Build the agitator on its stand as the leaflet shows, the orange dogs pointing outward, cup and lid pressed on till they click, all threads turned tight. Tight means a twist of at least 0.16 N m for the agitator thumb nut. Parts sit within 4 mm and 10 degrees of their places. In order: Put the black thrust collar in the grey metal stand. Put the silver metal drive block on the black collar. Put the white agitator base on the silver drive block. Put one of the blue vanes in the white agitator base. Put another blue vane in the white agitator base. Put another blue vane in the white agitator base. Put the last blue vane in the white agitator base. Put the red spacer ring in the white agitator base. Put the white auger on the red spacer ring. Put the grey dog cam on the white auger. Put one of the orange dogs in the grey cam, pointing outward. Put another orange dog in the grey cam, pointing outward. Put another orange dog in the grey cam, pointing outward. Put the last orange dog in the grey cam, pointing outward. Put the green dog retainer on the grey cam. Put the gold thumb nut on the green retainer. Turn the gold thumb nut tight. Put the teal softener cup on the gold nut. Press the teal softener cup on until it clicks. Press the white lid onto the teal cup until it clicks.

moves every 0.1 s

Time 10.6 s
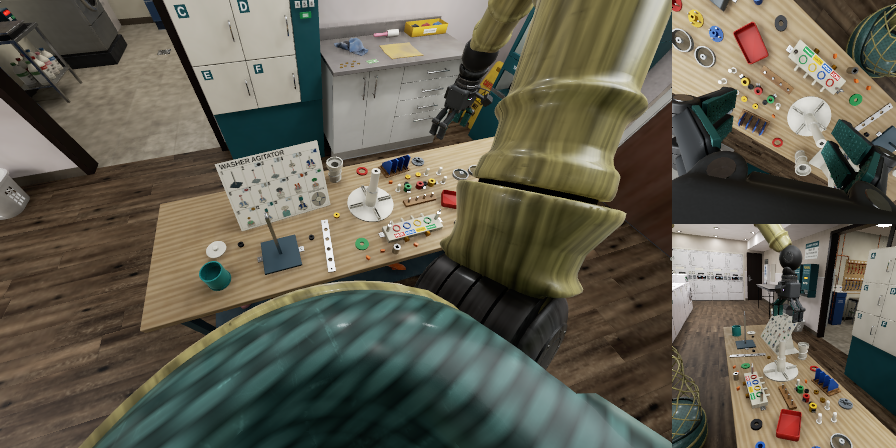C555 R595625434500600500419500441112e568482354

R499499499
R500491498500499500500
R502480495499497499500
R507477484498495498500
R513484470497493497500
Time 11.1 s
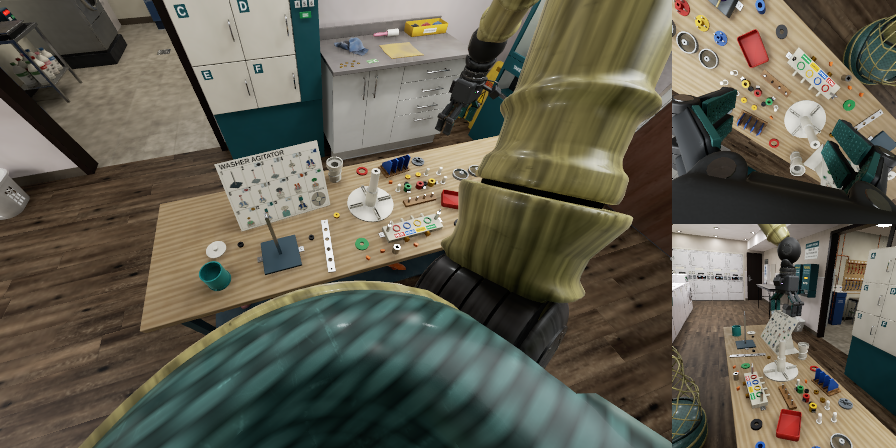C555 R597618429502600498423500437112e568478350

R520499458495488496500
R528514452493482493483
R537524455491475489500
R546527464490468486475
R550528476491464482500
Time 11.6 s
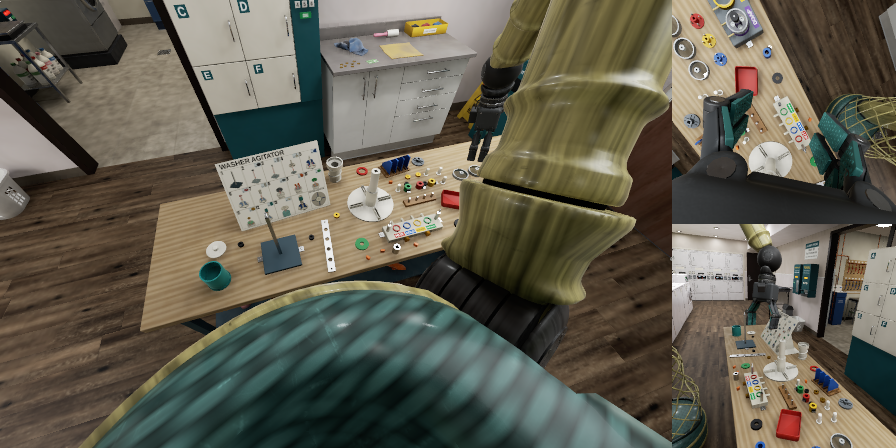C555 R617628407523597489458500409077e568476348

R551528486493461480479
R539525494496467482500
R522523498499476487500
R512521499501482490500
R510520499501485491500
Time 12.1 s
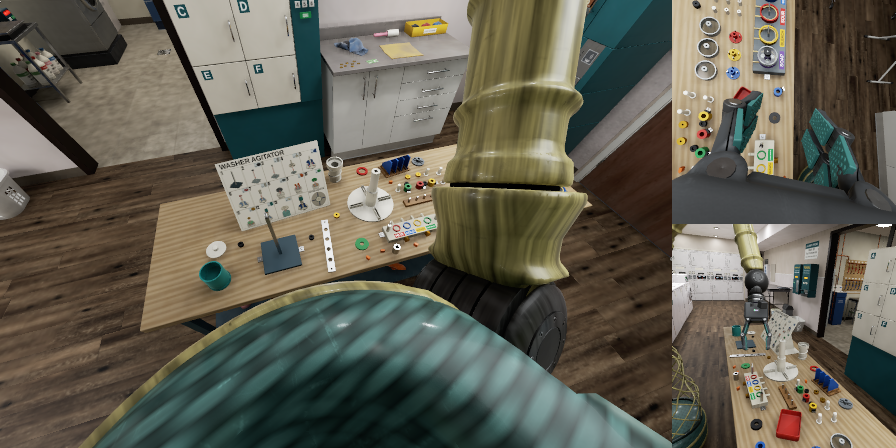C555 R633641405550587504507500400064e551489364

R510520500501485491500
R509521500501485492500
R506523500502486493500
R504524499502487493500e454558529
R504525498502488494500
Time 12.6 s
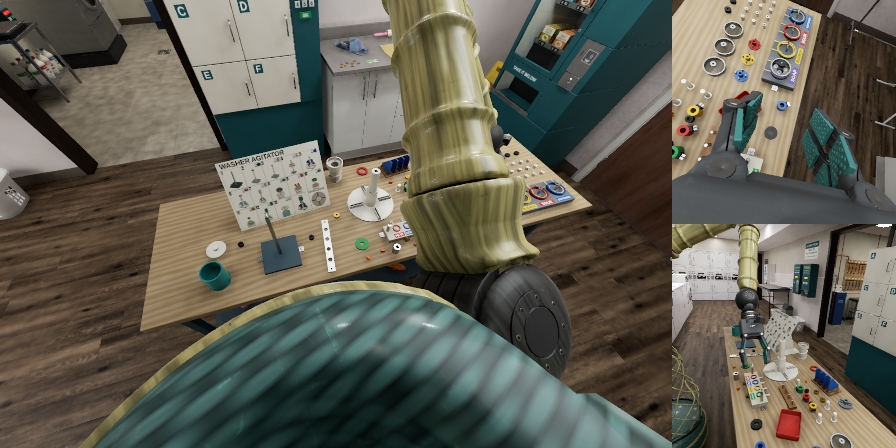C555 R637653405558579520532500405064e527515381

R505524499503488494500e469558521
R505528499503487494500e476561519
R504541500503486493500e488566519
R504551500504486493500e500567517
R503551500504489495500e502564513
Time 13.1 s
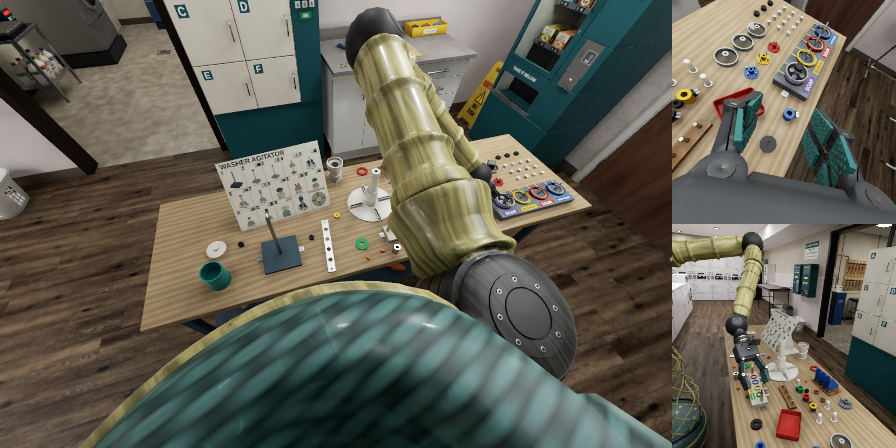C555 R640675405560570539554500416064e518549392

R501544499503493497500e498558508
R499533499501496498500e498542504
R498523498e500527502
R499510499e501512501
R500503499
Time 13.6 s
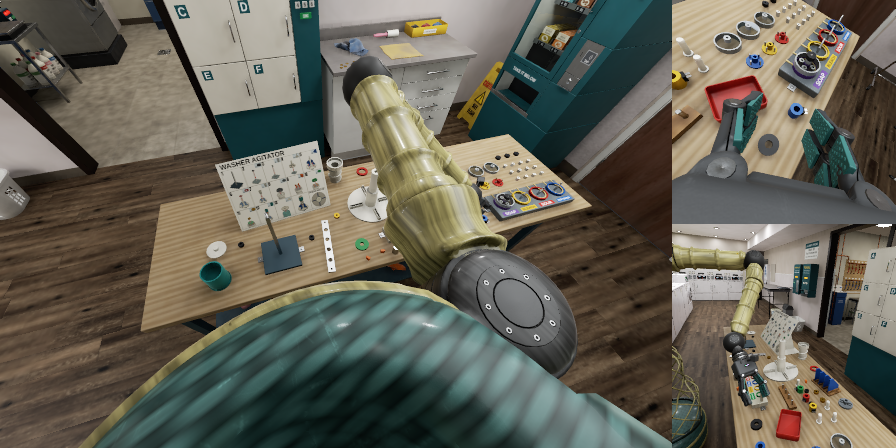C555 R640689405560568543559499419064e517570394

hold
hold
hold
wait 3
R499499499
R499498499
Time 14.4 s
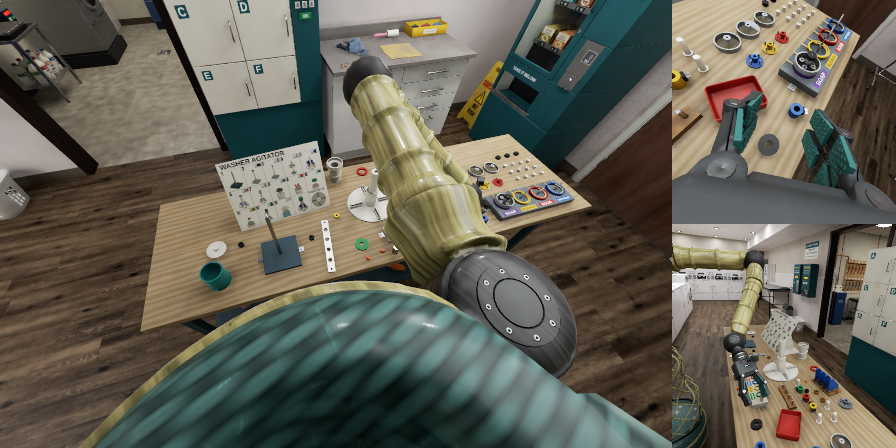C555 R640689405560568543559499419064e517570394

hold
hold
hold
hold
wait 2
R499507501501492500500
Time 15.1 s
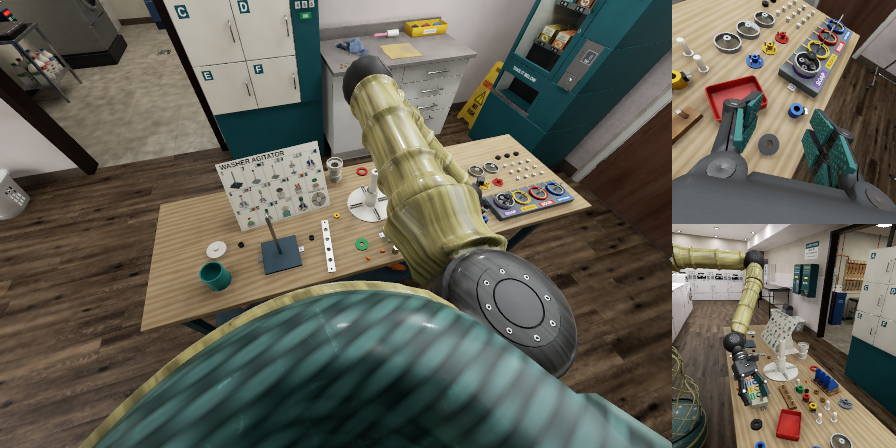C555 R639689406559568544560500420064e517570394

R498515502501483500500
R498520502500471500500e520540502
R498522503500461500500e529550501
R499524501500459501500e534558498
R498525499500462501500e533557495
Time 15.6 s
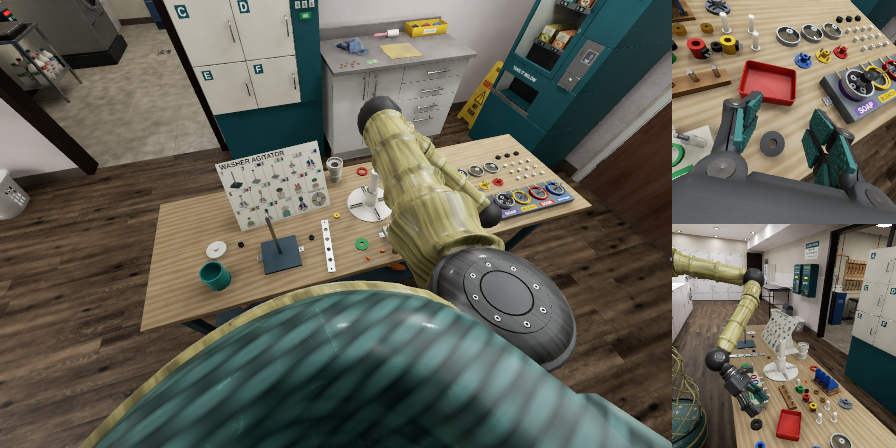C555 R638701407524568569595499468064e527592394

R498525498501475501500e525544494
R499522499501489500500e515527495
R498513499500496500500
hold
hold
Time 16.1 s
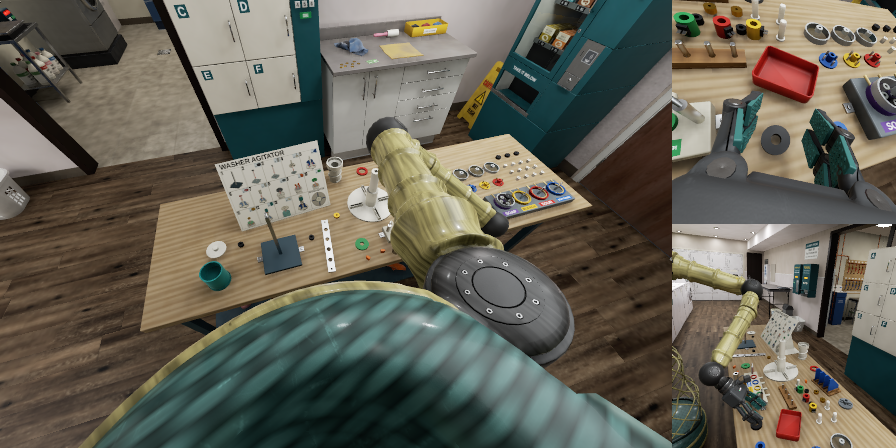C555 R638708407512568572599500484064e534605392

R500499500
hold
hold
hold
hold
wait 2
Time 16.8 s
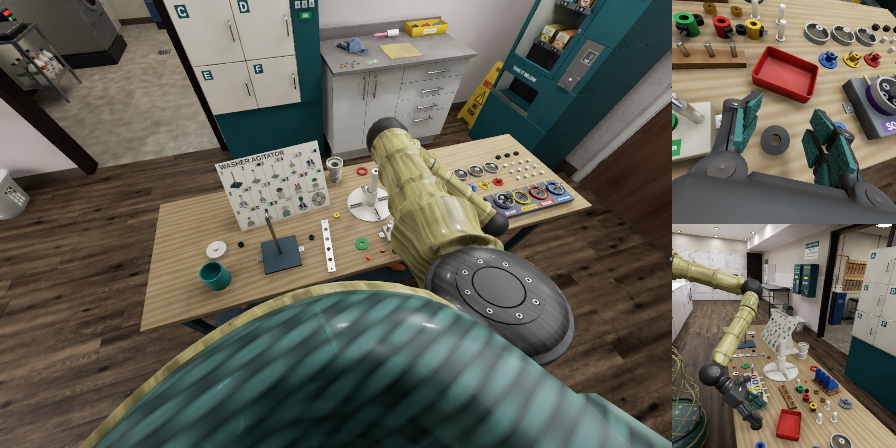C555 R638708407511568572599500484064e534605392

R499507499
R499514499
R500517499
R501517499
R500515499
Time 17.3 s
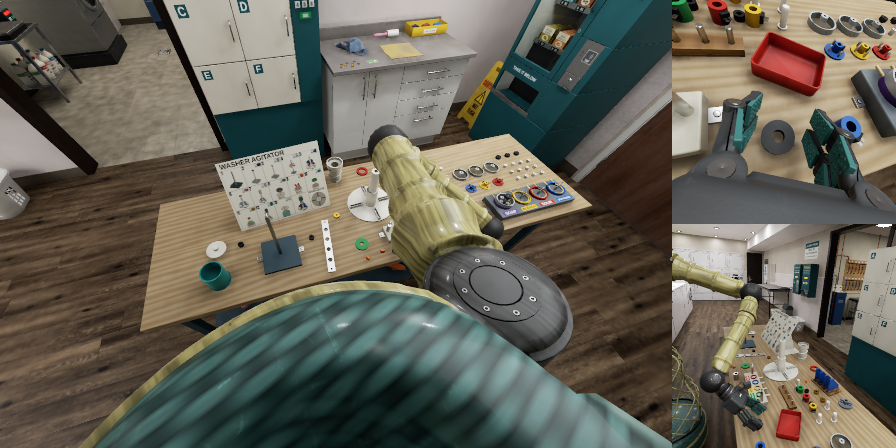C555 R638716407511568572599500485064e535610391

R499511499
R499505499
R499501500
Re503497501
R500499500500500500460
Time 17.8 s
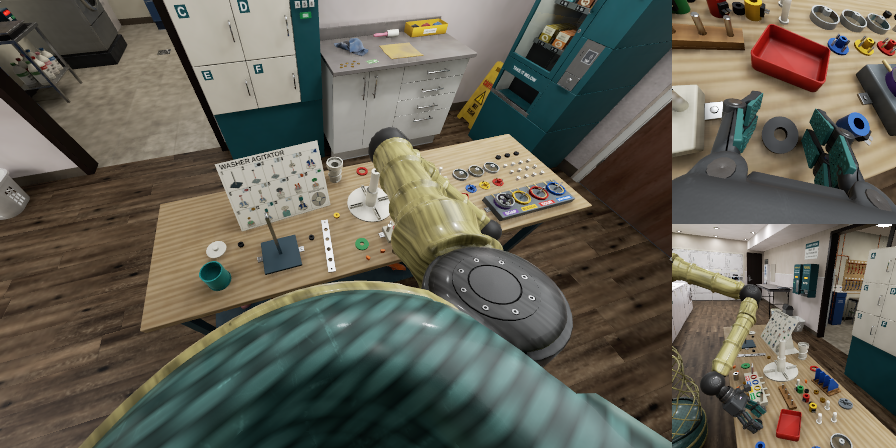C555 R638719407512568572599500484064e536611391

R500499500500500500460
R499499499500500500460
R499499499500500500460
R499499500501500500490
R500499500501500500490
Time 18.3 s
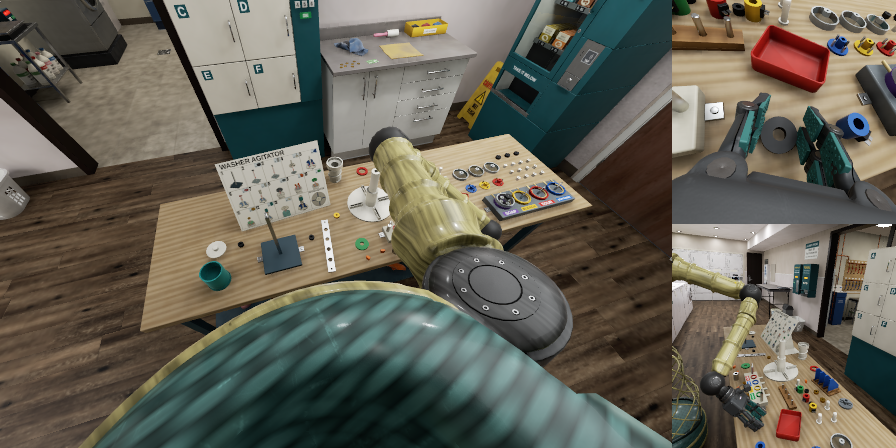C555 R638719407511568573599500484046e536611391

R500500499500500500490
hold
hold
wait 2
R500484500500501500500
R499467500500502500500
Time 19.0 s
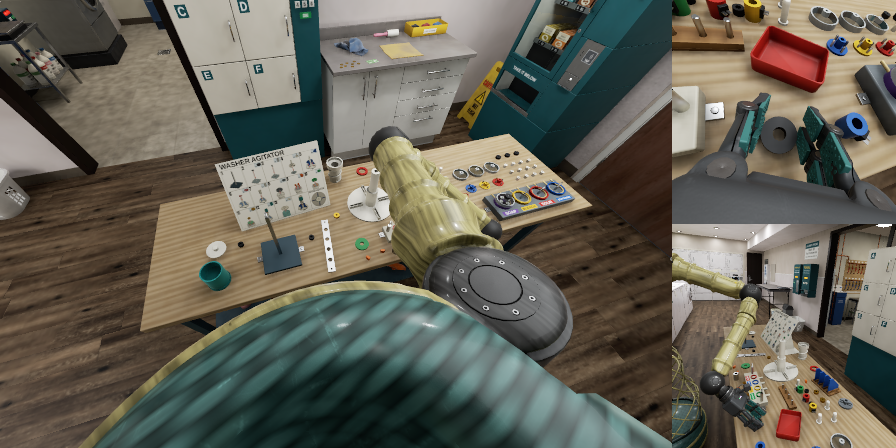C555 R638716407512568572599500484046e535609391

R498451499500505500500e486462509
R496439498500508500500e481452509
R490433497500510500500e471444507
R483433496501512500500e463441503
R475437495501515500500e454437498
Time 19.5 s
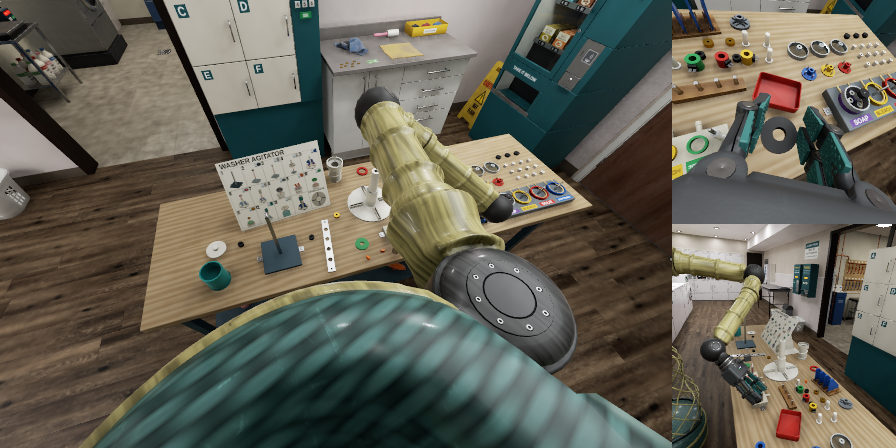C555 R634684406523568570595500469046e523583395

R467442493500518500500e444435490
R459449491500522500500e434434481
R451456490500525499500e428436470
R446464489500528499500
R445472488499530500500
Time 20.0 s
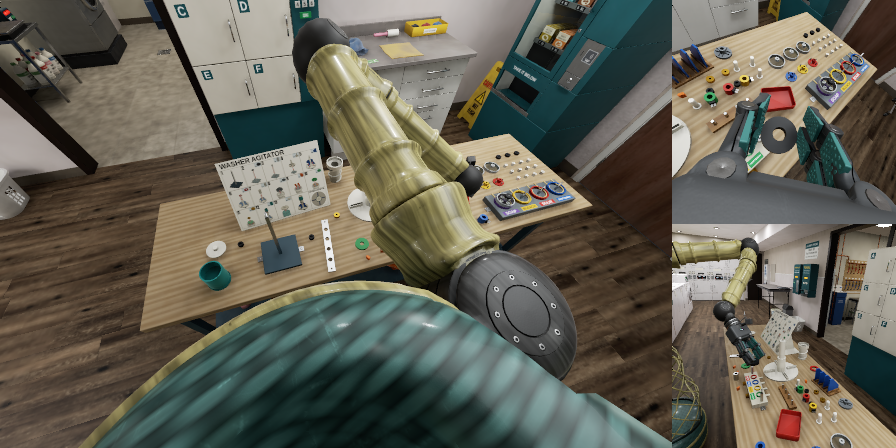C555 R611658401549567555574501433046e487548383

R445480488499532500500
R445487488500533500500
R445490488500535500500
R447492488499535500500
R449493489499535501500
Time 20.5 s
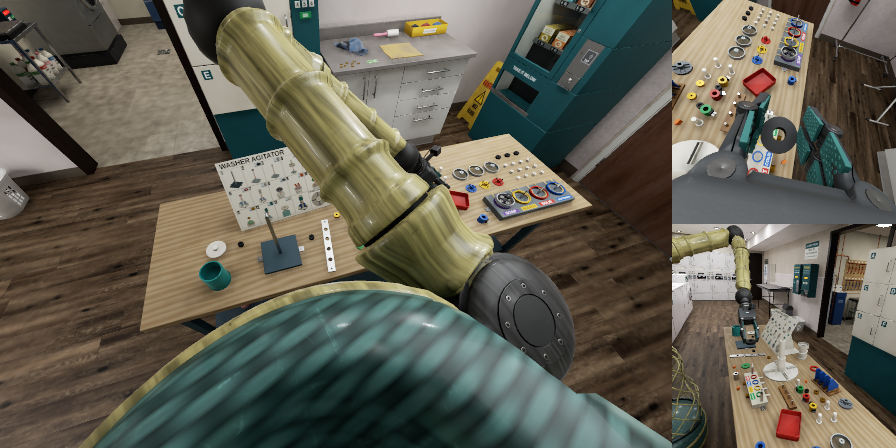C555 R583650394572567517521501402046e458530357

R449495489499536501500
R447495489499537501500e493486486
R445495488499539501500e513475499
R441493487499544501500e526470509
R438492487499547501500e524480511
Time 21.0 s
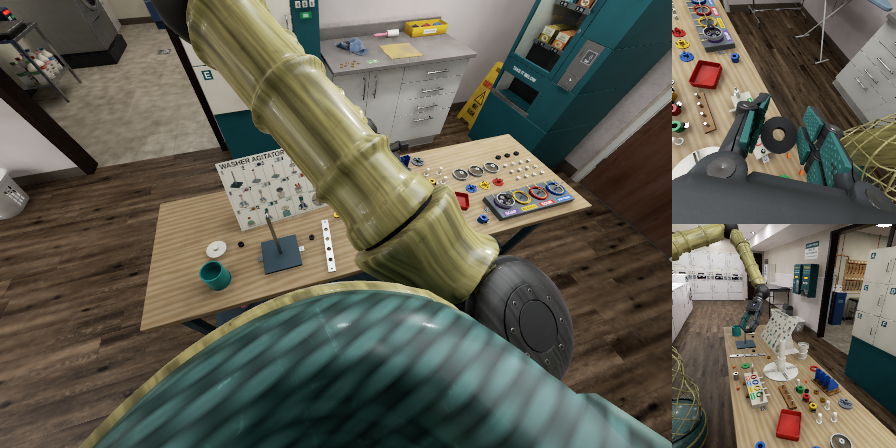C555 R554647388565568466452502413046e457520351

R434492487499548501500e518489510
R431492486499548501500e515492508
R430491486499546501500e513491506
R431491486499544502500e510489502
R431491487500541502500
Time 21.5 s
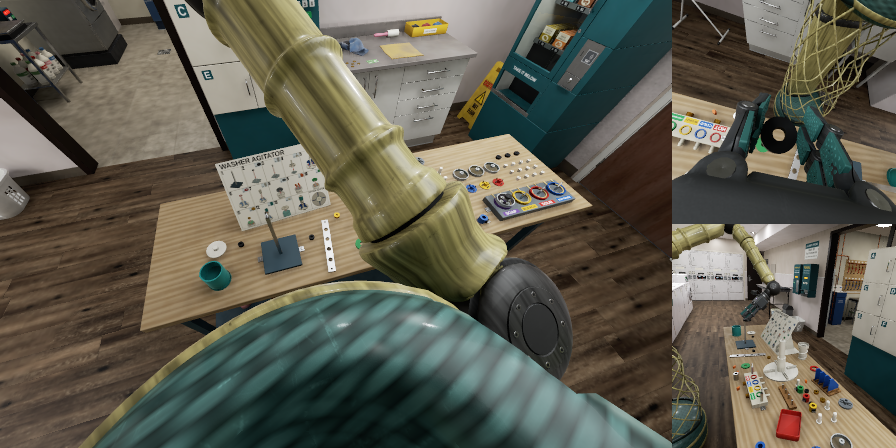C555 R517642381517569429402502479046e463514353

R430491487500538502500
R430490487499534501500e498484486
R429490488499530501500e491486481
R430492488500526501500e492484479
R430493487500522502500e504475482
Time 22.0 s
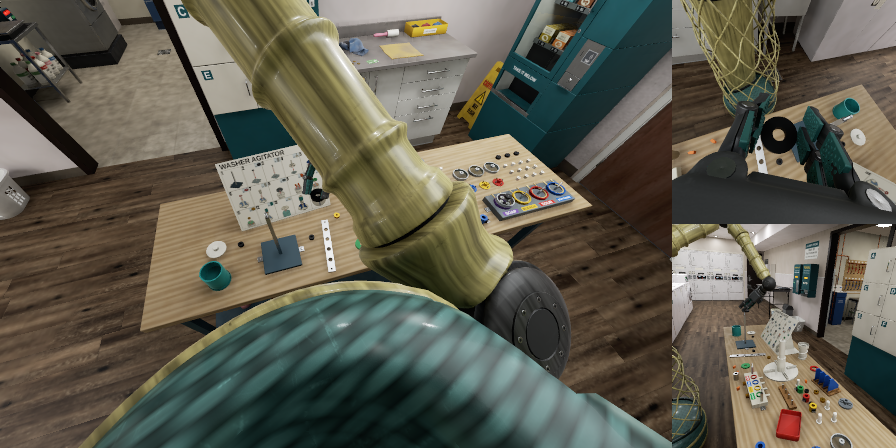C555 R480637374474569432407501537046e460506344

R432494487500519502500e514472488
R434496488500516501500e511477488
R437500489500513501500e504486490
R444506490500510501500e507492498
R458514493500507501500e504501506
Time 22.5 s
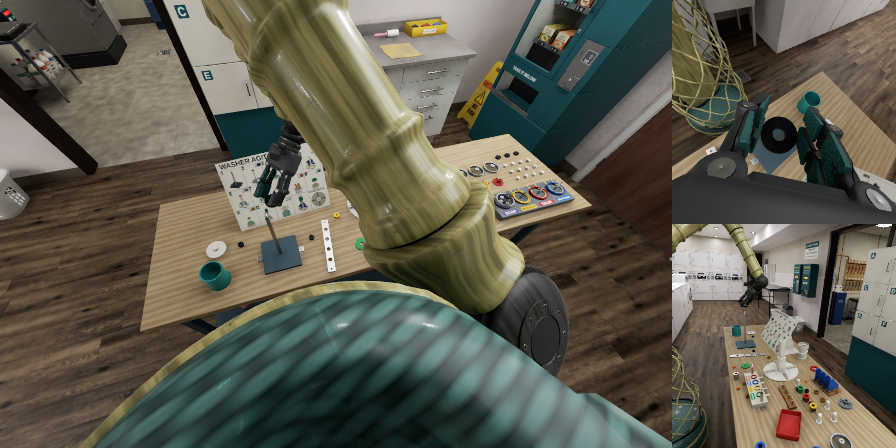C555 R446637368457569442420501560046e464496338

R475519497500505501500e498510508
R488522499500504501500e496514510
R496520499e497513510
R499511499
hold
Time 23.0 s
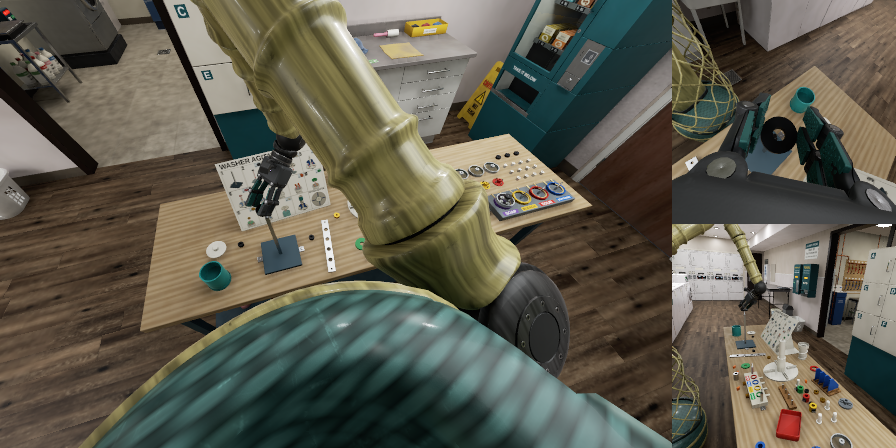C555 R440646367453568444423500564046e463501342

hold
hold
hold
hold
hold
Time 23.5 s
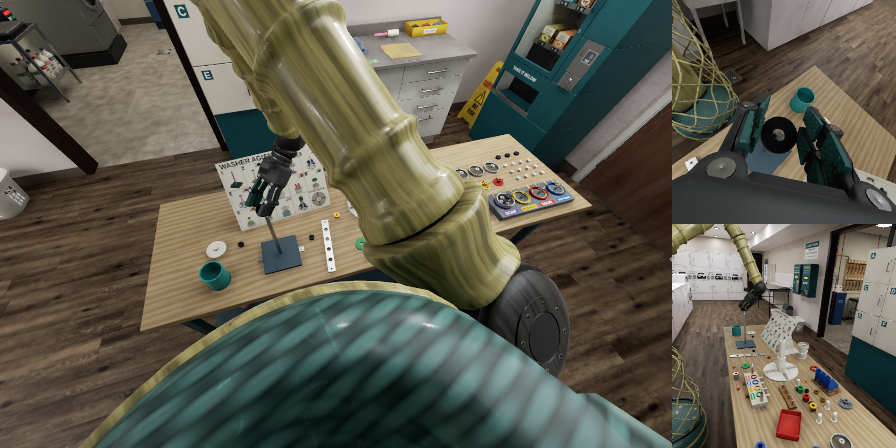C555 R440646367453568444423500564046e463501342

hold
R500500500500501500500
hold
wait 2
R501499499
R502500498
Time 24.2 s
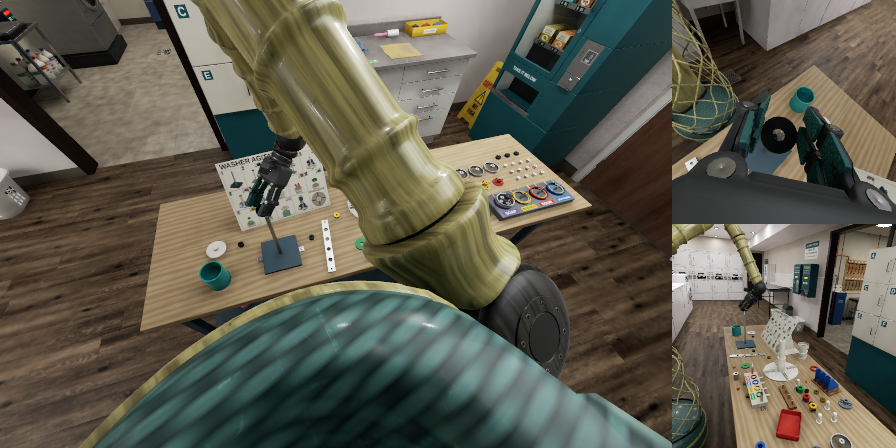C555 R440646367453568444424500565046e463501343

R502500498
hold
R501501500
R500503500
R500505499
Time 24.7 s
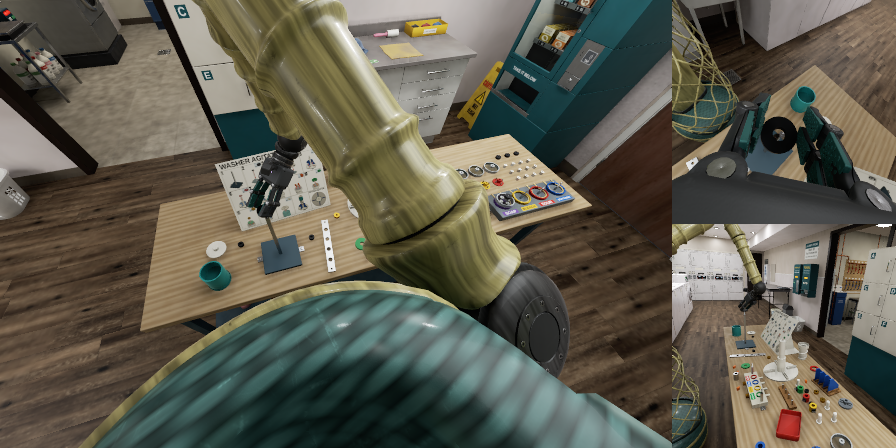C555 R440647367453568444424500565046e463501343

R500506499
R500506500
R500505500500500499500
R500505500
R499505500
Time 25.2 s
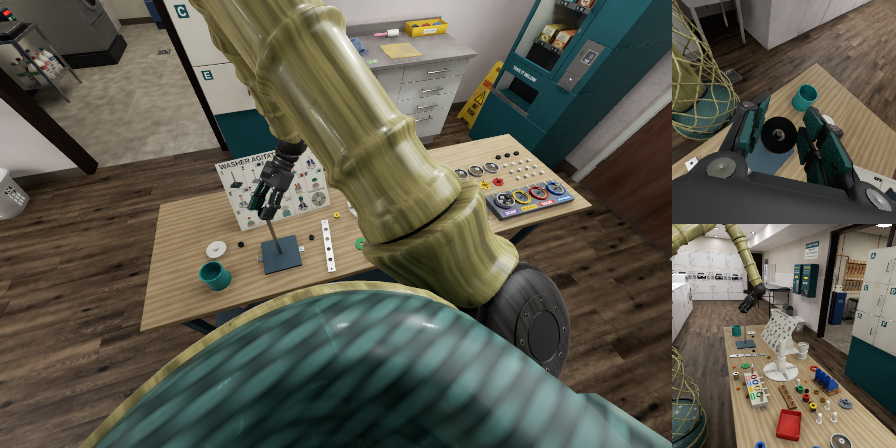C555 R440650367453568444424501565046e463504344

R499505500
R500505500
R500506500e496506501
R500505499
R500505499
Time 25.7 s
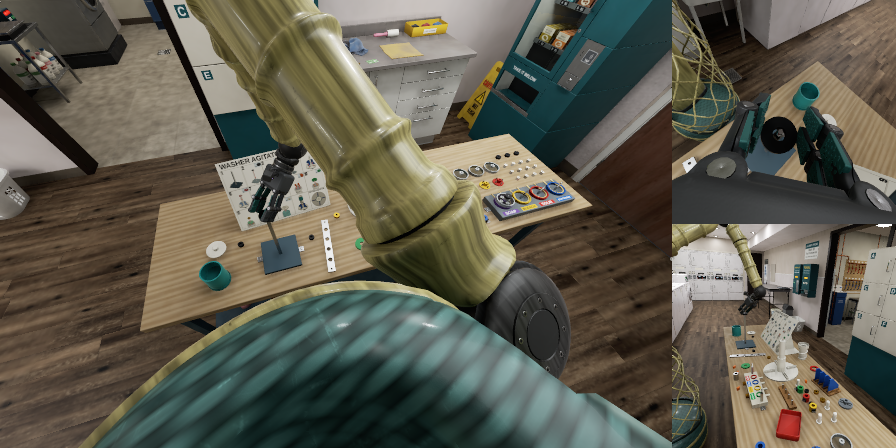C555 R440653367453568444424501565046e461506346

R500505500
R500505500
R500505500
R499504500
R499502499
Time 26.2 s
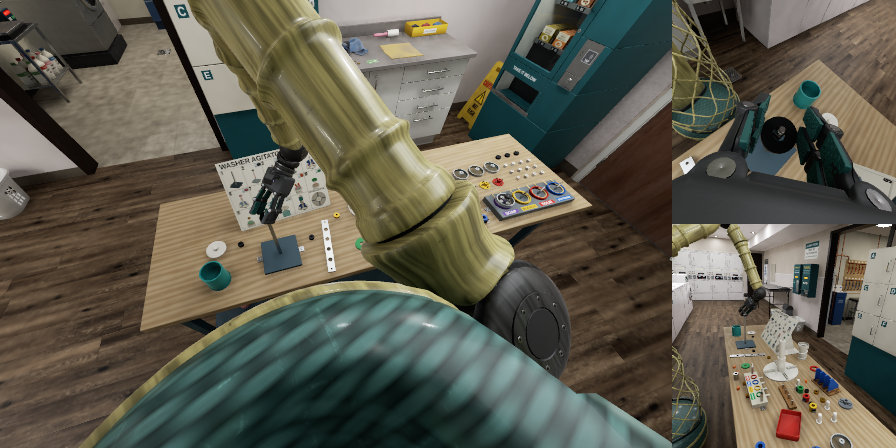C555 R440656367453568444424501565046e461508347

hold
hold
R500500500
hold
hold
R500500500
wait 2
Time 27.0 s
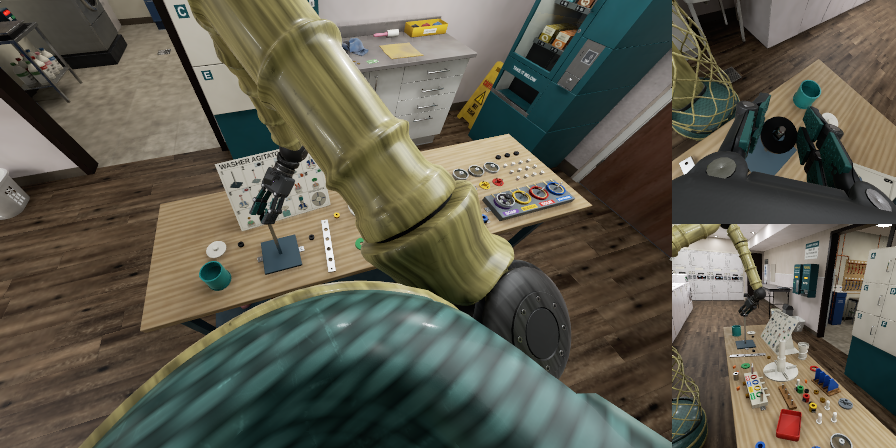C555 R440656367453569444424501565046e461509347

R500513500
R500527500e495522512
R500538500e494531516
R500543500e495535518
R500544500e496537518
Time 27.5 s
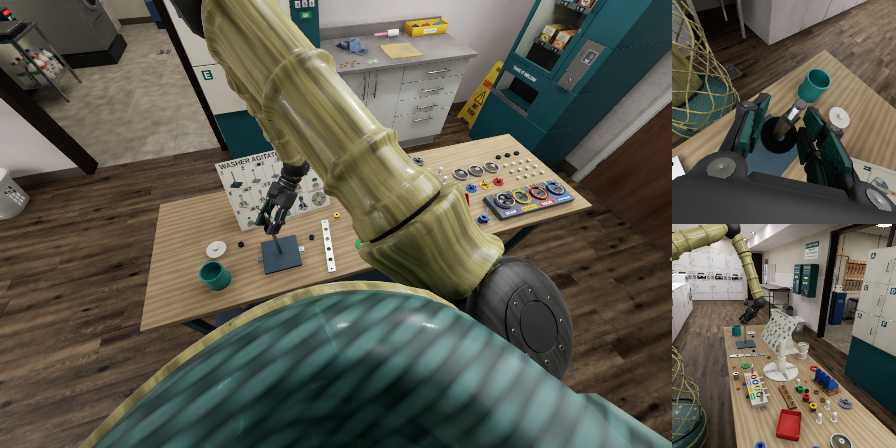C555 R440674367453568443424501564046e459521354

R500544500e497537517
R500544500e497538515
R500545500e497539514
R500545500e498539513
R500545499e499540512
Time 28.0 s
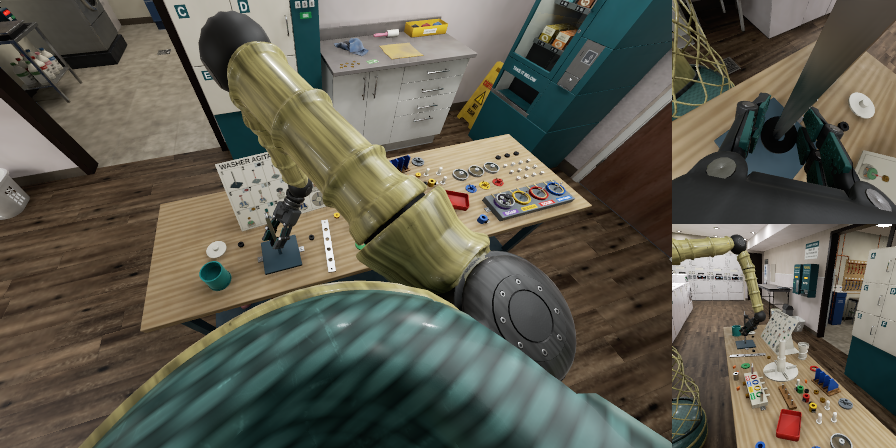C555 R440699367453568444423501564046e458543363

R500542499e500539510
R500539500e501535508
R500531500e500528505
R500521500e500519503
R500510500
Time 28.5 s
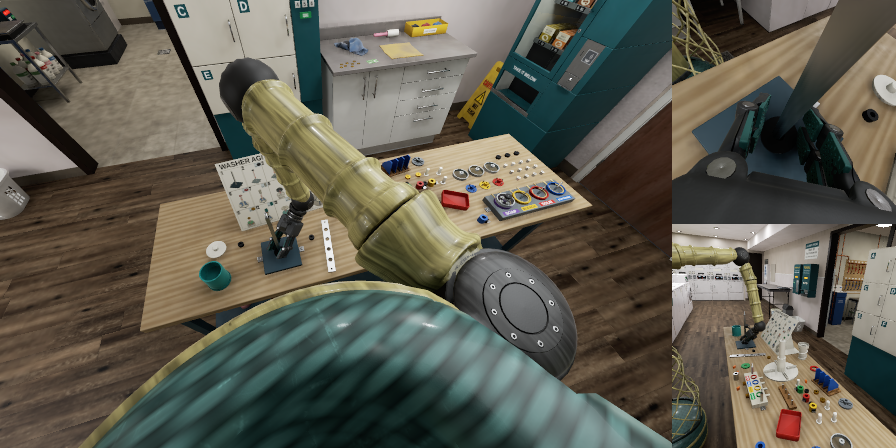C555 R440716367453568444424501565046e458560367

hold
R500501499
hold
R500500500
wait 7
R500500500500500500517
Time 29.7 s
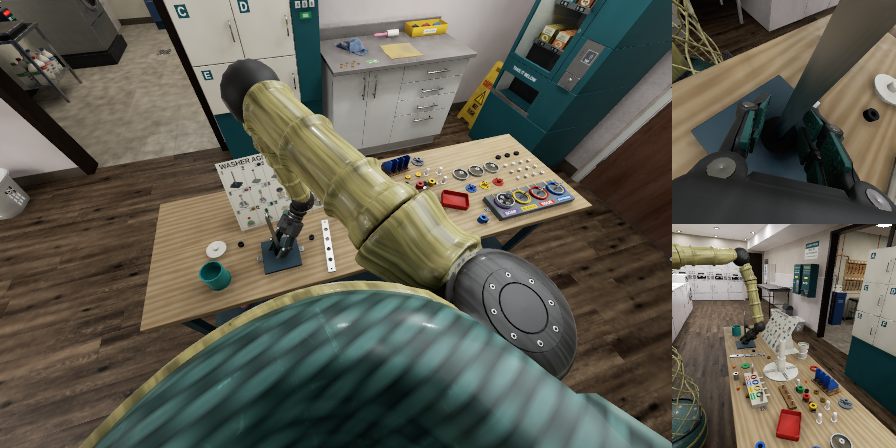C555 R440716367453568444424501565046e458561367

hold
hold
hold
hold
hold
R506491507
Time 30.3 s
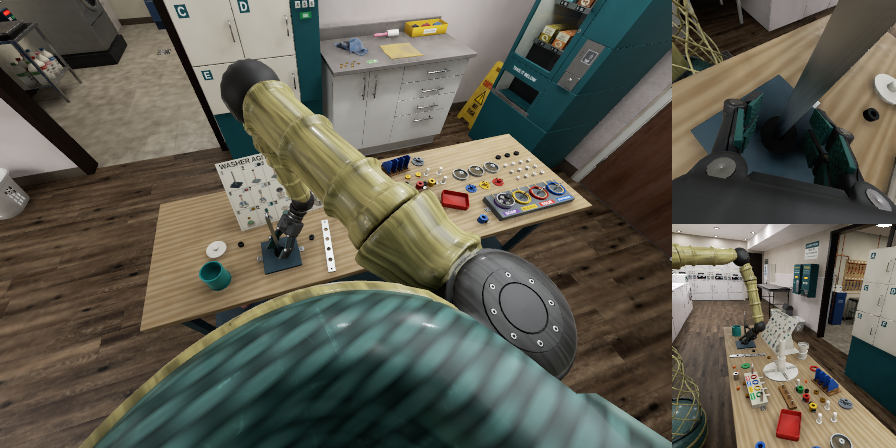C555 R440715367453568444424501565063e458561367

R512481514
R513471515500501500500e508474502
R512464511500503500500e507468499
R515454506500506500500e511457498
R522449501500509500500e518450499
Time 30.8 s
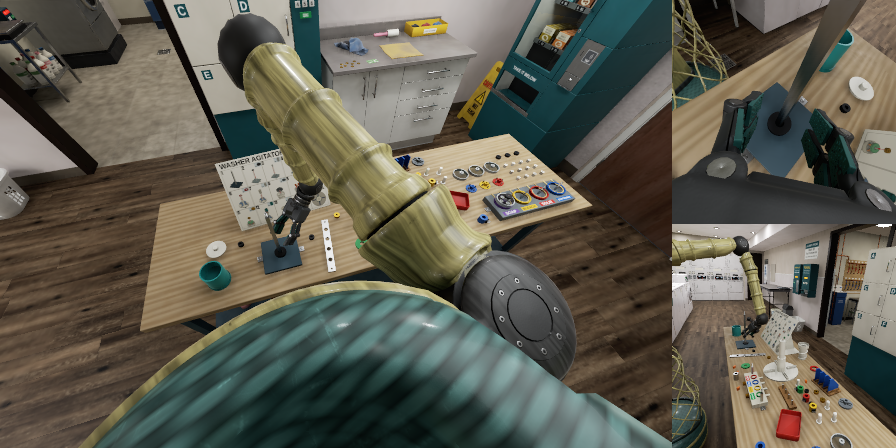C555 R449696373449569448428500570063e463545368

R537455499500514500500e529452505
R551466499499518500496e538463512
R558479500499523500500e548474519
R561487500499529500495e557482524
R563494499499534500500e564490527
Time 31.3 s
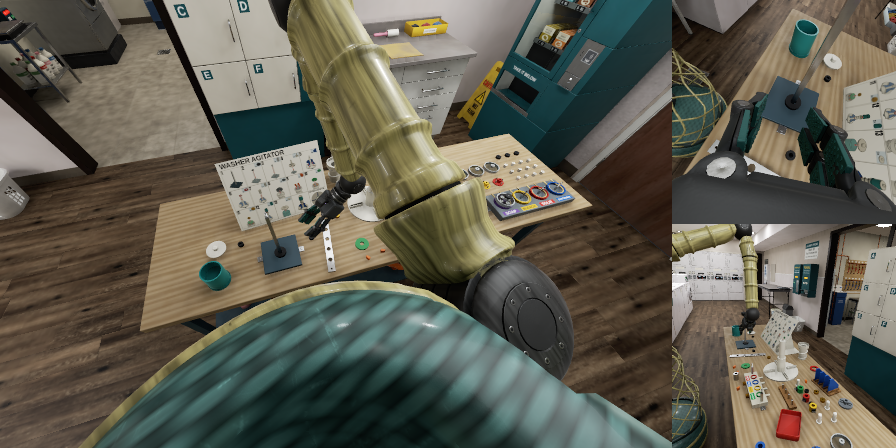C555 R478682373432569475466501594053e486526375

R564498499500538500494e568498527
R564502499500541500500e569506525
R564504500500543500497e567512522
R563506500500542500500e564518519
R564507500500541500500e563521516
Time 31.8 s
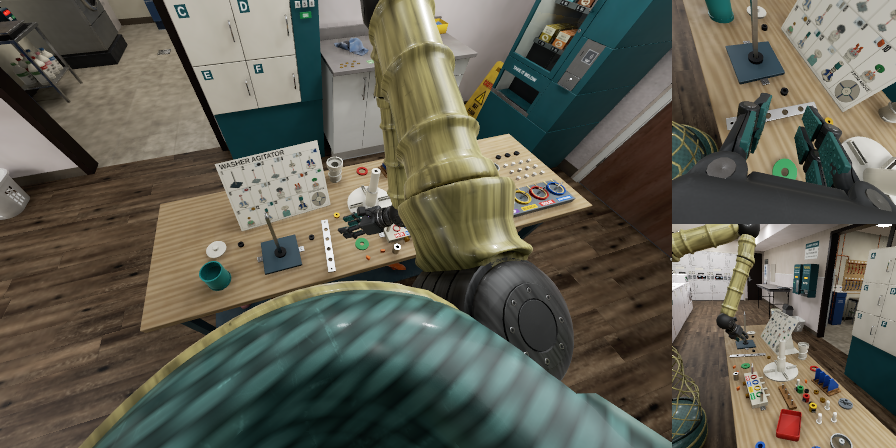C555 R513683373434568530542501591043e523530388

R564508500500537500500e561523512
R564510500500533500500e559524509
R563512500501527500500e555525506
R562515499501522499500
R557518499500516499500
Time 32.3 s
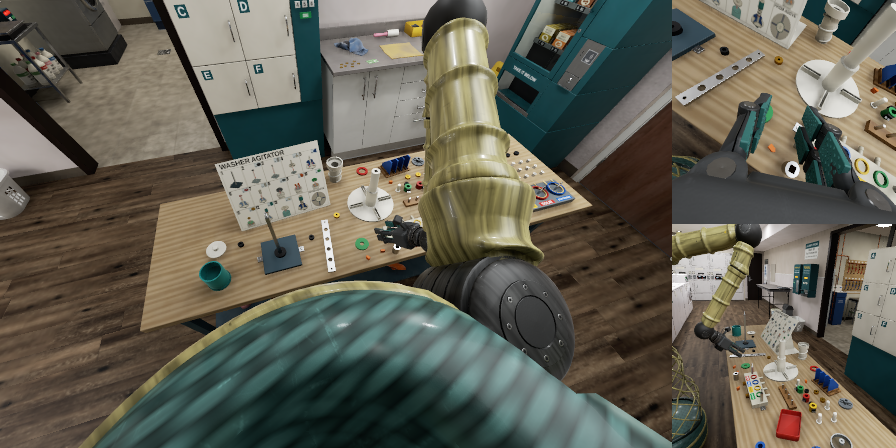C555 R547690372458569560582500557043e555543392

R548521499500511500500
R532525500500508500500
R517527499500505500500
R507525500500503499500e511527501
R501520500e505521501
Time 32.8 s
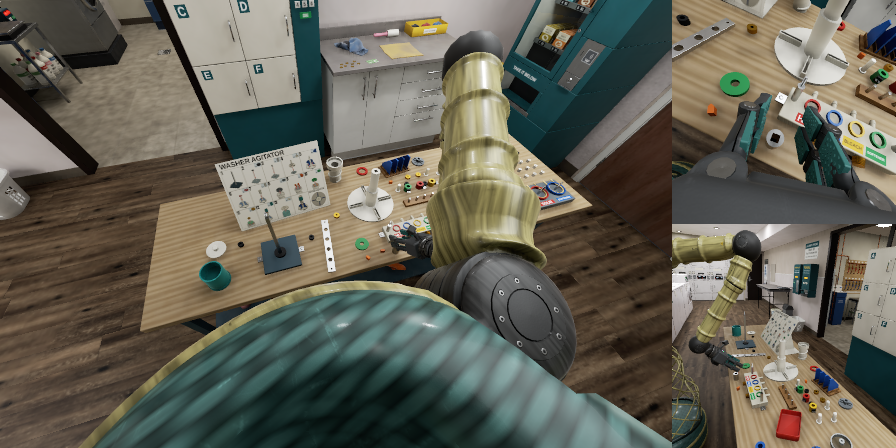C555 R560704372465568564588500547043e570558391

R499511499500500500500e502512501
hold
hold
hold
hold
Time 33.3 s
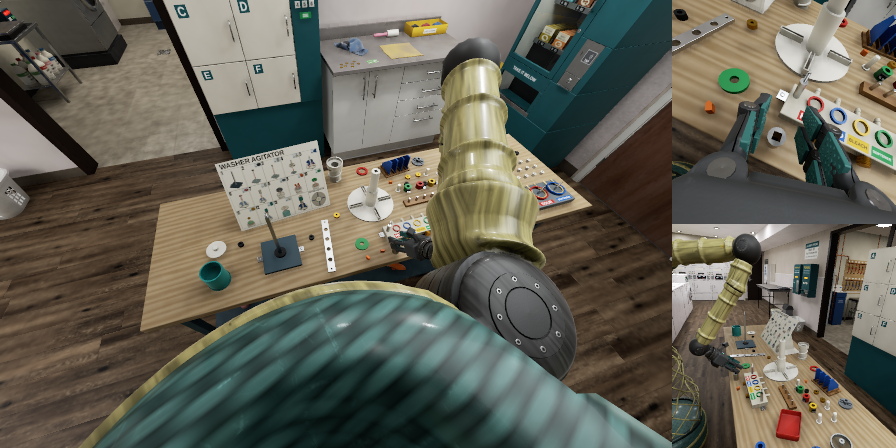C555 R560705372465568564588501548043e571561392

hold
hold
R499499499
hold
hold
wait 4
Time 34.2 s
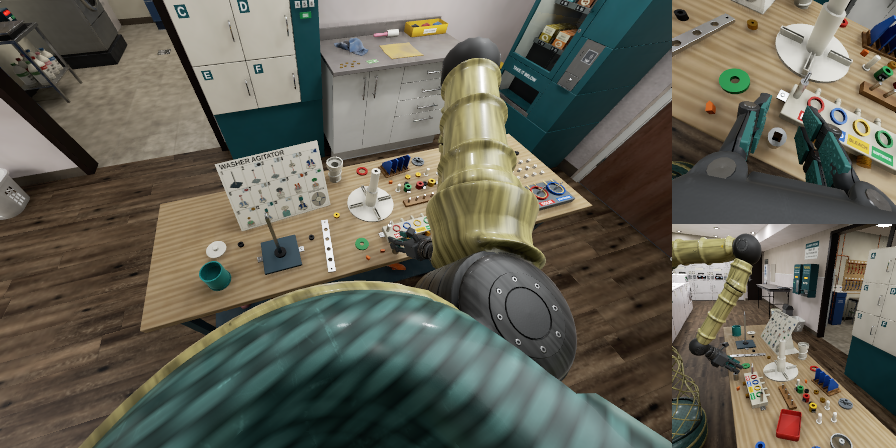C555 R560705372465568564588501548043e571561392

R499507500
R499515500
R500519500
R500519501
R500516500
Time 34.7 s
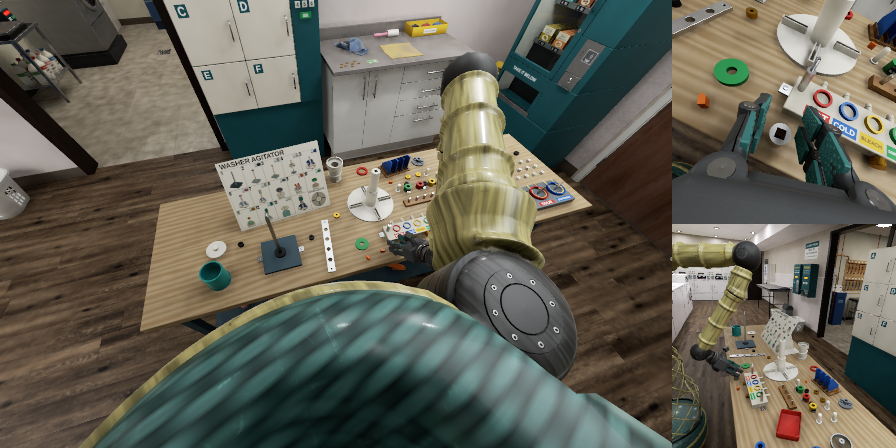C555 R560713372465568564588501548043e573568392

R500511499
R499505499
R499501500
hold
R500499499500500500460
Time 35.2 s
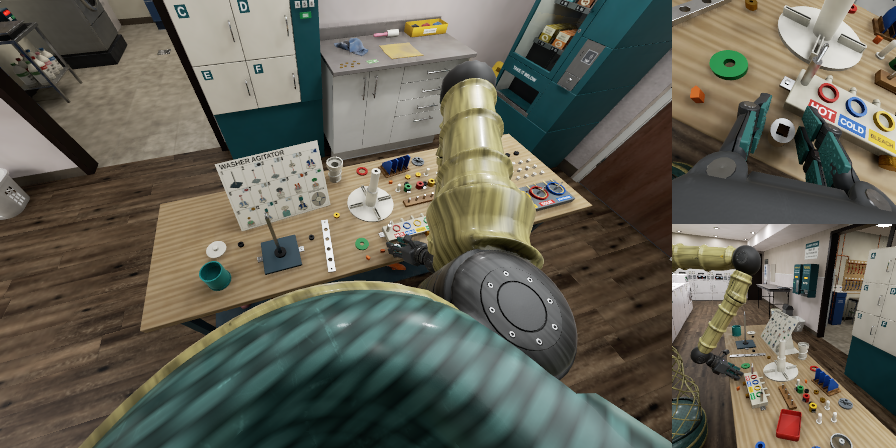C555 R560716372465568564588501548043e574571392

R500499500500500500460
R499499500500500500460
R499500500500500500473
hold
hold
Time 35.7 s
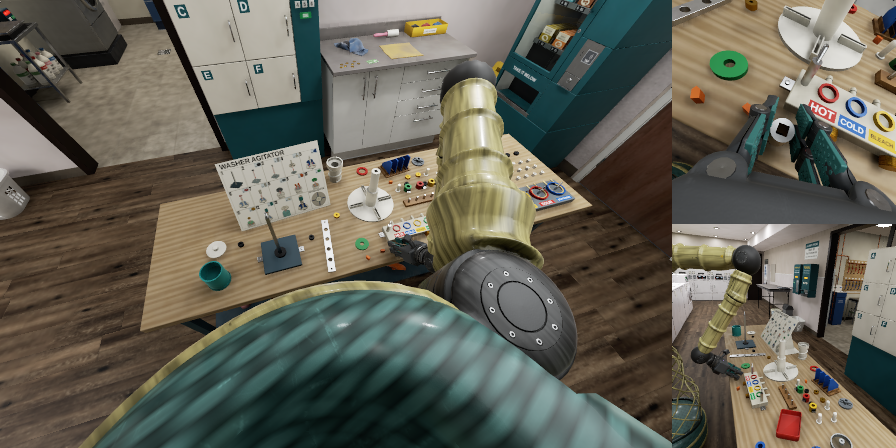C555 R560716372465568564588501548026e574571392

R500485499e494487501
R500468499500499500500
R498452500500497500500
R496441500501496500500e478443498
R492435500501494500500e468437495
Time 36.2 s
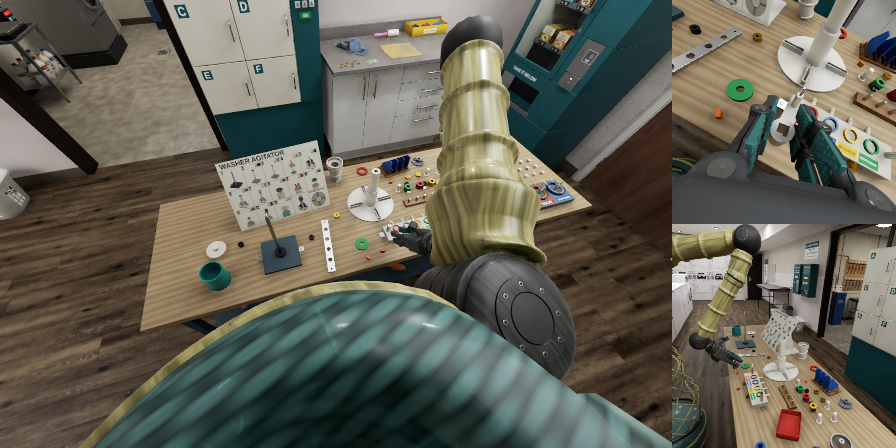C555 R559694372462568562585501552026e567552392

R488434501501491500500e462433491
R482434503501488500500e457432485
R476437505501486500500e452433480
R466443506500483500500e447437475
R457448508500480500500e444441471
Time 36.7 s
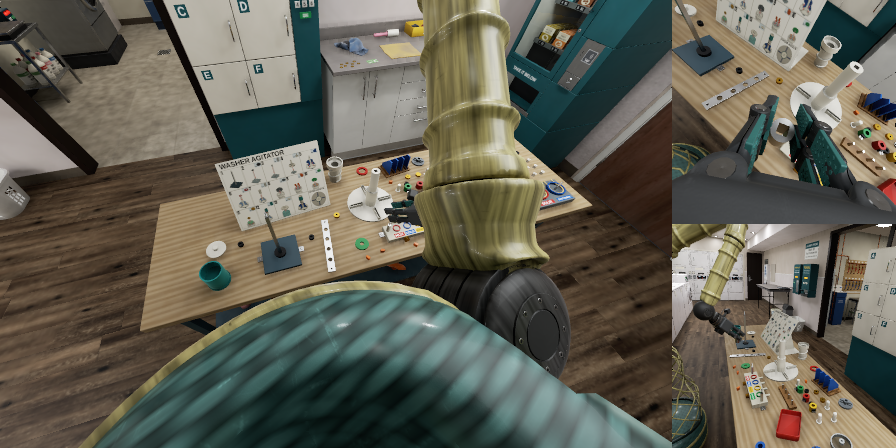C555 R546660375447568550569501572026e542515383

R447459510500477500500e444452470
R440470512500474500500e446463470
R437479511500473501500e448474473
R435483509500472501500e450481475
R433484506500472500500e452484474
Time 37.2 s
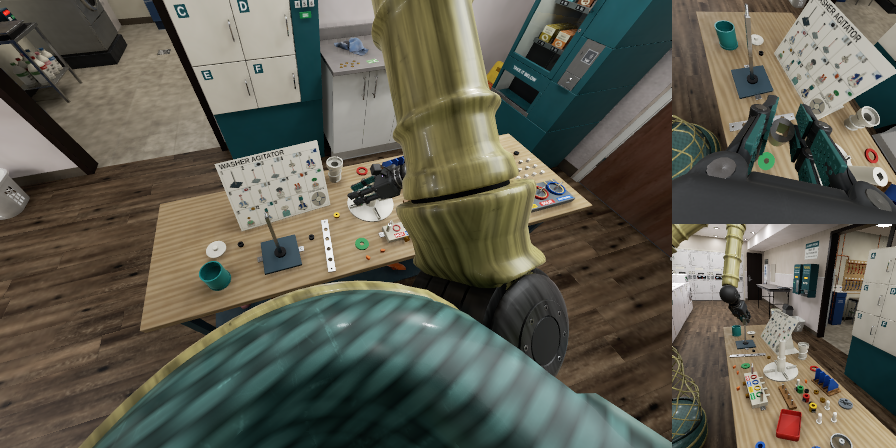C555 R513646380429568519526501597026e512496367

R433484501500472500500e453486473
R433484497500473501500e454489472
R434484494500476501500e457491470
R434485490500479501500e459491468
R435485486500481501500e462491467
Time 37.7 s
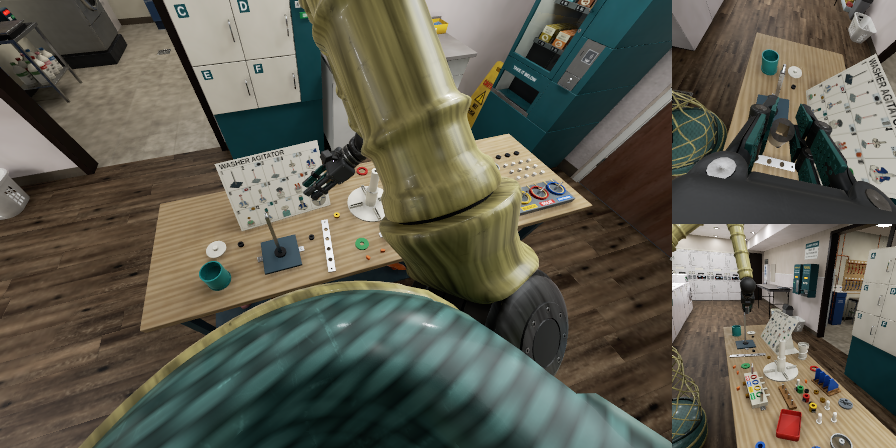C555 R477638377429569485481501598026e487490350

R435486483500484500500e464492466
R436487482500488500500e467493466
R439492482500491501500e470497470
R445499483500493501500e474503477
R459510488500495501500e480510491
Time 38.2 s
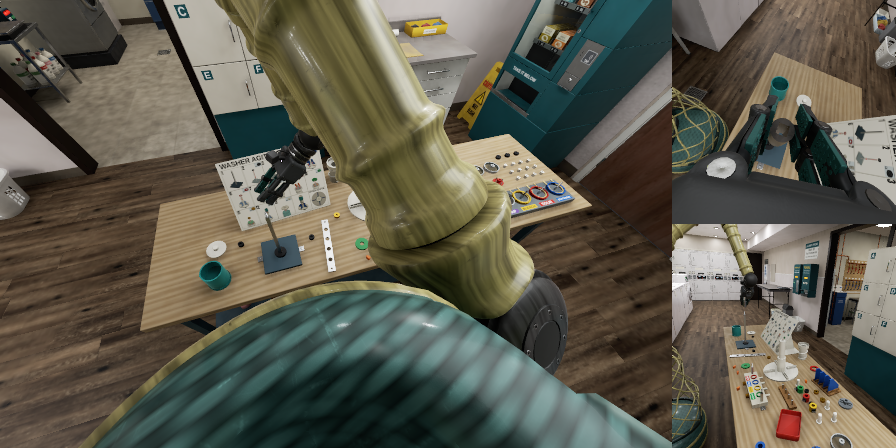C555 R445635369434569471461501592026e468488333

R474520493500497501500e495512510
R487523498e511511525
R497521501500500501500e512510524
R502513500
hold
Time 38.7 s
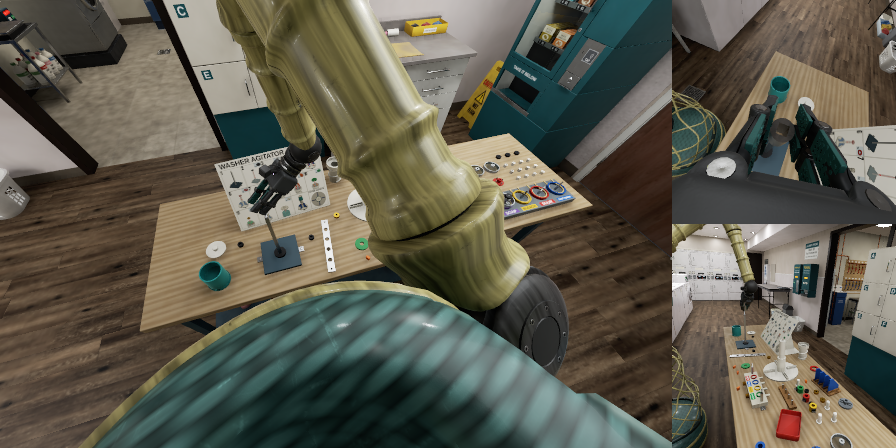C556 R440644367433568470459501591026e469493340

hold
hold
hold
hold
hold
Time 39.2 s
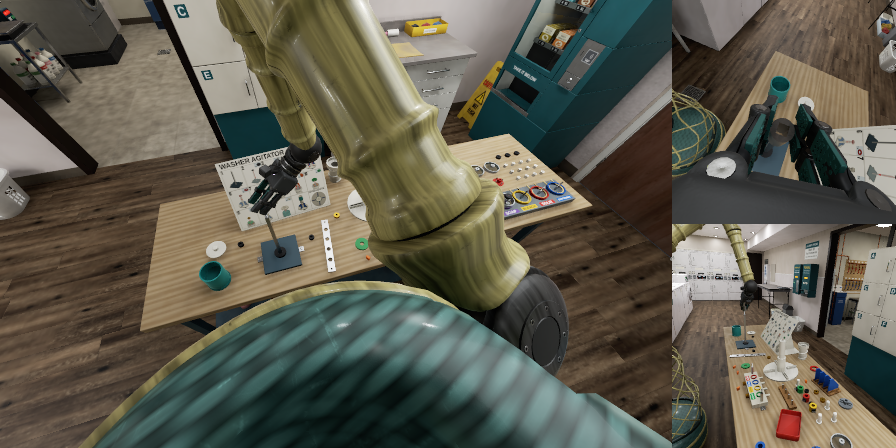C555 R440644367433568470459501591026e469493341

hold
hold
hold
R500500500
hold
hold
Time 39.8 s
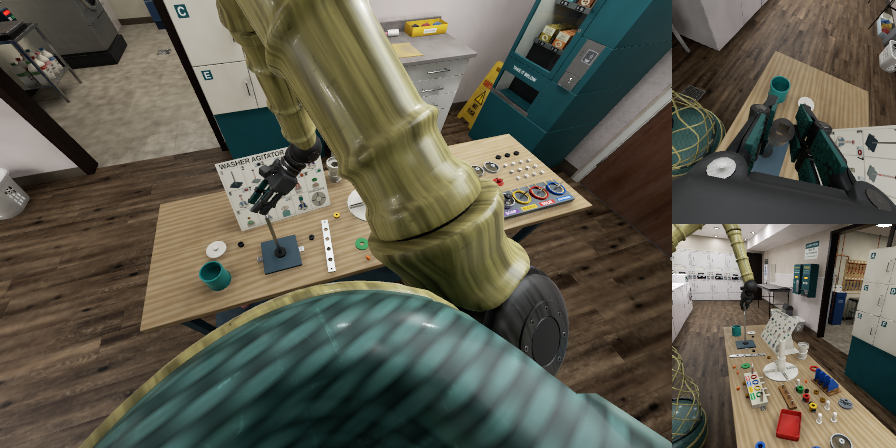C555 R440644367433568470459501591026e469493341

hold
R500500500
R500501500
R500503500
R500505500
R500505500
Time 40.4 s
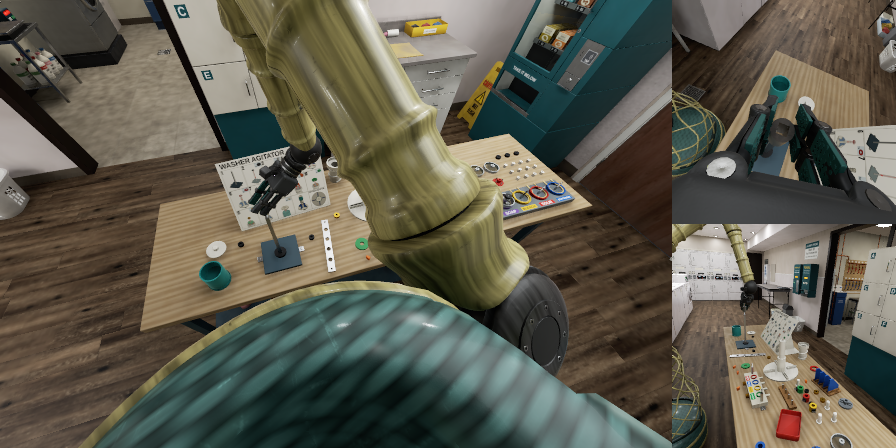C555 R440646367434568470459501591026e469494342

R500505500500499500500
R500505500
R500505499
R500505499
R500505499
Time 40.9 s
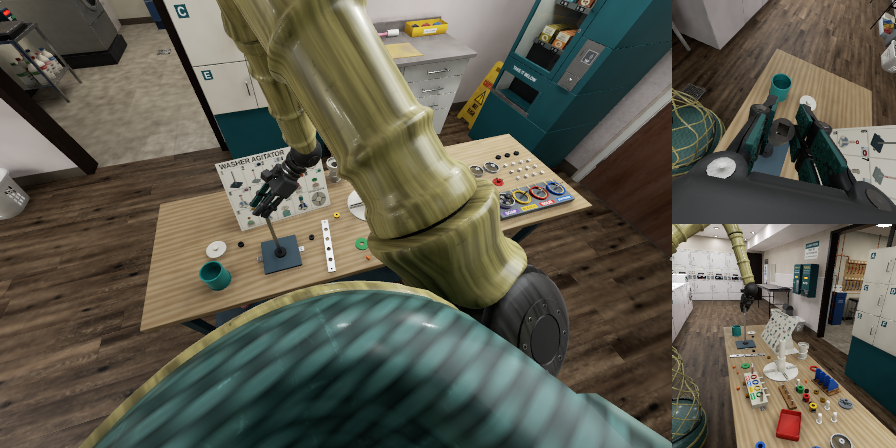C555 R440649367434568469459501591026e469497344

R500505500
R500505500
R500505499
R500505499e496505501
R500504500
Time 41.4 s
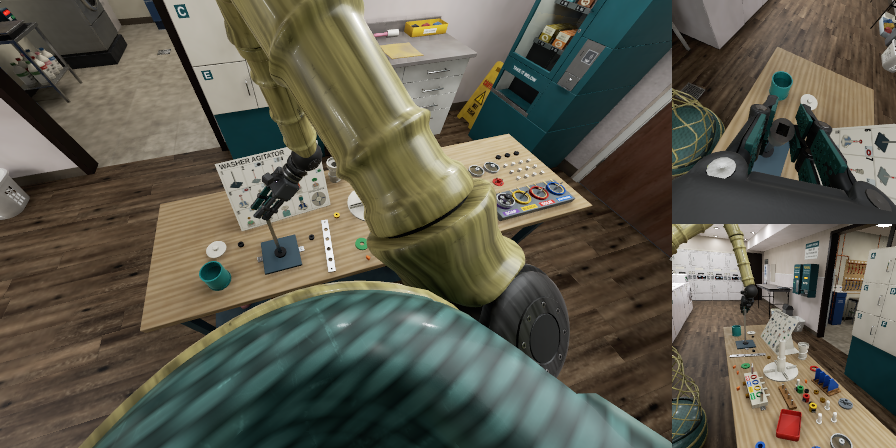C555 R440652367434568469459501591026e468499345

R499504500
R500505500
R500504500
R500502500
hold
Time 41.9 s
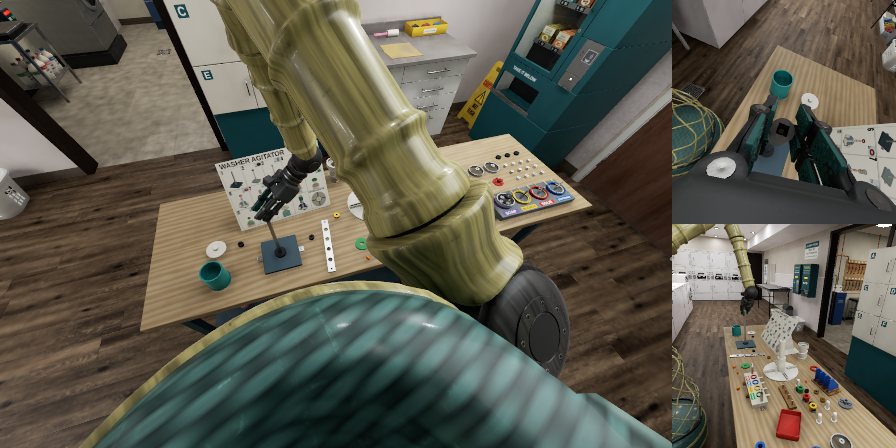C555 R440654367434568469459501591026e468501347

hold
R500512500
R500526500e495522514
R499536500e492531518
R499541500e492536520
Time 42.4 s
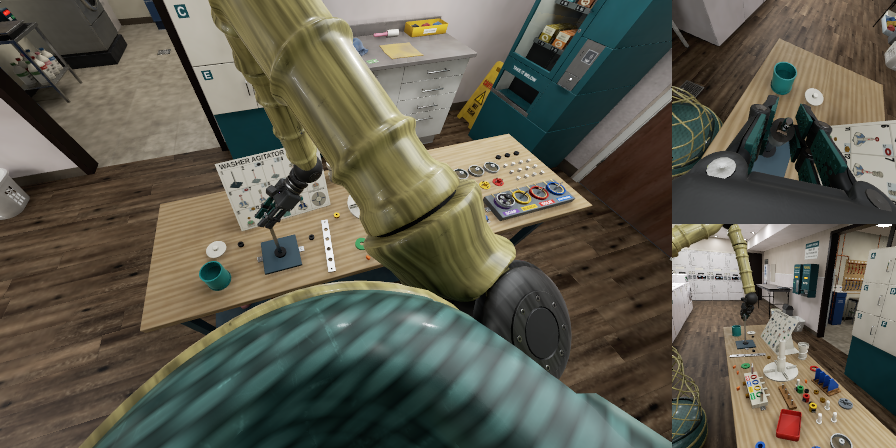C555 R440666367434568469458501591026e466509352

R500543500e494538521
R500543500e495539519
R500543500e495539517
R500543500e496539516
R500543500e495540514
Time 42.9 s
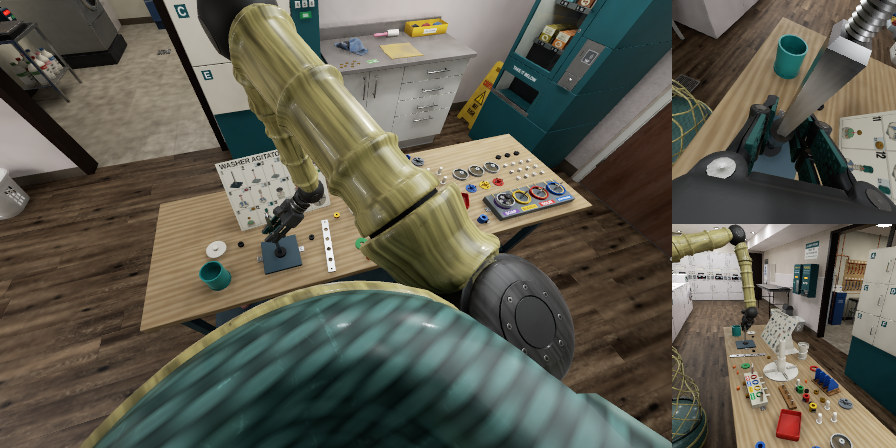C555 R440690367434568469458501591026e463531362

R500543500e498541514
R500541500e499538512
R500537500e497536508
R500529500
R500519500
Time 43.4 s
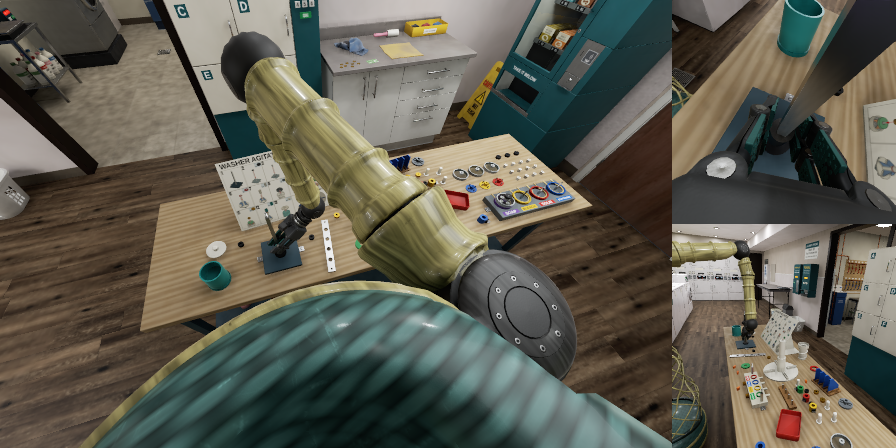C555 R440709367434568469459501591026e462551368

R500509500
R500503500
hold
hold
R500500500500500500517
hold
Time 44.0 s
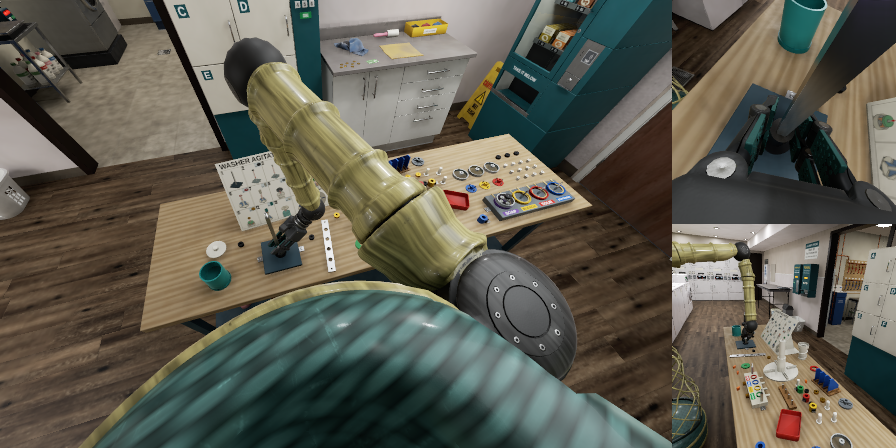C555 R440711367434568469459501591031e462554369

hold
hold
hold
hold
R509490504
R519479508e508481502
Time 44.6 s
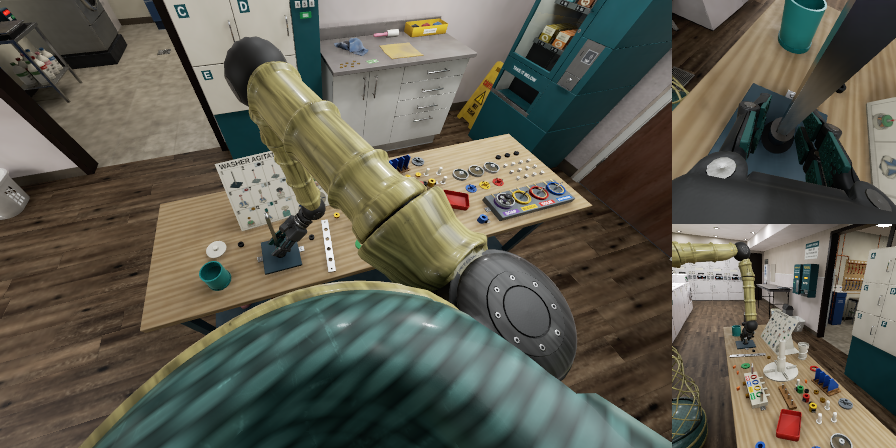C555 R442709368434568469459501591043e463552369

R520469509e509472500
R516462507500500499500e507465495
R513451508501500497500e504452487
R513442509502500496500e503443480
R521441514502501495500e505443478
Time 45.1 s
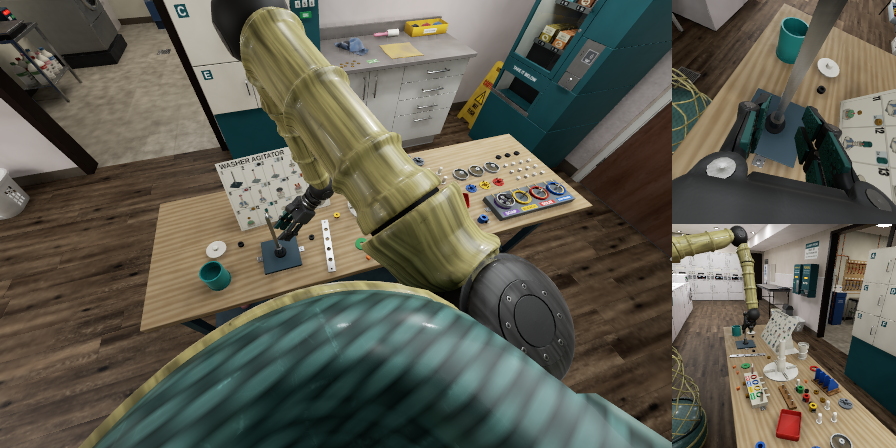C555 R451686373436571471459500591043e467529364

R530446521503502493503e506449478
R538455528504502490500e505458479
R544463532504503488507e503467480
R548470535505504486500e498477482
R551475537506504484504e493486484
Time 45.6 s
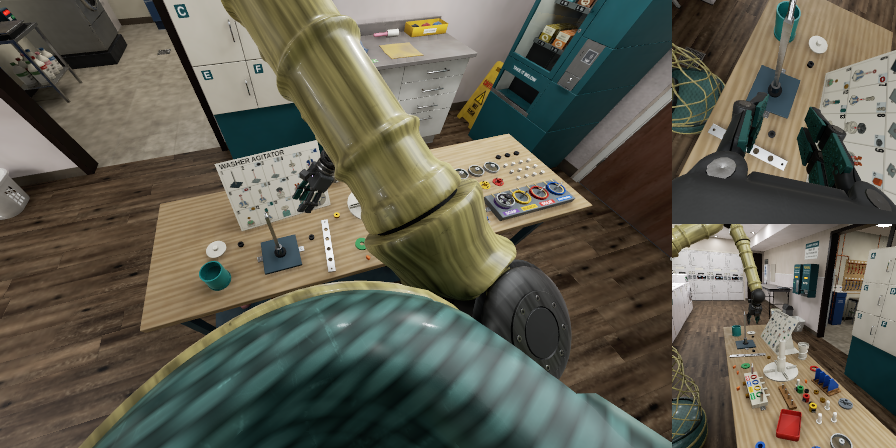C555 R472662388449584480465501594051e469508353

R552481538506504483500e490494487
R554485539506504482503e487503491
R555489540506504482500e487509496
R555491540506504482500e490514501
R555492540505503484500e494517507
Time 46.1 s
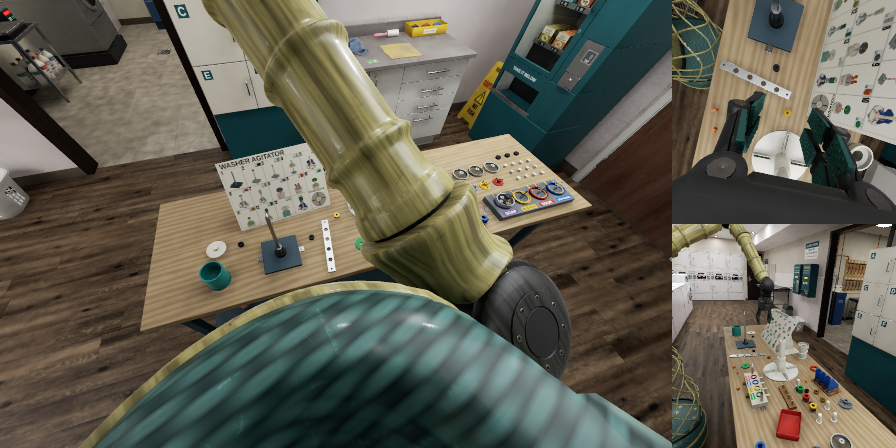C555 R502654409477597493472500596058e464509351

R556492540504503486500e499519513
R556495540504503488500e506520519
R554498539503502490500e512521523
R549502535502501493500e518520526
R542507530502501495500e519520525
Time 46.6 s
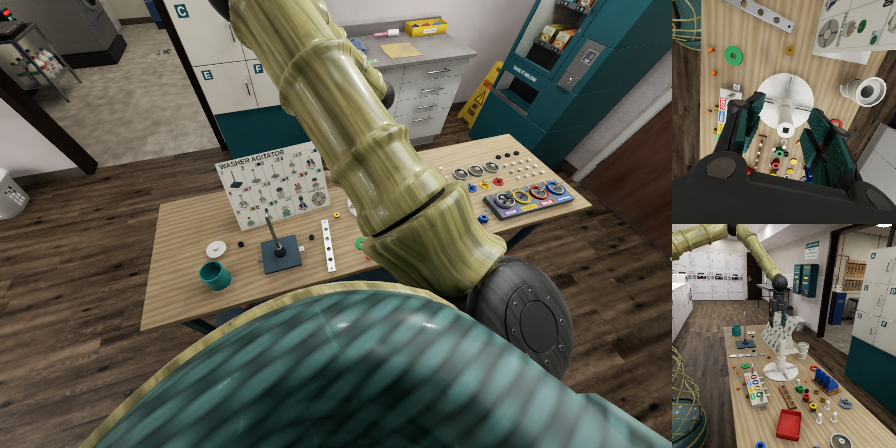C555 R531652430496600498476501597058e470519362

R530515521502501496500
R516522512
R506524505501500498500
R501520501
R500512499
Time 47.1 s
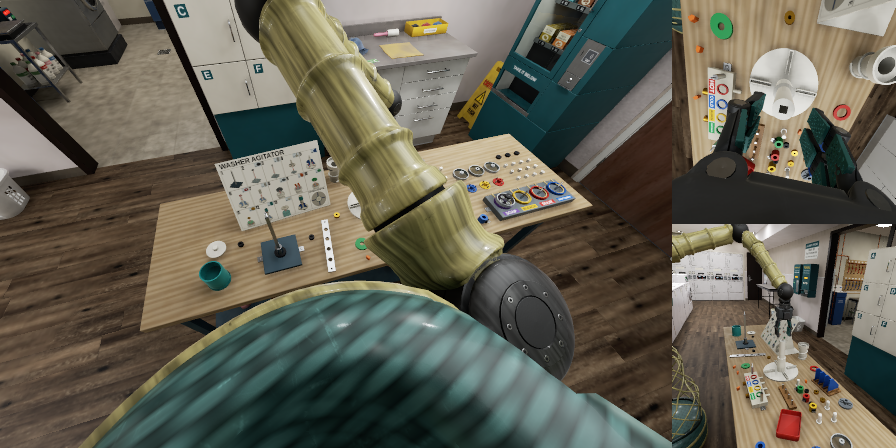C555 R540662436500600500477500597058e475528369

hold
hold
hold
hold
R500510500e498509503
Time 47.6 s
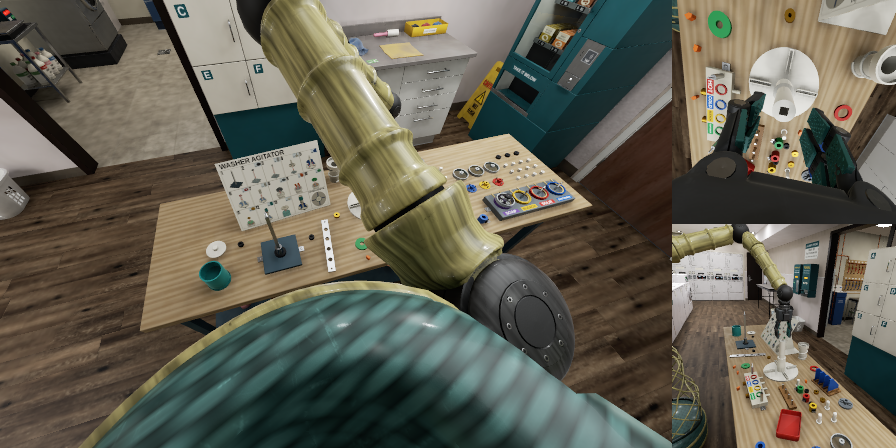C555 R540663436500600500477500597058e475529370

R500520500
R500527500
R500527500
R501522500e503515507
R500516499e501513505
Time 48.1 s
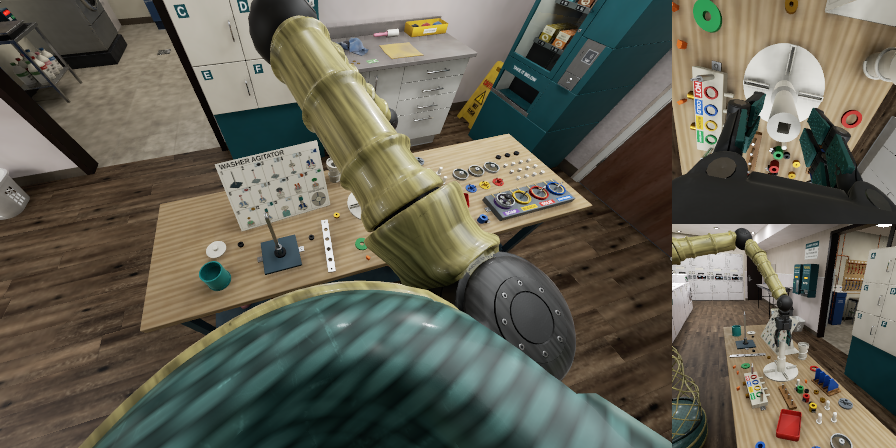C555 R540677436500600500477500597058e476537374

R499508499
hold
R500500499
R500500499500500500460
R500499500500500500460
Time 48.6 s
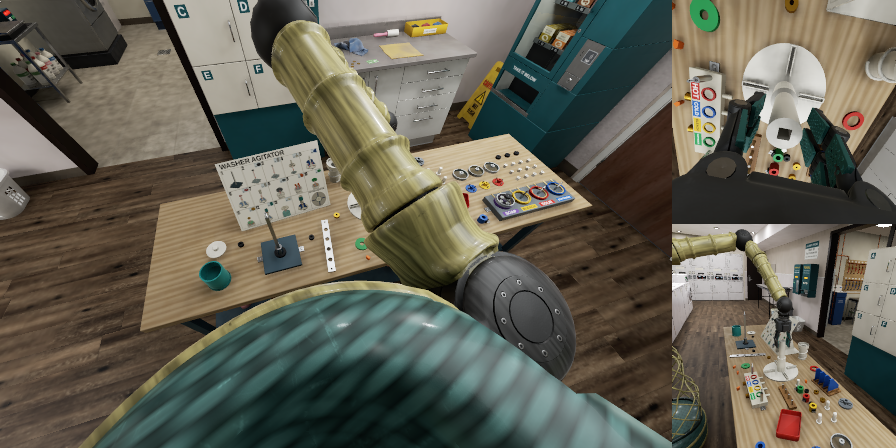C555 R540679436500600500477500597050e477539375

R500499500500500500460
R500499499500500500460
hold
hold
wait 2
R500485500
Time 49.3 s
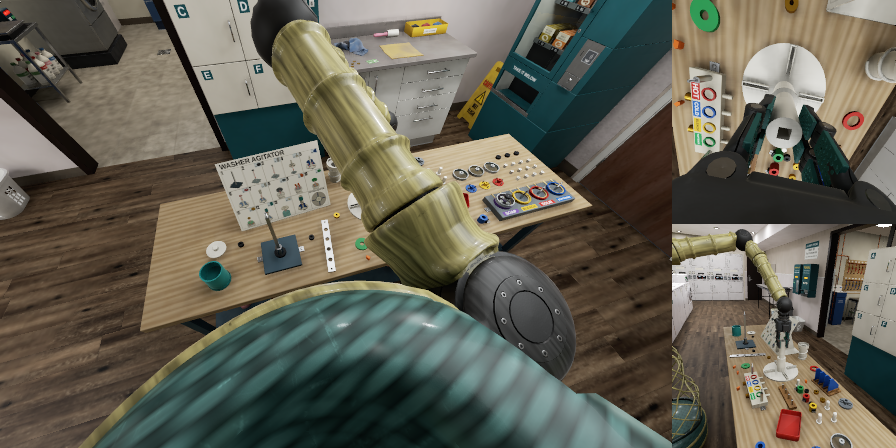C555 R540678436500600500477500597034e477539375

R500469500500499500500
R498450499500493500500e494468484
R496437496501485500500e493459478
R491431494501478500500e493452473
R486433490501472500500e494450469
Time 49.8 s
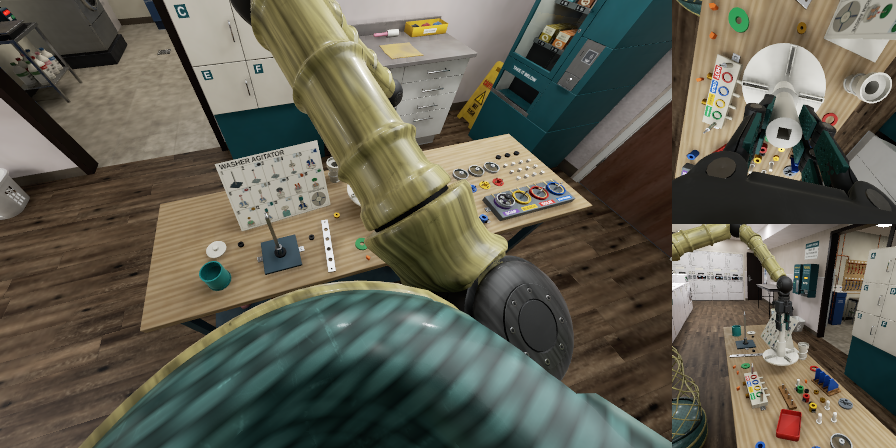C555 R538649434500600500453500588034e474521366

R480438486500465500500e495449464
R475444483500459500500e497450462
R472452481500455500500e500453463
R471460481501454501500e504456464
R472468481500454501500e508461468
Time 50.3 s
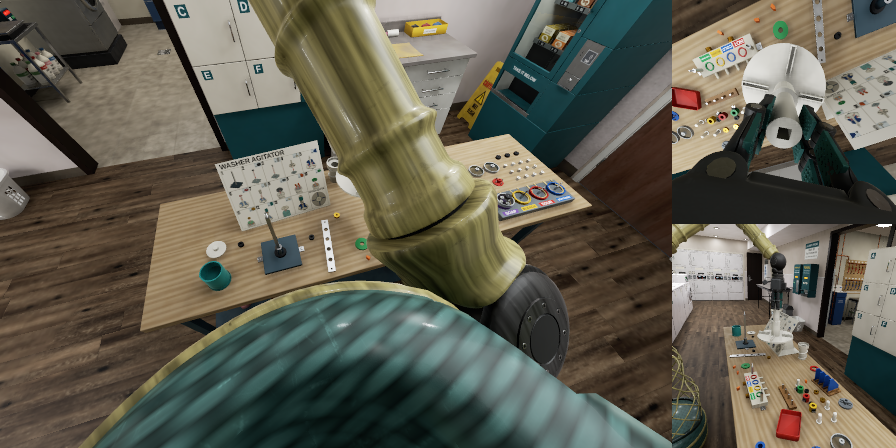C555 R524623425500600500404500528034e473495346

R473473481500454501500e511464470
R474477482500453501500
R474479482500454500500
R474481482500454500500e518471476
R474483482500455501500e520474478
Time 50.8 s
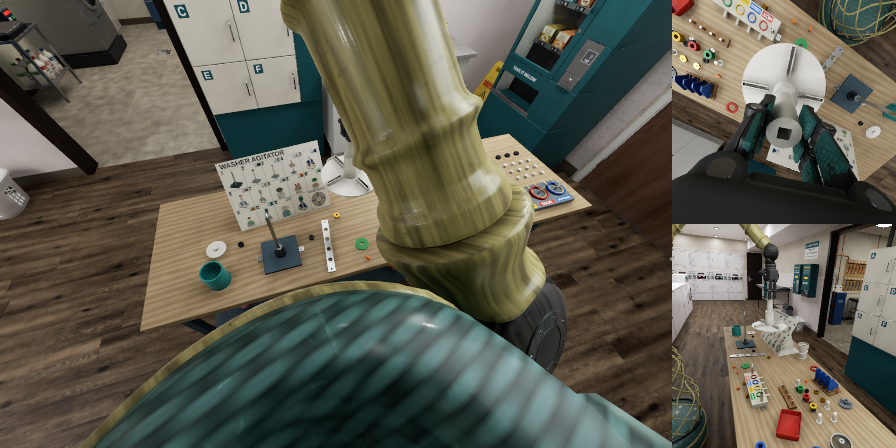C555 R510613415501600500418501443034e480478331

R474485482499455501500e523475481
R474487482499454501500e524477483
R474488482500454501500e526478484
R474488482500455501500e527480486
R473488480500455501500e526482487
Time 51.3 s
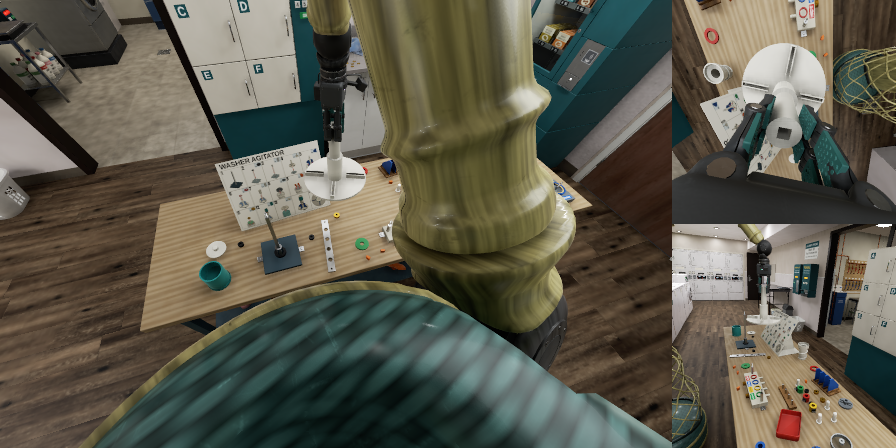C555 R496607405501600500492500400034e492466321

R472490480500455501500e527484489
R471490479500455501500e527486491
R470490479499454500500e526488493
R468490477499455500500e524490495
R464490475500455501500e523491495
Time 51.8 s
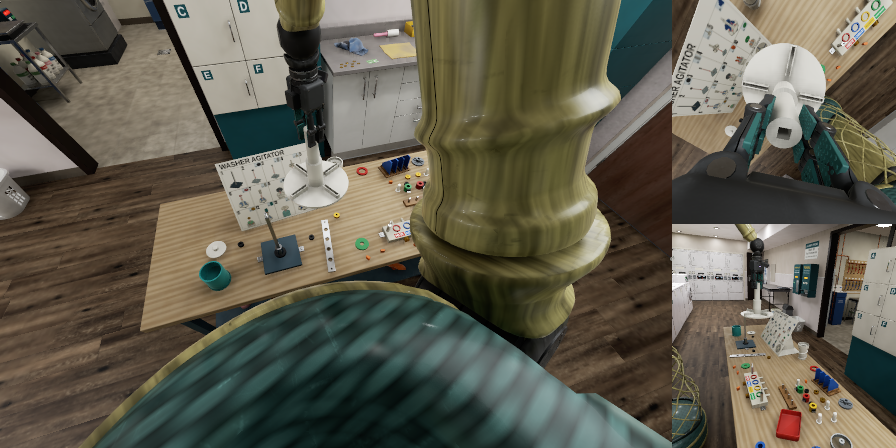C555 R479602394502600500571499430034e504458315

R460490472500455502500e521492495
R456489468499455501500e516495496
R451489465499459500500e509496495
R447491464500465501500e501498495
R450495466500473501500e494500496
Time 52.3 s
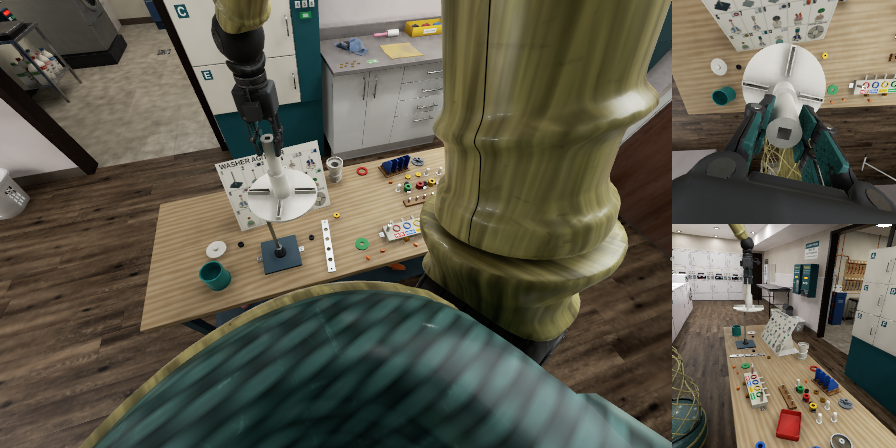C555 R454598376501600501600499499034e509455312

R458500470499481500500e489503498
R470509478499487500500e487505503
R481517487500492501500e486508508
R492526494500495501500e485510513
R498531498e484513517
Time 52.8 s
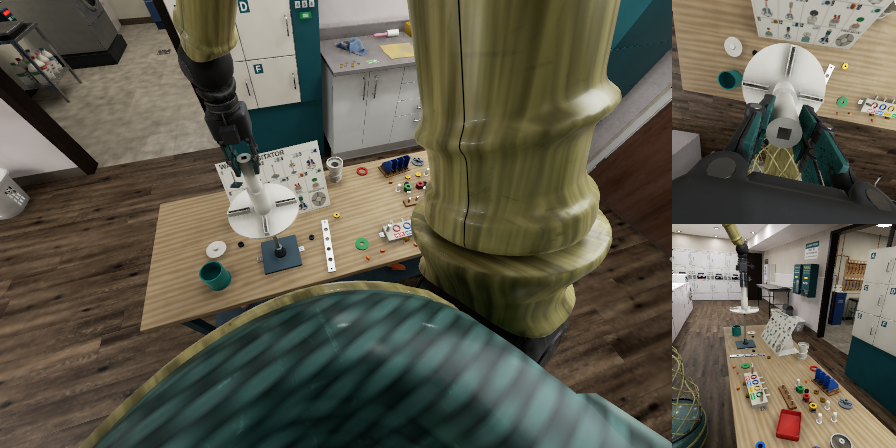C555 R442607368500600501598500519034e502458314

R500529500e485513516
R501522500499500499500e488511512
R501511499
R501502499500500500500
hold
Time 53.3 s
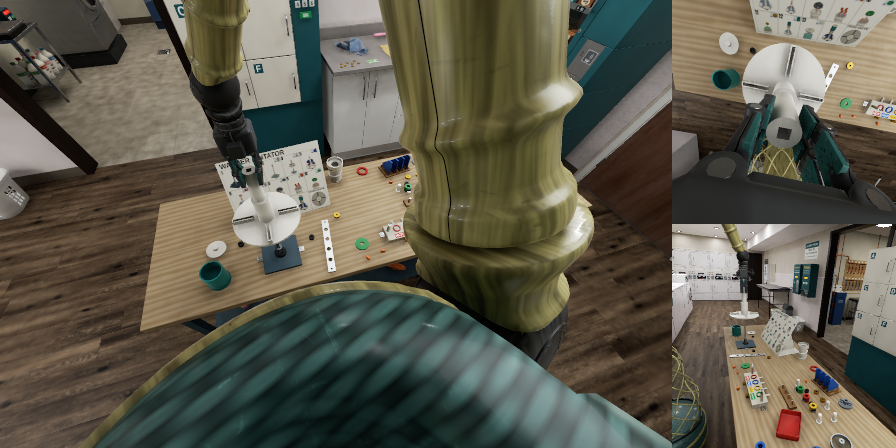C555 R442615368501600500598499520034e497463319

hold
hold
hold
hold
hold
hold
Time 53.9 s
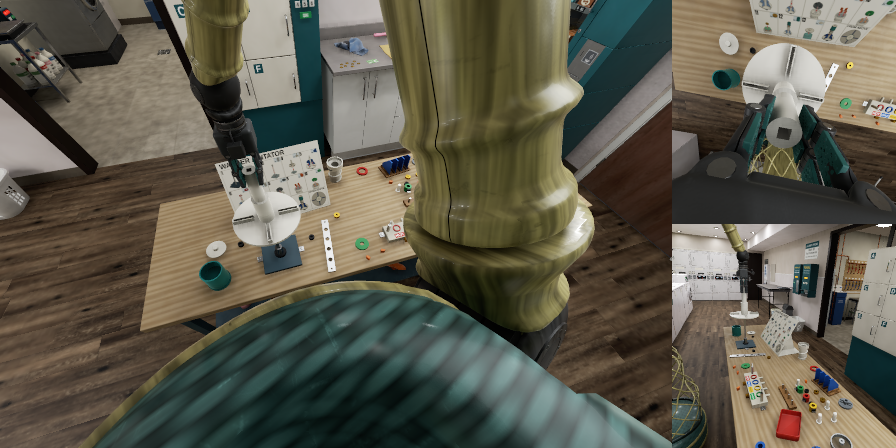C555 R442615368501600500598499519034e497463319

hold
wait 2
R500499500
R500501500
R500504500
R500504499
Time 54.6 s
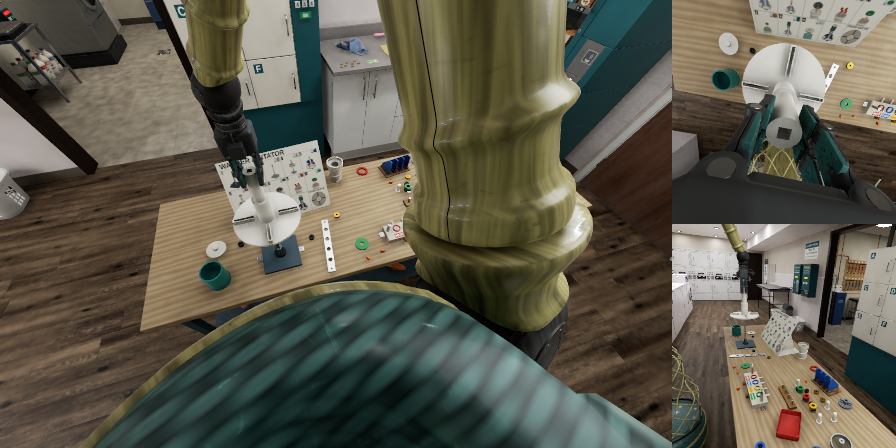C555 R442616368501600500598499519034e496463320

R500504499
R500504499
R500504499
R500504500
R500504500
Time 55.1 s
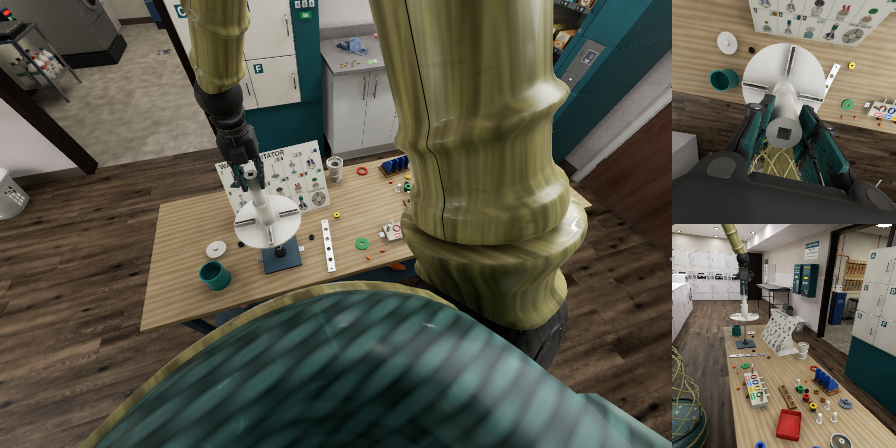C555 R442619368501600500598499520034e495464322

R500504500
R500503499
R500503499
R500504499
R500504499
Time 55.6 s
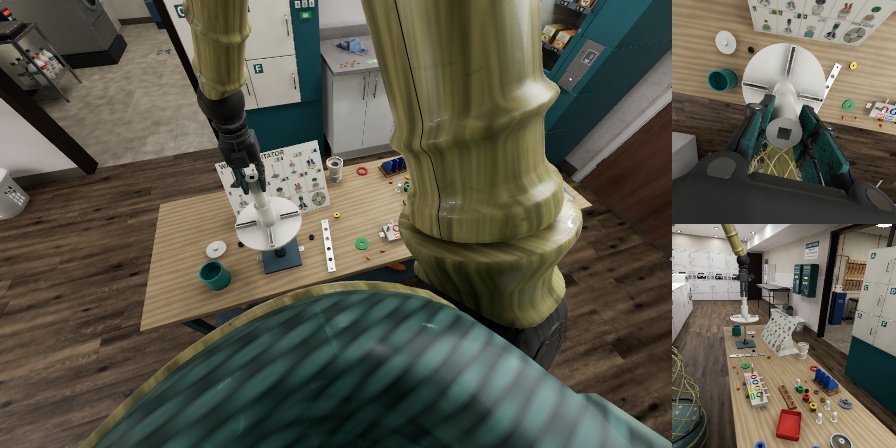C555 R442622368501600500598499520034e493466323

R500504500
R500504500
R500504499
R500504499
R500503500
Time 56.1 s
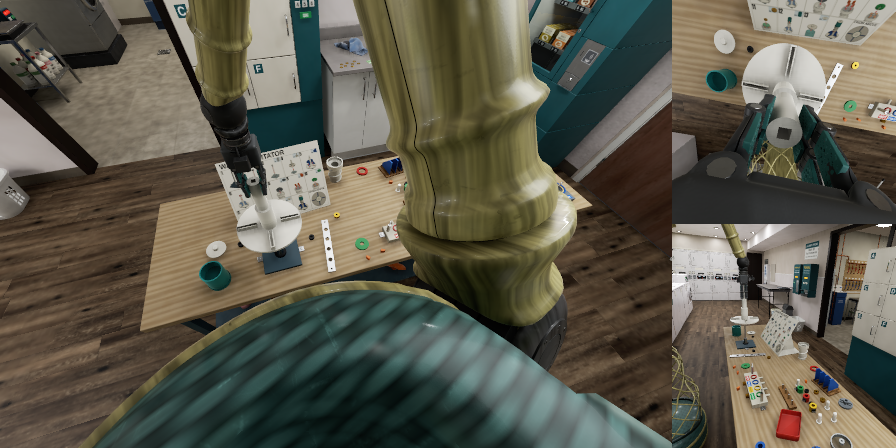C555 R442626368501600500598499520034e492467325

R500501500
hold
hold
hold
R500511499
R500524499e482513509
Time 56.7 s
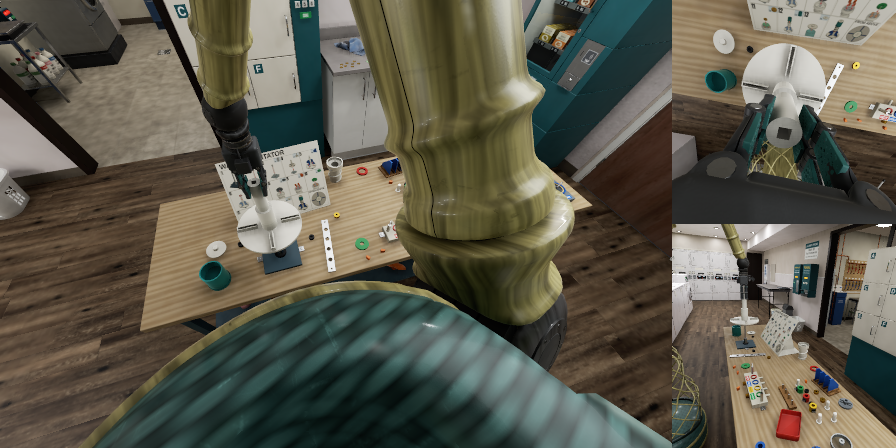C555 R442628368500600500598500519034e491469327

R500535500e477520514
R499539500
R500541499
R500540499
R500540500
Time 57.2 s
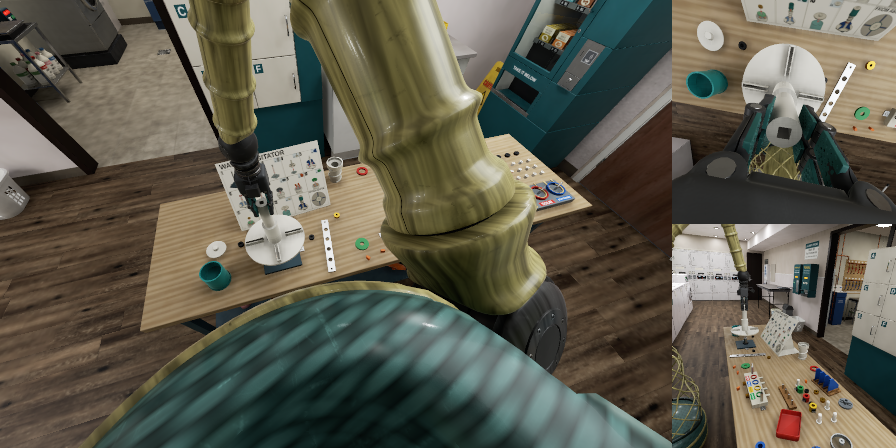C555 R442650368501600500598499520034e478482336

R500541500
R500540500
R500537500
R500528500
R500517500e489515504
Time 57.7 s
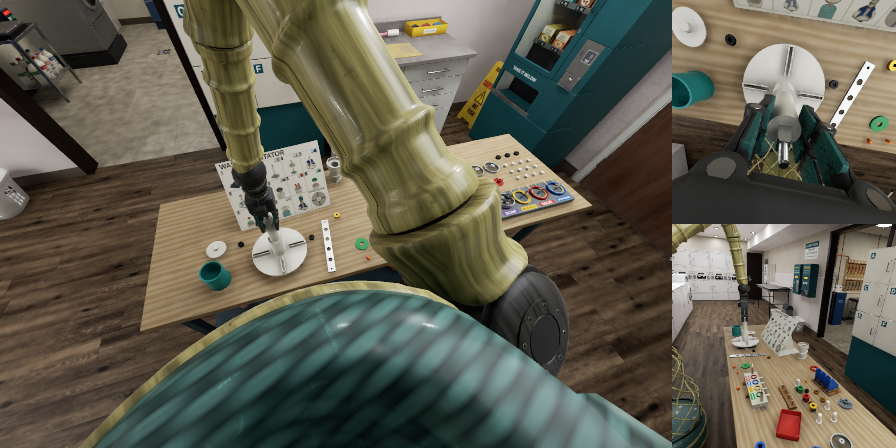C555 R442671368501600500598499520034e469498345

R500507500
hold
hold
R500500501
hold
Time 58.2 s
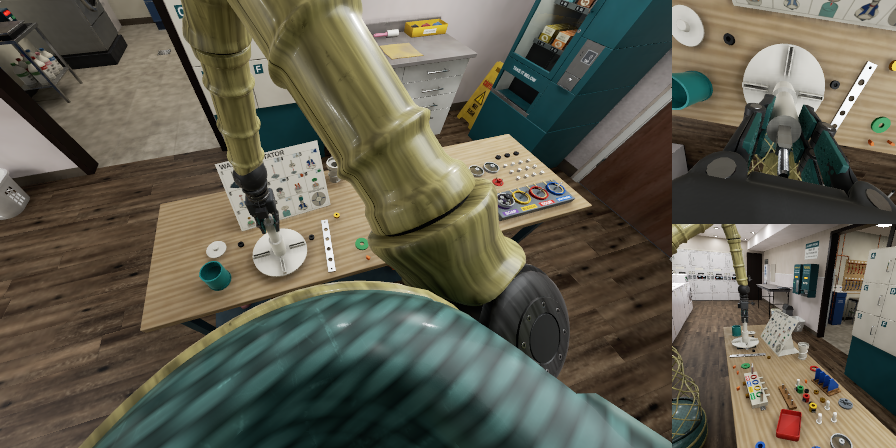C555 R442672368501600500598499520034e468499345

hold
hold
R500499500
hold
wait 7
R500500500500500500517
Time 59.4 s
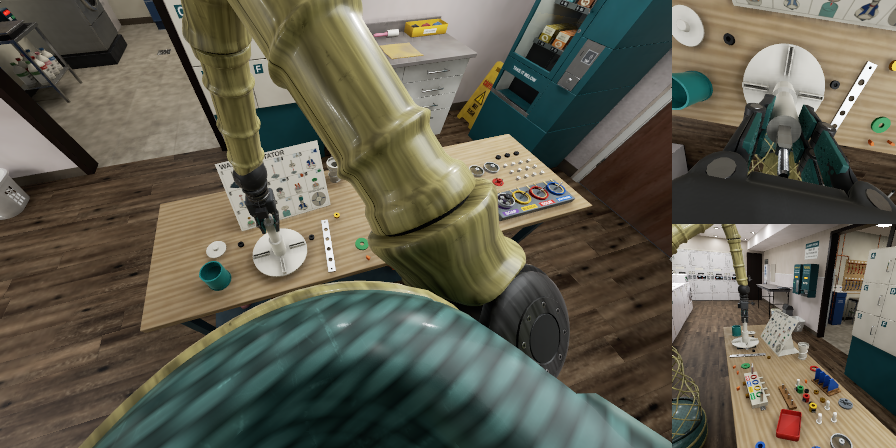C555 R442672368501600500598499520034e468499345

hold
hold
hold
hold
hold
R500489499
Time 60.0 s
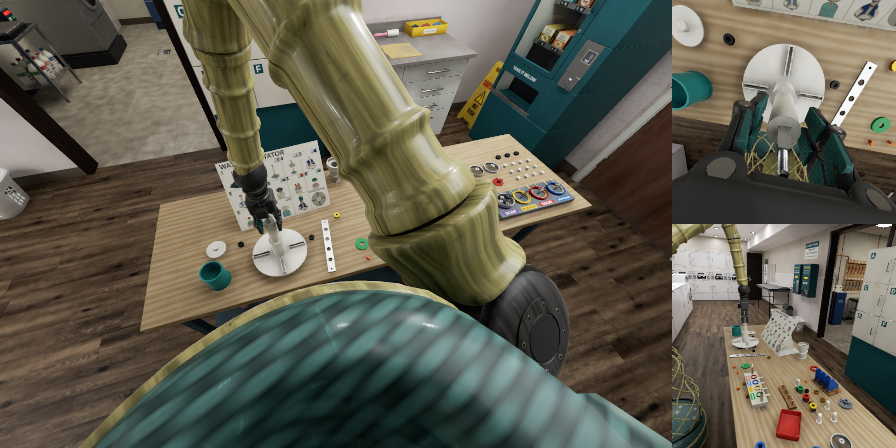C555 R442672368501600500598499520051e468499345

R500477499
R500460500
R501449499
R501450499e523464477
R500459500e519472480
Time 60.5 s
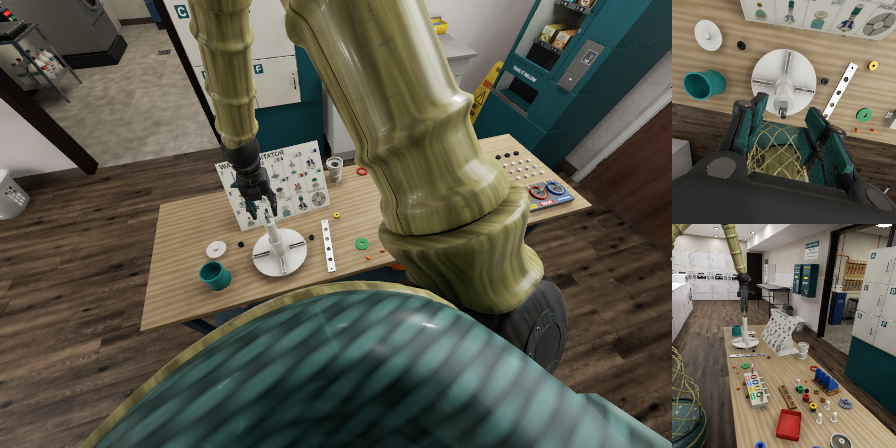C555 R442649368500600500598500519051e477483336

R499471500
R499481500
R500491500
R500497500
hold
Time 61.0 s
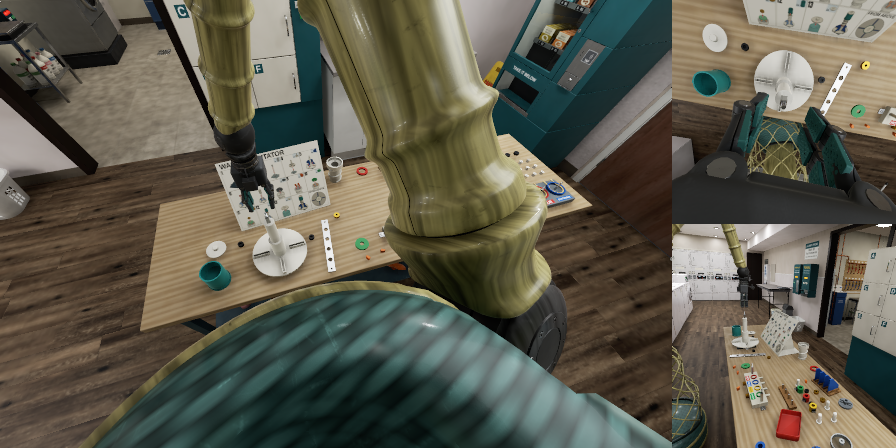C555 R442641368501600500598499520051e483477332

hold
B500500498
B500500492
B500500484
B500500475
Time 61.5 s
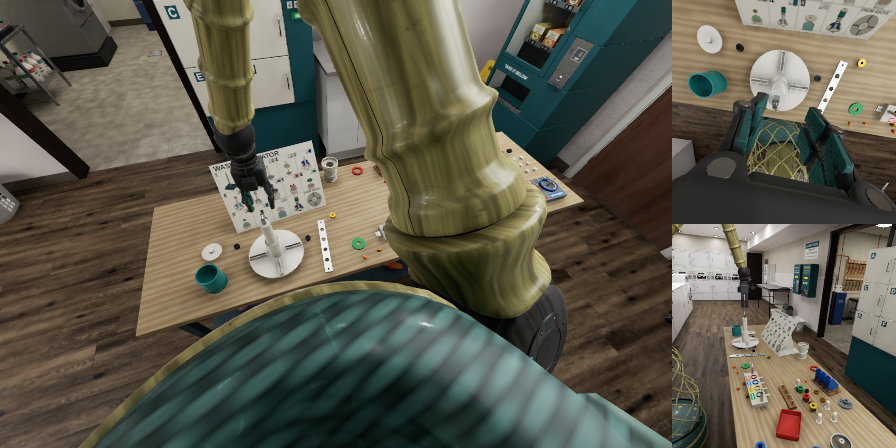C555 R442641368501600500598499520051e482477332

R502500500 B500500466
B500500458
B500500452
R501499500 B500500445
B500500439
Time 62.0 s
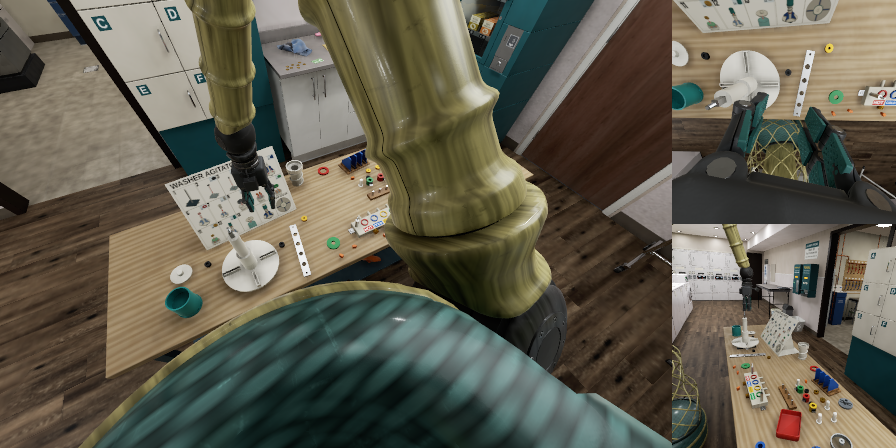C555 R443641368501600500598499519051e480477332

B500500432
R501500500 B500500428
B500500424
B500500421
B500500419
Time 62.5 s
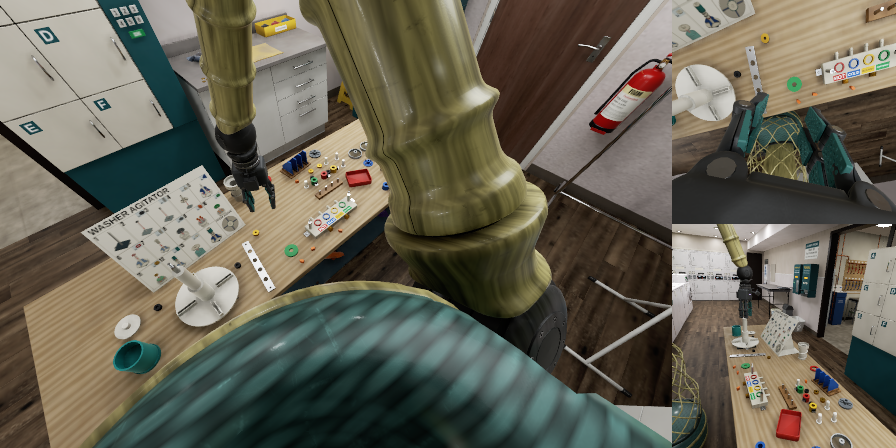C555 R443642368501600500598499519051e480477332

B500500418
B500500418
B500500419
B500500422
B500500424
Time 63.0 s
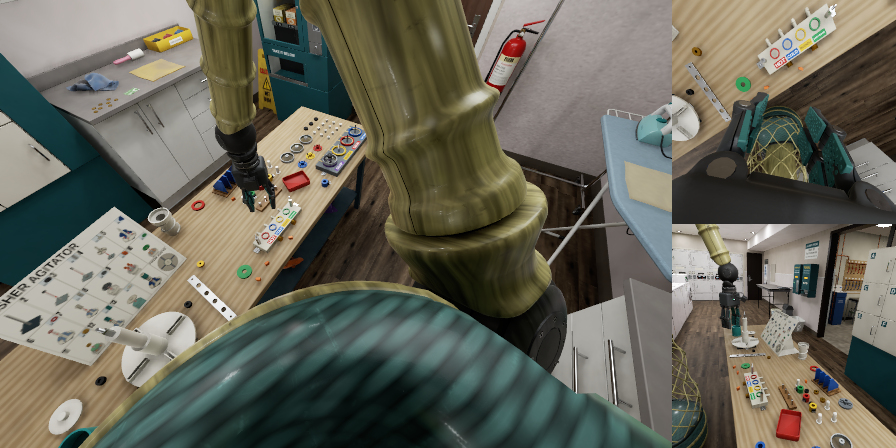C555 R443642368501600500598499519051e480477332

B500500427
B500500432
B500500437
B500500443
B500500449
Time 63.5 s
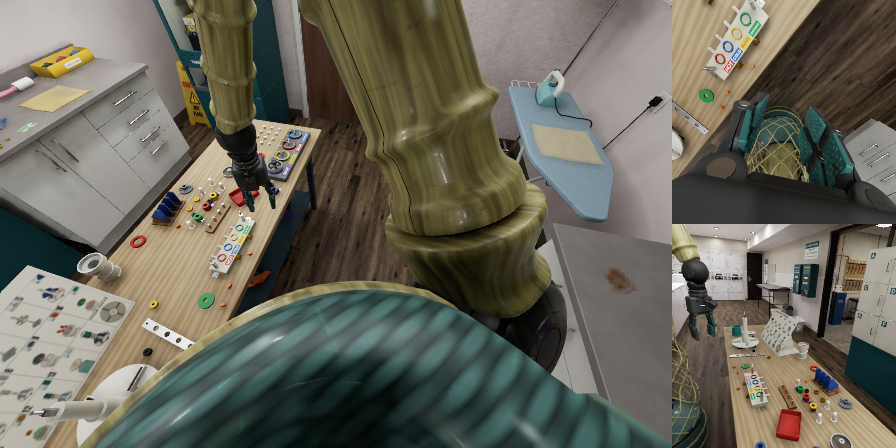C555 R443641368501600500598500520051e481477332

B500500456
R499500499 B500500464
R498500499 B500500473
B500500481
B500500489
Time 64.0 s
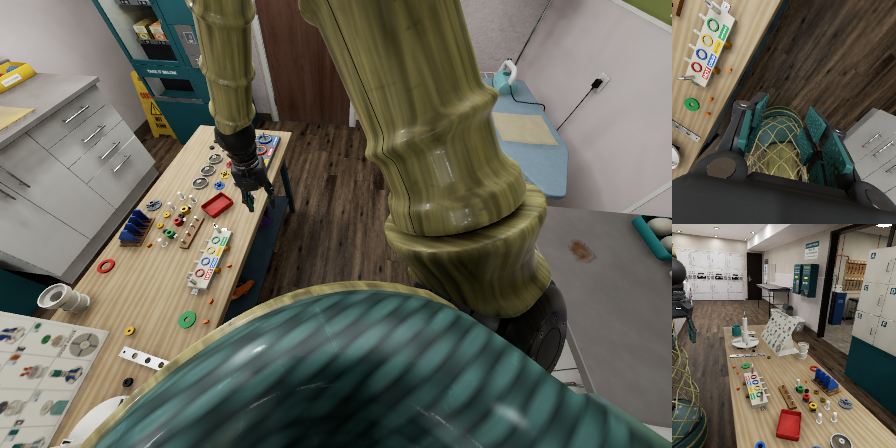C555 R442642368501600500598499520051e482477332

R499500499 B503500497
B513500500
R498500501 B526500501
B538500500
B546500500
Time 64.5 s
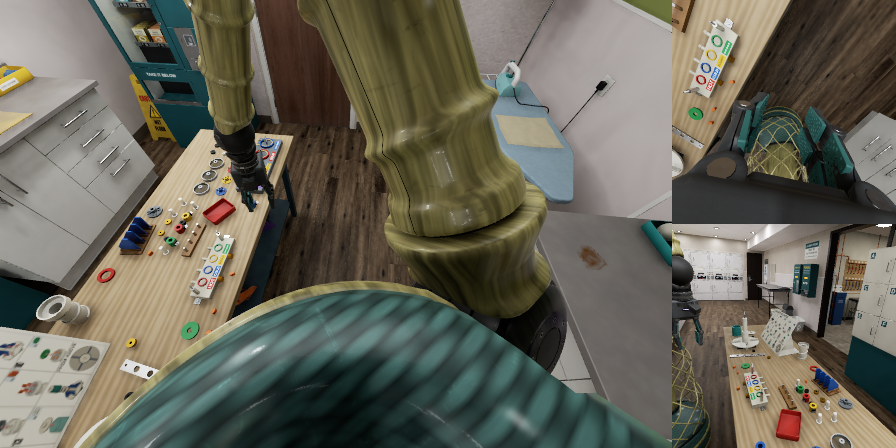C555 R442641368501600500598499520051e484477330

B549500500
B546500500
B536500500
B524500500
B511500501
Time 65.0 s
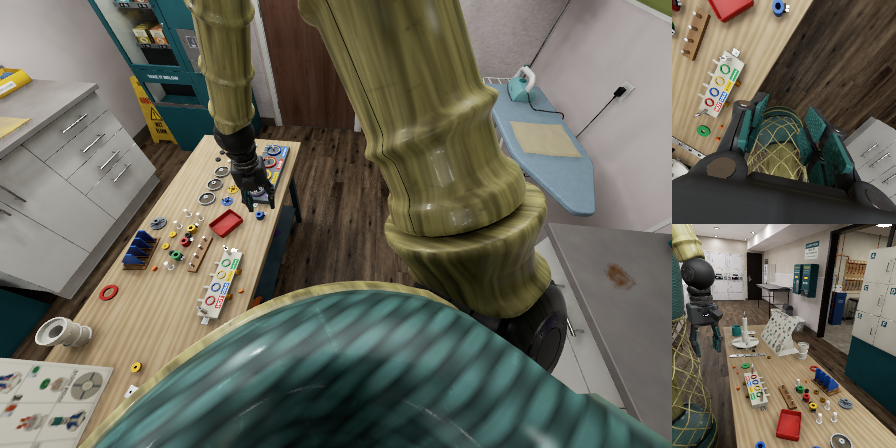C556 R442642368501600499598499519051e484477331

B502500506
B499500515
B500500526
R497501500 B500500535
B500500544
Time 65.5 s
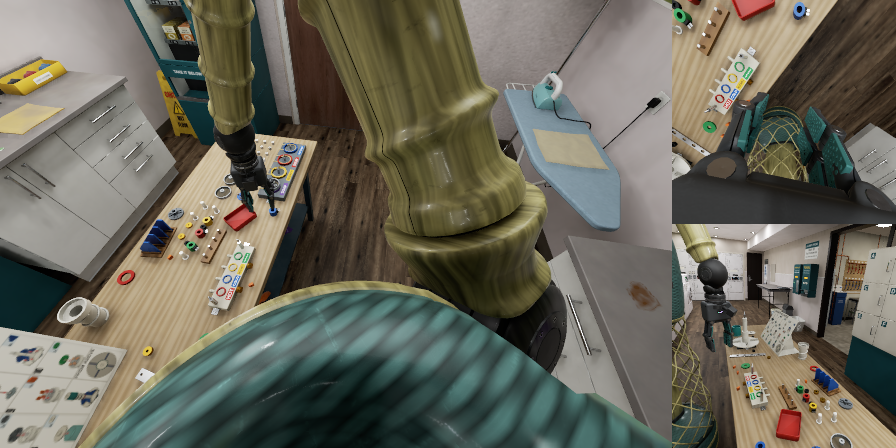C556 R442642368501600500598499520051e485477332

B499500553
B499500560
R499499498 B500500566
B500500571
B500500575
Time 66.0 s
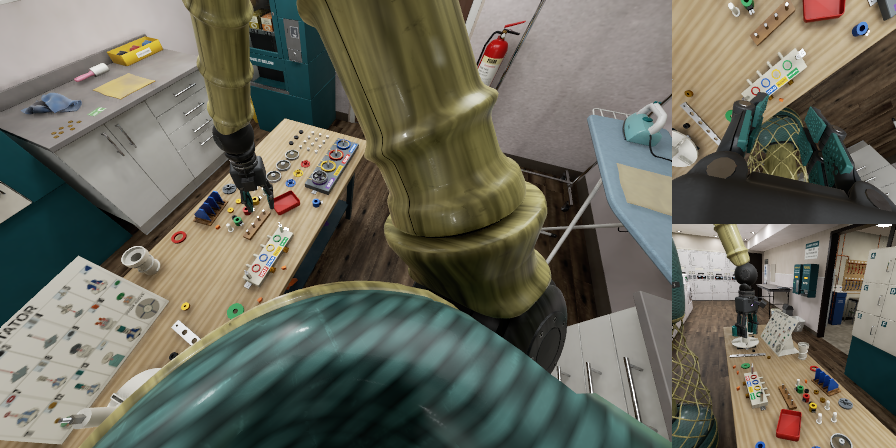C555 R442642368501600500598499520051e486477332

B500500578
R500499498 B500500579
B500500579
B500500578
B500500576
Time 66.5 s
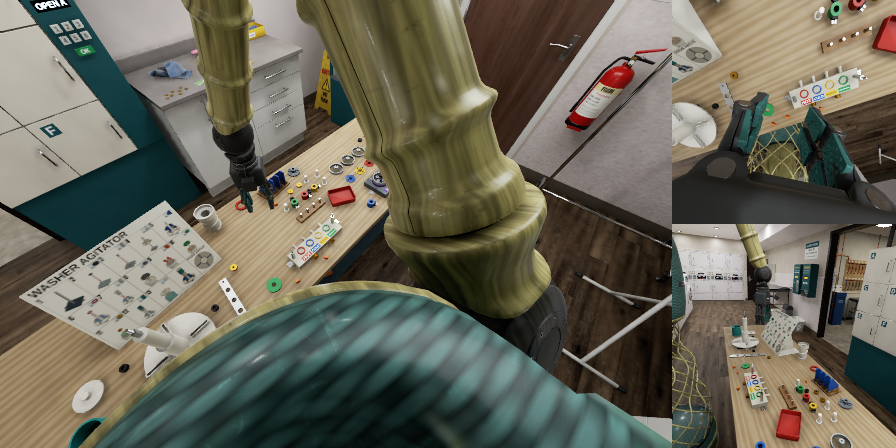C555 R442642368501600500598499520051e486477332

B500500573
B500500567
B500500560
B500500553
B500500546
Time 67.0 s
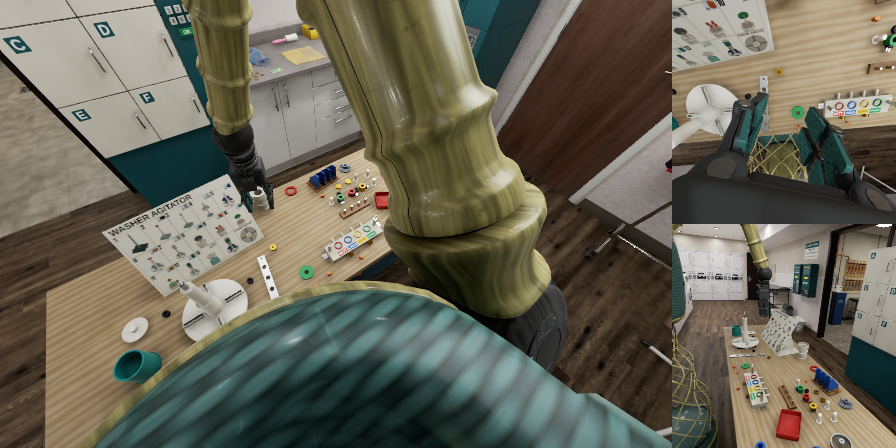C555 R442641368501600500598499520051e484477332

R501500500 B500500537
B500500528
R502499500 B500500517
R502499501 B500500507
R502500501
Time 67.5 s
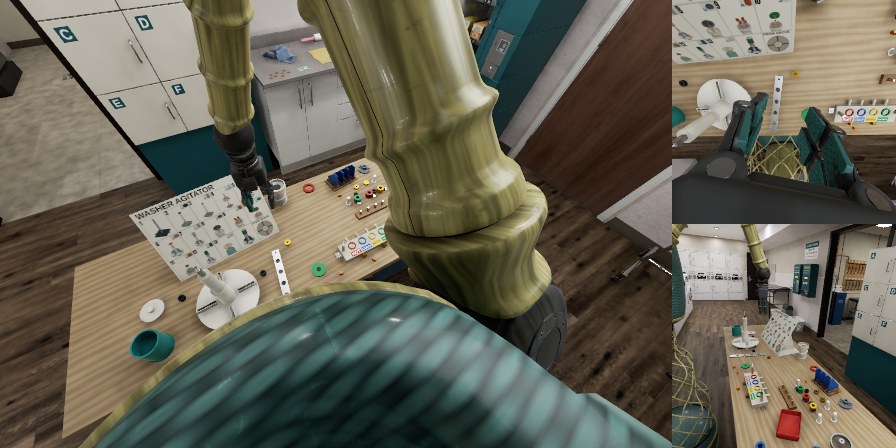C555 R442641368501600500598499520051e483477332

hold
hold
hold
R503490506500502500500
R508482515501505500500
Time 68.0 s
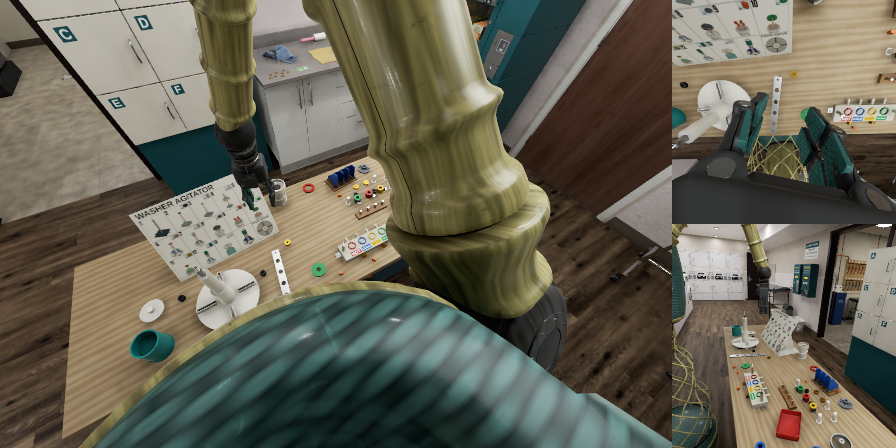C555 R443639370501600500598499517051e484476332

R517482531501509500500
R526488545501513500500
R529496555502518500500e513504515
R531502557503524500495e502509513
R530505557505531499500e492512511
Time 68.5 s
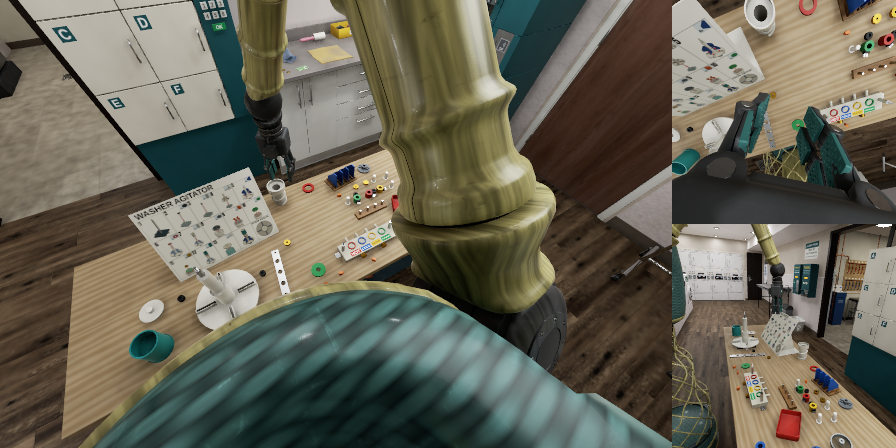C555 R457635396501600503598500483045e492476338

R529506555506537498492e482516509
R528507553506541497500e471520506
R527508550506543496493e464525504
R525509546505544495500e460530504
R523510543505545495494e459536506
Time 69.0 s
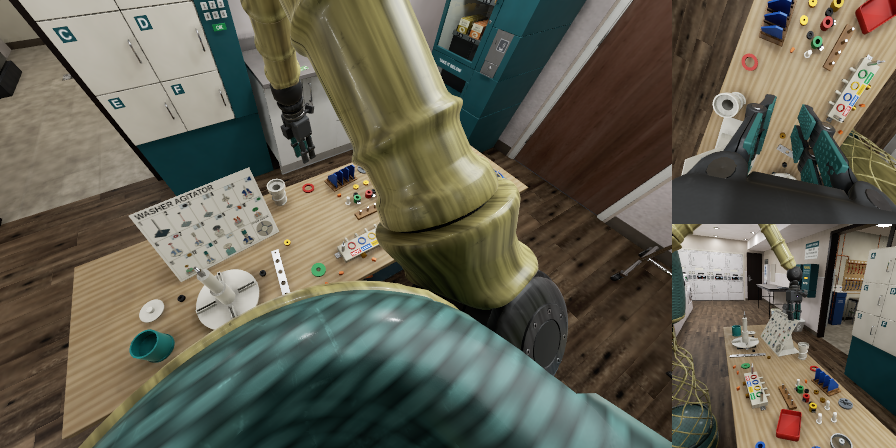C555 R473640424512599507556499417029e479488343

R522511542504545494500e460542510
R522514541503544494495e465549515
R522517541502544494500
R523521542501545493500
R523526544500543494500
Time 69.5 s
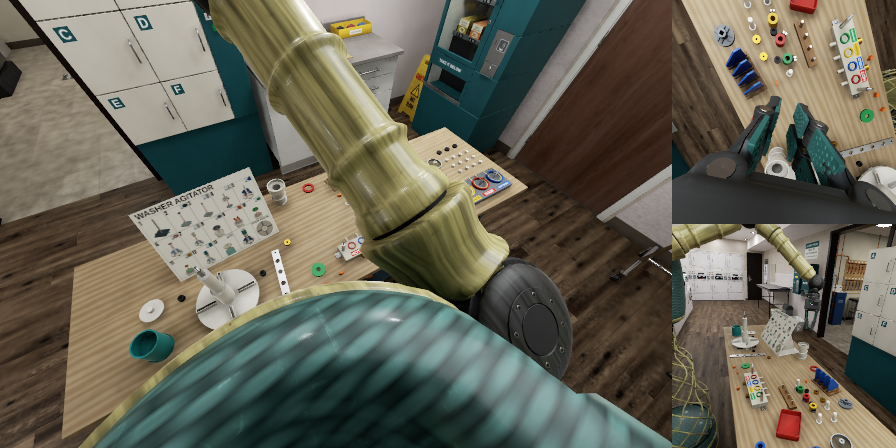C555 R485648447525597493475499403020e464515355

R524534544499541495500
R523542541498537495500e517572544
R521548536498531496500e522573540
R516554527499524498500
R512557518500518499500
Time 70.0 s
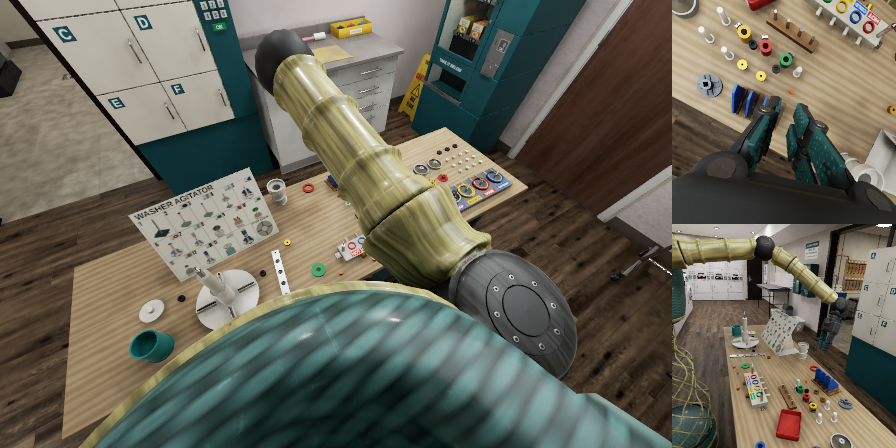C555 R496673466522594474425500434020e474553376

R506552510500512499500
R502544504500508500500
R499533500501504500500
R499523498
R498511499501500501500e498509500
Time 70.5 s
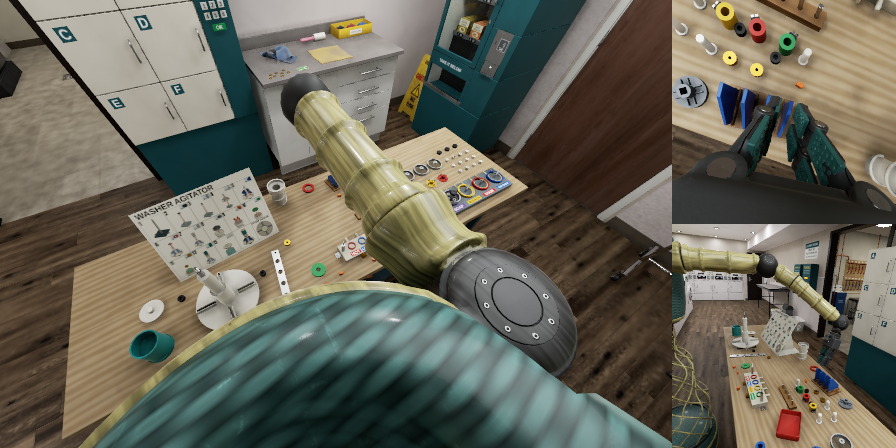C555 R497693468521594472418500442020e482574383

R500503499
hold
hold
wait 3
R499499499
hold
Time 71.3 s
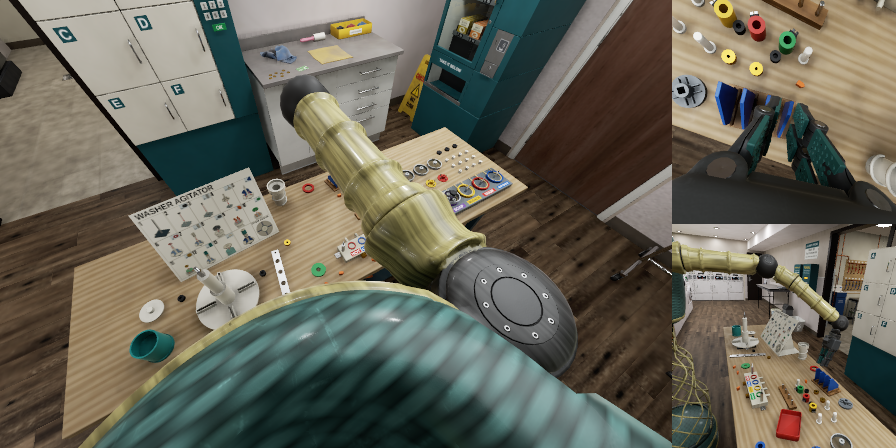C555 R497693468520594472418500442020e481574382

R499499500
hold
hold
R495508500
R491517501
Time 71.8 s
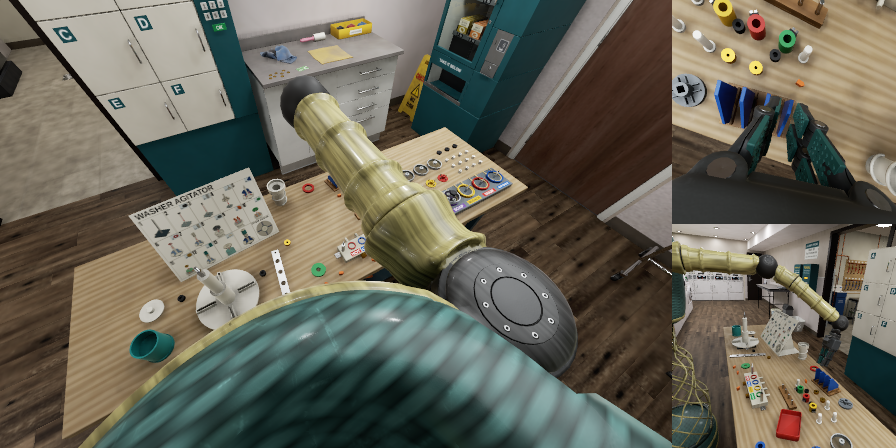C555 R496694468520594472418500442020e482576383

R492523501
R495525500500499500500
R498522499
R500516500
R500508500
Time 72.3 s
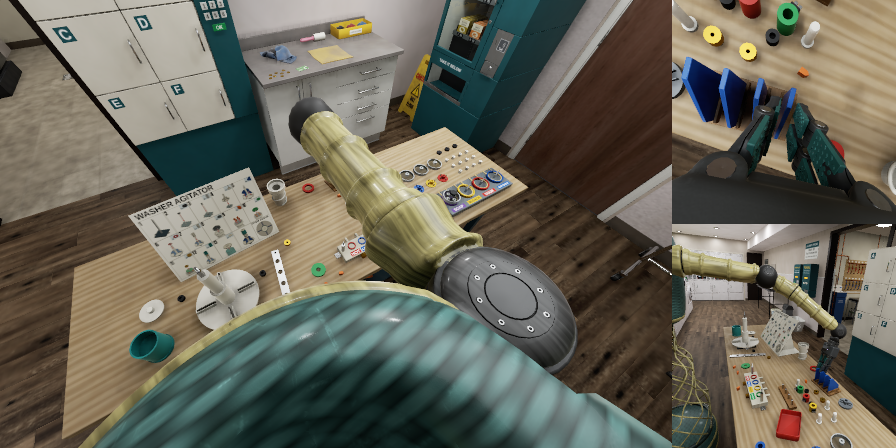C555 R493706468520594472419500442020e484587383

hold
hold
R499499499500500500480
hold
R500500499
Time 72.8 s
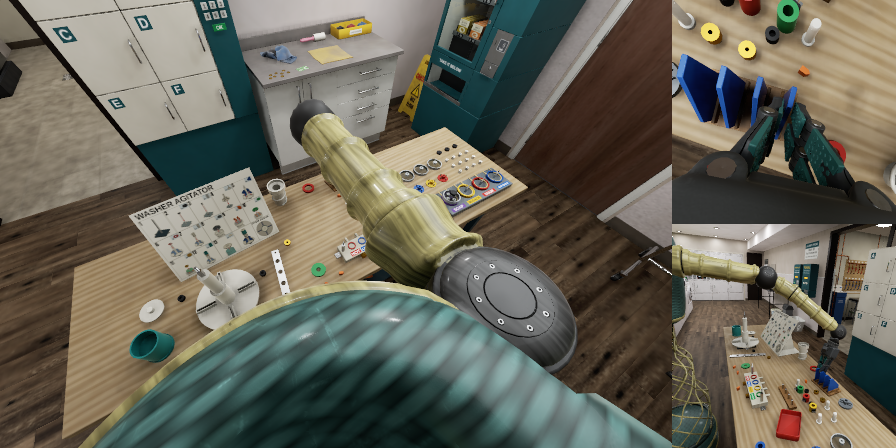C555 R493707469520594472419500442005e485588383

hold
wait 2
R500500500
R500497500
R500485500
R499470499
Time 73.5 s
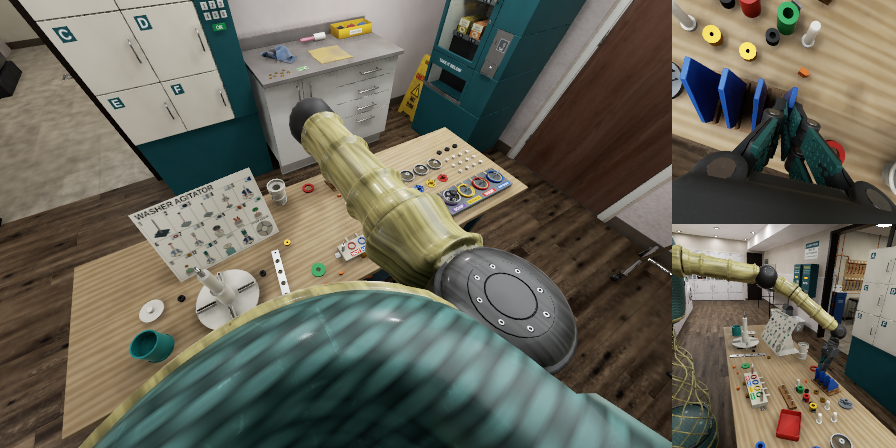C556 R493704468520594472419500442005e484585383

R496458495e484462494
R491455488500501499500e477459489
R478461474500501498500
R466470460500500497500
R459479450500500497500
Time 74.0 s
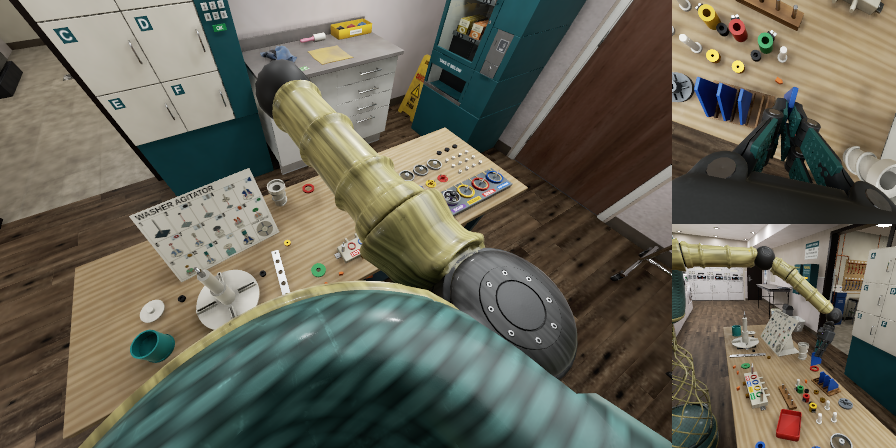C555 R485685458521594473418502442005e469562375

R457486447500501497500e453471460
R457492446501502497500e454479458
R456496446501502496500e457483457
R455498446501502496500e467480462
R456499446501502495500e481473471
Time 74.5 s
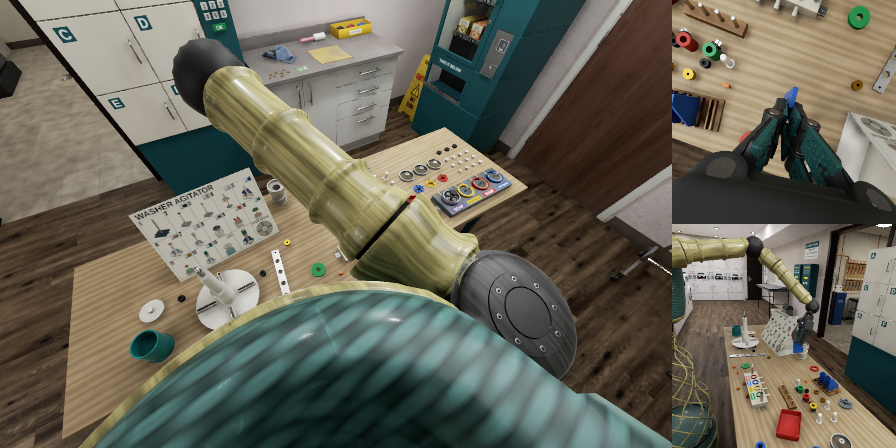C555 R462680430526593475417509445005e446548353

R457498447501502495500e491469479
R456498447501502495500e495470482
R455498446502502495500e496475485
R455498446502503494500e497479486
R456498447502503494500e498484489
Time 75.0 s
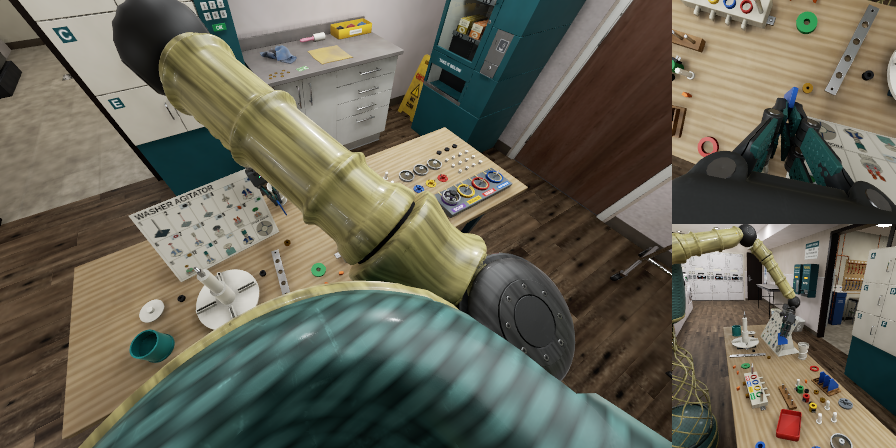C555 R438679401535591478417520448005e442533342

R458499447501503495500e499488492
R458498448501503496500e500491495
R457498447501502496500e501495499
R457498448501502496500e502499502
R457499448501502496500e502505506
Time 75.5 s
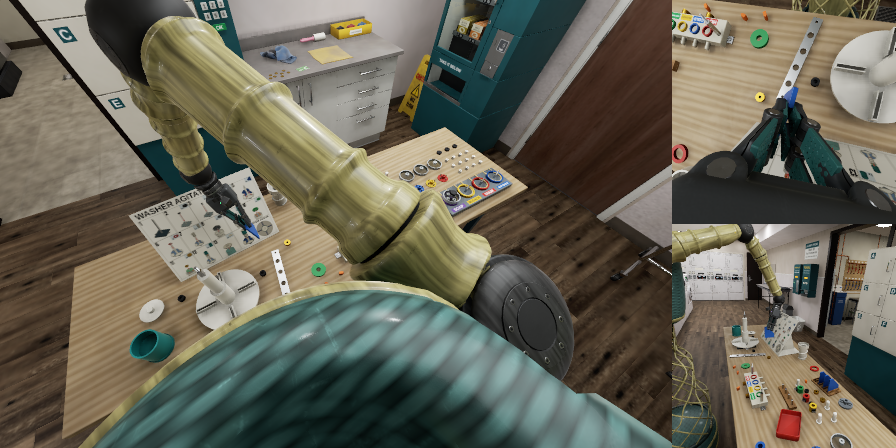C555 R415678372543588480417530453005e441529339

R457501447500502497500e502510509
R458502448500502498500e501516511
R459505450500501498500e501524514
R462510452500501499500e497528510
R469516462e494532507
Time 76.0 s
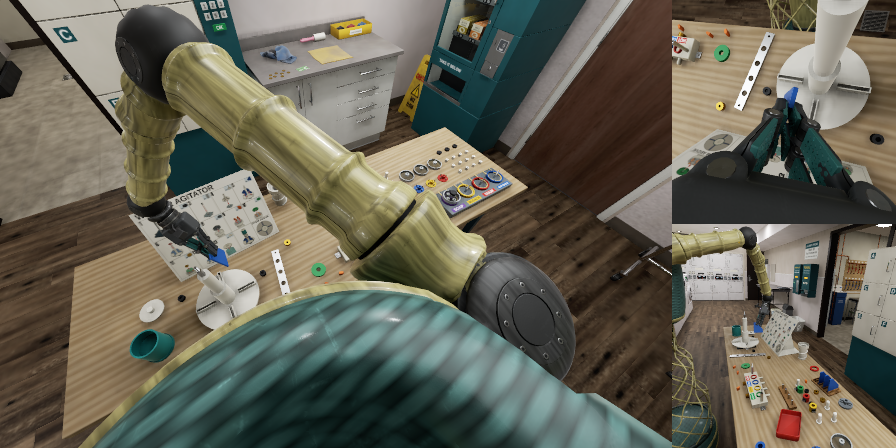C555 R392681344547586480418535455005e441539343

R478521472500501500500e492532503
R489523485
R497521496500500500500
R500513500
hold
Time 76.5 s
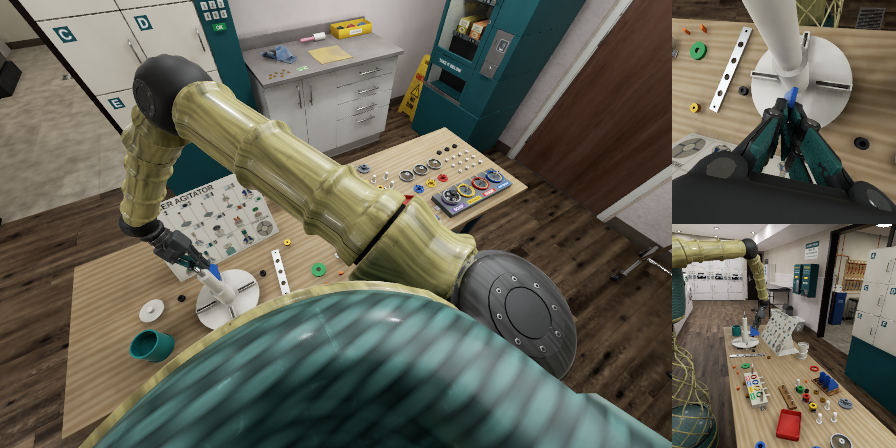C555 R386691337548586480418535455005e437551343

hold
hold
hold
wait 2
R501500499
R502500500
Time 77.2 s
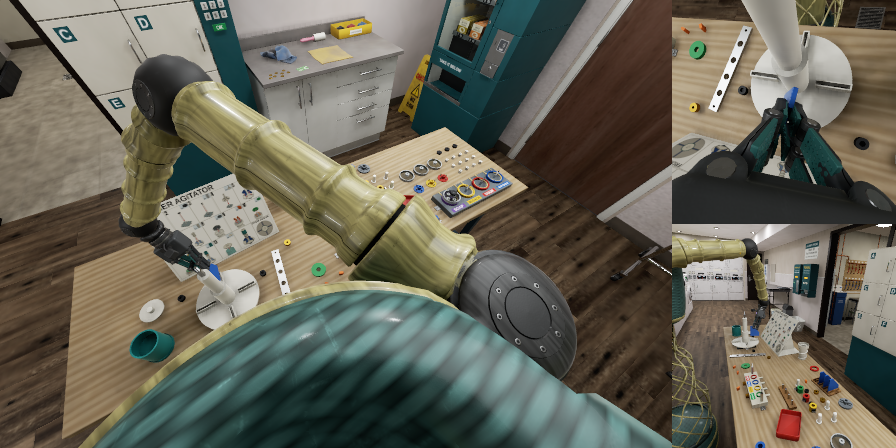C555 R386691337548586480418535455005e437551343

R501500500
hold
hold
hold
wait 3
R502506496e504508508
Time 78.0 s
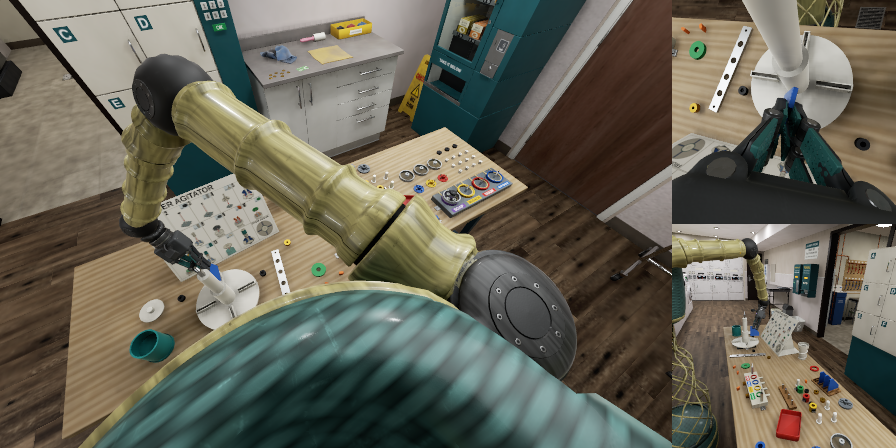C555 R386691337548586480418535455005e437551343

R504512493e506514512
R504513494e504514509
R503510496e501508503
R502505497e499502499
hold
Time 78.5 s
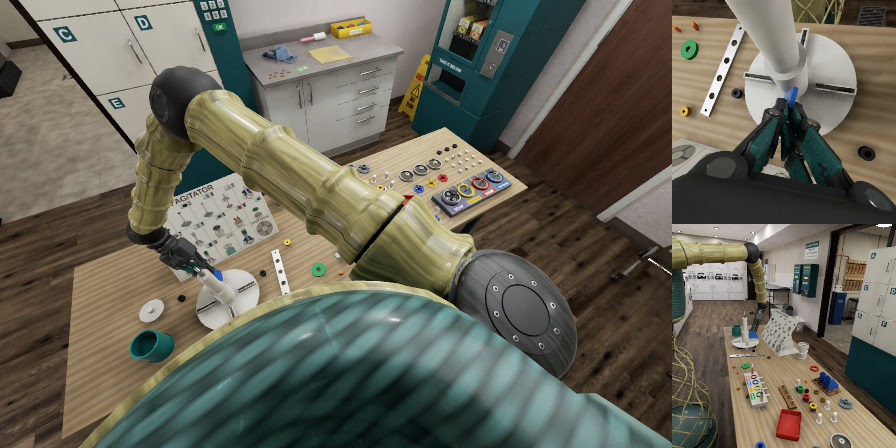C555 R388696334548586480418535455005e439556346

hold
R500500500
hold
hold
hold
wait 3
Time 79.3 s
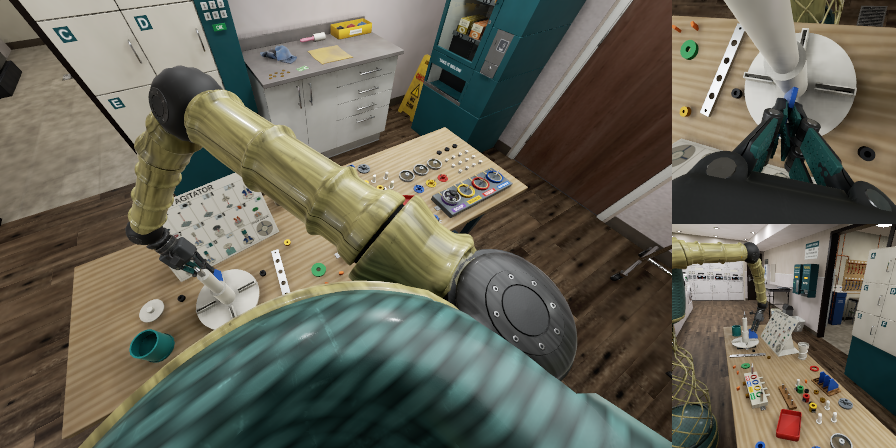C555 R388696334548586480418535455005e439556346

R499500499500498500500
R498500497500496500500
R498501497500496500500
R499503498
R500504499500499500500
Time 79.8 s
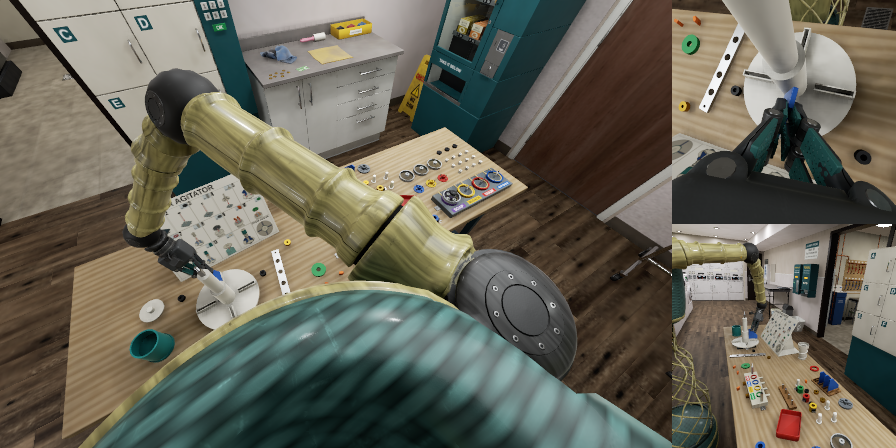C555 R387697333548586482420535451005e437556345

R499503499
R499501499500499501500
R501500500498499504500
R504499501496500507500
R505499503495501508500
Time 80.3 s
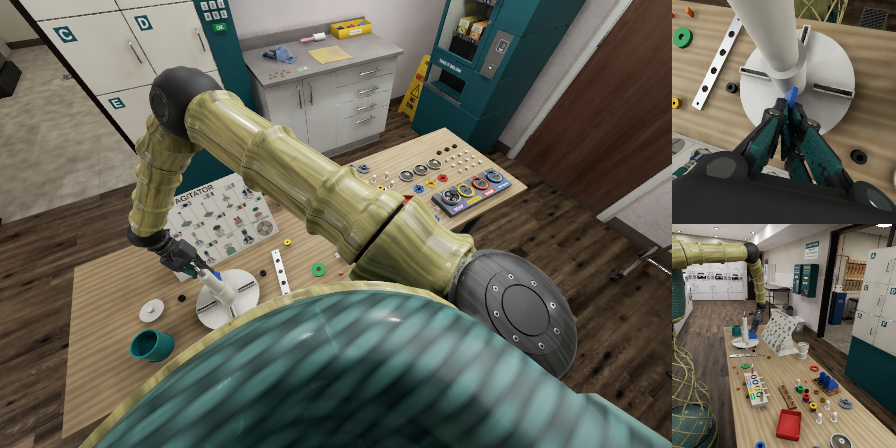C555 R388698333544588481419529449005e440555348

R505499503495501507500
R504499503495501507500
R503499502496501507500
R504499502496500507500
R505500503495500508500
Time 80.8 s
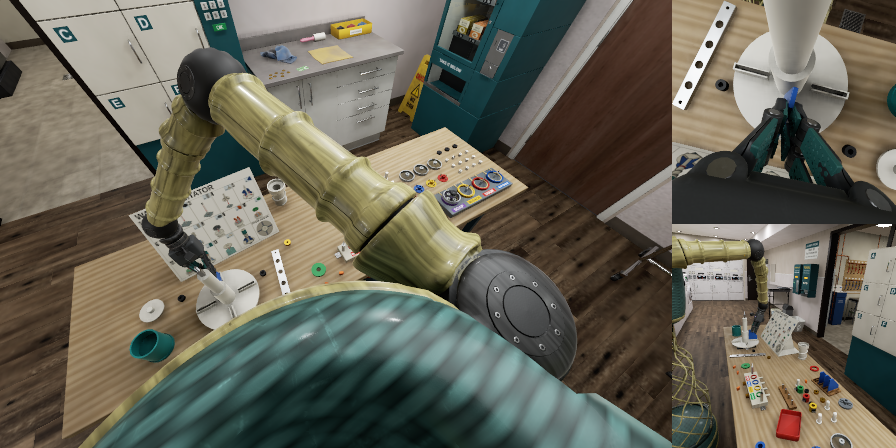C555 R390698334531591473415514448005e448553357

R505501503495501508500
R505501503495501507500
R504502501497500506500e514504514
R502504499501500504500e506499505
R502504498503501502500e498497498
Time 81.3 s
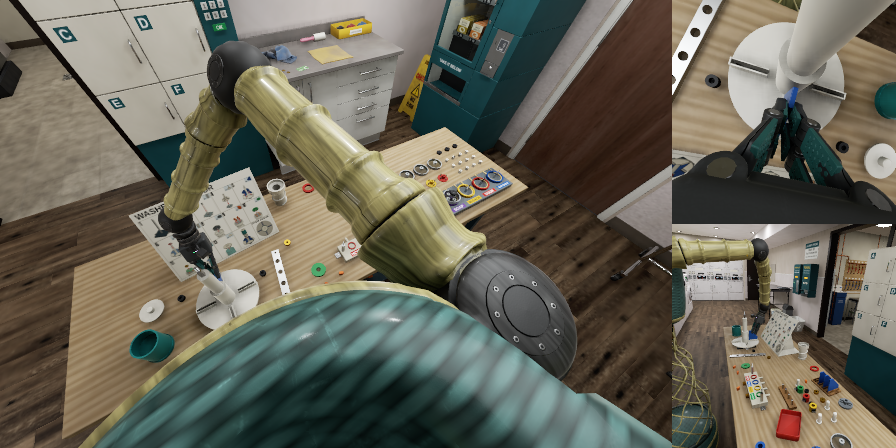C555 R392699335520592467414500449005e456553364

R502504498503502501500e498495497
R502504500502503501500
R502504501501503500500
R502503501500502500500
R501502500500501500500
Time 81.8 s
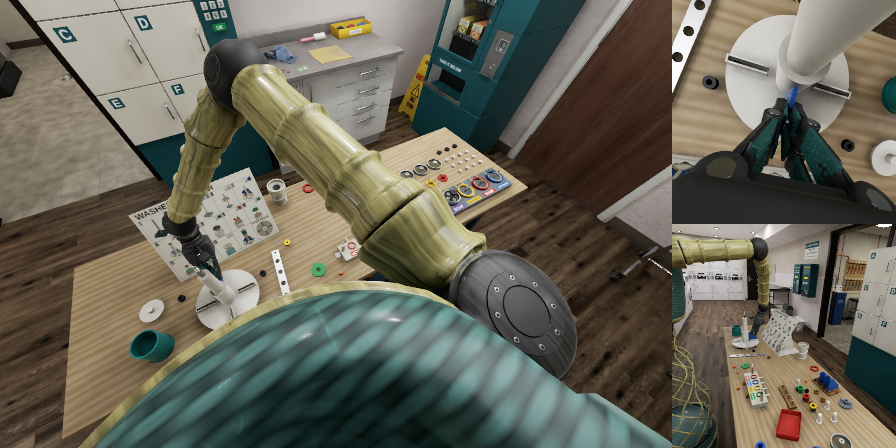C555 R393701335517594469412501452005e456552363

hold
hold
R500500500500500500516
hold
hold
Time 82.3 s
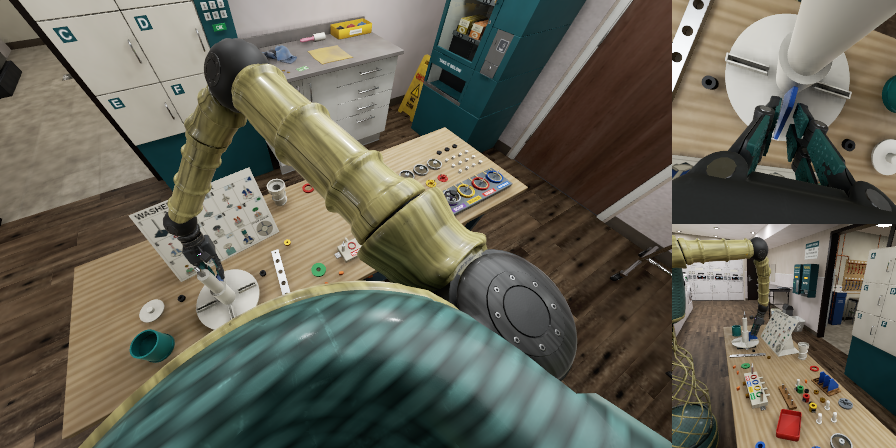C555 R393701335517594470412501453022e456552364

R500500499
hold
hold
hold
R498486504
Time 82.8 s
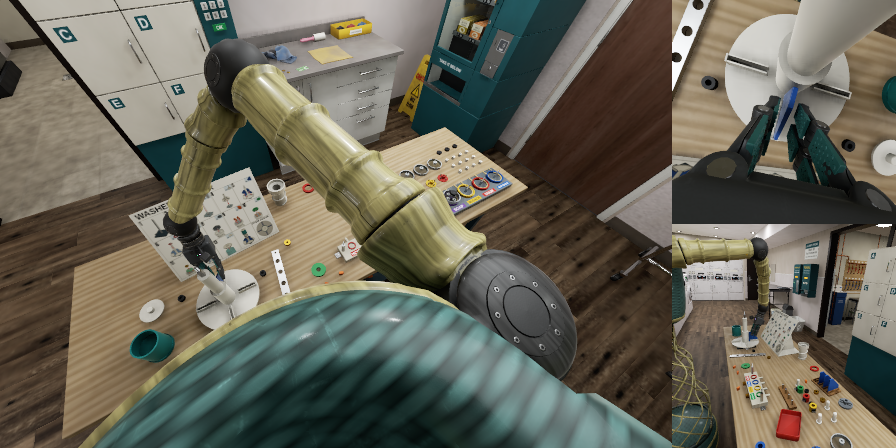C555 R393701335517594469412501453022e456552364

R495473508
R495465509
R497465508e511478503
R503470512
R513478518
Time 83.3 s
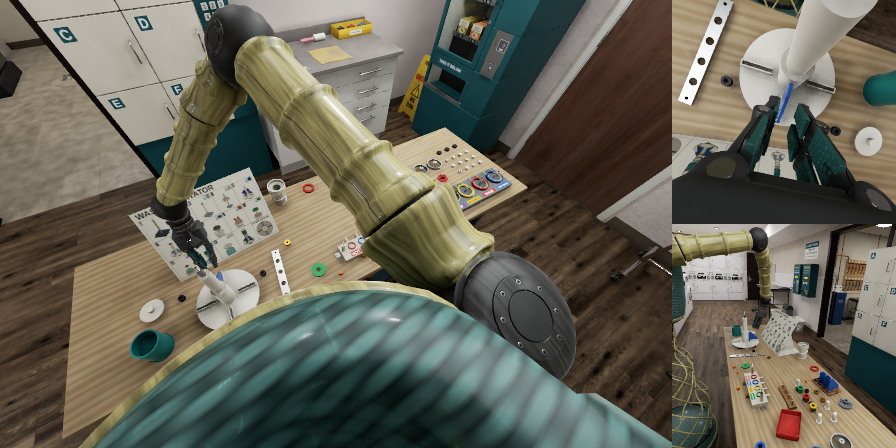C555 R392685340517594470412501453022e461541365

R525484530
R535488543e536490522
R540491549500499500500e541493524
R542493550e540495522
R541495550500499499500e538497520
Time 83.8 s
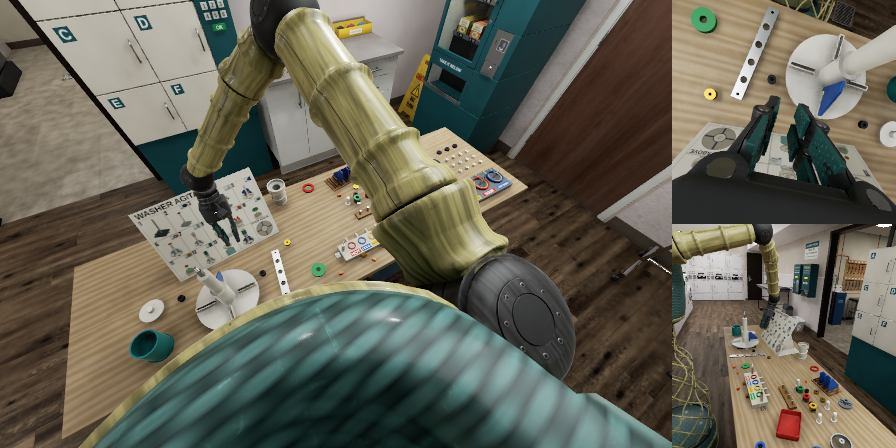C555 R410678362517594470412500452022e480534375

R540496550500498499500e537499518
R541497550e536500516
R542498551500498500500e536501515
R542499550500498500500e535503514
R541500549501498499500e533504512
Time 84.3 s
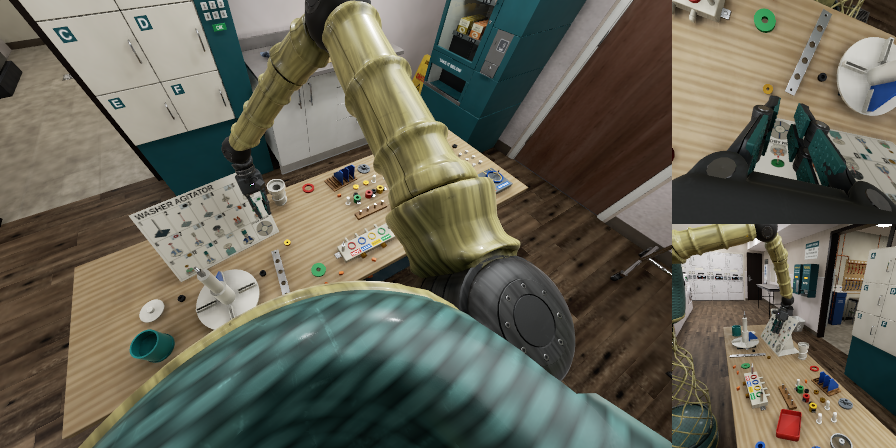C555 R433677390518594469414500449022e501535384

R540499550501497499500e532506511
R540499550500497500497e531507510
R541500550500498500500e529508509
R542501550501498500500e528510509
R541501550501497500500e526512508
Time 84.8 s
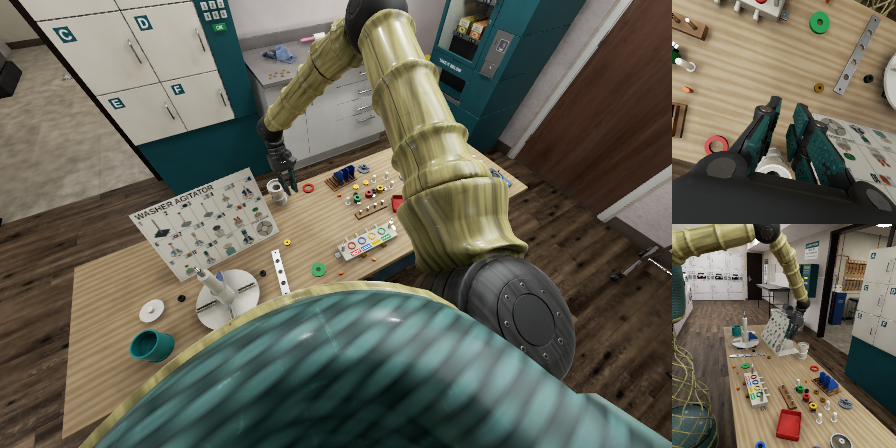C555 R455677418519594470416500446019e519540390

R541501550e523513507
R540501549501498499500e519514506
R540502549e518517506
R540503550501498500500e516520506
R541504550e514521505
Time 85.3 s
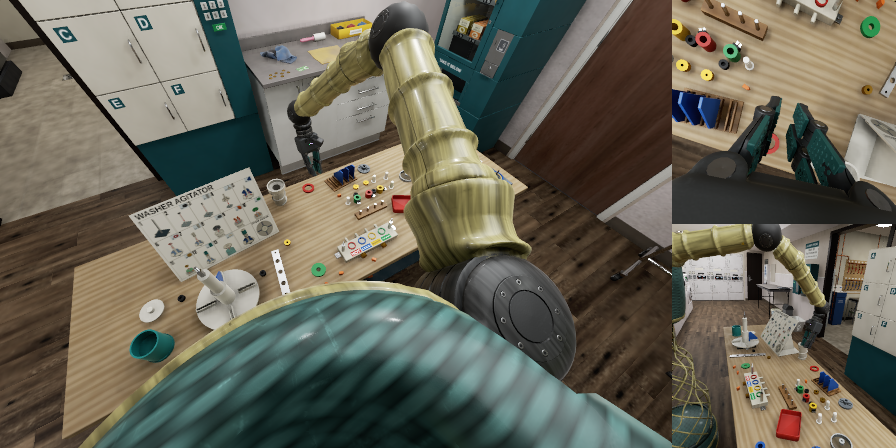C555 R478678446520594471418500443019e530549394

R540506549e510527506
R538508547501499499500e505530505
R534510542
R528512535
R518517523
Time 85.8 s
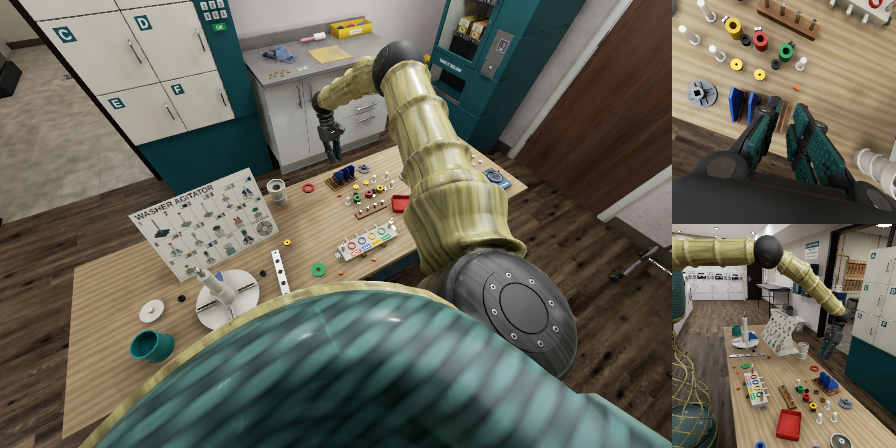C555 R498683470520594471419500442019e533565396

R509521512
R502522504
R499519501
R498511499
hold
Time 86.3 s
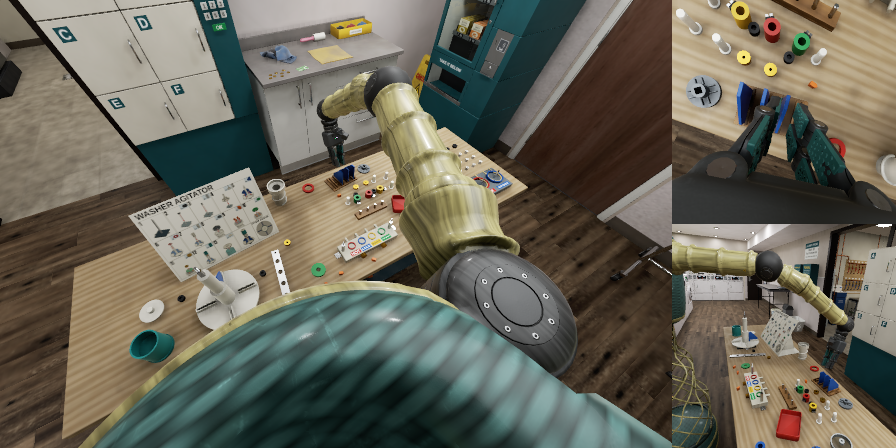C555 R501693473521594472419500442019e530576396

R499499499
hold
hold
hold
hold
R499499500
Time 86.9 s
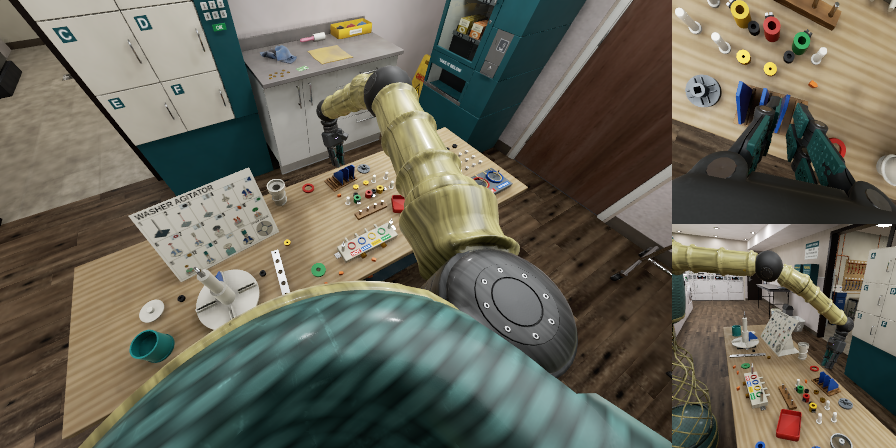C555 R501693473521594472419500442019e530575396

hold
R498499499
R499499499
hold
R500501499
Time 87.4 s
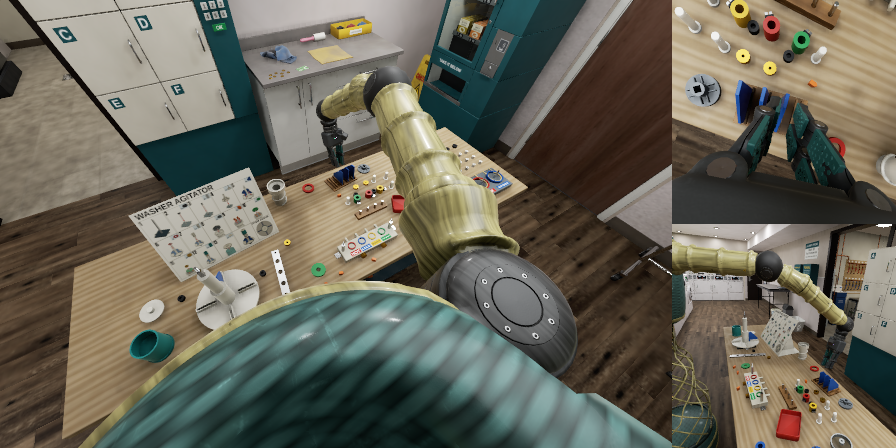C555 R500693473521594472419500442019e529575396

R499509499
R499517500
R499523500
R499524499
R499520499
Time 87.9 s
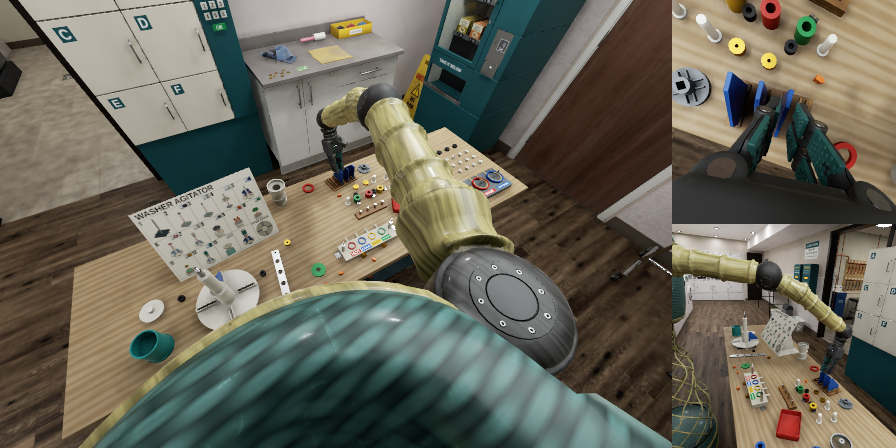C555 R500704473521594472419500442019e526584395

R500515499
R500508499
hold
hold
R500499499500500500481
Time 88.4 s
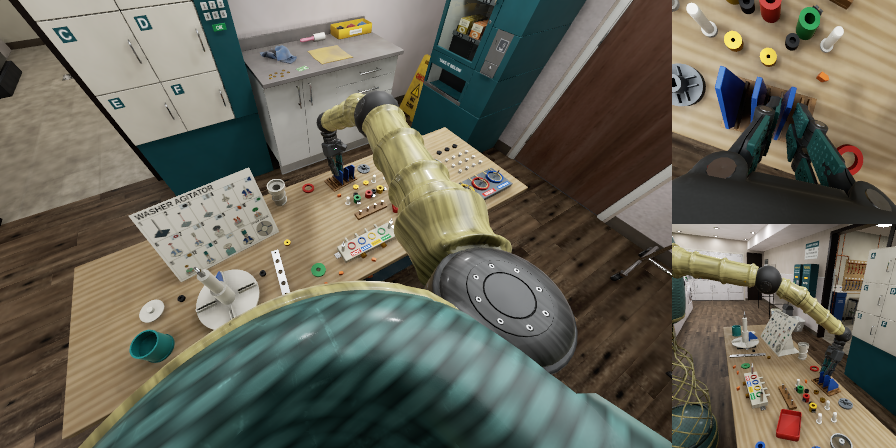C555 R500707473521594472419500442019e525589394

hold
hold
R500499500
hold
hold
hold
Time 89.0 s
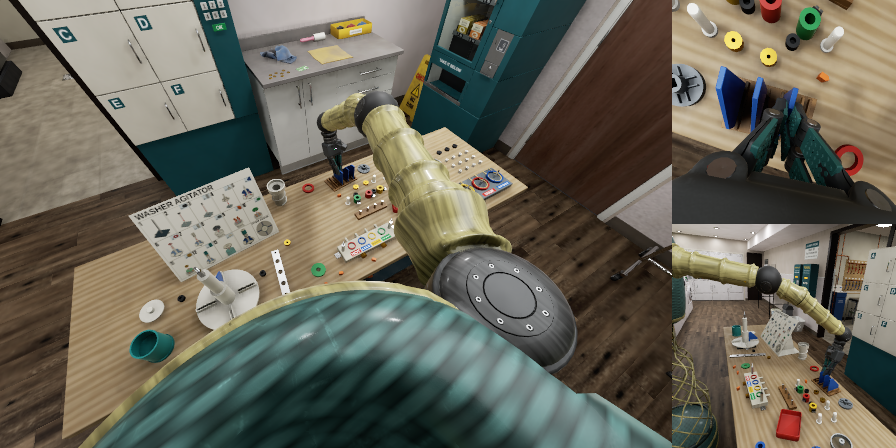C555 R500707473521594472419500442005e525589394

R499485499e509487502
R499472499e512475504
R498464497500502500500
R495464491500503500500
R486467477500504499500
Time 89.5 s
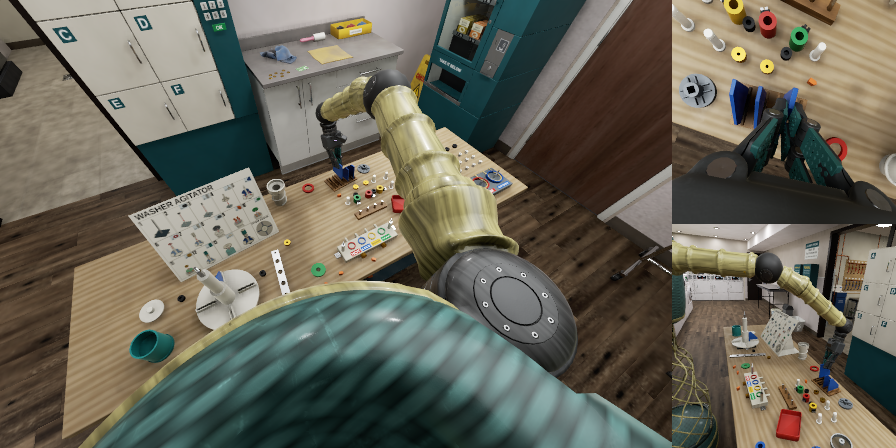C555 R499694472520594472418501443005e530575396

R477473462500506499500
R471479451500508498500
R468484446500511498500e502462496
R466488444500514497500e497467495
R467491445499517497500e493471494
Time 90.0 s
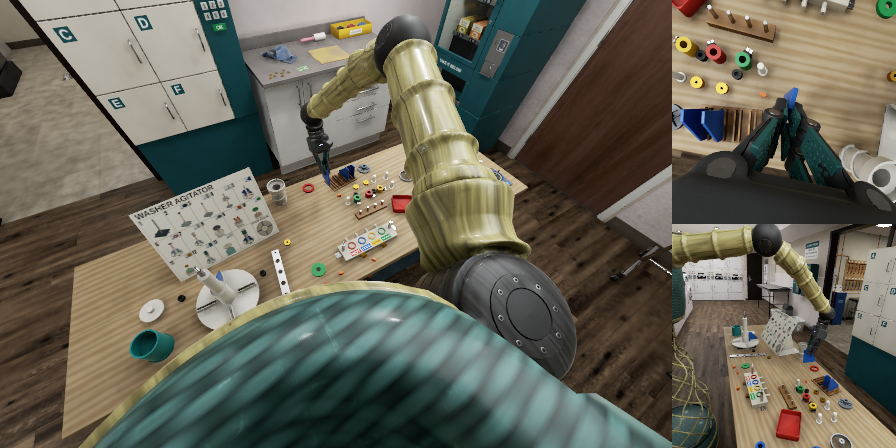C555 R484683447518594471409505459005e533551394

R466493444499520496500e488475494
R466495443500522495500e486478494
R466496443500525495500e483478493
R465496443499528495500e480481493
R465497444498530494500e479483492
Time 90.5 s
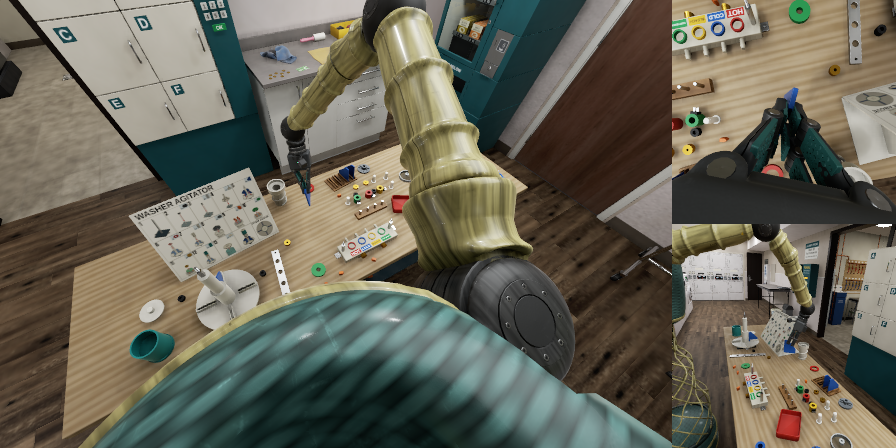C555 R466681416512593464401514501005e524537390

R466498444497531494500e479485492
R466499444496531495500e480487492
R465499443496530495500e480488492
R465499443496528495500e480490492
R465500444496526496500
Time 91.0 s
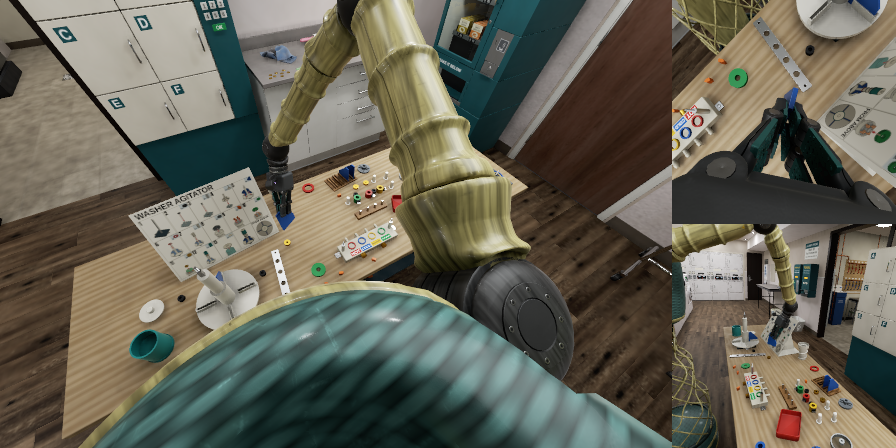C555 R448680386500590456418525552005e512529385

R465501444496524497500
R465502444496522498500
R465503443496518499500e477499493
R466504444497515499500e476502493
R467506446498512499500
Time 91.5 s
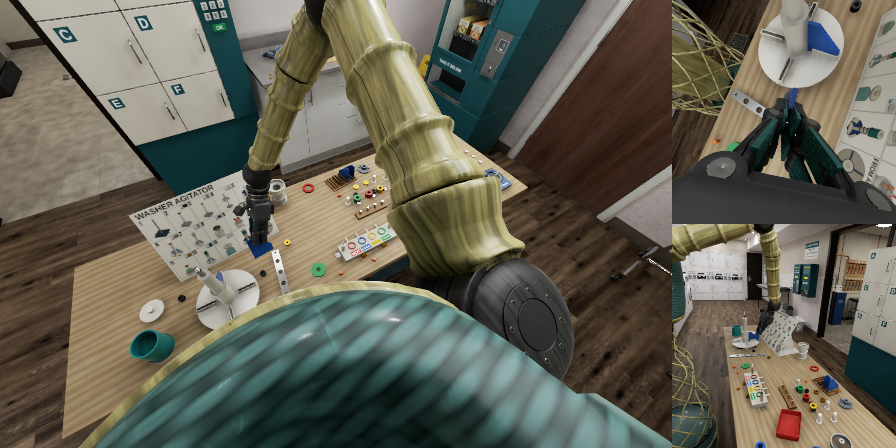C555 R430681356487587453444532576005e498527380

R468508449498509500500
R473511456498507500500
R479515466499505500500
R486521479499503500500
R491526489499502500500
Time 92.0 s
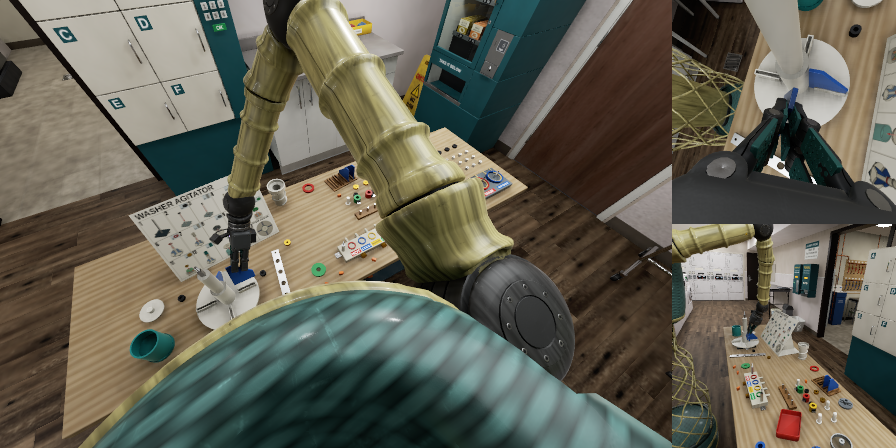C555 R418688335483587453453535581005e483532376

R493525495
R493520496500501501500
R496510497
hold
hold
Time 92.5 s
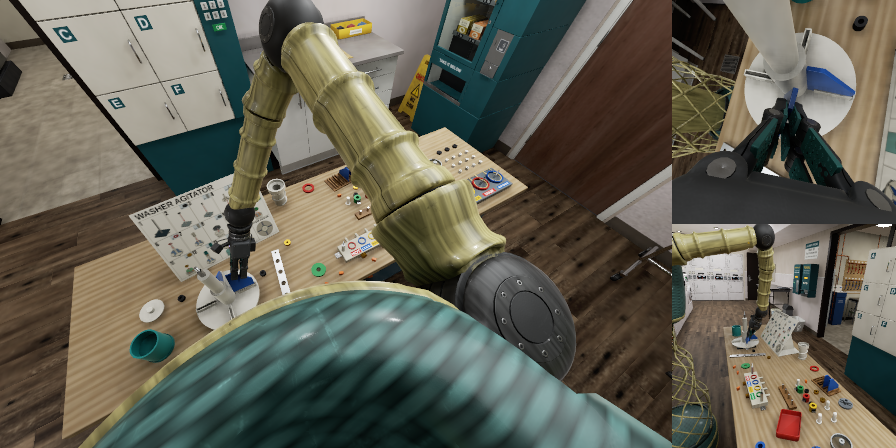C555 R415696333481586453454535582005e480541377

R500500500
hold
hold
hold
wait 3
R501500500
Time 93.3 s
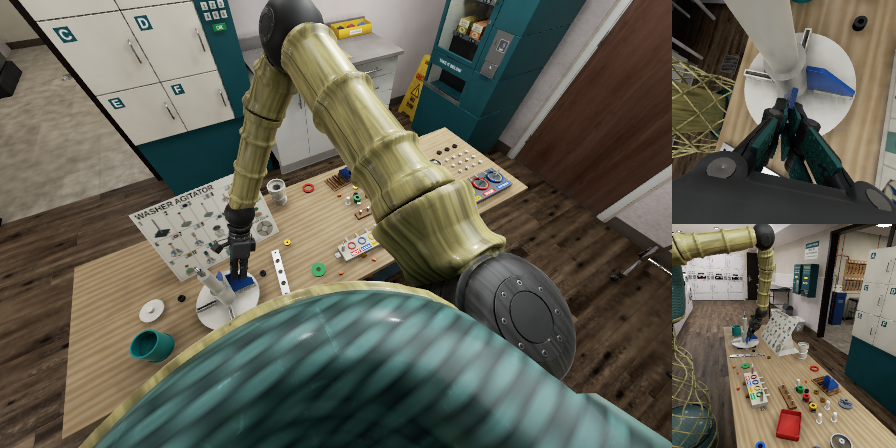C555 R415696333481586453454535582005e480541377

hold
R500500499
hold
hold
R500500500
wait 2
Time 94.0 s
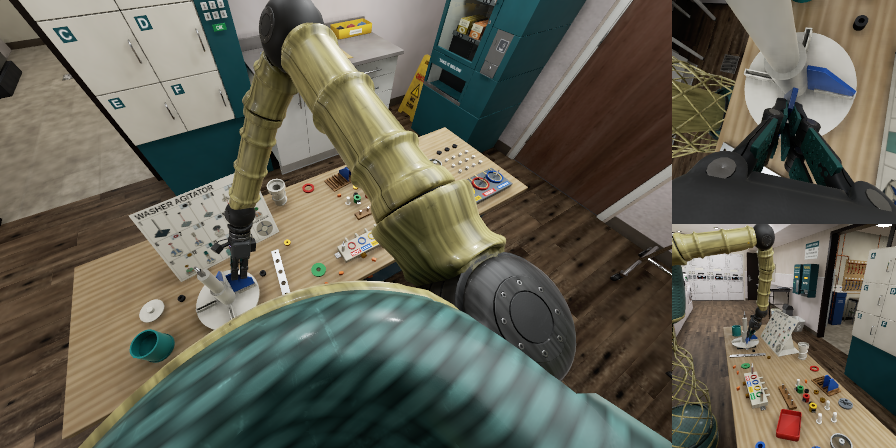C555 R415697333481586453454535582005e480541377

hold
R499500499
R498501499
R499504499
R500505500
R499503501e500504501
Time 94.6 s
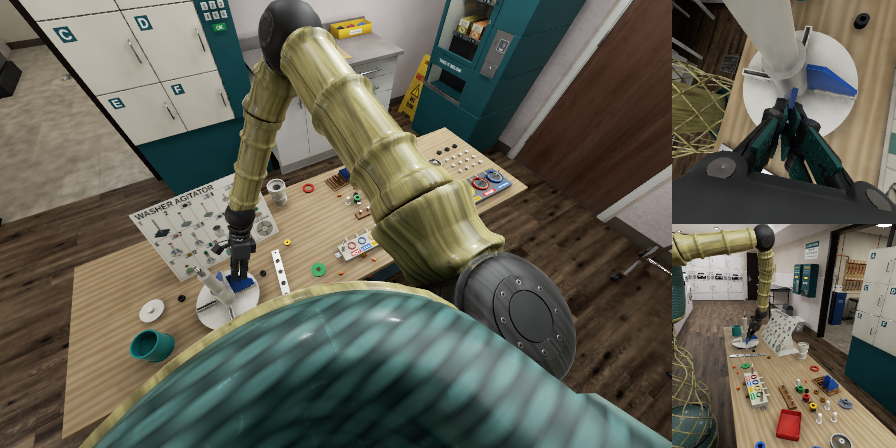C555 R415698333481586453454535582005e479542377

R499501502501499500500e501501501
R500500499504499502500
R501499496506500503500
R502498495508501504500
R503499495508501504500
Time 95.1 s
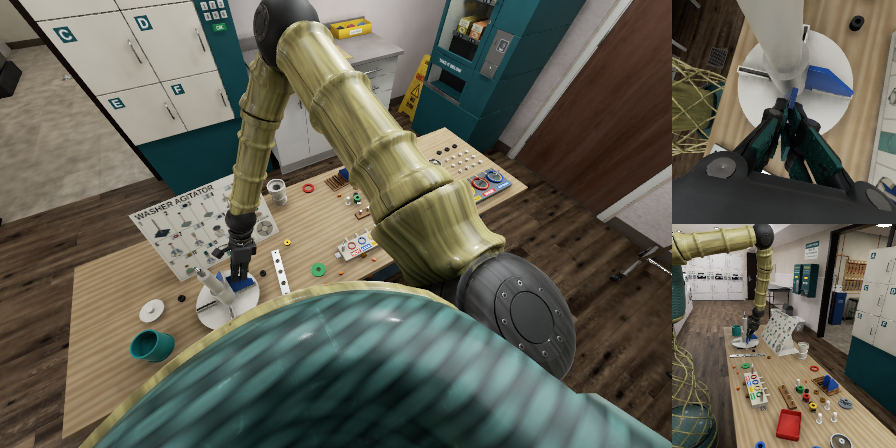C555 R415698332477589461453524585005e478540376

R503499495508500504500
R503499496508500504500
R502499495507501504500
R502500494507501504500
R503500496508501504500
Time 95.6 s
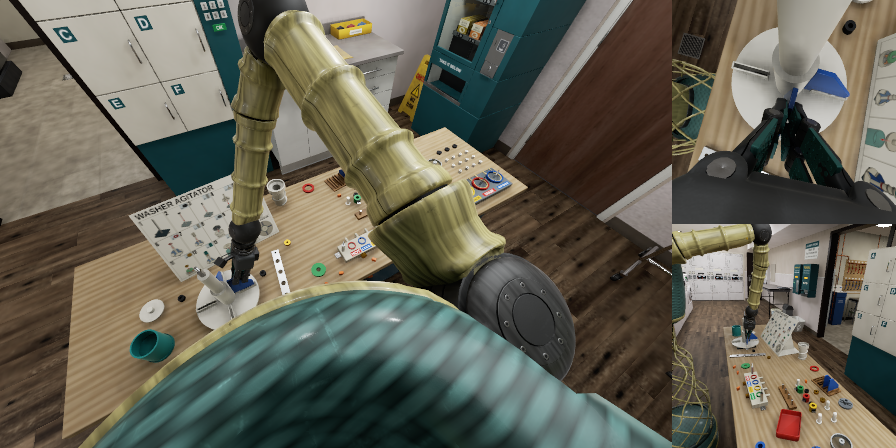C555 R417698330470592475452508588005e474535372

R503501496508500504500
R501502496506500502500
R499504497503500499500
R498505498502500497500
R498505499502500497500
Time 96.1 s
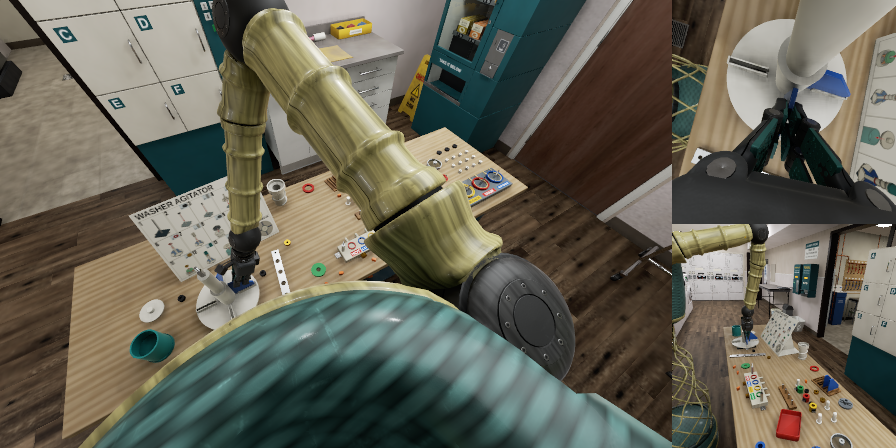C555 R417700328469594482452501588005e467533366

R499504499
R500504499
R501503499
hold
hold
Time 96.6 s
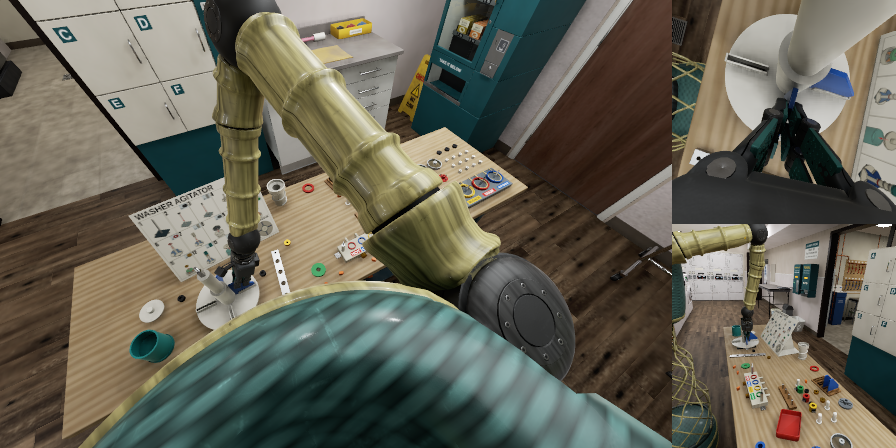C555 R417702328470594483452501588005e464534364

hold
R500500500500501500516
R500500500
hold
hold
hold
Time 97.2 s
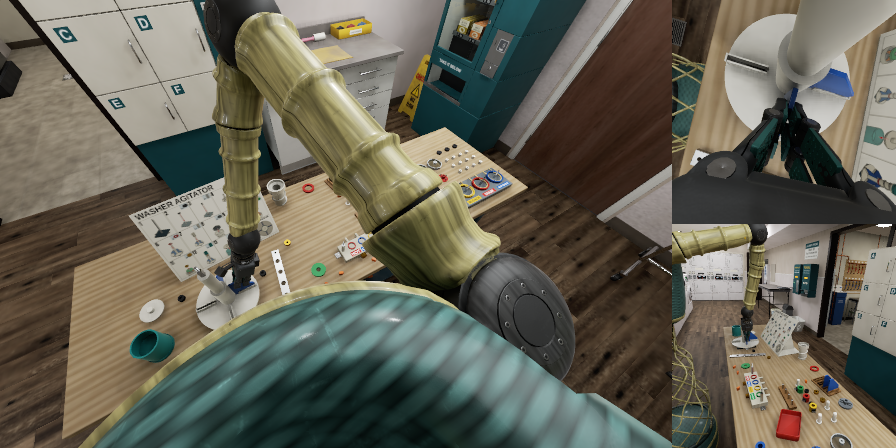C555 R417702328470594483453501588005e464534364

hold
hold
hold
hold
hold
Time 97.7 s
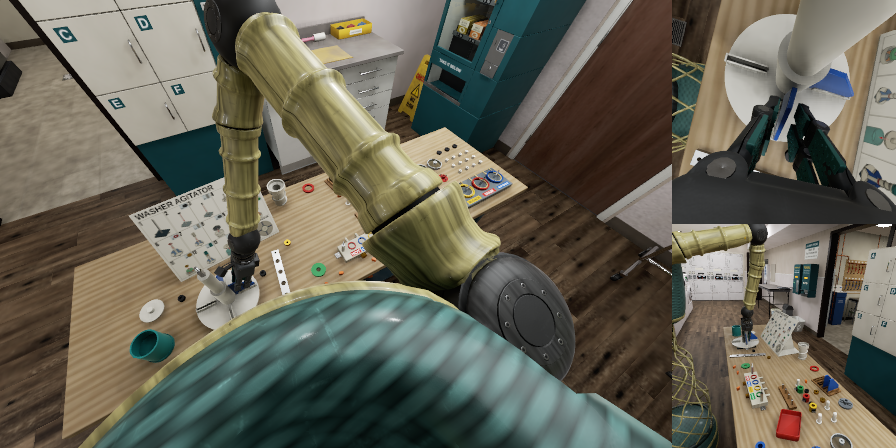C555 R417702328470594483453501588022e464534364

R504487502
R508474504
R509465505500499500500
R509465505
R509471510500498499500
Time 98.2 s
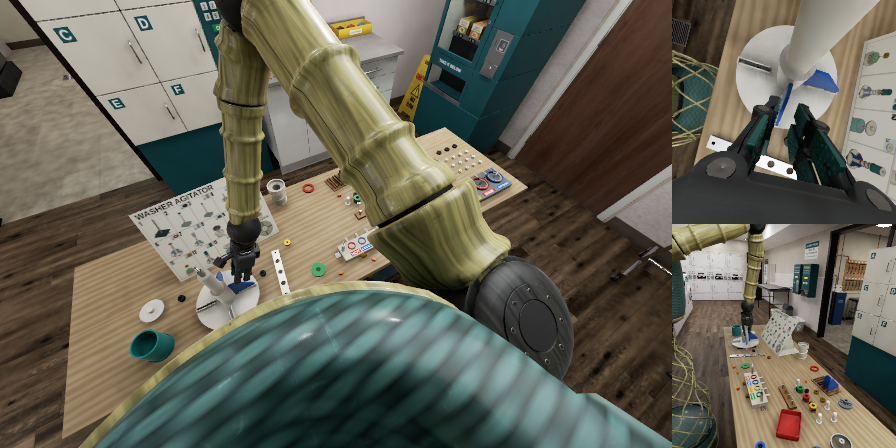C555 R420688330470594483452500588022e471521363

R511478518500497499500
R519483533500495500500
R527487546500493500500
R532491554499491500500
R533493556499489500500
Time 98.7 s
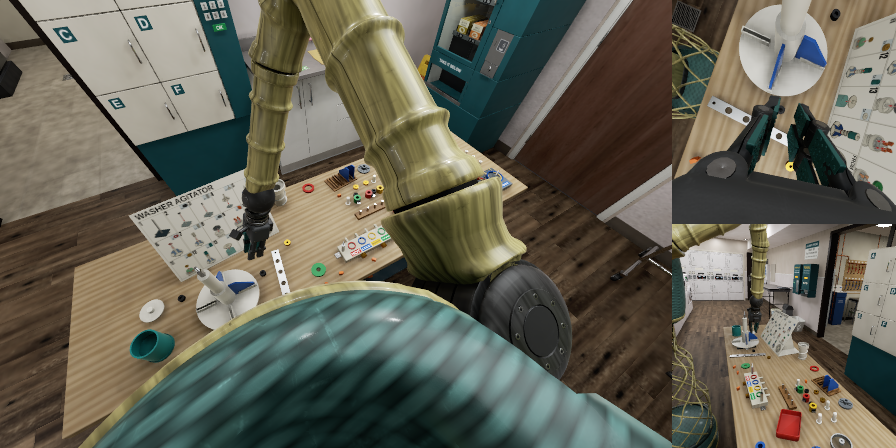C555 R432679350472594480443501582022e492514372

R532495556500487500500e557507525
R532497555501484500500e554510522
R533498555501481499500e550513519
R533498556500478499500e547516517
R532498556500475500500e542519515
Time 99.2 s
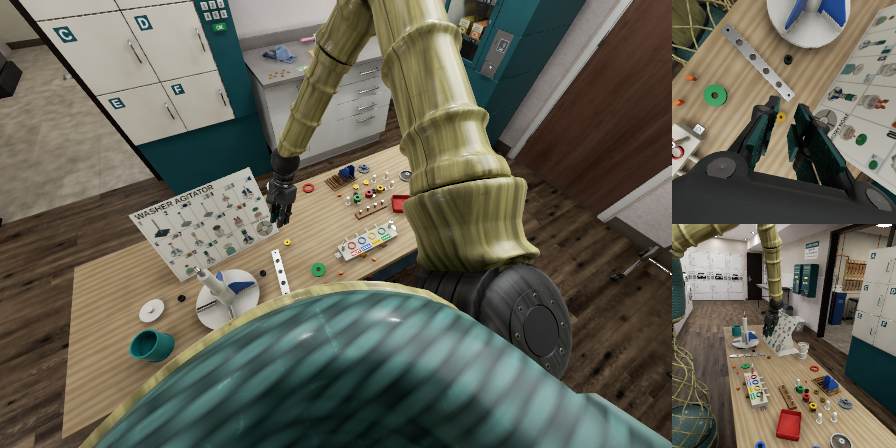C555 R450677380480594472419501559022e522520383

R532499556500473500500e535520513
R532500555501472499500e528523512
R532500554501471499497
R532500555500471500500
R532500556500472500500
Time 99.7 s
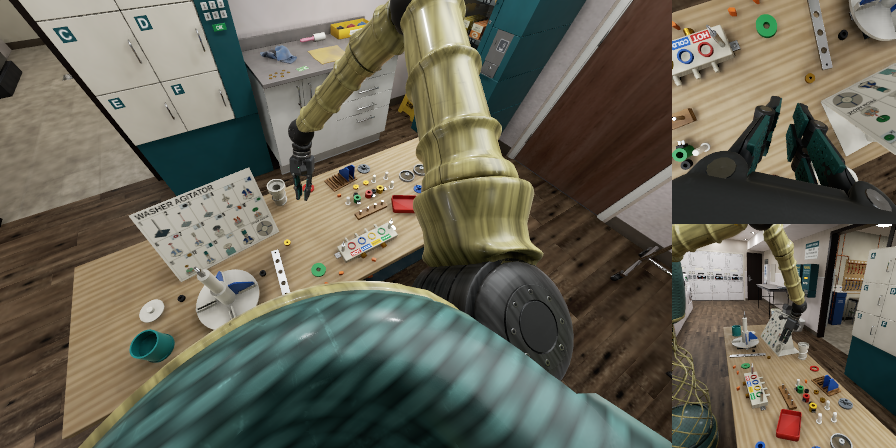C555 R469677411497594465400501510019e538533390

R531501555501473500500e506522507
R531501555501474500500e503521506
R531502555501476500500e501523506
R531502556501478500500e500524506
R531504556501482499500e498527506
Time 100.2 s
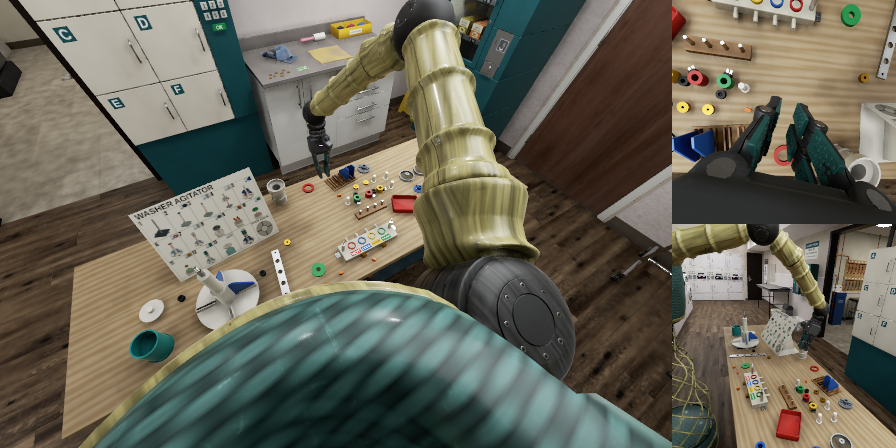C555 R487677442512594467407500464019e541545393

R530505556501485499500
R530507555501487500500
R528507553501490500500
R524510547502493500500
R519513539502494500500
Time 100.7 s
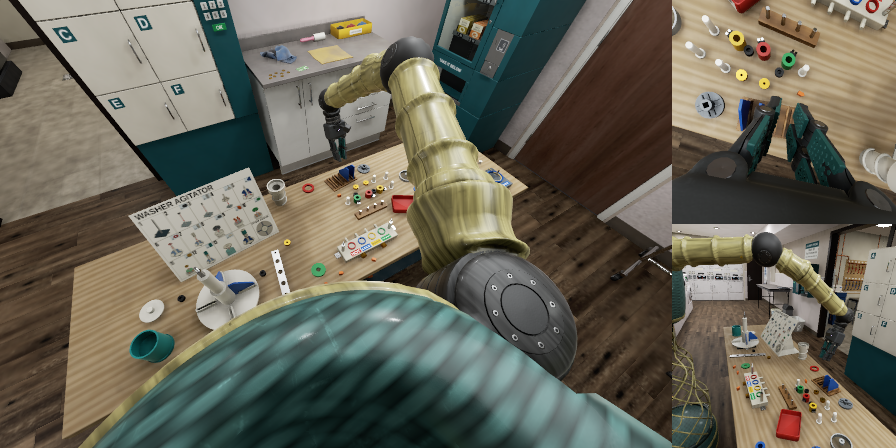C555 R504681471519594470416500445019e537564396

R512518525501496500500
R504522513501497500500
R499523505
R497520501
R497512499
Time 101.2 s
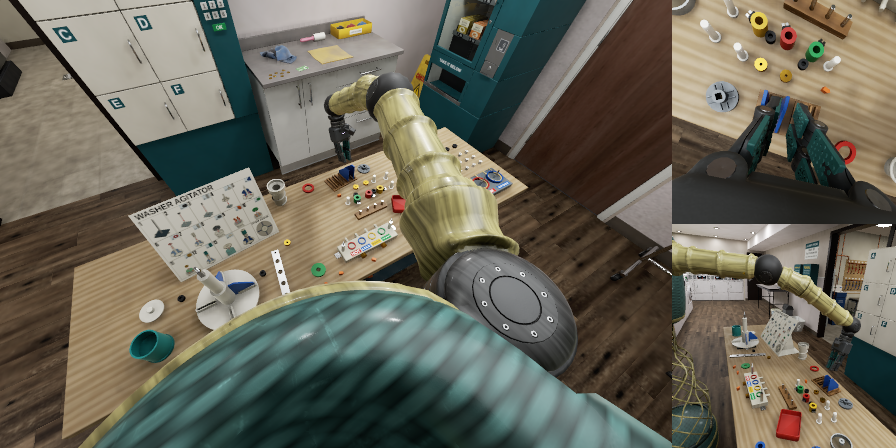C555 R508692479520594471419500441019e531580396

hold
hold
hold
hold
hold
hold
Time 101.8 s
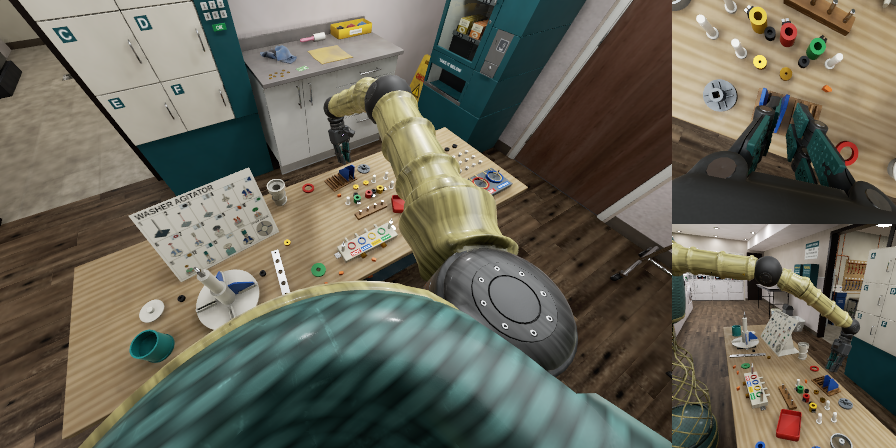C555 R508693479520594472419500441019e531580396

hold
hold
R499498499
hold
R499499500
hold
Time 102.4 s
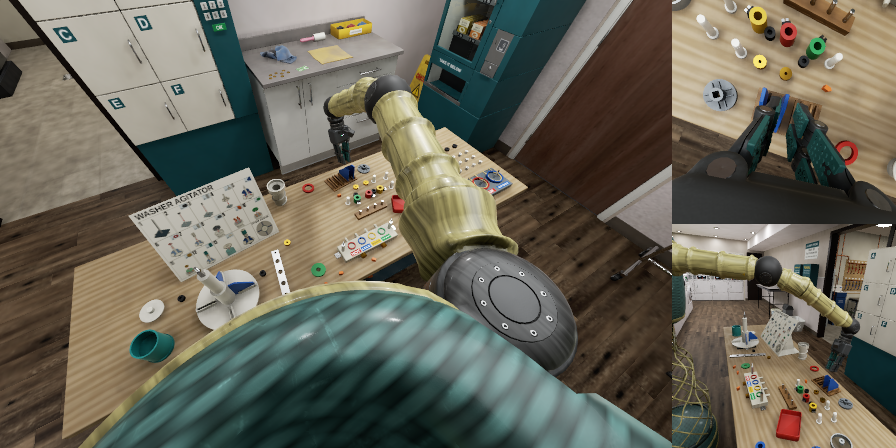C555 R507693479520594472419500441019e531580396

R499499499
R499501499
R500508500
R500517500
R500523500
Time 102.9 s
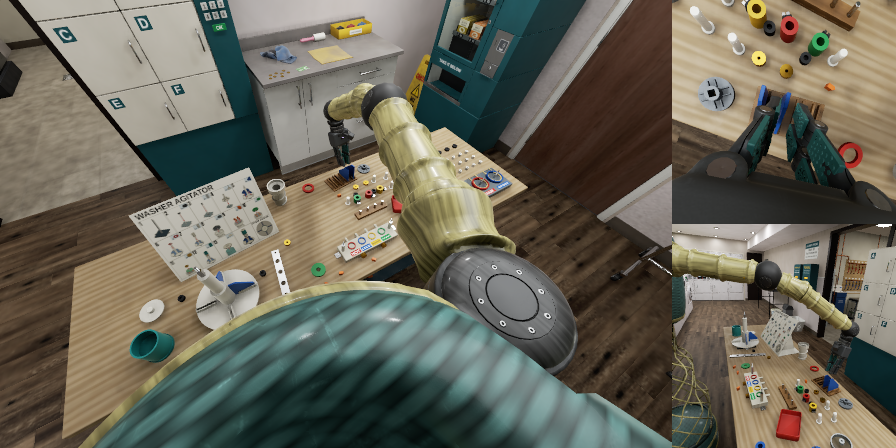C555 R507698479520594472419500441019e529584395

R499525500
R499521500
R499515499
R500507499
hold
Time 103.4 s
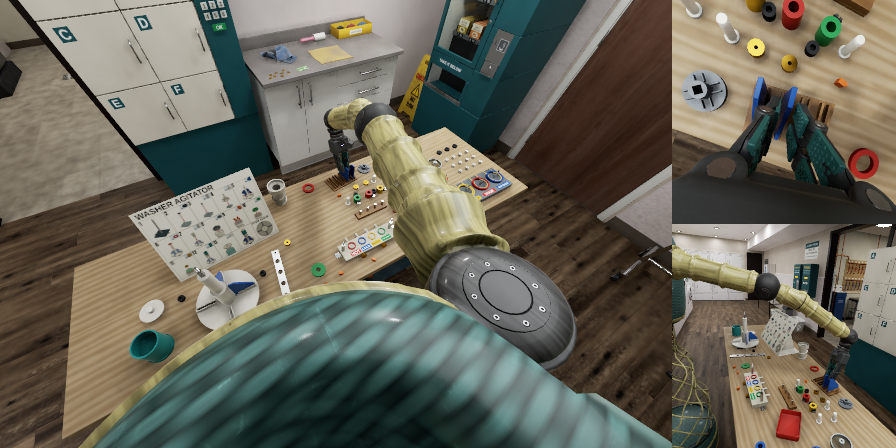C555 R507707479520594472419500441019e525596393

R500500499
hold
hold
R500499500500501500481
hold
hold
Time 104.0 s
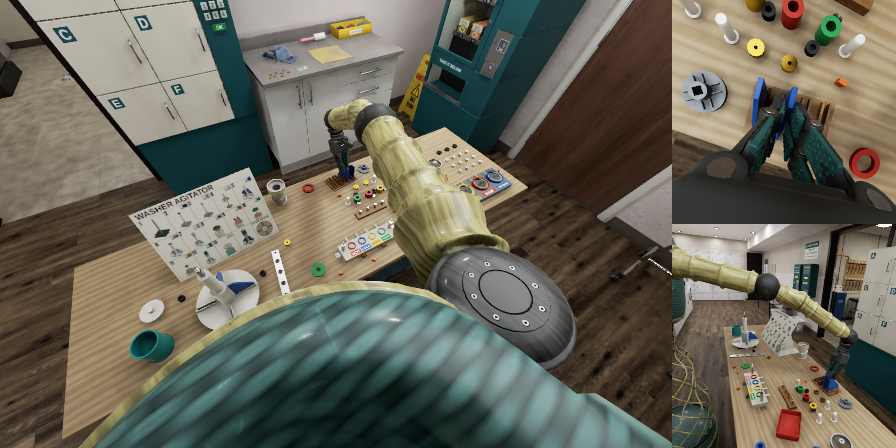C555 R507707479520594471418500442006e525596393

hold
hold
hold
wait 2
R499484499e510482503
R499468498
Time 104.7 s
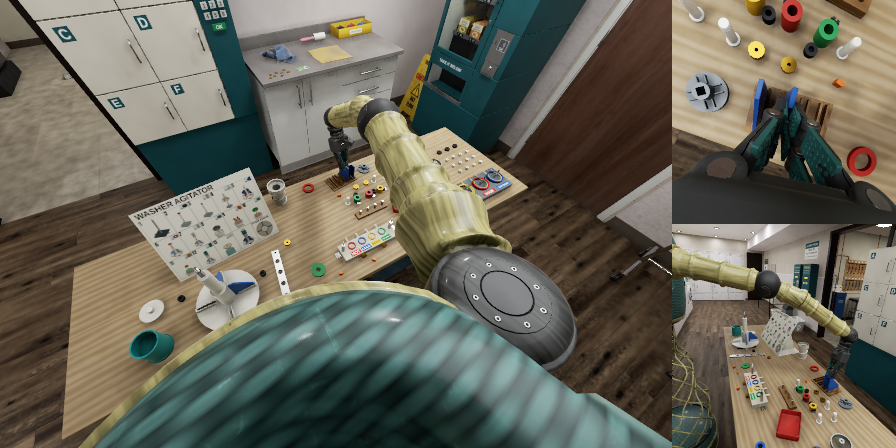C556 R507703479520594472419500442005e527593394

R499459494500502500500
R498459486500505499500
R495466473500507499500
R493474459500508499500
R492481447500511499500
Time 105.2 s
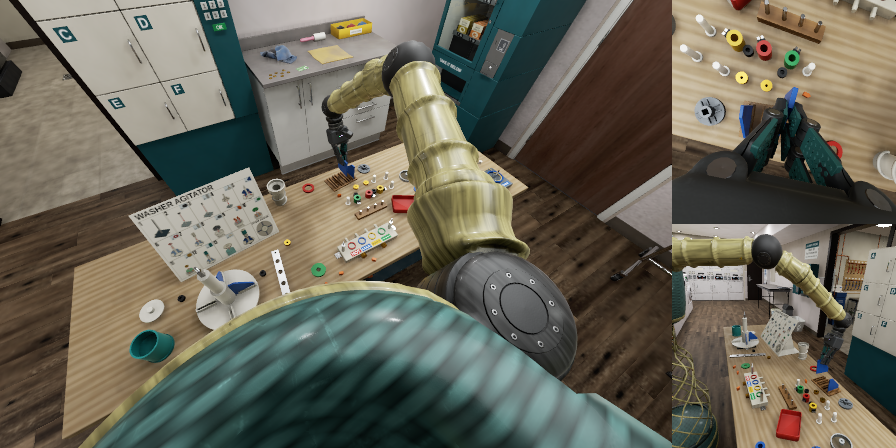C555 R505685465518594471413502452005e539563396

R490485439499514499500e528455494
R489489433499518499500e527461493
R489493431499522498500e522463491
R488495431499527497500e516467491
R487497431498531497500e512471491
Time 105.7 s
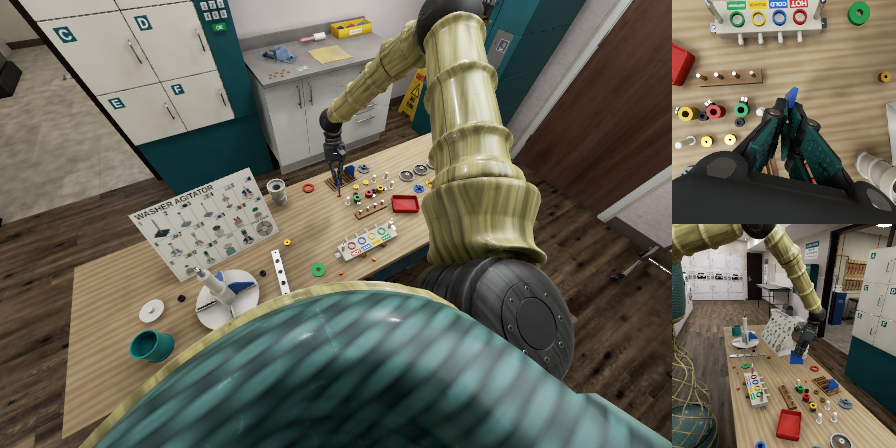C555 R499681429509594466401506490005e552540391

R486498432498535497500e509473491
R484498432498538496500e505476492
R481498433497542496500
R478499434496545496500
R475499437495547497500
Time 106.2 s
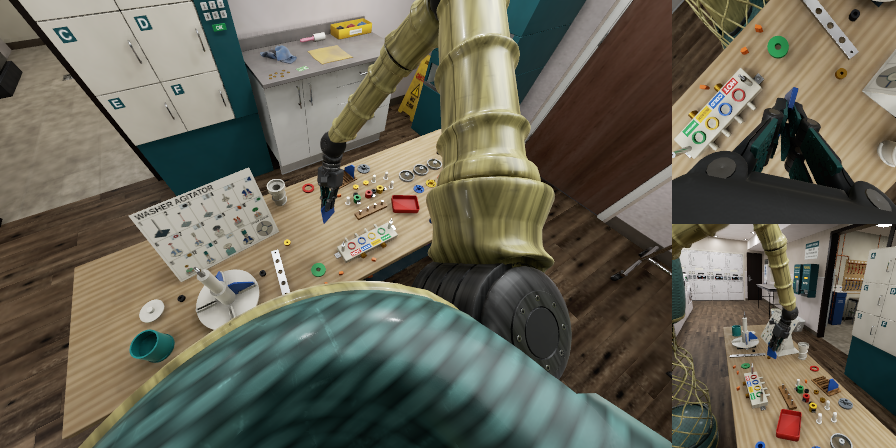C555 R489680393488592463422514561005e552526386

R472499439495548497500
R470498441495548498500
R467498443494547499500
R464499444494547500500
R461500445495546501500
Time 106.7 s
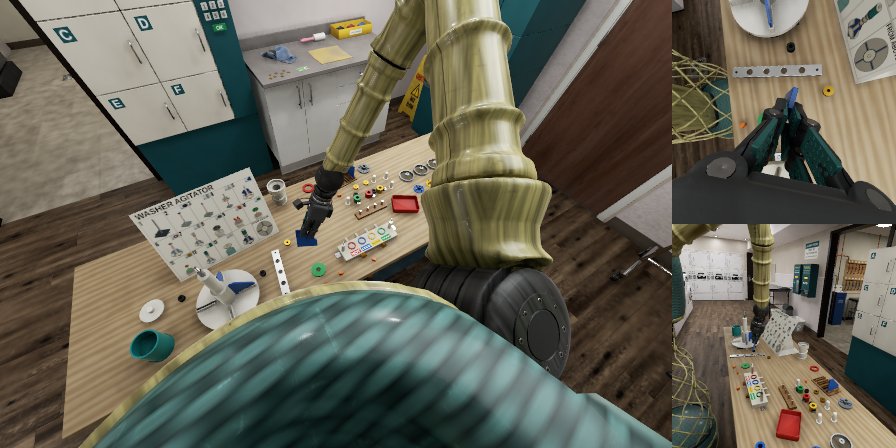C555 R472680361463590477498524597005e543518384

R458500446495544502500e485520509
R456499448496541502500e480530512
R454499450497537503500e474538514
R452500451497533503500
R451501451497528503500
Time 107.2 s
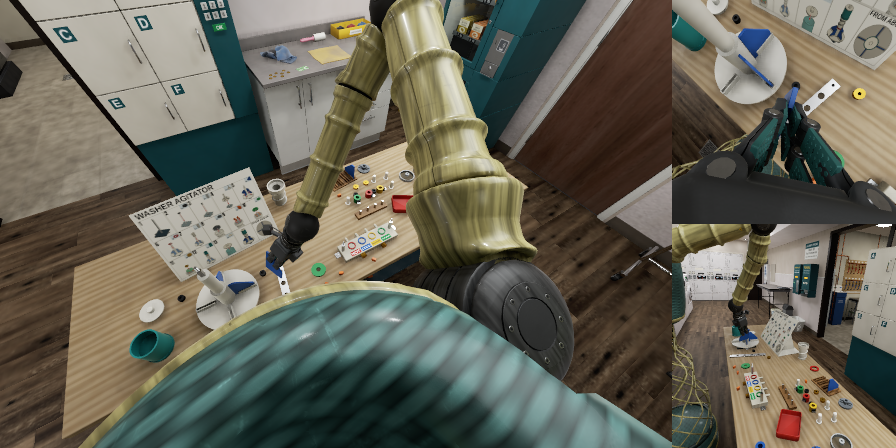C555 R447679334453588502560530574005e528533389

R450502452498524503500e441547504
R450504452499520503500e431544496
R450507452499516502500e428541489
R454510454499513502500e432540484
R461514460499510502500e445542484
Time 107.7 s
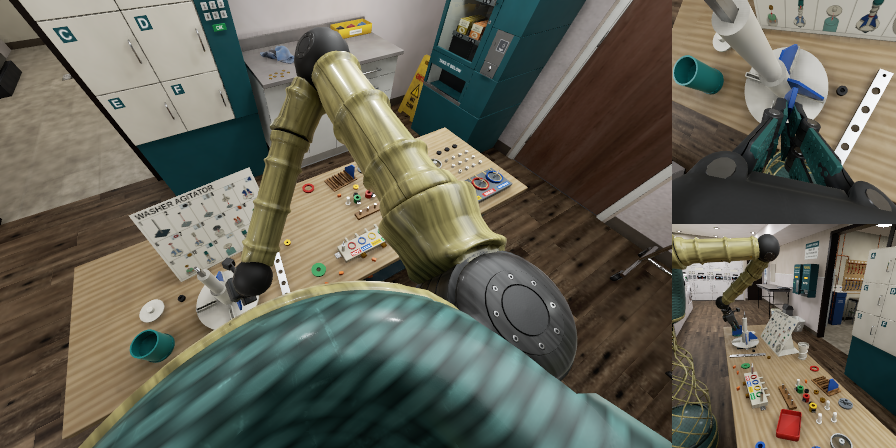C555 R422682309453587516579533551005e492555386

R472520472500507501500e471553493
R484527486500505501500e490555499
R492529498
R495526505500501501500
R496518505
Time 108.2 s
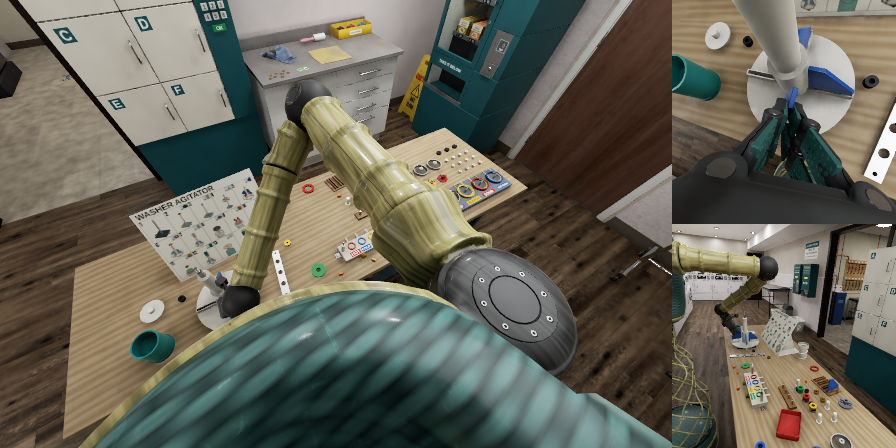C555 R415696305453586519582534546005e484577384

R498507503
hold
R501500500
hold
hold
hold
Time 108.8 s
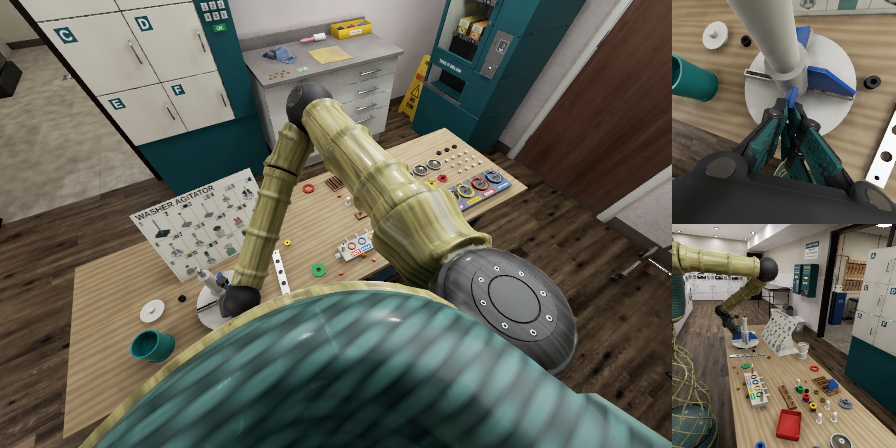C555 R415697306453586519582534546005e484579384

hold
R501500500
R501501500
hold
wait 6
R499500500
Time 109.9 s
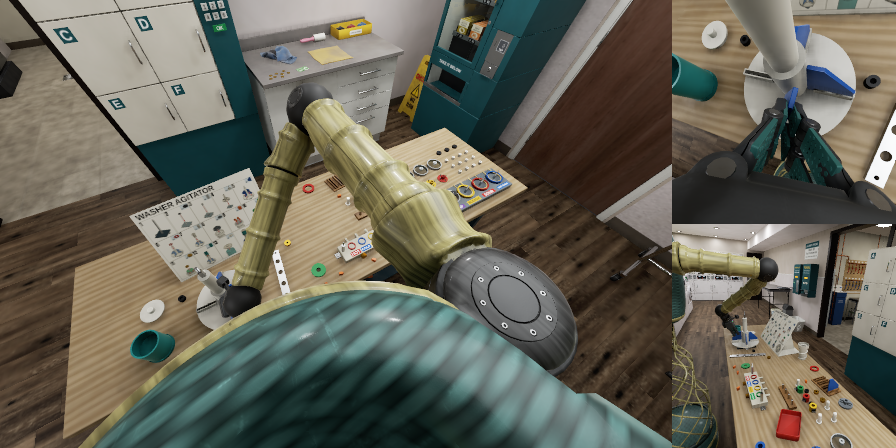C555 R415697306453586519582534546005e484579384

R498501500
R499504500
R500504501
R501502501500499500500
R501500500501499498500
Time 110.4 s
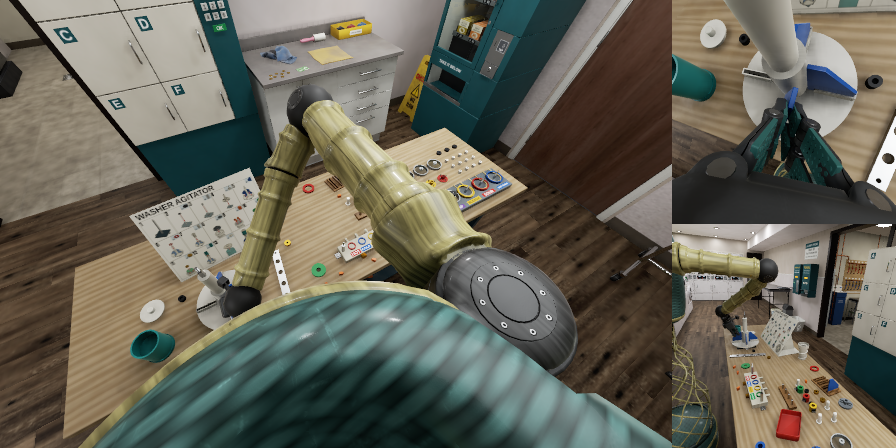C555 R415699306453586519582534547005e484580384

R498500499502500495500
R496500498504501493500
R495499497505501492500e472487485
R495498497505501492500e472485484
R495499497504501492500e474487484
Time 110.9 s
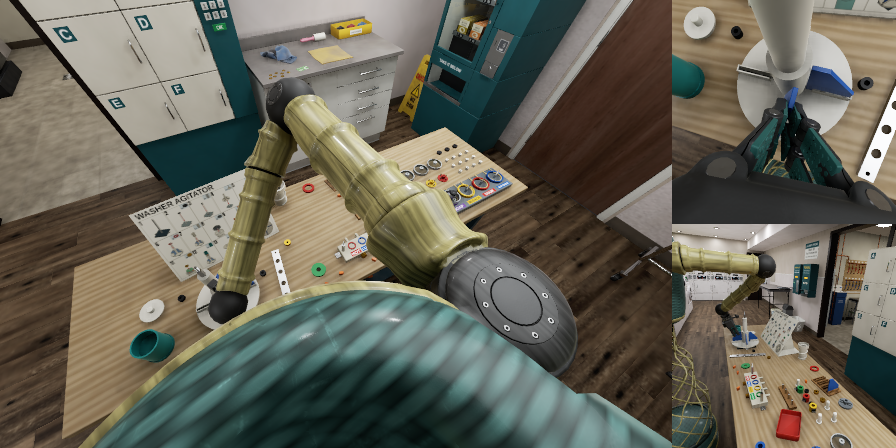C555 R413698305464590525585521548005e473573378

R495499497504501492500
R496499497504501492500
R496500497504501492500
R495501497504501492500
R496502497503500493500
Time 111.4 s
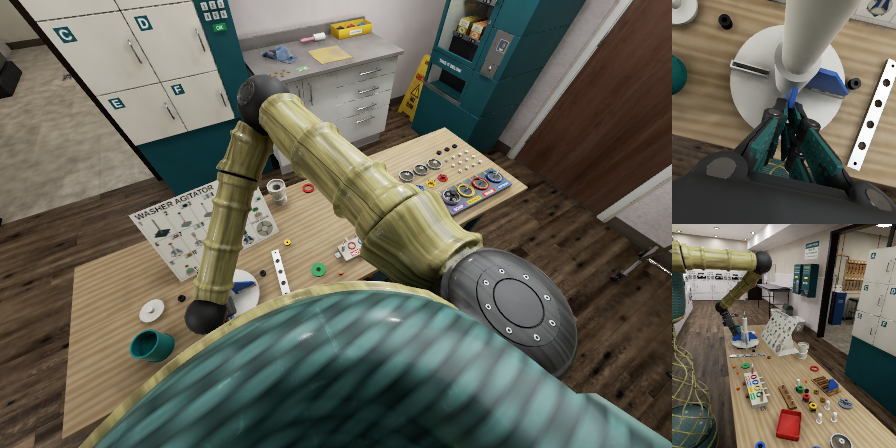C555 R411698304478592533588504547005e461569370

R497503500501500496500
R498504502498500498500
R499505503497500499500
R500505502497500499500
R500504500
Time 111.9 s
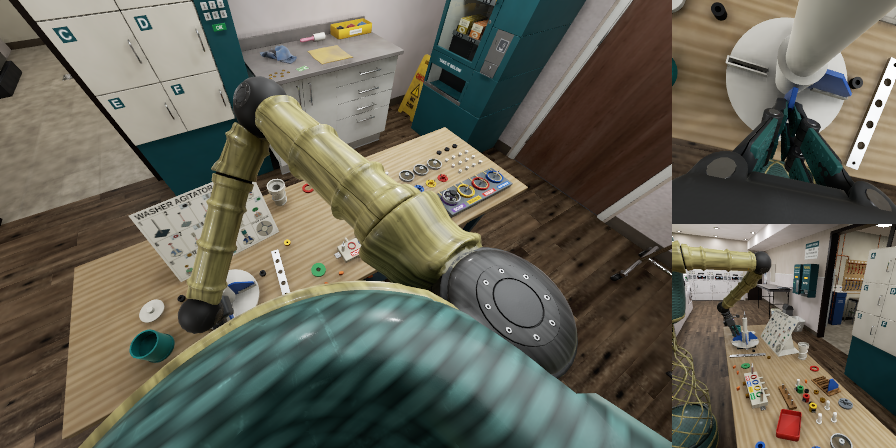C555 R409701304483594531588501547005e461570370

R500503499
R500502499
hold
hold
R500500500500500500516
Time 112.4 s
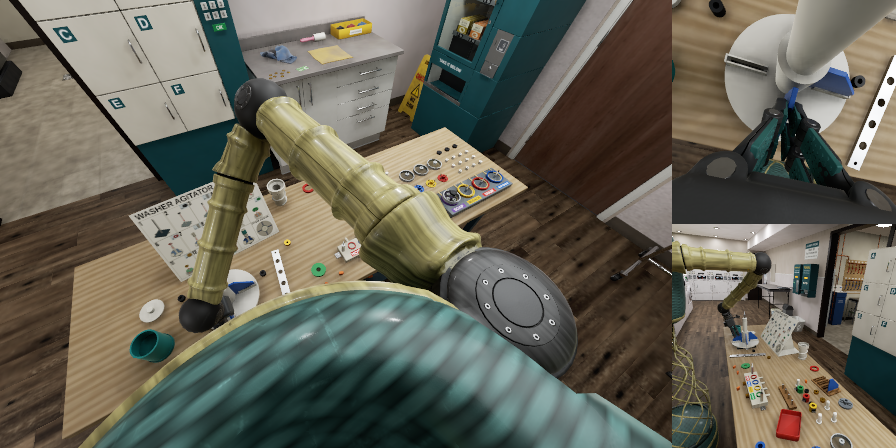C555 R410702304483594530588500547005e461570370

hold
hold
hold
hold
hold
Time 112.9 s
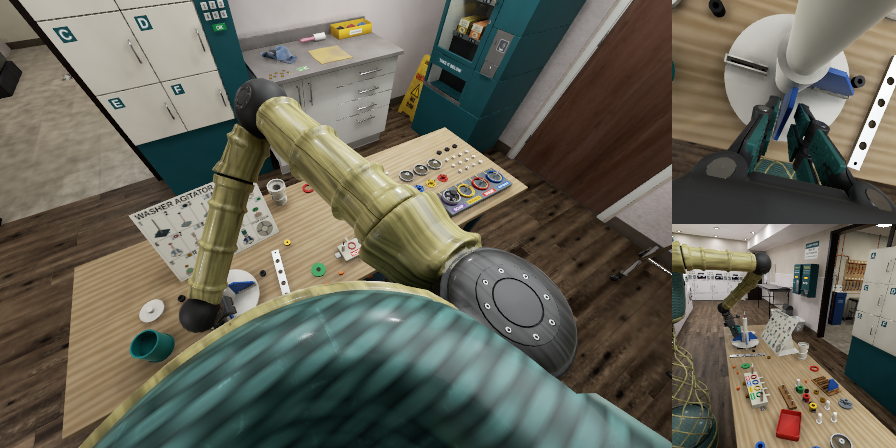C555 R410702304483594530588500547022e461570370

hold
R502486495
R505472491
R506464491
R506463494
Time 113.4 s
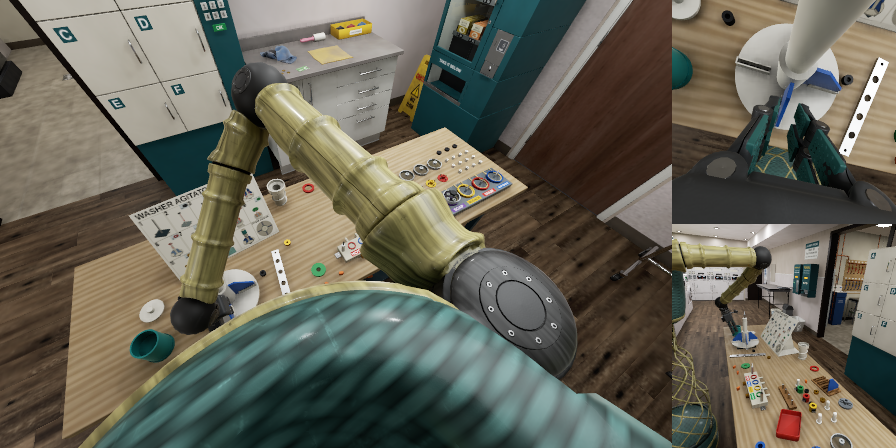C555 R412689301483594530588501547022e462564370

R510468507500500499500e513469505
R517476522499499499500
R528483537
R537487548498500499500
R540492552498500498500
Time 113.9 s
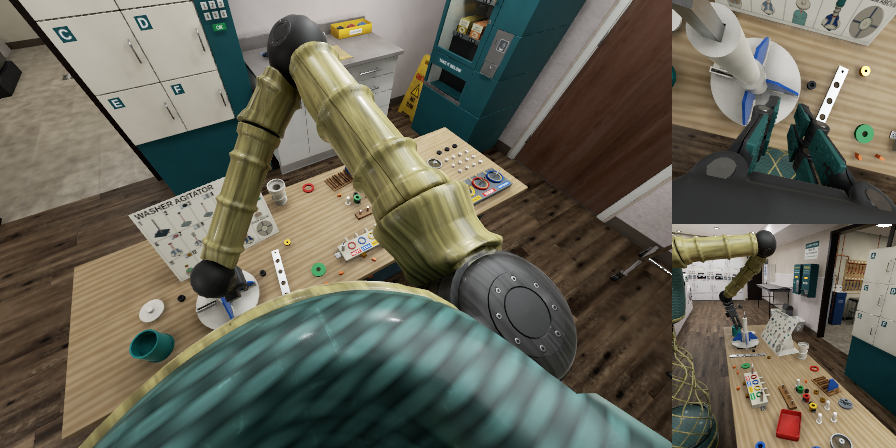C555 R425678318484595528588501548022e481549380

R540495552498499498500
R541498552497499498500
R541498553497499498500
R541499553497499497500e564481510
R540500553496499497500e562480505
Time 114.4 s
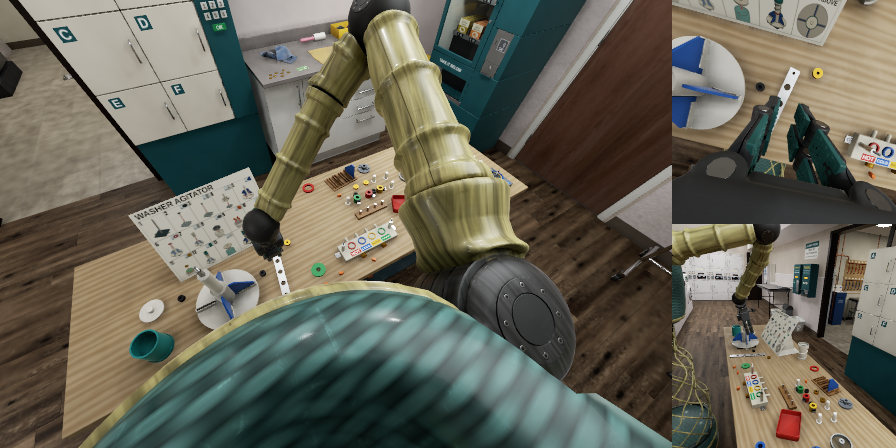C555 R448677347487597522587500550022e518539390

R538500554495499497500
R538500554495499496500
R537499555495499496500
R536500555494498496500
R534500557494498495500
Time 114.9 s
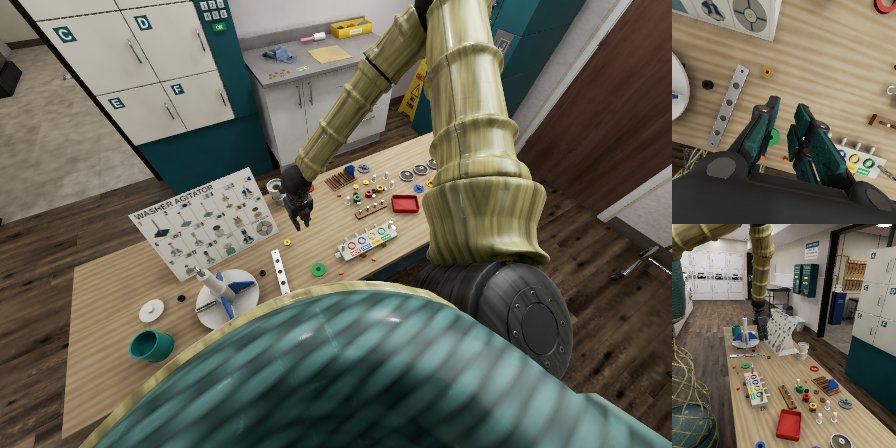C555 R468678377492599510585501552022e548530388

R533499557494498495500e533497496
R532499558494498495500
R532500558494498495497
R530500560494498495500
R528500560495498496500
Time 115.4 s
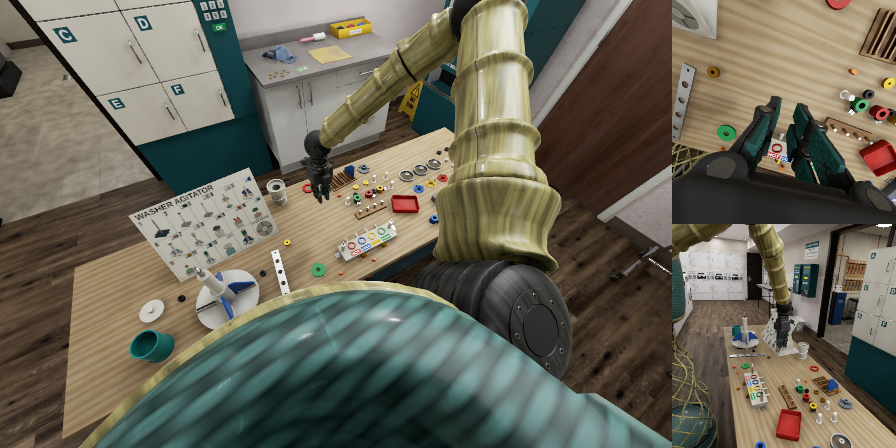C555 R485678410500600498583501555019e565533387

R527500559496498496500
R527500560496498496500
R525500561496498496500
R524501561497498497500
R523501561498499497500
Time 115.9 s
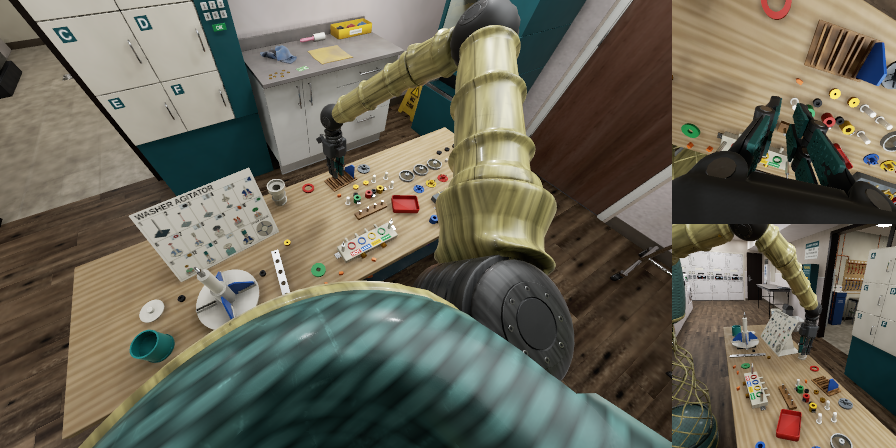C555 R500678444506599489582501558019e570545389

R524502561498499497500
R523504561499499498500
R523507560499499498500
R521511555
R517515548
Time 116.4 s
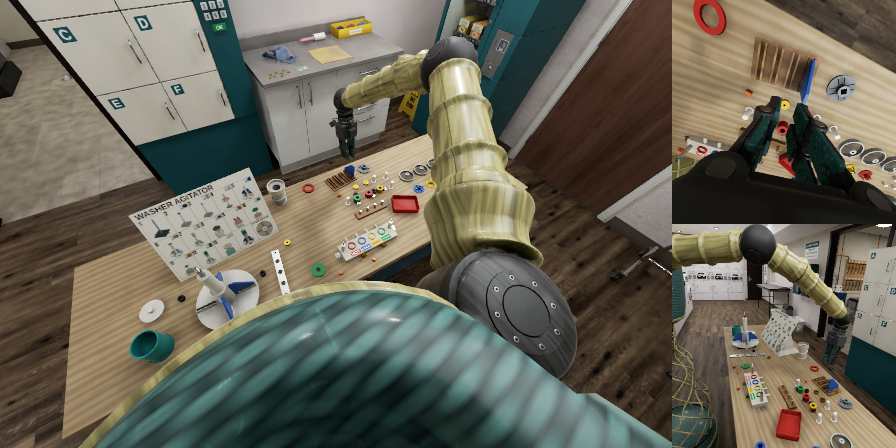C555 R513682476509599485581501558019e560561394

R512521533501499499500
R506525518
R501525507501500498500
R499522501
R498513499
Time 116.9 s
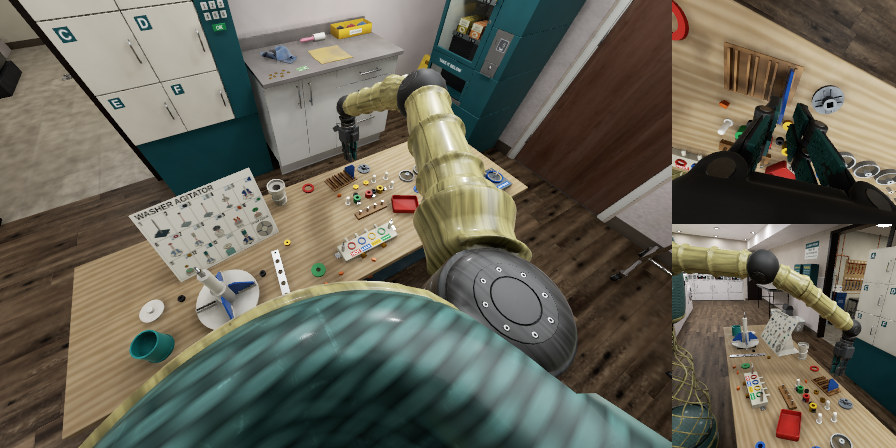C555 R516694483510598485581500559019e550577396

hold
R499499499
hold
hold
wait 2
R499499499
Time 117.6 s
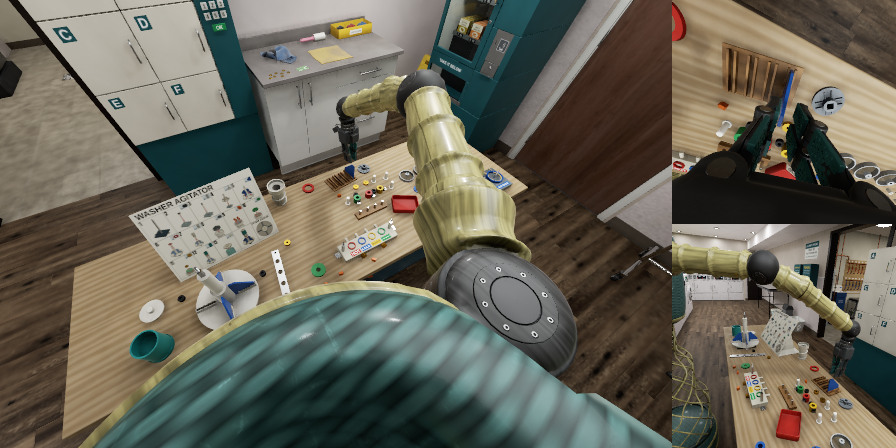C555 R515695483510598486581500559019e550577396

hold
R498499499
hold
hold
R500499499
R500503499
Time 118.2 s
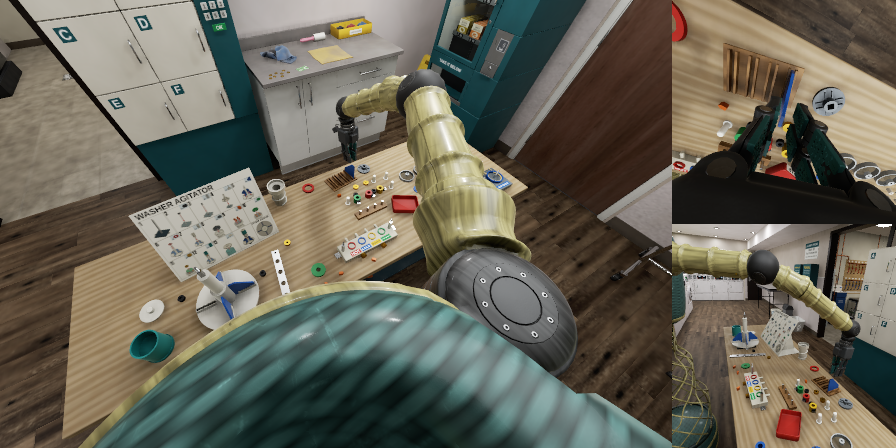C555 R515695483510598486581500559019e550577396

R499511499
R499519499
R499522499
R500520499
R500515499
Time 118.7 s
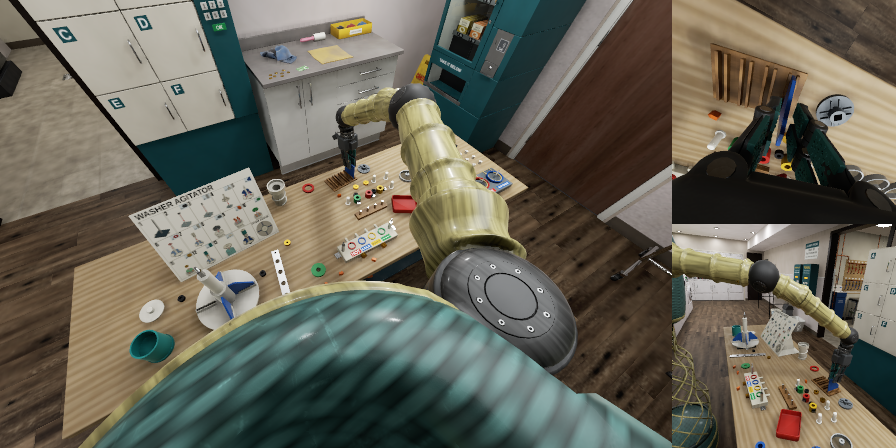C555 R515705483511598486581500559019e546585395

R500510499
hold
hold
R499499499500500501481
hold
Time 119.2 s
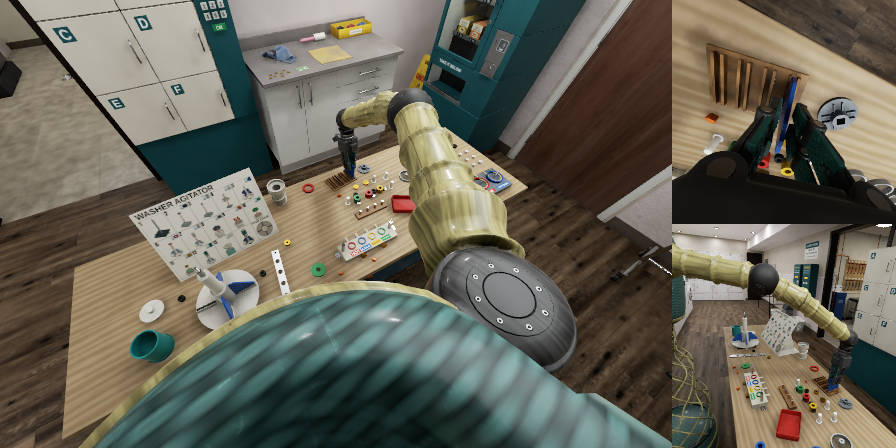C555 R515707483510598486581501559009e546587395

hold
hold
hold
hold
R499484500
R499467499
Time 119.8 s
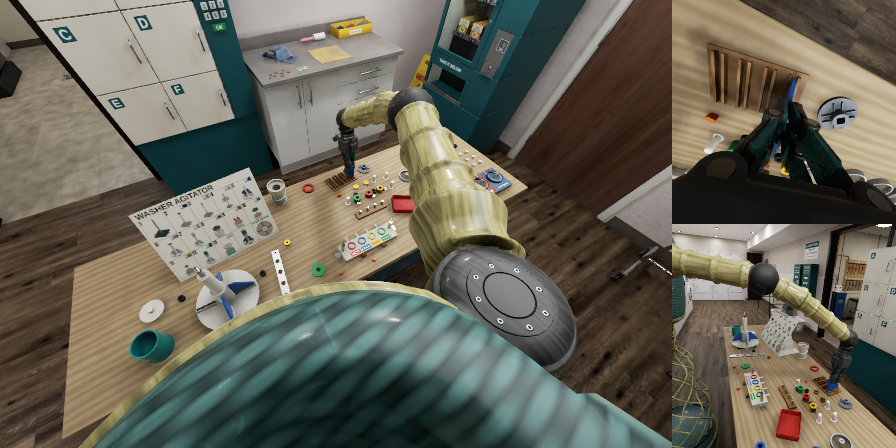C556 R515705483510598486581500559005e547585395

R496450495500499500500
R492442488500498500500e519450500
R483441478499497500500
R475447468498497500500
R469452461498497500500
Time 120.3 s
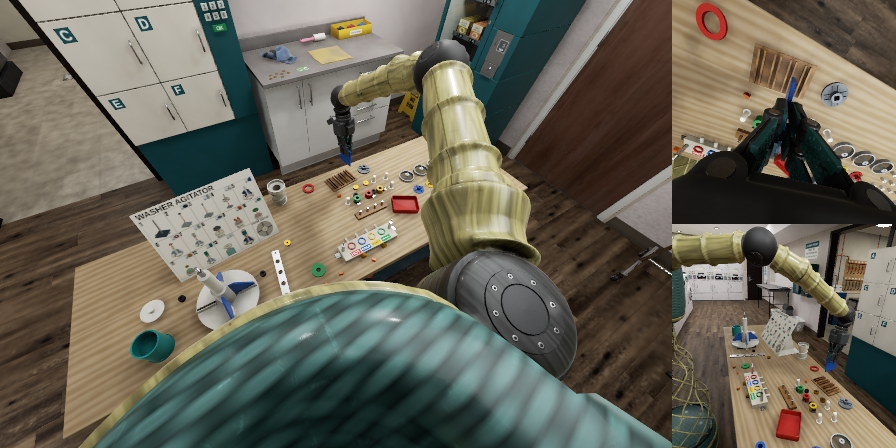C555 R508677475510599487578501562005e558560394

R467456458498497500500
R465460456498496501500
R464463454498495501500
R462465453498494501500e500469492
R462466453498494501500
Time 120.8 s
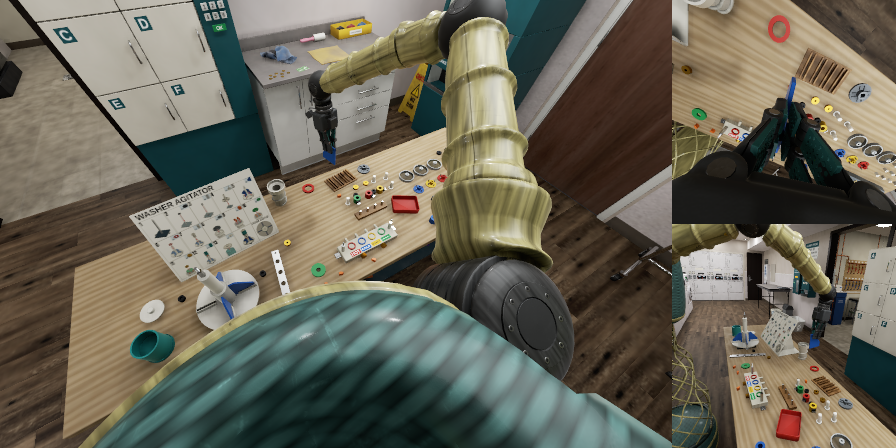C555 R489656451510599486573503569005e562540390

R461467452497493501500
R461468451497492501500
R461469451497492501500
R461469451497491501500
R460469451497490501500
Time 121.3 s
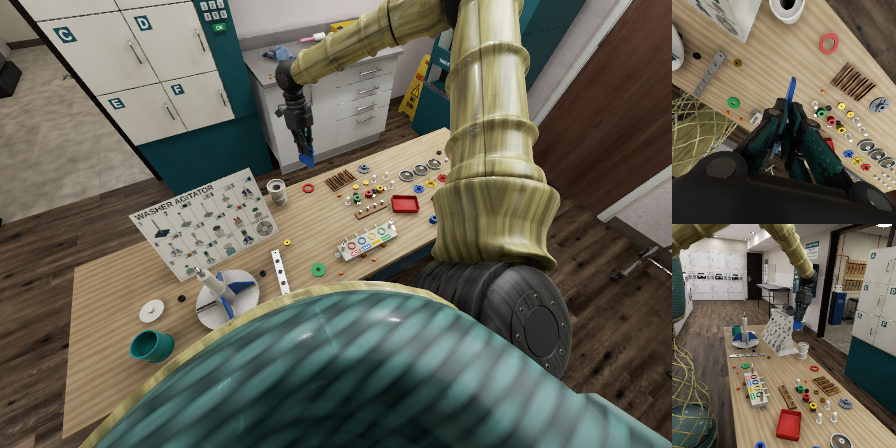C555 R469638425510598484561506579005e559527386

R461470452497489501500
R460469451496488501500
R461470451496487501500
R461469451496487501500
R461469452496487501500
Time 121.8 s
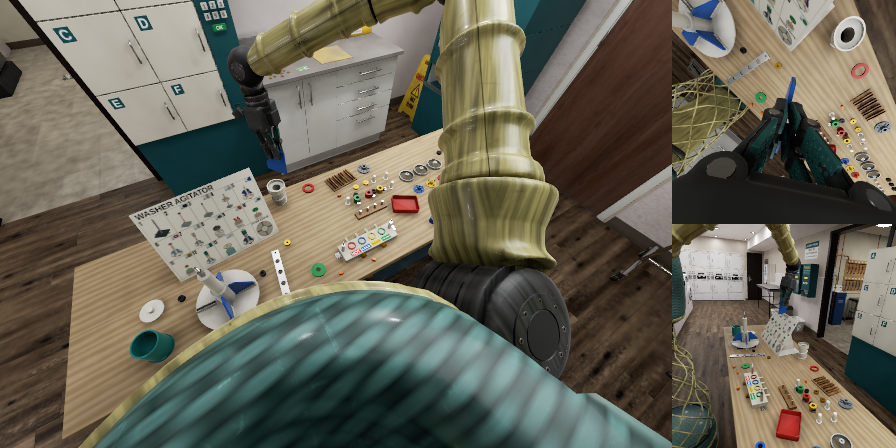C555 R448622399512598482542512590005e548517383

R461469451496486501500
R460470451496486501500
R461470452496486500500
R461470452496486500500
R461470452495486500500
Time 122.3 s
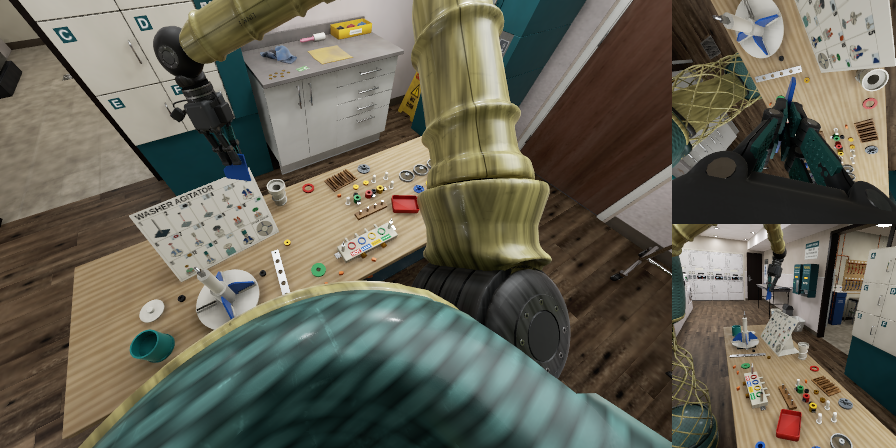C555 R427605373517596480517518597005e531509379

R462470452495487500500
R462471452496487500500
R461473451497487500500
R459482449497487500500
R459493448496488499500
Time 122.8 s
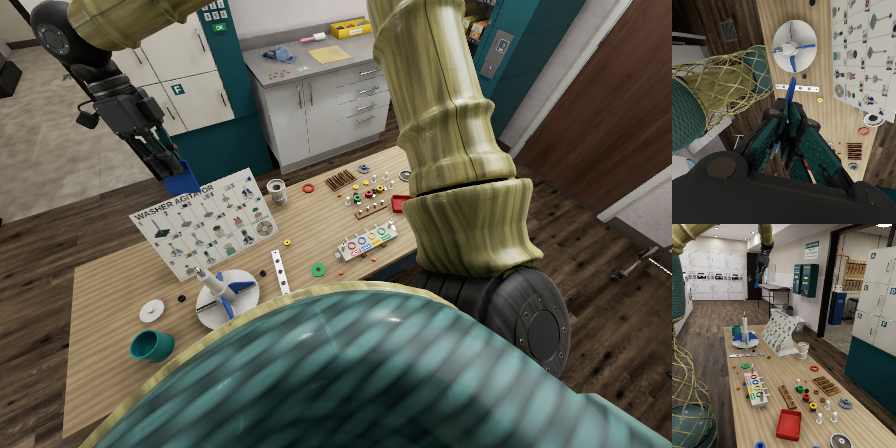C555 R406591347523595478492524597005e508504372

R461511451496489499500e449507485
R464528455497490500500
R470544462498491500500
R476553470498491500500
R481561478498492500500
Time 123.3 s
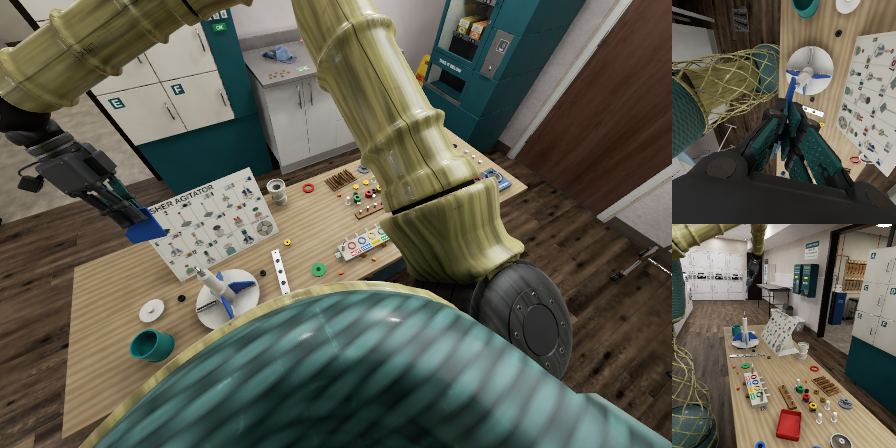C555 R388607324529593479474529592005e481513366

R485565483498493500500
R490567487498494500500
R492566490499494500500e472537498
R494567492499495500500e474537497
R495568494499496500500
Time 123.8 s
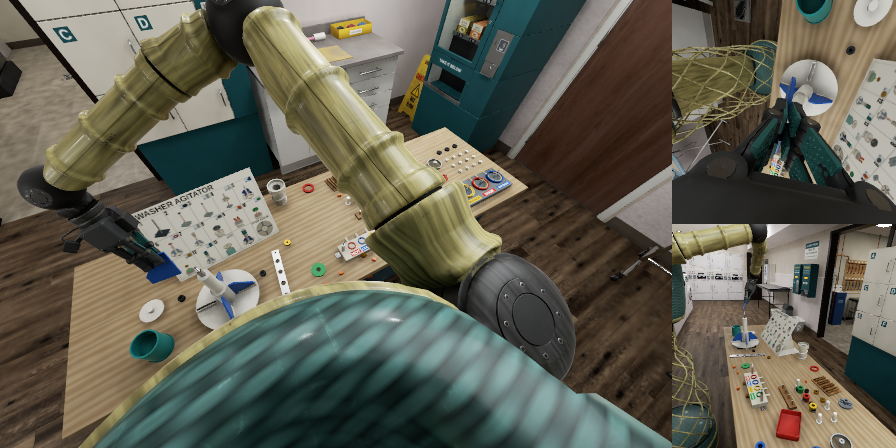C555 R382643316533592479464533587005e464534364

R497569497500496501500
R498569498500496501500
R499568499500497500500
R500565499500498500500e485542495
R501558501500498501500e488537495
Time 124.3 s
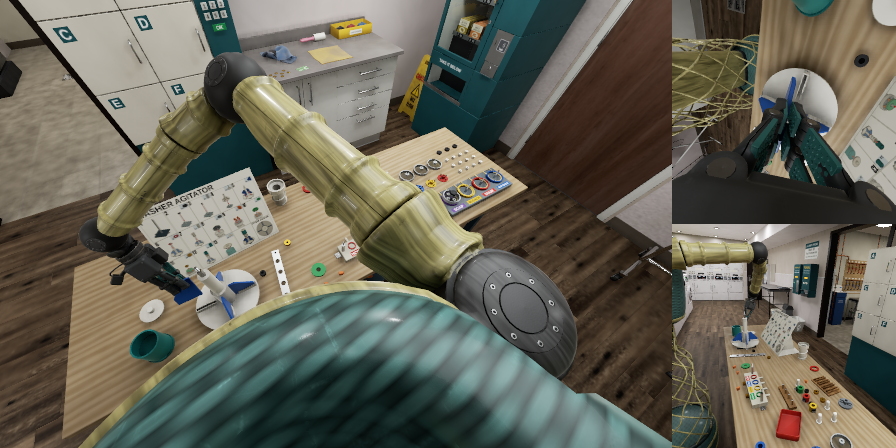C555 R380679314535591480458535584005e453559362

R503546502e492528496
R503526502e497517499
R502508501
hold
hold
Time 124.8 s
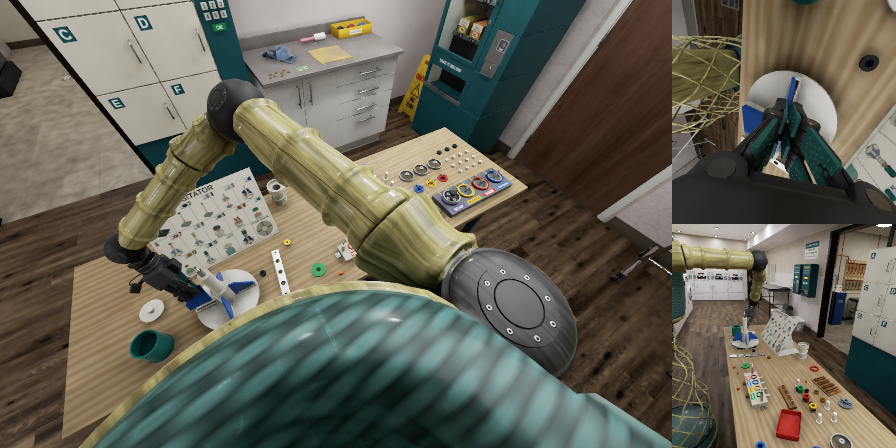C555 R381692315535592480457534584005e451567362

hold
hold
hold
R501500500
hold
hold
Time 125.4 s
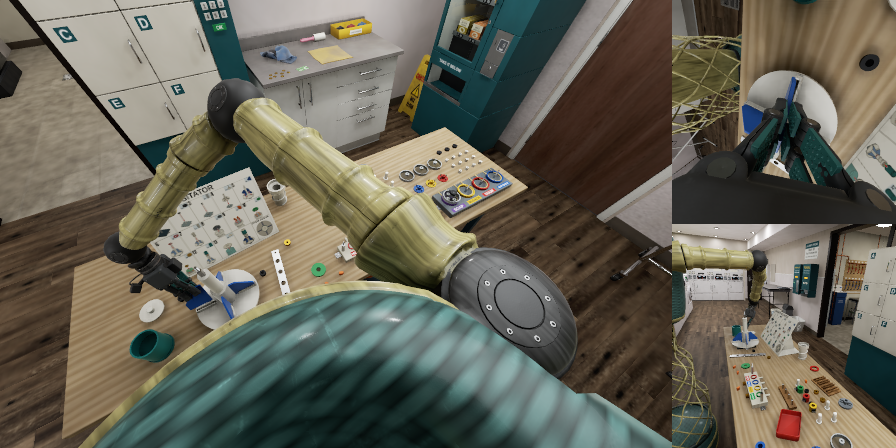C555 R381692315535592480457534584005e451567362

hold
R504508502
R507515504
R505512503
hold
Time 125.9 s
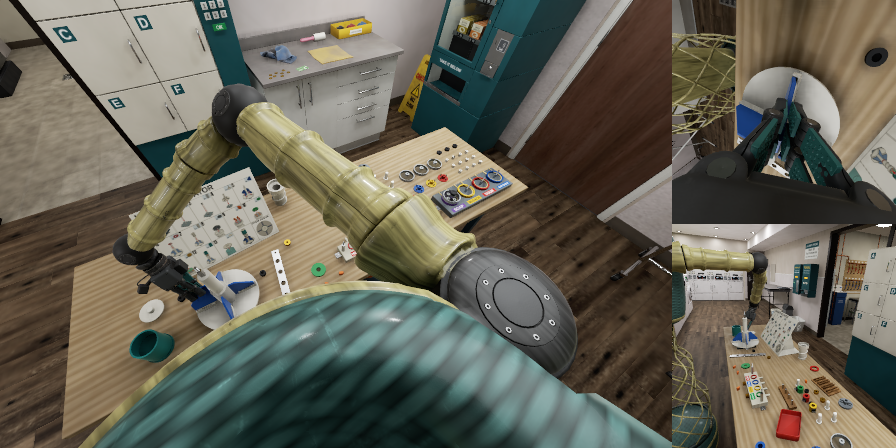C555 R383696316535592480457534584005e452570362

hold
hold
hold
hold
hold
hold
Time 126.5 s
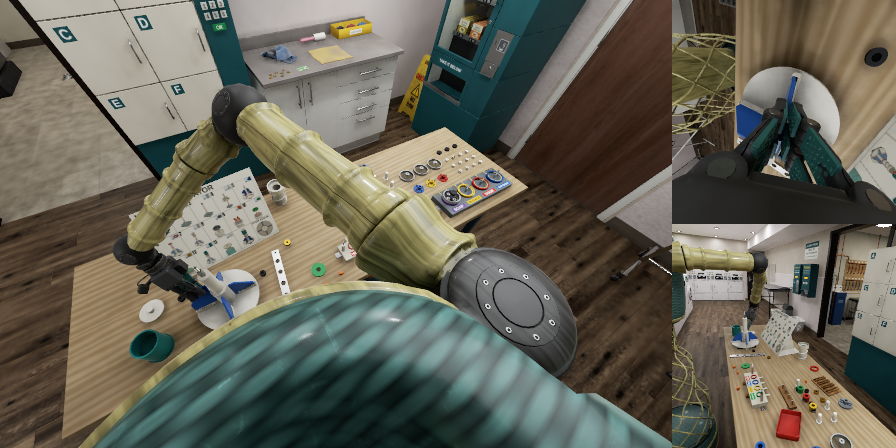C555 R383696316535592480457534584005e452570362

hold
R501500500
R502500501
R502501501
R501504500
R500505500
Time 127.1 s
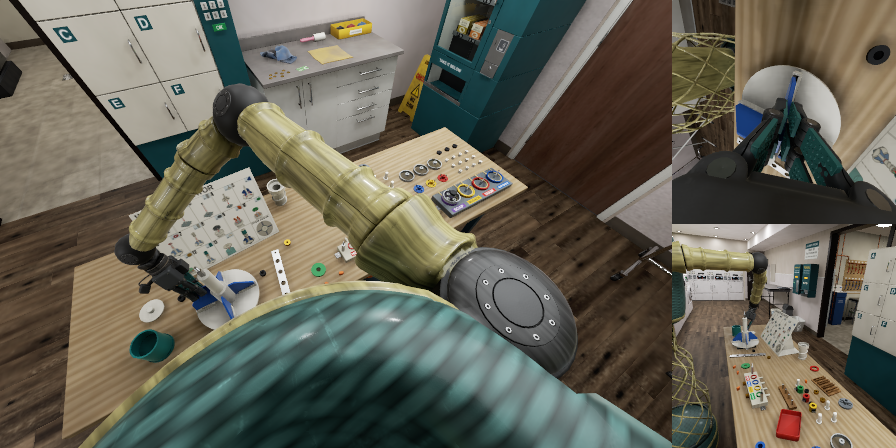C555 R384697317535592480457534584005e452570363

R499504501
hold
R501500500503500501500
R502499497506500503500
R502499495508500505500
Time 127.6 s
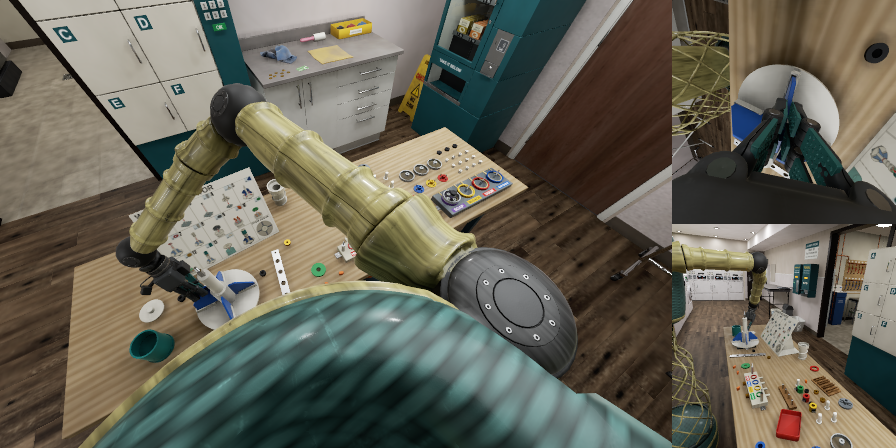C555 R384698316533593484457530585005e451568362

R502498495508500505500
R502499495507500504500
R502499496507500504500
R502500496508499504500
R502499495508499504500e488479484
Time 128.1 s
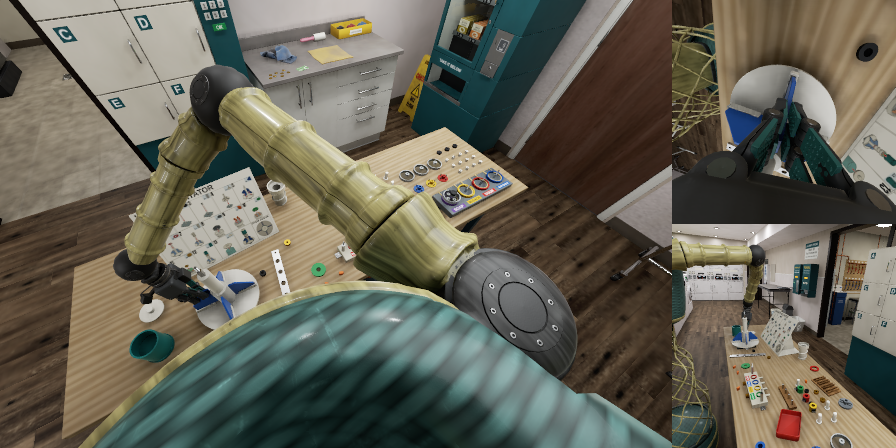C555 R385698314525597498454513588005e447559357

R503500494508500503500
R502500495507500503500
R502502497506500504500
R503503499502500504500
R503504500499500503500
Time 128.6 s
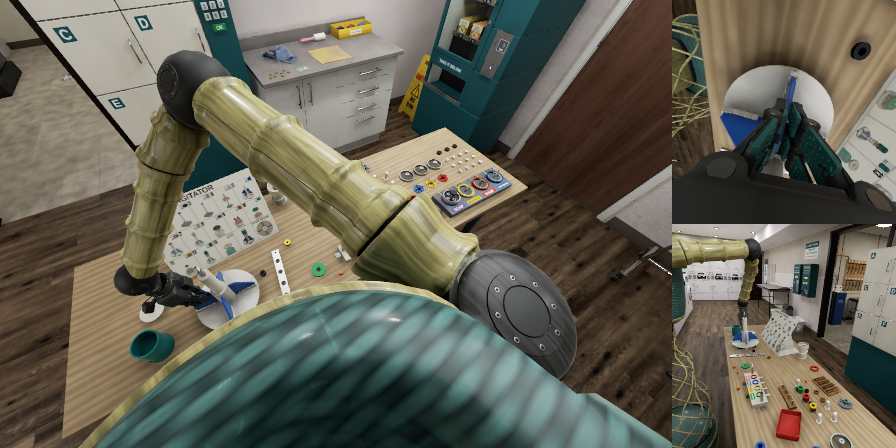C555 R387699312518598509454500589005e443552350

R502505501498499503500
R502505500499499503500
R501505499
R501503499
hold
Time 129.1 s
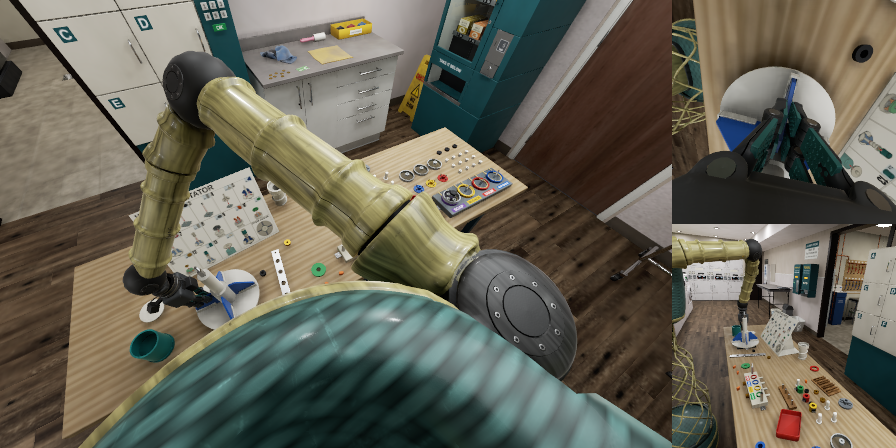C555 R388701312514599508453500588005e444552351

R500501500
hold
hold
hold
hold
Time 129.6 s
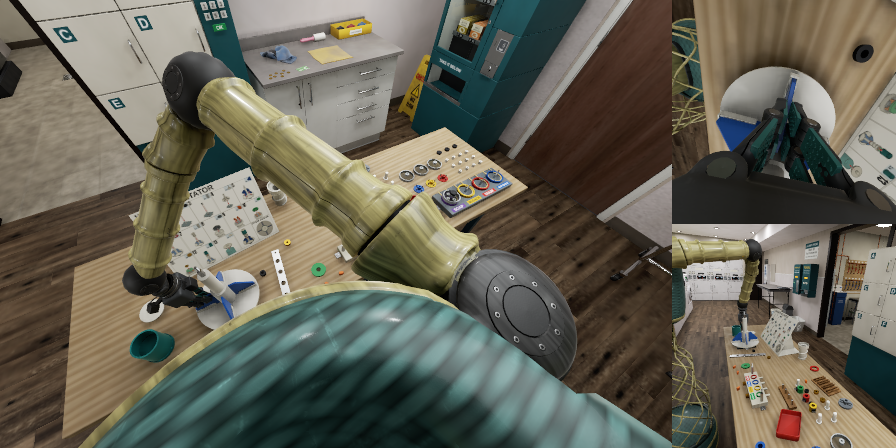C555 R387701312514599508453500588005e443553351

hold
R500501500500500500516
hold
hold
hold
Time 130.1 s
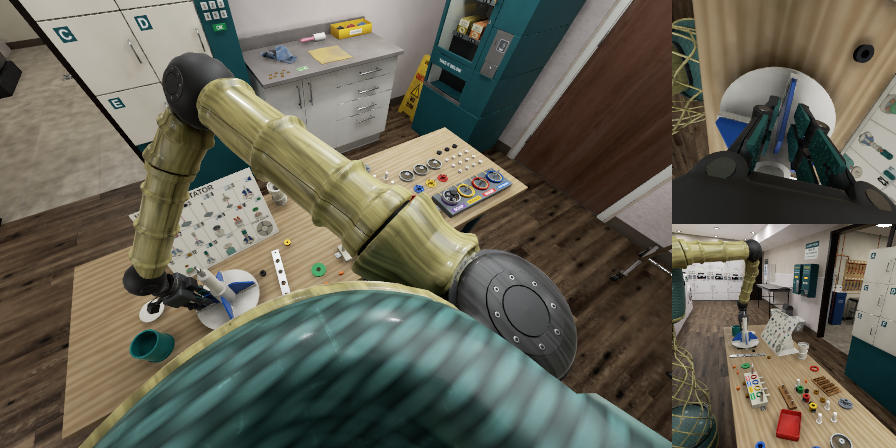C555 R388702312515599508453500588022e443553351

hold
hold
hold
R498486499
R497470498
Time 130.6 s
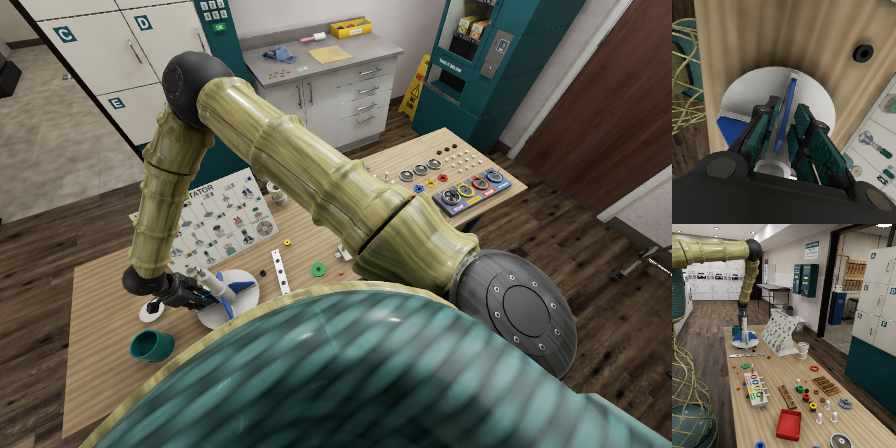C555 R387700312515599508453500588022e444551351

R496454497499500501500
R497443498499501501500
R499437502499503501500e523455506
R502435505499504502500e528454507
R505436510498504503500e535457512
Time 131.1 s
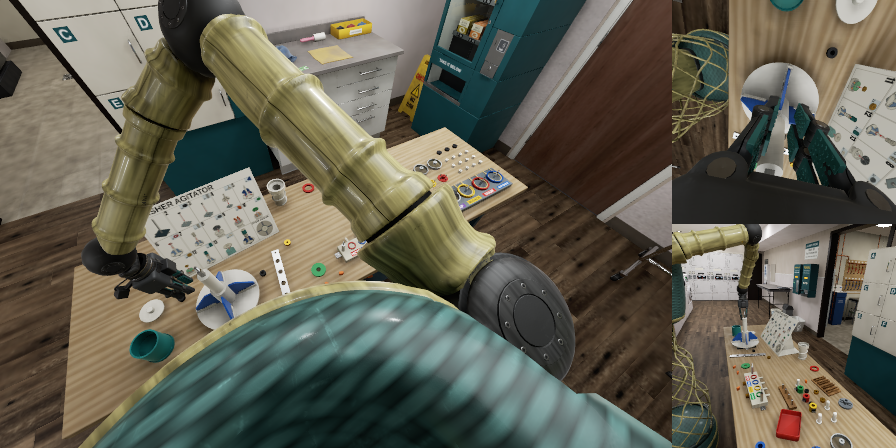C555 R387669312512599506456499590022e455529354

R508437515498505503500
R512442524498506504500
R517450534497507505503
R522463544497509506500
R527477552497510506507
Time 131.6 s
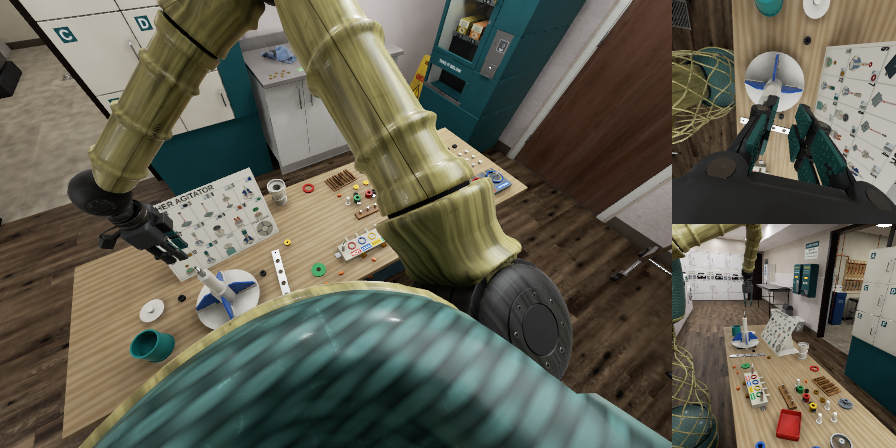C555 R394641328502600501467500595025e482512365

R529493556497511507500
R529505557498512509508e557503525
R529513557498513510500e554506522
R528516555498514511509
R528518556499516512500
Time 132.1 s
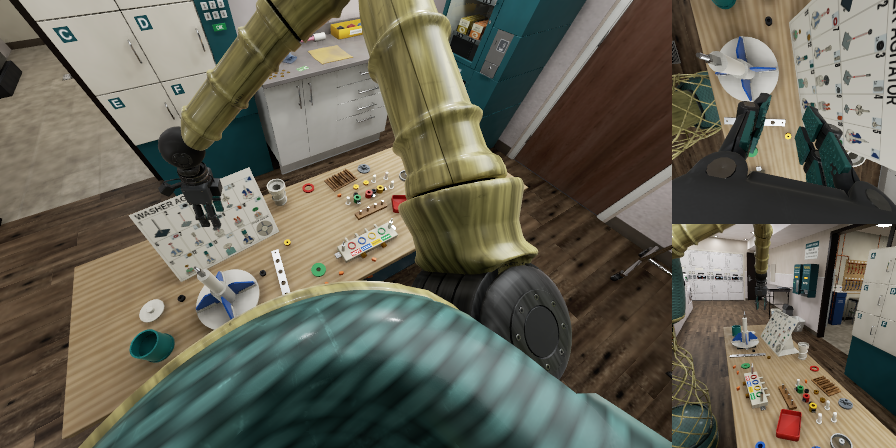C555 R410643358485599498490501600051e513514379

R528518556500517513510
R528517555501516513500
R528517555502516513509
R528517555503517513500
R527517555504517513505
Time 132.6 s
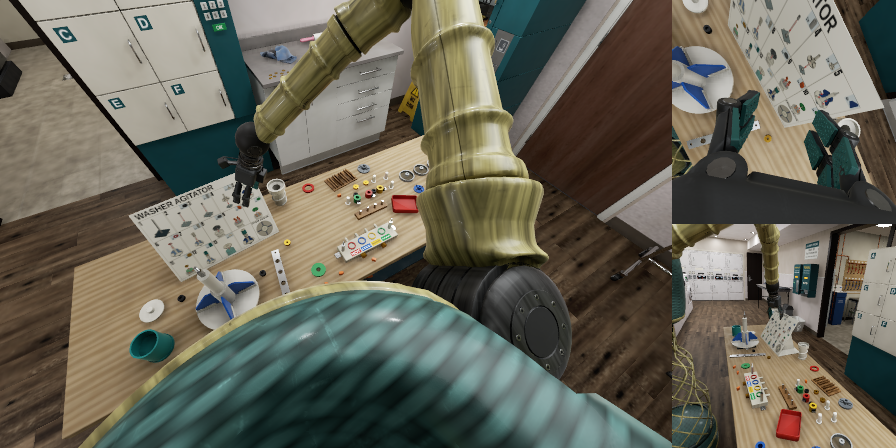C555 R425653389461592508522501598071e538521385

R527517556504516512500e543528510
R528518556505515511500e553544513
R529518557505514510500e555550511
R528517557505513510500
R527517557506512509500
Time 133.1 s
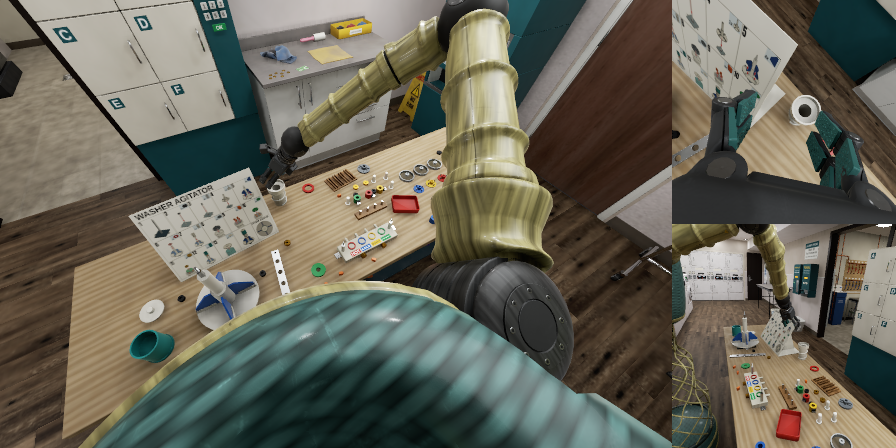C555 R440663419448581526547502588076e564541390

R528519556506511507500
R527522555505510506500
R526527554505508506500
R525533550504507505500
R523539545503506504500
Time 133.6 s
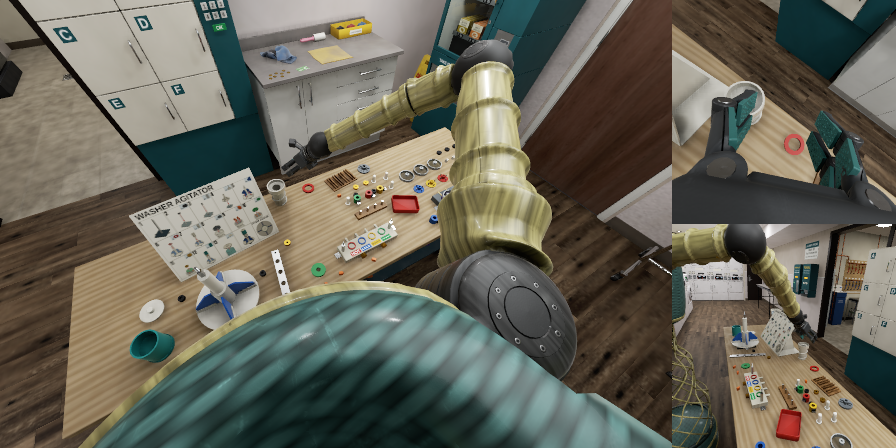C555 R455677448445573541561502579076e577563390

R517546537504505503500e498541503
R513551528503504502500e490542503
R506549516502503502500e493545501
R502543507502503502500e498546498
R500532502
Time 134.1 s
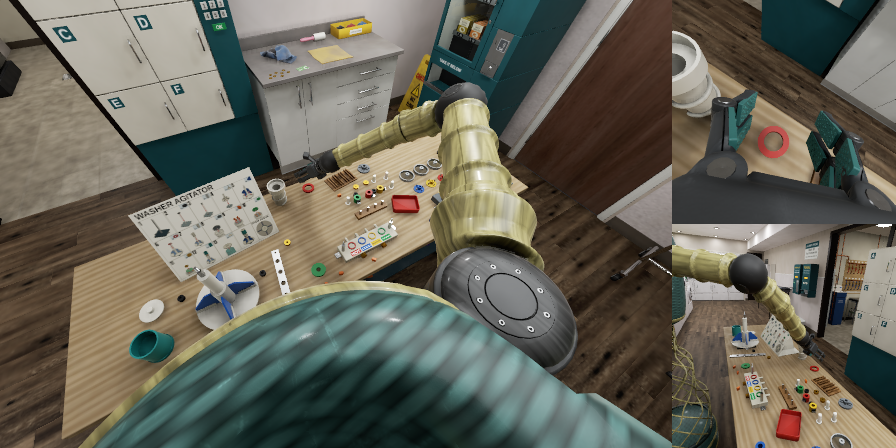C555 R462702461445569547566502575076e575585391

R498521500
R497511499
hold
hold
R498499498
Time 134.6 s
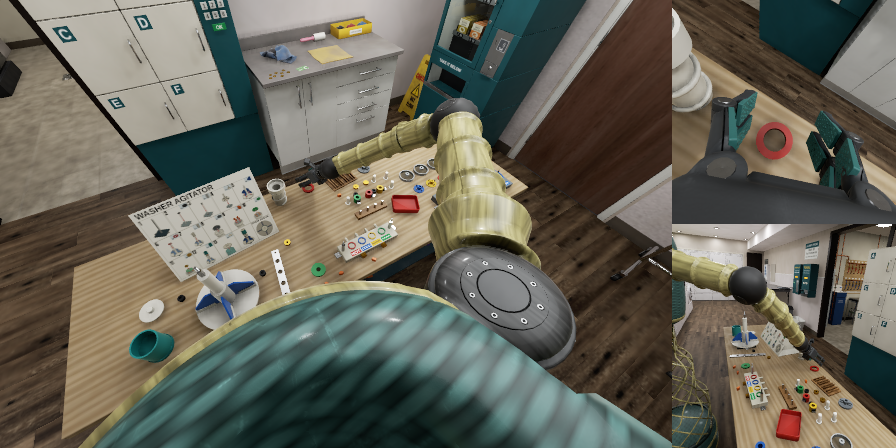C555 R462708462445568548566501575076e574591390

R499500499
hold
hold
hold
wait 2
R499499499
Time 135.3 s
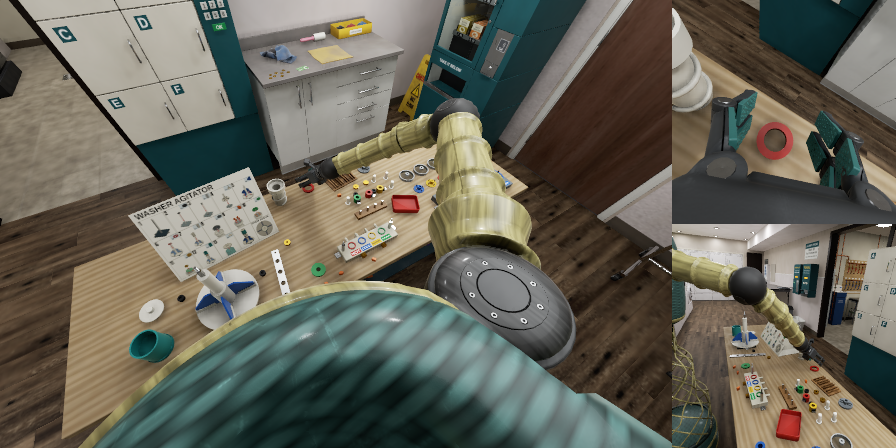C555 R461709462445568548566501575076e574591390

R498498499
hold
hold
hold
R500507499
R500514499
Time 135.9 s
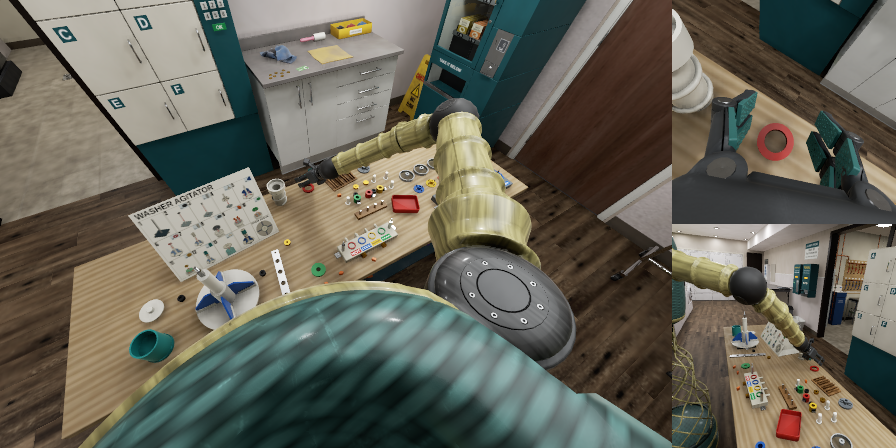C555 R461709462445568548566501575076e574592390

R500517499
R499517500
R500515499
R500510499
R500505500
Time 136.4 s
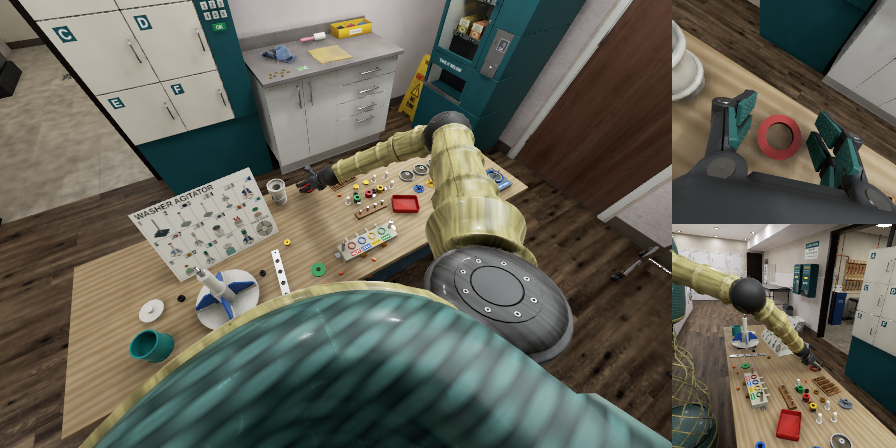C555 R461718461445569548566501575076e573599389

hold
hold
R500499499500500500460
R500499499500500500460
R500499499500500500460
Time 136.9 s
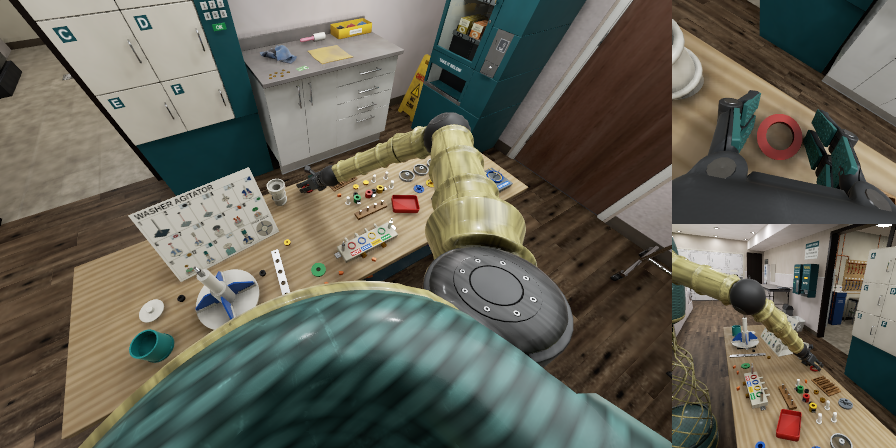C555 R461718461445568548566502575059e572600389

R500499499500500500460
R499499500500500500490
R499500500501500500490
R500500499501500500490
hold
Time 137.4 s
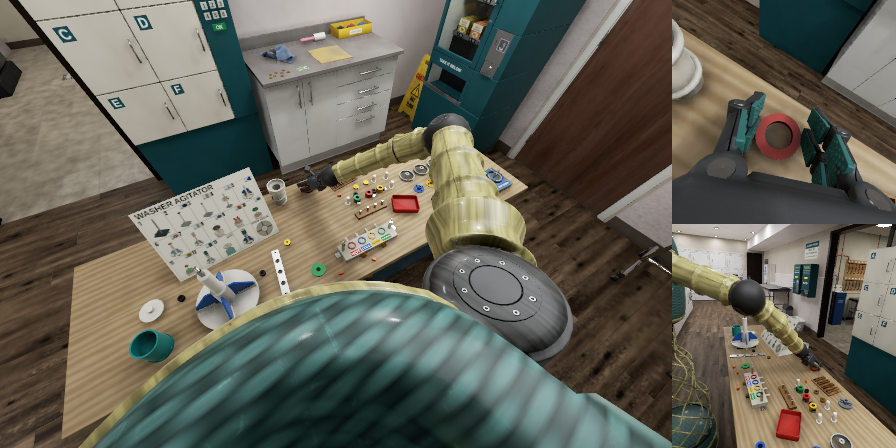C555 R461718461445568548566501575057e573601389

hold
R499500500
hold
hold
hold
R500485499
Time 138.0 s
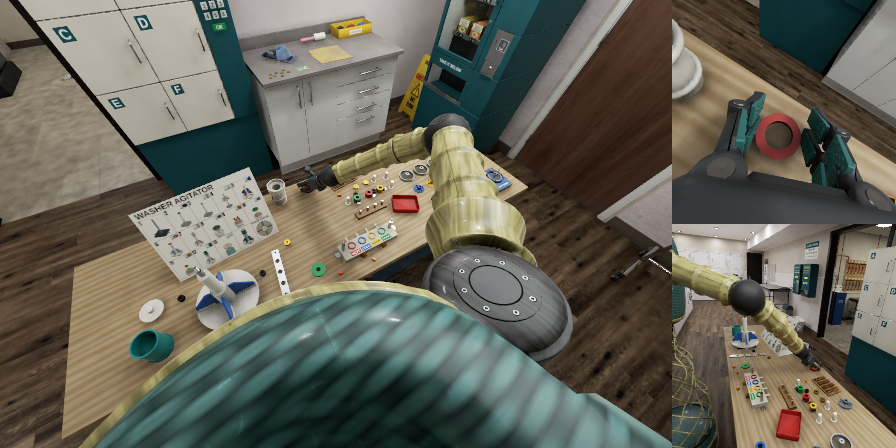C555 R461718461445568548566501575057e573601389

R500468499
R499453498
R497445495499500499500
R495441490
R491439483
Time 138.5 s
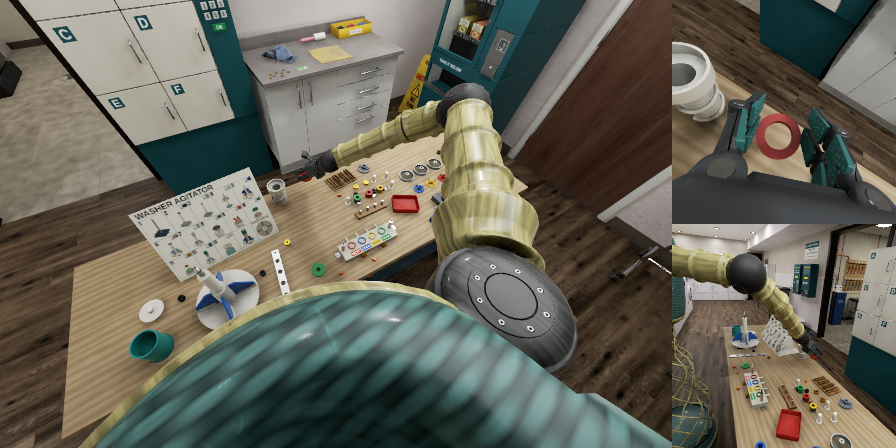C555 R460694459445568548566501575057e577580390

R487440474499500499500
R484444466e508458496
R481449459498500498500e506466496
R478454453e501471497
R475459448498500498500e498474498
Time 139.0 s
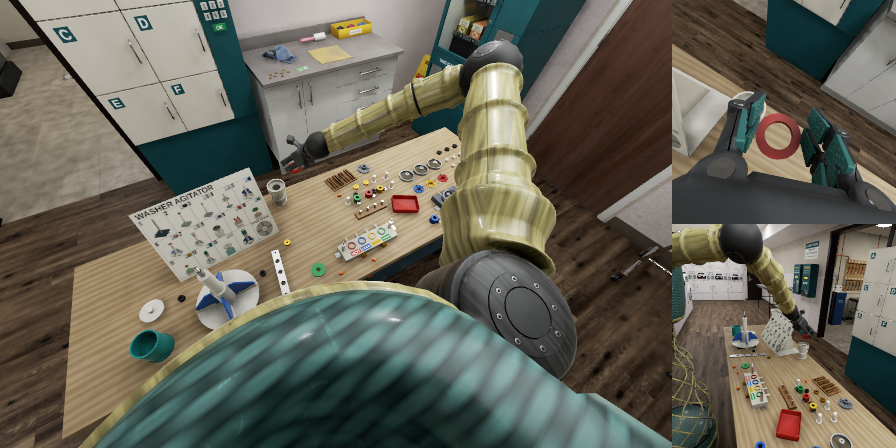C555 R452665440447570547567501575057e581560389

R474466445e492480500
R473471443498500498500e485483502
R472474441498500498500
R471478440498500498500
R471481439498500498500
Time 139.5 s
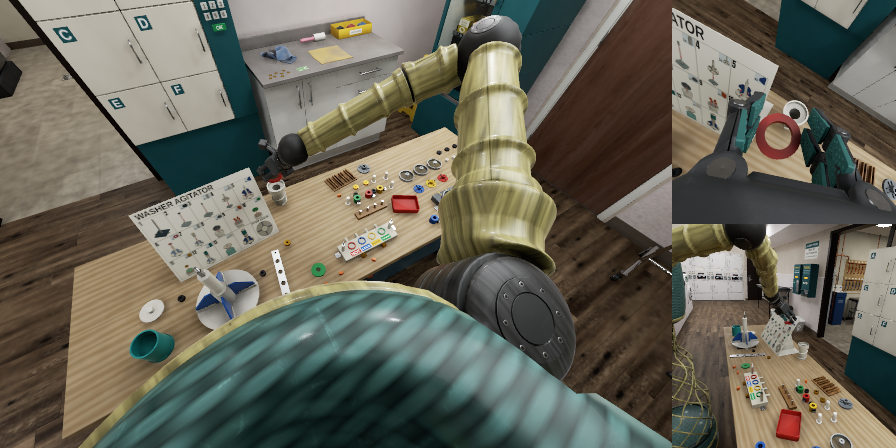C555 R438650409449574545567501574057e573551390

R471485438498499498500
R471487438497499498500
R471487438497500498500
R471488438498500498500
R472490438499500498500
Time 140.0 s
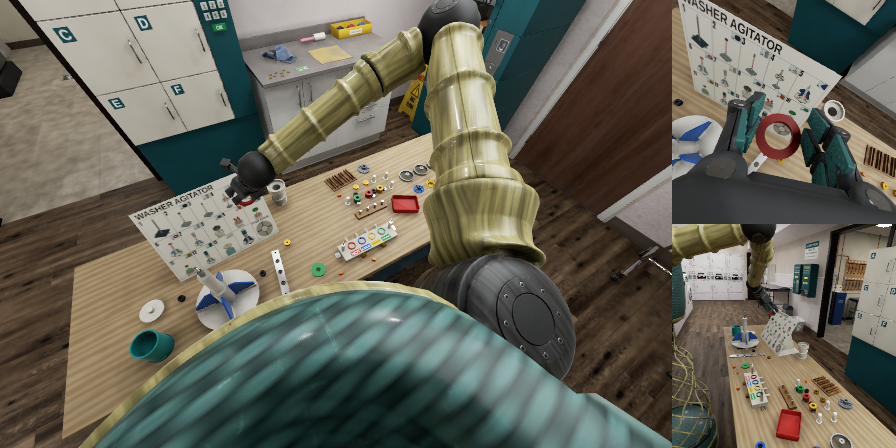C555 R423643376452577542567501574057e550544392

R472490438499500498500
R472491438
R471492438499499499500
R471494439498499499500
R473496441
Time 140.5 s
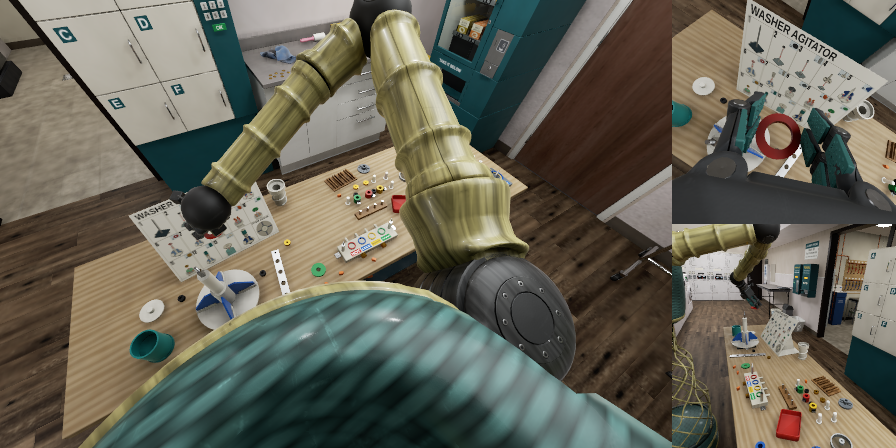C555 R408638342454579540567500574057e516539389

R476500447
R480505456
R487513470
R493522485
R498529496
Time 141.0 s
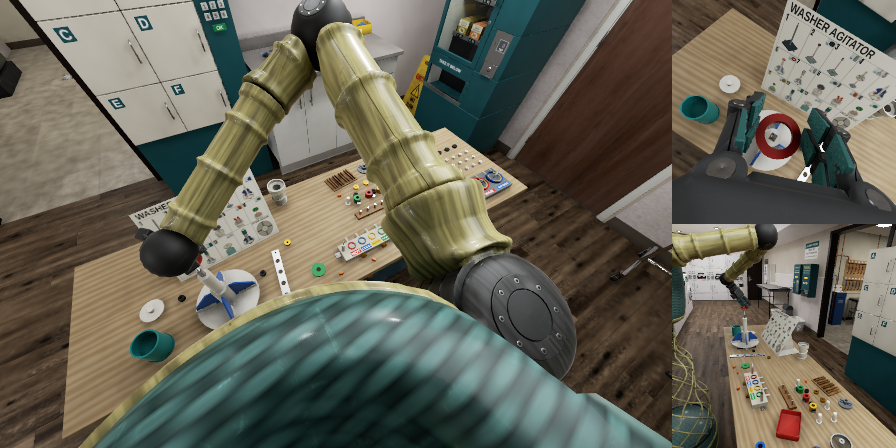C555 R399643322455579540567500575057e492543384

R500534499
R500532499
R500527500
R500517500
hold
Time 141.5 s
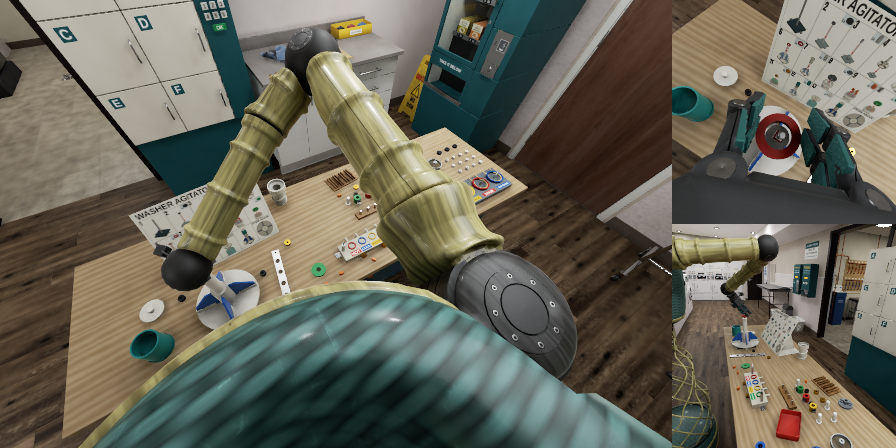C555 R399659322454579540566501575057e487555384

R501501500
hold
hold
hold
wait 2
R501500500
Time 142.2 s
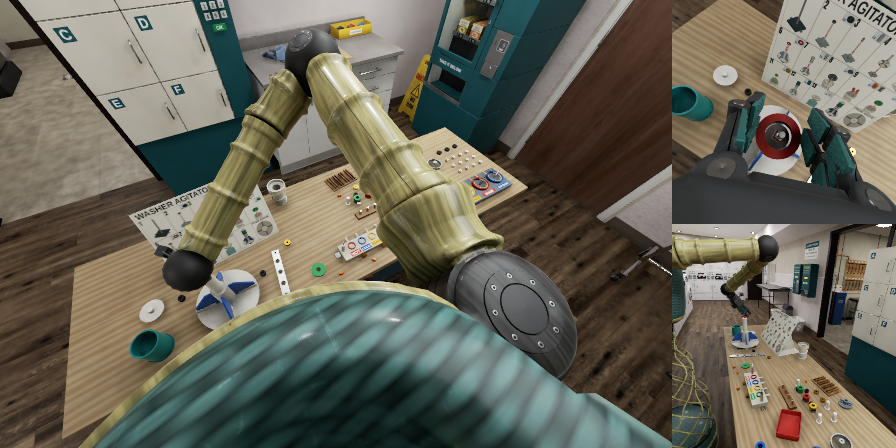C555 R399659322454579540566501575057e487555384

hold
hold
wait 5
R499500499
hold
hold
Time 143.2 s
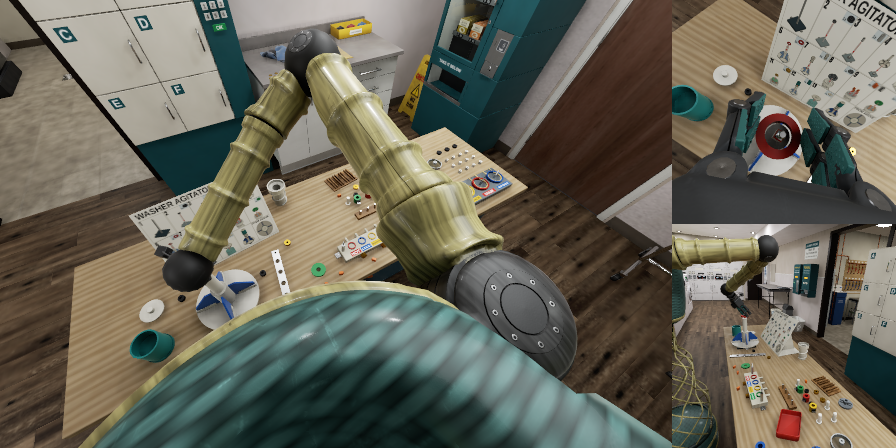C555 R399659322454580540566501575057e487555384

R500501500
R500502500
R500503500
R500503500
R500503499
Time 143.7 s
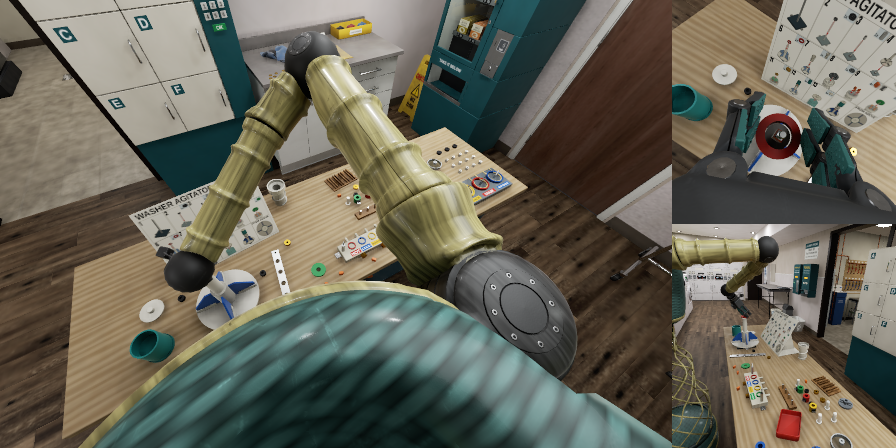C555 R399660322454580540566501575057e487556384

R501503498
R502503498501500502500
R502502498504500505500
R502502498506500507500
R502502497507500508500
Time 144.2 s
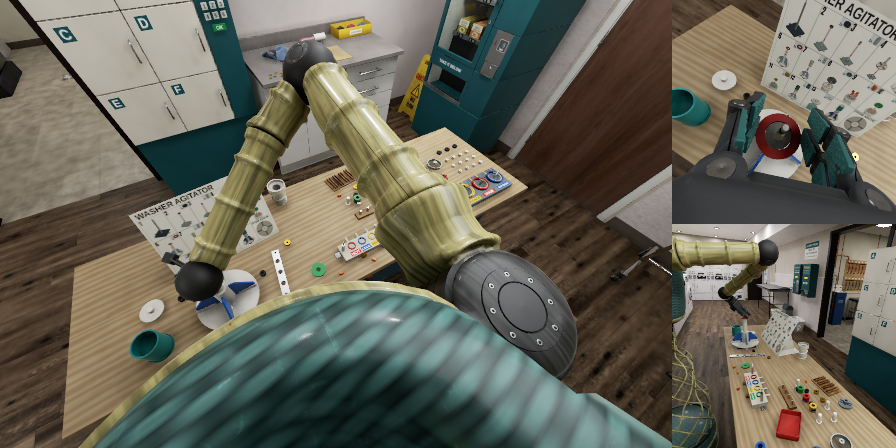C555 R400662321448573545566501575057e485559384

R502502498506500507500
R501502499
R500503500
hold
hold
hold
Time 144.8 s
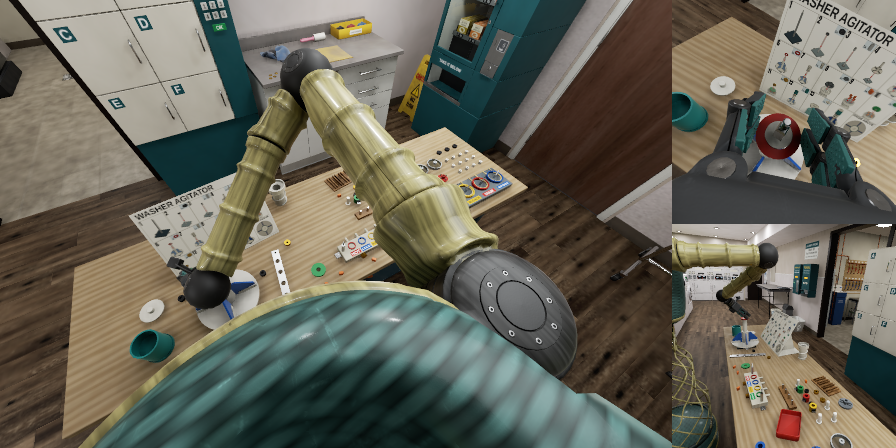C555 R400663321445569547566502575057e484562383

R500510499
R500522499
R500532500
R500537500
R500537500
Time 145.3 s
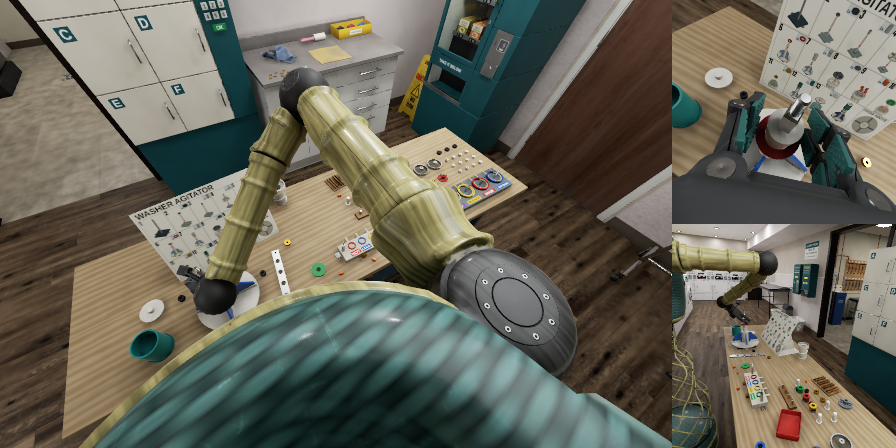C555 R400676321445569548566501575057e482573383

R500533500
R501526499
R500518499
R500509499
hold
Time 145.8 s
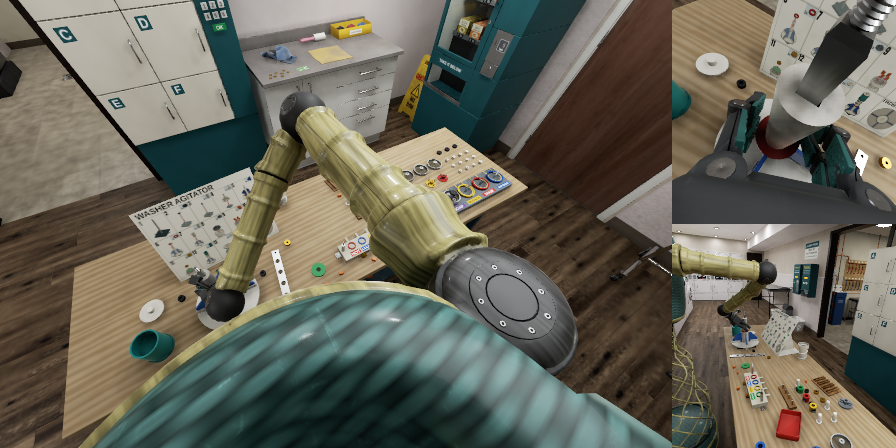C555 R400688320445568547566502575057e480582381

hold
R500499500500500500517
hold
hold
hold
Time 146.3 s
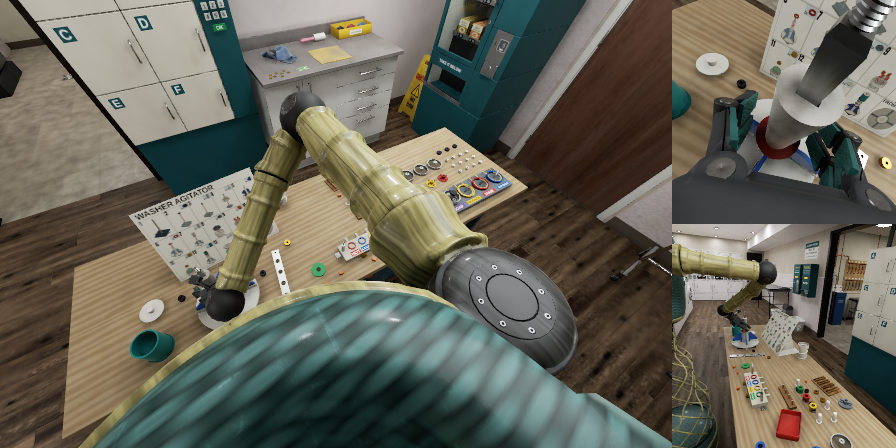C555 R400688321445568547566502575075e480582382

hold
hold
R508491493e499494500
R515480487e500487501
R515469487500501500500
R511460491500502499500
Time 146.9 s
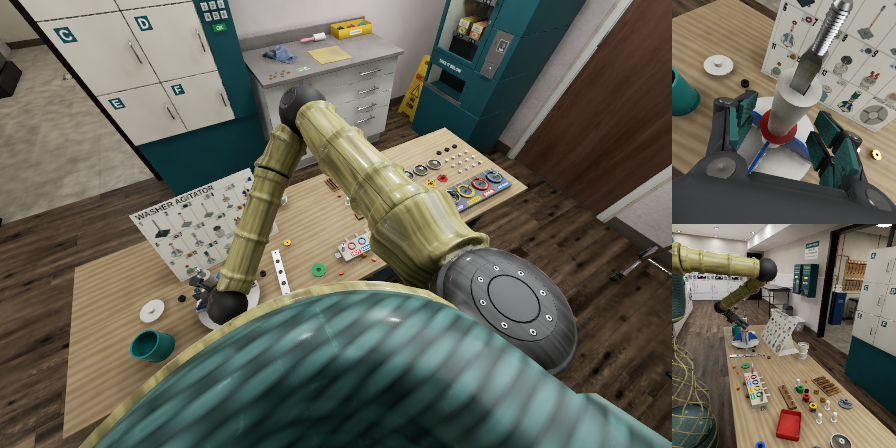C555 R405681317445568548567502575075e480578382

R506450498499503498500
R503440506498504498500e515453505
R503436514497505497500
R504438523497507496500
R507446536496509496500
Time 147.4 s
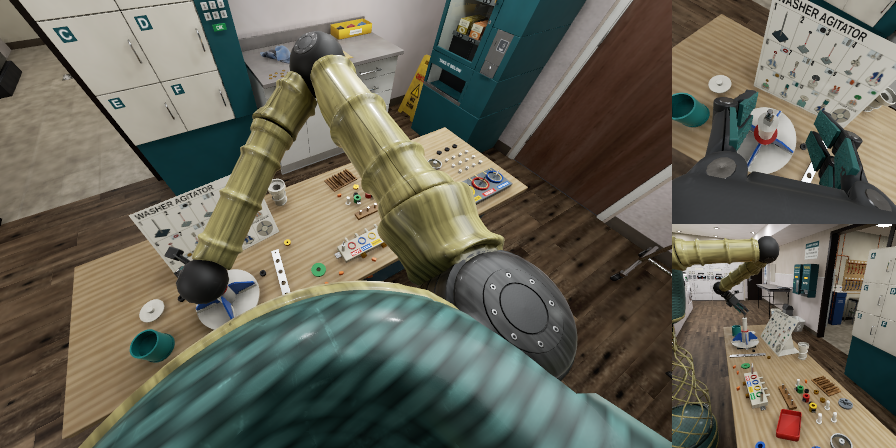C555 R408649322452573549573501569075e491554386

R509457547495510496504
R511471557494512495500
R512485562492514494507
R512495564491516494500
R513500565490517494506
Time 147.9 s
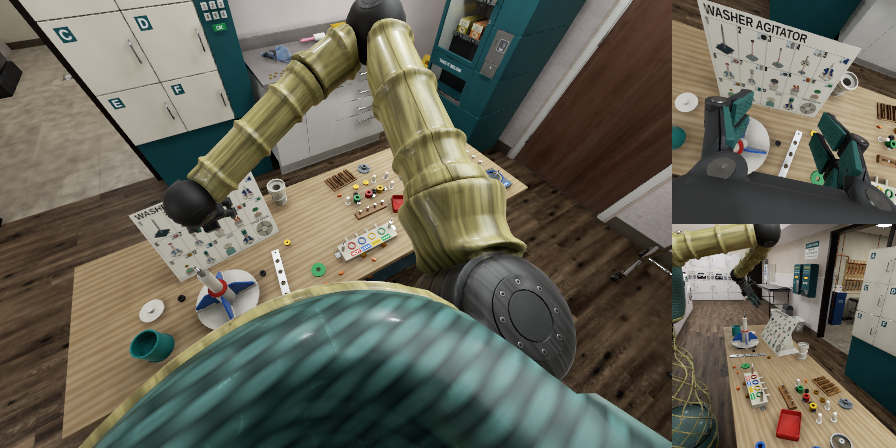C555 R414636352472583548587501549084e519542391

R513502565489518494500
R513502564488519495505
R513501564488520496500e529511505
R513501564487520497504
R513502564487519498500
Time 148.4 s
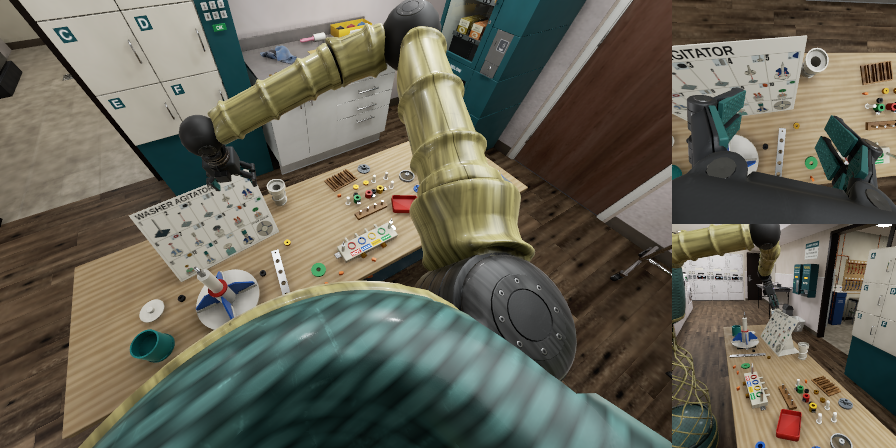C555 R421637388495595532599501515101e537547394

R513502564488518499500
R513504563489517500500
R512508562490515500500
R511520558492513501500e501524504
R509532554493512501500
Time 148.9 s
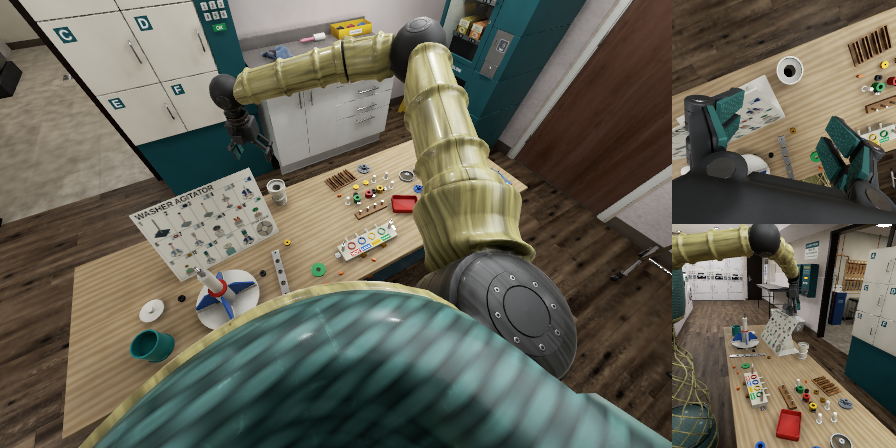C555 R427641422502599511599500484100e542556395

R508546543494510501500
R506555531496508501500
R504561520497506501500
R501561511498505502500
R500556505499504501500
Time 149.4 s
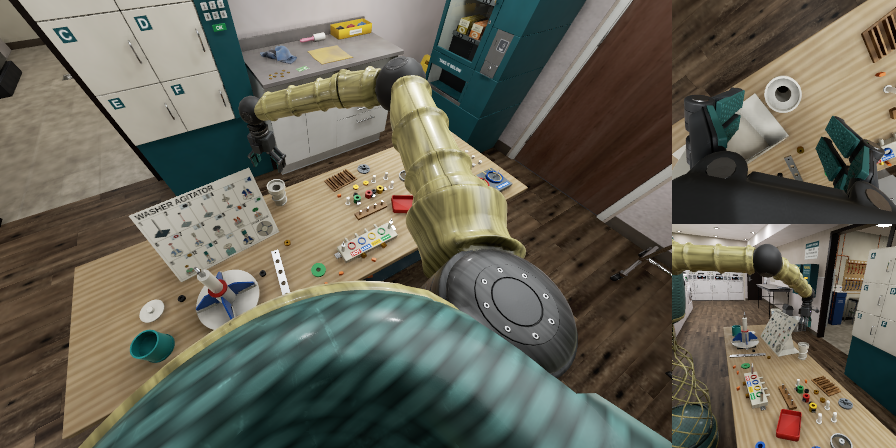C555 R431671439501600501595500469100e536573396

R500547501499502501500
R499535498500501501500e495521499
R499524497e497515499
R499512498e498508499
hold
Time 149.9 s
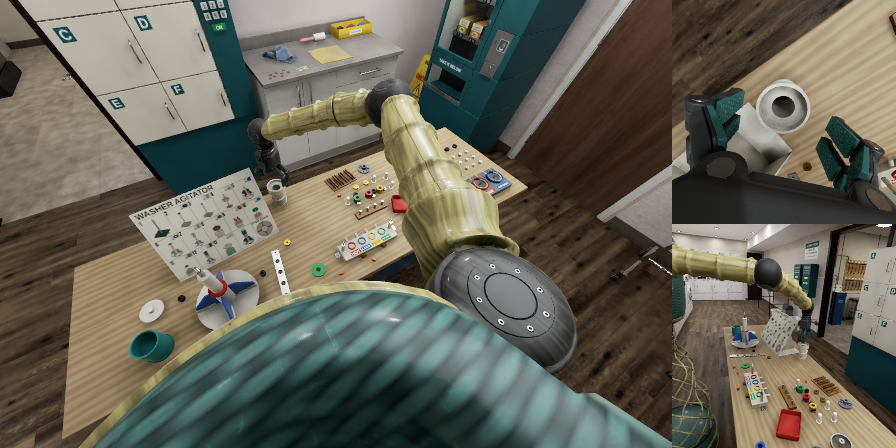C555 R431688439500600499594500467100e532583396

hold
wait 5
R499499499
hold
hold
hold
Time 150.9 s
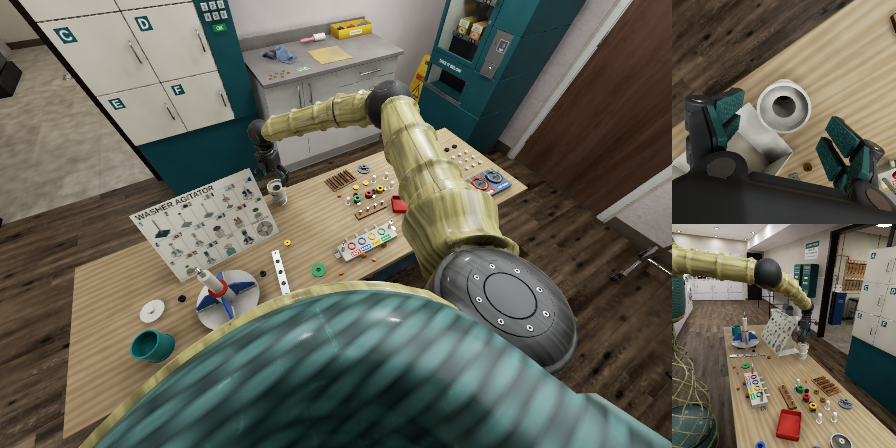C555 R430689439500600500594500467100e532583396

R499507500
R499515500
R499520500
R499520500
R499517499
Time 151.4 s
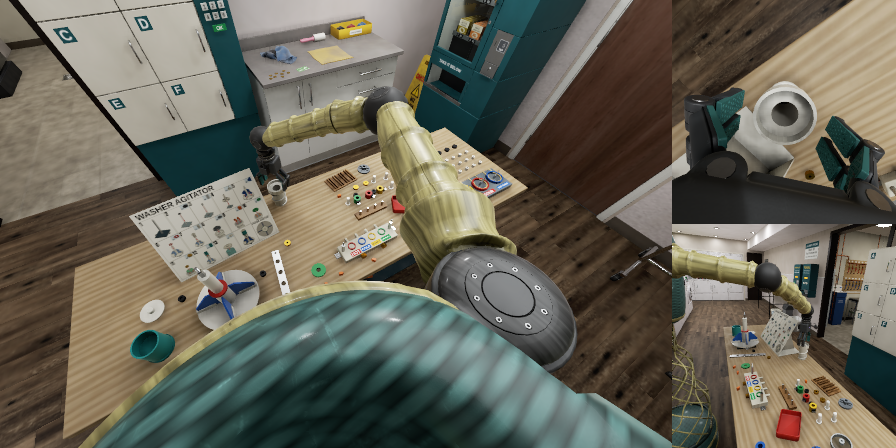C555 R430696439500600499594500467100e530587395

R500512499
R500505500
R500501500
hold
R500499500500500500460
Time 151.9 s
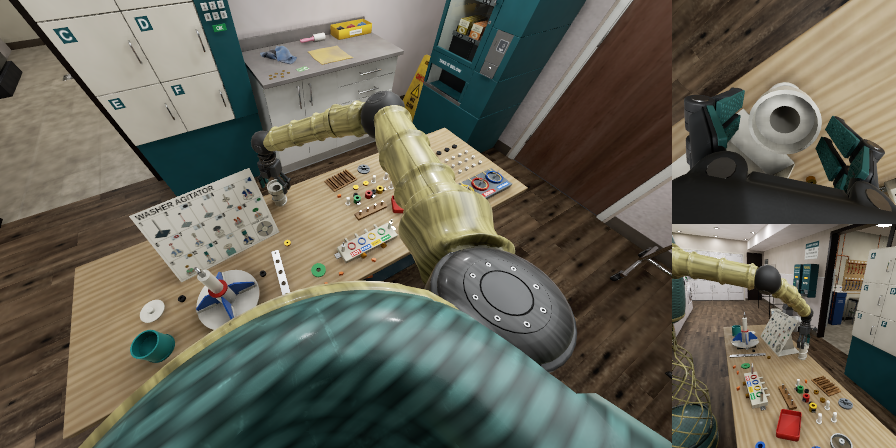C555 R430700439500600500594500467100e529589395

R500499500500500500460
R500500499500500500460
R500500499500500500460
R500500499500500500490
R499500500500500500490
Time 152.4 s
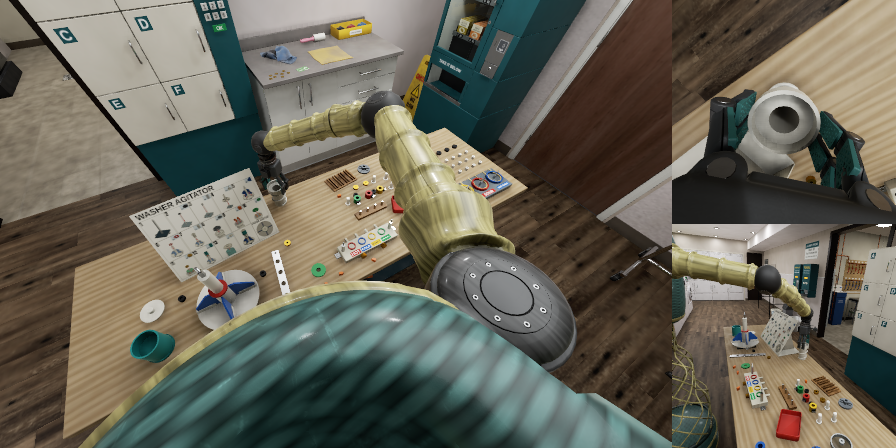C555 R430700439500600500594500467078e529589395

R499500500500500500490
hold
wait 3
R500485499
R500468499
R500449499
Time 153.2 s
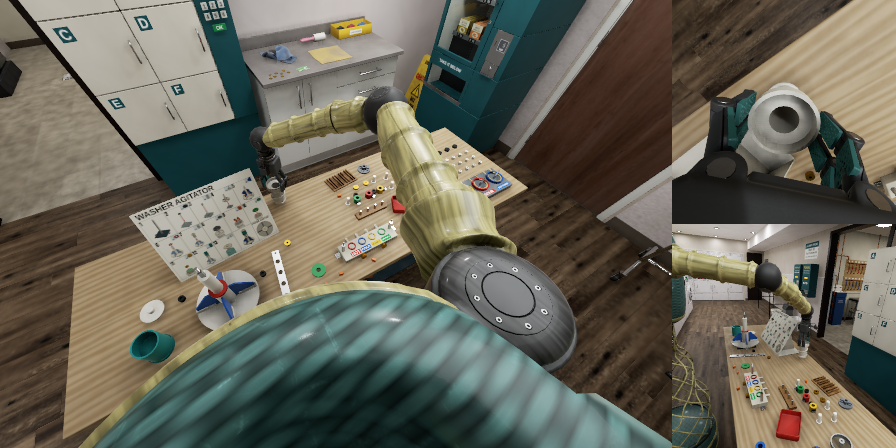C556 R430693439500600500594500467078e531585395

R501438496
R501431494499500500500e518469503
R502432490498500500500
R504433484498500500500
R505435477498500500500
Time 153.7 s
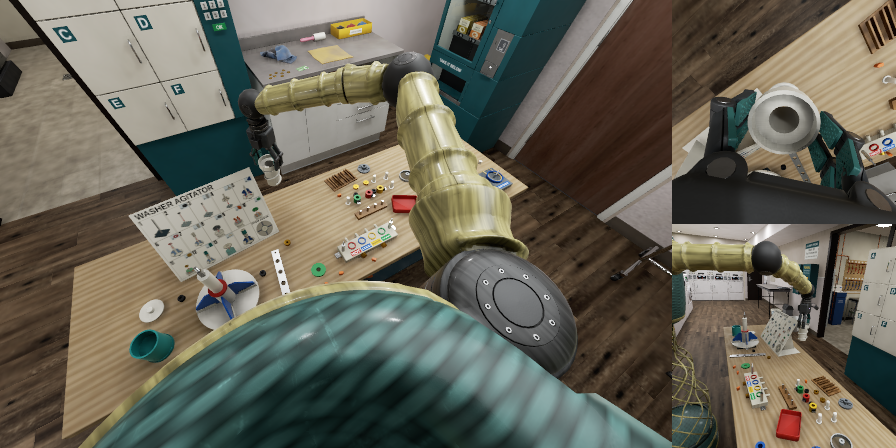C555 R432658434499600498594500467078e541567396

R507439468498500500500
R509445459497500501500
R513456450496500501500
R515466443496500501500e529486495
R515477438496500500500e525494496
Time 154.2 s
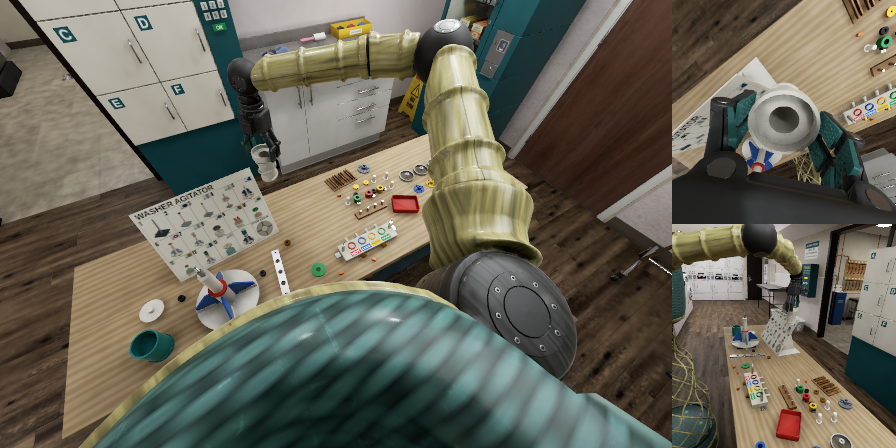C555 R438632411497600495594501466078e556554394

R512484435496499500500
R506486433495500501500
R499486432495500501500
R491486433496500500500
R482486435496500500500e480492502
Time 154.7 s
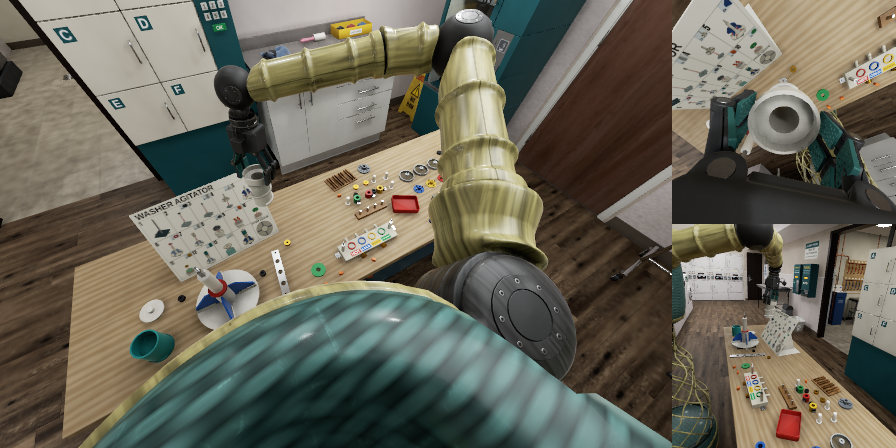C555 R439624376496599488594500467078e561549392

R473486438496500501500e470494503
R466487441497500501500
R461488444497500501500
R456488447e446490499
R454491449498499501500
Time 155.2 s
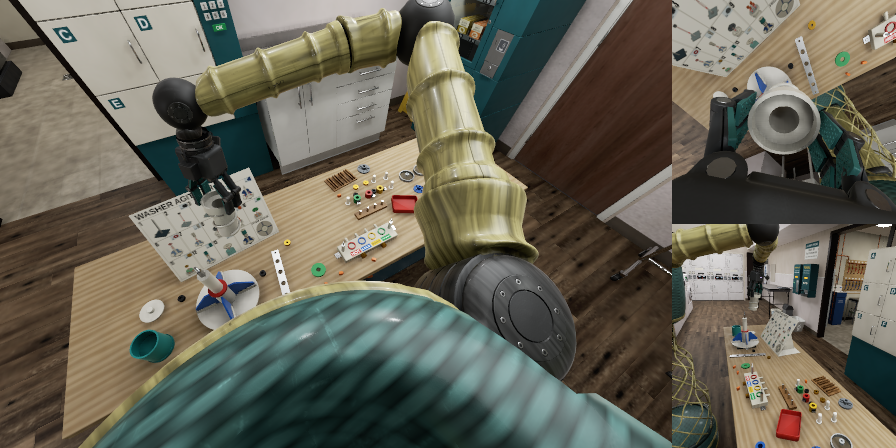C555 R421617345495599484594500466078e537544393

R455495451
R460503457498500501500
R468511465e457505494
R481523478e471512497
R491532490e483517500
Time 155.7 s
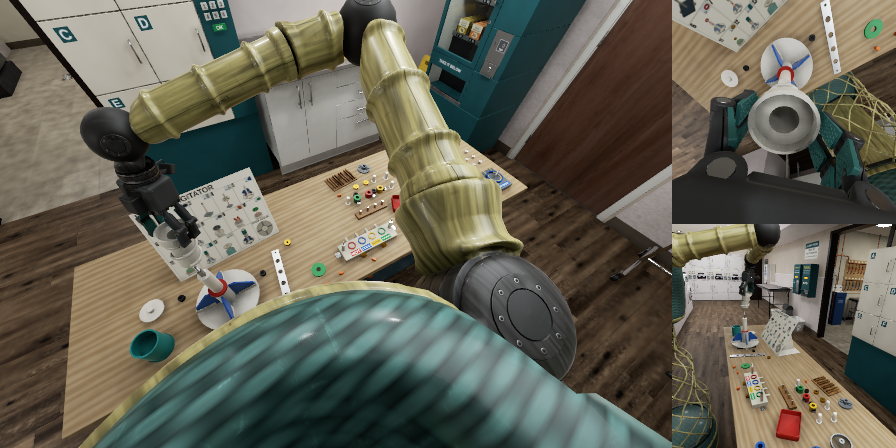C555 R403621325494598482594499467078e512543390

R497536497e490520502
R500535499
R500529500
R500523499
R500512500
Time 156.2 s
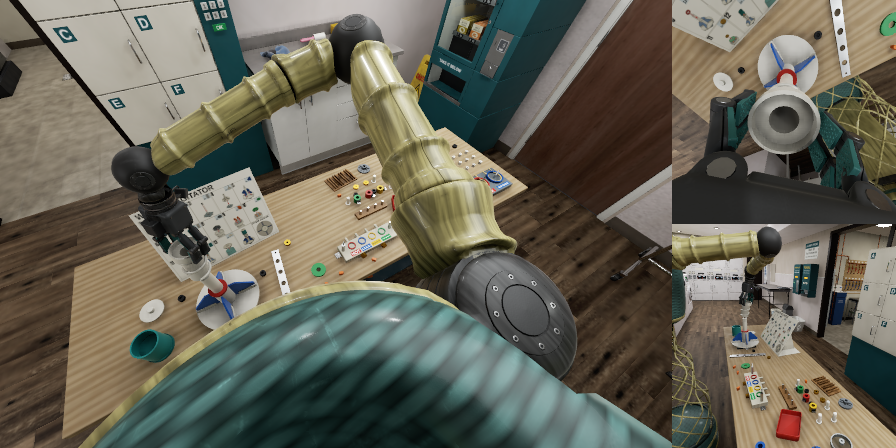C555 R402638324494598481594500467078e508552391

hold
R501499500
hold
hold
hold
hold
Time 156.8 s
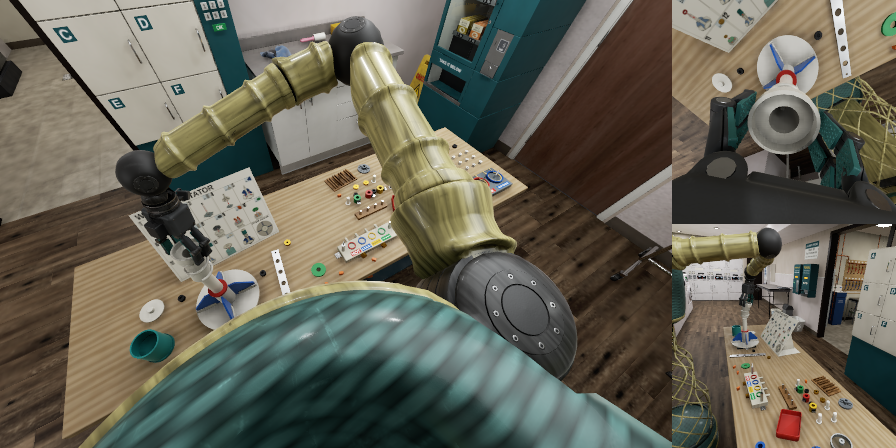C555 R403639324494598481594500467078e508552391

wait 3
R500500501
hold
hold
R500500500
R500501500
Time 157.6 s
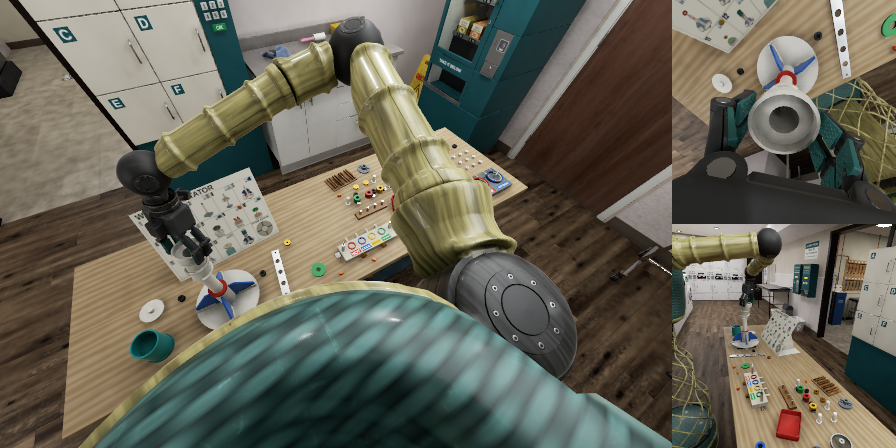C555 R403640325494598481594500467078e509552391

R500503499
R500503499
R500503499
R499502497501500499500
R498502495503500499500
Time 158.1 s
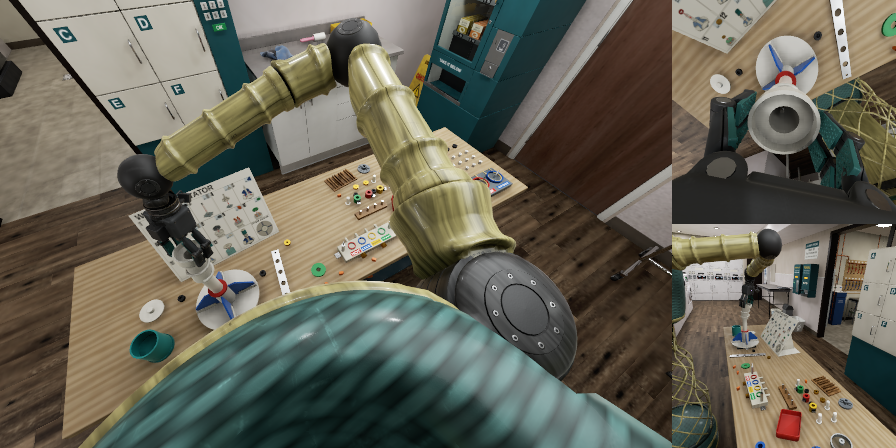C555 R402642324495598482594499467078e507553390

R498501494505500499500
R498500494505500498500
R498499495505500498500
R498500495505500498500
R498500495505500498500
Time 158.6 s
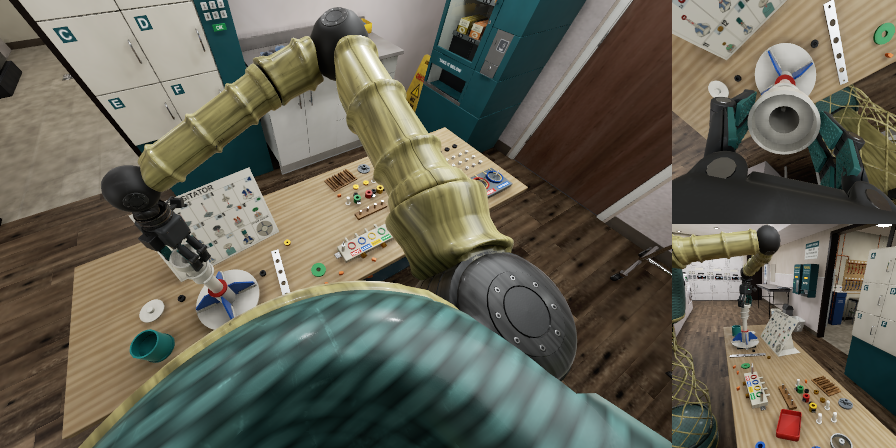C555 R401642321498600492594499467078e500548388

R498500494505500498500
R498500494506500498500e486495494
R499501496505500499500e489497495
R500503498
R500503500
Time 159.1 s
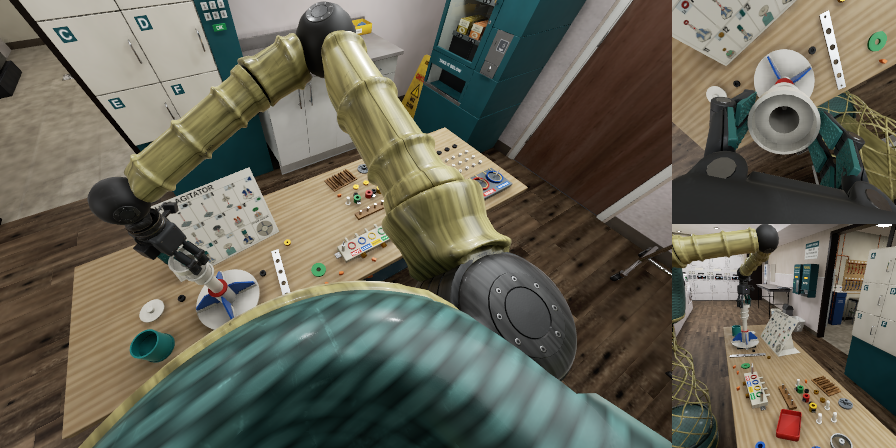C555 R401643319500600500594500467078e494546385

R501502500
hold
hold
R500509499
R500520500
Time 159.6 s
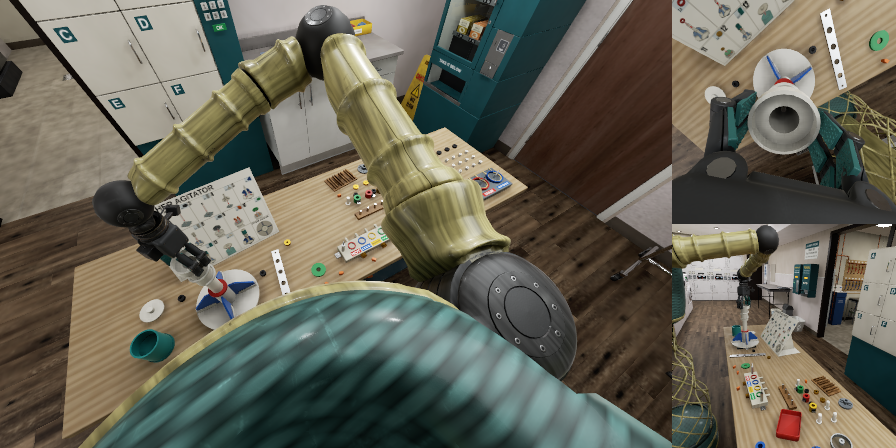C555 R401647319500600499594500467078e494547385

R500530500
R499533500
R500533499
R500530499
R501523500
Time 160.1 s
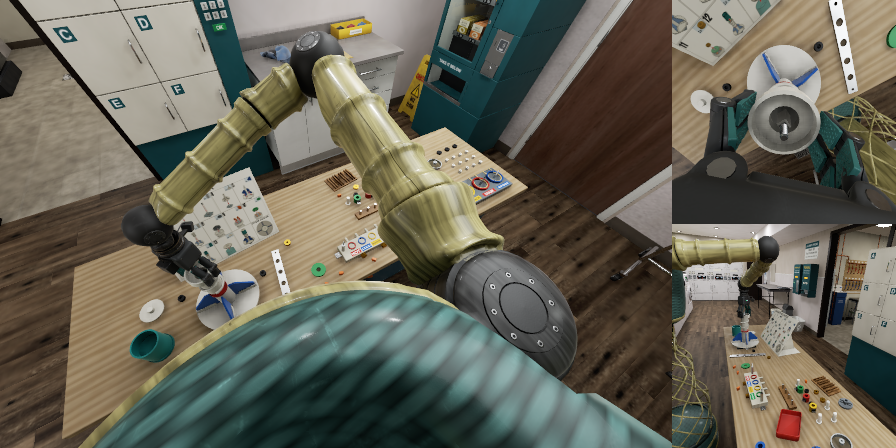C555 R401664319500600499594500467078e490556385

R500514500e497512500
R500507499
hold
hold
hold
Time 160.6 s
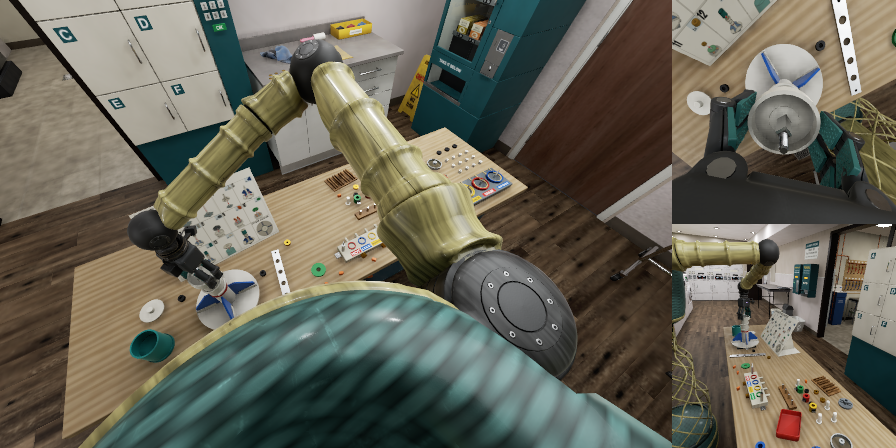C555 R401667319500600499594500467078e489559385

hold
R500500500500500500517
hold
hold
hold
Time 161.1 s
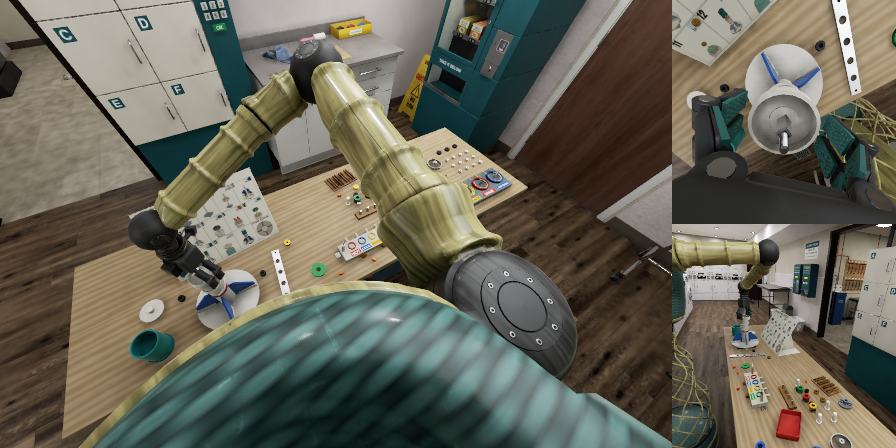C555 R401667319500600499594500467095e489559385

hold
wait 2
R500485500
R500471500
R501467501
R503472503
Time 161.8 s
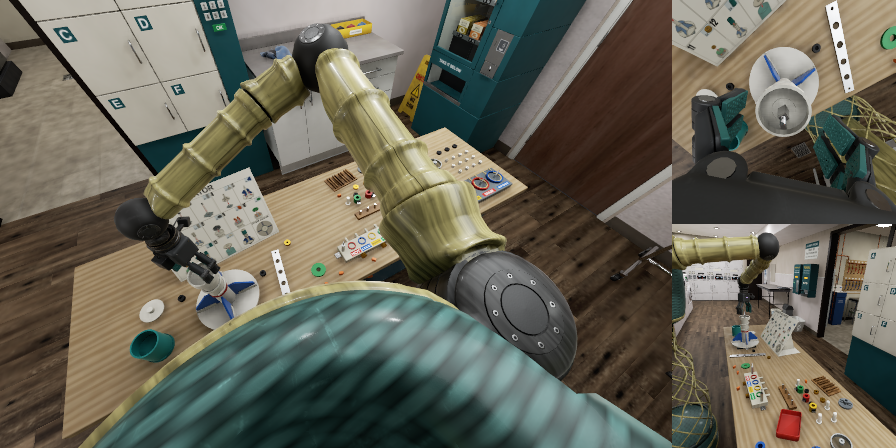C555 R401656320500600500594500467095e491553385

R511480515500501499500
R521487529e536494512
R532492542500502500500
R540496550500503500500
R541498553500503500500
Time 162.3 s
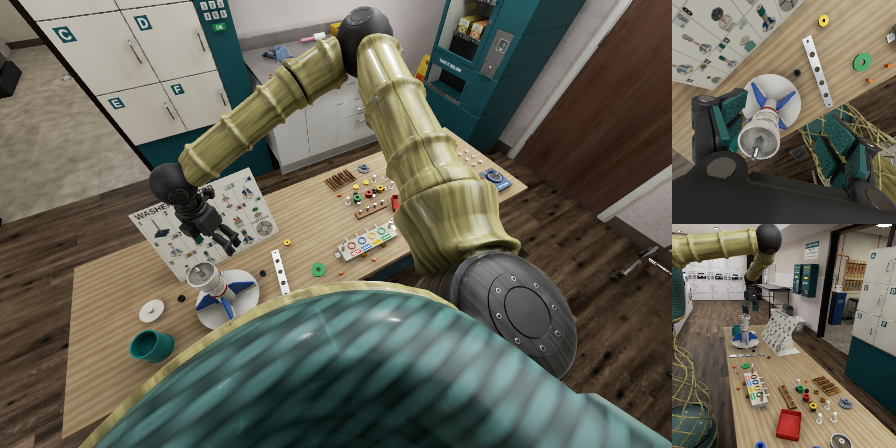C555 R416650340500600499593500463095e512549391

R540500553500503500500e562503510
R540502553500504499500e562506508
R541504554500505499496
R541503554500506500500
R541504553501507500489
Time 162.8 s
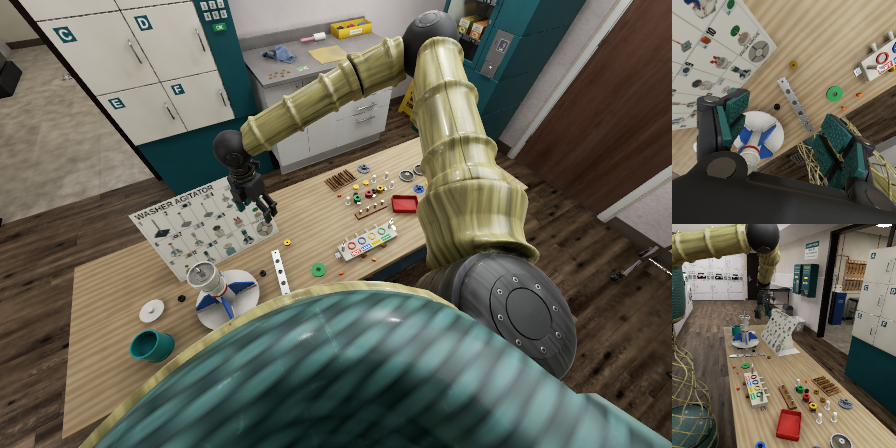C555 R439652369499600498589500455088e546551394

R540504553501507499500e550506496
R540504553501508499492e548510495
R540504554501509499500
R540505554501509500491
R540505552500510500500
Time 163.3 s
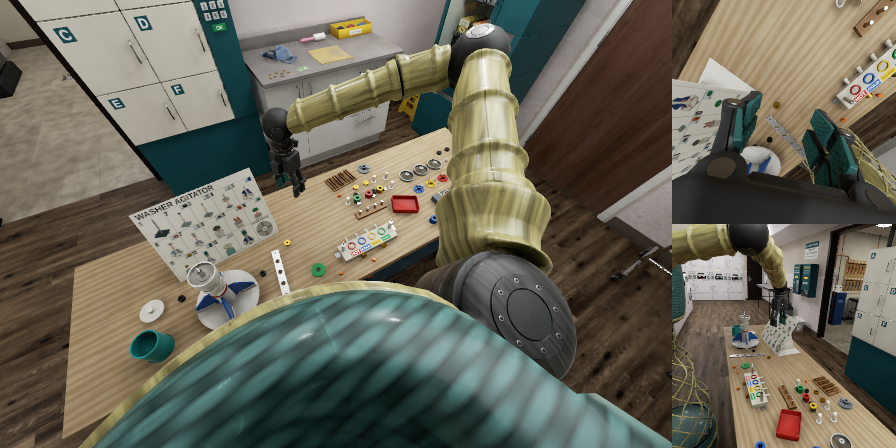C555 R461655399499600499581500441065e572555391

R540505552500510499491
R540505553501510499500e528510492
R540507553501510500491
R540508553501510500500
R540508553501510499500
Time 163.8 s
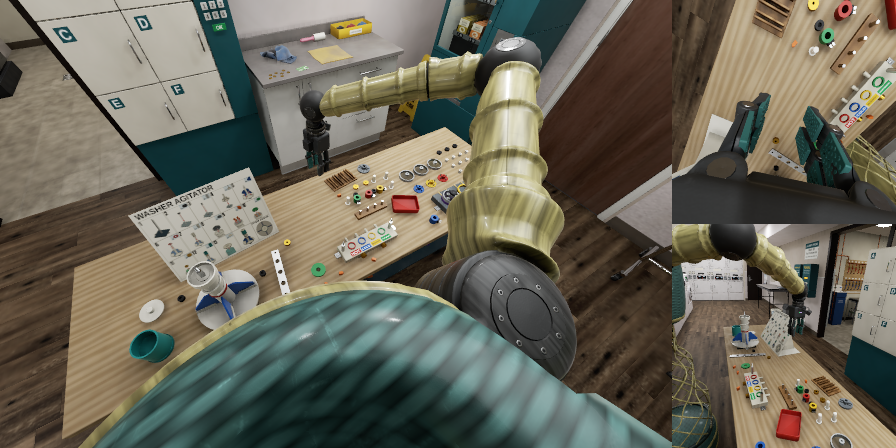C555 R483658428499600499568500427046e588559386

R540509552501510499497
R539510552501510500500
R539512552501509500500e505510499
R539514553501508499500e500511501
R538517552501507499500e495511503
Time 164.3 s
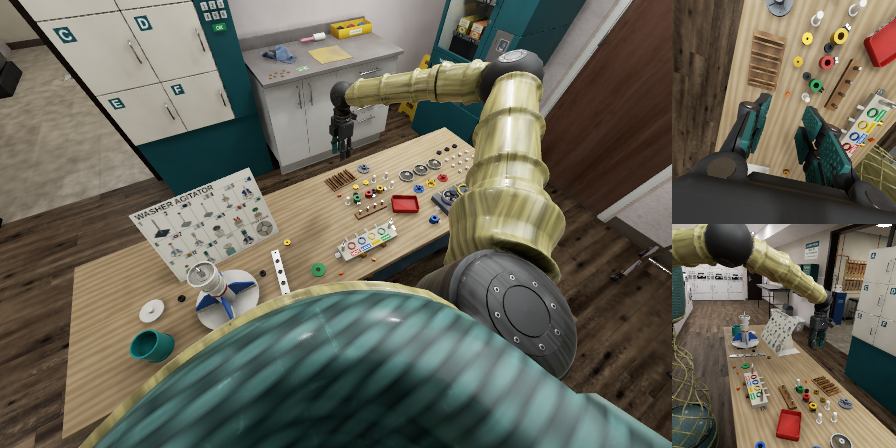C555 R506665458500600499555499416043e592564385

R537518551501506500500e493513504
R536521550501505500500
R536525549501505500500
R534531547502504499500
R532537545502503499500
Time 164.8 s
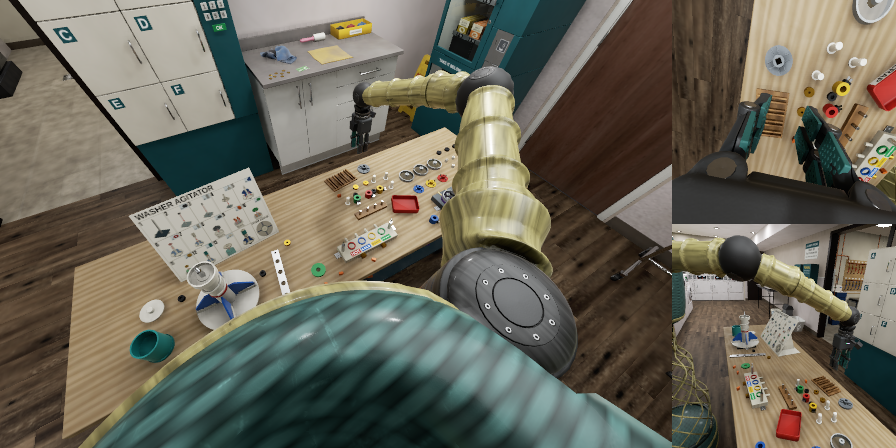C555 R526680485500600499547499412043e584573388

R526544538501503500500
R520550530501503500500
R512551518
R504545508502501499500
R500535502
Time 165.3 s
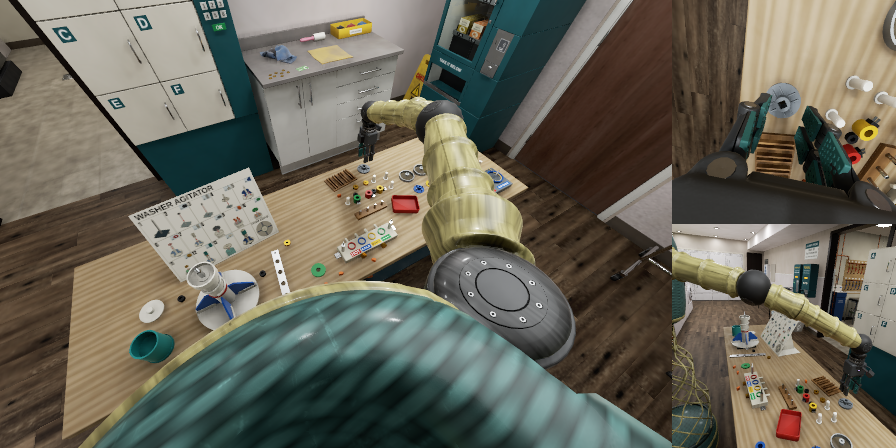C556 R535705496500600499543499410043e565593392

R497525499
R496512498
hold
R497499499
hold
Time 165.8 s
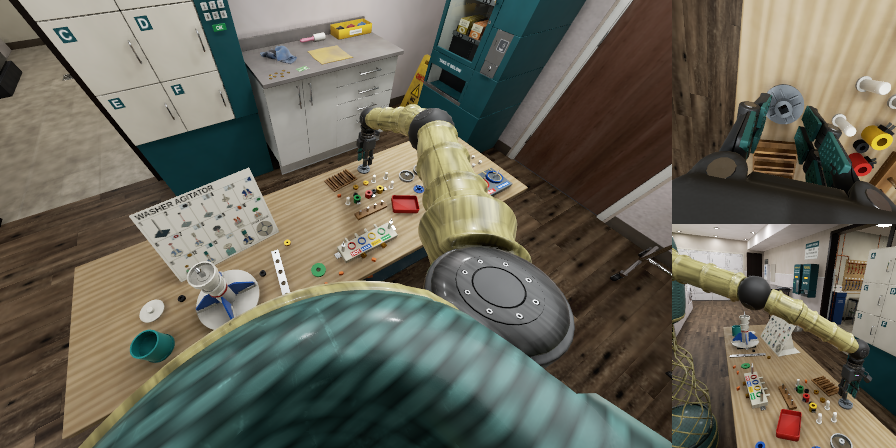C555 R535710496500600500543500410043e562598392

R499500499
R500499500
hold
hold
hold
hold
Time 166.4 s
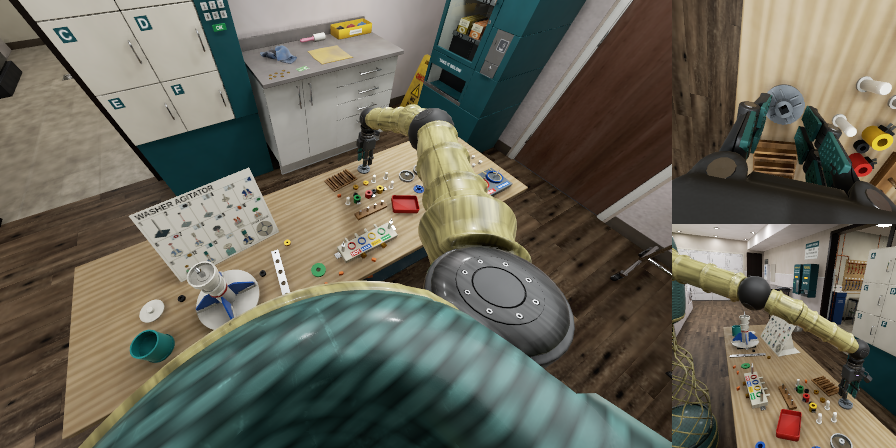C555 R535710496500600500543500410043e562599392

R500509500
R500518500
R499520500
R500515500
R500508499
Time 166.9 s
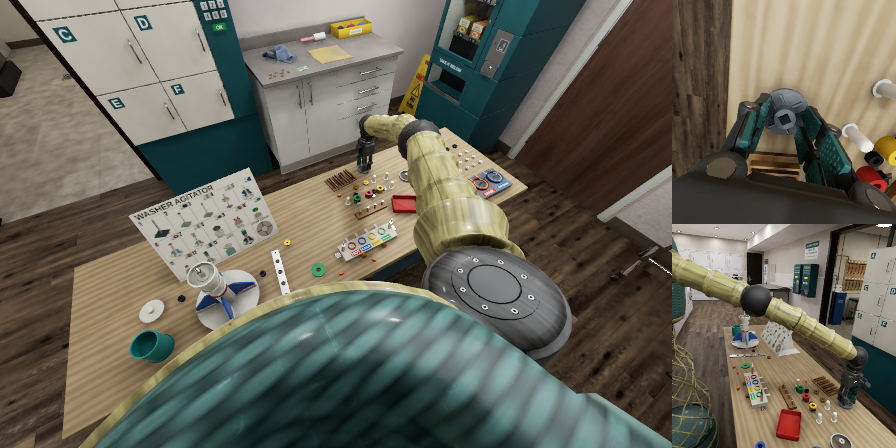C555 R535718496500600500543500410043e556606391

R500501499
hold
hold
hold
R500499499500500500460
R500499499500500500460
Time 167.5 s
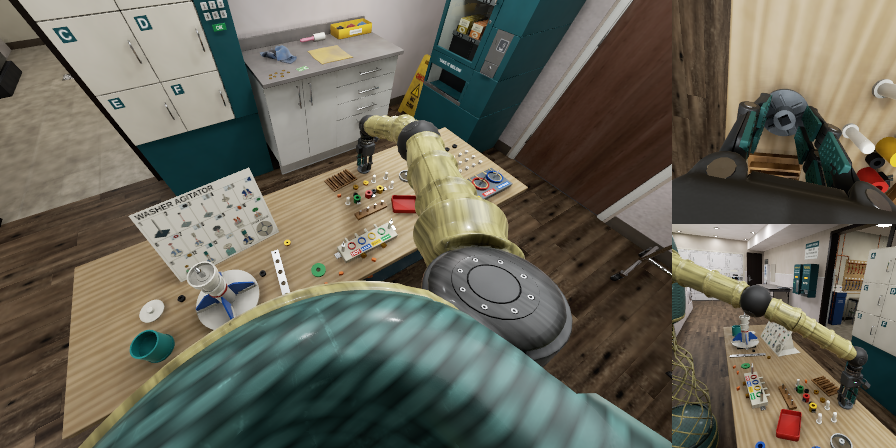C555 R535718496500600500543500410042e556606391

R500499499500500500460
R500499499500500500475
hold
hold
R499499500
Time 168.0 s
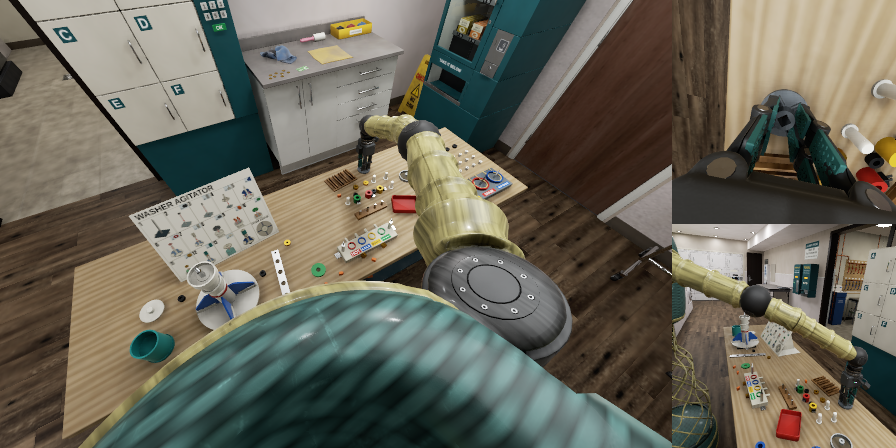C555 R535718496500600500543500410023e556606391

hold
hold
hold
R500484499
R499467499
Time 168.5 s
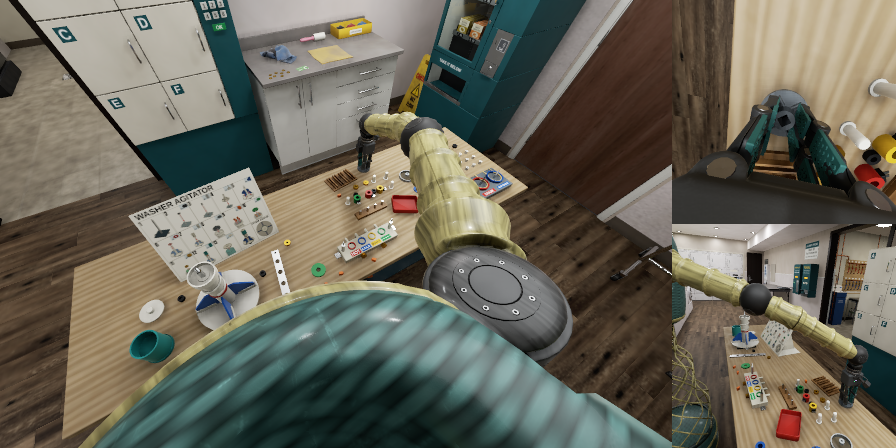C556 R535714496500600500543500410023e558604391

R498448497500499500500
R495439491500498500500
R488435484500498501500
R482438476499497500500
R475444468499497500500
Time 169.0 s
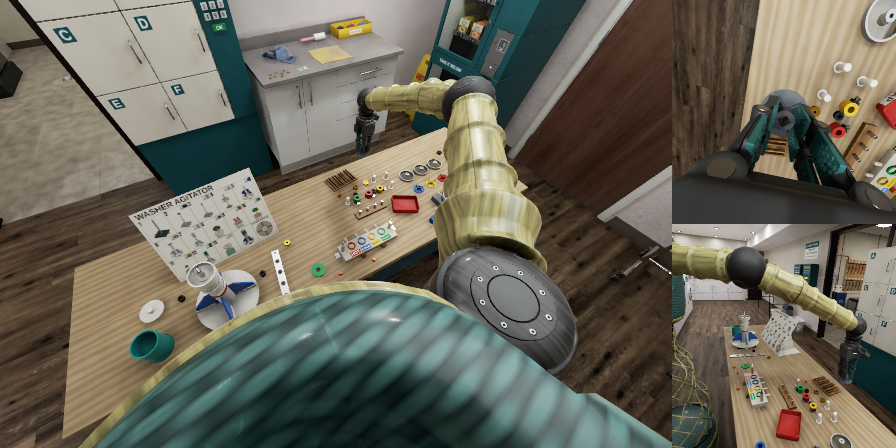C556 R528683488500600501547501412023e577579390

R470450461499496500500
R467457456499495500500e526478491
R464462454499495500500
R462467451498494500500
R462471450498493500500
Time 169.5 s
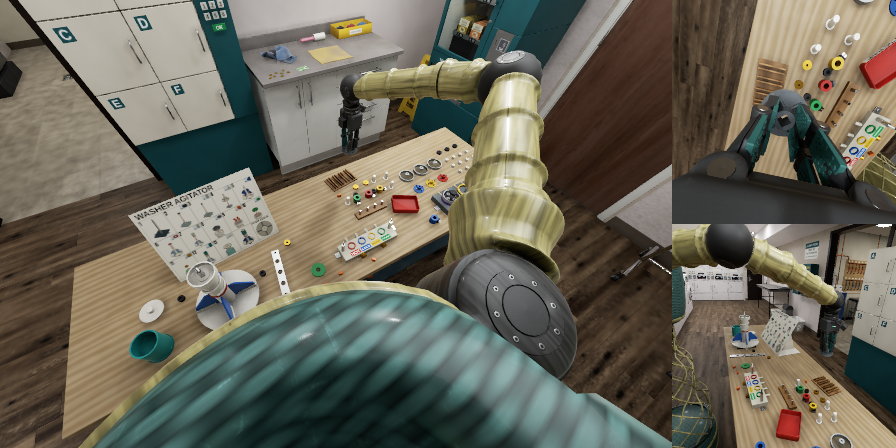C555 R510662464500600501556501417023e591565385

R461475449499492500500
R460478448499492500500
R460481448499491500500
R459482447499490500500e496494501
R459484447499490500500e491493503
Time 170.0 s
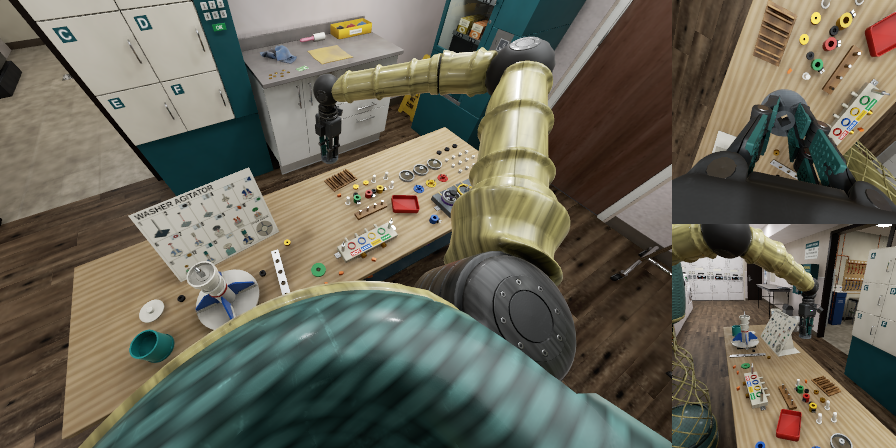C555 R490651436500600501569500427023e593558384

R458486445499489500500e485490505
R458488445499489500500e483492506
R458489446499489500500e479492507
R458490446499488500500
R458490446499489500500
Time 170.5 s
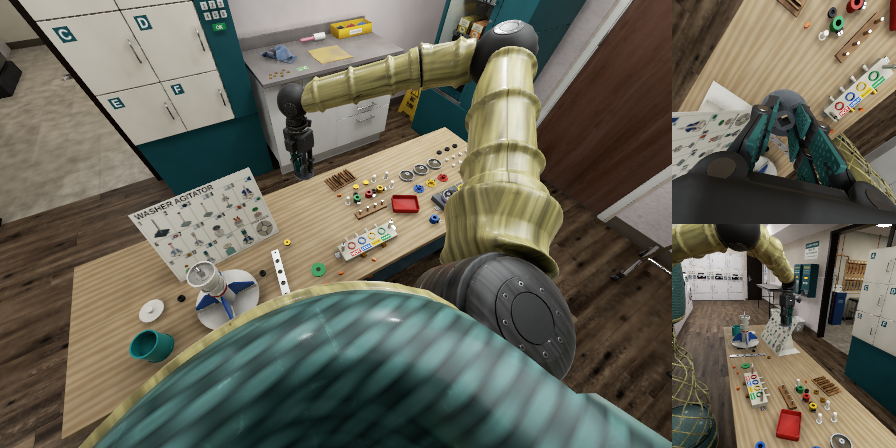C555 R467645407501600501582500443023e582553387

R457491445499489500500
R457492445499489501500e463492509
R458492445499490501500e461493508
R459493446499491500500e456491507
R458493446499492500500e452490506
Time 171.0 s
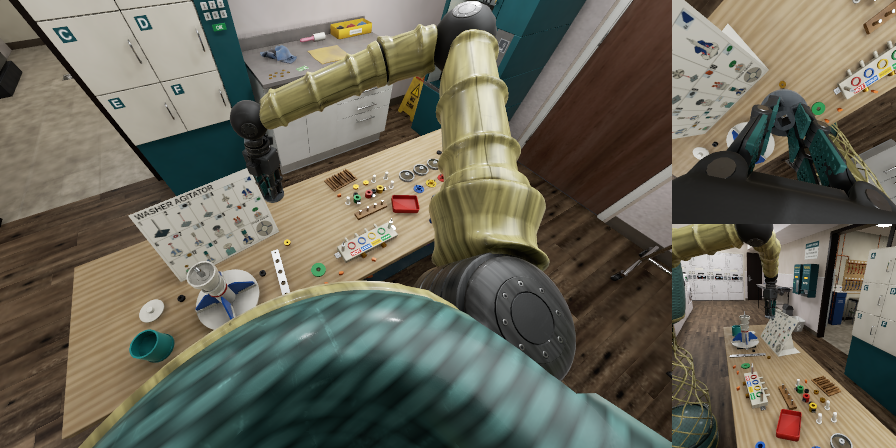C555 R445641378501600500592499460023e561547392

R458493446499493500500e449490504
R458493446500493500500e447491502
R459494445500494500500
R458494446499495501500
R459496447499496501500e443495494
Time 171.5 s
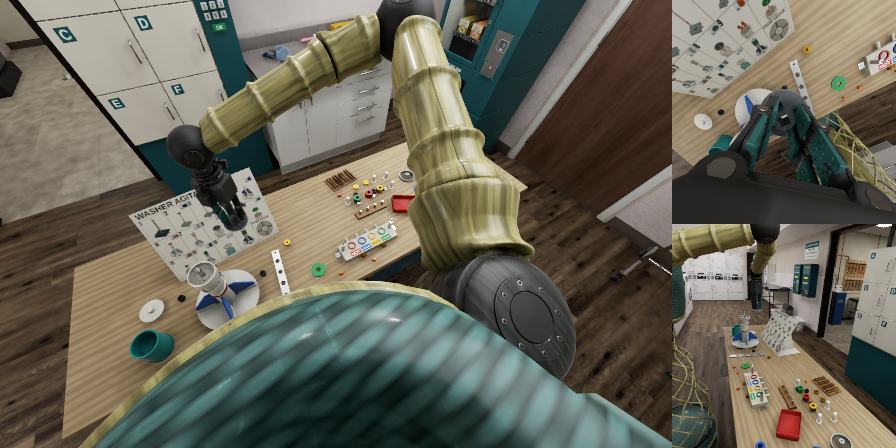C555 R423638348501600500596499470023e531542392

R459497446500496500500e439497491
R460499447500497500500
R463501452499498501500
R469504459499498501500
R478509471
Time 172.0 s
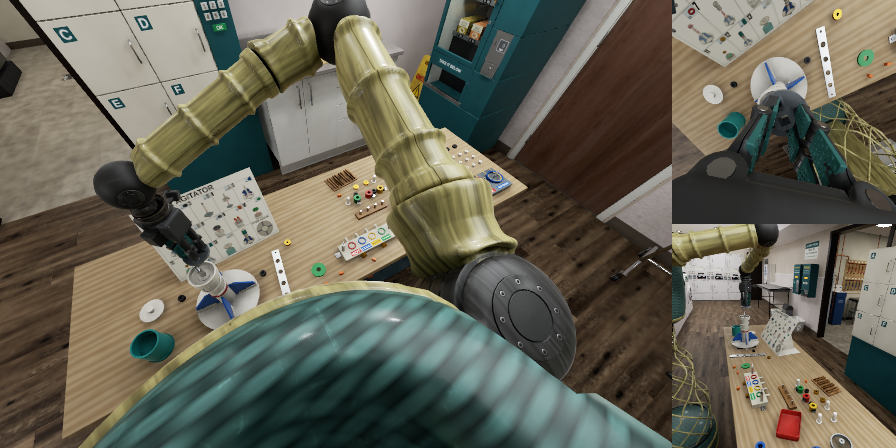C555 R404639323501600500597499475023e500540386

R486514482e476511494
R494518492
R498519498500499501500
R500511500
hold
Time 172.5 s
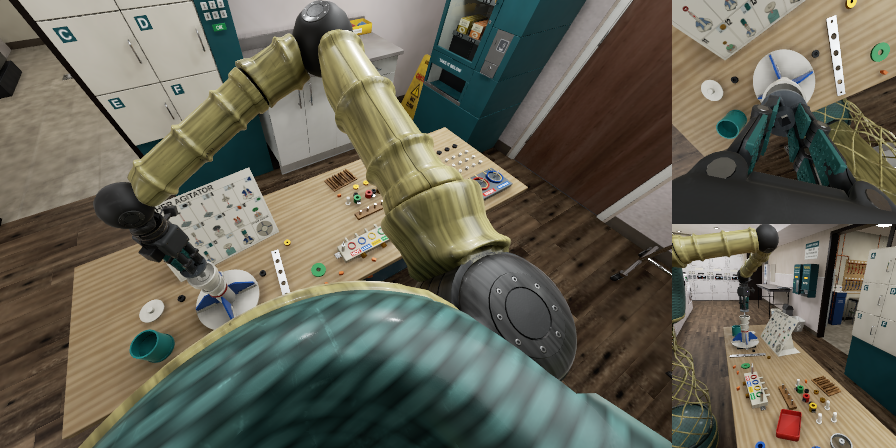C555 R401646319500600500597500476023e493545384

hold
R500500500
hold
hold
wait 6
R501500500
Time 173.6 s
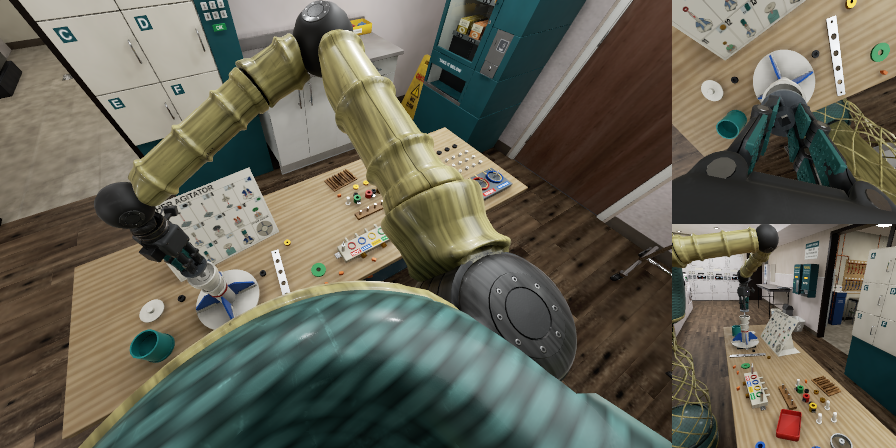C555 R401646320500600500597500476023e493545384

hold
hold
hold
hold
R499500499
R499501499
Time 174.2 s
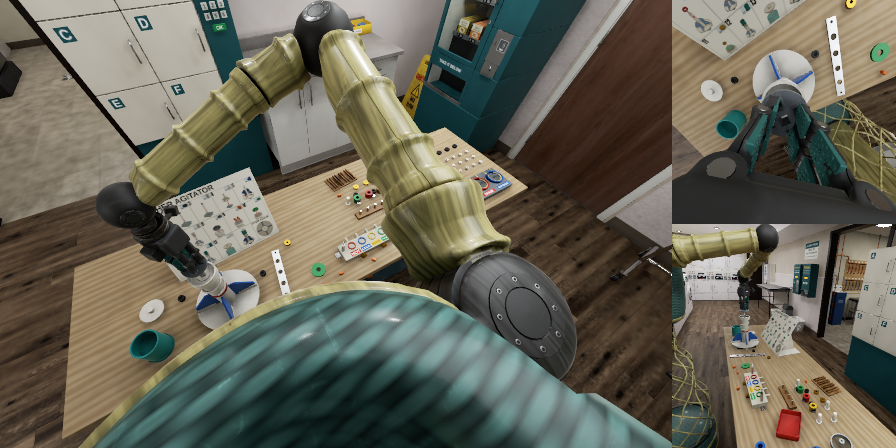C555 R401646320500600500597500476023e493545384

R499503500
R500505500
R500505500
R500505500
R500505500
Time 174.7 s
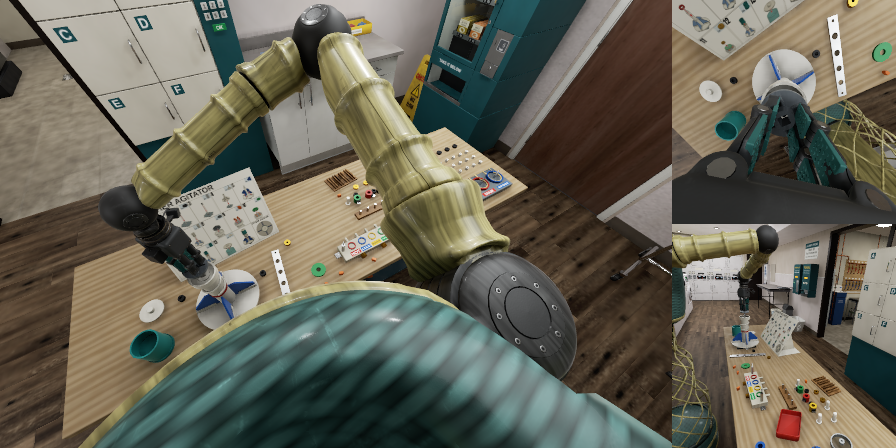C555 R401649320500600500597500476023e492546384

R500504499
R500504500
R500505500
R500505500
R500505500
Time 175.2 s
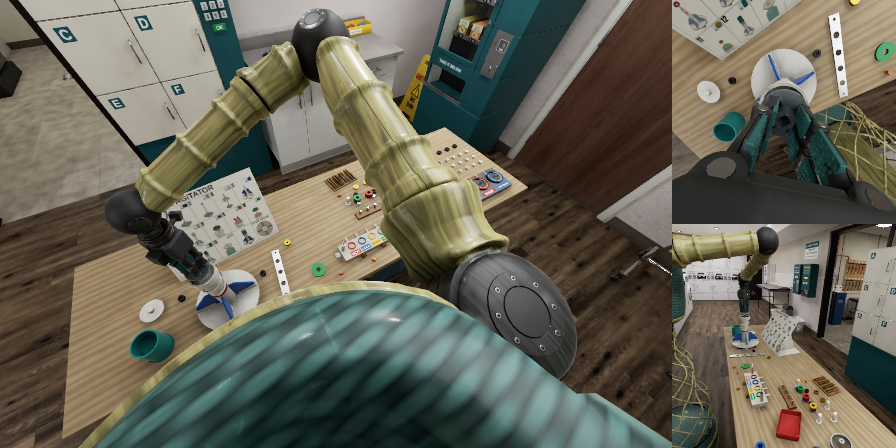C555 R401652320500600500597500476023e492548384

R500505500
R500505499
R500505499
R500505500
R500505500500500499500
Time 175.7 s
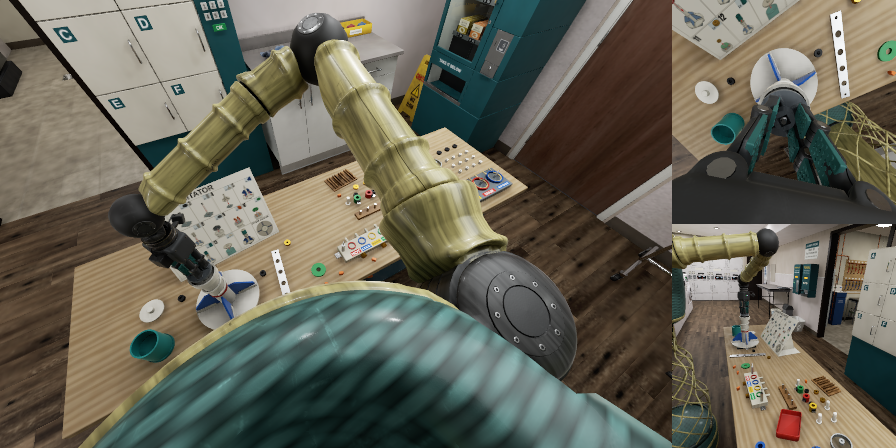C555 R401655320500600500597500476023e491549384

R500503500
hold
hold
R500506500
R500511500
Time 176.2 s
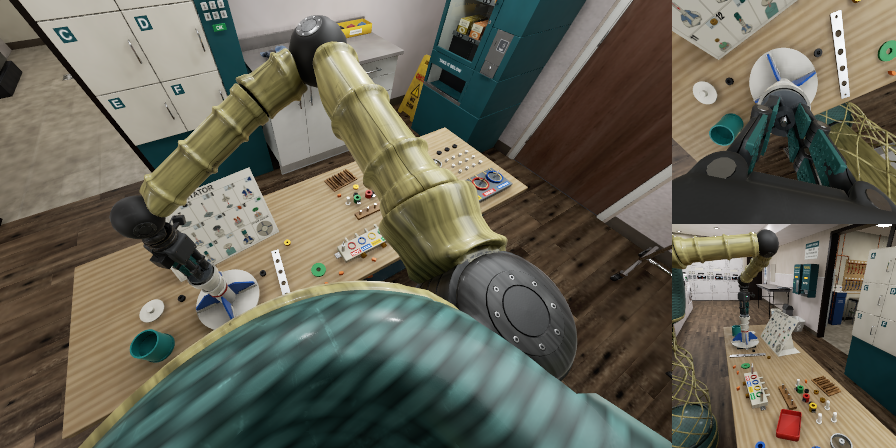C555 R401656320501600500597499476023e490550384

R500512500
R500508500
R500505500
hold
hold
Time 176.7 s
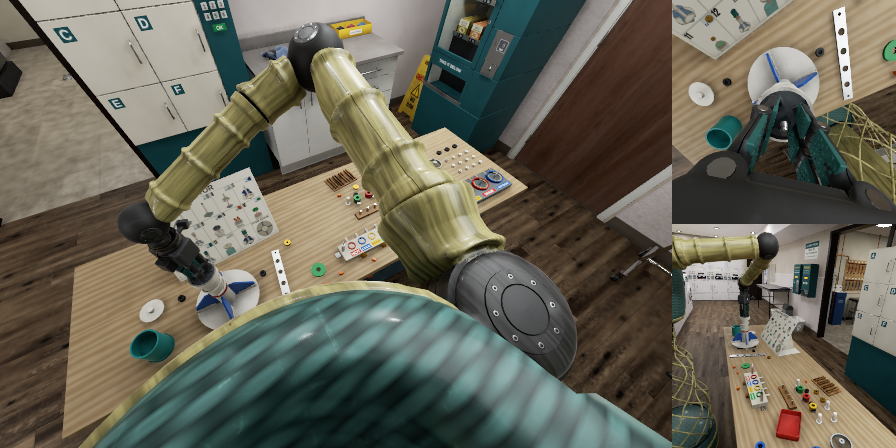C555 R401660320501600500597499476023e489553384

hold
R500500500500500500517
hold
hold
hold
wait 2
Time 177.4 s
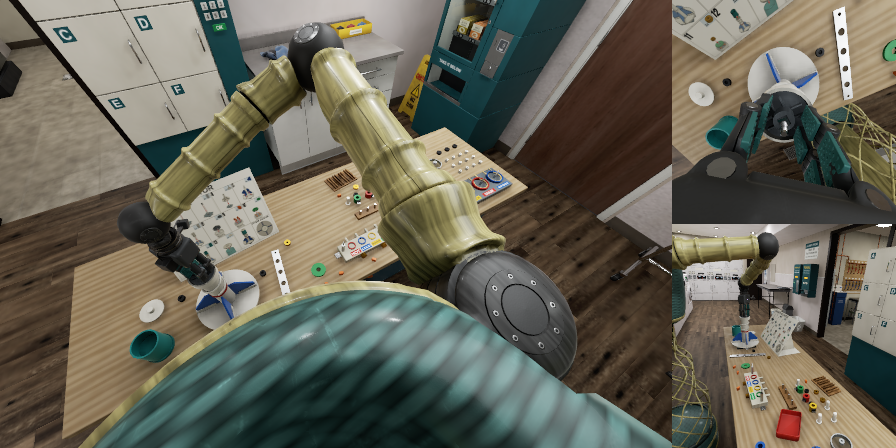C555 R401660320501600500597499476041e489553384

R500486499e503495500
R500471499e508487501
R500464500
R501466502
R507474510500501500500
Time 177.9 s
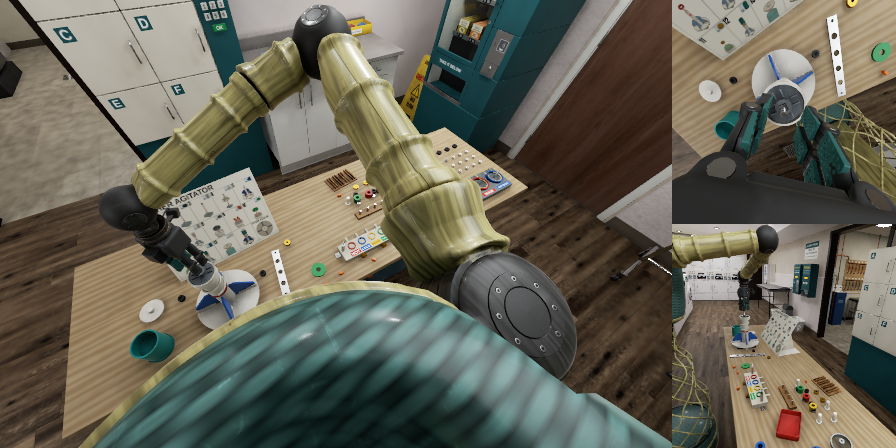C555 R401647320501600500597499476041e493545385

R515483520500502500500
R527491534500503500500
R536496546500504500500e554500515
R540501551500505500500e559506515
R541504552500506499500e559506512
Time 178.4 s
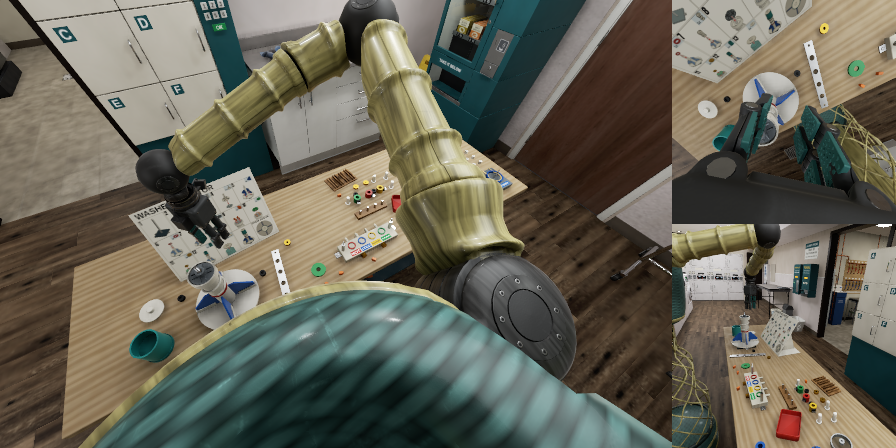C555 R416642339500600500595500470041e517543391

R540506552500508499500
R539506551500510500496
R539507551500511500500
R540508552501512499496e553509501
R540509552501514499500
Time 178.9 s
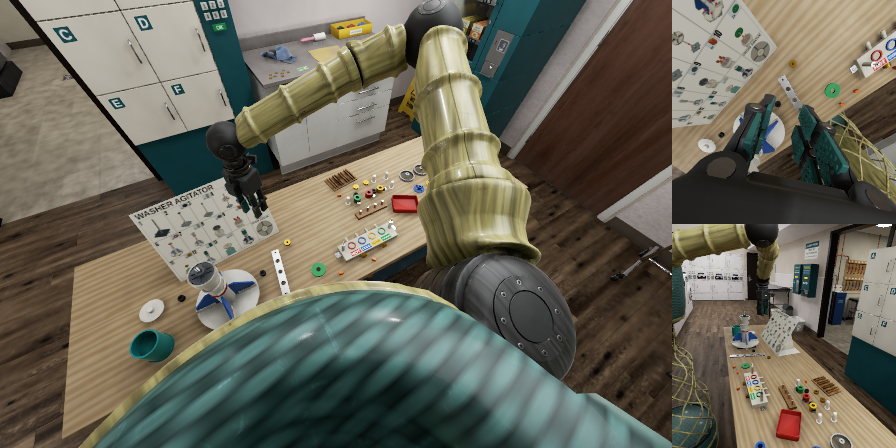C555 R438645368500600499588500453034e548547393

R539509552500515500496
R539509551501516500500
R539510550501517499497e542510494
R539513550501517499500e537513494
R539515551500516499500e535512493
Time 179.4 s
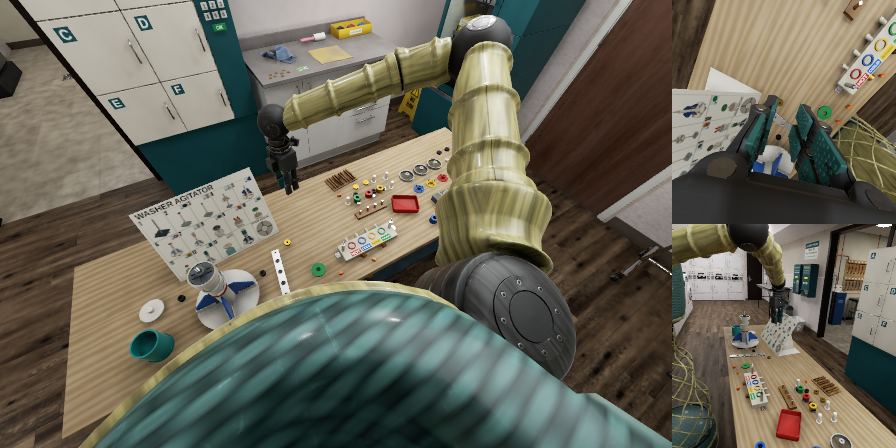C555 R460651396500600499569500428026e573553390

R538517550500516500500e530512493
R537519549501516500500e524513494
R536522548501514500500e519512495
R535527547501513500497e516515496
R534532545501511499500
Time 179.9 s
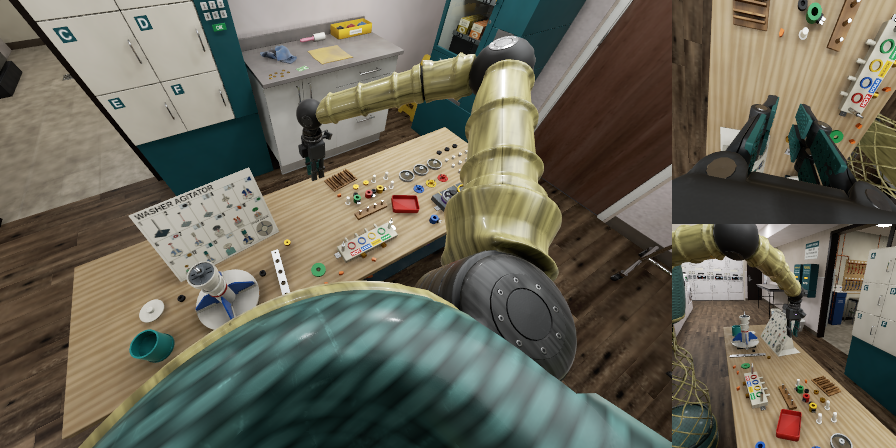C555 R480663424499600499547499412023e586560387

R533537542501509499500
R529543537501508500500
R524549533501507500500
R518554525501505500500
R513557518501504500500
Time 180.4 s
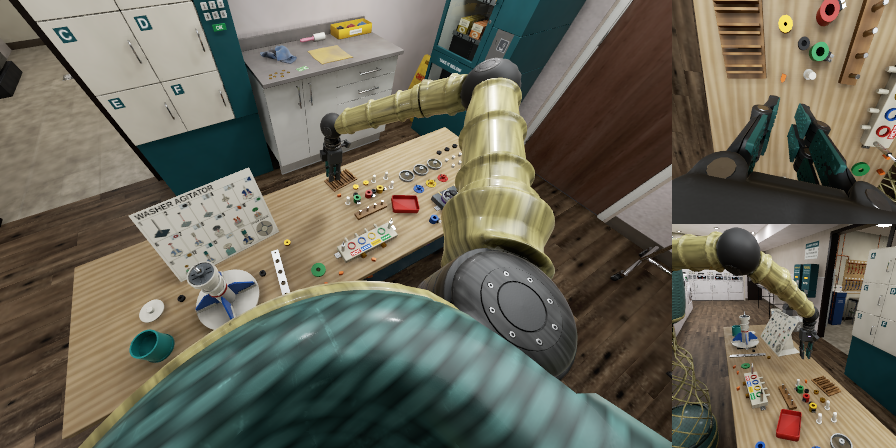C555 R496688443500600498533498406023e584570388

R506553510502503500500
R501545503502502500500e486522504
R499534499
R498523498
R498512499
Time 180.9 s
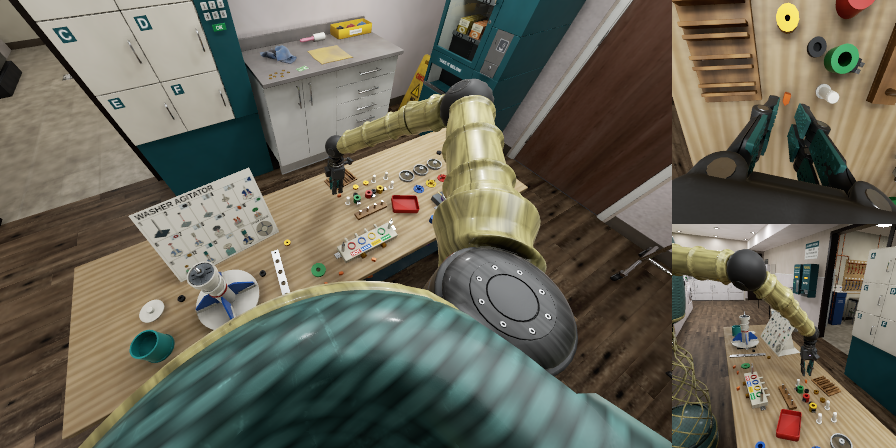C555 R498711446500600499530499405023e577581390

hold
hold
hold
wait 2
R499499499
R498499499
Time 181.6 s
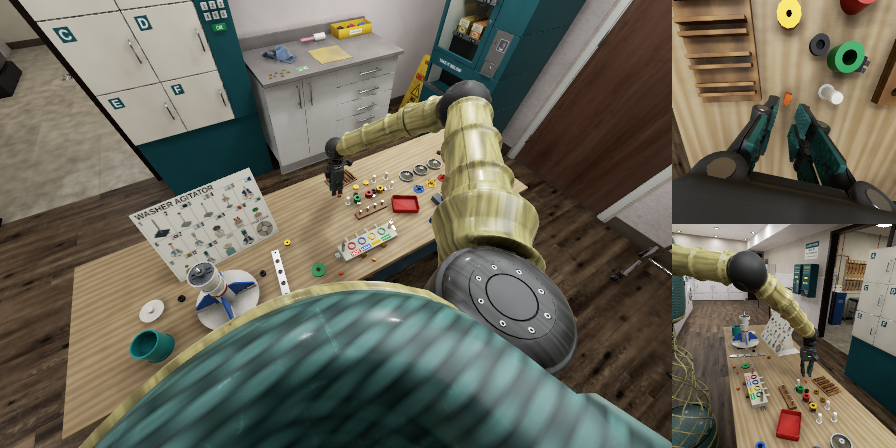C555 R498712446500600500530500405023e576581391

R498499499
hold
R499499499
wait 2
R500509499
R501518499
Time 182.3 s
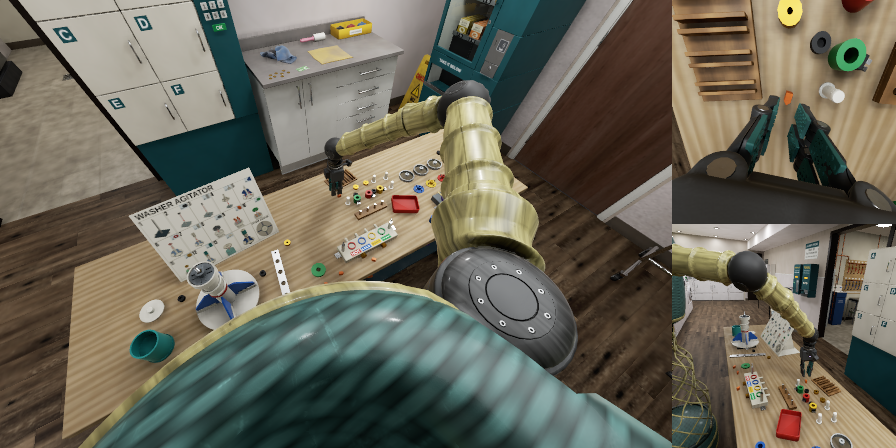C555 R497713446500600500530500405023e575582391

R501520500
R500516501
R500509499
hold
hold
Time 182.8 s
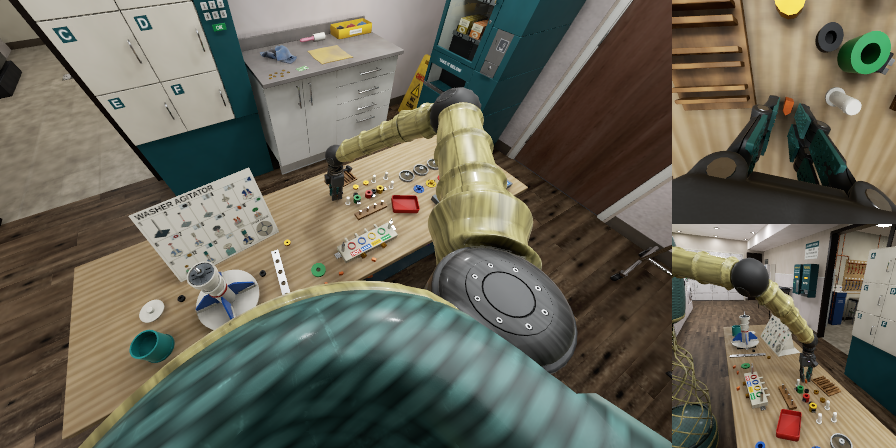C555 R498720446500600500530500405023e573585391

R500499500500500500477
hold
hold
R499499499
hold
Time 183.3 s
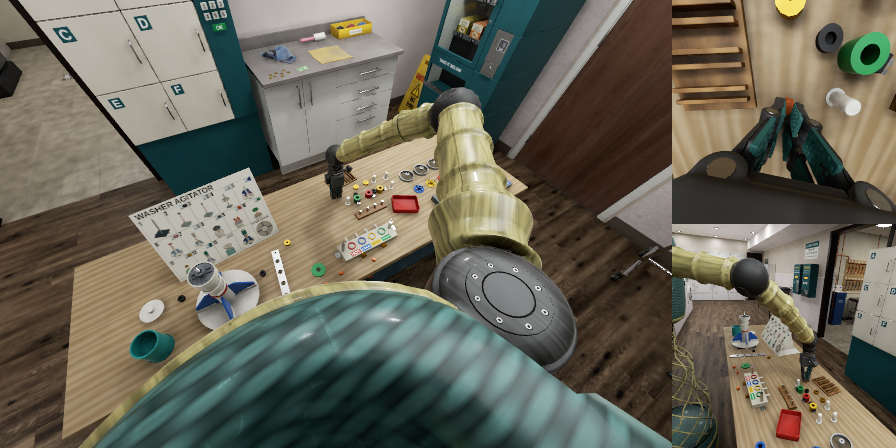C555 R498720446500600500530500405009e573585391

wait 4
R500500500
hold
hold
R500485499
R500469499
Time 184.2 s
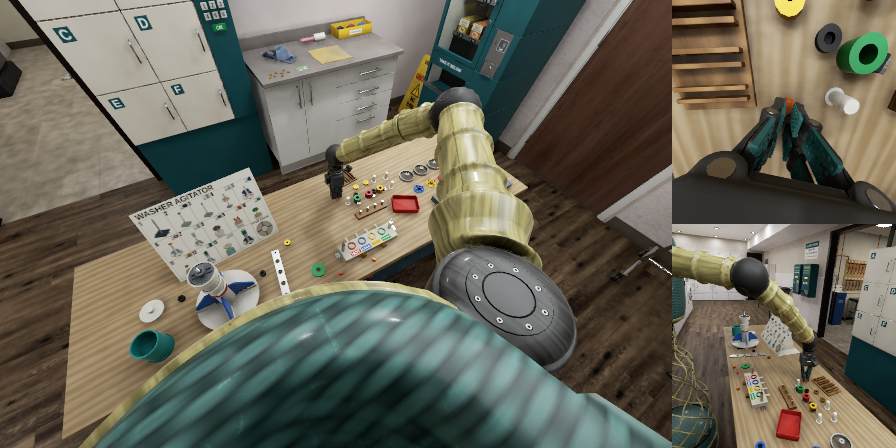C556 R498718446500600500530500405009e574584391

R498452497501498500500
R496441493501495500500
R491437486501493499500e522472493
R486439479501492499500e519475493
R481445471501490499500e514477494
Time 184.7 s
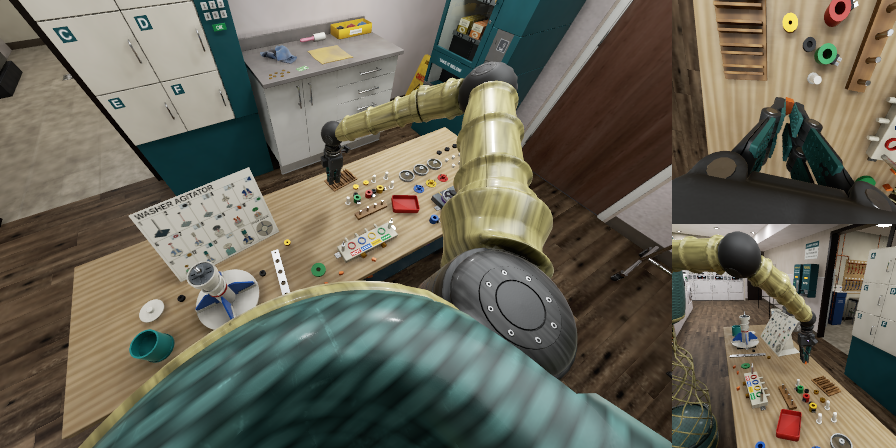C555 R494687441500600503539503408009e585569388

R476450464501488500500e510479495
R472456458502485500500e507482496
R469461453503483500500
R468468451504480500500
R466472449504477500500
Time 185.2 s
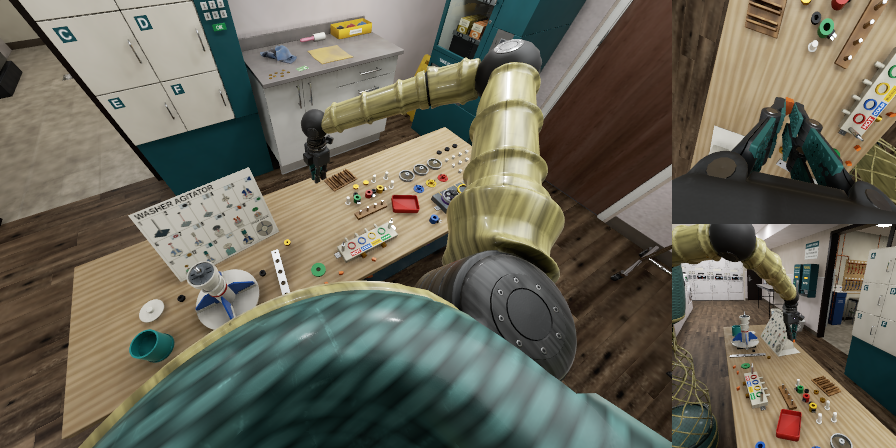C555 R480665418498600509564508424009e588559386

R465476448504475501500
R464479446504474502500e486490504
R464482445504473503500e483494505
R464485445504471503500
R464487445504471504500
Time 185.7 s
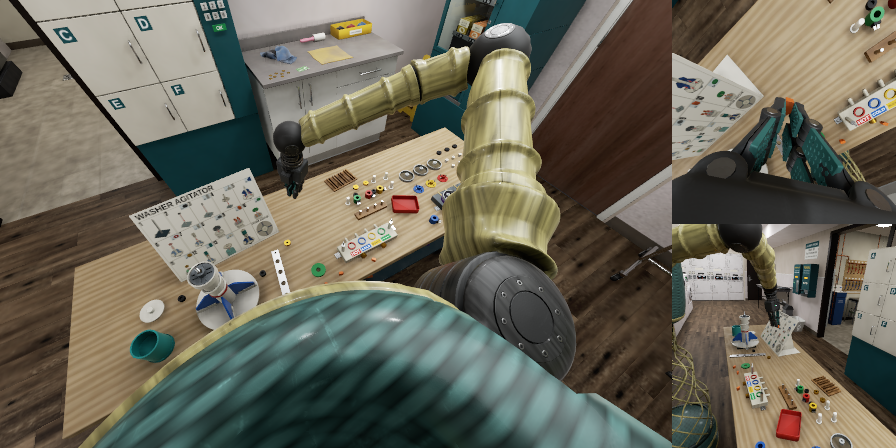C555 R461654389489598515592516465009e579554389

R464489445504472505500
R463489444503472505500
R463490445502474505500e465495506
R463491445501476505500e463496506
R463492444501478504500e458496506
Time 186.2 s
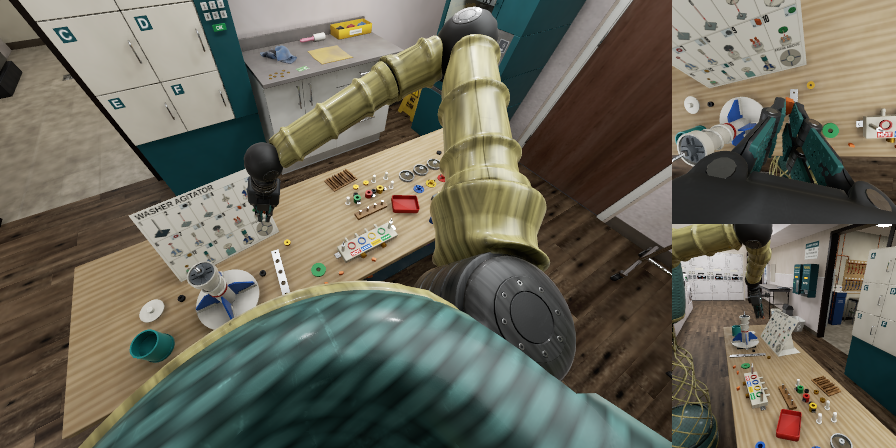C555 R441648359474596511596525515009e561549392

R463492444500481504500
R463493444500483504500
R463494443500486504500
R463495444500489503500
R464497447499491502500e440501496
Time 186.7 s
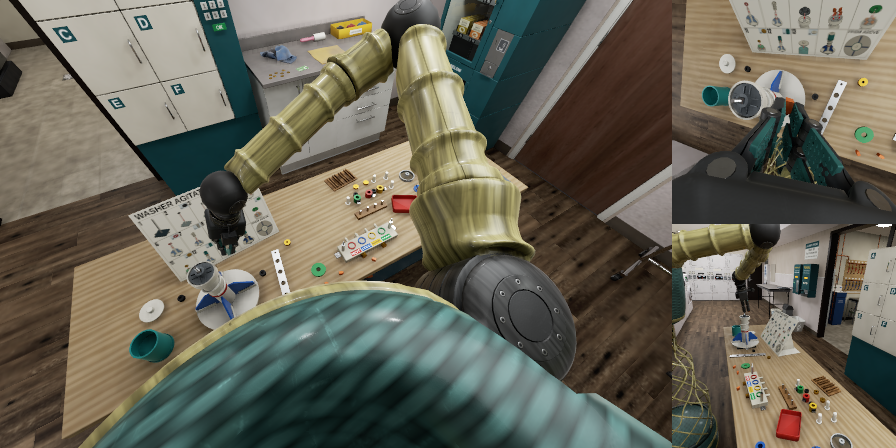C555 R422644329466594504586530542009e531545393

R467501451499493501500e444505495
R473506459499495502500
R480511469500496502500
R488519483
R495526495499499501500
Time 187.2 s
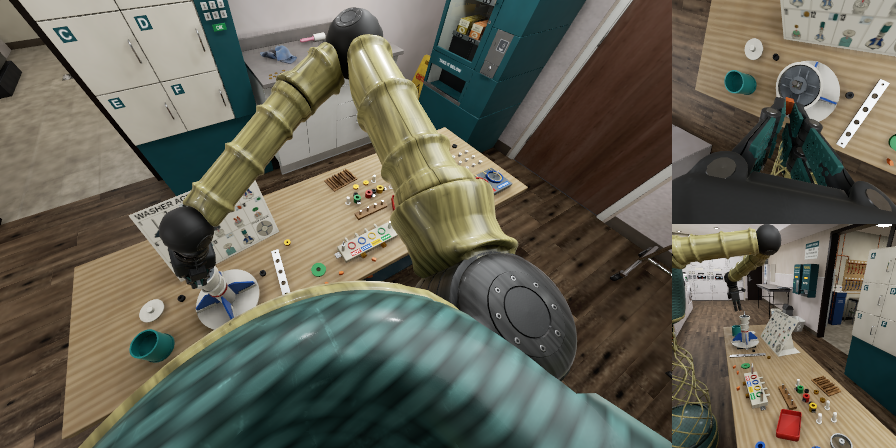C555 R409649310464593500581531550009e507550390

R497526502499499500500
R498521504500499500500
R499512502
hold
hold
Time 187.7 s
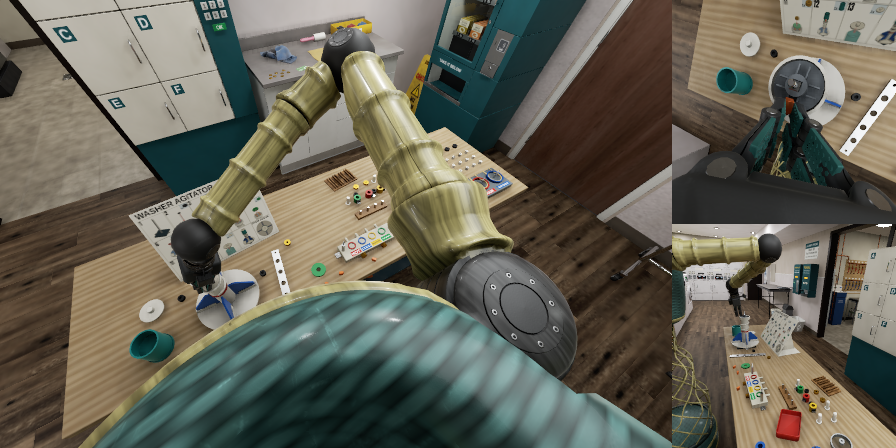C555 R408658310463593499580532551009e505556391

hold
hold
R500500500
hold
hold
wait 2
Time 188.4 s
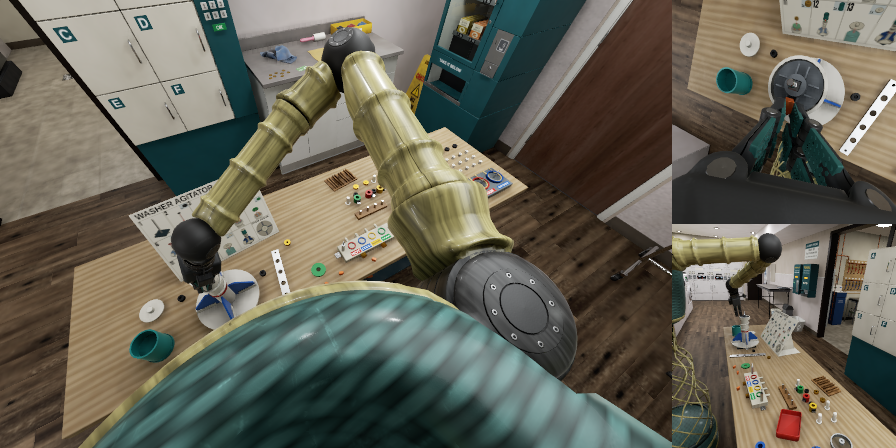C555 R408658310463593499580532551009e505556391

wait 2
R500500501
hold
R499501501
R499503501
R500504500
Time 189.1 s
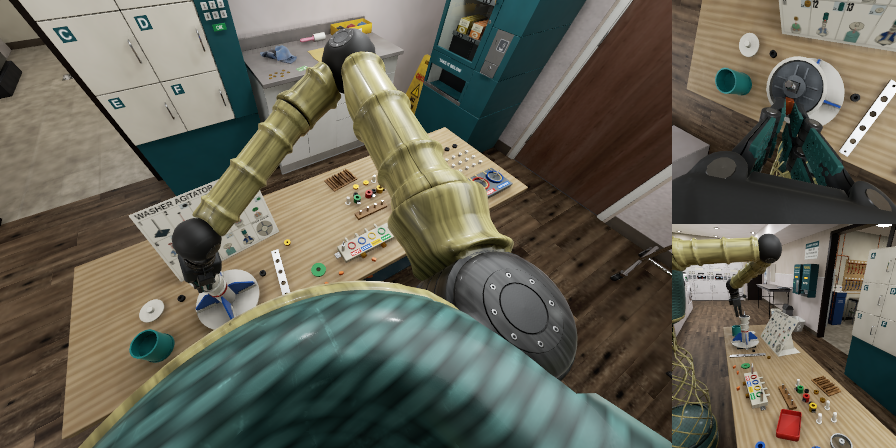C555 R408659311463593499580532551009e506557391

R502502501
R502501501501499498500
R500501500503499495500
R498501499503499491500
R497501499501500486500
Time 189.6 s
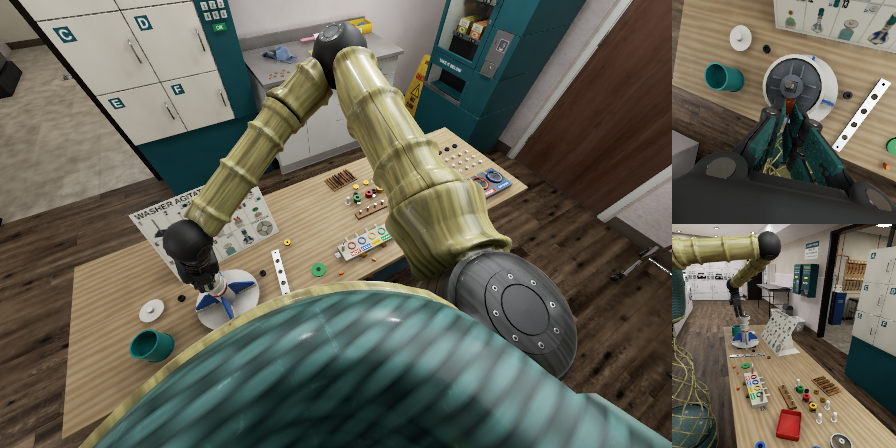C555 R408660311473596502582522553009e501554389

R497500500499501482500
R496499501498502481500
R496500500497503484500
R501500500500500503500
R503500500502498509500
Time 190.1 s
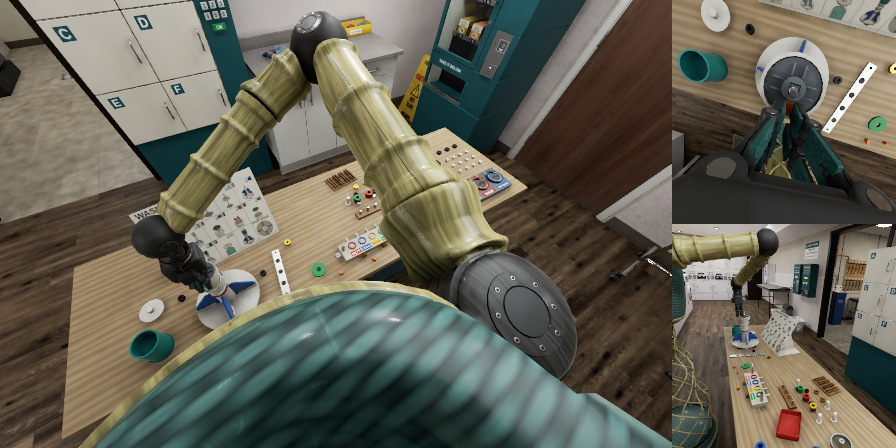C555 R408660311489599501585509551009e492549384

hold
R500499500
hold
hold
hold
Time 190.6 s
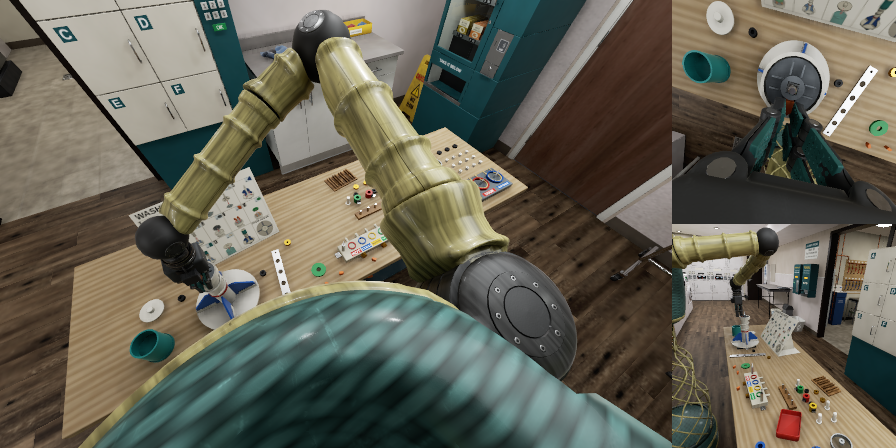C555 R407660311489599501585509552009e492548385

R501500500500500500512
R500500500
hold
hold
hold
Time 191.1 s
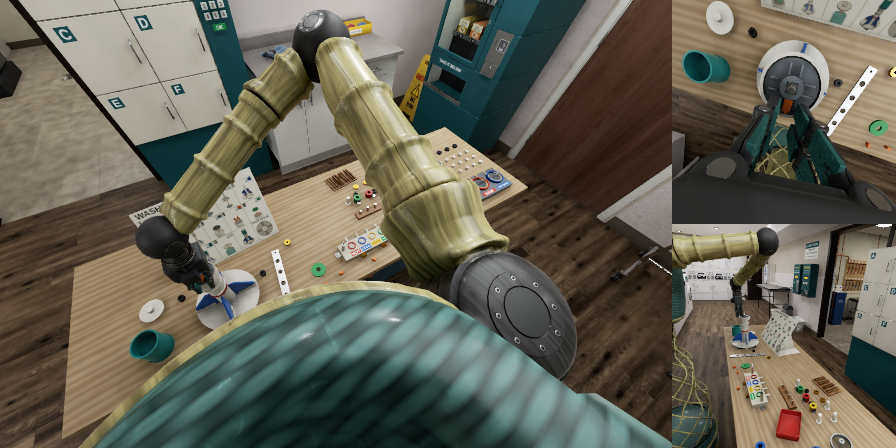C555 R407660311489599501585509552021e492548385

hold
R500486500
R500472500e510486501
R501466500500499500500
R505469501500498500500
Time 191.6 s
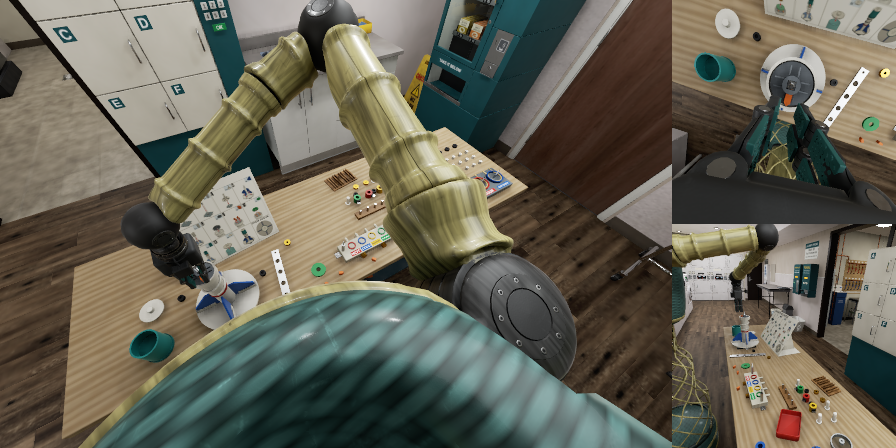C555 R407648312488599501585509552021e495543385

R514479510500497499500
R526493518500496499500
R539507527500494499500
R547518532501491498500e550511515
R550525533502487497500
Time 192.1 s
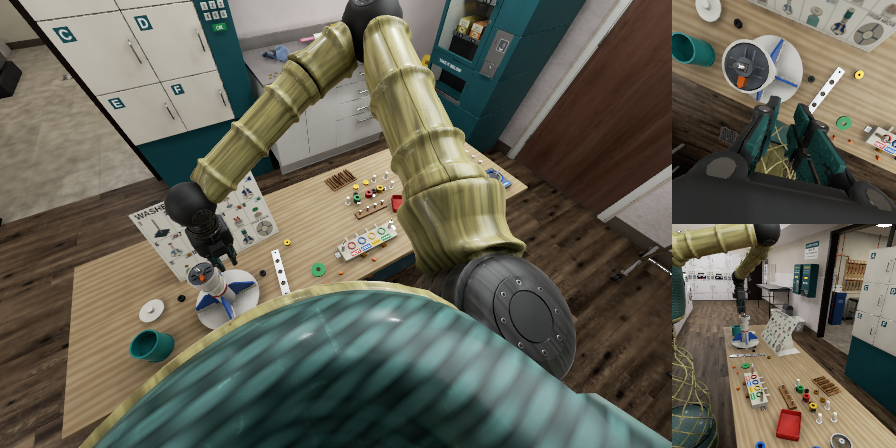C555 R426650324491600501578507563021e515541390

R549528531502484496500
R549529529503480495500
R551529526504477495500
R553528523504475495500e541509503
R555528520505474495497e541510502
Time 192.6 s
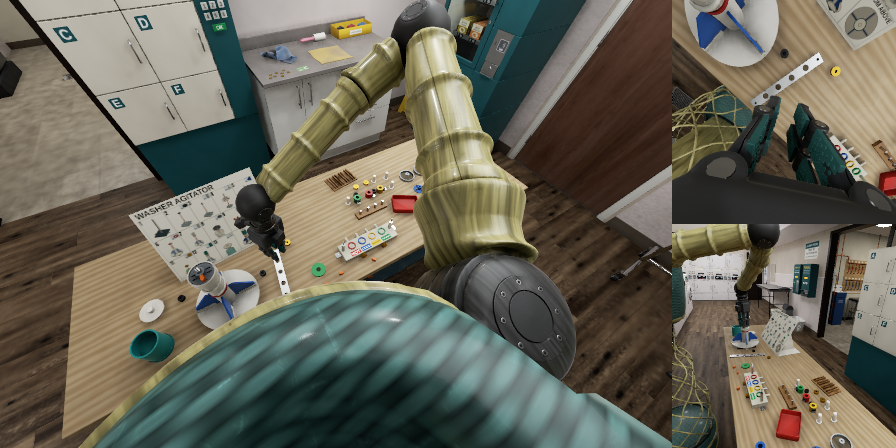C555 R454665339497600504546498589021e541547393

R556529516505473496500
R556529512506473496500
R556528508506476497500
R556528506505479498500
R556530504504482498500e546516494
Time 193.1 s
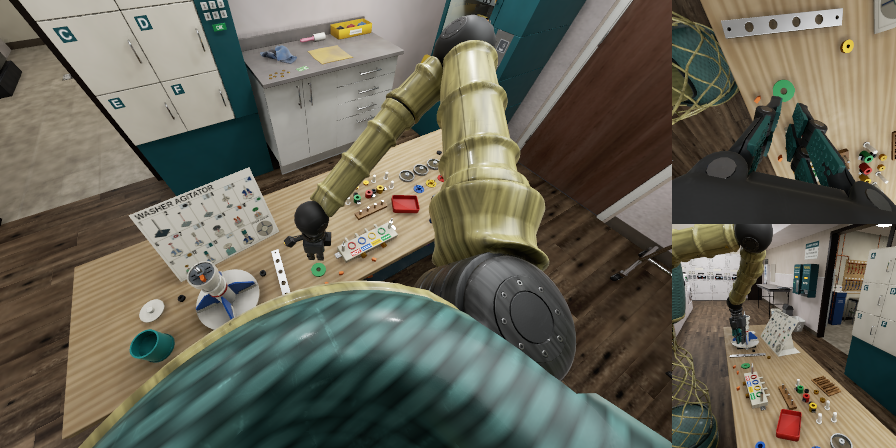C555 R485682344498599512501488599018e564552392

R555533503504485498500e546520493
R549538502503488499500e541525492
R542541501503491499500e531526494
R528542501502494499500
R514539501501496500500
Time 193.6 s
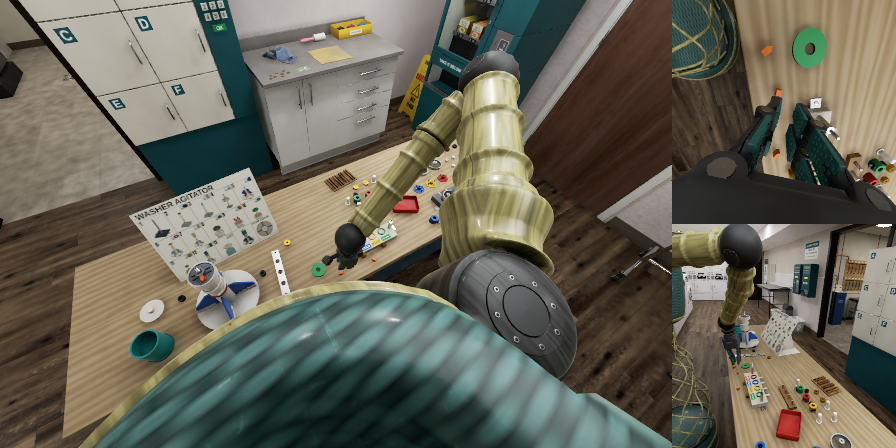C555 R506703346496599516483483597018e582566389

R505532500
R501522499
R499511499
hold
R499499500
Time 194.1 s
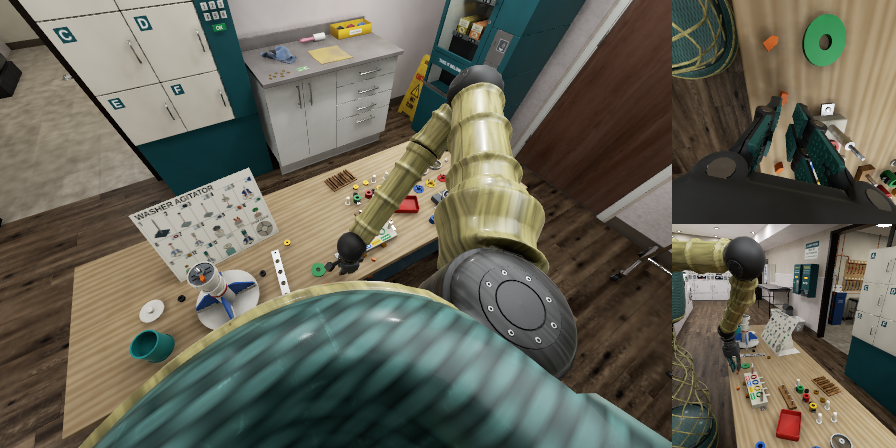C555 R507712345496599516482483597018e579573390

hold
hold
R500509500500498499500
R500518500500496499500
R499520500500497500500
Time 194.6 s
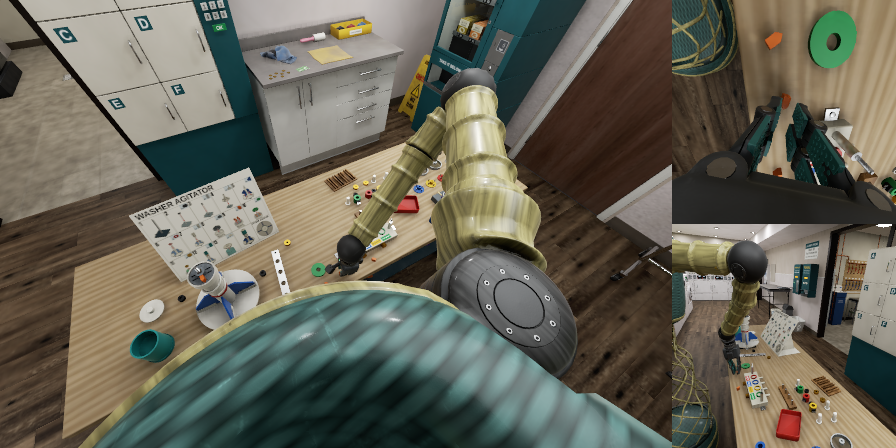C555 R508717346496599516479483596018e576575391

R499516500
R500508499
R500502500
hold
R500500500500500500482
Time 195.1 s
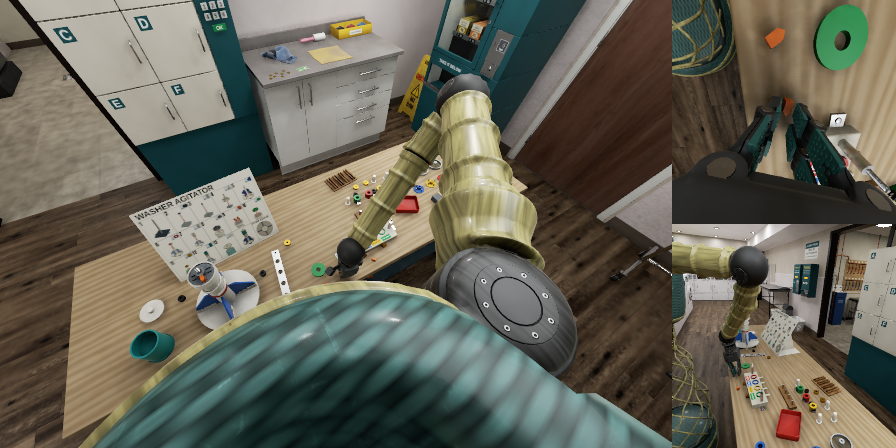C555 R507720346496599516479483596018e574578392

hold
hold
hold
hold
hold
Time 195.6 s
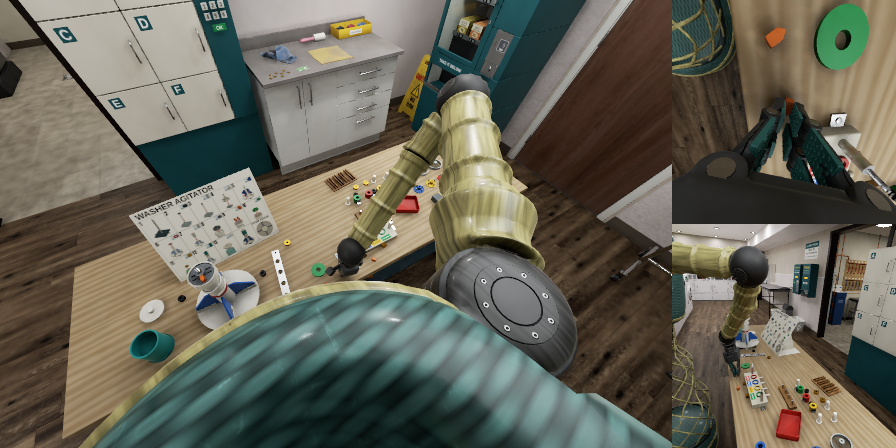C555 R507720346496599516479483596009e574578391

R500484499
R498469499e513480496
R491459498499499500500
R482454496498498500500
R467453493496498500500
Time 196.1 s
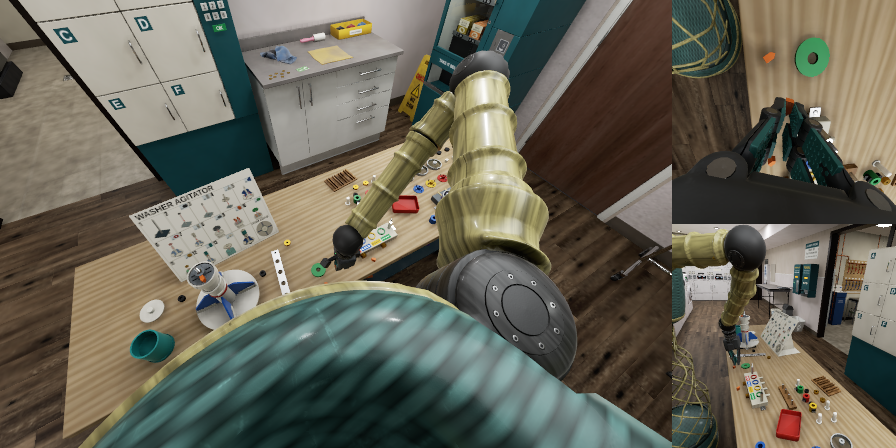C555 R502701345495599514477485596009e577566390

R455454491495497500500
R448456490493495500500e458461505
R446459489491494501500
R445461489489494501500
R444461489487493501500e459462496
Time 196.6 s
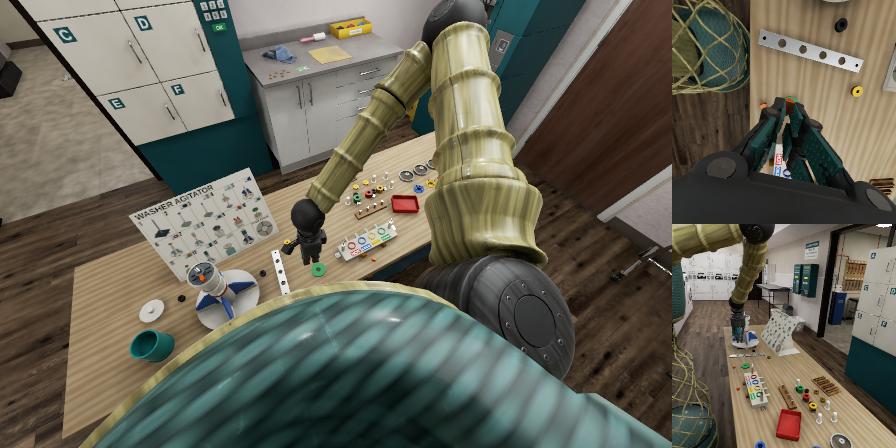C555 R474678339494600498468500595009e555544392

R442463489486492501500e465470495
R441464488485492501500e468480496
R442465488486492501500e471491498
R441465489487492500500e472501501
R441466489489493500500
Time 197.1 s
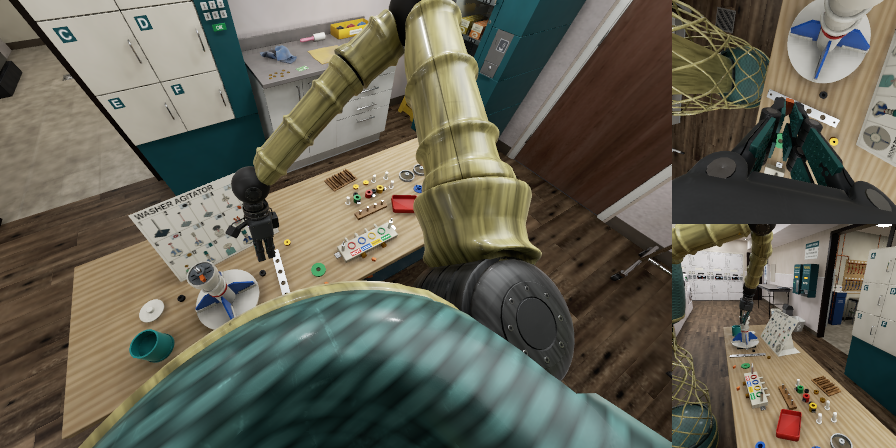C555 R443658333496596473454522586009e537535390

R441468489490495500500
R443472488492497500500
R446477489495497500500
R455487491497498501500
R466498494498499501500
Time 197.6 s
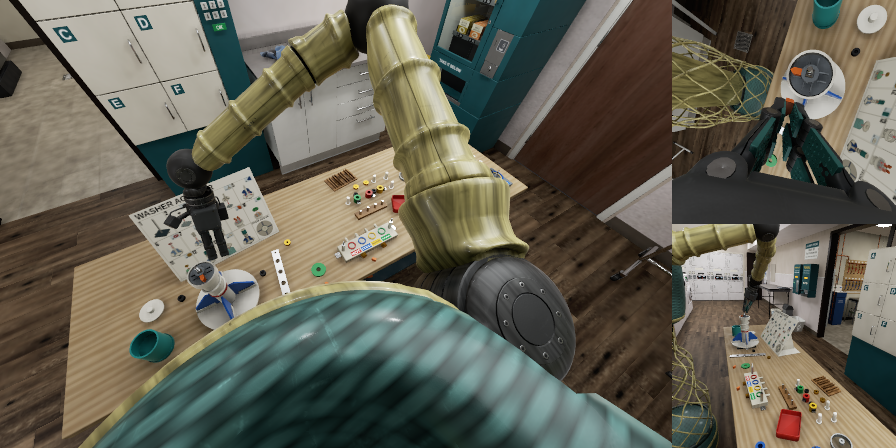C555 R416647328499593463449531580009e517537389

R480512496
R491525498499500500500
R495527499
R496523499
R498513498
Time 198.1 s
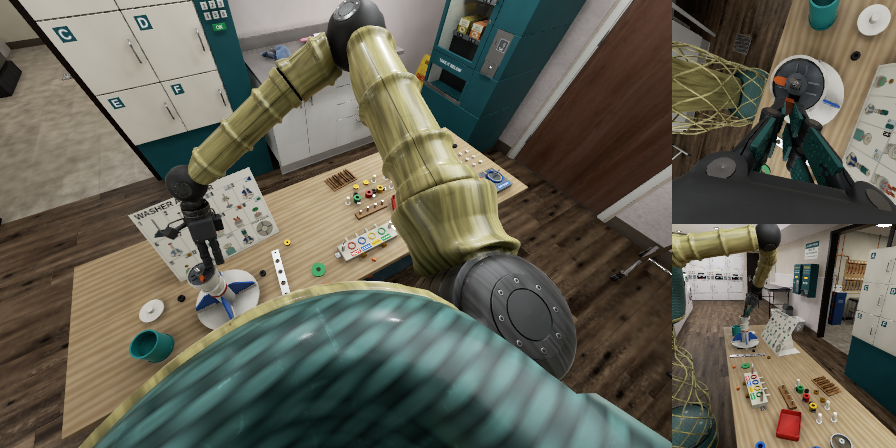C555 R411658327499592462449533580009e508545389

hold
hold
hold
hold
hold
hold
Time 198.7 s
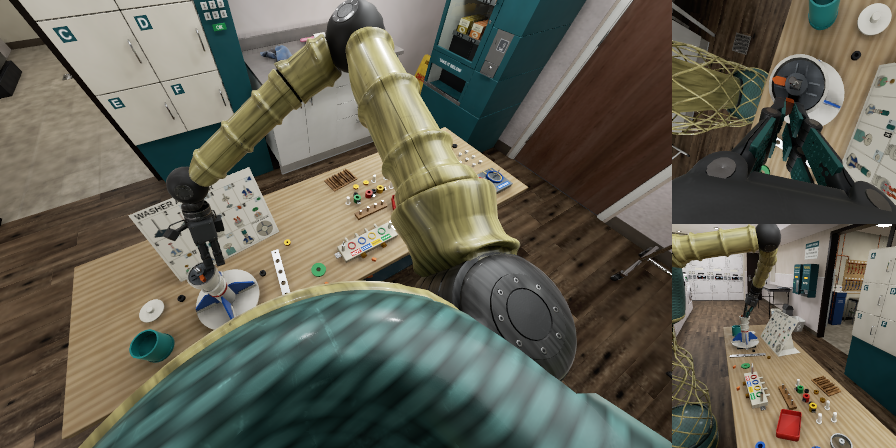C555 R411658327499593462449532580009e508545389

hold
hold
R500500500
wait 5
R499500500500498500500
R497500501499493501500
R495501501499491501500
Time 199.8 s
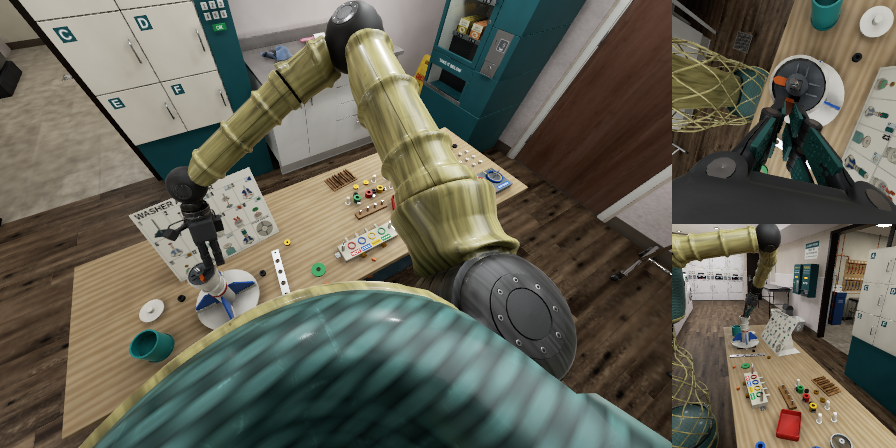C555 R410658327500592461445532577009e508547390

R497503501500494500500
R499505500
R499504500500499500500
R499502501500499500500
R499501501503499502500
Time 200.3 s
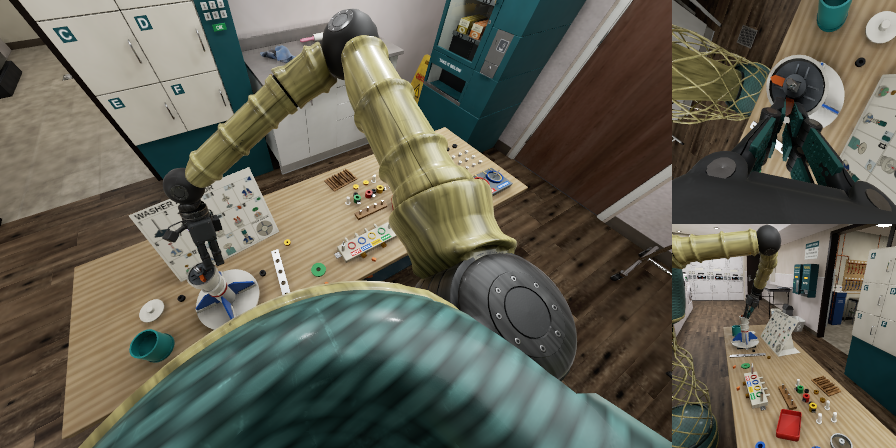C555 R409660327502592461440532573009e506549389

R500500500506499504500
R500500498510500503500
R500500497515501502500
R499500496518502501500
R499499496519502500500
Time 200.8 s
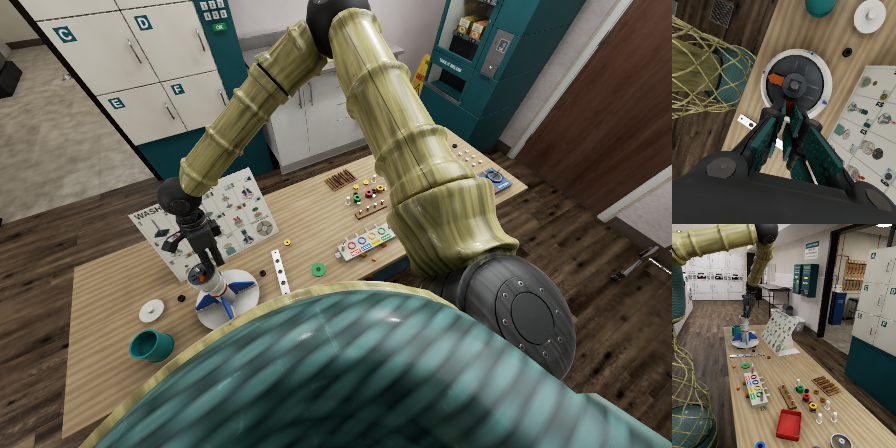C555 R409660326497598482440513579009e498535383

R500499496515505498500e467464473
R501500495509510498500e477476480
R502500495505512498500e485486487
R503500497502508499500e491492492
hold
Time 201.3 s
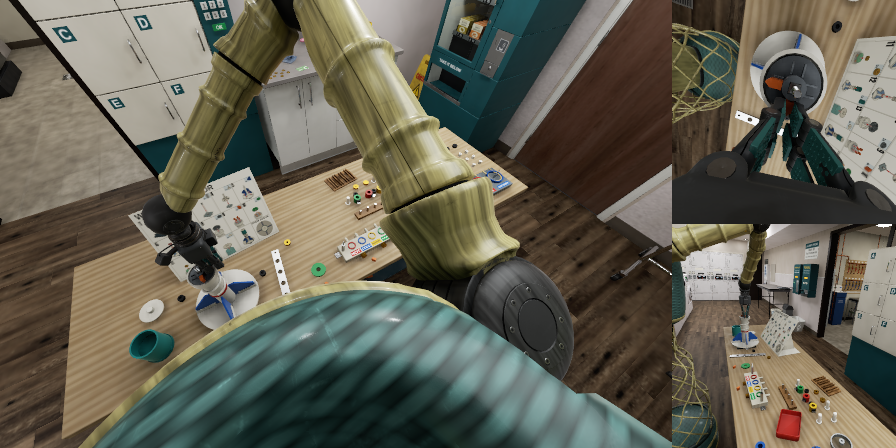C555 R410660324499600499452500588009e486523373

hold
hold
R500500500500500500512
hold
hold
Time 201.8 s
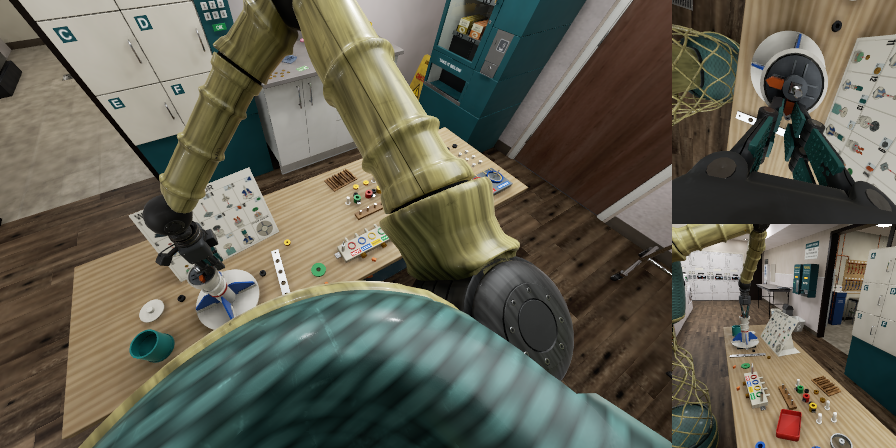C555 R410660324499600499453500588021e486523373

hold
hold
hold
R500486500
R500473500
R500467499500498500500
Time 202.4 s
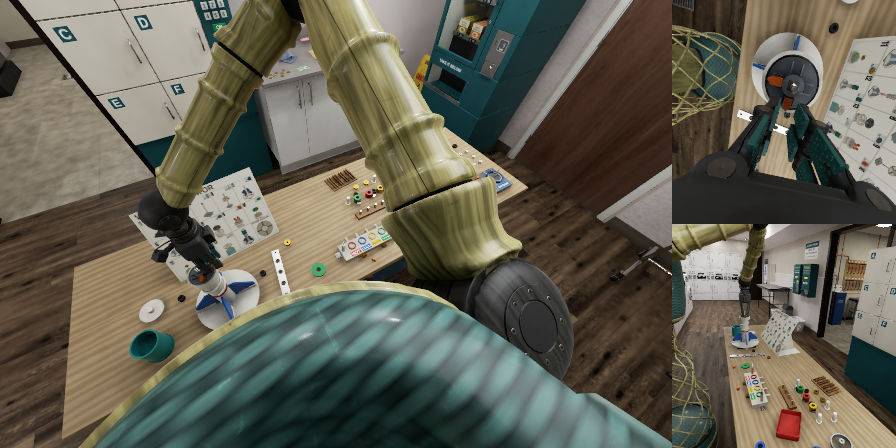C555 R410655325499600499453500588021e489519373

R503471499500496499500
R513483502499495499500
R527498504499492498500
R541513506499485497500
R551523506498477496500
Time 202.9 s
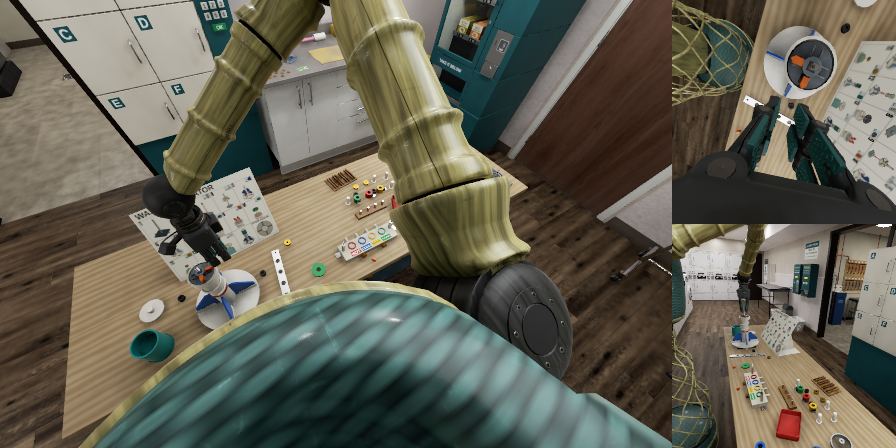C555 R421649326502600498440503580021e500516376

R553530506498468495500
R551531506498460493500
R546529506499457492500
R541527505501456492503
R539527504503455492500
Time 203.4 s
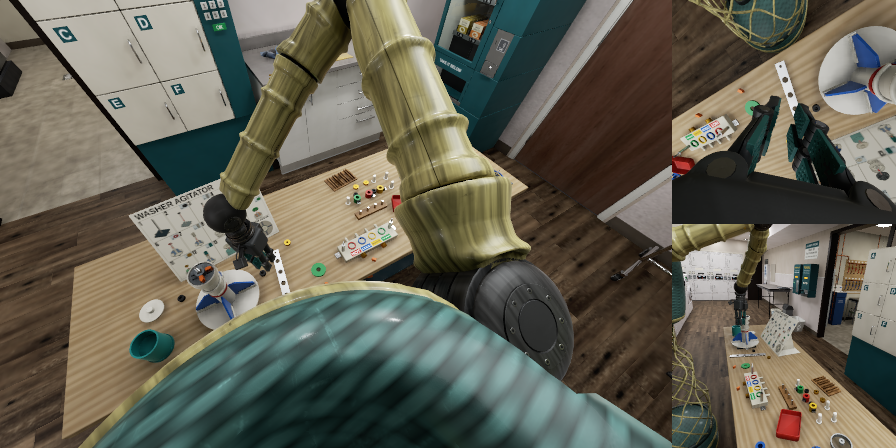C555 R448665329514599502403514519021e508525383

R537526505504455492500
R536527506505456493500
R538529506506456494500
R542534505506457495500e477517498
R544538506506460496500e481529503
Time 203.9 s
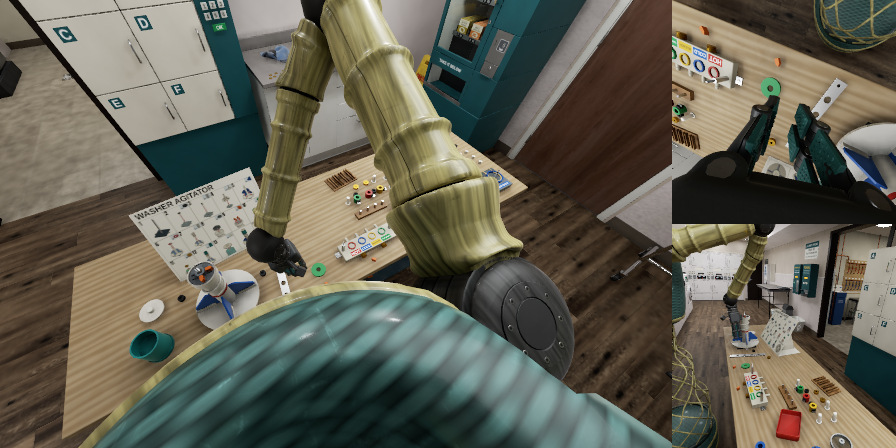C555 R469681333515596524423527443024e498530382

R542542506506467497500e486541508
R537545505505475499500e491548511
R526544503504483500500e492550509
R514540501503490500500e491546506
R505531500501495499500e493534503
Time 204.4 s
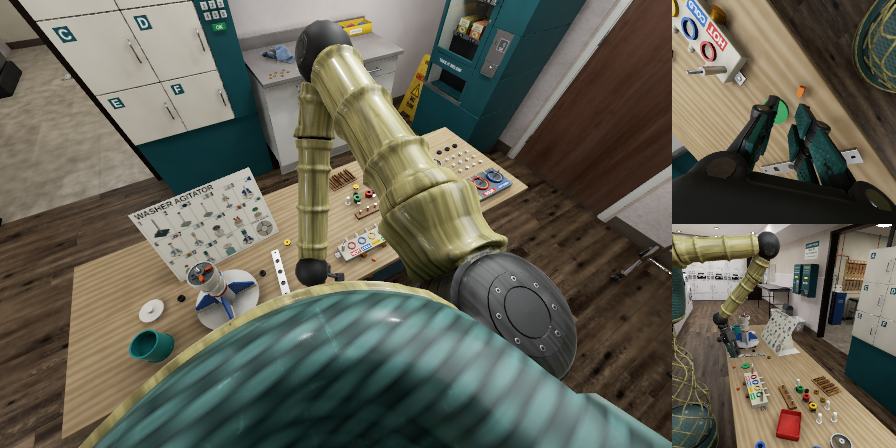C555 R486704335504593536454534418024e492554386

R501522500e494523500
R500512499e498512501
Re500503501
hold
hold
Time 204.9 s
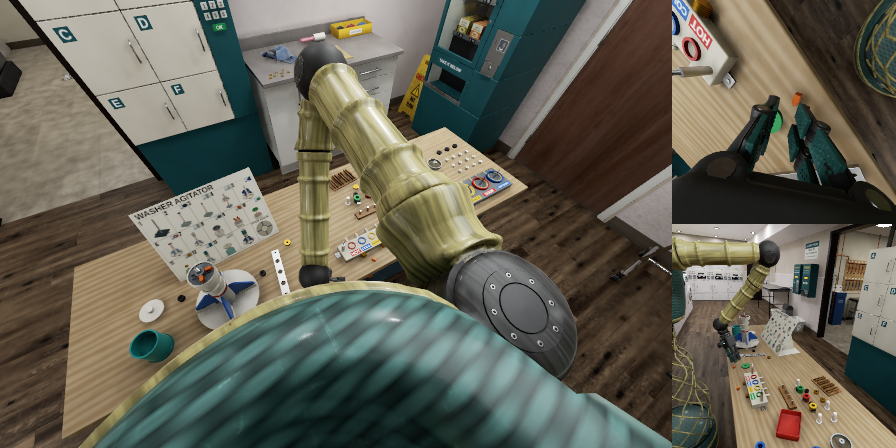C555 R486710335504593536455534417024e491561386

hold
R499510500
R499519500
R499520500
R499516501
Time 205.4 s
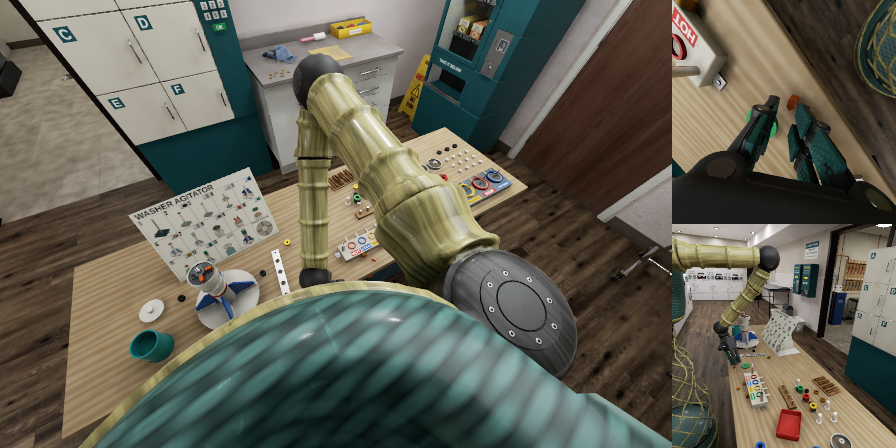C555 R486716335504593536455534417024e489566386

R500509499
hold
R500500500
R500500500500500501476
hold
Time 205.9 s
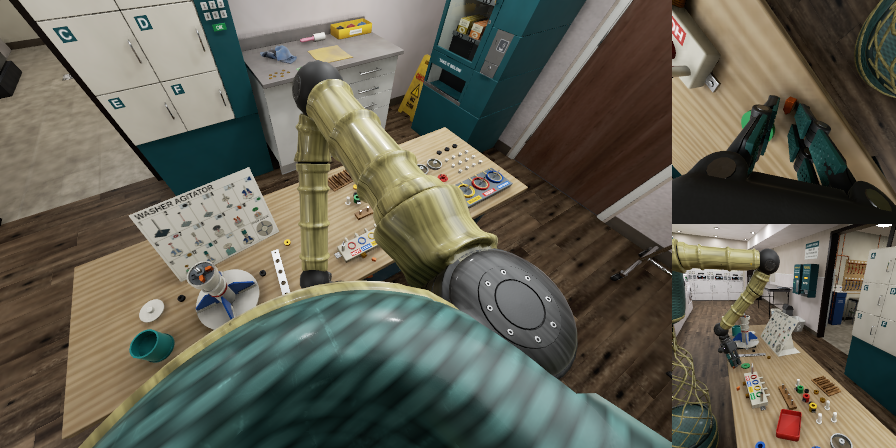C555 R486719335504593536455534417022e489569386

hold
hold
hold
hold
R500487500e503487501
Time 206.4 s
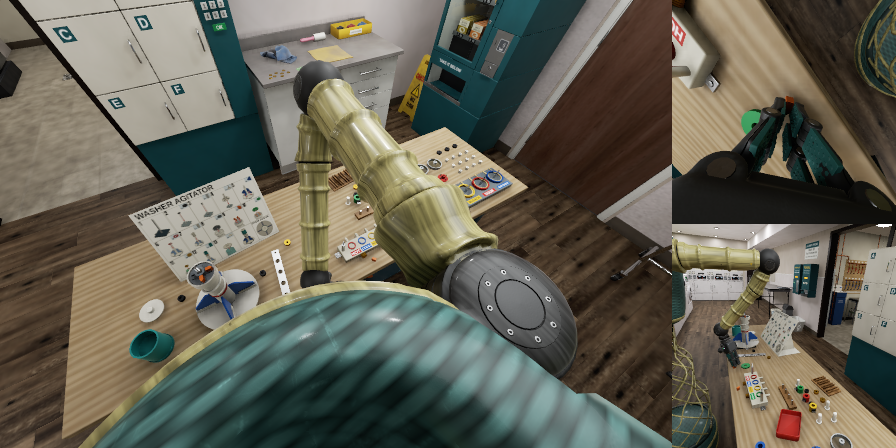C555 R486719335504593536455533417009e489569386

R499471500500501500500e506473500
R493460499499502500500e506457499
R484455499497503500500e505449494
R470453499495504500500e502441489
R460453498493506501500e501438485
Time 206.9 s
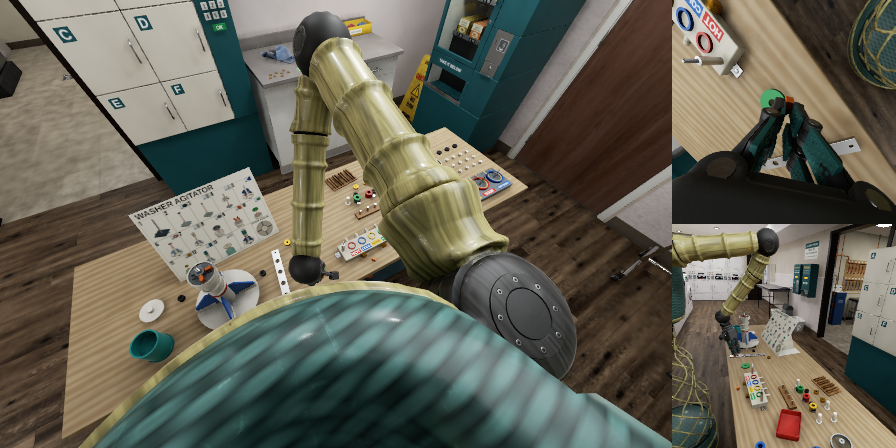C555 R479698335505595532451530418009e492545384

R453455498491509502500e504440483
R449458498489511503500e509446484
R448460498486513505500
R446461499484515507500
R445463499483516508500e528478500
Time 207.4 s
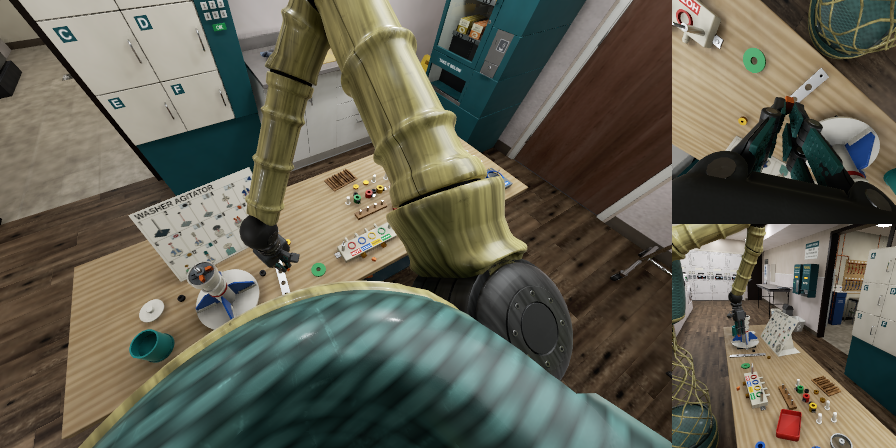C555 R452675334502599510433509427009e498518376

R444463498483517509500e533492508
R443464498485516510500
R443465499486515511500
R443466498488513510500
R443467498491511508500
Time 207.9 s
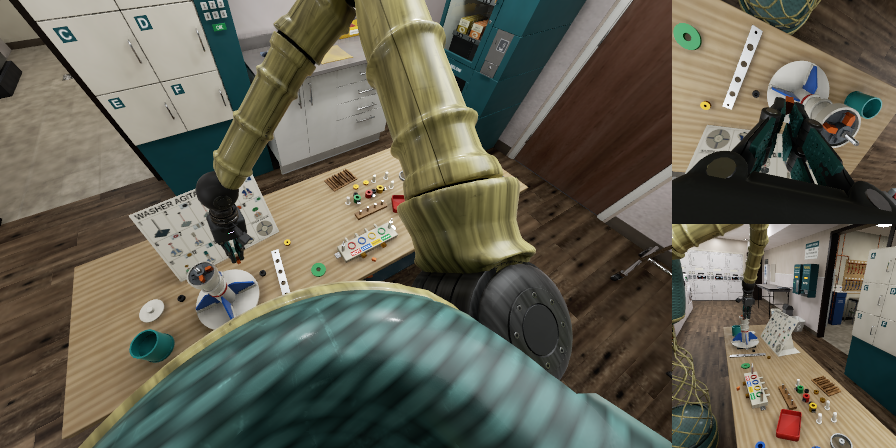C555 R422656332485598485416479450009e510518380

R446472499494508506500
R450478499496505505500
R459488499497503504500
R470499499498502502500e483509499
R484514499499502502500e483509498
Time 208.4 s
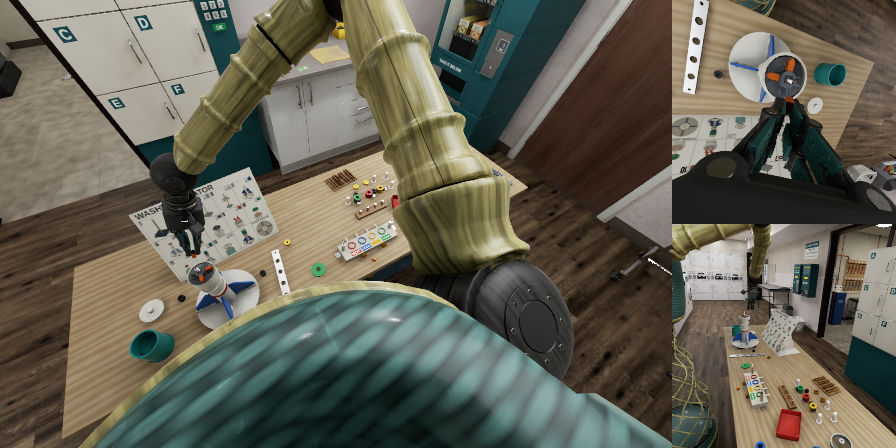C555 R398646332476595480414470460009e503522380

R494525498e485511500
R500527497500501501500e487510500
R502522497e489507499
R502512498e495504500
R501503498e498501500
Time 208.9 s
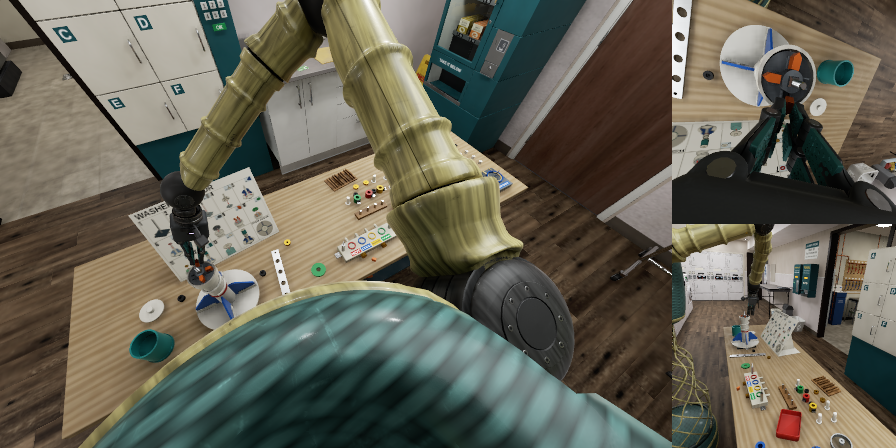C555 R397658331475595479413468461009e497527380

hold
hold
hold
hold
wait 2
R500500500500499500500
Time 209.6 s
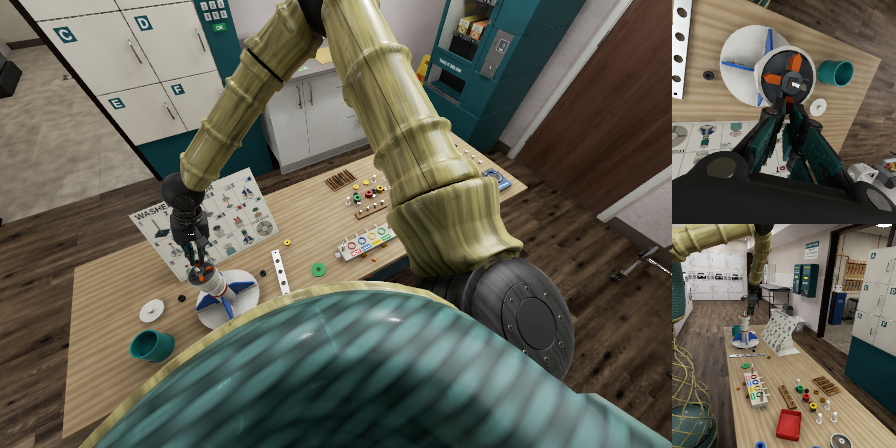C555 R397658330475595480413468461009e497527380

R500500499499498500500
R500502498499498500500
R500504499
R500504500
R501502500
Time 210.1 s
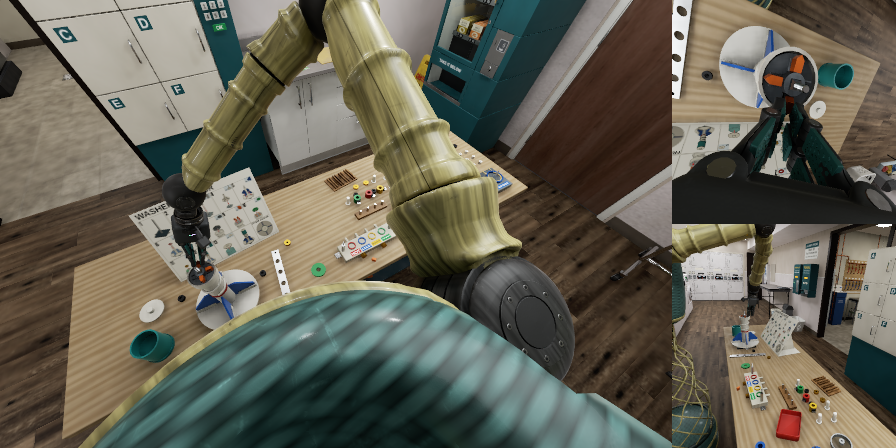C555 R397659330475594478414468459009e498530381

R501501500501501498500
R500500500503501495500
R499500498507500493500
R498500497511500492500e464472471
R497500496515499491500
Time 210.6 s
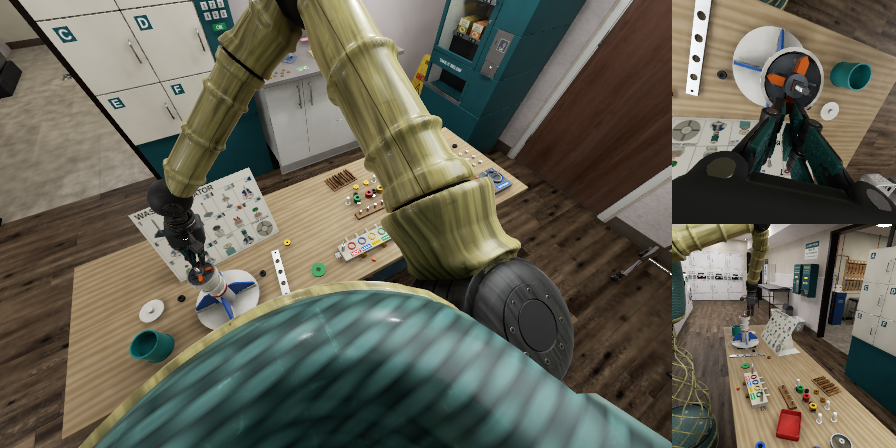C555 R397659330485598490411482457009e488523374

R497499495518498491500
R499500496516498493500
R499500497512499496500
R500500499507499499500
hold
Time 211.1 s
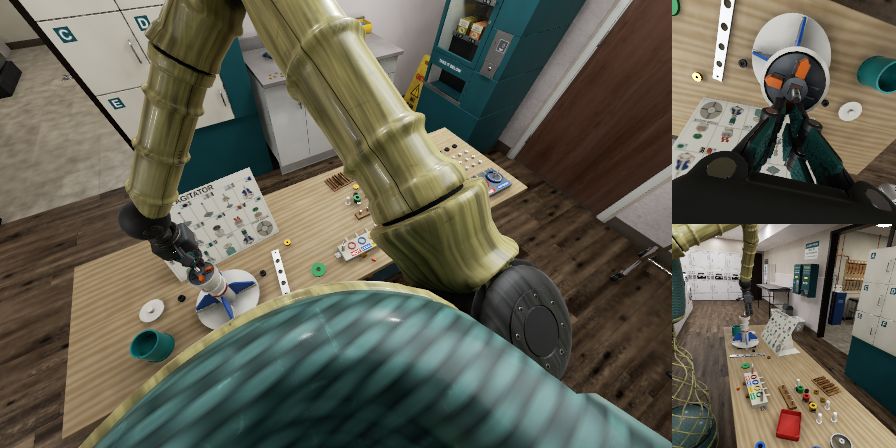C555 R397659329494599512412500453009e470511357

hold
hold
hold
R500500500500500500512
hold
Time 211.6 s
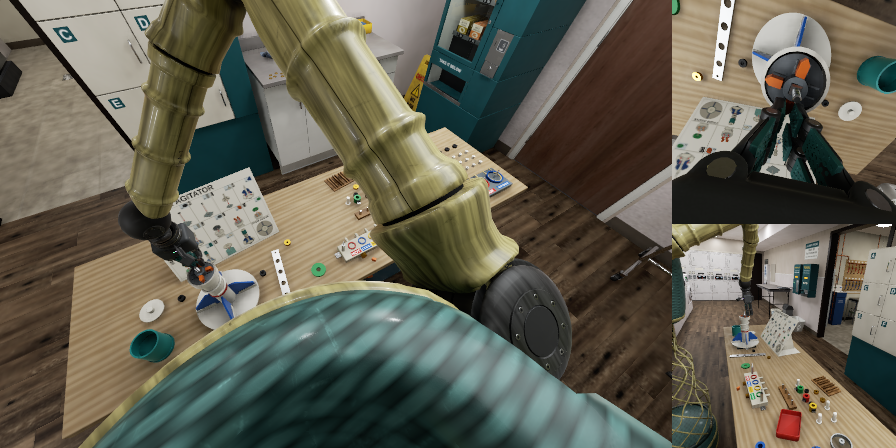C555 R397659329494599511412500453014e470510357

hold
hold
R499500499
hold
hold
hold
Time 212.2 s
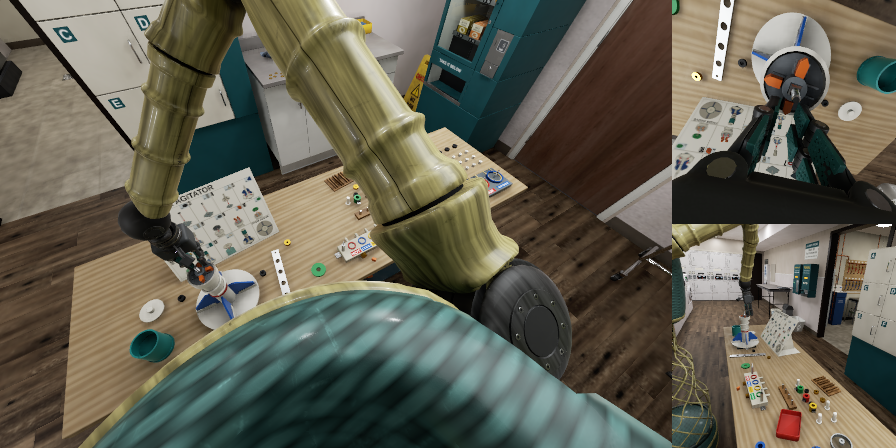C555 R397659328494599511412500453021e470511356

R501486500
R501472500
R501466500
R505469501501499500500e518481498
R517479508e523482501
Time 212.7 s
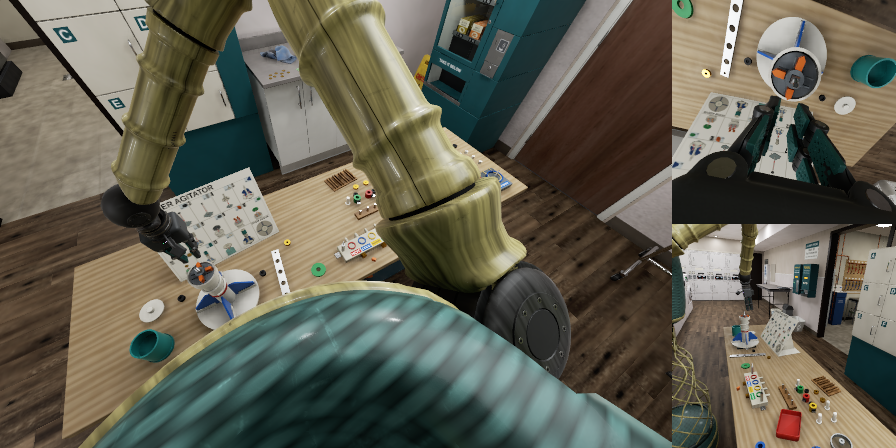C555 R397647329493599512412500452021e477503356

R532491515500498499500e529486508
R546503522501497500500
R554511526502496500500
R557517526502495500500
R556519526502493500500
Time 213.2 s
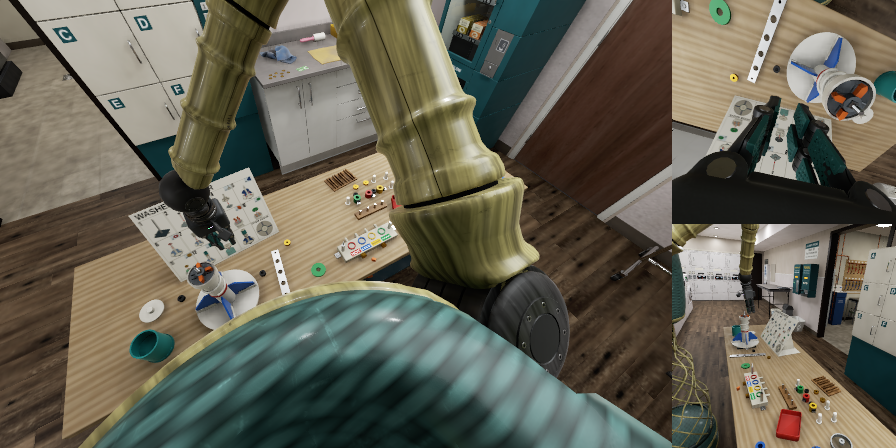C555 R422649340492599514416501446021e495498362

R556521525503492500500
R557522524503491501500
R558523522504489501500
R558522520505488501500e545516522
R558522517505488501500e554522525
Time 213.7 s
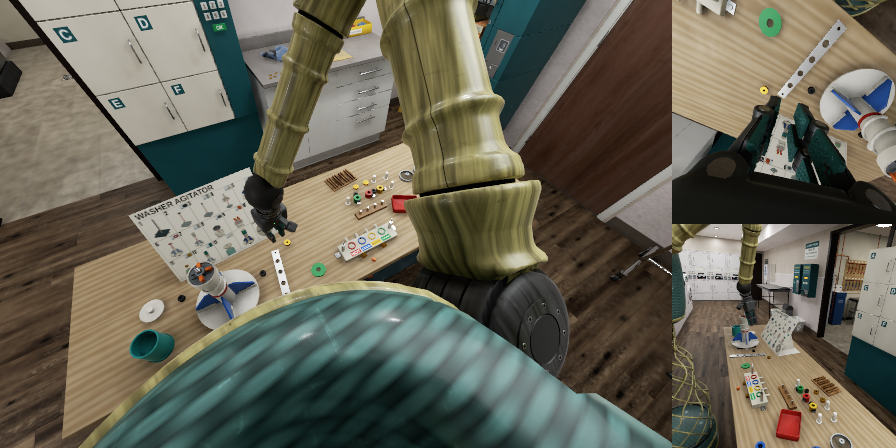C555 R454660353486597518427502431021e518503373

R559522515505487501500e562526524
R560522512504487502500e568528521
R560522510504487502500e573529516
R560522508504488502500
R560522505504489502500
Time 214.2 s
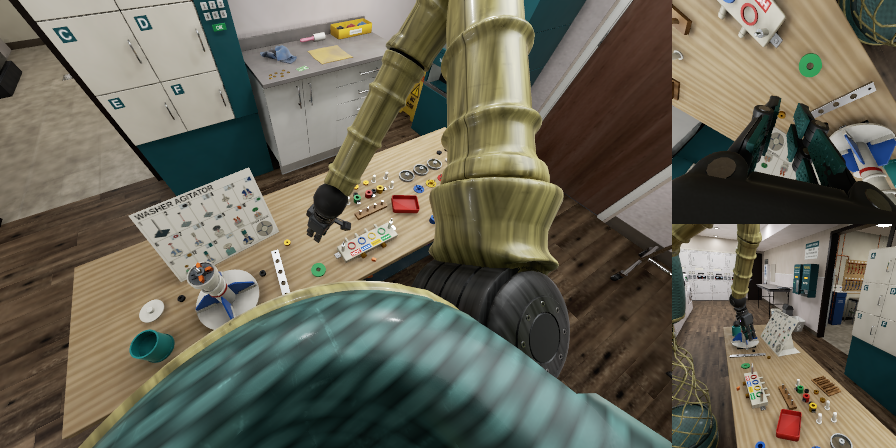C555 R486673359477595520446505416021e556518383

R560522503504490502500e578527495
R560523502503491502500e577526488
R560525501502492502500e570524483
R558527501502494501500e563523481
R553532502502496500500e555527482
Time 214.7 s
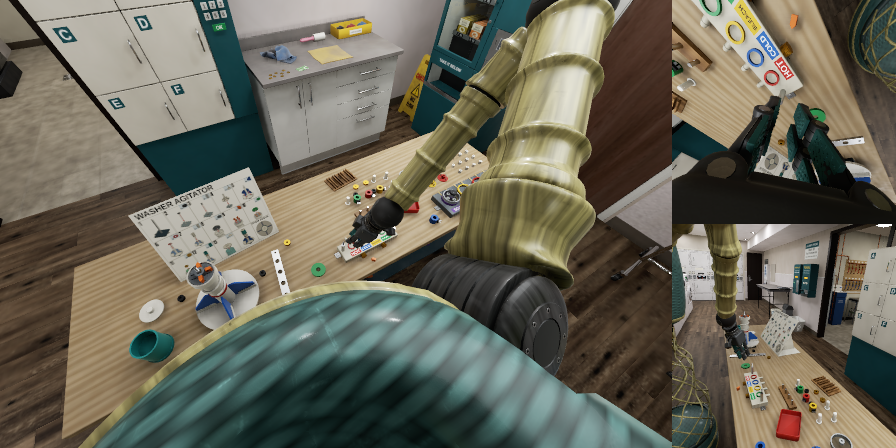C555 R519686360469593520460507409021e597532375

R547536501501497500500e546532483
R533539501501497500500
R518538501
R507531500
R501522500
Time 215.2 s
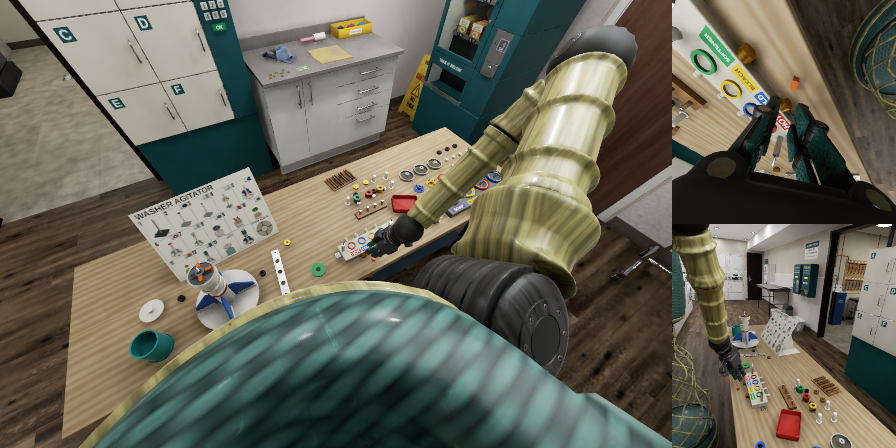C555 R534706361467592520464508407021e614551370

R499511499e504515500
hold
hold
hold
hold
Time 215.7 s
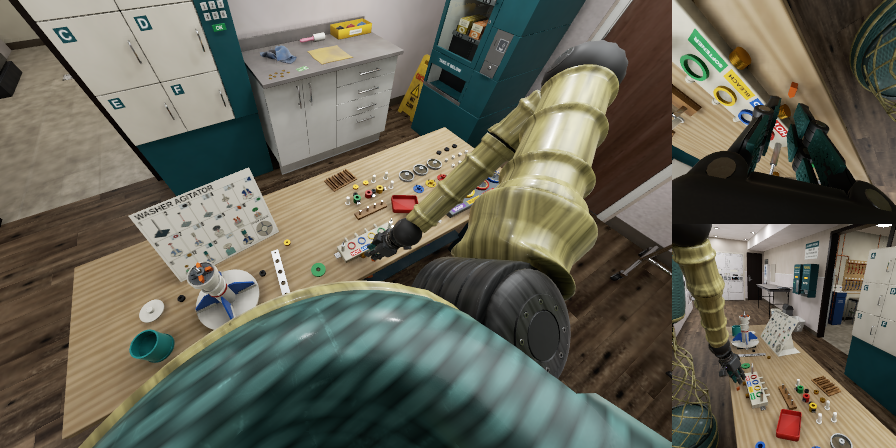C555 R534709361468592520464508407021e615555371

hold
hold
R499499500
hold
hold
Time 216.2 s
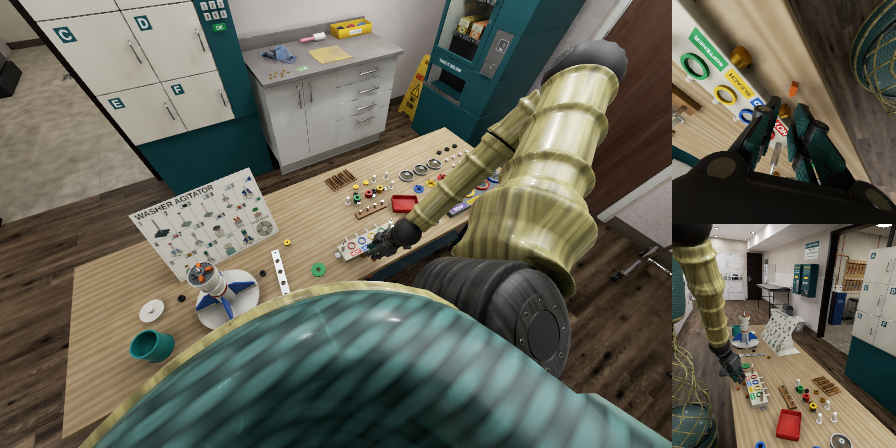C555 R534709361468592520464508407021e615555371

hold
hold
R499502499
R499505499
R499506500
R499505500
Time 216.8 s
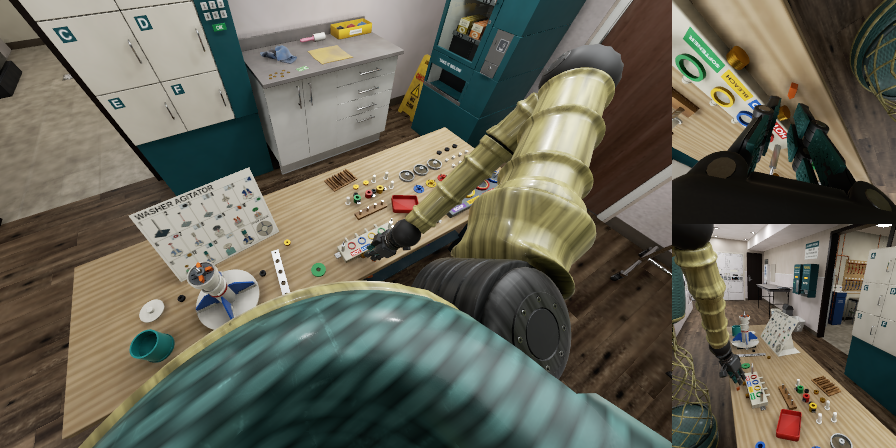C555 R534711361468592520464508407021e615557371

R499505499
R500505499
R500505499
R500505500
R500505500
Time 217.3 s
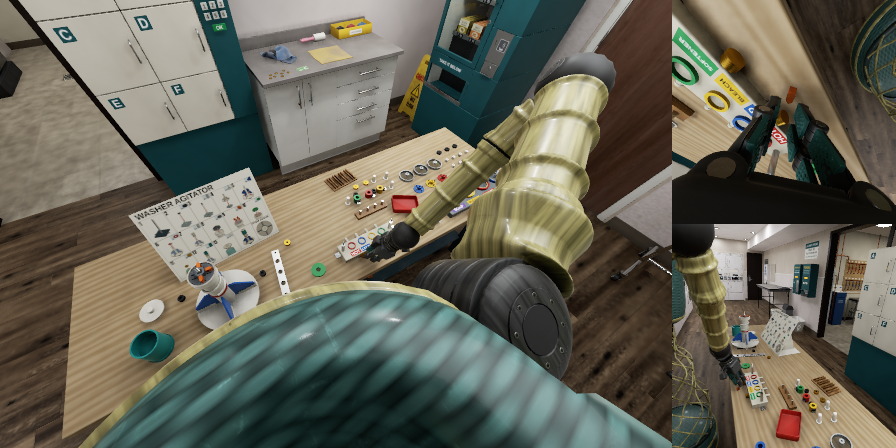C555 R534714361468592520464508407021e615560371

R499505500
R499505499
R500505499
R500505500e505508497
R500505499e504509497
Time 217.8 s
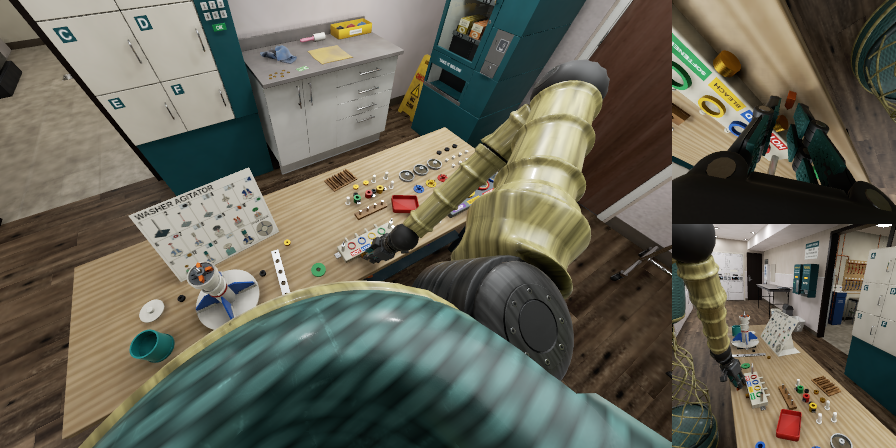C555 R534717361468592520464508407021e616564371

Re502503499
R499501500
R499500500
hold
R500499499500500500479
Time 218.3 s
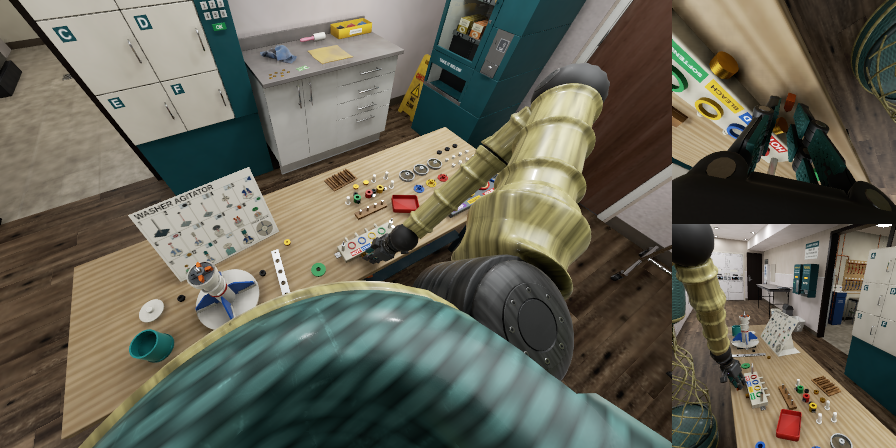C555 R534717361468592520464508407021e616565371

hold
R500500500
hold
hold
hold
hold
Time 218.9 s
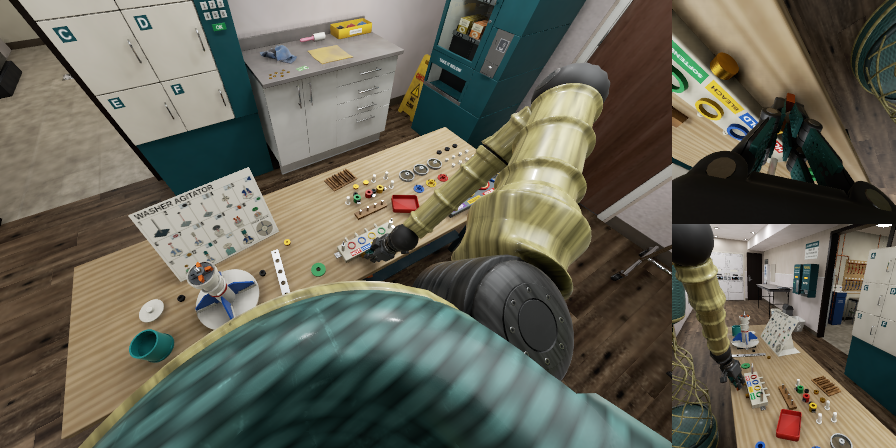C555 R534717361468592520464508407009e616564371

Re509505494
Re515507490
R500500499e516510488
Re517508488
Re515510488
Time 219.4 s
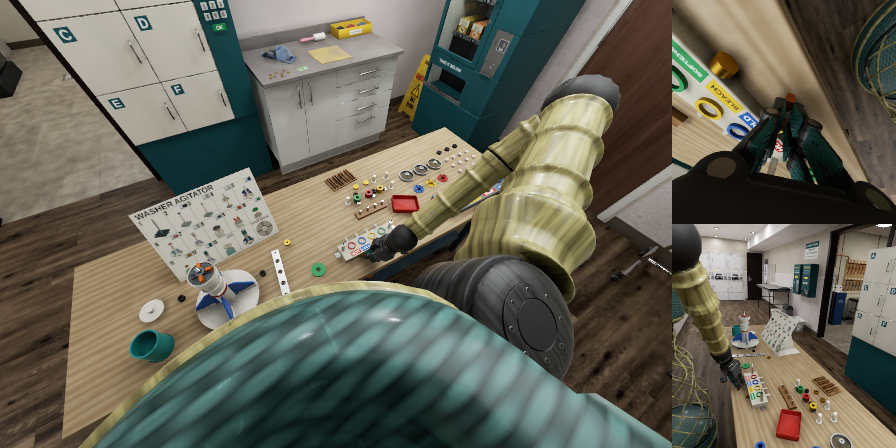C555 R533718361468592520464508407009e622568367

Re514510488
Re515508488
Re514510488
Re513510488
Re512510486
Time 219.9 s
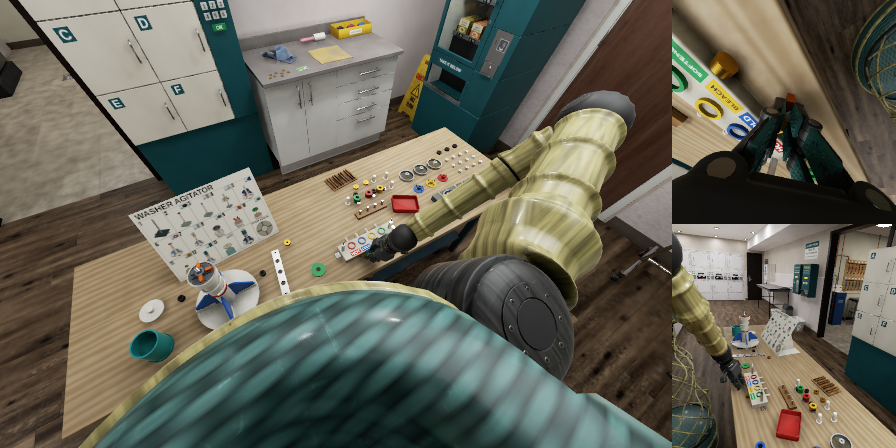C555 R533718361468592520464508407009e629573360

Re512509488
Re512508488
Re511509488
Re509507490
Re507506492
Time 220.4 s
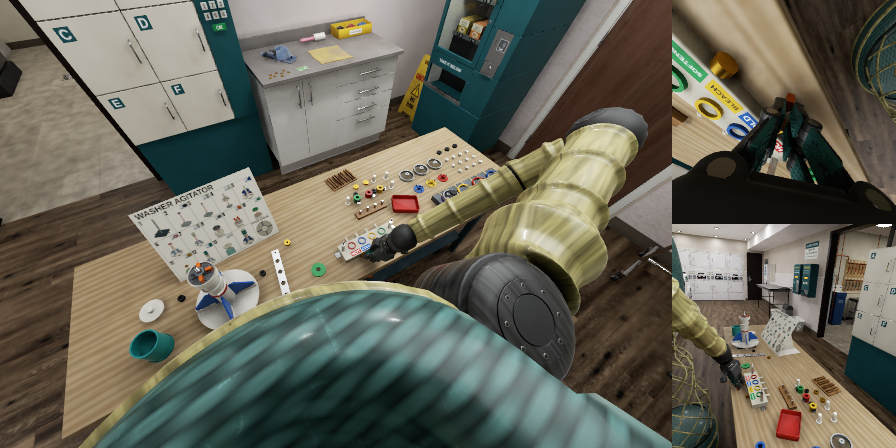C555 R533718361468592520464508407009e635578354

R501500500
Re505504493
Re504504495
hold
Re502502497
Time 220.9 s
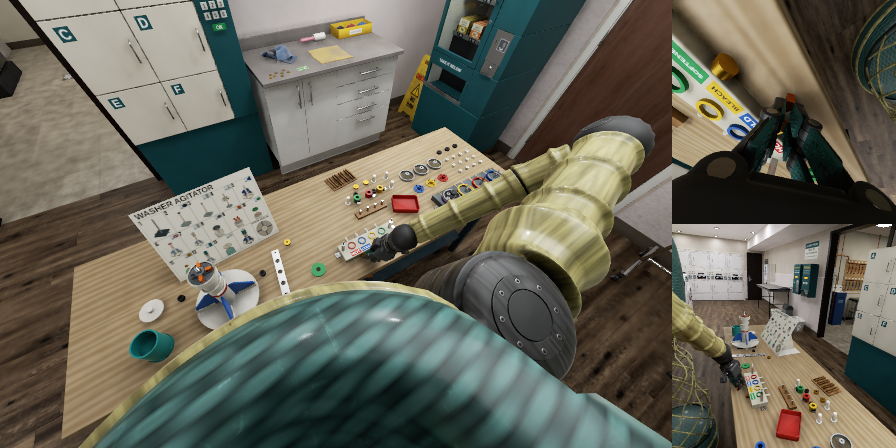C555 R534717361467592520464508407009e638580351

hold
R500496499
R500483499e520506476
R499467500e530507460
R499452499500499499500e534508449
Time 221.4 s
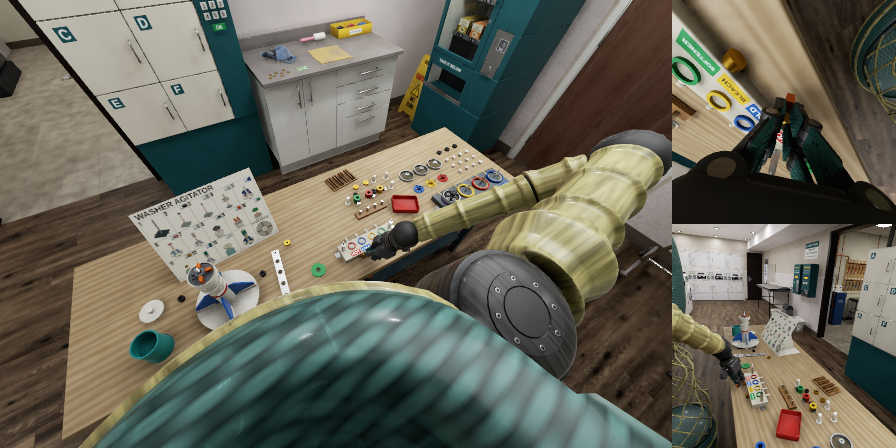C555 R533711361467592520464508407009e645582341

R497441501501498499500e533507446
R490437502501497499500
R483438504501497499500
R473441508501496499500
R465446510501495498500
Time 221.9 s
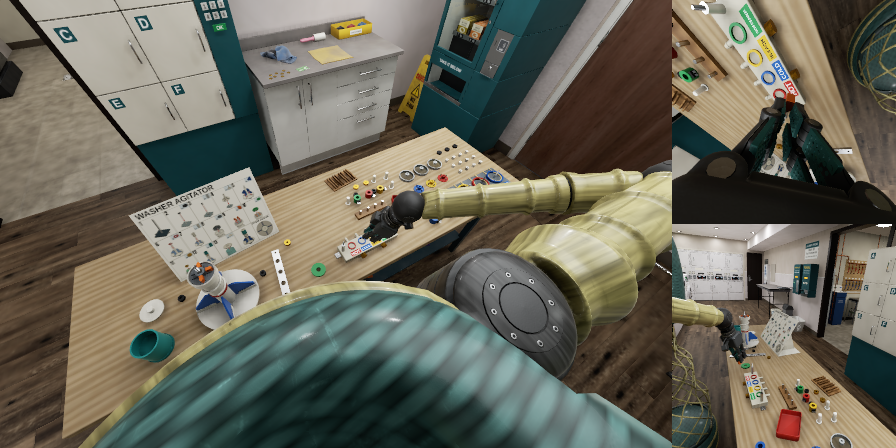C555 R527678363468593520469510405009e655584325

R456452512501494498500
R449459514501492498500
R445468515502491497500
R443476516502491497500
R444484515502491498500
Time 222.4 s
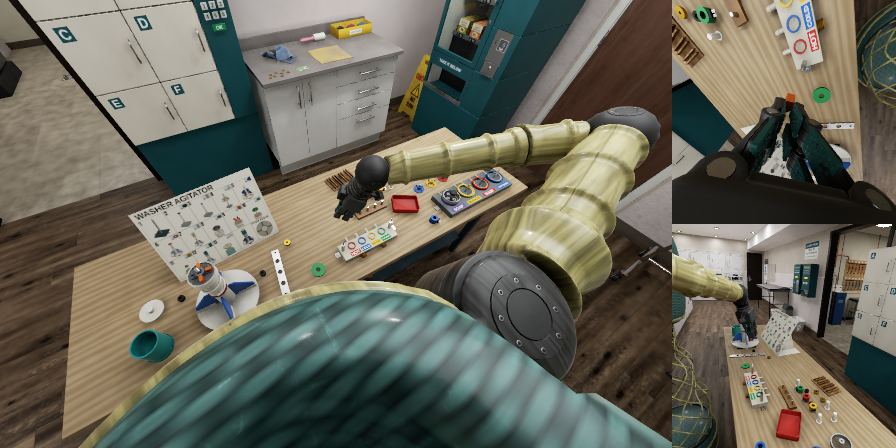C555 R500658370471594518484513402009e634574356

R446488514502491498500
R446490512503490498500
R442490509504488498500e436478542
R438490505504488498500e432480538
R436490499504487497500e429480534
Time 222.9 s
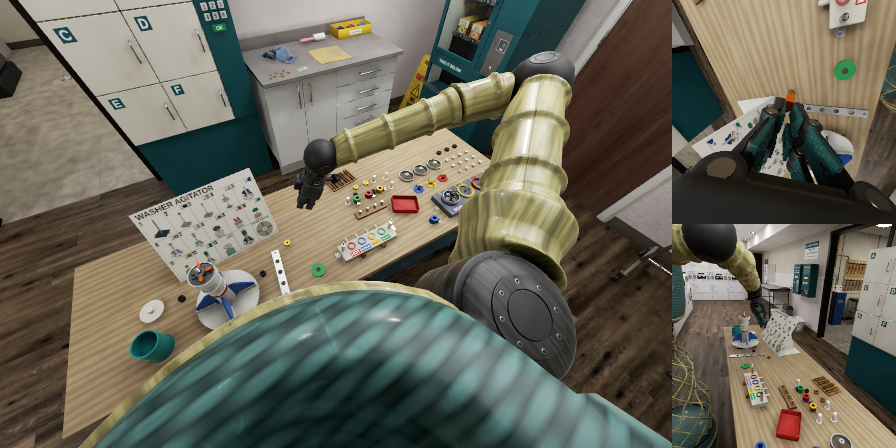C555 R469653376472594517505519402009e599561381

R436489491504487497500e427481528
R437488483504487498500e429482523
R441488475504488499500e432484517
R444489468504488499500e431485512
R448490462503489499500e433487507
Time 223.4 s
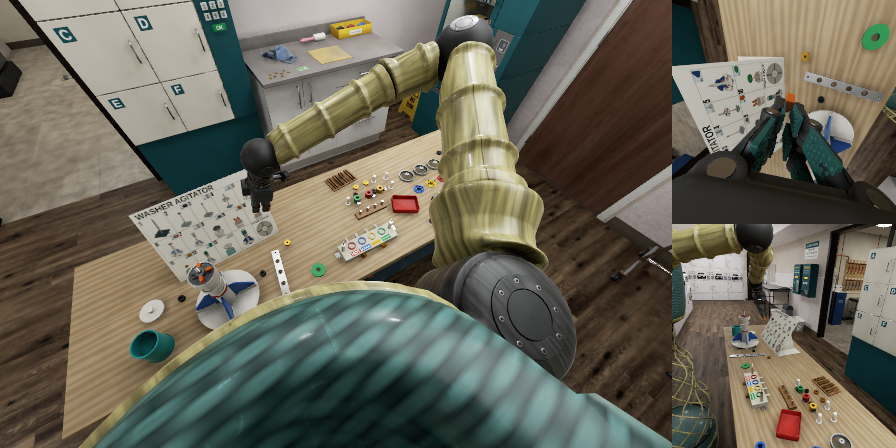C555 R436647366472595517529525408009e559552393

R452490458503490499500e434488503
R456490454503491499500e436489500
R459491449503492500500e435491496
R461492448502494500500e437491493
R461493447502495500500e435493489
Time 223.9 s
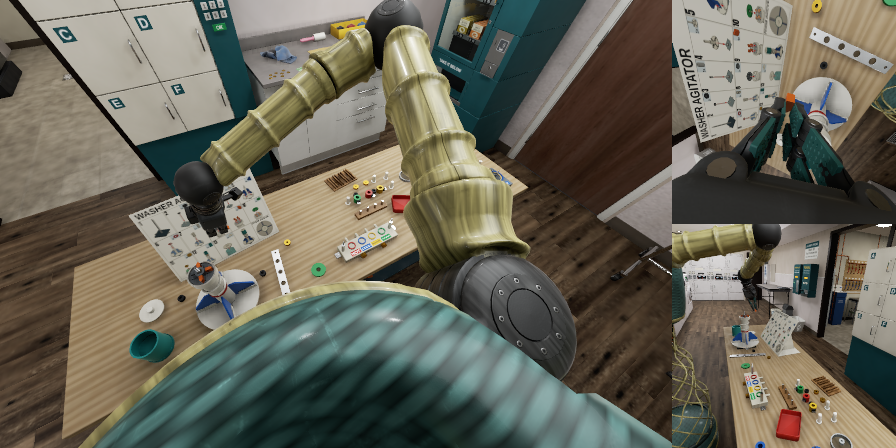C555 R412642341472594518544530415009e523545392

R461495448501495500500e436495486
R463499450501496500500e438498483
R467504455501497500500e444503483
R473510463501497500500e454507485
R482518476e468513490
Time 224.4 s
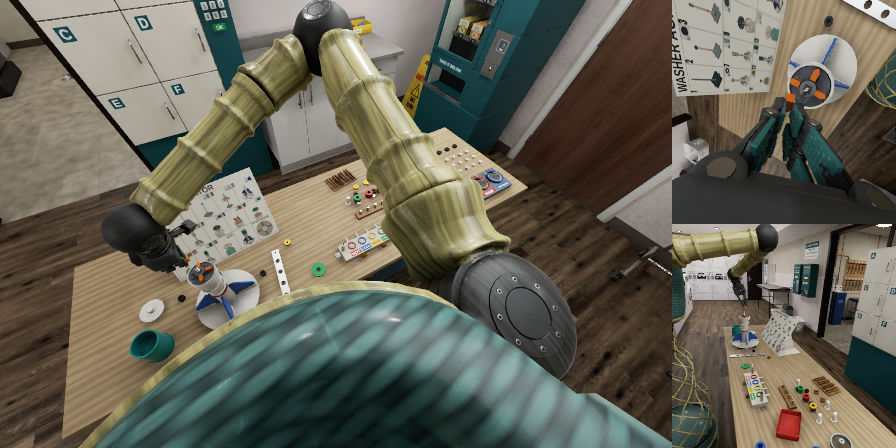C555 R394643316471594519550531419009e491545383

R493527489e483518497
R501529498500499501500e493519501
R504525502e499517503
R503517502
hold
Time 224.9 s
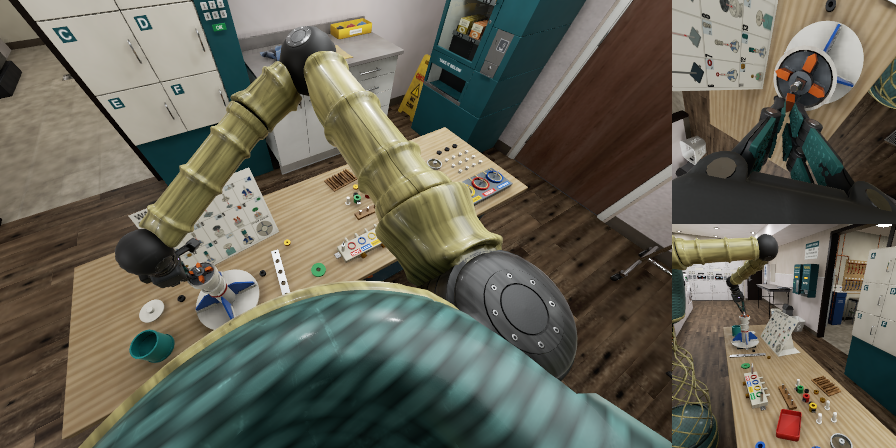C555 R392656313470594518551532420009e485554383

R501501499
hold
hold
hold
hold
hold
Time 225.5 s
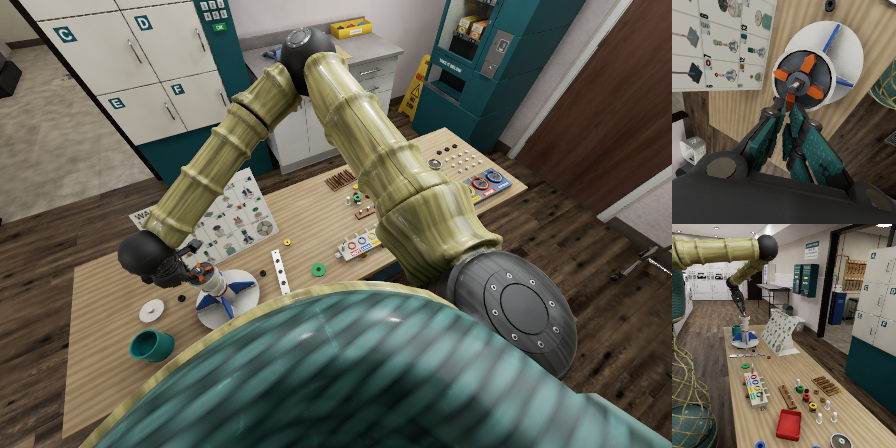C555 R393656313470594518551532420009e485554383

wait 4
R500500500
hold
hold
R500500500500501500500
R499501499500503499500
R499502499500504499500
R499503499
R500503499
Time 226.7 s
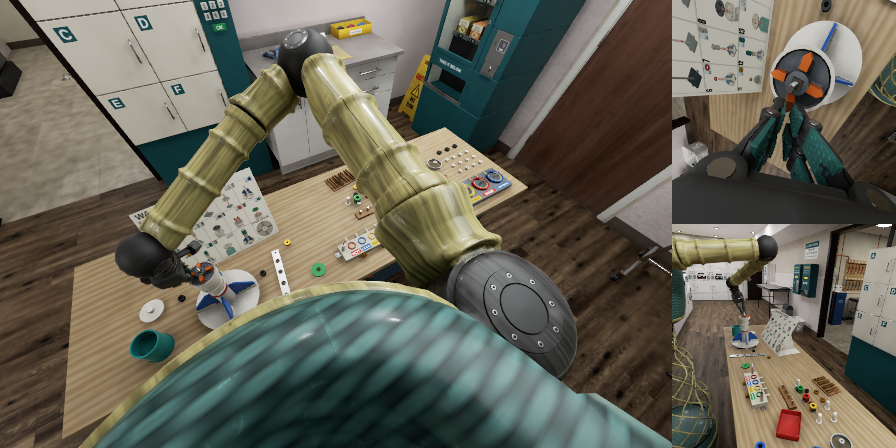C555 R393657313472594520547531418009e484554382

R501502498500499500500
R501501499499499499500
R500501500496499497500
R500501502491499497500
R500500503485500499500
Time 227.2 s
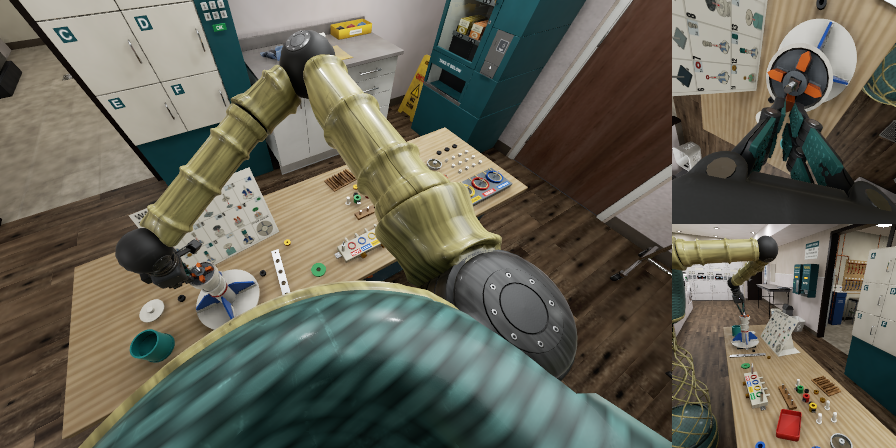C555 R393658313475596513550524417009e486556384

R501500505483502502500e534521517
R501500505482502503500e535525516
R501500505484501504500e534522514
R500500503488500504500e527518510
R501500501493500503500
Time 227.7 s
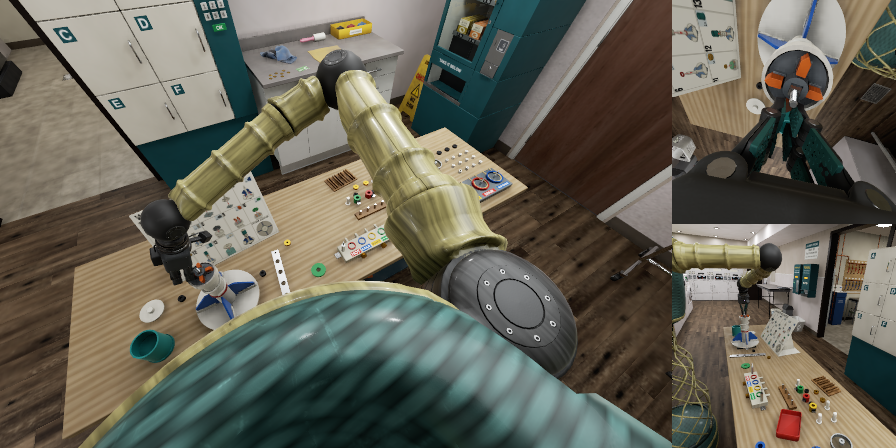C555 R393658315470594486547502412009e503566391

R501500500497500501500
hold
R499501500
hold
hold
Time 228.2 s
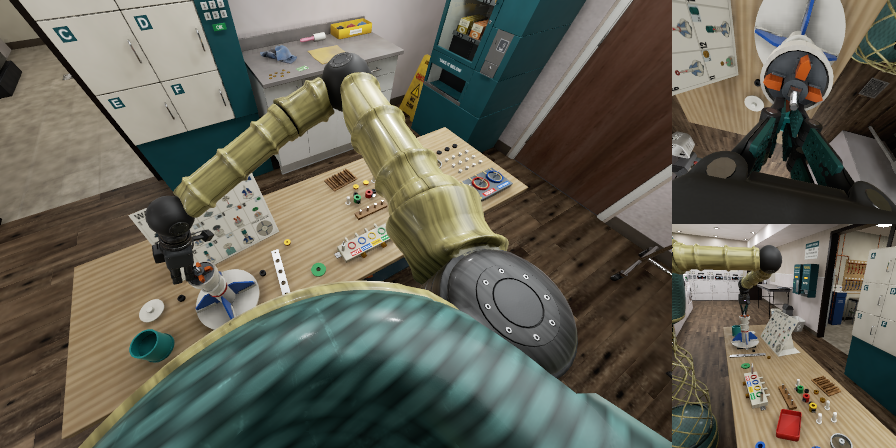C555 R393658315469594483547500412009e505567391

R500499500500500500512
hold
hold
hold
hold
hold
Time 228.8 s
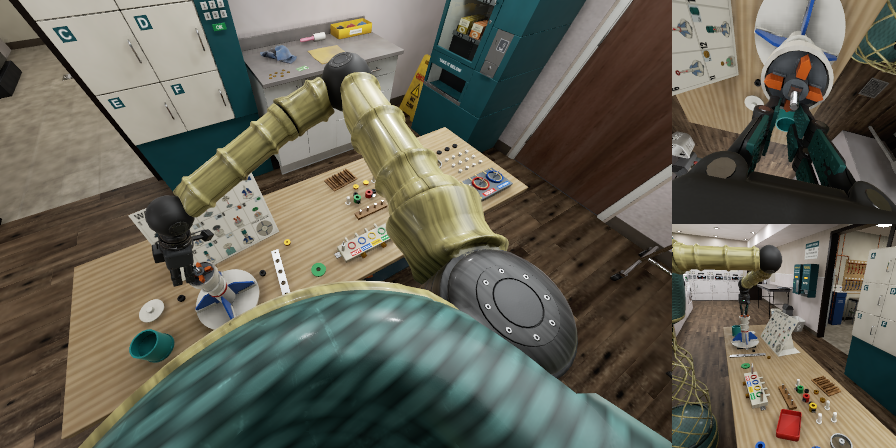C555 R393658315469594483547500412021e505567391

R500487499
R500473499
R501467500
R505470501500500499500e509484501
R517478506500501499500e519488503
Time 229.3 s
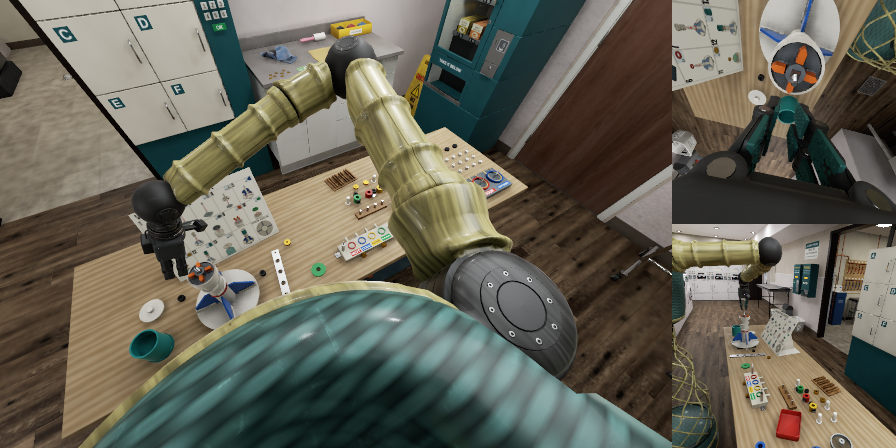C555 R394645316469594483547500412021e507559392

R531487512500501499500e533491506
R546497519501502498500e546495508
R557505522501504497506e556499508
R559510523502505496500e557501506
R559513523502506495521e557501503
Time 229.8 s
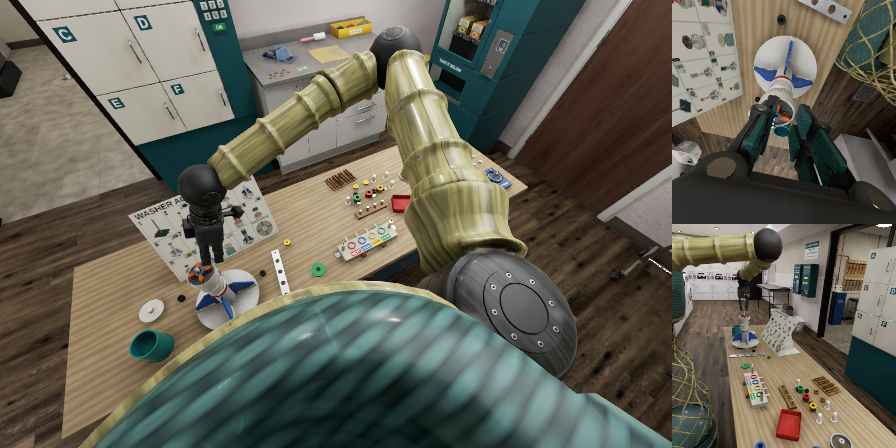C555 R419644325472595487542500409027e533557395

R558515523502507494500e555502500
R559517523502508493520e552503497
R558519522503509492500e549505496
R557523522503510491521e547507495
R554530521502510491500e541511493
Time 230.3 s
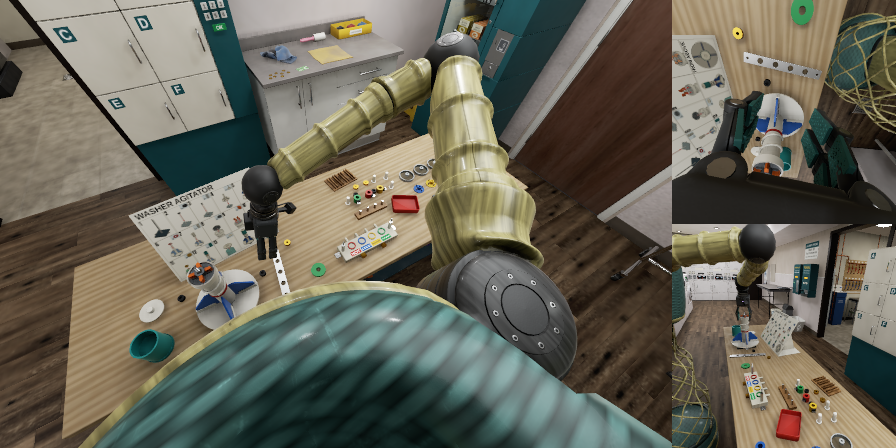C555 R451654338482598495527500404071e563560394

R550535519502510491500e537514494
R546541518502509492500e529519493
R540546516502508493500e523520495
R534553513501507493500e513525497
R527557511501506495500e505525500
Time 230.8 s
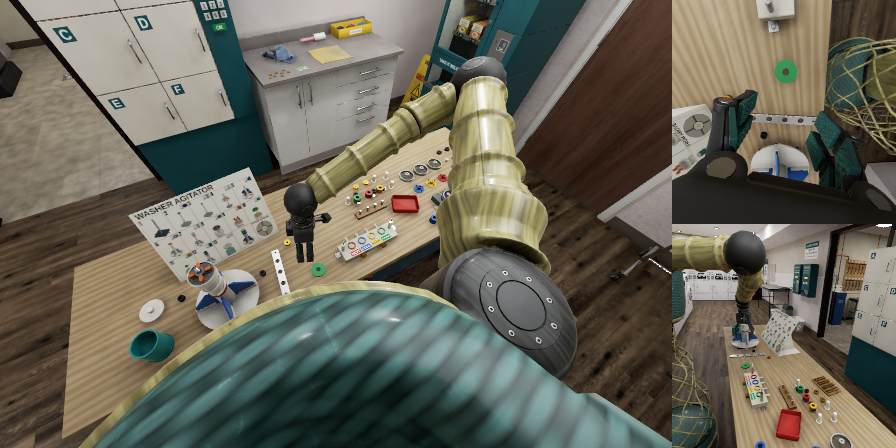C555 R474678347495600499511499401075e578571390

R520560507501504496500
R512558504501503497500e490527503
R506551502501502498500e486529502
R503544501500501499500e486526501
R501532500500501500500
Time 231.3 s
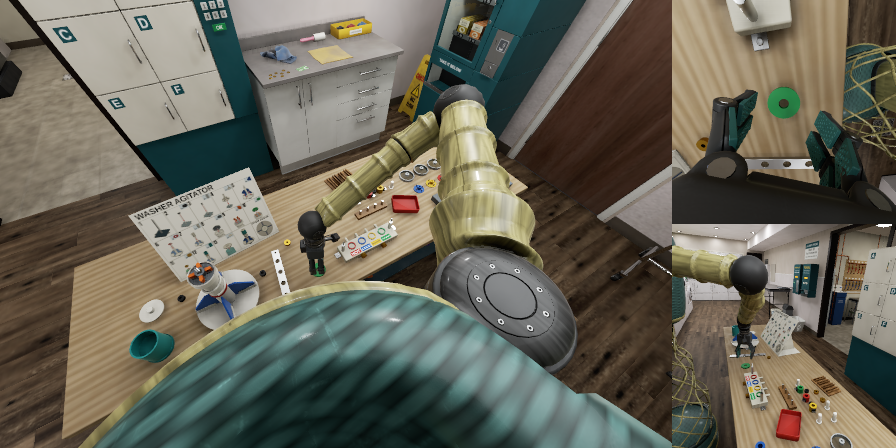C555 R481707349500600499506499400075e573585391

R500521500
R499511499
hold
hold
hold
hold
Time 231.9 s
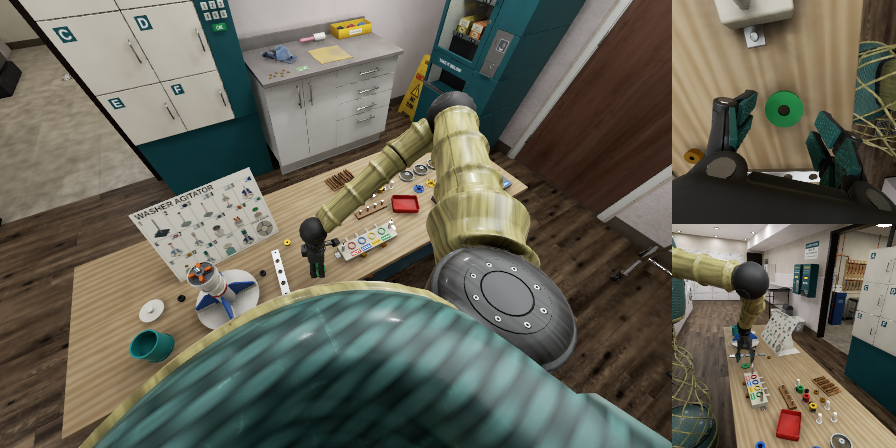C555 R481713349499600499505499400075e571588392

R500509500
R500519500
R500520499e493512500
R499516499e495512499
R499509500
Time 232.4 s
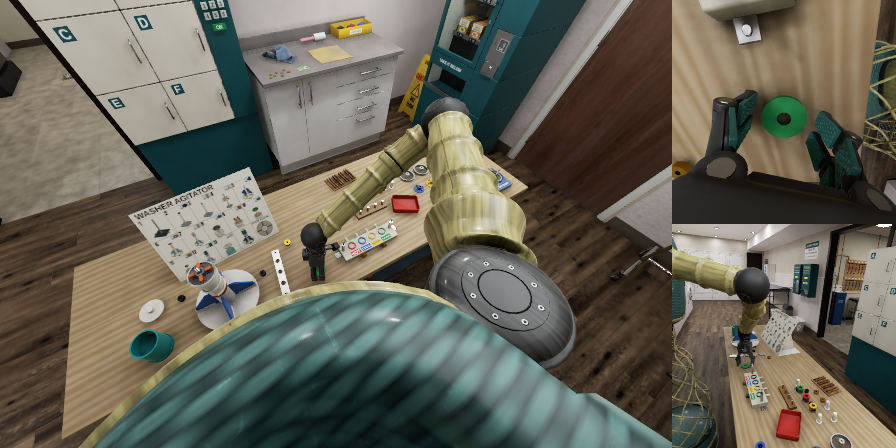C555 R481721349500600499505499400075e569592392

hold
hold
R500500499500500499460
R500500500500500499460
R500500500500500500460
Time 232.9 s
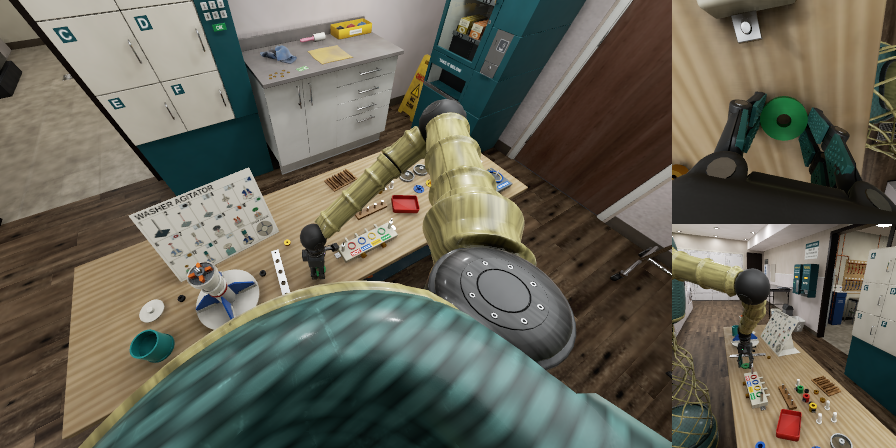C555 R480722349500600499505499400055e568593392

R500500499500500500460
R500500499500500500490
R500500500500500500490
R500500500500500500490
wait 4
R500485500
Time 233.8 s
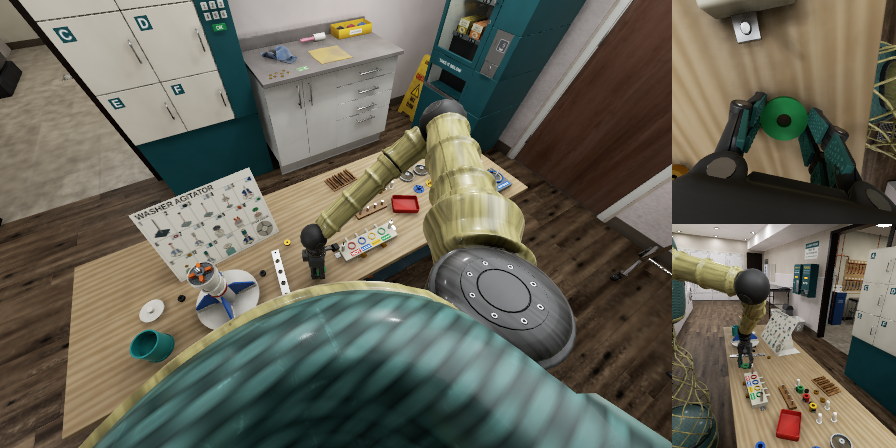C555 R481721349500600499505499400055e568593392

R500467499e512484499
R498450499e515474499
R496439498e517468499
R490433497e511467499
R485433494e502467501
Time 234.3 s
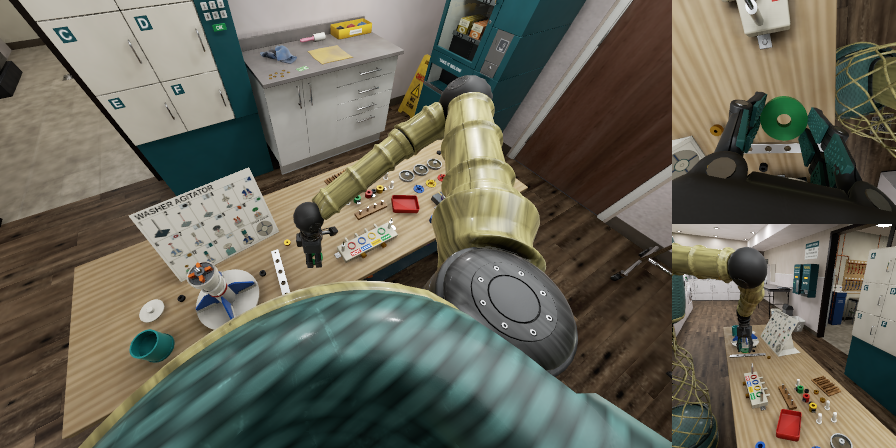C555 R478691348499600500505500400055e576579391

R479436492e491468503
R472438489e480470504
R464442486e468472506
R457448484
R450454482
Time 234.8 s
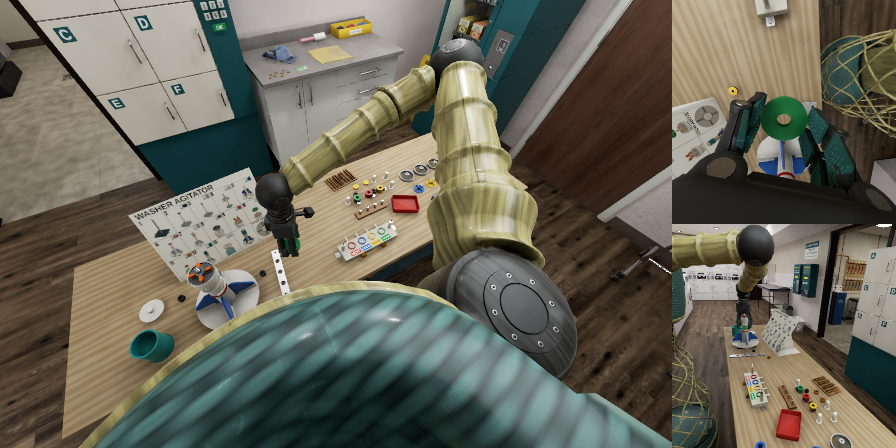C555 R460660342500600500505500400055e563562393

R445462480e439477505
R442469478e435483502
R440475477e433486499
R439479477e433487495
R438482477e435490492
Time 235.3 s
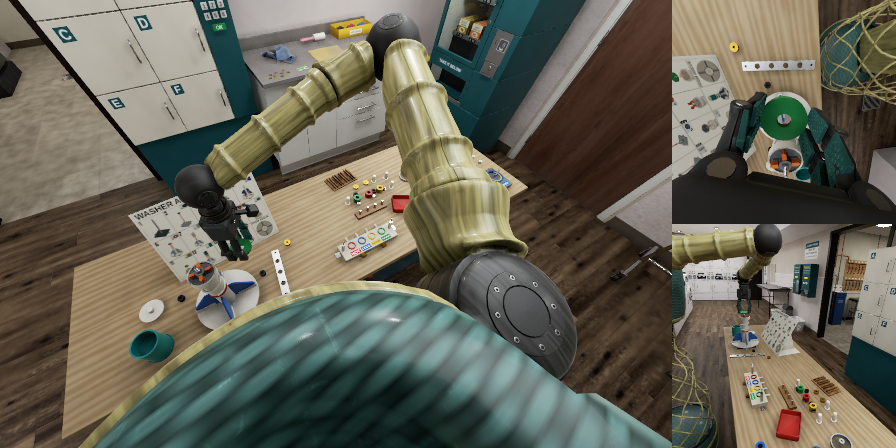C555 R429645330501600500505500400055e528552394

R439485476e437494489
R442489477e440497486
R451497481e449501486
R462505486e462505489
R477518493e476513494
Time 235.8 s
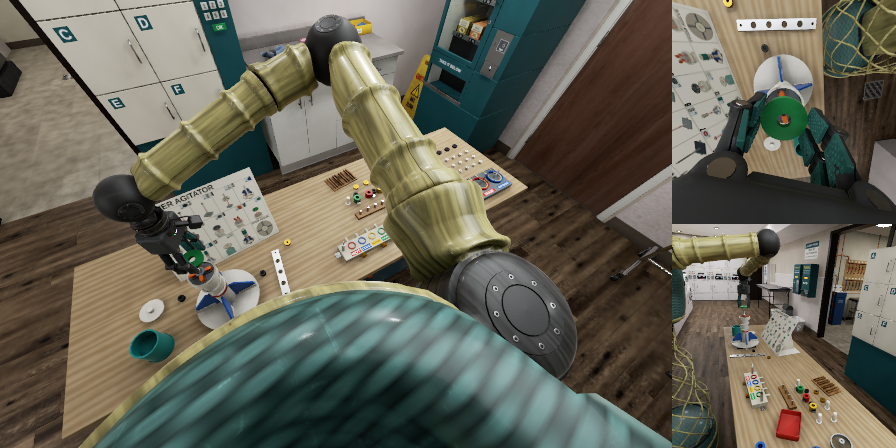C555 R402643320501600500505500400055e498551387

R491528498
R499529500
R501524501
R501513500
hold
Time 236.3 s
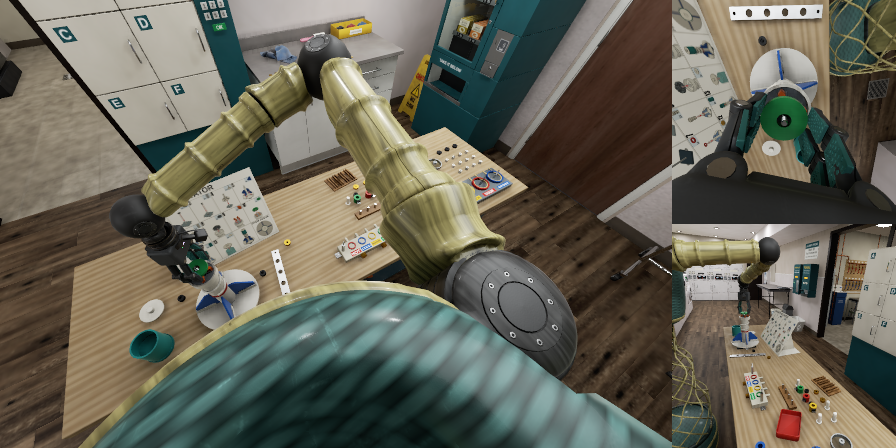C555 R401655320500600500505500400055e493558387

R500500500
hold
hold
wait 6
R500501500
R500503500
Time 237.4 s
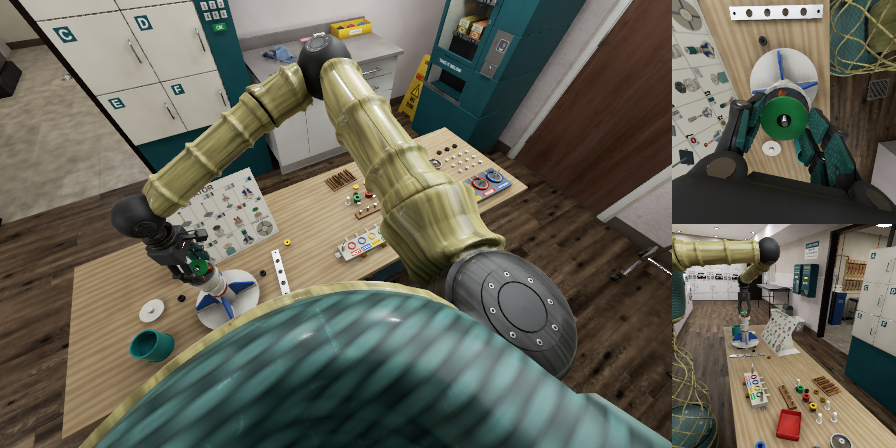C555 R401655320500600500505500400055e493558387

R500505500
R500505499
R500505499
R500505499
R500504500
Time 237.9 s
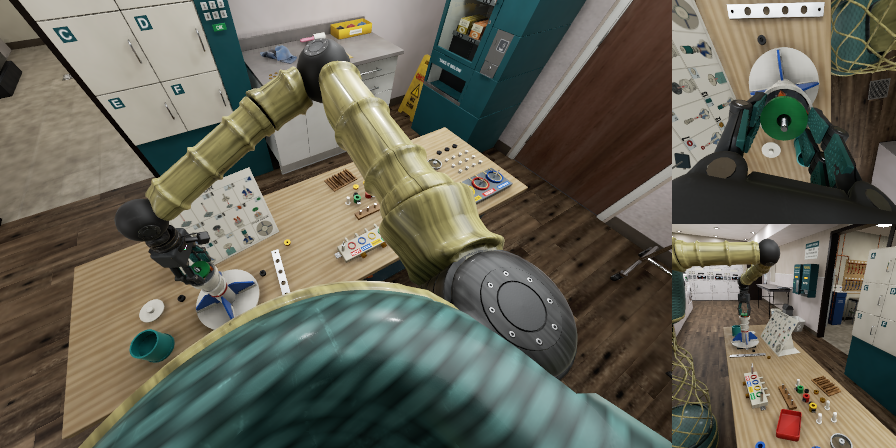C555 R401658320500600500505500400055e492560387

hold
R500500500
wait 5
R500500500500500500517
hold
hold
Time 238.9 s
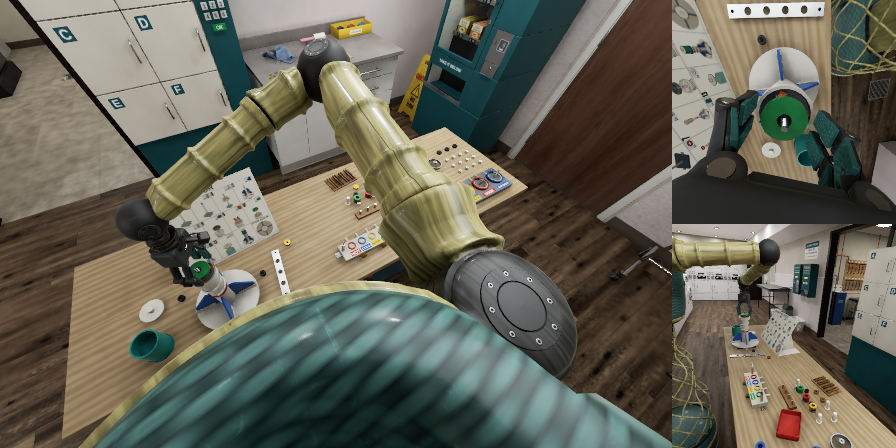C555 R401658320500600500505500400072e492560387

hold
hold
hold
R500486499
R500472500
R500466501500502500500
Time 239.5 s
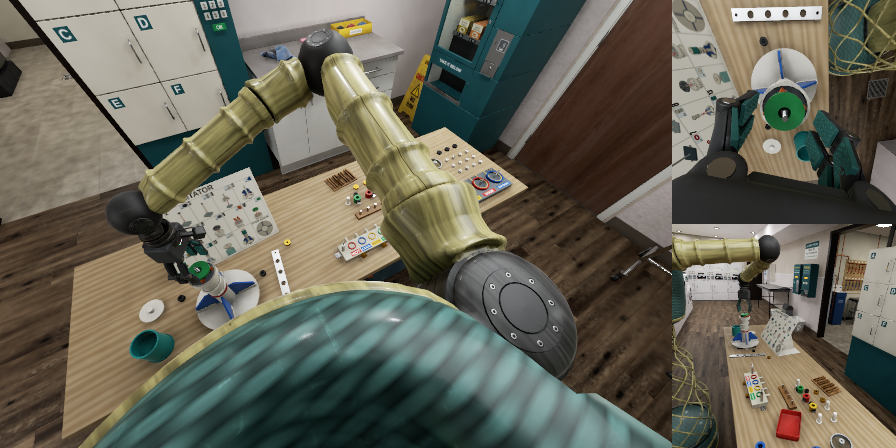C555 R401650320500600500505500400072e494556387

R503469503500504500500
R510478514500507500500
R520489526500510499500
R530500539500517500500e544502513
R536507547500524500494
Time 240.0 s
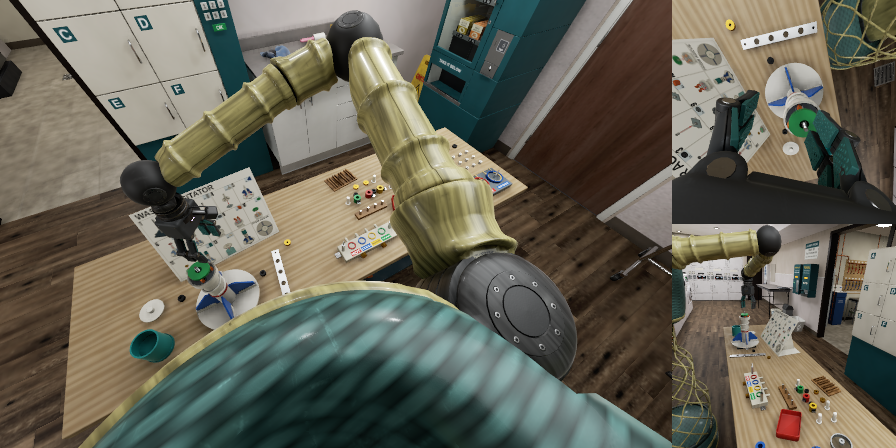C555 R411643333500600500482500402071e508550390

R537513549500532500500
R535515546500539500493
R531516541500543499500e545509507
R528517537500544499494e539512505
R525519534500544500500
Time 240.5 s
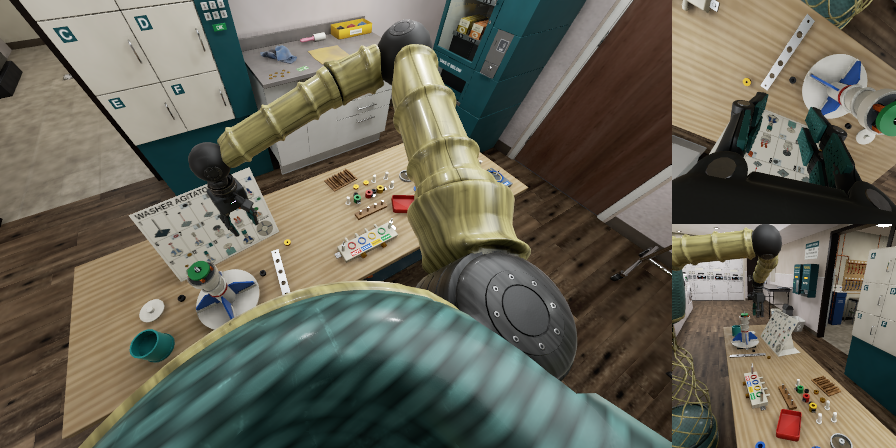C555 R429652357500600499419499442053e534555395

R524521531501544500494
R522524528501544499500
R520528527500544499500e521516501
R519534526500544500500e520521501
R519541524501544500500e516524501
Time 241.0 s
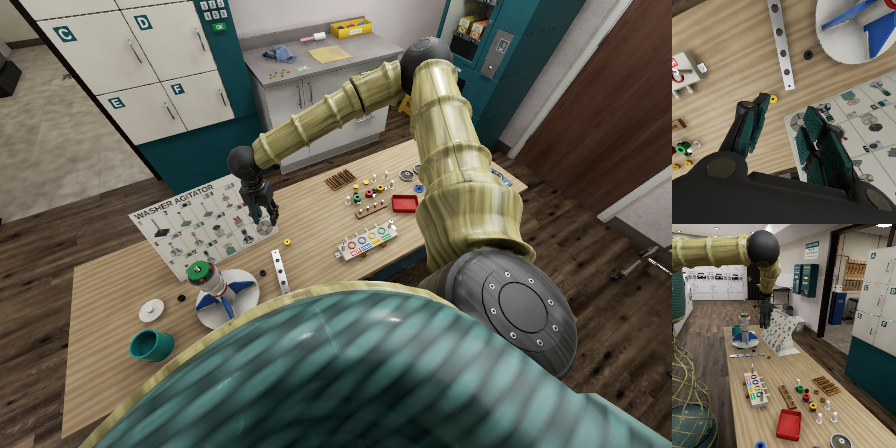C555 R440668372500600499402500521046e548562396

R517549522501541500500
R513556519500537500497
R509559513500530500500
R506559508501523500500e495534500
R504551504501515501500
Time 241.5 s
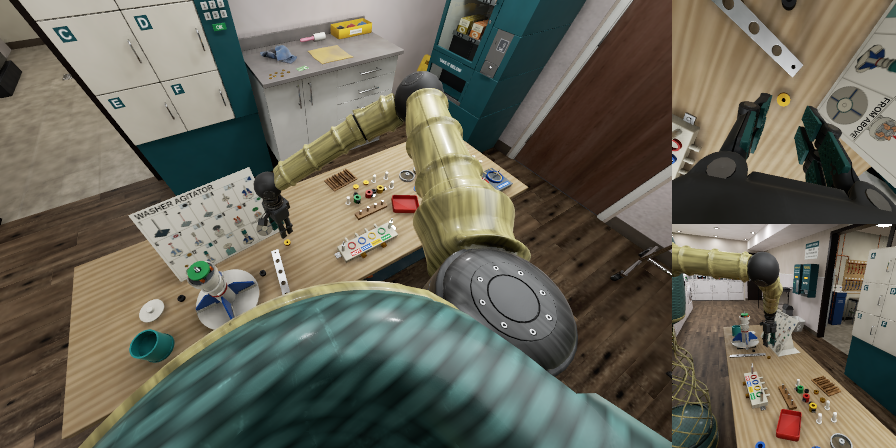C555 R446699380500600499430501572043e549578396

R502543501501509501500
R500532499501505500500
R498522498
R498511499
hold
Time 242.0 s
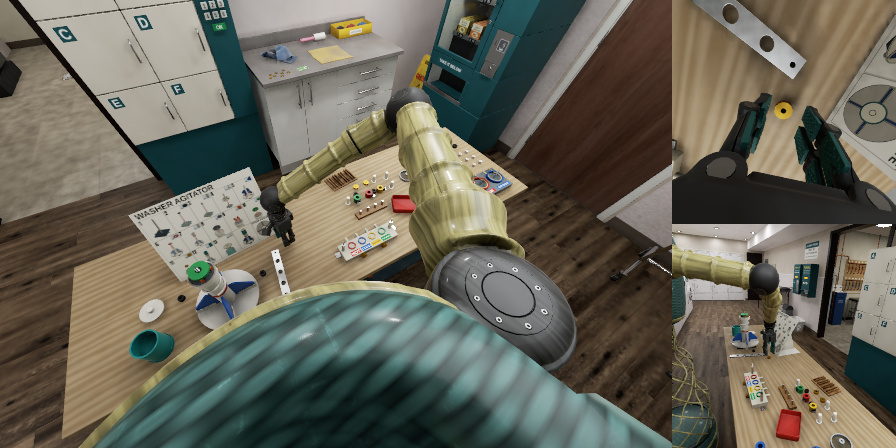C555 R446712380500600500435500576043e545587395

hold
hold
hold
R500509500
R501518500
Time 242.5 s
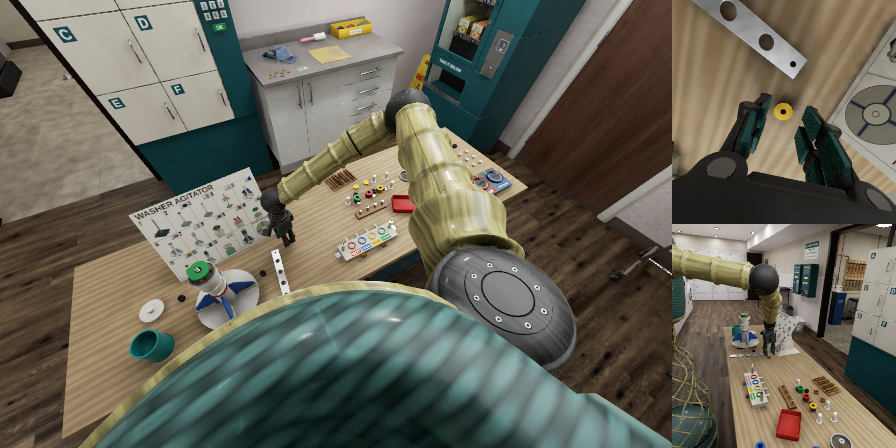C555 R446714380500600500435500576043e545588396

R501520499e498515498
R500516499e499513498
R500509499e499507499
hold
hold
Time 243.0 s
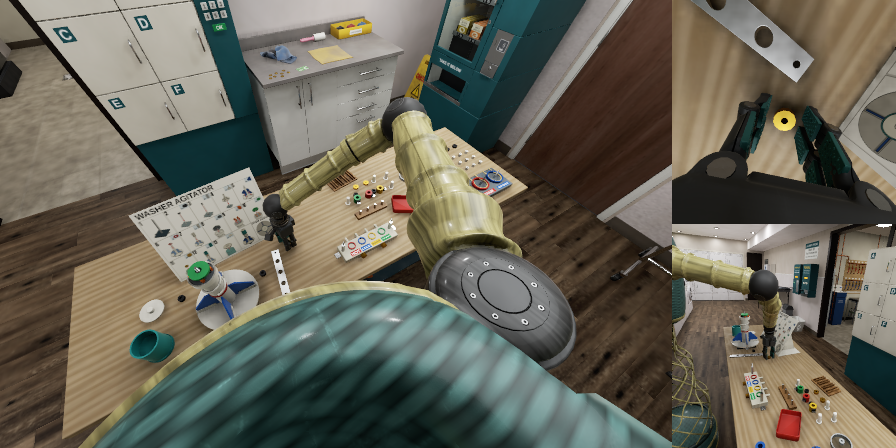C555 R446720380500600500435500576043e543593395

hold
R500500500500500500460
R500500500500500500460
R500500500500500500460
R500500500500500500471
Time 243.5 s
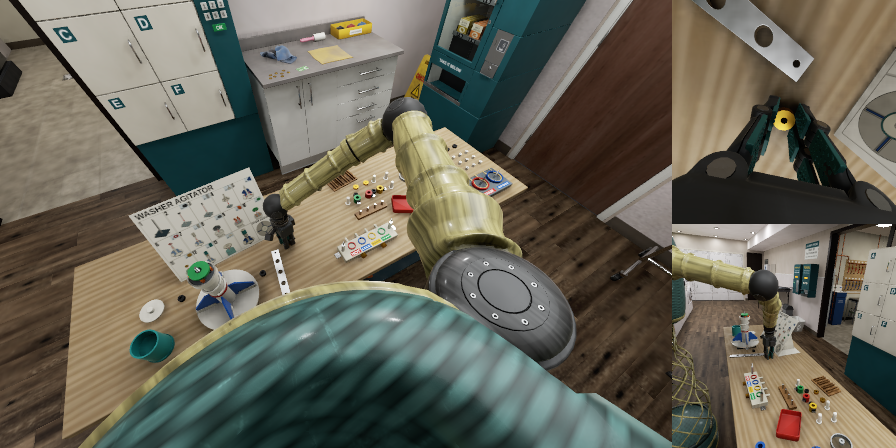C555 R446720380500600500435500576023e543593395

hold
hold
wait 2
R500484500
R500467499500499500500
R498450498500495500500
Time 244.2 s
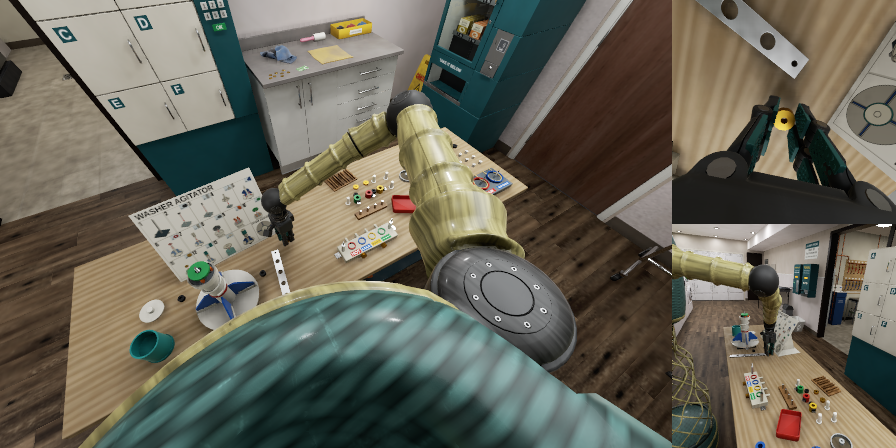C555 R446711380500600500434500575023e546589395

R497439497500491500500
R495433494499487500500e511464501
R492433489499483499500e507467500
R488435484500477499500e501466500
R484437479500471499500e493466500
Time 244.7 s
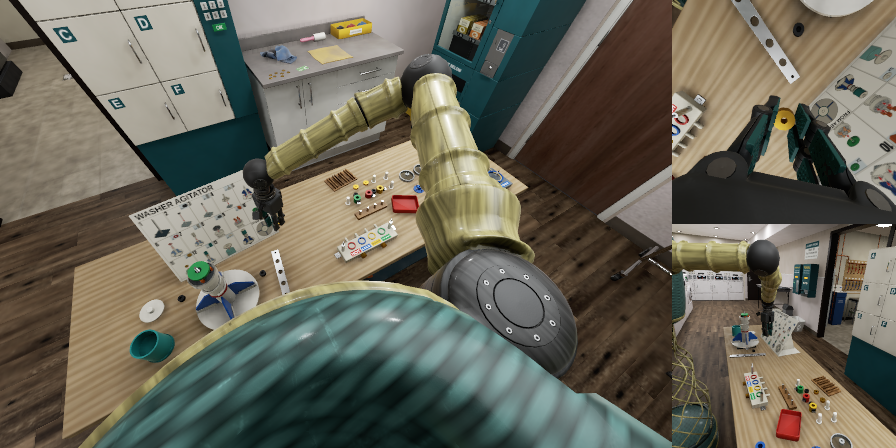C555 R442676374499600500413499549023e550570396

R479442472500466499500e484469499
R474447466500462499500e477473499
R469453460500459499500
R465460456499459500500
R463468452499462500500
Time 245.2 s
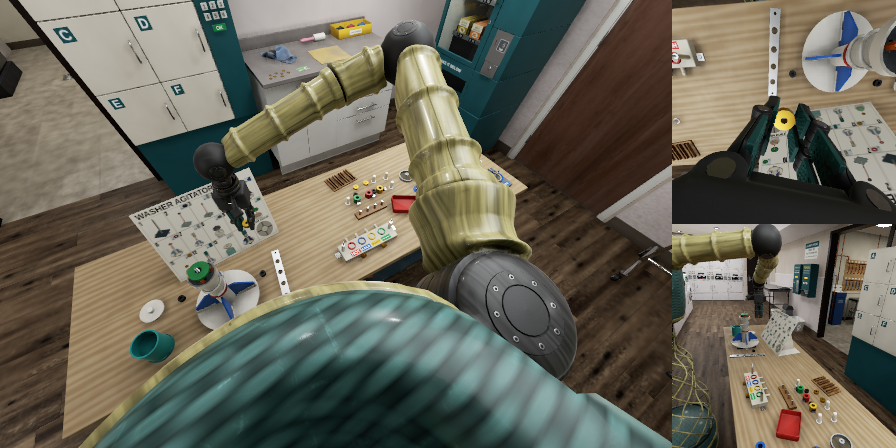C555 R427650354500600500402500478023e536555395

R461473450500466500500e448487493
R460478448500471500500e445490491
R461482449500477500500e446492489
R463486452499484500500
R468493457499489500500
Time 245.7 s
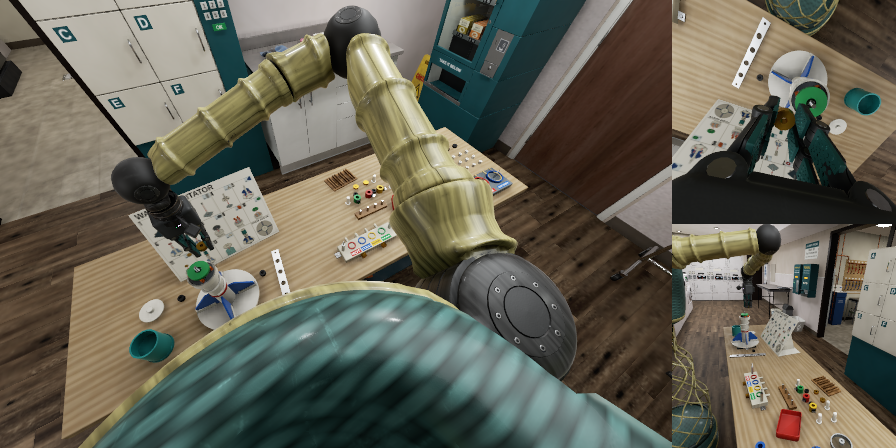C555 R406640327501600500421501438023e507548389

R477505469500493501500
R486516481500495501500
R494520491
R498520498
R500512500500499500500
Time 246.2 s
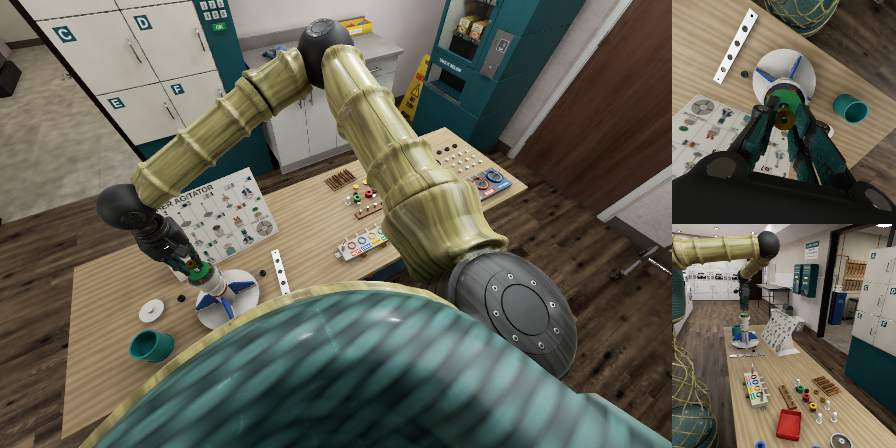C555 R401648320500600500426500433023e494552386

R500503500500499500500
R500500500
hold
hold
hold
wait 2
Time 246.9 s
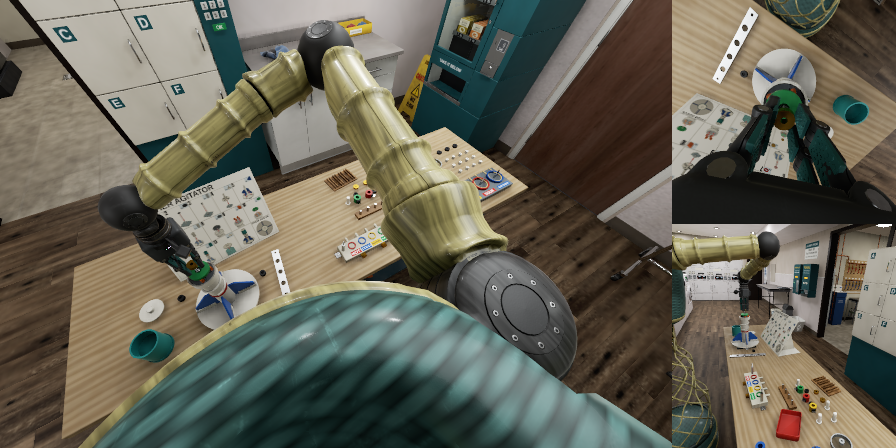C555 R401648320500600500426500433023e494552386

hold
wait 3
R500501499
R501503499
R500504500
R500505500
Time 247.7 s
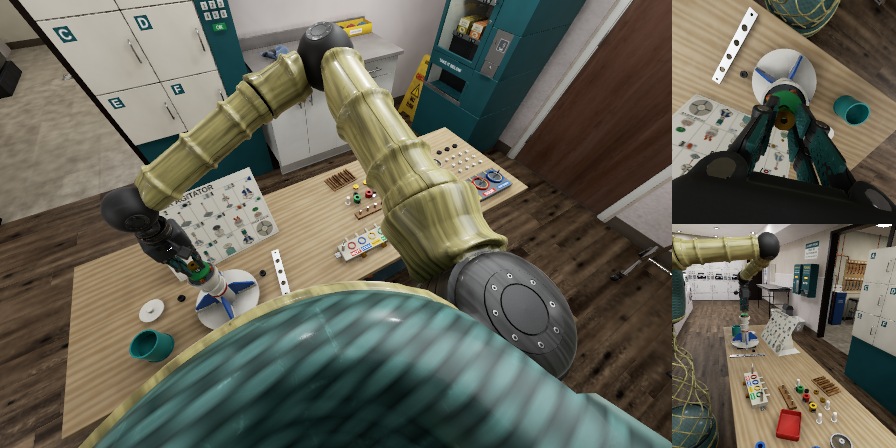C555 R401650320500600500426500433023e494553386

R500505500
R500499500
hold
hold
hold
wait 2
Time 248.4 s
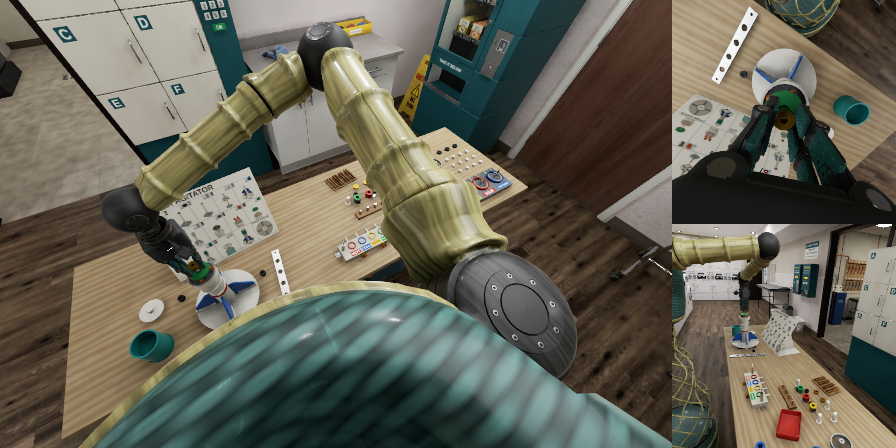C555 R401650320500600500426500433023e494553386

R500497500
R500495500
R500496499
hold
hold
hold
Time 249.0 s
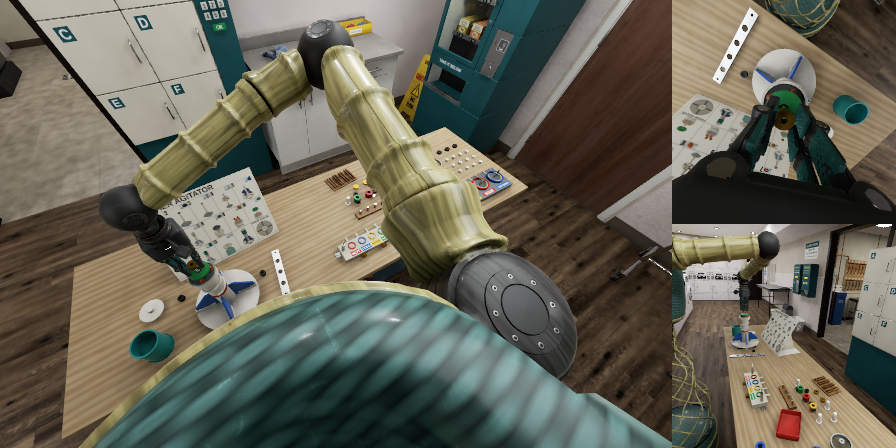C555 R401648320500600500426500433023e494552386

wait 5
R500500500
R500501500
R500503500
R500504500
R500505500
R500505500
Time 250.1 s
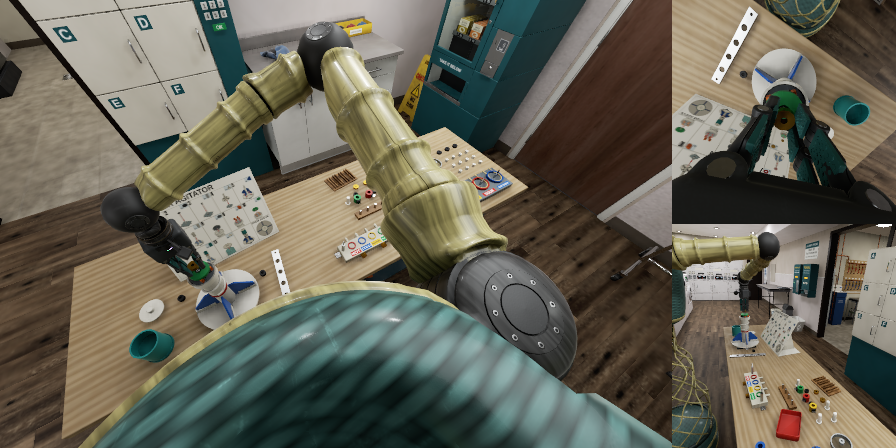C555 R401650320500600500426500433023e494553386

R500505500
R500504500
R500504500
R500505500
R500505500
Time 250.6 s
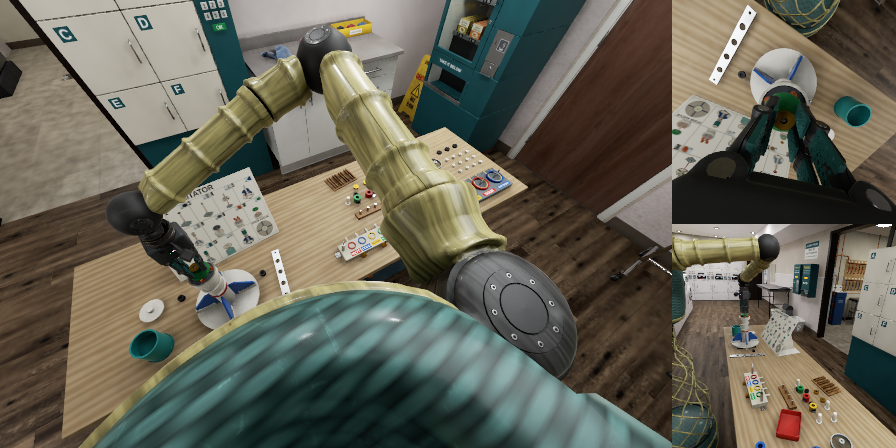C555 R401653320500600500426500433023e493555386

R500500500500500500500
hold
hold
hold
hold
hold
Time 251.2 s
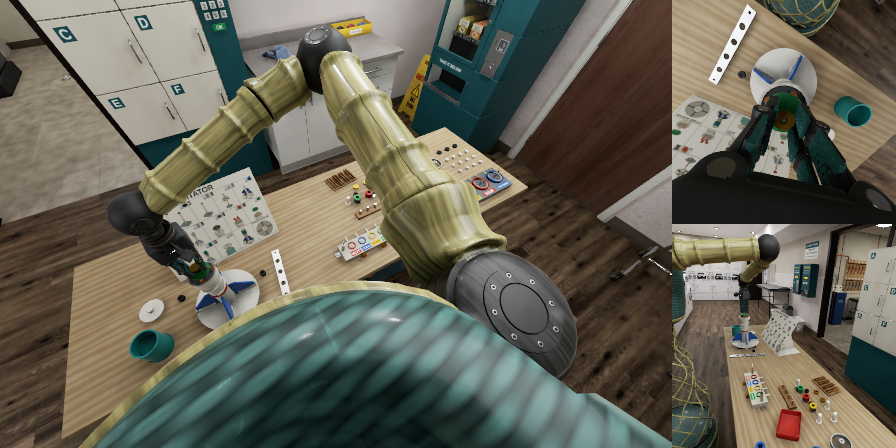C555 R401653320500600500426500433023e493555386

R500500500500504500500
R500500500500522500500
R500500501500541500500
R500500500500550500500e499498499
R500500500500551500500
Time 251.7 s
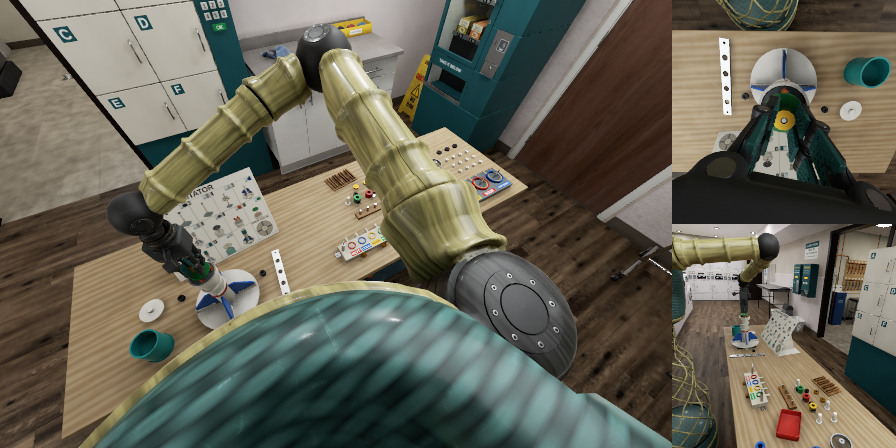C555 R401653320500600500401500488023e493553386

R500500500500540500500
R500500500500526500500
R500500500500519500500e501502501
R500500500500517500500
R500500501500516500500
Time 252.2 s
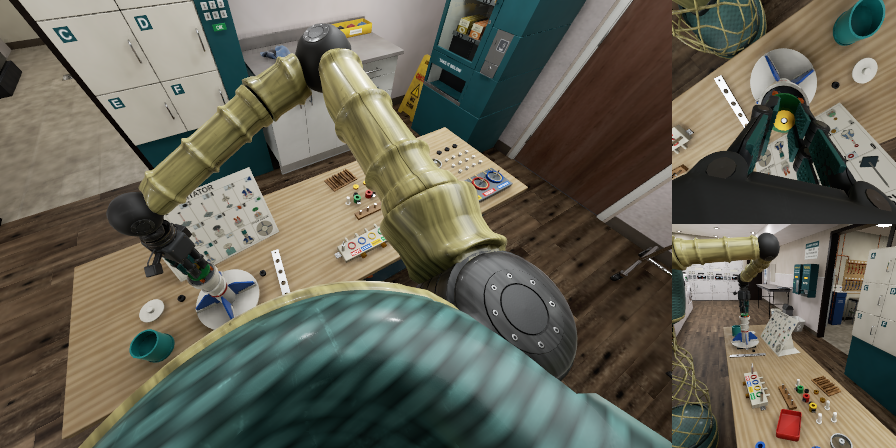C555 R401653319500600500406500534023e493553386

R500500500500516500500
R500500500500524500500
R500500500500537500500
R500500500500548500500e500499500
R500500501500551500500
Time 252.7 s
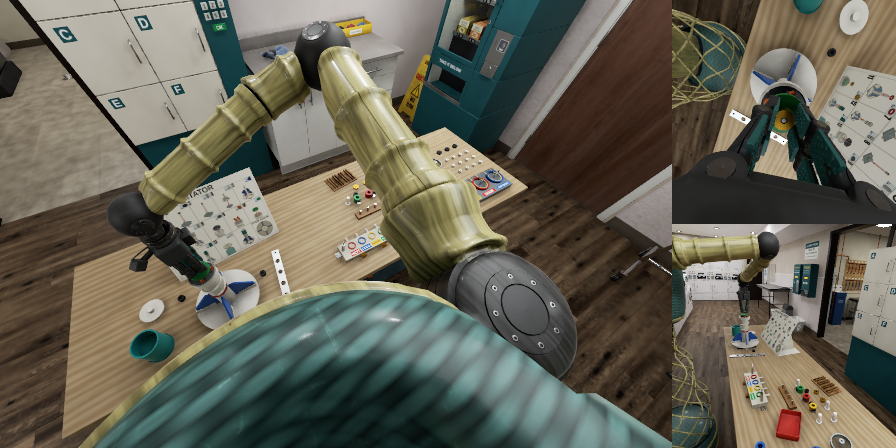C555 R401653320500600500446500584023e492552386

R500500501500547500500
R500500501500535500500
R500500501500522500500
R500500501500517500500
R500500501500517500500
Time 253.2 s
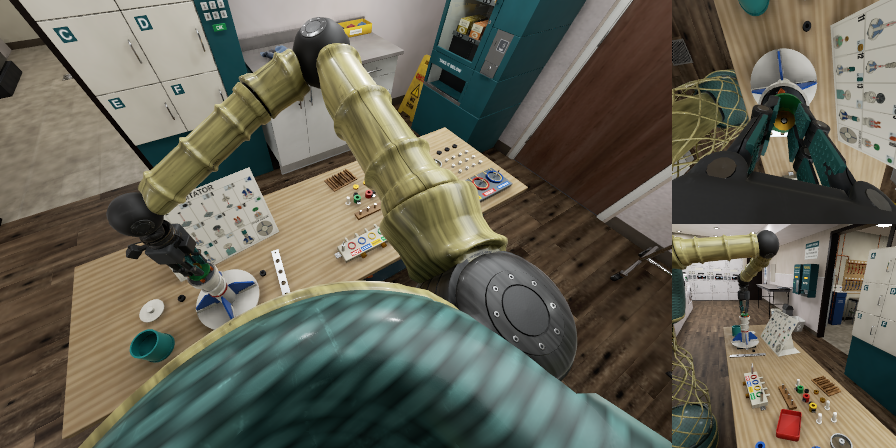C555 R401653320500600500497500600023e492551385

R500500501500517500500e500502500
R500500501500517500500
R500500501500528500500
R500500501500542500500
R500500501500550500500e501498500
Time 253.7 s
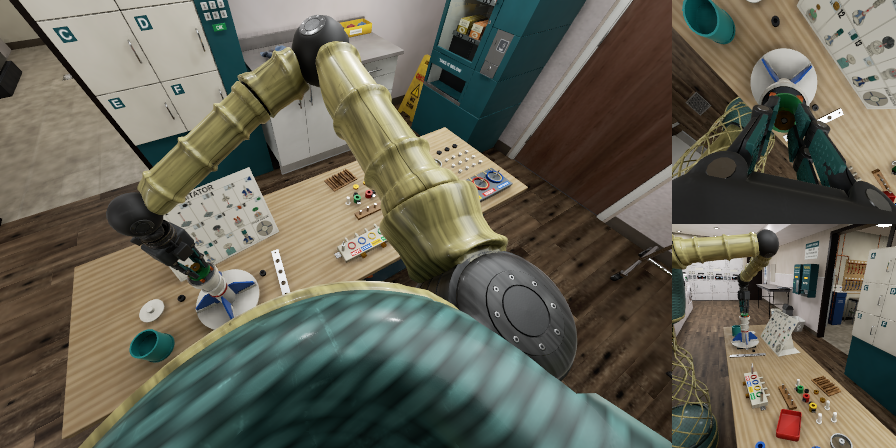C555 R401653320500600500552500586023e491550385

R500500501500552500500
R500500501500552500500
R500500501500552500500e499497499
R500500501500551500500
R500500501500552501500
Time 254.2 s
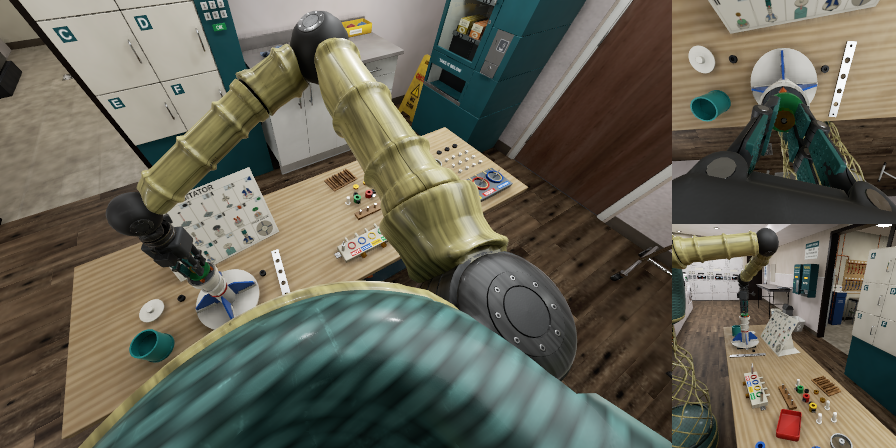C555 R401653320500600500600500505023e491548384

R500500501500552501500e500497499
R500500501500552500500
R500500501500544500500
R500500501500523500500
R500500501500507500500
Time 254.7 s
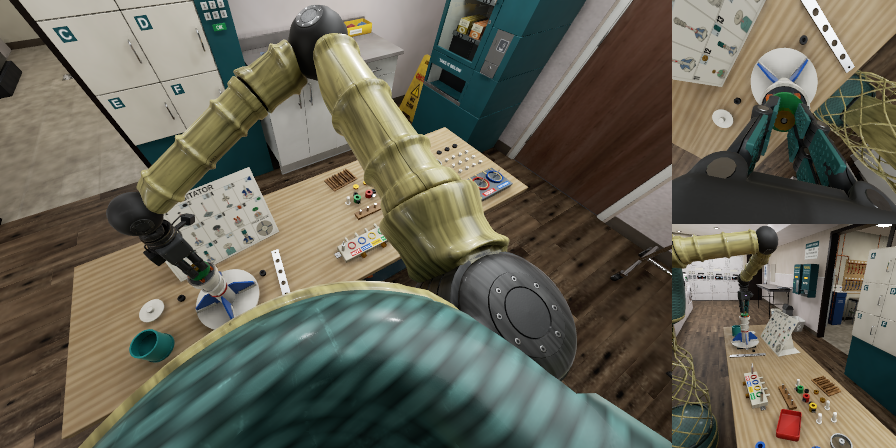C555 R401653320500600500579500439023e491546384

hold
hold
R500500501500478500513
R500500501500456500500e502506502
R500500500500448500500
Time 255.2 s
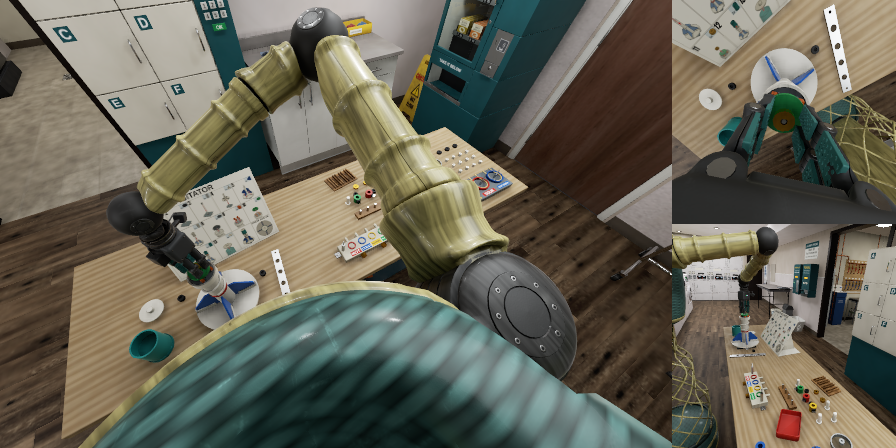C555 R401653320500600500597500476036e491547384

R500500499500448500500
R500499499500449500500
R500500499500449500500e503506503
R500500500500449500500
R500501500500449500500
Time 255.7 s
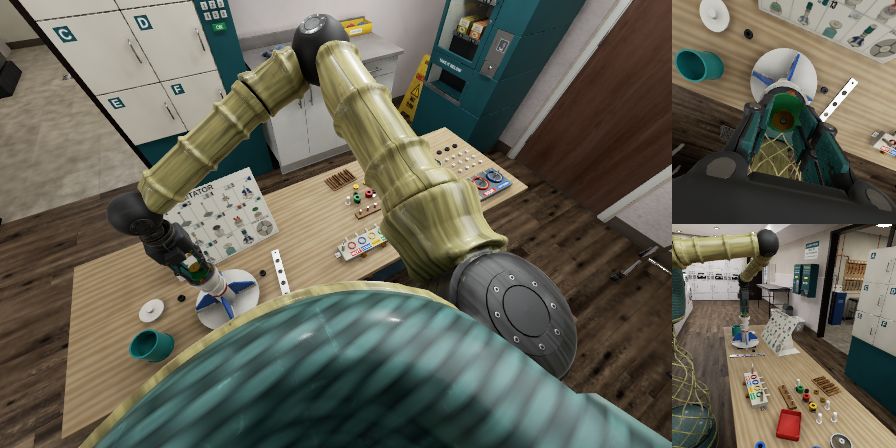C555 R401653320500600500574500567036e491550385

R500500500500448501500
R500500499500448500500e502505502
R500499499500449500500
R500500500500449500500
R500500500500449500500
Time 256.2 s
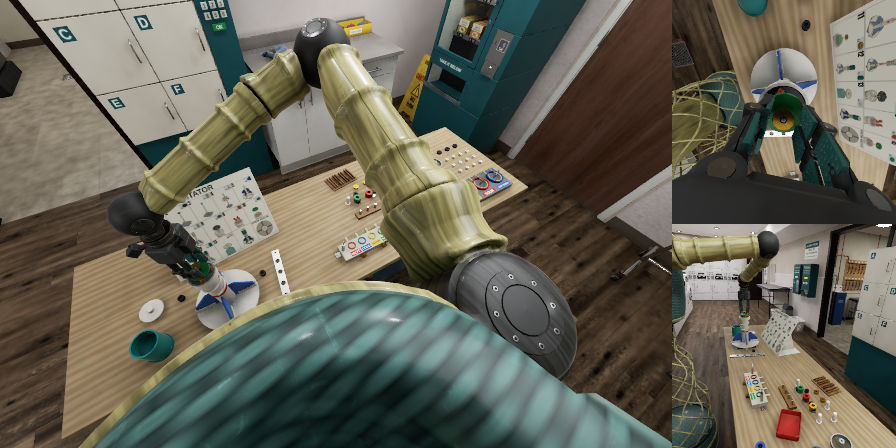C555 R401653320500600500486500599036e492551385

R500500500500448500500e501504501
R499499500500448500500
R500500500500449500500
R500500499500449500500e502504502
R500500499500448500500
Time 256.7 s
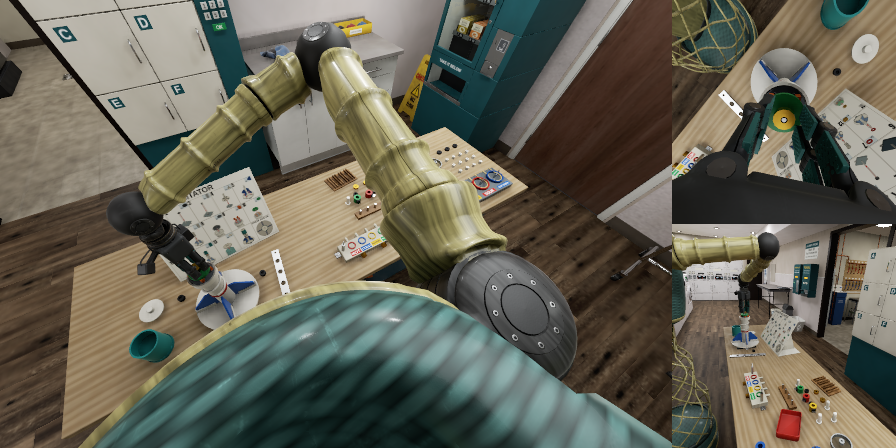C555 R401653320500600500410500544036e493553386

R500500500500448500500
R500500500500449500500
R500500500500449500500e501504501
R500500499500448500500
R500500500500448500500
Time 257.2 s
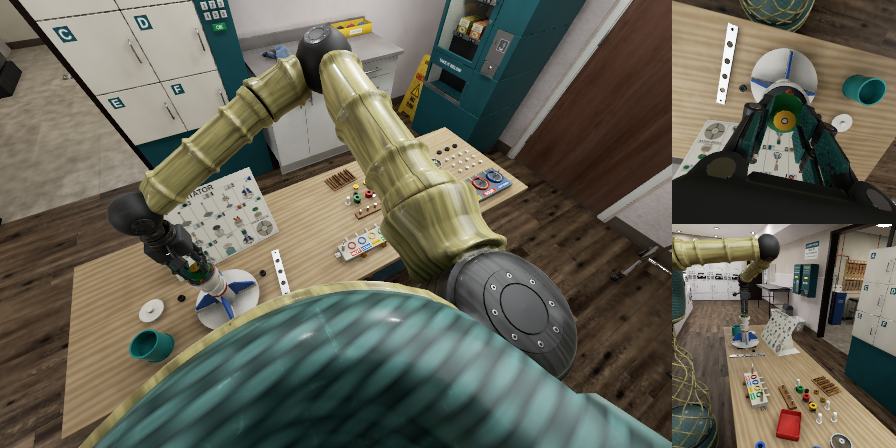C555 R401653320500600500414500449036e493554386

R500500500500449500500
R500500500500449500500e501503501
R500499499500449500500
R500499500500449500500
R500500500500448500500e501504501
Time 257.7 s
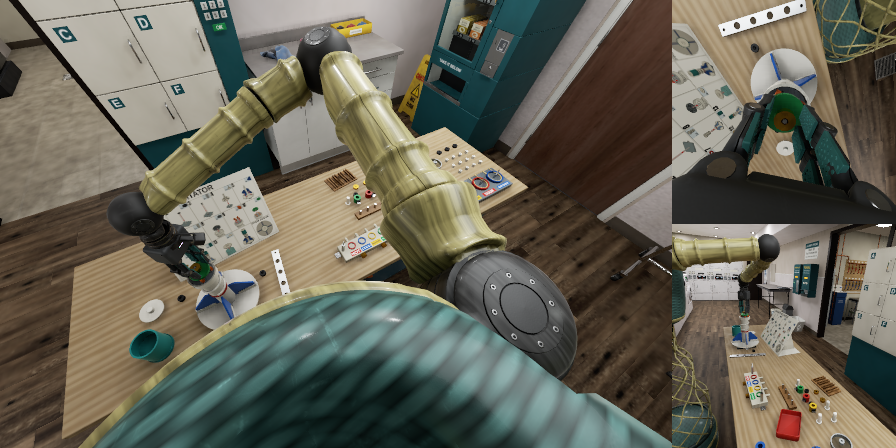C555 R401653320500600500493500400036e493555386

R500500500500448500500
R500500500500452501500
R500500499500471501500
R500500499500490500500
hold
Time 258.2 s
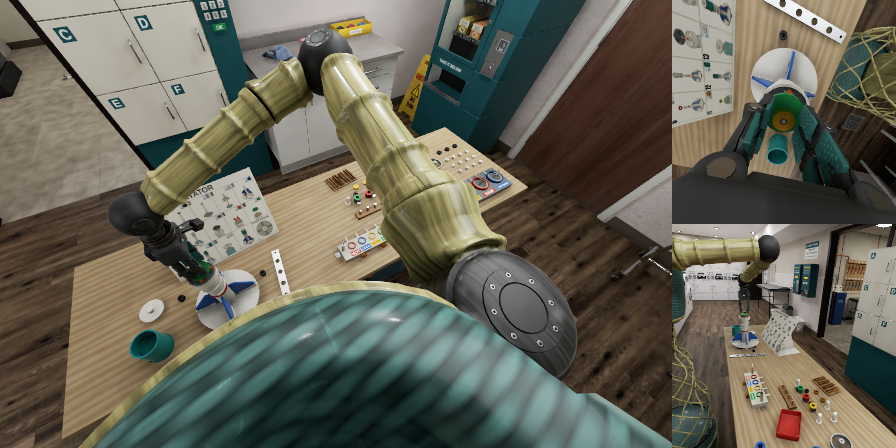C555 R401653320500600500547500412036e493556387

hold
R500500500500522500464
R500500500500543500500e500501500
R500500500500551500500
R500500501500551500500
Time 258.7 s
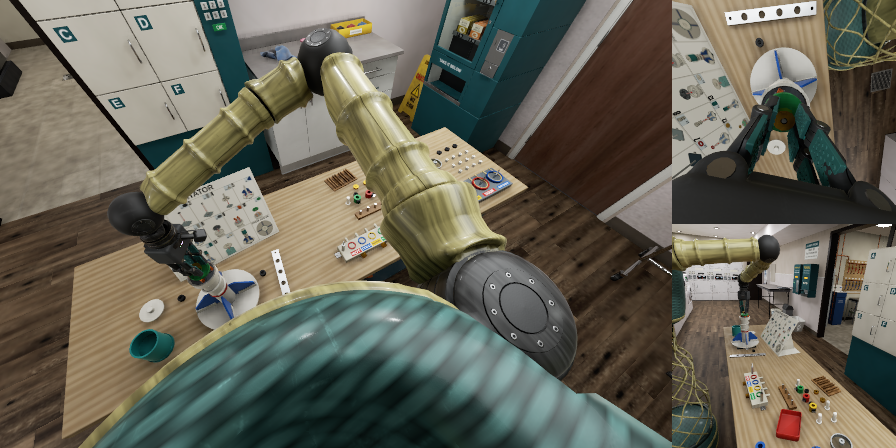C555 R401653320500600500488499401023e493556387

R500500501500551500500
R500500501500552500500e499498499
R500500501500552499500
R500500501500551500500e500500500
R500500501500552500500
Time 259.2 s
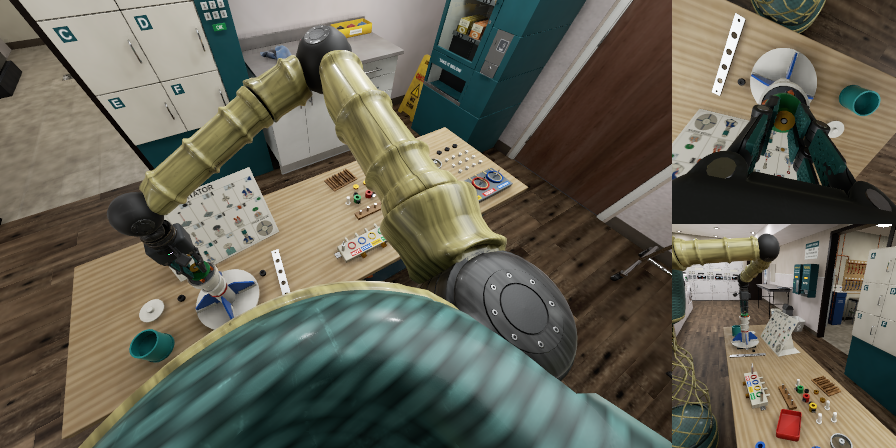C555 R401653320500600500411500454023e493554386

R500500501500551500500
R500500501500551500500e500500500
R500500501500552500500
R500500501500551500500
R500500501500551500500
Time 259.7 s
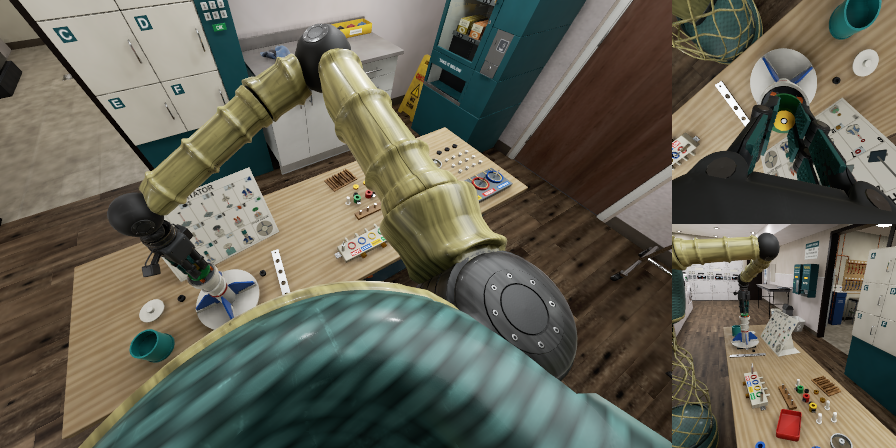C555 R401653320500600500412500548023e492553386

R500500501500552500500
R500500501500552500500e499499499
R500500501500551500500
R500500501500551500500
R500500501500551500500e499498499
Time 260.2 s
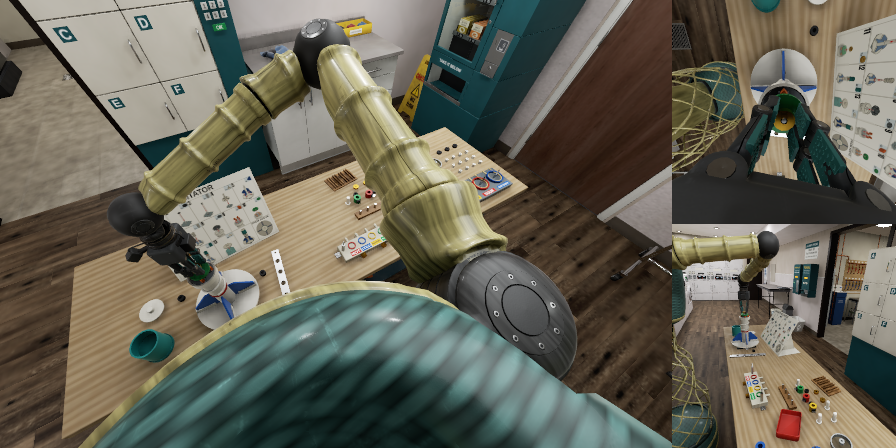C555 R401653320500600500490500600023e492552385

R500500501500552500500
R500500501500552500500
R500500501500552500500e500499500
R500500501500552500500
R500500501500549500500
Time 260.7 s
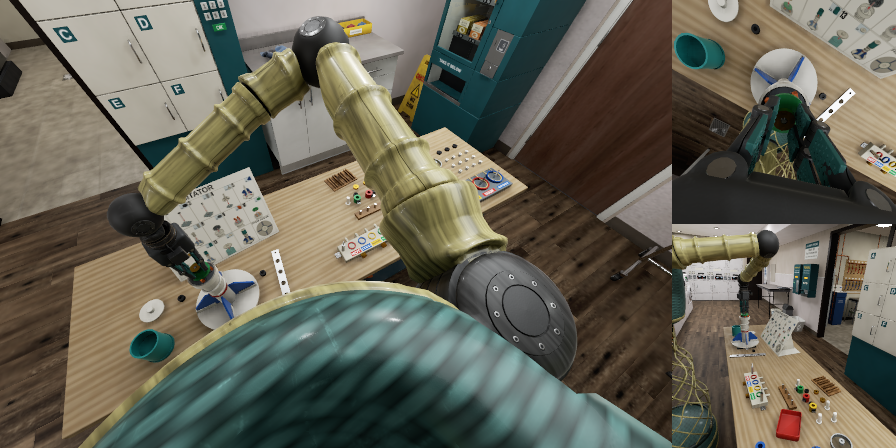C555 R401653320500600500577500564023e492551385

R500500501500537500500
R500500501500524500500
R500500501500518500500
R500500501500517500500
R500500501500517500500
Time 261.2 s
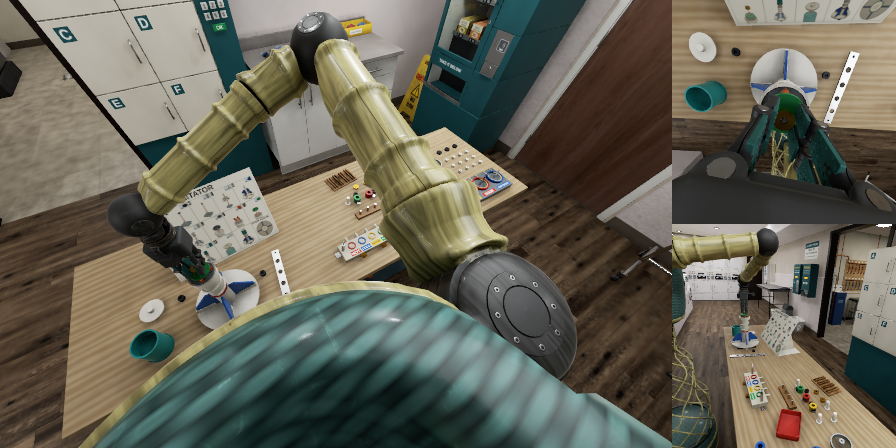C555 R401653320500600500597500525023e491549384

R500500501500518500500e503502502
R500500501500529500500
R500500501500543500500
R500500501500550500500
R500500500500549500500e501496500
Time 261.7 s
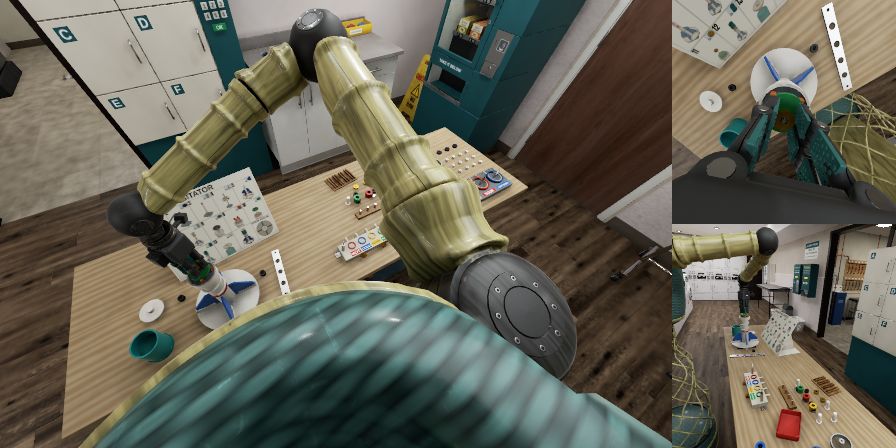C555 R401653320500600500590500456023e491548384

R500500501500532500500
R500500501500512500500
hold
hold
R500500501500478500513
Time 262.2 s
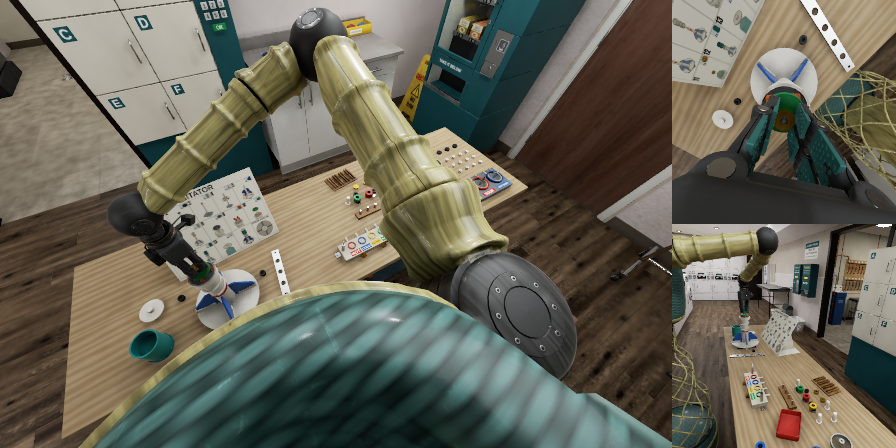C555 R401653320500600500582500442023e491547384

R500500501500456500500
R500500500500449500500e503506503
R500500499500448500500
R500500499500448500500
R500500499500449500500
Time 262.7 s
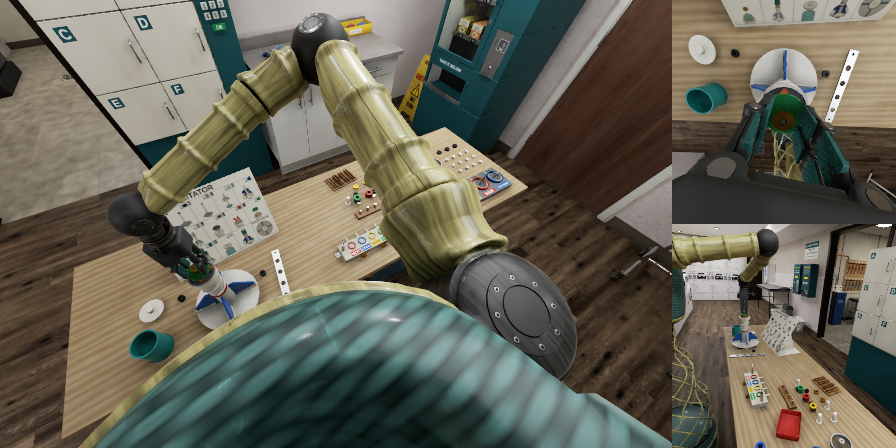C555 R401653320500600500594500534036e491549385

R500500500500449500500e502505502
R500500500500449500500
R500500500500448501500
R500500500500448501500
R500500499500449500500e501504501
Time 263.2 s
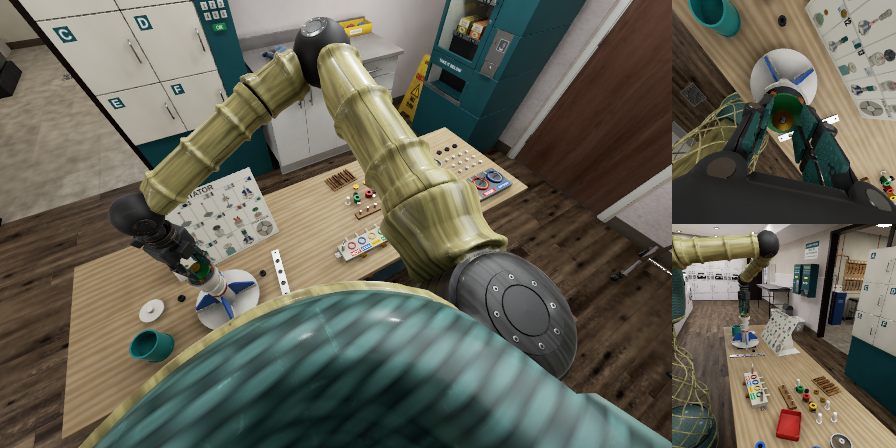C555 R401654320500600500524500597036e492551385

R499500499500449500500
R499500500500448500500
R500499500501448500500e501503501
R501499500501449500500
R500500500500449500500
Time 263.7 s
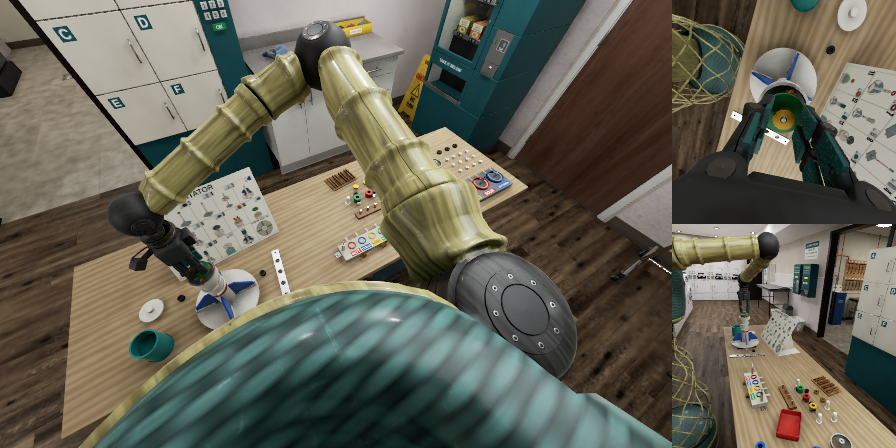C555 R401653320500600500434500575036e492552386

R500501500500449500500
R500501499500448500500e502504502
R500500499500448500500
R500500500500449500500
R500499500500449500500e500503500
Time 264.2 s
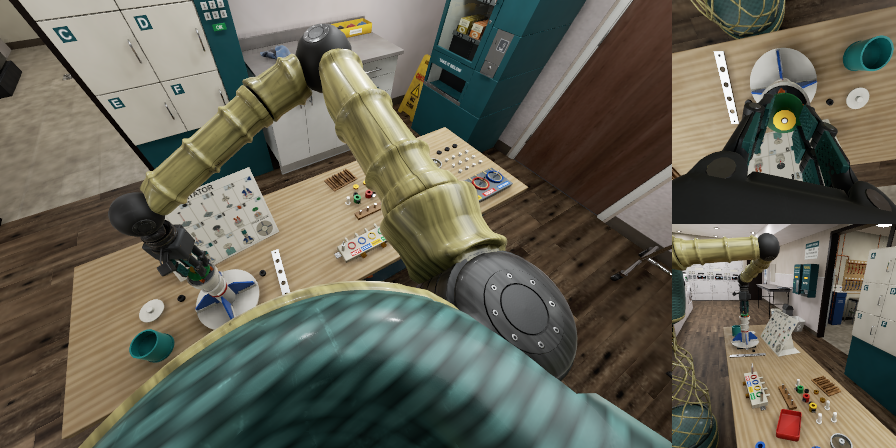C555 R401653320500600500401500486036e493554386

R500499500500449500500
R500500500501449500500
R500500500501449500500e499502500
R500500499500449500500
R500500500500449500500
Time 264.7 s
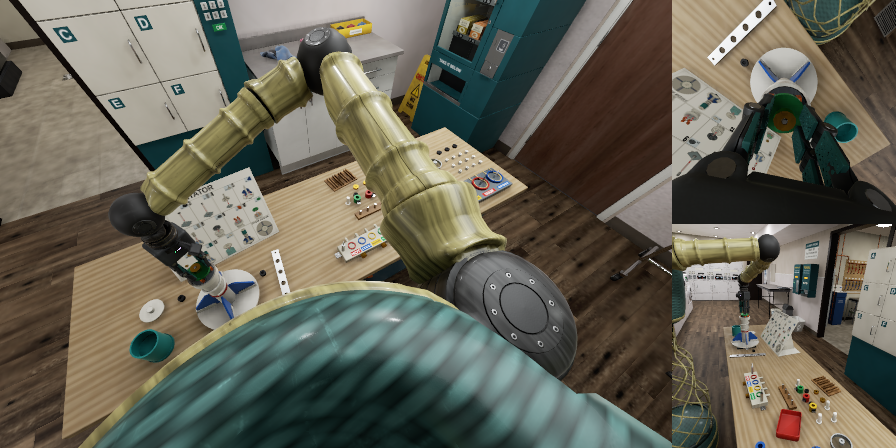C555 R401654320500600500456500410036e493555386

R500500500500448500500e500502500
R499499499500449500500
R500499500500449500500
R500500500501452500500e501502501
R500500500501470500500
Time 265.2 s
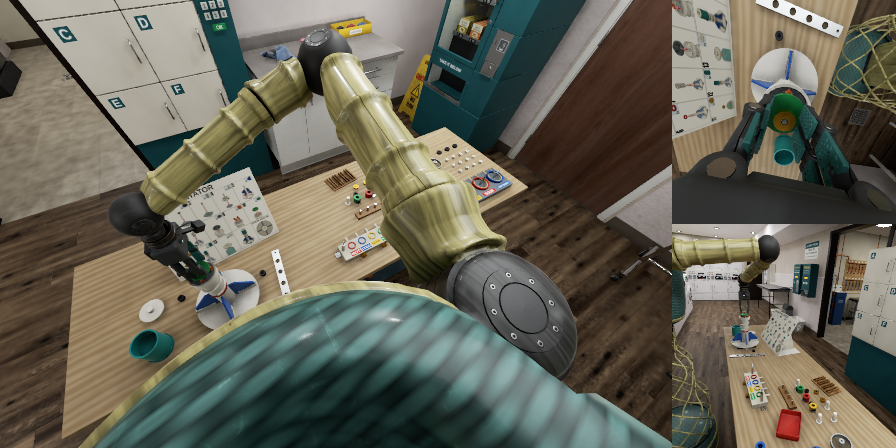C555 R401653320500600500544500410036e493555386

R500500500500490500500
hold
hold
R500500499500522500464
R500500499500543500500
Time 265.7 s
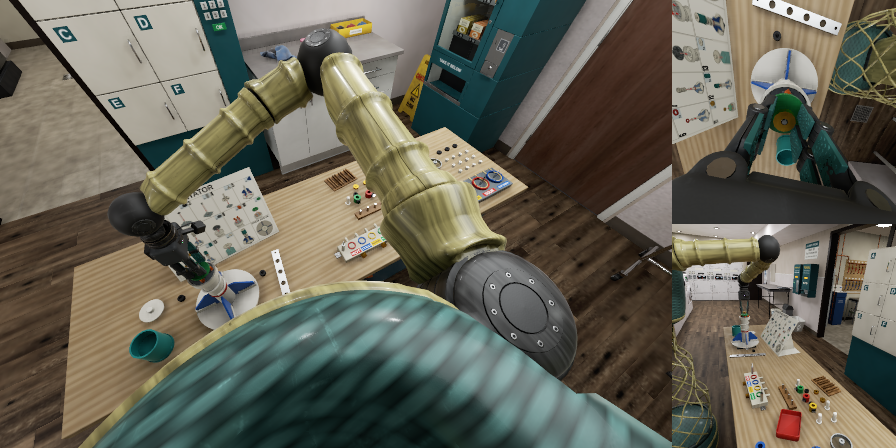C555 R401653319500600500527500404024e493556386

R500500500500551500500e500500500
R500500501500552500500
R500500501500552500500
R500500501500551500500
R500500501500551500500e500500500
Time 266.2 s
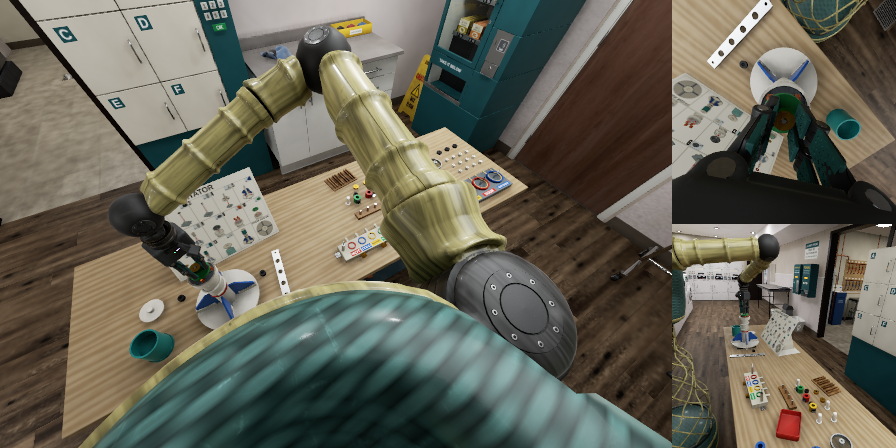C555 R401654320500600500435500424023e493554386

R500500501500549500500
R500500501500537500500
R500500501500525500500
R500500501500518500500
R500500501500517500500
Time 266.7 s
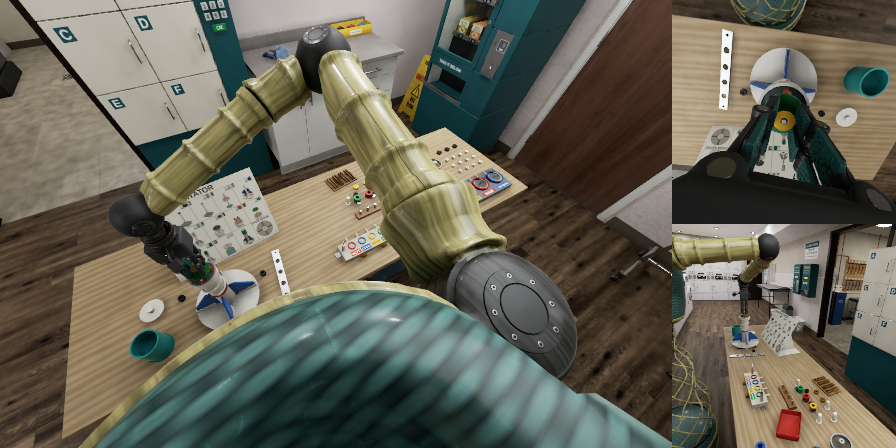C555 R401654320500600500404500471023e493554386

R500500501500517500500
R500500501500518500500
R500500501500529500500e500502500
R500500501500541500500
R500500501500537500500
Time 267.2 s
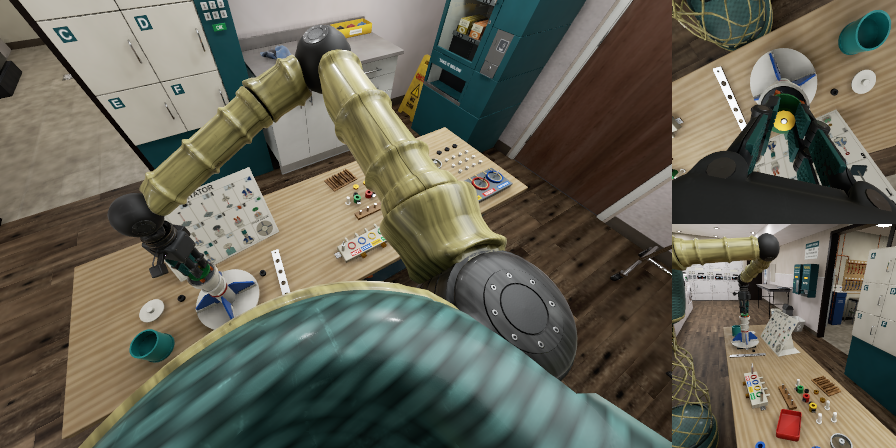C555 R401654320500600500403500525023e492554386

R500500501500525500500
R500500501500518500500
R500500501500517500500
R500500501500517500500
R500500501500517500500
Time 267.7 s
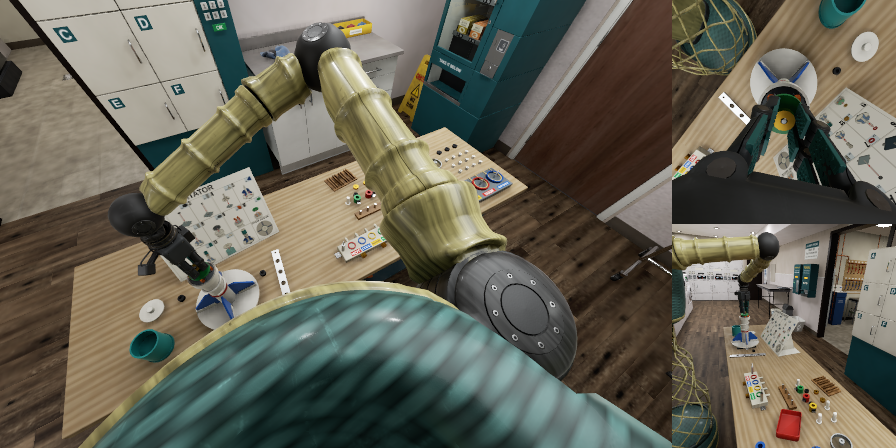C555 R401654320500600500418500557023e492553386

R500500501500528500500e500502500
R500500501500542500500
R500500501500550500500
R500500501500551500500
R500500501500551500500e499499499
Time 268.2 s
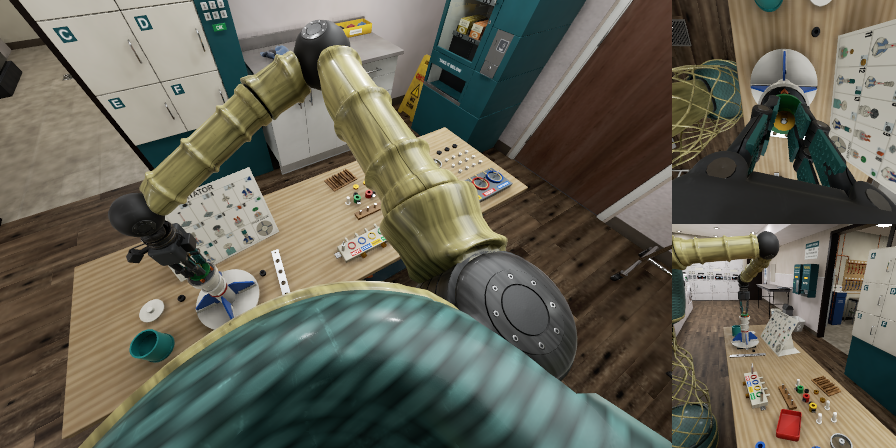C555 R401654320500600500487500599023e492552386

R500500501500551500500
R500500501500551500500
R500500501500552500500e499498499
R500500501500552500500
R500500501500551500500
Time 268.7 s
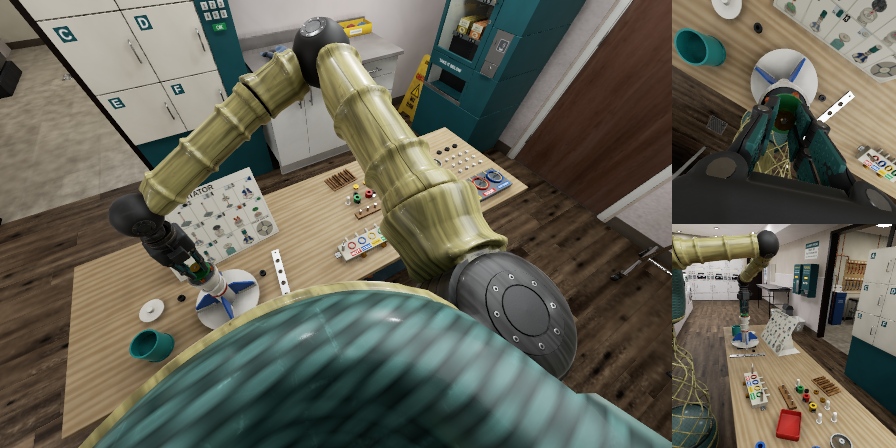C555 R401654320500600500575500566023e492551385

R500500501500551500500
R500500501500551500500e500499500
R500500501500540500500
R500500501500526500500
R500500501500518500500
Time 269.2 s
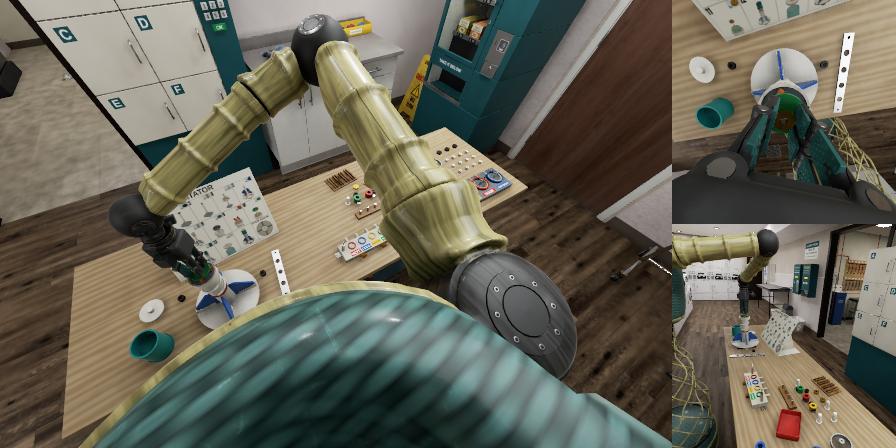C555 R401654320500600500600500500023e491550385

R500500501500517500500
R500500501500517500500
R500500501500517500500
R500500501500527500500
R500500501500540500500e499499499
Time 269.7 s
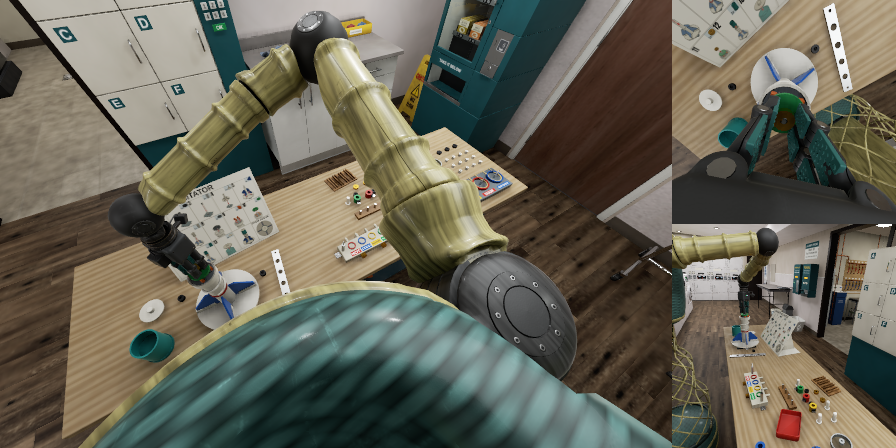C555 R401654320500600500591500458023e491548384

R500500501500534500500
R500500501500515500500
R500500501500503500500
hold
R500500500500500500500
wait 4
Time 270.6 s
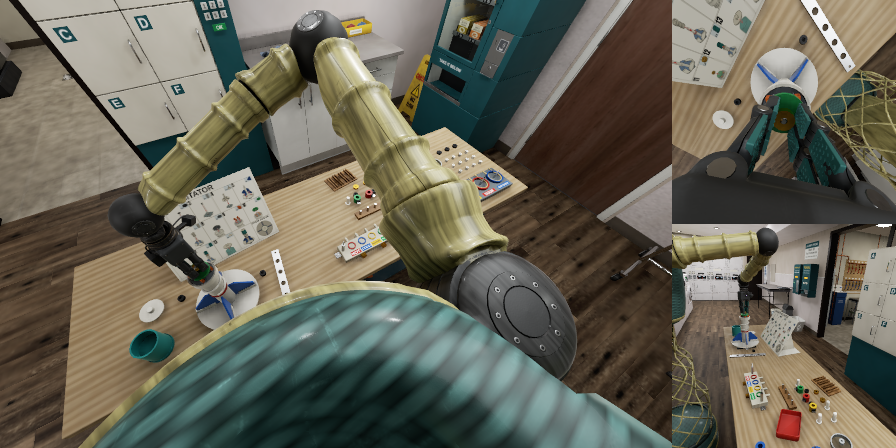C555 R401654320500600500579500439023e491548384

R500500500500479500513
R500500500500458500500
R500500501500450500500
R500500500500449500500e502506502
R500500499500449500500
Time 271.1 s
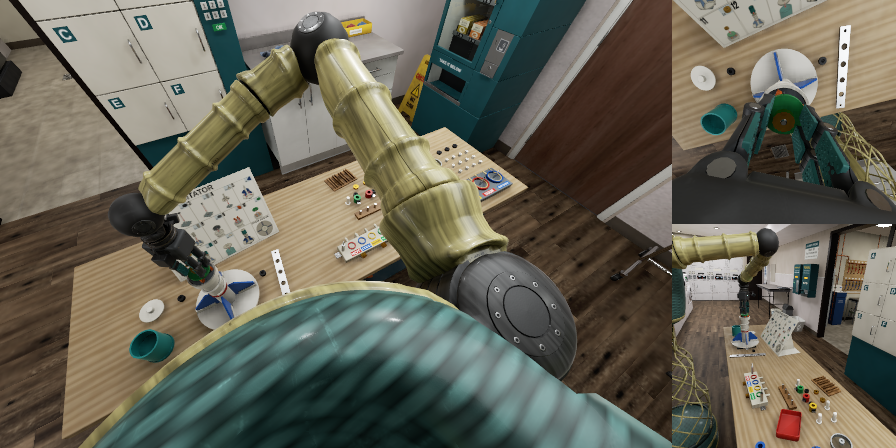C555 R401654320500600500600500504036e491549385

R500500499500448500500
R500500500500448500500
R500500500500449500500e502505502
R500500500500449500500
R500500500500448500500
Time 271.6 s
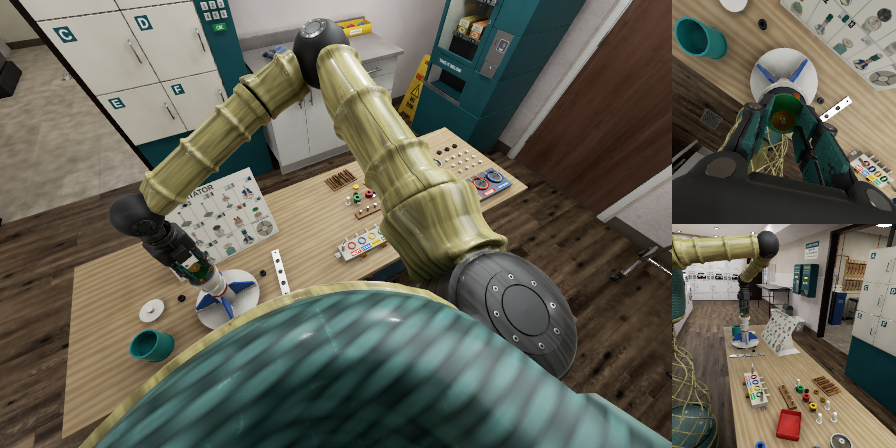C555 R401654320500600500553500585036e492551385

R500500499500448500500
R500499499500449500500e501504501
R500499500500449501500
R500500500500449501500
R500500500500449500500e501502501
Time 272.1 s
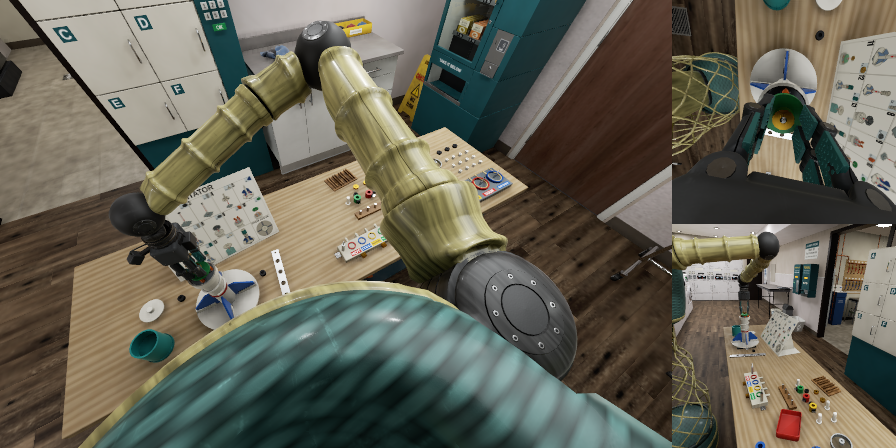C555 R401654320499600500459500591036e492552385

R500500499500448500500
R499500499500448500500e499504500
R500500500501449500500
R500500500501449500500
R500500500500449500500e501504501
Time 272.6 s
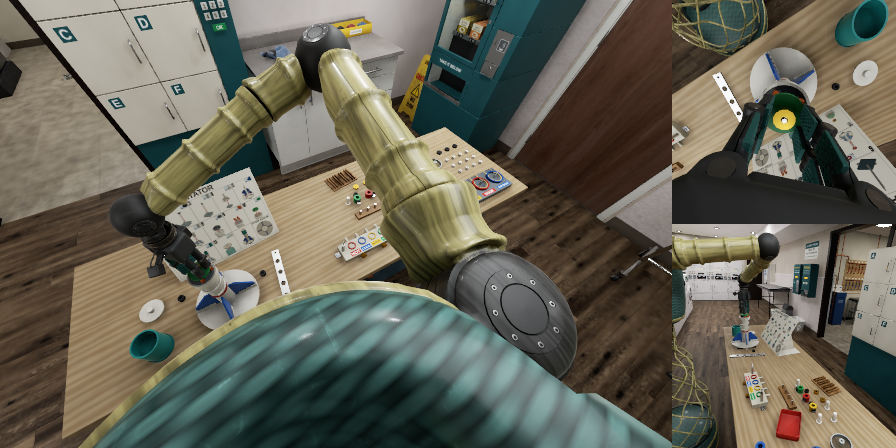C555 R401654320500600500402500518036e492553386

R500500499500448500500
R500500500500448500500
R500500500500449500500e500502500
R500500500500449500500
R500500500500448500500
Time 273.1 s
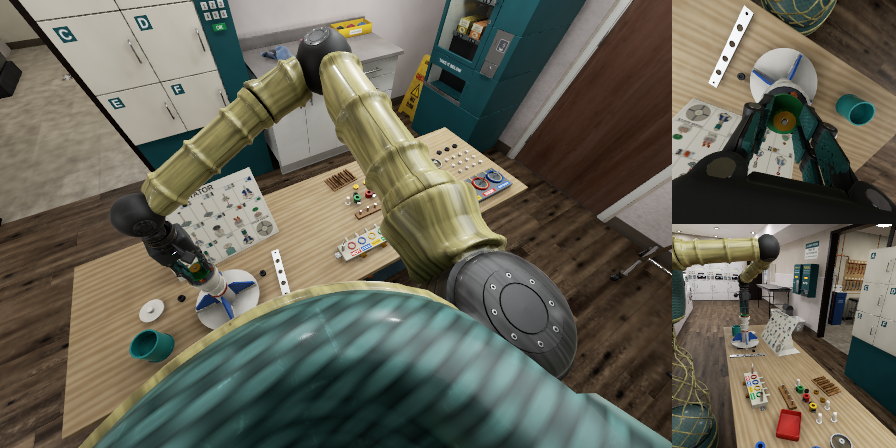C555 R401654320500600499430499428036e493555386

R500499500501449500500e501502501
R500500499501449500500
R500500500500449500500
R499500500500448500500
R500500500500451500500e500502500
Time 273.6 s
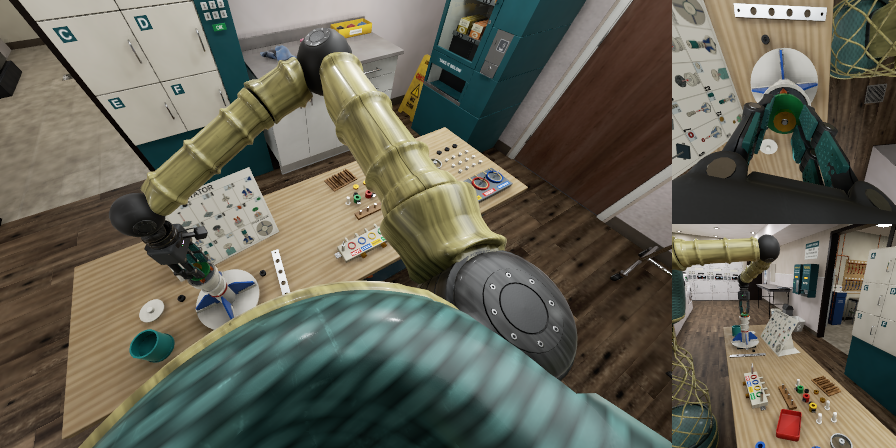C555 R401654320500600500521500402036e493555386

R500500499500468500500
hold
R500499500
hold
R500500500500502500464
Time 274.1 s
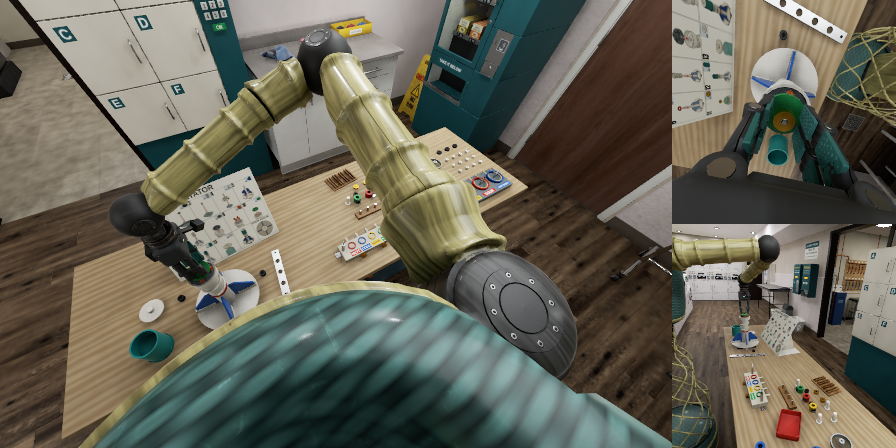C555 R401654320500600500547500412036e493555386

R500500500500519500500
R500500500500540500500e500500500
R499500500500550500500
R499500500500552500500
R499500500500551500500e500499500
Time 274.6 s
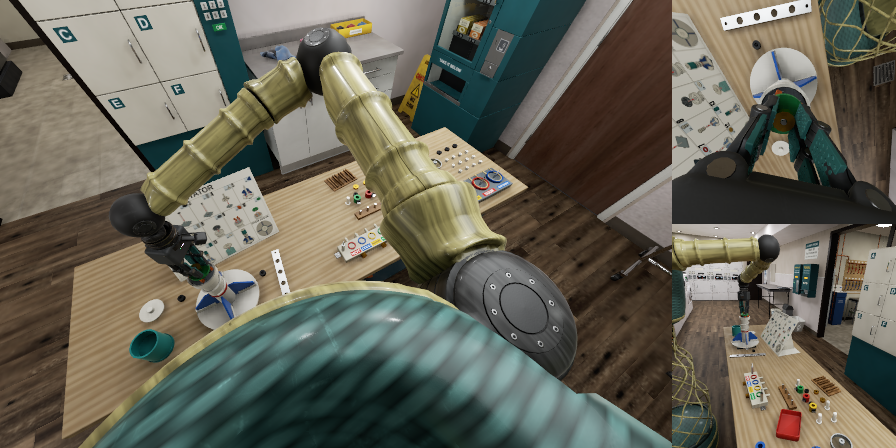C555 R401654319500600500481500402025e493555386

R499500501500550500500
R499500501500539500500
R499500501500525500500
R499500501500518500500e501502501
R499500501500517500500
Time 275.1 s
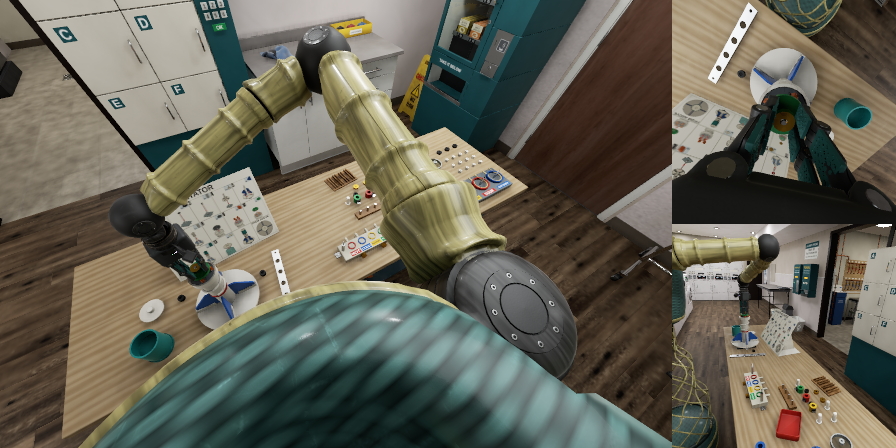C555 R401654320500600500425500433025e493555386

R499500501500517500500
R500500501500518500500
R500500501500528500500
R500500501500541500500
R500500501500538500500e500500500
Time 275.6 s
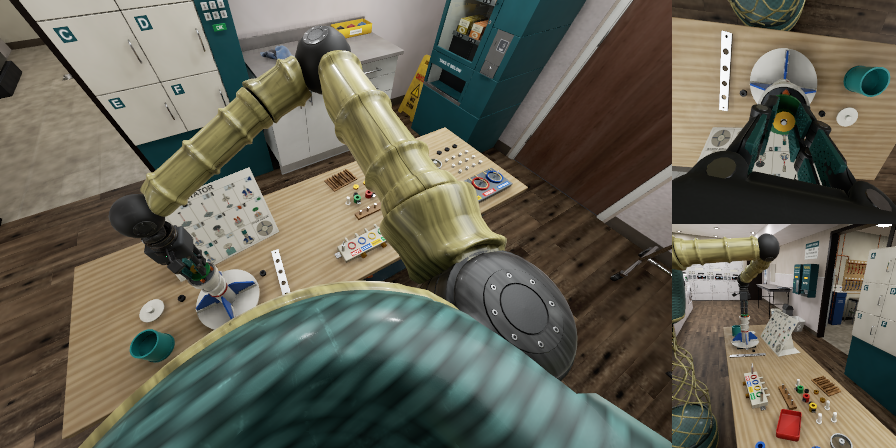C555 R401654319500600500403500478025e492554386

R500500501500526500500
R500500501500519500500
R500500501500517500500
R500500501500516500500
R500500501500517500500
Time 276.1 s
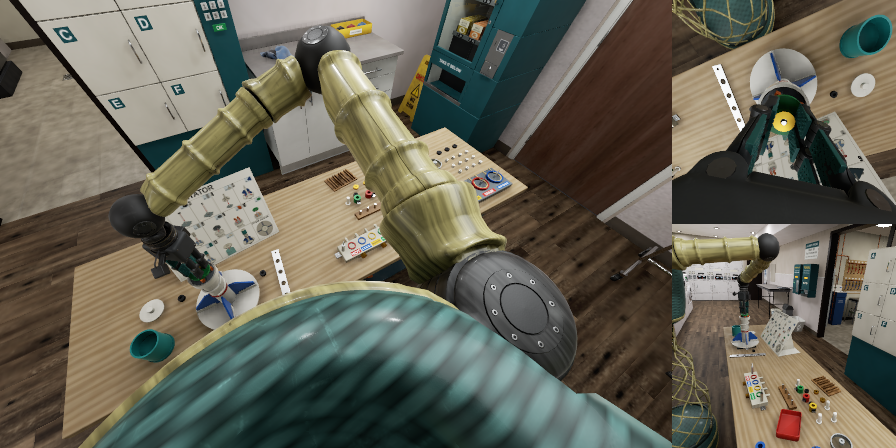C555 R401654319500600500401500517025e492554386

R500500501500527500500
R500500501500541500500e502500501
R500500501500549500500
R501500501500551500500
R501500501500552500500
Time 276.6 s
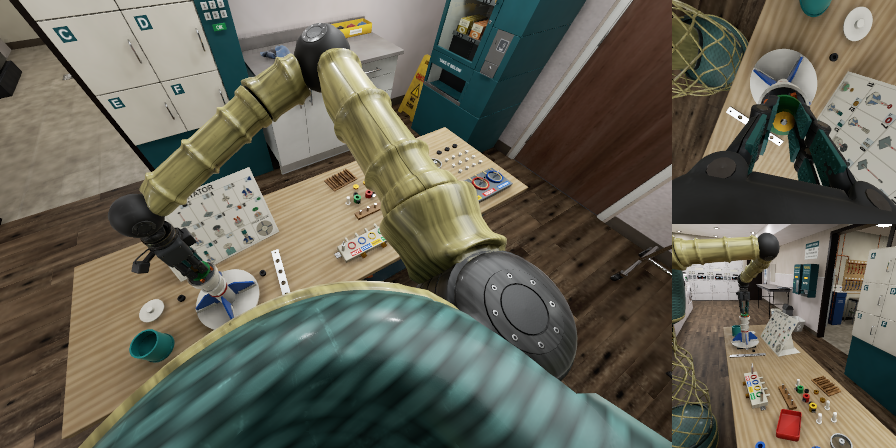C555 R401654319500600500440500580025e492553386

R501500501500552500500e499499499
R501500501500552500500
R501500501500552500500
R501500501500541499500
R501500501500527499500e501502501
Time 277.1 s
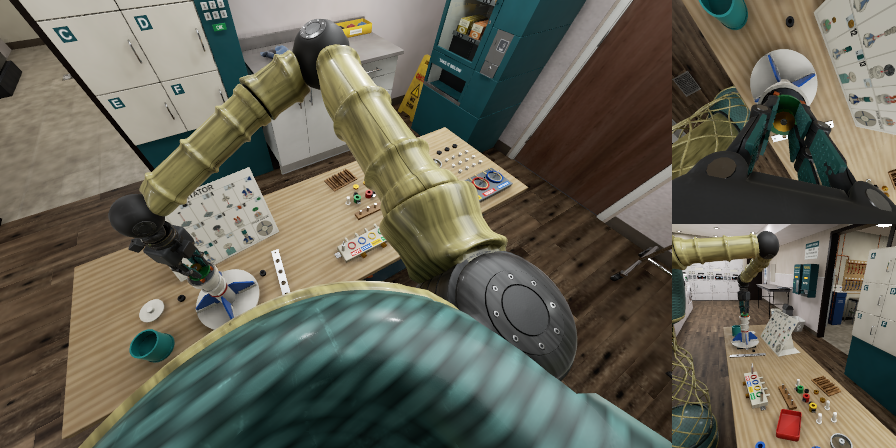C555 R401654320500600500527500596025e492551385

R501500500500519500500
R501500500500517500500
R501500500500517500500
R501500500500517500500
R501500500500525500500
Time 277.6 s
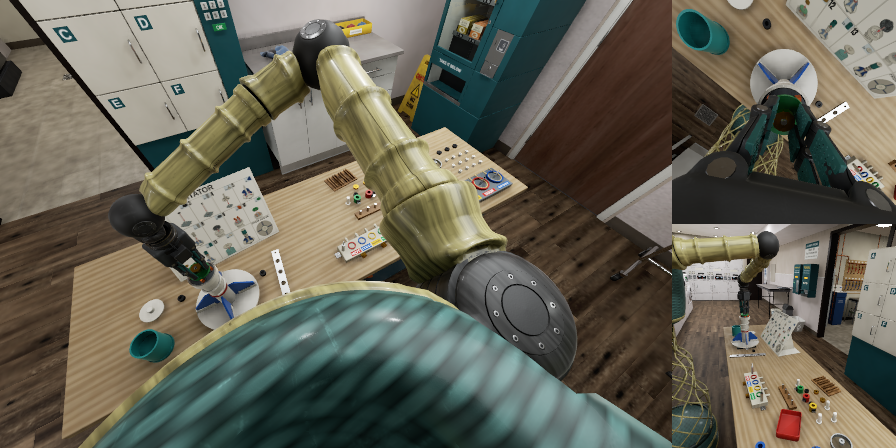C555 R401654320500600500558500581025e492552385

R501500500500539500500
R501500500499549500500
R501500500499552500500e501499500
R501500500500552500500
R500500500500552500500
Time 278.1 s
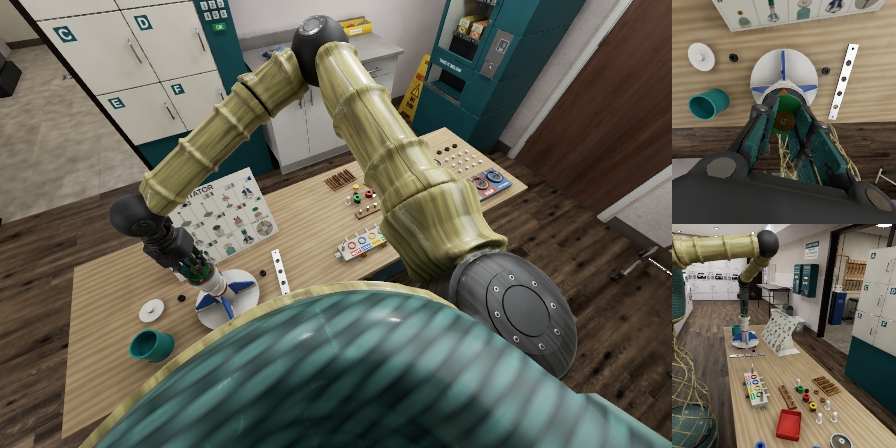C555 R401654320500600500600500508025e491550385

R500500500500551500500e500499500
R500500500500551500500
R500500500500538500500
R500500500500517500500
hold
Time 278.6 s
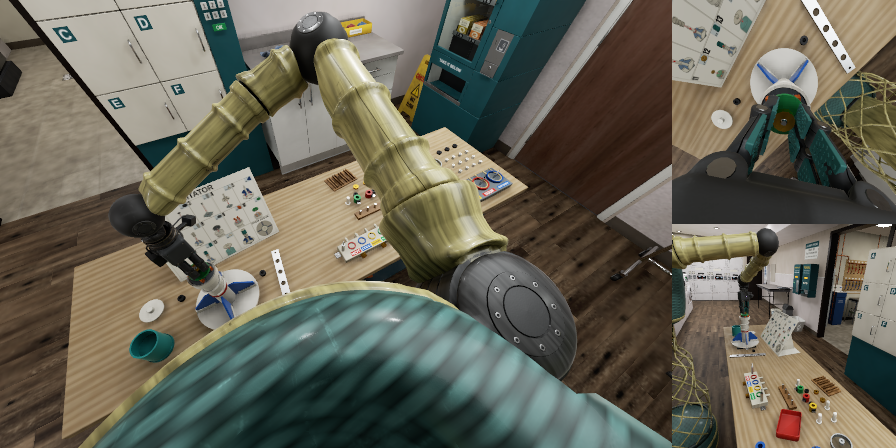C555 R401654320500600500579500439025e491549384

hold
R500500500500478500511
R500500500500457500500
R500500499500449500500e502505502
R500499499500449500500
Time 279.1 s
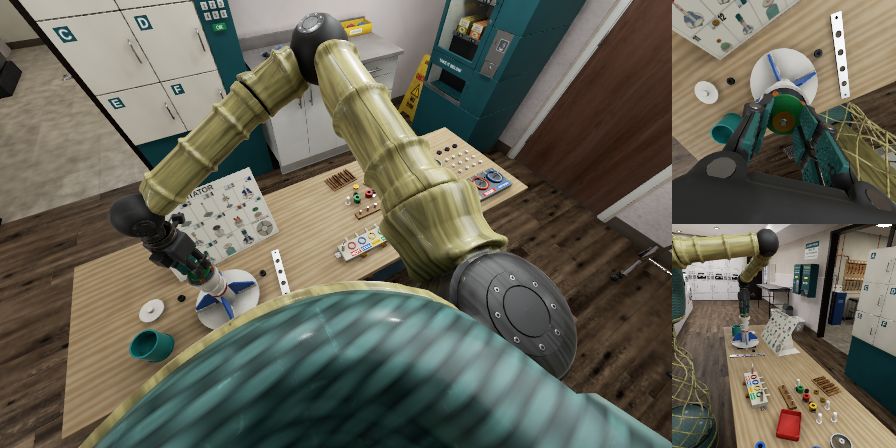C555 R401654320500600500599500486036e491550385

R500500500500449500500
R499500500500448500500
R500500499500448500500e502505502
R500499499500449500500
R500500500500449500500
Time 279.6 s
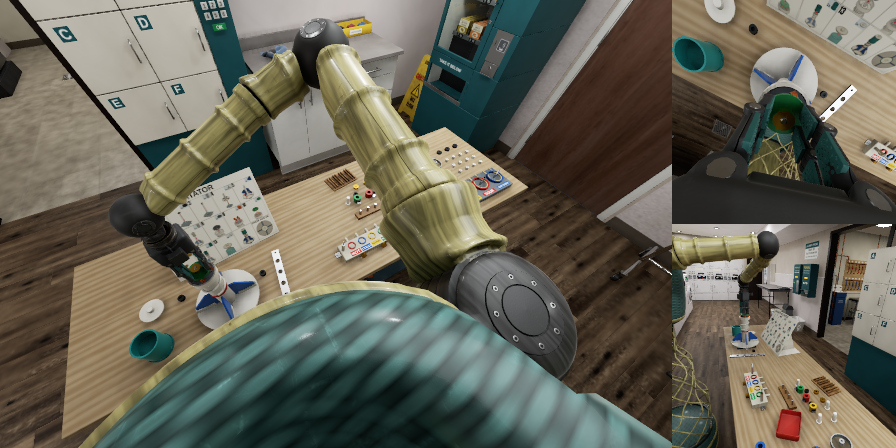C555 R401654320500600500567500574036e492551385

R499500500500449501500
R500500500500449500500e502505502
R500499500500448500500
R500500500500448500500
R500500499500449500500
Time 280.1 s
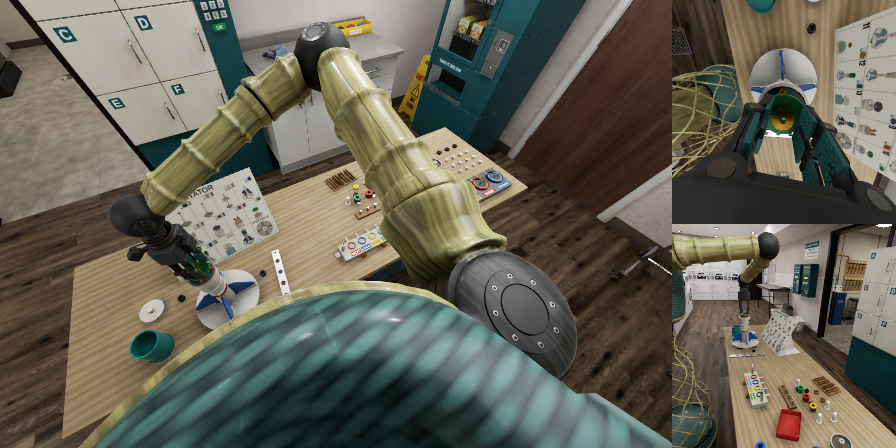C555 R401654320500600500475500597036e492553385

R500500499500449500500e501503501
R500500499500448500500
R500500500500449500500
R500499500500449500500e500503500
R500499500500449500500
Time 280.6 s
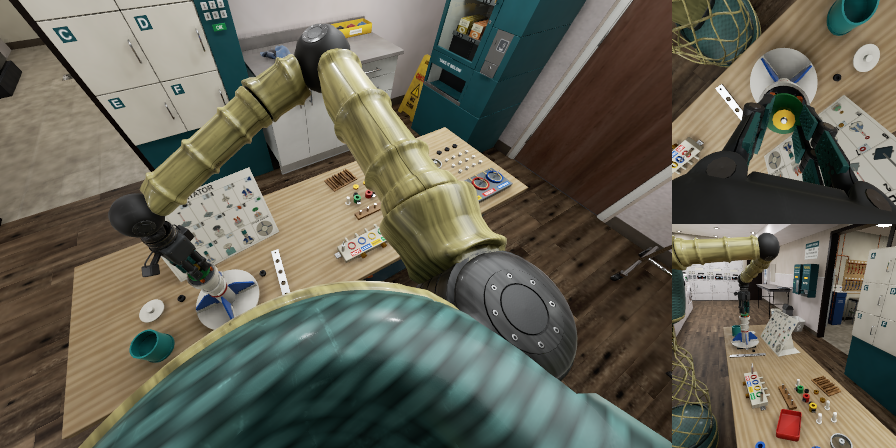C555 R401654320500600500406500535036e492554386

R500500499500448500500
R499500500500449500500
R500500500500449500500e501504501
R500500500500449500500
R500500499500449500500
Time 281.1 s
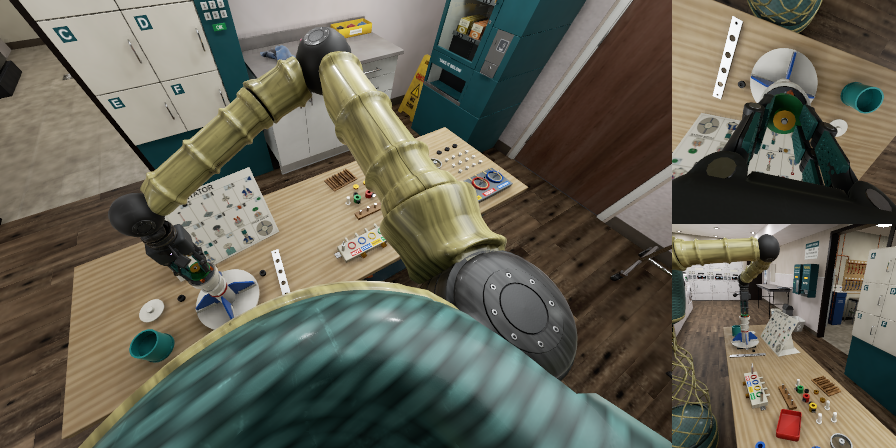C555 R401654320500600500419500442036e493555386

R500499499500448500500
R500499499500448500500e501503501
R500500500500449500500
R500500501500449500500
R500500500500449501500
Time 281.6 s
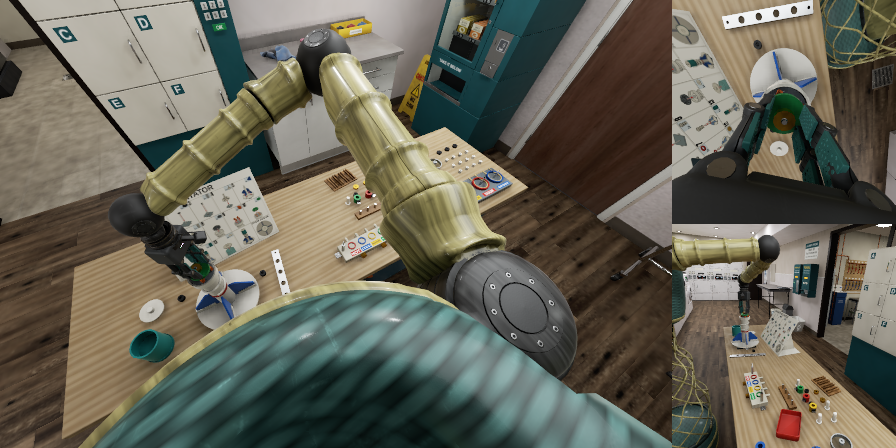C555 R401654320500600500503500400036e493555386

R499500499500452501500e500503500
R500499499501470500500
R500499500
R500500500500498500500
hold
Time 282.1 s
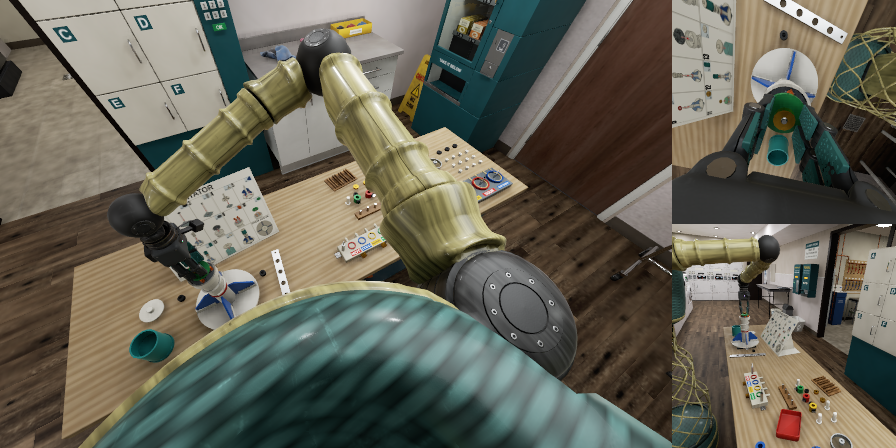C555 R401654320500600500548500412036e493556386

hold
R500500500500522500464
R500500500500544500500e500500500
R500500500500552500500
R499500500500552500500
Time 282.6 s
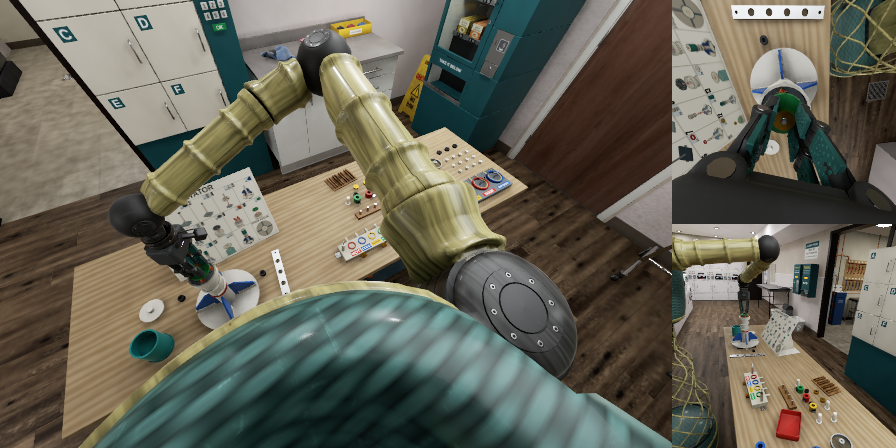C555 R401654320500600500498500400023e493555386

R500500500500551500500e500500500
R500500500500549500500
R500500500500537500500
R500500500500524500500
R500500500500518500500
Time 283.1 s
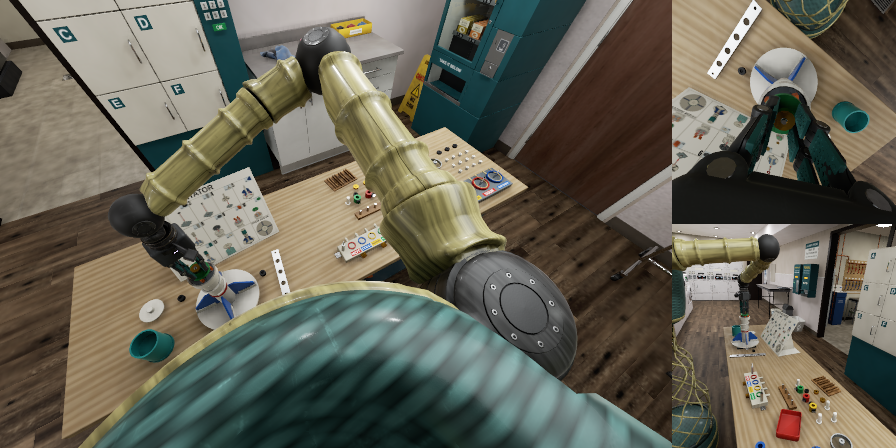C555 R401654320500600500429500429023e492555386

R500500500500517500500
R500500500500517500500
R500500500500518500500
R500500500500529500500e501502501
R500500500500543500500
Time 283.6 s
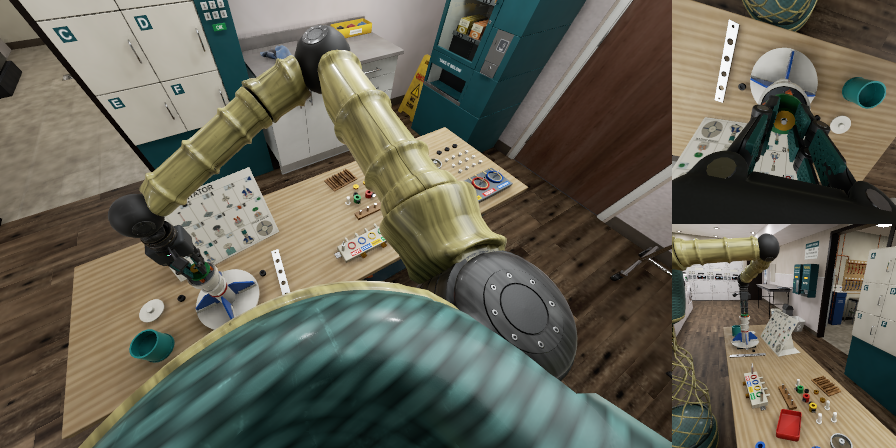C555 R401654320500600500407500462023e492555386

R500500500500550500500
R500500500500550500500
R500500500500539500500e500502500
R500500500500525500500
R500500500500518500500
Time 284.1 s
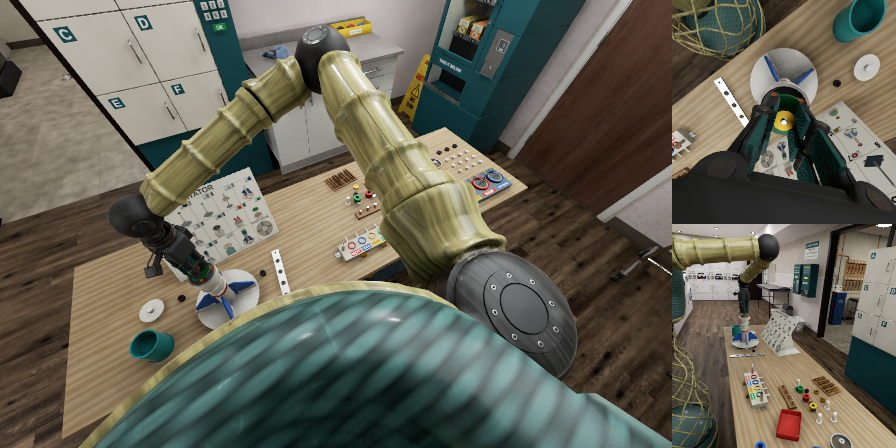C555 R401654319500600500407500537023e492554386

R500500500500517500500
R500500500500517500500
R500500500500518500500
R500500500500528500500
R500500500500542500500
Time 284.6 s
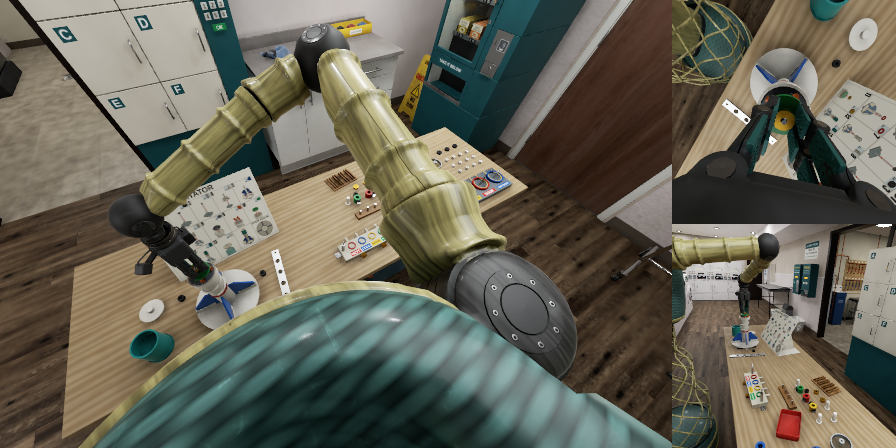C555 R401654319500600500429500570023e492553386

R500500500500549500500e500501500
R500500500500551500500
R500500500500552500500
R500500500500552500500
R500500500500551500500e499499499
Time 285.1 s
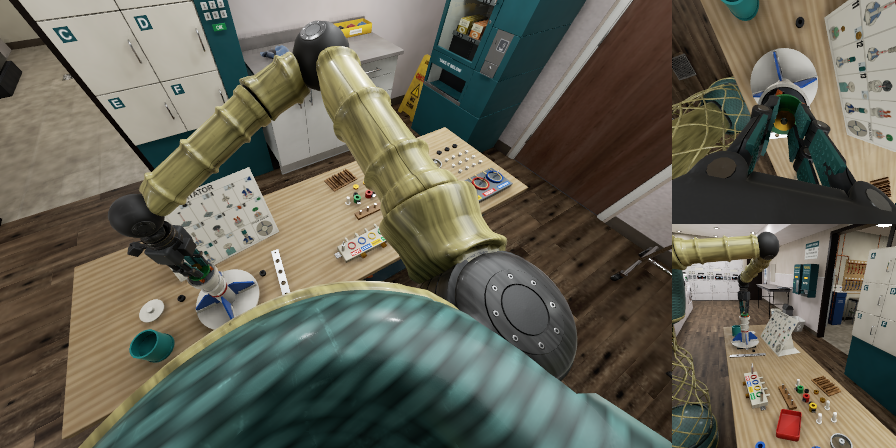C555 R401654320500600500516500599023e492552385

R500500500500498500500
hold
hold
hold
hold
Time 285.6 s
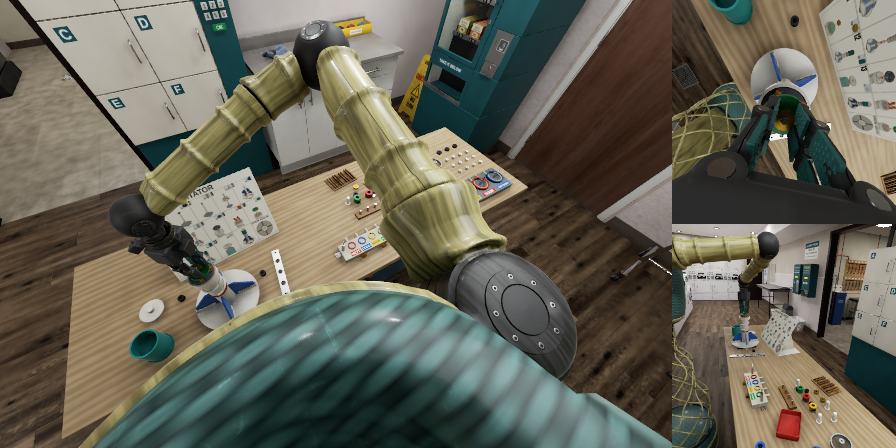C555 R401654320500600500515500599022e492552385

R500500500500503500500
R500500500500507500500
hold
R500500500500503500500
hold
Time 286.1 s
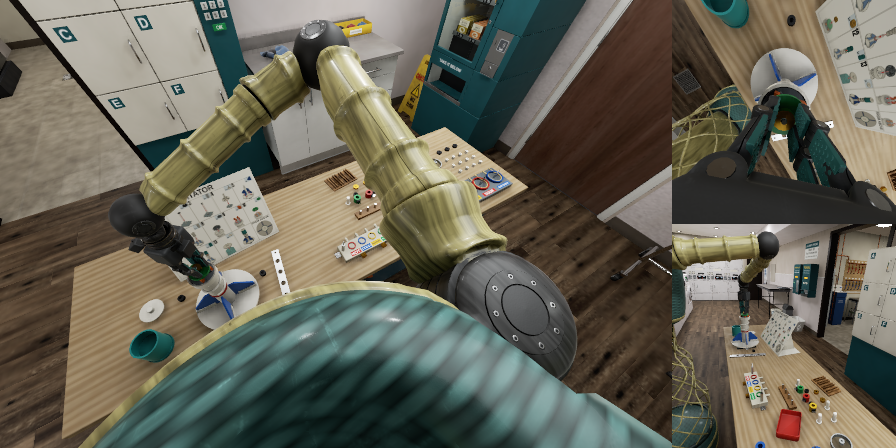C555 R401654320500600500520500598022e492552385

hold
R500500500500501500517
hold
hold
hold
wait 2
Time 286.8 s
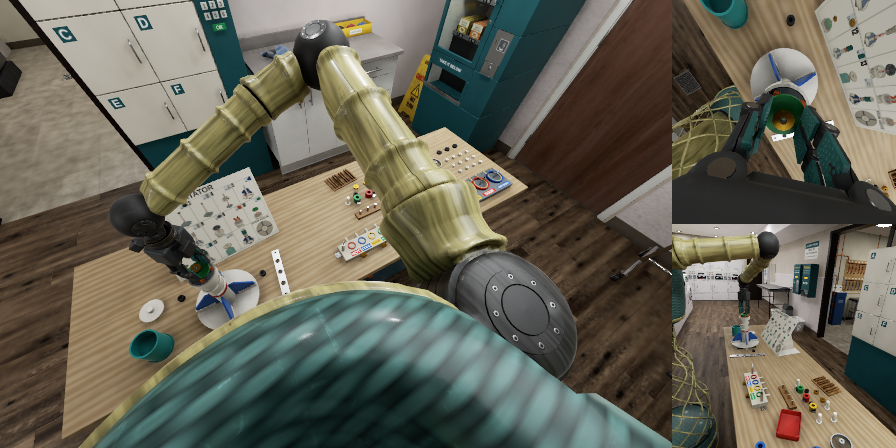C555 R401654320500600500521500598040e492552385

R500486499
R499472499
R498466498
R494470494500501500500
R480480484
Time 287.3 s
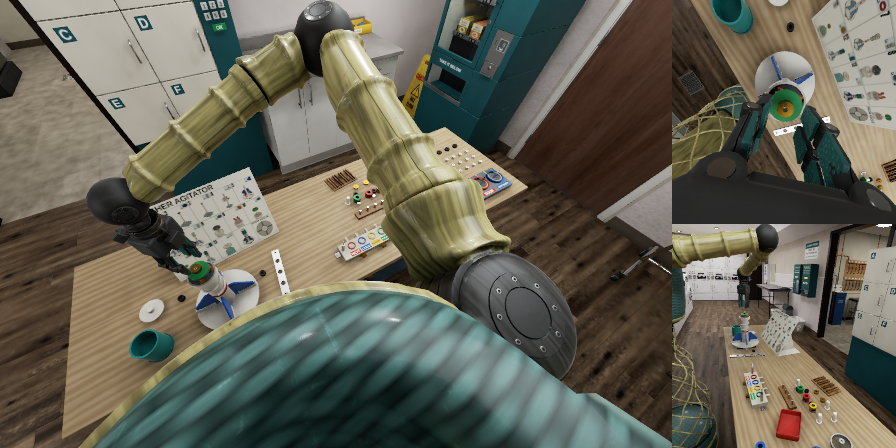C555 R399641319500600500522500598040e493544384

R466492473500501499509e462499483
R455503465500502499500e450506477
R450511460500502500531e444510471
R451517459500503500500e444515468
R452521461500504501539e447520467
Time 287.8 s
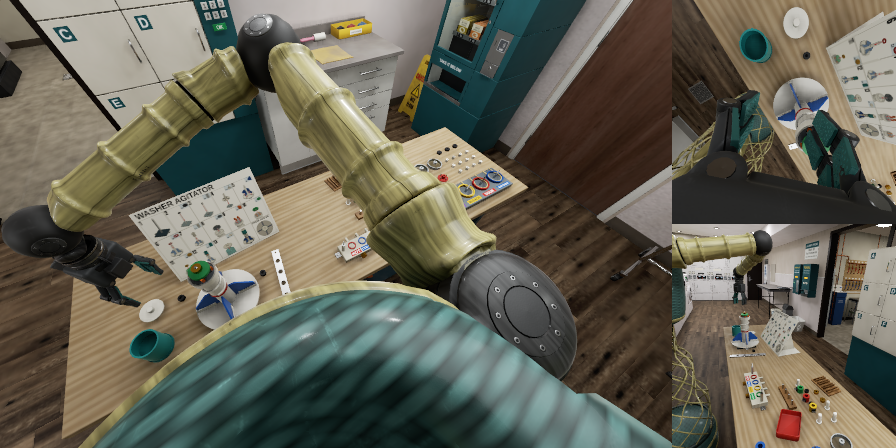C555 R377643300501600500526500597073e466547371

R455529464500504501500
R459537467501504501516
R465546471501504501500
R471553477500503502500
R480559484500502502500
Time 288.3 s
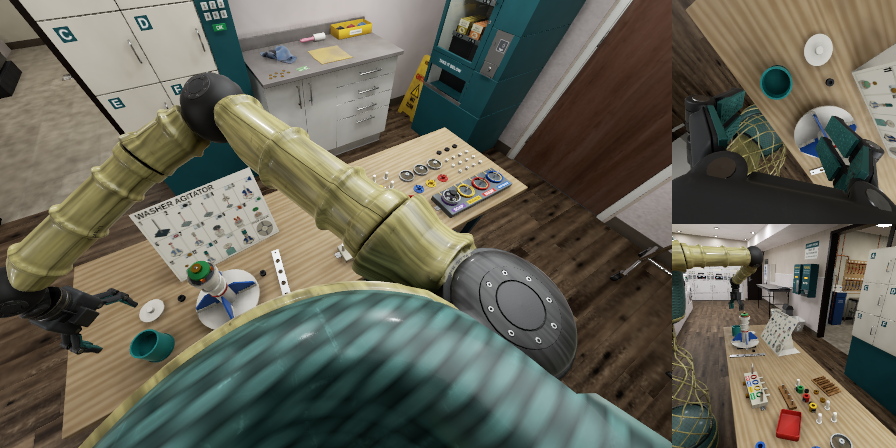C555 R356665283501600500532500595100e443563353

R488560490500502501500
R494556495
R497548499
R500536501
R501524501
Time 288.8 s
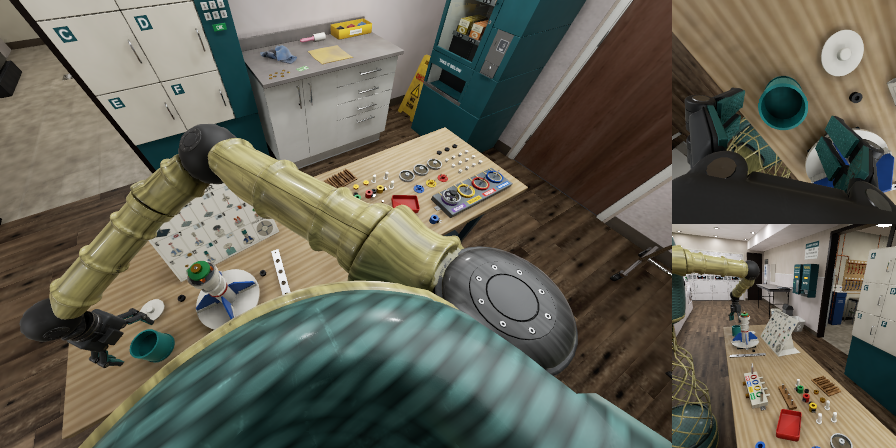C555 R352692280501600500534500594100e437581346

R501512500
hold
hold
hold
hold
hold
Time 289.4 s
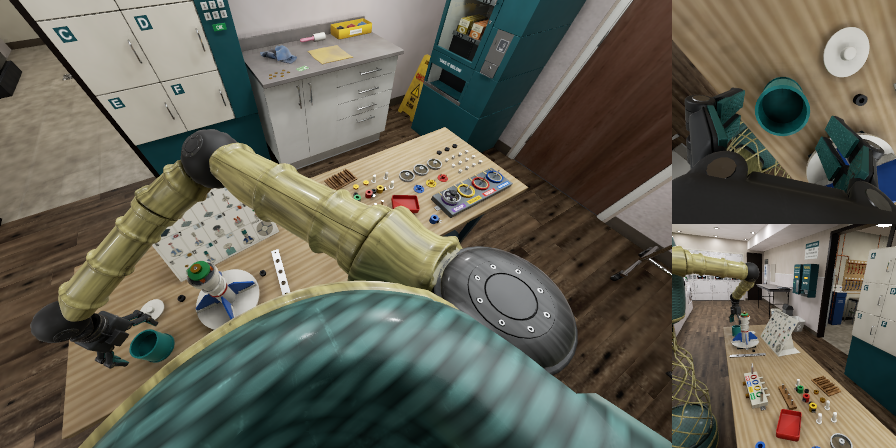C555 R352695280500600500534500594100e437583345

R501509499
R501518498
R501524498
R500524499
R501521500
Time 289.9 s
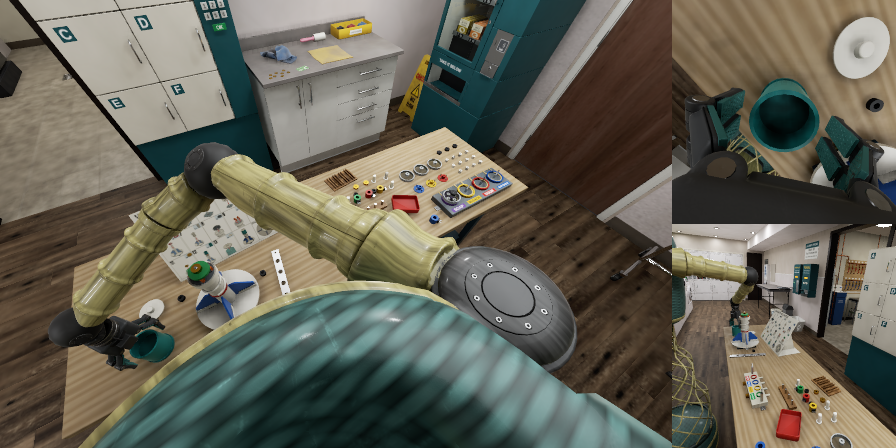C555 R352706280501600500534500594100e436589343

R500515500
R500508500
hold
hold
R500499500500499500460
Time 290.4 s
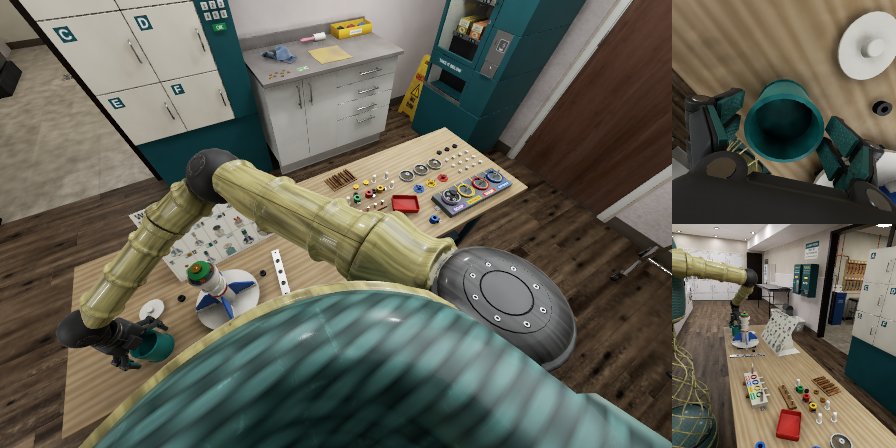C555 R352709280500600500534500594100e436592343

R500500500500500500460
R500500500500500500460
R500500500500500500460
R500500500500500500490
R500500500500500500490
R500500500500500500490
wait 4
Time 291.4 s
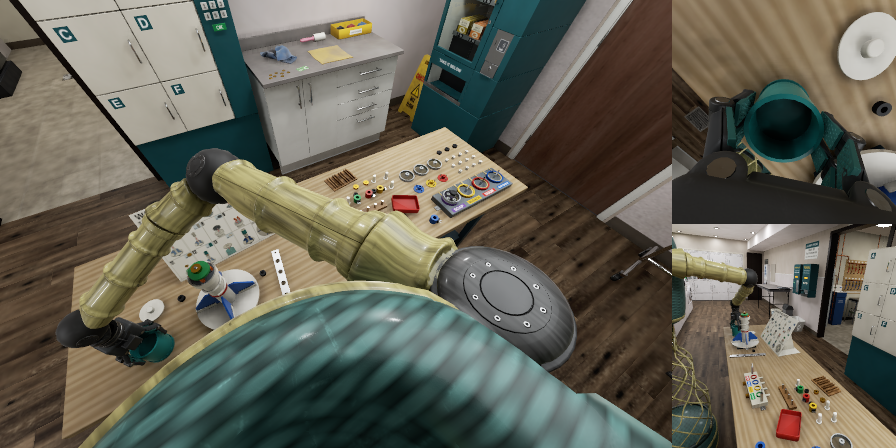C555 R352709280500600500534500594079e436592343

R500486500
R501470500
R501454501
R502443501
R504437503499500499500
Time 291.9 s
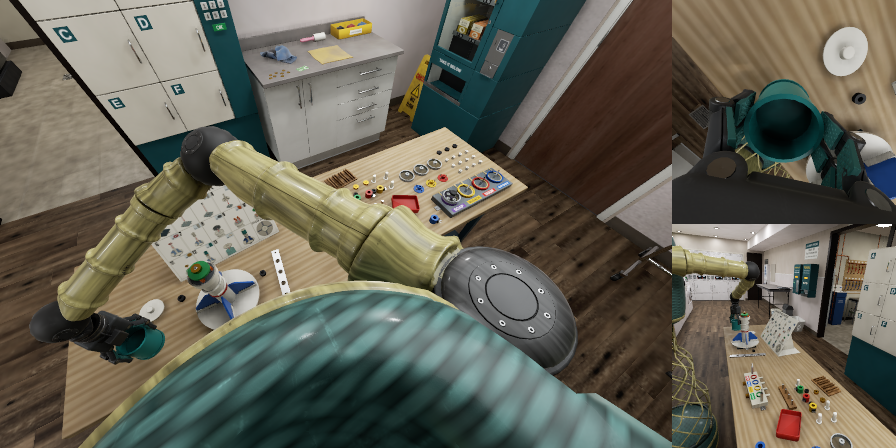C555 R352690280500600500534500594079e438579347

R507436505
R510437509499500498500
R514438512e519464518
R519441516499500498500e524466521
R525445521499500497500e528468523
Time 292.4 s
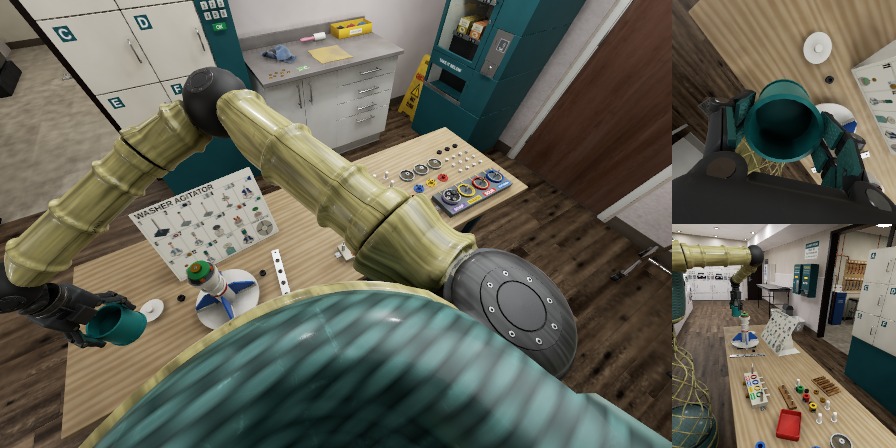C555 R359656286502600499533500594079e447558357

R530450527e534469526
R535456531499500497500e539472528
R540463534e543478529
R544469537
R546476538500500498500
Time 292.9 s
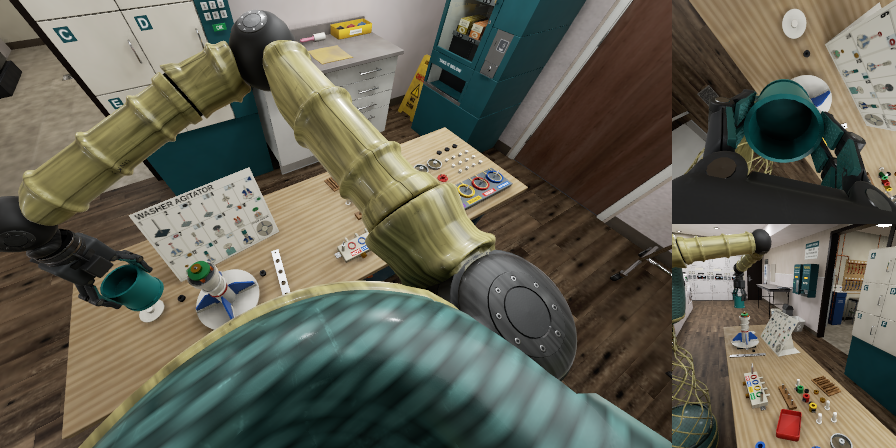C555 R379634302504600498533500594079e470544372

R545479538
R540487534499500498500
R533495529e539499518
R523510520500500498500e523507512
R513522511e509512507
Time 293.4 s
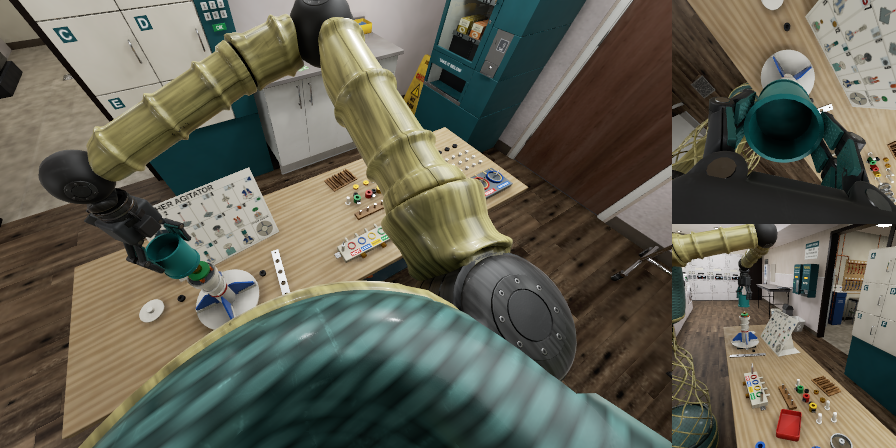C555 R398630319506600497533501594079e492540383

R505530504e500515504
R500532501e495517502
R500529500
R501522499
R500511499
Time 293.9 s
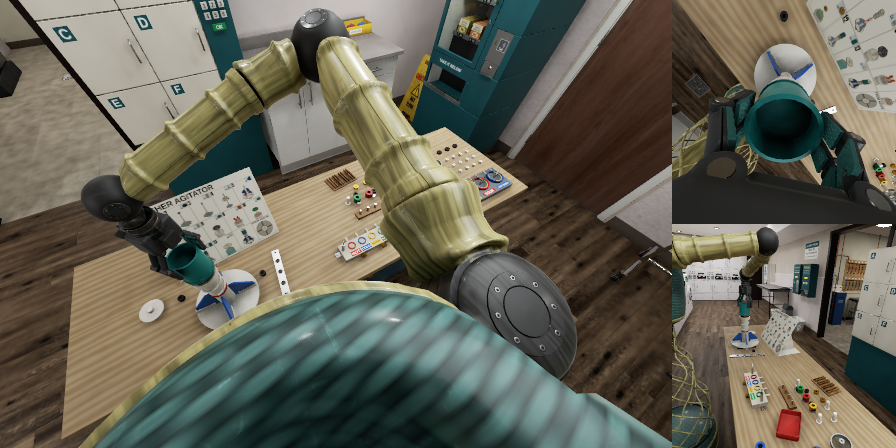C555 R400645320507600497533500594079e491548384

hold
hold
hold
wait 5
R500500500
R499501500
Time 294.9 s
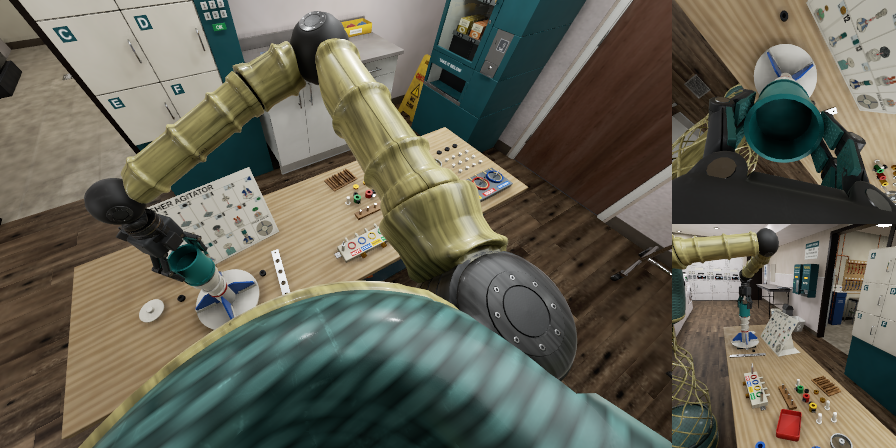C555 R400646320507600497533500594079e491549384

R499502500
R500503500
R500504500
R501503499
R502502499500500501500
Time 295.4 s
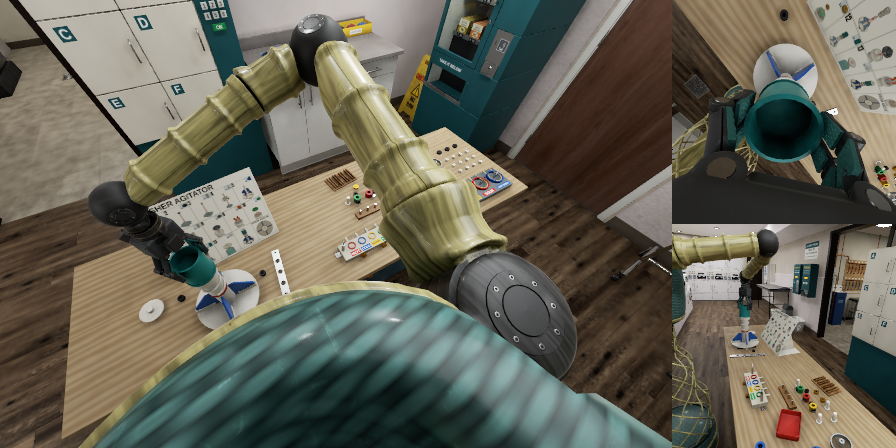C555 R400647320507600497533500594079e490550384

R503502499501500502500
R503502499501500502500
R502501499501500503500
R502501498501500504500
R502502499501500503500
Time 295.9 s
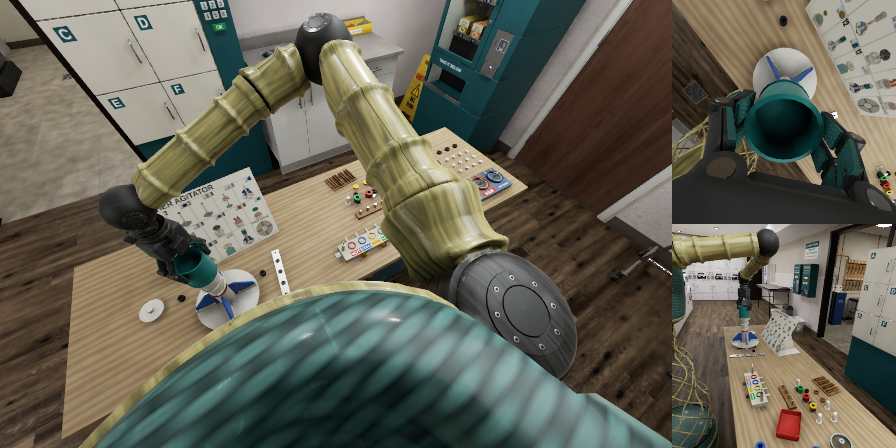C555 R401649319501600499533501594079e493549385

R500504500
R499504500
hold
hold
R500507500
R500510500
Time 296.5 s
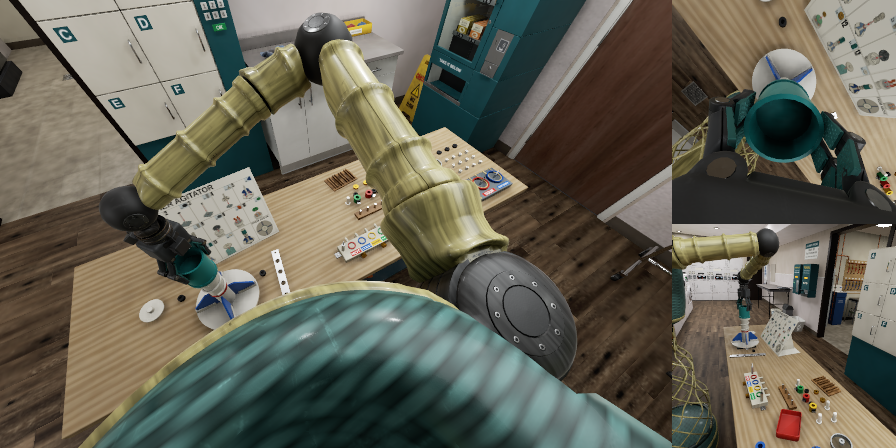C555 R401649320500600500533500594079e493549385

R500512500
R500514500
hold
hold
R500513500
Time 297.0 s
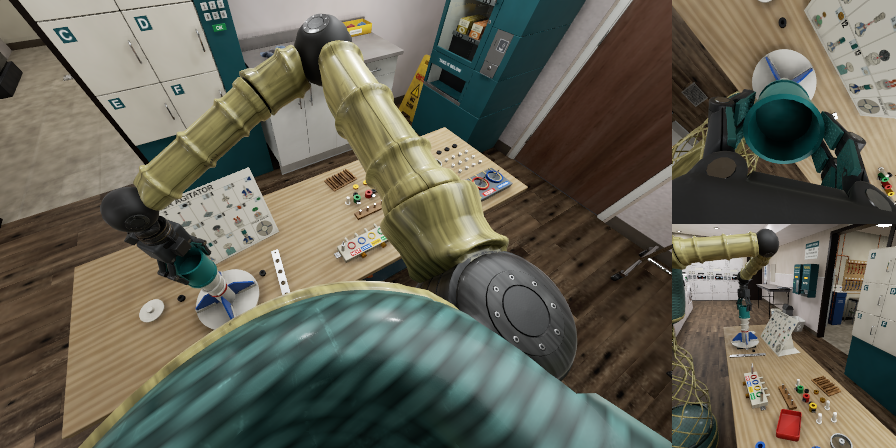C555 R400649320500600500534500594079e492550386

hold
R500512501
R501506501
R501501501500500500517
R500500500
hold
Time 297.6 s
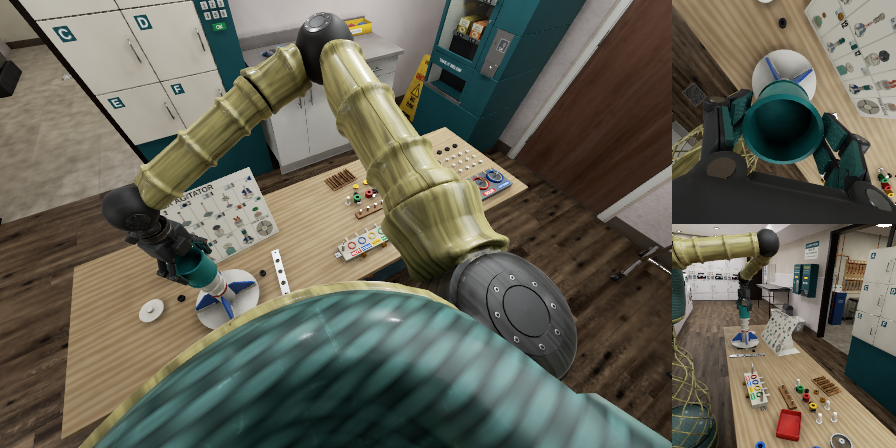C555 R401649320500600499533501594094e493549385

hold
hold
hold
R500489500
R500478500e505490500
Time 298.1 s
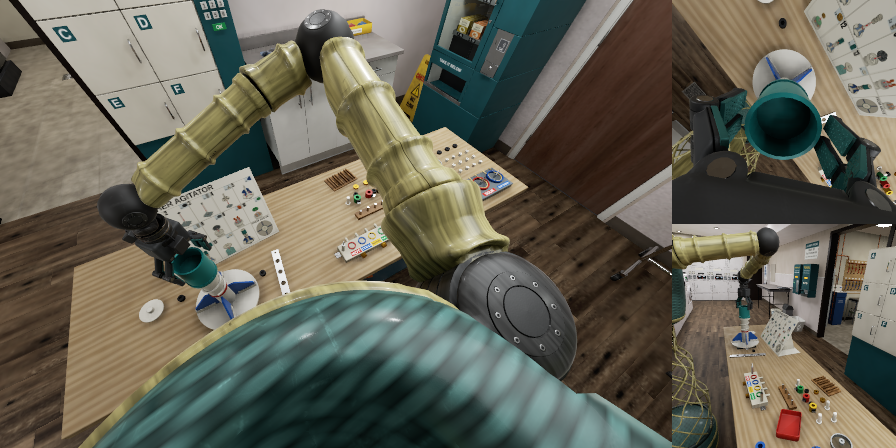C555 R401646320500600500533500594096e494548385

R500476500e504490499
R500481499e503491499
R500490500
hold
hold
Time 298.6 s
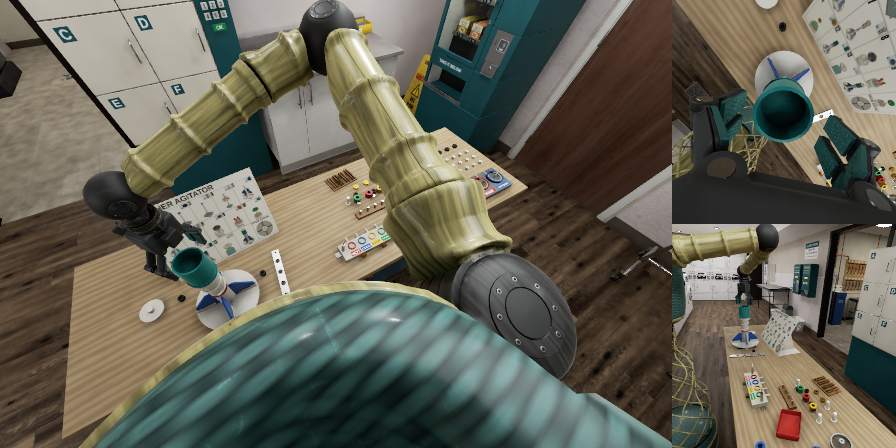C555 R401640320500600500533500594096e495545385

R500500499500500500466
hold
hold
hold
hold
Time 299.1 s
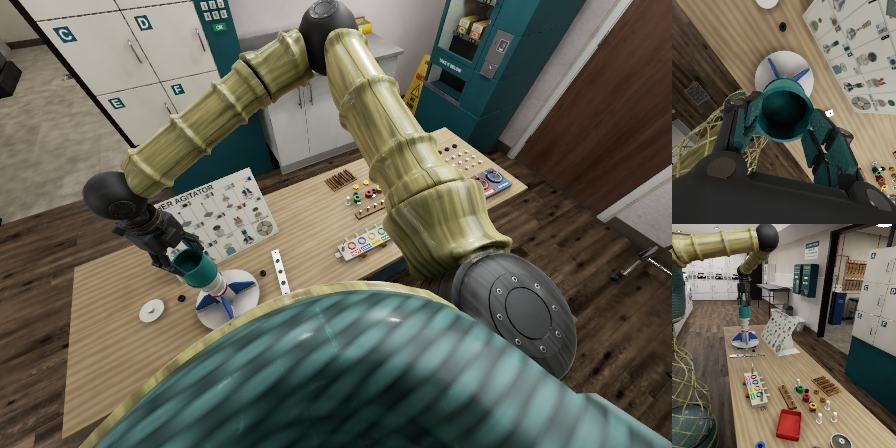C555 R401640320500600500533500594062e495545385

hold
R500504500
R500509500
R500511500
R500512500
R500516500
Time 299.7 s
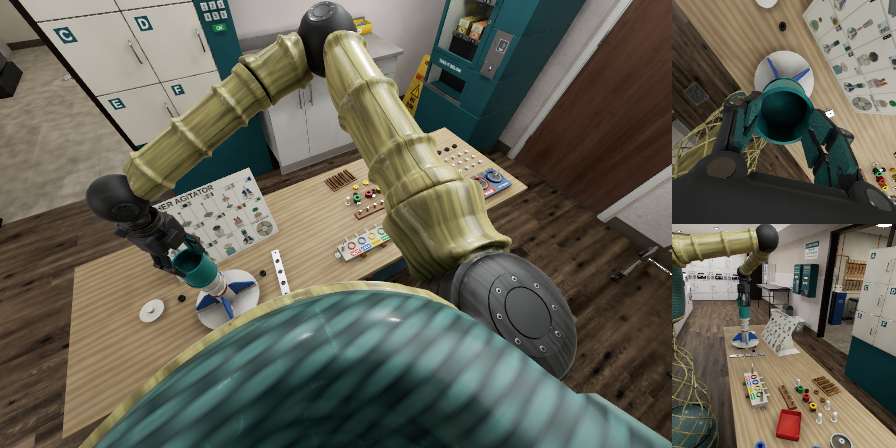C555 R401642320500600500533500594063e494546385

R500519500
R500520501
hold
hold
R500512501
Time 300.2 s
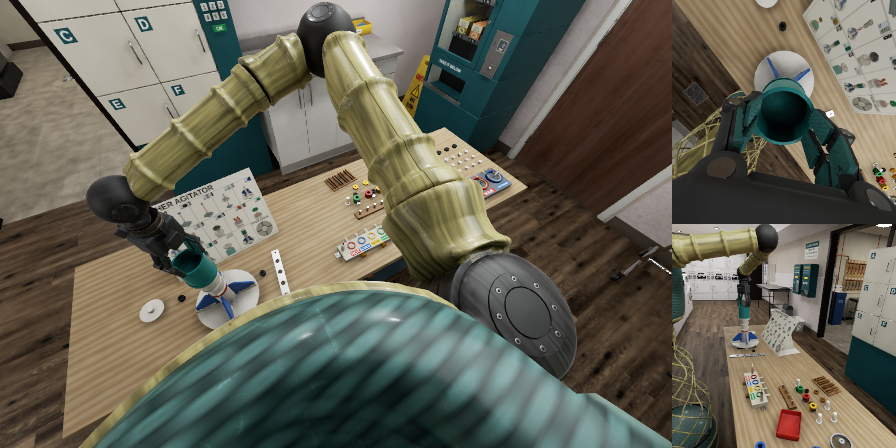C555 R400642320500600500533500594064e494546386

R500505501500500499503
R500499501
R500492500
R500492499
R500496499
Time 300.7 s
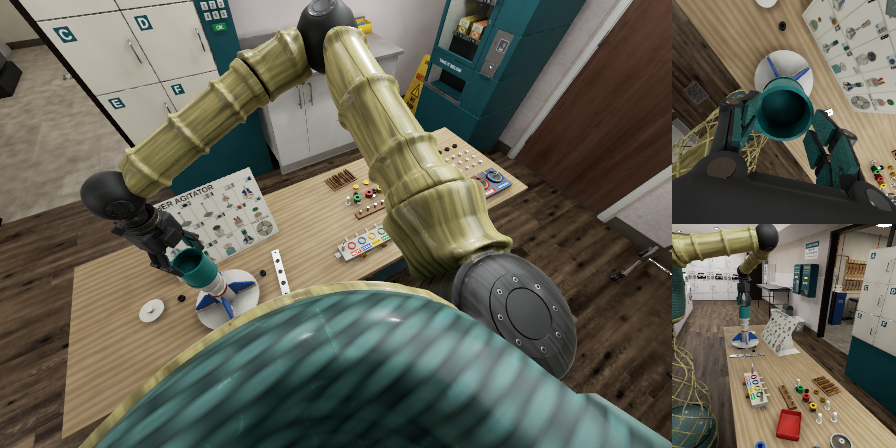C555 R401639320501600500533500594068e494544385

hold
hold
R500491500
R501482499
R500481499e506494501
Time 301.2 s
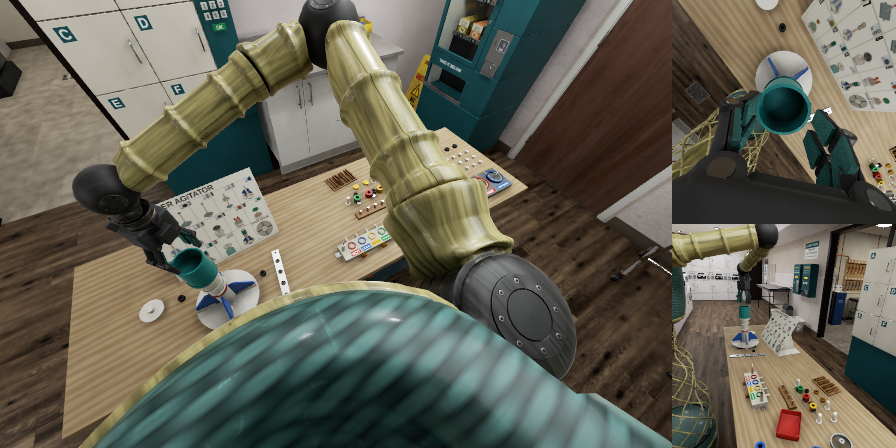C555 R401634320500600500533500594068e495541384

R500486500e505497501
R500493500e502497500
hold
hold
hold
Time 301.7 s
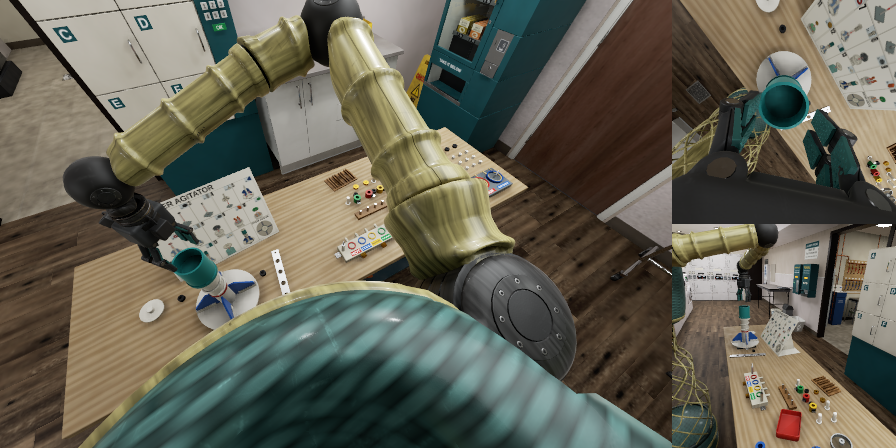C555 R401632320501600500533500594068e497540385

B500500501
B500500509
B500500525
R498501499 B500500542
R497501498500500500500 B500500555
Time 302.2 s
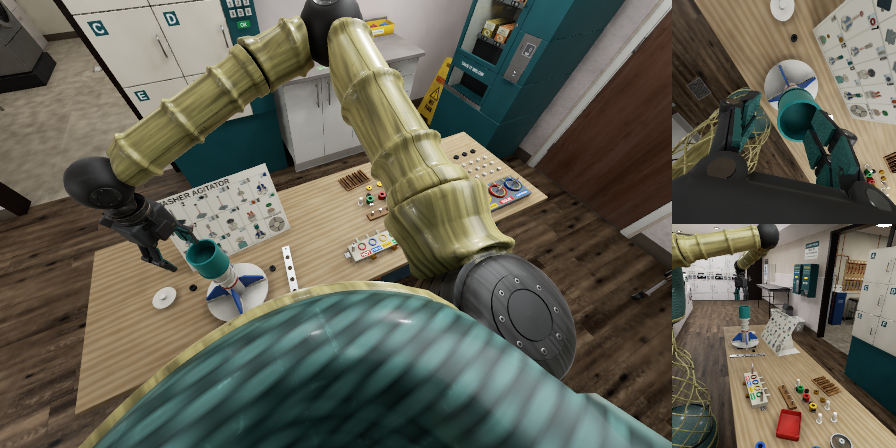C555 R401632319500600500533500594068e500540384

B500500563
R499500499 B500500566
B500500563
B500500555
B500500543
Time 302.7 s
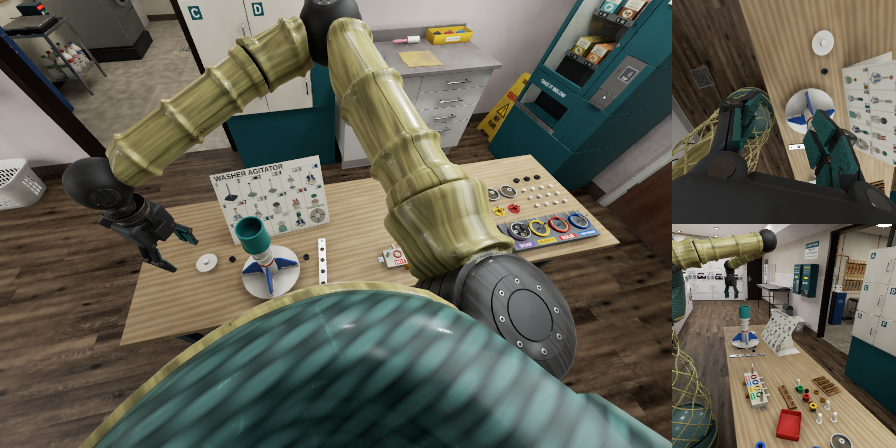C555 R401632319500600500533500594068e499540385

B500500527
R502499501
R503499502
hold
hold
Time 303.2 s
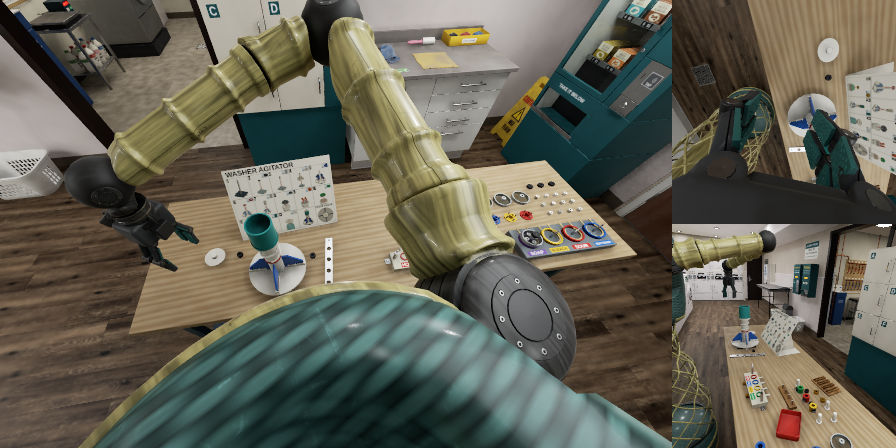C555 R401632320500600500533500594068e496540384

hold
hold
hold
hold
hold
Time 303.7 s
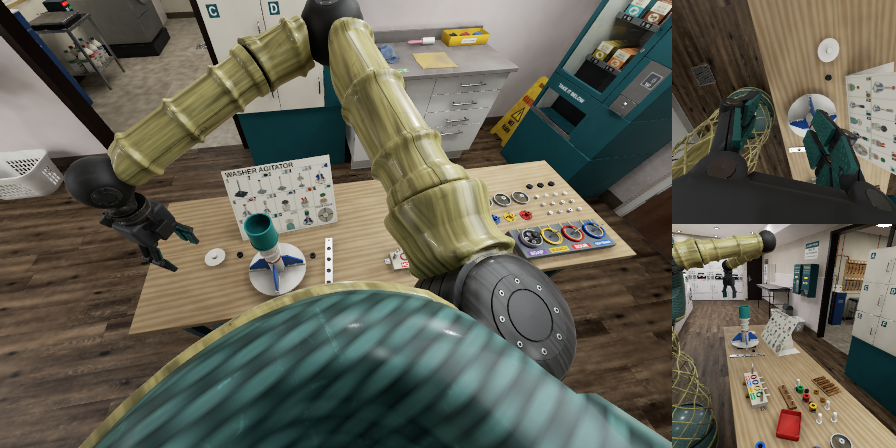C555 R401632320500600500533500594068e497540384

hold
R497490503500501500500
R494482509
R486488521500502500500
R478501533500504500500
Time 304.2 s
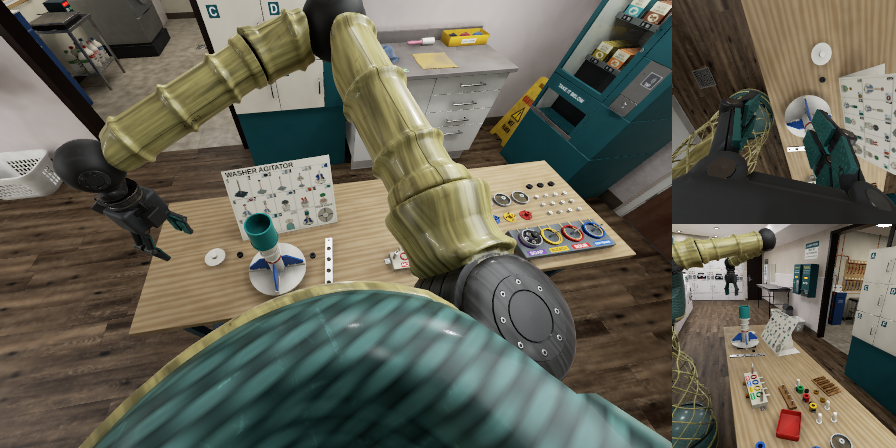C555 R396627326500600500536500593068e497539385

R472515543500507500500
R469526547500510500490e490522502
R470535545500513500500e487528502
R473541541501516500479
R477548535501518501500
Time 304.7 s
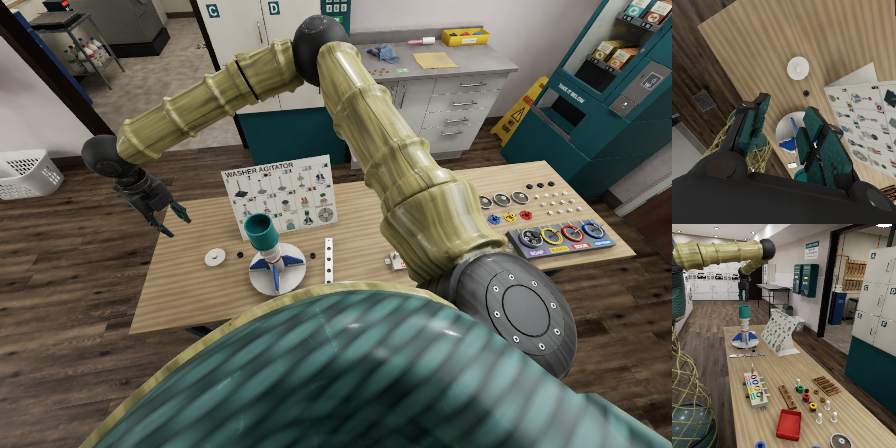C555 R381644350501600499557500582047e491550385

R481554528501520501492
R485559523501520501500
R488561518501519501500
R492563513501517501500e488539497
R494563509501515501500
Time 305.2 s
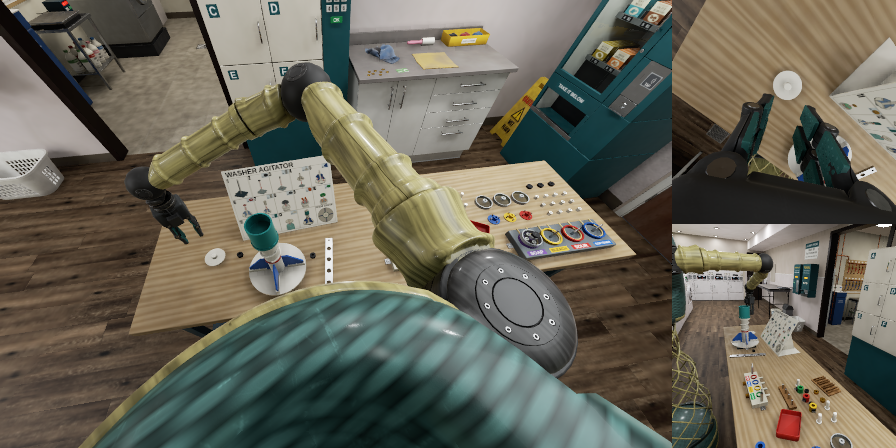C555 R374677360501600499581500558038e483569383

R496563505501512501500
R498561503501508501500
R499555501501505500500
R500546500501504500500
R500533499
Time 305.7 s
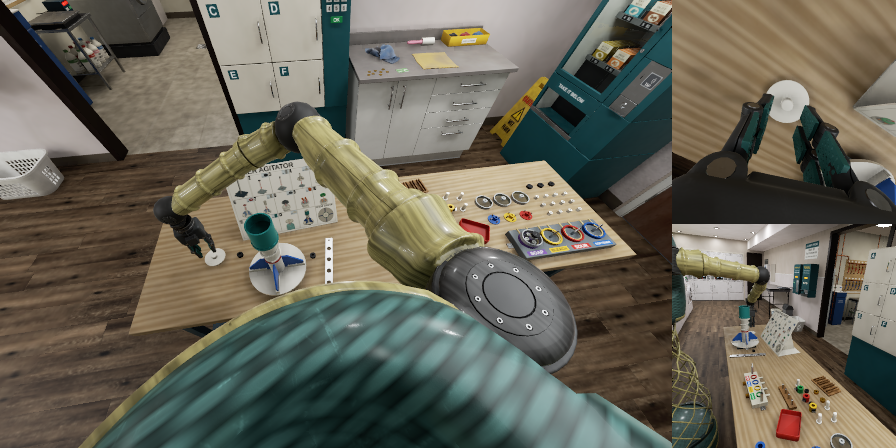C555 R373706362501600500588499548038e477587379

R500523498
R500511499500500501500
hold
hold
hold
R500500500
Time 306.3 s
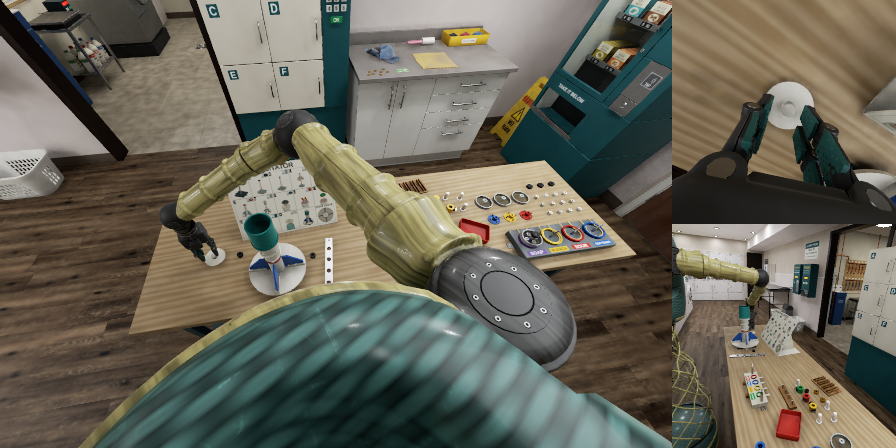C555 R373710362500600500588500548038e476591378

hold
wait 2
R502509502
R503519504
R503521503
R501517502
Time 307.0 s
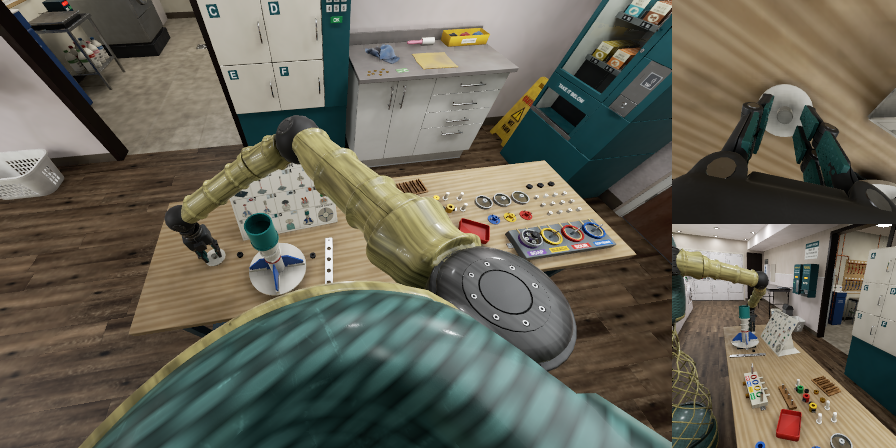C555 R374716363500600500588500548038e476595377

R500509500
hold
hold
R500500500500500500462
hold
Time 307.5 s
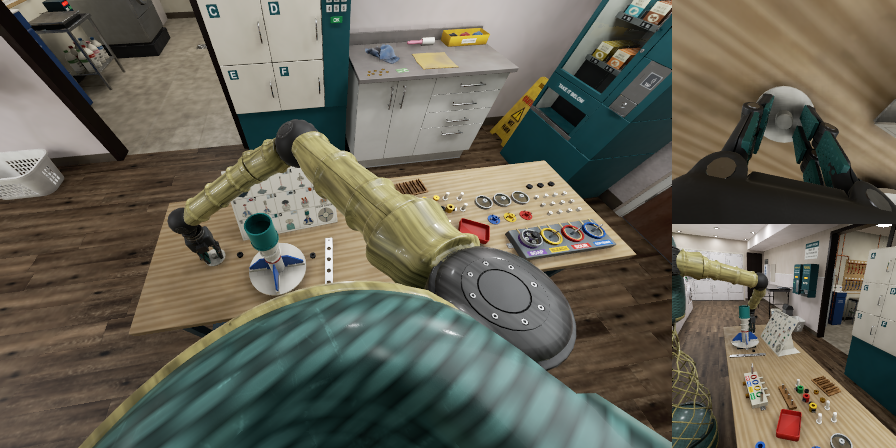C555 R374719363500600500588500548034e475597377

hold
hold
hold
hold
R500486499
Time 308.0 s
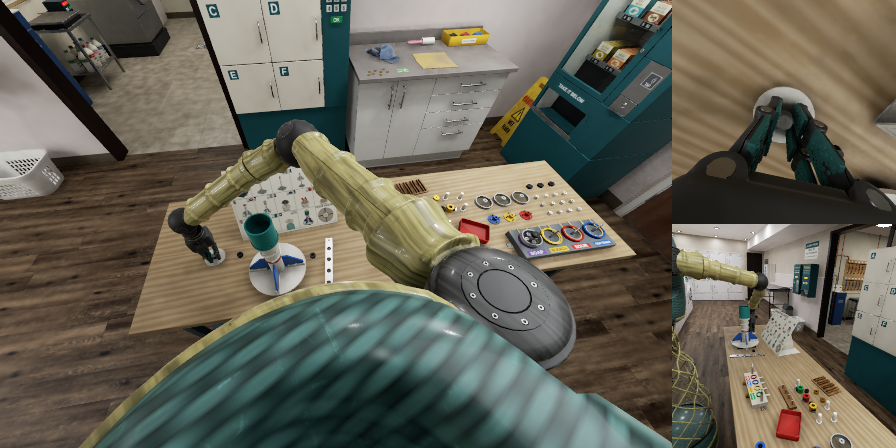C555 R374718363500600500588500548018e475597377

R500470499
R500453500
R502443500
R504437499499500499500
R507436498e518463511
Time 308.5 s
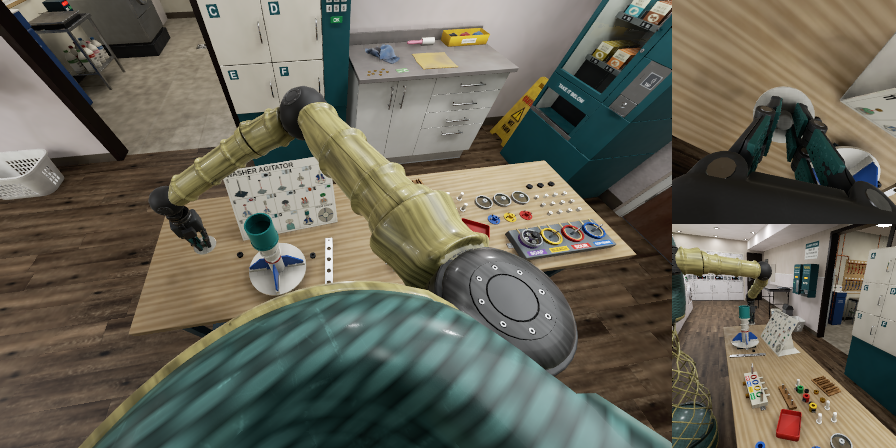C555 R375690363500600500588500548018e480580382

R511435497
R515436497498500498500
R520438496
R525441495498500498500
R531444494497500498500
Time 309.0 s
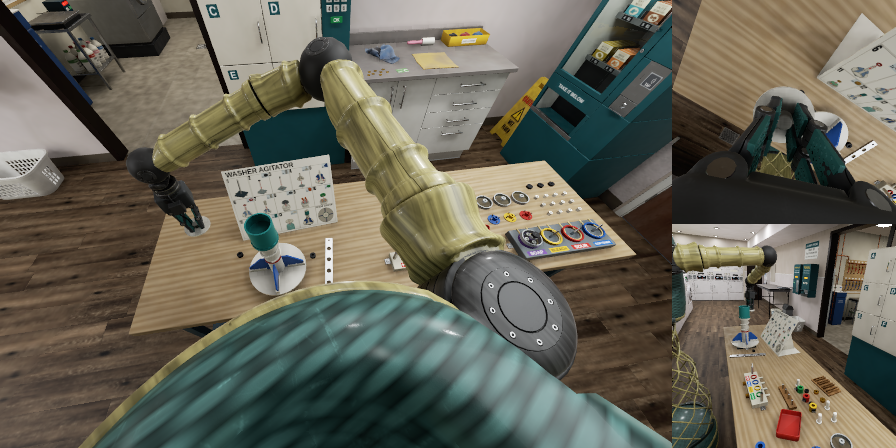C555 R386657361501600498588500548018e494559387

R537447492497500498500
R544453491497500498500e545474509
R549459490e548479508
R554466490498500498500
R557471489498500498500
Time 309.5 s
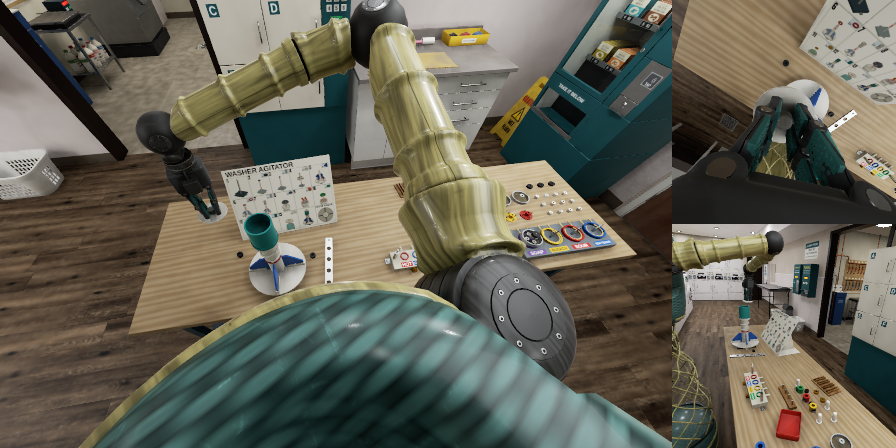C555 R412634356502600495588500548018e519544391

R558475488498500498500
R557478488
R551486490
R543495492e540501500
R530508494498500498500
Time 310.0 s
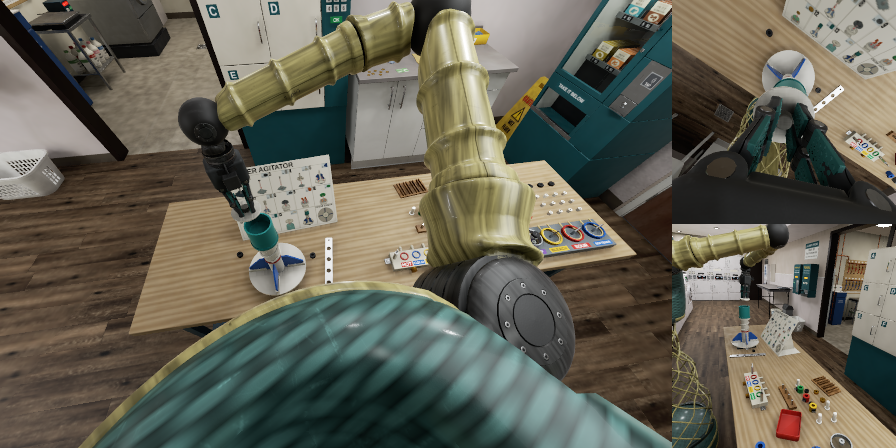C555 R438626351503600493588500548018e546539392

R517518496
R506523498
R501520500
R500512499
hold
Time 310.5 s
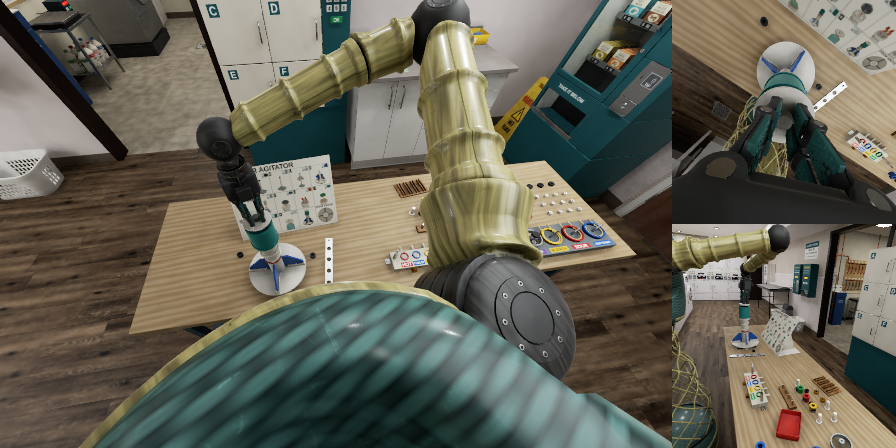C555 R442636350505600492588500548018e548544393

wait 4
R500500500
hold
hold
hold
R499500499
R499500498
hold
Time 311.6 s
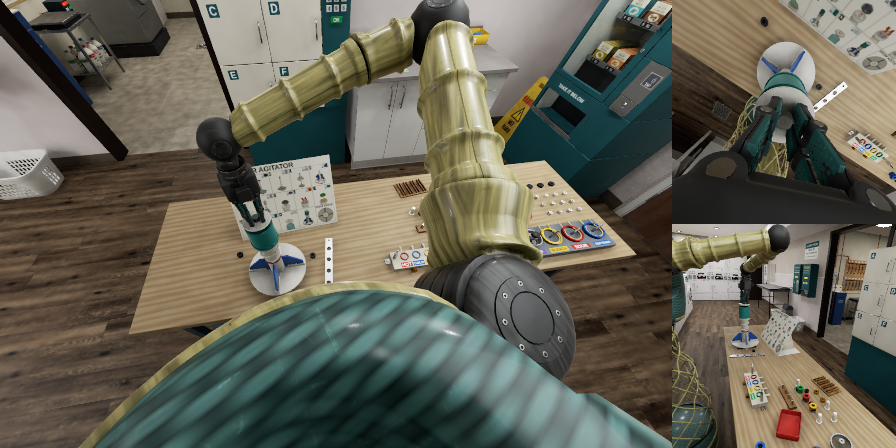C555 R441636350505600492588500548018e548544393

R500501499
R500503500
R500504500
R500504500
R499504500501500500500
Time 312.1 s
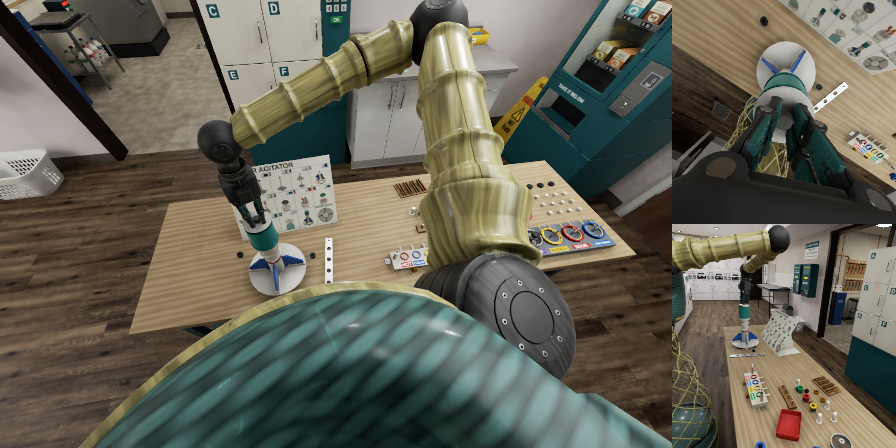C555 R441637350505600492588500548018e547544393

R499503501501500501500
R499502501502500501500
R500502500503500502500
R500501499504500502500
R500501498505500503500
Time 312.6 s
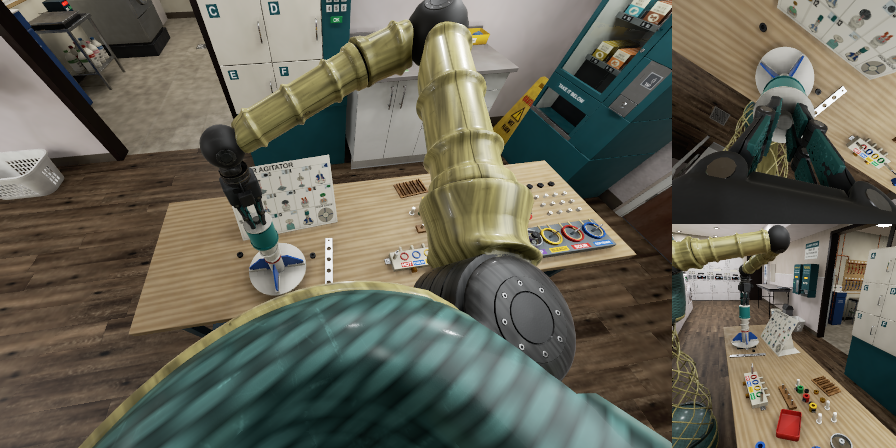C555 R441639350502600497588500548018e547544393

R501502498
R501502498502500501500
R500503499
R500504499
hold
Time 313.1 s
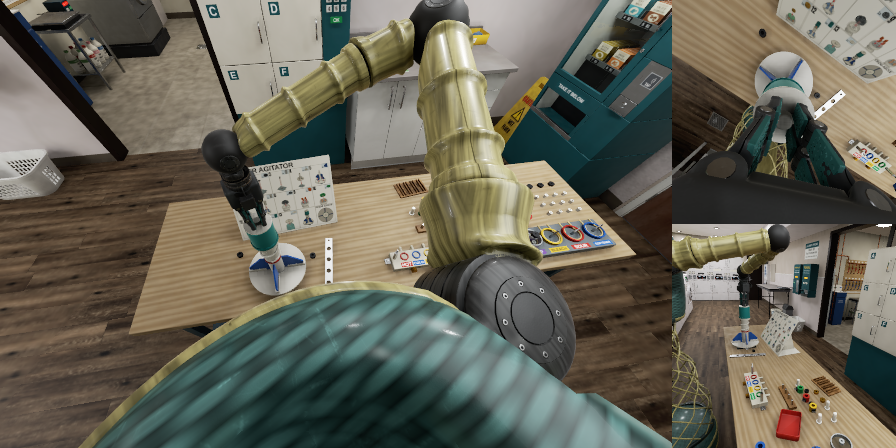C555 R441639350500600500588500548018e547544393

hold
hold
R500507500e498507501
R500510499
R500510500
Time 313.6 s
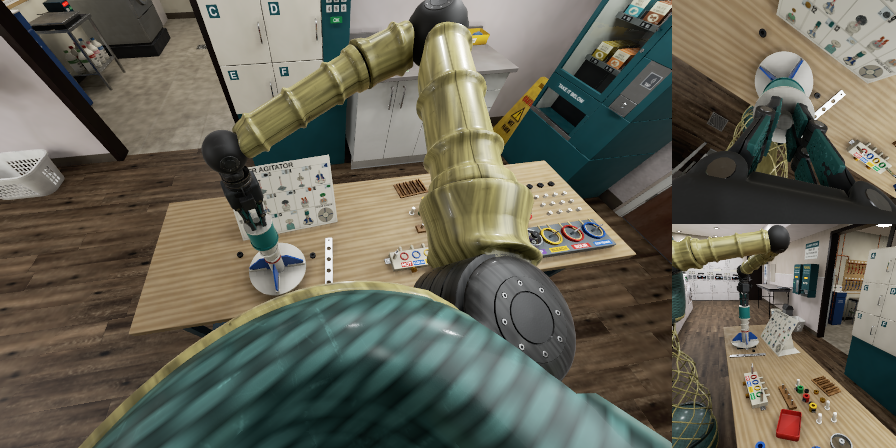C555 R441639350500600500588500548018e547544393

hold
hold
hold
R501505500
R501500500499500499518
R500499500
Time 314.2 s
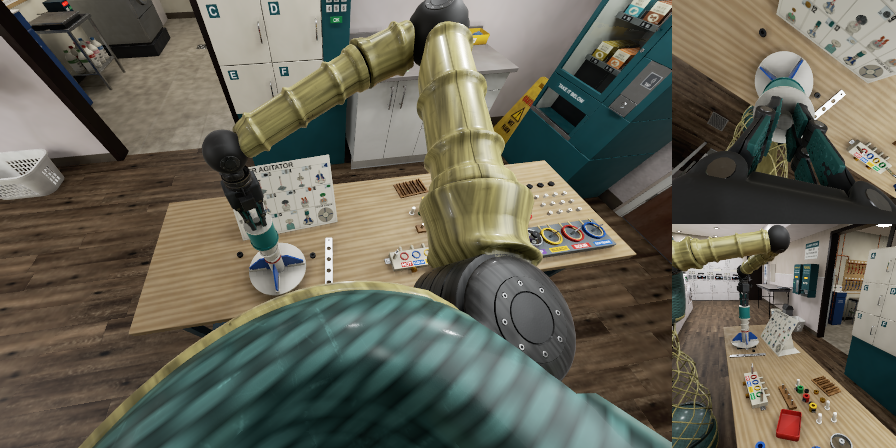C555 R442639349500600500588500548018e548544393

R500499499500500500500
R500499499
hold
hold
hold
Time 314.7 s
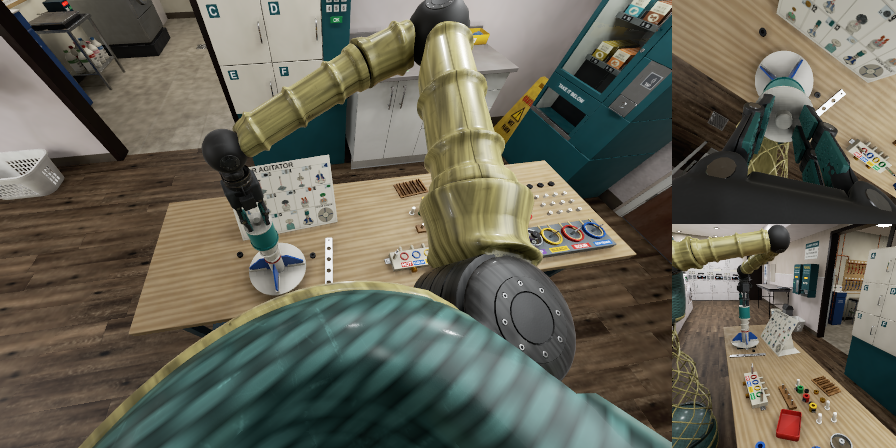C555 R442639349500600500588500548036e548544393

R500491499
R500482499
R500476499
R500476499
R499480500e504494498
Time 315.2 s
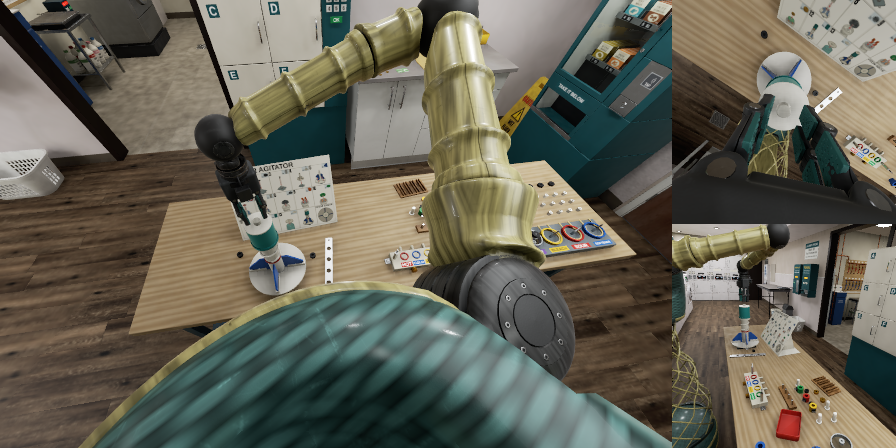C555 R442630349500600500588500548036e550539391

R499487500
R499494500
hold
hold
hold
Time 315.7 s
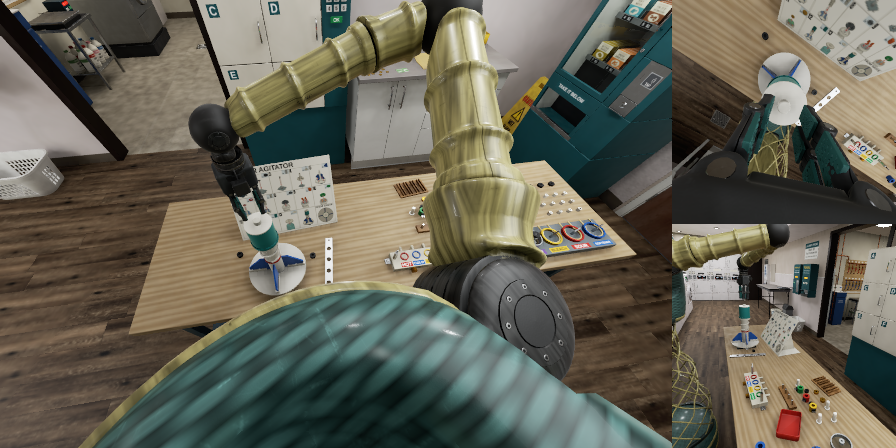C555 R441626349500600500588500548036e551538391

hold
hold
hold
hold
hold
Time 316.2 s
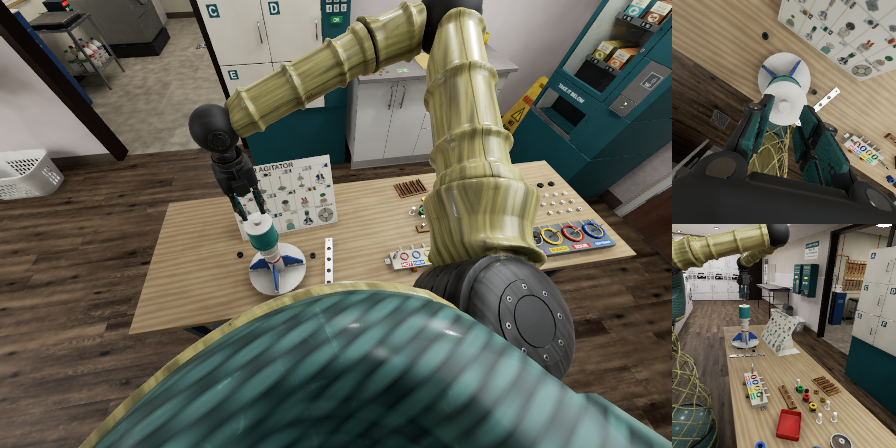C555 R441626349500600500588500548036e550538391

hold
hold
hold
hold
hold
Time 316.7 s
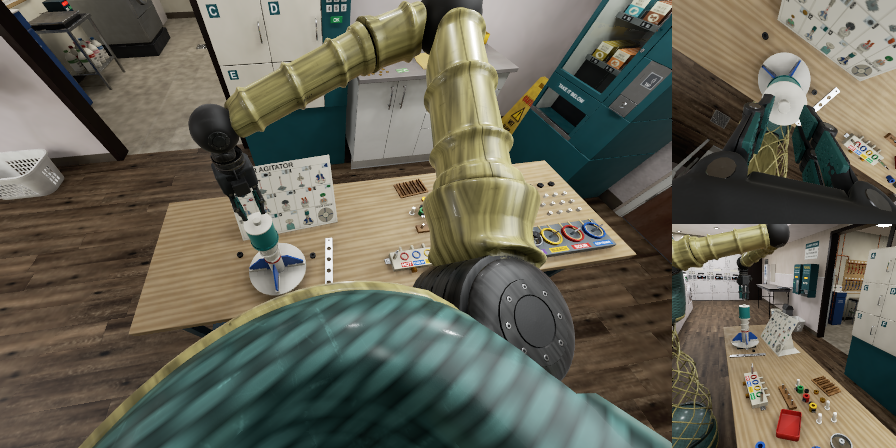C555 R441626349500600500588500548036e550538391

done
